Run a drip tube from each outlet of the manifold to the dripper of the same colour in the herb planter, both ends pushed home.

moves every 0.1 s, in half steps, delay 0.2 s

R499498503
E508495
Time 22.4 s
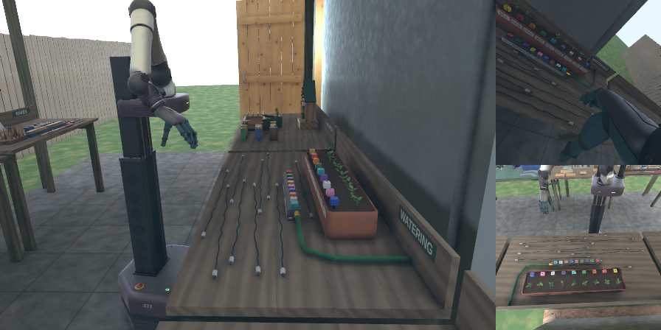C518 R438580551500600500598500479096t515488623i521606624m504606625r487607622l472604602e402467615

E524484
E539474
E538475
hold
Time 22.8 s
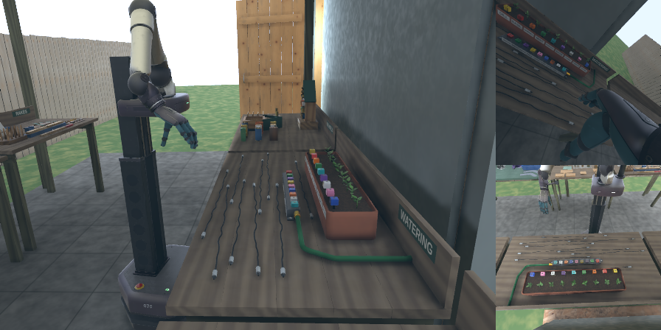C518 R439580551500600500598500479096t515488623i521606624m504606625r487607622l472604602e402467615

hold
hold
hold
hold
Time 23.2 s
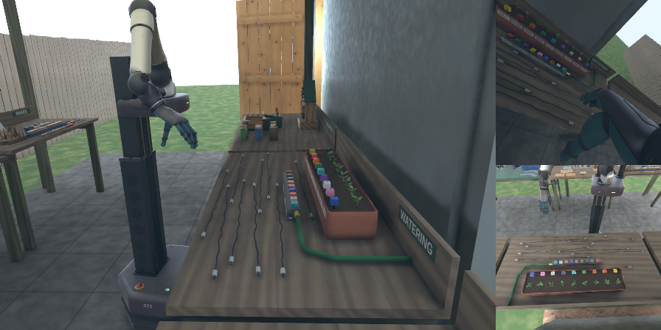C518 R439580551500600500598500479096t515488623i521606624m504606625r487607622l472604602e402467615

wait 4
Re500504506
Re501508510
R499496503e502512514
Re503512516
Re501516516
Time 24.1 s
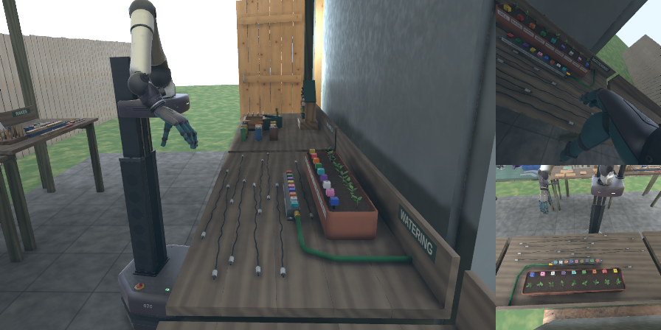C518 R439580551500600500598500479096t515488623i521606624m504606625r487607622l472604602e402468616

Re502520518
Re502522520
Re503524522
Re502526525
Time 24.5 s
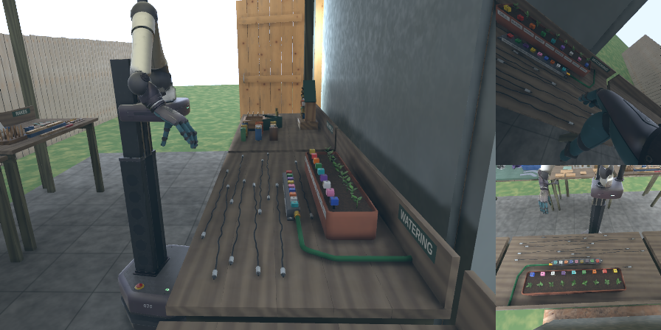C518 R439580551500600500598500479096t515488623i521606624m504606625r487607622l472604602e403470618

Re502530525
Re502532525
Re502532525
Re502532525
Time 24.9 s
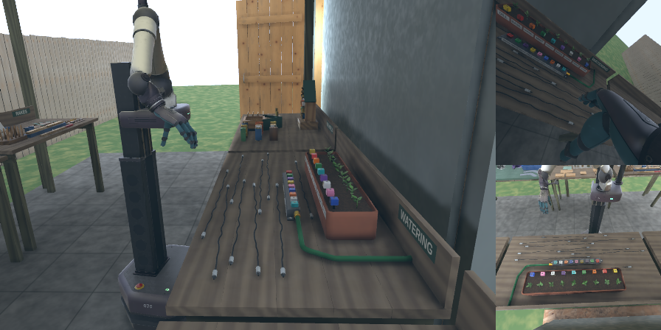C518 R438580551500600500598500479096t515488623i521606624m504606625r487607622l472604602e403476623

Re501534523
Re501534523
Re501536521
Re499536521
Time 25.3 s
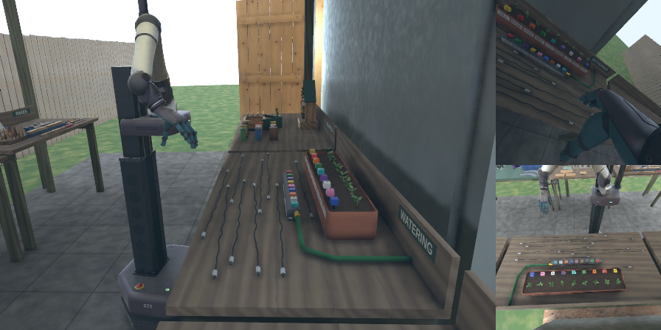C518 R439580551500600500598500479096t515488623i521606624m504606625r487607622l472604602e403480626

Re501538521
Re501538521
Re500540519
R499500503e499538517
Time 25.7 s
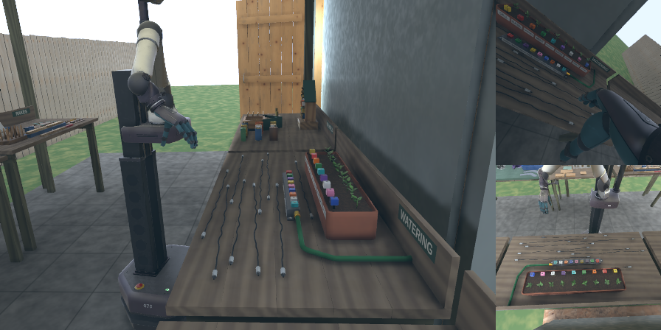C518 R438580551500600500598500479096t515488623i521606624m504606625r487607622l472604602e403488631

R499500503e501532515
Re499524511
hold
Re499512504
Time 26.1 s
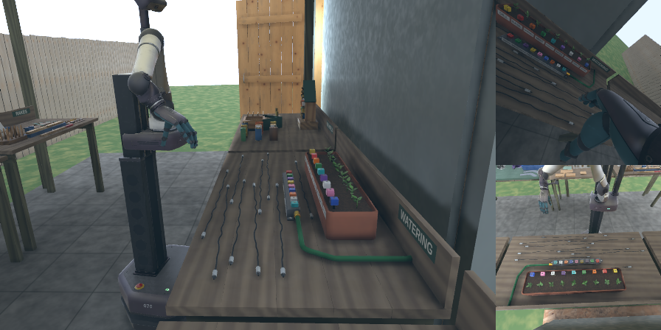C518 R438580551500600500598500479096t515488623i521606624m504606625r487607622l472604602e403494634

hold
hold
hold
hold
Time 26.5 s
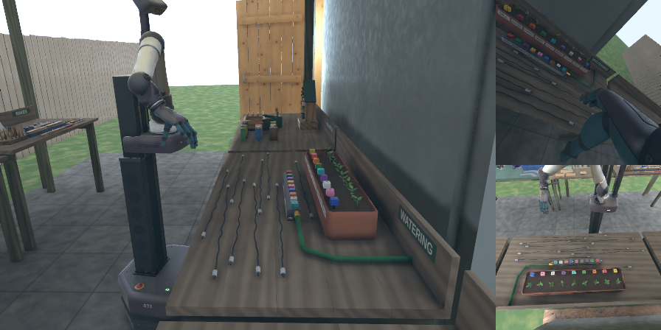C518 R438580551500600500598500479096t515488623i521606624m504606625r487607622l472604602e403495634

hold
Ri499500500m500495500r500499500
Ri497500500m500471496r500482501l500495503
Ri495500500m501447477r501452490l503467506
Ri495500500m502447460r502438461l507440489
Rm502468455r502456449l507443460
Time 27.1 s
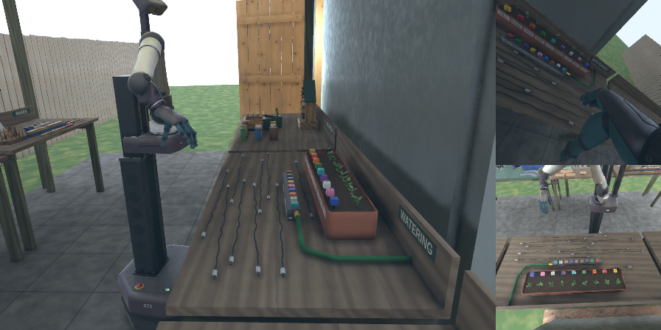C518 R438580551500600500598500479094t515488623i519606624m504587624r487595623l472601604e403495634

Rr501482461l502470455
Rm500499489r501498480l500495471
Rm500500497l501501489
Rr500500495l501500495
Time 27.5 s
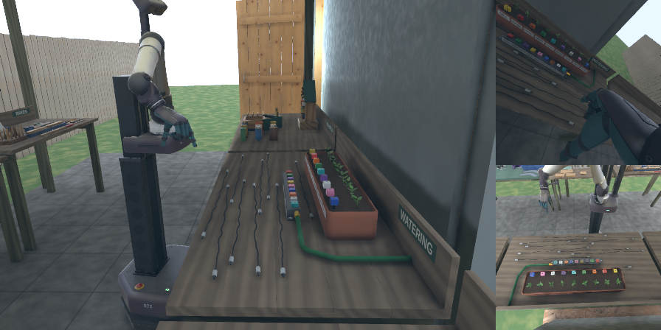C518 R438580551500600500598500479072t515488623i515605624m506544578r489540574l478538572e403495634

Rr500500498l501500498
Rl500500499
hold
hold
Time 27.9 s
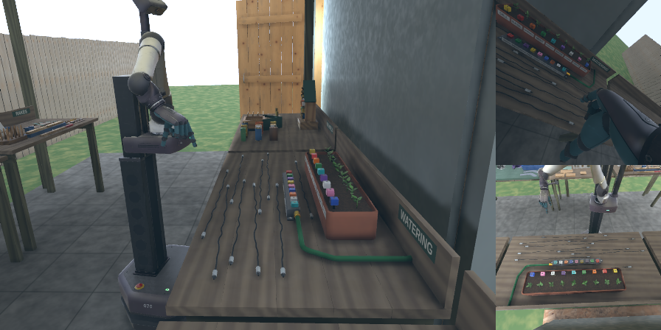C518 R438580551500600500598500479072t515488623i515605624m506544575r490540566l478539560e403495634

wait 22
B501500500
B508501504
B521502511
B536503518
B548504524
B556505528
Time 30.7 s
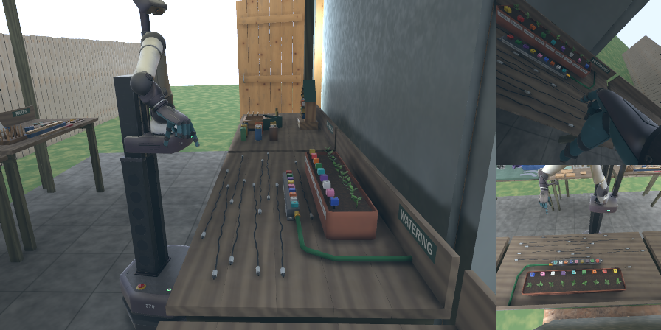C518 R446580552500600500598500481072t515488623i515605624m506544575r490540566l478539560e413495634

B559505530
B557505529
B551505527
B542505522
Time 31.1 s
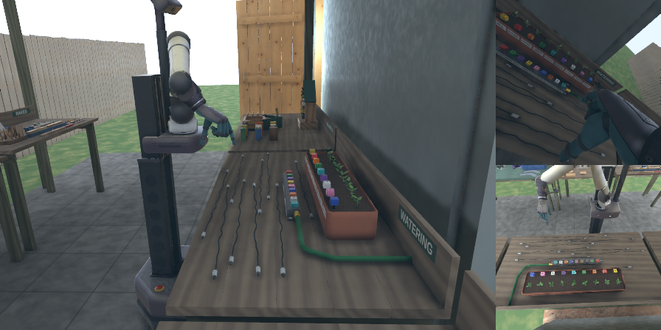C518 R482580555500600500599500489072t515488623i515605624m506544575r490540566l478539560e441495634

B530503515
B515501508
hold
hold
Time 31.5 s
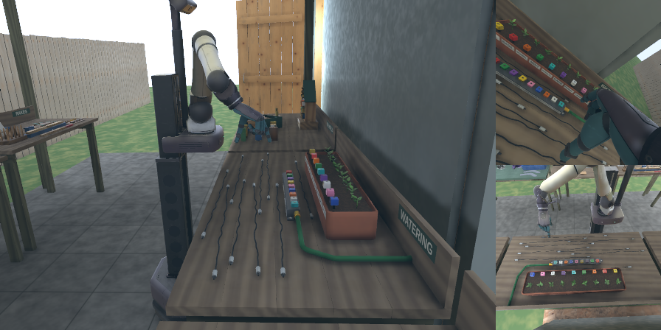C518 R506580559500600500600500495072t515488623i515605624m506544575r490540566l478539560e458495636

hold
hold
hold
hold
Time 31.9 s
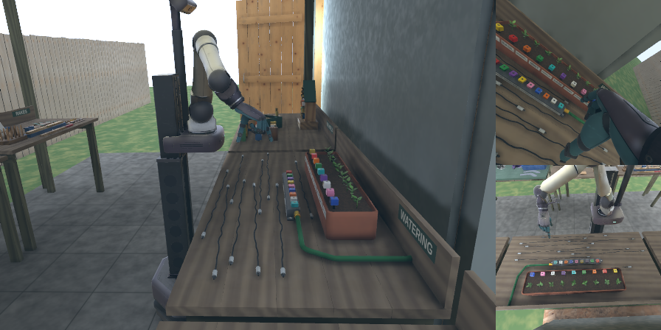C518 R505580559500600500600500495072t515488623i515605624m506544575r490540566l478539560e457495635

hold
hold
hold
hold
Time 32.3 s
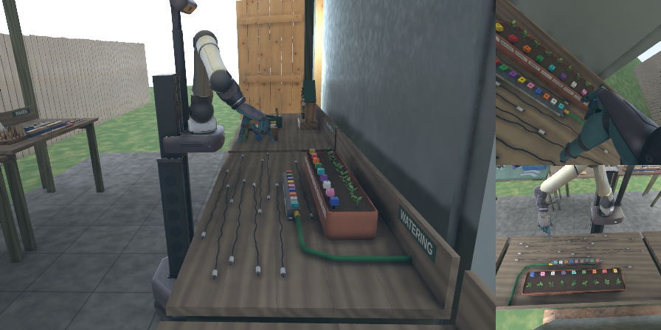C518 R506580559500600500600500495072t515488623i515605624m506544575r490540566l478539560e457495635

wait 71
R508518529502500500500t500502501i500496501
R521536556t500512502i500483499
R531554586504500499500t500512501i500483497
R536560602506500499500t500513501i500486492
R540560613506500499500i501487484
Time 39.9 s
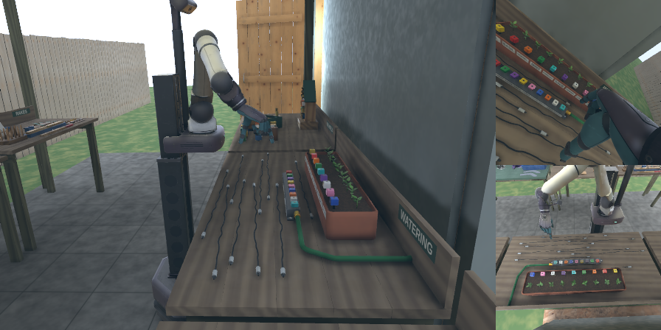C518 R508584564500600501600500495061t515493624i515593625m506544575r490540566l478539560e458494638

R542558617506500499500i501489487
R543552621506500499500t500500497i501490491
R543548623506500499500t500504493i501491498
R545544623506500497500t500510486i500495500
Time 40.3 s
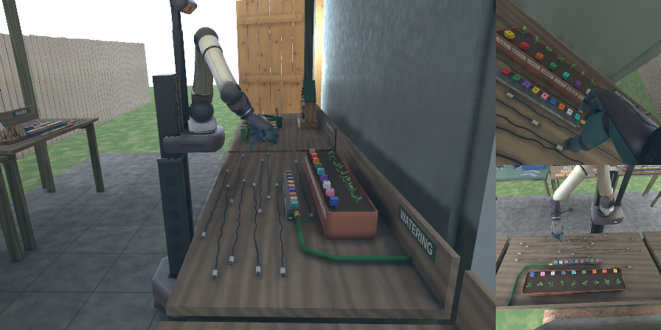C518 R515595583501600505600500495041t515504625i516576608m506544575r490540566l478539560e458491644

R545540623506500497500t500511483i500496500
R545536625506500499500t500510488
R545534625506502499500t501509494
R546530627506502499500t501508499
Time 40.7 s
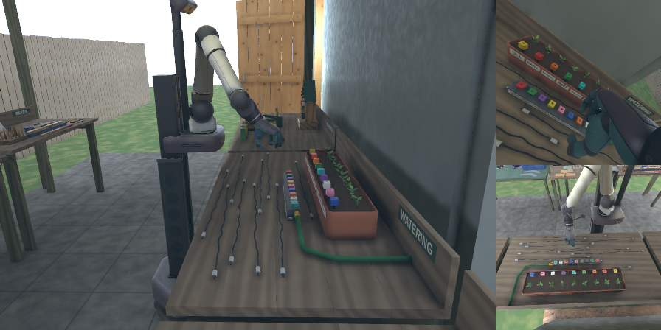C518 R522601602502600508600499495028t516514612i517570608m506544575r490540566l478539560e458490648

R544528627508500499500t500505498i501493497m500500498r500500499l500500498
R544526627508500499500t500499500i500499500m500500499r500501500l500500499
R546526627t500501499i500498499r500501500
R546524627506500497500t502512497i502491497m500500498r500500498l501500499
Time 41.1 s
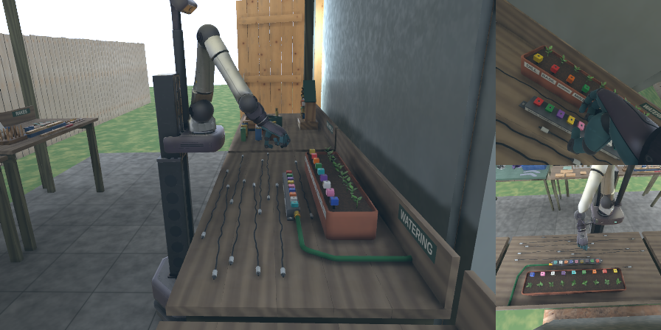C518 R530607624502599511600499494017t516523607i517567607m506544574r490540566l478539560e459489652

R546524627506500497500t501503500i500502501m500500501r500499500l501500501
R545524625508500497500
R546526627508500499500r500500501l500500501
R543530625
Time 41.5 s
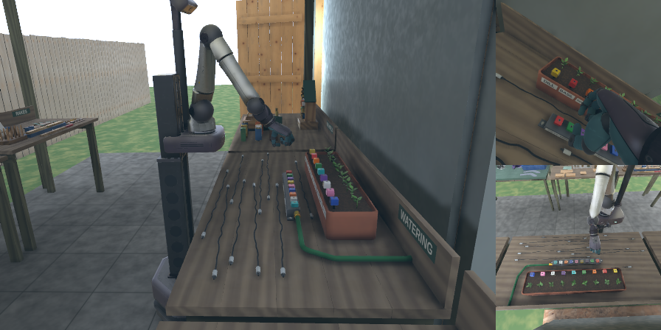C518 R540612649503599515600498494010t517529605i518563606m506544573r490540565l479539559e464490652

R543534625506502499500
R543538623506502499500
R545542621506502497500
R544548617506502497500
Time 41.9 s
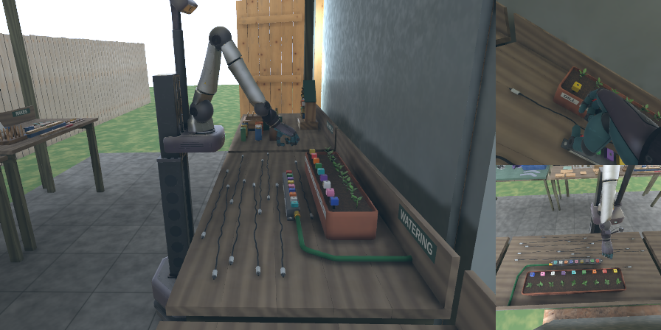C518 R547617668503598519600498494015t517526606i518568608m506544574r490540566l479539560e473491658

R542554615506500497500e584542623
R539564611506500497500e579554636
R537570608506500497500e571566645
R530578592e562574640
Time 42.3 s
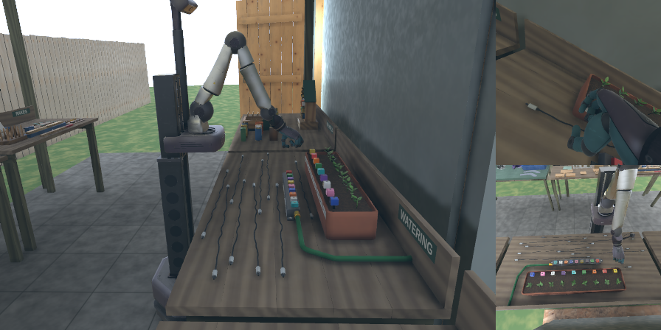C518 R555627691504597523600497493015t517526606i518568608m506544574r490540566l479539560e492498681

R523574571504500497500e549576624
R513552543e531556584
R505526519
hold
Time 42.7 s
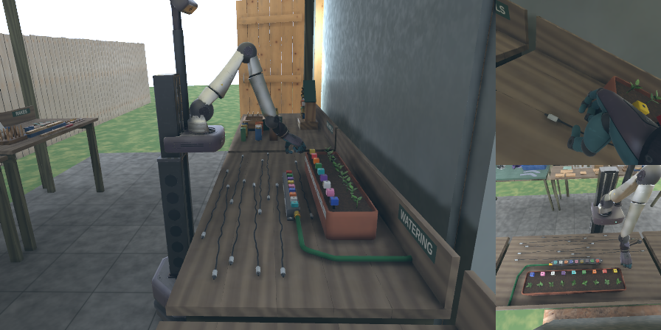C518 R561640706505597525600497493015t517526606i518568608m506544574r490540566l479539560e501510702

hold
hold
hold
hold
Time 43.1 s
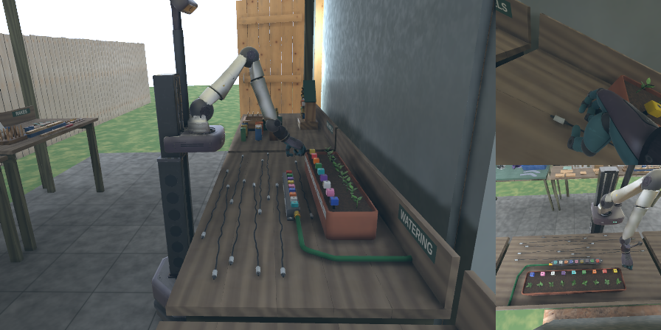C518 R561642708505597525600496493015t517526606i518568608m506544574r490540566l479539560e502512704

R495498497
hold
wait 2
R503518520t500505500i500495500e505522534
R506540540500498502500e508546568
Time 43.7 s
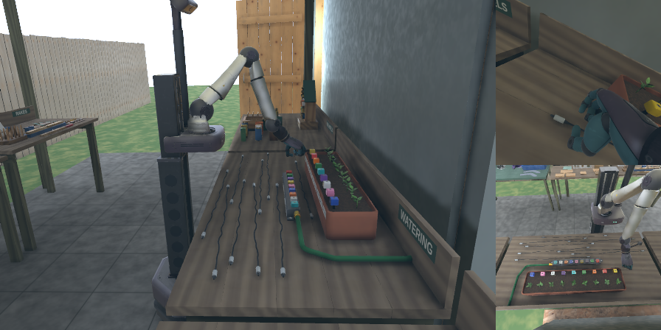C518 R561642708505597525600496493015t517526606i518568608m506544574r490540566l479539560e502512704

R507554547i500495500e511564583
R508554537500498500500e508566578
R503546522t500501500e507558562
R500536510t500502498i501494497m500500499r500500499l500500499e507546543
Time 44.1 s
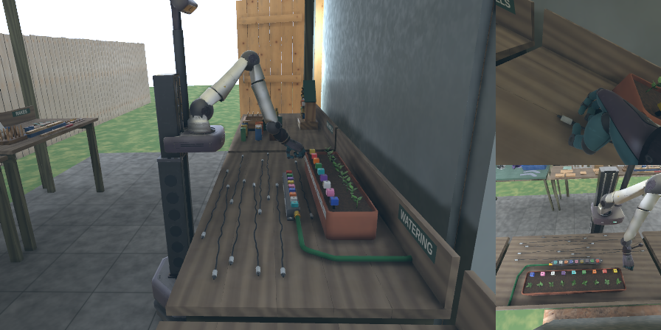C518 R562648714504597525600497494008t517530606i518563608m506544574r490540566l479539560e503520716

R499522504t500501500i500499500m500500501r500500501l501500500e504530526
Rt501504498i501495497m500500499r500500499l500500499e502516514
Rt500499501i499503501m500500501r500500501l500500501
hold
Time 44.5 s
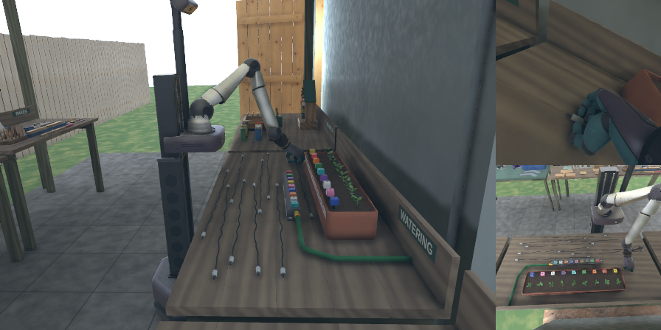C518 R563654716504597526600497494005t517532605i518560607m506543574r490540565l479539559e504525721

hold
Rt500498502i500501501
Rt500503501i501496500
hold
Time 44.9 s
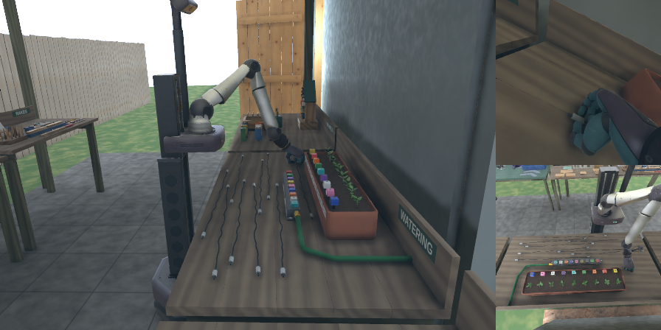C518 R563655716505597526600497494006t518533605i518562607m506543575r490540566l478539560e504526722

Rt500504501i501495500
Rt500501500i500498500
Rt500501498i500497498m500500499r500500499l501500499
Rt501505497i501494496m500500497r500500497l501500497
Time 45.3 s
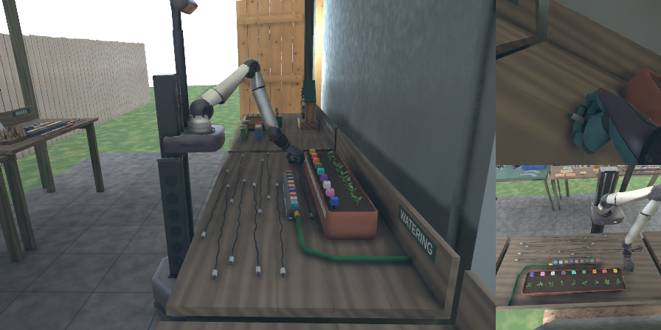C518 R562654716505597526600497494002t518535606i519559608m506543575r490540566l478539560e504526722

Rt501508496i502491495
Rt500506497i501494497m500500497r500500497l501500497
Rt500504499i500496499m500500497r500500497l501500497
Rt500503499i500497499m500500497r500500497
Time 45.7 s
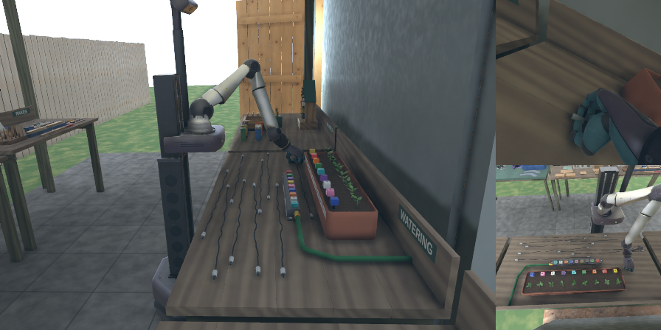C518 R563655716505597526600497494000t518535605i520557607m506544572r490540563l479539557e504526722

Ri500497499m500500497r500500497l500500498
Rm500500497r500500497l500500498
Rm500500497l500500498
Rm500500497r500501498l500501498
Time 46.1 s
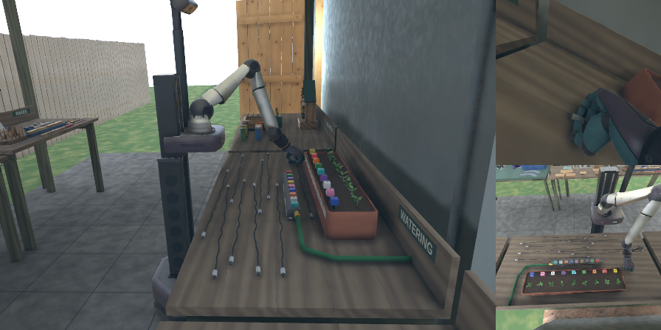C518 R563655716505597526600497494001t518535605i519557607m506544568r490540560l479539554e504526722

R500498500t501505498i501496498m500500497
R499488504t501506498i501494497m500501498l500501499e489496510
R500476514m500501498r499501499l500501499e475490522
R501462536t500507497i501493496e455484539
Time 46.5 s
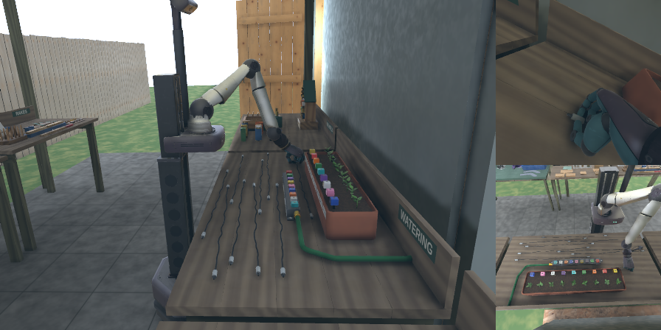C518 R563654716505597525600497494000t518535605i519557607m506544564r491541558l479540552e503526722

R503452558i501493497l500501499e439480550
R505444584502500500500t501507497r500501499l500501499e426480558
R506438602504500499500e418478557
R505436613506500499500e422480548
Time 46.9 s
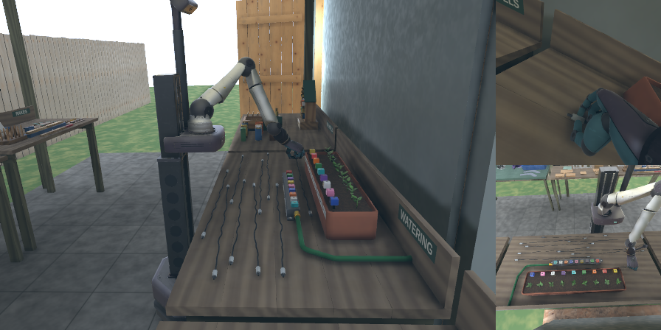C518 R563648723504597526600497494000t517535606i518557607m506545563r490541557l478541551e498524727

R505434615508500499500e435474526
R505434615510500500500r500501499e454468503
R507436614512500500500
R507434614512498500500
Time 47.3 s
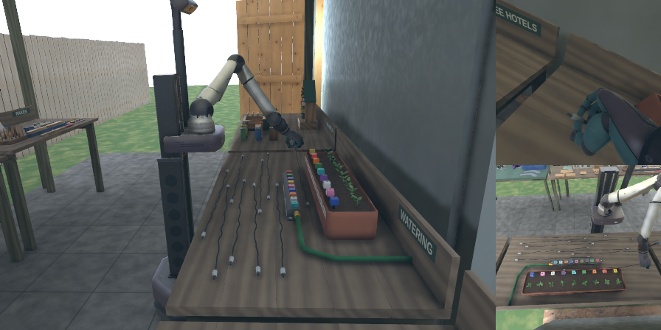C518 R564636745505595530600497494000t518535606i518557608m506545563r490542556l478542551e482518735

R507434614512498500500
R505432615512500500500
R505432615512500500500
R505432615514500500500
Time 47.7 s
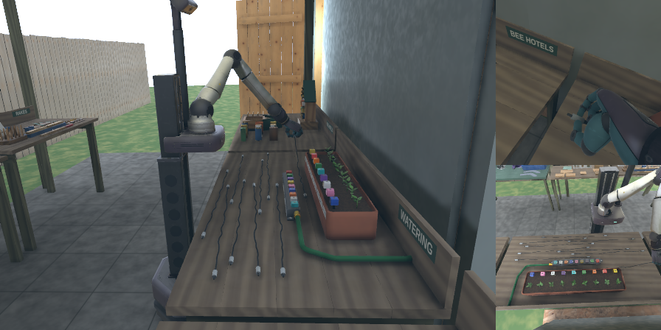C518 R566625765504593537600498495000t518535606i518557608m506545563r490543556l478542551e480512731

R507432612514500500500
R507430612512500500500
R507430610512500500500
R505430611512498500500
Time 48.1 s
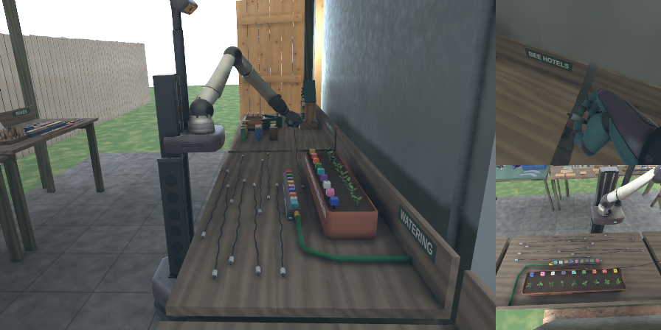C518 R567615783504590543600498494000t518535606i518557608m506545563r490543556l478542551e481510728

R505430611512498500500t501509496i502491495e519514503
R505428611512500500500t501507497i502493496e521520507
R505428611512500500500e526528510
R505426611514500500500i501493496
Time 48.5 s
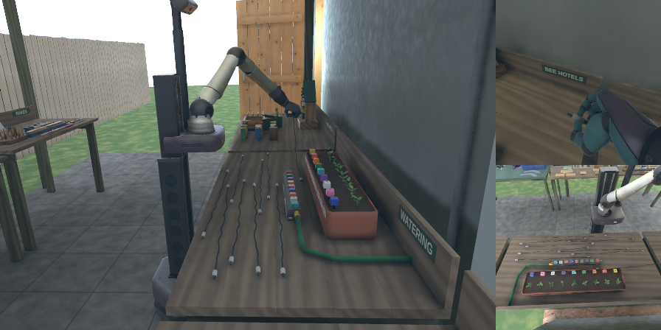C518 R569602805503587549600499495000t518535606i519557608m506545563r490543556l478542551e486511725

R506426608514500500500t501509496i501491495
R504426609512500498500t501508497i501492496
R504428607512500498500
R502436595510500500500
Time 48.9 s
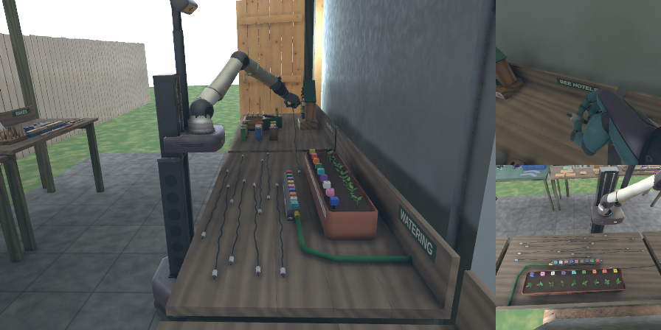C518 R570589825503583556600500495000t518536606i520557608m506545563r490543556l478542551e490518728

R503446574510500500500t501508496
R501464544i500492495
hold
Rt501507497i500493496
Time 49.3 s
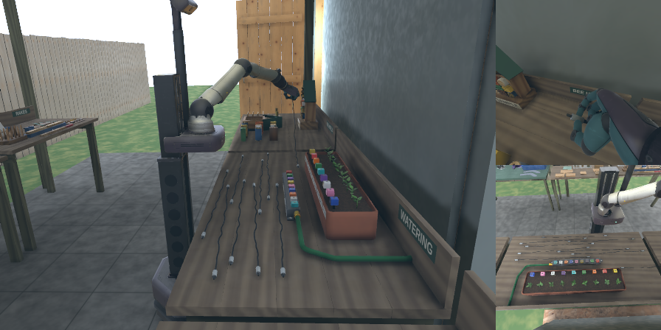C518 R571580839503580560600500495000t518536606i520557608m506545563r490543556l478542551e493526734

hold
R498498498
hold
hold
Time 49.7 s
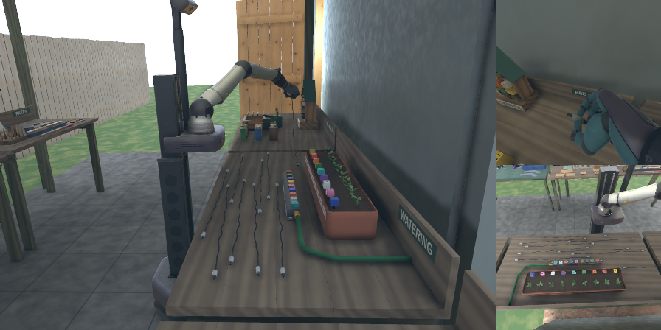C518 R571579840503580560600500495000t518535606i518557608m506545563r490543556l478542551e493527734

hold
R499500464491496493500
R499504429480492489500
R502506392469490484500
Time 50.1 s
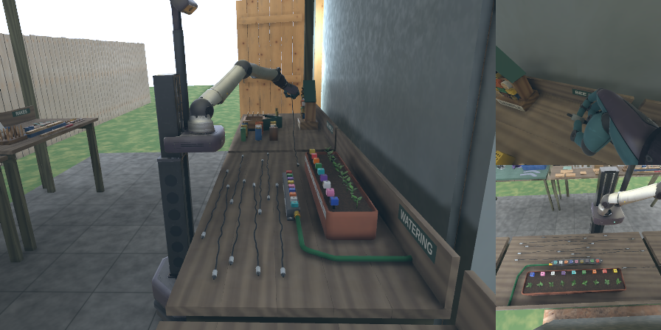C518 R571580839503580559600499495000t518535606i518557608m506545563r490543556l478542551e493526734

R501510374463488481500
R500514368460486480500
R499514365458486480500t502508496
R499514365458486480500
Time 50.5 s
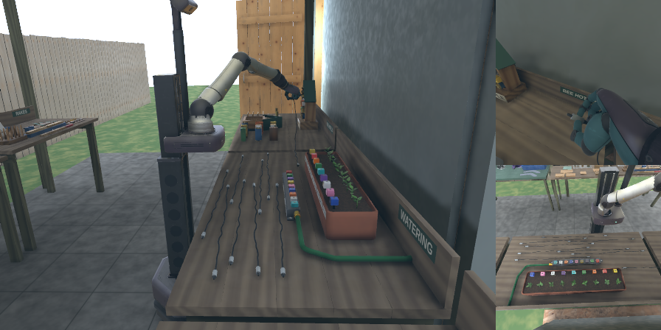C518 R572582819509590543599488503000t518535606i518557608m506545563r490543556l478542551e490514724

R499514363458486480500e465448459
R499516363458486480500t501507497e462454465
R499516365458486480500e459458472
R499518365458486480500e462464475
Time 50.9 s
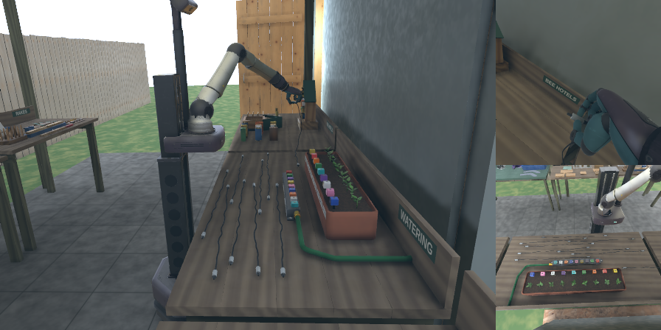C518 R572585795518596521596479516000t518535606i518557608m506545563r490543556l478542551e484504716

R499518365458486480500e460468480
R497518365458486480500e459474484
R497518365458488480500e460478490
R497520365460488480500e463482496
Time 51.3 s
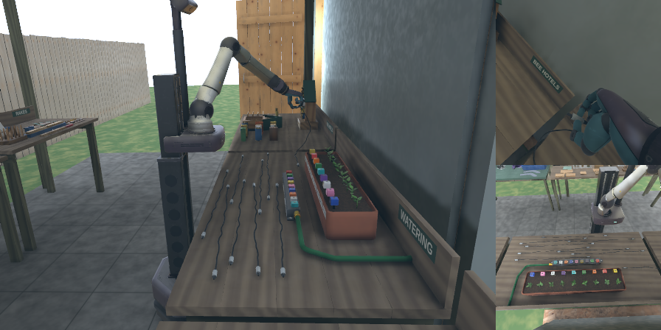C518 R573588771529596499591473530000t518535606i518557608m506545563r490543556l478542551e477498712

R499520365460488480500
R499522363458486480500
R499522363458486480500
R499522361458486480500
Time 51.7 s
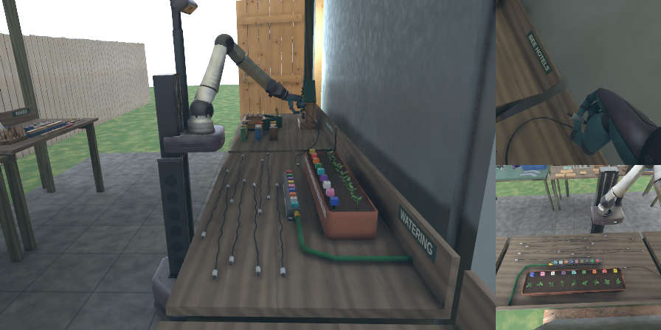C518 R574591750540590482586470542000t518535606i518557608m506545563r490543556l478542551e472496711

R499524365458486480500
R499524365458486480500
R499524365458484480500
R499526365458484480500
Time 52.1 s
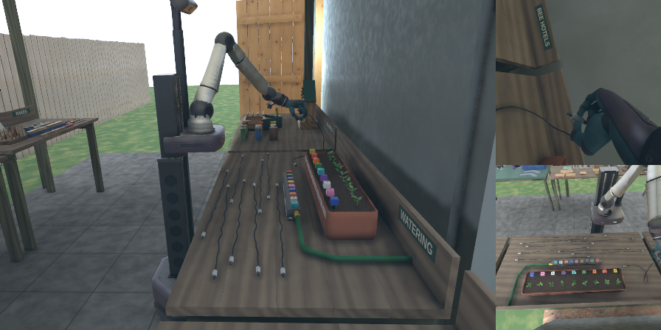C518 R575595726552578465579473555000t518535606i518557608m506545563r490543556l478542551e473494706

R497526365460484480500
R499528365460486480500
R499528365460486480500
R499532365458486480500
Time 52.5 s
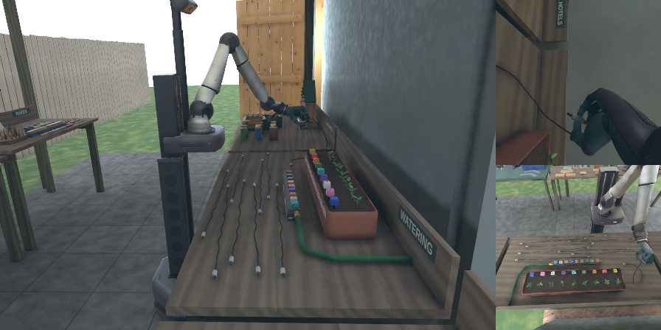C518 R576599699565559452569480569000t518535606i518557608m506545563r490543556l478542551e481495700

R499532363458486480500
R497534363458486480500
R497536363460486480500
R498540371463486481500
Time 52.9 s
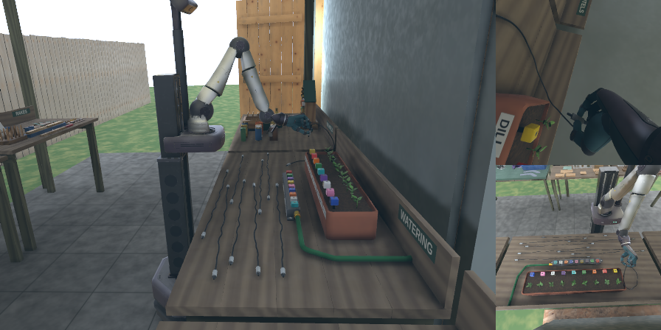C518 R577604675575537446561490578000t518535606i518557608m506545563r490543556l478542551e494503697

R500540381469488482500
R500538407480492489500
R498534432489496494500
R498522462
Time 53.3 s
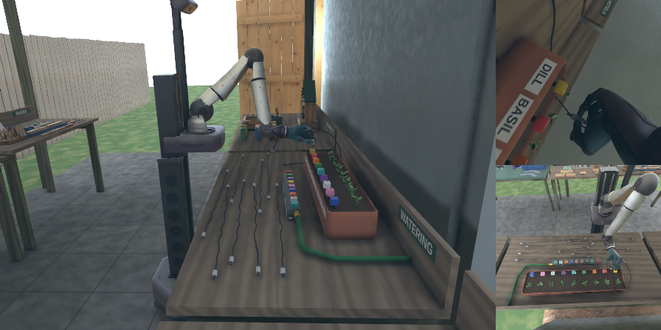C518 R577610657582520446555499583000t518535606i518557608m506545563r490543556l478542551e507513693

hold
hold
hold
hold
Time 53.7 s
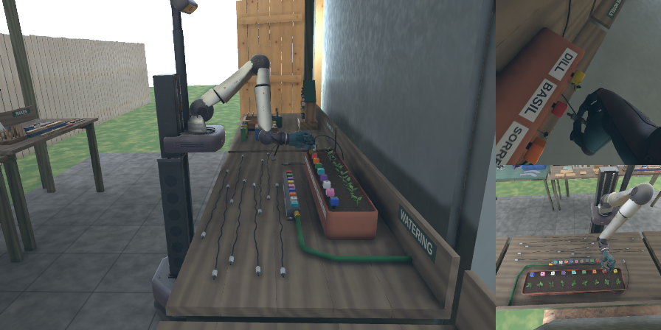C518 R577613650583517447554501584000t518535606i518557608m506545563r490543556l478542551e514520688

hold
hold
hold
hold
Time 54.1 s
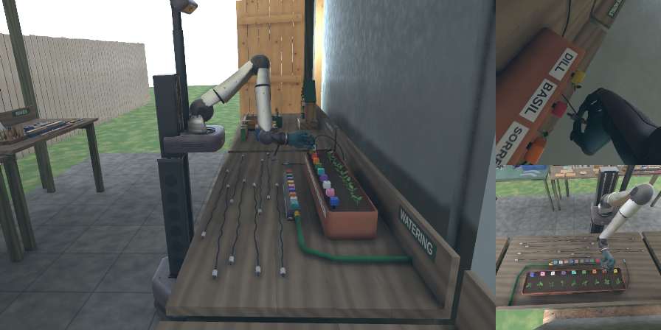C518 R577613650583517446554501584000t518535606i518557608m506545563r490543556l478542551e514520688

hold
hold
hold
hold
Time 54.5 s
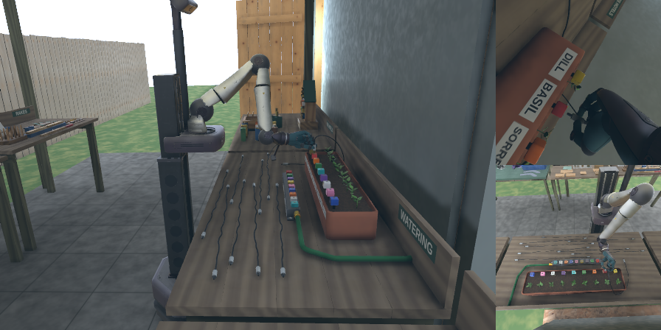C518 R577613650583517446554501584000t518535606i518557608m506545563r490543556l478542551e514520688

hold
hold
hold
hold
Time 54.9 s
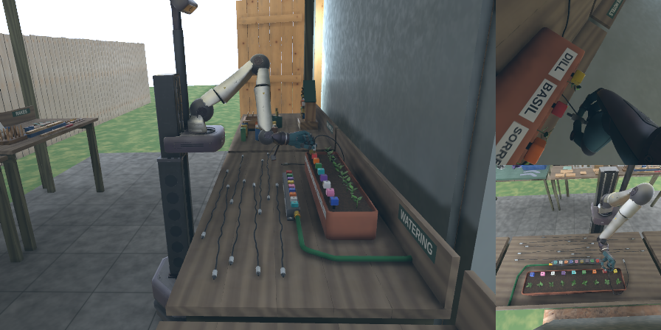C518 R577613650583517446554501584000t518535606i518557608m506545563r490543556l478542551e514520688

hold
hold
Rt500507496
hold
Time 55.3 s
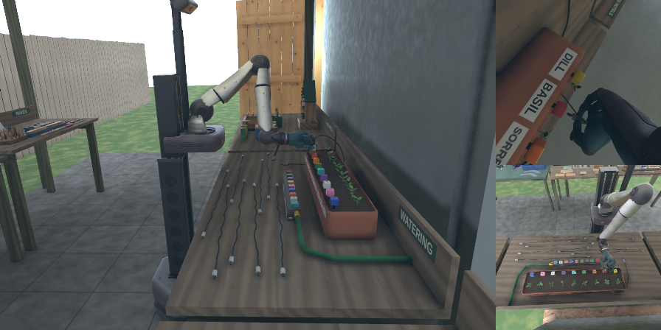C518 R577613650583517446554501584000t518535606i518557608m506545563r490543556l478542551e514520688

hold
hold
hold
hold
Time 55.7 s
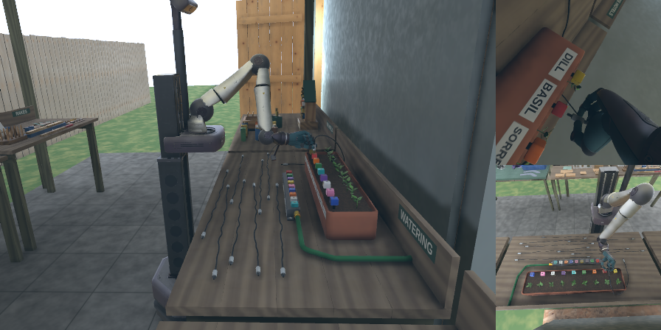C518 R577613650583517446554501584000t518535606i519557608m506545563r490543556l478542551e514520688

hold
hold
hold
hold
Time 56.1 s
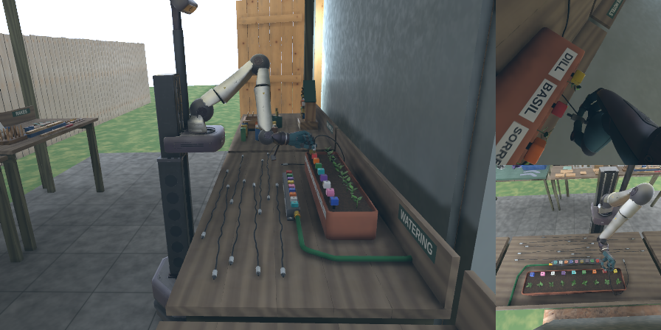C518 R577613650583517446554501584000t518535606i519557608m506545563r490543556l478542551e514520688

hold
hold
hold
hold
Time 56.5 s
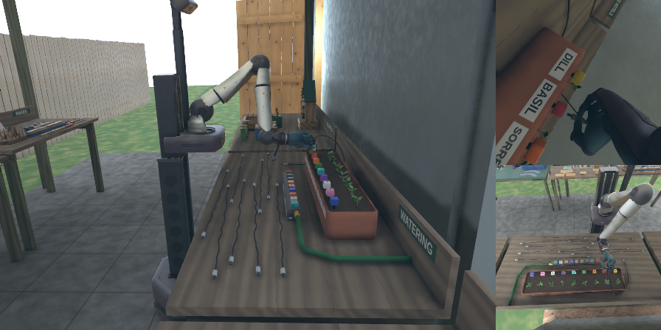C518 R577613650583517446554501584000t518535606i519557608m506545563r490543556l478542551e514520688

hold
hold
hold
hold
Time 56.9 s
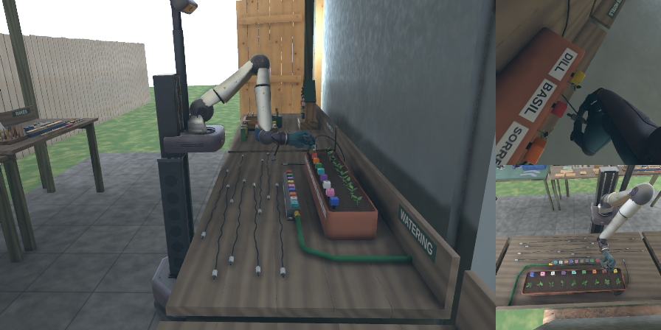C518 R577613650583517446554501584000t518535606i519557608m506545563r490543556l478542551e514520688

hold
hold
hold
hold
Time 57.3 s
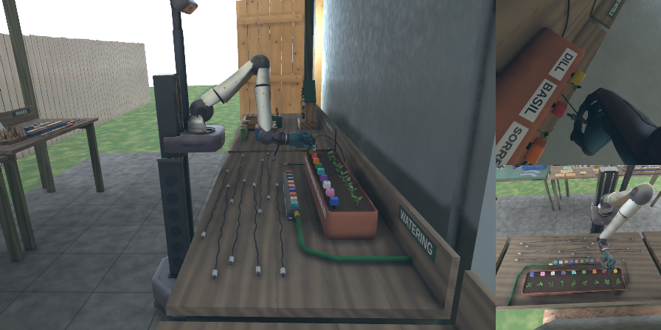C518 R577613650583517446554501584000t518535606i518557608m506545563r490543556l478542551e514520688

hold
hold
hold
R498502498508502501500
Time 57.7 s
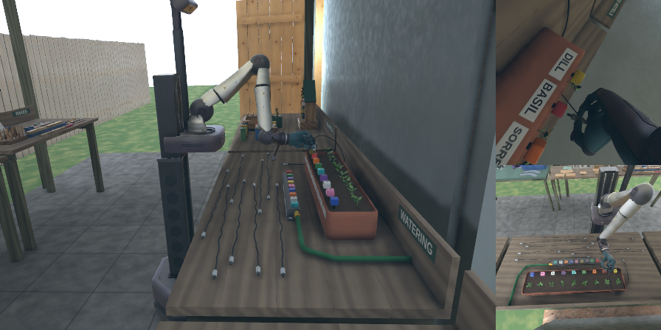C518 R577613650583517446554501584000t518535606i519557608m506545563r490543556l478542551e514520688

R498504498514502502500
R498508498512502502500
R498510498
R498510498502500502500
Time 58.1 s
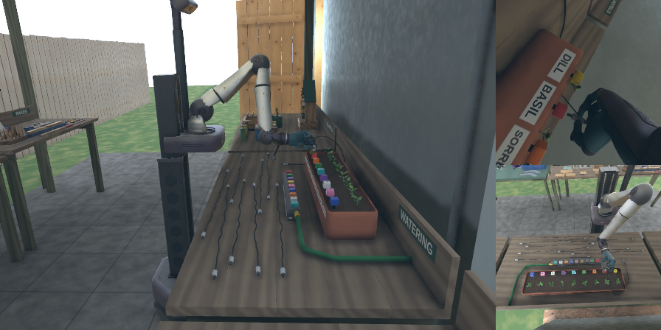C518 R577614650582521447555497583000t518535606i519557608m506545563r490543556l478542551e514520688

R498508498
R498508498
R498508498
Rt501509497i502491495
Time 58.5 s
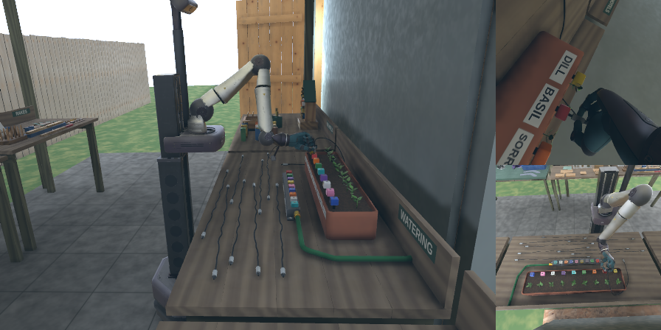C518 R577616650582522447555496583000t517535606i518557608m506545563r490543556l478542551e514521687

R498506498t502510496i502490494
Rt502512495i502488493
Rt503513493i503487491
Rt503514492i501485490
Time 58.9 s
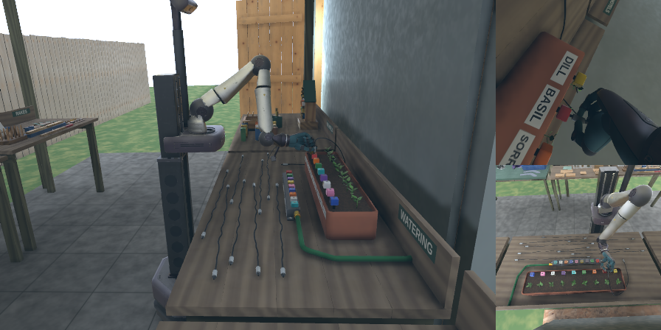C518 R577616650582522447555496583000t516536606i520557608m506545563r490543556l478542551e515522687

Rt504515492i499484489
hold
hold
hold
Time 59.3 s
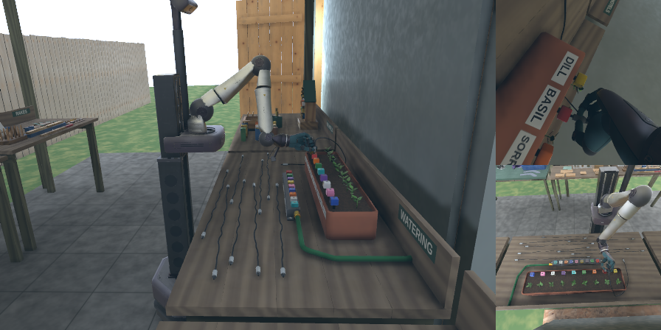C518 R577617650582522447555496583000t516537606i518557608m506545563r490543556l478542551e515522687

hold
R497502496
R497504496498500500500
R497506496
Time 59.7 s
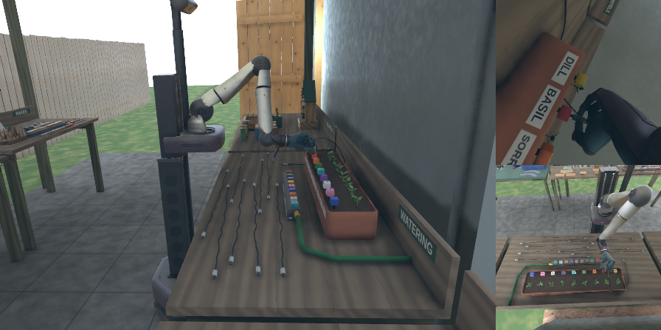C518 R577617650582522447555496583000t516537606i518557608m506545563r490543556l478542551e515522687

R498508498
hold
hold
hold
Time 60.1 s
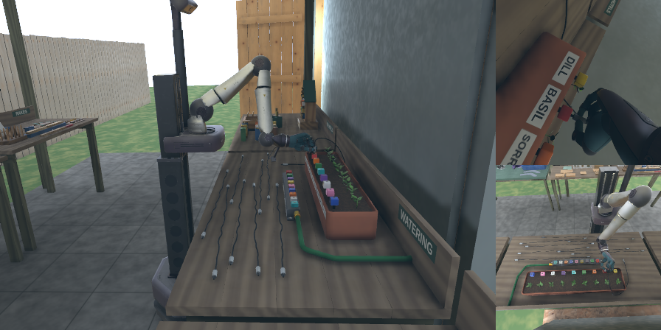C518 R577617650582522447555497583000t516537605i518557608m506545563r490543556l478542551e515522687

hold
hold
R495510497
R495512497
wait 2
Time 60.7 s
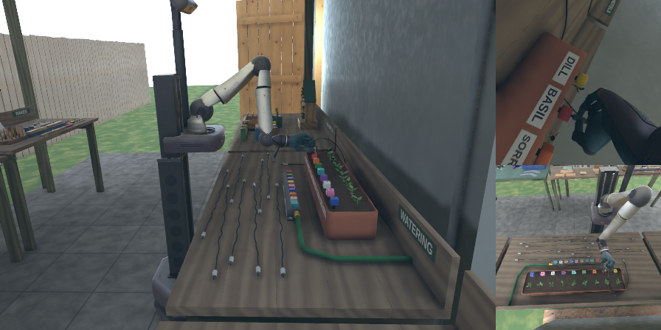C518 R577617650582522447555497583000t515537605i518557608m506545563r490543556l478542551e515522687

hold
Rt506515492i503485490
R498506498t503508496i502492495
R498500498t499500500i500499500
R498490498498500500500t500498500i499502500
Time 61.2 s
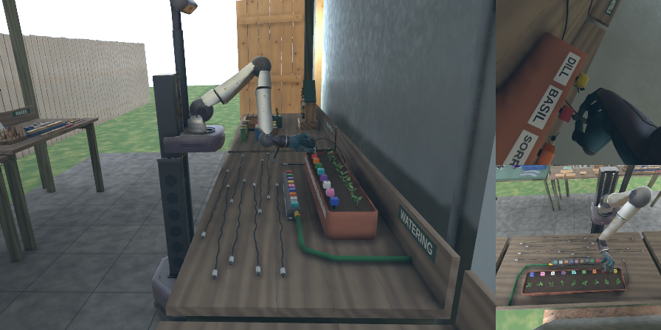C518 R577617650582522447555497583000t515537605i518557608m506545563r490543556l478542551e516523687

R498480498496500499500t500496501i499503500
R498470498494498499500
R496466501494498499500t500499500
R496474499t501500500i500501500m500499503r500499502l500499501
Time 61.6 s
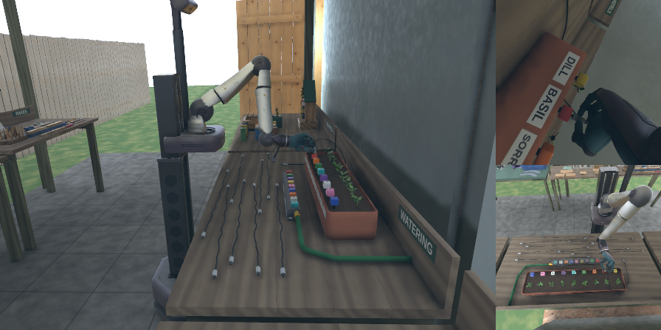C518 R577616650582521447555498583004t515534606i518560608m506545563r490543556l478542551e514521687

R498484498498500498500m500500506r500498506l501497503
Rt502499500m500500506r500499504l501498505
Rm500500506r500499503
Rm500499505r500499505l500500502
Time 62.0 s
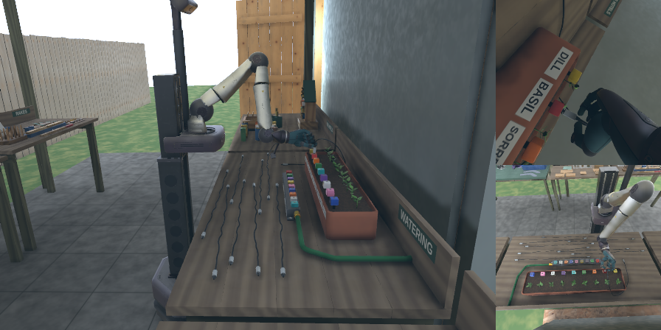C518 R577612650582520447554500584005t516533606i518561608m506544567r490541559l478540553e512518688

Rm500500502l500501503
Rt500505500i500495500m500500503r500500505l500500504
R500500500
R502502502i500495500r500500501
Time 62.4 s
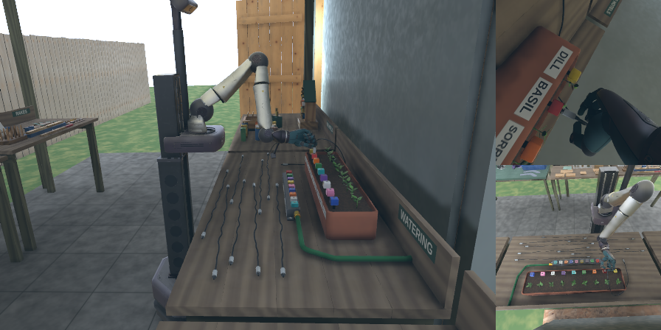C518 R577612650582519447554500584005t517533606i518561608m506544572r490540565l478540557e512518688

Ri500495500
Ri500495500
Rt501496500i501495499
R498500498t501503497i501495496m500500499r500500499l501500499
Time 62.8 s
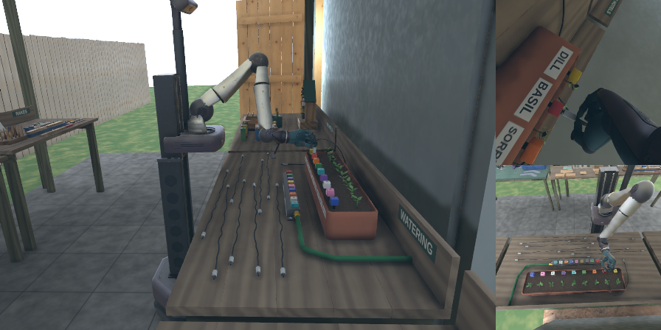C518 R578612650582519447554500584000t517537606i519555608m506543574r490540566l478539559e512518688

R498502498t502511493i502491492m500500497r500500497l501500497
R498504498t501509495i501495496
R498504498t501510495i501492495m500500497r500500497
Rt501510495i500490494m500500497r500500497l500500498
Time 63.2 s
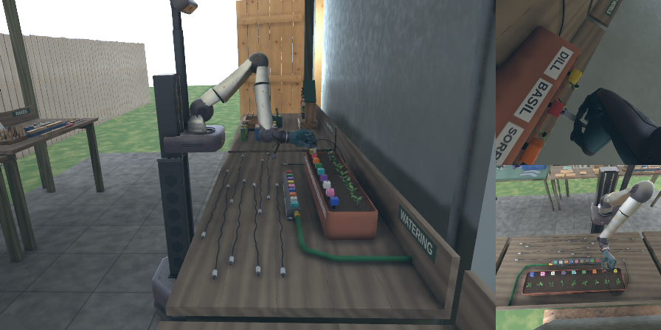C518 R578612650582519447554500584000t518536605i521554608m507544572r490540564l479539558e512518688

Rt502511495m500500497r500500497l500500498
Rt503511494i502489494m500500497l500500498
Rt503512494m500500497r500501498l500501498
Rt503513493i502488493
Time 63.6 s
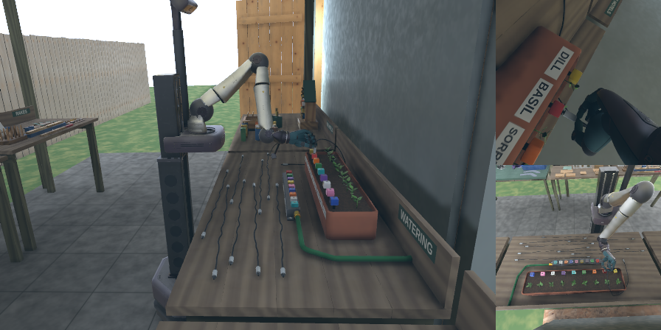C518 R578612650582519447554500584000t516537605i519554608m507544569r490540561l479539555e512519688

R498506498
R496512499498500500500t503514492i503487491m500501498r499501498l500501499
R493518497t503515492i502485490l500501498
R493522497
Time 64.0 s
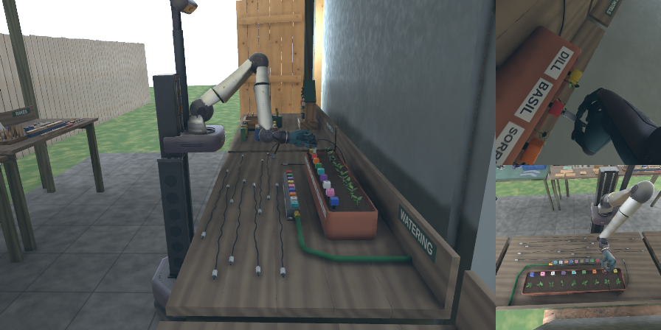C518 R578612650582519447554500584000t517537606i520554609m507544566r490541559l479540553e513519688

R493524497t504516491i504484489m500500499r500501499
R494526499
R494528499t504516490i504483488m500500499r500501499
hold
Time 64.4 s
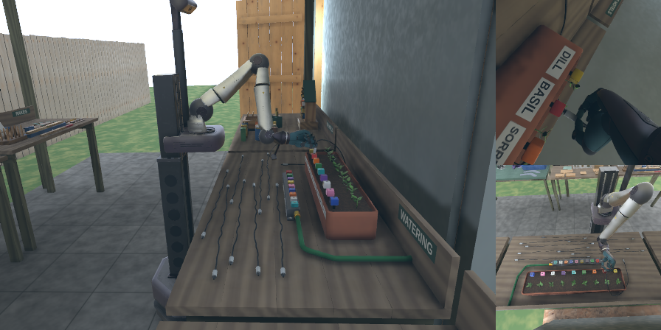C518 R578613650583518446554500584000t516538606i519554609m507545564r490542558l478541552e513520688

R492526499
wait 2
R486526500501500506500
R484526500501500508500
R486526498
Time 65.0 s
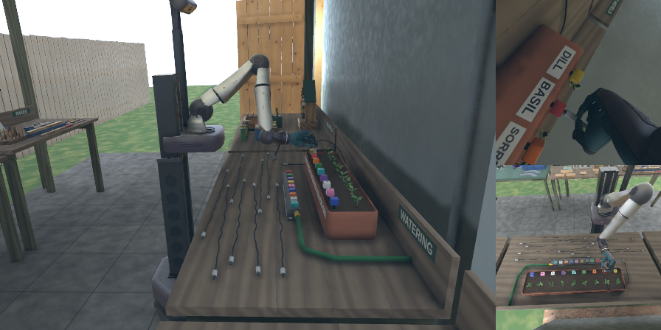C518 R578613650583517447554500584000t516538606i519554609m507545563r490542557l478541552e514520688

R490526498t504516490i504481486m500501499r500501499l500500499
hold
R490526498
hold
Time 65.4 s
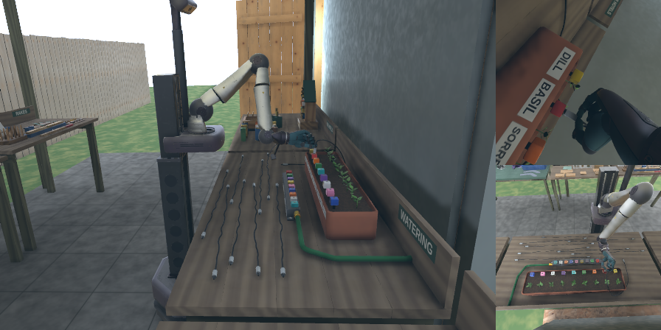C518 R577613650583519447554500584000t516539606i518555610m507545563r490543557l478541551e513520688

hold
R493518497
hold
hold
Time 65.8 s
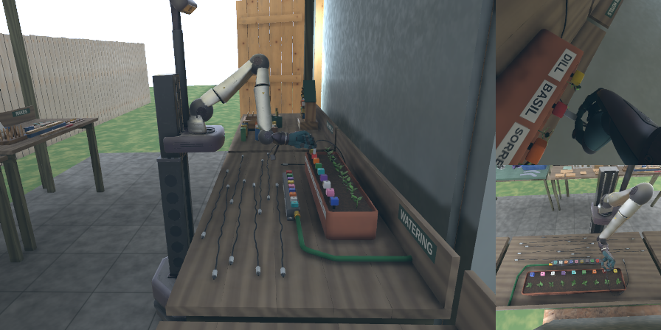C518 R577614650582519447554500584000t516539606i518555610m507546563r490543556l478541551e514520688

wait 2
R493508497t503514491i504483488m500499501l500500501
R490500500501502504500t502504496i502495494m500499505r500500503l501498502
R474490512502504502500t501492500i499509497m500498508r500498505l501498505
R456484527504508499500t501487501i499514498m500499506r500497508l501498507
R453480538510520497500t500485502i498514499m499500506l500499506
R462482540516532496500t500491502i499507501m499500505r500499505
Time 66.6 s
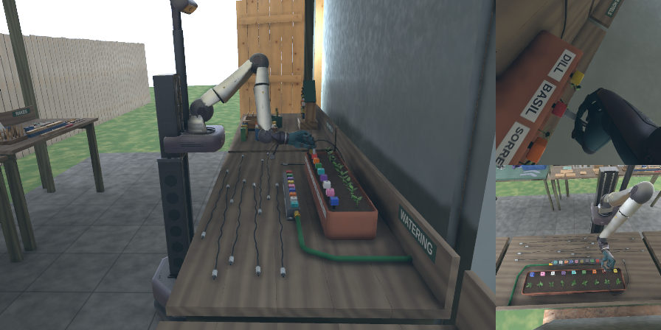C518 R575613651581521446556500583000t517536605i519558607m507544569r490542560l479539554e511517689

R474488538519540495500t500497500m500500504r500500502
R477494538519542495500l501500501
R481498537521544493500t500501499
R484502539521544493500
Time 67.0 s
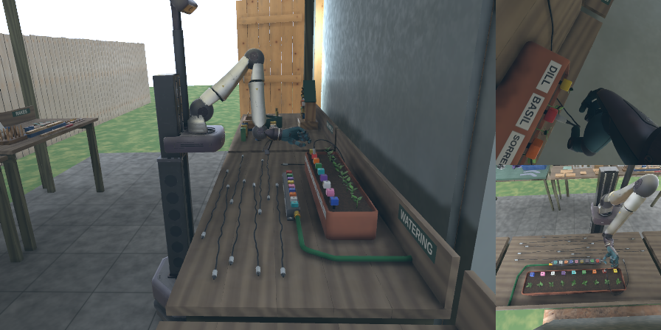C518 R568611657571524434570491571017t517525607i517569608m506543574r490540566l478539559e506512695

R486504539521544493500
R486506539521544495500
R488508538521544495500
R488510538521544493500
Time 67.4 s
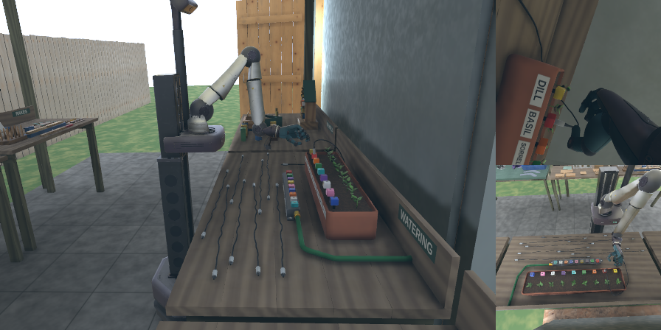C518 R566611663556530422583482553016t517525607i517569608m506543574r490540566l479539559e503511700

R490510538521544493500
R489512536521544493500
R489512536521544495500
R489514534521544495500
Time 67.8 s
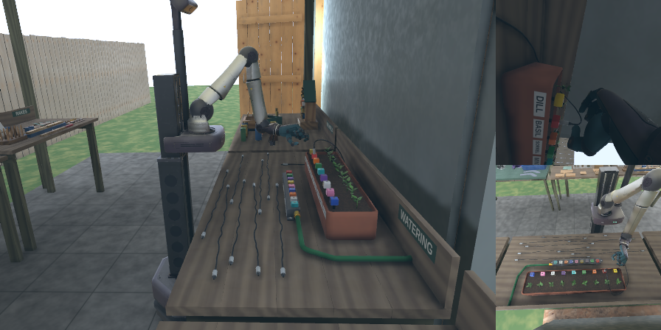C518 R563613670536538415593473527016t517525607i517569608m506543575r490540566l479539559e501511705

R489514534521544495500
R489514534521544495500
R489512534521544493500
R491512532521544493500
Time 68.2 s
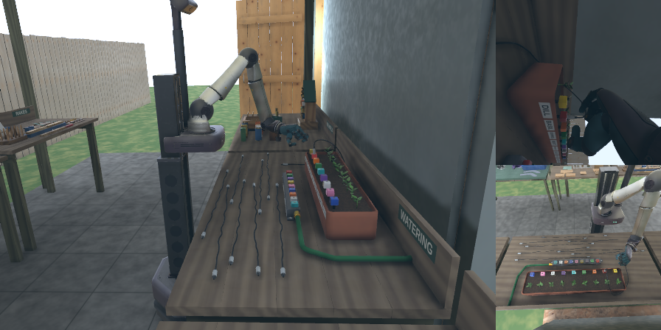C518 R561616677512550414595468495016t517525607i517569608m506543575r490540566l479539559e502513708

R491514532521544493500
R491514532521544495500
R490514530521544495500
R490516530521542493500
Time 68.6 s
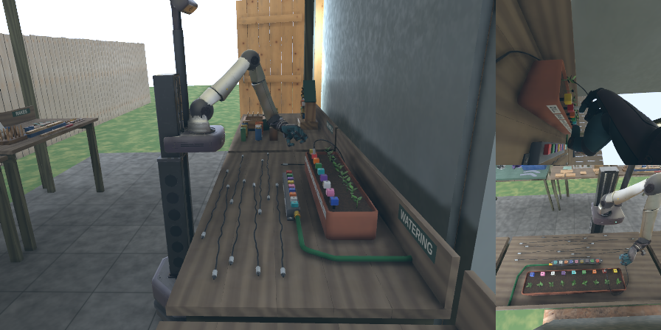C518 R559618682495559419589466470016t517525607i517569608m506543575r490540566l479539559e503515709

R490516528521542493500
R490516530523544492500
R488516528523544494500
R490516528521544495500
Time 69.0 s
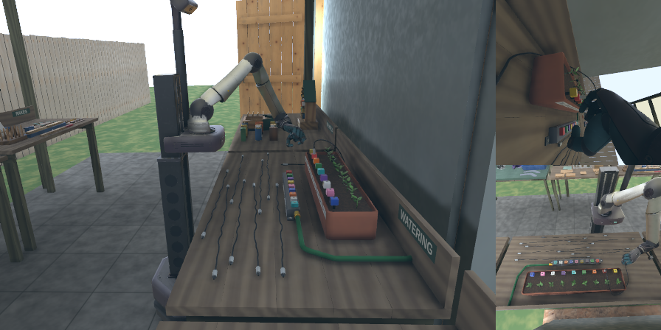C518 R557622688478569431577469444016t517525607i517569608m506543575r490540566l479539559e506519708

R488518526521542495500
R488518526521544493500
R488518526521544493500
R488518526521544493500
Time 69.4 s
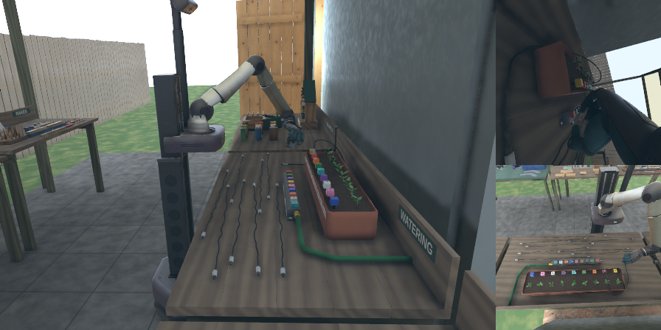C518 R554626695464579451556476420016t517525607i517569608m506543575r490540566l479539559e510522706

R488520526521542495500
R486520524521542495500
R483522523521544495500
R483524523521542493500
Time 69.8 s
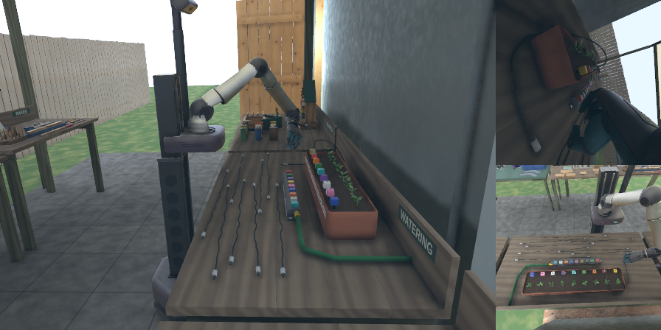C518 R552629700458585469535484408016t517525607i517569608m506543575r490540566l479539559e513525703

R478536528517534493500
R474544530512522496500
R477536522
R486520512504504499500
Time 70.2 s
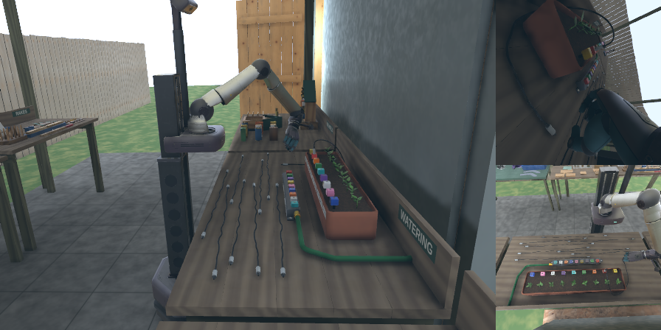C518 R549635706456589492509495401016t517525607i517569608m506543575r490540566l479539559e516528700

R494504501
hold
R500498498500500500500
hold
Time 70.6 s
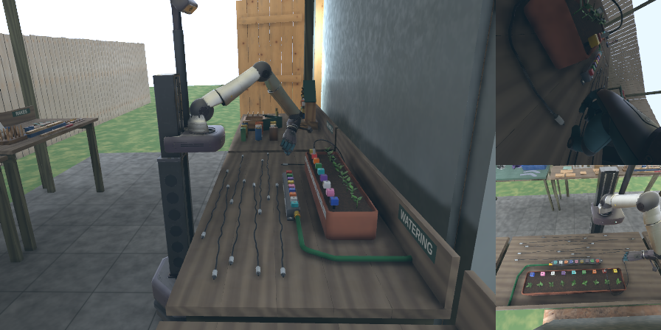C518 R547639708456590495506497400016t517525607i517569608m506543575r490540566l479539559e516529700

hold
R495528497500502502500t500504500i500495500
R491554493498504502500e516540514
R491570493498506502500t500504500i501495500
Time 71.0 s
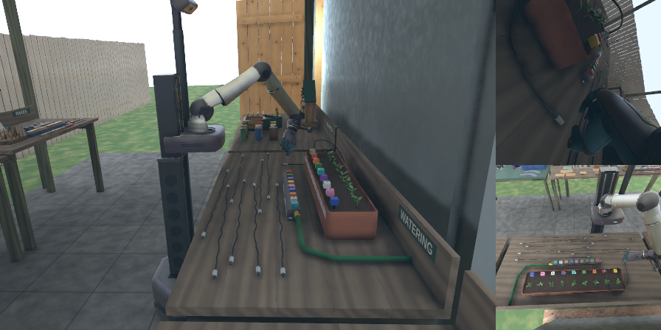C518 R547639708456590495506497400016t517526607i517569608m506543575r490540566l479539559e517530700

R493566495
R495552497t500502500
R495540497t500498500
R498524498t500502498i500495498m500500498r500500499l500501499
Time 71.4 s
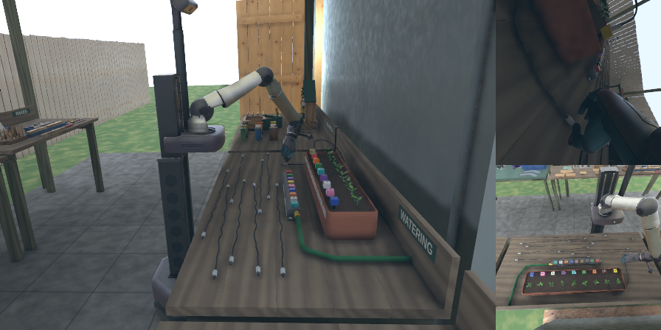C518 R546650708455589495503496400008t517530607i518563608m506543575r490540566l479539559e520538702

R498510498500500500500t500501500i500499500m499500500r500500501l500501500
Rt501505498i501495498m500500499r500500499l500500499
Rt501508497i501494497m500500497r500500497l500500497
Rt501506498i501495498
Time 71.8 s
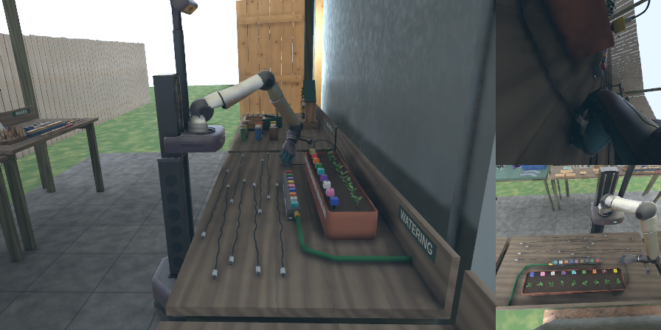C518 R546654708455589495503496400006t517531605i518560607m506543573r490540565l479539559e521540703

Rt500501500i500499500m500500497r500500497l501501497
Rt500497502i499502502m500500497r500500497l501501498
R498500498t500500501i500499501r500501498l500501499
Rt500503499i500497499
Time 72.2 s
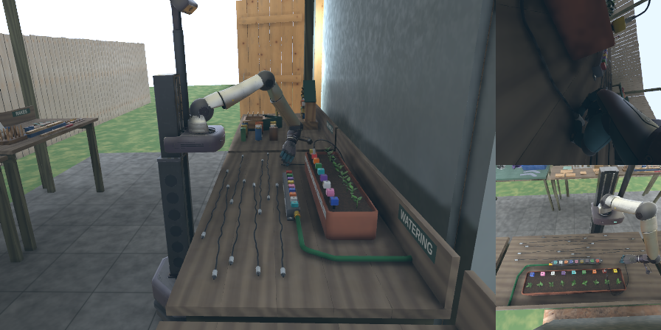C518 R546654708455589495503496400002t517534605i519558606m506543570r490540562l479540556e521540703

Rt501507497i501494497m500501498r500501498l500500499
Rt501508496i501493496m500500497r500501497l500501498
Rt501507497m500500497
Rt501509496i501491496m500500497r500501498l500501498
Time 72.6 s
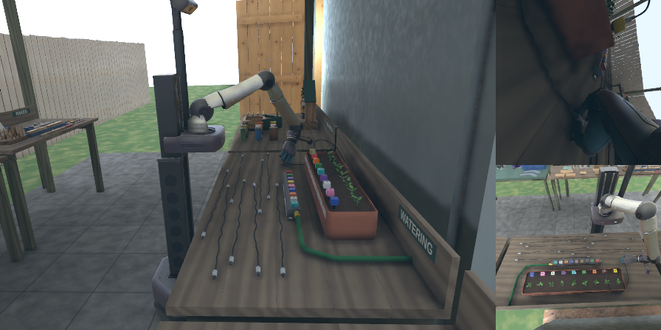C518 R546654708455589495503496400002t517535605i519558606m506544567r490541560l479540554e521540703

Rr499501498
Ri502491496m500501498l500500498
hold
hold
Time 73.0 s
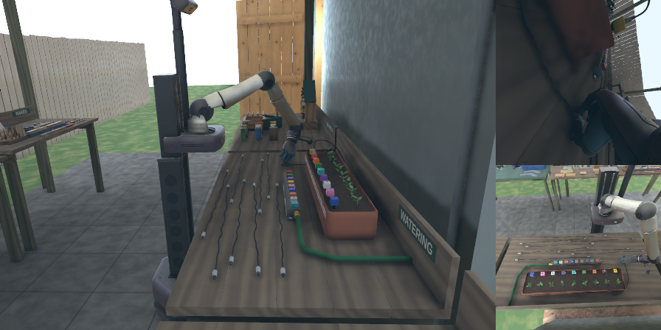C518 R546654708455589495503496400002t517535605i518558607m506544564r490542557l478542552e521540703

R498488498t502513493i502487493
R499472496500500498500t502515492i502485492
R498452488500502490500t502514493i502486492r500501499
R495436483499502480500t501509496i500491495m500500499
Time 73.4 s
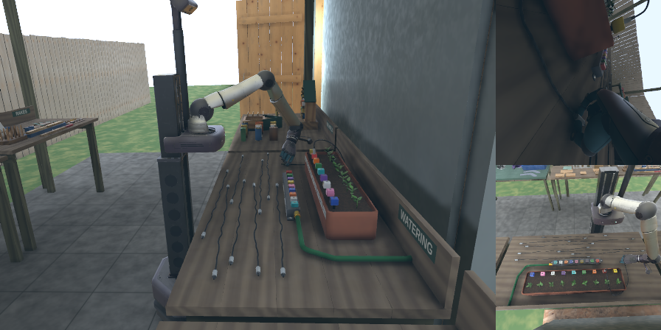C518 R546652707455589495503496400000t517536605i520557607m506545563r490542556l478541551e520539702

R492432475497504470500t501506498i500493497e457414495
R492432471496504460500i501493496
R491434469495504456500
R491436465495504454500t501507497
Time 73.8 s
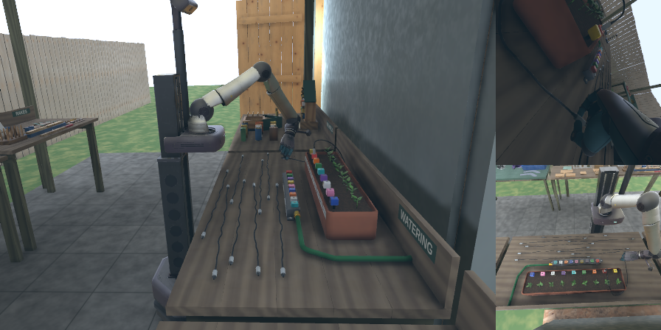C518 R546643705466594495501495400001t517535606i518557608m506545562r490543556l478542551e516529701

R490438463495506454500
R490442459495506452500
R491446455495506452500
R491450453495504452500
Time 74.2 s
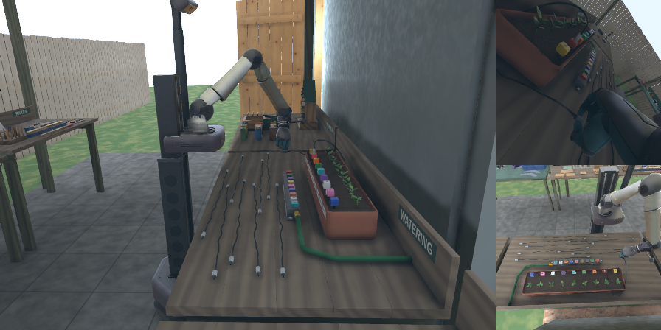C518 R546631698496600493496492400001t517535606i518557608m506545562r490543556l478542551e503511700

R490454449495504454500
R490458447495504454500
R491464441495506452500
R491470439495506452500
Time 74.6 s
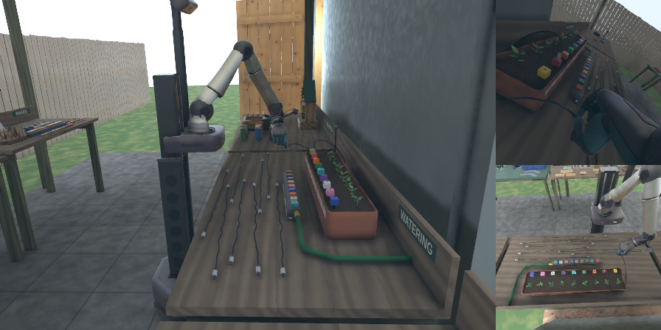C518 R546623689524597489491491401001t517535606i518557608m506545562r490543556l478542551e493502700

R492480434495506452500
R492488432495504452500
R492496432495504452500
R492502432495506452500e508520537
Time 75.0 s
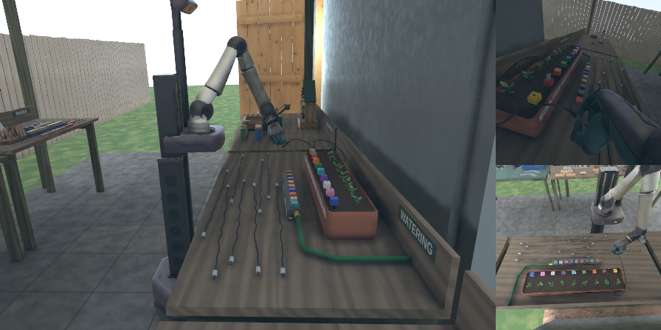C518 R546619678550586485486492401001t517535606i518557608m506545562r490543556l478542551e487499701

R492506432497506452500e521532543
R491510431497506452500
R491516431497504452500
R494522432495504452500
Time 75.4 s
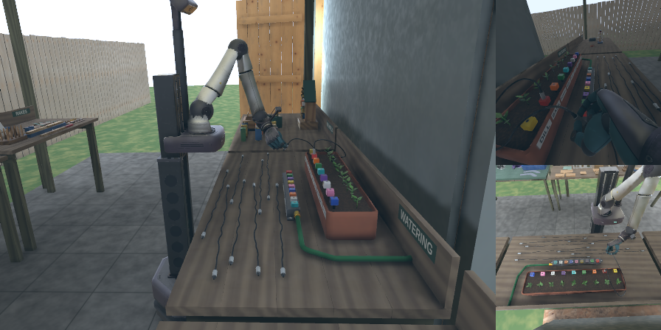C518 R546619668568571482481493402001t517535606i518557608m506545562r490543556l478542551e489502706

R494528436495506452500
R495534438497506452500
R493546444497504454500
R495554452498504460500
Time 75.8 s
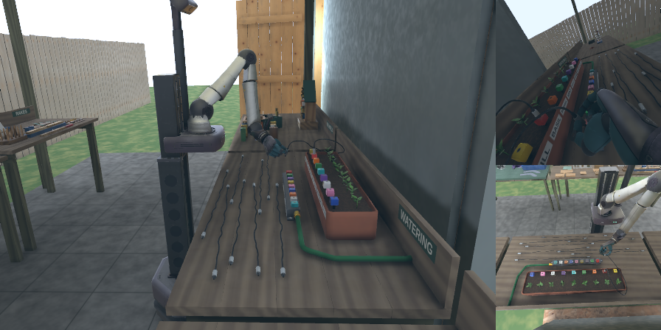C518 R545623655586546477476496403001t517535606i518557608m506545562r490543556l478542551e502519715

R495556466498502474500
R497550480
R497534490
hold
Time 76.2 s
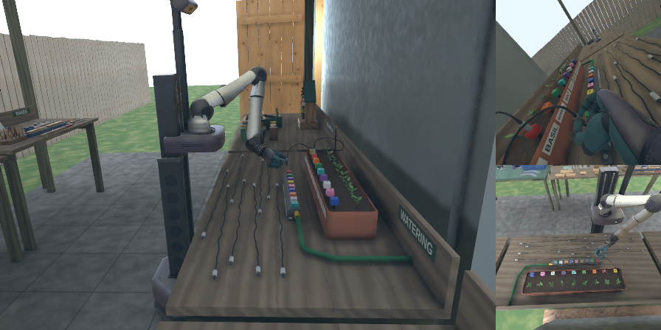C518 R545632649593529476475499403001t517535606i518557608m506545562r490543556l478542551e513538718

hold
hold
hold
R506502489500502490500
R513504482500502484500
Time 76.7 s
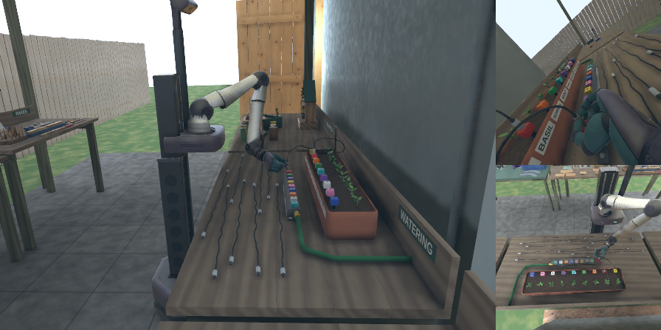C518 R545634649593529476475500403001t517535606i518557608m506545562r490543556l478542551e514541718

R513504482500502484500
R507504491
R501504496
R498508498
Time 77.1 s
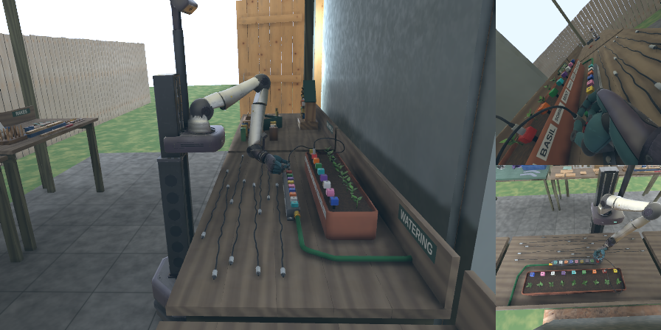C518 R548634646594521475474501404001t517535606i518557608m506545562r490543556l478542551e516545717

R498508498
R498508498
R500508498
R500508498
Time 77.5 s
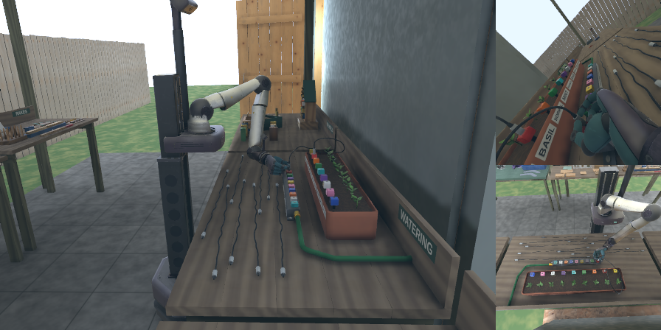C518 R548636646594521475474501404001t517535606i518557608m506545562r490543556l478542551e517547717

Rt501508497i502491494m500500501
Rt500510496i502490493
R500504500t501512495i503488492
Rt501513494i503487491
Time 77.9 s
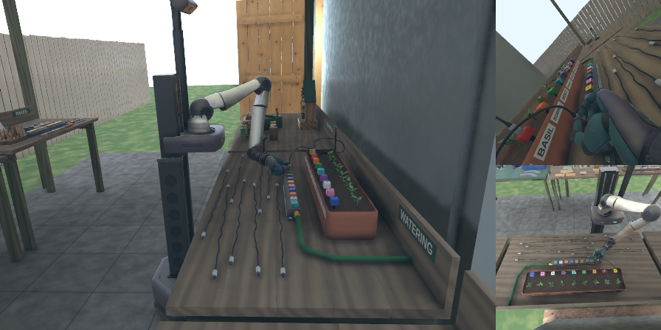C518 R548636646594521474474501404001t518535606i519557607m506545562r490543556l478542551e517548717

Rt501514493i503485490
Rt501515492
R498506500
R498508500498500502500i503485489
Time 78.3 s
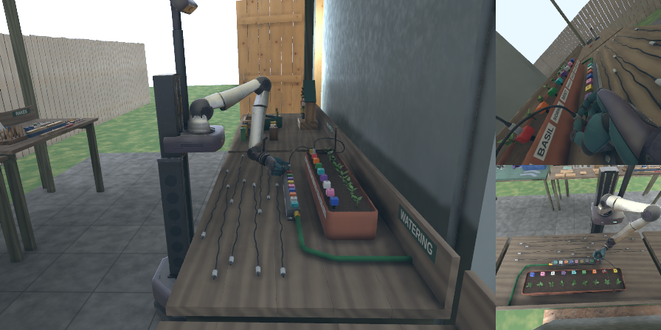C518 R548637646594521475474501404000t518536605i519557607m506545563r490543556l478542551e517548717

R500510500
R500510500
R498510500
hold
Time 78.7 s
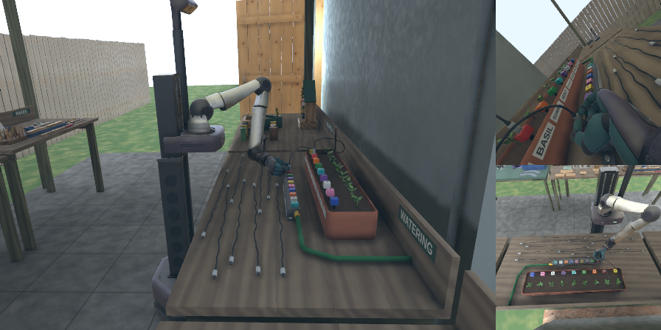C518 R548637646594522474474500404000t518536605i519557607m506545563r490543556l478542551e517548717

hold
hold
R498504502t500507497i502492495
R498500502t499500500i500499500
R496492501t500498500i500502500
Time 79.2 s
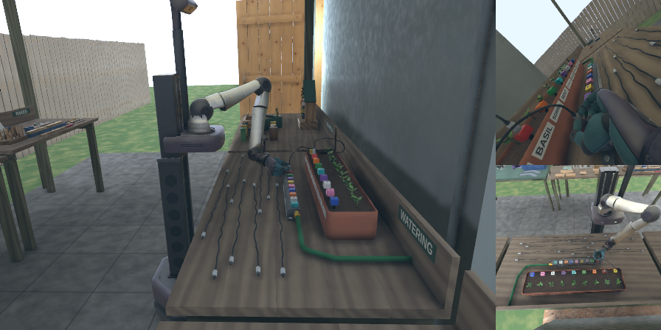C518 R548637646594522474474500404000t519536605i519557607m506545563r490543556l478542551e518549717

R496484499t500497500i499503500
R495478497502500500500
R493476497
R495482497i500501500m500500501r500499501l500500501
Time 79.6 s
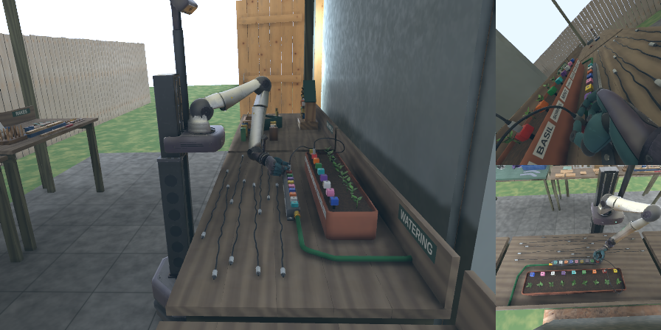C518 R548636647594522474474500404004t518533605i518560607m506545563r490543556l478542551e517546717

R496490499500500502500i500501500m500499505r500498504l500499504
Rt500500501m500498507l501497504
Rt499500501m500499508r500499506l501499504
R498500498m500500506
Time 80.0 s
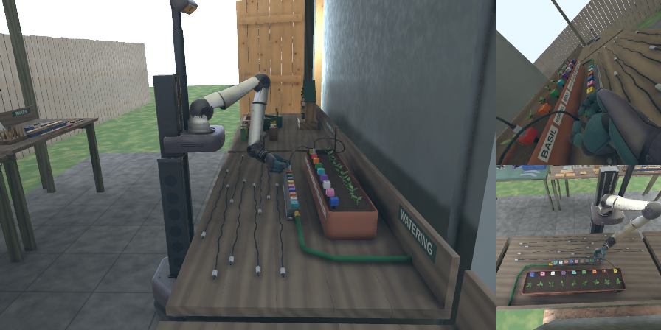C518 R547633646594523475474501404005t518533605i518561607m506544564r490542557l478541552e516544717

Rr500500504l500500502
R499500496t500505500i501495500m500500502r500499504l501499504
R501498496498498498500i500495500
R503498495m500500501
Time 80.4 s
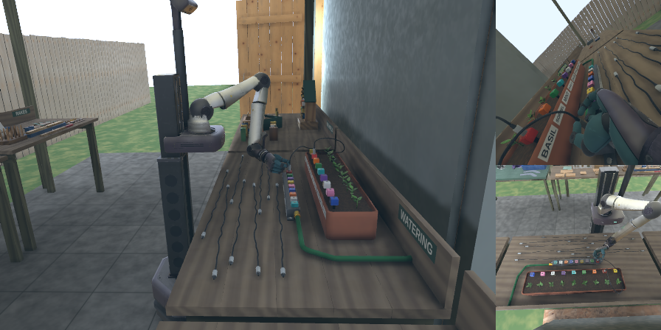C518 R547633647594523475474501404005t517533606i518561608m506543573r490541563l478540556e516543717

Rt500497500i500495500
R500500498
Rt500500499i500499499
R498502498t501506497i501496497m500500498r500500497l500501498
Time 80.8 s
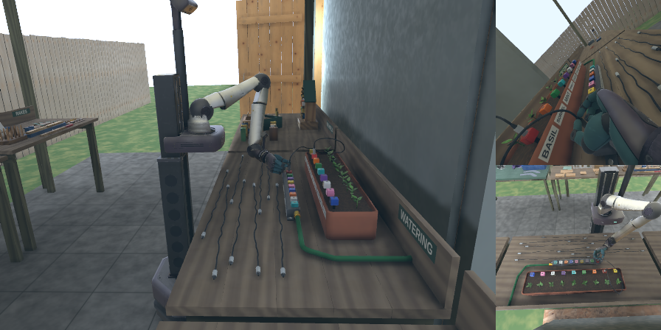C518 R548633646594522475474500403000t518536606i519556608m507543574r490540566l479539559e516544717

R498504498t501508496i501495496m500500497l501500497
Rt500508497i501494497m500500497r500500497l501500497
Rt500508497i501493497m500500497r500500497l501500497
Rt500510496i501491496m500500497r500500497
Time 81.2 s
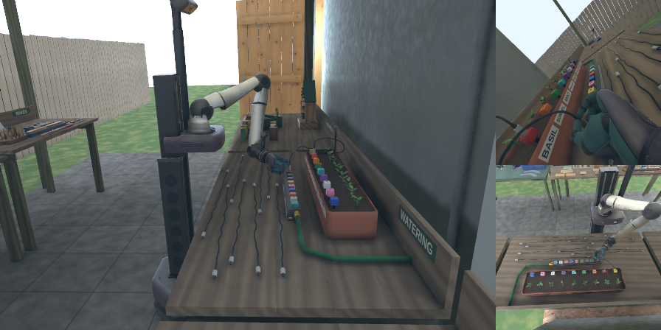C518 R548633646594522475475500403000t518536605i519554607m507543572r490540564l479539558e516544717

Rt500511494i502489494m500500497r500500497l500500498
Rt501514492i503488492m500500497r500500497l500500498
Rt501515492i503486491m500500497l500500498
R498504498t501517490i503485489m500500497r500501497l500501498
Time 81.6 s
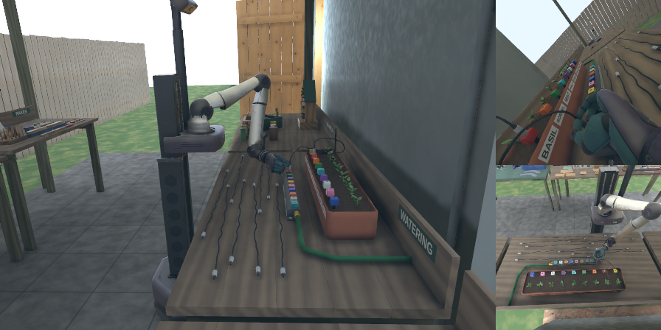C518 R548633646594522475474500403000t519537606i519554608m507543568r490540560l479539554e516544717

R496508499m500500497
R494514501502502500500l500501499
R494518501m500501498r500501499l500501499
R492522501
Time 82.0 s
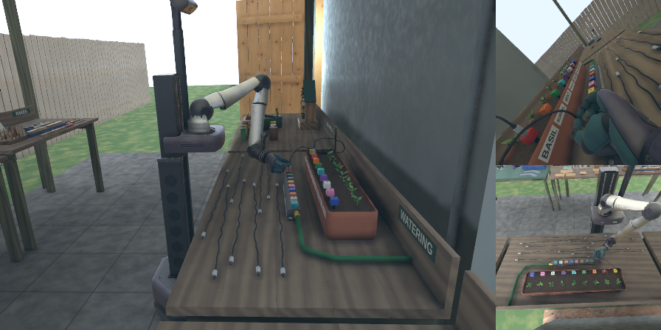C518 R548633646594522475474500403000t519538605i519554608m507543564r490541557l479540552e517545717

R492522501
R492522503i503484490r499502499l500501499
hold
hold
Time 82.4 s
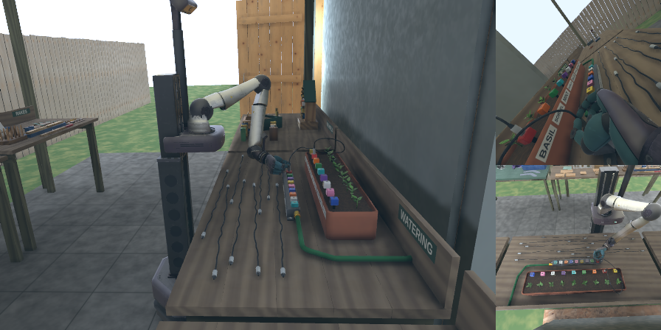C518 R547635646594521474474500404000t519538605i519554607m507544563r490541557l478541551e517546717

hold
R494510503t500514492i502487491m500500501r500500501l500500501
R490500503503498504500t499504497i500498496m500499505r501498503l501498502
R471486509499498506500t498493501i498510499m499501507r500499505l501497505e486486516
R449470510495494509500t498488501i498514500m499501508r500499506l501498507
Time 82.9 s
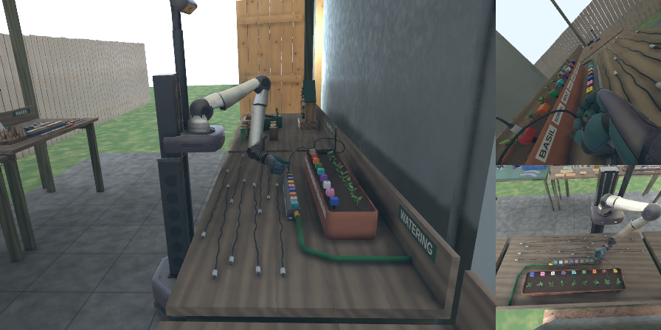C518 R547635646594522474474500403000t519538606i520554608m507544564r490542557l478541551e517546717

R443450509488490516500t499487501i498514500m500501504r500499504l500499506
R458436502484482525500t500492501i499507501m500500502r500500502
R481428493479478532500t500498500m500500502r500500502
R498426484477476534500m500499503r500500502l501500501
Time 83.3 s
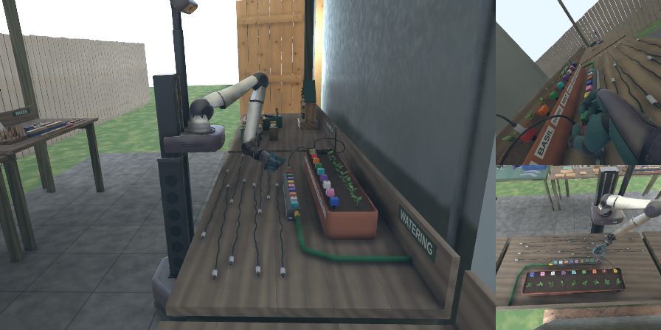C518 R540628648593529478480493402017t517525607i517569607m506545571r490541563l478539558e513539720

R511426478477476534500r500500502
R518428475477476536500m500499501r500500502
R522430470477476536500
R523432466475476534500r500499501
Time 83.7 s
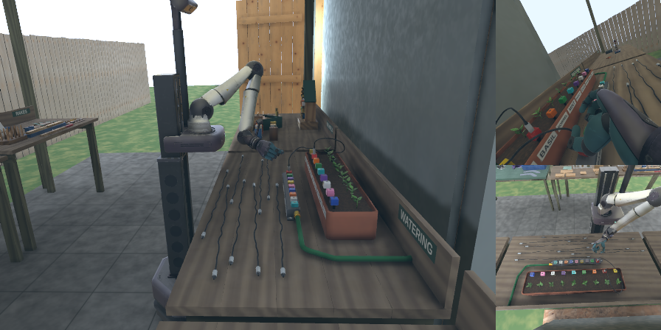C518 R541616646588546486497477403016t517526606i517569608m506544574r490541565l479539559e505524718

R522436460475476534500
R521440454477476534500
R514448445477476536500
R507454438477476534500e454444450
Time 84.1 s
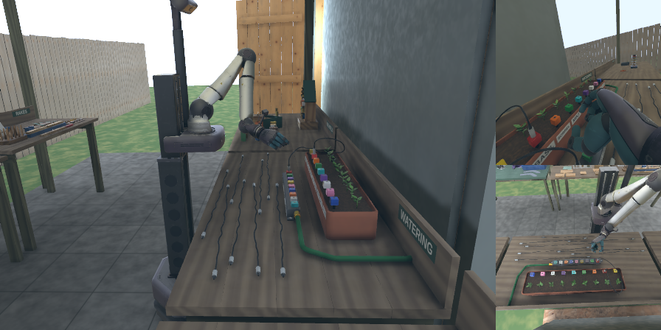C518 R545606640578562491517465408016t517526606i517569608m506544574r490540566l479539559e496509710

R496466434475476534500e468458450
R489478431475476534500e480470448
R481492430475476536500e494478446
R475502431477476536500e506488448
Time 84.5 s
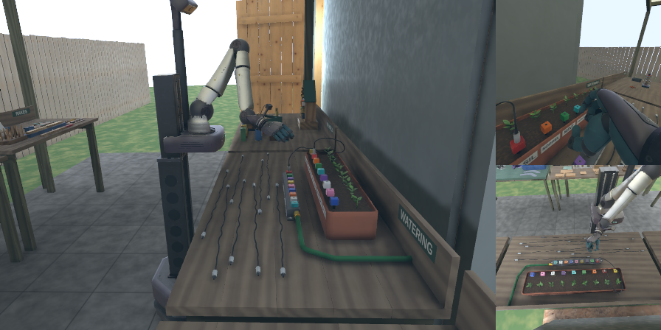C518 R545600629565576491538458418016t517526606i517569608m506544574r490540566l479539559e490501701

R472512436477476536500e517498453
R467522440477476536500e526508460
R466532449477476536500e535518464
R464536453477476534500e540524470
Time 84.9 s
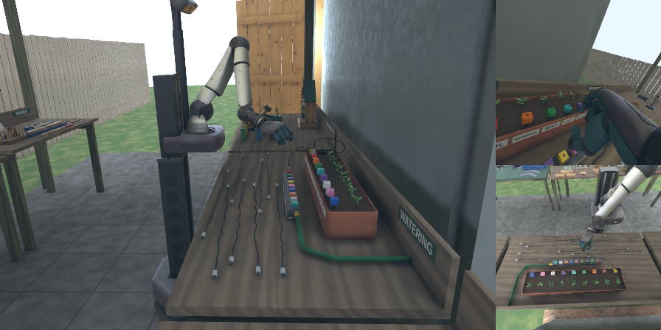C518 R540602617549587488558457431016t517526606i517569608m506544574r490540566l479539559e492500692

R465542457477476534500e546532473
R464546461475476534500
R462550465475476536500
R463552469477476536500
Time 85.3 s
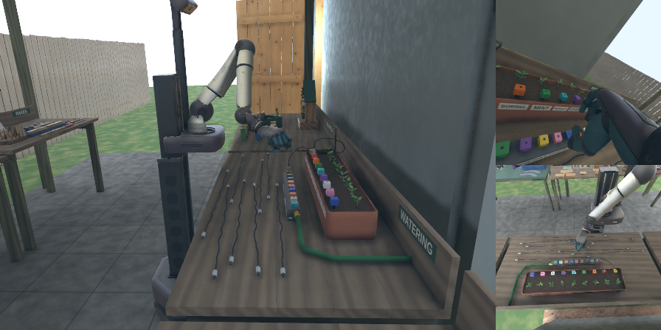C518 R534609609532593481576463446016t517526606i517569608m506544574r490540566l479539559e499505687

R465554471477476536500
R465556473477478534500
R466556475477476534500
R466558475477476534500e559572499
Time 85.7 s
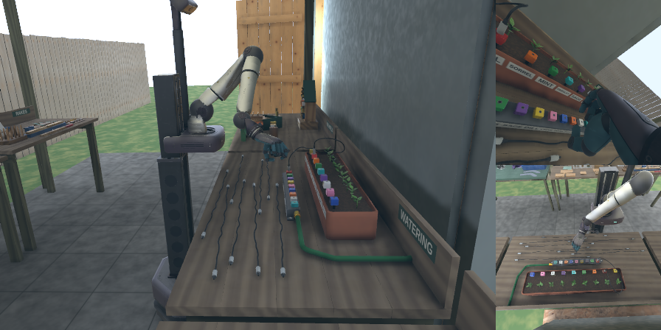C518 R527619604515594470589474463016t517526606i517569608m506544574r490540566l479539559e509514685

R466560477477476536500
R470564476477478534500
R472570474482482527500
R474572474487488518500
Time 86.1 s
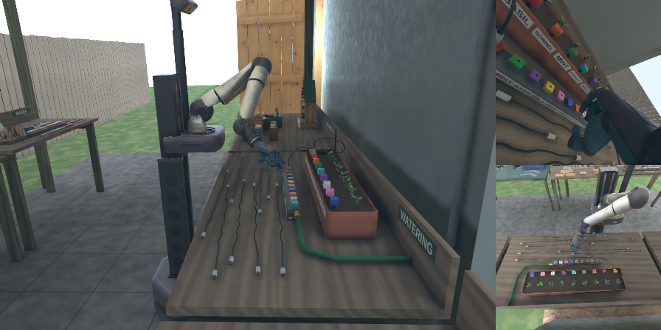C518 R521629599501591459597489479016t517526606i517569608m506544574r490540566l479539559e518526684

R481552479
R488528490
hold
hold
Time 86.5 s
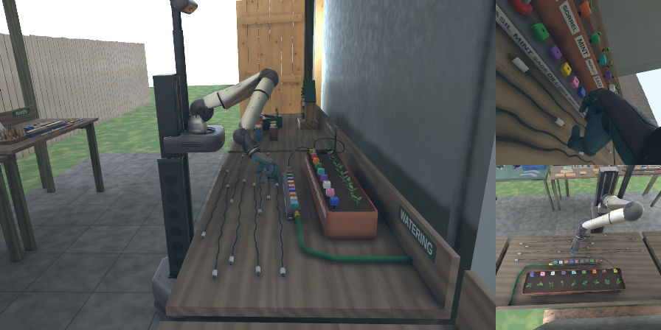C518 R518639595496588453599496484016t517526606i517569608m506544574r490540566l479539559e524538681

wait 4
R500498500
hold
hold
hold
R499528492502492502500t500505500i500495500
R500554486502484502500e522562458
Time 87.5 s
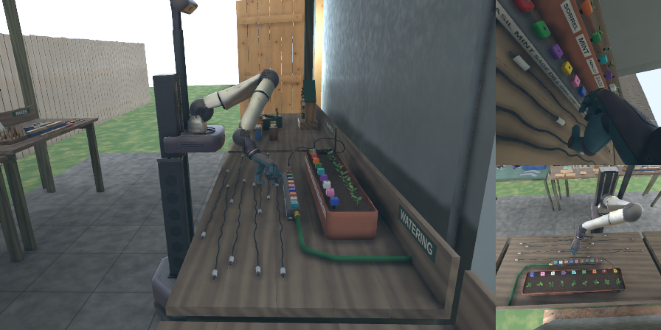C518 R518639596496588453599496484016t517526606i517569608m506544574r490540566l479539559e524538681

R500570484502482502500i500495500
R498568486502484500500i500497500
R497554492
R497540496t500498499i500498499
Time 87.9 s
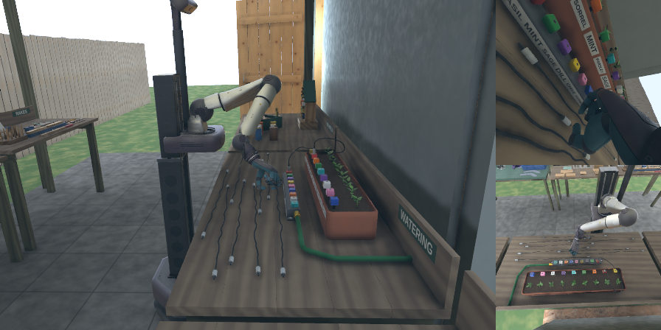C518 R518647593499589454600498492009t517530606i518564608m506543574r490540566l479539559e527548674

R498524498t501504498i502493497m500500498r500500498l500500499
Rt501501499i501497498m500501500r500501500l500501500
Rt501507498i501493497m500500498r500501498l500501498
Rt500499501i499504502m500500501r500500501l500500501
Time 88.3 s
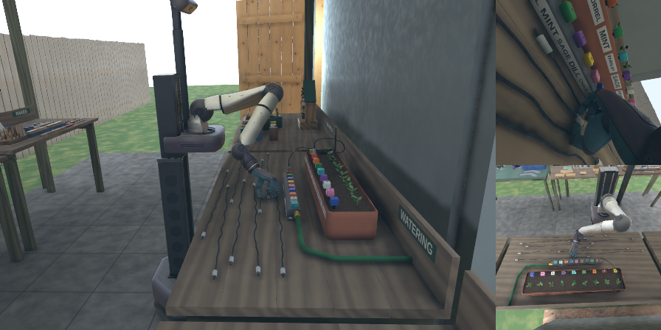C518 R518654593500589454600497495005t517532605i519559606m506543573r490540565l479539559e528553671

Rt500499502m500500501
Ri499506502
Rt501498502i499504502m500500501
Ri499504502
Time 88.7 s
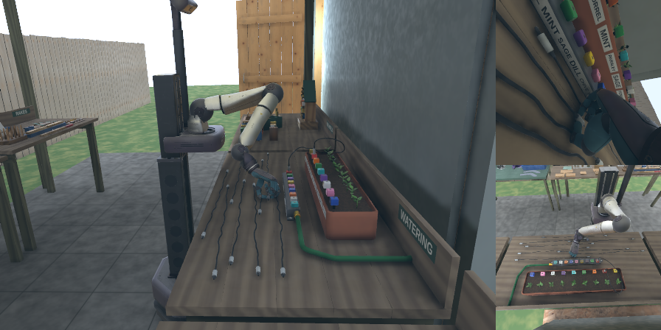C518 R518654593500589454600497495005t517533605i518560607m506544574r490540566l479539560e528553671

Rt500504501i500497501
Ri500496501
hold
Ri501495500
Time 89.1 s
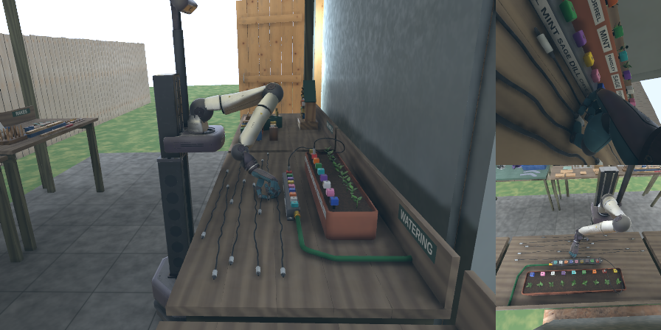C518 R518654593501589454600497495002t517535606i518561608m506544574r490540566l479539560e528553671

Rt501499499i500498499
Rt501503497i501495497m500500497r500500497l500500498
Rt502507495i502492495l501500497
R496502501m500500497r500500497
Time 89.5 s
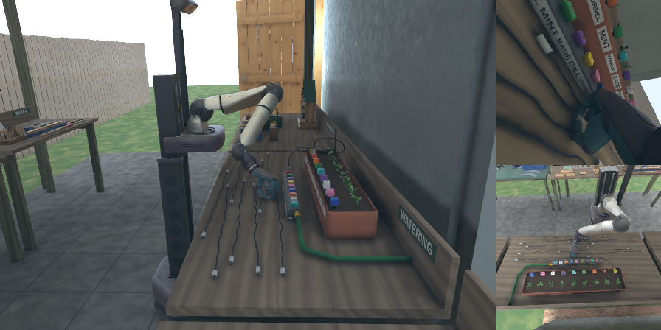C518 R519654593501589454600497495001t517535606i518559607m506543574r490540566l479539560e528553671

Rt501508496i501491496m500500497r500500497l501501497
Rm500500497r500500497
Rm500500497r500500497l500500498
Rm500500497r500500497l500500498
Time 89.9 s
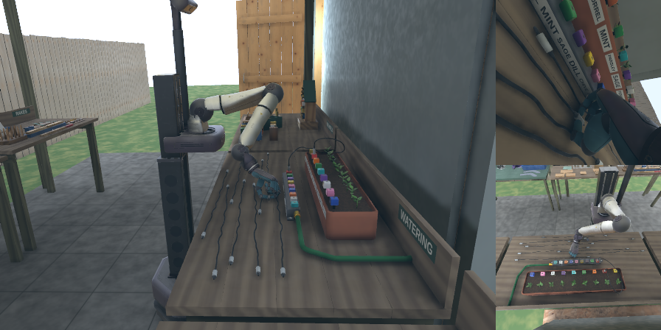C518 R518654593501589454600497495001t518536605i518559607m506544570r490540562l479540556e528553671

hold
Rm500500497r500501497l500501498
R498500500t501510495i502489495m500500497l500501498
R498488502t502514492i503486492
R499472504502500500500t502515492m500501498r499501499l500501499
R501454506507504493500t502514493i503487493l500501499
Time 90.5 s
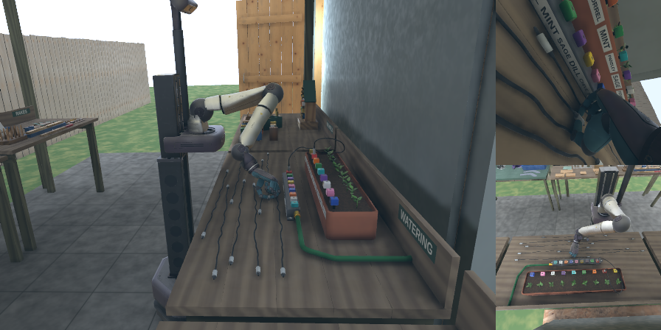C518 R518654593501589454600497495000t518536605i518558607m506544564r490541557l478541552e528553671

R503442508514510486500t501509496i502491495m500501499r500501499e483440496
R504442512521516481500t500506498i501493497m500501499r500501499
R506444513527520476500r500502499
R506446513530522471500t501506497
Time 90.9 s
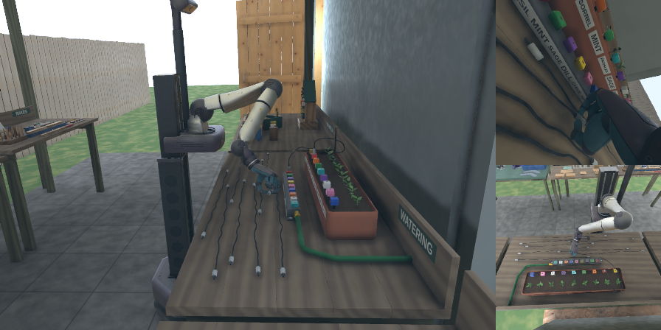C518 R519646594503591459599493492000t518536605i518558607m506545563r490542556l478542551e526544670

R506448515532522471500
R506448515532522469500
R509450519532522471500
R509454521532524471500
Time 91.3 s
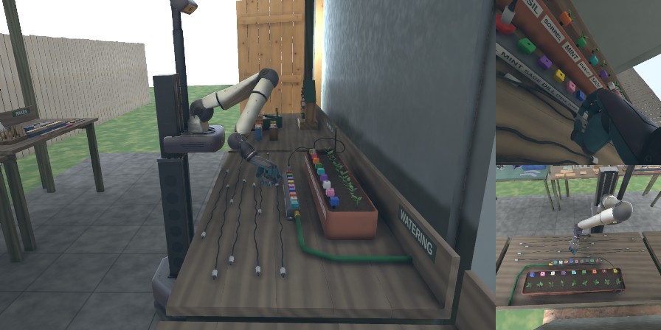C518 R520639597513595472596481478001t518536606i518558608m506545562r490543556l478542551e522534667

R512454523532524471500e468452487
R512456524532524469500e470456490
R512458526532522469500
R512462528532522471500
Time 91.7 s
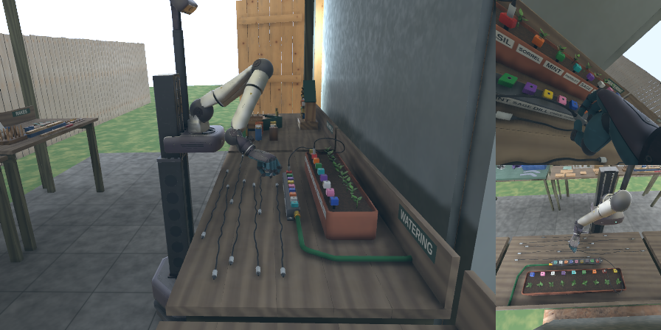C518 R523629601529595489586470459001t518536606i518558608m506545562r490543556l478542551e514522663

R515464532532522471500
R518470536532522471500
R518474538532524471500
R518480540532524471500
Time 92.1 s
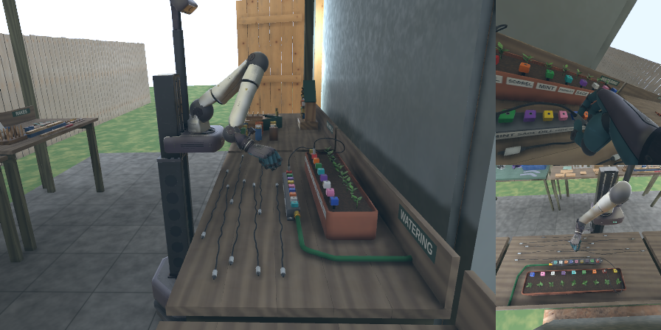C518 R527623607545589502573465442001t518536606i518558608m506545562r490543556l478542551e509516661

R521484541532524469500
R521492543532522469500
R521498545532522469500
R521504545530522471500e514516496
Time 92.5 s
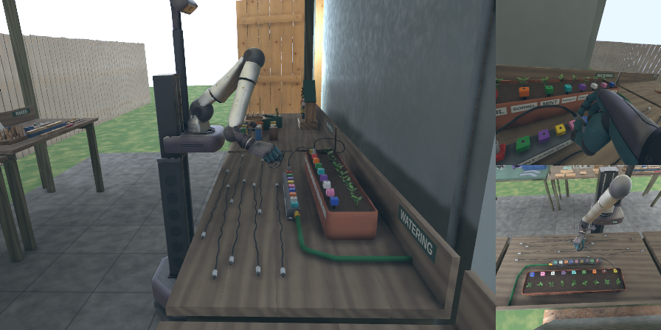C518 R531619614561579511557466425001t518536606i518558608m506545562r490543556l478542551e507513661

R521508545530522471500e520522497
R521510545532522471500
R521512545532524469500
R521518545532524469500
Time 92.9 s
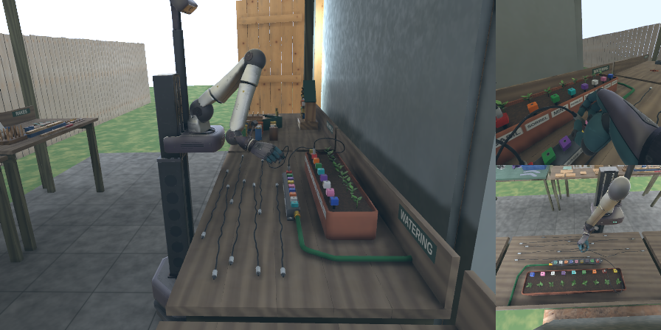C518 R536619622575564515541472413001t518536606i518558608m506545562r490543556l478542551e509517660

R521522545532524471500
R521528543532522471500
R518532540532522471500
R518542536528520471500
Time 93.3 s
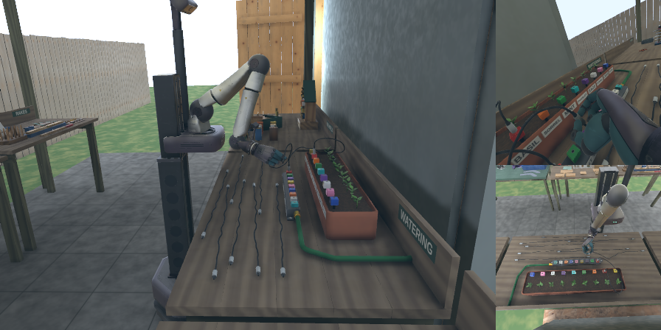C518 R540621629586549514526482405001t518536606i518558608m506545562r490543556l478542551e513521658

R515548530525518476500
R509552521518512483500
R504550514e528566496
R501536506
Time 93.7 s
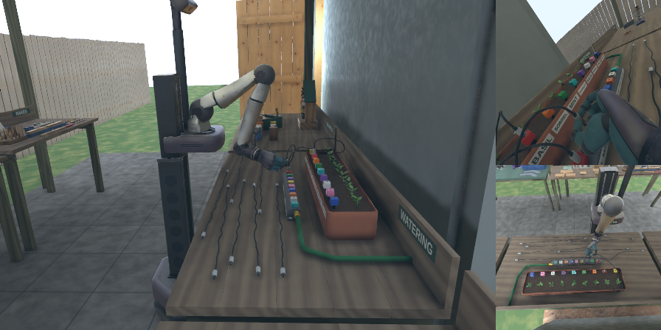C518 R544627635594532510512496401001t518536606i518558608m506545562r490543556l478542551e518533655

hold
R498504500
hold
hold
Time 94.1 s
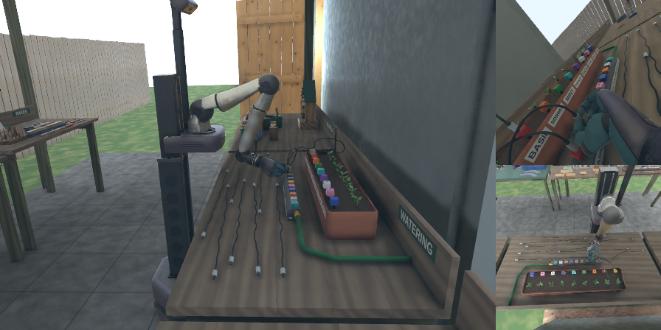C518 R544634637596528509509500400001t518536606i518558608m506545562r490543556l478542551e522542654

R508500497499502496500
R517502493499502494500
R515504494499502494500
R508504497
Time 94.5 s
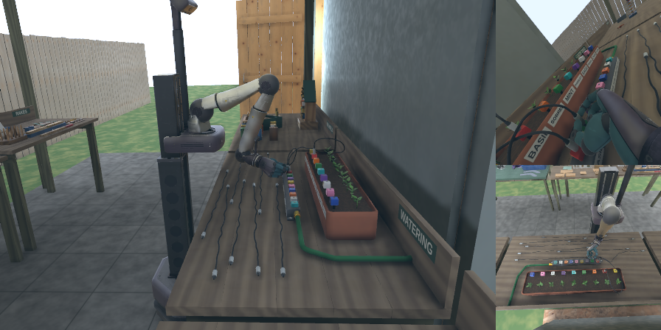C518 R545634637596527508509500400001t518536606i518558608m506545562r490543556l478542551e522542654

R502506498
R500506500
R498508500
R498508500
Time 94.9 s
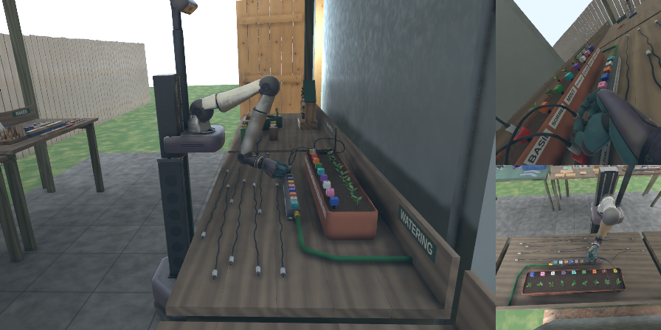C518 R547635636596525508508499400001t518536606i518558608m506545562r490543556l478542551e523544654

R498508500
R500508500
Rt501508497i502491494
Rt500509496i502489493
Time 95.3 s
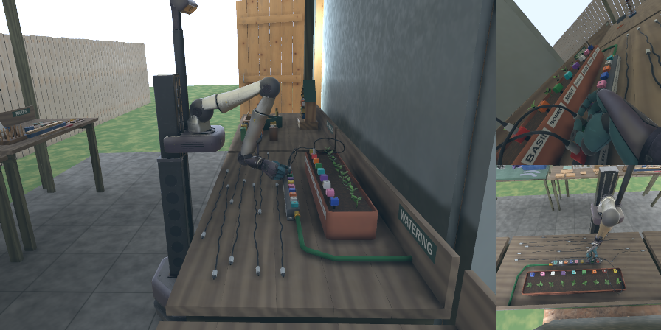C518 R547636636596525508508499400001t518536605i518558608m506545562r490543556l478542551e523545653

Rt501511495i503488493
Rt501512494i503487492
Rt501514493i502486491
Rt501515492i498486491
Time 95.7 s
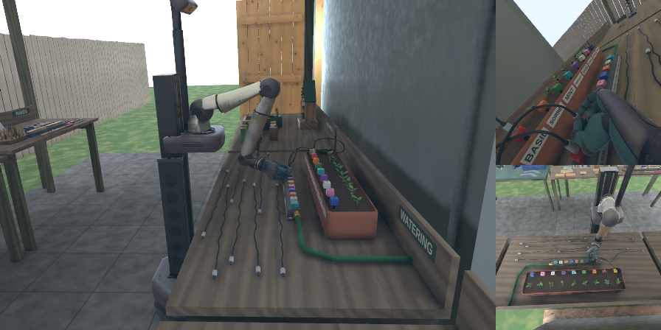C518 R547637636596525508508499400000t518536605i523557607m506545562r490543556l478542551e523546654

Ri503485490
hold
hold
R496506501
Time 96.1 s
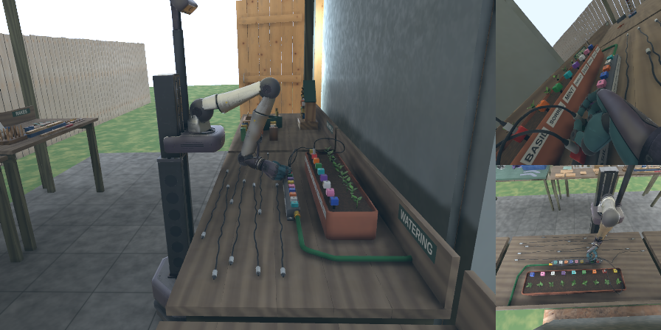C518 R547637636596525508508499400000t518536605i518557608m506545562r490543556l478542551e523545654

R496510501502498500500
R496512501
R496512501
R496510503500500500500
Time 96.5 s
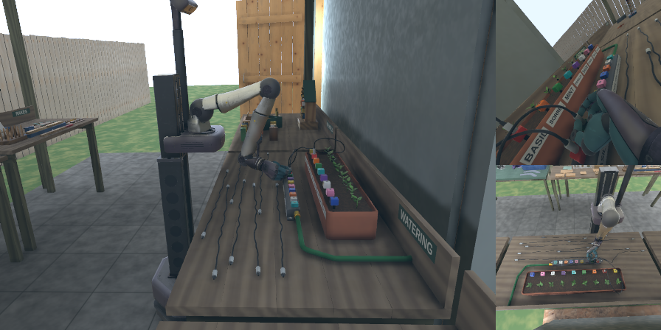C518 R547637636597525508509499400000t518536605i518557607m506545562r490543556l478542551e523546653

hold
R496508503
hold
hold
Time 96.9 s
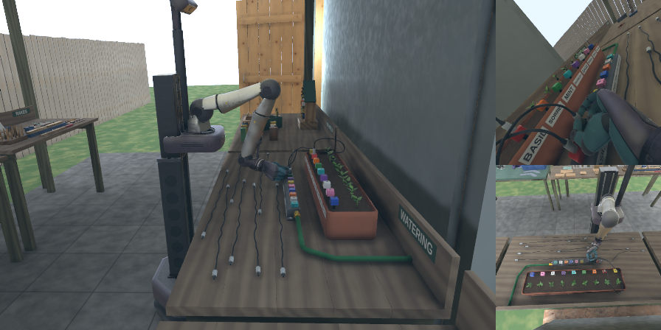C518 R547638636597524508509499400000t519536605i518557607m506545562r490543556l478542551e524547653

R496504503t500507497i502492495
R496500503t499500500i500499500
R494494501502500500500t500498500i500502500
R496484499502500498500t500497500i499503500
R496478499503500495500
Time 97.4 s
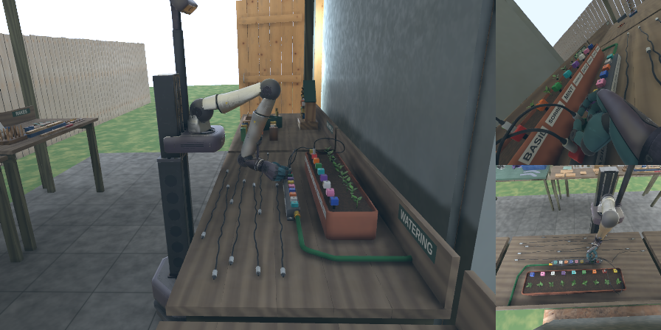C518 R547638636596525508509499400002t518535606i518559608m506545562r490543556l478542551e523547653

R495474497
R495482497i500501500m500500501
Rm500499505r500499502l500499501
Rt499499501m500498507r500498506l501498505
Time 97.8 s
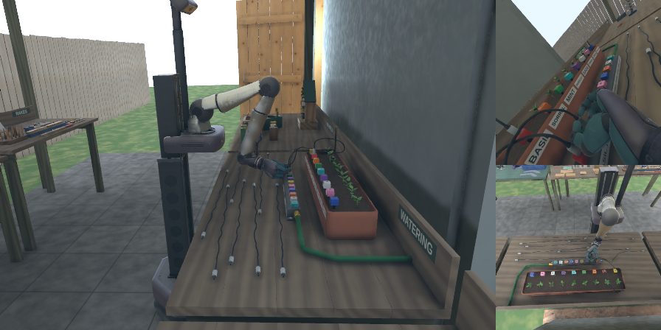C518 R547634636597523509509501400005t519533605i518561608m506545562r490543556l478542551e522543653

Rm500498507r500498504l500498504
Rm500499507r500498507l501499506
hold
R500498500t500505500i501495500m500501504r500499505l501499504
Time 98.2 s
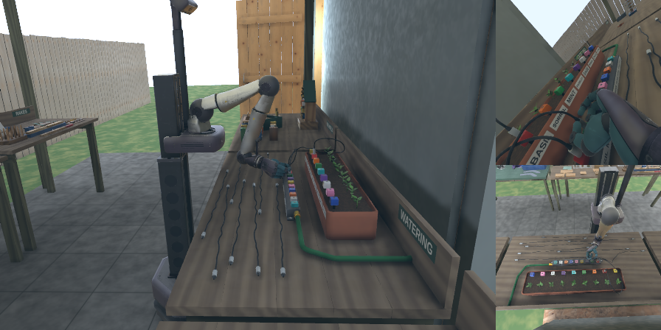C518 R547634636597523509509501400005t518533606i518562608m506543570r490541560l478540555e522543653

R502496500500500498500
Ri500495500l500500501
R502498500t500497500i500495500
Ri500495500
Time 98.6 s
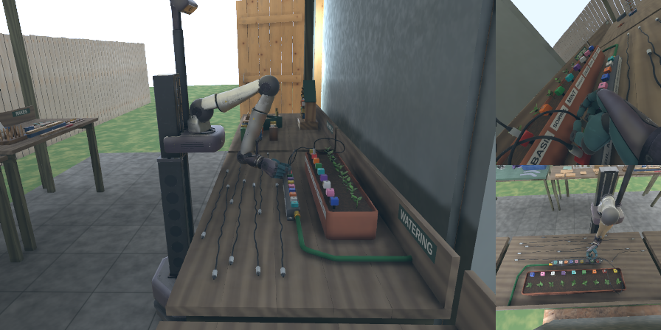C518 R547633636597522509509500400000t518536606i519557608m506544575r490540566l479539560e522543653

Rt500502498i501497498m500500499r500501499l500500499
R498500500t500507496i501495496m500500497r500500497l501500497
R498502500
Rt500507498i501494497m500500497r500500497
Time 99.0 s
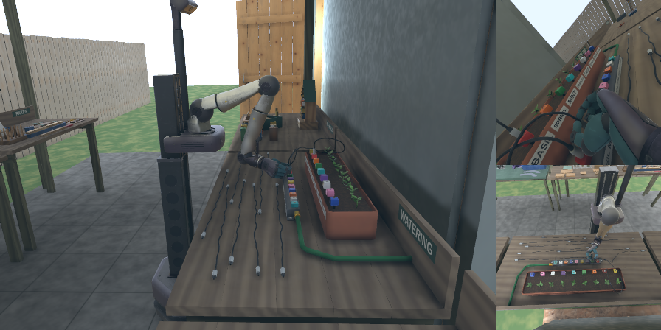C518 R547633636597522509509500400000t518535606i519554607m506544574r490540565l479539559e522543653

Rt500507498m500500497r500500497l501500497
Rt501509497i502492496m500500497r500500497
Rt501511495i502490494m500500497r500500497
R498502498t501512494i502488493m500500497r500500497l500500498
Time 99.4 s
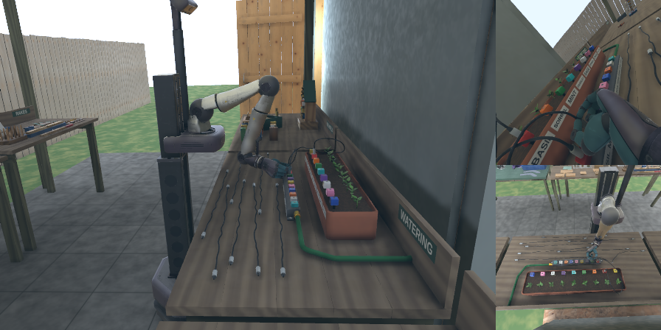C518 R547633636597522509509500400000t518537606i520554608m507544570r490540561l479539555e522543653

R498502498t501514492i501487491m500500497l500500498
Rt501516490i502484489m500500497r500501498l500501498
R496508499m500500497
R496512499m500500497r499501499l500501499
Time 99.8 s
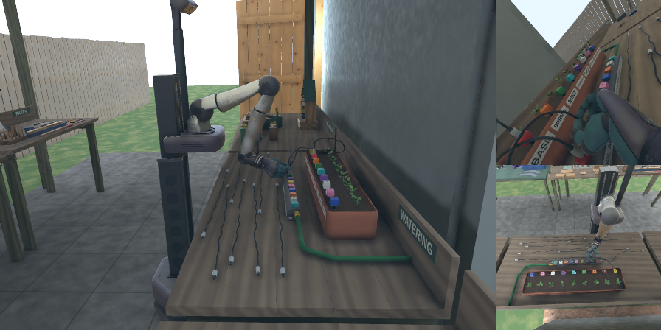C518 R547633636597522509509500400000t518537605i519553608m507544566r491540558l479540553e522543653

R494516499m500501498r499501499l500501499
R494520499500502502500
R492520499
R494516499t501516491r500501499l500501499
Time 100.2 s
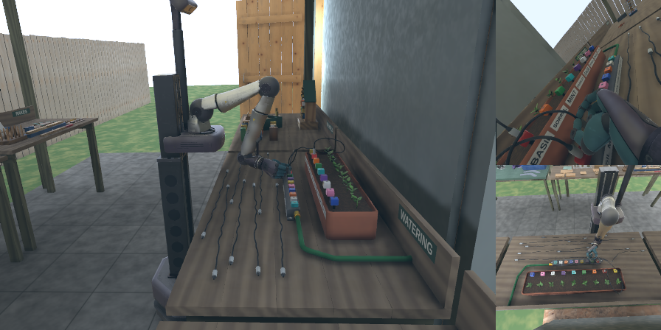C518 R547635635597522508509500400000t519538605i520553608m507545563r490541557l479541551e523545652

R494516499500500502500
hold
hold
R494508501t500516492i502485490r500501500
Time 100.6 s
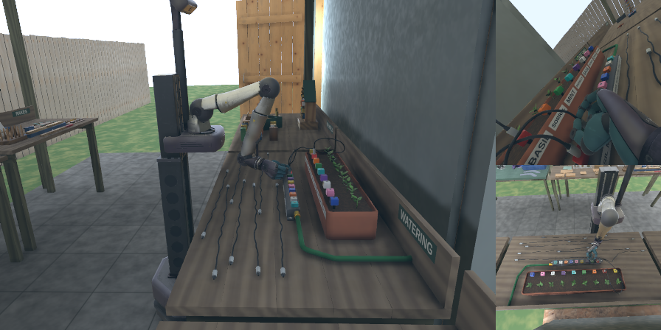C518 R547635635597522508508499400000t519538605i520553608m507545563r490542556l478542551e523545652

R490500500t500506505i499495504m500499502r500500501l500499501
R469490499503502504500t499480519i495525519m500499506r500499506l501498505
R451480495505504505500t497455518i496549516m500499510l500499506
R453476497512512512500t497452510i497551508m500499509r500499504l501498507
R459472498519520519500t497469500i500530497r500500502
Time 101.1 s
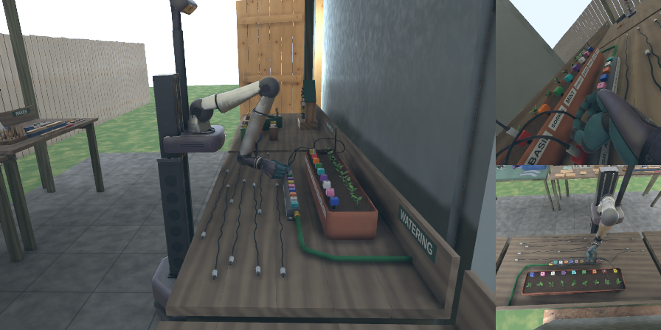C518 R544634635597524508508500400010t519529619i516564623m507544567r490541559l479540554e522544651

R468474501524524527500t498486496i500509497r500500502
R472474500527526528500t499496499r500500502l500500501
R474474502527526530500r500500502
R474474502527526530500r500500502
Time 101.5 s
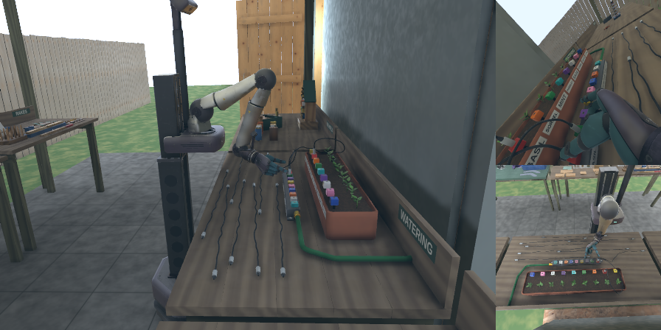C518 R538630635594534500496511401071t515488623i515605624m507543574r490541563l479539559e514528651

R474476502527526530500
R474476500527526530500
R474478500527526530500
R474478500527526530500
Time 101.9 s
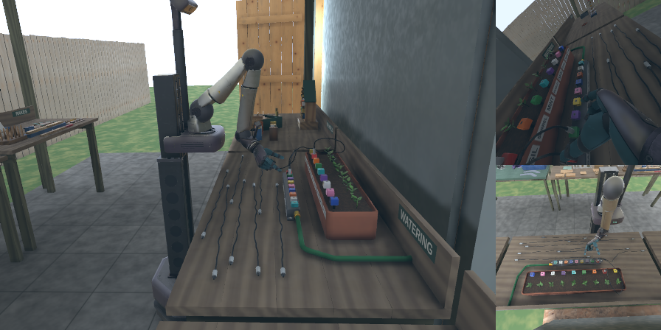C518 R533627634586551492477524406072t515487623i515606623m507543574r490541565l479539559e499508655

R474480502527526530500
R474480502527526530500
R472482502527526530500
R474482500527526530500
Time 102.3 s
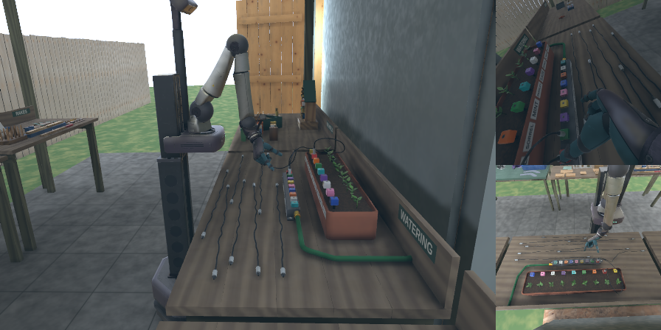C518 R528624634573567488457532415072t515487623i515606623m507543574r490541565l479539559e484495663

R474484500529526530500
R473486498529528530500
R471488498529526530500
R471490498529526530500
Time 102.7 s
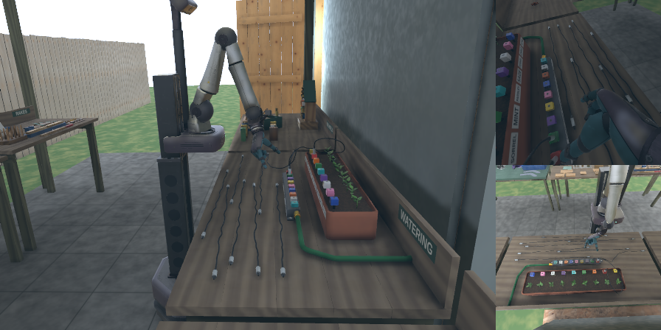C518 R524621634560579489441535427072t515487623i515606623m507543574r490541565l479539559e476491666

R471490498529526530500
R471492498527526530500
R469492499527526530500
R471492496527526530500
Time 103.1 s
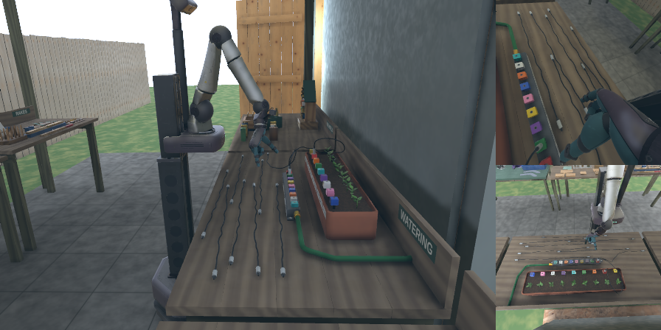C518 R518619633542591495423533446072t515487623i515606623m507543574r490541565l479539559e471490660

R471492492529526530500
R470494490529526530500
R472496488527526530500
R472500488527526530500
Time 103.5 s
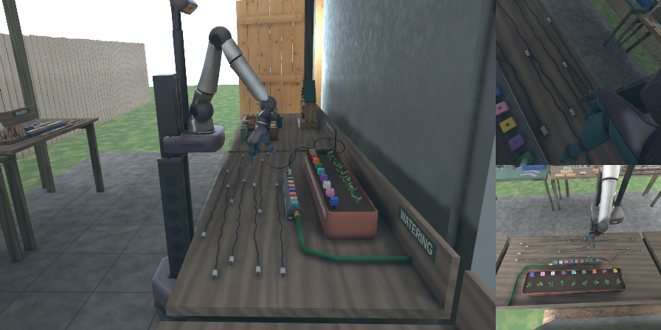C518 R512618633525597505410525464072t515487623i515606623m507543574r490541565l479539559e472492654

R478504485527526530500
R483510482527528530500e529544425
R495516481527526530500e528558405
R507522481525526529500e526572391
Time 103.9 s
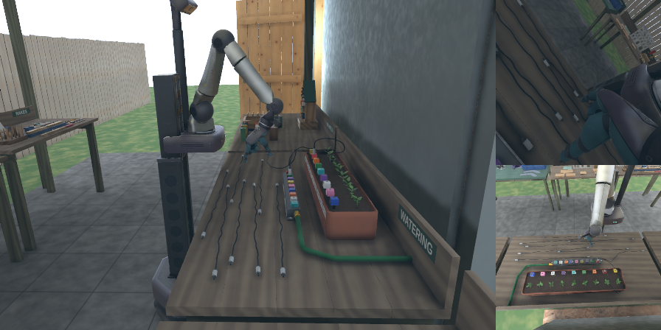C518 R508618632511598516403514480072t515487623i515606623m507543574r490541565l479539559e476495648

R516524485527526528500e524584391
R521526489525528529500e522596393
R521526493527528530500e517604400
R522528497525526529500e519604414
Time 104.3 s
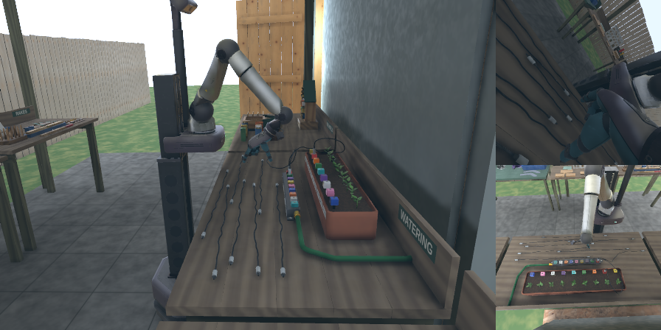C518 R508621629497595531400498496072t515487623i515606623m507543574r490541565l479539559e480506631

R519542505519520521500e517600429
R518552513512512514500e518586449
R510544515
R505522509502502502500
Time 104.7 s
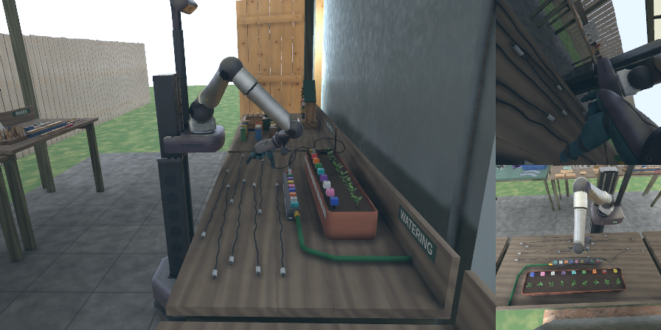C518 R512628629487588547403480511072t515487623i515606623m507543574r490541565l479539559e485528614

hold
R498500502
hold
hold
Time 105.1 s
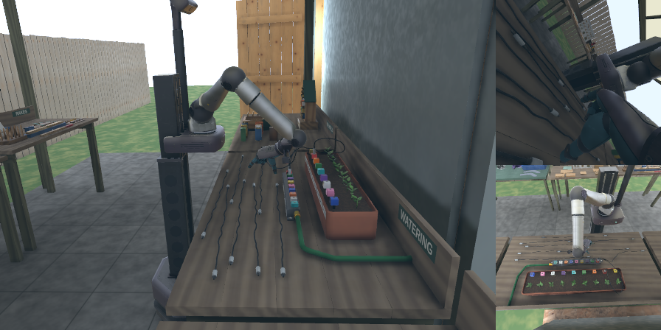C518 R513632630486586548403478512072t515487623i515606623m507543574r490541565l479539559e486531612

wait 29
R512526498500494500500
R525552494500488500500
R529568493500486500500
R522564497498488500500
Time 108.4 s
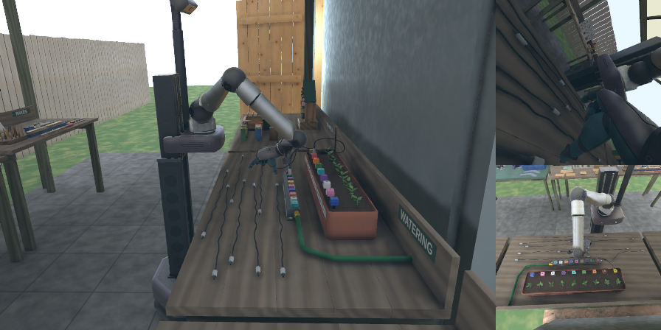C518 R514634630486586548403478510072t515487623i515606623m507543574r490541565l479539559e486532612

R512552498
R504538499498496498500
R502524500
hold
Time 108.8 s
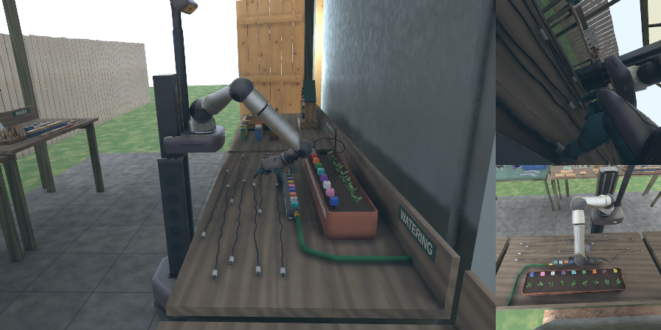C518 R518645629482587547403477504072t515487623i515606623m507543574r490541565l479539559e493542612

hold
hold
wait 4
R498498498t500512502i500488502
R499498496t500516502
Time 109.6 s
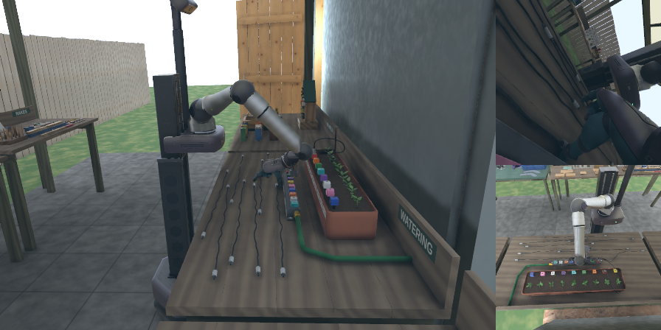C518 R518647629482587546402478504072t515487623i515606623m507543574r490541565l479539559e494544612

Rt500511501
R498500498i500494501
R498500500t500499500i500498500
Rt500505501i500493501m500500499l500500499
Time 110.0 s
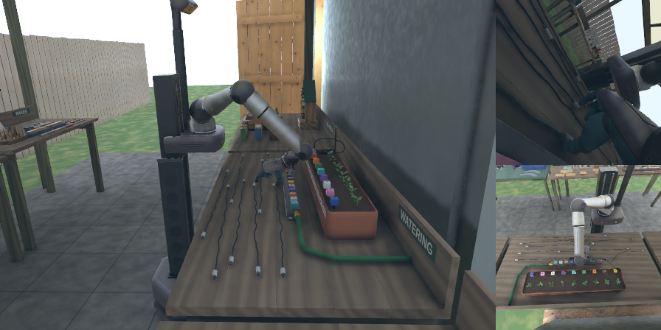C518 R519647628482587546402478504053t515501625i515594625m507543574r490541565l479539559e494544612

Rt500502500i500499500m500501500l501500500
Rt500506500i500495500m500500499
Rt501512500i501490500m500500497r500500497l500501498
Rt500498500i500502500m500500501r500500501l500500501
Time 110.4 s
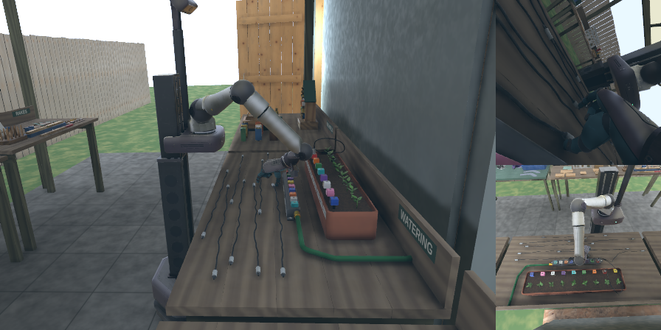C518 R519647628482587546402478504047t515504625i515589626m507544574r490541565l479539559e494544612

Rt500496499l500500501
Rr500500502
hold
Rt500499500
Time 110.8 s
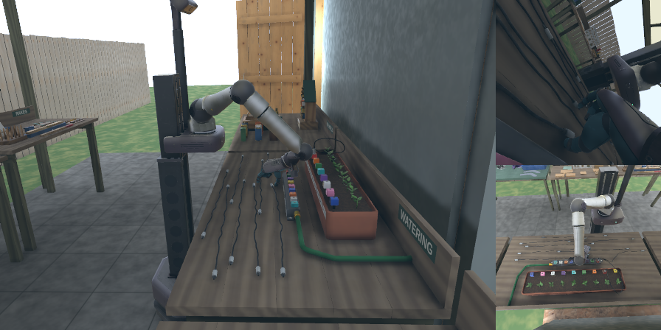C518 R519647628482587546402478504047t515505625i515590626m507543574r490541566l479539560e494544612

hold
R498500502t501504497i500494492
R498502502t501510489i500491486
R497506505t500511486i500491487
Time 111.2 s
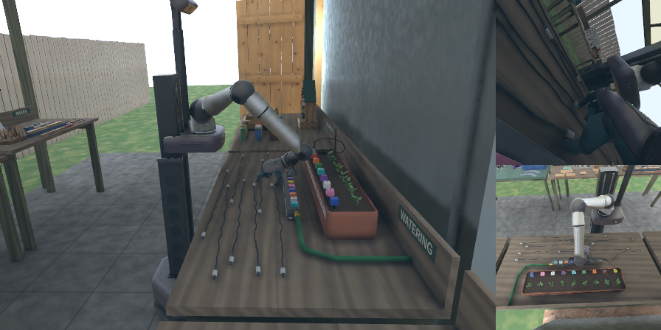C518 R519647628482587546402478504047t515504624i515588625m507544575r490541566l479539560e494544612

R497506505t499506497i500499502m500500499r500500499l500500499
R497506505t499499497i500499497m499500500r500499500l500500499
R497506505t500500497i501499498
R497508505t500506494i501493495m500500498r500500498l500500499
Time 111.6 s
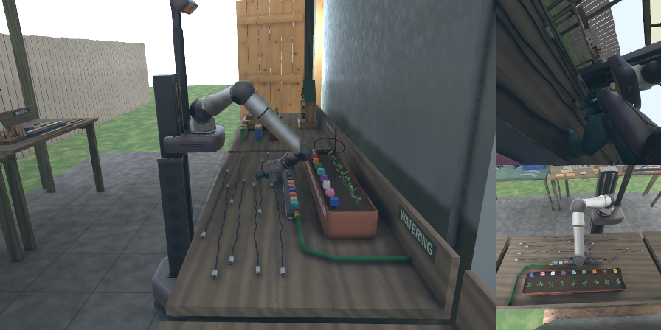C518 R518648629483587546402478504033t515514616i515581617m506544574r490540566l479539559e494545612

R497508505t500501496i500500496m501500500r500501500l500500501
R497506505t500500501i500499499l500500501
R497506505t500503501i500496499m500500498r500500498l500500498
R497506505t500499501i500500499m499500500r500499500l501500500
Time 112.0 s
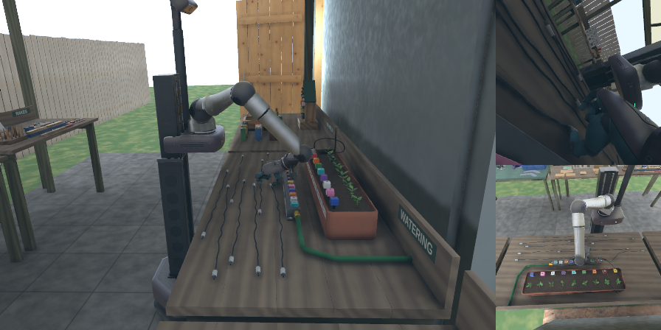C518 R518650629482587546402478504030t515516610i516578610m507543574r490541565l479539559e495546611

R497508505t500504499i500497498m500500498r500500499l501500499
Rt501507498i501494497m500500497r500500497l500501498
Rt501509497i501492497r500500497l500500497
Rt500495498i499506500m500500503r500500502l500500502
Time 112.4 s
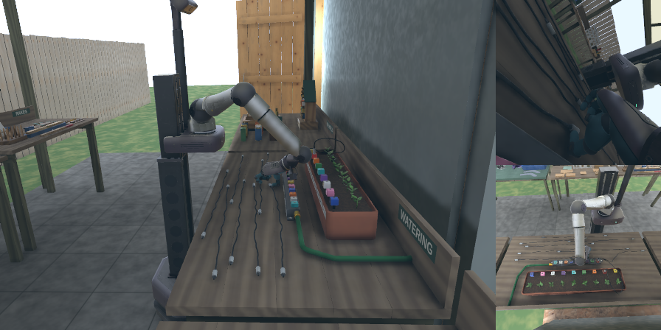C518 R518651630482587546403478504027t515518610i516575609m506544572r490540564l479539558e495546611

Ri499509501r500500502l500500502
Rr500500502l500500502
Rr500500502l500500501
hold
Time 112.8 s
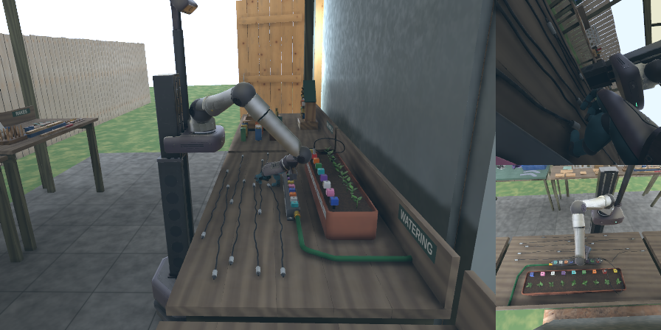C518 R518651630482587546402478504030t515516608i516578609m506544574r490540565l479539559e495546611

hold
hold
R500502502500500498500t501504498i501495499
R502502502501500494500e490506489
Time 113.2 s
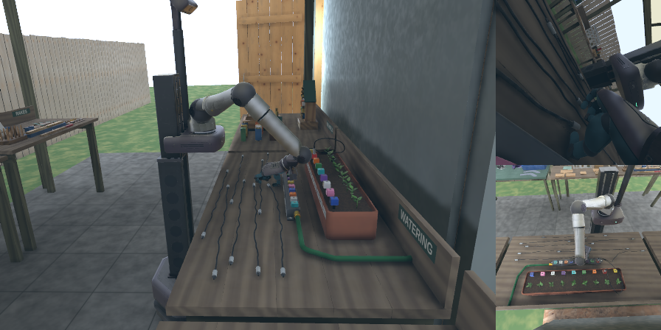C518 R518651630482587546402478504032t515515608i516579609m506544574r490540566l479539559e495546611

R505504503500500490500e483506484
R504504501500500490500t500505500i500495500
R504504501498500490500i500495500e484504486
R507504503498500490500i500495500
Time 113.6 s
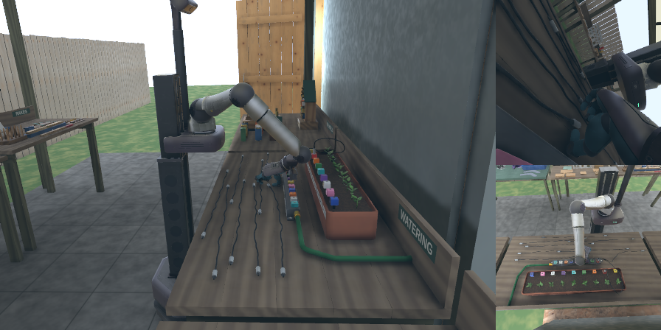C518 R519652630486587547402482504025t516519606i517574608m506544574r490540566l479539559e494547610

R507504503498500488500t501502500i501495500
R505504503500500488500i501495500e484502488
R505504503500500490500t501503500i501495500e479506485
R505504503500500490500t500504500i500495500
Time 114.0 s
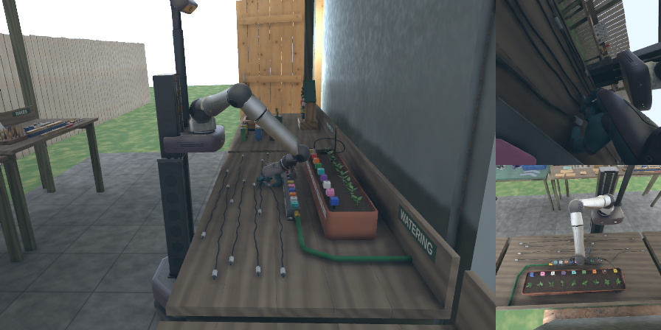C518 R520653630491588546401488504018t517523607i517568608m506544574r490540566l479539559e491547608

R506506501498500490500t500504500i500495500e484506488
R506506501498500490500t500504500i500495500
Rt501503500i501495500
Rt501503500i501495500
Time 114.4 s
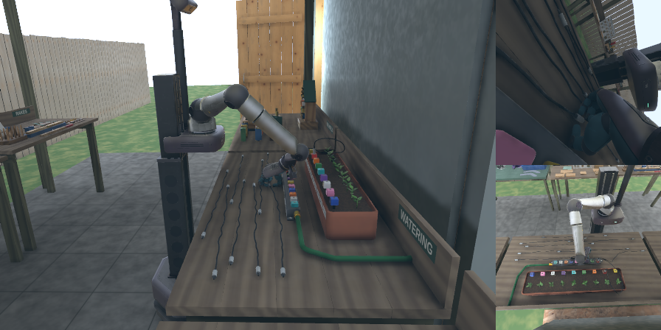C518 R521654631496589546400494504010t517528606i518562608m506544574r490540566l479539559e488548606

Rt501503500i501495500
R498502502t500504500i500495500
Ri499500500
Rt500503499i500497499m500500499r500500499
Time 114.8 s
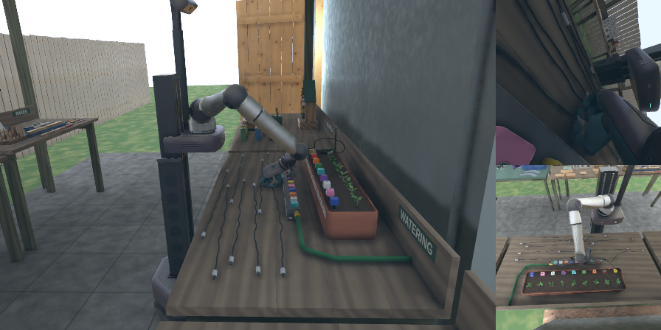C518 R522654630498589546400496504003t517532606i519556608m506544574r490540566l479539559e487548605

Rt501506497i501494496m500500497r500500497l500500497
Rt502508496i502490495l501500497
Rt501507496m500500497r500500497
Rt501508496i502489495m500500497r500500497l501501498
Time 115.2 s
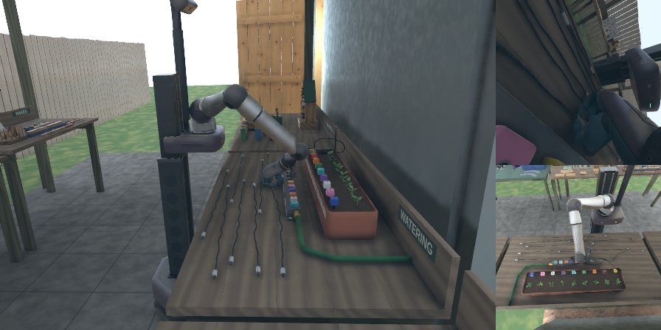C518 R522654631498589546400496504002t518534606i519557607m507544572r490540564l479539557e487548605

Rm500500497l500500498
Rm500500497r500500497l500500498
Rm500500497r500500497l500500498
hold
Rm500500497r500501497l500501498
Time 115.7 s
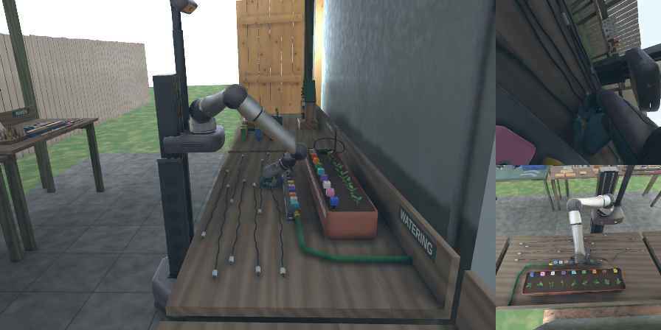C518 R522654630498589546400496504001t518534606i519557608m507544568r491540561l479540555e487547605

R498500502t500510495i502487493m500500497l500501498
R498488500t501514492i504484490r499501498
R499474496500500498500t501515492i503484489m500501498r499501499l500501499
R500454490493494493500t502514493i501484490l500501499
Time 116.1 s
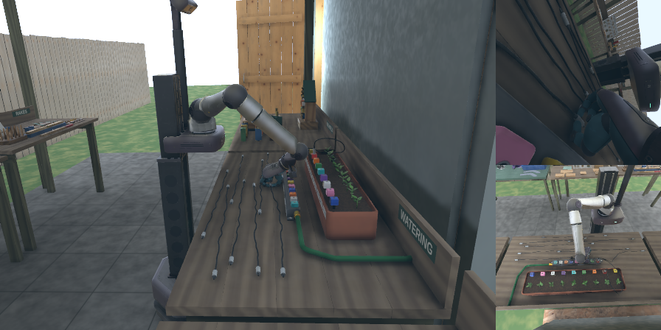C518 R522653631498589546400496504001t518534606i520556608m507544565r491541558l479541552e487547605

R503436481484490486500t501509496i502488493m500501498r500501499
R505432477475484482500t501506498i502491495r500501499
R504432473470480478500t501507497r500502499
R505438469468478475500
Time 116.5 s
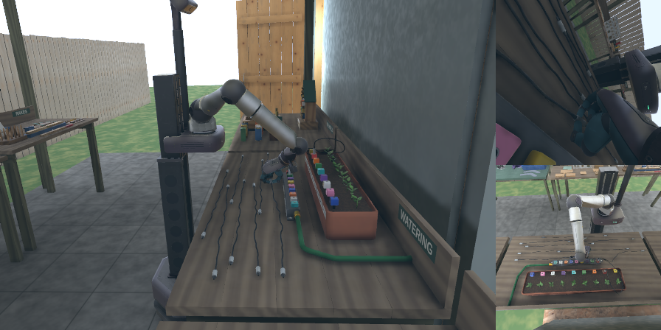C518 R523646628501591541400501500001t517535606i520555609m507545562r490542556l478542551e484537607

R505440465466476475500m500500501
R506444463466476475500
R508446460466478475500
R507450456465478473500
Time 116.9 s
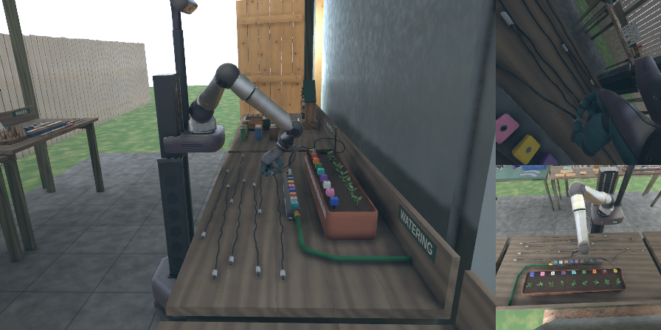C518 R524637623509596525402513488001t517534606i519556609m507545562r490543556l478542551e479526612

R507454454465478473500
R507456452466476475500
R509460450466478475500
R510466446466478475500
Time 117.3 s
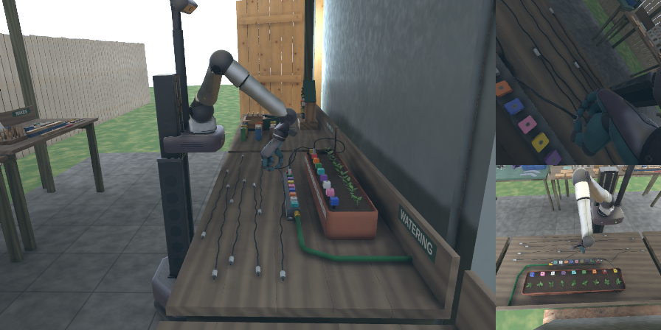C518 R526627613524597506408525469001t517534606i519556609m507545563r490543556l478542551e472511620

R509472442465478473500
R511476440465476473500
R511482440465476473500
R511486438466478475500i502489493
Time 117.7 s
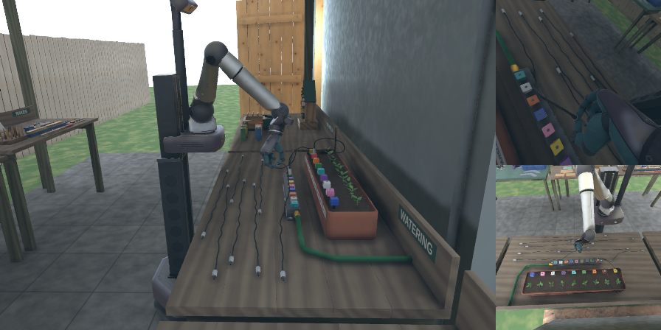C518 R529621603539592491418530451001t517534606i519556609m507545563r490543556l478542551e467505626

R511492438466478475500t502509496i502488492
R511496438465478473500t502511495i503487491e500500498
R511502438465478473500t502513494i503485490e500512486
R510506436465478473500t502515492i504484488e499524470
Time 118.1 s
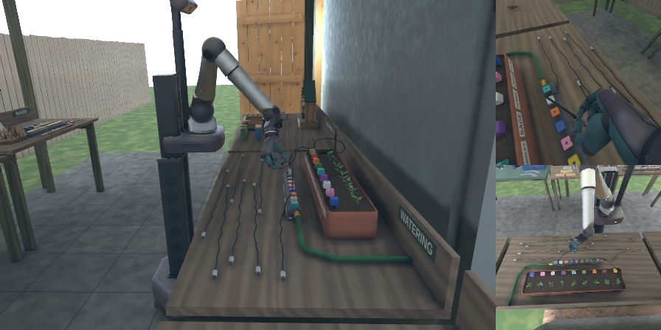C518 R532619592554581479430530435001t517534606i518555609m507545563r490543556l478542551e466502628

R510508436466478475500t502516492i504483487e497534456
R512510433465476473500
R512514435465476473500
R512518433465478473500
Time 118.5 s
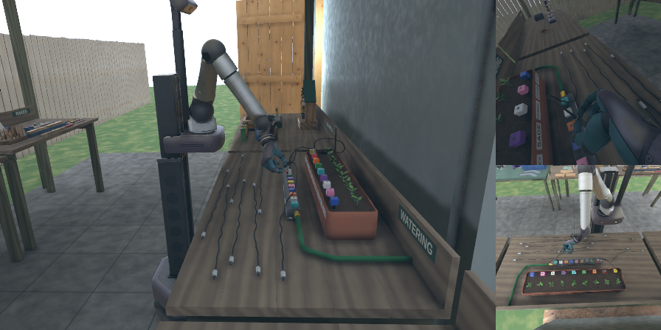C518 R534619581567569473443525422001t517534606i519555609m507545563r490543556l478542551e466506624

R512520435465478473500
R512524435465478471500
R513530437465478471500
R511540442465478473500
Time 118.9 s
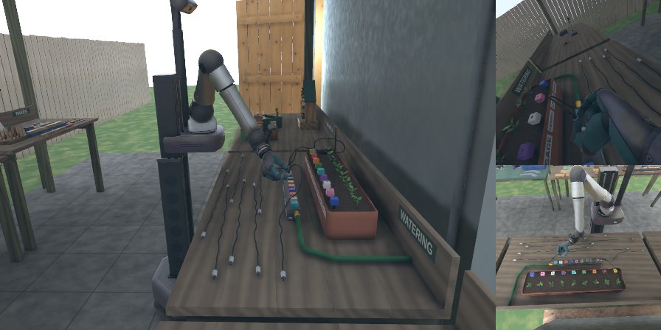C518 R538622569582550472459515410001t517534606i519555609m507545563r490543556l478542551e463520609

R508548448468480477500
R504554463477486483500
R503552477488494490500
R500536490t502514493i504484488
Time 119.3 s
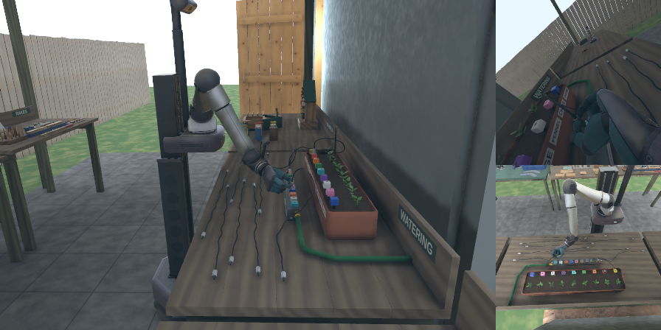C518 R540627560590534474472504404001t517534606i519555609m507545563r490543556l478542551e460534600

Rt501509496i503488491m500500499
Rt501506497i502490493
hold
hold
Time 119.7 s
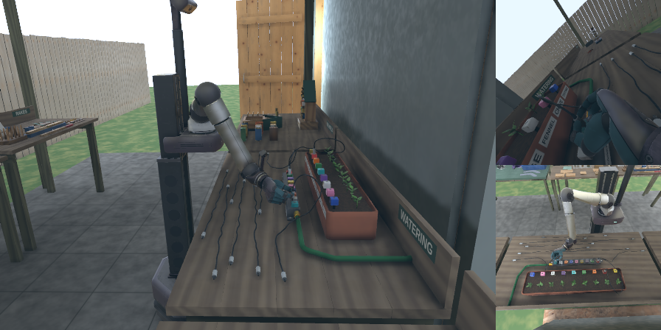C518 R541634557593529475474500403001t518534606i519555608m507545562r490543556l478542551e461544596

Rm500500501
hold
hold
hold
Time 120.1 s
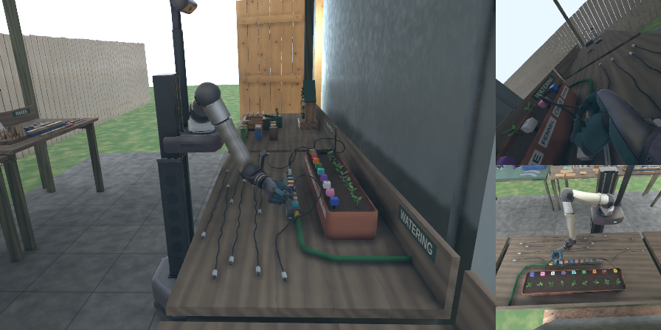C518 R541634557592529475474500403001t518534606i519555608m507545562r490543556l478542551e461544596

hold
hold
hold
hold
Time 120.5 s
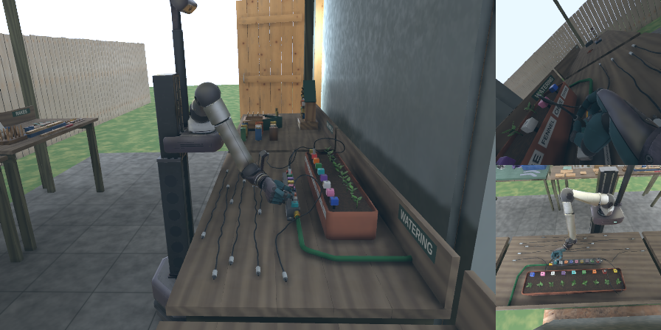C518 R541634557592529475474500403001t518534606i519555608m507545563r490543556l478542551e461544596

hold
hold
hold
hold
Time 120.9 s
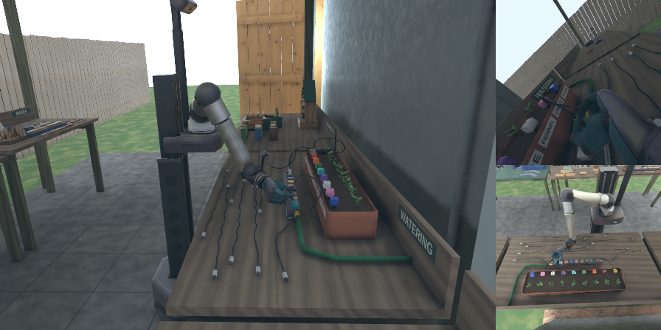C518 R541634557592529475474500403001t518534606i519555608m507545563r490543556l478542551e461544596

hold
hold
hold
hold
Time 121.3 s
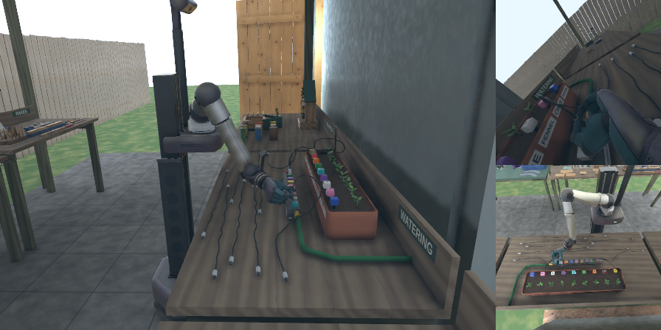C518 R541634557592529475474500403001t518534606i519555608m507545563r490543556l478542551e461544596

Rt500506498
hold
hold
hold
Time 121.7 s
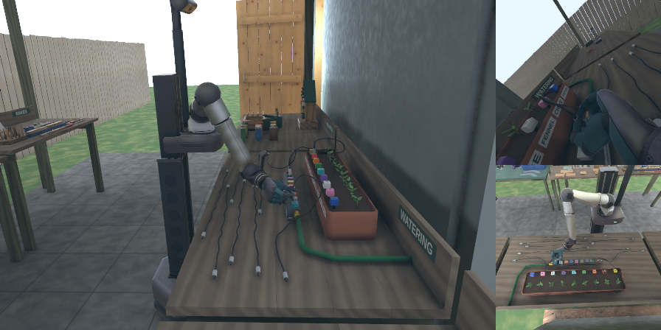C518 R541634557592529475474500403001t518534606i519555608m507545563r490543556l478542551e461544596

hold
hold
hold
hold
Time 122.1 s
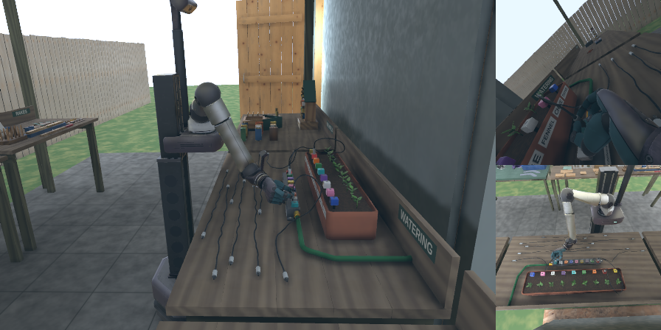C518 R541634557592529475474500403002t517534607i519555608m507545563r490543556l478542551e461544596

hold
hold
hold
R503496491499500494500
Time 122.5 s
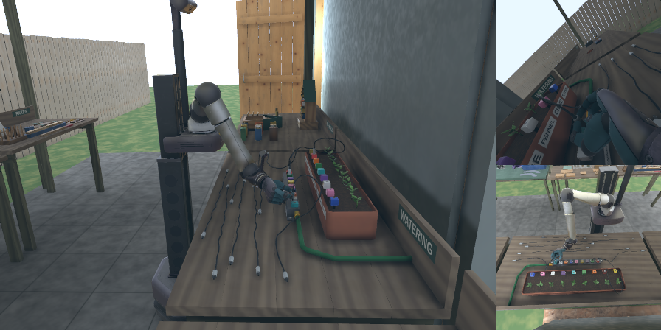C518 R541634557592529475474500403002t517534607i519555608m507545563r490543556l478542551e461544596

R508496485498500488500
R508498485
R503502493
R500502500
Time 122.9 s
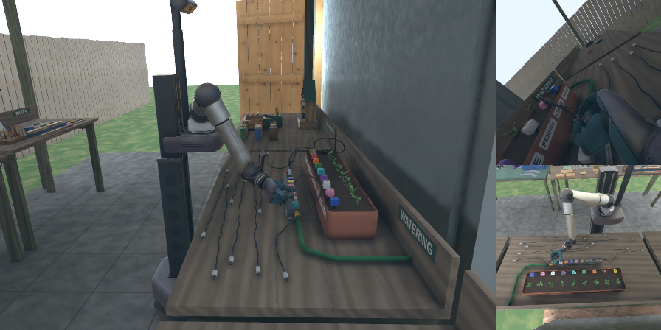C518 R542634555594525475474501403002t517534607i519555608m507545563r490543556l478542551e460546595

R498504502
R498506502
R498508502
R500508502
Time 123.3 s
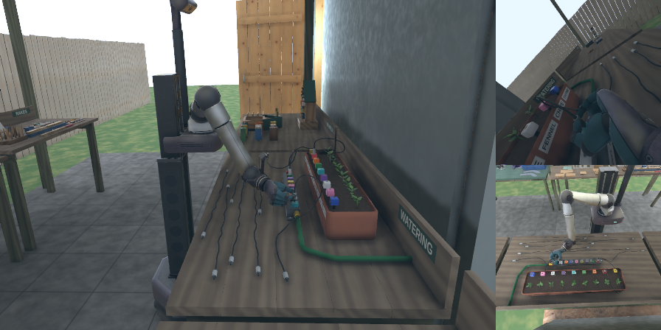C518 R542635554594524475474501403002t517534607i519555608m507545563r490543556l478542551e461548595

R500508502
Rt500508497i503488491
Rt500510496i503487490
Rt500512495i503485489
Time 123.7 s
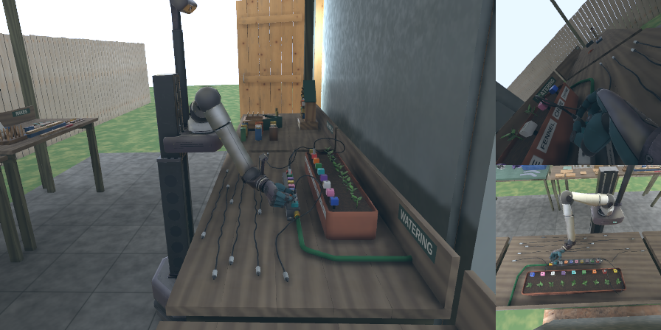C518 R542636554594524475474500403002t518534607i519555608m507545563r490543556l478542551e461549595

Rt500513494i504484488
Rt501515493i504483487
Rt501516493i504482486
hold
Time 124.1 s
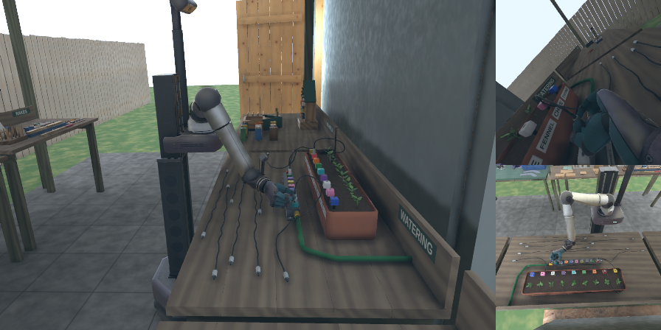C518 R542636554594524475474500403001t518534606i519555608m507545563r490543556l478542551e461549595

R501508504502502500500
R501510504
R501512506
R499510506
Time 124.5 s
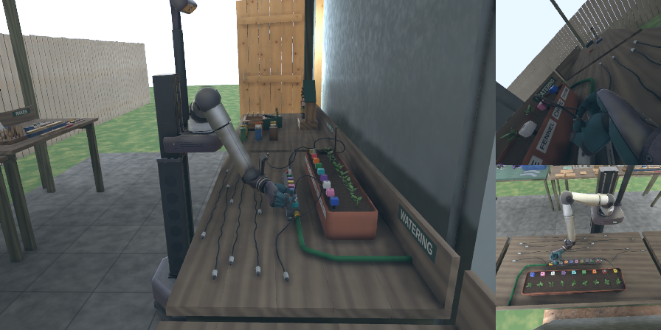C518 R542636554594524475474501404001t518534606i519555608m507545563r490543556l478542551e461549595

R499510506500500500500
hold
hold
hold
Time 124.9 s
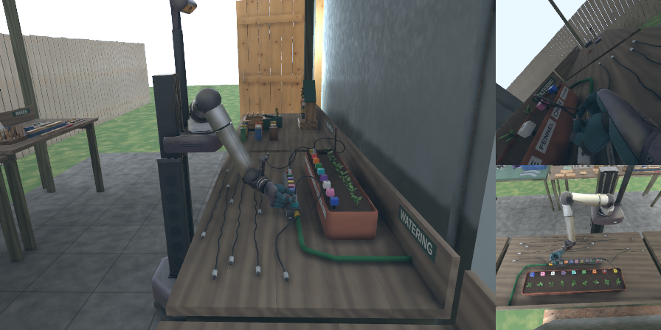C518 R542637554594523474473501404001t518534606i519555608m507545563r490543556l478542551e461550594

R499504504t500508497i502490494
R499498506t499500500i500499500
R499492506t500498500i500502500
R499484506500498500500t500496500i500504500
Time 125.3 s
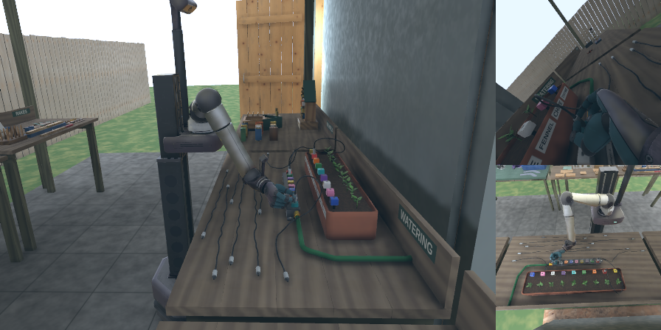C518 R542636554594524474473501404002t518534607i519555609m507545563r490543556l478542551e461549595

R501478504500498498500i500503499e490488502
R498476502e488488502
R498484502t500502500i499503500m500499503r500498502l500499502
Rm500499506r500499504l500499503
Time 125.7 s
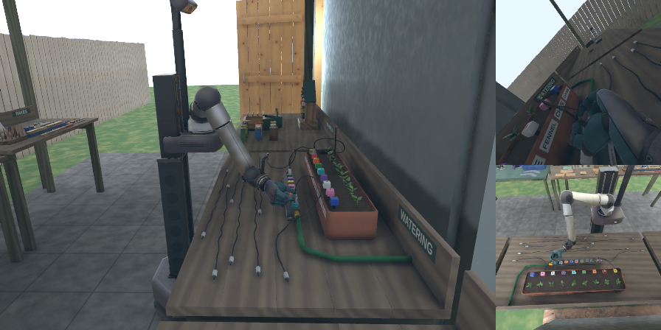C518 R542634555594523475474501403007t518530607i518559608m507545563r490543556l478542551e461548595

Ri500502500r500498507l501498506
Rm500500506l500499504
Rm500500506r500500504l500500503
Rr500500502l500500502
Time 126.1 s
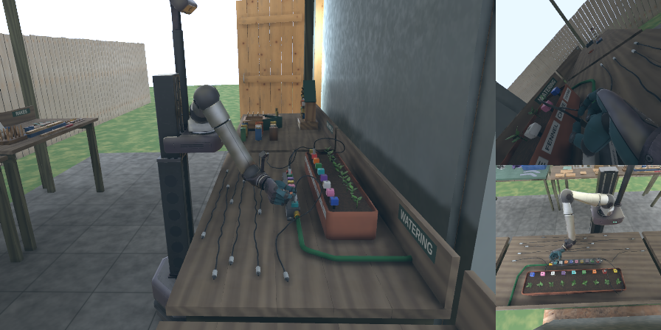C518 R542633555594523475474501403006t518532607i518562608m507544569r490541562l478540556e460547595

R498498502r500500502
hold
R497498505r500500502l501500501
Rr500499501
Rr500499501
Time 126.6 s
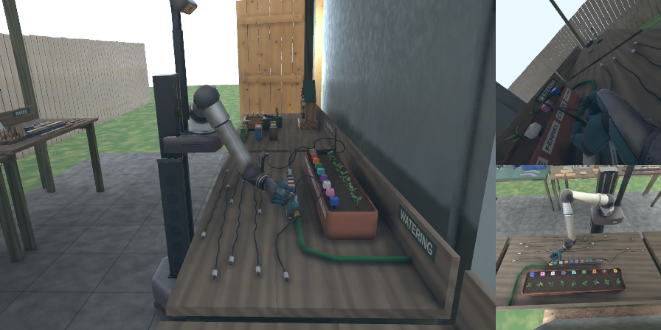C518 R542633555594523475474501403006t518532607i518562608m507544574r490541565l478540558e460547595

Rl500499501
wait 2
R502496500498500500500t499505500i500495500
hold
R502498500496500499500t500504500i501495500
Ri501494500
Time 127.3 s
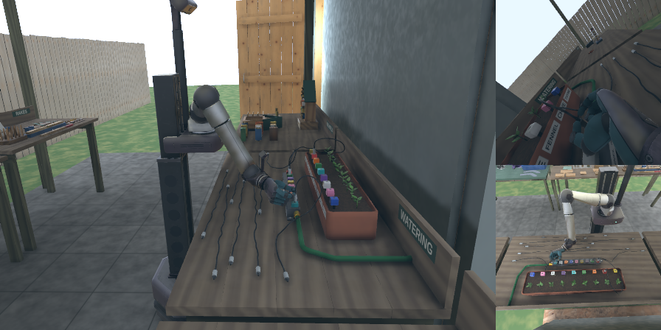C518 R542633555594523475474500403001t517536607i518558608m507544574r490540566l479539560e460547595

hold
R498500500500500500500t500497499i500499499
Rt501506496i501493495m500500499r500500499l500500499
R498502500t502513492i503487491m500500497r500500497l501500497
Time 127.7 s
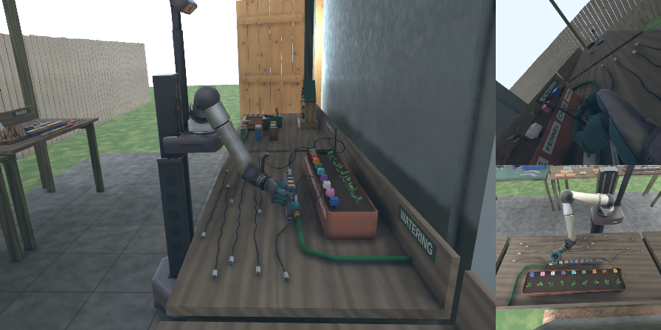C518 R543633554594522475474499403000t518536607i519554609m507544574r490540566l479539560e460547595

R498502502t502517491i503484490
Rm500500497r500500497l501501497
Rt502516491m500500497r500500497l501501497
Ri503484489m500500497r500500497
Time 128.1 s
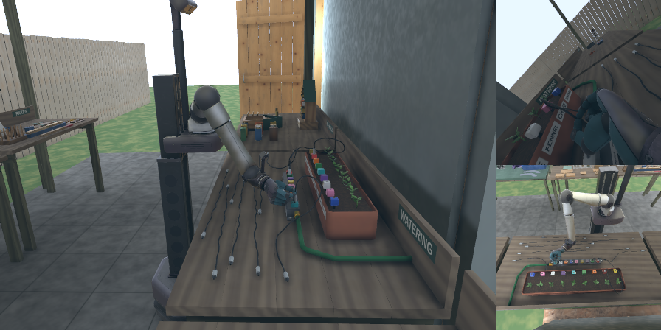C518 R543633554594522475474499403000t518537606i519553608m507544571r490540563l479539556e460547595

Rt501516490m500500497r500500497l500500498
Rm500500497r500500497l500500498
R498504502
R496510501502500502500m500500497r500501498l500501498
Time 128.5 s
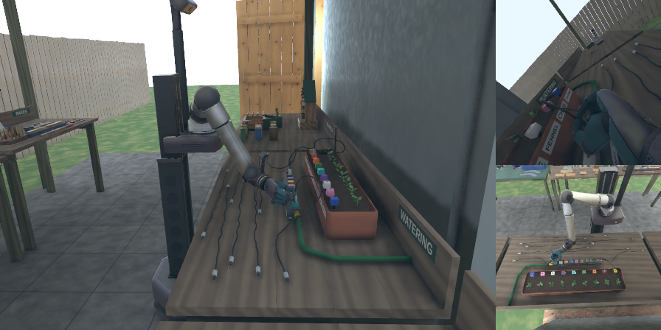C518 R543633554594522475474499403000t518537606i519553608m507544567r490540559l479540553e460547595

R494514501
R494520503
R492522503t501517490m500501498r499501499l500501499
R493524505
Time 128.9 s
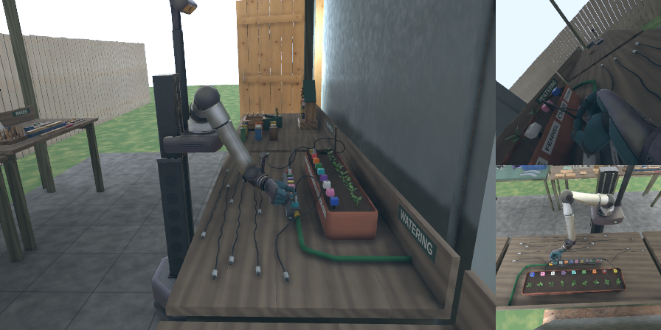C518 R543633554594522475474500403000t519537606i519553608m507544564r491541558l479541552e460548595

hold
Rr500501499
hold
hold
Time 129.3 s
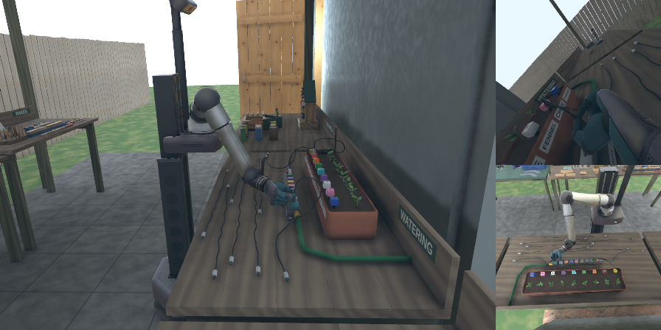C518 R542635554594522475474500403000t519538606i519553608m507545562r490542556l478542551e460549594

R495506505t501514492i503486490m500500501r500501500l500500501
R491498505t499504497i500498496m500499505r500499504l501499503
R470484513505502503500t498493501i498511499m500499506r500498508l501498507
R444472521509506507500t498489501i498515500m499499510l500499505
R435456526516512514500t499487502i498514500l500499503
R444448529525516520500t500493500i499507500r500500502l500500502
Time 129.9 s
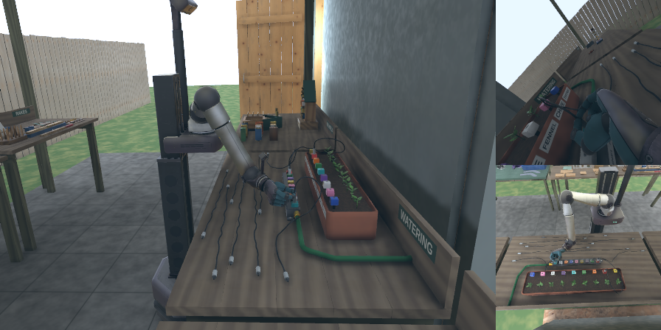C518 R540634555594524475474501404002t518535606i518559607m507544568r490540562l479540556e458545595

R459448537532520523500m500500502r500500502
R466450544534522525500i500499500r500500502l500500502
R472456553535522527500
R475462559535522527500
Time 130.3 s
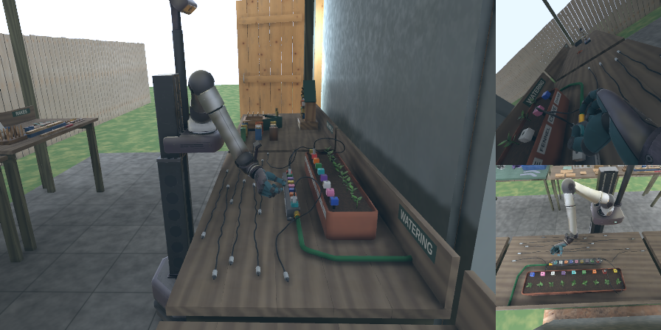C518 R530626560587539470463512408016t517525606i517569607m506543574r490540565l479540558e455525604

R477468562535520527500
R477472564535522527500
R478476566536522527500e531422596
R480480566536522527500e526436589
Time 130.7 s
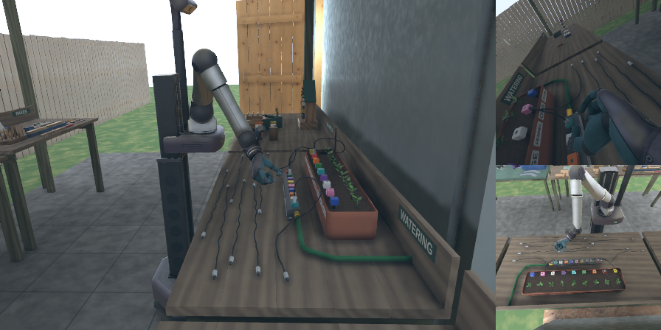C518 R526621568577556469451521415016t517525606i517568608m506543574r490540566l478540559e459512615

R482484566536520527500e517452574
R482488566536520527500e507466556
R484492565536520527500e497478535
R482494568536522527500e492490515
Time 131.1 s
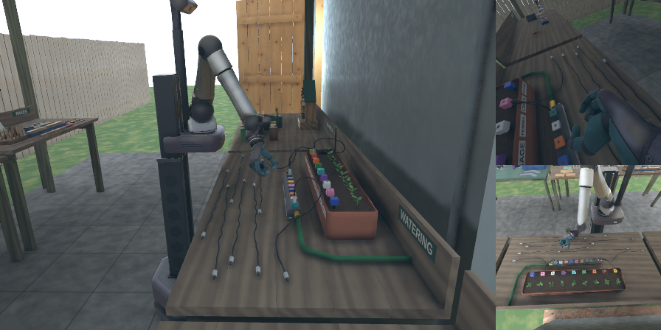C518 R521619579563573473437528428016t517525606i517568608m506543574r490540566l478540559e463500630

R482498568537522529500
R482500566537522529500
R480504566537520529500
R479506564536520527500
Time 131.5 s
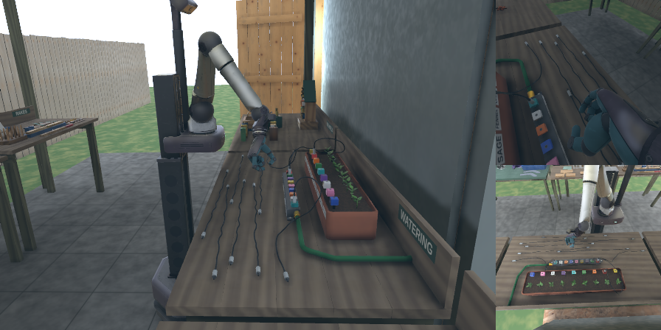C518 R517618592545588484422530446016t517525606i517568608m506543574r490540566l478540559e462497635

R479510564536520527500
R481512562536522527500
R481516560536522527500
R481520560536522527500
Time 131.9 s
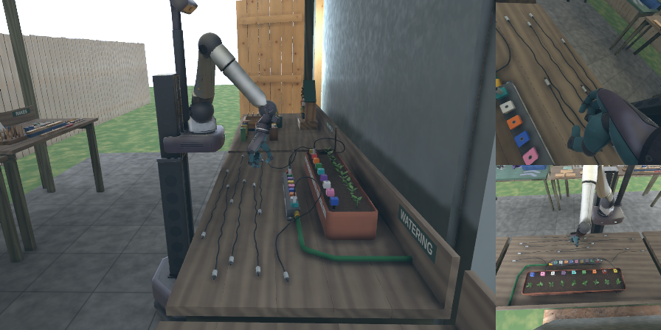C518 R513620603529596499411527462016t517525606i517568608m506543574r490540566l478540559e463500631

R481524558536520527500
R481526558536520527500
R480530554535522527500
R482534553535522527500
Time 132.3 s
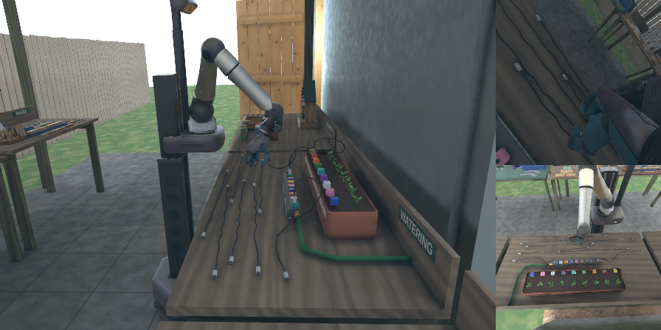C518 R509623614515598517404518479016t517525606i517568608m506543574r490540566l478540559e468506624

R482538551535522527500
R484542551534520525500
R484554551528516522500e527572451
R486560551519512515500e514574449
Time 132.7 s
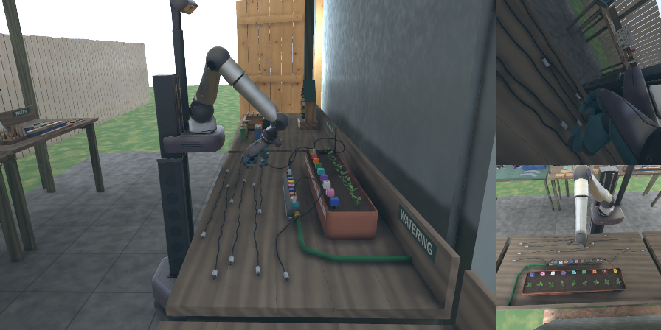C518 R506628623504594533400506493016t517525606i517568608m506543574r490540566l478540559e472513618

R488546538511506508500e506556461
Re499530478
hold
R498500502
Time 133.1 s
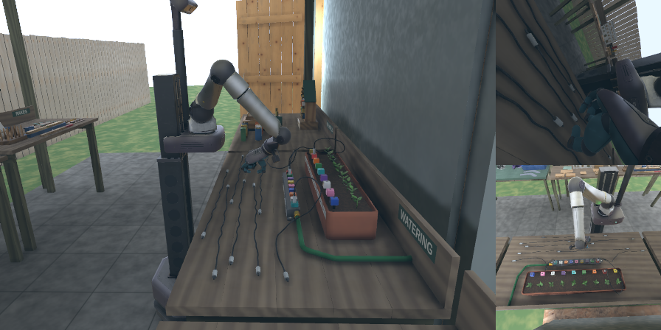C518 R503637631497589546400496501016t517525606i517568608m506543574r490540566l478540559e475525610

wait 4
R498500500
hold
hold
R499528504t500505500i501495500
R499556508498500498500
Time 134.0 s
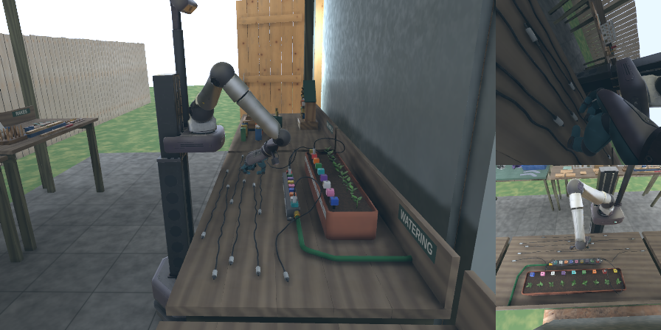C518 R503638632497589546400496501016t517525606i517568608m506543574r490540566l478540559e475526609

R498572510i500495500
R499566508498498498500i500498500
R499554504t500501500
R498540502t500498500i500498499
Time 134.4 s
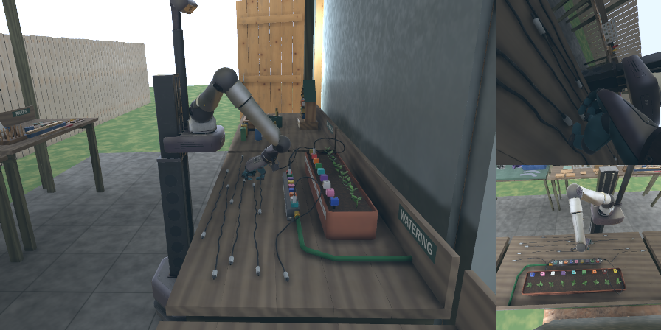C518 R503649633497589546400496500008t517530606i518563608m506543574r490540566l478540559e479533607

R496524503t500504498i501493497m500500498r500500498l501500499
Rt500502499i500497499m500500499r500500499l501500500
Rt501508497i501494497m500500498r500500498l500500498
Rt501500502i500504502m500500501r500500501l500500501
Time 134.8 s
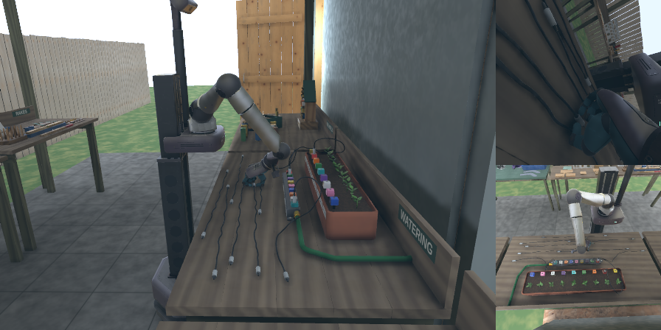C518 R503654633497589545400497500005t517531605i518559606m506543573r490540565l479540559e481537606

Ri499504502
Rt501497502i499505502
Rt501497502i499503502
Rt501497502i499503501
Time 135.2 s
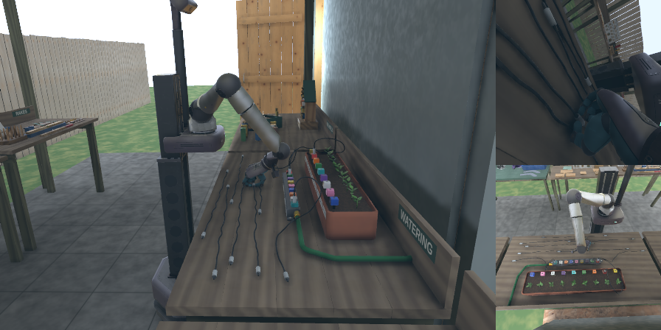C518 R503654633497589545400497500004t517534606i518561607m506543574r490540566l479539559e481537606

Rt500503501i500496501
hold
Rt500504500
Ri501495500
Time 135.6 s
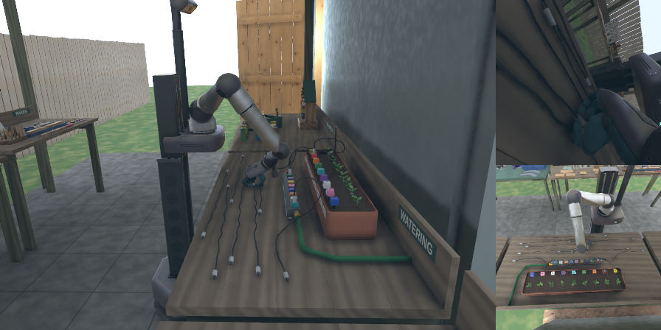C518 R503654633497589545400497500003t517534606i518560608m506543574r490540566l479539560e480537606

Rt501500499i501498499
Rt501504497i501494497m500500498r500500498l500500498
Rt502508495i502491495m500500497r500500497
Rt502509496i502490496m500500497l501500497
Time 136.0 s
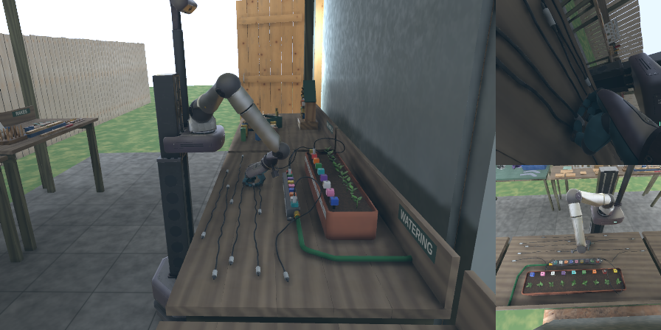C518 R503654633497589545400497500001t517535606i519559608m506543574r490540566l479539560e480537606

Rm500500497r500500497
Rt501509496m500500497r500500497l501501498
Ri500490495m500500497l500500498
Rm500500497r500500497l500500498
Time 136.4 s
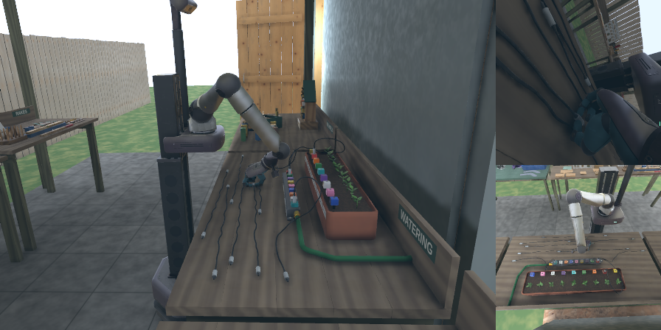C518 R503654633497589545400496500000t518535606i520558607m506543569r490540562l479540556e481537606

hold
Rm500500497r500501497l500501498
R500500502t502512494i503489494l500501498
R502488500t502516491i503485491m500501498l500501498
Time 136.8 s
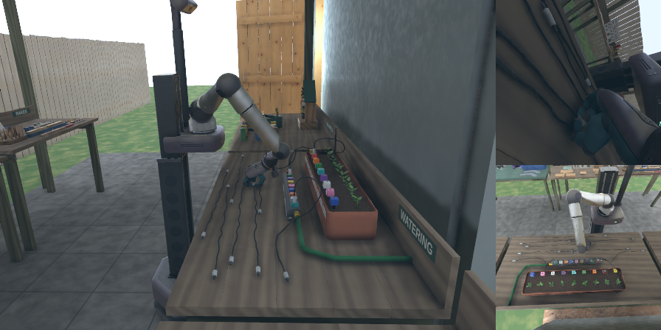C518 R503654633497589545400497500000t517535606i518558607m506543566r490540559l479540554e481537606

R503472495i503484491m500501498r499501498l500501498
R504454489493496495500t502513493i500486492
R508438485484490488500t502509496i500490495m500501498r500501499
R509432480477484481500t502506497i502493496r500502499
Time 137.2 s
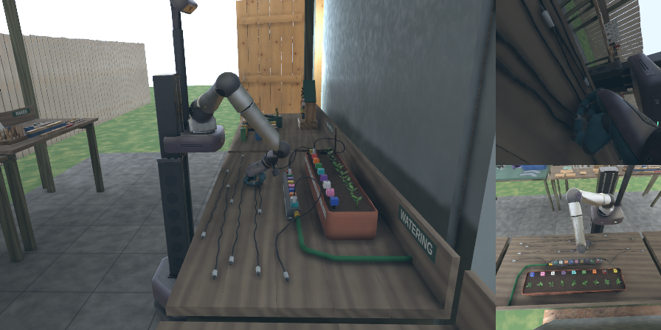C518 R504651633497589545400497500000t516537605i519558608m506544563r490541557l478541552e480536606

R513434478470480476500
R516438473468478475500
R518440471467478473500
R518444469467478473500
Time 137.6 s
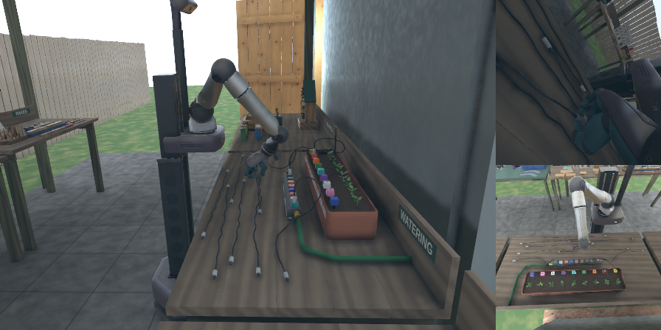C518 R506639628505595530401509488000t517536606i519558608m506545562r490543556l478542551e475519614

R517446465466478475500
R519450463466478475500
R522452460466478475500
R524456458465478473500
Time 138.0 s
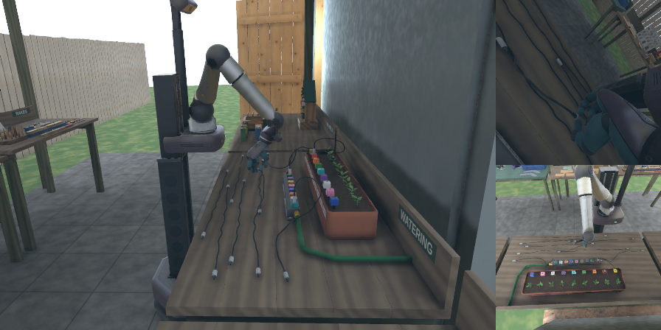C518 R510630621517598512406520472000t517536606i520558608m506545562r490543556l478542551e470507624

R524460456465478473500
R525466454467478473500
R525470452467478473500
R526476447465478473500
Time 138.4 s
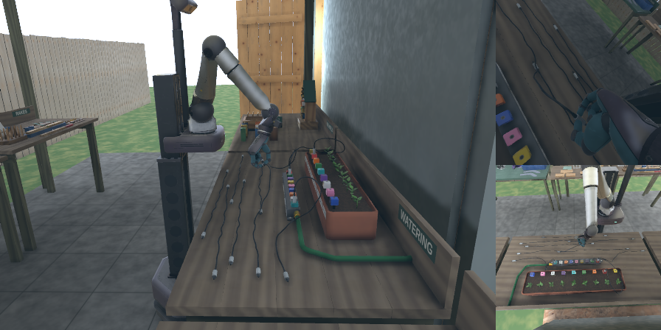C518 R515624614530595497413527458000t517536606i520558608m506545562r490543556l478542551e466501630

R528482445465478473500t501508496i500492495m500500501
R528488445466478475500
R530492445466478475500t501510495i501490494
R530496443465478473500t502511494i502489494
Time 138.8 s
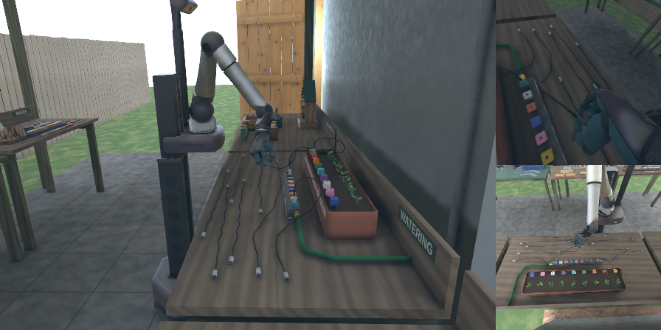C518 R521619603548586483426529439001t517536606i518558608m506545563r490543556l478542551e465496637

R530502443465478473500t502513493i503487493
R528506443467478473500t502515492i503486492e514530459
R530508443467478473500t502516490i503485490e509542440
R530510443465478473500
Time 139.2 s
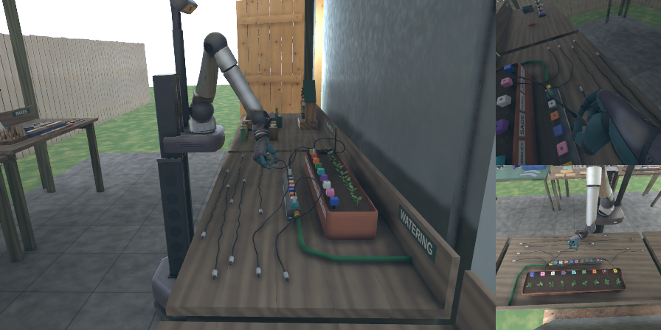C518 R527619593563573475440526425000t517536606i518557608m506545563r490543556l478542551e468499634

R529512441465478473500t503516491
R529516441465478471500
R531520441465478471500
R530526443465478471500
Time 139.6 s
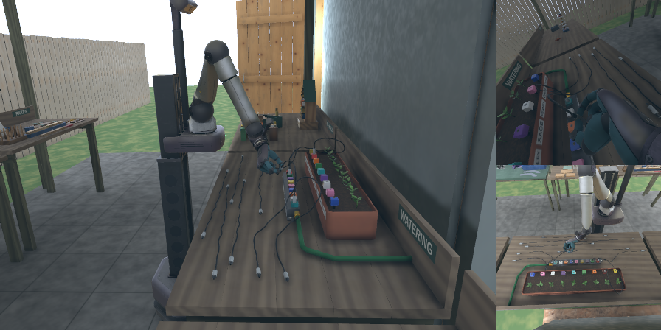C518 R532620584575559472452519414000t517537605i520557608m506545563r490543556l478542551e469506625

R528532445465478471500
R525542450467480473500
R521550454470482476500
R515554467479488483500
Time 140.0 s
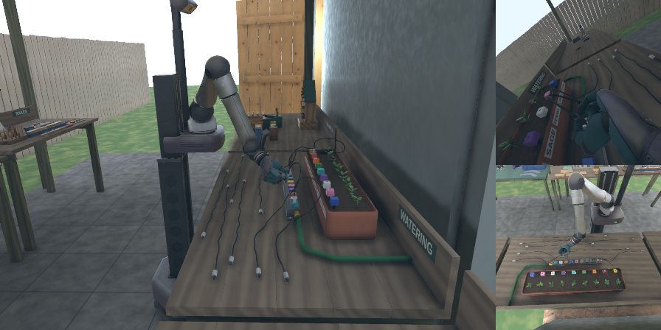C518 R538624574587540473467508406000t517537605i520557608m506545563r490543556l478542551e470520611

R509550480
R503534491t503513493i502486492
Rt502509496i500490495m500500499
R498504500500500500500t502506497i501493496
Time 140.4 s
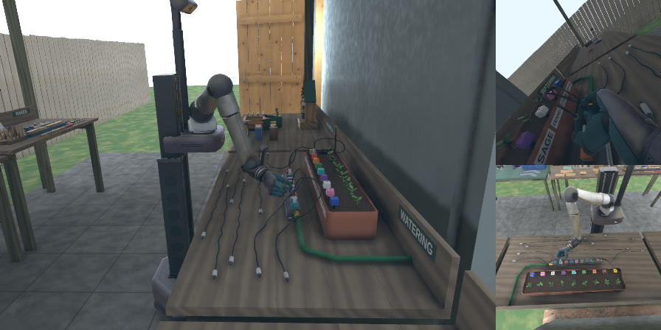C518 R542633568592529475474500403000t517537605i519557608m506545563r490543556l478542551e473539601

hold
hold
hold
R503498493499500494500
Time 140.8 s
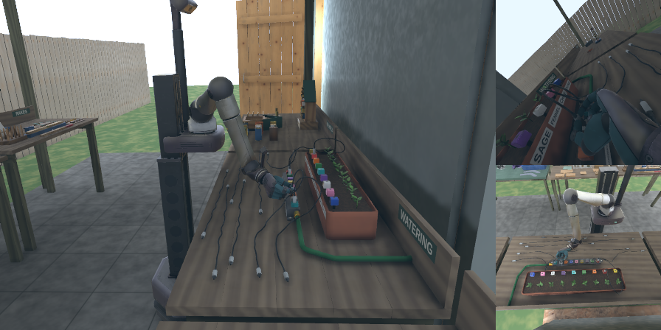C518 R542634568592529475474500403001t518536606i519557608m506545562r490543556l478542551e473540601

R506498489498500488500
R506502489
R503502493
R500504498
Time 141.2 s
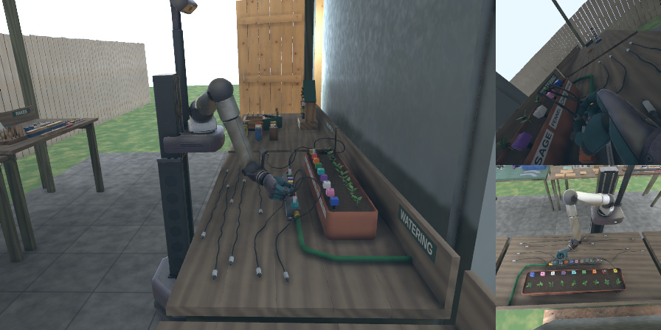C518 R542634567593525475474501403001t518536606i519557608m506545562r490543556l478542551e473541601

R498506500
R498506502
R498506502
R500506502
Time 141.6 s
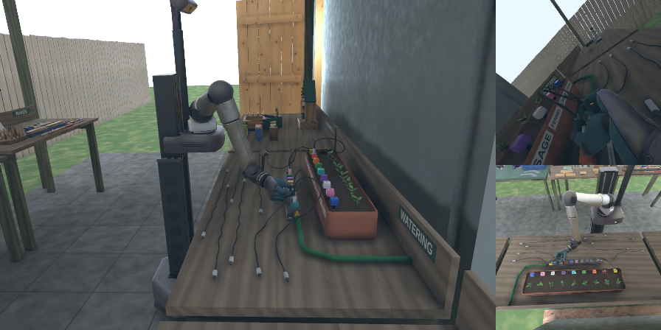C518 R543635566594524475474501403001t518536606i519557608m506545562r490543556l478542551e473543600

R500508502
Rt500509495i501492495m500500501
R498506502500500500500t501511495i502489494
Rt501513494i503488493
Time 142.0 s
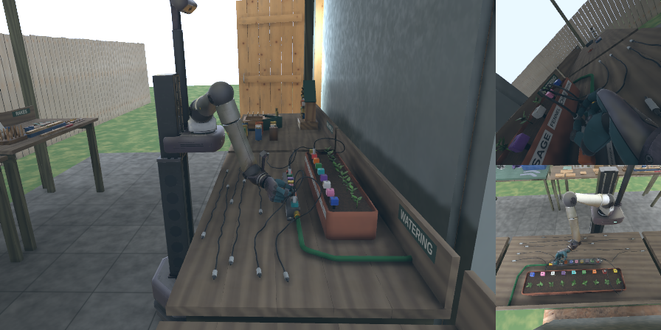C518 R543636566594524475474501403001t518536605i518557608m506545562r490543556l478542551e473544600

Rt501514493i503486492
Rt501516492i502485491
Rt501516491i502484490
R499506504
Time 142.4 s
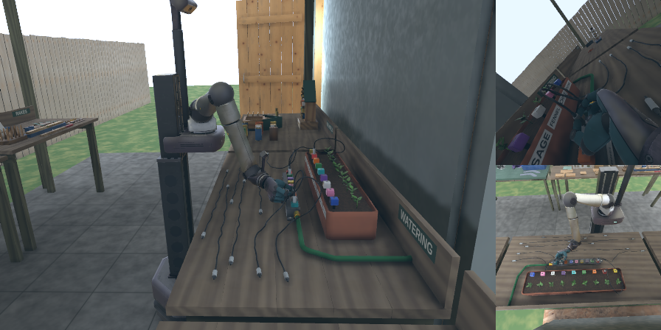C518 R543636566594524475474500403000t519536606i519557608m506545563r490543556l478542551e473545600

R501508504
R501512504
hold
R499512504
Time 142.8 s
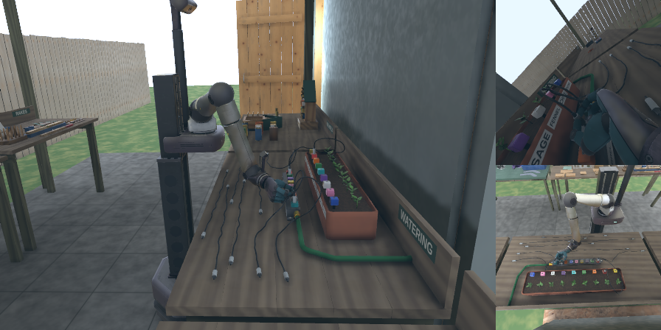C518 R543636566594523475474500403000t519536606i519557608m506545563r490543556l478542551e474545600

hold
hold
R499508504502500500500
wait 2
R499504504
R499500504t500512494i502489493m500499502r500499502l500499501
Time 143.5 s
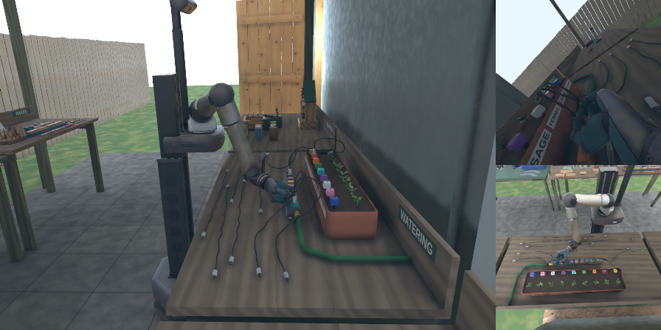C518 R543637566594523475474500404000t519536606i519557608m506545563r490543556l478542551e474546599

R497492505t499503498i500497497m500500506r500498506l500499503
R496484503t499496501i499504500m500499510r500499506l501497506
R496476499498500498500t499496501i497505500m500499509r500499508l501498507
R496474499t500496501i498504500r500499505
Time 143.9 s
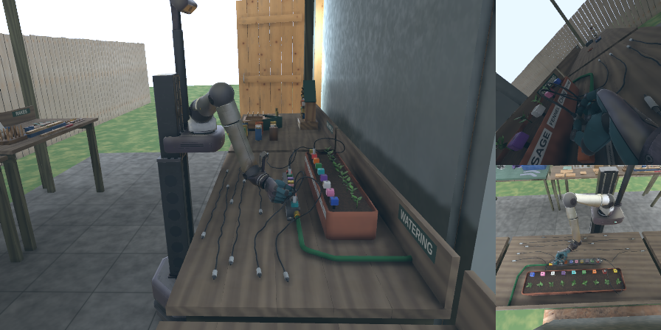C518 R543637566594524475474501403000t518536606i520558608m506544567r490541559l478541553e474545600

R496482501
Rt500499500
Ri500499500r500500501
Rt500501500i500499500
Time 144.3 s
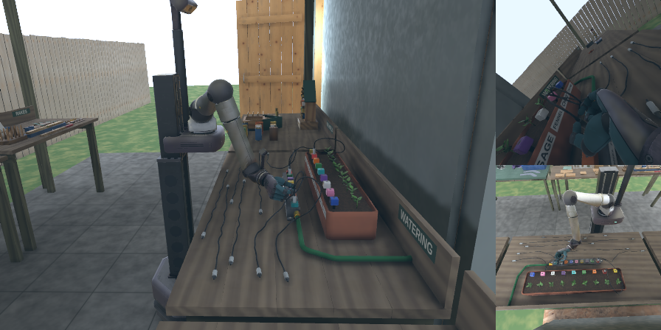C518 R543633566594523475474500403006t517532607i518562608m506543574r490540565l479539559e473542600

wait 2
R500496500t500504500i501495500
Rt500504500
Ri500495500
Rt500497500i500495500
Ri500495500
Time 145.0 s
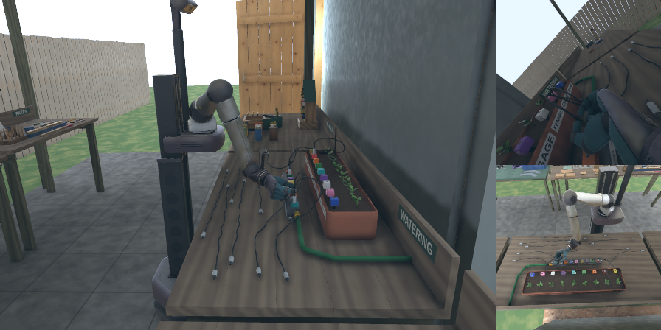C518 R543633566594523475474500403000t517535607i519558608m506543574r490540566l479539559e473542600

Rt500497500i501495500
R498500502t501504498i501497498r500500499
R498502502t501512495i502492495m500500497r500500497l500501498
Rt502517491i503487490l501500497
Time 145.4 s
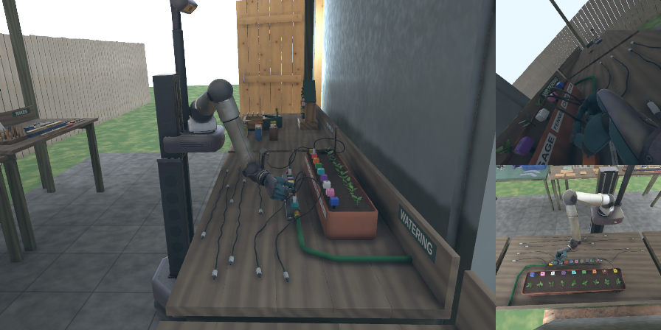C518 R543633566594523475474500403001t517532607i519553608m506543574r490540566l479539559e473542600

Rt502517491i502486490m500500497r500500497l501500497
Rt502517491i502485490m500500497r500500497l501501498
Rm500500497r500500497l500500498
Ri503485489m500500497r500500497l500500498
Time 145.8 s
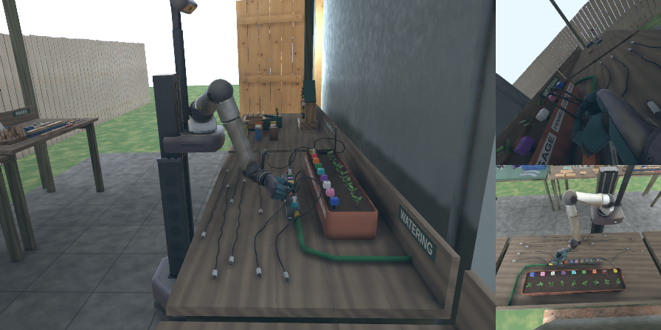C518 R543633566594523475474500403000t518536605i520552607m506543571r490540563l479539557e473542600

Rt502517490i504484489m500500497r500500497l500500498
R498506502
R496512503m500500497r500501497l500501498
R496516503500500500500
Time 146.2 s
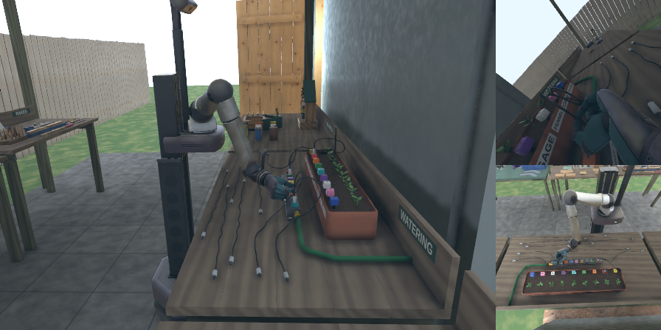C518 R543633566594523475474500403000t518537606i519552608m506543567r490540560l479540554e473542600

R494520503
R494522503i504484488m500501498r499501499l500501499
R493524505
R493524505
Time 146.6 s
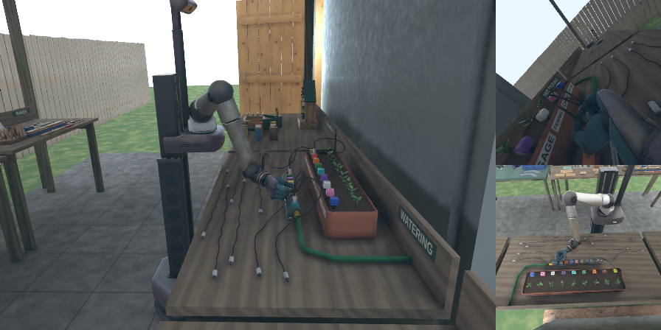C518 R543633566594522474474500403000t518537606i519552608m507544565r490541557l479540552e473543600

Rm500501499r500502499
hold
hold
R495508505t501515492i503487490m500500501r500500501
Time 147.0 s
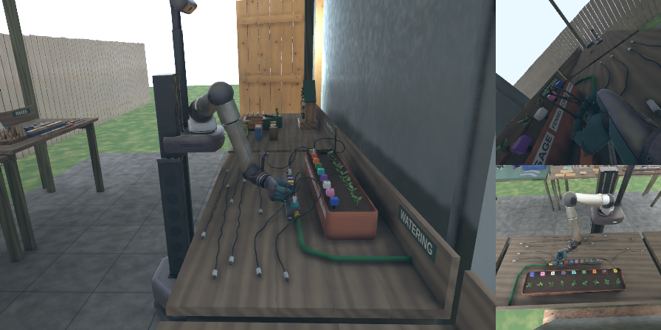C518 R543635566594522474474499404000t519537605i519552608m507545563r490542556l478541551e473544600

R491498507t500505497i501498496m500498504l500500502
R471490510500498502500t499493500i499511499m500499506r500499505l501498507
R452482515495496507500t499489502i498515500m500498508r500498505l500499505e469472499
R447476512488490514500t499487503i498515500m500499507l500499503e474466504
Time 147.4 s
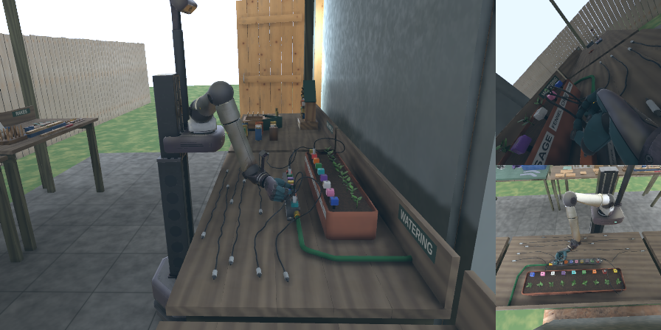C518 R542634566594523475474500403000t518536605i519556607m507544566r490543558l478541554e473543600

R463478510481482523500t499493501i499508501m500500506r500500502l500500502
R476482504478478528500i500502500r500500502
R480486503477476532500i500499500r500500502
R480486503477476532500r500500502l501500501
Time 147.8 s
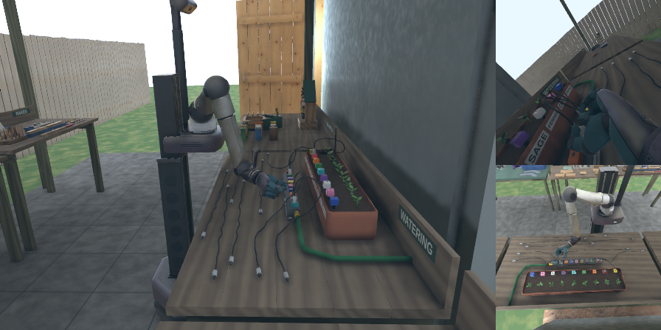C518 R535632568593530479481491402016t517525607i517569608m507543574r490541562l478540557e469538600

R480484501475476532500r500500502
R482486501475476532500
R482488501475476532500t500501500r500499501l500499501
R482488501477476532500r500499501
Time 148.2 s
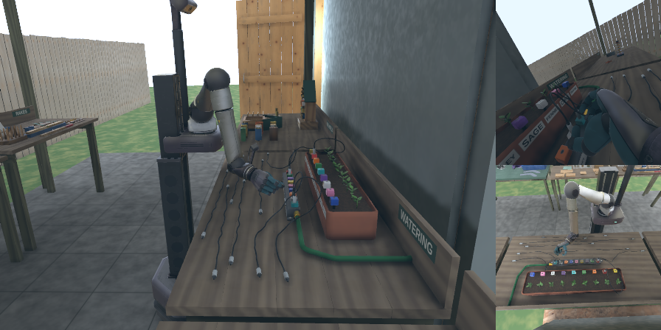C518 R531630568587547487501473404016t517525607i517568608m507544574r490541565l479540559e470530605

R480488501477476532500
R480490501477476532500
R482492499475476532500
R482494499475476532500
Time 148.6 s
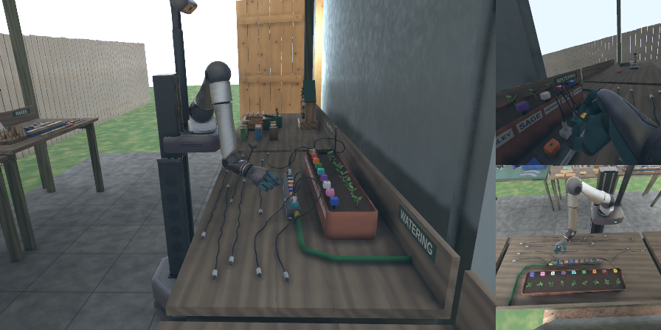C518 R529629568580560491518462409015t517526607i517568608m507544574r490540566l478539560e471525608

R482494499475476532500
R480494499477476532500
R482496499477476532500
R482498501477476532500
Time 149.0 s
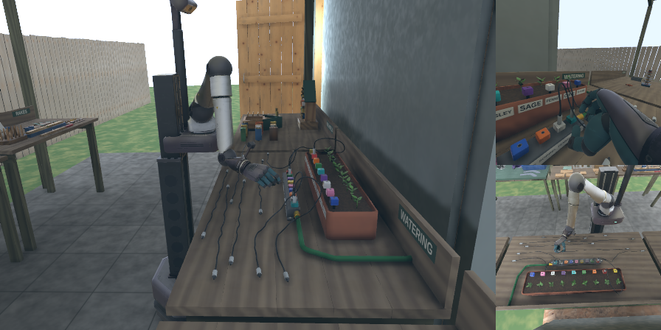C518 R525628568566574492541455421015t517526607i517568608m507544574r490540566l478539560e472520613

R482498501477476532500
R482500501475476532500
R482500499475476532500
R482502501475476532500
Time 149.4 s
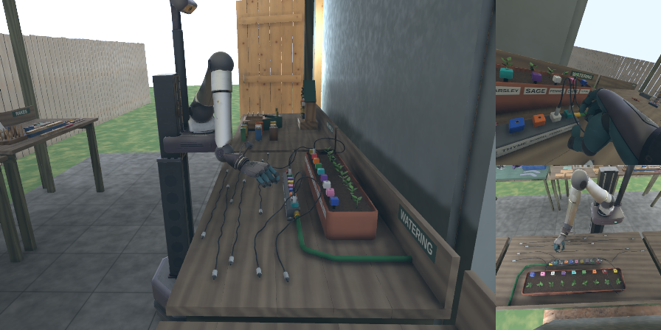C518 R522629568554583490558454433015t517526607i517568608m507544574r490540566l478539560e474517616

R482500501477476532500
R482502501477476532500
R484502500477476532500
R484504498475476532500
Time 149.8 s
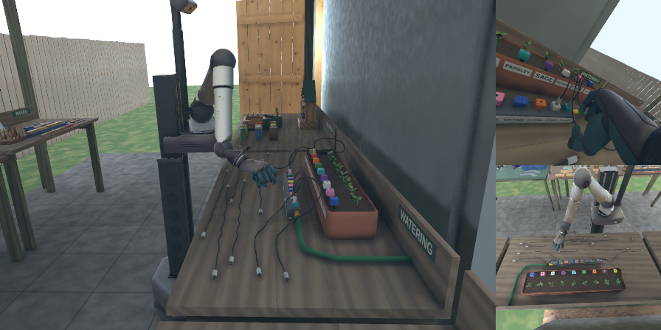C518 R518629567539590483575458449015t517526607i517568608m507544574r490540566l478539560e476514619

R484504498475476532500
R484506498475476532500
R484508500477476532500
R484508500477476532500
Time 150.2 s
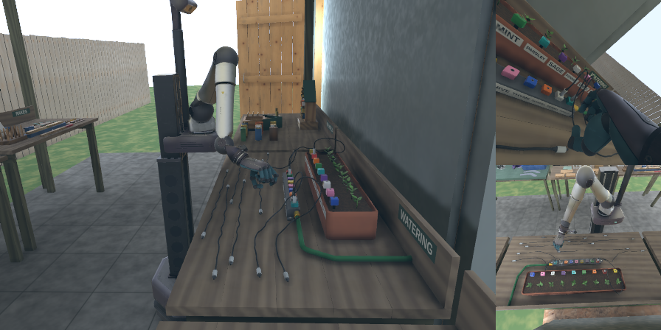C518 R514631566523594473590469469015t517526607i517568608m507544574r490540566l478539560e479512624

R484510500477476534500
R484510498475476532500
R485512496477478532500
R480526489482482525500
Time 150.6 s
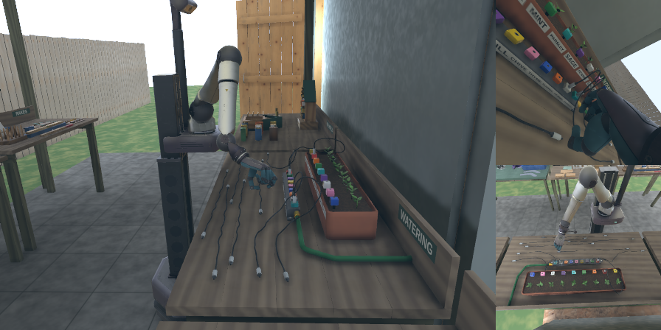C518 R511632565509592462598485486015t517526607i517568608m507544574r490540566l478539560e483511627

R475540482488488516500
R478536485493494509500
hold
hold
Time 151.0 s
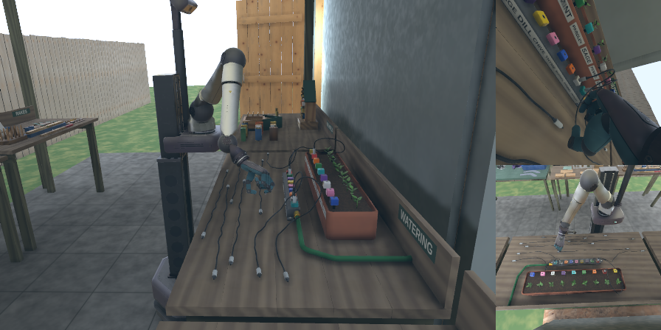C518 R508638563502589454600496496015t517526607i517568608m507544574r490540566l478539560e486515626

hold
R503528493t500505500i500495500
R508556487502502500500
R508572485502504500500i501495500
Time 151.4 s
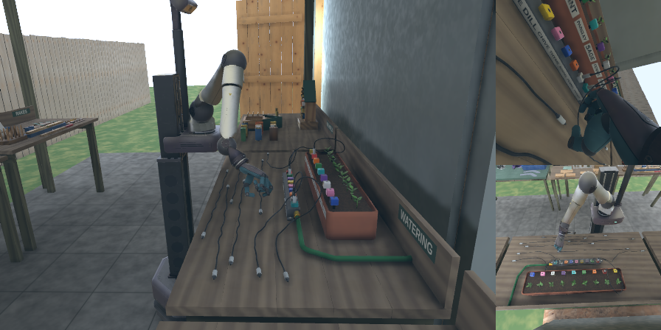C518 R507639562501589454600496496015t517526607i517568608m507544574r490540566l478539560e486515625

R506566487
R503552493
R501540496t500501498i500496498m500500499l501500499
Rt501501500i499500500m499500500l501500500
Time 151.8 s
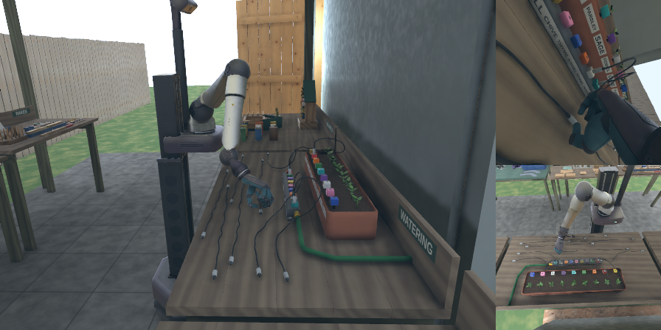C518 R509651559500589455600496494007t517531607i518563608m507544574r490540566l478539560e490526619

R498510500t501504498i501495498m500500499r500500499l500501499
Rt501500501i500502501m500500501r500500501l500501500
hold
Rt500498502r500500501l500500501
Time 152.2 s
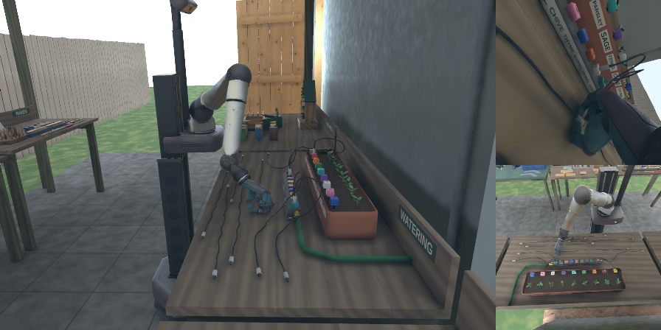C518 R509654559501589455600496494004t517533605i518560607m506543574r490540565l479539559e491528618

Ri499503502
Rt500503501i500497501
Ri500496501
Rt500504501
Rt500499500
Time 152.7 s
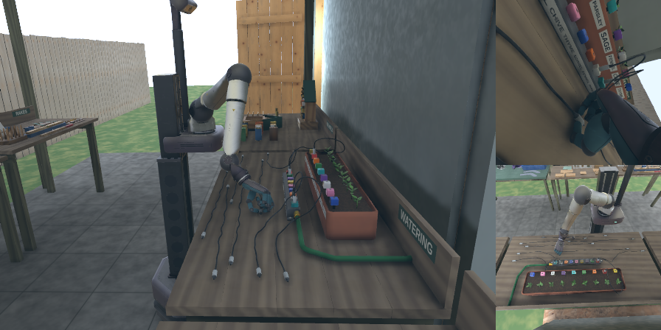C518 R509654559501589454600496494003t517534606i518561607m506543575r490540566l478539560e491528618

Rt501501499i500497499m500500499r500500499l501500499
Rt501505497i501494497m500500497r500500497l501500497
Rt502509495i502491495
Rm500500497r500500497
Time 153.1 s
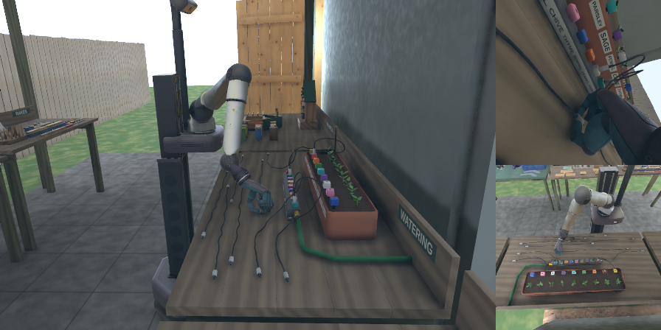C518 R509654559501589454600496494002t517535606i518559608m506543575r490540566l479539560e491528618

Rt502509496m500500497r500500497l500500498
Rt501509496m500500497r500500497l500500498
Ri501491496m500500497r500500497l501500498
Rm500500497r500500497l501501498
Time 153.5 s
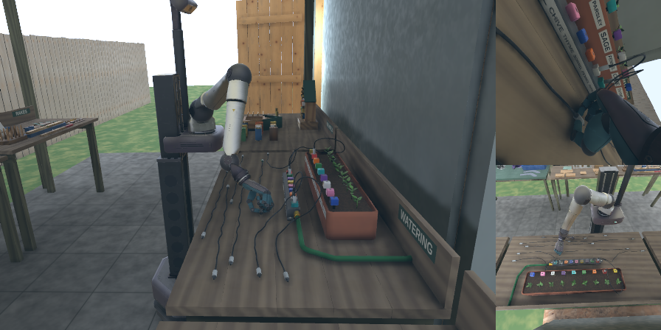C518 R509654559501589454600496494000t518536605i519559607m506544571r490540563l479539557e491529618

hold
Rm500500497r500501497l500500498
R496500503t501511495i502489495m500500497l500500498
R497488505t502515492i503486492
R499472506i503485491m500501498r499501499l500501499
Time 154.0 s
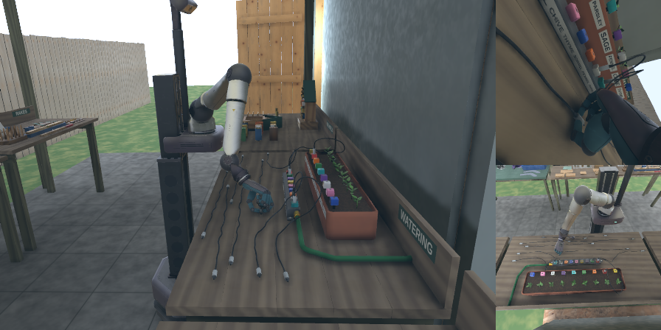C518 R509654559501589455600496494000t517536605i518559607m507544565r491541558l479540553e491528618

R504450512507506493500t502514492i503486492
R507436519514510486500t501510495i502490495m500501498r500501499l500501499
R510432525523516478500t501507497i501492497r500501499l500501499
R510434527526520474500
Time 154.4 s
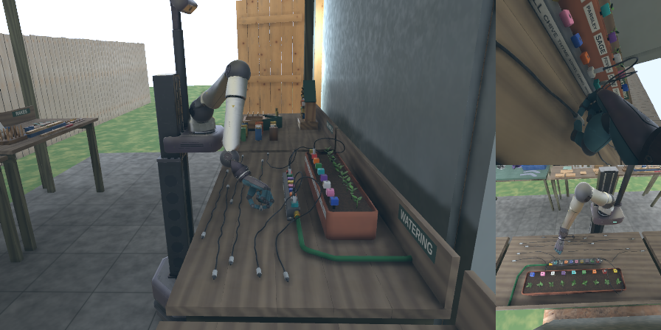C518 R510647561502591458599493491001t517536606i518558608m507545563r490541557l478541552e489523620

R515438530530522471500i501493496r499502499
R513440532532522471500
R516444536532522471500
R516446538532522471500
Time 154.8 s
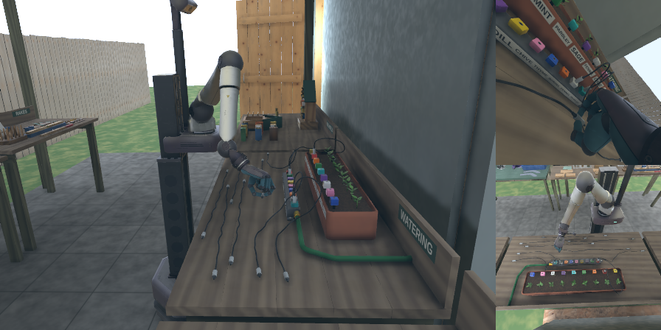C518 R513637566513595472595480477001t517536606i518558608m507545562r490543556l478542551e481514623

R519450542532522471500
R519454544532522471500
R521458545530522471500
R521460547530524469500
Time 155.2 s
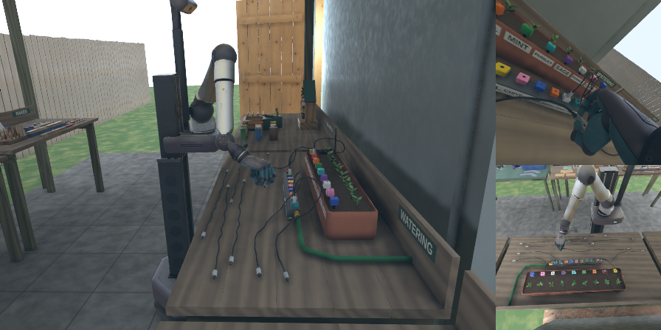C518 R516629572525596486588471462001t517536606i518558608m507545562r489543555l478542551e477509625

R522464551530522469500
R522470553532522471500
R525476555532522471500
R527482557532522471500
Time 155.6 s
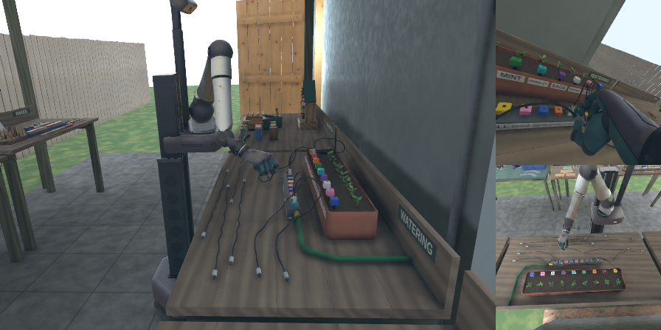C518 R521622582543590500574465443001t517536606i518558608m507545562r489543555l478542551e472505628

R527488559530522471500
R527494561530522471500
R526498561532522471500
R526502561532522469500
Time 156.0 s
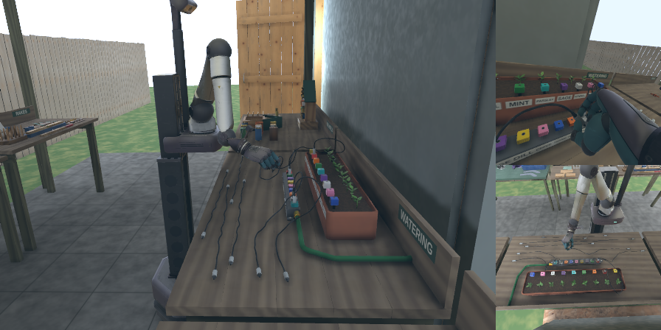C518 R526619592558581509559466427001t517536606i518558608m507545562r489543555l478542551e472504628

R527504561532524469500
R527508561530524471500
R527512561530522471500
R528514563530522471500
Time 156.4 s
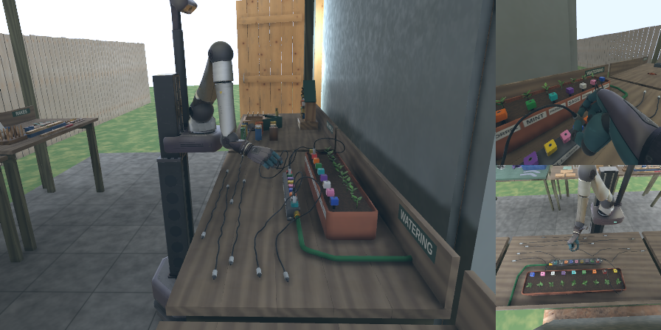C518 R532619603573566514542472414001t517536606i518558608m507545562r489543555l478542551e474508625

R528516563532522469500
R526520563532522471500
R525526559530522471500
R525532557530522471500
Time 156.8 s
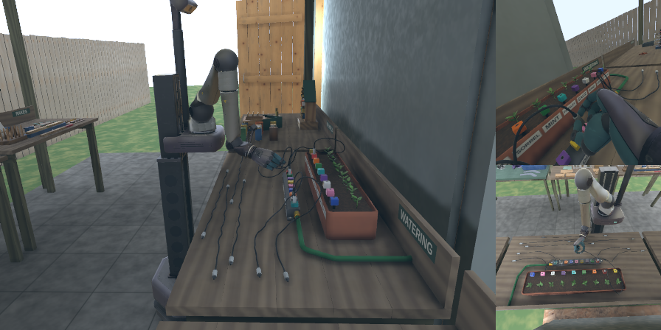C518 R537621612584552515528481406001t517536606i518558608m507545562r489543555l478542551e478514621

R525542555530522471500
R522550549526520474500
R514554536518514483500
R508550523509506491500
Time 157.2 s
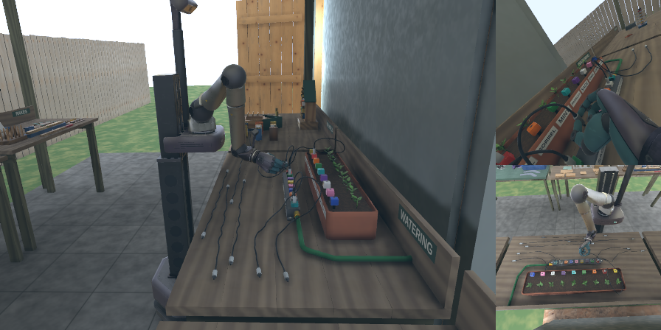C518 R542627623594533510512497401001t517536606i518558608m507545562r489543555l478542551e488534612

R504534512
hold
hold
hold
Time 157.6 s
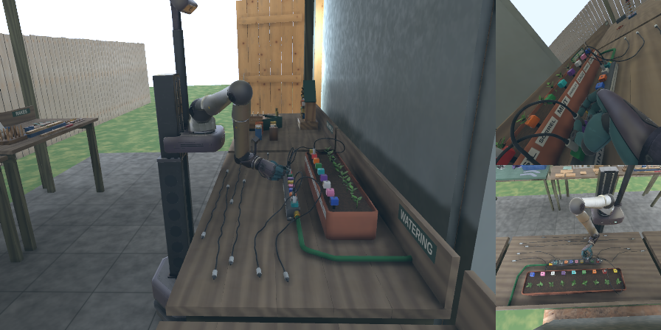C518 R543634626596528509509500400001t517536606i518558608m507545562r489543555l478542551e492545610

hold
hold
hold
hold
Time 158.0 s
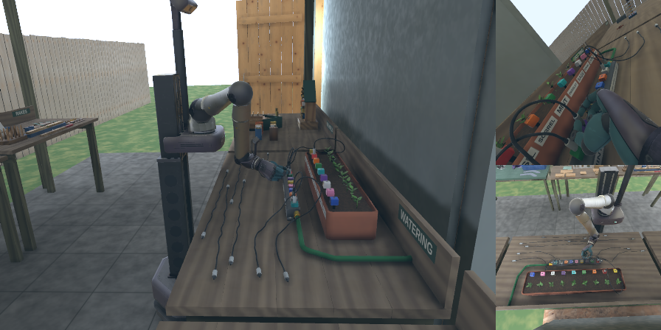C518 R544634626595528509509500400001t517536606i518558608m507545562r489543555l478542551e492545610

hold
hold
hold
hold
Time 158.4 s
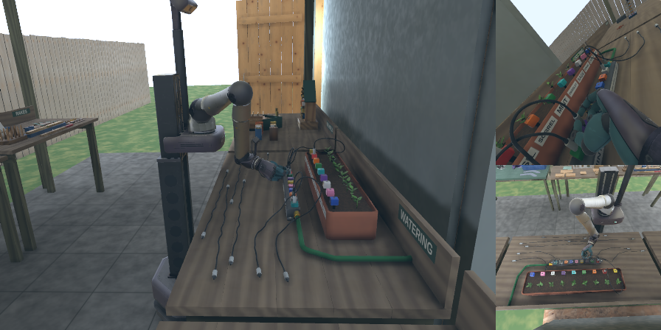C518 R544634625595528509509500400001t517536606i518558608m507545562r489543555l478542551e492545610

hold
R508500497498500502500
R517502493495500505500
R517502493
R508504497t500507497i501492495
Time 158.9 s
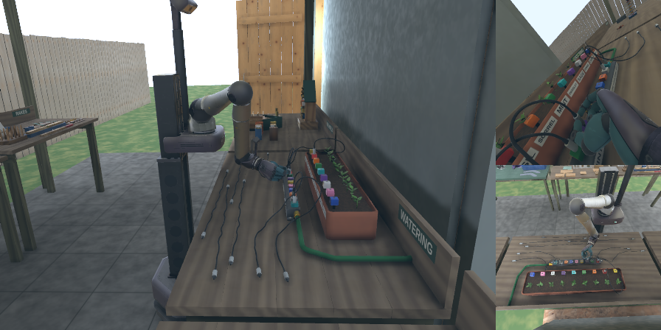C518 R545634625595530508509499400001t517536606i518558608m507545562r489543555l478542551e492544610

R500506498
R498506500
R498506500
R498508500
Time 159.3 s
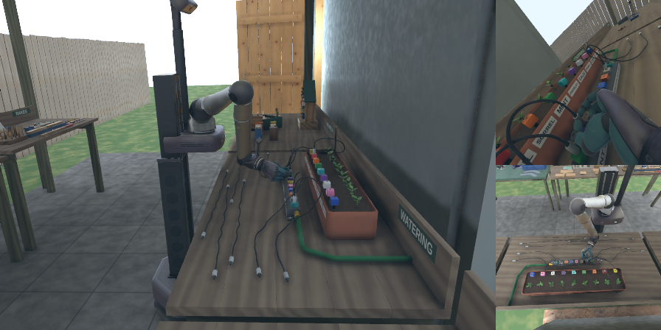C518 R546636624595531508509498400001t517535606i518558608m507545562r489543555l478542551e493545610

R498508500
R498508502
Rt501509496i502491495m500500501
Rt500510495i502489494
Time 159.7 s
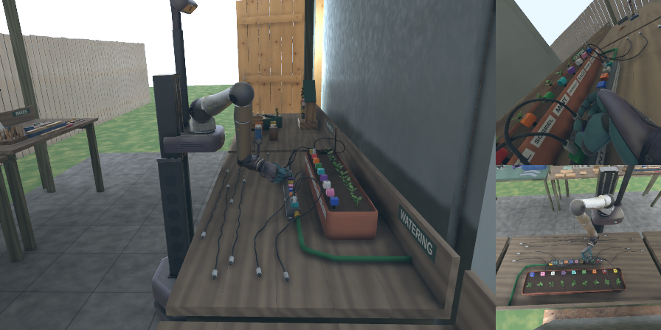C518 R546637624595531508509498400001t517535606i518558608m507545562r489543555l478542551e493546610

Rt501512494i503488492
Rt501514493i503487491
Rt501515492i503485490
Rt501516491
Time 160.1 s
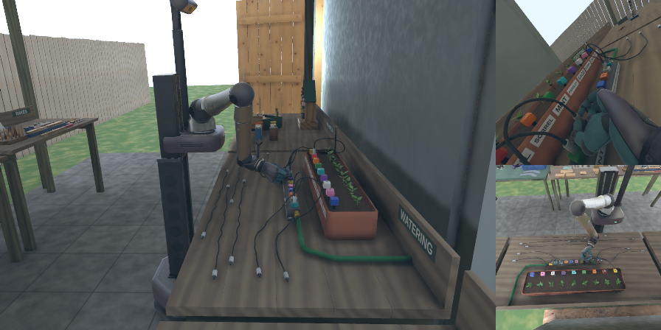C518 R546637624595531508509498400001t518536606i518558608m507545563r489543555l478542551e494546610

R500504502
R500506502
R500510500
R500510500
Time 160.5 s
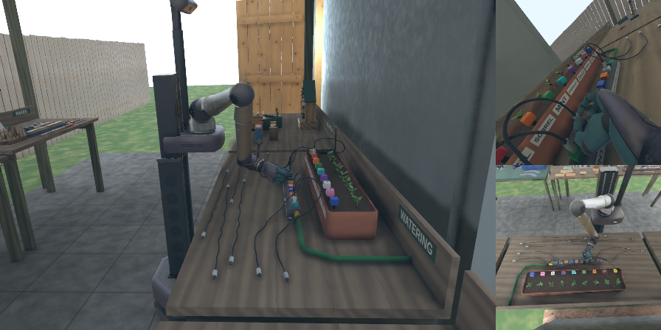C518 R546637625595531508509498400000t518536606i520558608m507545563r489543555l478542551e494547610

hold
R498508500
hold
hold
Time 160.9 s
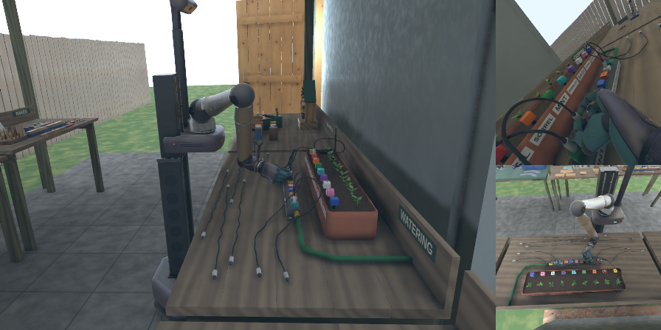C518 R547638625595530508509498400000t518537606i520558607m507545563r489543555l478542551e494547610

hold
R498504500502500500500t500508496i501492495
R498500500t499500500i500499500
R498490498503502495500t500498500i500502500
R497482496505502491500t500497501i500503500
R497476496504502487500t500498500i500502500
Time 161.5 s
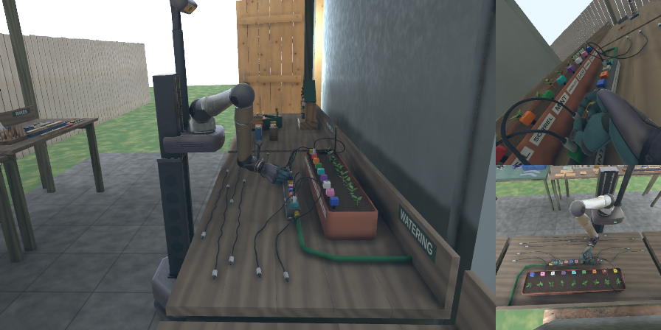C518 R546638625595530508509498400000t519536606i520558607m507545563r489543555l478542551e494547610

R495474497504500487500
R496480499
hold
Ri499501500m500499505r500499502l500499501
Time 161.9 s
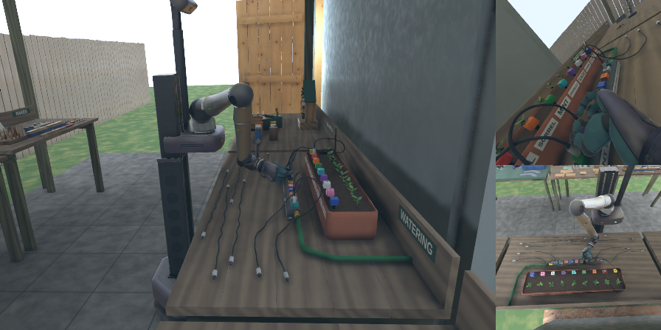C518 R546634624597524508508501400005t518533606i520561608m507545563r489543555l478542551e492546609

Ri498501500m500500506r500498506l501498505
Rm500500506r500498504l500498504
Rt499499501m500500506r500498507l501498506
Rt499505500i500495500m500499506r500499506l501499505
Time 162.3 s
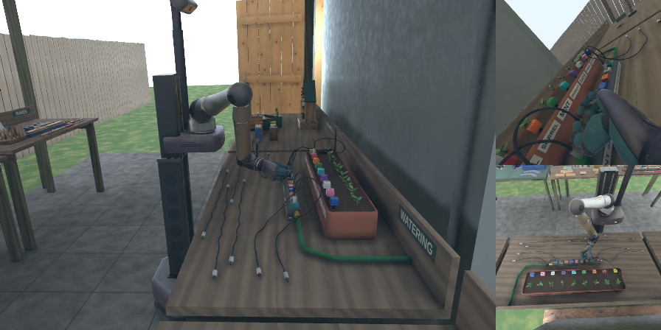C518 R546633624597523508508501400005t518533606i519561608m507544568r490542559l478540554e492546609

R500498500500500498500t499505500
Rt500504500i500495500
Rt500497500i501495500
Ri501495500
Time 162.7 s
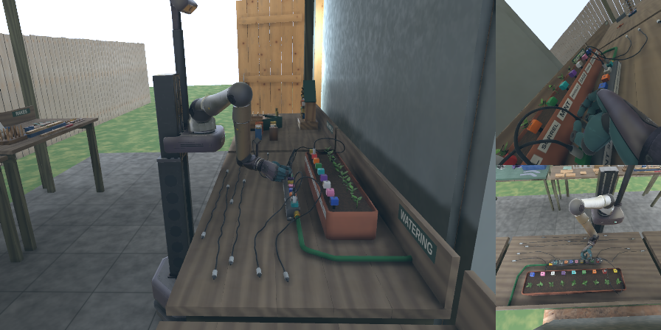C518 R546633624597523508508501400000t518536606i518557608m507543574r490540566l479539559e492546609

Ri501495500
R498500502t501505497i501496496m500500499r500500499l500500499
R498502502t502513494i502491493m500500497r500500497l500500498
Rt502517491i503488490l501500497
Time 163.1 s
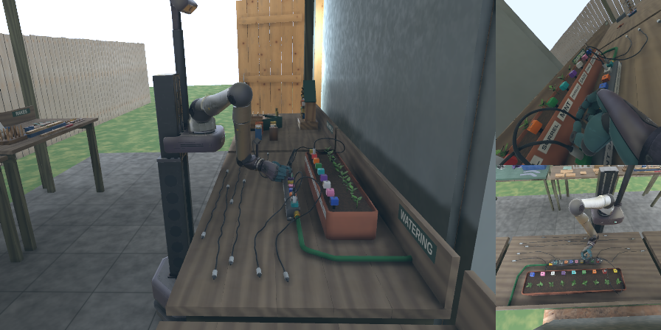C518 R546633624597522508508501400000t517533606i519552608m507543574r490540566l479539559e492546609

Rt502517491i503486490m500500497r500500497
Ri503485490m500500497r500500497l501501497
R496502501m500500497
R496502501t501516491m500500497r500500497l500500498
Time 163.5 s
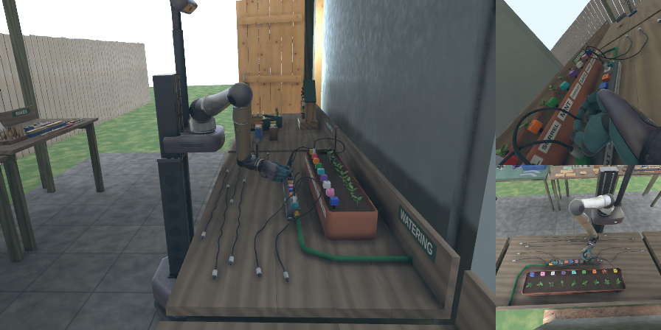C518 R547633624597522508508500400000t518537605i519553607m507544571r490540562l479539557e492547609

Rm500500497r500501497l500500498
hold
R496508501498500500500i503484489m500500497r500501497l500501498
R496514501
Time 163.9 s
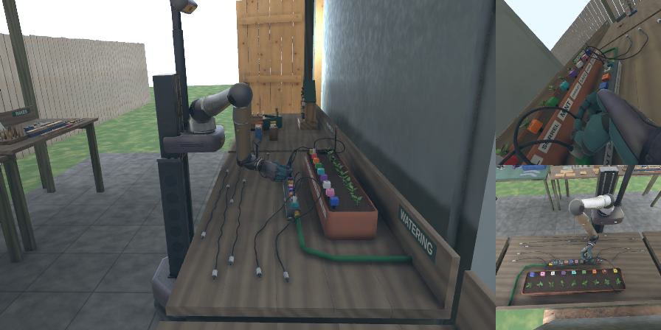C518 R547633624597522508508501400000t518537605i519553608m507544567r490541559l479540554e492547609

R494518501m500500497r500501498
R494520501t501517491m500501498l500501499
R492522501
R492520503
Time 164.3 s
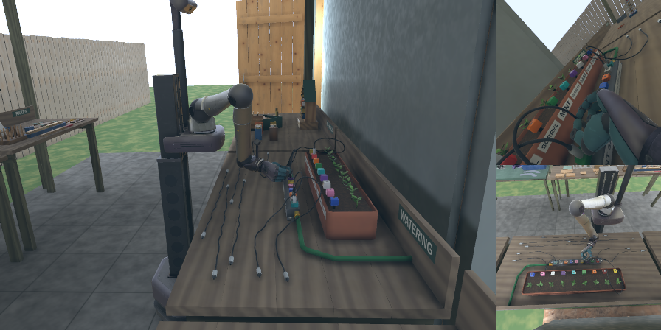C518 R547634624597521508509499400000t519537605i519553608m507544564r490542557l478540552e493548609

hold
hold
R494516501
hold
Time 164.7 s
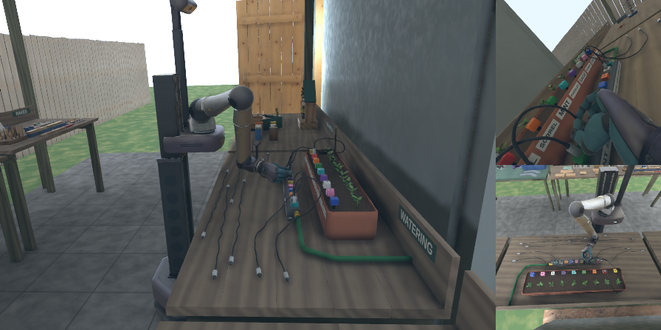C518 R546635624597521508509499400000t519538606i519553608m507545563r490542556l478541551e493550609

hold
R494508501t501514492i503486490r500501500
R490500502t499504497i500497496m500499504r500499502l500500502
R470488501503502506500t498493501i498511499m499501507r500499505l501498507
R447478498505506507500t498489501i498515500m499499510r500498509l500499505
R443470497512512512500t499487501i498515500l500499503
R455466499519518519500t500493500i499507500m500499504l500500502
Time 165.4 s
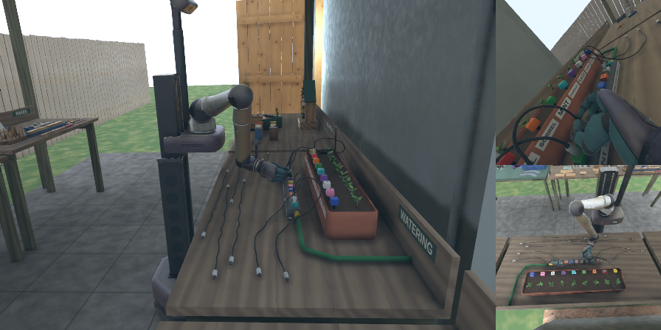C518 R543633624597524507507501400006t517532606i518562607m506544570r490541561l478540556e491547608

R470466501526522526500
R476464502529524530500i500499500r500500501
R480462501529524530500l501500501
R482462503529524530500
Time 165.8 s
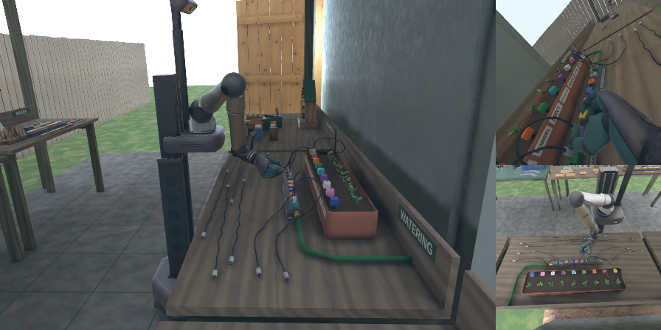C518 R536628623593537500494514401016t517525606i517569607m506543574r490540566l478540558e483532610

R484460502529524530500
R484462502529524530500l500499501
R480464503529524530500
R474470504529524530500
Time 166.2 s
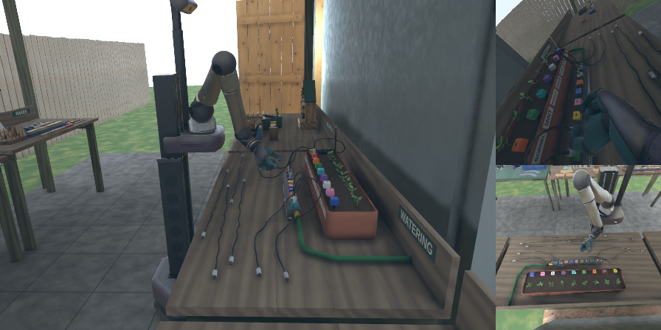C518 R533623623586551495479527406016t517525606i517568608m506543574r490540566l479540559e477516618

R470478503529524530500
R466484503529524530500
R466490503529526530500e463456564
R466492501529526530500e467468548
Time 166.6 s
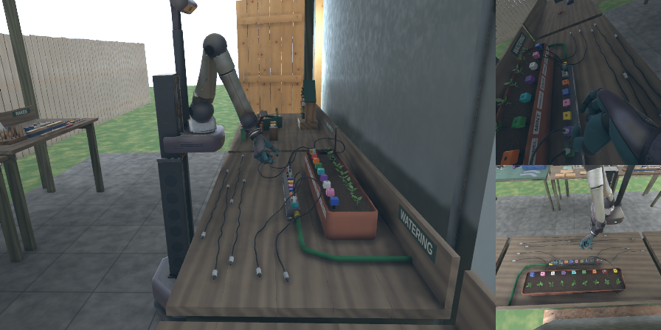C518 R529619623574566493460536416016t517525606i517568608m506543574r490540566l479539560e467499634

R466494501529526530500e470480527
R468494501529522528500
R476498502521516519500
R486500502
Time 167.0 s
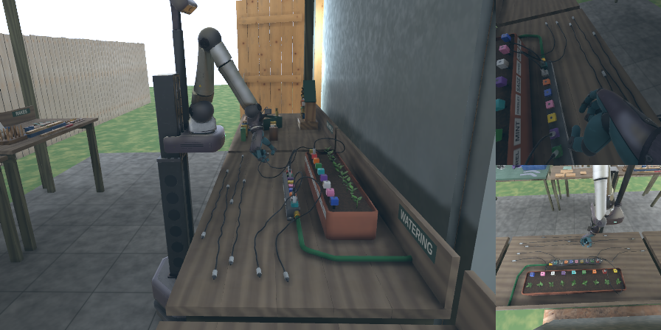C518 R522618623559581496440540431016t517525606i517568608m506543574r490540566l479539560e460492644

hold
hold
hold
hold
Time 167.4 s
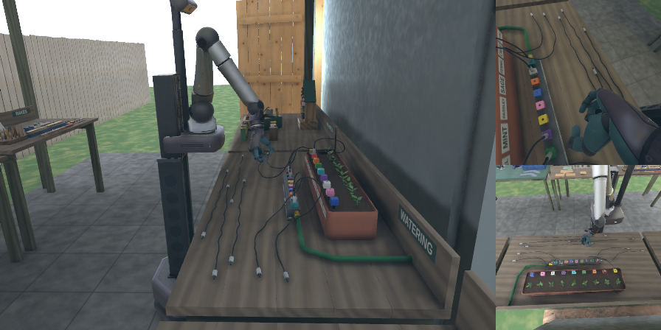C518 R520618623555583498436541436016t517525606i517568608m506543574r490540566l479539560e459492643

hold
B495500500
B483500500
R494498501 B467500500
B456499501
B455499501
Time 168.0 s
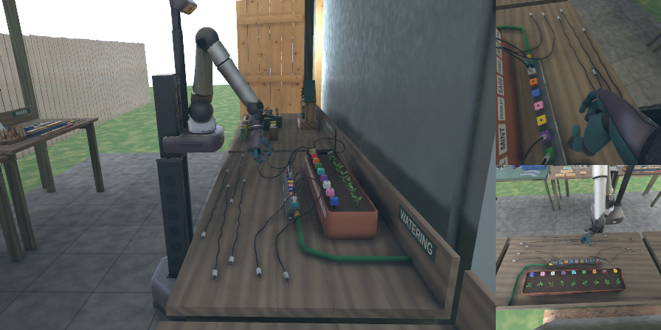C518 R518618624555583498435541436016t517525606i517568608m506543574r490540566l479539560e456492643

B464499500
B480500500
hold
hold
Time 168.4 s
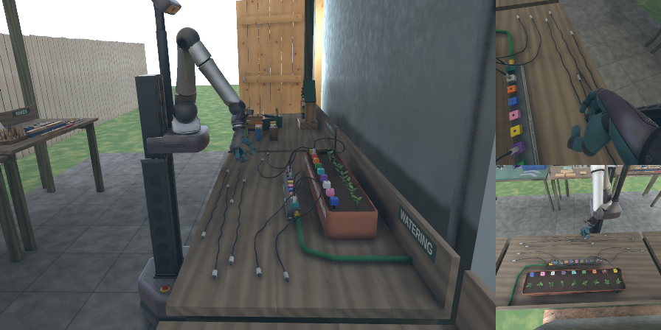C518 R497618624556583498436542436016t517525606i517568608m506543574r490540566l479539560e436492644

hold
hold
hold
hold
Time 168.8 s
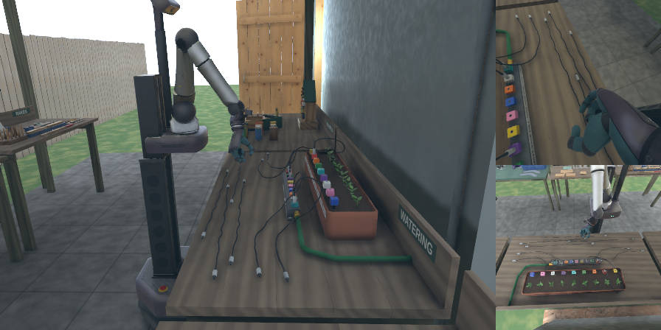C518 R499618624555583498436541436016t517525606i517568608m506543574r490540566l479539560e437492644

hold
hold
R490504500508508511500
R480510499517514520500
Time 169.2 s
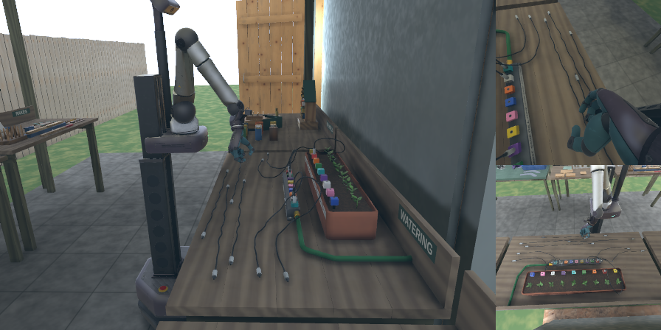C518 R498618625555583498436541436016t517525606i517568608m506543574r490540566l479539560e437492644

R474516500524518527500
R472518500527520530500
R472518500527520530500
R472518502527520530500
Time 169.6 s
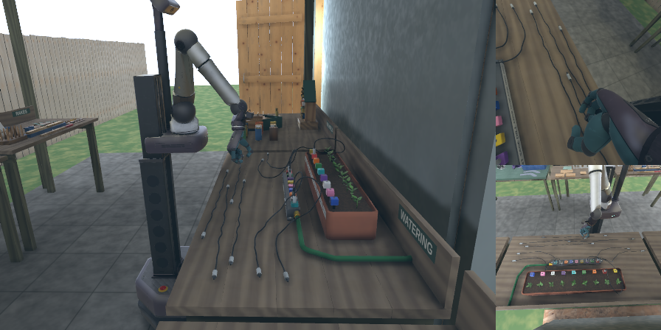C518 R494621625544590503424538447016t517525606i517568608m506543574r490540566l479539560e437495639

R470518503527520530500
R470518503527520530500
R472518500527520530500
R472520500527520530500
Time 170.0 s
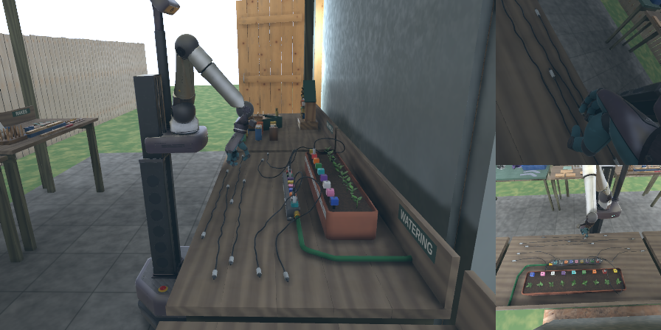C518 R489623625529595512414532460016t517525606i517568608m506543574r490540566l479539560e439499632

R472522500527520532500
R472522502527522532500
R472522502525522531500
R472524502525520531500
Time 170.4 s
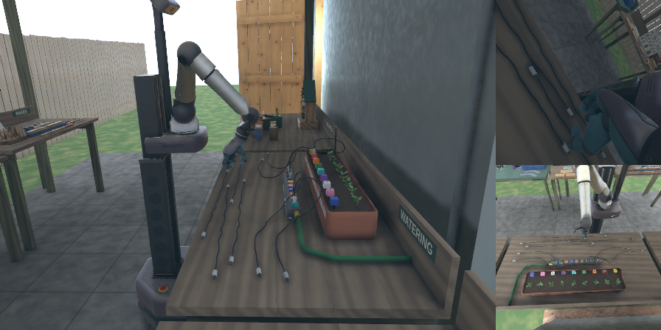C518 R484627625514596525405520476016t517525606i517568608m506543574r490540566l479539560e442506623

R474526504525520531500
R474528504525520529500
R471538510519516521500
R468548517512510514500
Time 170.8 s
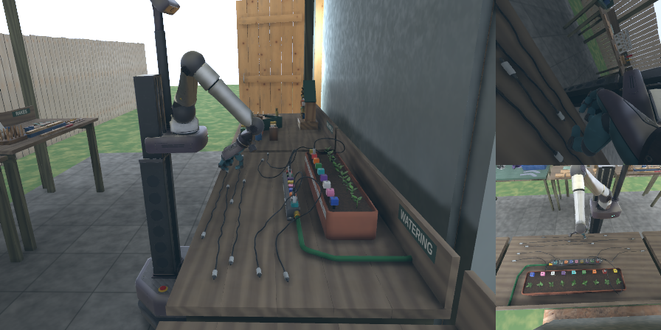C518 R478632626499592540400502492016t517525606i517568608m506543574r490540566l479539560e447518614

R474538516
hold
hold
hold
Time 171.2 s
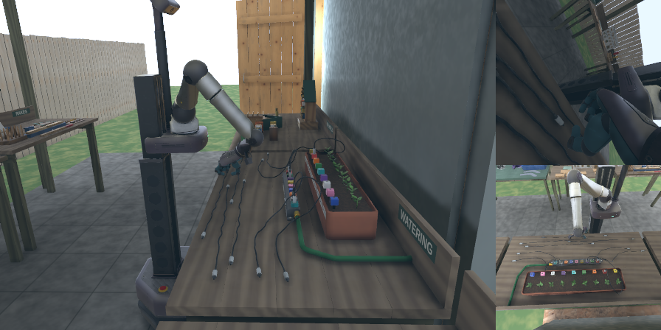C518 R474638629495589545400496496016t517525606i517568608m506543574r490540566l479539560e449524610

R498500500
hold
R499516504500502500500t500505500i501495500
R497542509500506500500
R496564511i500495500
R495568509500506500500
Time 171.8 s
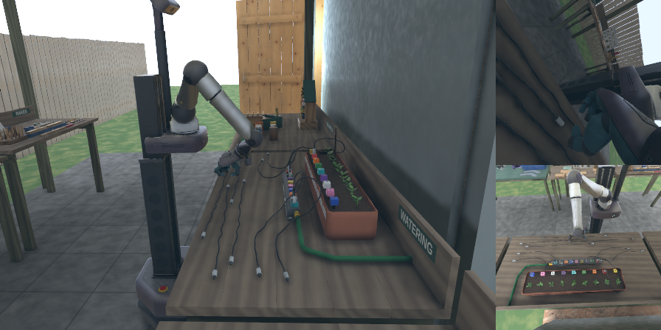C518 R474640629495589545400496497012t517527606i518566608m506543574r490540566l479539560e450526609

R497560507500506500500t500501500
R497546505t500498500i500499500
R499532504t500501499i501495498m500500499r500500499l500501499
R498516502t500501500i500499500m500500501r500500499l500501500
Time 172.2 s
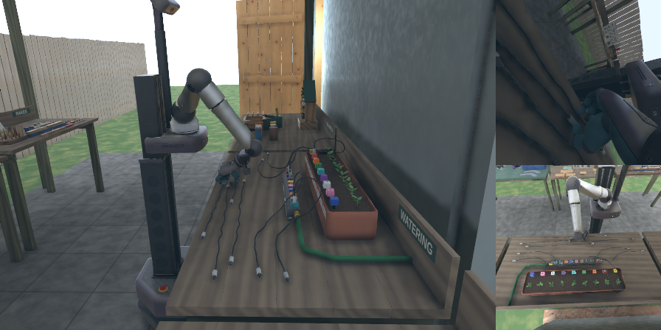C518 R474651630497589546400496500008t517531606i518563608m506543574r490540566l479539560e453534606

Rt501505498i501495498m500500499l500500499
Rt500501501i499502501m500500501r500500501l501500501
Rr500500501
Rt500499502i499504502
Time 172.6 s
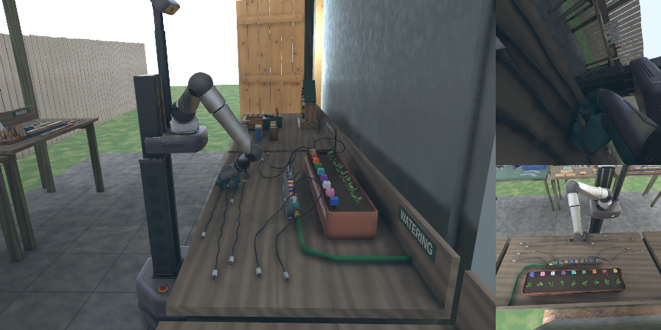C518 R474654630497589546400496501006t517531605i518561607m506543574r490540566l478539559e454535605

Rt500503501i500497501
Rt500504501
Ri500496501
Rt501499500i500499500
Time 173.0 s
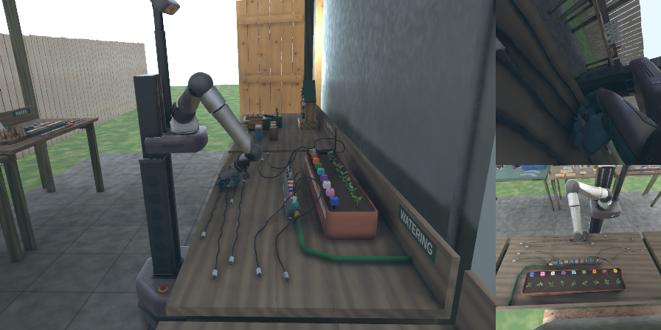C518 R474654630497589545400496501003t517534606i518561608m506543574r490540567l479539560e453535605

Rt501502498i501496498m500501499r500500499l500500499
Rt501506496i501493496m500500497r500500497l500500497
Rt502509495i502490495
Rm500500497r500500497l501500497
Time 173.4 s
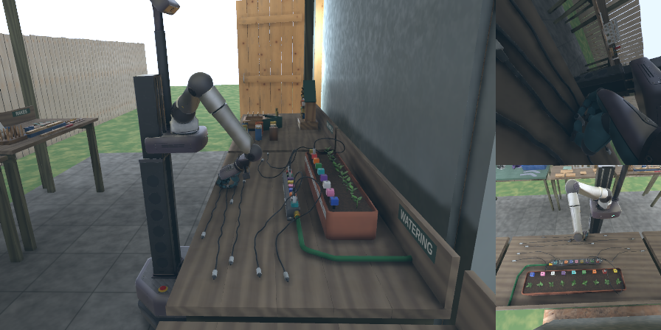C518 R473654630497589545400496501001t517536605i518559607m506543573r490540565l479539559e453535605

Rm500500497r500500497l501500498
Rm500500497r500500497l501500498
Rm500500497r500500497l500500498
Rm500500497r500500497l500500498
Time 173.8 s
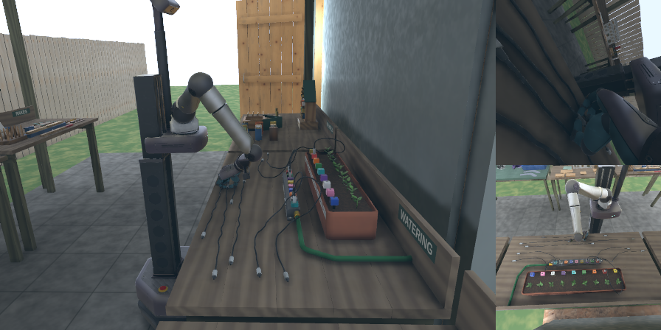C518 R473654631497589545400496501000t518536605i519558607m506543569r490540562l479539556e454535605

hold
Rm500500497r500501497l500501498
R500494500t501513494i502487493
R502480498t502515492i503485492m500501498
R507460495497496496500r499501499l500501499
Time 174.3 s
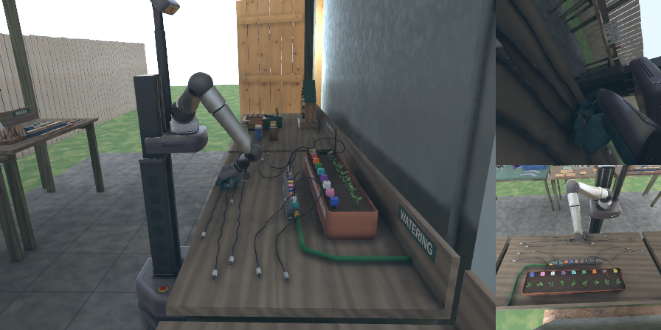C518 R473654631497589545400496501000t518536605i519558607m506543565r491540558l479540553e454535605

R515442490488492490500i499485491m500501499
R522430487479486483500t502511495i501488493m500501499r499501499l500501499
R526430484472482478500t501506497i502492496m500501498r500501499l500501499
R530432481470478476500i502493496
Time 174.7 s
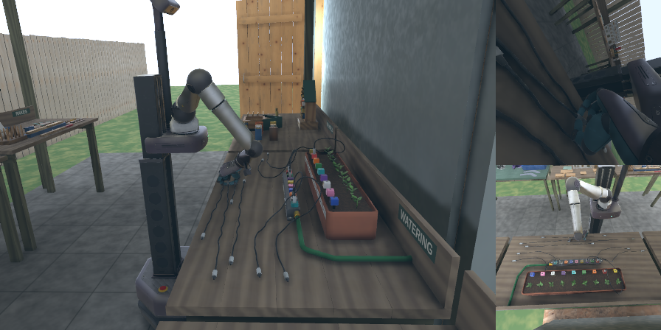C518 R475647629499591542400499498000t518537605i518558608m506544563r490541557l478541552e451527609

R533436477468478475500t501506497r500502499
R537440474468478475500i501493496
R539444474466478473500
R540448472466478473500
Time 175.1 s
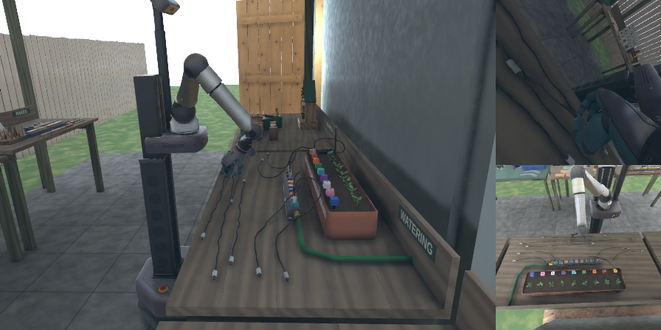C518 R481636625508596526402512485000t517536605i519558608m506545562r490543556l478542551e448513619

R542452471466478473500
R546456469466478473500
R548460467466476475500
R549464464466478475500
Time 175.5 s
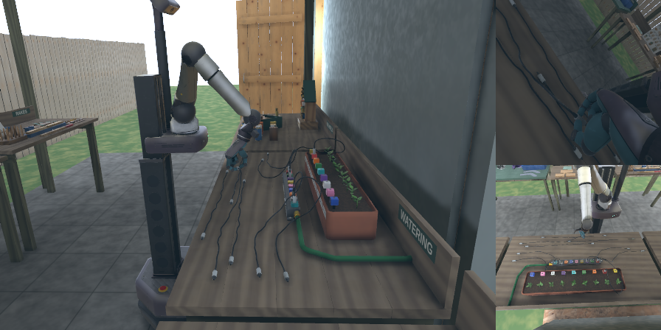C518 R488628620520598510407522471000t517536605i519558608m506545562r490543556l478542551e446505626

R549468462468478473500
R551474462468478473500
R553480460466478473500t501508496i501492496m500500501
R555486459466478473500t502509495i502491495
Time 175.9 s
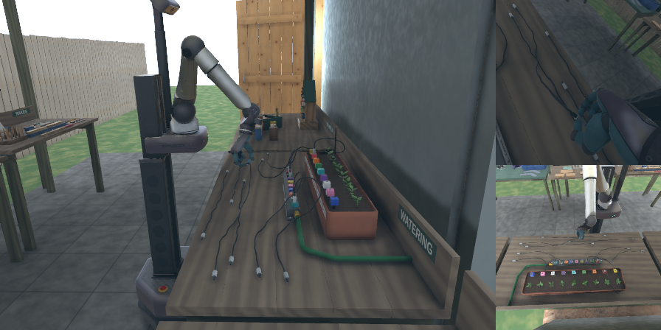C518 R499621612536593493417528451000t517536605i519558608m506545562r490543556l478542551e445499635

R555492459466478473500t502511494i502489494
R554496457466478473500t502513493i503488493
R554500457466478475500t502514492i503486492e533518489
R554504457466478475500t502515491i502485490
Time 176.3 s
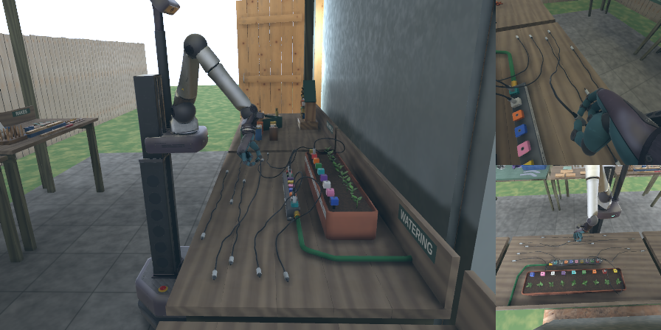C518 R508619605550585482428529437000t518536605i519558608m506545563r490543556l478542551e447498637

R556508457466478473500i498485490
R556510455466478473500
R556512455466476473500
R556514455466476473500
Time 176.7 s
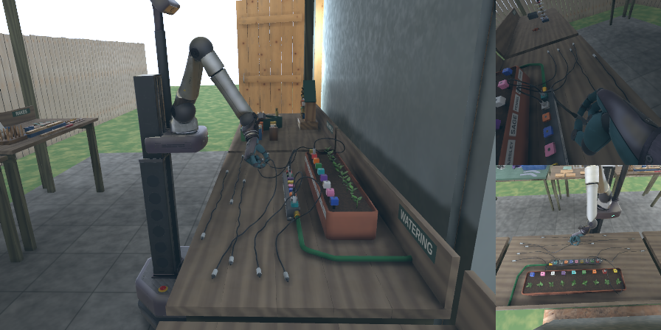C518 R519619596567570473443524421000t517537605i518558608m506545563r490543556l478542551e455504633

R554518455465478471500
R554522455465478471500e533584434
R552526456465478471500
R548536456468478473500
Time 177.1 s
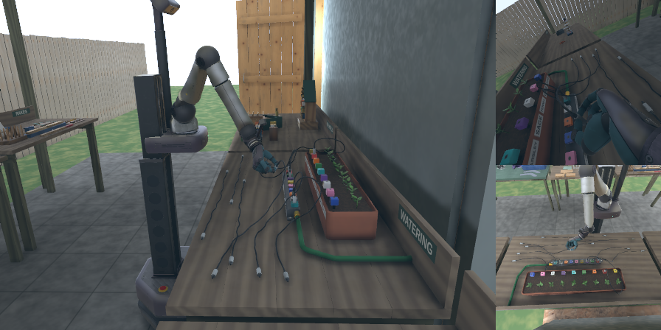C518 R530621589580552471458515410000t517537605i519558608m506545563r490543556l478542551e462516624

R547546461468480475500
R536554468475484480500
R525556478484490486500
R510544488
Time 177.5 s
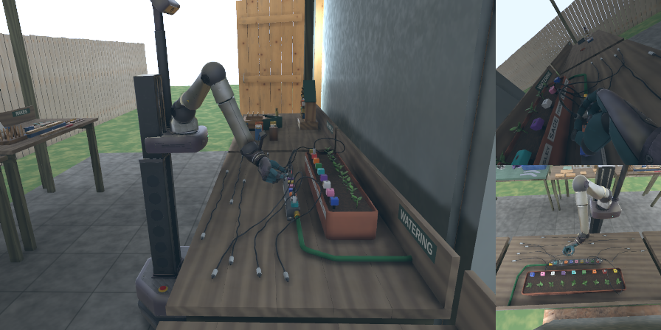C518 R539627582590534474472503404000t517537605i519558608m506545563r490543556l478542551e468533615

R503526495t503513493i503487492
Rt502509496i502491495m500500499
Rt501506497i501493496
Rt501506497
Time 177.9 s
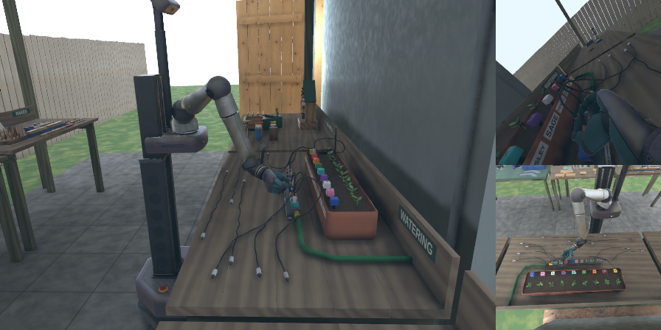C518 R542634580593529476475500403000t518537605i518558608m506545563r490543556l478542551e470540613

hold
Rm500500501
hold
R500498500500500498500
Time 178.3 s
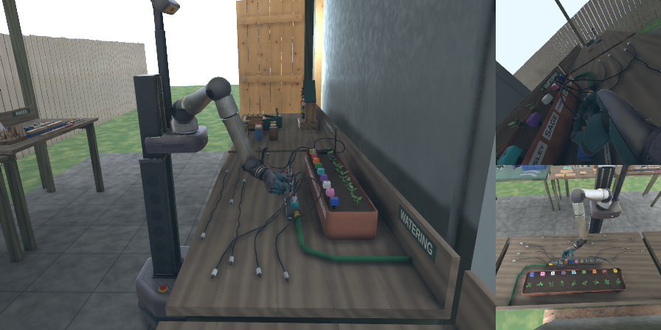C518 R542634580593529476475499403000t518536606i518558608m506545562r490543556l478542551e470541613

R505498493496502488500
R508500489493502479500
R509502491493502479500
R503504495
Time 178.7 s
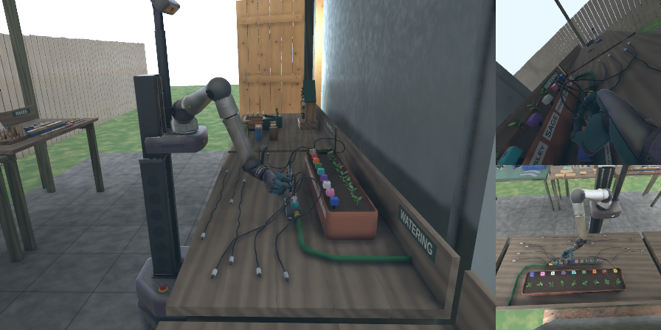C518 R543634579593526475474499403000t518536606i518558608m506545563r490543556l478542551e471543612

R500504500
R498504500
R498506500
R498508500
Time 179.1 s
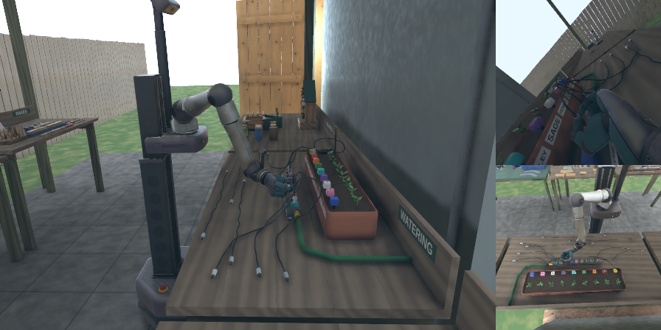C518 R544634578595518474474499404000t518536606i518558608m506545563r490543556l478542551e471547611

R498508502
R500508502
Rt500509496i502492496
Rt500510495i502490495
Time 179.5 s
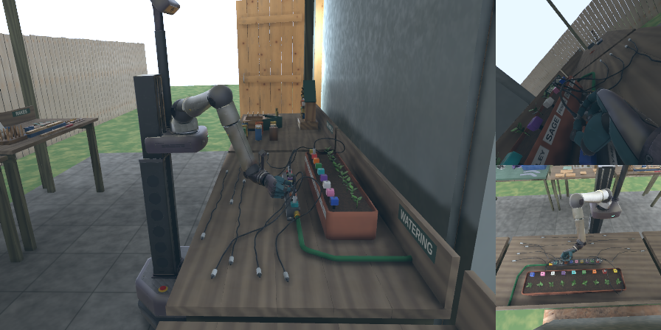C518 R544636577595518474473499404000t519536605i518558608m506545563r490543556l478542551e472548611

Rt500512494i502489494
R498504502t500513493i502487493
Rt501515492i503486492
Rt501515491i503485491
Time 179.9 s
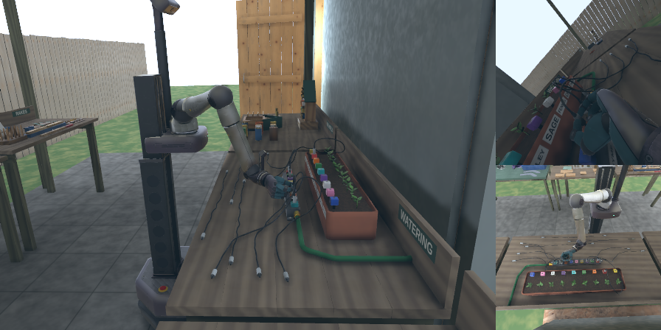C518 R544636577595518474474499404000t519536605i518558608m506545563r490543556l478542551e472549611

R498504502
R499508504500498502500
R499510504
R499512504
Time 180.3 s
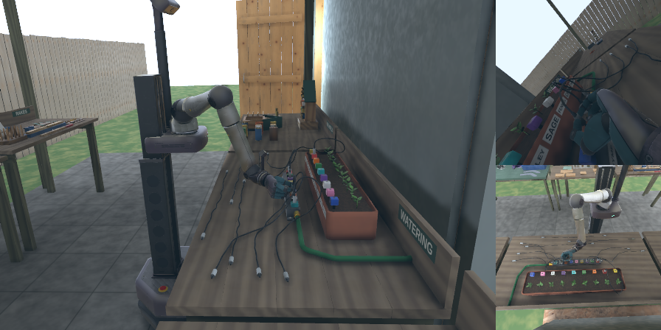C518 R544636577595518474474499404000t519537605i519558608m506545563r490543556l478542551e472549611

hold
hold
R498510502
hold
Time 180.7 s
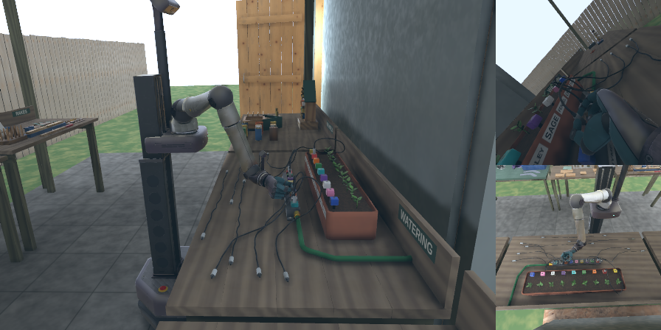C518 R544636578595518474474498403000t519537605i519558608m506545563r490543556l478542551e472549611

hold
hold
R497504505t500511494i502488493
R496498503502500502500t500504498i500496498
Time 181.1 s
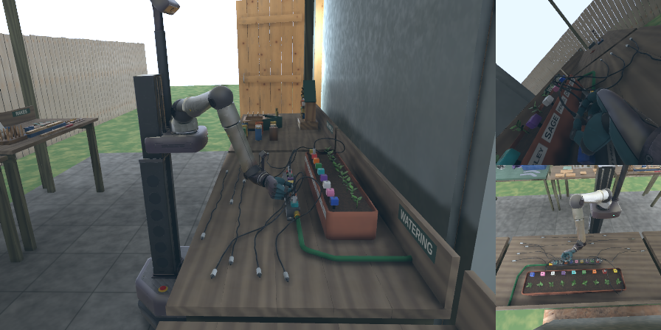C518 R544637578595518474474498403000t519537605i519558608m506545563r490543556l478542551e472549611

R496490503504500501500t500499500i499501500
R496482501505500503500t500497501i499503500
R494476499505500503500i500502500
R494474499505500505500
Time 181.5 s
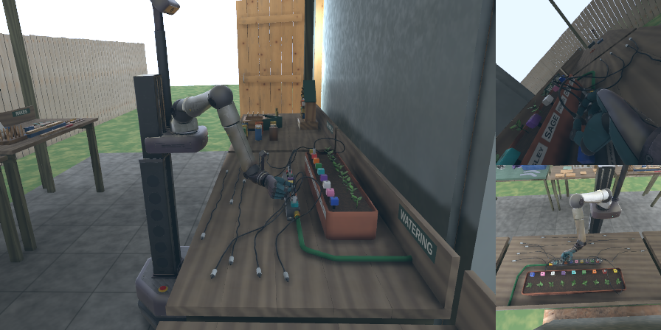C518 R544636578595520475474499403002t519536605i519559608m506545563r490543556l478542551e472547611

Rt500499499
R498490500i500501500m500499503r500499502l500499501
Rt499499500i499501500m500499506r500496504l501497503
Ri499501500r500499505l500499504
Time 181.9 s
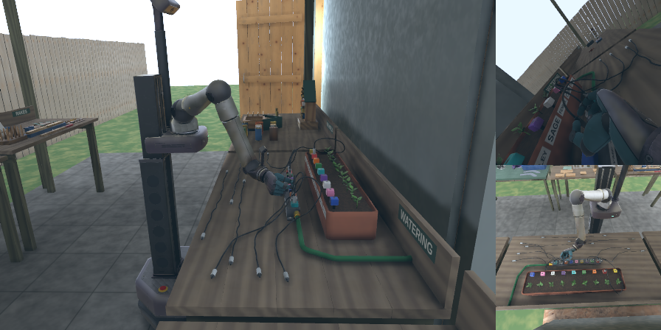C518 R543633578594523475474501403005t519534606i519560608m506545563r490543556l478542551e470543611

Rt499499501m500500506r500499503l501498504
Rm500500505r500500506l501499505
Rt499504501i500495500m500499505r500499506l501499505
R498500500498502500500
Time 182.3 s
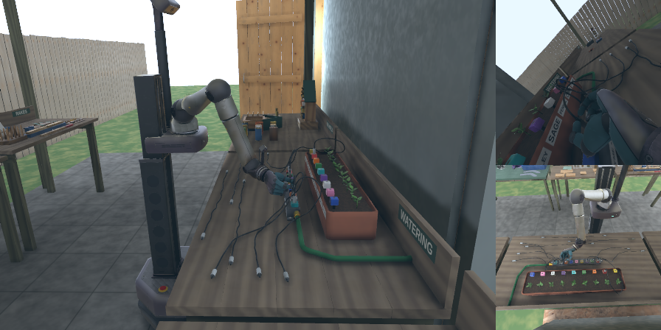C518 R543633577594523475474501403005t518533606i518562608m506544570r490541561l478540555e470542612

R500500500i500495500
Rt500502500i501495500
R500500502498500498500i501495500
Rt500497499i500499499
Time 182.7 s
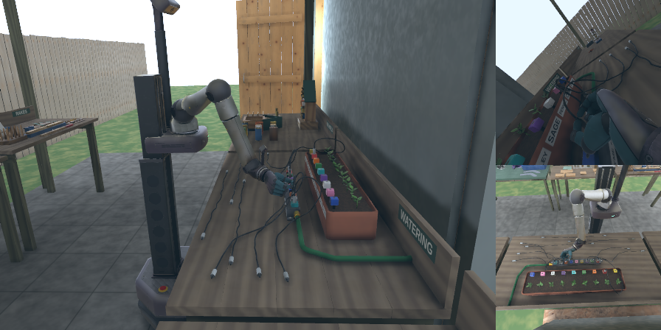C518 R543633577594523474474500404000t518536607i518557608m506543574r490540566l479539560e470543612

R498500502t500504496i501495496m500500499r500500499l500500499
R498502500500500500500t501511492i502490492m500500497r500500497l500500497
R498502500t502516491i503486491l501500497
Rt501511494i502490494m500500497r500500497
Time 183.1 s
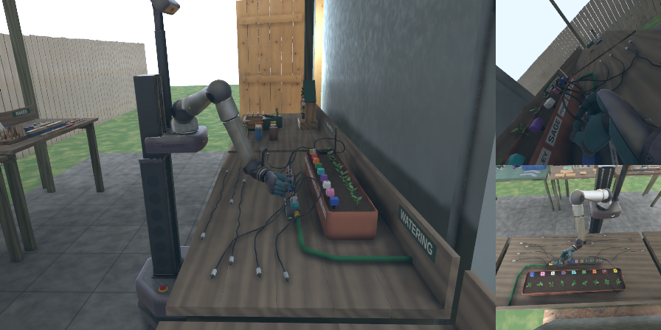C518 R544633577594522474474500404000t518535606i519555607m506543573r490540566l479539559e471543612

Rt501513493i502488493m500500497r500500497l501501497
Rt501515492i503486492m500500497
Rt501517490i503485490m500500497r500500497
Rm500500497r500500497l500500498
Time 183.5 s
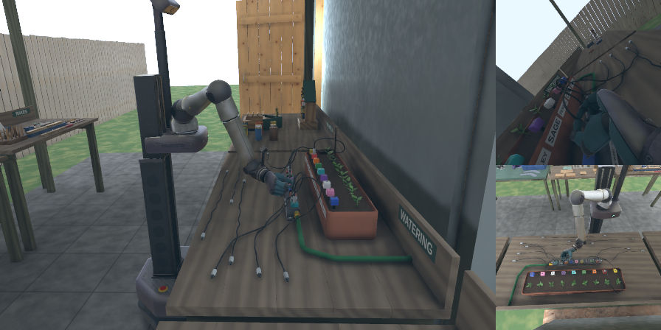C518 R544633577594522474474500404000t518536606i519554608m506543569r490540562l479540555e471543612

R498504502m500500497l500500498
R498508502m500500497r500501497l500500498
R496512503
R496516503
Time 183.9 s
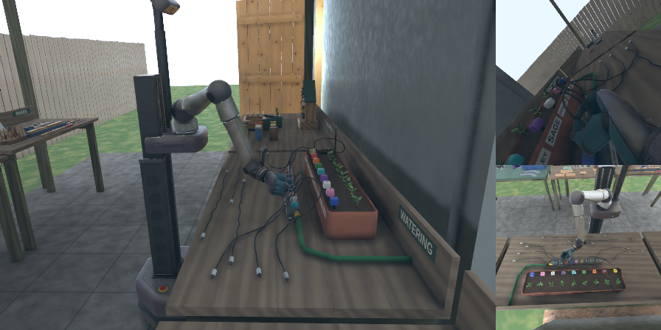C518 R544633577594522474474500404000t519536606i519554608m506543566r490540559l479540553e471544612

R495520505m500501499r499501499l500501499
R495522505i503483489
R493524507
R493524507503498504500m500501499r500502499l500501499
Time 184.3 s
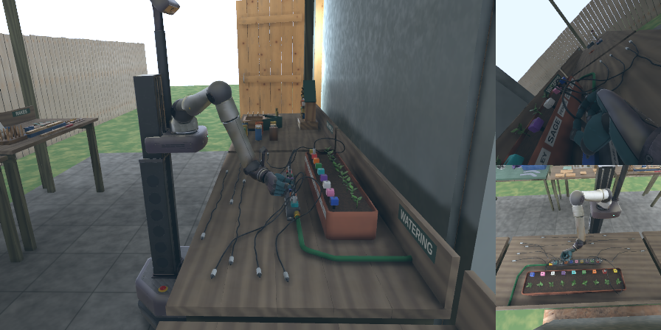C518 R544633577594521474474499404000t519536606i520554608m506544564r490541557l479540552e471545611

hold
hold
hold
R494524511507500503500
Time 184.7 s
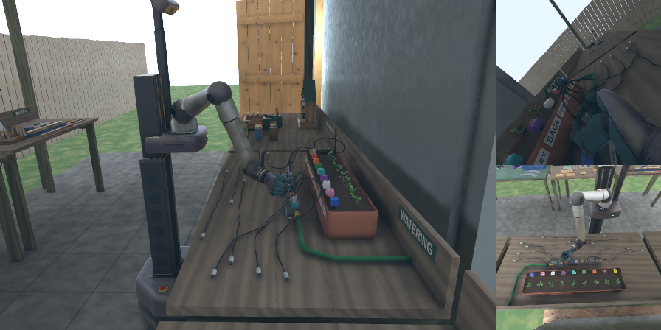C518 R543634577594521474474499403000t519536607i519554608m506545563r490543556l478542551e471545611

R494526513
R498526512507500503500
R501526510
R500526510
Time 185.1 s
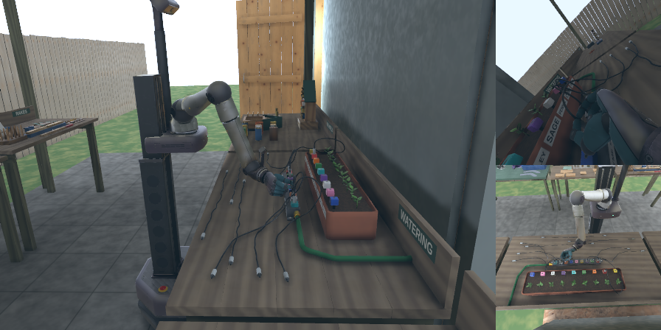C518 R543634577594522474474499403000t519536607i519554608m506545563r490543556l478542550e471544611

R497518509
hold
hold
R498510510i503484489
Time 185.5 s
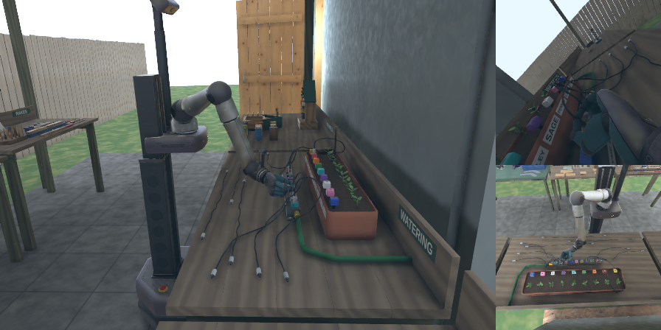C518 R543635577594523474474500404000t519536607i519554608m506545563r490543556l478542550e471545611

R494500511505500503500t500511493i501490493m500499503r500499502l500499501
R472488516507502503500t499500498i499504498m500498507r500499503l501499503
R449474524509504505500t498490501i498513500m500499507r500498508l501498507
R437458526516510512500t498487502i495514500m500500506r500499505l501499505
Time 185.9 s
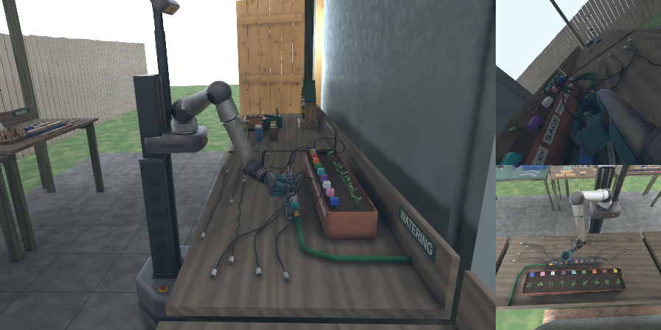C518 R543635578594524475474501404000t520537606i522554608m506544564r490543557l478541551e470543612

R443452525525516516500i497511501m500500506l500499503
R456452529532520522500t499496499i498504500r500500502l500500502
R463454534534522523500
R466456540534522525500t500500499r500500502
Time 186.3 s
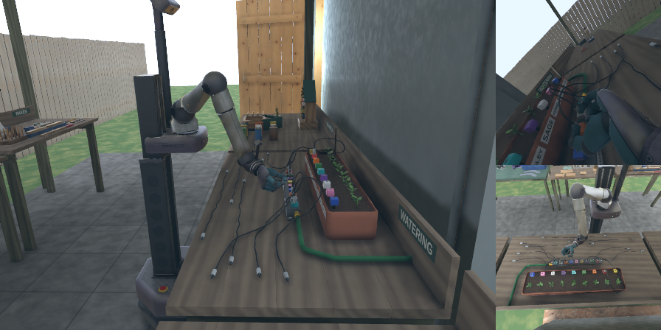C518 R533629582590534472467509406016t517525608i518568608m506543573r490541563l478540557e464528615

R466462544534522525500r500500502l500500501
R467468549534520523500l500500501
R469472551534520523500r500499501e472434557
R470476553534520523500e473444551
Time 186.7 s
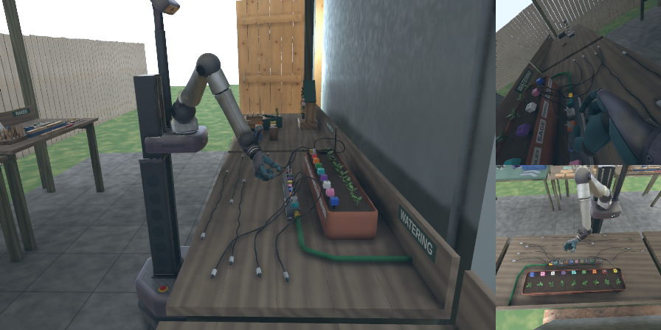C518 R527623588580552469453522415016t517525606i517569608m506543574r490541565l478540559e459512625

R470480553534522525500e474454544
R470484553534522525500
R470488553536522523500
R469490551536520523500
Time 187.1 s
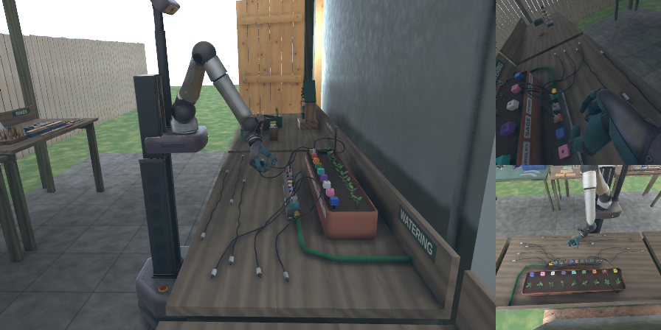C518 R522620596569566471441529425016t517525606i517569608m506543574r490540566l478540559e455505632

R469494551536520523500
R467496551534520525500
R468498553534522525500
R468500553536522525500
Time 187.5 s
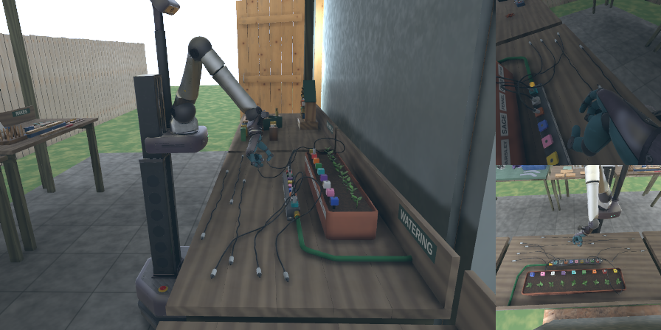C518 R516618605556580478428534440016t517525606i517569608m506543574r490540566l478540559e451501635

R469502551536522525500
R469506549536522525500
R469508549534522525500
R469510547534520525500
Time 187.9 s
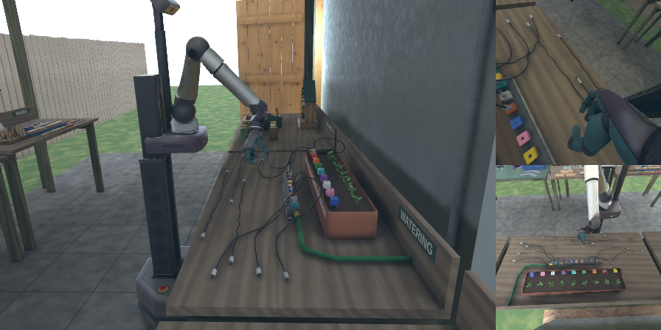C518 R510619616539592491415533459016t517525606i517569608m506543574r490540566l478540559e449502632

R467514549534520523500
R469516547534520523500
R469520547534522523500
R470522545536522525500
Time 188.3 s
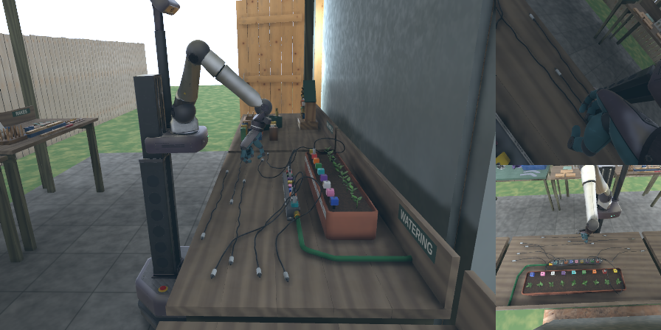C518 R504621625525597506406526477016t517525606i517569608m506543574r490540566l478540559e451507627

R470526545536522525500
R472530543534522523500
R472534543534522523500e515560451
R474536542534520523500e507576438
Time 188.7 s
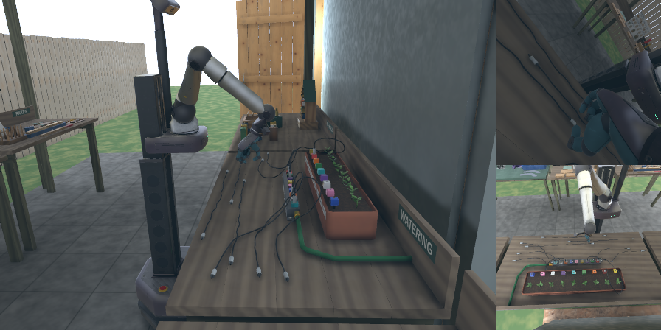C518 R499625632515597522402517492016t517525606i517569608m506543574r490540566l478540559e453512622

R476540542534520523500e497596428
R478552544527516518500e498600432
R481558545518512513500e505584453
R487544534
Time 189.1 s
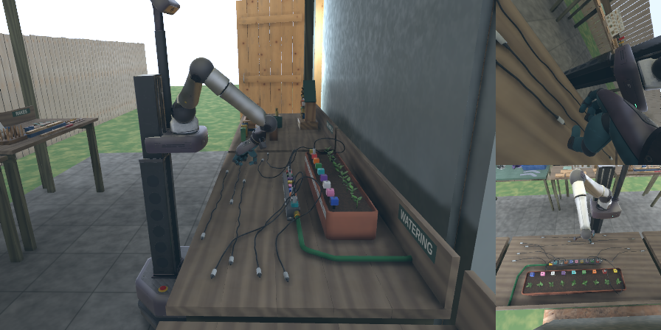C518 R494632641504591542400501508016t517525606i517569608m506543574r490540566l478540559e454529609

R493524519
hold
hold
hold
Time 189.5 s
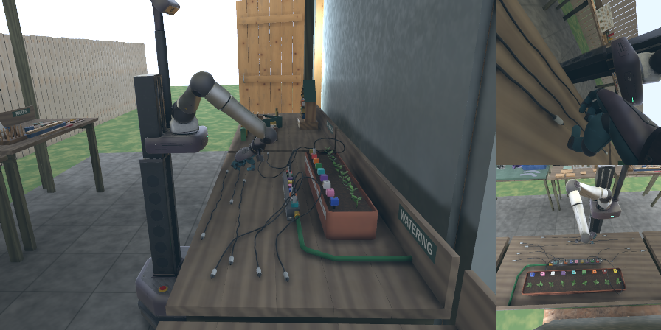C518 R492639646502588547401496512016t517525606i517569608m506543574r490540566l478540559e455535606

R499528504500496500500t500505500i500495500
R497554507500492500500
R497570507498490500500i500495500
R499564504498492498500i500497500
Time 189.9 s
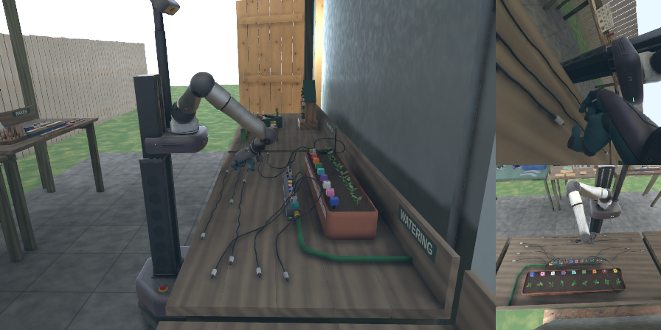C518 R492640647502588547401496511015t517526606i517568608m506543574r490540566l478540559e456536606

R498552502498494498500t500501500
R498538502t500498500
R498522502t501502498i501495498m500500499r500500499
R498510500t500501500i500499500m500501500r500500501
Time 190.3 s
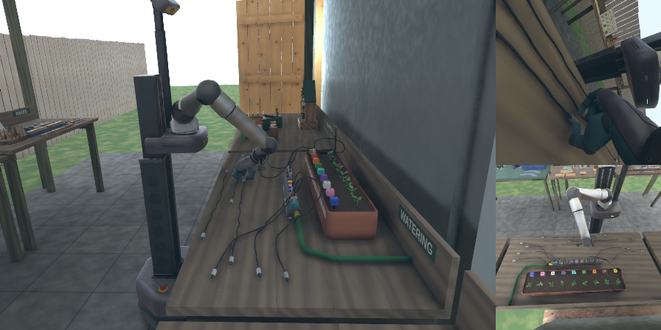C518 R492652647499589546400496506008t517531606i518563608m506543574r490540566l478540559e462545605

Rt501504498i501496498m500500499r500500499
Rt500500501i499503501m500500501r500500501
hold
Rt500499502i499504502
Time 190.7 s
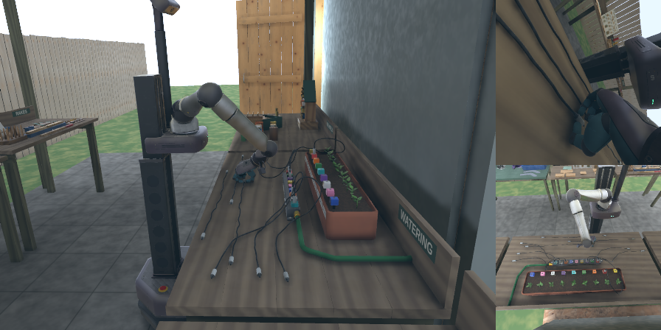C518 R492654647499589546400496505004t517532605i518560607m507543574r490540566l478540559e462545605

Rt500504501i500497501
hold
Ri500496501
Rt500498500i500500501
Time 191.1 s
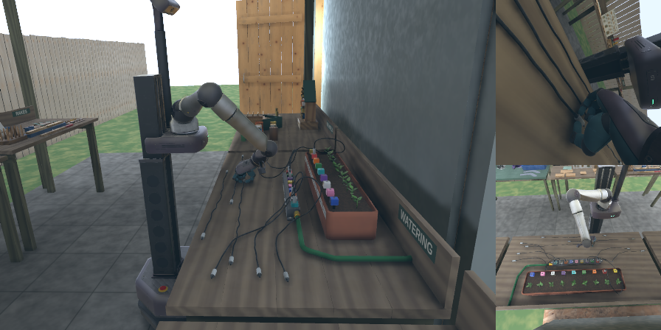C518 R492654647499589546400496505003t517534606i518561608m507543575r490540566l478540559e462545605

Rt501501499i501497499m500500499r500500499
Rt501506497i501494497m500500497r500500497l501500498
Rt502509495i502491495
Rt501508496m500500497r500500497l501501497
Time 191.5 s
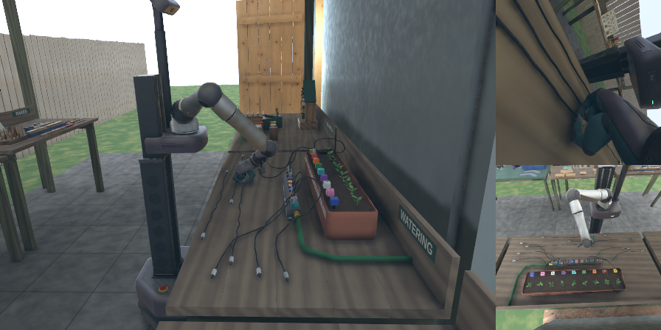C518 R492654647499589546400496505002t517535606i519559607m507543574r490540566l478540559e462545605

Rt501509496i501491496m500500497r500500497
Ri501491496m500500497r500500497l500500498
Rm500500497r500500497l500500498
Rm500500497r500500497l500500498
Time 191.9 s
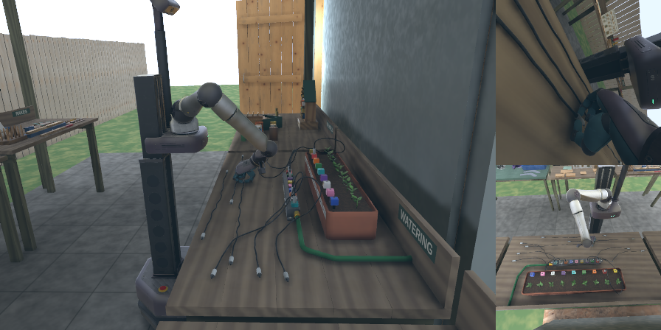C518 R492654647499589546400496505000t517536605i518559607m507543570r490540562l479540556e462545605

hold
Rt501508496m500500497r500501497l500501498
R498498502t501510495i502489495m500500497l500501498
R500486500t502514492i503486492
R504470497500500498500t502515492i503485492m500501498r499501499l500501499
R507450493493494493500t501512495i502489494l500501499
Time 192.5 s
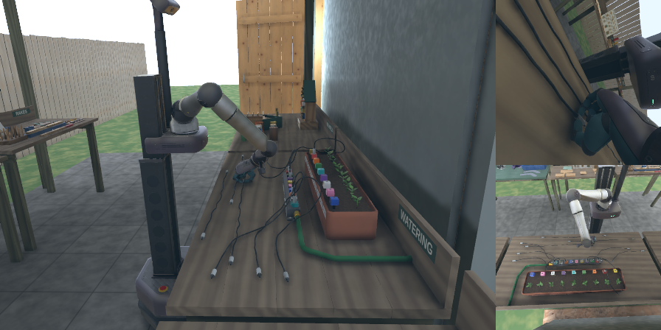C518 R492654647499589546400496505000t517536605i518558607m507544565r490541558l478541552e462545605

R512436486484490488500t501507497i502493496m500501498r500501499
R516432483475484482500t501506497m500501499r500501499
R519434481470480478500i501493496r500502499
R521438479466478475500
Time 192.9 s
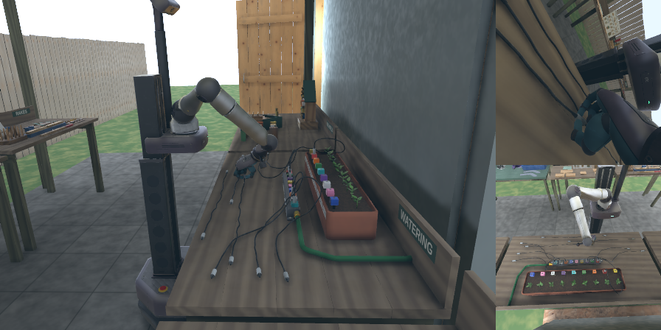C518 R493647646501590543400500503000t517536606i518558608m507545563r490542556l478542551e460539607

R523442476466476475500
R524444472466476475500
R526446472466476475500
R530450469466478475500
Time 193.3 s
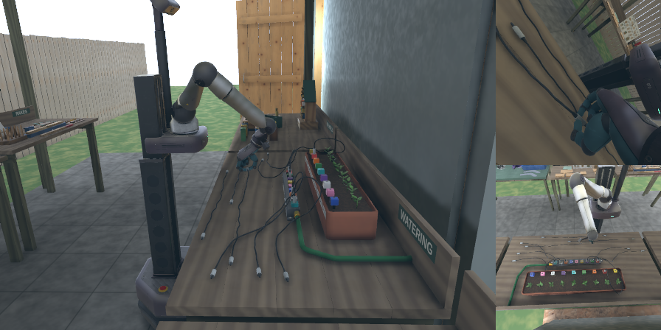C518 R498635641511597523402514487001t518536606i518558608m507545562r490543556l478542551e456521616

R529454467466478475500
R531456463466478475500
R533460463466476473500
R534464460464476473500
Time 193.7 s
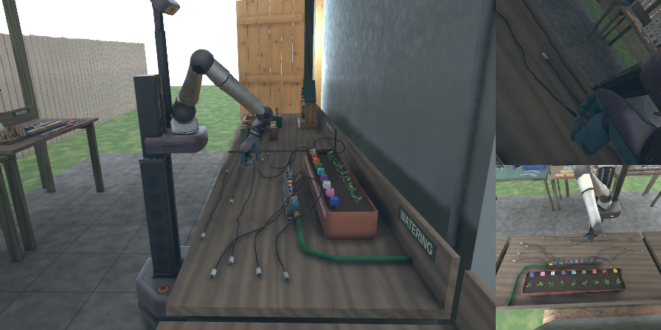C518 R504627634524597506408525470001t518536606i518558608m507545562r490543556l478542551e454511624

R536470458464476473500
R538476456466478475500
R539482454466478475500
R539488454466478475500t501507497i502492496
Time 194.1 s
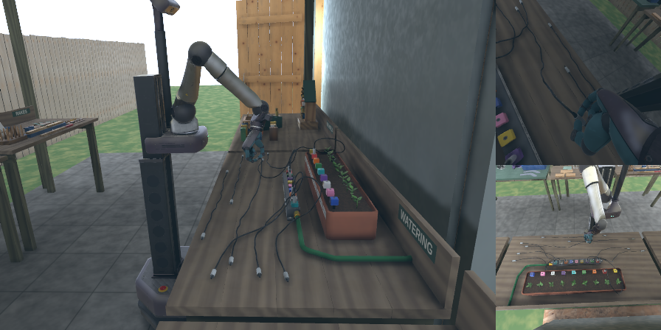C518 R510622628537593492416530454001t518536606i518558608m507545562r490543556l478542551e452505629

R539492452466478473500
R539496452466478473500t501509496i502490495e519504505
R539500450466478473500t501511495i502489494e524514496
R541504449464476475500t501513493i502488492
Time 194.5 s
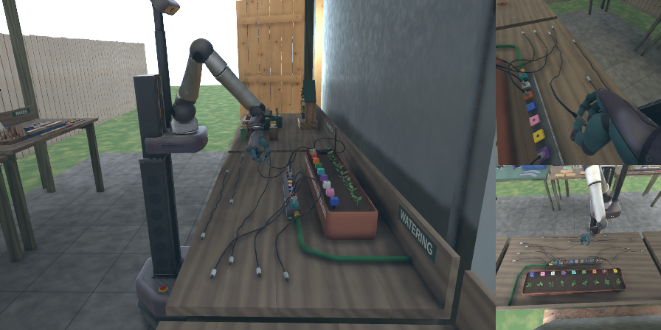C518 R518619619552583480428530437001t518536606i519558608m507545562r490543556l478542551e453503634

R541508449464476475500t502514492i502486491
R541512451466476473500t502515492i500485490
R539514452466478473500
R539516450466478473500t503515492
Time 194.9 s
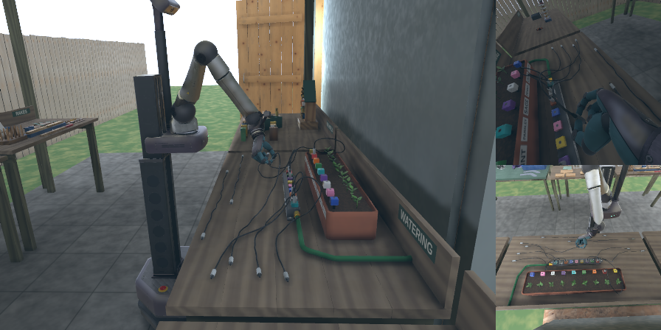C518 R527619609569567472444524421000t517537605i519558608m507545562r490543556l478542551e460508632

R539520450466478473500
R539526450466478473500
R537532452466478473500
R536542454466478475500
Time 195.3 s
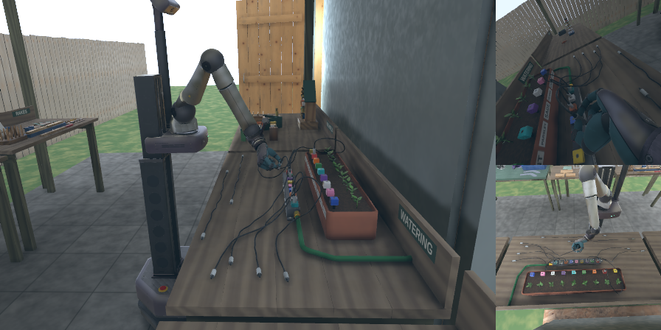C518 R534621600582550471459515410000t517537605i519558608m507545562r490543556l478542551e466518625

R531550461468480477500e538606454
R522556470479486483500
R511552482
R505534491495498497500
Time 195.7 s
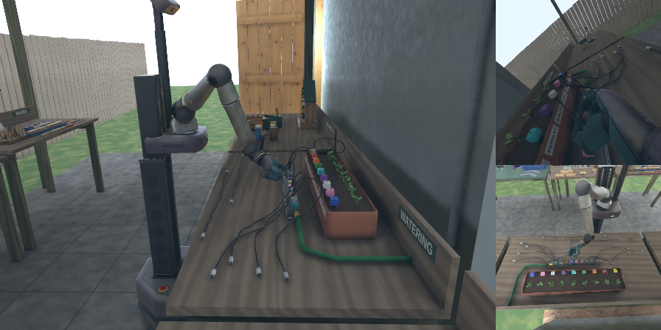C518 R541628593591532475472502404000t517537605i519558608m507545562r490543556l478542551e473535618

R500516498t502511495i502488493
R498504500t502506497i501492495l500500499
Rt501505498
Rt502505498
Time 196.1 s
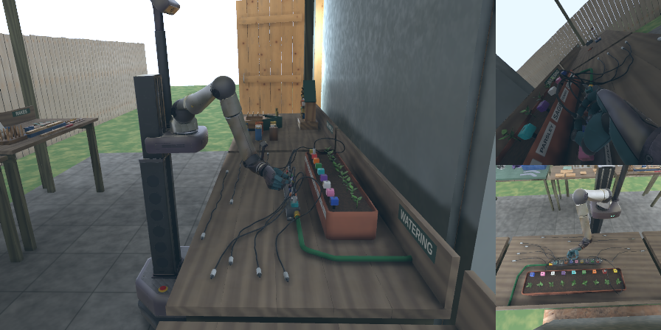C518 R543634591592529475474500403000t517537606i522557608m507545562r490543556l478542551e475540616

Ri500493495l501499500
hold
hold
hold
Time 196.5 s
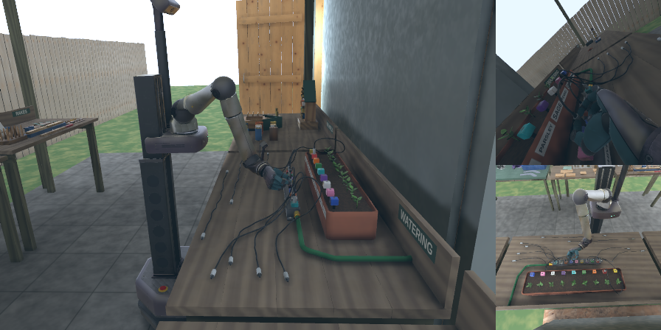C518 R543634591592529475474500403001t518536606i519557608m507545562r490543556l478542550e475540616

R503500493499500492500
R508500487496500486500
R508504487496500486500
R505504493
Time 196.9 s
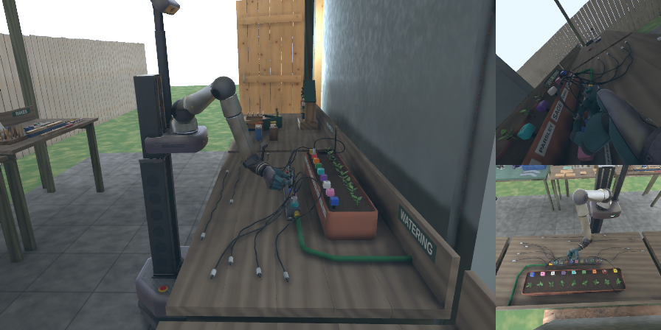C518 R543634591593527475474500403001t518535606i519557607m507545562r490543556l478542550e475542616

R500504498
R498504500
R498506500
R498508500
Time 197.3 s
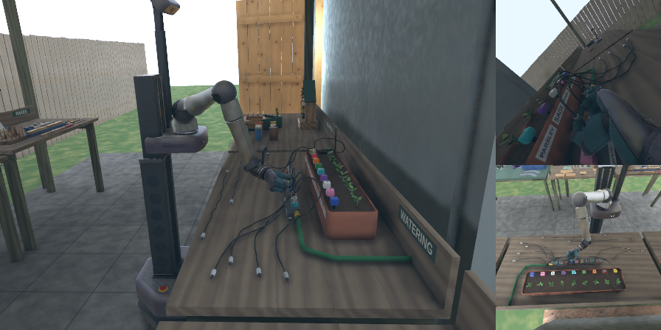C518 R544635589594522475474500403001t518535606i519557607m507545562r490543556l478542550e476544615

R500508502
R500508502
Rt500508497i501492496
Rt500510496i501491495
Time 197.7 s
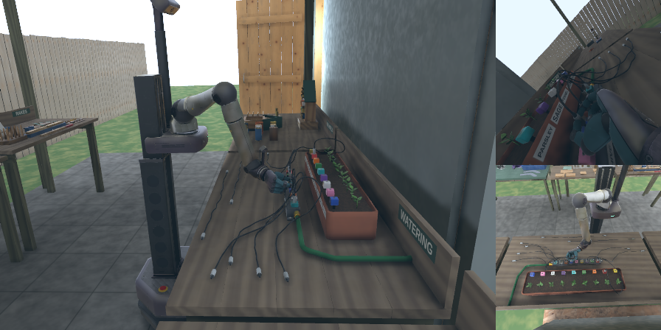C518 R544636589594522475474500403001t519536606i519558607m507545562r490543556l478542550e476546615

Rt500511495i502489494
Rt501512494i503488493
Rt501514492i503486491
Rt500515491i501485490
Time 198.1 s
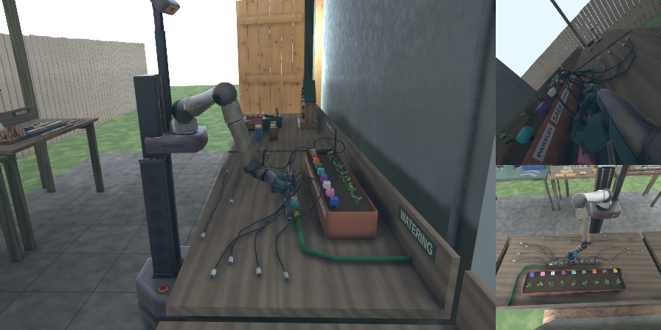C518 R544636589594522475474500403000t519536606i519558607m507545562r490543556l478542550e476546615

hold
Rt501515492
hold
hold
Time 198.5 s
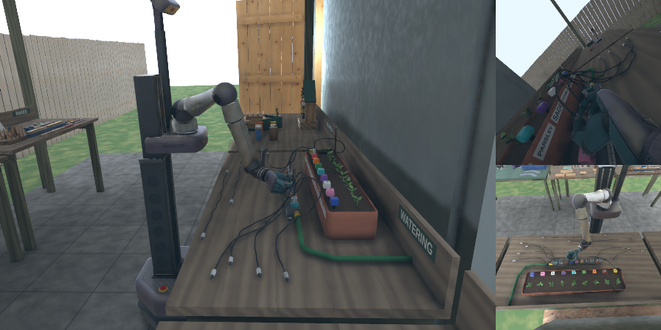C518 R545636589594522475474500403000t518537606i519557607m507545562r490543556l478542550e476546615

R497508505
R497510505
R497512505502500502500
R497514505
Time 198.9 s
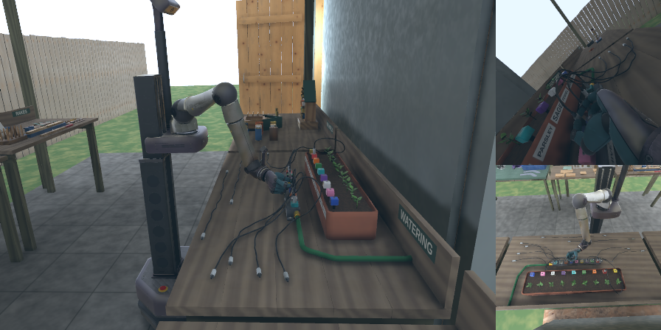C518 R545636589594522475474500403000t519537606i519557608m507545562r490543556l478542550e476546615

hold
hold
hold
R497504505t500508496i501492495
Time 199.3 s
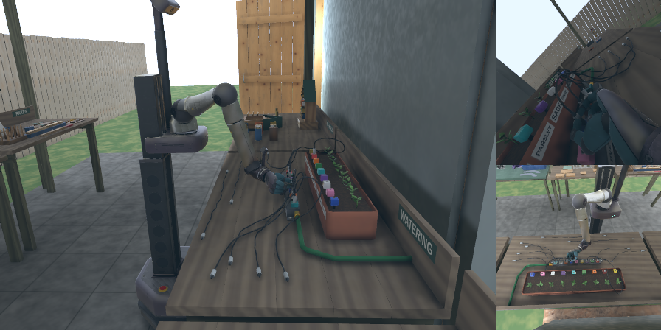C518 R545637589594522475474500403000t519537606i519557608m507545562r490543556l478542550e476547615

R497500505t499500500i500499500
R495492505t500498500i500502500
R495484505t500497500i500502500
R494476503
R494474501
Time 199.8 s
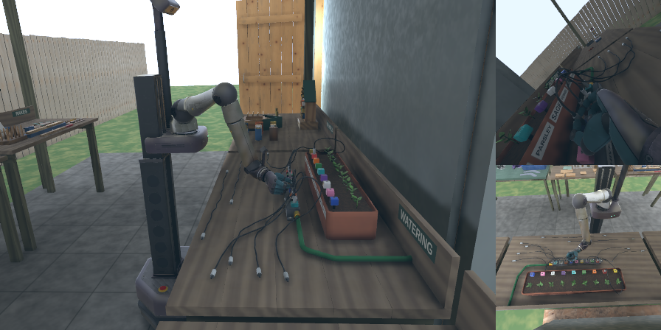C518 R544637589594523475474500403003t519535606i519559608m507545562r490543556l478542550e476545615

R496482501
Ri500501500m500499504r500498504l501498502
Rt499499501m500498507l500498505
Ri500501500m500499508r500498507l500499504
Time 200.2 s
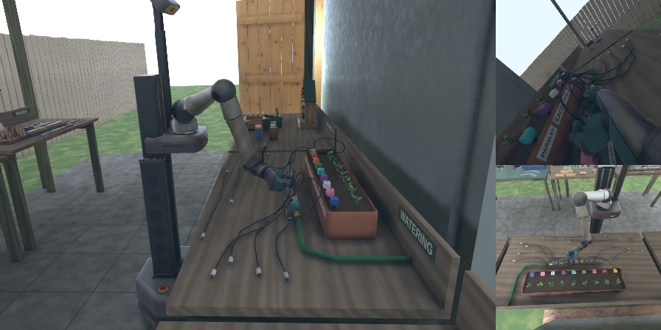C518 R544633589594523475474500403004t519534606i518560608m507545562r490543556l478541550e475543615

Rm500499507r500500504l500499506
Rt499499500m500500505r500500504
R498498500t499505500i500495500r500499504l501500504
R500496498500502500500
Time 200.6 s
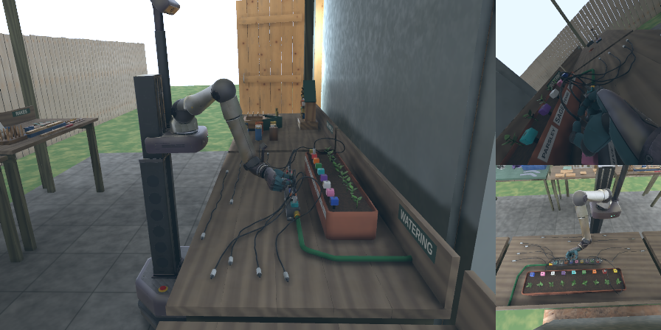C518 R544633589594523475474500403005t518533606i518561608m507543571r490541562l478539555e475543615

Rt500504500i500495500
Rt500498499i500499499
Rt501504497i501494497m500500499r500500499l500500499
Rt501508495i502491495m500500497r500500497l500500497
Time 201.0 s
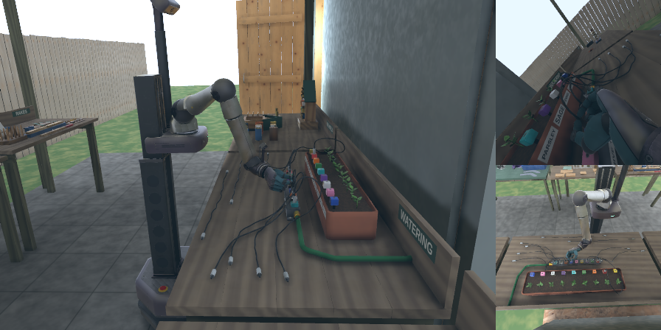C518 R544633589594523474473500404000t517536607i518557608m507543574r490540566l479539559e475542616

R498500500t501510495i502490495
R498502500t501506497i501494497m500500497r500500497
Ri501494496m500500497r500500497l501501498
Rm500500497l501501498
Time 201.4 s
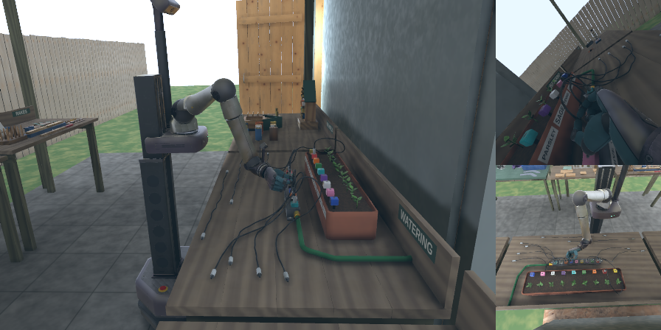C518 R544633589594523474473500404000t518537606i519556608m507543571r490540563l479539557e475542616

Rt501507496i502493495m500500497r500500497l501501498
R498502502t501509495i502491495m500500497r500500497l500500498
Rt501511494i502490494m500500497l500500498
Rt500506496i500494496m500500497r500501497l500500498
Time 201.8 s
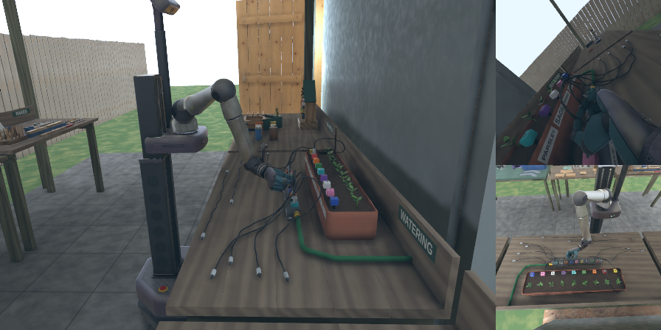C518 R544633589594523474473500404000t519537606i520555607m507543567r490540560l479541554e475543616

R498500500t499507497i498494497l500501498
R498506498498500498500t499509495i496493496m500501498
R498512498498498498500t501511495i500490495r499501499
R498518500t501513493i502488493m500501499
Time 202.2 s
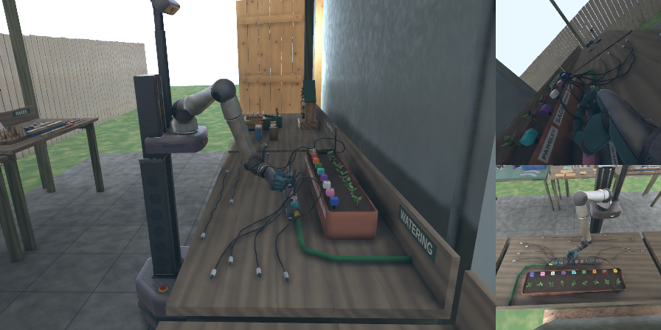C518 R544633589594523474473500404000t518536606i519555607m507544564r490541557l478541552e475543615

R497522505t501514492i503487492r500502499
R495524505t501516490i503486491
R495524507t501517490i503485491
R495524507
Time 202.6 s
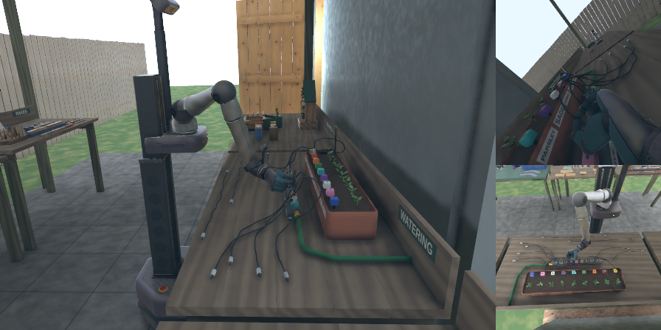C518 R544634588594521474474499403000t519537606i519554607m507545563r490542556l478541551e476545615

hold
hold
R494522511505500503500
R492520515507500505500
R496520515
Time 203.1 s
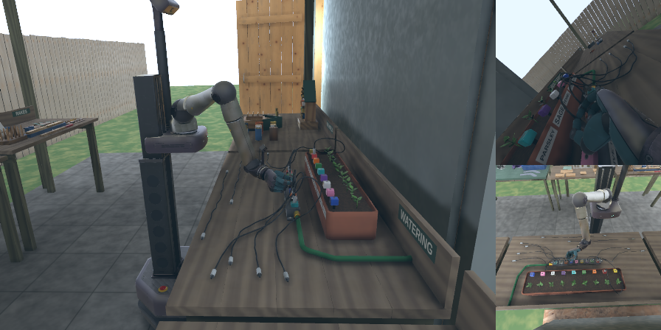C518 R544634588594521474474499403000t520537606i520554607m507545563r490543556l478541551e476545615

R501514510
Rt501517489i503484490
R500514510
hold
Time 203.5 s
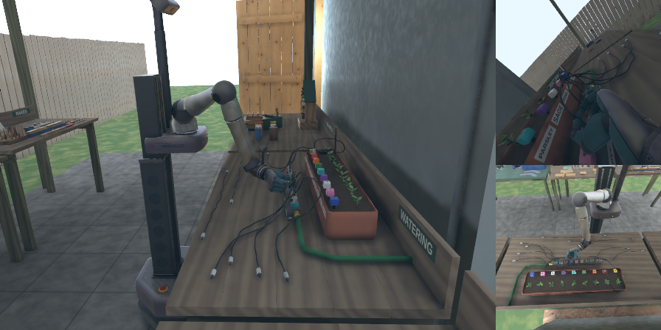C518 R544635589594523474473500404000t519537607i520555608m507545563r490543556l478541551e476545615

hold
R498508510t501515490i503486491m500500501r499500501
R494498511t500505496i501497496m500499505r499500503l500500502
R472486516501496506500t499493500i499509499m500498508r500498508l501498507
R449470522498494510500t498488500i498513500m499500506r500499506l500499505
R442454519489488518500t498487502i498512501m499500506r500499503l500499503
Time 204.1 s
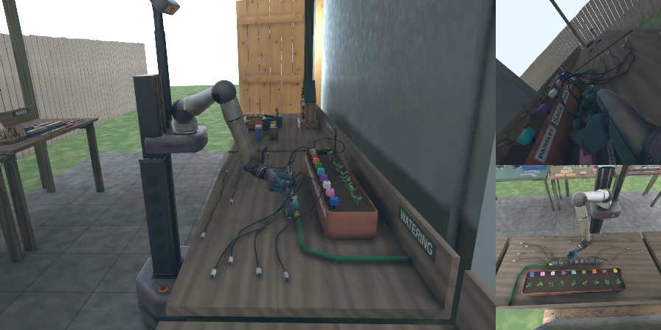C518 R544634589594523475474500403000t519538606i519556608m507544566r490542558l478541553e475543616

R455444513482482525500t499493501i499507501m500500505r500500502l500500502
R475440506478476532500t500498500i500502500r500500502
R488436504477474534500
R498434500475474534500r500500502l500500501
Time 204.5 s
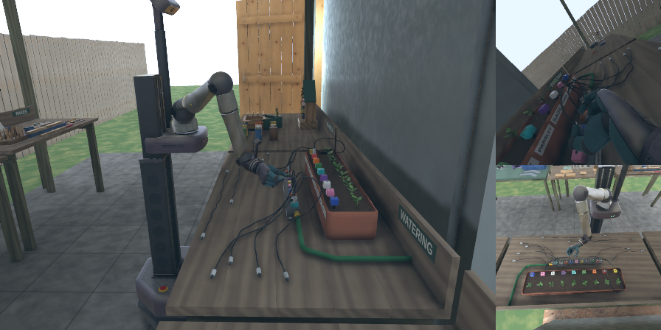C518 R535628593592533480482491402016t517526607i517569608m506543574r490541563l478540558e471530619

R502434500475476534500r500499501
R500436498475476534500r500499501
R491438497477476534500l501499501
R475448496477476534500
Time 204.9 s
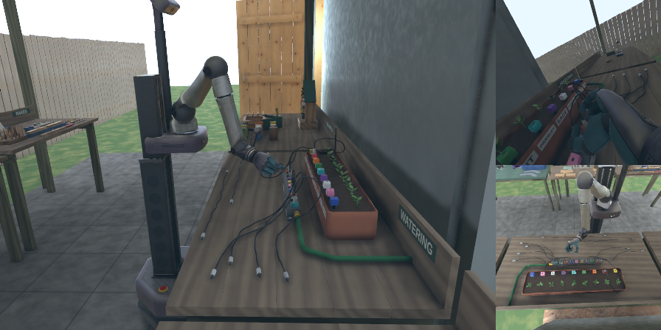C518 R535618593587547487498477403016t517526606i517569608m507543574r490541565l478540559e467519625

R459462496477476534500
R447478498475476534500
R443488498475476534500
R441496499475476534500
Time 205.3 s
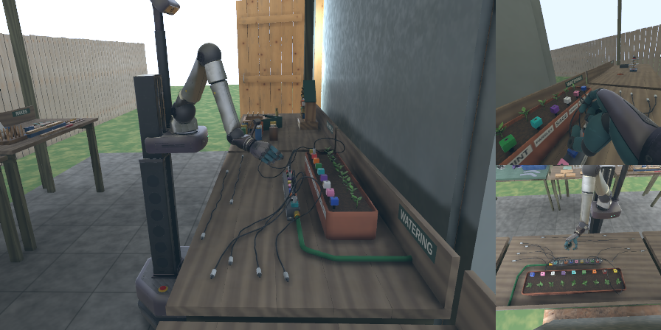C518 R531610592578562491518465408016t517526606i517569608m507543574r490540566l479539560e460507633

R441502501477474536500
R441506501477474536500
R441510501477476534500
R443514500477476534500
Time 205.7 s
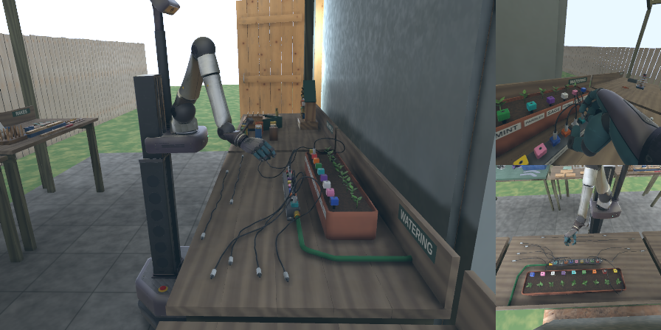C518 R520610592562578491542457420016t517526606i517569608m507543574r490540566l479539560e453500638

R446518502477476534500
R446520502475476534500
R446522504475476534500
R448524504477474534500
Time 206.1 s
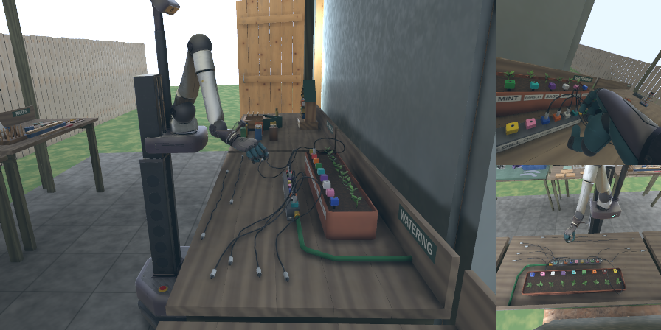C518 R511612592549586488559457431016t517526606i517569608m507543574r490540566l479539560e451498640

R450528504477474536500
R450530502477476536500
R452532503475476534500
R452534503475476534500
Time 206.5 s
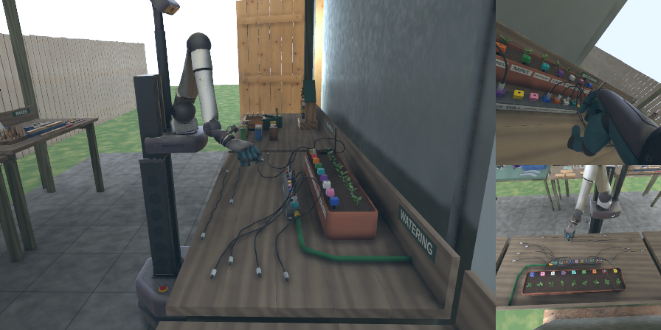C518 R501617592533593481576462448016t517526606i517569608m507543574r490540566l479539560e450497641

R454536503477476534500
R454538503477476536500
R456540503477476536500
R458542500475476536500
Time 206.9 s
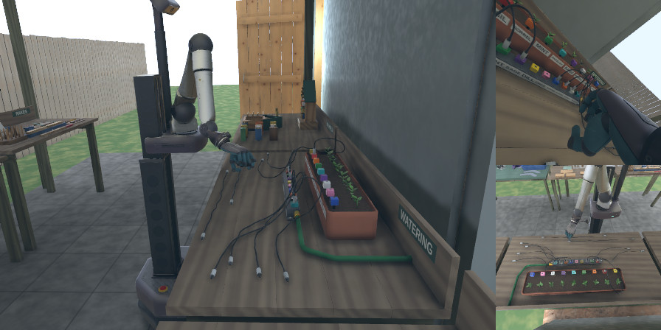C518 R492624592515594469591475467016t517526606i517569608m507543574r490540566l479539560e453498641

R459546498477476534500
R460556492482480527500
R461562486487486518500
R472548486
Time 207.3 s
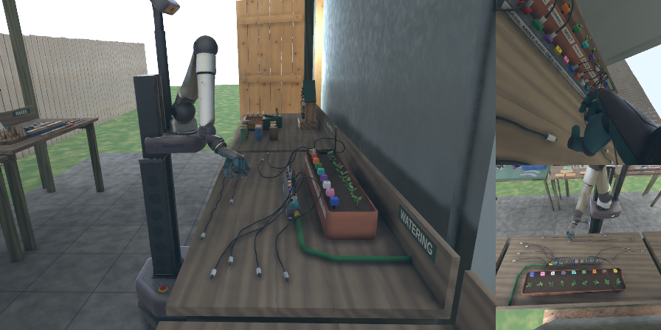C518 R484631591501590457598491483016t517526606i517569608m507543574r490540566l479539560e460503640

R483526494497496505500
hold
hold
hold
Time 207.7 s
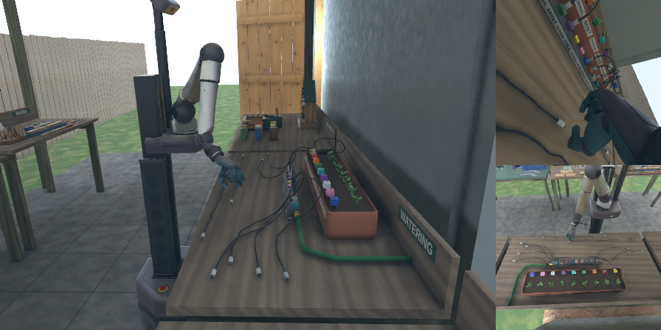C518 R480639589497588453599497488016t517526606i517569608m507543574r490540566l479539560e464508635

hold
R500528490500496500500t500505500i500495500
R499554480502490500500
R499572478502488500500i500495500
R499566482502490498500i500497500
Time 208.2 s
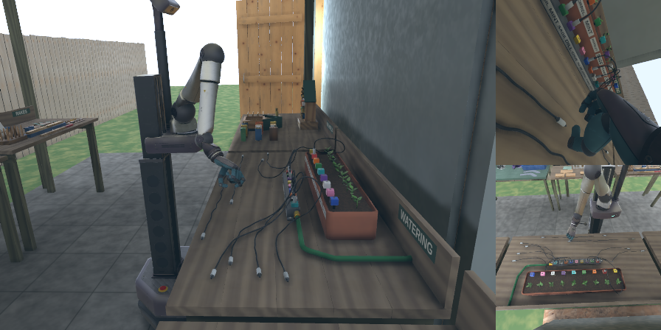C518 R480641589498588453599497489012t517528607i517566608m507543574r490540566l479539560e465512632

R499554490502494498500t500501500
R499540496t500498499
R500524498500498500500t500504497i501493497m500500498r500500498l500501498
Rt500502499i500497499m500500499r500500499l500500499e499510490
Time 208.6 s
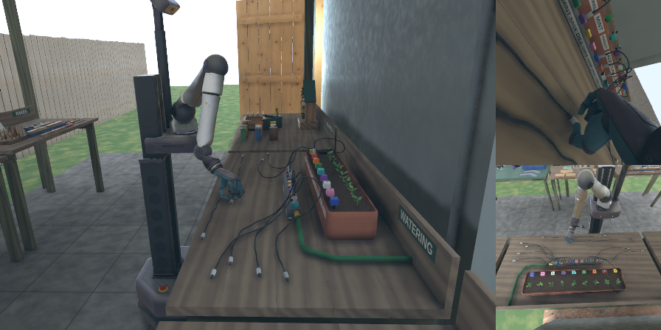C518 R480652585501589454600496495007t517531607i518563608m507543574r490540566l479539560e468522623

Rt501507498i501494497m500500498r500500498l500500498
Rt500499502i499504502m500501501r500500501l500500501
Rt501498502i499505502
R498500502t501496503i499506503
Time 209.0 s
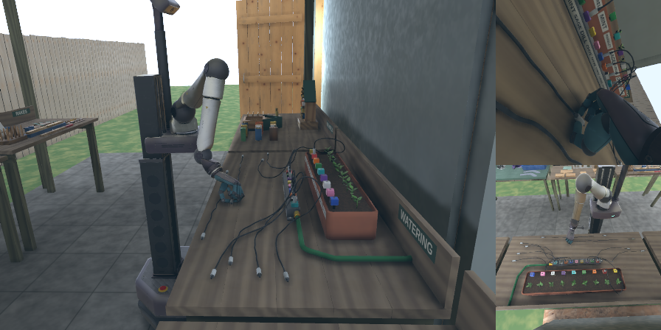C518 R480654585501589454600496496003t517533605i519559606m507543573r490540565l479539558e468523622

Ri499505503
hold
Rt500503501i500496501
hold
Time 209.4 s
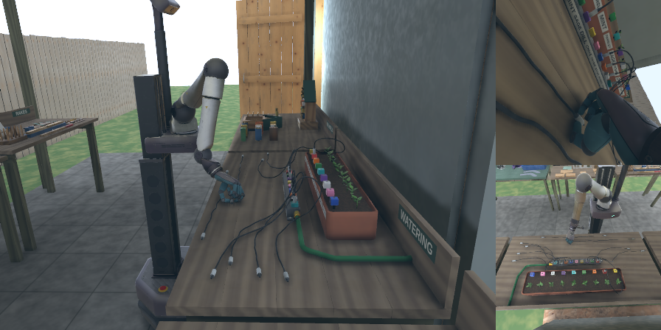C518 R480654585501589454600496496006t517533606i518563608m507544574r490540566l478539559e468523622

Ri500495500
Rt501503500i501495500
Rt501499499i501498499
Rt501503497i501495497m500499498r500500498l501500498
Rt501507495i501492495m500500497r500500497
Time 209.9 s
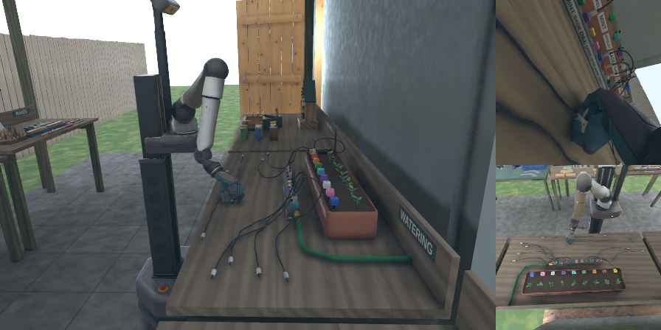C518 R480654585501589454600496496001t517535607i518559608m507544574r490540566l478539559e468523622

Rt501508496i501492496m500500497l501500497
Rt501508497i502491497m500500497r500500497
Rm500500497r500500497l501500498
Rt501509496i502491496m500500497l500500498
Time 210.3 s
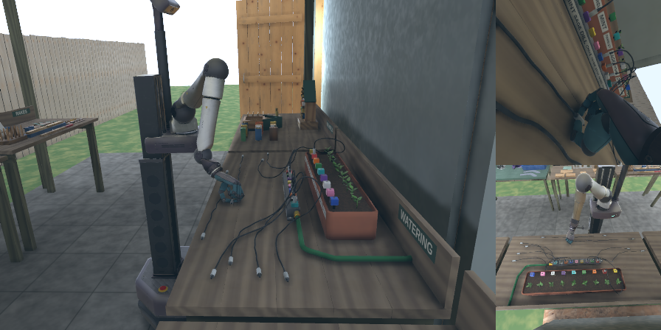C518 R480654585501589454600496496001t518535605i518558607m507544571r490540563l479539557e468523622

Ri501490496m500500497r500500497l500500498
hold
Rm500500497r500501497l500501498
hold
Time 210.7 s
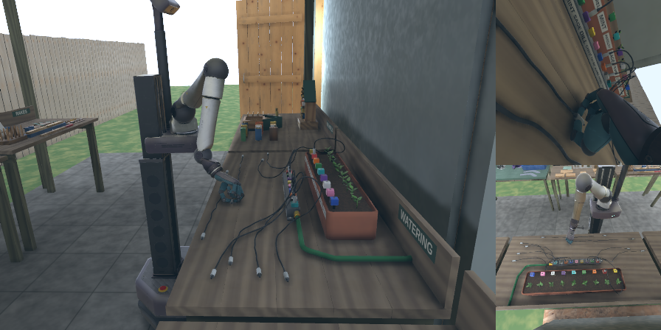C518 R480654585501589454600496496000t518536605i519558607m507544567r490540560l479539554e468523622

Rm500500497l500501498
hold
R496500501t501511494i502489494m500501498r500501499l500501499
R498488500t502515492i503485491l500501499
R502472502502502500500
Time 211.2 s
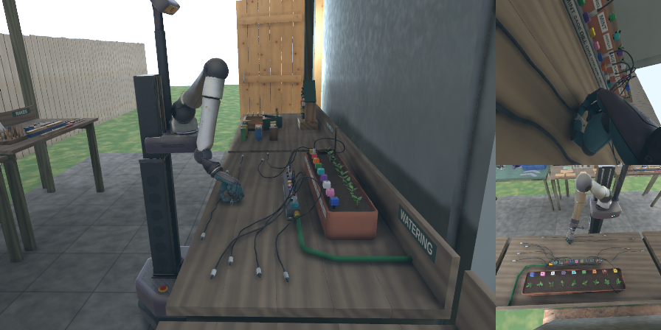C518 R480654585501589454600496496000t518535606i518558608m507544564r490541557l478541552e468523622

R509452505507506493500i503486492r499501499
R515438508514510486500t501509496i502490495
R520436509521516479500t500506497i501493496
R524436509526520474500r500501499
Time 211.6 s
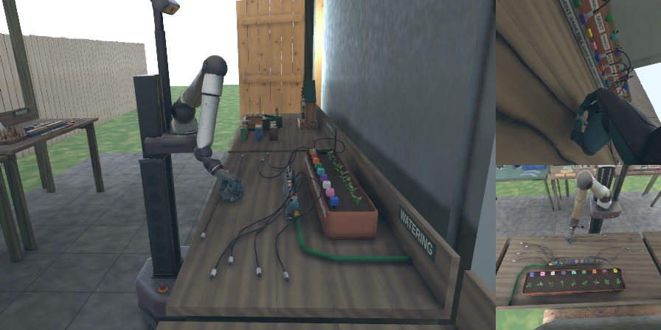C518 R481649586502590457600495494000t518536605i519557608m507545563r490542556l478542551e464516625

R526440510530522471500t501507497
R528442510532522471500
R530446512532522471500
R532448513532522471500
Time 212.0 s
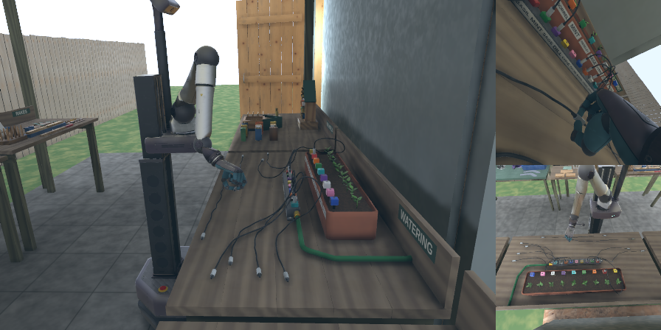C518 R486638588512595470596482480001t517536606i518557608m507545563r490543556l478542551e455508628

R535450515532522471500
R537454517532524471500
R539458518532524471500
R541462520532522469500
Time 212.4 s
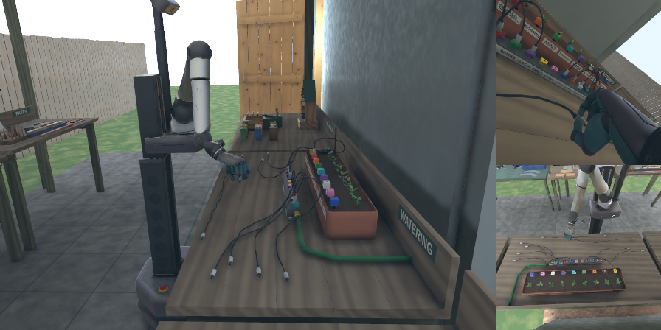C518 R492629590525596486588471463001t517536606i518557608m507545563r490543556l478542551e449504630

R543464520532522469500
R548468521530522469500
R550474523530522471500
R552480524530524471500
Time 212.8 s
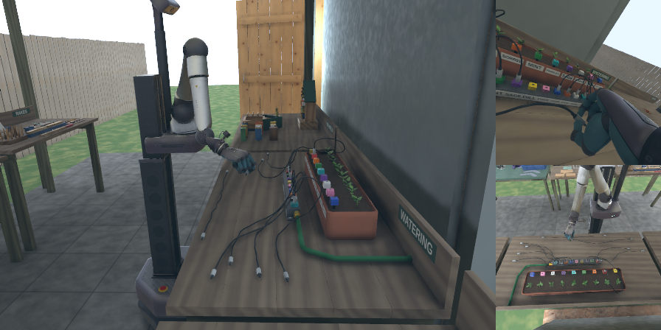C518 R500623594541591500576465446001t517536606i518557608m507545563r490543556l478542551e447502630

R552488524532524471500
R552492524532524471500
R553498526532522471500
R555500526530522469500
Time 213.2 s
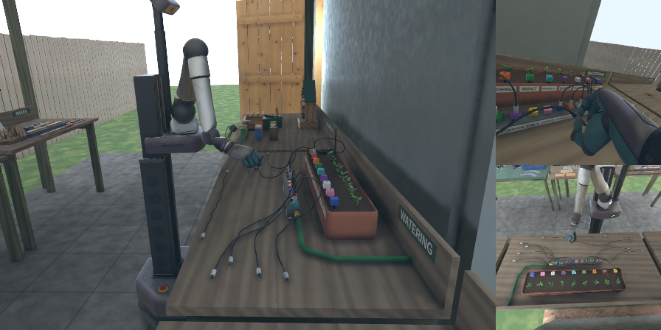C518 R509620598555583508563465431001t517536606i518557608m507545563r490543556l478542551e448503630

R555504528530522469500
R555508526530524471500
R553510526532524471500
R553514526532524471500
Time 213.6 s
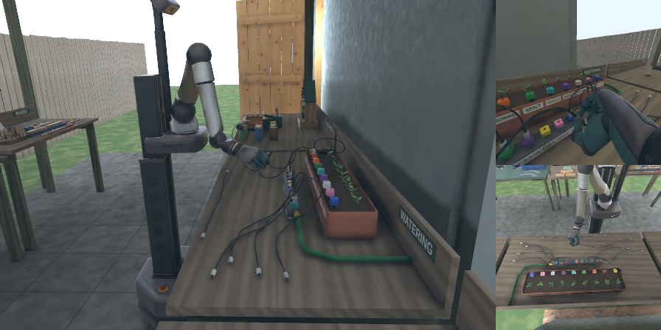C518 R520619603572568514545470416001t517536606i518557608m507545563r490543556l478542551e453510624

R553516528532522469500
R553520528530522471500
R551524527530522471500
R549532527530524471500
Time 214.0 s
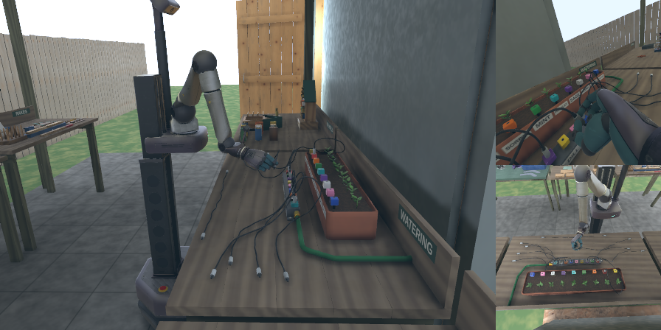C518 R529621607583554515530480407001t517536606i518557608m507545563r490543556l478542551e458516621

R544542526530522471500
R540550522526520474500
R529554518518514483500
R518550511
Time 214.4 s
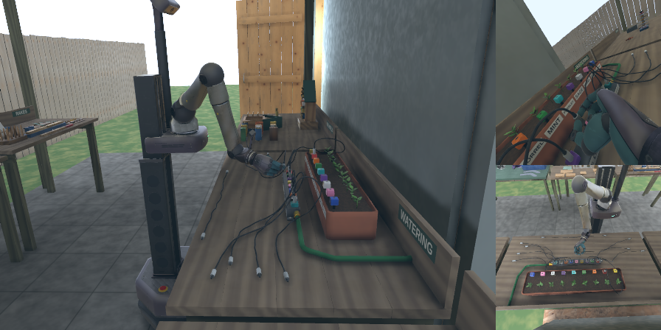C518 R539626612593534511513495401001t517536606i518557608m507545563r490543556l478542551e466533614

R507534505504502497500
hold
hold
hold
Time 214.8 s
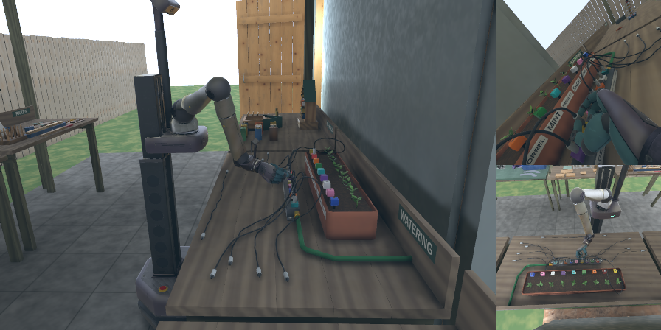C518 R543634614596528508509500400001t517536606i518557608m507545563r490543556l478542551e470541612

hold
hold
R498498502
hold
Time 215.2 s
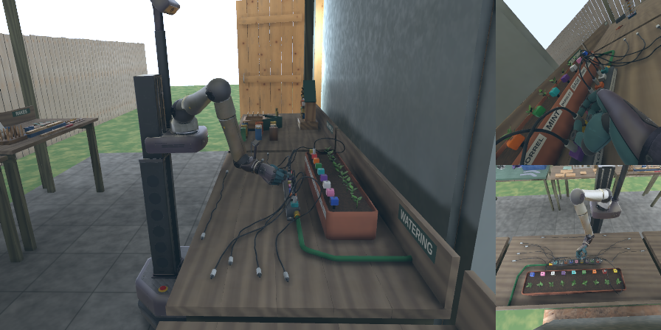C518 R543634614596528509509501400001t517536606i518557608m507545563r490543556l478542551e470542612

hold
R500498500
R510500499499500496500
R517500495499500494500
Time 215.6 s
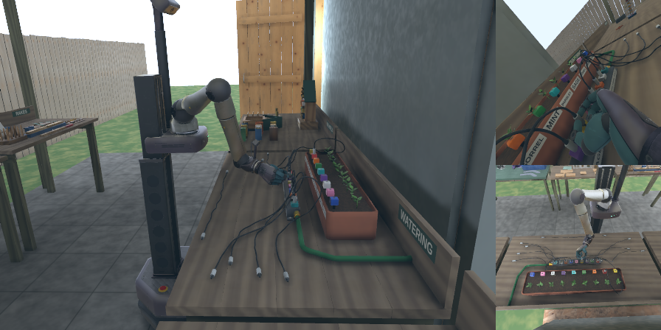C518 R543634614596528509509501400001t517536606i518557608m507545563r490543556l478542551e470542612

R516502496
R508502497
R502504500
R498506500
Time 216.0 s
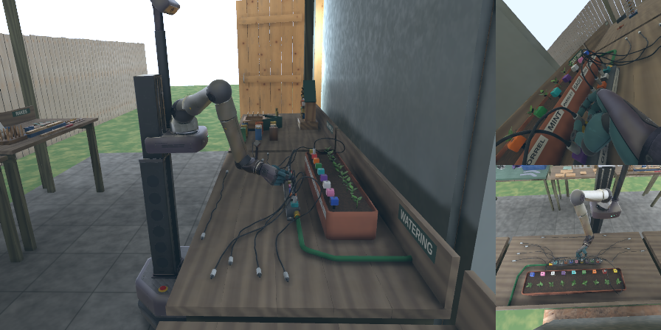C518 R545635613596526509509500400001t517536606i518557608m507545563r490543556l478542551e471544612

R498508500
R498508500t501506498i502492495
R500506502
R500506502
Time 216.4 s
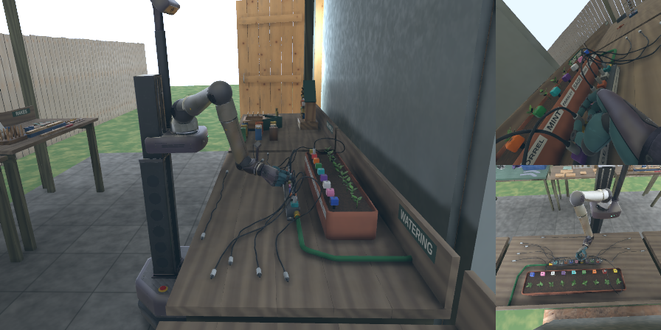C518 R546636613596526509509500400001t517536606i518557608m507545563r490543556l478542551e471545612

R500506502t501509497i501491495
Rt501510496i502489494
Rt501512494i502488492
Rt501513493i501486491
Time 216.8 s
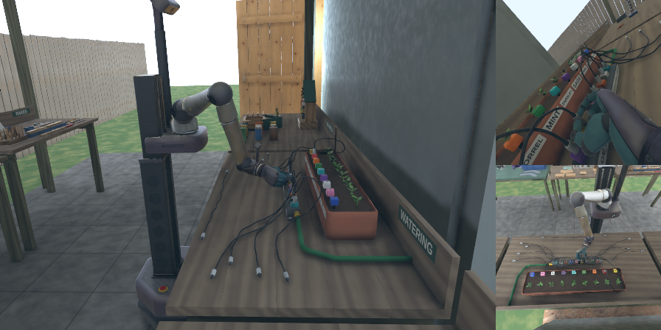C518 R546637613596526508509500400000t518536606i519557608m507545563r490543556l478542551e472546612

Rt501515492i499486490
Rt501516492i501485490
hold
hold
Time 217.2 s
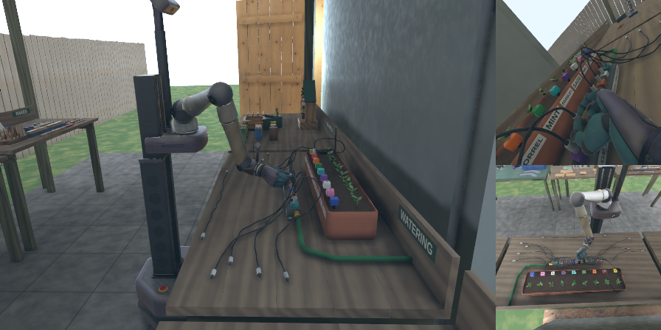C518 R546637613596526508509500400000t518536606i519557608m507545563r490543556l478542551e472546612

hold
hold
hold
hold
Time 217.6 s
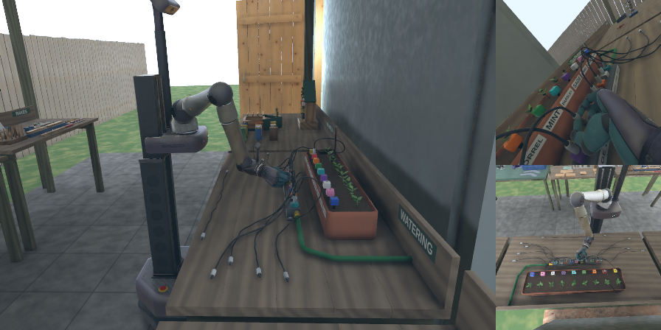C518 R546637613596526508509500400000t518536606i519557608m507545563r490543556l478542551e472546612

R494506503
R494510503
R494512503
R494514503
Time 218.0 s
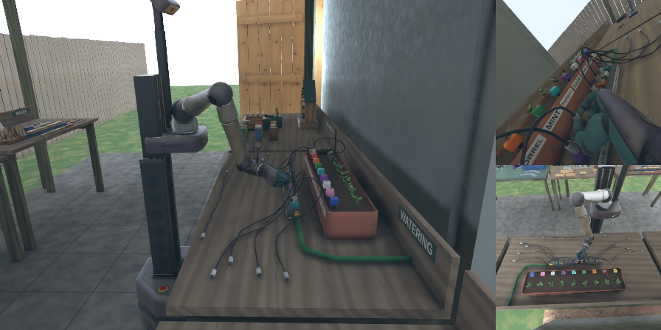C518 R546637613596526508509500400000t518536606i519557608m507545563r490543556l478542551e472546612

hold
hold
hold
R496504503t500508497i501491495
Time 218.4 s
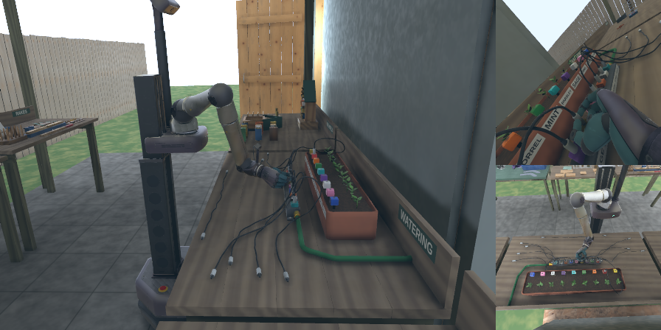C518 R546637613596525508509499400000t519536606i519557608m507545563r490543556l478542551e472547612

R496500503502502500500t499500500i500499500
R496492503t500498500i500502500
R496484503502502498500t500496500i500503500
R496476501501500496500
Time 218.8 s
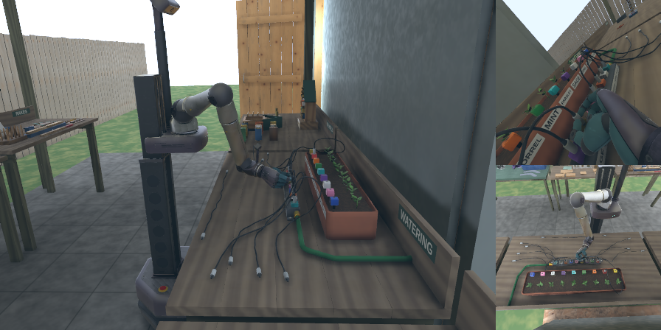C518 R546637613596526508508500400001t519535606i518558608m507545563r490543556l478542551e472546612

R496472499501500494500
R496480499t500501500i500502500m500499504r500499502l500499501
Rt500501500m500498507r500498506l501498505
Rt499500500m500498507r500499504l500499504
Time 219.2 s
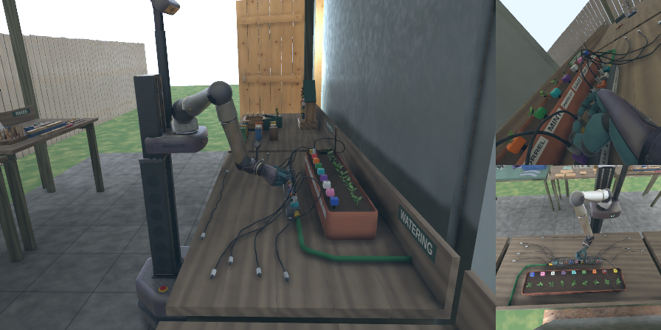C518 R545634613597524508508501400006t519532606i518560608m507545563r490543556l478542551e471544612

Rm499500506r500498504l500499503
Rm499501505r500499505l500500502
hold
Rt500504501i500495500r500500504l501499504
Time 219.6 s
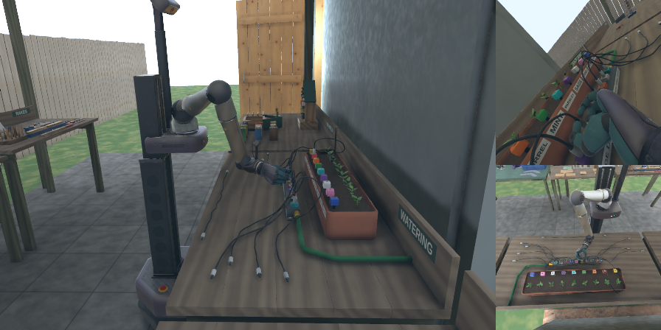C518 R545633613597523508508501400005t518533606i518562608m506543571r490540561l478540555e470544612

R500496500
Rt500504500i500494499
Rt500498500i501494500
R500500500i501495500
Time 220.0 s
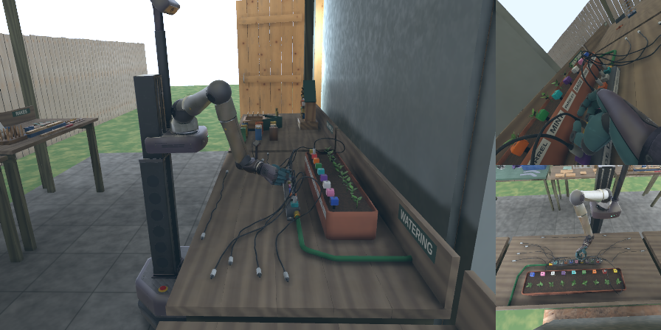C518 R545633613597523508508501400002t518535607i518559608m506544574r490540566l479539559e470543612

Ri501495500
Rt501506497i501495496m500500499r500500499l500501499
R498502502t501514493i502490492m500500497r500500497l501500498
Rt502518490i503486489l501500497
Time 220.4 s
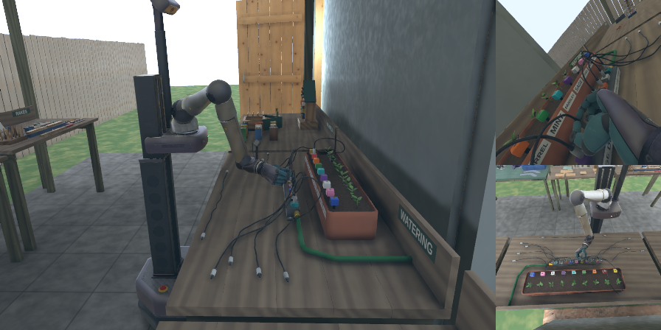C518 R546633612597523508508501400000t518533607i519552608m506544574r490540566l479539559e471543612

Rt502518490m500500497r500500497l501500497
Rm500500497r500500497
Rm500500497r500500497l500500498
Ri504484489m500500497r500500497l500500498
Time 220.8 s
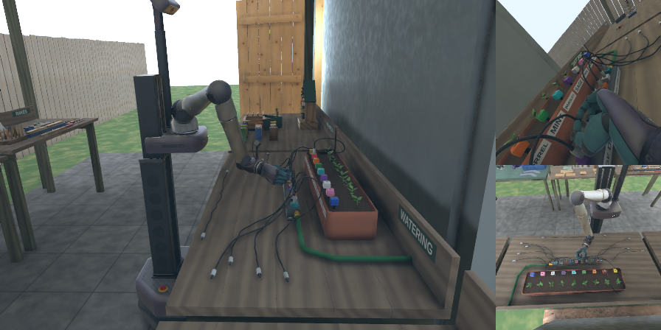C518 R546633613597523508508500400000t518535606i519553608m506544571r490540563l479539557e471544612

hold
R498504500m500500497r500501497l500501498
R496508501500498500500
R496514501498498500500t502518489m500500497l500501498
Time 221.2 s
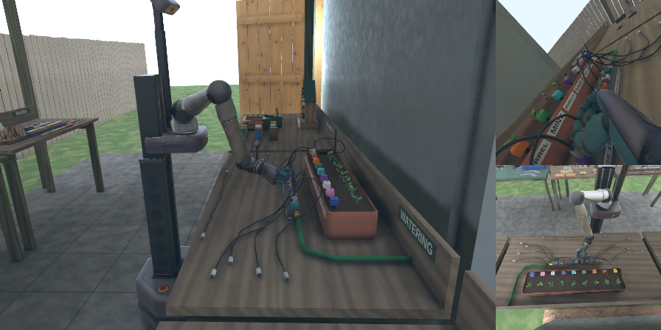C518 R546633612597523508508500400000t518535607i519553608m506544567r490540560l479539554e471544612

R494518503m500501498r500501498
R494522503
R490524503
R490526503502500502500t501517490m500500499r499502499l500501499
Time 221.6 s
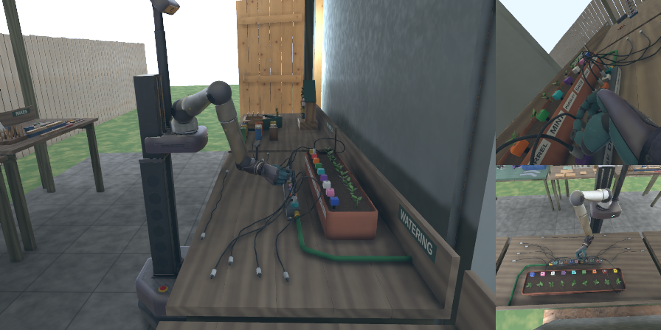C518 R546633612597522508509499400000t519537606i519553608m506545564r490541557l478540552e471545611

hold
R490524503
hold
hold
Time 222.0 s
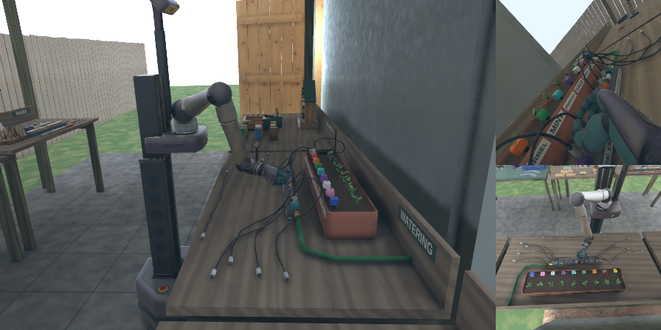C518 R546635612597522508509499400000t519537606i519553608m506545563r490543556l478541551e471546611

hold
hold
R492508503t501515492i503486490m500500501r500500501l500500501
R488498504t500505497i501498496m500499505r500498503l501499503
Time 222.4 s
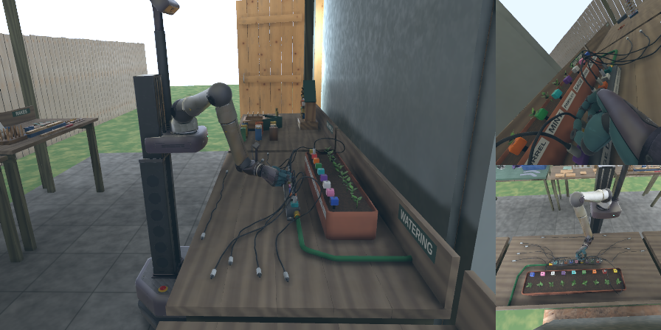C518 R546635612597521508509499400000t519537606i519553608m506545563r490543556l478541551e471546611

R468488503503502504500t499494501i499511499m500499510r500499505l501498507
R443474500505504505500t499489500i498515499m500500508r500499505l500499505
R432460502512512512500t499487501i498514500m500500503r500499504l500499503
R434450508521518521500t499492501i499507501m500500502r500500502l500500502
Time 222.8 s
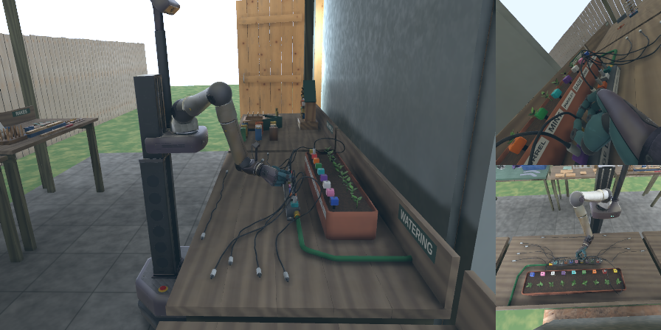C518 R545634613597523509509500400000t518537606i519556608m506544568r490541559l478540554e471545611

R445450523526522526500t499498500m500500503r500500502
R448452530529524528500m500500503r500500502l501500502
R449460540529524530500i500499500r500500502
R450464546529524530500r500500502
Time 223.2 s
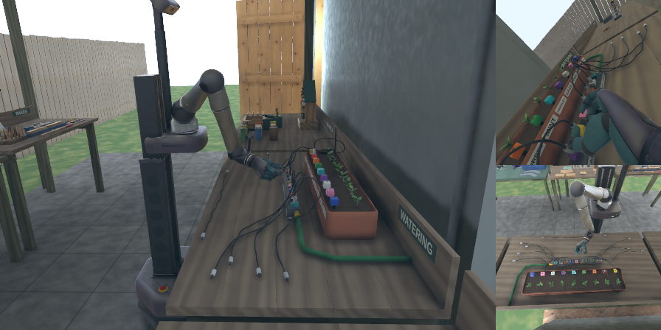C518 R532626614594534502497513401016t517525606i517569608m506544574r490541563l478540558e462526615

R449470552529524530500
R452476554529524530500r500499501
R452480554529524530500e469424574
R452482556529524530500e466432572
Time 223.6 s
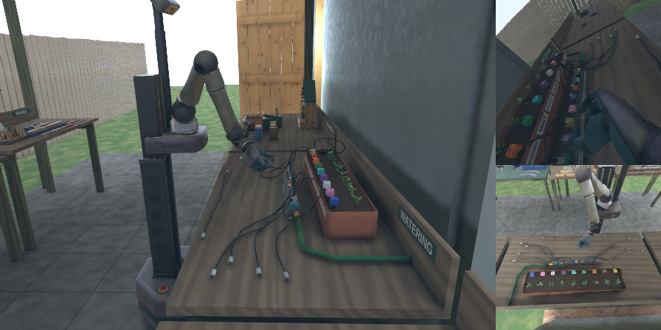C518 R525622620587549496482526405015t517526606i517568608m506544574r490541565l479539559e457513624

R452486556529524530500
R454488556529526530500
R454490556529526528500
R456492555529524528500
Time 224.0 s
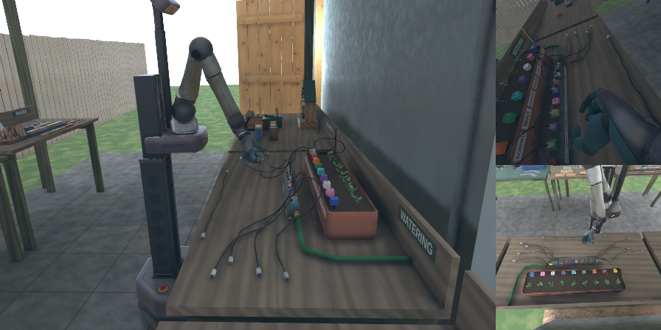C518 R516619629576564493463536414015t517526606i517568608m506544574r490540566l479539559e452501636

R455494553529524530500
R455496551531524530500
R455498551531524530500
R453500554531524530500
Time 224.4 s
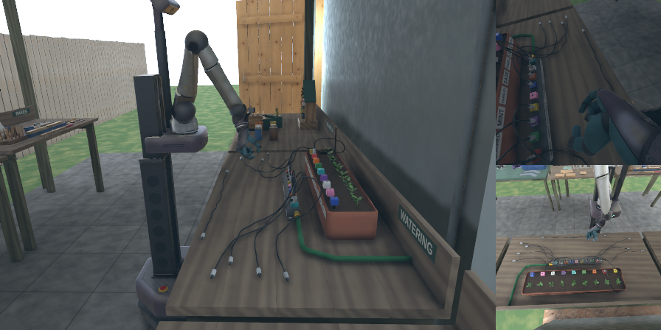C518 R506618640562579495442541430015t517526606i517568608m506544574r490540566l479539559e446493645

R453502554531524530500e490510475
R453504552529524530500
R453506550529524532500
R455508549529524532500
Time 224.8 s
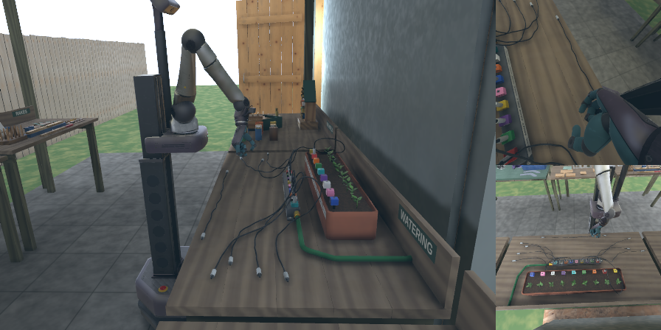C518 R498619649547588502426541447015t517526606i517568608m506544574r490540566l479539559e443494643

R455512549531526530500
R455514549531526530500
R455516549531524530500
R455518547529524530500
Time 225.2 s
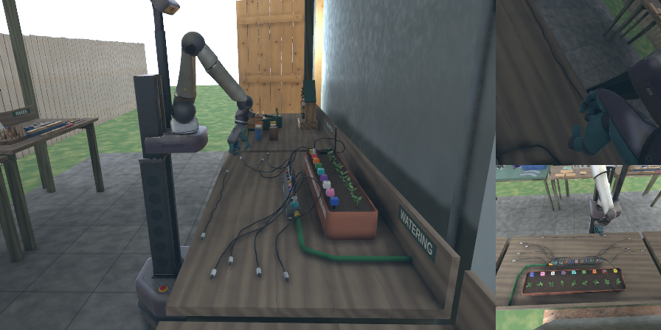C518 R489621658531594512412533466015t517526606i517568608m506544574r490540566l479539559e445498637

R457522547529524528500
R457526547529524530500
R457530547529524530500e525572425
R458534545529524530500e520596408
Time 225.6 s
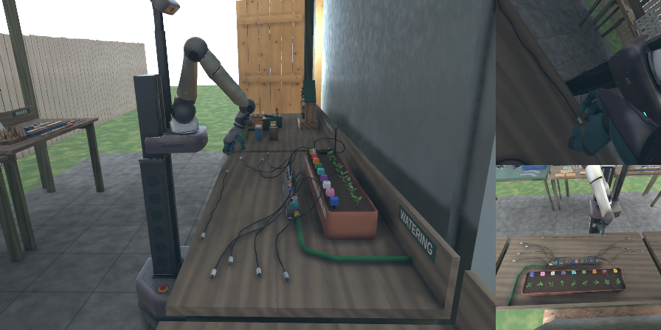C518 R481624667517595524404522484015t517526606i517568608m506544574r490540566l479539559e449505628

R460538544529526528500e513616397
R462542544529524528500e510626403
R467550548521518521500e519614428
R473554547514512514500e532590461
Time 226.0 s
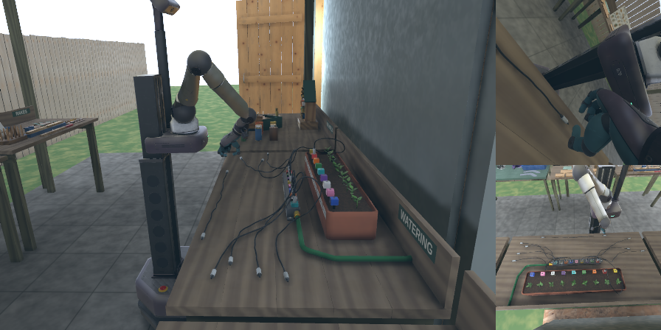C518 R474630676505592539400505501015t517526606i517568608m506544574r490540566l479539559e453523612

R481542533507506507500
hold
R495506505
hold
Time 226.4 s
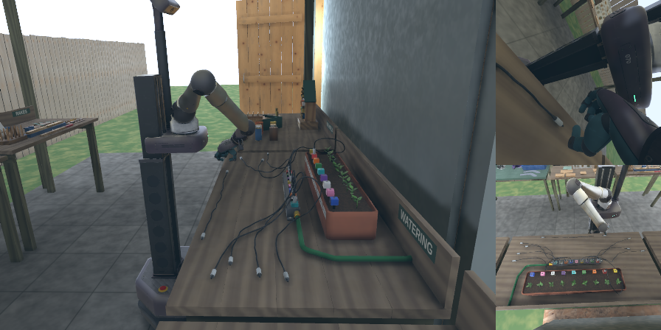C518 R470638682501589546400496508015t517526606i517568608m506544574r490540566l479539559e457534607

hold
hold
R501528506t501505500i501495500
R501556510498500500500
R502570512i500495500
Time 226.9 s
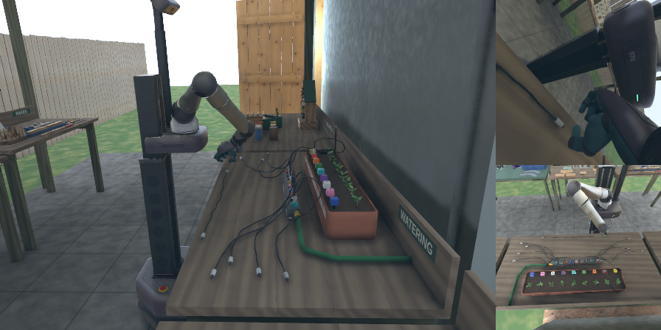C518 R469638683501588547400496508015t517526606i517568608m506544574r490540566l479539559e457535607

R501566510
R501552506i500499500
R498540502t500501499i501496498m500500499r500500499
R498524500t500501500i500499500m500499500r500500501
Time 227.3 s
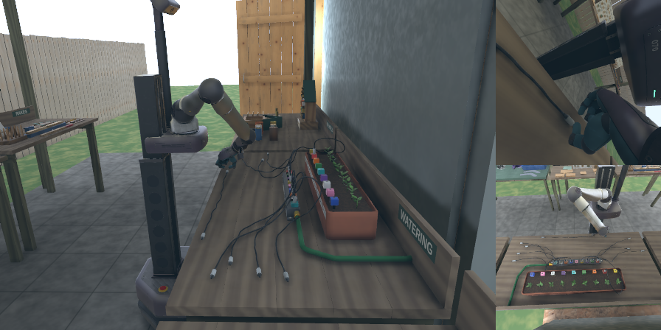C518 R470650685500589546400496509008t518531606i518563608m506544574r490540566l479539559e465544608

Rt500503499i501495498m500500499r500500499
Rt500500501i500502501m500500501r500500501
Rt500499501
Ri499503501
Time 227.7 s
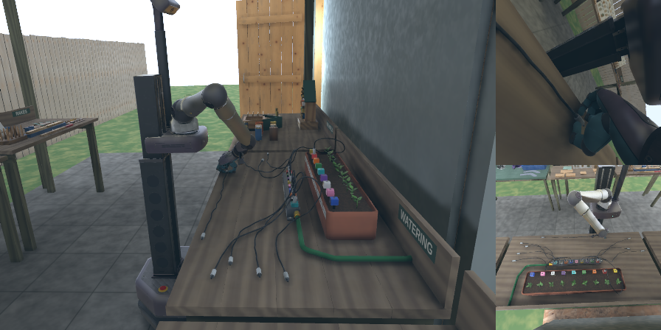C518 R470654685500589546400496509004t517533605i519560607m506543574r490540566l479539559e466546608

Ri499503501
Rt500504501i500496501
hold
hold
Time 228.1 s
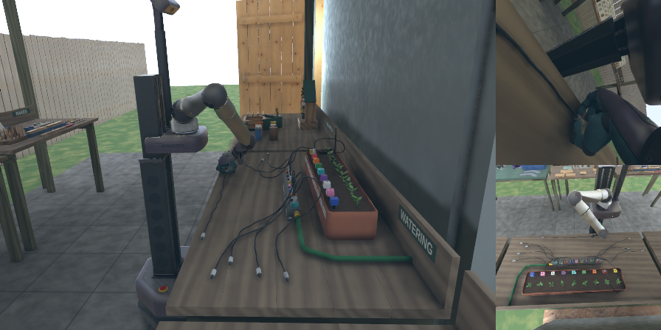C518 R470654685500589546400496509005t517533606i518562607m506543575r490540566l479539559e466546608

Rt500498500i500499500
Rt501501498i501496498m500500498r500500499
Rt501506496i501493496m500500497r500500497l500500497
Rt502509495i502491495m500500497
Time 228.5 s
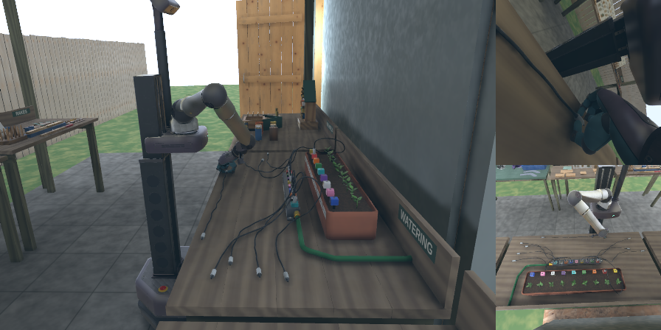C518 R469654685500589546400496509001t517535607i518559608m506543575r490540566l479539559e466546608

Rt501508496m500500497r500500497l501500497
Rt501509496i502491496m500500497r500500497l501501498
Rm500500497r500500497l501501498
Rm500500497r500500497l500500498
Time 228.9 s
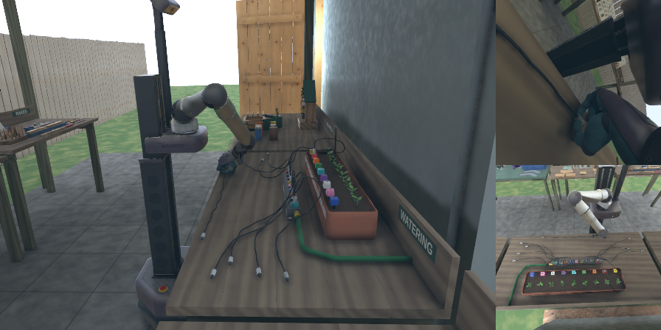C518 R470654685500589546400496509001t518535605i519558607m506543571r490540563l479539556e466546608

Rm500500497r500500497l500500498
hold
Rm500500497r500501497l500501498
R500500500t501511495i501489495
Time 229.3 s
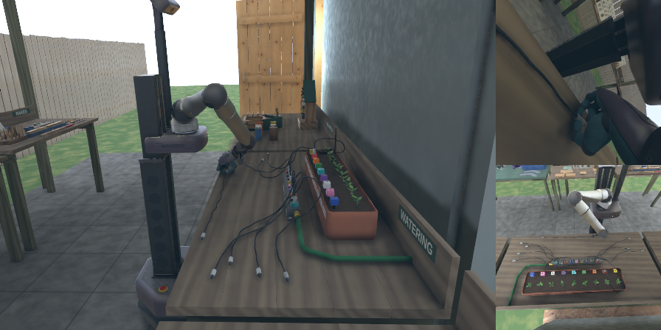C518 R470654685500589546400496509000t518536605i519558607m506543566r490540559l479540553e466546608

R502488498t502515492i502486492m500501498
R505472493500498498500i502485491m500501498r500501499l500501499
R510452486495494493500i503486491
R517440479488490488500t501509496i502490495m500501498l500501499
R524434472481484481500t501506497i501493496r499501499
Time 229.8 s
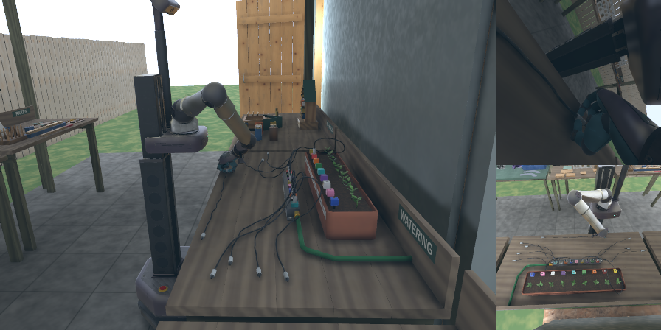C518 R470652684500589546400496508000t518536605i519558608m506544564r490541557l478541552e466545608

R529434467476480477500
R533436465472476474500r500502499
R534440460472476474500t501507497m500500501
R536444458472474474500
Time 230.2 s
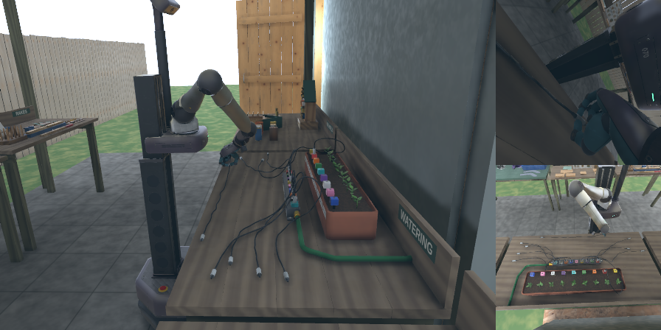C518 R475640679507593536400508498001t518536606i520558608m506545562r490542556l478542551e461527614

R539448454471476472500
R541452451471474472500
R541456451471476472500
R543460451472476474500
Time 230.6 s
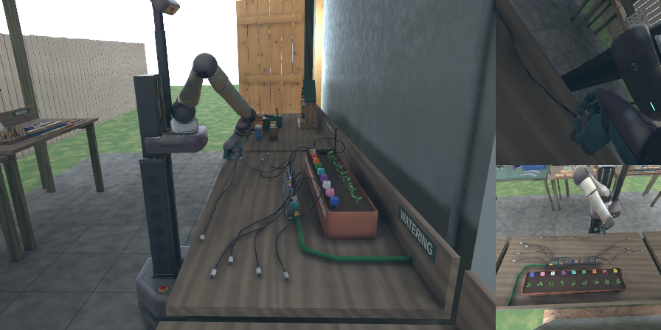C518 R481632672516596523404521483001t518536606i520558608m506545563r490543556l478542551e457516620

R545464449471476472500
R547468446470474472500
R546472444470474472500
R546476442471476472500
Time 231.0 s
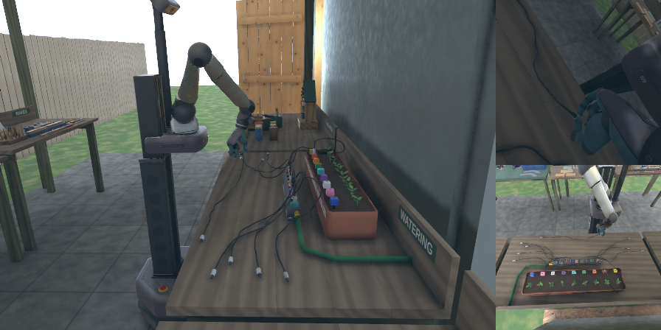C518 R490625663530595511412531465001t518536606i520558608m506545563r490543556l478542551e451506628

R548480442471476472500
R548484440471476472500i500492496
R550488442471476472500i500492495
R550492440471476472500t502510495i501490494
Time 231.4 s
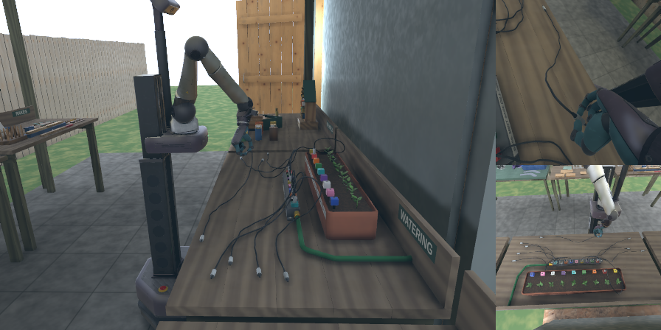C518 R500620651546589499426538444001t518536606i520558608m506545563r490543556l478542551e448499635

R550496440471476472500t502511494i503489493e512504502
R549500438471476472500t502513493i503487492e517512493
R549502438471476472500t502514492i502486491e522520483
R549506438471476472500t502516492i500484490
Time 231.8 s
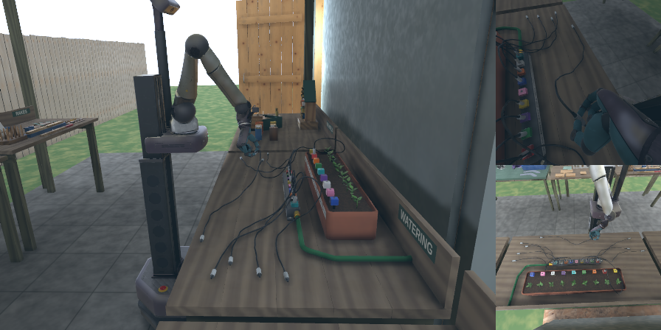C518 R509619640561579493442538428000t518536606i522557608m506545563r490543556l478542551e449499637

R549506438470474472500i503485490
R549508438471474472500
R549510438471476472500i503484490
R549512438471476472500
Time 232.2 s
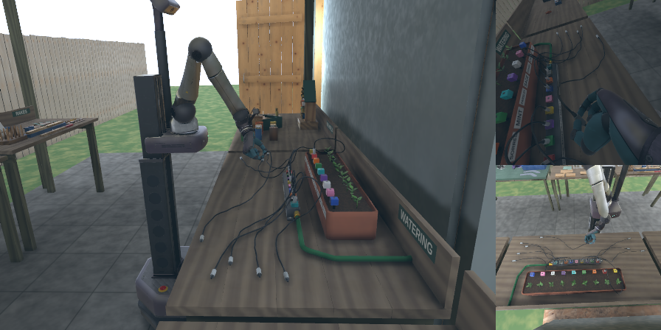C518 R519619629574567490459532414000t518537606i519557608m506545563r490543556l478542551e454504632

R549514438471476472500
R549518438471476470500
R549520438471476470500
R549526438471476470500e516590433
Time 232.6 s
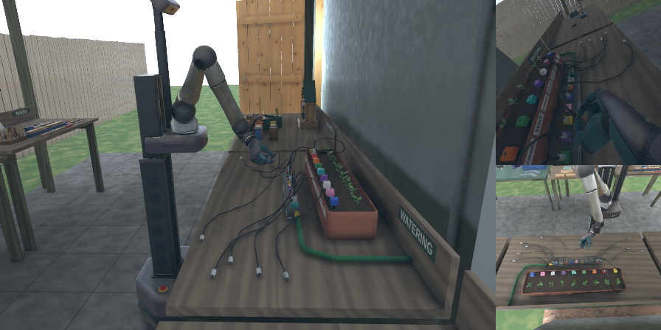C518 R527620620583555492475524406000t518537606i519557608m506545563r490543556l478542551e457512625

R547530438471476472500
R542540443474478474500
R537548450476480477500
R527554464485488484500
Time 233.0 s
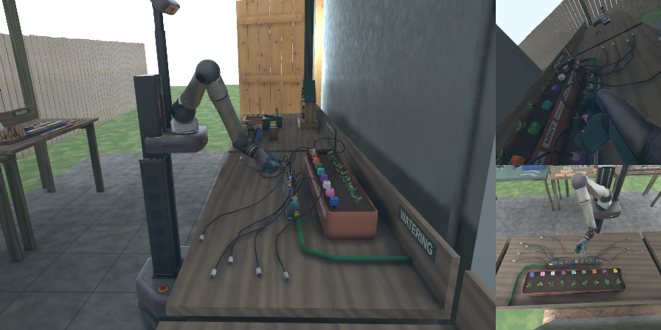C518 R538624609593537498494508400000t518537606i519557608m506545563r490543556l478542551e461530612

R517550477493494491500
R506534489
Rt501511494i503488492m500500499
Rt500506497i501492495
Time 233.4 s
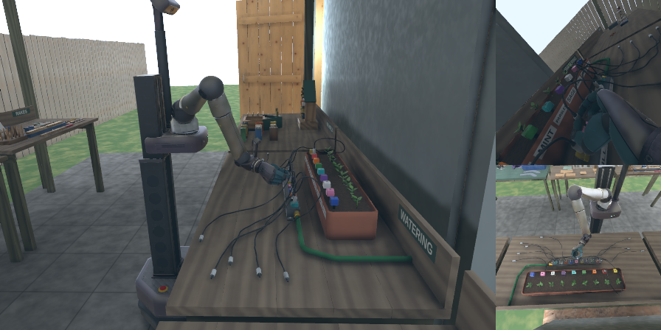C518 R543633603596528502502500400000t518537606i519557608m506545563r490543556l478542551e464542608

hold
hold
hold
hold
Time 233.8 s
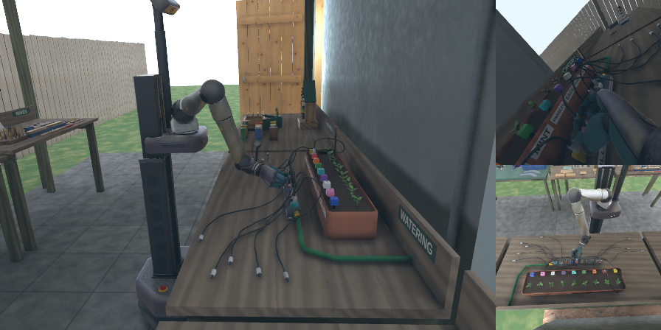C518 R543634602596528502502500400001t518536606i518557608m506545562r490543556l478542551e464543608

hold
hold
hold
hold
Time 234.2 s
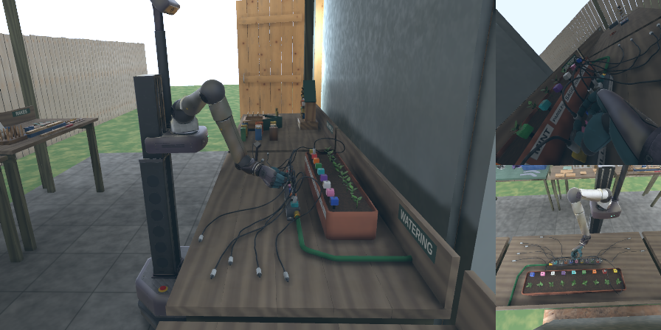C518 R543634602596528502502500400001t518536606i518557608m506545562r490543556l478542551e464543608

hold
hold
hold
hold
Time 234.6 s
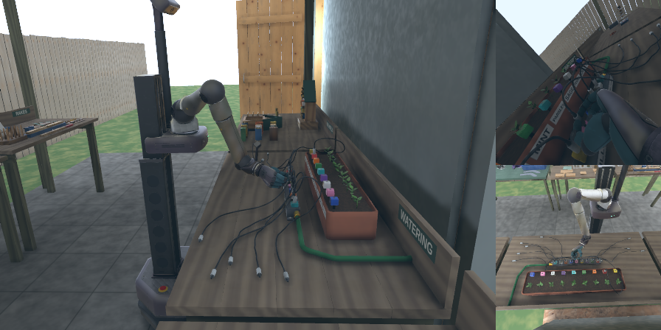C518 R543634602596528502502500400001t518536606i518557608m506545562r490543556l478542551e464543608

R506498497495500491500
R511500494491498483500
R511502494
R506502497
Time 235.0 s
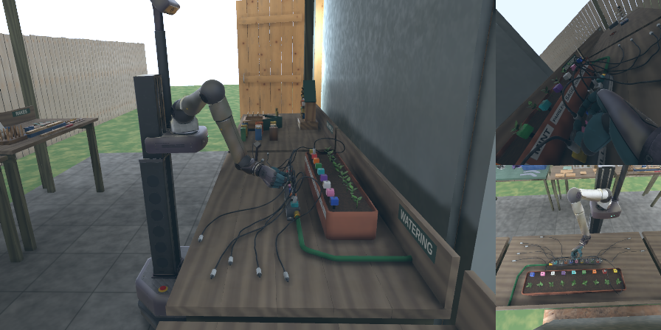C518 R544634602597526502502498400001t518536606i518557608m506545562r490543556l478542551e465545607

R500502500
R498506500
R498508500
R498508502
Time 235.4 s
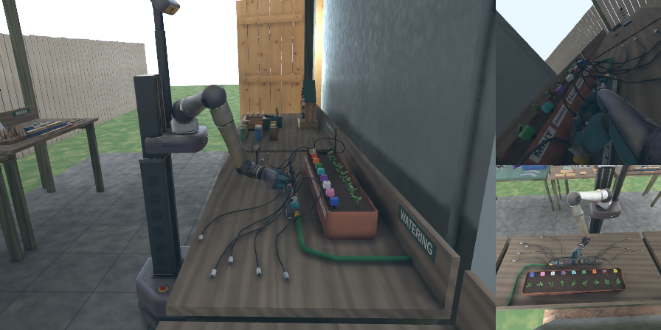C518 R545634601598521502503496400001t518536606i518557608m506545562r490543556l478542551e466548607

R498506502
R500506502
Ri502491495m500500501
Rt500509496i502490494
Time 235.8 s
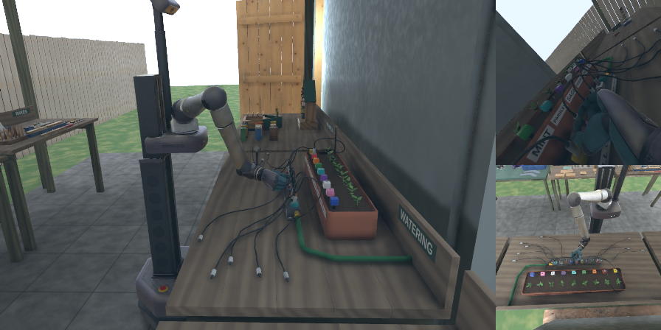C518 R545636601598521502503496400001t518536606i518557608m506545562r490543556l478542551e466549606

Rt500511495i502488493
R498502502t500513494i503487492
Rt500514493i503486491
Rt501516491i504484489
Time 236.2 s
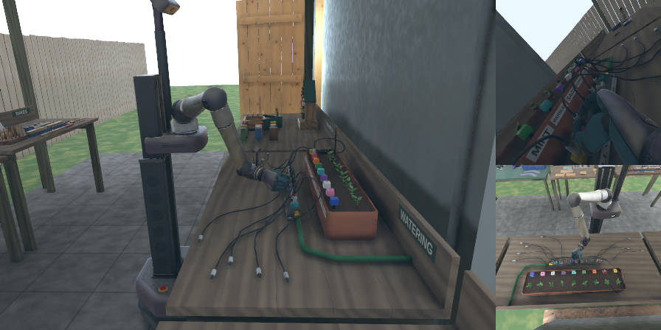C518 R545636601598521502503496400000t518536606i518557608m506545563r490543556l478542551e466549606

hold
hold
Rt501515492
hold
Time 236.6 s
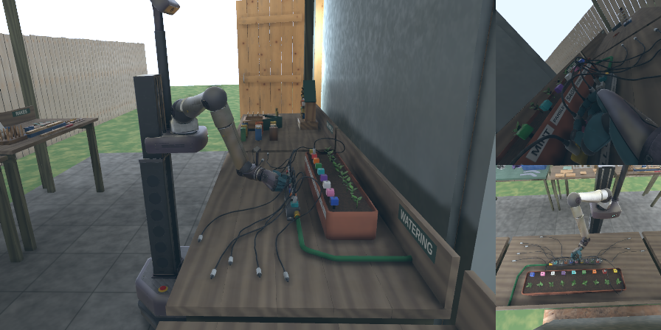C518 R545636601598521502503496400000t518536606i518557608m506545563r490543556l478542551e466549607

R498506502500502498500
R498508502
R498510502
R498510502
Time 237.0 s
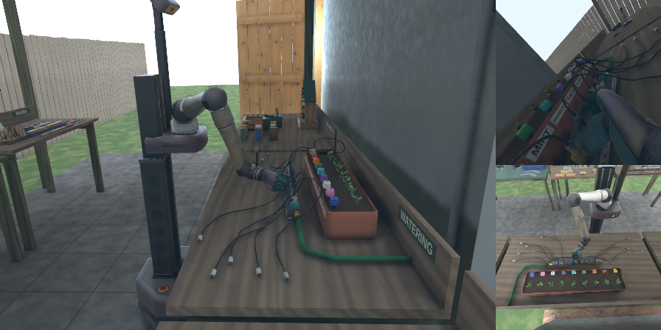C518 R545636601598521501502496400000t518536606i518557608m506545563r490543556l478542551e467550606

hold
R499508504
hold
hold
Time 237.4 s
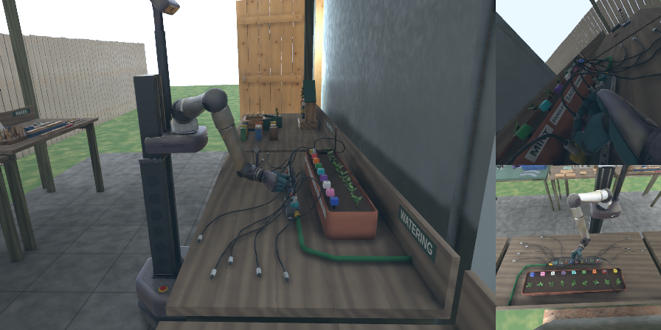C518 R545637601598520501502495400000t519536606i518557608m506545563r490543556l478542551e467551606

R498502502t500511494i503487492
R496498503502500502500t500504498i501495498
R496490503504500501500t500499500i500501500
R496484501507500503500t500497500i500503500
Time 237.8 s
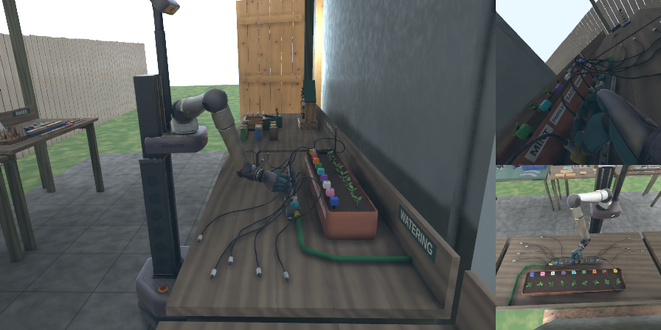C518 R545637601598520501502495400000t519536606i518557608m506545563r490543556l478542551e467551606

R498476500509500503500
R498474498507500503500
R496482499
Ri500501500m500499504r500499502l500499501
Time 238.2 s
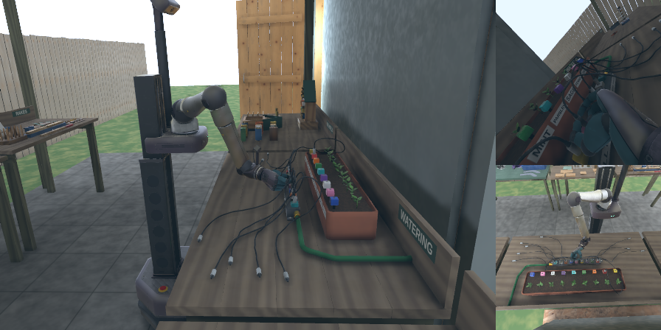C518 R545634601598522502502499400004t518534606i518560608m506545563r490543556l478542551e465546607

Rt499499501m500499506r500498506l501497503
Rm500500506r500498504l501498506
Rm500500506r500497504l500499503
Rm500499505r500498504l500500502
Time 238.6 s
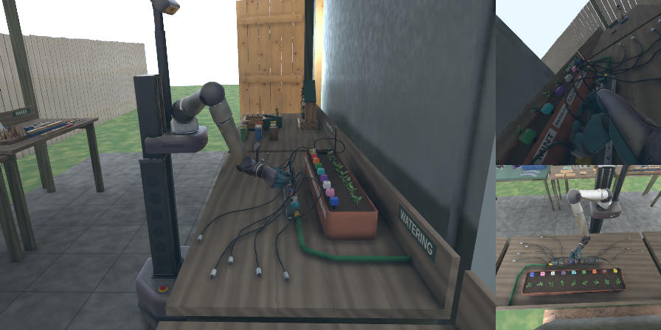C518 R545633601597523502502501400005t518533606i518561608m506544567r490542559l478540553e464545607

R500498502t500505500i500495500m500499505r500499505l500499504
Rl501499504
R502498500i500495500m500500501
Ri501495500
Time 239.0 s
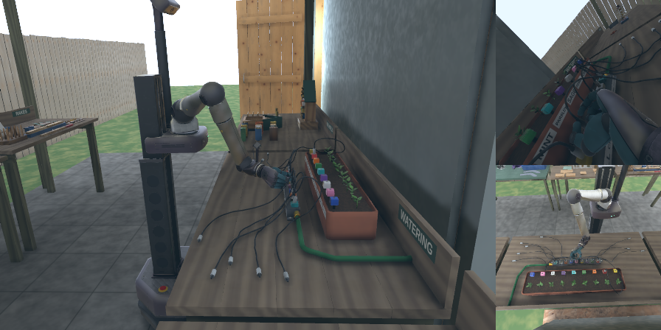C518 R545633601597523502502500400002t518535607i518559608m506543574r490539565l478539558e464545607

R500500500t500496500i501495500
Rt500502497i501495497m500500499r500501499l500500499
Rt501509494i502492494m500500497r500500497l500500498
R498502502t501515491i502490491l501500497
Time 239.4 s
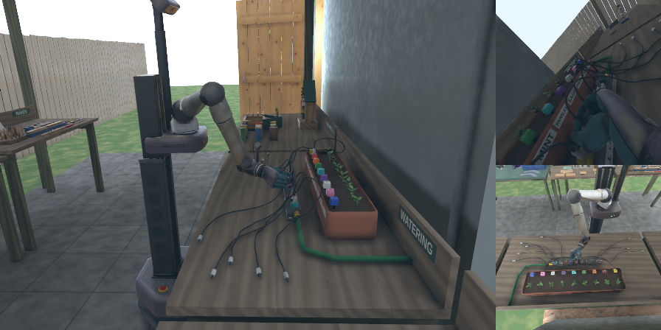C518 R545633601597523502502500400000t518536607i519555609m506543574r490540566l479539559e464545607

Rt501515492i502487491m500500497r500500497
R498502500m500500497r500500497l501501497
Rt501515492i502485491m500500497r500500497
Rt502515491m500500497r500500497l500500498
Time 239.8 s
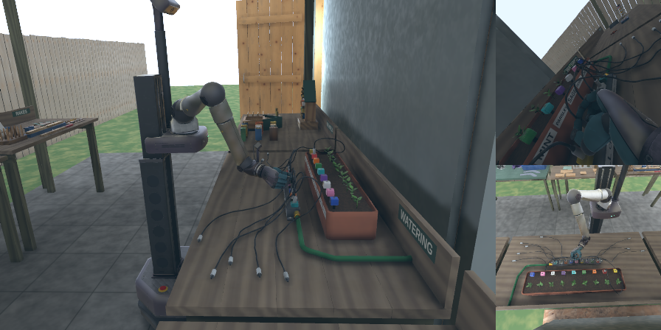C518 R545633601597523502502500400000t518537605i520553607m506543571r491540562l479539556e465545607

Rt502516491i503485490m500500497r500500497l500500498
Ri503485490m500500497l500500498
R496504503
R494508501m500500497r499501499l500501499
R492514501500500500500
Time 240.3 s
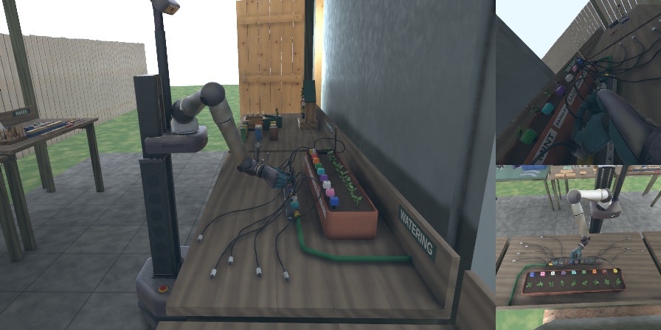C518 R546633601597523502502500400000t518537605i519553608m507543566r491540558l479540553e465545607

R492518501
R492522503m500501499r500501499l500501499
R492524503
R490524503
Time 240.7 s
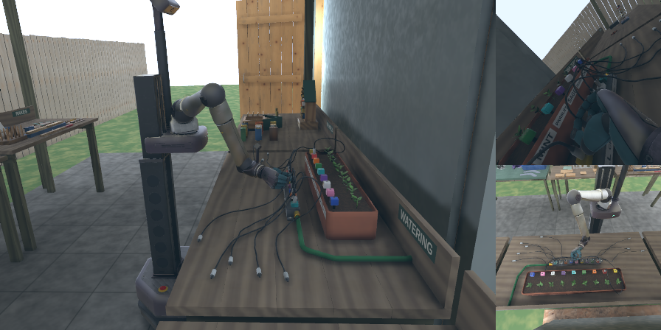C518 R545633601598522502502500400000t519538605i519553608m507544563r490541557l479541552e465546607

Ri503484489m500501500r500502499
hold
hold
R492508501t500514492i502487491m500500501r500500501
R488498502t499504497i500498496m500499505r500498503l500500503
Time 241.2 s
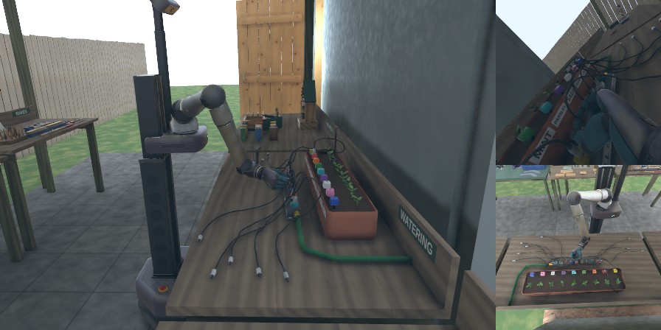C518 R545635601598522502502499400000t519538605i520553608m507545563r490543556l478541551e465547606

R464486503503502504500t499493501i499511499m500498508r500498505l501498507
R436470508505506505500t498489501i498515500m500500506r500498508
R423450526512512514500t499487501i498514500m500500503l500499503
R428438547518516524500t499492501i498507501m500500504r500500504l500500502
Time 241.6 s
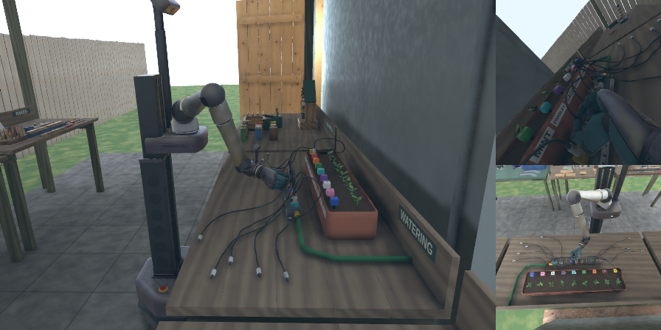C518 R541633601597524501501501400005t518533606i518562607m507544570r490540562l479539557e463544606

R441440576523518529500t500497500l500500502
R449448593525520533500i500499500r500500501
R457460606525520533500t500501500
R462468611525522535500
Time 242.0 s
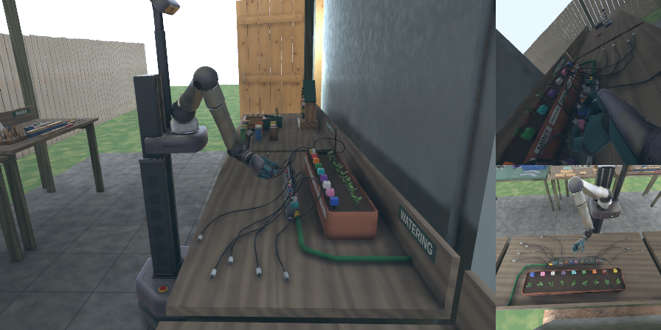C518 R530625609593536495491511401017t517525606i517569608m507543573r490540565l479539559e458530611

R465476615527522534500e507426576
R465480615527522534500
R465484615527520534500
R467486614527520534500
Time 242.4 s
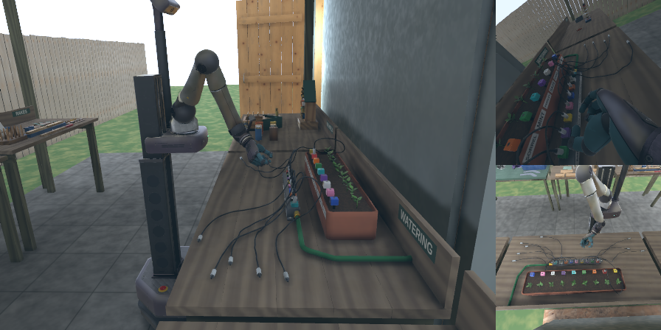C518 R523620627583555491475522406015t517526606i517568608m507544574r490540566l479539559e459514623

R469488614527520534500e507468549
R469490616527520534500e512482537
R469494616527520534500e518496526
R469494616527520532500e525506518
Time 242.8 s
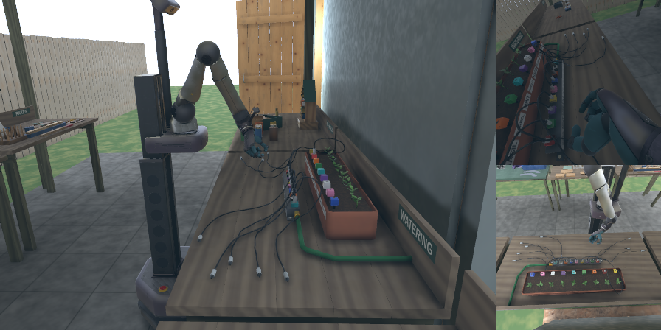C518 R517619646569571491458529414015t517526606i517568608m507544574r490540566l479539559e460506634

R469496614527522534500
R468498612527522534500
R468500612527522534500
R468502612527520534500
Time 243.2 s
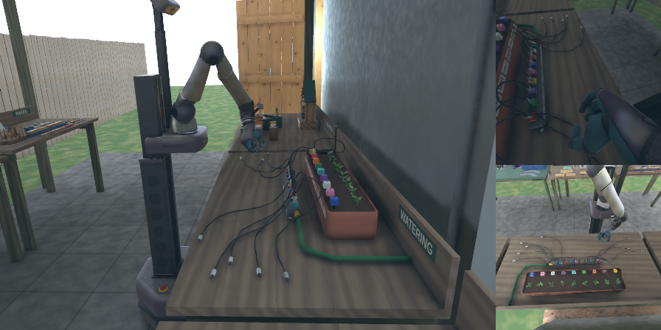C518 R511618665553585495442532425015t517526606i517568608m507544574r490540566l479539559e463506638

R468504612527520534500
R468506612527520534500e561550505
R468510610527522532500
R468512608527522532500
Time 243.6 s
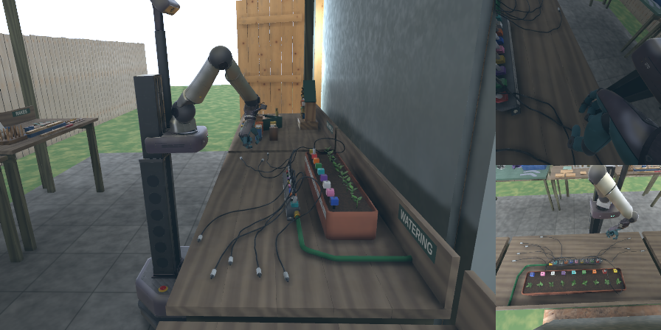C518 R505619684535594503427529438015t517526606i517568608m507544574r490540566l479539559e472511640

R468516608527522532500
R468518606527522534500
R469522604527520534500
R469526602527520534500
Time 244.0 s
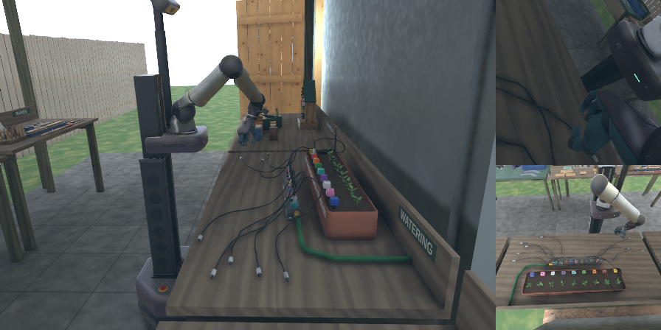C518 R499622704517597515415522453015t517526606i517568608m507544574r490540566l479539559e482520642

R469530602527520532500
R469534600527522532500
R468540598527522532500e549602515
R470544596525520531500e548628507
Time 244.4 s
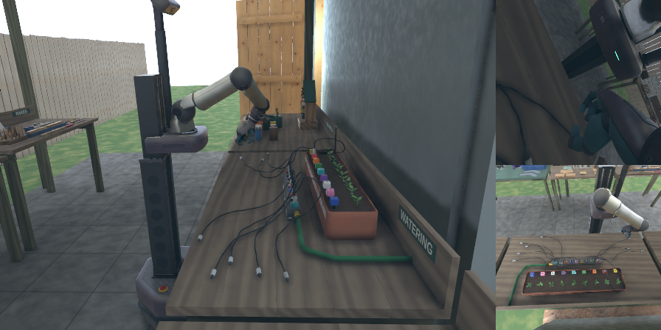C518 R493627725498595531406509468015t517526606i517568608m507544574r490540566l479539559e495536646

R471552587520516525500e541620514
R475554575515512516500e532596525
R483542549
hold
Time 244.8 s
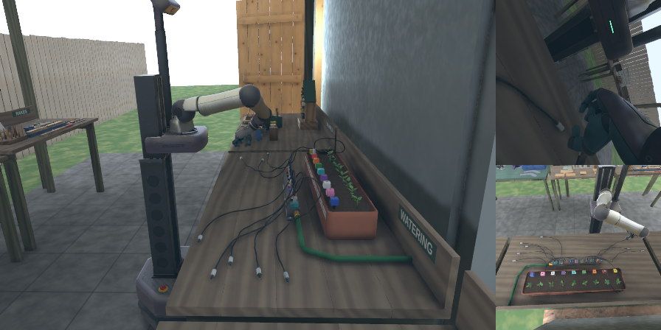C518 R488636741487590543402496479015t517526606i517568608m507544574r490540566l479539559e502556649

hold
R498500498
hold
hold
R498498498
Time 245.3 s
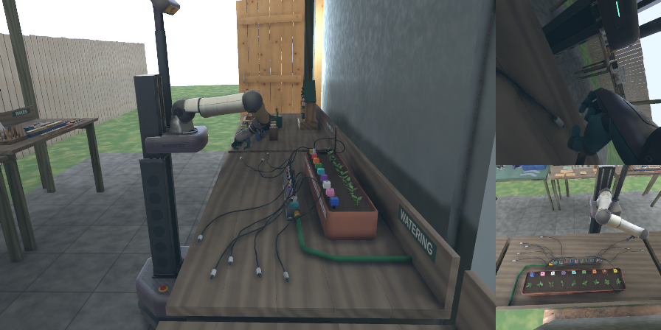C518 R487639744487589544402496480015t517526606i517568608m507544574r490540566l479539559e503559651

hold
R499498496
hold
hold
R498498498
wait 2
R497526505500502500500t500504500i500495500
R496554511
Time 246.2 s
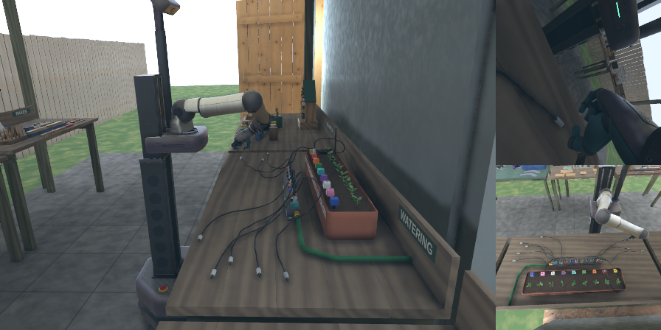C518 R487639744487589544402496480015t517526606i517568608m507544574r490540566l479539559e503559650

R496570511500504500500i500495500
R497566509t500502500i500498500
R497552505t500502500
R498538502t500499499i500498499
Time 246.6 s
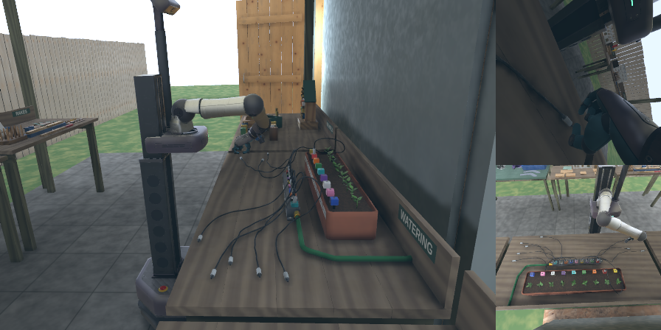C518 R486649746488589544402496481009t517530607i518563608m507544574r490540566l479539559e505565653

R498522500t501505497i502492497m500500498r500500498l500500498
R498510498t500502499i500497499m499500500r499500500l500499500
Rt501507498i501494498m500500498r500501498l500500498
Rt500498501i499505502m500500502r500500501l500500501
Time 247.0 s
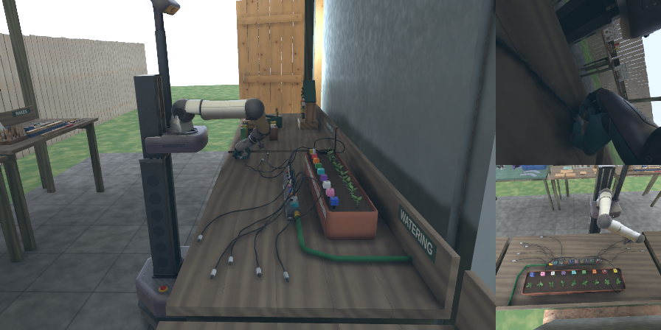C518 R486654746488589544402496482003t518533605i519558606m506544573r490540565l479539558e505568654

Rt500497502i499505502
Ri499506502
hold
Rt500503501i500496501
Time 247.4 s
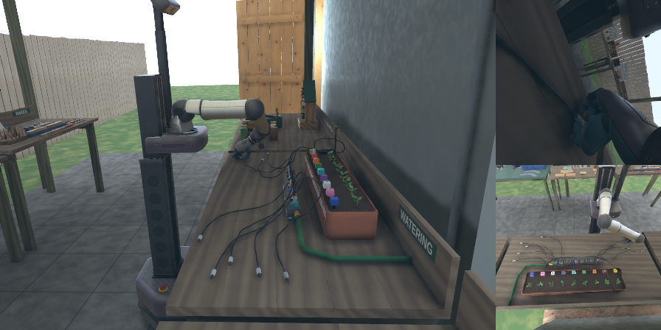C518 R486654746488589544402496482005t517532606i518562607m506543574r490540565l478539559e505568654

hold
Rt500504500i501495500
Ri501494500
Rt500498499i500499499
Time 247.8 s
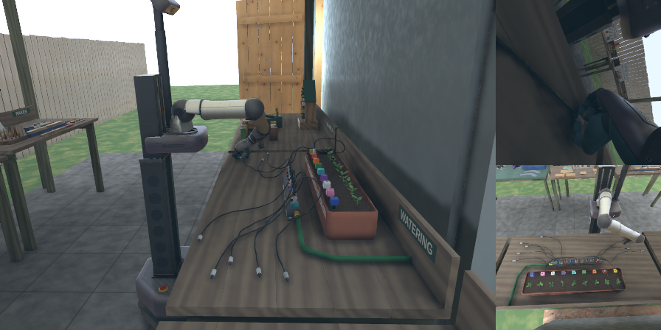C518 R486654746488589544402496482003t517534607i518560608m506543575r490540566l478539559e505568654

Rt501501498i501496498m500500498r500500499l501500499
Rt501506496i501493496m500500497r500500497l501500497
Rt501509495i501491495m500500497
Rt501508496m500500497r500500497
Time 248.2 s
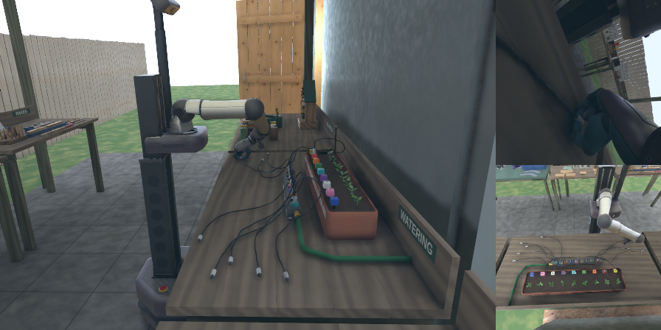C518 R486654746488589544402496482002t518534606i519558607m506544574r490540565l479539559e505568654

Rt501509496i502491496m500500497r500500497l501500498
Rt500506498i501494498m500500497l501501498
Rt500505498m500500497r500500497l500501498
Rt501506497i501494497m500500497r500500497l500500498
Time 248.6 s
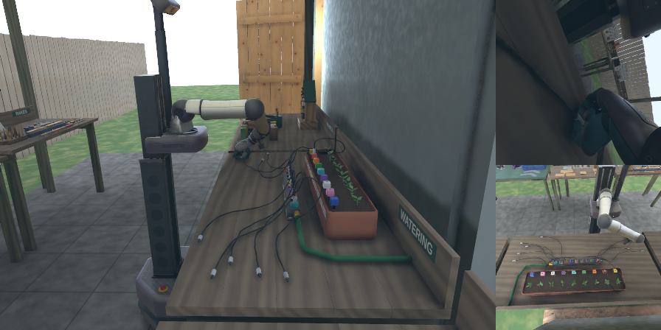C518 R486654746488589544402496482001t518535606i519558608m507544569r490540561l479539555e505568654

Rt501507497i502493497m500500497l500500498
R500498498t501510495i502490495m500500497r500501498l500501498
R505490493t502515492i503485491
R514478486500500498500t501516491m500501498l500501499
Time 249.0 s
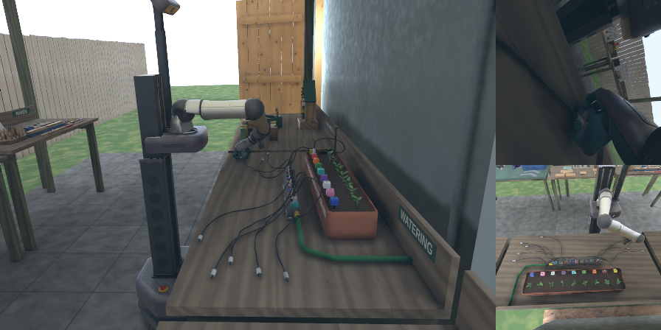C518 R486654746488589544402496482001t518535606i519558608m507544565r491540558l479540553e505568654

R529466475495496493500t501513494i502488493m500501498r499501499l500501499
R541458465488492488500t500507497i501493496
R550456456479488481500m500501499l500501499
R556456453474484476500r500501499
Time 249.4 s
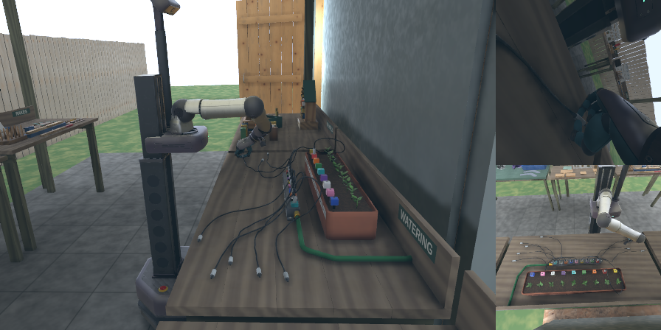C518 R490650743490590543402498481000t518536606i518557608m507545563r490541557l478541552e505565653

R557458451470482472500
R559460451469480470500
R559460451467480471500
R559462451469480470500t501507497r500501500
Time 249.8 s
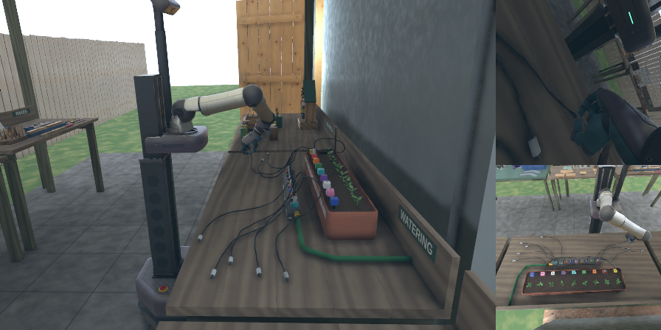C518 R500643735499596528405508471001t518536606i518557608m507545562r490542556l478542551e504553656

R559462451469480470500
R559464449469480470500
R559466449469480470500
R559468447467482469500
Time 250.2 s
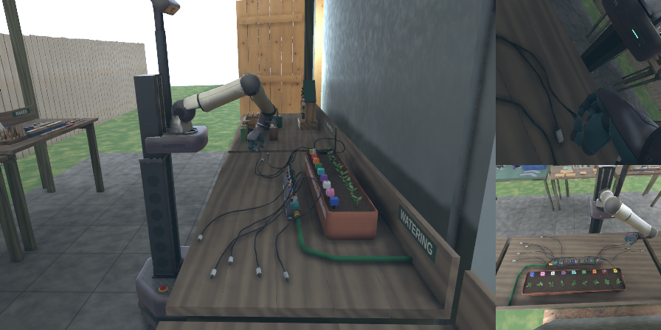C518 R512636725516598509412519456001t518535606i518557608m507545562r490543556l478542551e501539663

R559468449469482468500
R559468447469482470500
R559470447469480470500t501508496i502492495
R561470446469480470500t501507497i502492496
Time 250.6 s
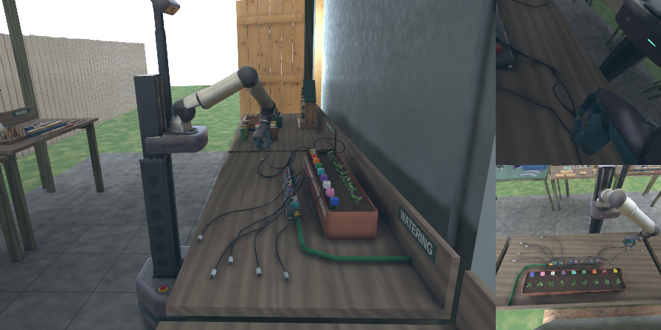C518 R524631715533594494422524442001t518535606i518557608m507545562r490543556l478542551e498531668

R561472446467480471500
R561472446467480471500t500509496i501491495
R561474446469480470500t501508496
R561474446469480470500t501510495i501490494
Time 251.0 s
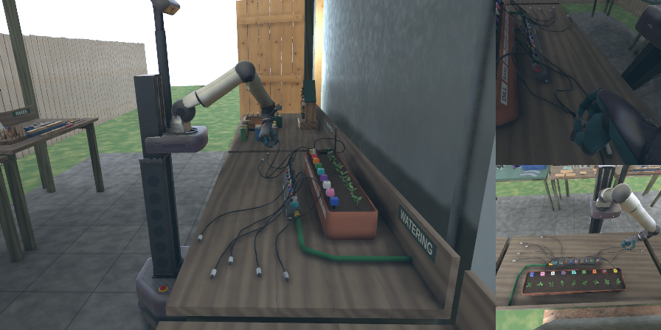C518 R535626706550584482434524429001t518535606i519557608m507545562r490543556l478542551e496526672

R558474445469480470500t501509496i502491495
R558476445469480470500t501510495i502490494
R560476444469480468500t501511494i502489493
R562478444469482468500t502513493i503487492e503504510
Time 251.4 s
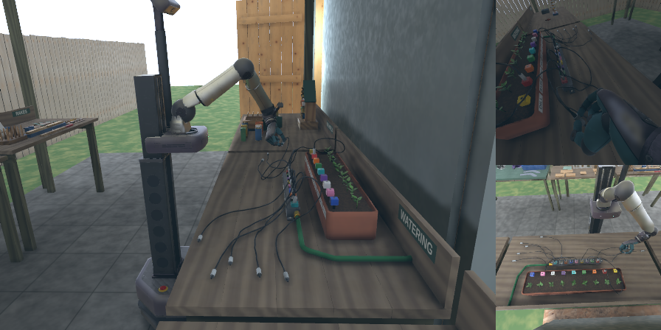C518 R545621697565572476446521419001t518536606i518557608m507545562r490543556l478542551e495524675

R562478442469482470500t502515492i503486491
R562480442469480470500t502516491i504484490
R562482442469480470500
R562486442469480470500
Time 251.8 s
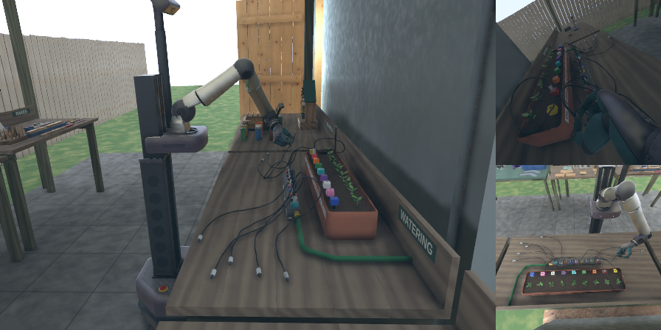C518 R559617686581552472460513409000t518536606i518557608m507545562r490543556l478542551e495524677

R562488442471482472500
R560492442476484475500
R551500450483490484500
R540508460493494491500
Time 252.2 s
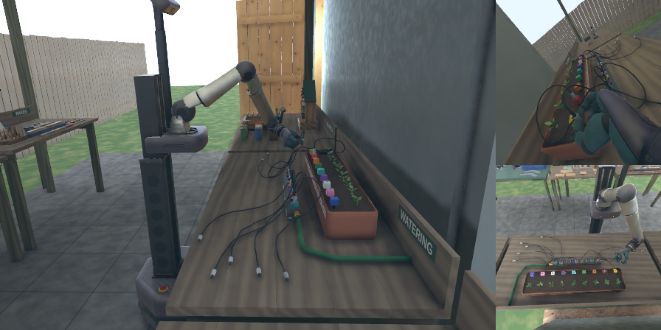C518 R570614677591533474472503404000t518536606i518557608m507545562r490543556l478542551e497528678

R524508474t501514492i503486491
Rt500509495i502490494r500501499
R501500496500500500500t500506497i501493496
hold
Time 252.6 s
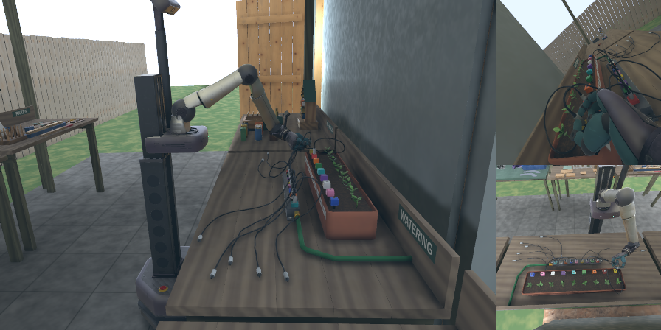C518 R576615672593529476474500403000t518536606i518557608m507545562r490543556l478542551e499531677

Rt501508497i502492496
hold
R498498498
hold
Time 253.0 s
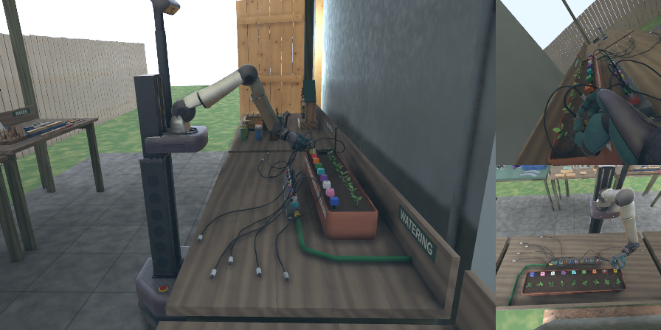C518 R576615672593529476474500403001t518535606i519557608m507545562r490544555l478542551e499531677

hold
hold
R506498487504502499500
R515498480506504499500
R515504478506504499500
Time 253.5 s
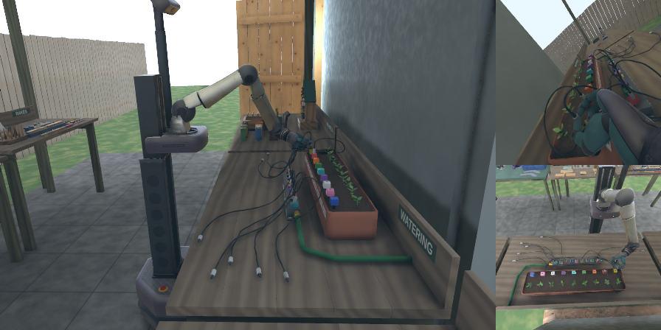C518 R576615672593529476474500403001t518535606i520557608m507545562r490544555l478542551e499531677

R506510489
R494510501502500500500
R485504510
R480500515
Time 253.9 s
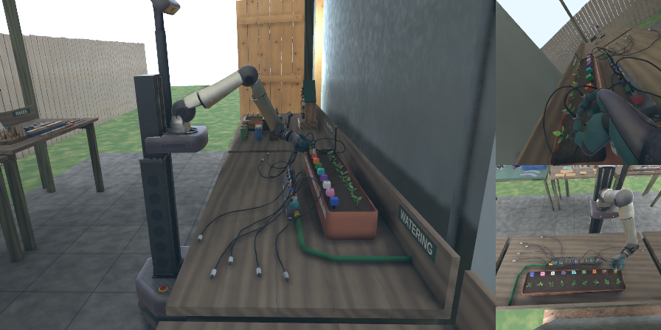C518 R578616669592529475473503404001t518535606i520557608m507545562r490544555l478542551e499532676

R480498515
R480502515
R480504515
R485500510
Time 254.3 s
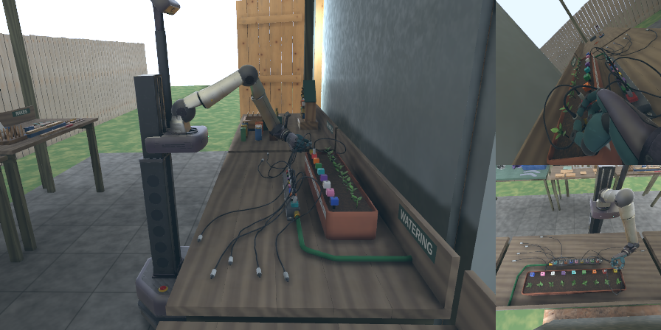C518 R575616672592529475473503404001t518535606i520557608m507545562r490544555l478542551e499532677

R492496503
R501488496
R508482489
R510484486
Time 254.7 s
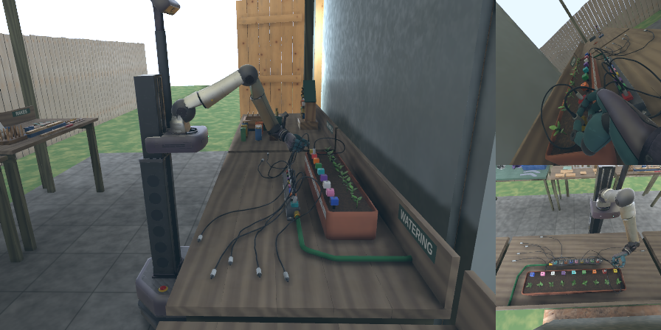C518 R574616673592529475473503404001t518535606i520557608m507545562r490544555l478542551e499531678

R508492489
hold
hold
R498500498
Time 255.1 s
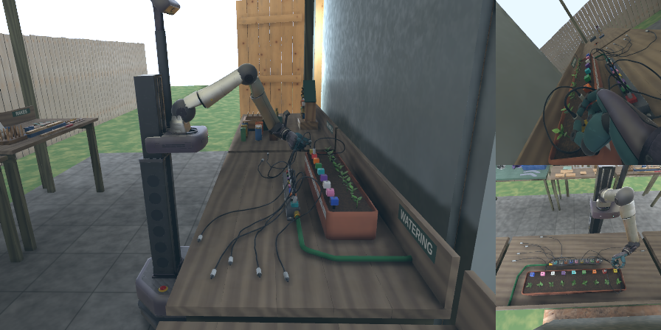C518 R576615672592529475473503404001t518535606i520557608m507545562r490544555l478542551e498530677

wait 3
R507502491502500502500
R514504486505500505500
R512506484
R505504491
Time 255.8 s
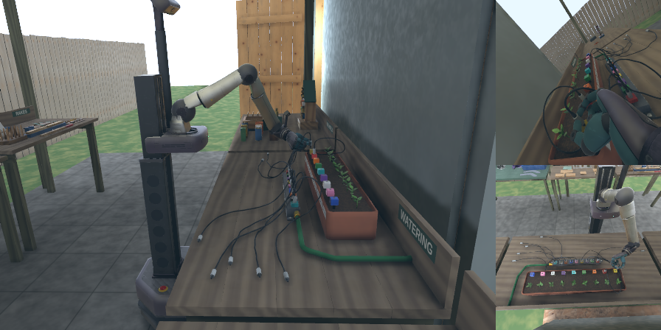C518 R576615671592529475473503404001t518535606i520557608m507545562r490544555l478542551e499531676

R499506496
R500506498
R500506498
R498506498
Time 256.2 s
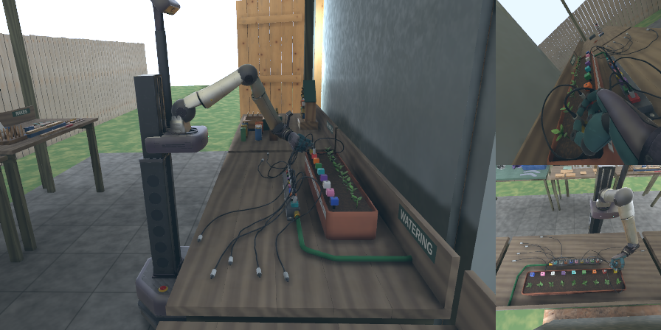C518 R578616670592532476473505404001t518535606i520557608m507545562r490544555l478542551e499531675

R498508498
R498510498t501509496i501491495
R500508498t501510494i501489493
Rt500512493i501487492
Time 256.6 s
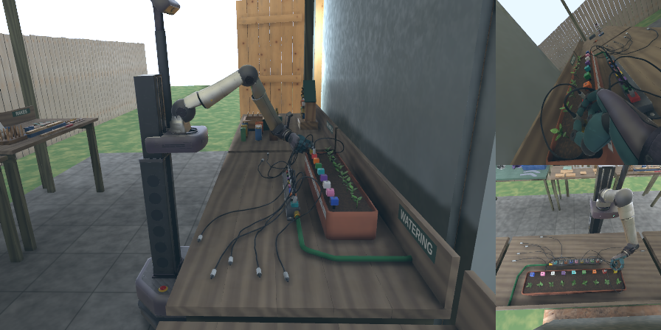C518 R578617670592532475473505404001t518536606i520557608m507545562r490544555l478542551e499532675

Rt501514492i502486491
Rt501515491i502485490
Rt501517490i502484489
hold
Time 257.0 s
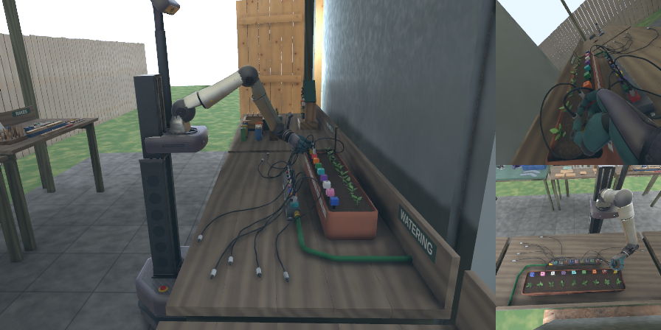C518 R578618669592532475473504404000t519536606i519557608m507545562r490544555l478542551e500532675

hold
R497508505
R495512507502500500500
R495514507
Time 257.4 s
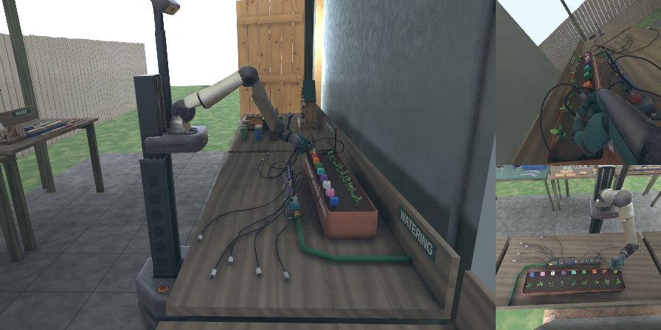C518 R578618669592531475473504404000t519536606i518557608m507545562r490544555l478542551e500532675

R495514505
hold
hold
R495506505t501516491r499500500
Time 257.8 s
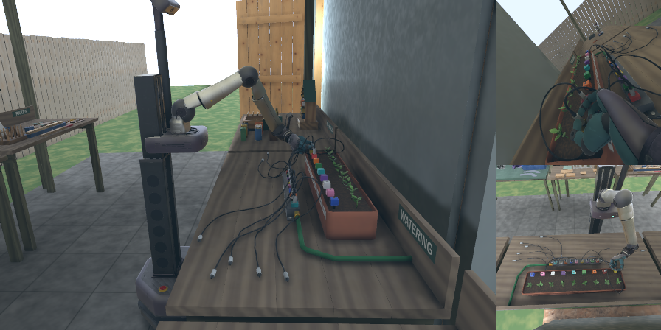C518 R578618669592531475472505404000t519536606i518557608m507545562r490544555l478542551e500533675

R495500505500500500500t500512494i502488493m500499503r500498502l500499501
R495492507495500497500t499503498i501497497m500499506r500498503l501498505
R495484505493498493500t499497500i500504499m500498508r500496507l501497506
R494476503490498489500t499496501i499504500m500500506r500498508l501498507
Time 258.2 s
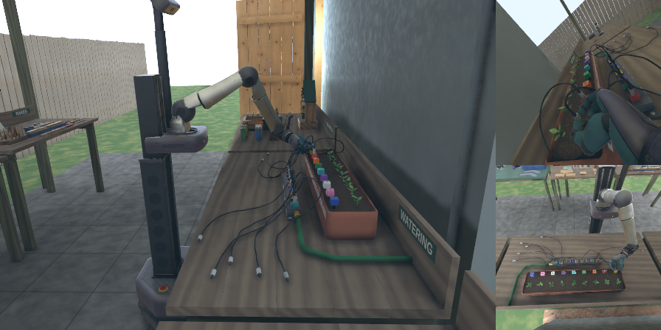C518 R578618669592531475472505404000t519536606i518557608m507545563r490543556l478542551e500533675

R494472501490498489500t500496501i499504500m500500506l500499504
Rm500500502
R498492498t500499500i500501500m500500502r500500502l500500501
Ri500499500m500500502
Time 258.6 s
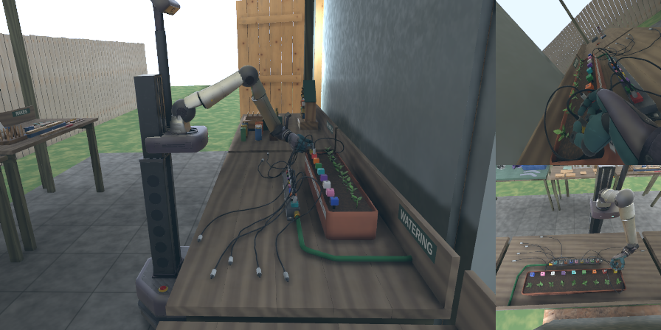C518 R578614670594525475474501404006t517532606i518562608m507544572r490540565l479539559e499532678

R498498498500500498500
R498498498r500501500
hold
hold
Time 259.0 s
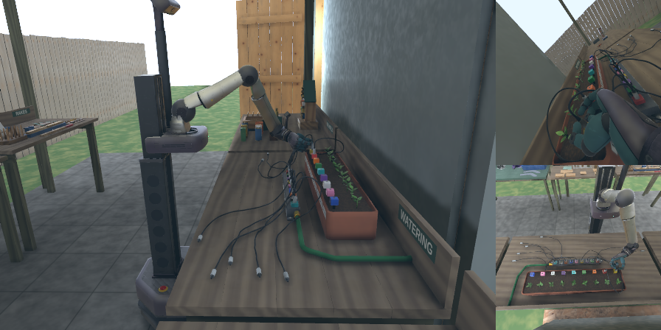C518 R578614670594524475474500403006t517532606i518562608m507544574r490540566l478539559e499532678

R497498494t500505500i500495500
R499498492
R499498492498500498500i501495500
Rt500497500i501495500
R497500496i501495500
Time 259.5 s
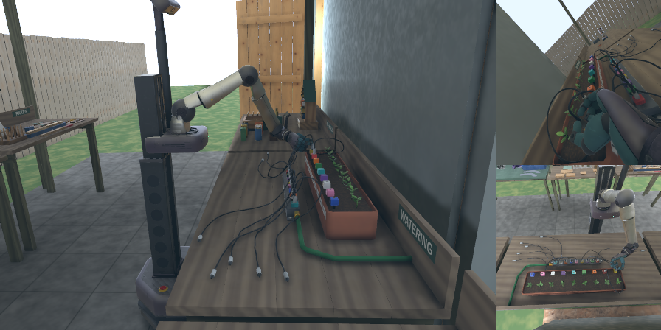C518 R578614670594523475474500403000t517536606i518558608m507544575r490540566l478539559e499532677

Rt500500499i500497498m500500499
R498502498t501508497i501494496m500500497r500500498l500501498
R498504498t501510496i501494496r500500497l501500497
Rm500500497l501501497
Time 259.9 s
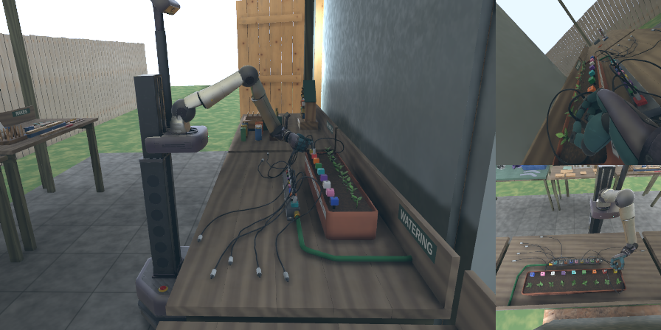C518 R578614669594523474474500403000t517533606i519554608m507544574r490540566l478539559e500533678

Rt501510495i502492496m500500497r500500497l501501498
Rt501512494i502490495m500500497r500500497l501500498
Rt501513493i502489493m500500497l500500498
Rt501515491i501488492m500500497r500500497l500500498
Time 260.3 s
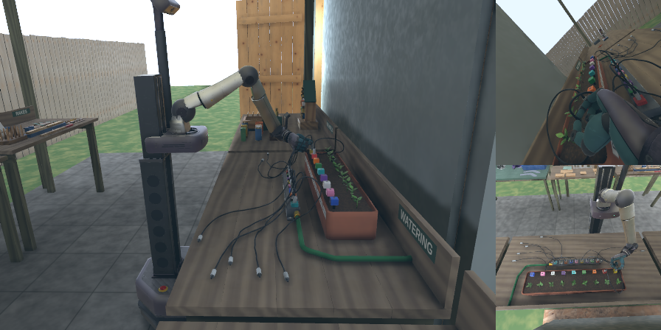C518 R578614669594522474474500403000t519535606i521553607m507544570r490540562l479540556e500533678

Rt502517490i503486491m500500497l500500498
Rt502518489m500500497r500501497l500501498
R498506498502500502500t502518490m500500497l500501498
R498510498m500500497
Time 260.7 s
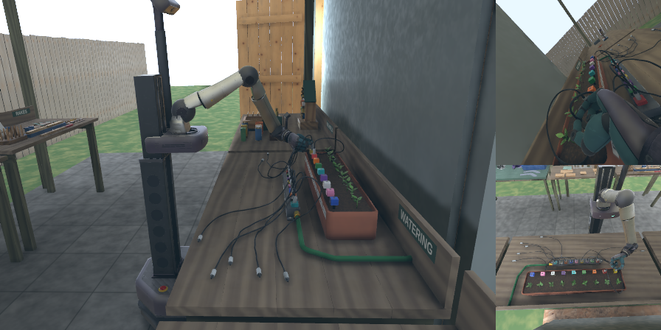C518 R578614669594522474474500404000t518536606i519552607m507544566r490540559l479540553e500533678

R498516498m500501498r499501499l500501499
R496520501
R496524501
R494526503i503485490r500501499l500500499
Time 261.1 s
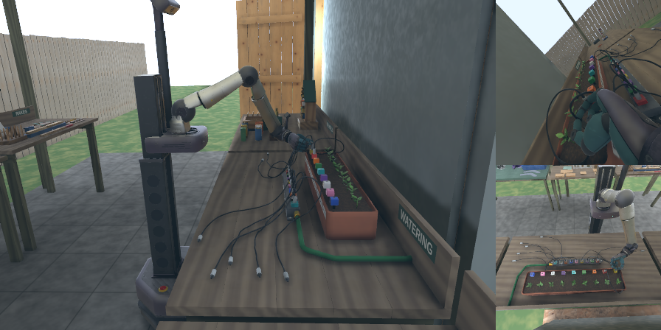C518 R578614669594522474474500404000t518536606i519552607m507544563r490541557l478542552e500533677

hold
hold
hold
R495524505
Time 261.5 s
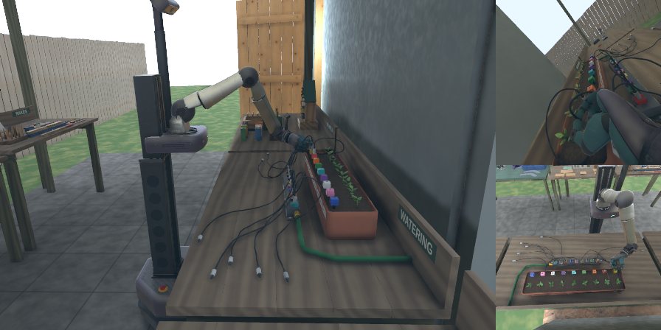C518 R578615669594522474473500404000t519536606i520552607m507545563r490542556l478542551e500534678

R493524507501498506500
R497524507
R499524504
hold
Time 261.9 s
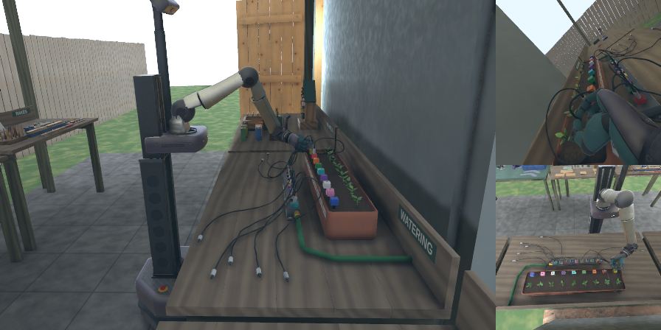C518 R578615669594522474474500404000t519536606i520552607m507545563r490542556l478542551e500534678

R494524503
hold
hold
R492508503r500501500
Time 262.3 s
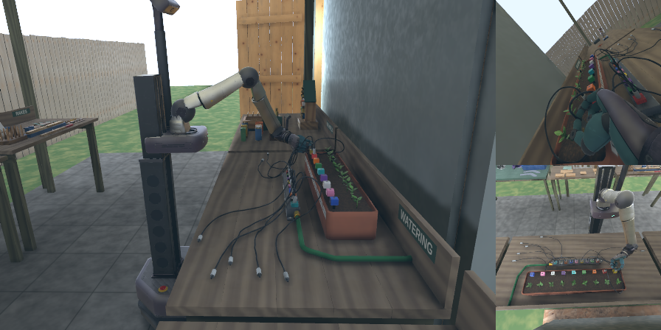C518 R578616669594523475474500403000t518537606i520552607m507545563r490542556l478542551e500534678

R489500506502500502500t500511494i501492494m500500502r500500502l500499501
R468492513505502503500t499499499i499505499m499499506r500499503l501498505
R443482523509504505500t499490500i498514500m500497509r500498508l501498508
R430476529518512509500t498488500i496515500m500499509r500499505
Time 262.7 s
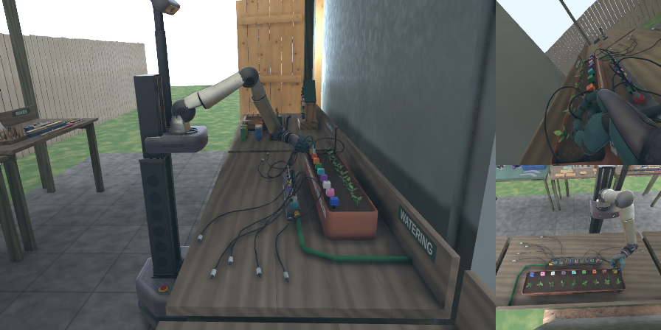C518 R577616670594525475474500403000t519536607i521555608m507544565r490542558l478541552e500533678

R436476532526518514500t499490501i497511501
R449484534533522519500i498505500r500500502l500500502
R455492537536522523500i500501500e482472474
R457496539536524523500r500500502
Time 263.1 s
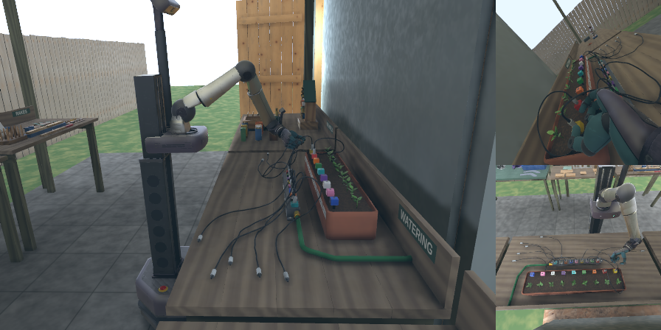C518 R566613675589535471465511407016t517525607i517569608m507543574r490541563l479539559e495525676

R457500539536524523500i500499500
R458502541536524521500r500499501
R459504539536522521500t500501500r500499501
R462506540536522521500
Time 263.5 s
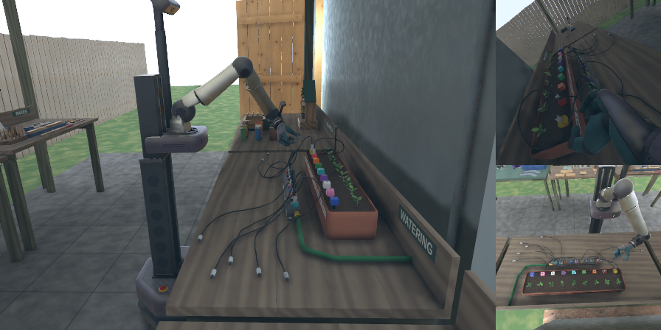C518 R559613681580551468452522415016t517525607i517569608m507543574r490541565l478539560e493522673

R461508538536522523500
R461510538536524523500
R461512538536524523500
R461512538536524523500
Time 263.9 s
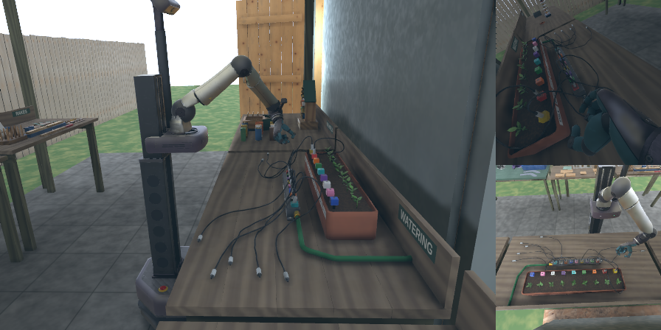C518 R552615690566569472436533430015t517526607i517568608m507543574r490540566l478539560e492521668

R463512538536524523500
R463512538536524521500
R463514536536522521500
R461516536536522521500
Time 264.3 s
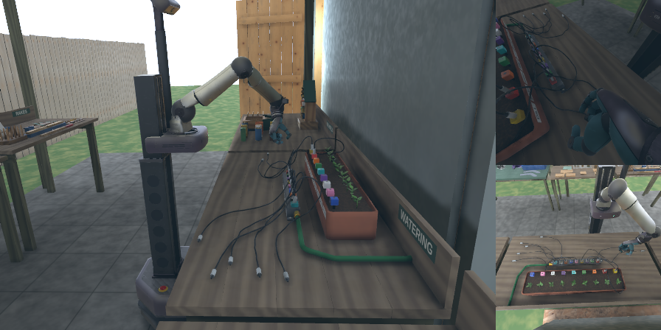C518 R545618697553582479422536448015t517526607i517568608m507543574r490540566l478539560e493523664

R463516536538522523500
R463516536538524523500
R463518536536524523500
R463518536536524523500
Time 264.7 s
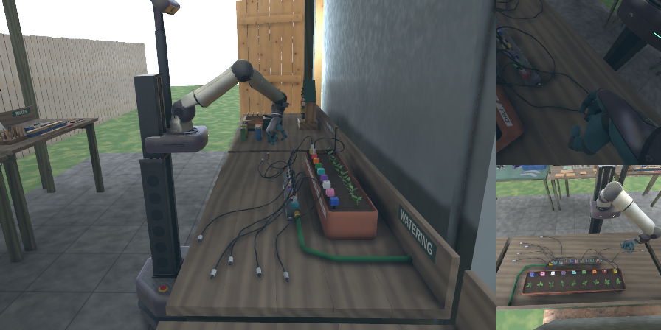C518 R539621703541591490413535465015t517526607i517568608m507543574r490540566l478539560e493525660

R465518536536522521500
R465518536536522521500
R465520536536522521500
R465522536536524523500
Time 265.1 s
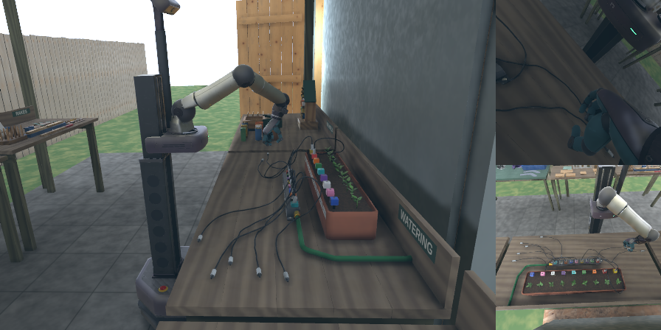C518 R531625711527596507405527486015t517526607i517568608m507543574r490540566l478539560e495532651

R465522536538524523500
R465524536538524523500
R463524536536524521500e502580443
R465526536536522521500e499598438
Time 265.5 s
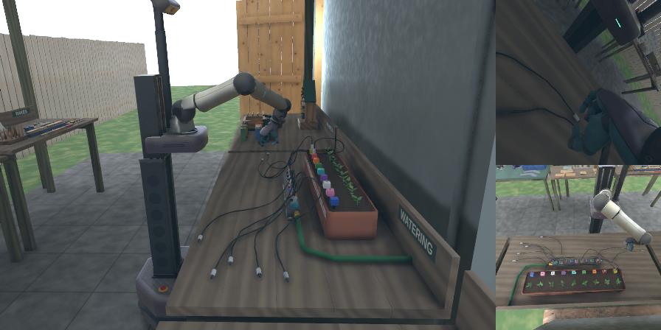C518 R526628717517596522401517503015t517526607i517568608m507543574r490540566l478539560e495538645

R465530538536522521500e497614440
R466538544529518518500e500610460
R467544548520512513500e503588481
R475534536511506506500
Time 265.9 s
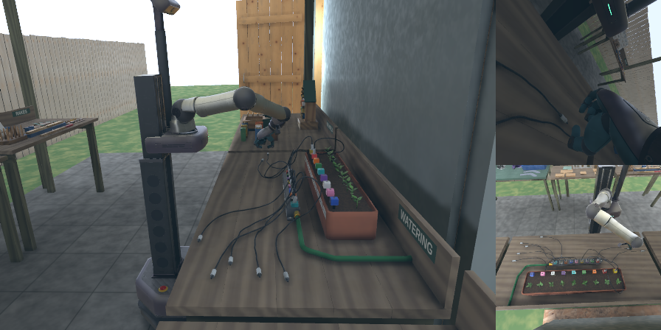C518 R519634725508590542402500520015t517526607i517568608m507543574r490540566l478539560e495558634

hold
R495506505
R498500500
hold
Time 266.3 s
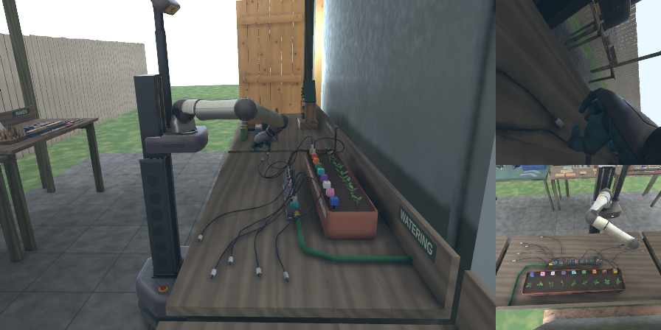C518 R516639730507589546403496522015t517526607i517568608m507543574r490540566l478539560e496565633

hold
R501528504500502500500t500504499i500495500
R503554510498504500500
R503570510498504500500t500504500i500495500
R503564510500504498500i500498500
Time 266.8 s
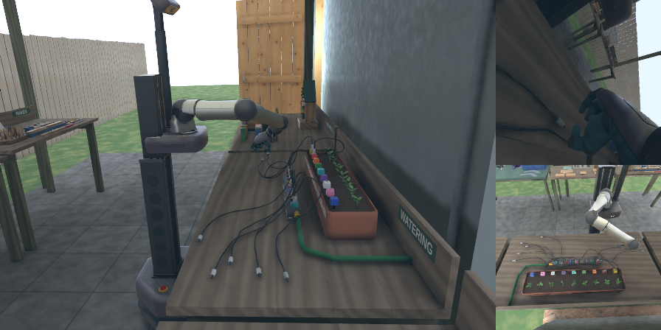C518 R517643731507589545403496523011t517529606i517565608m507543574r490540566l478539560e497567634

R501552504t500502500
R498538502t500499499i500498499
R498522500t501505497i502492497m500500498r500500498l501500498
R498510498t501501499i501497499m499500500r500501500l501500500
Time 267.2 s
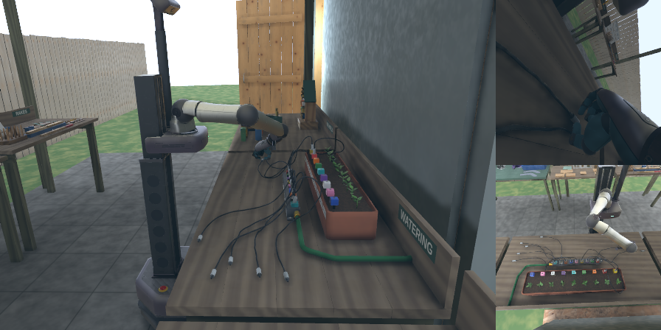C518 R517652732508589545403497525007t517531606i518563608m507543574r490540566l478539560e498572636

Rt501507498i501494498m500500498r500500498l500500498
Rt500499502i498505502m500500501r500500501l500500501
Rt500498502
R498500500i499506502
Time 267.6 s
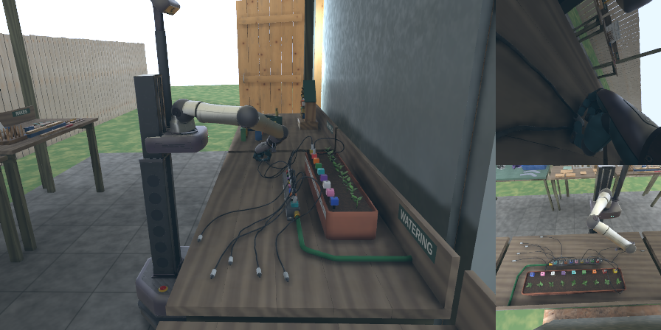C518 R517654732509589545403497525002t517534605i519558606m506543573r490540565l479539558e498573636

Rt501497502
Rt500503501i500496501
hold
Rt500504500
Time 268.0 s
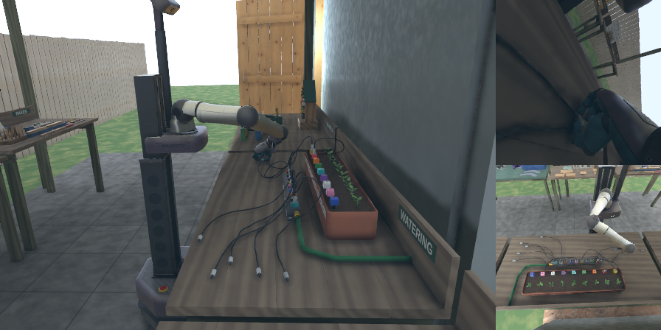C518 R517654732509589545403497525006t517533606i518563608m506543574r490540566l479539560e498573636

Ri501495500
Rt501500499i501497499
Rt501504497i501494497m500500498r500500498l500500498
Rt502509495i502490495m500500497r500500497
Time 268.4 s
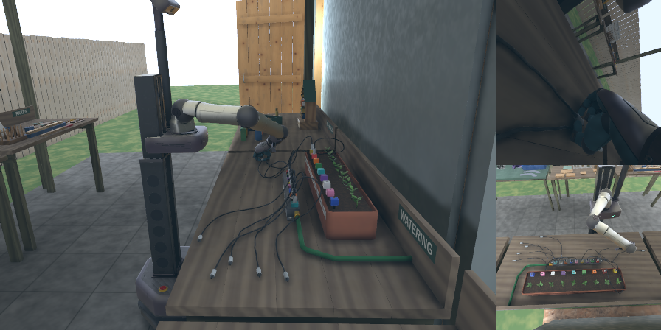C518 R517653732509589545403497525001t517535607i518559608m506543574r490540566l479539560e498573636

Ri502490495m500500497l501500497
Rm500500497r500500497
Rt501510495m500500497r500500497l501501498
Ri501490495m500500497l500500498
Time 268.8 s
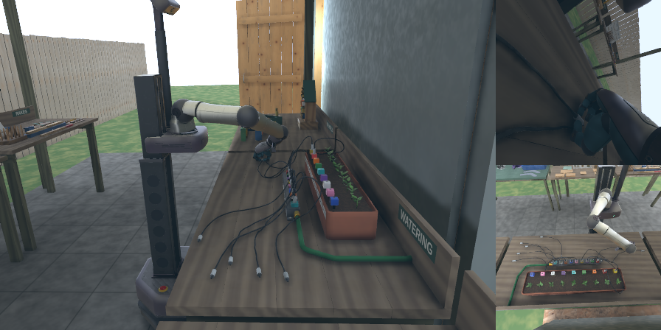C518 R517654732509589545403497525000t517535606i520558608m507543570r490540563l479539557e498573637

Rm500500497r500500497l500500498
hold
Rm500500497r500501497l500501498
hold
R500500498t502511494i502488493m500501497l500501498
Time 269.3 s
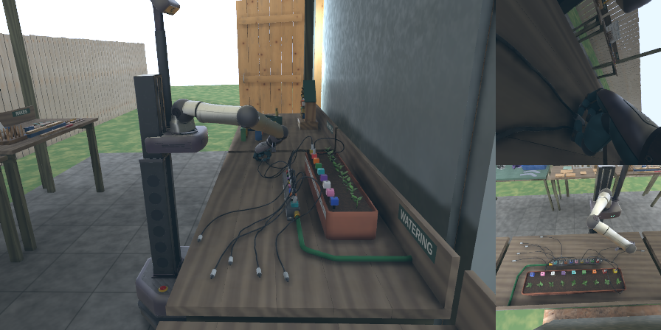C518 R517654732509589545403497525000t517535606i519558608m507544566r490540559l479540554e498573636

R501486494t502515492i502485491r499501499
R502468486498500500500t502516491i500484490r499501499l500501498
R508442472491494495500i497486492m500501499
R512420460484488490500t504511495i500488493r500501499
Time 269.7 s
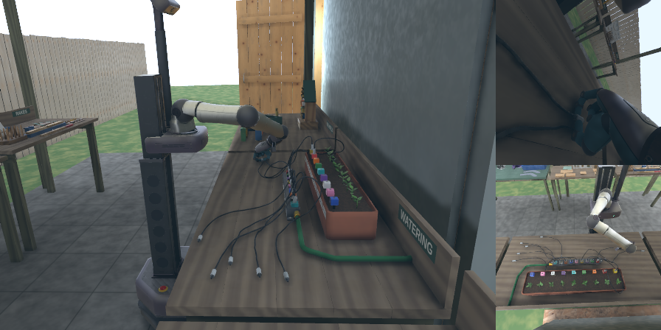C518 R518652731509589545403497525000t515537605i521557608m507544563r490541557l478541552e498572636

R518406445476482485500t503506497i500492495m500501499r500501499
R522400432471480482500
R525400421466478479500t502508496i502491495r500501499
R526402415464476479500t501510495i502490494
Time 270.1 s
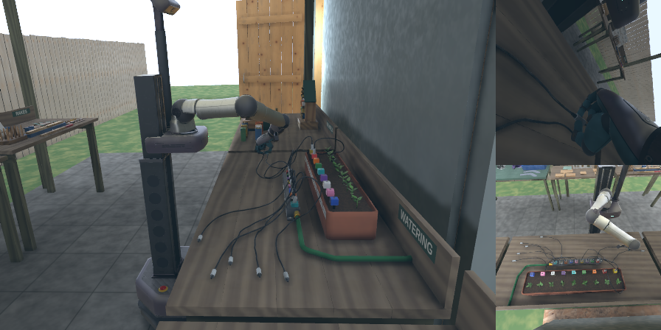C518 R521637723512593535402506516001t517535606i518557608m507546562r490542556l478542551e496557635

R529408411462474479500t501512494i502489493
R530412406462474479500t502513493i503487492
R532418402464476479500t502515492i503486491
R531424398464476479500t502516491i504484490
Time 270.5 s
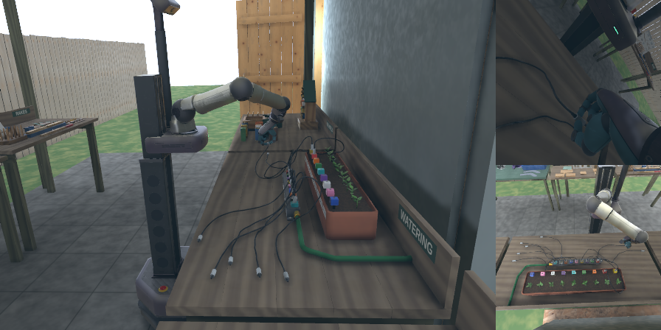C518 R526621707520596517402521499001t517536606i518557608m507546562r490543556l478542551e491539636

R532432394464476479500
R534438392462476479500
R536444387462476479500
R535452385462476479500e461456494
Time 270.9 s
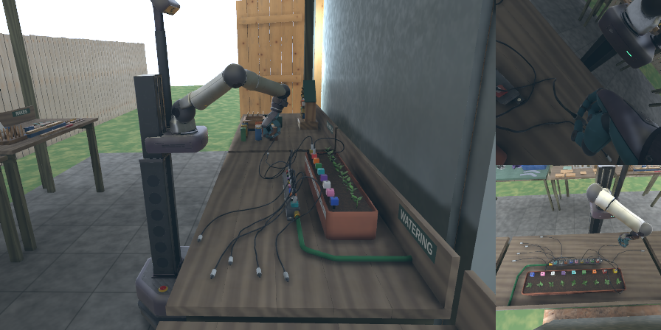C518 R533609688531595501407531479000t516536605i518557608m507546562r490543556l478542551e484527636

R535460383464476477500e460462488
R536468379464476477500
R536476377464476477500
R536482377462476479500
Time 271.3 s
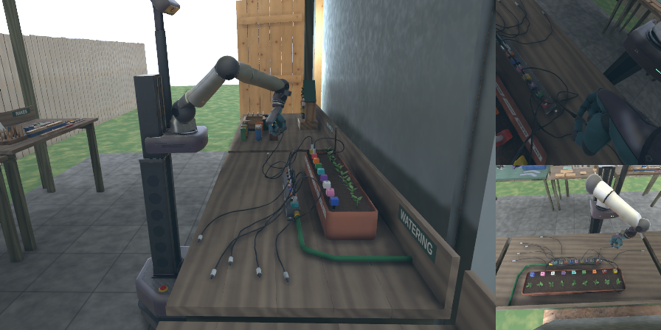C518 R540601668544589487416536459000t516536605i518557608m507546562r490543556l478542551e477519635

R538490377462476479500
R538494377464476479500
R538500375464476479500e472494478
R538504375464474477500e476500475
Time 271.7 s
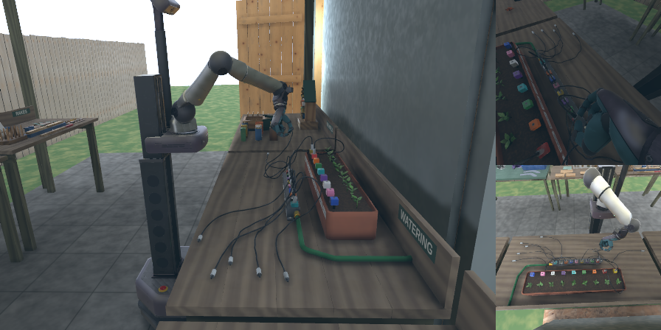C518 R546599649556580477426535442000t516536605i518557608m507546562r490543556l478542551e472516633

R538506375464474477500t501516491e480506475
R538510375464474477500e484510474
R538512375464476477500e488516474
R538516375464476477500e494524471
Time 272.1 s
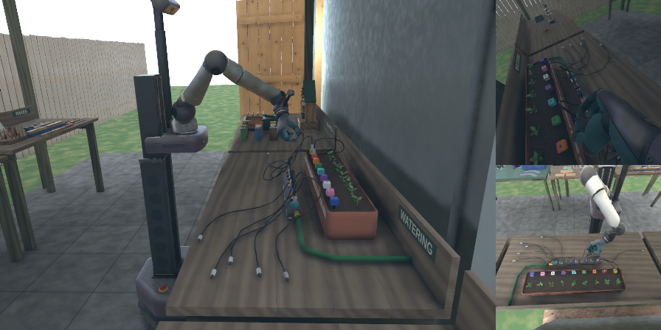C518 R554599627569566471440529425000t515536605i518557608m507546562r490543556l478542551e467515629

R538520375464476479500e499534466
R538524375464476479500
R538530375466474477500
R538536377466474477500
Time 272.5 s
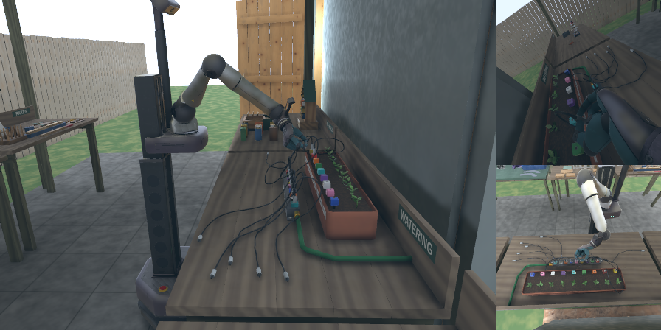C518 R562601605581550469455518413000t513537605i518557608m507546562r490543556l478542551e466519624

R534546388468476478500
R529554400473480482500
R521558428482488489500
R514554457491494493500e512566474
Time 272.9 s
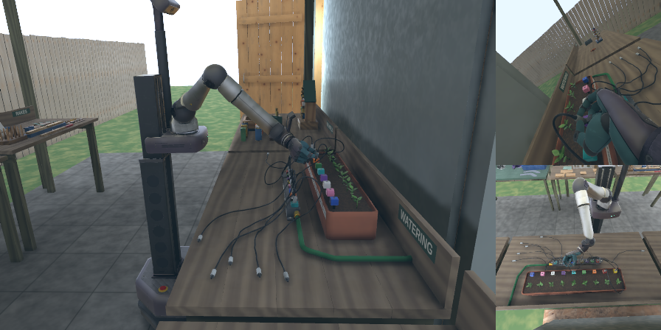C518 R569608582591532474471503404000t513537605i518557608m507546562r490543556l478542551e467532615

R505536481
Rt504513493i503486490
Rt504508496i502490493
Rt504505498i502492495
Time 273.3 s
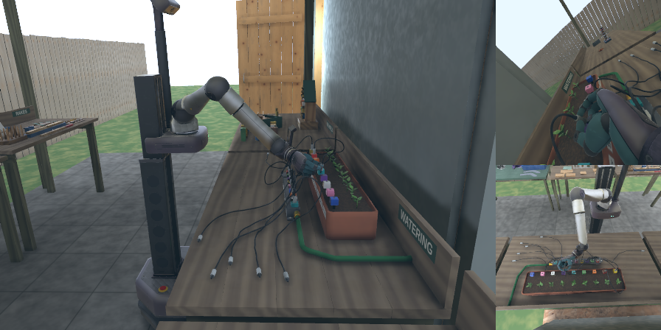C518 R571615576592529475474500403000t513537605i518557608m507546562r490543556l478542551e469540612

R498500502
hold
Rt502507497
hold
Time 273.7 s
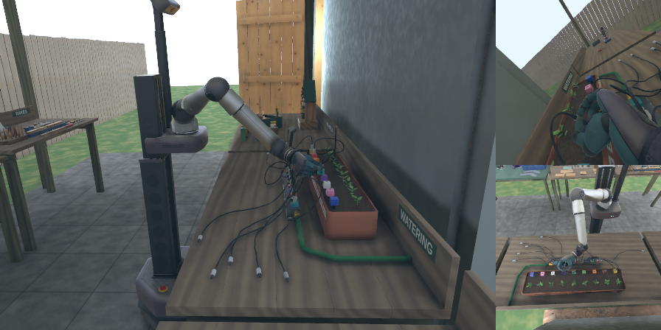C518 R571615576592529475474500404000t515536605i519557608m507546562r490543556l478542551e469541612

R499498504
hold
hold
hold
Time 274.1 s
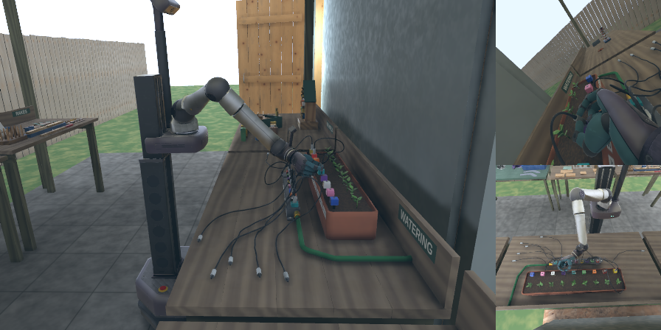C518 R571615576592529475474500404000t514536605i519557608m507546562r490543556l478542551e469541612

R500498500505502495500
R504498497511504490500
R505498495514504488500
R507498495516504485500
hold
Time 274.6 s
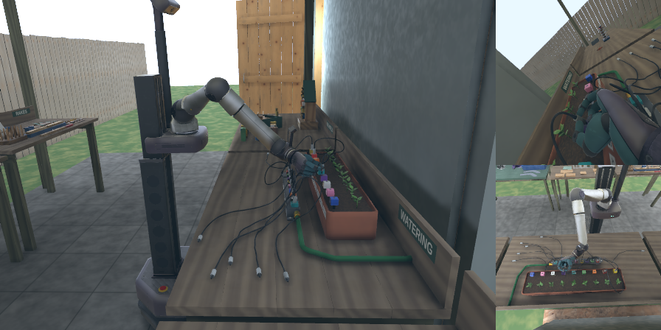C518 R572615576593527475472505404000t514536605i519557608m507546562r490543556l478542551e469542611

R502502500
R498504500
R498506500
R498506500
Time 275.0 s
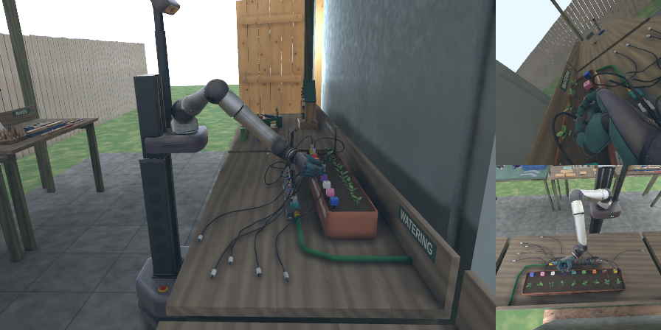C518 R573615575594523475472512405000t514536605i519557608m507546562r490543556l478542551e469543610

R498506502
R498506502
R498506500
R498506500
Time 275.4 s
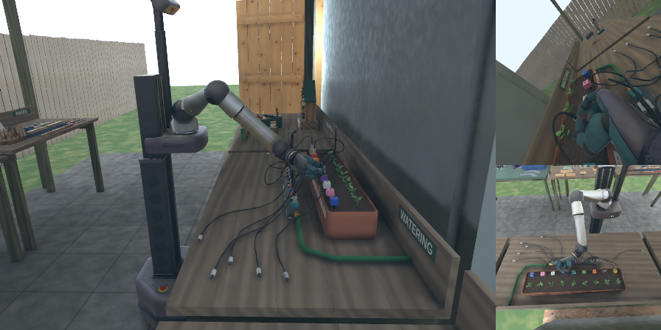C518 R573616575594523475472512405000t514536605i519557608m507546562r490543556l478542551e469544610

Rt502509497i501491495
Rt502510496i501490494
Rt502512494i501488492
Rt503514493i502487491
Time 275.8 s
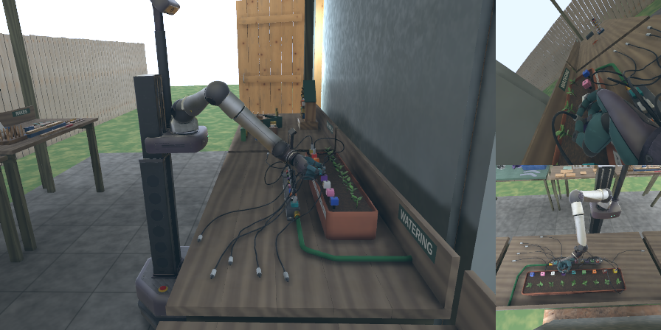C518 R573617575594523475472512405000t515536605i519557608m507546562r490543556l478542551e469544610

Rt503515492i501486490
Rt503516492i499487492
R498502498i501485490
R497506496502502500500
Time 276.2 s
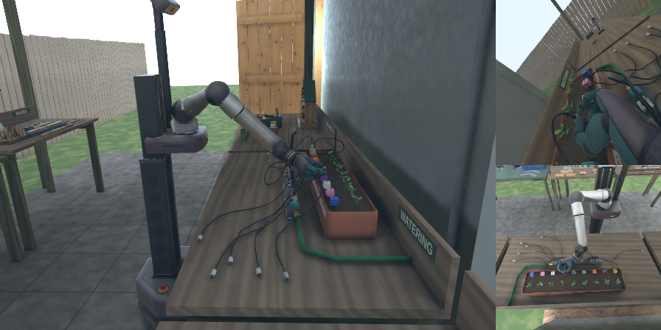C518 R573617575594523475472512405000t514536605i520556608m507546562r490543556l478542551e469544610

R497508496
R497508496
R497508496
hold
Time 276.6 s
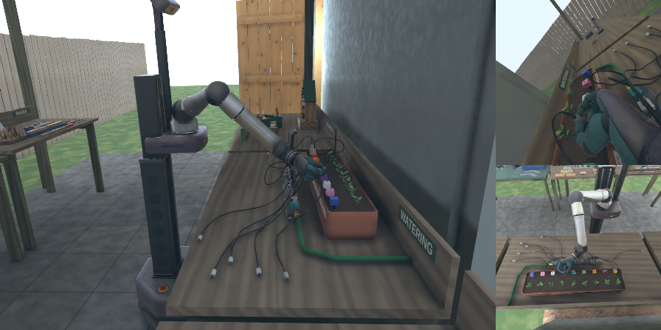C518 R573617575594523474471512405000t515536605i520556608m507546562r490543556l478542551e469545610

hold
hold
R498500498t501508496i500492495
R498496498496500501500t499500500i500499500
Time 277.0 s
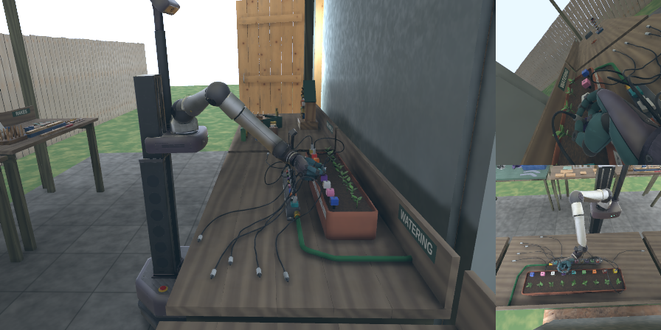C518 R573618575594523474471512405000t515536605i520556608m507546562r490543556l478542551e469545610

R496488499492498501500t500498500i500502500
R494482499486496502500t500496502i501504500
R493476497483496505500t500496501
R493476497483496505500t500498500
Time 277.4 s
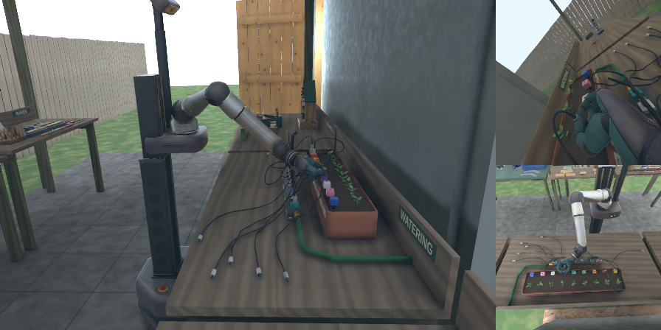C518 R573617574594523474471510405003t515534606i519558609m507546562r490543556l478542551e469544611

R496482501t500499499
R496490503494498501500
R498496502t501501500i500502500m500500501r500499501l500500501
Ri499501500m500499505r500498504l500499504
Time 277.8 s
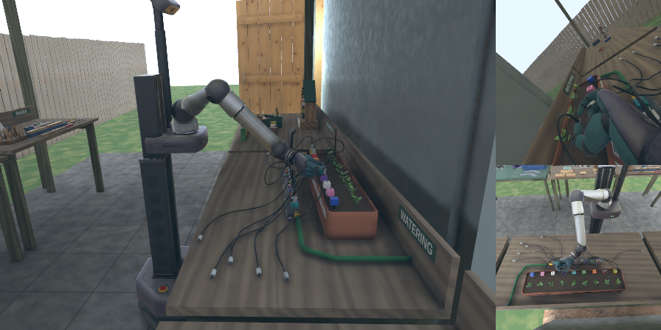C518 R573614574594523474473501404007t515531606i520561608m507546562r490543556l478542551e469542611

Rt502501500m500499506r500497505l501497504
Rm500498508r500499506l500499504
R498498502t502505500i500494499m500499508r500499507l501499506
R501500504
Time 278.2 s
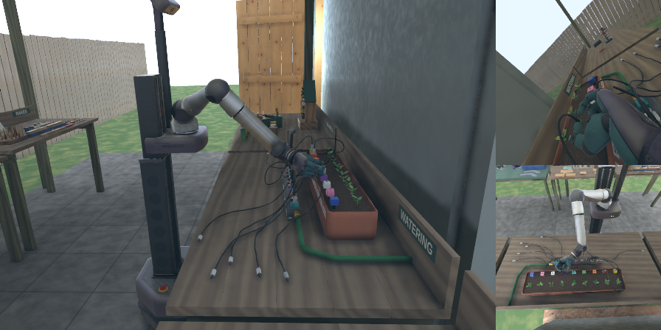C518 R573614574594523474474500404006t516532606i519562608m507545567r490540560l478540554e469542611

Ri500495500r500500503
Rt500497500i500495500
hold
Rt500500499i500498498
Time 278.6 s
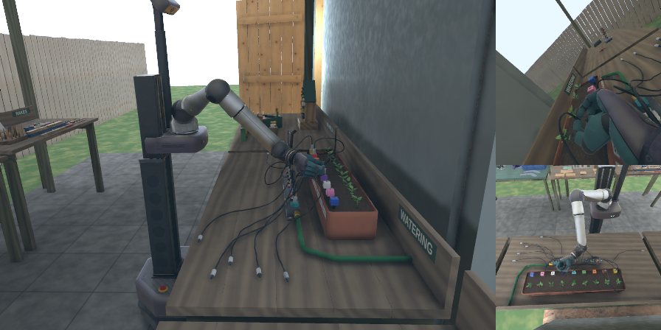C518 R573614574594523474474500404000t518536606i519556608m507544574r490540566l479539560e470543611

R498500502t501509496i502493495m500500498r500500498l500500498
R498502502t502516492i503488491m500500497r500500497l500500497
R498502502t502516491i503486491m500500497l501500497
Rt501517490i502485490m500500497r500500497l501501497
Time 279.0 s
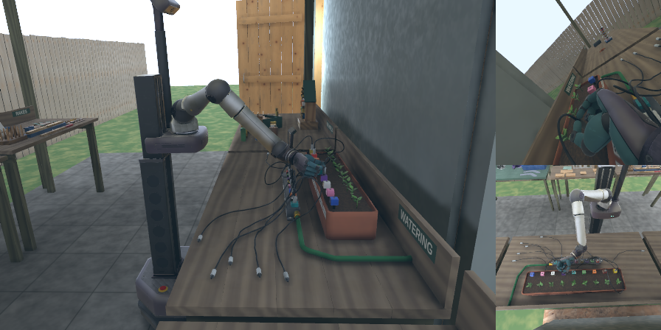C518 R573614574594523474474500404000t518535606i520554607m507544573r490540565l479539559e470543611

Rt502517490m500500497r500500497
Rm500500497l500500498
Rt502518489i503485490m500500497r500500497l500500498
hold
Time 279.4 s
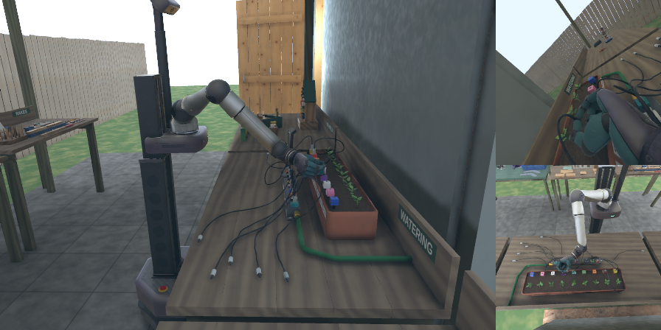C518 R573614574594523474474500404000t518535606i520553607m507544570r490540562l479540555e470543611

R498504502m500500497r500501497l500501498
R496508503
R497514505498498500500m500500497l500501498
R497520505m500501498r499501499
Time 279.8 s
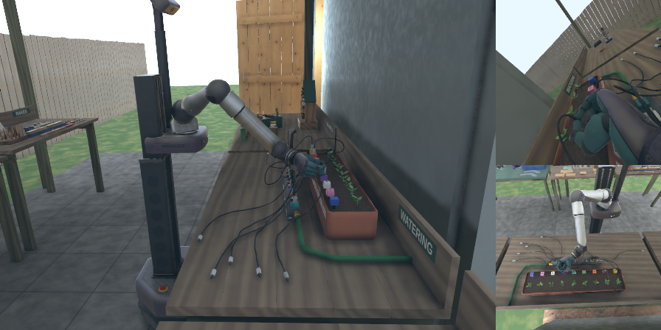C518 R573614574594523474474500404000t518535607i519553607m507544566r490540558l479540553e470543611

R497524505
R495524505
R493524507m500501499r500501499l500501499
R495524507
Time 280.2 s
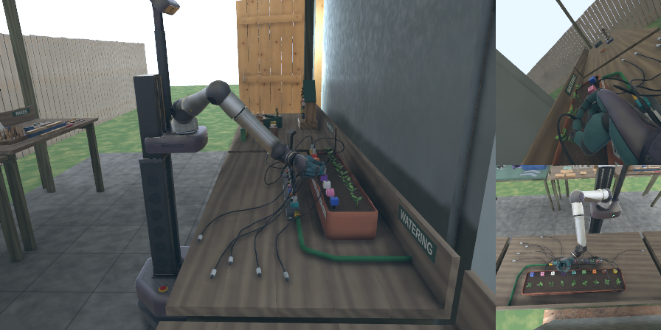C518 R573615574594521474474499403000t519536606i519553607m507545563r490541557l478541551e470544611

hold
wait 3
R497508507t500515491i503487491m500499501r500501500l500499501
R493498509t499506497i501498496m500499505r500498502l500500503
R472486516500498498500t498495500i499510500m500498508r500499505l501498504
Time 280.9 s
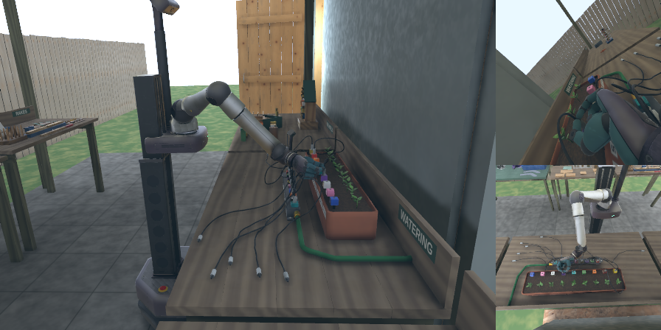C518 R572616574594522474474499403000t519536606i519553607m507546563r490542556l478542551e470545611

R449470524495496495500t498490500i498515500m500500506r500498509l501498505
R436448532484490486500t499487501i498514501m499500506
R441434537475484482500t500493500i499507500m499500505
R456430545468480476500t500498500r500500502l500500502
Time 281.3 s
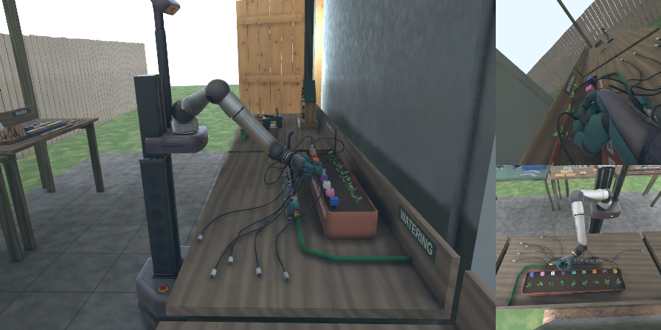C518 R568613577595520476476498403010t517530606i518565607m507544570r490540563l479540556e466539610

R469426549466478475500i500499500e481486495
R476426552466478473500l500500502
R478426554466478473500
R480428558466478473500
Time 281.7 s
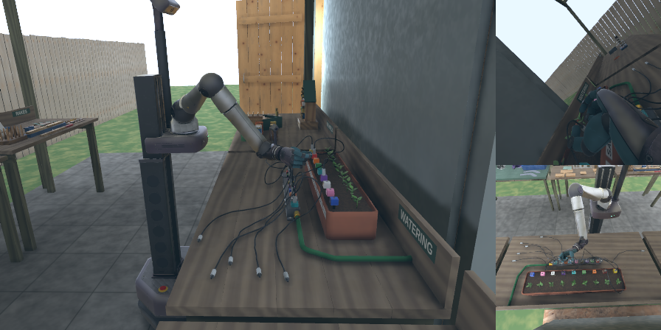C518 R561602584598506483484485402016t517526606i517569607m506544574r490540566l478540558e463536610

R483430561466478473500l501500501
R483432563466478473500
R484432565466478473500
R486434567466478473500
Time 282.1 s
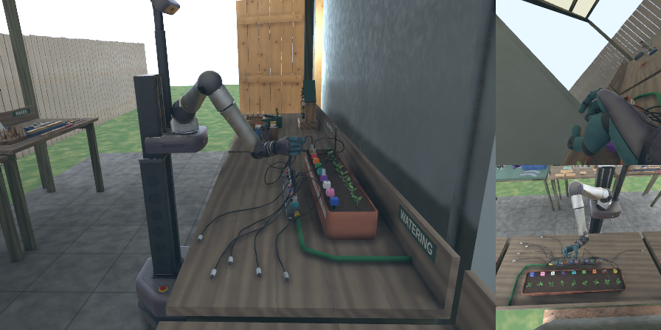C518 R557587595599487498494465407015t517526606i517568608m506544574r490540566l479540559e462534611

R486438569466478473500
R484440571466478473500
R485444573466476473500
R485446575466478473500
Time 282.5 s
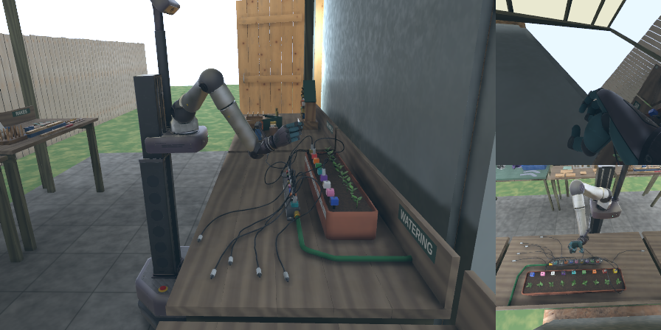C518 R555576607595473515498447415015t517526606i517568608m506544574r490540566l479540559e464532613

R486450579466478473500e511500508
R486454581466478473500e499508494
R484458583466478473500e489514483
R482462584466478475500e487518480
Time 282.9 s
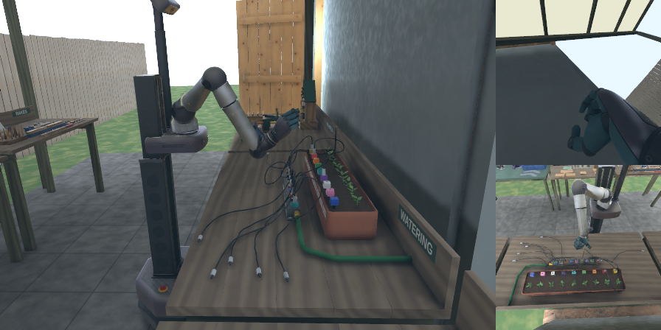C518 R552566621587464534499431428015t517526606i517568608m506544574r490540566l479540559e466531615

R483466586464478475500e487520480
R483472588464478473500e491524481
R483478590466478473500e495526483
R484482591466476473500e498528484
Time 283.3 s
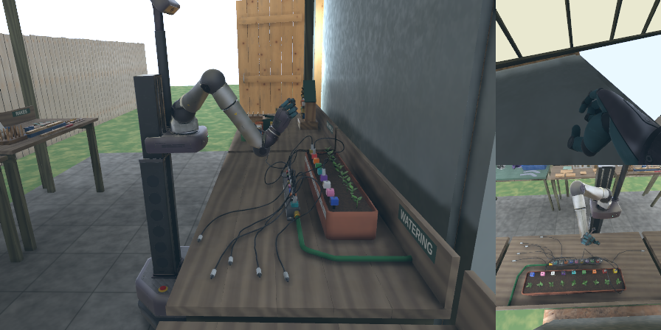C518 R550561634577461550497419441015t517526606i517568608m506544574r490540566l479540559e465533612

R484486591466476475500e500528486
R484490591464478475500e500530486
R484496591464478475500e504530489
R484500593464478473500e506536489
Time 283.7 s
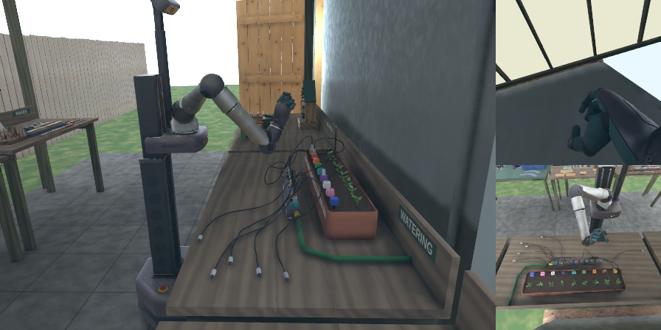C518 R547557650563462568490410458015t517526606i517568608m506544574r490540566l479540559e464538610

R486506593466478473500e511536492
R486510593466478475500e518530499
R486514593466478475500e528512514
R484518593464478475500e539496529
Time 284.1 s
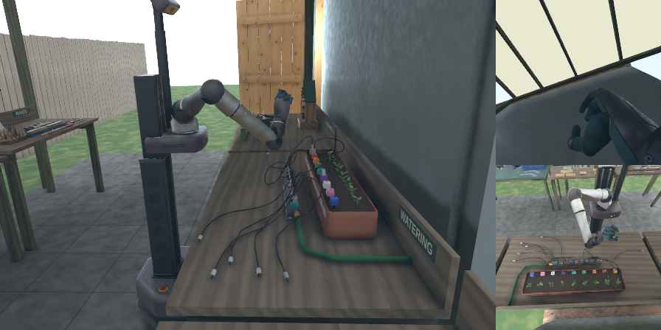C518 R544557667548469582480405476015t517526606i517568608m506544574r490540566l479540559e465543608

R485522591464478475500
R485526589466478475500
R485530587466478473500
R485536587466478473500
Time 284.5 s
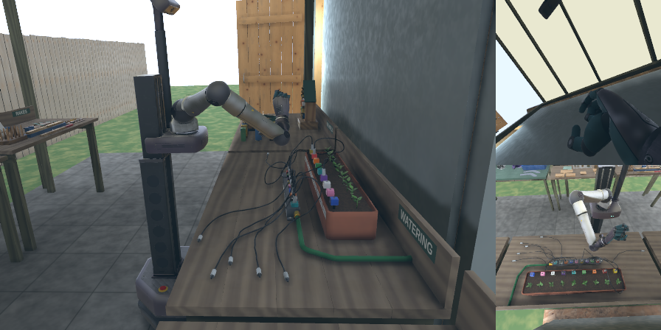C518 R541561683533481593468406492015t517526606i517568608m506544574r490540566l479540559e471544611

R485538585466478475500
R484542583464478475500
R486546581464478475500e540488551
R486550579466478473500
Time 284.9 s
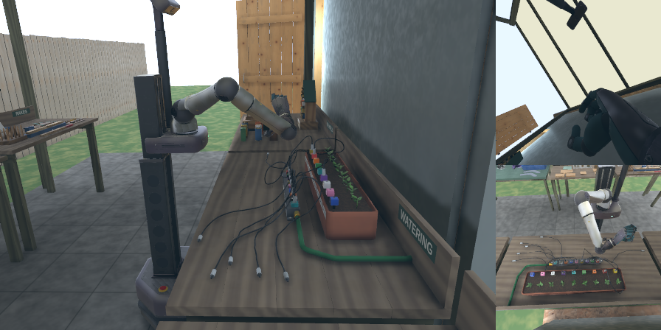C518 R538569700516498599452413507015t517526606i517568608m506544574r490540566l479540559e481540622

R487552577466478475500
R487554575466480475500
R487558575464480475500
R487560573466478473500
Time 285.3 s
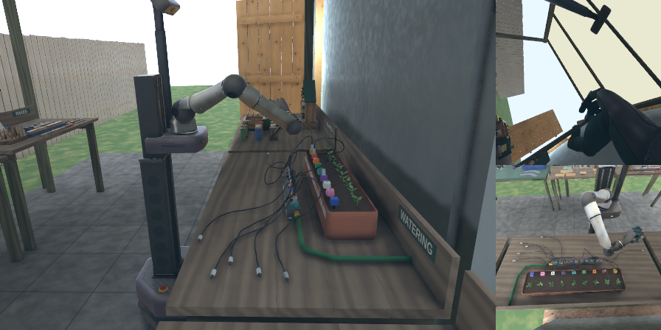C518 R535578714505517598437424516015t517526606i517568608m506544574r490540566l479540559e487538632

R486562571466478473500
R486562569466478473500
R486564567464480475500
R486566567464478475500
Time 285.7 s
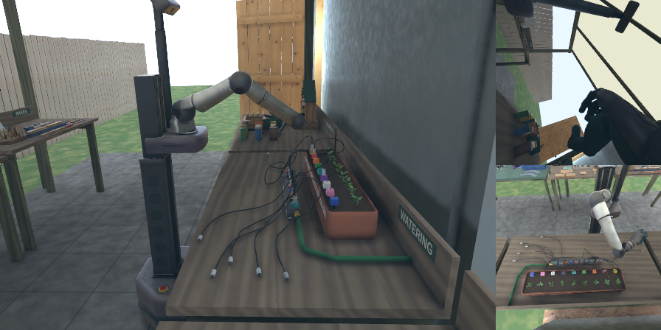C518 R533590726496537593424439521015t517526606i517568608m506544574r490540566l479540559e493536644

R488568565464478475500
R488568565466478475500e521484598
R487570563466480473500e515476613
R487570563466480473500e509474626
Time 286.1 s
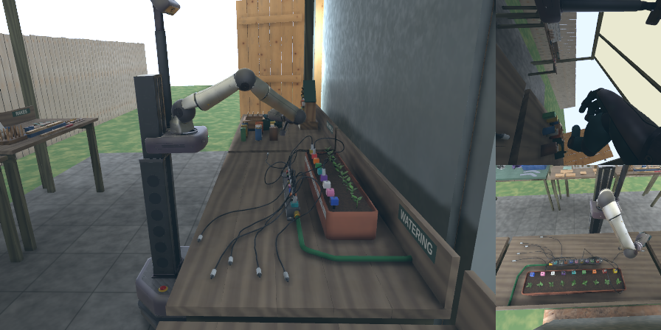C518 R531601736492554584414453522015t517526606i517568608m506544574r490540566l479540559e497534654

R487572561466478473500e502480633
R489574558466478473500e496488636
R486574557466478473500e490496637
R488574556466480473500e484504636
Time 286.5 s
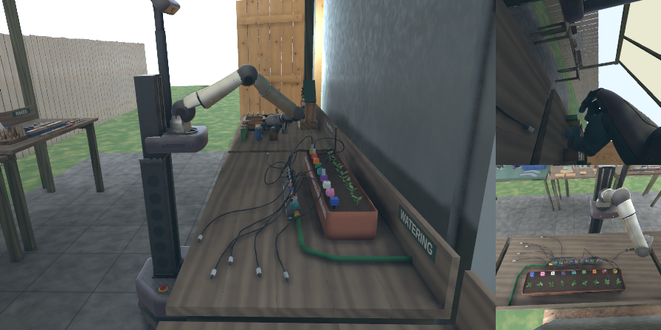C518 R529614747492571570406472518015t517526606i517568608m506544574r490540566l479540559e499531674

R488576554466480475500e478514635
R490578552473484480500e480528622
R489576546482490487500e488540597
R493552531
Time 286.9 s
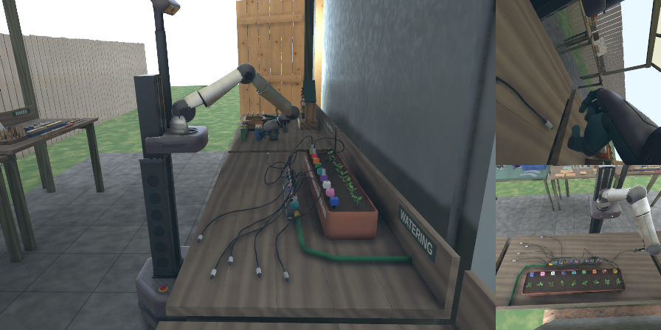C518 R528628756496584553401489510015t517526606i517568608m506544574r490540566l479540559e496531697

hold
R498506502500500498500
hold
hold
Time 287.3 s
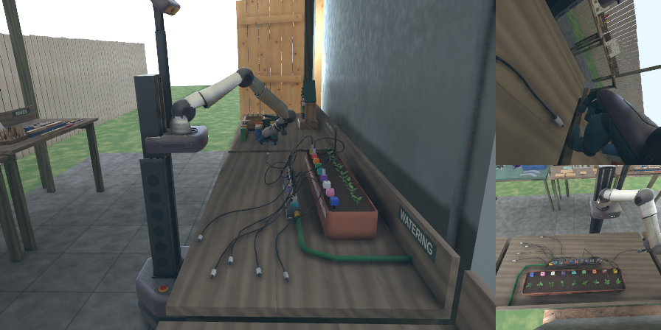C518 R527638762499589546400496506015t517526606i517568608m506544574r490540566l479540559e495536710

hold
hold
R497498496
R497498494
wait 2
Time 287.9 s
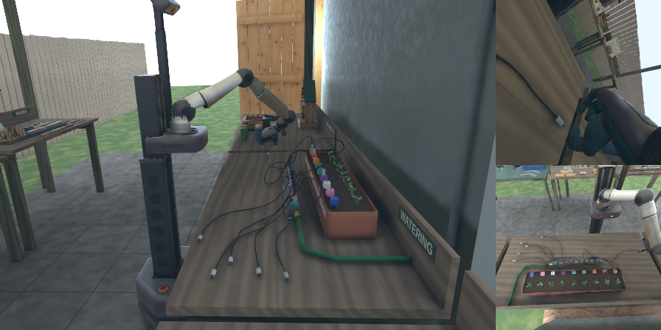C518 R527639762499589546400496506015t517526606i517568608m506544574r490540566l479540559e495536710

hold
R499526504500506500500t500505500i500495500
R497552509500510500500
R498568510498512500500i500495500
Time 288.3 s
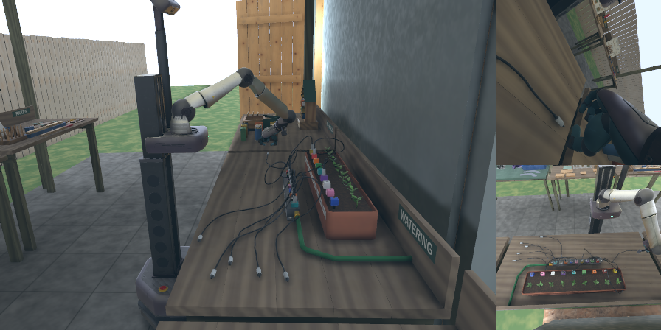C518 R527640762500589546400496507014t517527606i517567608m506544574r490540566l479540559e495536710

R497564509498510500500i500497500
R497552505t500501500
R498538500t500501499i501496498m500500499r500500499
R498522498502502498500t500501500i500499500m501500500r500501500
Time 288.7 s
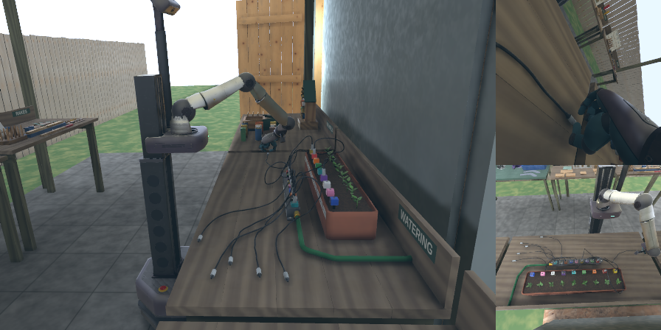C518 R527651764502589545401496512008t517531606i518563608m506543574r490540566l479540559e497543712

Rr500501500
Rm500500501r500500501
Ri500501500r500499500
Rt501499500
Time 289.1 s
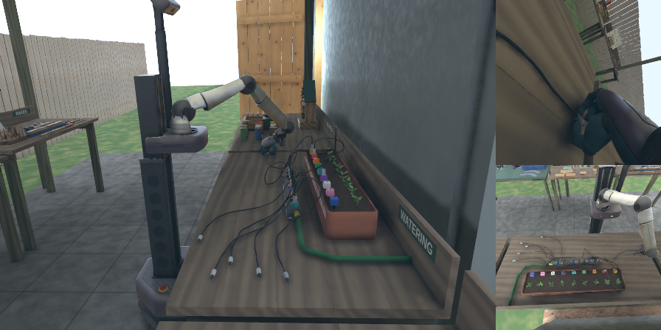C518 R527654764503589546401497513006t517532606i518562608m506543574r490540566l479540560e497545712

hold
Rt500504500i500496500
hold
Ri500496501
Rt500501500i500495500
Rt501501499i501497499m500500499r500501499
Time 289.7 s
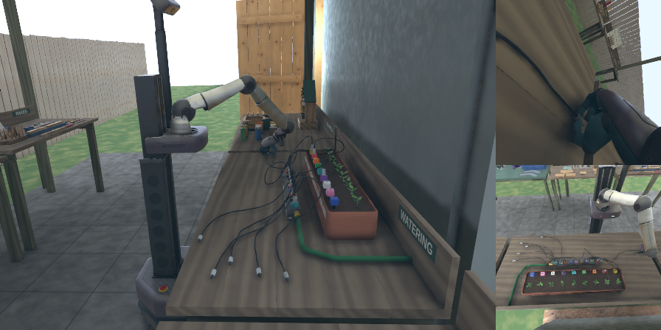C518 R526654764503589546401496513002t517535606i518560608m506543574r490540566l479540560e497545712

Rt501505497i501494497m500500497r500500497l500500497
Rt502509495i502492495
Rt501508496m500500497r500500497
Rt501510495i502491495m500500497r500500497l501500498
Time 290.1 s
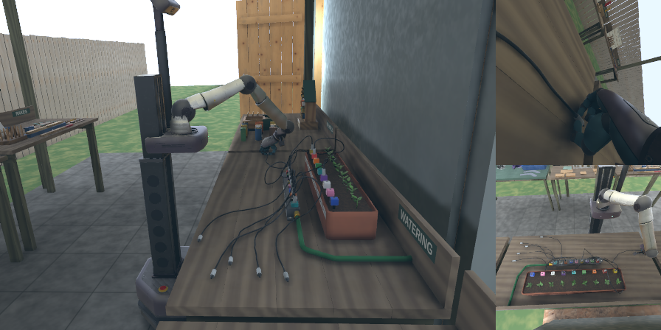C518 R526654764503589546401496513001t517535606i518558607m506543572r490540564l479540558e497545712

Rm500500497r500500497l501501498
Rm500500497r500500497l501501498
Rm500500497r500500497l500500498
hold
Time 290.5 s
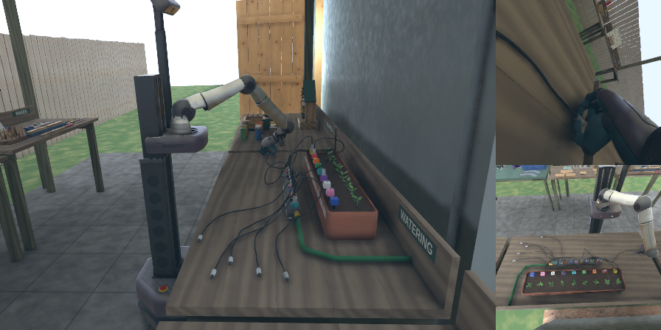C518 R526654764503589546401496513000t518535606i519558607m506543569r490540561l479540555e497545712

Rm500500497r500501497l500500498
R500498498t501511494i501489494m500500497
R501484494t502515492i502485492l500501498
R502466490498498500500t502516491i502485491m500501498r499501499
R505438477493494495500t501512494i502488494
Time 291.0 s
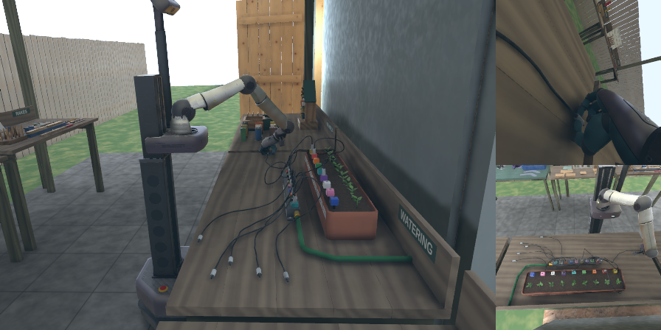C518 R526654764503589546401496513000t518535606i519558607m506543564r491541557l479540552e497545712

R509416464486490490500t500507497i501493496m500501499r499501499l500501499
R513400450477484483500t501506497m500501499r500502499e452418517
R515390439471480480500e438418534
R518388431466478479500t501508496i502491495e430424543
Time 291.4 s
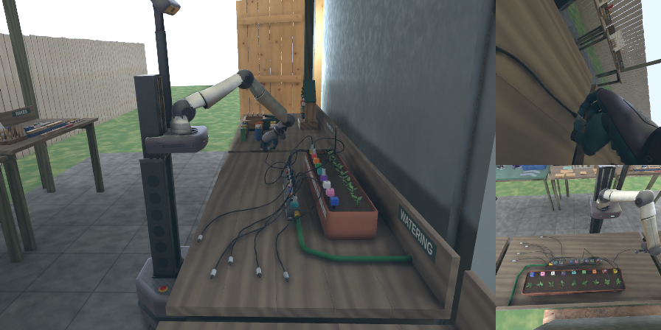C518 R528641758505592540400502508000t517536606i518558608m506545563r490542556l478542551e493534712

R521390424466478477500t501510495i502490494e427434550
R522394418466478477500t501512494i502488493e425448554
R524396416466476477500t502514493i503487492e426462558
R525402411464476477500t502515492i503485491e428476559
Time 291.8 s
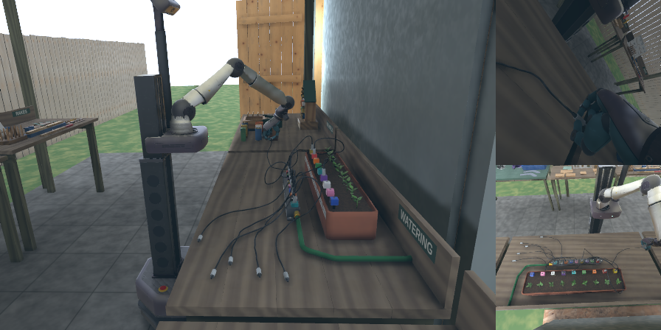C518 R532623745514596523401516494001t518536606i518557608m506545562r490543556l478542551e480521720

R526406407464476477500t502516491i504485490e434488559
R528412403464478477500t502515491e438498558
R527418397464478477500e444508559
R528428393464478477500e452520560
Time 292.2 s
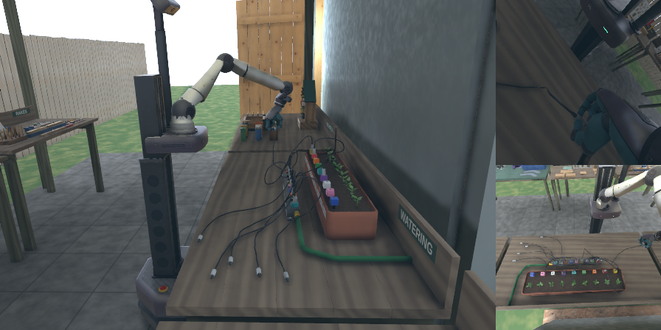C518 R537608731524597508406525478000t518536606i518557608m506545562r490543556l478542551e471518727

R530436388464476477500e459534561
R531446382464476477500e469548561
R532454380464476475500e477560560
R534464376464476475500e487574559
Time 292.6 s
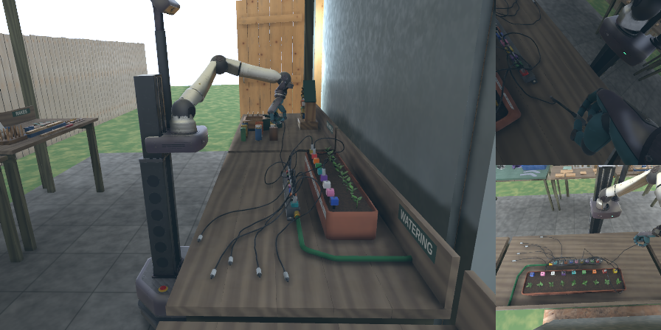C518 R543595710538592491415531458000t518536606i518557608m506545562r490543556l478542551e461522739

R533474374464476475500e500584553
R535484371466478475500e506576540
R535494371466478477500e515576530
R535502369464478477500e520576523
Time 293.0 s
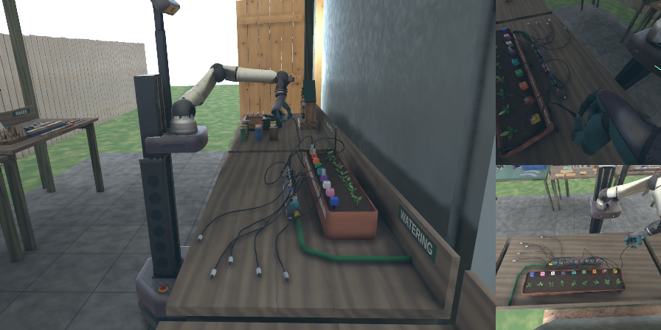C518 R549590691551584481425532442000t518536606i518557608m506545562r490543556l478542551e459531746

R535510367464476477500e526570514
R535516367464476475500e533560503
R535522367466476475500
R535528367466478475500
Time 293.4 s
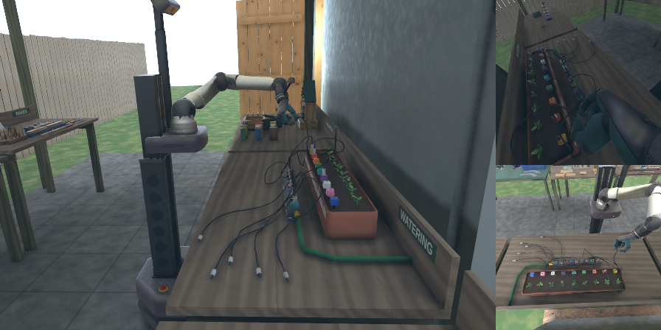C518 R557590666567569473440528425000t518536606i518557608m506545562r490543556l478542551e464545750

R533536370466478475500
R533542370464478475500
R531548370464478477500
R531554372466476477500
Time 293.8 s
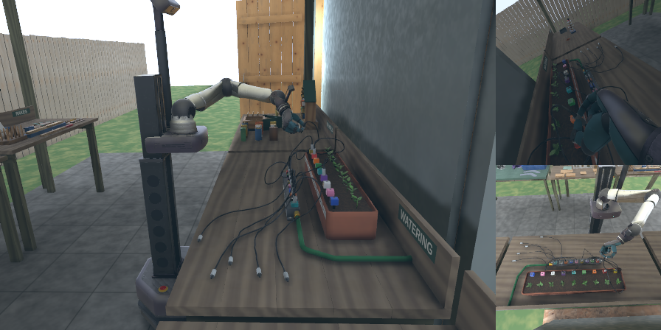C518 R565595644579553470455518413000t518536606i518557608m506545562r490543556l478542551e473553746

R528562376466478477500
R526570389470480476500
R520578408475482480500e573560422
R514574433484488486500e554564439
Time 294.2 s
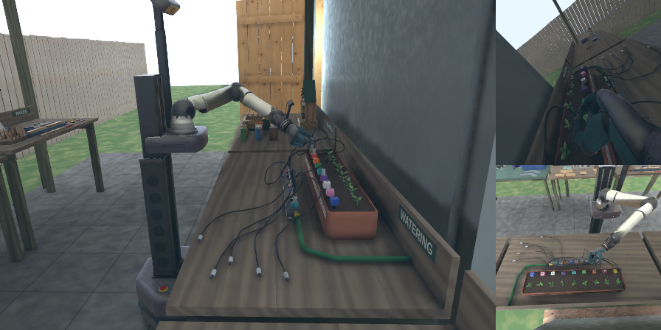C518 R570602625588538472467506406000t518536606i518557608m506545562r490543556l478542551e483556738

R506564459
R501542480t501513493i503486490
Rt500508496i502490493
Rt500505498i502492495
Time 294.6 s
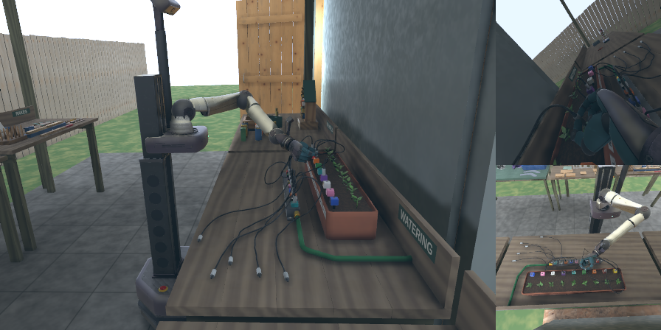C518 R573614615592529475474499403000t518536606i518557608m506545562r490543556l478542551e494567726

hold
hold
hold
hold
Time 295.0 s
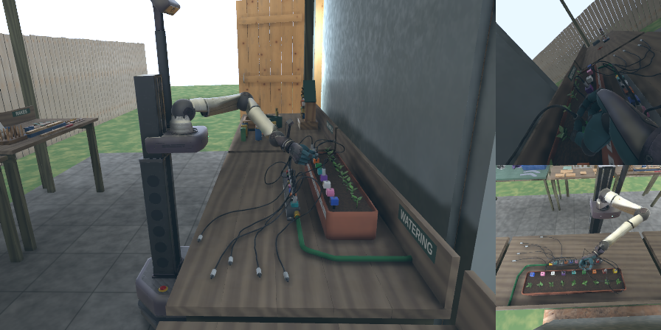C518 R573615615592529475474500403001t517536606i519557608m506545562r490543556l478542551e494568726

R505502491506502497500
R510504486509502495500
R510506486509502495500
R505506491
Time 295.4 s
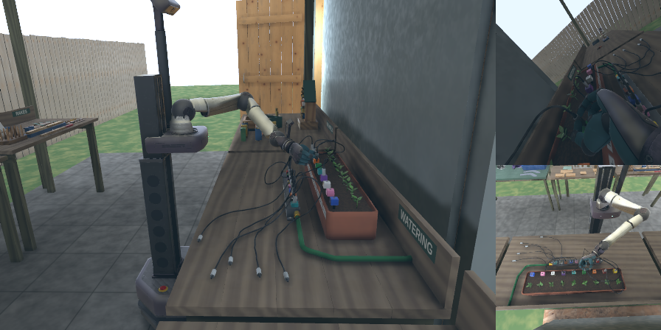C518 R574615614593528475473501404001t517536606i519557608m506545562r490543556l478542551e495568725

R499506496
R498506498
R498506498
R498508498
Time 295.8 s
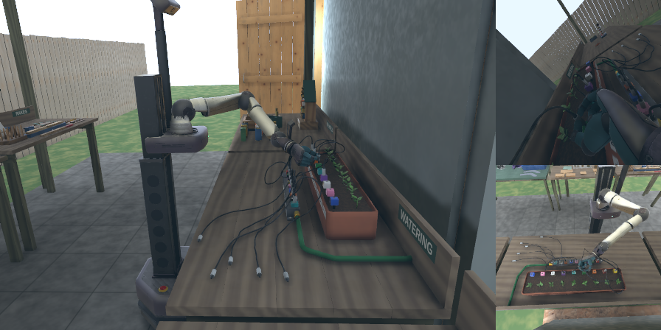C518 R575616613593527475473505404001t517536606i519557608m506545562r490543556l478542551e496567723

R500508498
R500508498
Rt501508496i501491494
Rt501510495i501489493
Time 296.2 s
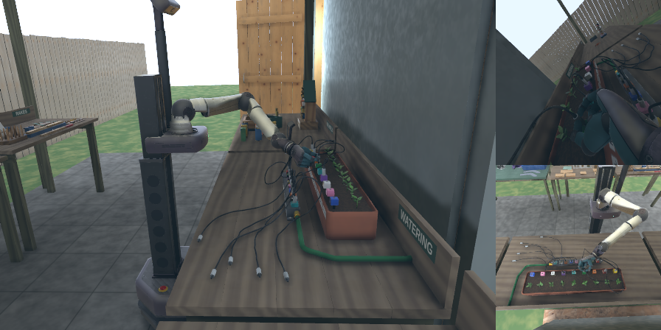C518 R575617613593527475473505404001t517535606i519557608m506545562r490543556l478542551e496568723

Rt502512495i502488492
Rt502513494i503487491
Rt502515493i504485490
R498504500t502515492
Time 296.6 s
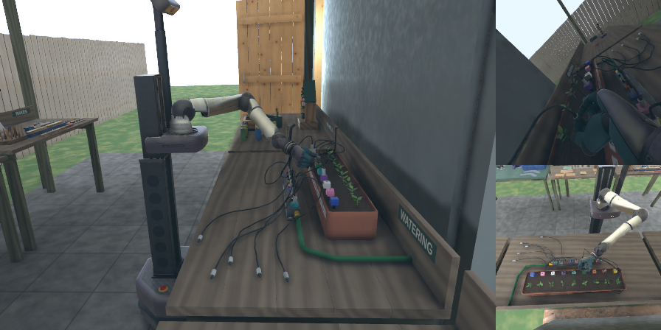C518 R575617612593527475473505404000t518536606i518557608m506545562r490543556l478542551e496568723

R498506500i504484489
R498510502502500500500
R499512504
R498512502
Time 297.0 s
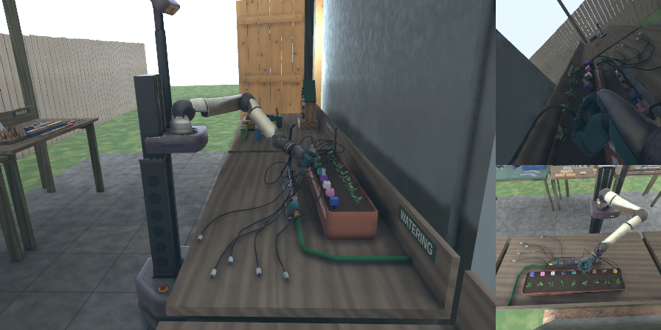C518 R575618612593527475473504404000t518536606i518557608m506545562r490543556l478542551e496569723

hold
hold
R496504503t501511495i503488492
R496500503t500504499i501495498
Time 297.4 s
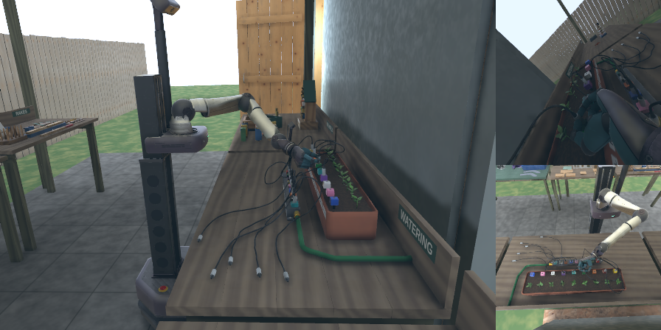C518 R575618613593527475473505404000t518536605i518557608m506545562r490543556l478542551e496569723

R496492503498500498500t500499500i500501500
R496484503495500497500t500496501i500503500
R496478501491500495500
R494474499491500495500
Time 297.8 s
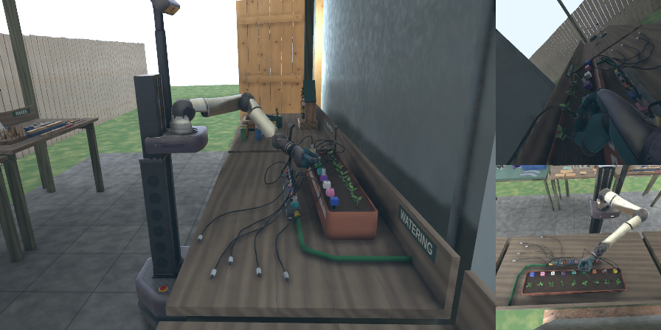C518 R575617613593527475473504404003t518535606i518560608m506545562r490543556l478542551e496569724

Rt500501499
Rt500501499i499501500m500500501r500500501l500500501
Rm500499505r500498504l500498504
Rt500499501i500501500m500498507r500499504l500499503
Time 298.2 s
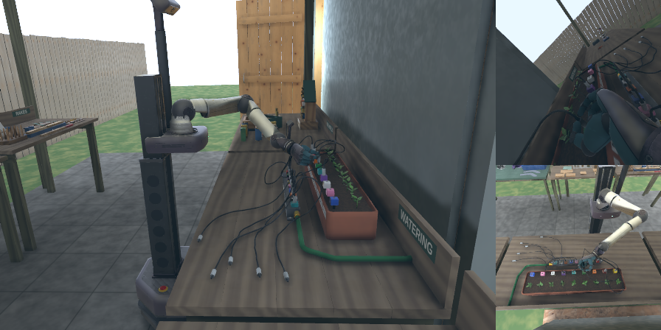C518 R575614613594524474473501404005t518533606i518561608m506545562r490543556l478542551e495571725

R498498498m500498507r500498506l500499504
Rm500500506l500500502
R499498496500498498500t500505500i501495500m500500505r500499506l501498505
R501498494498498498500
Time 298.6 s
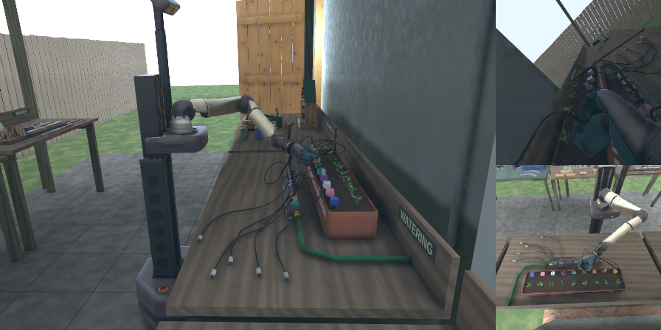C518 R575614613594524474473501404005t518533606i518562608m506543570r490541561l478541555e495572725

R501498492498498498500i500495500m500500502
Ri500495500
Rt499496500i500495500
Ri500499499
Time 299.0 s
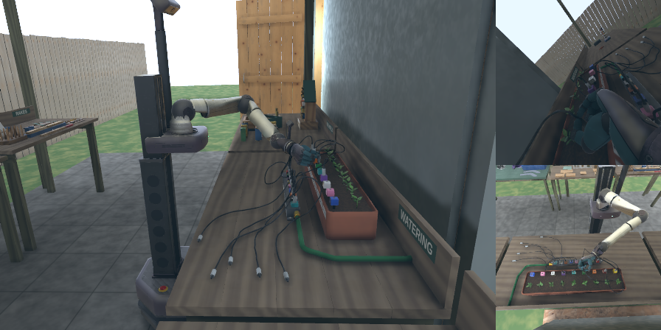C518 R575614613594523475474500403000t518537606i519557608m506543574r490540566l479539559e495572724

R498500498t500504497i501495496m500500499r500500498l500501499
R500502498t502512493i503490492m500500497r500500497l501500498
R498504498t502515492i503487492l501500497
Rt501511494i502489494m500500497r500500497l501500497
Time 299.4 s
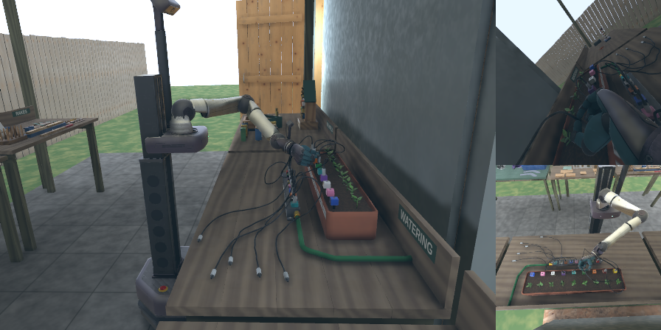C518 R575614612594523475474500403000t517535606i519554607m506543573r490540565l479539558e495572724

Rt501514493i502488493m500500497r500500497
Rt502516491i503487491m500500497r500500497l500500498
Rt501517490i502485490m500500497r500500497l500500498
R498502498t501517490m500500497l500500498
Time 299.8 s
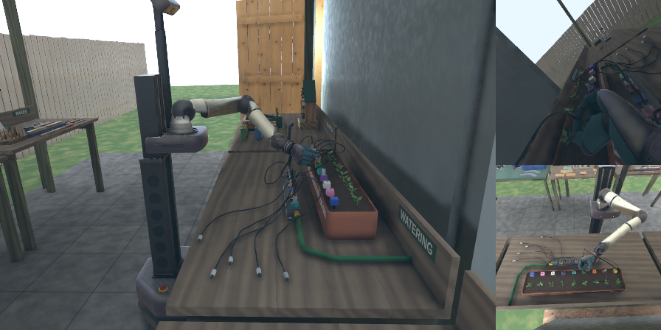C518 R575614612594522475474500403000t519536606i520553607m506543569r490540561l479539555e495572724

Rm500500497r500501497l500501498
R498508500t502518489i503484489m500500497l500501498
R498514500
R496518501m500501498r499501499l500501499
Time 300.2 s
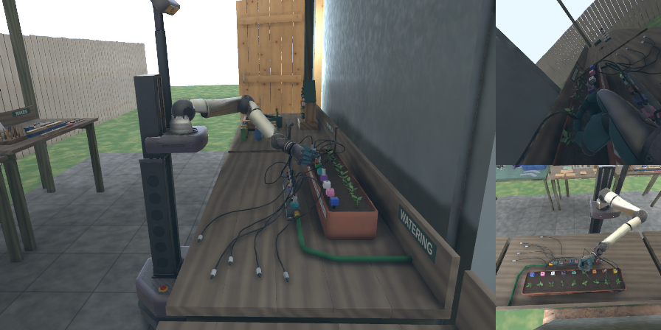C518 R575614612594522475474500403000t518536607i519553608m506543565r490541558l479540552e495572724

R494522501
R492522501
R492524501m500501499r500501499l500501499
hold
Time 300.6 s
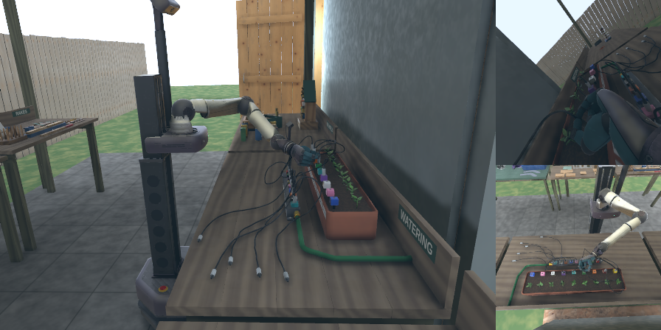C518 R575615613594521475474500403000t519538606i520553608m506544563r490541557l478541551e495574724

hold
hold
R494508499t500514492i502486490m500500501r500501500l500500501
R490498500t499504497i500497496m500499505r500499502l500500503
R466482505t499493501i499510499m500497508r500499505l501498506
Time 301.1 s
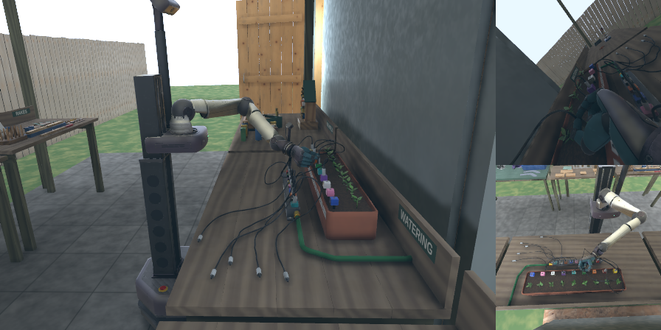C518 R575616613594522475474500403000t519538606i520553608m506545562r490542556l478542551e495574724

R439462511t498489501i498515500m500499507r500498509l501497507
R425428511502502498500t499487501i498514500m500500507r500499507l501498505
R430404507505504493500t499492501i498507501
R447406498510510484500t500497500r500500502l500500502e475408510
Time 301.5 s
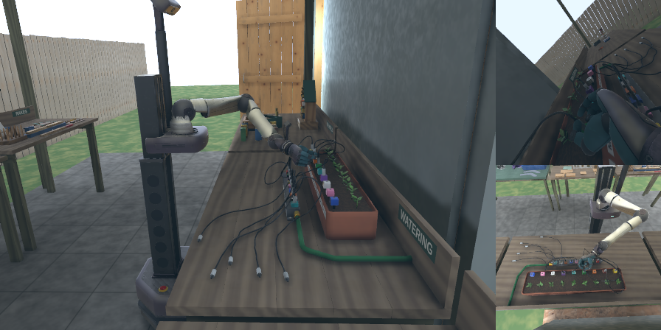C518 R569612614594523475474500403009t517530606i518565608m506543570r490540563l479539557e493563727

R460420488516516473500l500500501e479442509
R465436481521522466500e482466513
R466442473523524464500e487472506
R459452468523524464500e492474499
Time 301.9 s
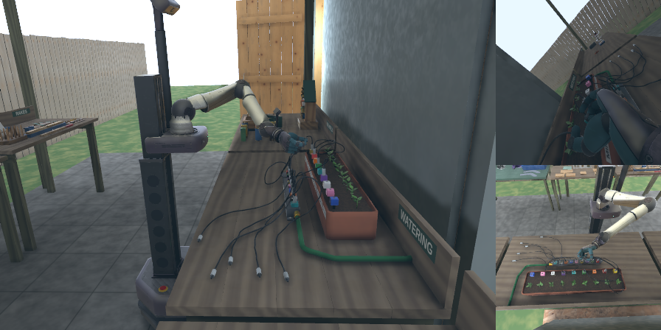C518 R560597614594515470468509406016t517525607i517569608m506544574r490540566l479539560e489550728

R456458462523524464500e495472495
R453466459523524464500e498472488
R451470457525524464500e500472484
R448476453525524464500
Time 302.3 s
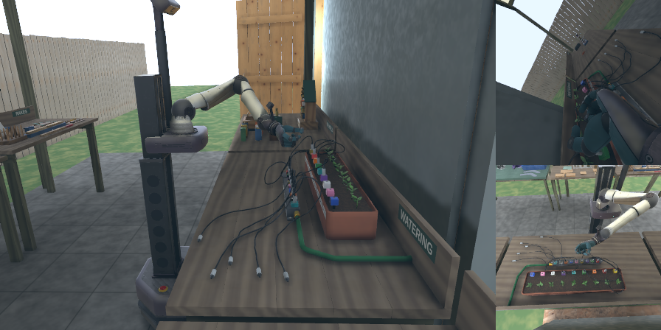C518 R554589609591502459460527412016t517525607i517569608m506544574r490540566l479539560e488546728

R448480453523524464500
R446486452523524464500
R448488451523524464500
R446490452523524464500
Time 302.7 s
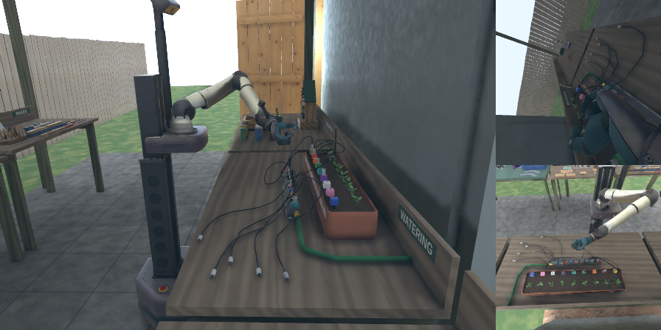C518 R545583600582489444456550425016t517525607i517569608m506544574r490540566l479539560e488539724

R446490452523524464500
R446492452523524464500
R446494452525522464500
R448496451525522464500
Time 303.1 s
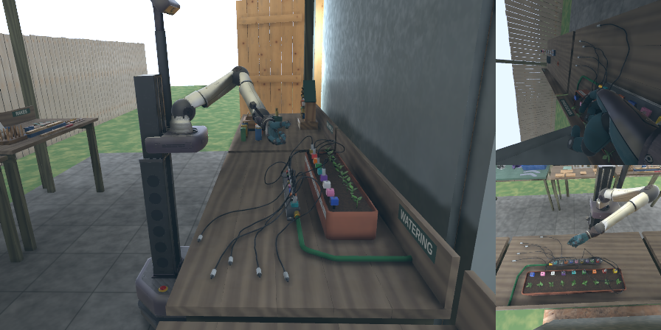C518 R537581592572481433459566438016t517525607i517569608m506544574r490540566l479539560e489534719

R448496449523524464500
R448498449523524466500
R448498451523524466500
R446498452523524464500
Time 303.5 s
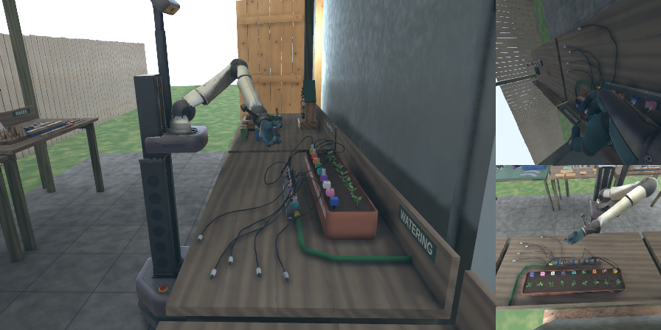C518 R526580582555478419469584456016t517525607i517569608m506544574r490540566l479539560e488523708

R446500452523524464500
R448500449523524464500
R448502449525522464500
R448502449525524464500
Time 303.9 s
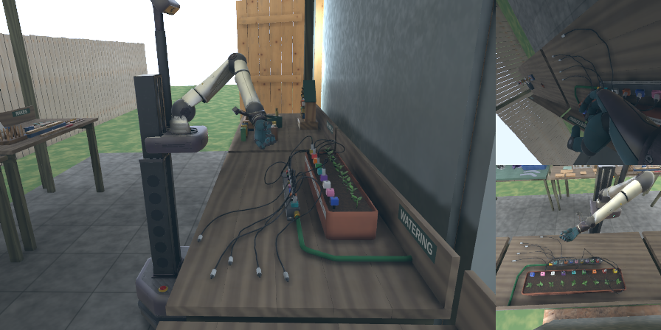C518 R518580575540479411480593470016t517525607i517569608m506544574r490540566l479539560e486517701

R446504452523524464500
R448504451523524464500
R448506451523522464500
R448506449523522464500
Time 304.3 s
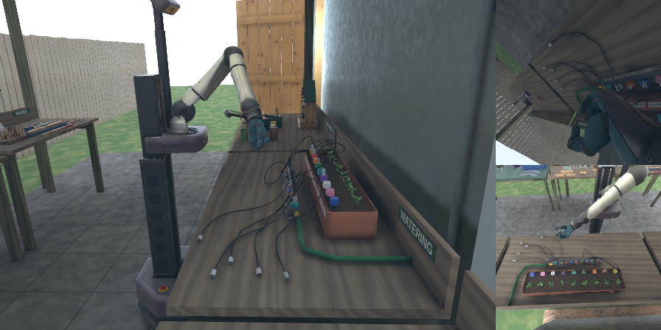C518 R508581565521487403500599487016t517525607i517569608m506544574r490540566l479539560e481508686

R448508449523522464500
R448510449523524464500
R448510451525524464500
R448512451525524464500
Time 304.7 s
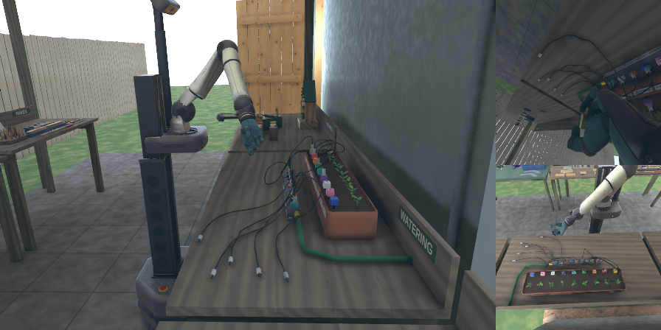C518 R498583556506498400521598499016t517525607i517569608m506544574r490540566l479539560e475502674

R448514451523524466500
R448516451523522466500
R448520451523522464500
R450522453523522464500
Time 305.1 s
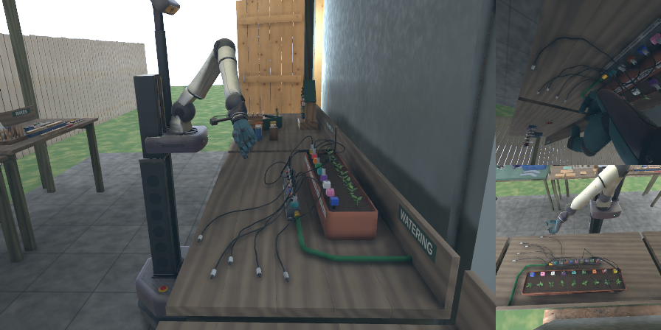C518 R490586548494510401539592507016t517525607i517569608m506544574r490540566l479539560e475503668

R450524453523524464500
R453528455523524464500
R453530455523524464500
R453534457523524464500
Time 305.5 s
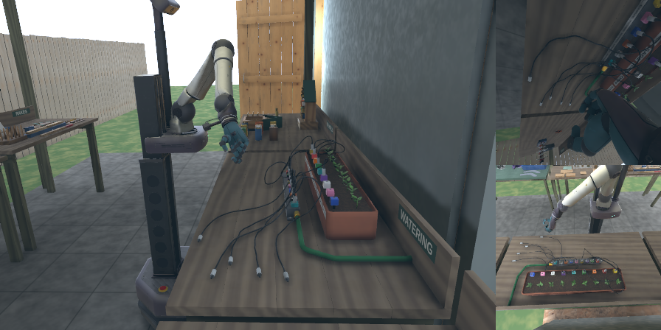C518 R482590540484526405558580512016t517525607i517569608m506544574r490540566l479539560e473504658

R453536457523522464500
R455540458523522464500
R456542462523522464500
R458546464523524464500
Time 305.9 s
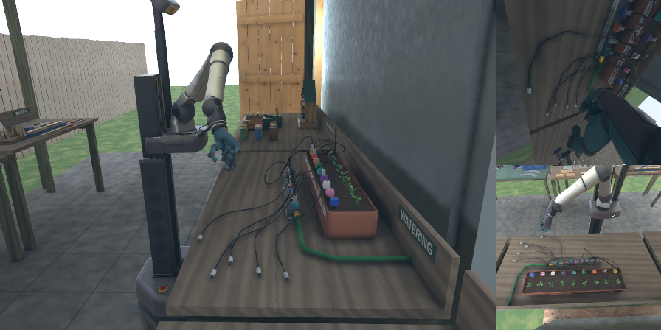C518 R474597532478543412576564513016t517525607i517569608m506544574r490540566l479539560e472508646

R460548466523524464500
R464552465523524464500
R467554467523524464500
R467558471523524464500
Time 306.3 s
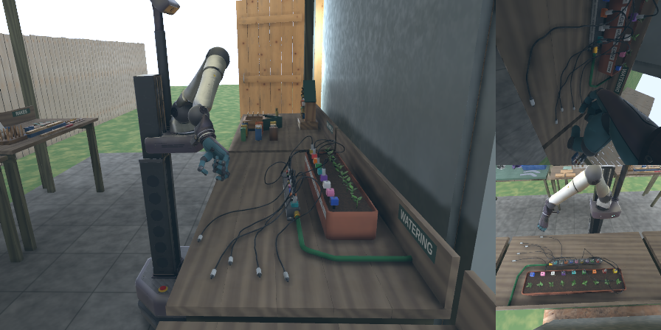C518 R466607525478561424590543508016t517525607i517569608m506544574r490540566l479539560e468514631

R470558472523522464500
R472560474523522464500
R474562476523522464500
R476566477523524462500
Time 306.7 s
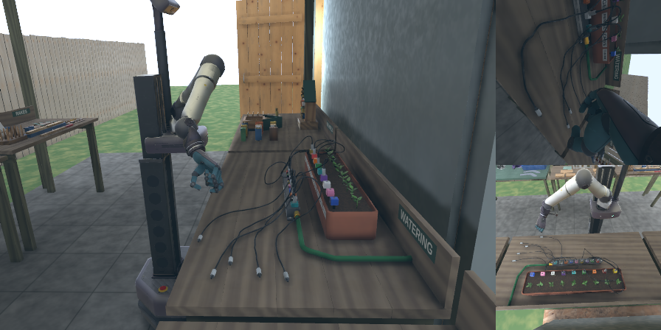C518 R461617520482576437598522499016t517525607i517569608m506544574r490540566l479539560e462522618

R478568477521524464500
R482574474518518471500
R486576476513512480500
R489556483506506489500
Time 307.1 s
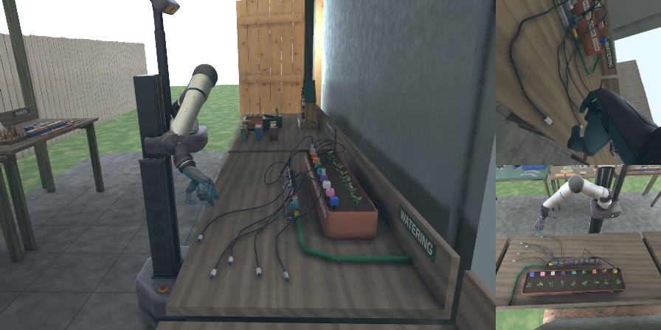C518 R458630516492586450599502487016t517525607i517569608m506544574r490540566l479539560e455532608

hold
hold
hold
hold
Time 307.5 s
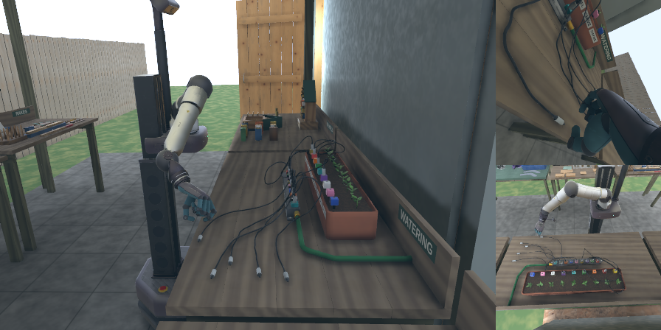C518 R456638513496589454598496483016t517525607i517569608m506544574r490540566l479539560e453538604

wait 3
R501498504
hold
R501498504
hold
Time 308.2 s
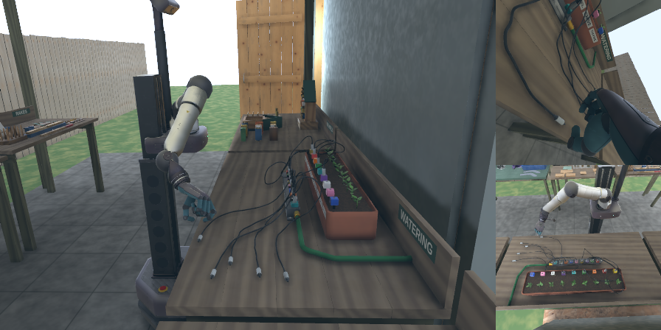C518 R456639513496589454598496483016t517525607i517569608m506544574r490540566l479539560e453538604

hold
R499528496500494500500t500505500i501494500
R500554490500488500500
R500572488502486502500
R500566490502488502500t500502500
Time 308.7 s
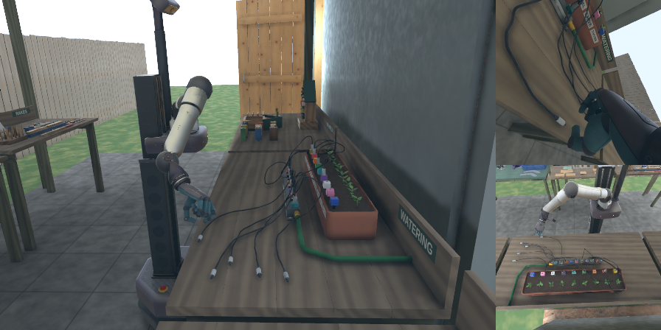C518 R457642513497589454599496486011t517528607i518564608m506544574r490540566l479539560e452541602

R499552496500492500500
R500538500t500499500
R500522502t500502498i500495498m500500499r500500499l500500499
Rt500501500i500499500m500500501r499500500l501500500
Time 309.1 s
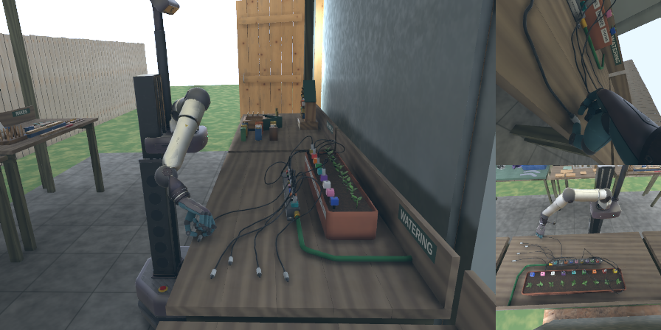C518 R457652511499589455600497491008t517530607i518563608m506544574r490540566l479539560e450549599

Rt500501500m500500501r499500500
Ri499502501r500500501
Ri499503501
hold
Rt500504501i500496501
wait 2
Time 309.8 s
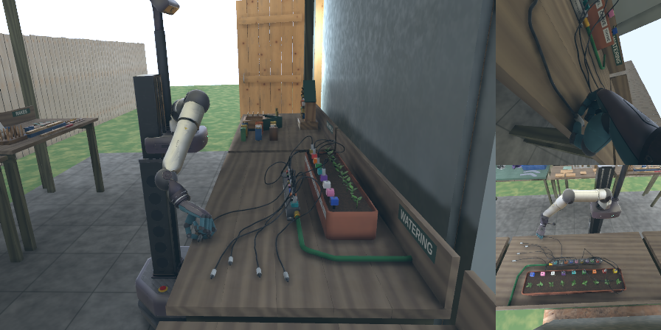C518 R457654511500589454600496492006t517532606i518562607m507543575r490540567l479539560e450551598

Rt501500500i500499500
Rt501502498i501496498m500500499r500500499l500500499
Rt501505496i501493496m500500497r500500497l500500497
Rt501508495i502491495
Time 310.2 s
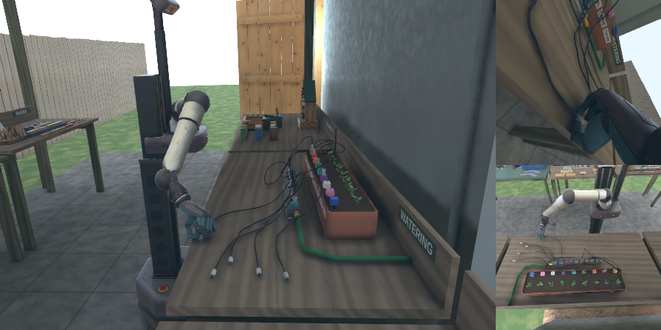C518 R457653511500589454600496492002t517535607i518559608m507543575r490540567l479539560e450551598

Rm500500497r500500497l501500497
Rt501509496i502491496m500500497r500500497l501501497
Rm500500497r500500497
Rm500500497r500500497l500500498
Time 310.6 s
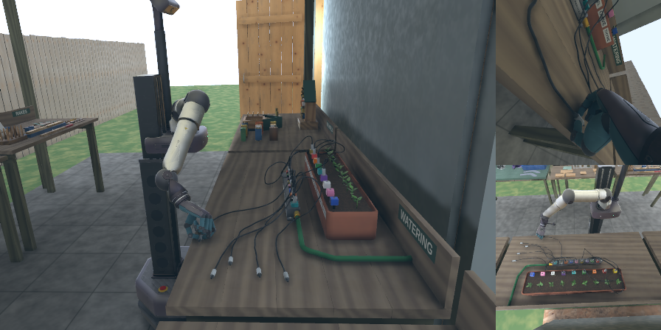C518 R457654511500589454600496492001t517535605i519558607m507544571r490540563l479539556e450551598

Ri501490495m500500497r500500497l500500498
hold
Rm500500497r500501497l500501498
R498500502t501511494i502489494m500500497
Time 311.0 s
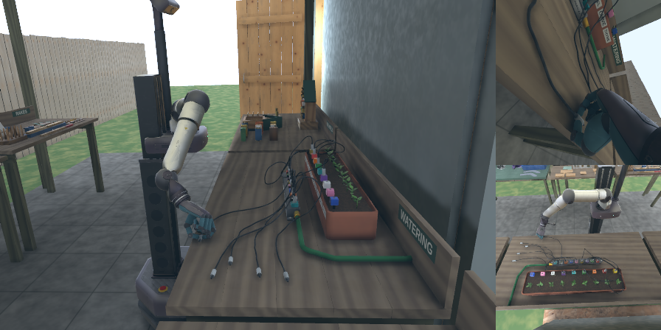C518 R457654511500589454600496492001t517535606i519558607m507544568r490540560l479540554e450551598

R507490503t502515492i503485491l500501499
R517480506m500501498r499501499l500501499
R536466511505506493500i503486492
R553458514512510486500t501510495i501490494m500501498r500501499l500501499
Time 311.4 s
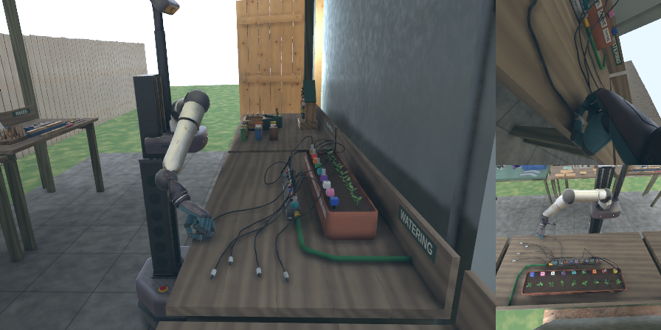C518 R458653511500589454600496492001t517535606i519558608m507544564r490541557l478541552e450550599

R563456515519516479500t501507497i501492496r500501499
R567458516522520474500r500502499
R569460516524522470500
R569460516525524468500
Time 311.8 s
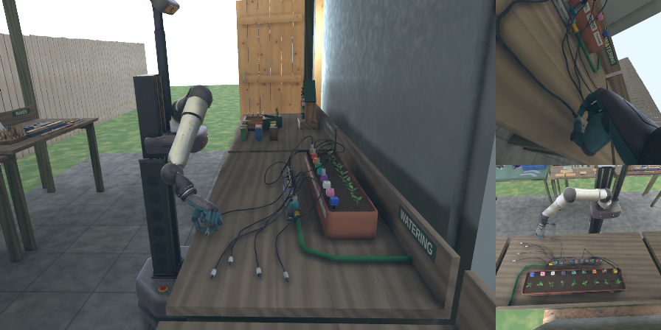C518 R465648513503591460599490486001t517535606i518558608m507545562r490542556l478542551e453546600

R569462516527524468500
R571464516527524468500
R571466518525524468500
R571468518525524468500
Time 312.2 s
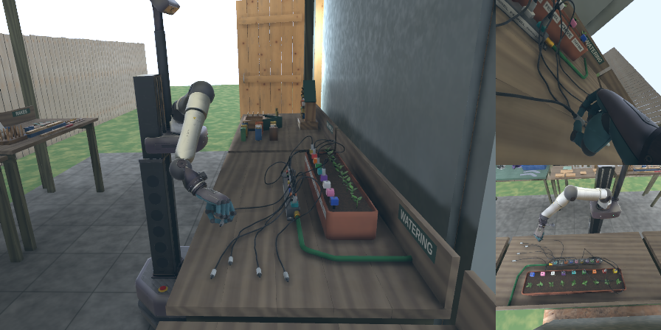C518 R479640516517595474591475468001t518535606i518557608m507545562r490543556l478542551e455542603

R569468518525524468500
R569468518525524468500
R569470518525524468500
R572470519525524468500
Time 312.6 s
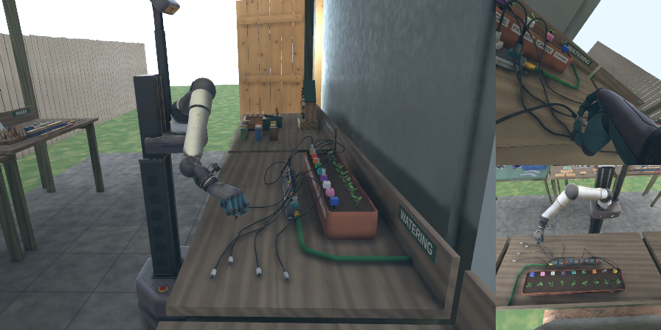C518 R492635520532594486580465451001t518535606i518557608m507545562r490543556l478542551e456539605

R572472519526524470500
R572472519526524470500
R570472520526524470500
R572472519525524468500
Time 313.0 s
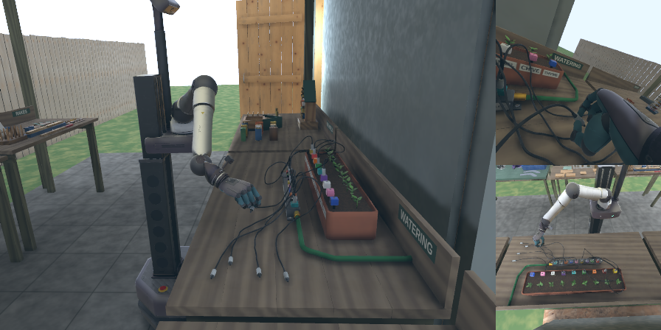C518 R506630523548588494564460435001t518535606i518557608m507545562r490543556l478542551e458537606

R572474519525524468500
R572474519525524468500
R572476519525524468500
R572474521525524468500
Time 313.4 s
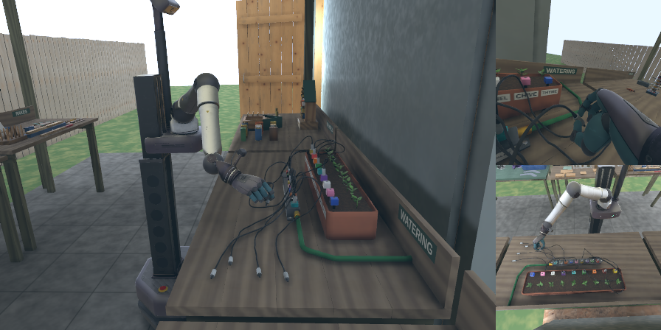C518 R519625526563578499546461420001t518535606i518557608m507545562r490543556l478542551e460536608

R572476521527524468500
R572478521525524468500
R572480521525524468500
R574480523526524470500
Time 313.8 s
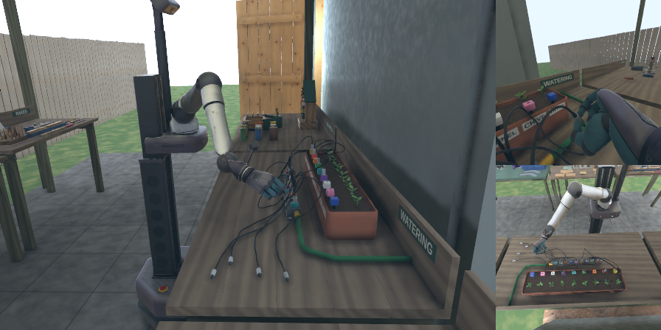C518 R531621529575566500530467410001t518535606i518557608m507545562r490543556l478542551e462535609

R576480523526524470500
R576480523525524468500
R576482523525524468500
R574484523525524468500
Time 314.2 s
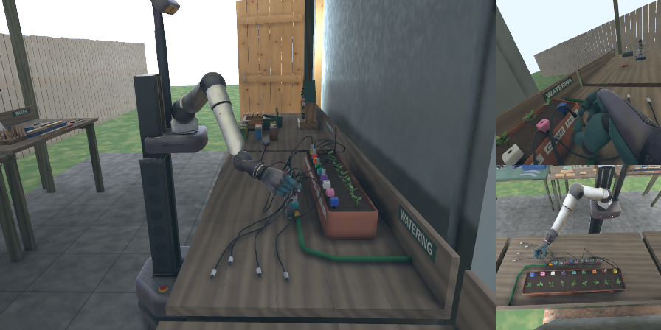C518 R544618532586551498511478403001t518535606i518557608m507545562r490543556l478542551e465536612

R575488525524522470500
R574492523522520474500
R566500520516514483500
R553504516
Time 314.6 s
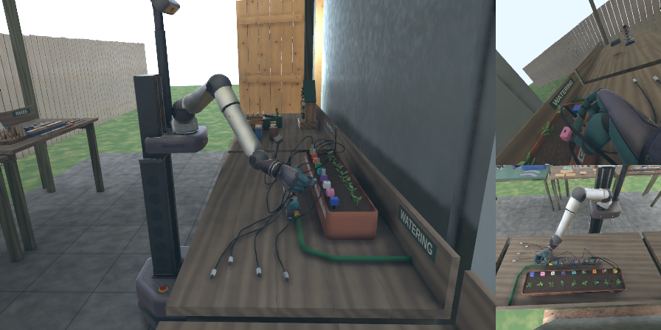C518 R559615536594533491493494400001t518535606i518557608m507545562r490543556l478542551e473539616

R532508511
hold
hold
R498498502
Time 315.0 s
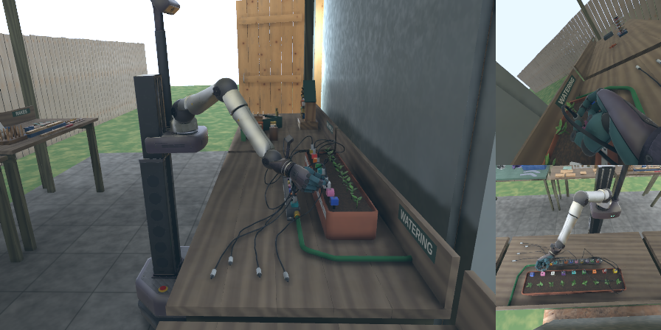C518 R568615539595528489488500401001t518535606i518557608m507545562r490543556l478542551e478543618

hold
hold
hold
hold
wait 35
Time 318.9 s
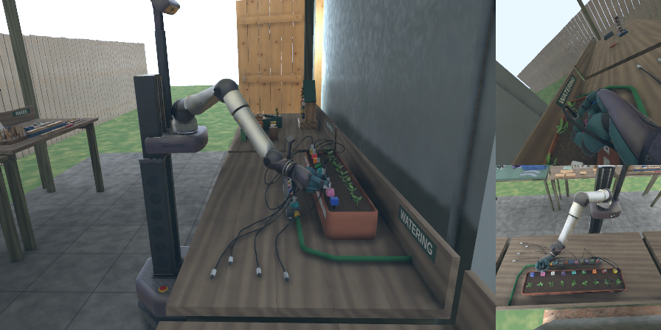C518 R569615539595529489488500401001t518535606i518557608m507545562r490543556l478542551e478543618

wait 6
R505496495496500501500
R513496490494500503500
R513498492494498503500
R508500497
R500504500498500500500
R498506502
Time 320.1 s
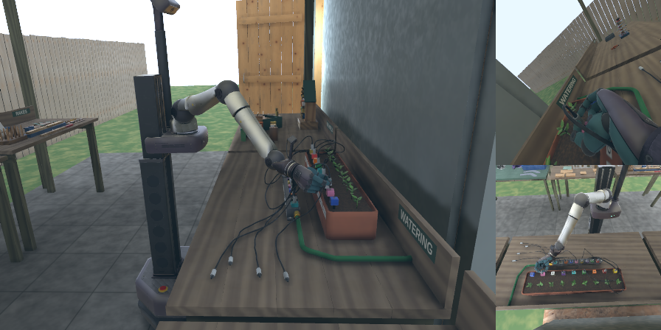C518 R571615537595530488489498401001t518535606i518557608m507545562r490543556l478542551e479545618

R498506502
R500506502
R498506502
R498508502t501509496i502491495m500500501
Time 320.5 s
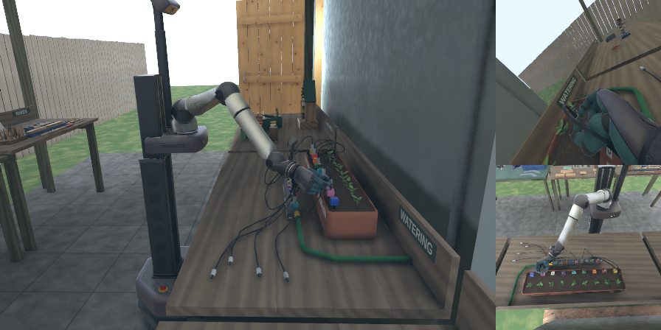C518 R571617537595530488488497401001t518535606i518557608m507545562r490543556l478542551e479546618

Rt501510495i502490494
Rt500512494i502488493
Rt501514493i503487492
Rt501515492i503485491
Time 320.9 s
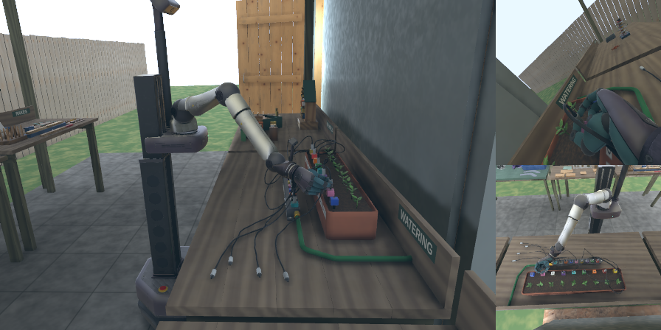C518 R571617537595529488488497401001t519535606i519557608m507545563r490543556l478542551e479547618

Rt501517491i503484490
hold
Ri503484490
hold
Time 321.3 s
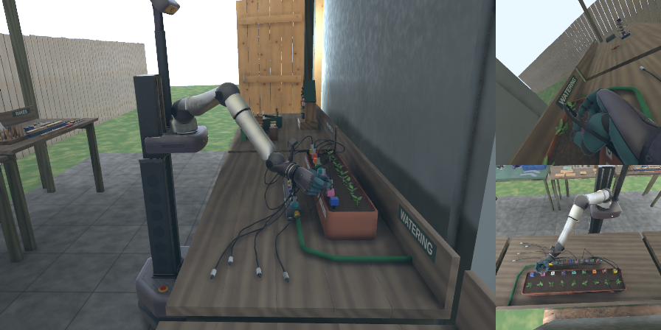C518 R571617537595529488488497401001t519535606i519557608m507545563r490543556l478542551e479547618

R500506502
R503510504
R503512506
R501514506502500502500
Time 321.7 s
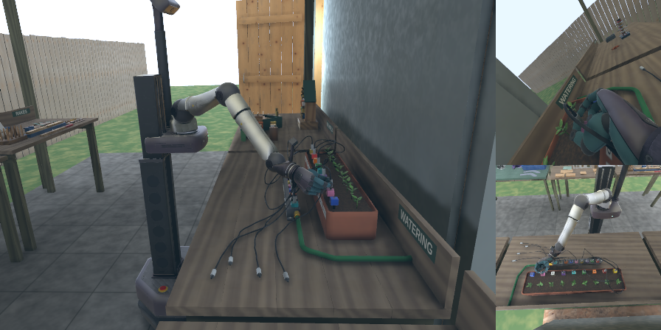C518 R571617537595529488488497401001t519535606i519557608m507545563r490543556l478542551e479547618

hold
R499514504
hold
hold
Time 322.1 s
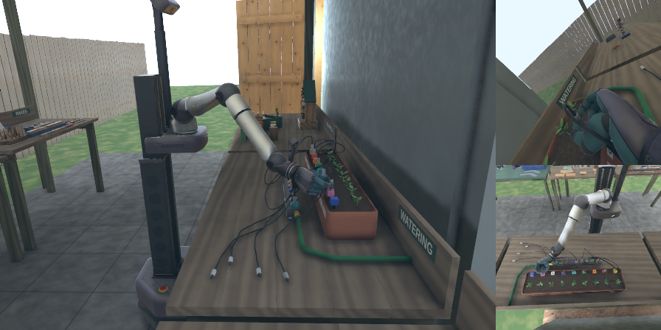C518 R571617537595529488488497401000t519536606i519557608m507545563r490543556l478542551e480547618

R499496504
R497482507
R488478512
R480478515t501515492i503485491
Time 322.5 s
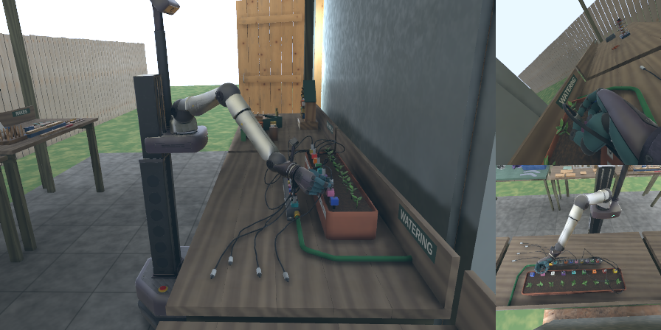C518 R571617537595530488488497401000t519536606i519557608m507545563r490543556l478542551e479546618

R480488513t500510495i502489494m500500499
Rt500507496i502492495
R495498505502498500500
hold
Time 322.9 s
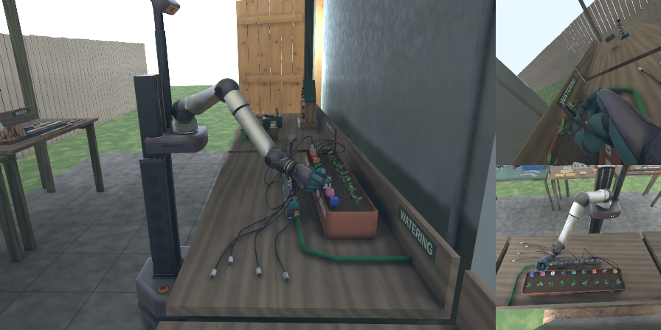C518 R569614539595530488488498401000t518536606i518557608m507545562r490543556l478542551e478542619

hold
hold
hold
hold
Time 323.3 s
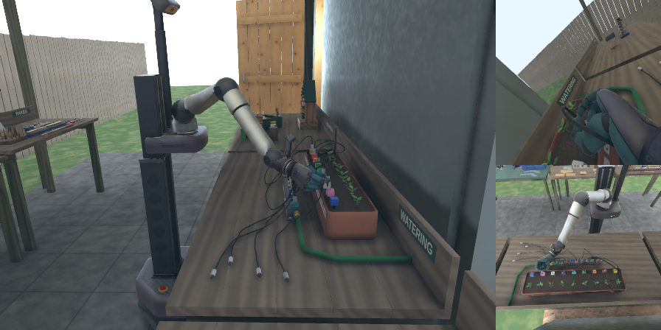C518 R569614539595530489489499401000t517536606i520557608m507545562r490543556l478542551e477542618

hold
hold
hold
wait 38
R507502495508504501500
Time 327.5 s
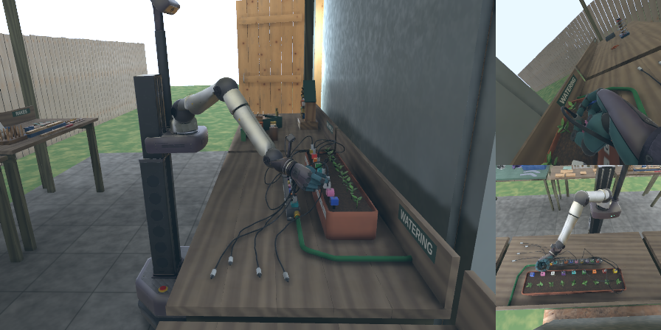C518 R569614539595530489489498401000t517536606i520557608m507545562r490543556l478542551e477542618

R514506488516508500500
R515508490516508500500
R507508495
R500506500
R498504502
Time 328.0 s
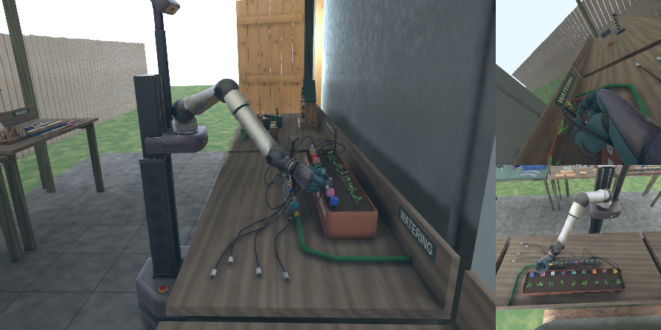C518 R571616537594531488485506401000t517536606i520557608m507545562r490543556l478542551e478543618

R498504502
R498506502
R498506502t501509496i500491495m500500501
R498508502t501508497
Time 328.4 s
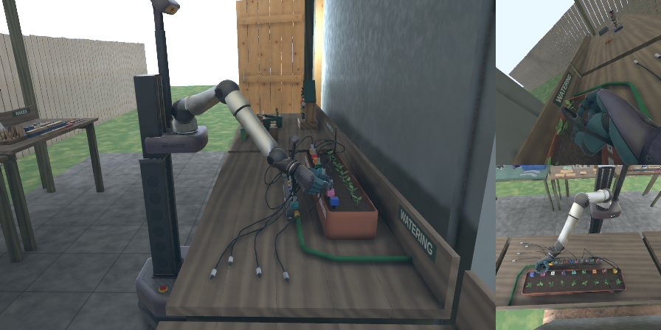C518 R571617537594531488485507401000t517536606i520557608m507545562r490543556l478542551e479544618

Rt501509496i501490495
R499508504t502511494i503488493
Rt502513493i503487492
Rt502514492i502486491
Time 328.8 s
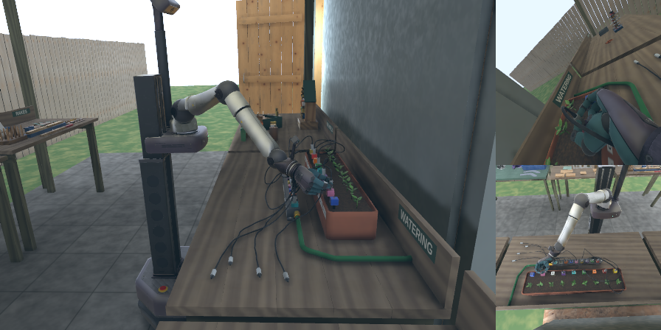C518 R571617537594531488485506401000t517536606i518557608m507545563r490543556l478542551e479545618

Rt501516492i499485491
Rt502517491i503484489
hold
Ri504483489
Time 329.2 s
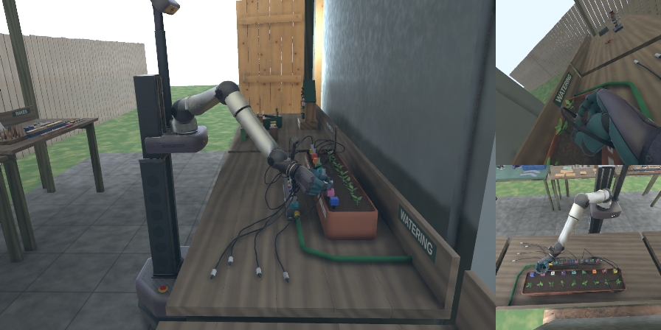C518 R571617537594531488485506401000t517536606i518557608m507545563r490543556l478542551e479545618

R497508505502500502500
R497510505504500501500
R497512505
R497514505
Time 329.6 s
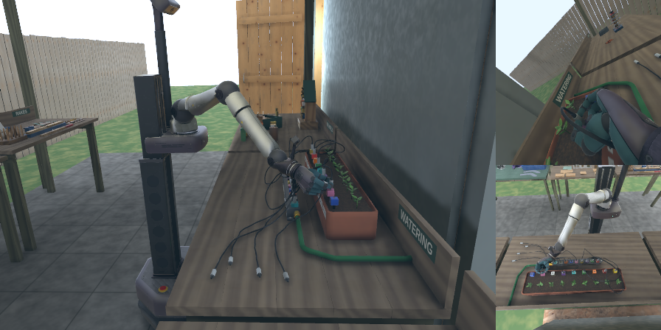C518 R571617537594531488485506401000t517536606i518557609m507545563r490543556l478542551e479545618

R497516505
hold
hold
R495506505500500500500
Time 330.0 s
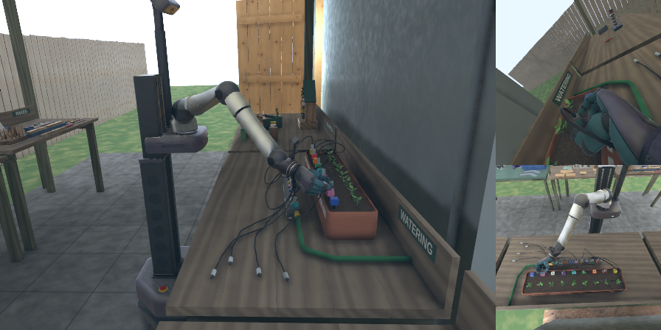C518 R571618537594531488485507401000t517536606i518557609m507545563r490543556l478542551e479545618

R495498505t502512494i503488492m500499502r500499502l500499501
R495492505495498495500t501503498i501497497m500499506r500497504l501498505
R494484503493496491500t501497501i500504499m500498508r500497510l501498508
R494478503488496488500t501496501i500505499m500499508l501498506
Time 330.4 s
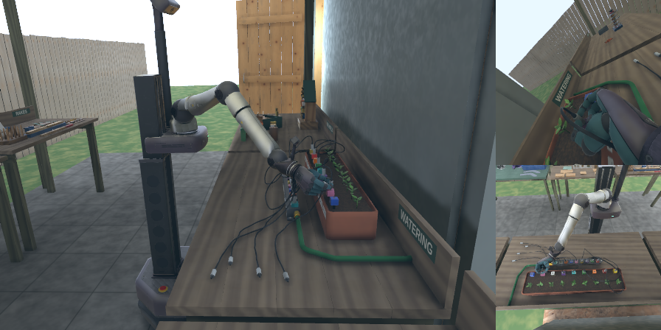C518 R571618537594531488485507401000t517536606i518557609m507545563r490543556l478542551e479545618

R494472501488498488500t501496501m500500503l500499504
R494480501491498491500t500497500m500501504l500500502
Rt500499500
Ri500499500
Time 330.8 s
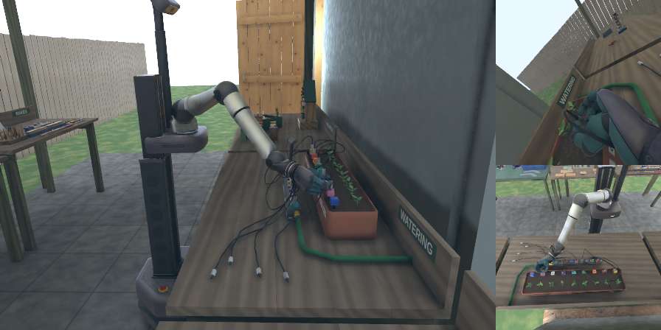C518 R571615537596524488487502401006t518532606i518562608m507543572r490540566l479539559e477545616

R498498502t500501500
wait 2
R500498502t500504500i500495500
R500498500t500504500
Ri501495500
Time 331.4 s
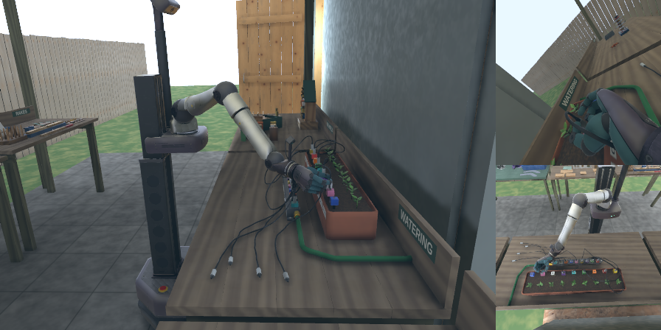C518 R570614537597523488488501401005t518532606i518561608m507544575r490540566l478539559e477545616

Rt500498500i501495500
Ri501495500
Ri500495500
R498500502i500495499
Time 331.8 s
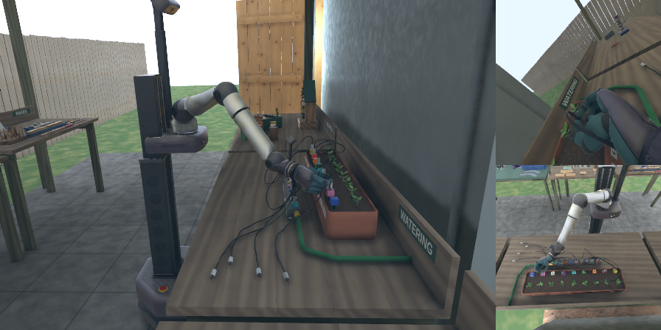C518 R571614537597523488488501401000t518534607i519555608m507544575r490540566l478539559e477546616

R498502502i501495499
Rt500503499i501497498m499500499
Rt501510495i502492494m500500497r500501498l501500498
R498502502t501517491i502487490r500500497
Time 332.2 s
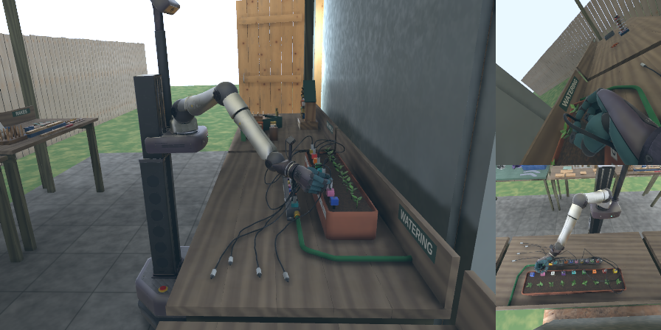C518 R571614537597523488488500401000t518532607i519551608m507544575r490540566l478539559e477546616

R498502502500502500500t502518490i504484488m500500497l501500497
Rm500500497r500500497
Rm500500497r500500497l500500498
Rt502517491m500500497r500500497l500500498
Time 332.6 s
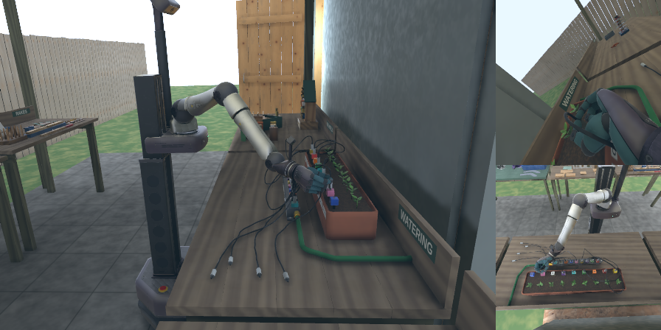C518 R571614537597523488488500401000t518535605i519551608m507544572r490540564l479539557e477546616

Rm500500497r500500497l500500498
R496506503
R496512503500498500500m500500497r500501497l500501498
R496516503e506514499
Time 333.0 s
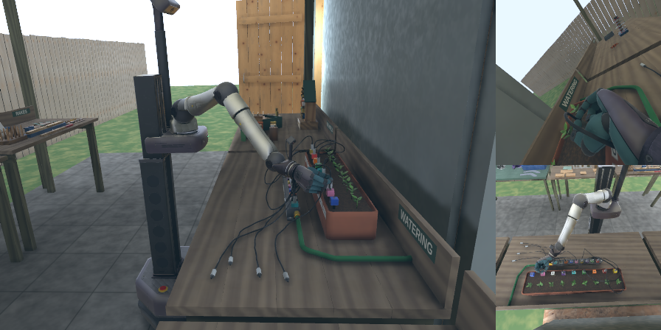C518 R571614537597523487487500401000t518536606i519551608m507544567r490540560l479540554e477546616

R496522503m500500497l500501498
R497524505
R495526505m500501498r500501499l500501499
R492528503
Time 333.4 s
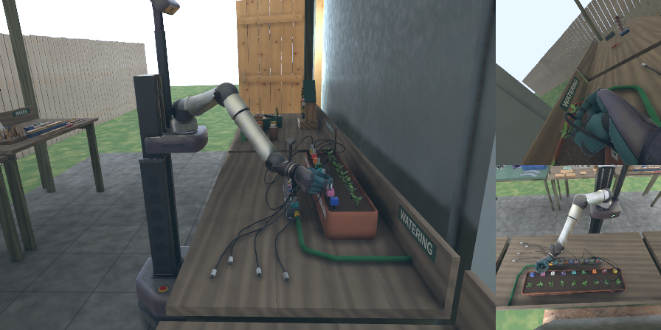C518 R571614537597522488488500401000t518536606i519551608m507544564r490541557l478541552e478547616

hold
Rr499501499
hold
hold
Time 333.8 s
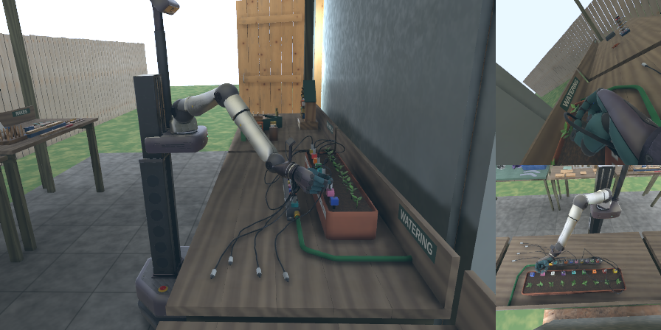C518 R571614537597521488488499401000t518536606i519551608m507545563r490542557l478542552e478548616

R491526505503500504500
R489524508505500505500
R493524507
R497524505
hold
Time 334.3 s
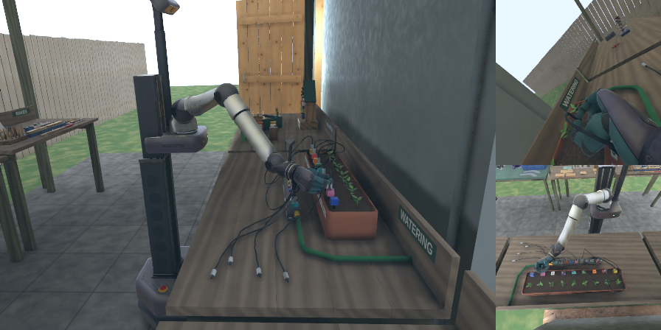C518 R571614537597522488488500401000t518536606i519551608m507545563r490542556l478542551e478547616

R495524505
hold
hold
R493524507503502504500
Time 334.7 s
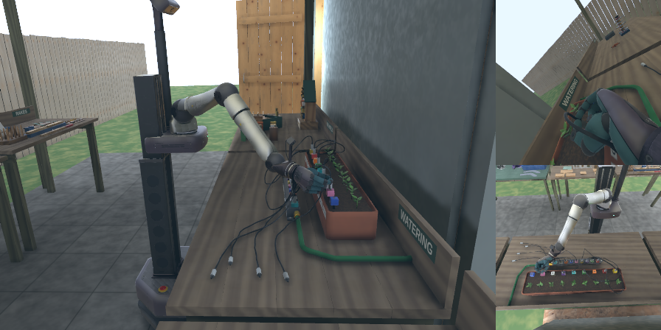C518 R571614537597523488488500401000t518536606i519551608m507545563r490542556l478542551e478547616

R493524509
R495526507
R494526503
hold
R493526505
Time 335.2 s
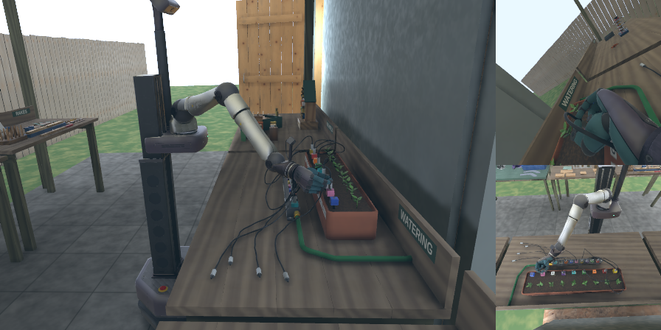C518 R571614537597523488487500401000t518536606i519551608m507545563r490542556l478542551e478547617

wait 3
R493526505
R491526505504500501500
R489526508
R491526509
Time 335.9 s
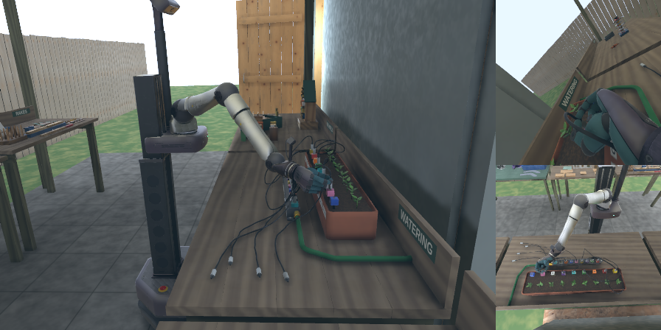C518 R571614537597523488487500401000t518536606i519551608m507545563r490542556l478542551e478547617

R498526510
R501526508
R501526506
R498526502
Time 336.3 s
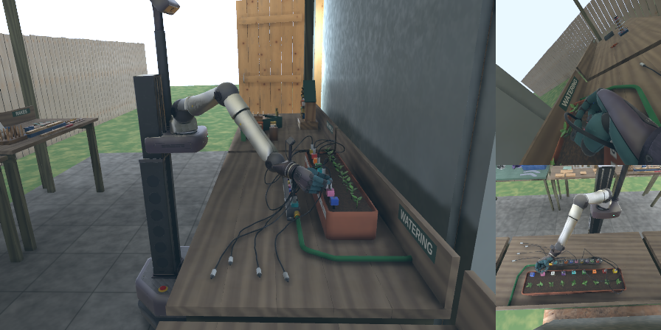C518 R571614537597522488487500401000t518536606i519551608m507545563r490542556l478542551e478546617

R494526503
R491524505
hold
hold
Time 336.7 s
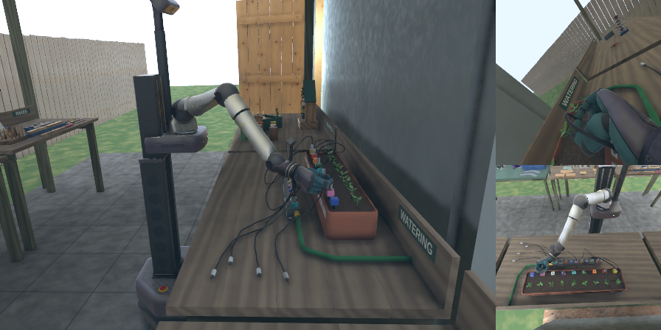C518 R571615537597523488487500401000t518536605i519551608m507545563r490542556l478542551e478547617

hold
R493518507
R493514507
R495512507
R495508507
R495506507
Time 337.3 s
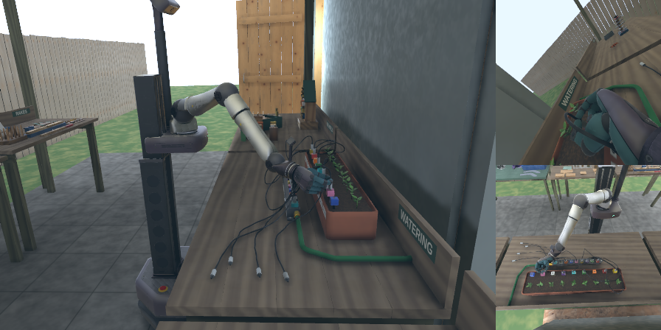C518 R571615537597523488487501401000t518536606i519551608m507545563r490542556l478542551e478546617

R495504507
hold
R495502505
hold
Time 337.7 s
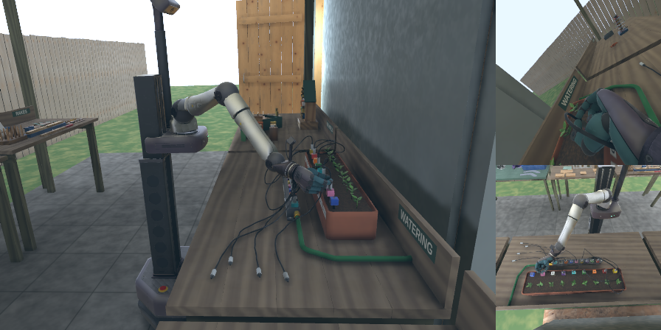C518 R571615537596523488487501401000t518536606i519552608m507545563r490542556l478542551e478546617

hold
Rt502514492i504485489m500500501r500501500
R495500505t501505498i501496495m500500502r501498502l500500501
R493500505498500500500t500495500i499510499m500500506r500499505l501498506
R488500504t500491502i499514499m500499506r500498509l501498507
R484500502498500498500t500489502i498514499
R482498499t500494500i499510500m499500505l500499503
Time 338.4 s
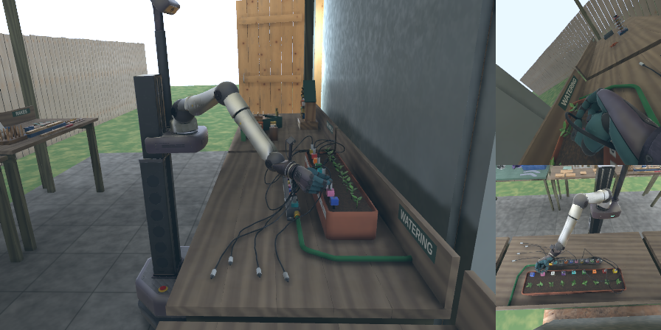C518 R570615538596523488487501401001t518535605i519557607m507545567r490541560l478540555e478545617

R486496500t500499499i500503500m499500505r500500502
Ri500499500
hold
hold
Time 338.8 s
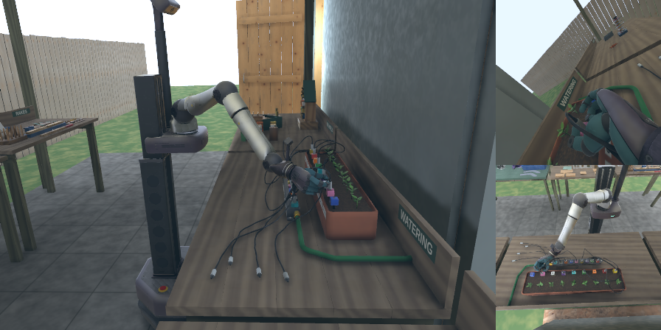C518 R568615537597523488487500401015t518527606i517568607m506544572r490540566l478539559e477545616

R472488504498498500500t499498500i499501500
R442478505497496505500i500501500
R411472501490492512500
R396474495483486521500
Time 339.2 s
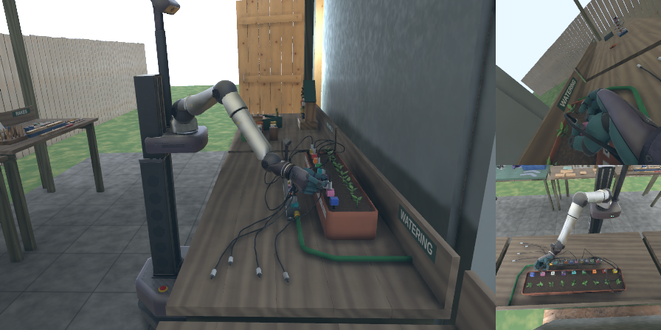C518 R564614538597523488488499401015t517526606i517568607m506544574r490540566l478539559e475542616

R389482490478480526500
R389490487476478528500
R386498485476478528500e451470485
R388504483476478528500
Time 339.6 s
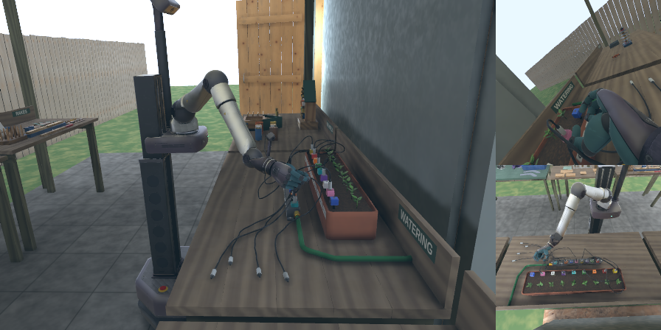C518 R546611536593535494499487401015t517526606i517568607m506544574r490540566l478539559e465532613

R388510483476478530500
R388512481474478530500
R390516480474478528500
R392516480476478528500
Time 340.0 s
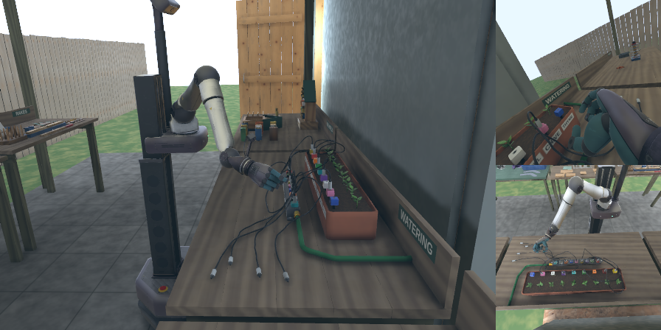C518 R529613533587549499512475404015t517526606i517568607m506544574r490540566l478539559e459529611

R396518481478478528500
R405518484480480525500
R434512490484486517500
hold
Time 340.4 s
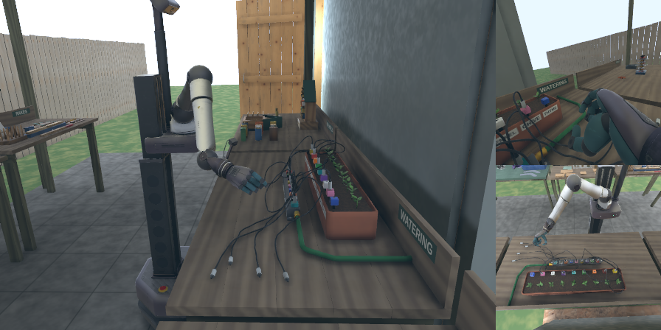C518 R511616530578563501530465411015t517526606i517568607m506544574r490540566l478539559e453529609

hold
hold
R498498502
hold
B502497500
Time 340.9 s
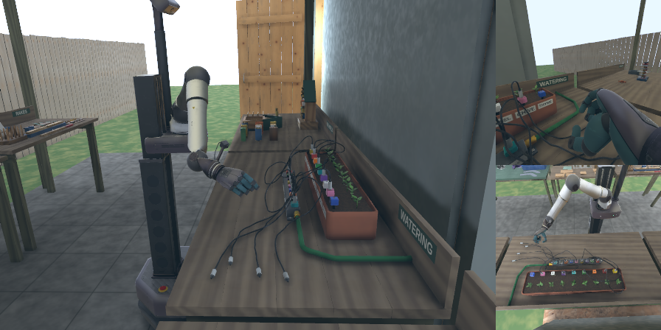C518 R504618529574567502536463414015t517526606i517568607m506544574r490540566l478539559e450529607

B506488500
B511476500
B516463500
B521454501
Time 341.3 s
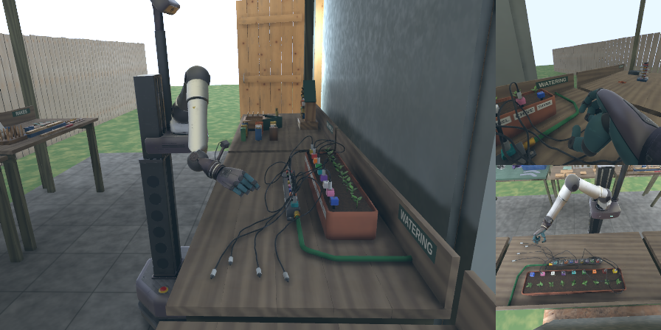C518 R506617524574567501535462414015t517526606i517568607m506544574r490540566l478539559e452529602

B524447501
B525444500
B525445500
B523448500
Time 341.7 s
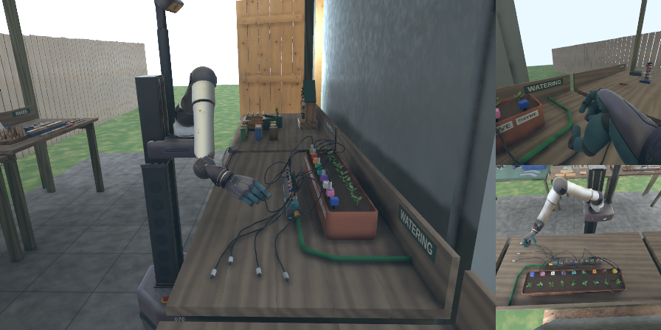C518 R514618505574567502536462414015t517526606i517568607m506544574r490540566l478539559e459529586

B521454501
B517463501
B511475500
B505488500
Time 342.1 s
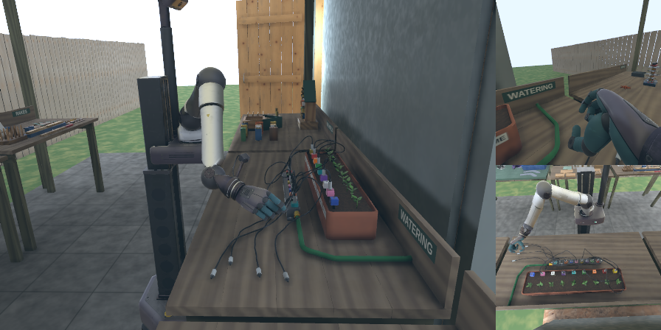C518 R523618482574567502536463414015t517526606i517568607m506544574r490540566l478539559e468529563

hold
hold
hold
hold
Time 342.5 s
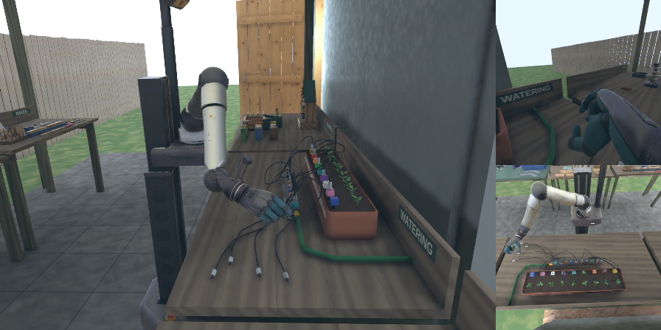C518 R525617478574567502536462415015t517526606i517568607m506544574r490540566l478539559e471529556

hold
hold
hold
R480502499491492509500
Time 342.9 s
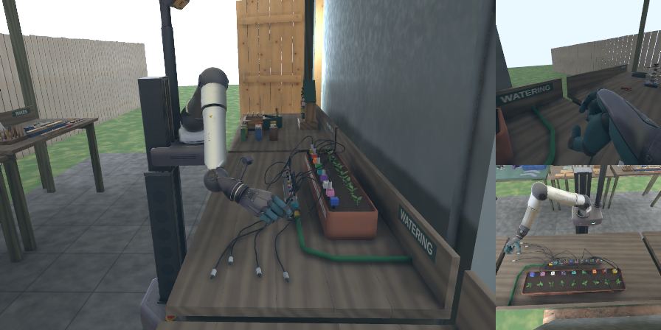C518 R525618478574567502536463414015t517526606i517568607m506544574r490540566l478539559e471529556

R463506493481484521500
R448510490474480530500
R446510490472478530500
R446510492474476530500
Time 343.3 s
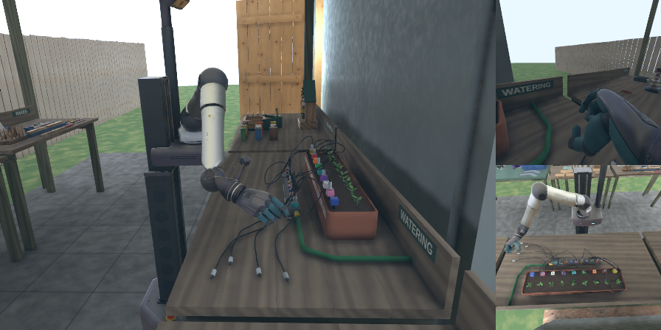C518 R520619477567574501545459421015t517526606i517568607m506544574r490540566l478539559e470530556

R444512492474476532500
R444512492474476532500
R446512492472478532500
R446512492472478530500
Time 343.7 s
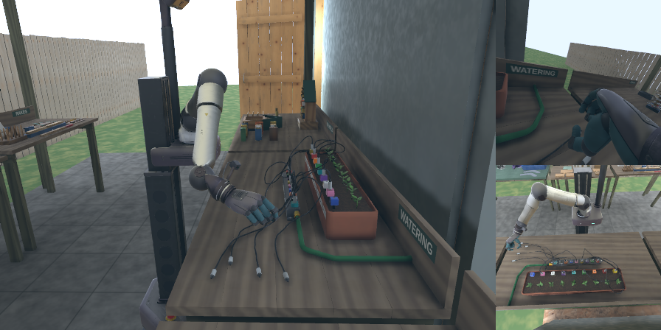C518 R510622475553585497563458435015t517526606i517568607m506544574r490540566l478539559e470530555

R446514492472476530500
R446514492472476532500
R446514490472476532500
R448514491472478532500
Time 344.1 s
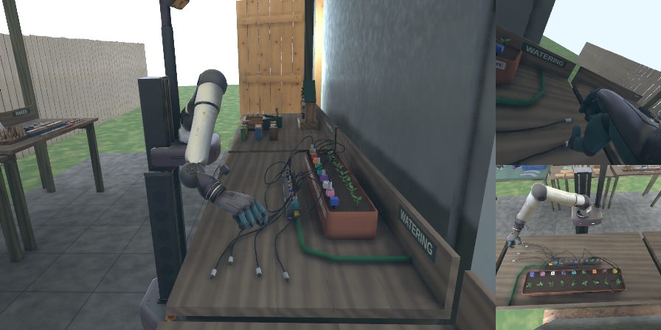C518 R502624473539591489577461449015t517526606i517568607m506544574r490540566l478539559e470531555

R448516491472478530500
R448518491472478530500
R448518491474476532500
R446520490474476532500
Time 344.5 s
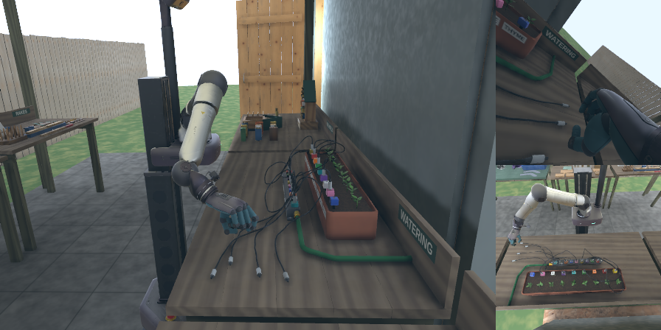C518 R491628470522595476591471469015t517526606i517568607m506544574r490540566l478539559e470532554

R448520490472476532500
R448522490472478532500
R450526489474478530500
R449534483479484523500
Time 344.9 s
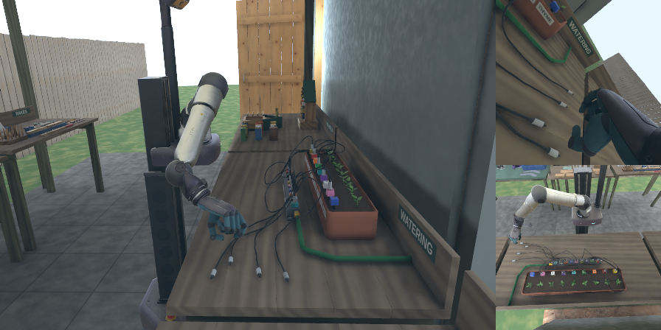C518 R482632467508593463598486486015t517526606i517568607m506544574r490540566l478539559e471533554

R450540479486488514500
R461532483
hold
hold
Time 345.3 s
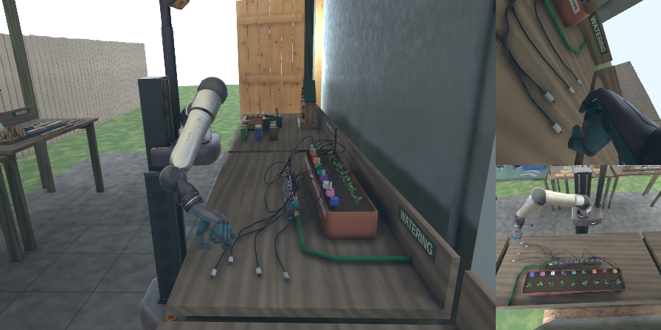C518 R474637464502589455600495494015t517526606i517568607m506544574r490540566l478539559e470537552

hold
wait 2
R499528494500508502500t501505500i500496500
R500556488500514502500
R502572486500516502500i501496500
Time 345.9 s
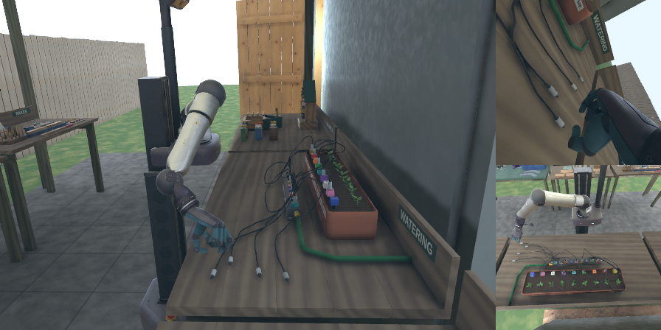C518 R472638463501589454600496495015t517526606i517568607m506544574r490540566l478539559e469539550

R502566490500514500500i500497500
R499554496t500501500
R498540498t500500499i500497499r500500499
R498522500t500501500i500499500r500501500
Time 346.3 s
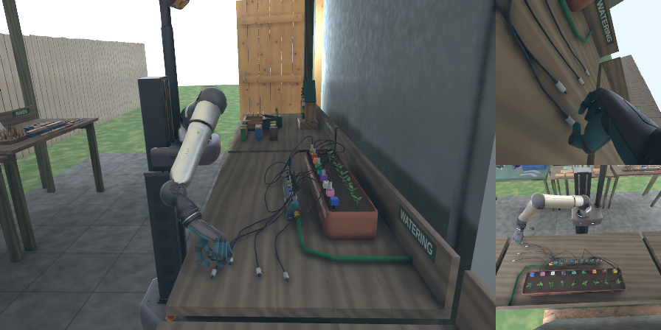C518 R473649461497589455599497487008t518531606i518564607m506544574r490540566l478539559e469546548

R500510502t500504498i501494498m500500499r500500499l501500499
Rt500500501i500500501m501500500r500500501l501500500
Rt501503499i501496499m500500499r500500499l500500499
Rt501507498i501494498m500500497r500500497l500500498
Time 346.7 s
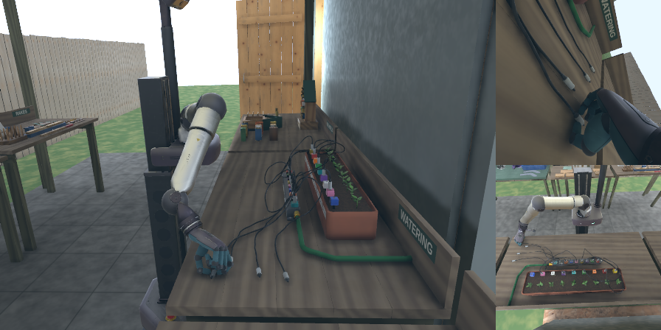C518 R472654461496589455599497485004t517533605i518561607m506544573r490540566l479539559e469549547

Rt501505498i501496498l501500497
Rt500501500i500499500m500500497r500500497l501501497
Rt500497501i500501501m500500497r500500497
Rt500500501i500499501m500500498r500501498l500501499
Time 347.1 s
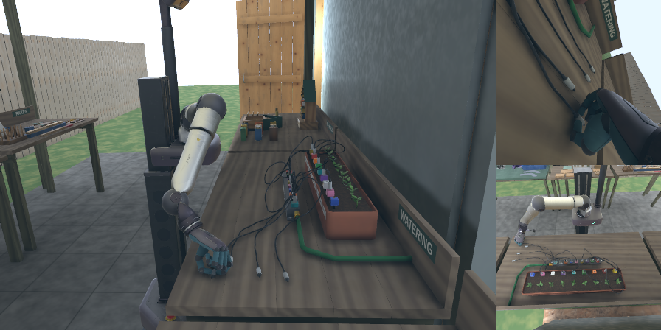C518 R472654461496589455599497485001t518535605i519559606m506544571r490540563l479539557e469549547

Rt500504499i500496499
Rt501509497i501493497m500500498r500501498l500501498
Rm500500497r500501497
Rt501509496i501492496l500501498
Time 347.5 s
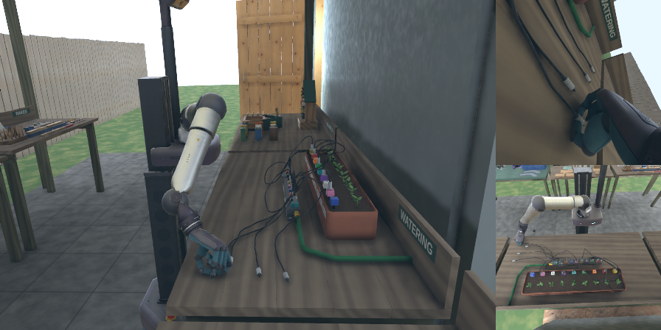C518 R473654461496589455599497485001t517535605i518558607m506544568r490541561l479540555e469549547

Rm500500497r500501497l500501498
Rm500501498
Rm500501498
hold
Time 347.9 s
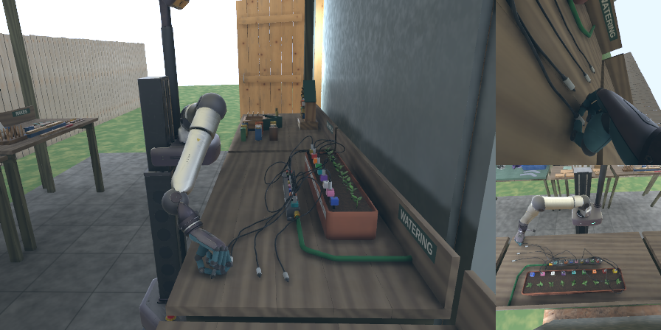C518 R472654461496589455599497485001t517535605i518559607m506545564r490542557l478542552e469549547

hold
R500482502t502513493i503487493r499501499
R501460506t502515492i503486492l500500499
R506428511t502514493i503487493
R509408521t501510495i502491495m500501499
R517390530503504495500t501507497i502493497
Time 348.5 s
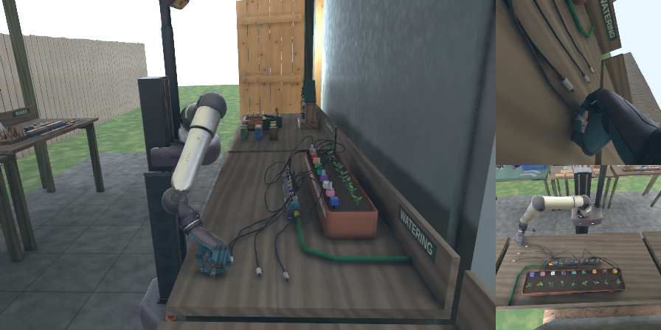C518 R473650461496589455599497486001t518535606i518558607m506545563r490543556l478542551e470545548

R522382541506510489500m500500499
R530380554511516480500i501493497
R534382564514520474500
R539390571518522471500t501508496i501492496
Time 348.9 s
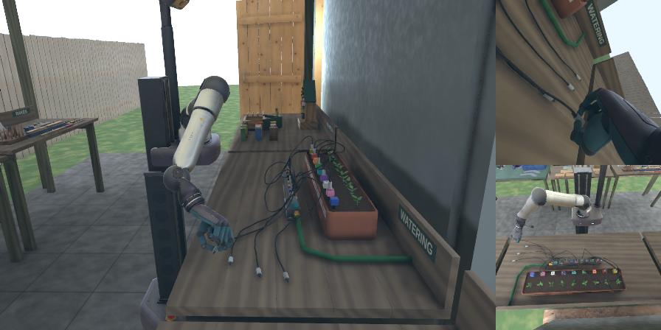C518 R476632466498590457598493482001t518536606i520558608m506545562r490543556l478542551e473529557

R542398579518522469500t501510494i501490494
R549410588518522469500t502512493i502489493
R552418593518522469500t502514492i502487492e486414583
R555428599518524469500t501509496i502491495
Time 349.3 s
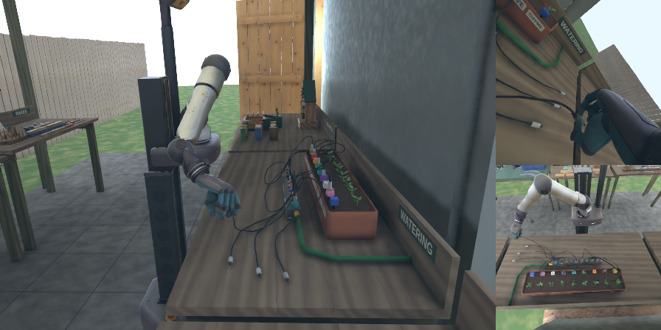C518 R483613479509593465593479468001t518536606i518558608m506545562r490543556l478542551e473513569

R556436603518524469500t501506497i499493496
R559446609518522469500t501505498
R561452610518522469500t502505498
R563460612518522469500
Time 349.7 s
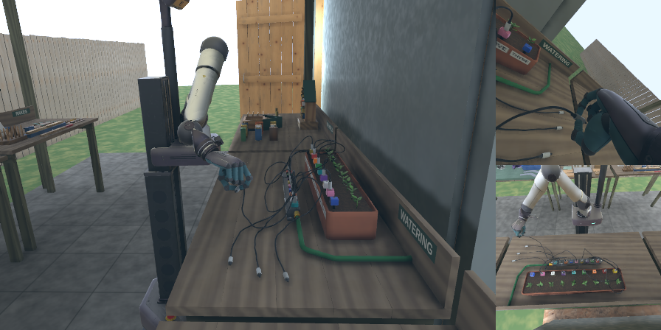C518 R493601496522594472582467453000t517536605i519558608m506545562r490543556l478542551e470500585

R563466614518522469500
R564472616518522469500
R564476616518524469500
R564482616518524469500
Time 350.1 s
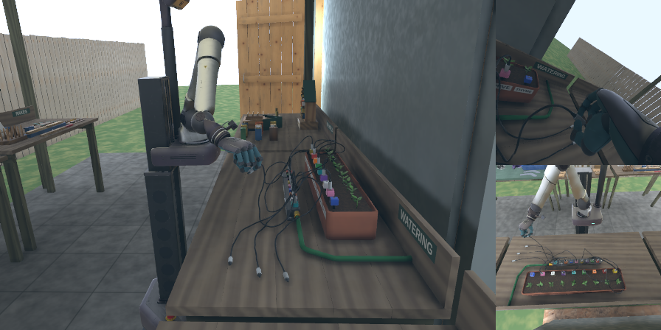C518 R505594515536591478567458439001t518536606i519558608m506545562r490543556l478542551e466492599

R564486618518522469500
R564488618518522469500
R564490618520522469500
R564494618519524467500
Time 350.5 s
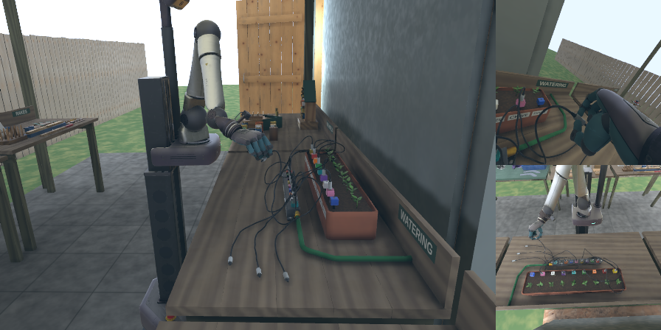C518 R517591536550585481550454426001t518536606i519558607m506545562r490543556l478542551e462487611

R566496618517524467500
R564500616518524469500
R564502616518524469500
R564504616518524469500
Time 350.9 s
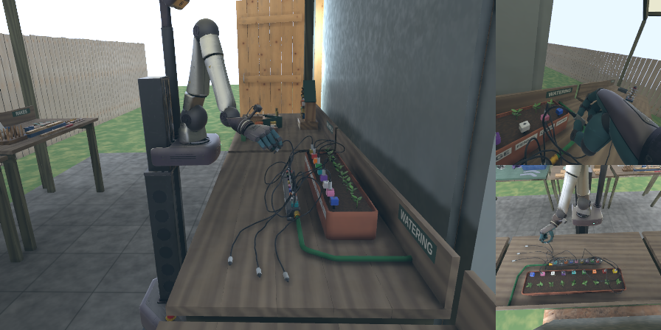C518 R529589556563576482530455416001t518536606i519558607m506545562r490543556l478542551e462486619

R564506616518524469500
R564508616518524469500
R564510616518524469500
R564514616518524469500
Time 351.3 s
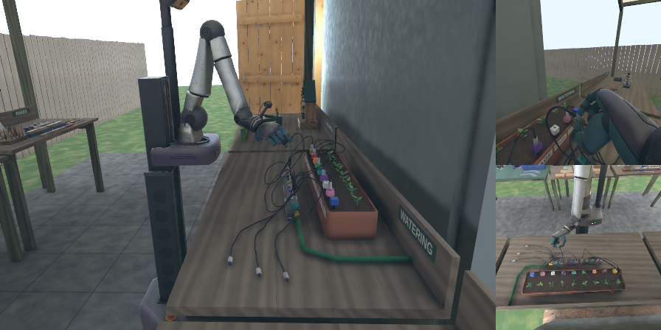C518 R541590577573565480510461409001t518536606i519558607m506545562r490543556l478542551e470488625

R564516616518524469500
R564520618518524469500
R564522618518524469500
R564528616520524469500
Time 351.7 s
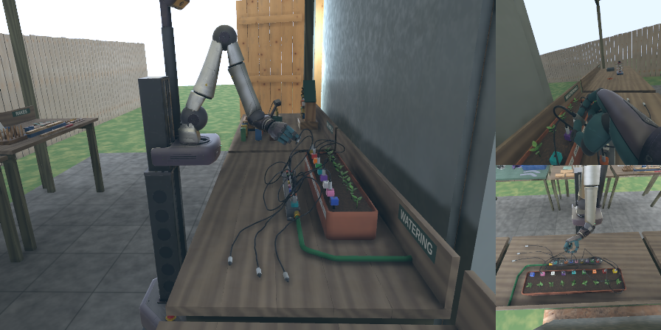C518 R553591597581553475491470405001t518536606i519558607m506545562r490543556l478542551e483494633

R563536614520524469500
R561546610518524469500
R558558605516522469500
R547572588516520471500
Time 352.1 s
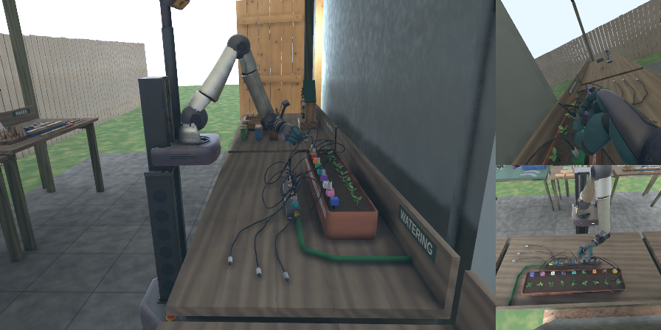C518 R563595615585542469474482405001t518536606i519558607m506545562r490543556l478542551e493501641

R536580567515516476500
R523576543510512484500
R511564523
R503542508
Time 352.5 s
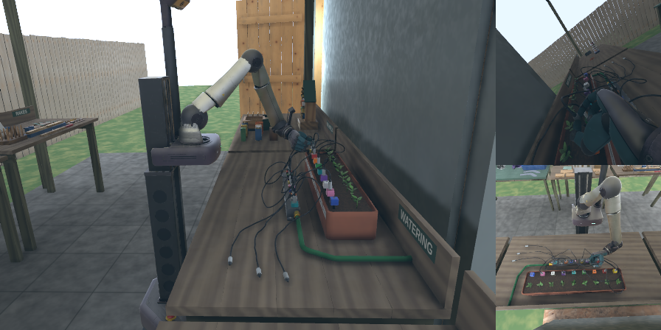C518 R572606631587531461460497408001t519535606i519558607m506545562r490543556l478542551e506517651

hold
hold
hold
hold
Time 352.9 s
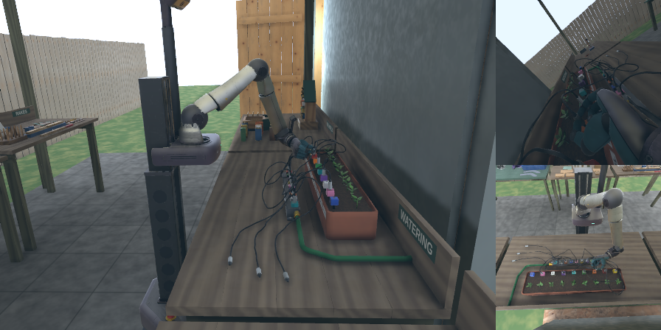C518 R574615634587529459458500409001t519535606i519558607m506545562r490543556l478542551e511525655

Rt500507497
hold
R497498494
hold
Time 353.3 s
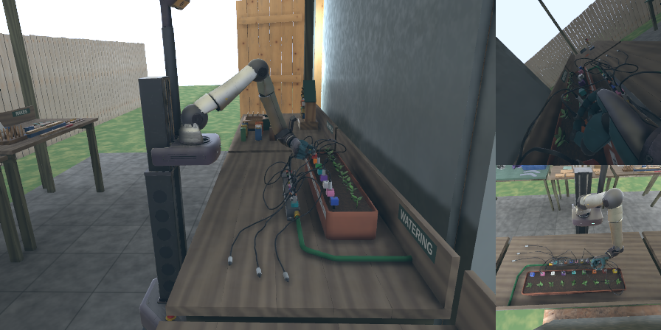C518 R574615634587529460458500409001t518535606i519558607m506545562r490543556l478542551e511525655

hold
hold
R498498498500500498500
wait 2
R505502491495498497500
R510504484491498495500
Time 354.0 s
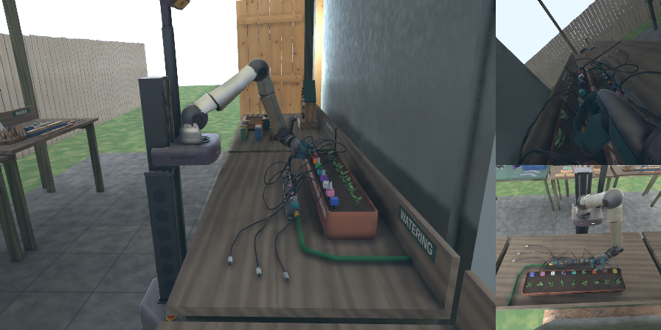C518 R574615633587529460458500409001t518536606i519558607m506545562r490543556l478542551e511525655

R510504486491498495500
R505504491
R499506496
R497506496
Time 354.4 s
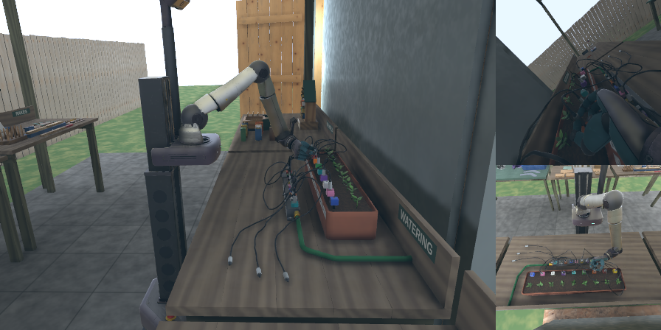C518 R576616632588525459458497409001t518536606i519558607m506545562r490543556l478542551e512528655

R498508498t500509495i502491495m500500501
R500508498t500511494i502490494
R500508498t500513493i502488493
R500508498t500511495i501490494
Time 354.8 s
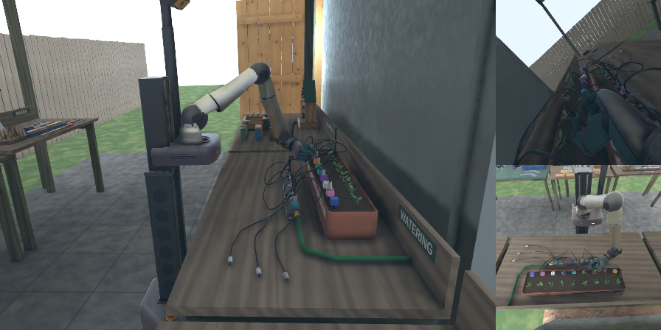C518 R576617631588525459458497409001t518536606i519558607m506545562r490543556l478542551e512529656

Rt500512494i501488493
Rt501514492i502487491
R498504498500500500500t501515491i502485490
hold
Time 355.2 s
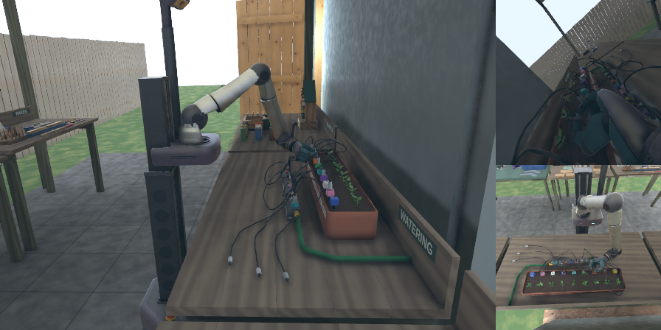C518 R576618631588525459458497409000t518536606i519558607m506545563r490543556l478542551e513529656

hold
R498506500
R498508500
R498510500
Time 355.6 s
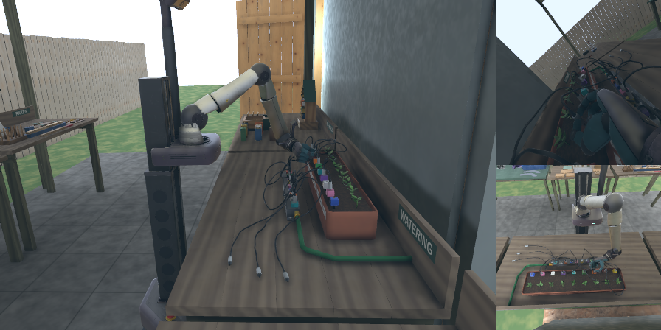C518 R576618631588525459458497409000t519536606i520557607m506545563r490543556l478542551e513530656

R496512501
hold
hold
hold
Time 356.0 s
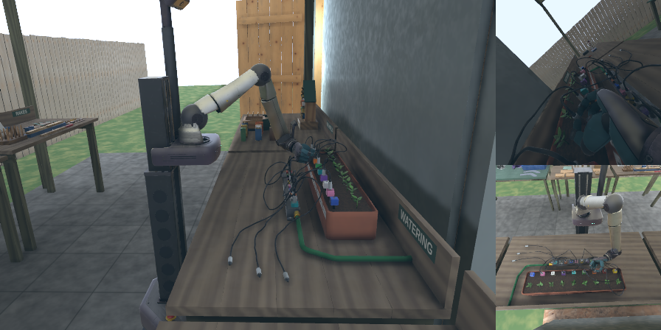C518 R576618632588524459458497409000t519536605i520558607m506545563r490543556l478542551e513530656

R496504499t500508497i500492496
R496498499502500500500t499500500i500499500
R496490499t500498500i500502500
R495482497504502497500t500497500i500502500
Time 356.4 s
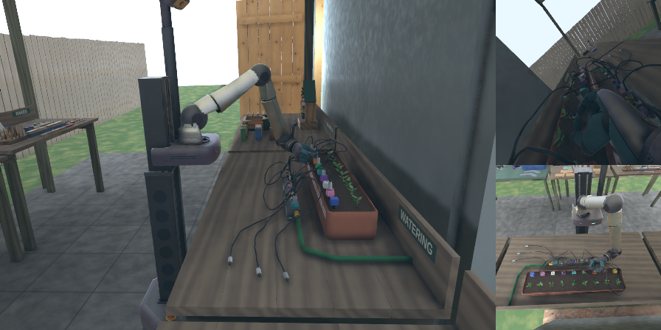C518 R576619632588524459458497409000t519536605i520558607m506545563r490543556l478542551e513531656

R495476495503502495500
R495474495
R495480495501500496500
Ri500501500
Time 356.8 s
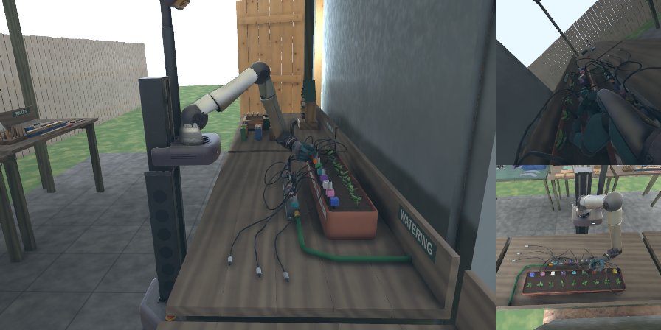C518 R576616631588524459457499410004t519533605i520560608m506545563r490543556l478542551e512528655

Rt499500500i499501500m500499505r500499502l500499501
Ri499501500m500498507r500498506l501498505
Rt499499501i499501500m500498508r500499504l500498504
Ri499501500m500500506r501497504l501498504
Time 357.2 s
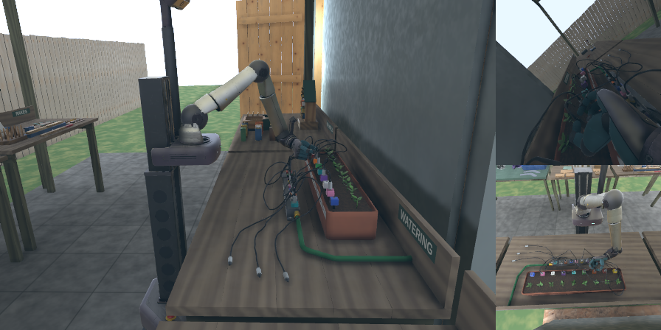C518 R575614631588523459458500409004t518533605i519561608m506544567r490542558l478541552e511526655

Rt499504501i499495501m500501505r500499506l501499505
R500498498i500495500
R502498498i501495500
Rt500498500i501494500
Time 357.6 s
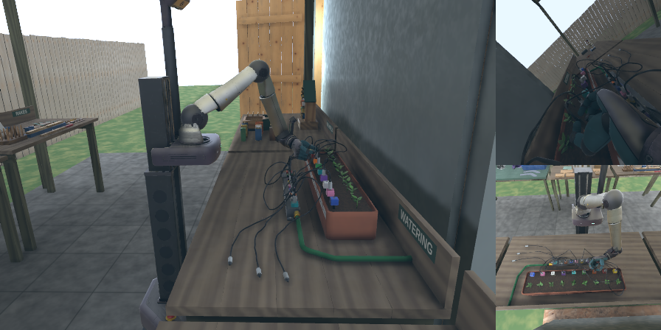C518 R575614631588523459458500409002t518534607i518559608m506544574r490540564l479538558e511526655

R500500498i500499500
Rt500502497i500496497m500500499r500500499l500501499
Rt501507496i501495495m500500497r500500497l501500497
R498502498t501509496i502493496
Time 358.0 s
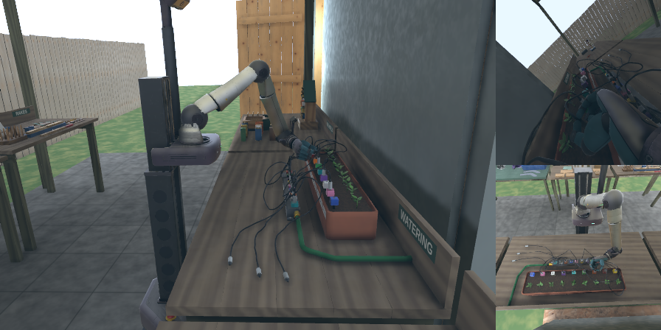C518 R576614631588523459458500409000t518534606i519555608m506544574r490540566l479539559e511526655

Rt500507497i501493497m500500497r500500497l501500497
R498502498t500507497m500500497r500500497l501500497
Rt500508497i501492496m500500497
Rt500509495i502491494m500500497r500500497l500500498
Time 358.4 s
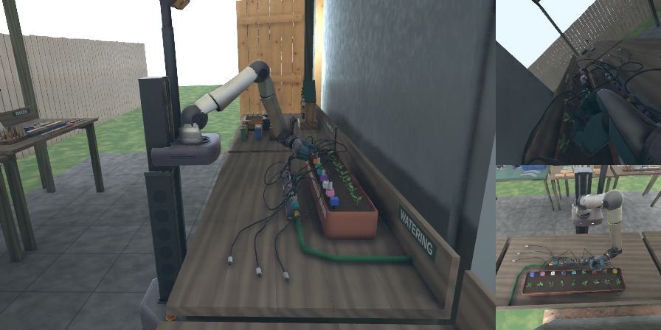C518 R576614631588523459458500409000t518536606i519554608m506544570r490540562l479539556e511527655

Rt500511494i502489493m500500497r500501497l500500498
Rt500513493i502488492m500500497
R498502498t501515491i503486490m500500497r500501498l500501498
R498508498500500498500t501517490i502484489m500500497r500501498
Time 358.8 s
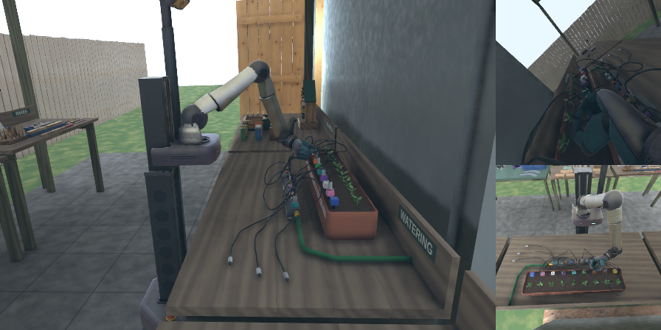C518 R576614631588523459458500409000t519536606i520554608m506544567r490540559l479539553e512527655

R498514498
R496518501m500501498l500501499
R494520501r500501499
R494522503
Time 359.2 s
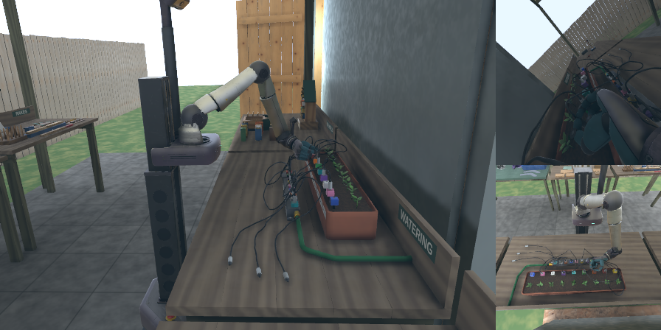C518 R576615631588522458457500410000t519538605i520554608m506544564r490541557l479540552e512528655

R494522503
R494516503
R494516501500500502500
hold
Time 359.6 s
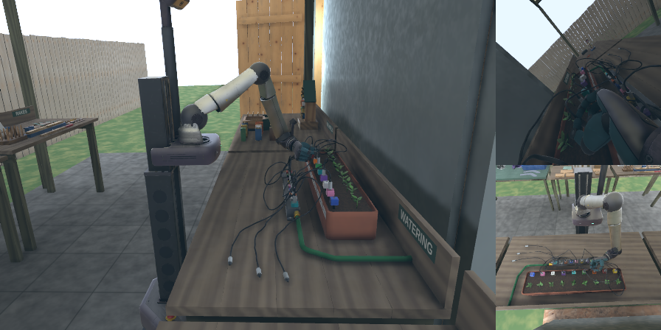C518 R576616631588521458457500410000t519538605i520554608m506545563r490542556l478541551e513529656

hold
R496508501r499501499l500501500
R490498503t500509495i501490493m500499502r500500501l500500501
R467482511499496504500t498498499i499503498m500498507r500499504l501499505
R444462514495494509500t498489502i498513500m500500508r500499506l501497506
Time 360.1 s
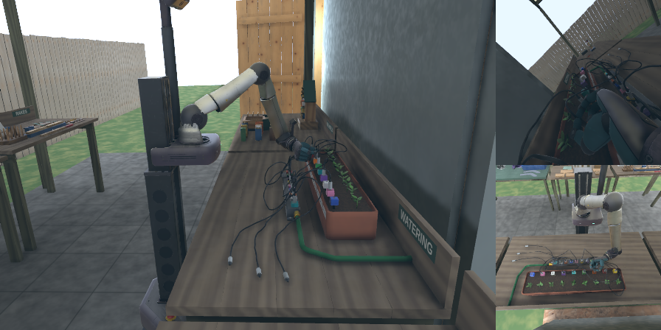C518 R576616631588521458457500410000t519538605i520554608m506545563r490542556l478541551e513529656

R432430494488488516500t498488502i497515500m500501507r500499505l501498506
R444408460483482525500i498512501m500500506r500500502
R464408418480476531500t500496499i499504500r500500502l500500503
R474418391479474533500t500499499m500499502r500500502
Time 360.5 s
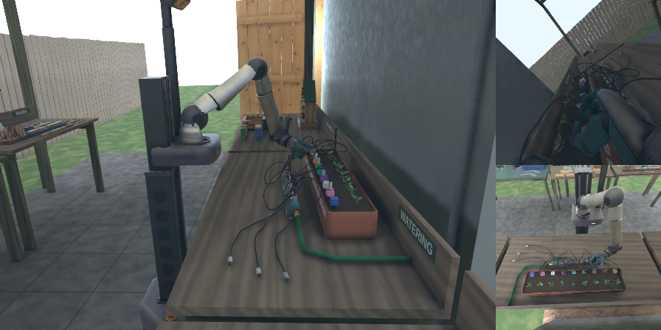C518 R569611633589525461461496408010t517529607i518564608m506544571r490541562l479539557e508522655

R476434376479474535500
R471446371479474535500r500500502
R464458368479476535500
R458466367479476533500r500499501
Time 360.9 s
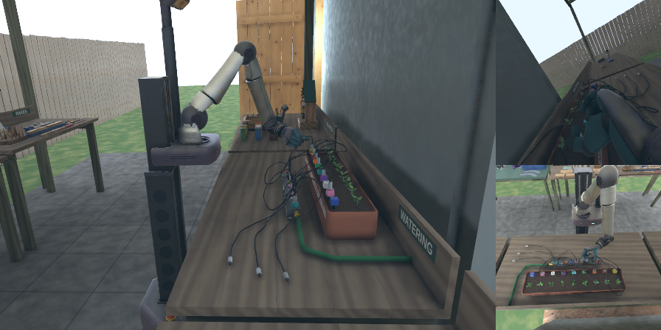C518 R563596614587540471480476405016t517526607i517568608m506543574r490541564l479539560e493501641

R452474368477474536500r500499501
R446480370477474536500
R443484371479474535500
R441490373479474535500
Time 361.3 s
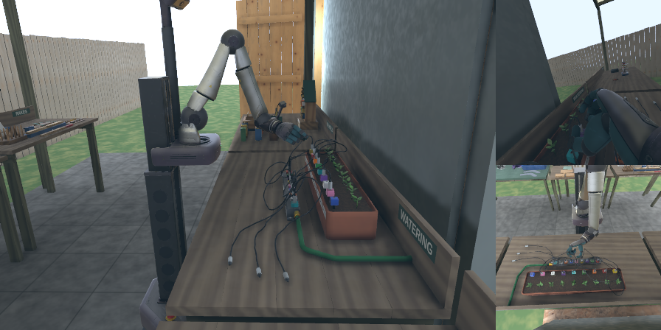C518 R558591595582552477498463407016t517525607i517568608m506543574r490540566l479539560e484495633

R439494376479474533500
R435498376479474535500
R434502378479474535500
R434506378477474536500
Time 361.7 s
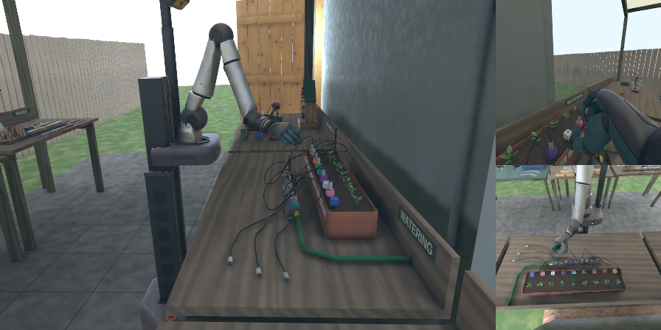C518 R546589570571568482524452415016t517525607i517568608m506543574r490540566l479539560e472489621

R432512381477474536500
R432516383477474536500
R430520385479474535500
R429526387479474535500
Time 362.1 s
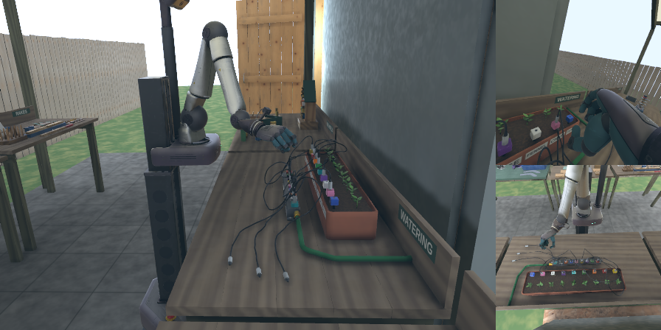C518 R535591549558579482546449427016t517525607i517568608m506543574r490540566l479539560e469489612

R427532391479472535500e523526434
R426538394479472535500
R426544398479472535500
R425550400479474535500
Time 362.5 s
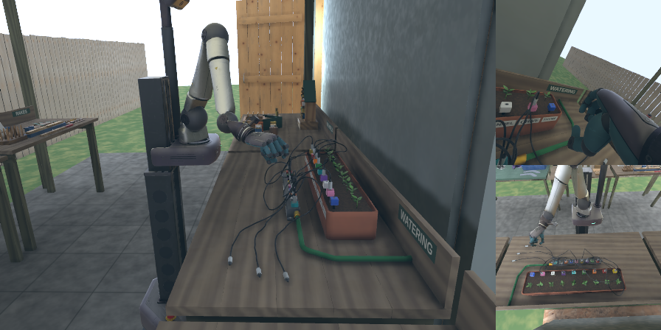C518 R524595531546587480564452440016t517525607i517568608m506543574r490540566l479539560e471492604

R425556402477474536500
R425560406477474536500
R426566410477474536500
R427570414479474535500
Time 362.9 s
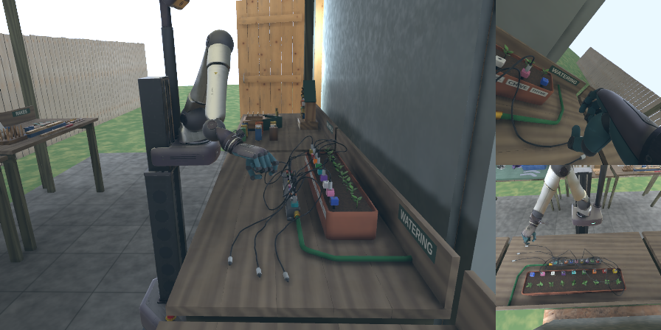C518 R511604513530592474582461458016t517525607i517568608m506543574r490540566l479539560e476499591

R427576418479474533500
R429580419479474533500
R430586423477474534500
R435590427479476533500
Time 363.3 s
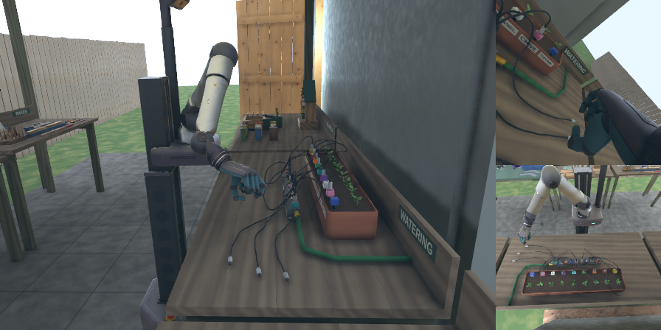C518 R498616497515593466594476476016t517525607i517568608m506543574r490540566l479539560e479511577

R444590434482482527500
R455582444488488518500
R472556464493494509500
hold
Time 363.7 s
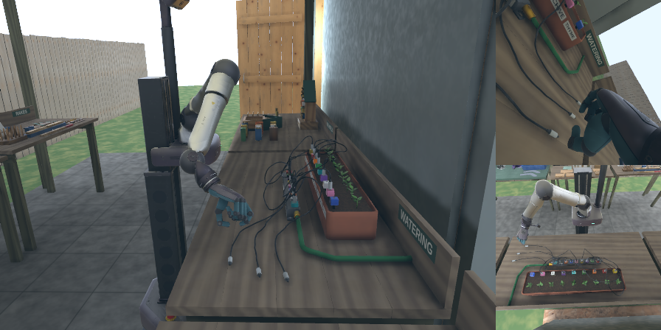C518 R486631484503590456599493492016t517525607i517568608m506543574r490540566l479539560e481525564

hold
R498500502498500500500
hold
hold
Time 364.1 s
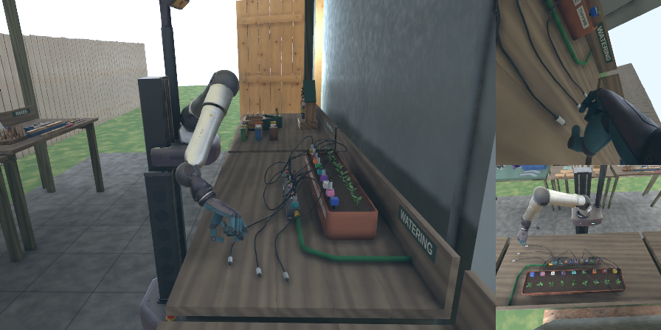C518 R483639479501589454600497495016t517525607i517568608m506543574r490540566l479539560e480532559

R500498502
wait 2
R501496504
R501496506
hold
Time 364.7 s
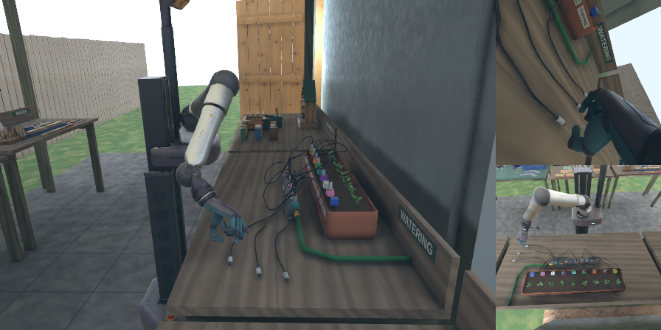C518 R483639479501589453600497495016t517525607i517568608m506543574r490540566l479539560e480532559

hold
hold
R499528494502496500500t500504500i500497500
R500556486502494500500t500505500i500495500
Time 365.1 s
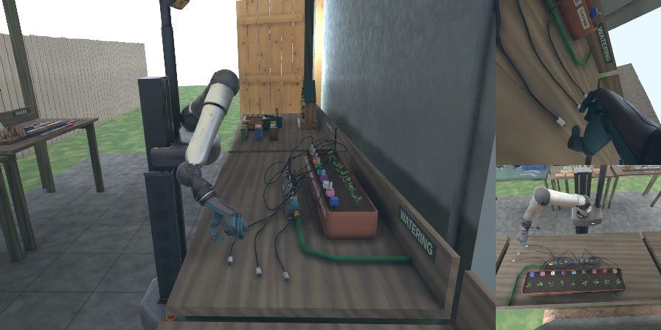C518 R483638479501588453600497495016t517525607i517568608m506543574r490540566l479539560e480531559

R502572484502494500500
R502566488i500496500
R501552494500496500500i500498500
R500540498500498500500t500498500i500499500
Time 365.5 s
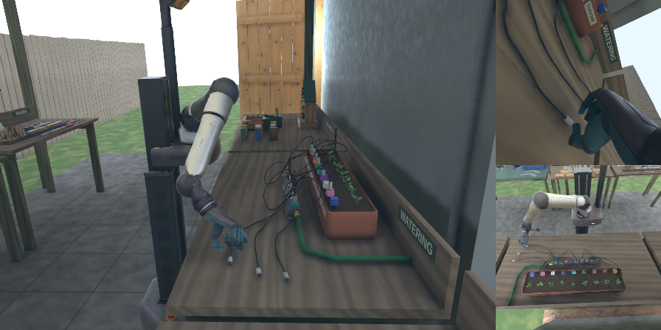C518 R483649477502589455600497498008t517530607i518564608m506543574r490540566l479539560e479540554

R498522500t501502498i501495498m500500499r500500499l500501499
R498510502t500501500i500499500m499500500r499500500l500501500
Rt501505498i501496498m500500499r500500499l500500499
Rt501509497i501493497m500500497r500500497l501500497
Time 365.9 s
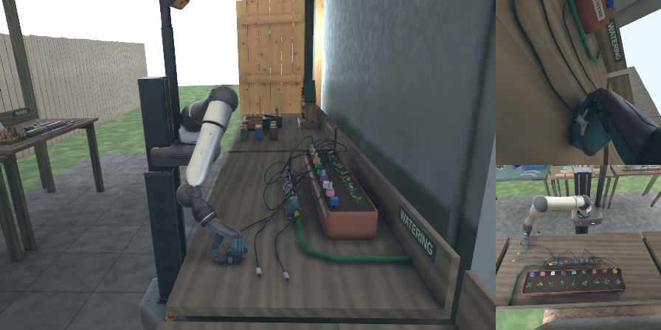C518 R483654476502589455600497499006t517531605i518560607m506543574r490540566l478539559e479544553

hold
Rt500503500i500497500m500500497r500500497
Rt501503499i501496499m500500497r500500497l501501498
Rt501506497i501493497m500500497l501500498
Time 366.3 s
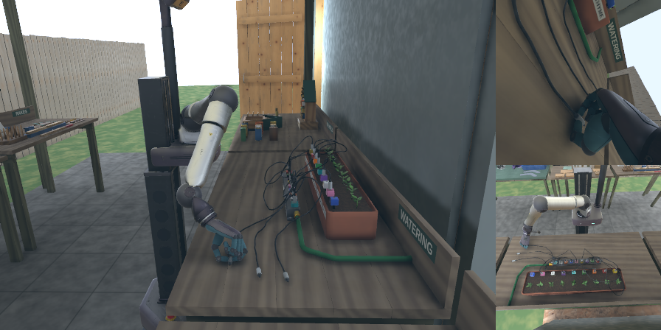C518 R483654476502589455600497499001t517535605i519559606m506543571r490540563l479539557e479544553

Rt501507497m500500497r500500497l500500498
Rt501509497i501491497m500500497r500500497l500500498
Rm500500497l500500498
Rm500500497r500501498l500501498
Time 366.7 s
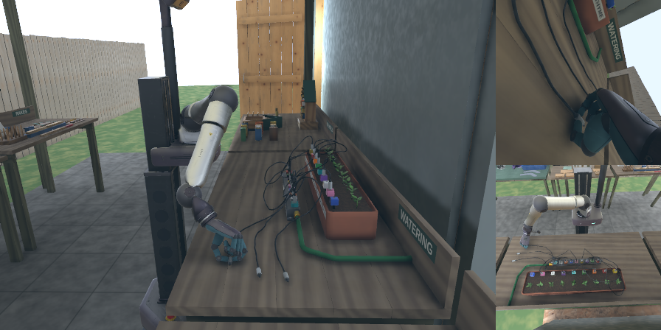C518 R484654476502589455600497499001t518535605i519558606m506543567r490540560l479540554e479544553

Rt501509496i502491496m500501498
hold
R500500500t501511494i502490494m500501499r499501499l500501499
R505492505t502515492i503486492m500501499
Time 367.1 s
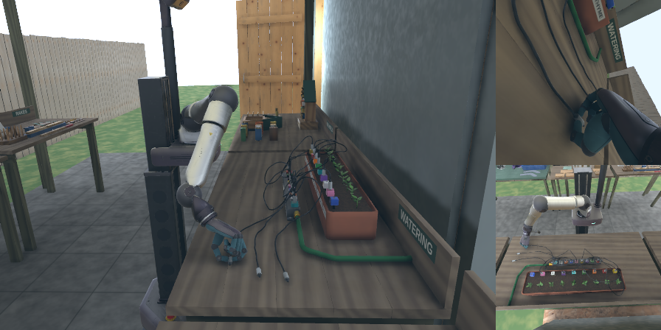C518 R484654476503589455600497499001t518535605i519558607m506544564r490541558l479541552e479544553

R514478510500500498500i503486491r500501499
R531464516505506493500i503486492r500501499
R542454522512512484500t501510495i502490495m500500499l500501499
R550456525521518477500t500508496i501493496r500501499
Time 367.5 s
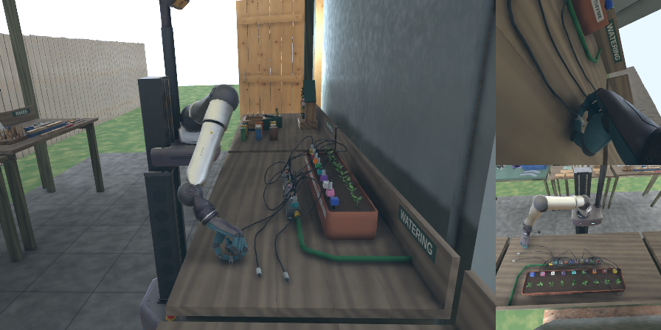C518 R486651477503589455600495498002t518535606i518558607m506545563r490542556l478542551e480542554

R550458525524522472500r500501499
R548460525528524472500
R550462527528524470500
R550464527528524470500
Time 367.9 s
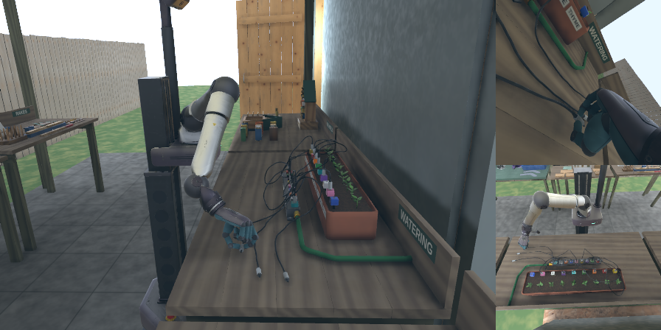C518 R494645481511593465598484487002t517535606i518558608m506545562r490543556l478542550e480537556

R550468527528526470500
R548468525526526470500
R548468527526526470500
R548468527526524468500
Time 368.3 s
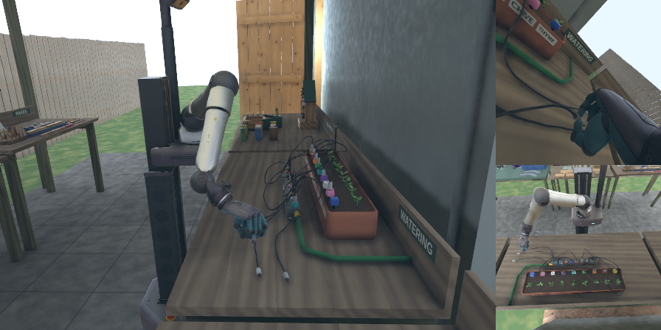C518 R503639486523595478590471469002t517535606i518558608m506545562r490543555l478543550e479532558

R551468529528524468500
R550472527528524468500
R550472527528524470500
R551472529528524470500
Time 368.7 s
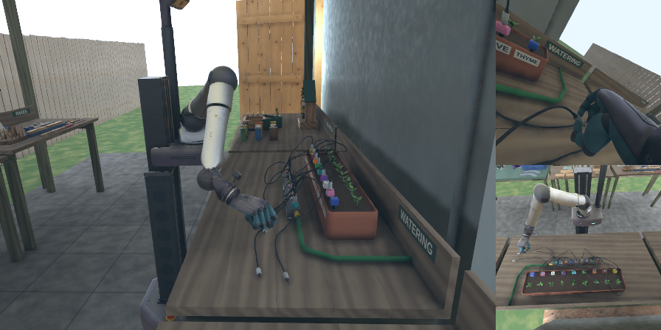C518 R514633492540591490576461448002t517535606i518558608m506545562r490543555l478543550e478528560

R551472529528524470500
R551472529526526470500
R551474529526526470500
R553476531526526470500
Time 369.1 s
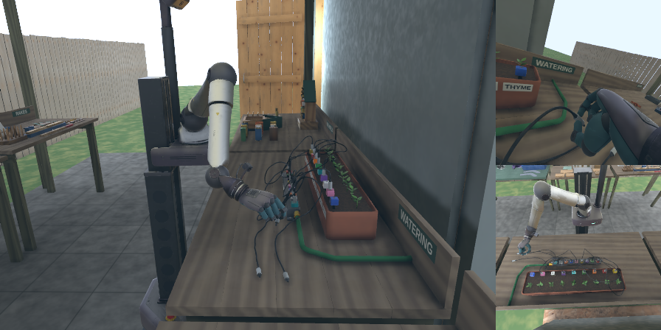C518 R523628496555583498560458431002t517535606i518558608m506545562r490543555l478543550e478525562

R553476531528524470500
R553476531528524470500
R551476531528524470500
R551478531526526470500
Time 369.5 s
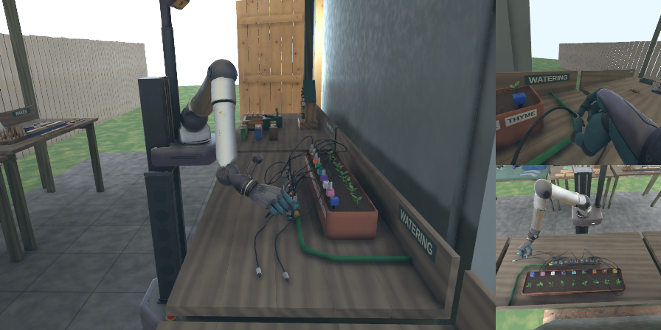C518 R532625501567574501543461419002t517535606i518558608m506545562r490543555l478543550e478523564

R551478533526526470500
R553478533526524470500t501507497
R553478533528524470500
R555480532526524470500
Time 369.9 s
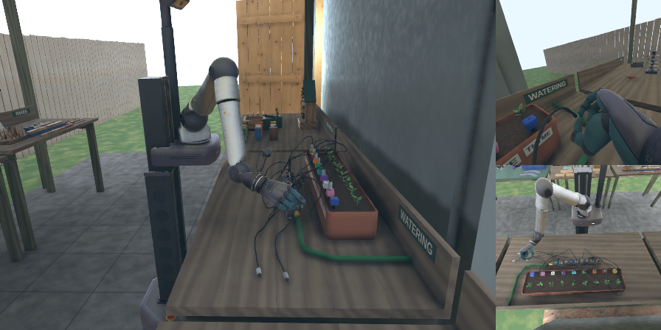C518 R542621506580560500524469408002t517535606i518558608m506545562r490543555l478543550e479522566

R555482532528526470500
R556484534526526470500
R556484534526526470500
R558484536526524470500
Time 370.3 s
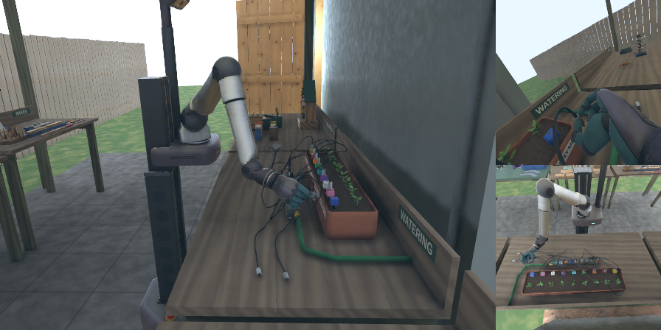C518 R553616512590543496503484401002t517535606i518558608m506545562r490543555l478543550e483521568

R560488536524522472500
R556496534515514482500
R547506527
R529508518
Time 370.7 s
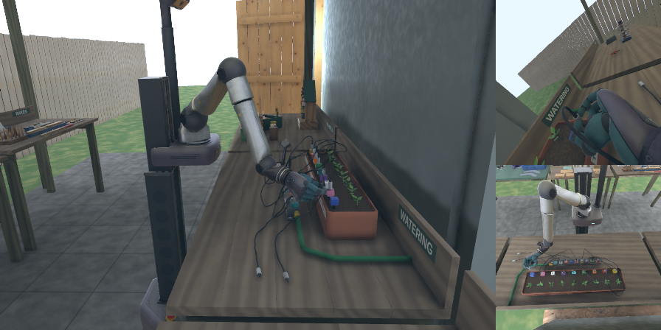C518 R563614517595530489489498401002t517535606i518558608m506545562r490543555l478543550e486522570

hold
hold
hold
hold
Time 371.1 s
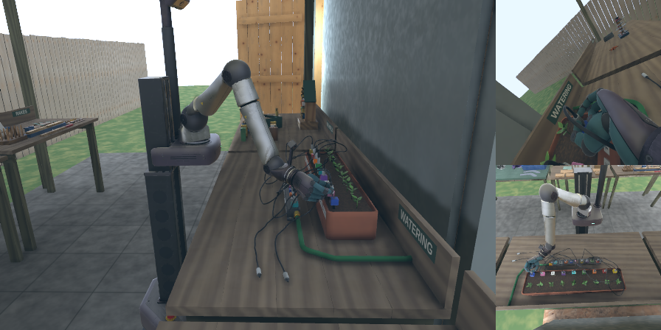C518 R568615519595529488488500401002t517535606i518558608m506545562r490543555l478543550e490524571

hold
hold
R496498501
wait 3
R507498495506502511500
R515498492509502521500
R515498492507502521500
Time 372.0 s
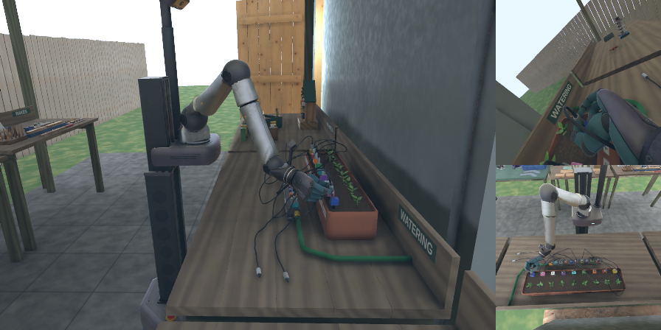C518 R567615519595529488488500401002t517535606i518558608m506545562r490543555l478543550e490524572

R506502497
R500504500
R498506500
R498508502
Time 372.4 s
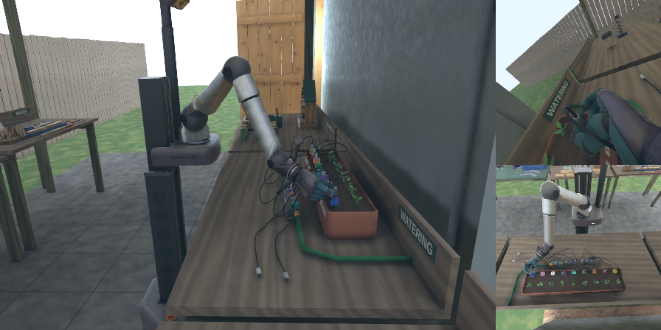C518 R570616518591539489487502401002t517535606i518558608m506545562r490543555l478543550e490521575

R498506502
R498508502
R498508502t501510496i502491496
R498508502t501511495i502489495
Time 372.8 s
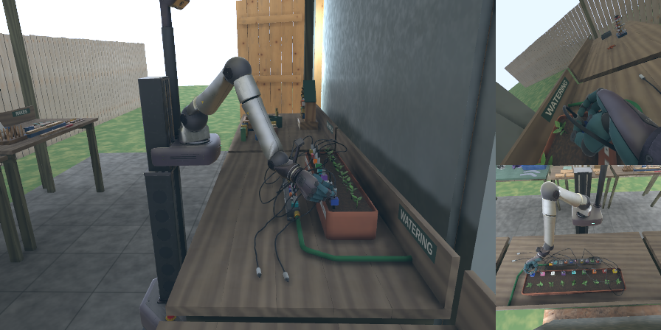C518 R570617518591539488486502401002t517535606i518558607m506545562r490543555l478543550e491522574

Rt501513493i502488493
R498506502t501515492i502486492
Rt501516491i503485490
Rt501517491i503484490
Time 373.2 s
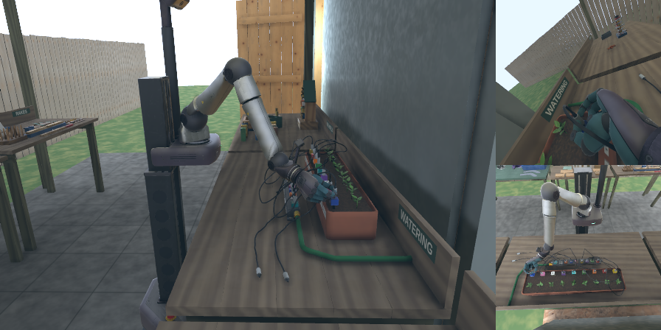C518 R570618518591539488486502401001t518535606i518558608m506545562r490543555l478543550e491522574

hold
hold
hold
R496494503
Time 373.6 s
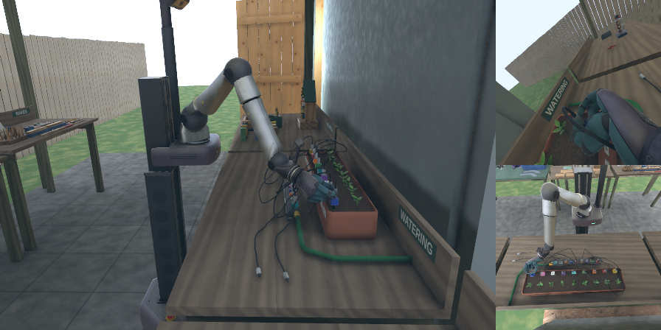C518 R570618518591539488486502401001t518535606i519557608m506545562r490543555l478543550e491522574

R495484505
R487480510
R482484515t502516491i503485490
R484490513500500500500t502511494i502489493
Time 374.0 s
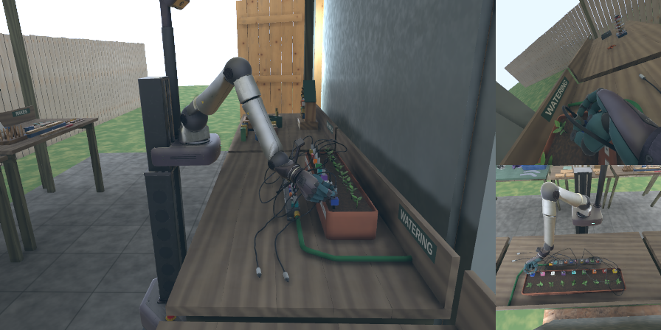C518 R570617518591540489487502401000t517536606i519557608m506545562r490543555l478543550e490521575

Rt501508496i501492495
hold
hold
hold
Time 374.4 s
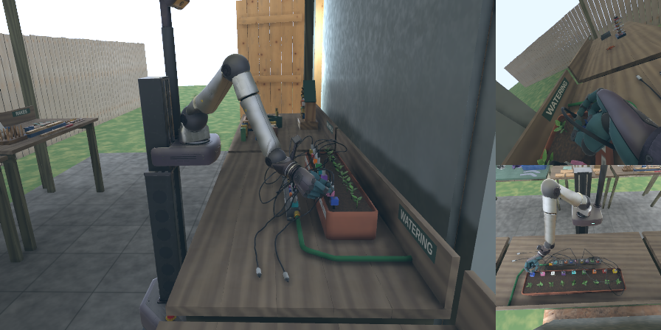C518 R567615520591540488486502401000t517536606i518558608m506545562r490543555l478543550e489519575

hold
hold
hold
hold
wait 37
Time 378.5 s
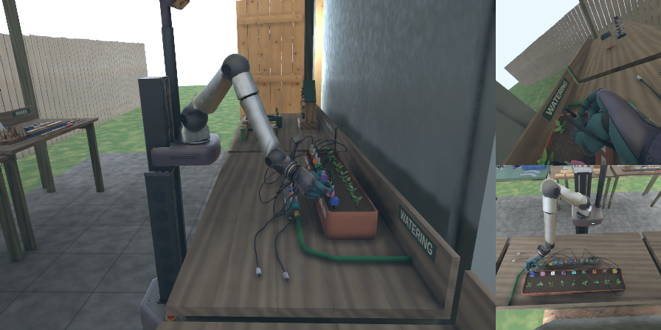C518 R567615520591540489487502401000t517536606i518558608m506545562r490543555l478543550e489519575

hold
R502500500501500492500
R505500495502500484500
R509502493503502477500
R509502493501502478500
R506504497502500484500
R502504500
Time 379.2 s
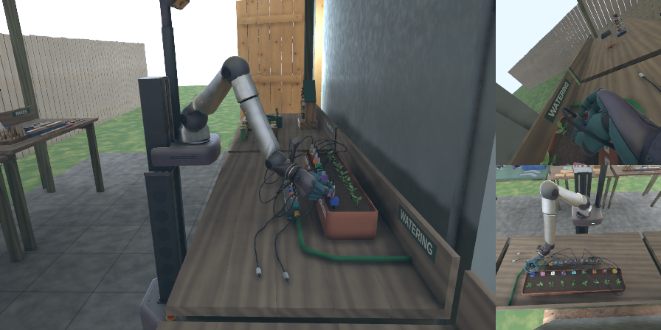C518 R569615519594533489486504401000t517536606i518558608m506545562r490543555l478543550e489522573

R500504500499500496500
R498506502
R498508502
R498508502
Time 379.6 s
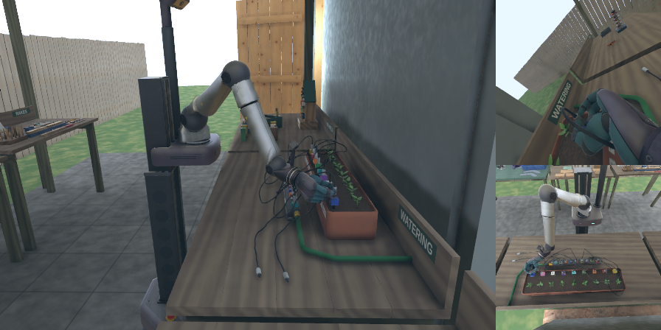C518 R570616518596526488486506401000t517536606i518558608m506545562r490543555l478543550e490525570

R498508502
R499508504i502490495
Rt502510495i503489494
Rt502512494i503487493
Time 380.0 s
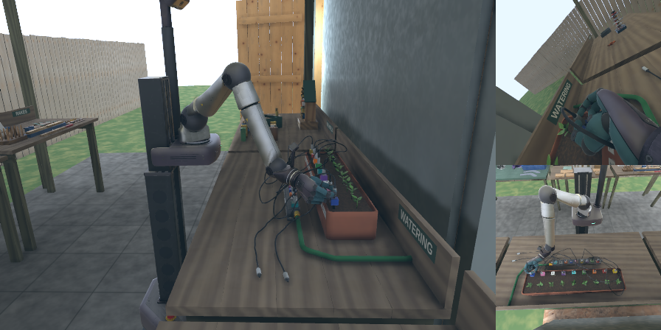C518 R570617518596526488486505401000t517536606i518558608m506545562r490543555l478543550e490526570

R498504502t502514492i502486491
Rt501515491i500485490
Rt502517491i503483489
hold
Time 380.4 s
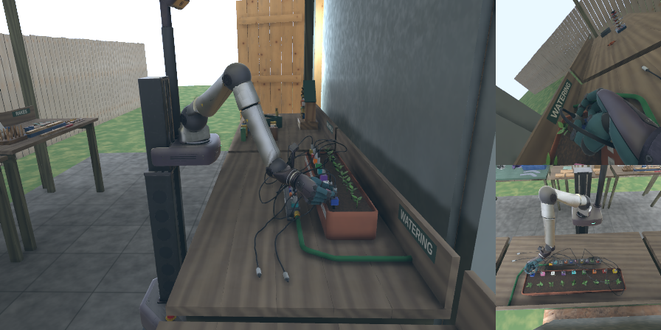C518 R570617518596526488486505401000t517536606i519557609m506545562r490543555l478543550e490527570

R498506502t502517490
R499510504
R499512506502500502500
R499512506
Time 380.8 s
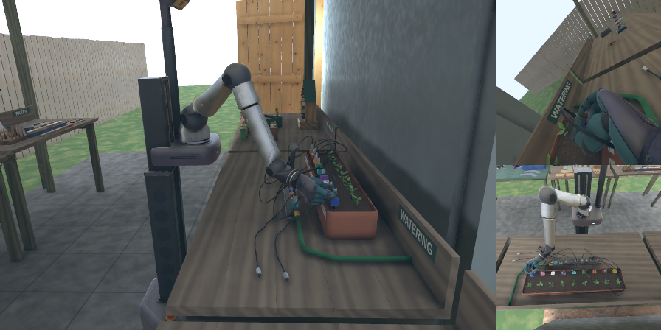C518 R570617518596526488486505401000t517536606i518557609m506545562r490543555l478543550e490527570

R497512505
R497512505
hold
hold
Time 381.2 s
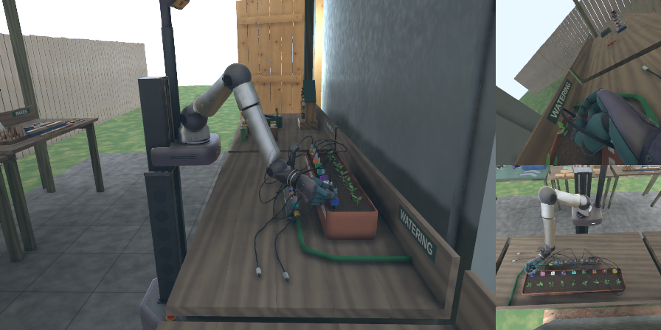C518 R570618518596526488486505401000t518536606i518557609m506545562r490543555l478543550e491527570

R497512505
R497514505
R497516505
hold
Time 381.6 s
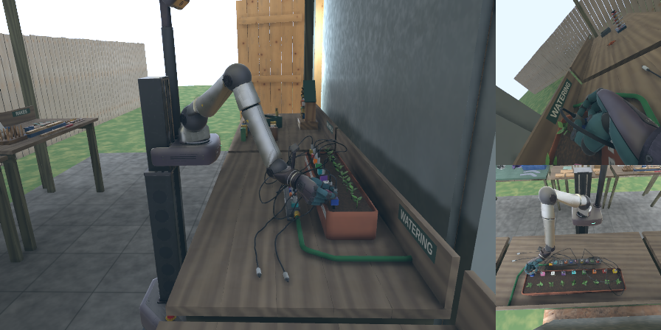C518 R570618518596526488486505401000t518536606i518557609m506545562r490543555l478543550e491527570

hold
hold
R495506505t501515492i503485490m500500501r500500501l501499501
R495500505500500500500t501508496i502492494m500499505r500498503l501498503
R494492503498500498500t500499500i500501498m500499510r500498506l501499505
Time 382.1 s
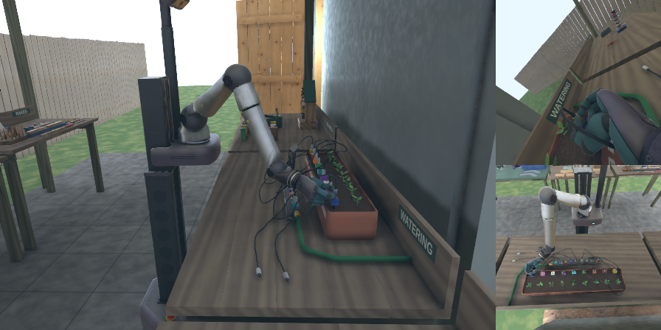C518 R570618518596526488486505401000t518536606i518557609m506545562r490543555l478543550e491528569

R494484501495498497500t499496501i499504499m500500508r500498509l500498505
R494476501493498495500t500495501i499504499m500500506l500499503
R494472499493498495500t500496501i499504500m500499503l500500502
Rt500498500i500501500m500500502r500500502l500500502
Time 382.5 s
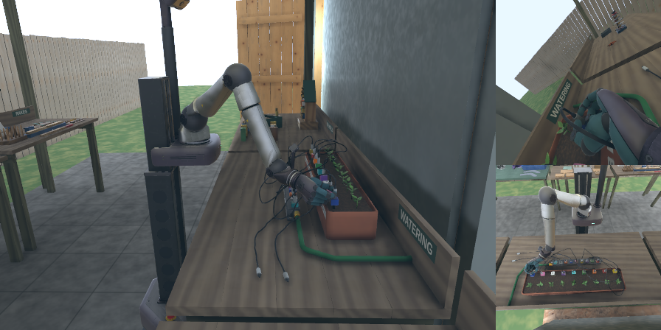C518 R570617518596525488487504401003t517534606i518560608m506544571r490540563l478540556e490527570

Rt499500500
Rt500501500i500499500m500500501
Rl500500501
hold
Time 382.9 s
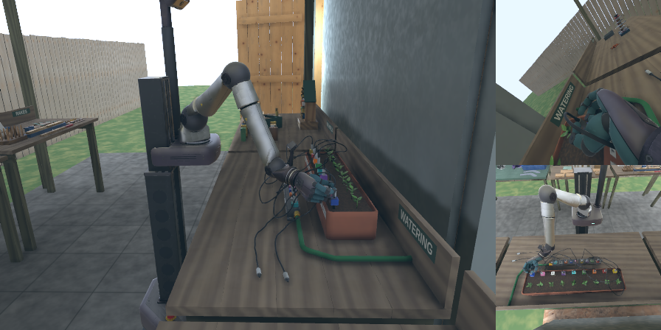C518 R569614518597523488488502401006t517532606i518562608m506543574r490540566l478540559e489526570

R498498502
R500496502498500498500t500504500i500495500l501499501
R502494500496500499500
Rt500504500i501495500
Ri501495500
Ri501495500
R498500502t500497500i500495500
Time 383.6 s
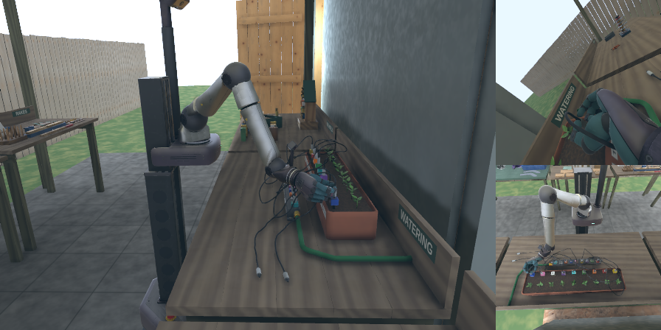C518 R570614518597523488488500401000t517536607i518557608m507543574r490540566l479539559e490526570

Rt501504497i501494497m500500499r500500499l500500499
R498502502t501512493i502489493m500500497r500500497l500500498
R498504500t502519489i503485488l501500497
Ri503485489m500500497r500500497
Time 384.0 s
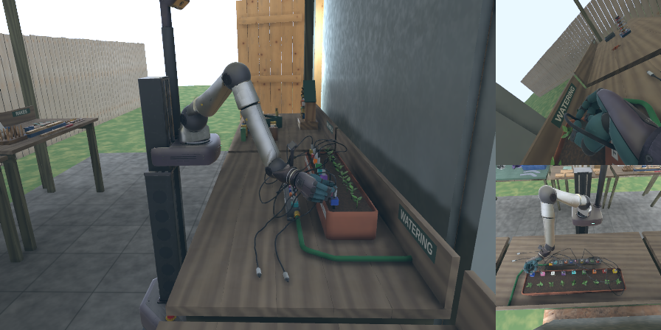C518 R570614518597523488488500401000t518535607i519553608m507543574r490540566l479539559e490526570

R498502500m500500497r500500497l501501497
Ri503484489m500500497r500500497
Rm500500497r500500497l500500498
Rm500500497r500500497l500500498
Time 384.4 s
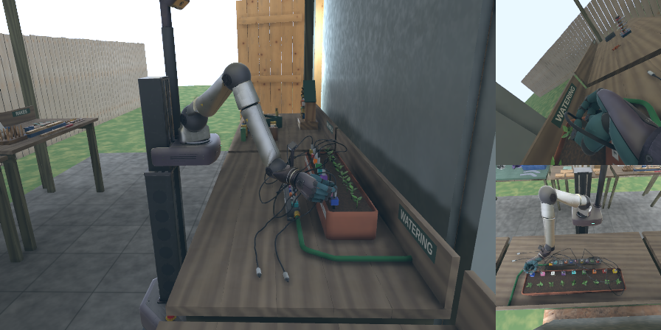C518 R570614518597522488488500401000t518537606i519553608m507543570r490540563l479539556e490526570

R496504503
R496508501t502517490m500500497r500501497l500501498
R494514501
R494518501
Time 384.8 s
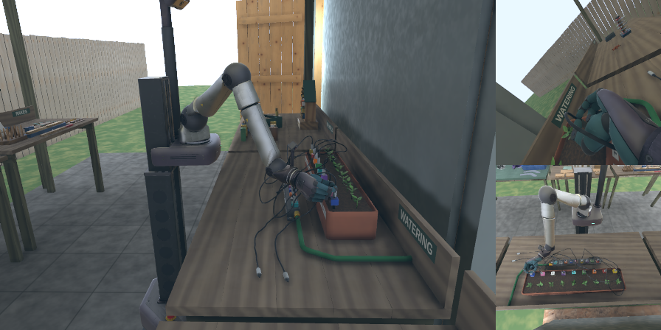C518 R570614518597522488488500401000t518537606i519553608m507543566r491540559l479540553e490526570

R492522501m500501498r499501499l500501499
R490524503
R490526503
Rm500501499r500502499
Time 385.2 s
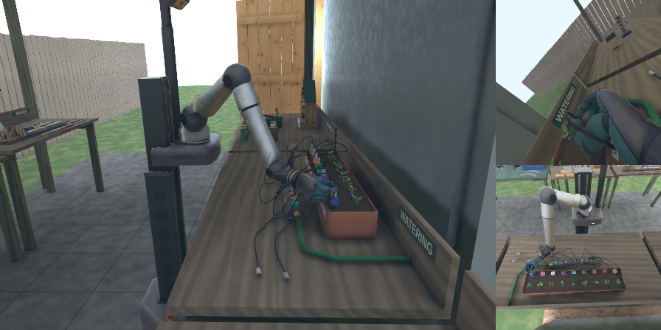C518 R570614518597521488488499401000t519537606i519553608m507544564r490541557l479541552e491527569

hold
hold
R491522505505500505500
R489522508
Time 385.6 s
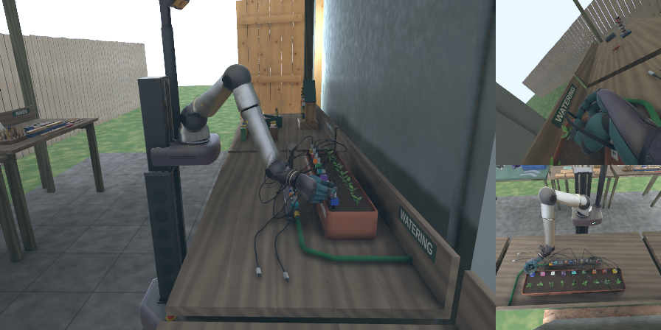C518 R570615518597521488488499401000t519537606i519553608m507545562r490543556l478541551e491528569

R491522507505500505500
R497522507
R497522505
R495522505505500503500
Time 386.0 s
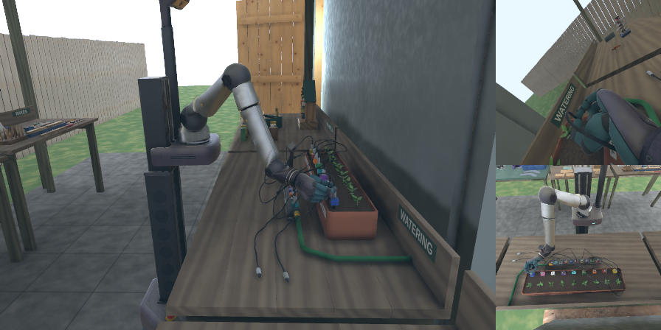C518 R570615518597522488488500401000t519537606i519553608m507545562r490543556l478541551e490527569

hold
hold
hold
R493522507
R491522509
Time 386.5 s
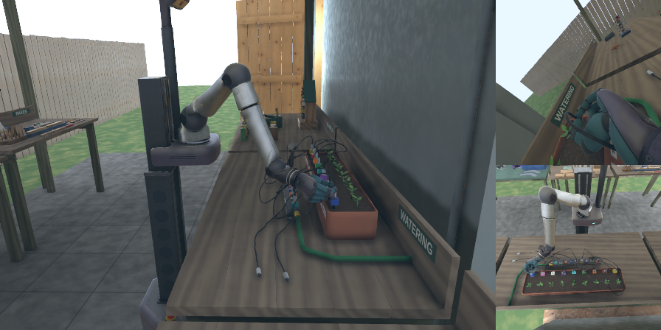C518 R570615518597523488488500401000t519537606i519553608m507545562r490543556l478541551e490527570

R493522505
R492522501
R492522501
R492522503
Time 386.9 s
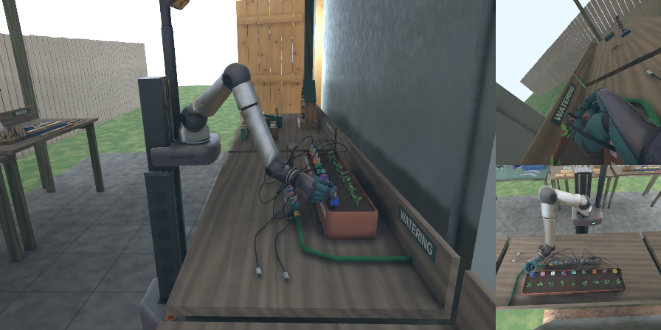C518 R570615518597523488488500401000t518537606i519553608m507545562r490543556l478541551e490527570

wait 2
R493512505
R493510505
R493506505
R493504505
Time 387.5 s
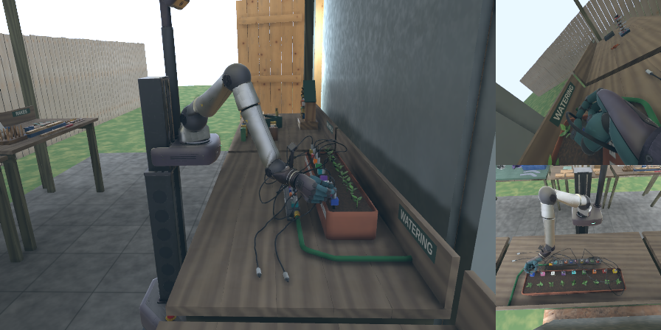C518 R570615518597523488488501401000t518538606i519553608m507545562r490543556l478541551e490527569

hold
R493502505
hold
R495500505
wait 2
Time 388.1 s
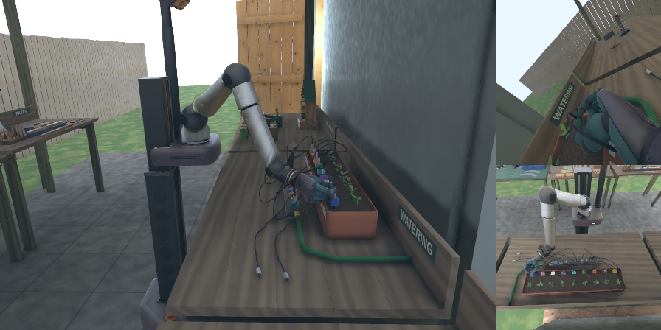C518 R570615518596524488488501401000t518538606i519553609m507545562r490543556l478541551e490526570

Rt502517490
R493498505t501511494i502490492m500499503r500499502l500500501
R491498505498500498500t500500498i500503497m500498507r500499504l500499503
R488496504t499491501i498512499m500500508r500499506l500499505
R484494500498500498500t499488502i498512499m500500509r500499505l500499504
R482492499i498510500r500500502
R486494500t500496500i500504500r500500502l500500502
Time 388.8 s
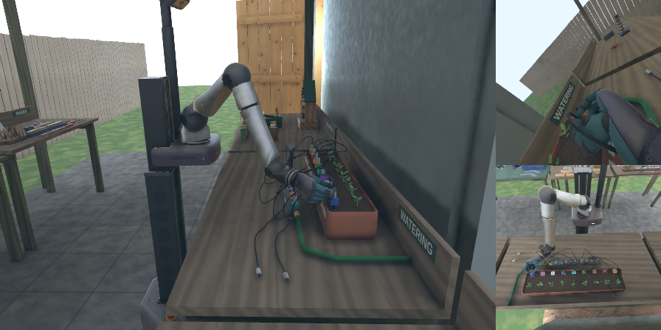C518 R569615519597523488488501401004t518534606i518561607m507544570r490541561l478540555e490526569

Rr500500502
Ri500499501
Ri500499500r500500502l500500501
hold
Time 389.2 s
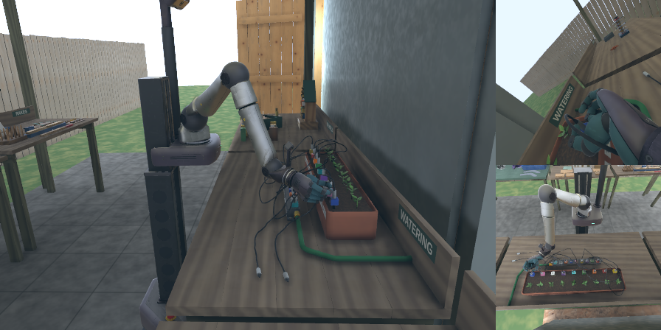C518 R567614518597523488488500401013t517527607i518567608m507544574r490541564l478540558e489526569

Rr500499501
R482492505r500499501e497490505
R455478509l501499501e483472509
R444462531
R457446563l501499501
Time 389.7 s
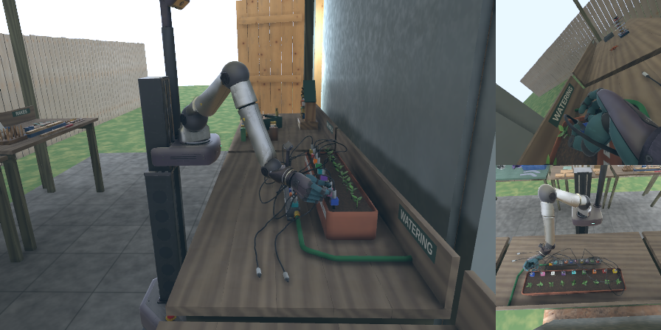C518 R564613519597523488488500401013t518527607i518566607m507544574r490540566l478540558e488524570

R487460589
R512492597
R520526580
R516546552t500500499
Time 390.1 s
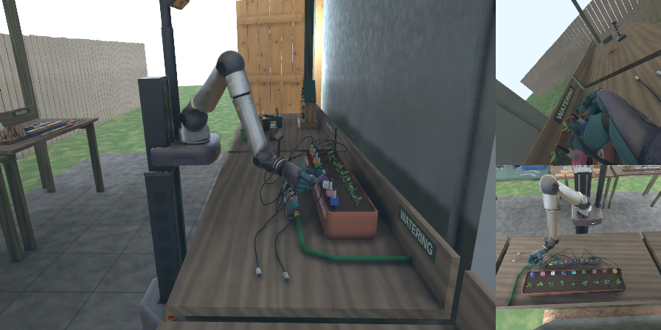C518 R560607531597523488488500401013t518528607i518566607m507544574r490540566l479539559e486516576

R508540527500500498500
R501524510
hold
hold
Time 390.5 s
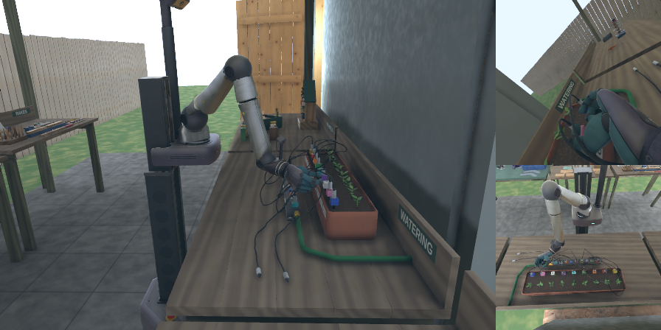C518 R562614538597523488488500401012t518528606i518566607m507544574r490540566l479539559e492521576

hold
Rt500504500i500496500
Rt500503499i500497499m500500499r500500499
Rt500503500i500496500m499500500r499500500
Rt500503499i501496498m500500499r500500499l500500499
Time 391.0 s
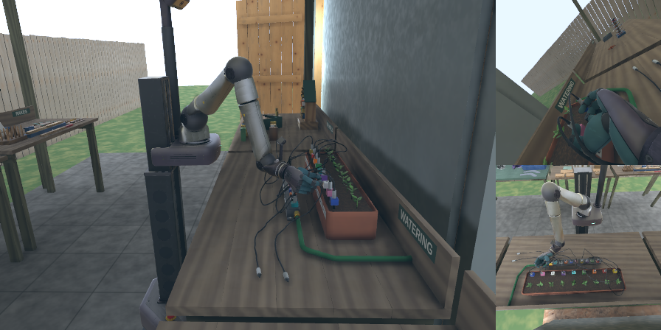C518 R562614538597522488488500401010t518530606i518564607m507544574r490540566l479539559e492522575

Rt501509497i502491496m500500497r500500497l500500498
Rt500499500i500498500m500500501r500501500l501500500
R500498502t500505499i500494499m500500499r500501499l500500499
R514500500t499495503i499505503m500500502r500500502l500500502
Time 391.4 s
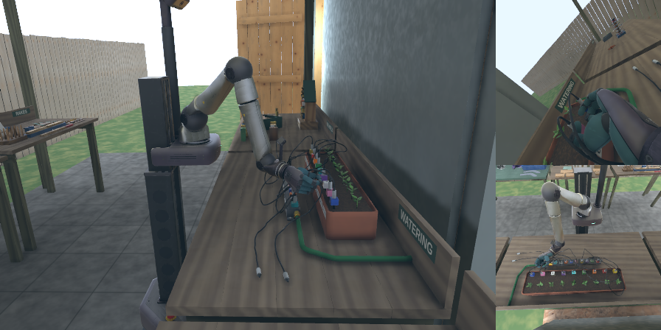C518 R562614538597522488488500401003t518534605i519559605m506544573r490540565l479539559e492522575

R532502497t499496503l500500501
R544502496t499494503
R544502496
R530500498498500500500
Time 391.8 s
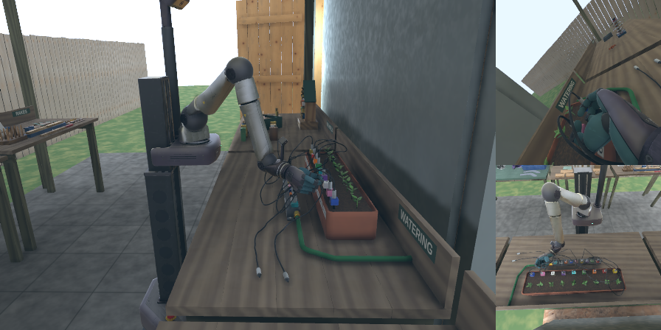C518 R566614537597522488488500401005t517532607i518561607m506544574r490540566l479539559e493523576

R514500500
hold
Rt500500499
hold
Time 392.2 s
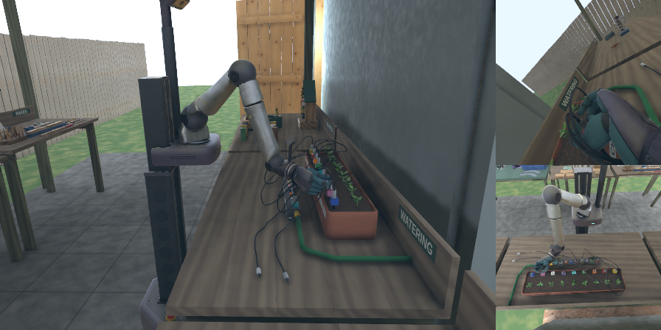C518 R571615537597523488488500401008t517530608i518562608m506544574r490540566l479539559e495524576

Rt501501499
Rt500505499i500495500
R500500500502500500500
Rt500504500i500495500
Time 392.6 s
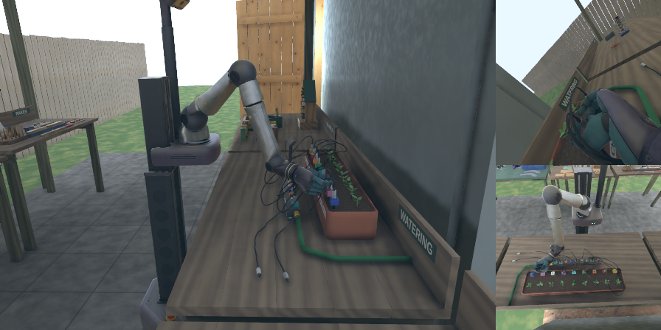C518 R571615537597523488488499401006t517532606i518561608m506544574r490540566l479539559e495524576

R500500500t500498500i500495500
R500500500i500495500
Ri501495500
Rt500502499i500498498
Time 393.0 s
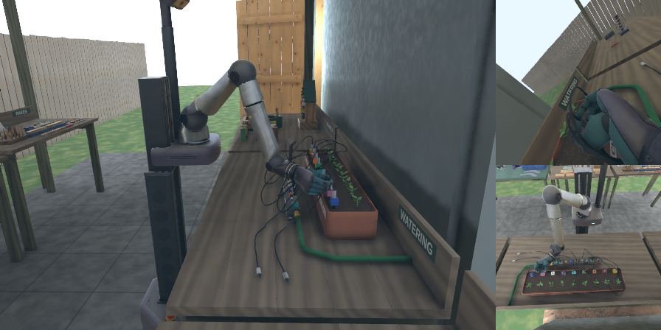C518 R571615537597523488488500401001t518533606i519555608m506544574r490540566l479539559e495524576

R498502502t501507497i501495496m500500498r500500498l500500498
R498504502t501509496i502493495m500500497r500500497l501500497
Rm500500497
Rt500509496i501491495m500500497r500500497l501501497
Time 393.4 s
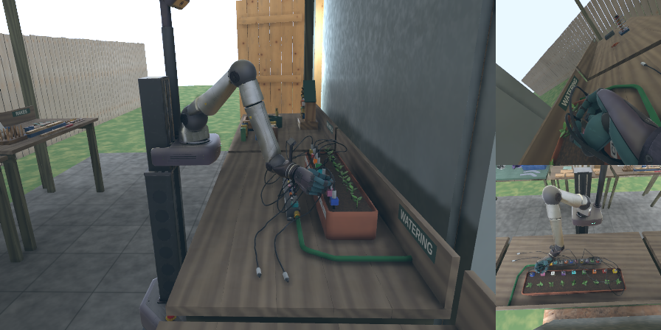C518 R571615537597523488488500401000t518535605i519553608m507544572r490540564l479539558e495524576

Rt500511495i500490494m500500497r500500497
Rt500512494i500488493m500500497l500500498
Rt501514493i501487492m500500497r500500497l500500498
Rt502516492i503485490m500500497l500500498
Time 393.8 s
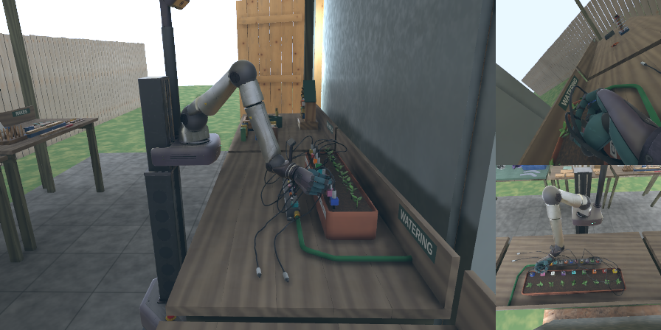C518 R571615537597522488488500401000t518535605i520552608m507544569r490540561l479540555e495525576

Rt502517491i504485489m500500497r500501497l500501498
R496506501m500500497l500501498
R494510501500502500500m500500497
R494514501m500501498r499501499l500501499
R492516501
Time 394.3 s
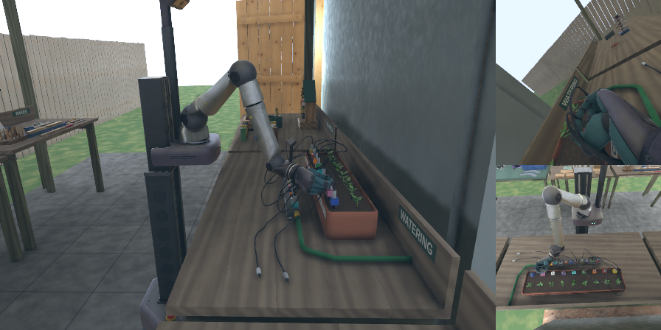C518 R571615537597522488488500401000t518536605i519552607m507544564r490541558l479541552e495525576

R492518503500500502500
R492518503r500501499
hold
hold
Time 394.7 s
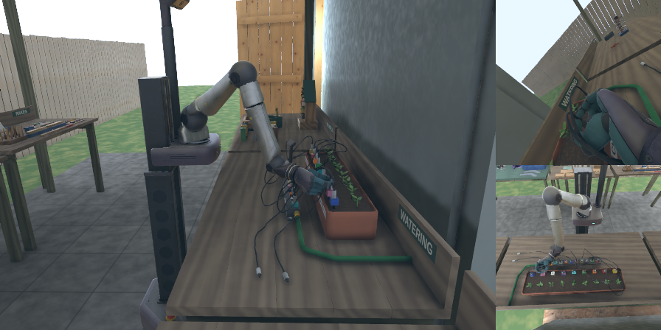C518 R571616537597522487487499401000t518536605i519552607m507545563r490542557l478541551e496526576

R492508503r500501499
R486500502t501511495i502492494m500500502r500500501l500500501
R464490501499498504500t500499499i500505498m500500504r500499503l501498503
R437482499495496507500t499491501i498515500m500499509r500498508l501498507
R421478487486490516500t499489501i498516500m500499505r500499505
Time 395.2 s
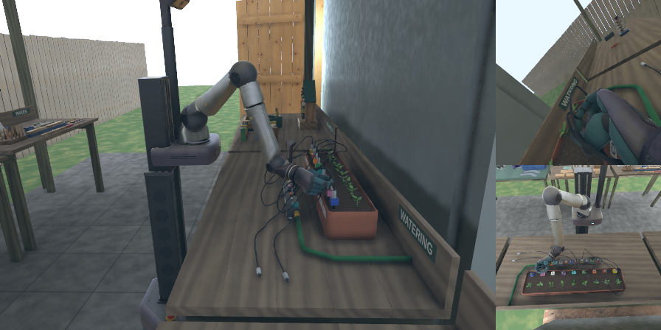C518 R571616537597522488487499401000t518536606i519552608m507545563r490542556l478542551e496525576

R428476476479482523500t499489502i498512501m500500503
R438486463474478530500t500492500i500504500m499500504r500500502l500500502
R445492456474476530500r500499503
R448498449472476530500r500500502
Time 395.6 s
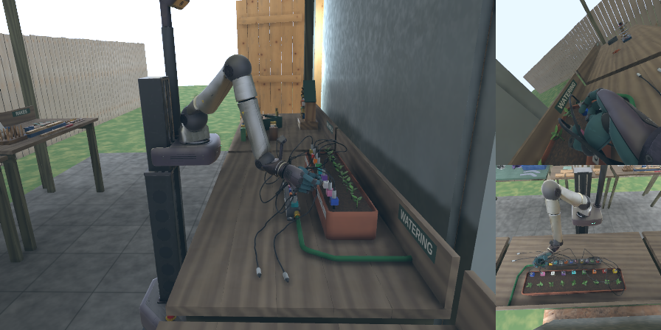C518 R559613534595531492495490401017t517525607i517569608m507544570r490541563l479539558e488518576

R450500449472476530500m500500501r500500502l500500501
R452504446472476532500t500501500
R454506448472476532500t499502500
R454508446472476532500t499503500
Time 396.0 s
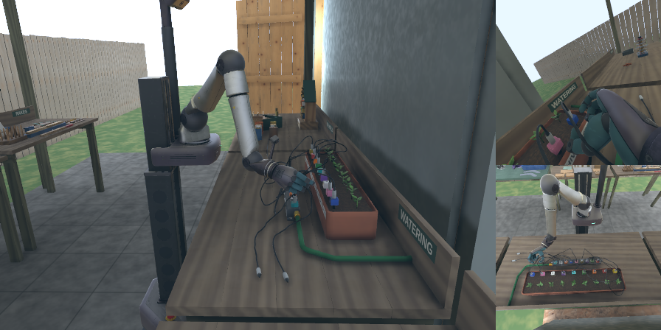C518 R550613526588548499512475404020t517521606i518569608m506544574r490540566l479539560e484515575

R454508448470476533500
R454508448470476533500t500502500
R456510450472476530500
R458512448472476530500
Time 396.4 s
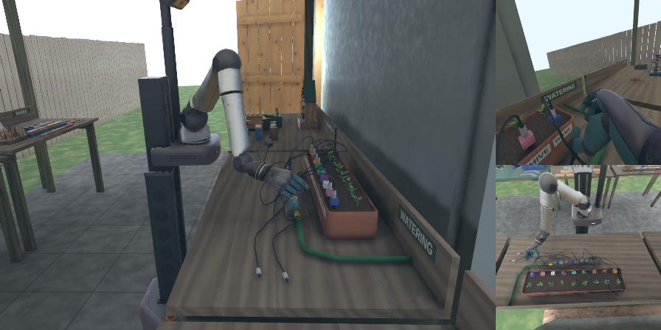C518 R543615518578562501529465411017t517524606i518569608m506544574r490540566l478539560e482515573

R458512448472478530500
R458512450472478532500
R458512450472478532500
R458514450472476532500
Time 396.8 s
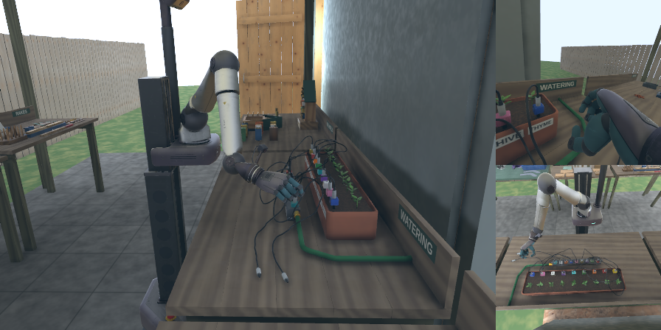C518 R535618507564577499551457425016t517525606i518569608m506544574r490540566l478539560e480517570

R460514449472476532500
R460516449472476532500
R460516451470476531500
R460516451470476531500
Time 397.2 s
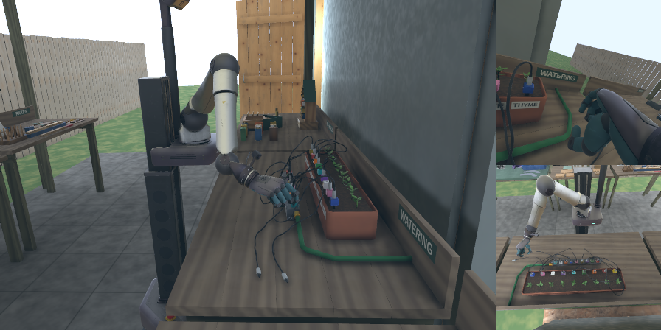C518 R527621498548588494569458441016t517525606i518569608m506544574r490540566l478539560e480520568

R460518451472476530500
R460518451472476532500
R460520451472478532500
R462520451470478533500
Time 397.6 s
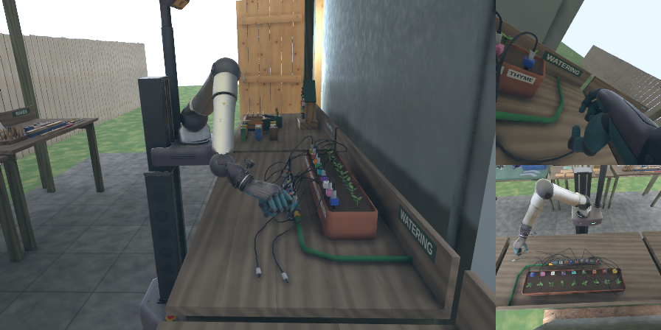C518 R520625489533593484584464459016t517525606i518569608m506544574r490540566l478539560e481524565

R463520453470476531500
R463522453472476530500
R463524453472476530500
R462526451472476532500
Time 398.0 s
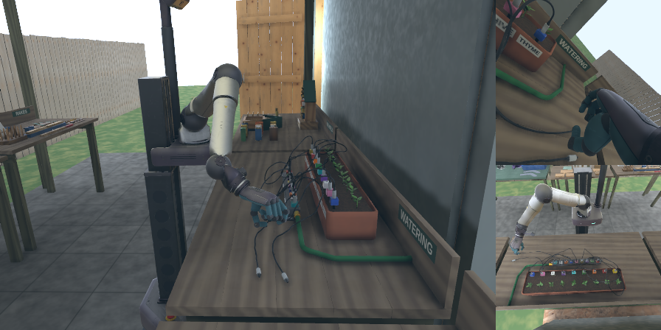C518 R513629479518594471594475477016t517525606i518569608m506544574r490540566l478539560e483529563

R464528451472478530500
R464534447477482526500
R466540446484488516500
R474532461491494509500
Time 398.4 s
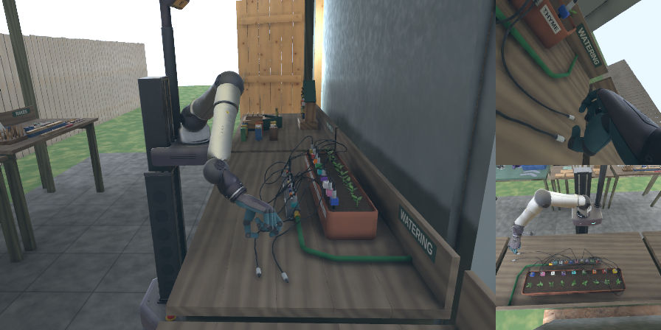C518 R507634470505591458599491493016t517525606i518569608m506544574r490540566l478539560e484536559

R485518482
hold
hold
hold
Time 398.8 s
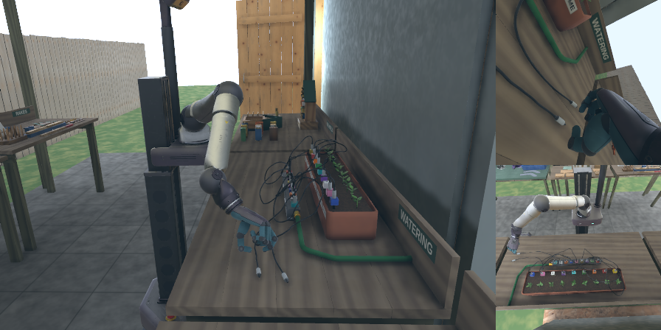C518 R503639464502589454600496497016t517525606i518569608m506544574r490540566l478539560e483541556

R501526494502492500500t501504500i500495500
R504552487502484500500
R504570485502482500500i500495500
R504564489502486500500t500502500
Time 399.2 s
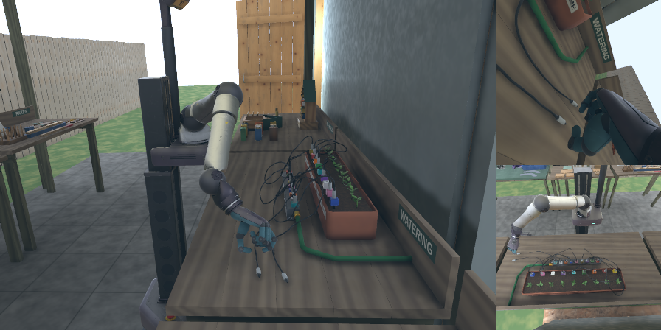C518 R503639463502589454600496498015t517526606i518568608m506544574r490540566l478539560e483542555

R501550496500492500500t500502500
R500538500t500498500
R498522502t500502498i501495498m500500499r500500499l500500499
Rt500502500i500499500m500500501r499500500l501500500
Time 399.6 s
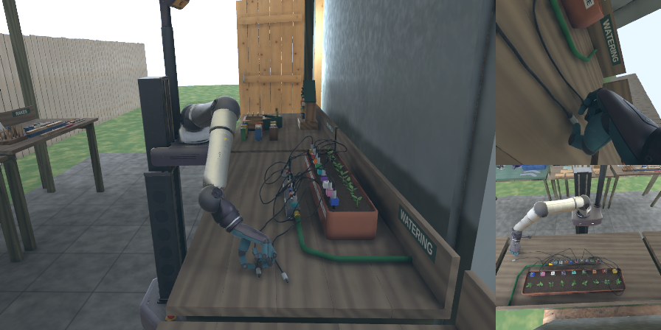C518 R504651461506589455600497507009t517530606i518563608m506544574r490540566l478539560e480554551

Rt501506498i501495498m500500499r500500499l501500499
Rt500501501i500502501m500500501r500500501l501500500
hold
hold
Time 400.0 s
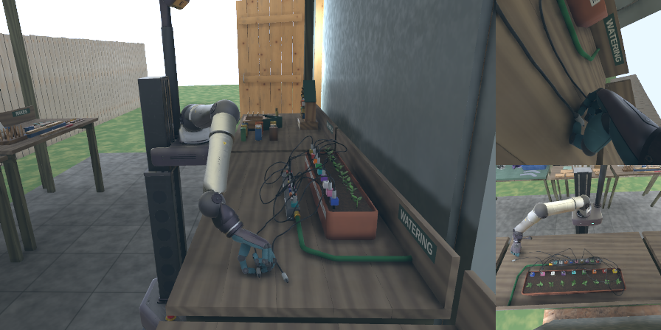C518 R504654461506589455600497508005t517532605i518561607m506543574r490540566l479539559e480556550

Rt500498501i499502501
Rt500504501i500496501
R498500500
Ri500495500
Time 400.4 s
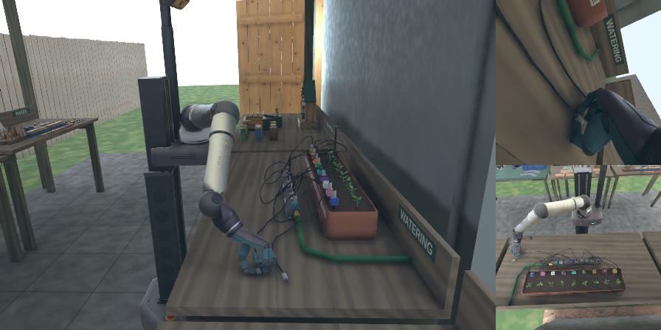C518 R504654461507589455600497508005t517533606i518562607m506543574r490540566l479539559e480556550

Rt500498500i500499500
Rt501501498i501496498m500500499r500500499l500500499
Rt501505496i501493496m500500497r500500497l500500497
Rt501509495i502491495
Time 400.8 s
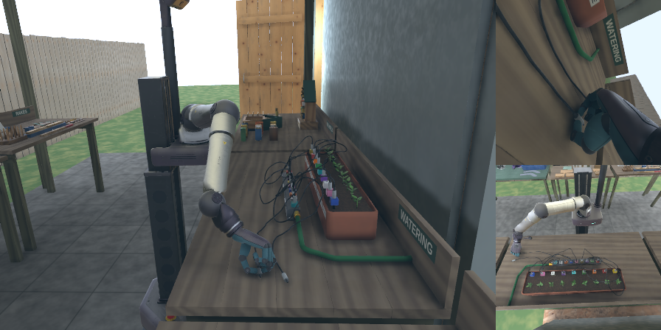C518 R504653461507589455600496508001t517535607i518559608m506543574r490540566l479539559e480556550

Rm500500497r500500497
R498500502t501509496i502491496m500500497r500500497l501500498
Rm500500497l501501498
Rm500500497r500500497l501501498
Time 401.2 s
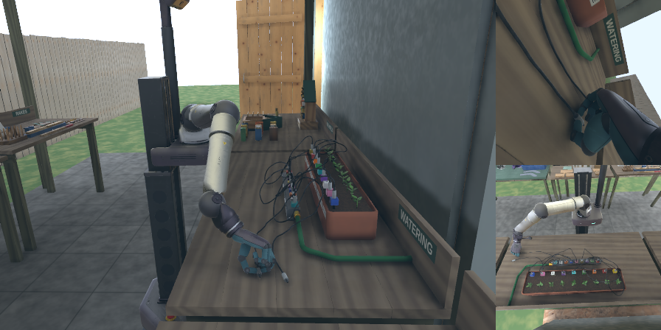C518 R504654461507589455600496508001t518535605i519558607m506543571r490540563l479539557e480556550

Rm500500497r500500497l500500498
hold
Rm500500497r500501497l500500498
R498500502t501511495i501489494m500500497
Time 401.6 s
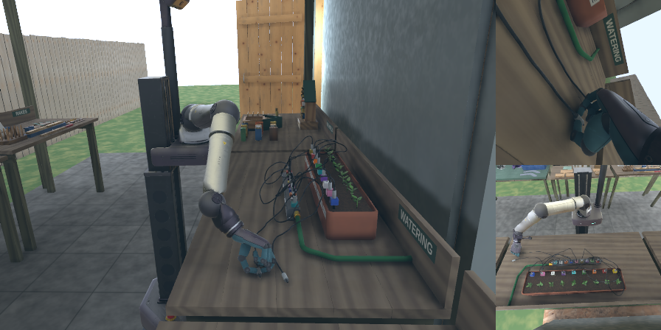C518 R504654461507589455600496507000t518535606i519558607m506544567r490540560l479540554e480556550

R497488505t502515492i502485491
R497470507502500498500t502516491m500501498r499501499l500501499
R498446514505504493500t502515492i503486492
R497426523510510488500t501510495i501490495m500501499r500501499l500501499
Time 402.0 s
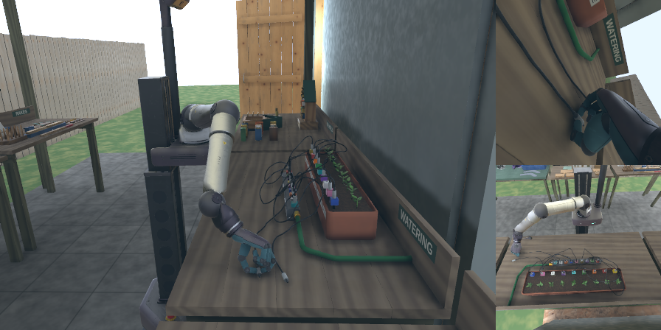C518 R504653461506589455600497507000t518535606i519558608m506544564r490541557l479540552e480555550

R495416533517516481500t501507497i501492496m500501499r500501499l500501499
R496414539523522476500
R497416547526524472500r500501499
R501418550528524472500
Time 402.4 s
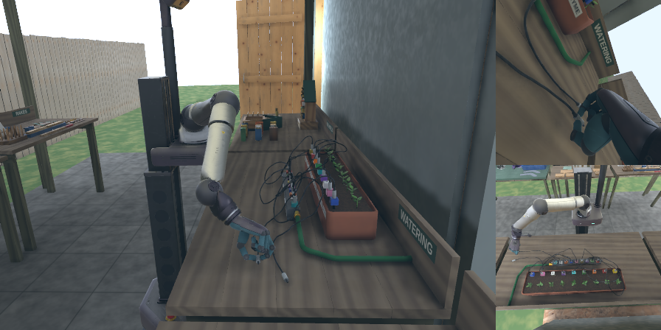C518 R504643464510591459600490502001t518535606i518558608m506545563r490542556l478541551e480546552

R504422556528524472500
R507426560528524472500
R510432565528524472500
R514436569528524472500
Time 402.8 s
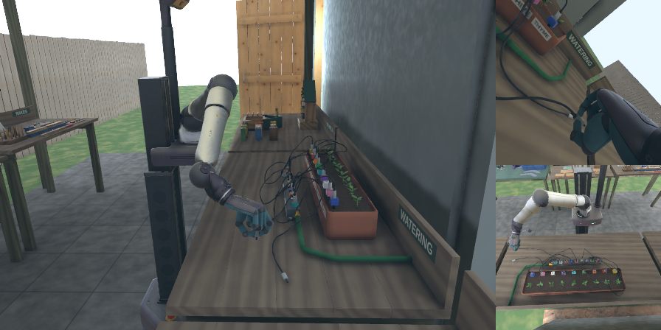C518 R505628474522594474595473483001t518535606i519558608m506545562r490543556l478542551e477530558

R519444572528524472500
R523450575528524472500
R528458577528524472500
R532464580528524472500
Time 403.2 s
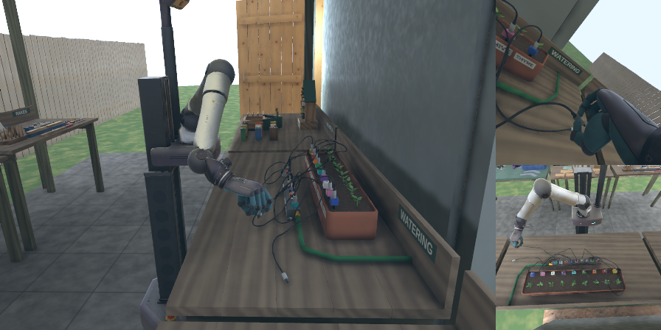C518 R507618485533593484587463467001t518535606i519558608m506545562r490543556l478542551e476522564

R536472580528524474500
R540478581528524474500
R542482581528524472500
R546488580528524472500
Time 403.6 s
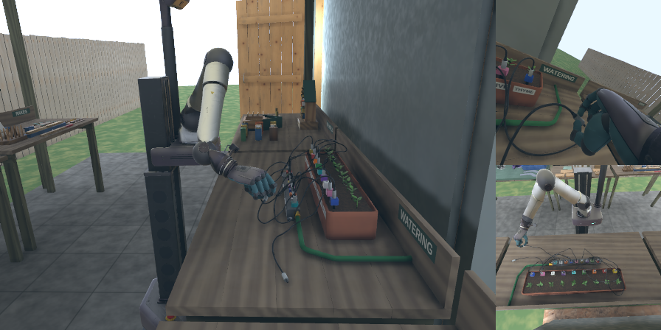C518 R513611498547588493574457448001t518535606i519558608m506545562r490543556l478542551e475513571

R548492580528524472500
R550494578528524472500
R554496577526524472500
R556496577526526472500
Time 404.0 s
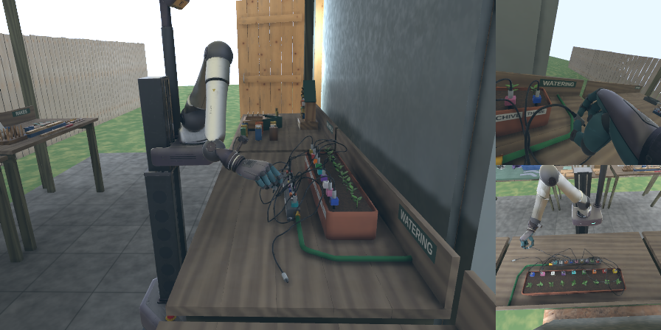C518 R522609512560580499557456431001t518535606i519558608m506545562r490543556l478542551e475508577

R558498576528524474500
R557500574528524474500
R561498570528524472500
R563498570526526472500
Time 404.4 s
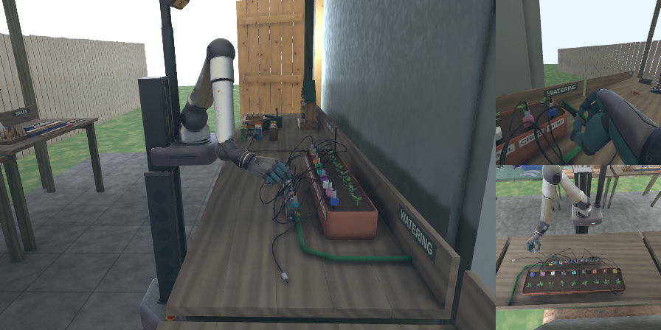C518 R532608525573569502539461417001t518535606i519558608m506545562r490543556l478542551e477506581

R565500567526526472500
R567500567526524472500
R568502565528524472500
R570502562528524472500
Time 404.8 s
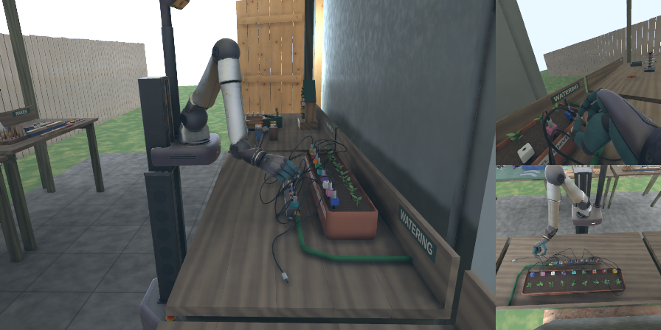C518 R543607537583555500520471407001t518535606i519558608m506545562r490543556l478542551e482506585

R570506562528526472500
R572510560526526472500
R569520557524524474500
R564528549521520479500
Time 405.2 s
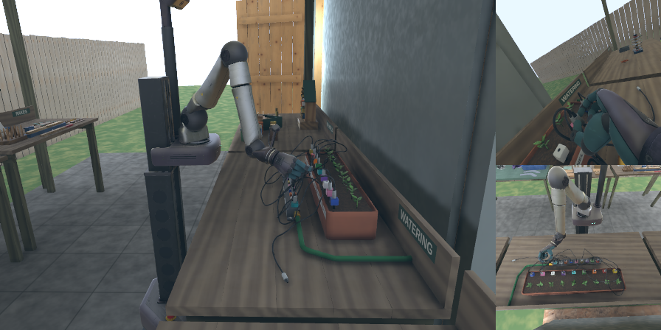C518 R558608549592539495500487401001t518535606i519558608m506545562r490543556l478542551e491510589

R548536537514512486500
R532538526507506493500
R516530514
hold
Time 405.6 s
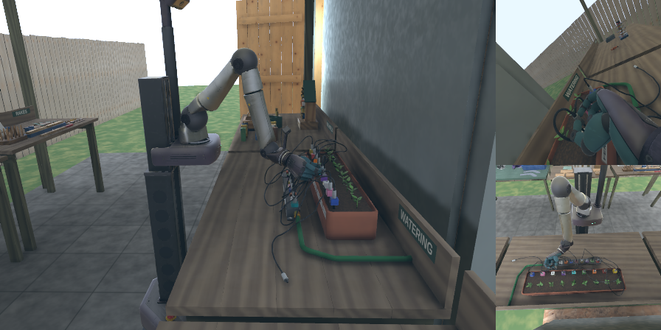C518 R568611556595529489489498401001t518535606i519558608m506545562r490543556l478542551e498515590

hold
hold
hold
hold
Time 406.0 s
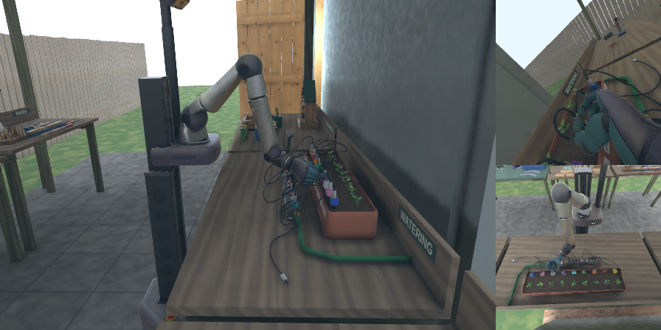C518 R570615558595529488488500401001t518536606i519558608m506545562r490543556l478542551e501519589

R498498500
hold
hold
hold
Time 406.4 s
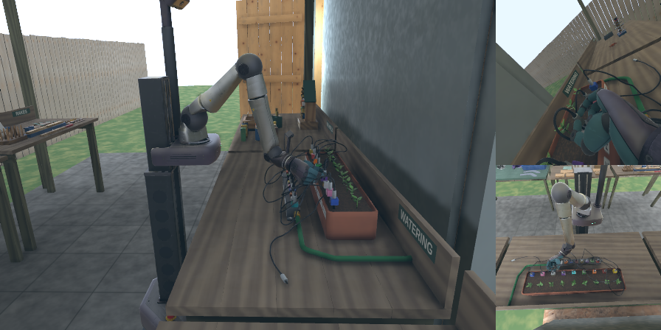C518 R570615558595529488488500401001t518536606i519558608m506545562r490543556l478542551e501519589

hold
hold
hold
hold
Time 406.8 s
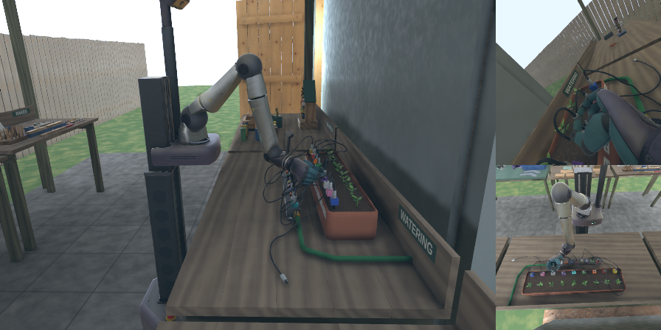C518 R570615558595529488488500401001t518536606i519558608m506545562r490543556l478542551e501519589

hold
hold
hold
hold
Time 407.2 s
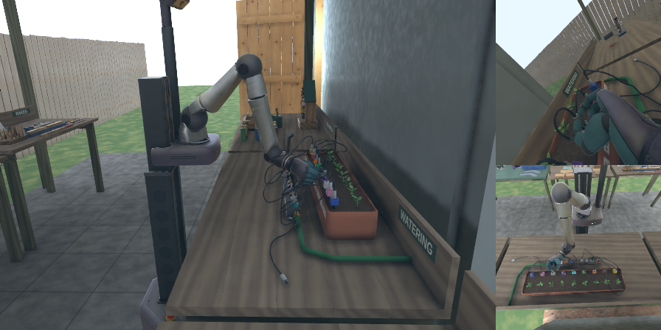C518 R570615558595529488488500401001t518536606i519558608m506545562r490543556l478542551e501519589

hold
hold
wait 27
R507502493504502499500
R514504488506502499500
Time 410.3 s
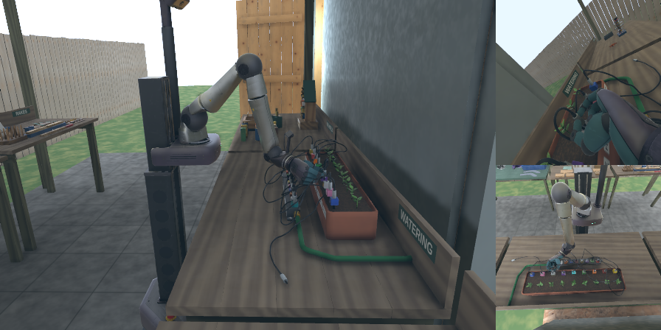C518 R570615558595529488488500401001t518536606i519558608m506545562r490543556l478542551e501519589

R512506488
R505506493
R500506498
R500506500
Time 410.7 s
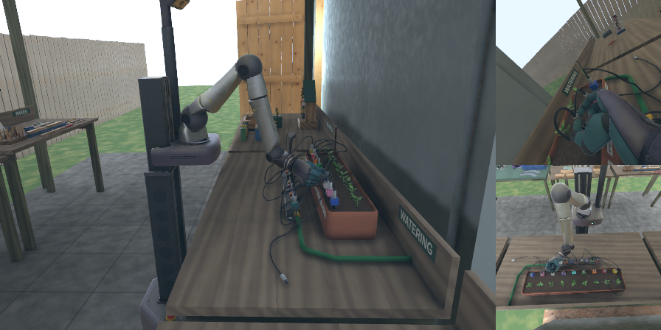C518 R572616556595529488487502401001t518536606i519558608m506545562r490543556l478542551e501520589

R500508500
R500508500
R498508500t500508496i501491495
R498510502t501510495i502490494m500500501
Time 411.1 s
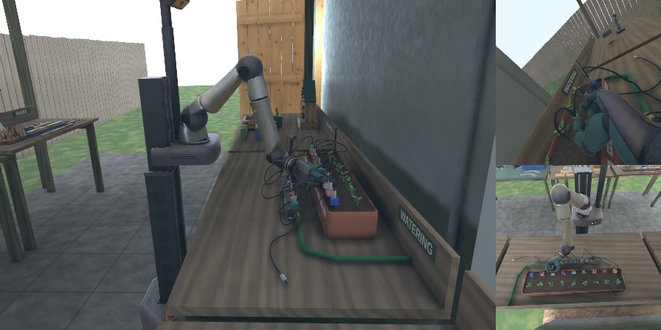C518 R572617556595529488487502401001t518536606i519558608m506545562r490543556l478542551e502521588

Rt501512494i503488493
R498508502t501513493i503487492
Rt500515492i500486492
Rt500516491i498486491
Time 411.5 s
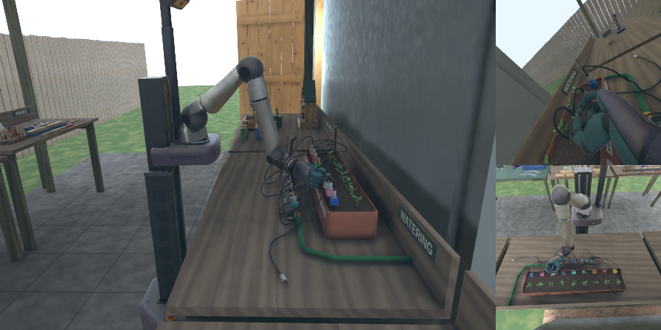C518 R572618556595529488487502401000t520536606i524556607m506545563r490543556l478542551e502522588

Ri502484490
Rt501517490
hold
hold
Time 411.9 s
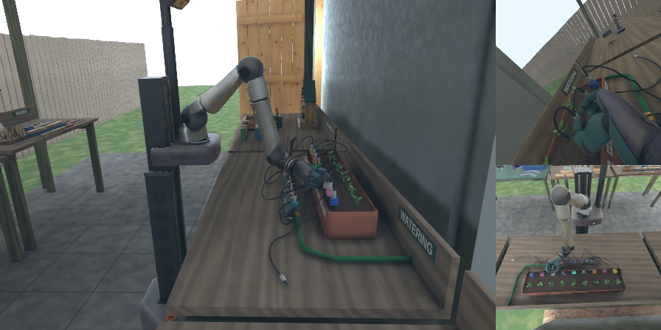C518 R572618556595529488487502401000t519536606i519557608m506545563r490543556l478542551e502522588

R496508503
R497512505
R497514505
R497514505
R496512503
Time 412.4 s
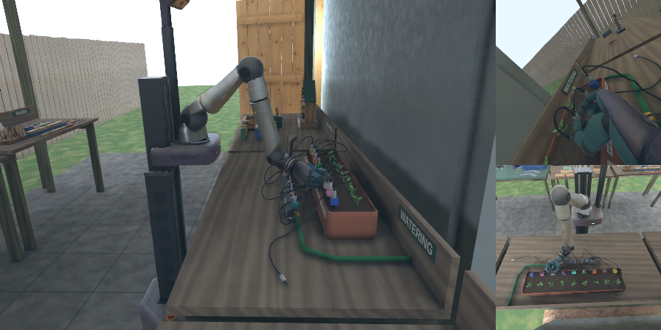C518 R572618556595528488487502401000t519536606i519557608m506545563r490543556l478542551e503522588

hold
hold
hold
R496514503
R496516503
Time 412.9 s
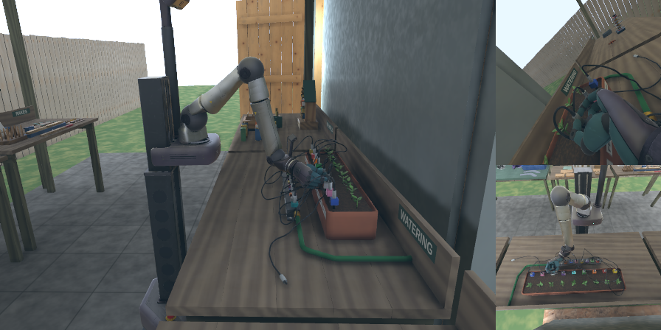C518 R572618556595528488487502401000t519536606i519557608m506545563r490543556l478542551e503522588

R496518503
hold
R497516505
hold
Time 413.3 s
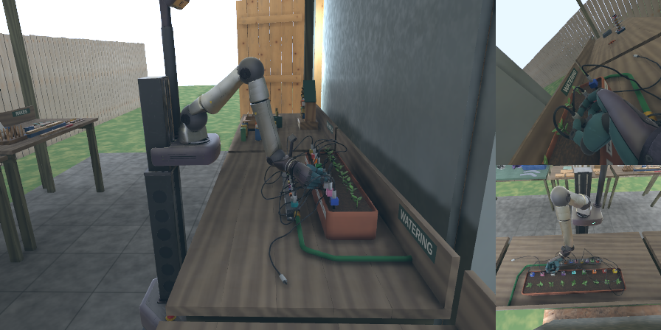C518 R572619556595528488487501401000t520536606i519557608m506545563r490543556l478542551e503523588

hold
hold
hold
hold
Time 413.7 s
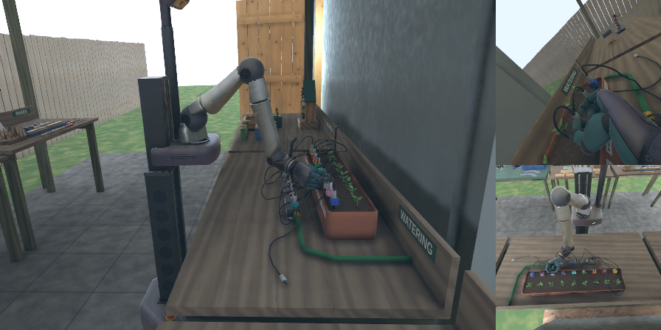C518 R572619556595528488487501401000t520537606i519557608m506545563r490543556l478542551e503523588

R496508503t500514492i503485491r499500501l500500501
R496500503502500500500t498507496i501492495m500499504r500498503l500500503
R494492503501500496500t498499500i500501499m500500507r500498506l501498506
R494484503499500492500t498496501i500504500m500497507r500498509l501497507
R494476501497498490500t498495501i499504500m500500503l500498506
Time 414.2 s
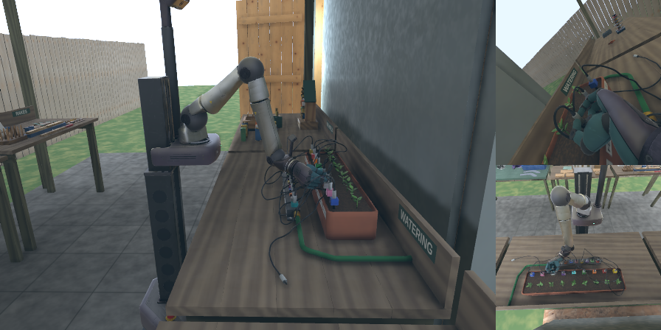C518 R572618556595529488487502401000t519536606i518558608m506545565r490541558l478542552e503522588

R496472499497498490500i500503500m500500502l500499505
R496480499i500501500m500500502l500500504
Rt501500500m500499504l500500501
Rt501501500l500500499
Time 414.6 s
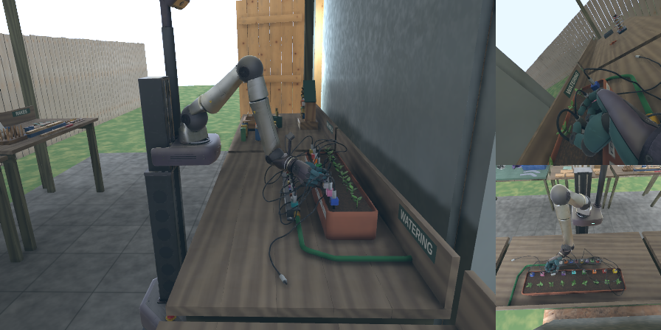C518 R572615556596524489488501401007t517532607i518562608m506544570r490540566l479539560e502521588

Rt500501500m500500502
hold
hold
hold
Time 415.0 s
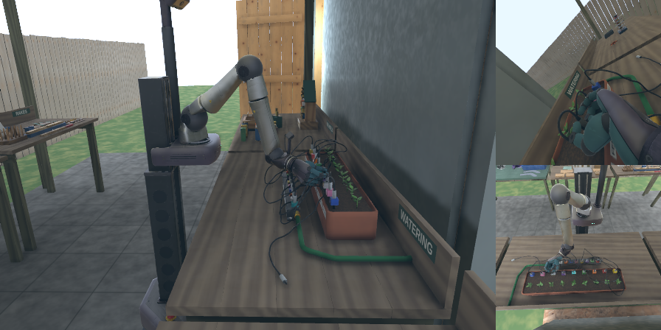C518 R572614556597523489488501401006t517532607i518562608m506543574r490540566l479539560e501521588

R498496498498502498500t500504500i500495500
hold
R500496498i500495500
R500498498498500500500t500502500i501494500
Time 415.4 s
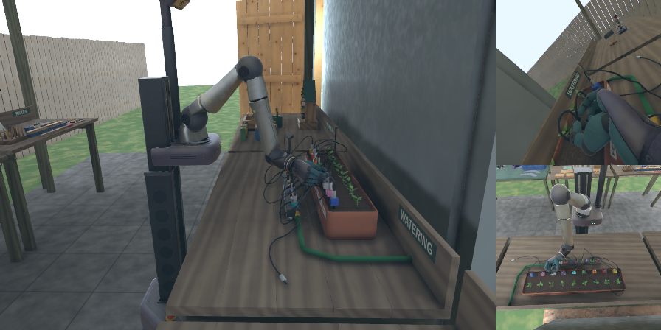C518 R571614556597523488487501401001t517535607i518559608m506543574r490540566l479539560e501521588

hold
R498500500t500502499i501494499
R498502500t500502498i500496497
R498504502t501509494i502490493m500500498r500501498l500500498
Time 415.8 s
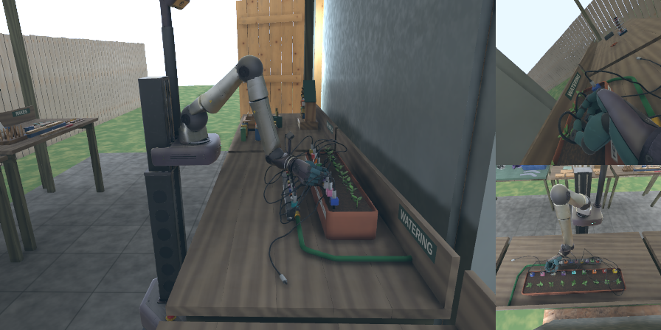C518 R572614555597523487487500401000t518536607i519554609m506543574r490540566l479539560e502521588

Rt502516490i504485489m500500497r500500497l501500497
Rt502517490i504484489m500500497r500500497
Rm500500497r500500497l501501497
Rm500500497r500500497
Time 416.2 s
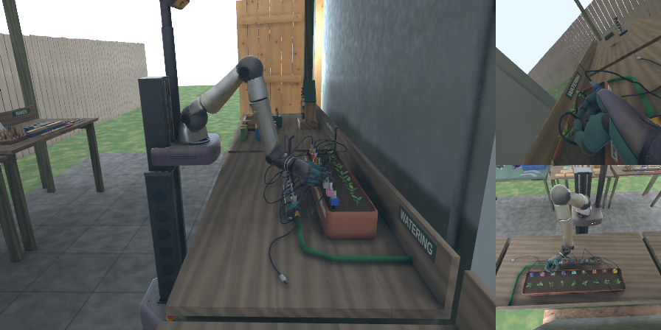C518 R572614555597523487487500401000t518537606i519553608m506543571r490540563l479539557e502521588

Ri504484489m500500497l500500498
Rm500500497r500500497l500500498
R496506503
R496512503m500500497r500501497l500501498
R496516503502498500500
R496520503
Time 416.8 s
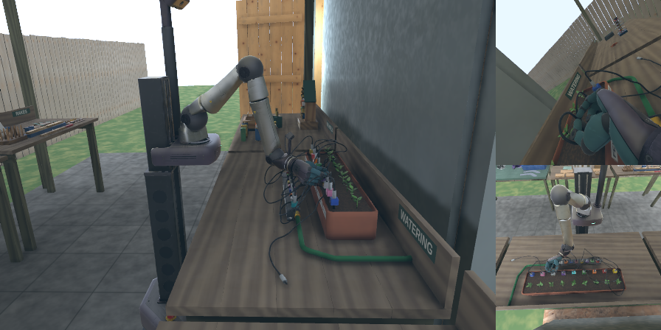C518 R572614555597522487487499401000t518537606i519553608m507543567r490540559l479540554e502522588

R494524503m500501498r500501499l500501498
R493526505
hold
Rm500501499r499501499
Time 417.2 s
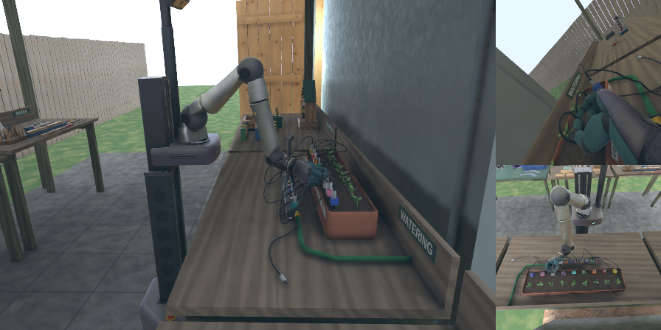C518 R572614555597521488488500401000t519537606i519553608m507544565r490541557l478541552e503523587

hold
hold
R491524509503500506500
R490524512505500507500
R494520511
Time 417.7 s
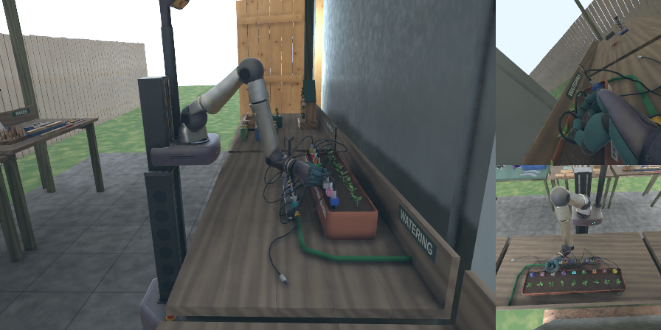C518 R572615555597521488488499401000t519537606i519553608m507545563r490542556l478541551e503523587

R497516508
hold
R493516507
hold
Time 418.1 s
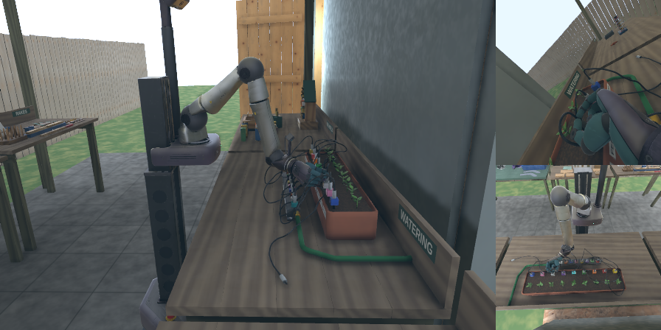C518 R572616556597523488488500401000t519537606i519553608m507545563r489542556l478541551e503522588

hold
R493508507r500501500
R487500508t500510495i502491493m500499502r500500502l500499501
R465488509500500502500t499498499i500504498m500499506r500499504l501498506
R441474509497498505500t499489501i498514499m500498508r500499506l501498505
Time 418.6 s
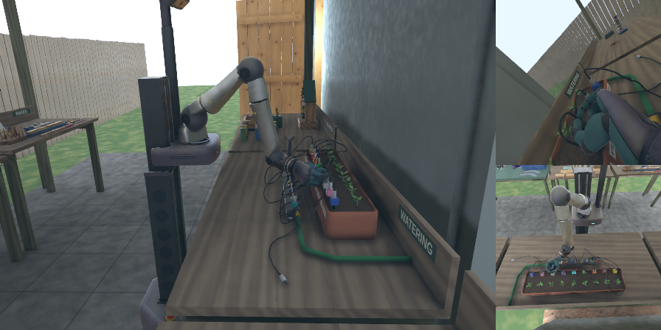C518 R572615556596524488488500401000t518538606i519553608m507545563r490543556l478541551e502522588

R421454496487490510500t499487502i498514499m500499508r500499504
R420444477478482517500i498511501m500500506l500500502
R430458448473476522500t499496500i499504500r500500502l500500502
R442480424471474522500
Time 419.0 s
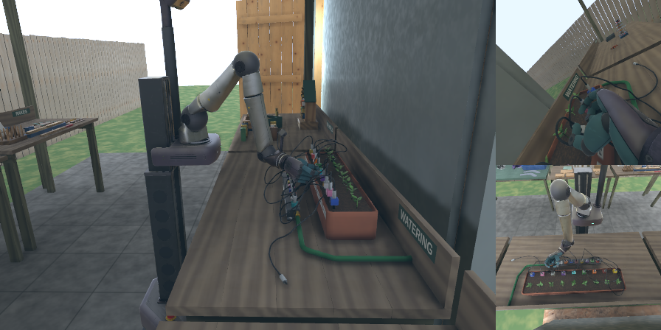C518 R561610556595529491493494400015t517526607i517568608m507543573r490541562l479539556e496514589

R448498407469474525500t500500499i500499500r500500502l501500502
R451504400469474525500r500500502
R453508400469474525500l501500502
R453514400469474525500r500499501l500500501
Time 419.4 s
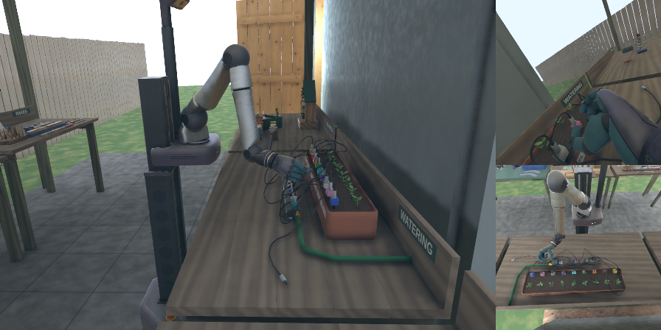C518 R552608542591541500510476403016t517525606i517568608m507544574r490541564l479539559e488511584

R455522402469474523500
R456530405469476523500r500499501
R459538411469476523500
R462540423473478522500
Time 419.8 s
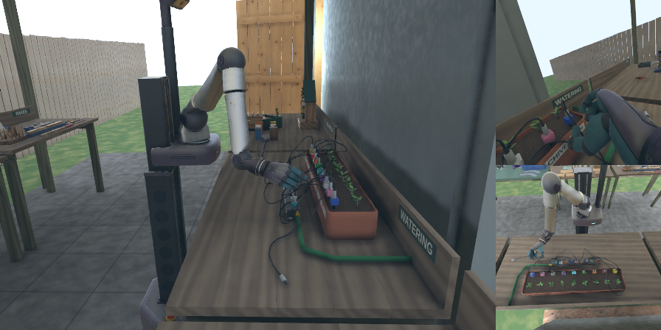C518 R544612524584554504529462412016t517525606i517568608m507544574r490540566l478539560e485515576

R474530449480484517500
R486516476
hold
hold
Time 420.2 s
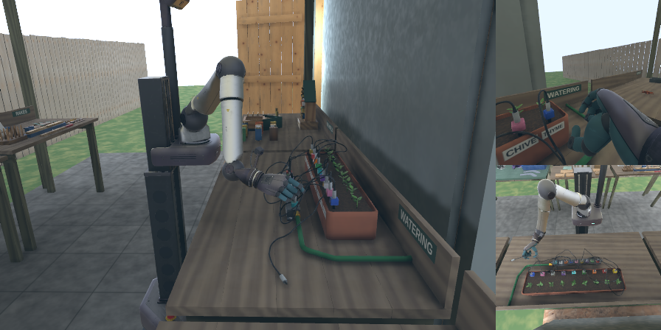C518 R539618514577563505542455421016t517525606i517568608m507544574r490540566l478539560e485521570

hold
hold
B500491500
B499478500
R497500496 B499470500
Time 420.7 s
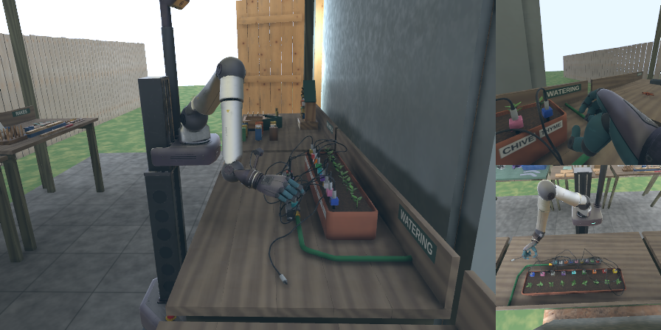C518 R539618514577564505542455421016t517525606i517568608m507544574r490540566l478539560e485522569

B499474500
hold
hold
hold
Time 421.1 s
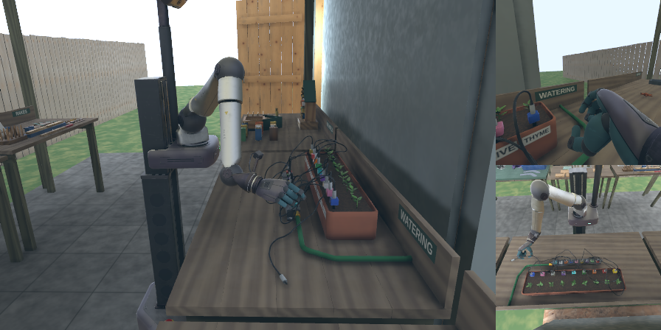C518 R538619502577564505542455421016t517525606i517568608m507544574r490540566l478539560e484522558

hold
hold
hold
hold
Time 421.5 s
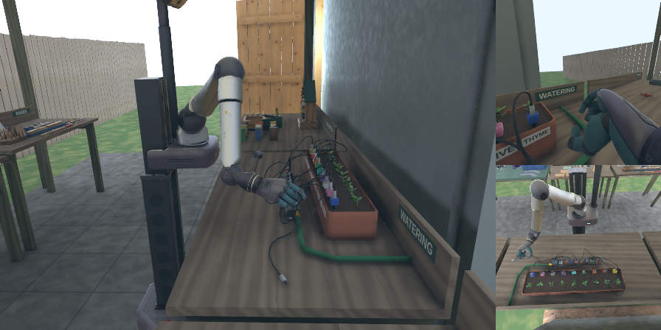C518 R538618504577564505542455421016t517525606i517568608m507544574r490540566l478539560e485522559

hold
R492496485489492508500
R485496468480482517500
R479494453471476522500
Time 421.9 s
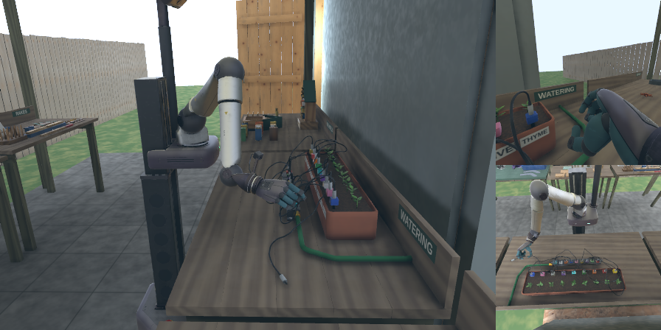C518 R538618503577564505543455422016t517525606i517568608m507544574r490540566l478539560e484522559

R477496451469474525500
R477496451469474525500
R477496453469474525500
R479496453469474525500
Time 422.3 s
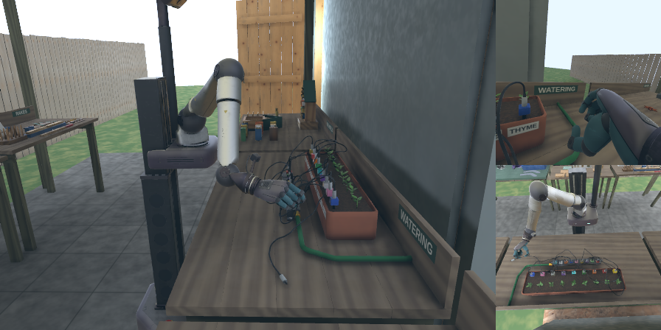C518 R535618495567574504559450436016t517525606i517568608m507544574r490540566l478539560e484523557

R479498453469474525500
R479500453469474525500
R477502453469474525500
R479502453469474523500
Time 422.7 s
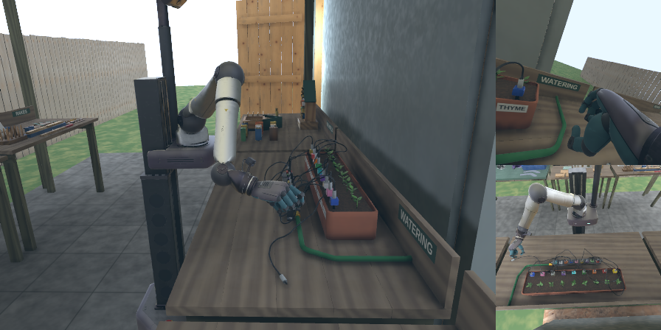C518 R531618487555583499575450456016t517525606i517568608m507544574r490540566l478539560e485527555

R477506455469474523500
R479508455469474525500
R479510457469474525500
R480512459469474525500
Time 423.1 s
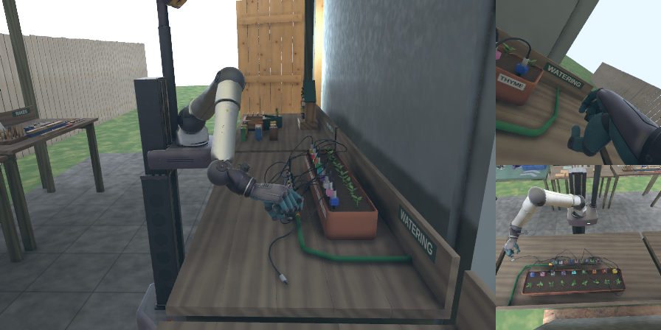C518 R527620478543590491587456478016t517525606i517568608m507544574r490540566l478539560e485531553

R480518459469474525500
R480520459469474525500
R482526460469474525500
R482528462469474523500
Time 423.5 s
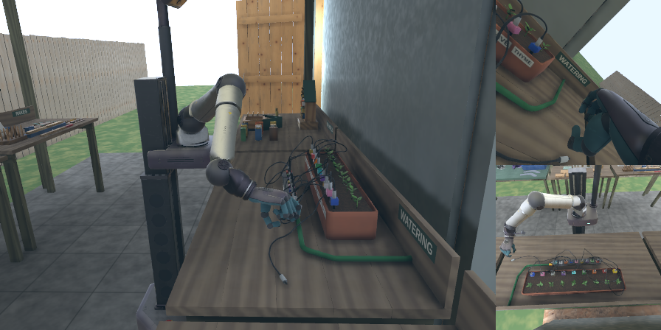C518 R523623470532593480594467499016t517525606i517568608m507544574r490540566l478539560e486537550

R485532464469474523500
R487536468469474525500
R489540469471476522500
R495550468478482517500
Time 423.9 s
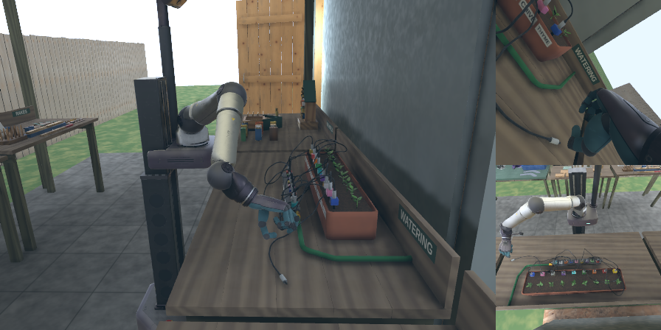C518 R520628462523592468597483519016t517525606i517568608m507544574r490540566l478539560e486544547

R497556466486488512500
R498544474
hold
hold
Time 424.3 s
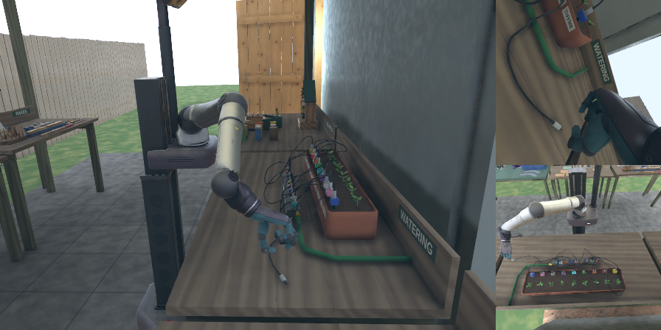C518 R519635457517590459595495530016t517525606i517568608m507544574r490540566l478539560e486550545

hold
hold
R501526496498500498500t500505500i500495500
R505554491
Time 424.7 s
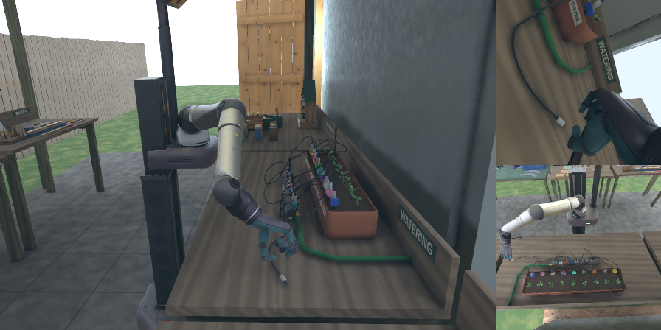C518 R519639455517589458595497531016t517525606i517568608m507544574r490540566l478539560e486554544

R504570489
R505564491t500502500i500498500
R501550496
R500538500t500499499i500497499
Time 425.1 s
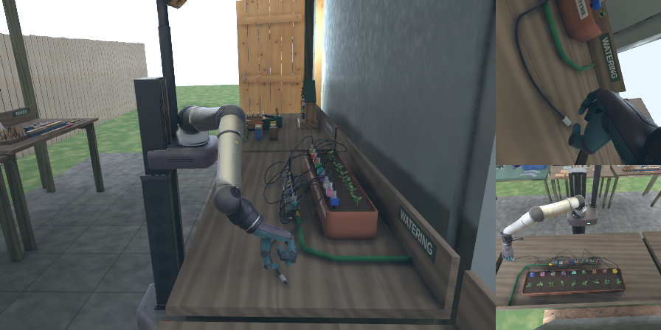C518 R520647453517589458595496531009t517530606i518563608m507544574r490540566l478539560e484562541

R500522502t501505497i502492496m500500498r500500498l500500498
Rt501501499i501497499m499500500r500500499l501500500
Rt500500501i499502501m500500501r500500501
Ri499505502r500500501
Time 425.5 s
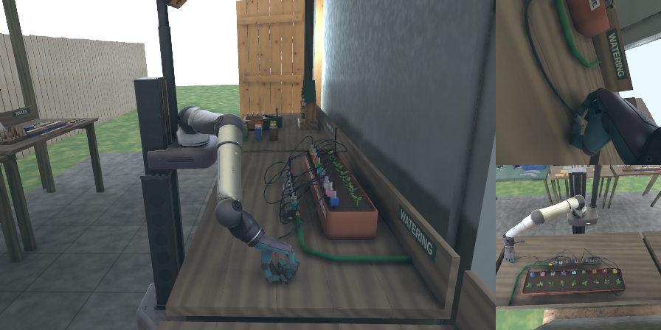C518 R521654453517589458595496531004t518532605i519558606m507544573r490540565l478539559e483566540

hold
Rt500499502
Rt500504501i500496501
hold
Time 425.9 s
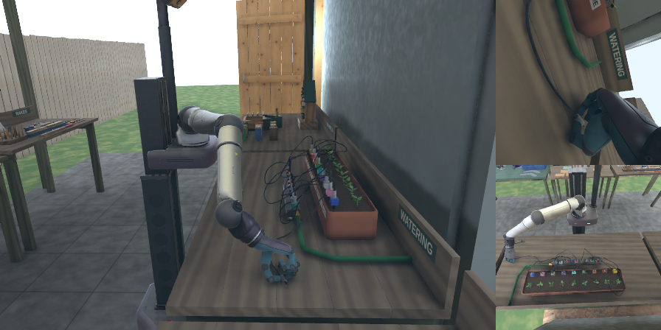C518 R521654453517589457595496531006t517532606i518562607m507544575r490540566l479539560e483566540

Rt500504500i500495500
Rt500498500i500499500
Rt501501498i501496498m500500499r500500499l500500499
Rt501505496i501493496m500500497r500500497l500500497
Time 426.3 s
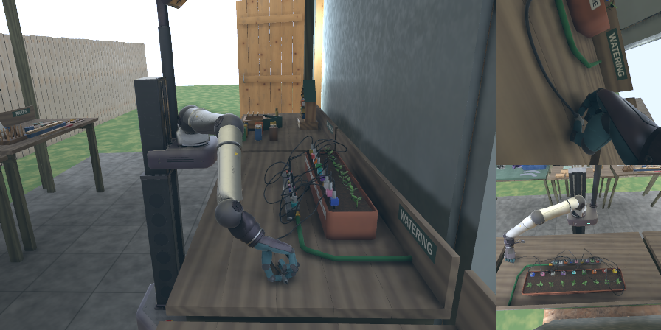C518 R521653453518589457595496531001t517535607i518559608m507543575r490540566l479539560e483566540

Rt502509495i502491495
Rt501509496m500500497r500500497l501500497
Ri502491496m500500497r500500497l501501497
Rt501509496m500500497
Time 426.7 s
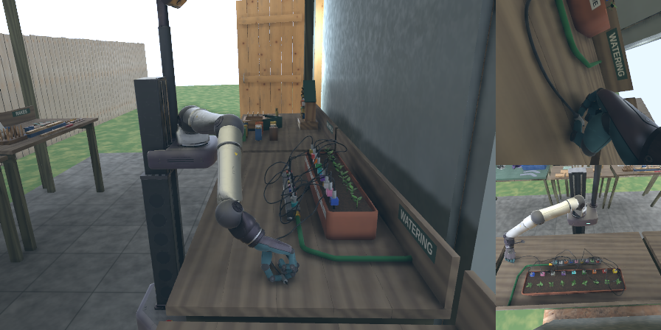C518 R521654453518589458595496531001t518535605i519558607m507544572r490540563l479539557e483566540

Rm500500497r500500497l500500498
Rm500500497r500501497l500500498
hold
Rm500500497r500501498l500501498
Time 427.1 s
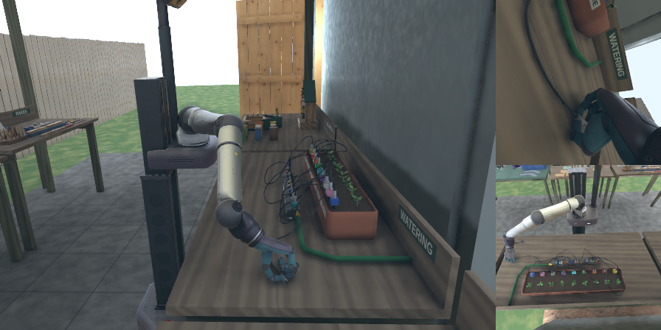C518 R521654453518589458595496531000t518535605i519558607m507544567r490541559l479540553e483566540

R498498502t501511495i501489495m500500497r500501498
R498484502t502515492i502486492l500501499
R499462504500502500500i503485491m500501498r500501499l500501499
R501428508507506495500i503486491
R504400514514512488500t501510496i502490495m500501499r499501499l500501499
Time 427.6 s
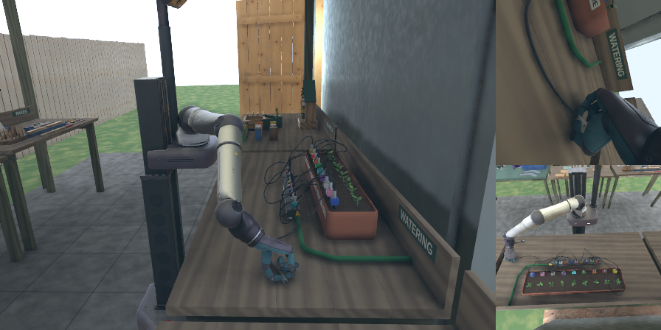C518 R520653453517589458595496531000t518536606i518557608m507544564r490542557l478541552e483566540

R505380521523520480500t500507497i501493496m500501499
R508370529527524478500r500501499
R512366539531528475500
R515368548531528475500
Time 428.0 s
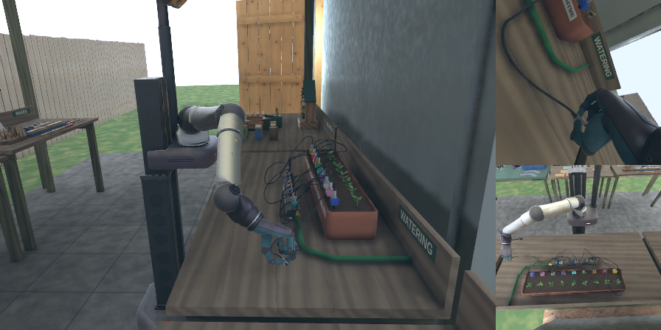C518 R521639455520591463596489525000t518536606i518557608m507545563r490542556l478542551e484555543

R519374558533528475500
R520378566533526475500
R523386575533526475500
R526394583531528475500
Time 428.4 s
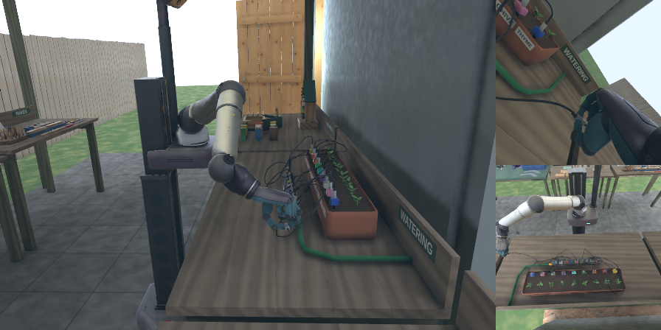C518 R524617462528593475596472505001t517536606i518558608m507545562r490543556l478542551e485538549

R530404595531528475500
R533414602533528475500
R537426612532526473500
R539436616533526475500
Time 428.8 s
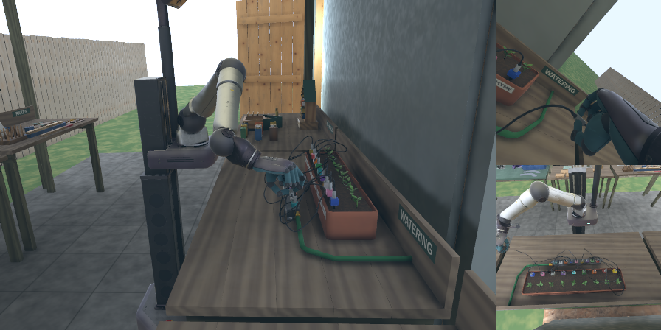C518 R529598476539591487590459483001t517536606i518558608m507545562r490543556l478542551e486520562

R540448621531526475500
R541456625531526475500
R541468629531528475500
R541474629533528475500
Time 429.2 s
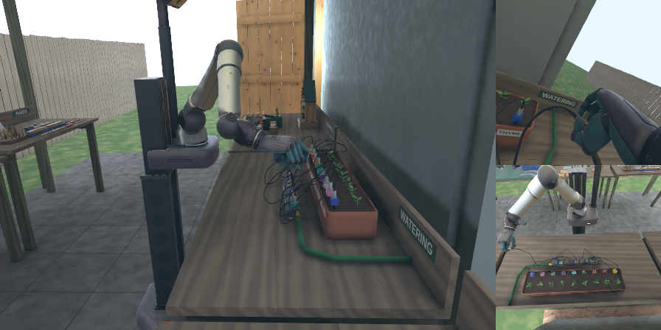C518 R538585499553585497576451458001t517536606i518558608m507545562r490543556l478542551e482503581

R544482631533526475500
R544488631533526475500
R544494633531526475500
R544500633531526475500
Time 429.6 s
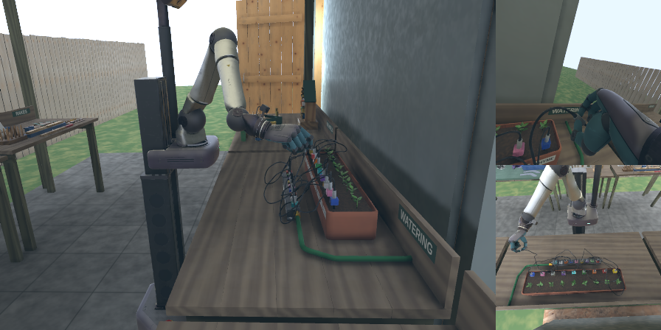C518 R546581521566575503560451437001t517536606i518558608m507545562r490543556l478542551e476494595

R544504633531528475500
R544510631533528475500
R544516631533528475500
R541522629533528475500
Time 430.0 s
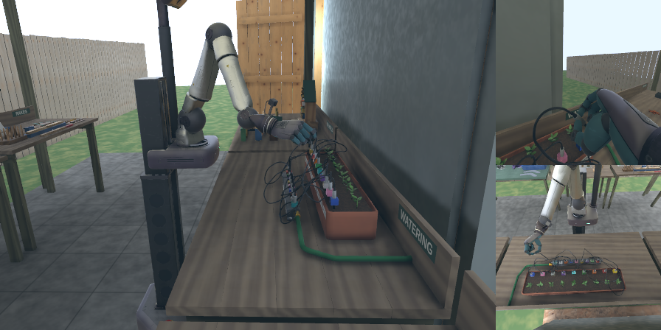C518 R553580541575565504543455422001t517536606i518558608m507545562r490543556l478542551e474491604

R541528629533528475500e540514565
R541536627533528475500e552524567
R540548623531528475500
R540560617531528475500
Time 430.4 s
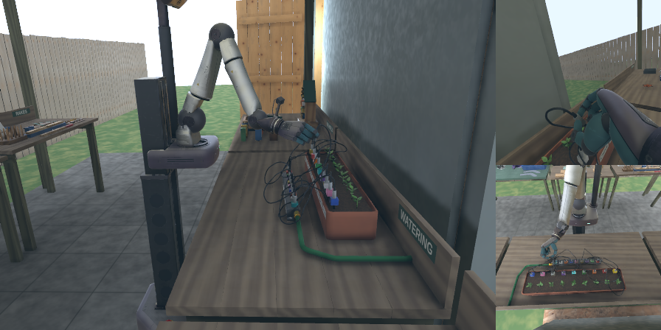C518 R562583564585553503524467409001t517536606i518558608m507545562r490543556l478542551e477491614

R536576608531528475500
R530590597533528475500
R523602575529528478500
R514606557525524480500
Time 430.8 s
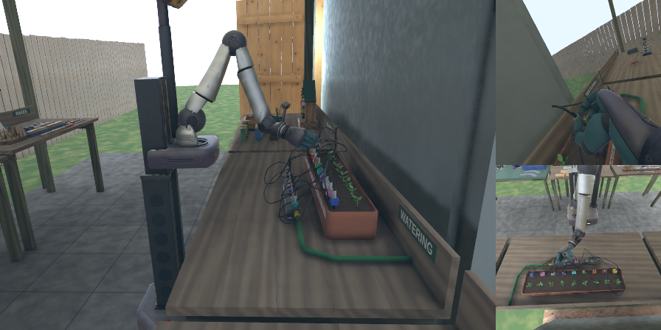C518 R570594587592538496502485401001t517536606i518558608m507545562r490543556l478542551e493502628

R507594531516516487500
R502574516509508493500
R499544504
hold
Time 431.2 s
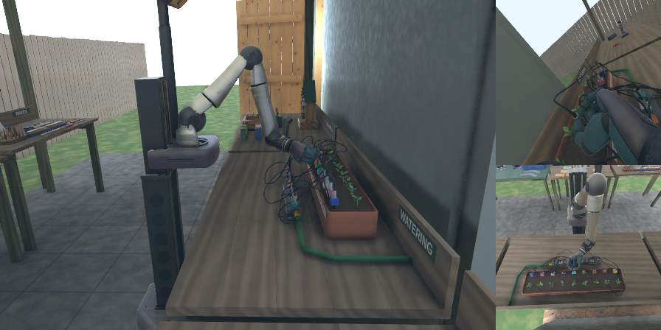C518 R573609596595529489489498401001t517536606i518558608m507545562r490543556l478542551e504513633

hold
Ri502492495
hold
hold
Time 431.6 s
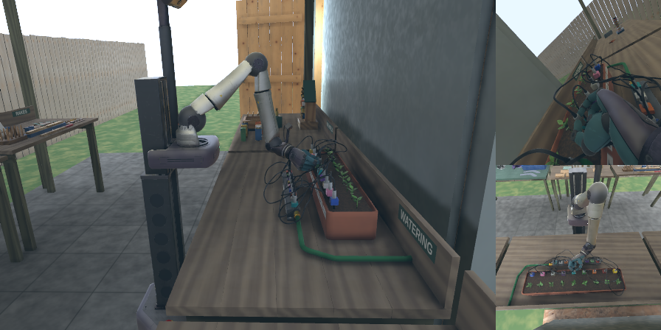C518 R573615597595528488488500401001t517536606i518558608m507545562r490543556l478542551e508518634

hold
hold
R499500494t501506498
hold
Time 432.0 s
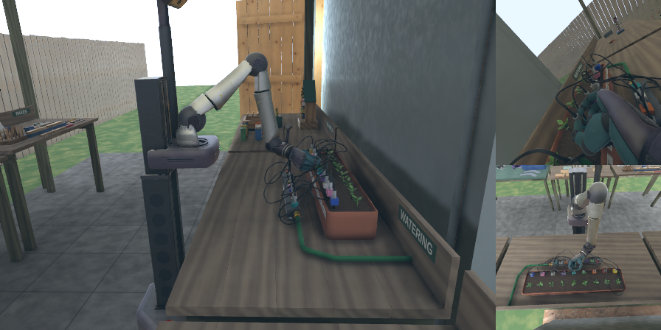C518 R573615597595528488488500401001t517536606i519558608m507545562r490543556l478542551e508518634

hold
hold
hold
R499500496505500503500
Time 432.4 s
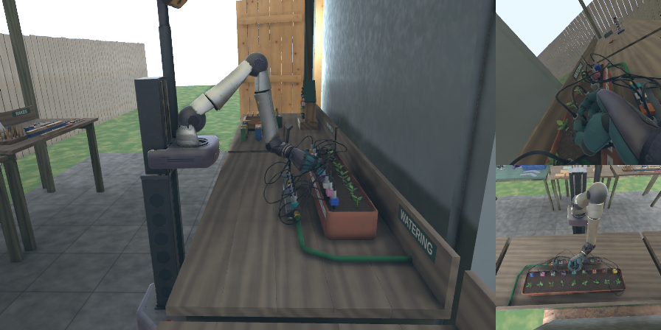C518 R573615596595528488488500401001t517535606i519557608m507545562r490543556l478542551e508518634

R499502494507502505500
R501504490507502505500
R500502488
R500500488
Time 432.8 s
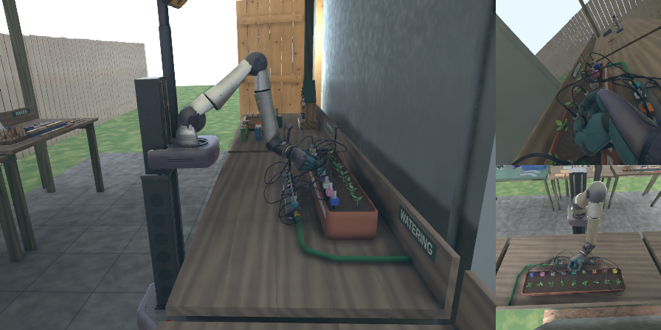C518 R574616596594531488487502401001t518535606i519557608m507545562r490543556l478542551e508517632

R498500488
hold
R497504494
R498506498
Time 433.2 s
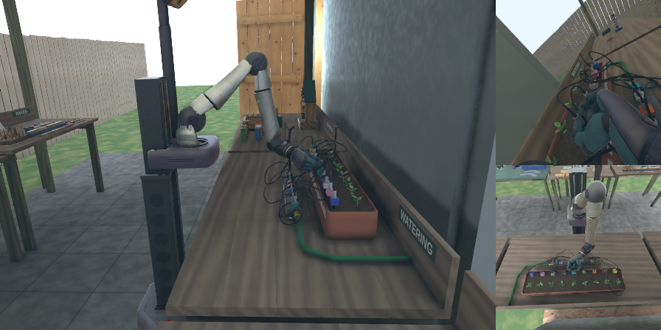C518 R574616594594531488487503401001t518535606i519557608m507545562r490543556l478542551e508517631

R500508498
R500508498t501508496i501492496
R500508498
Rt501509495i501491495
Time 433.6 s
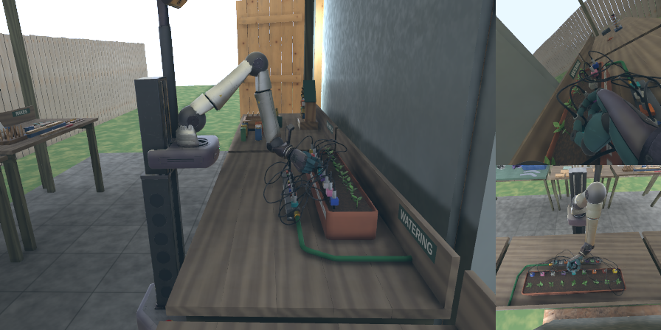C518 R574617594594531488487503401001t518535606i519557608m507545562r490543556l478542551e509518632

Rt501511495i502489494
R498504500t501513494i502487493
Rt501514493i502486492
Rt500516491i500485491
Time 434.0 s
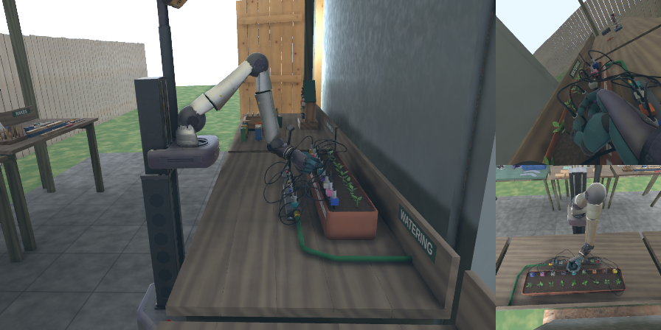C518 R574618594594531488487503401000t519536606i521557608m507545562r490543556l478542551e509519632

Rt501517490i502484489
hold
hold
hold
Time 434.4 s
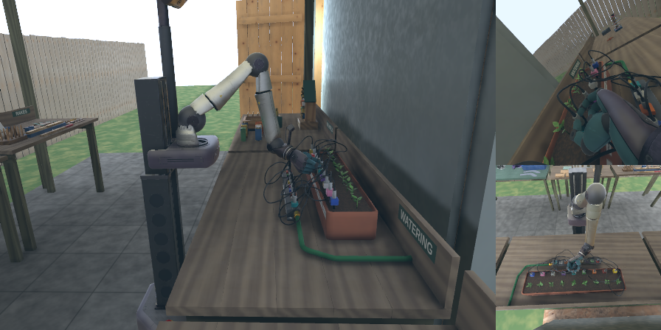C518 R574618594594531488487503401000t519536606i519557608m507545562r490543556l478542551e509519632

R498506500
R498510500
R498512500
hold
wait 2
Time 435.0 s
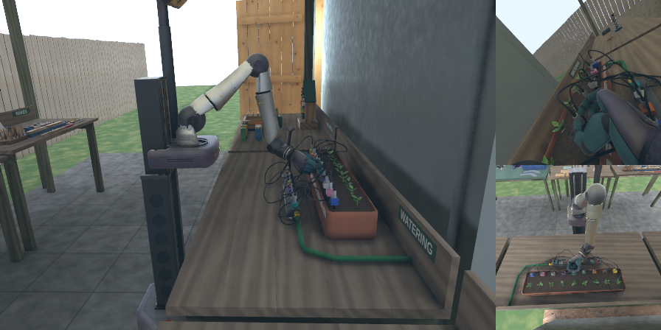C518 R574618594594531488487503401000t519536606i519557608m507545562r490543556l478542551e510519632

R496504503t500515492i502485491m500499501r500500501l500500501
R496498503500500500500t500508496i501493495m500499505r500499504l501498504
R496490501499500496500t499499500i500501499m500500508r500497509l501498506
R496482501497498490500t499496501i499505500m499499510r500499506l501498507
R496476499496498486500r500499503
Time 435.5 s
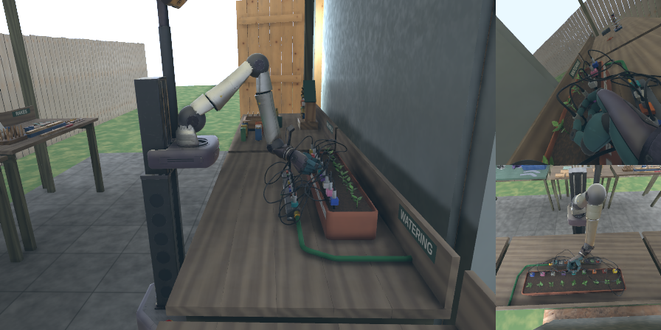C518 R574618594594531488487503401000t519536606i519557608m507545564r490543557l478541552e510519632

R495476497494498487500t499496500i498504500m500499504r500500502l500499503
R495484497t500499500i499501500
Rr500500502
R498496498500500498500i500499500r500500502
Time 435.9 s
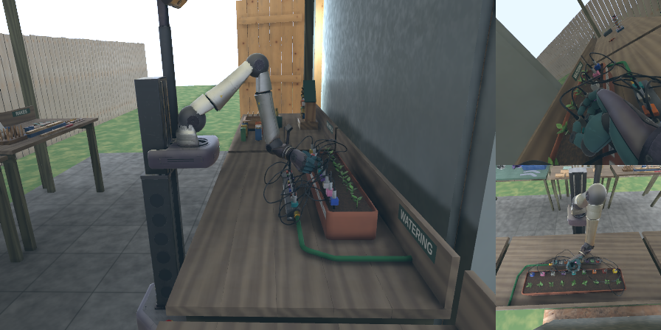C518 R574615594596525488488501401007t517532606i518563608m506543574r490540564l479539559e509519633

hold
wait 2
R500500498t500504500i501495500
R501500496500502498500
Rt500504500i501495500
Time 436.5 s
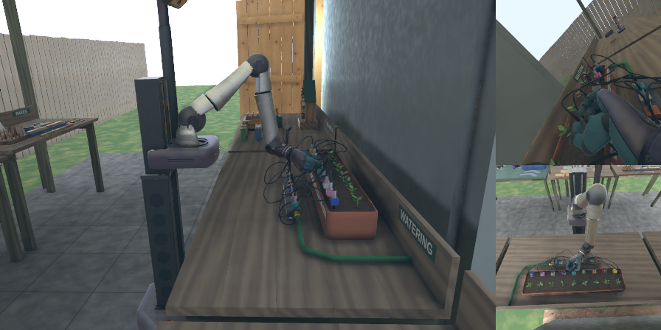C518 R574614594597523488488500401005t518533607i518561608m507543574r490540566l479539559e509519633

Ri501495500
Ri500495500
Rt500497499i500499499
R500502498t500505496i501494496m500500499r500500498l500500499
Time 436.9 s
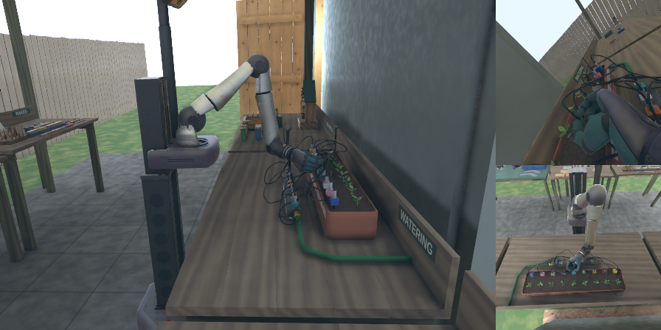C518 R574614594597523487487500401000t518536607i519556609m507543574r490540566l479539559e510520633

R500504498t501511493i502489493m500500497r500500497l501500497
Rt502515492i503486492
Rt501515492i502486491m500500497r500500497l501501497
Rt501516491i502485490m500500497r500500497l501501497
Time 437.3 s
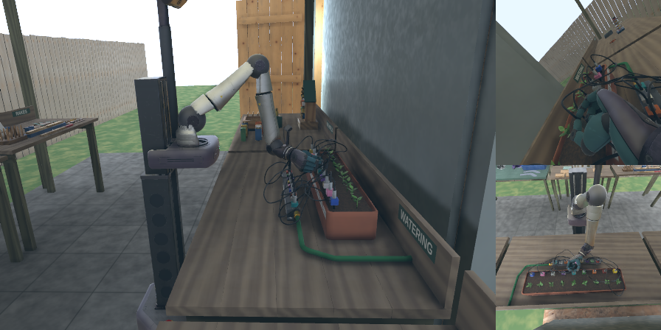C518 R574614593597522487487500401000t519537605i520553607m507543572r490540564l479539557e510520633

Rm500500497
Rt501516491m500500497r499500497l500500498
Rm500500497l500500498
R496506499i503484489m500500497r500501497l500500498
R494510501500498500500
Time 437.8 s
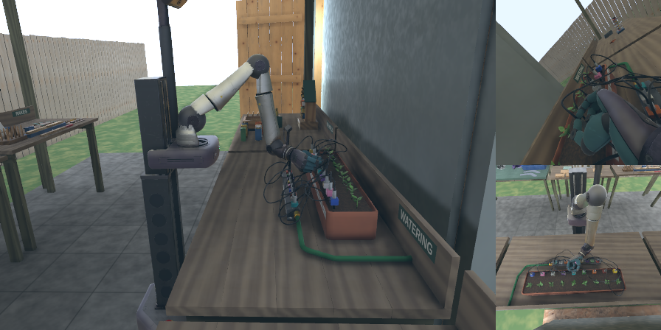C518 R574614593597522487487500401000t519537606i519553608m507543568r490540560l479540554e510520633

R492516501t501516490m500500497r500501498l500501499
R492520501500498502500
R492522501
R492524503m500502499r500501499l500501499
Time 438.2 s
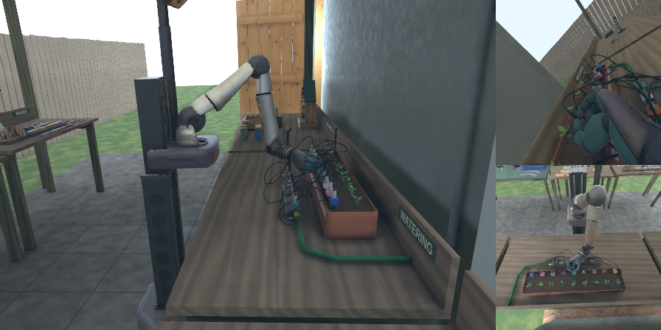C518 R574614593597522488488500401000t519537606i519553608m507544565r490541558l479540552e511521633

R492524503
hold
R492518501
hold
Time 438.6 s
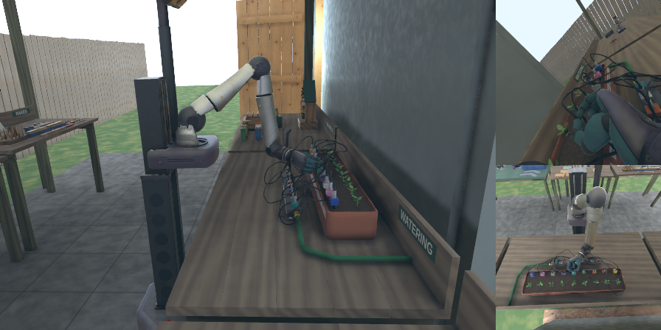C518 R574616594597522488488500401000t519537606i519553608m507545563r490542557l478541551e511522633

hold
R492508501t500513493i502487491m500499501r499501500l500500501
R488498502t499500500i500502498m500499505r500499502l500500503
R466484505t497485503i498520501m500497508r500498506l501498507
R438464507t496480502i497526501m500500507r500498508l500498504
R420432508t496479501i496523501m500500506l500499503
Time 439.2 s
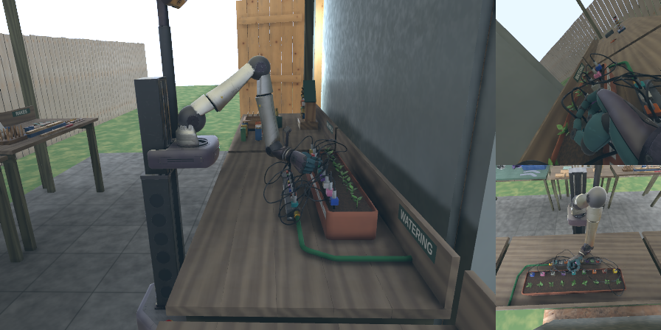C518 R574616594597523488488500401000t519537606i519555608m507544566r490542558l478541553e510521633

R414408509t499488500i498510500m500501504r500500504l500500502
R418394508t500495500
R422390507t501499500
R432400506l501500501
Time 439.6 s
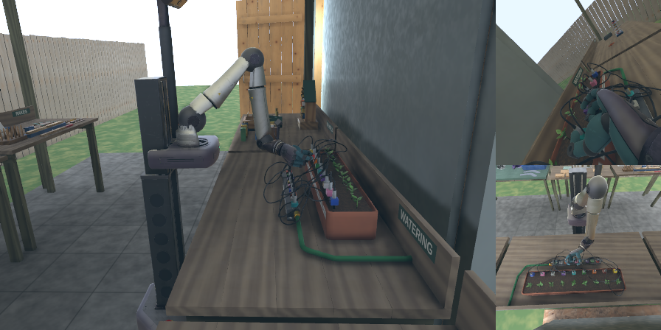C518 R562606595597523488488500401031t515515608i516580609m507544573r490540565l478540557e503511633

R446416504
R466446501
R484474500l500499501
hold
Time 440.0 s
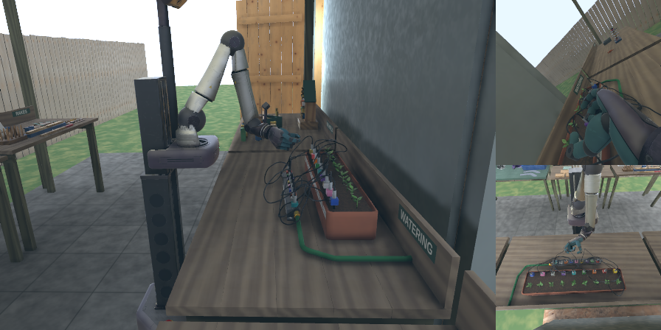C518 R550588597597523488488500401032t516514608i516579609m507544574r490540566l479540559e480494629

hold
hold
hold
hold
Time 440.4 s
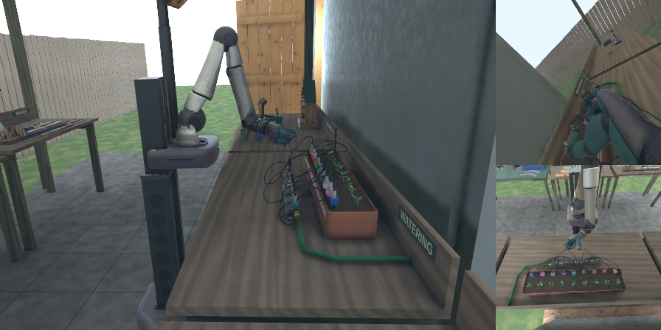C518 R549586597597523488488500401032t516514608i516579609m507544574r490540566l479539560e479493629

hold
hold
hold
hold
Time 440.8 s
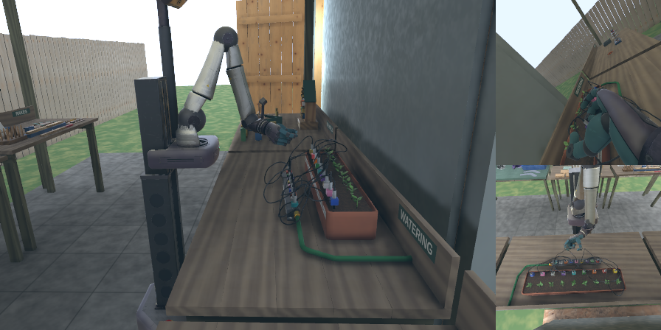C518 R549586597597523488488500401032t516514608i516579609m507544574r490540566l479539560e479493629

hold
hold
hold
hold
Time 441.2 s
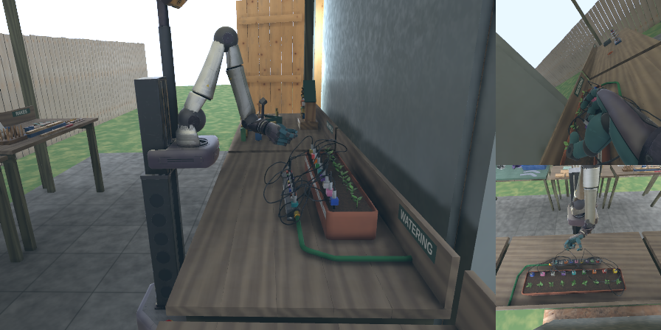C518 R549586597597523488488500401032t516514608i516579609m507544574r490540566l479539560e479493629

done
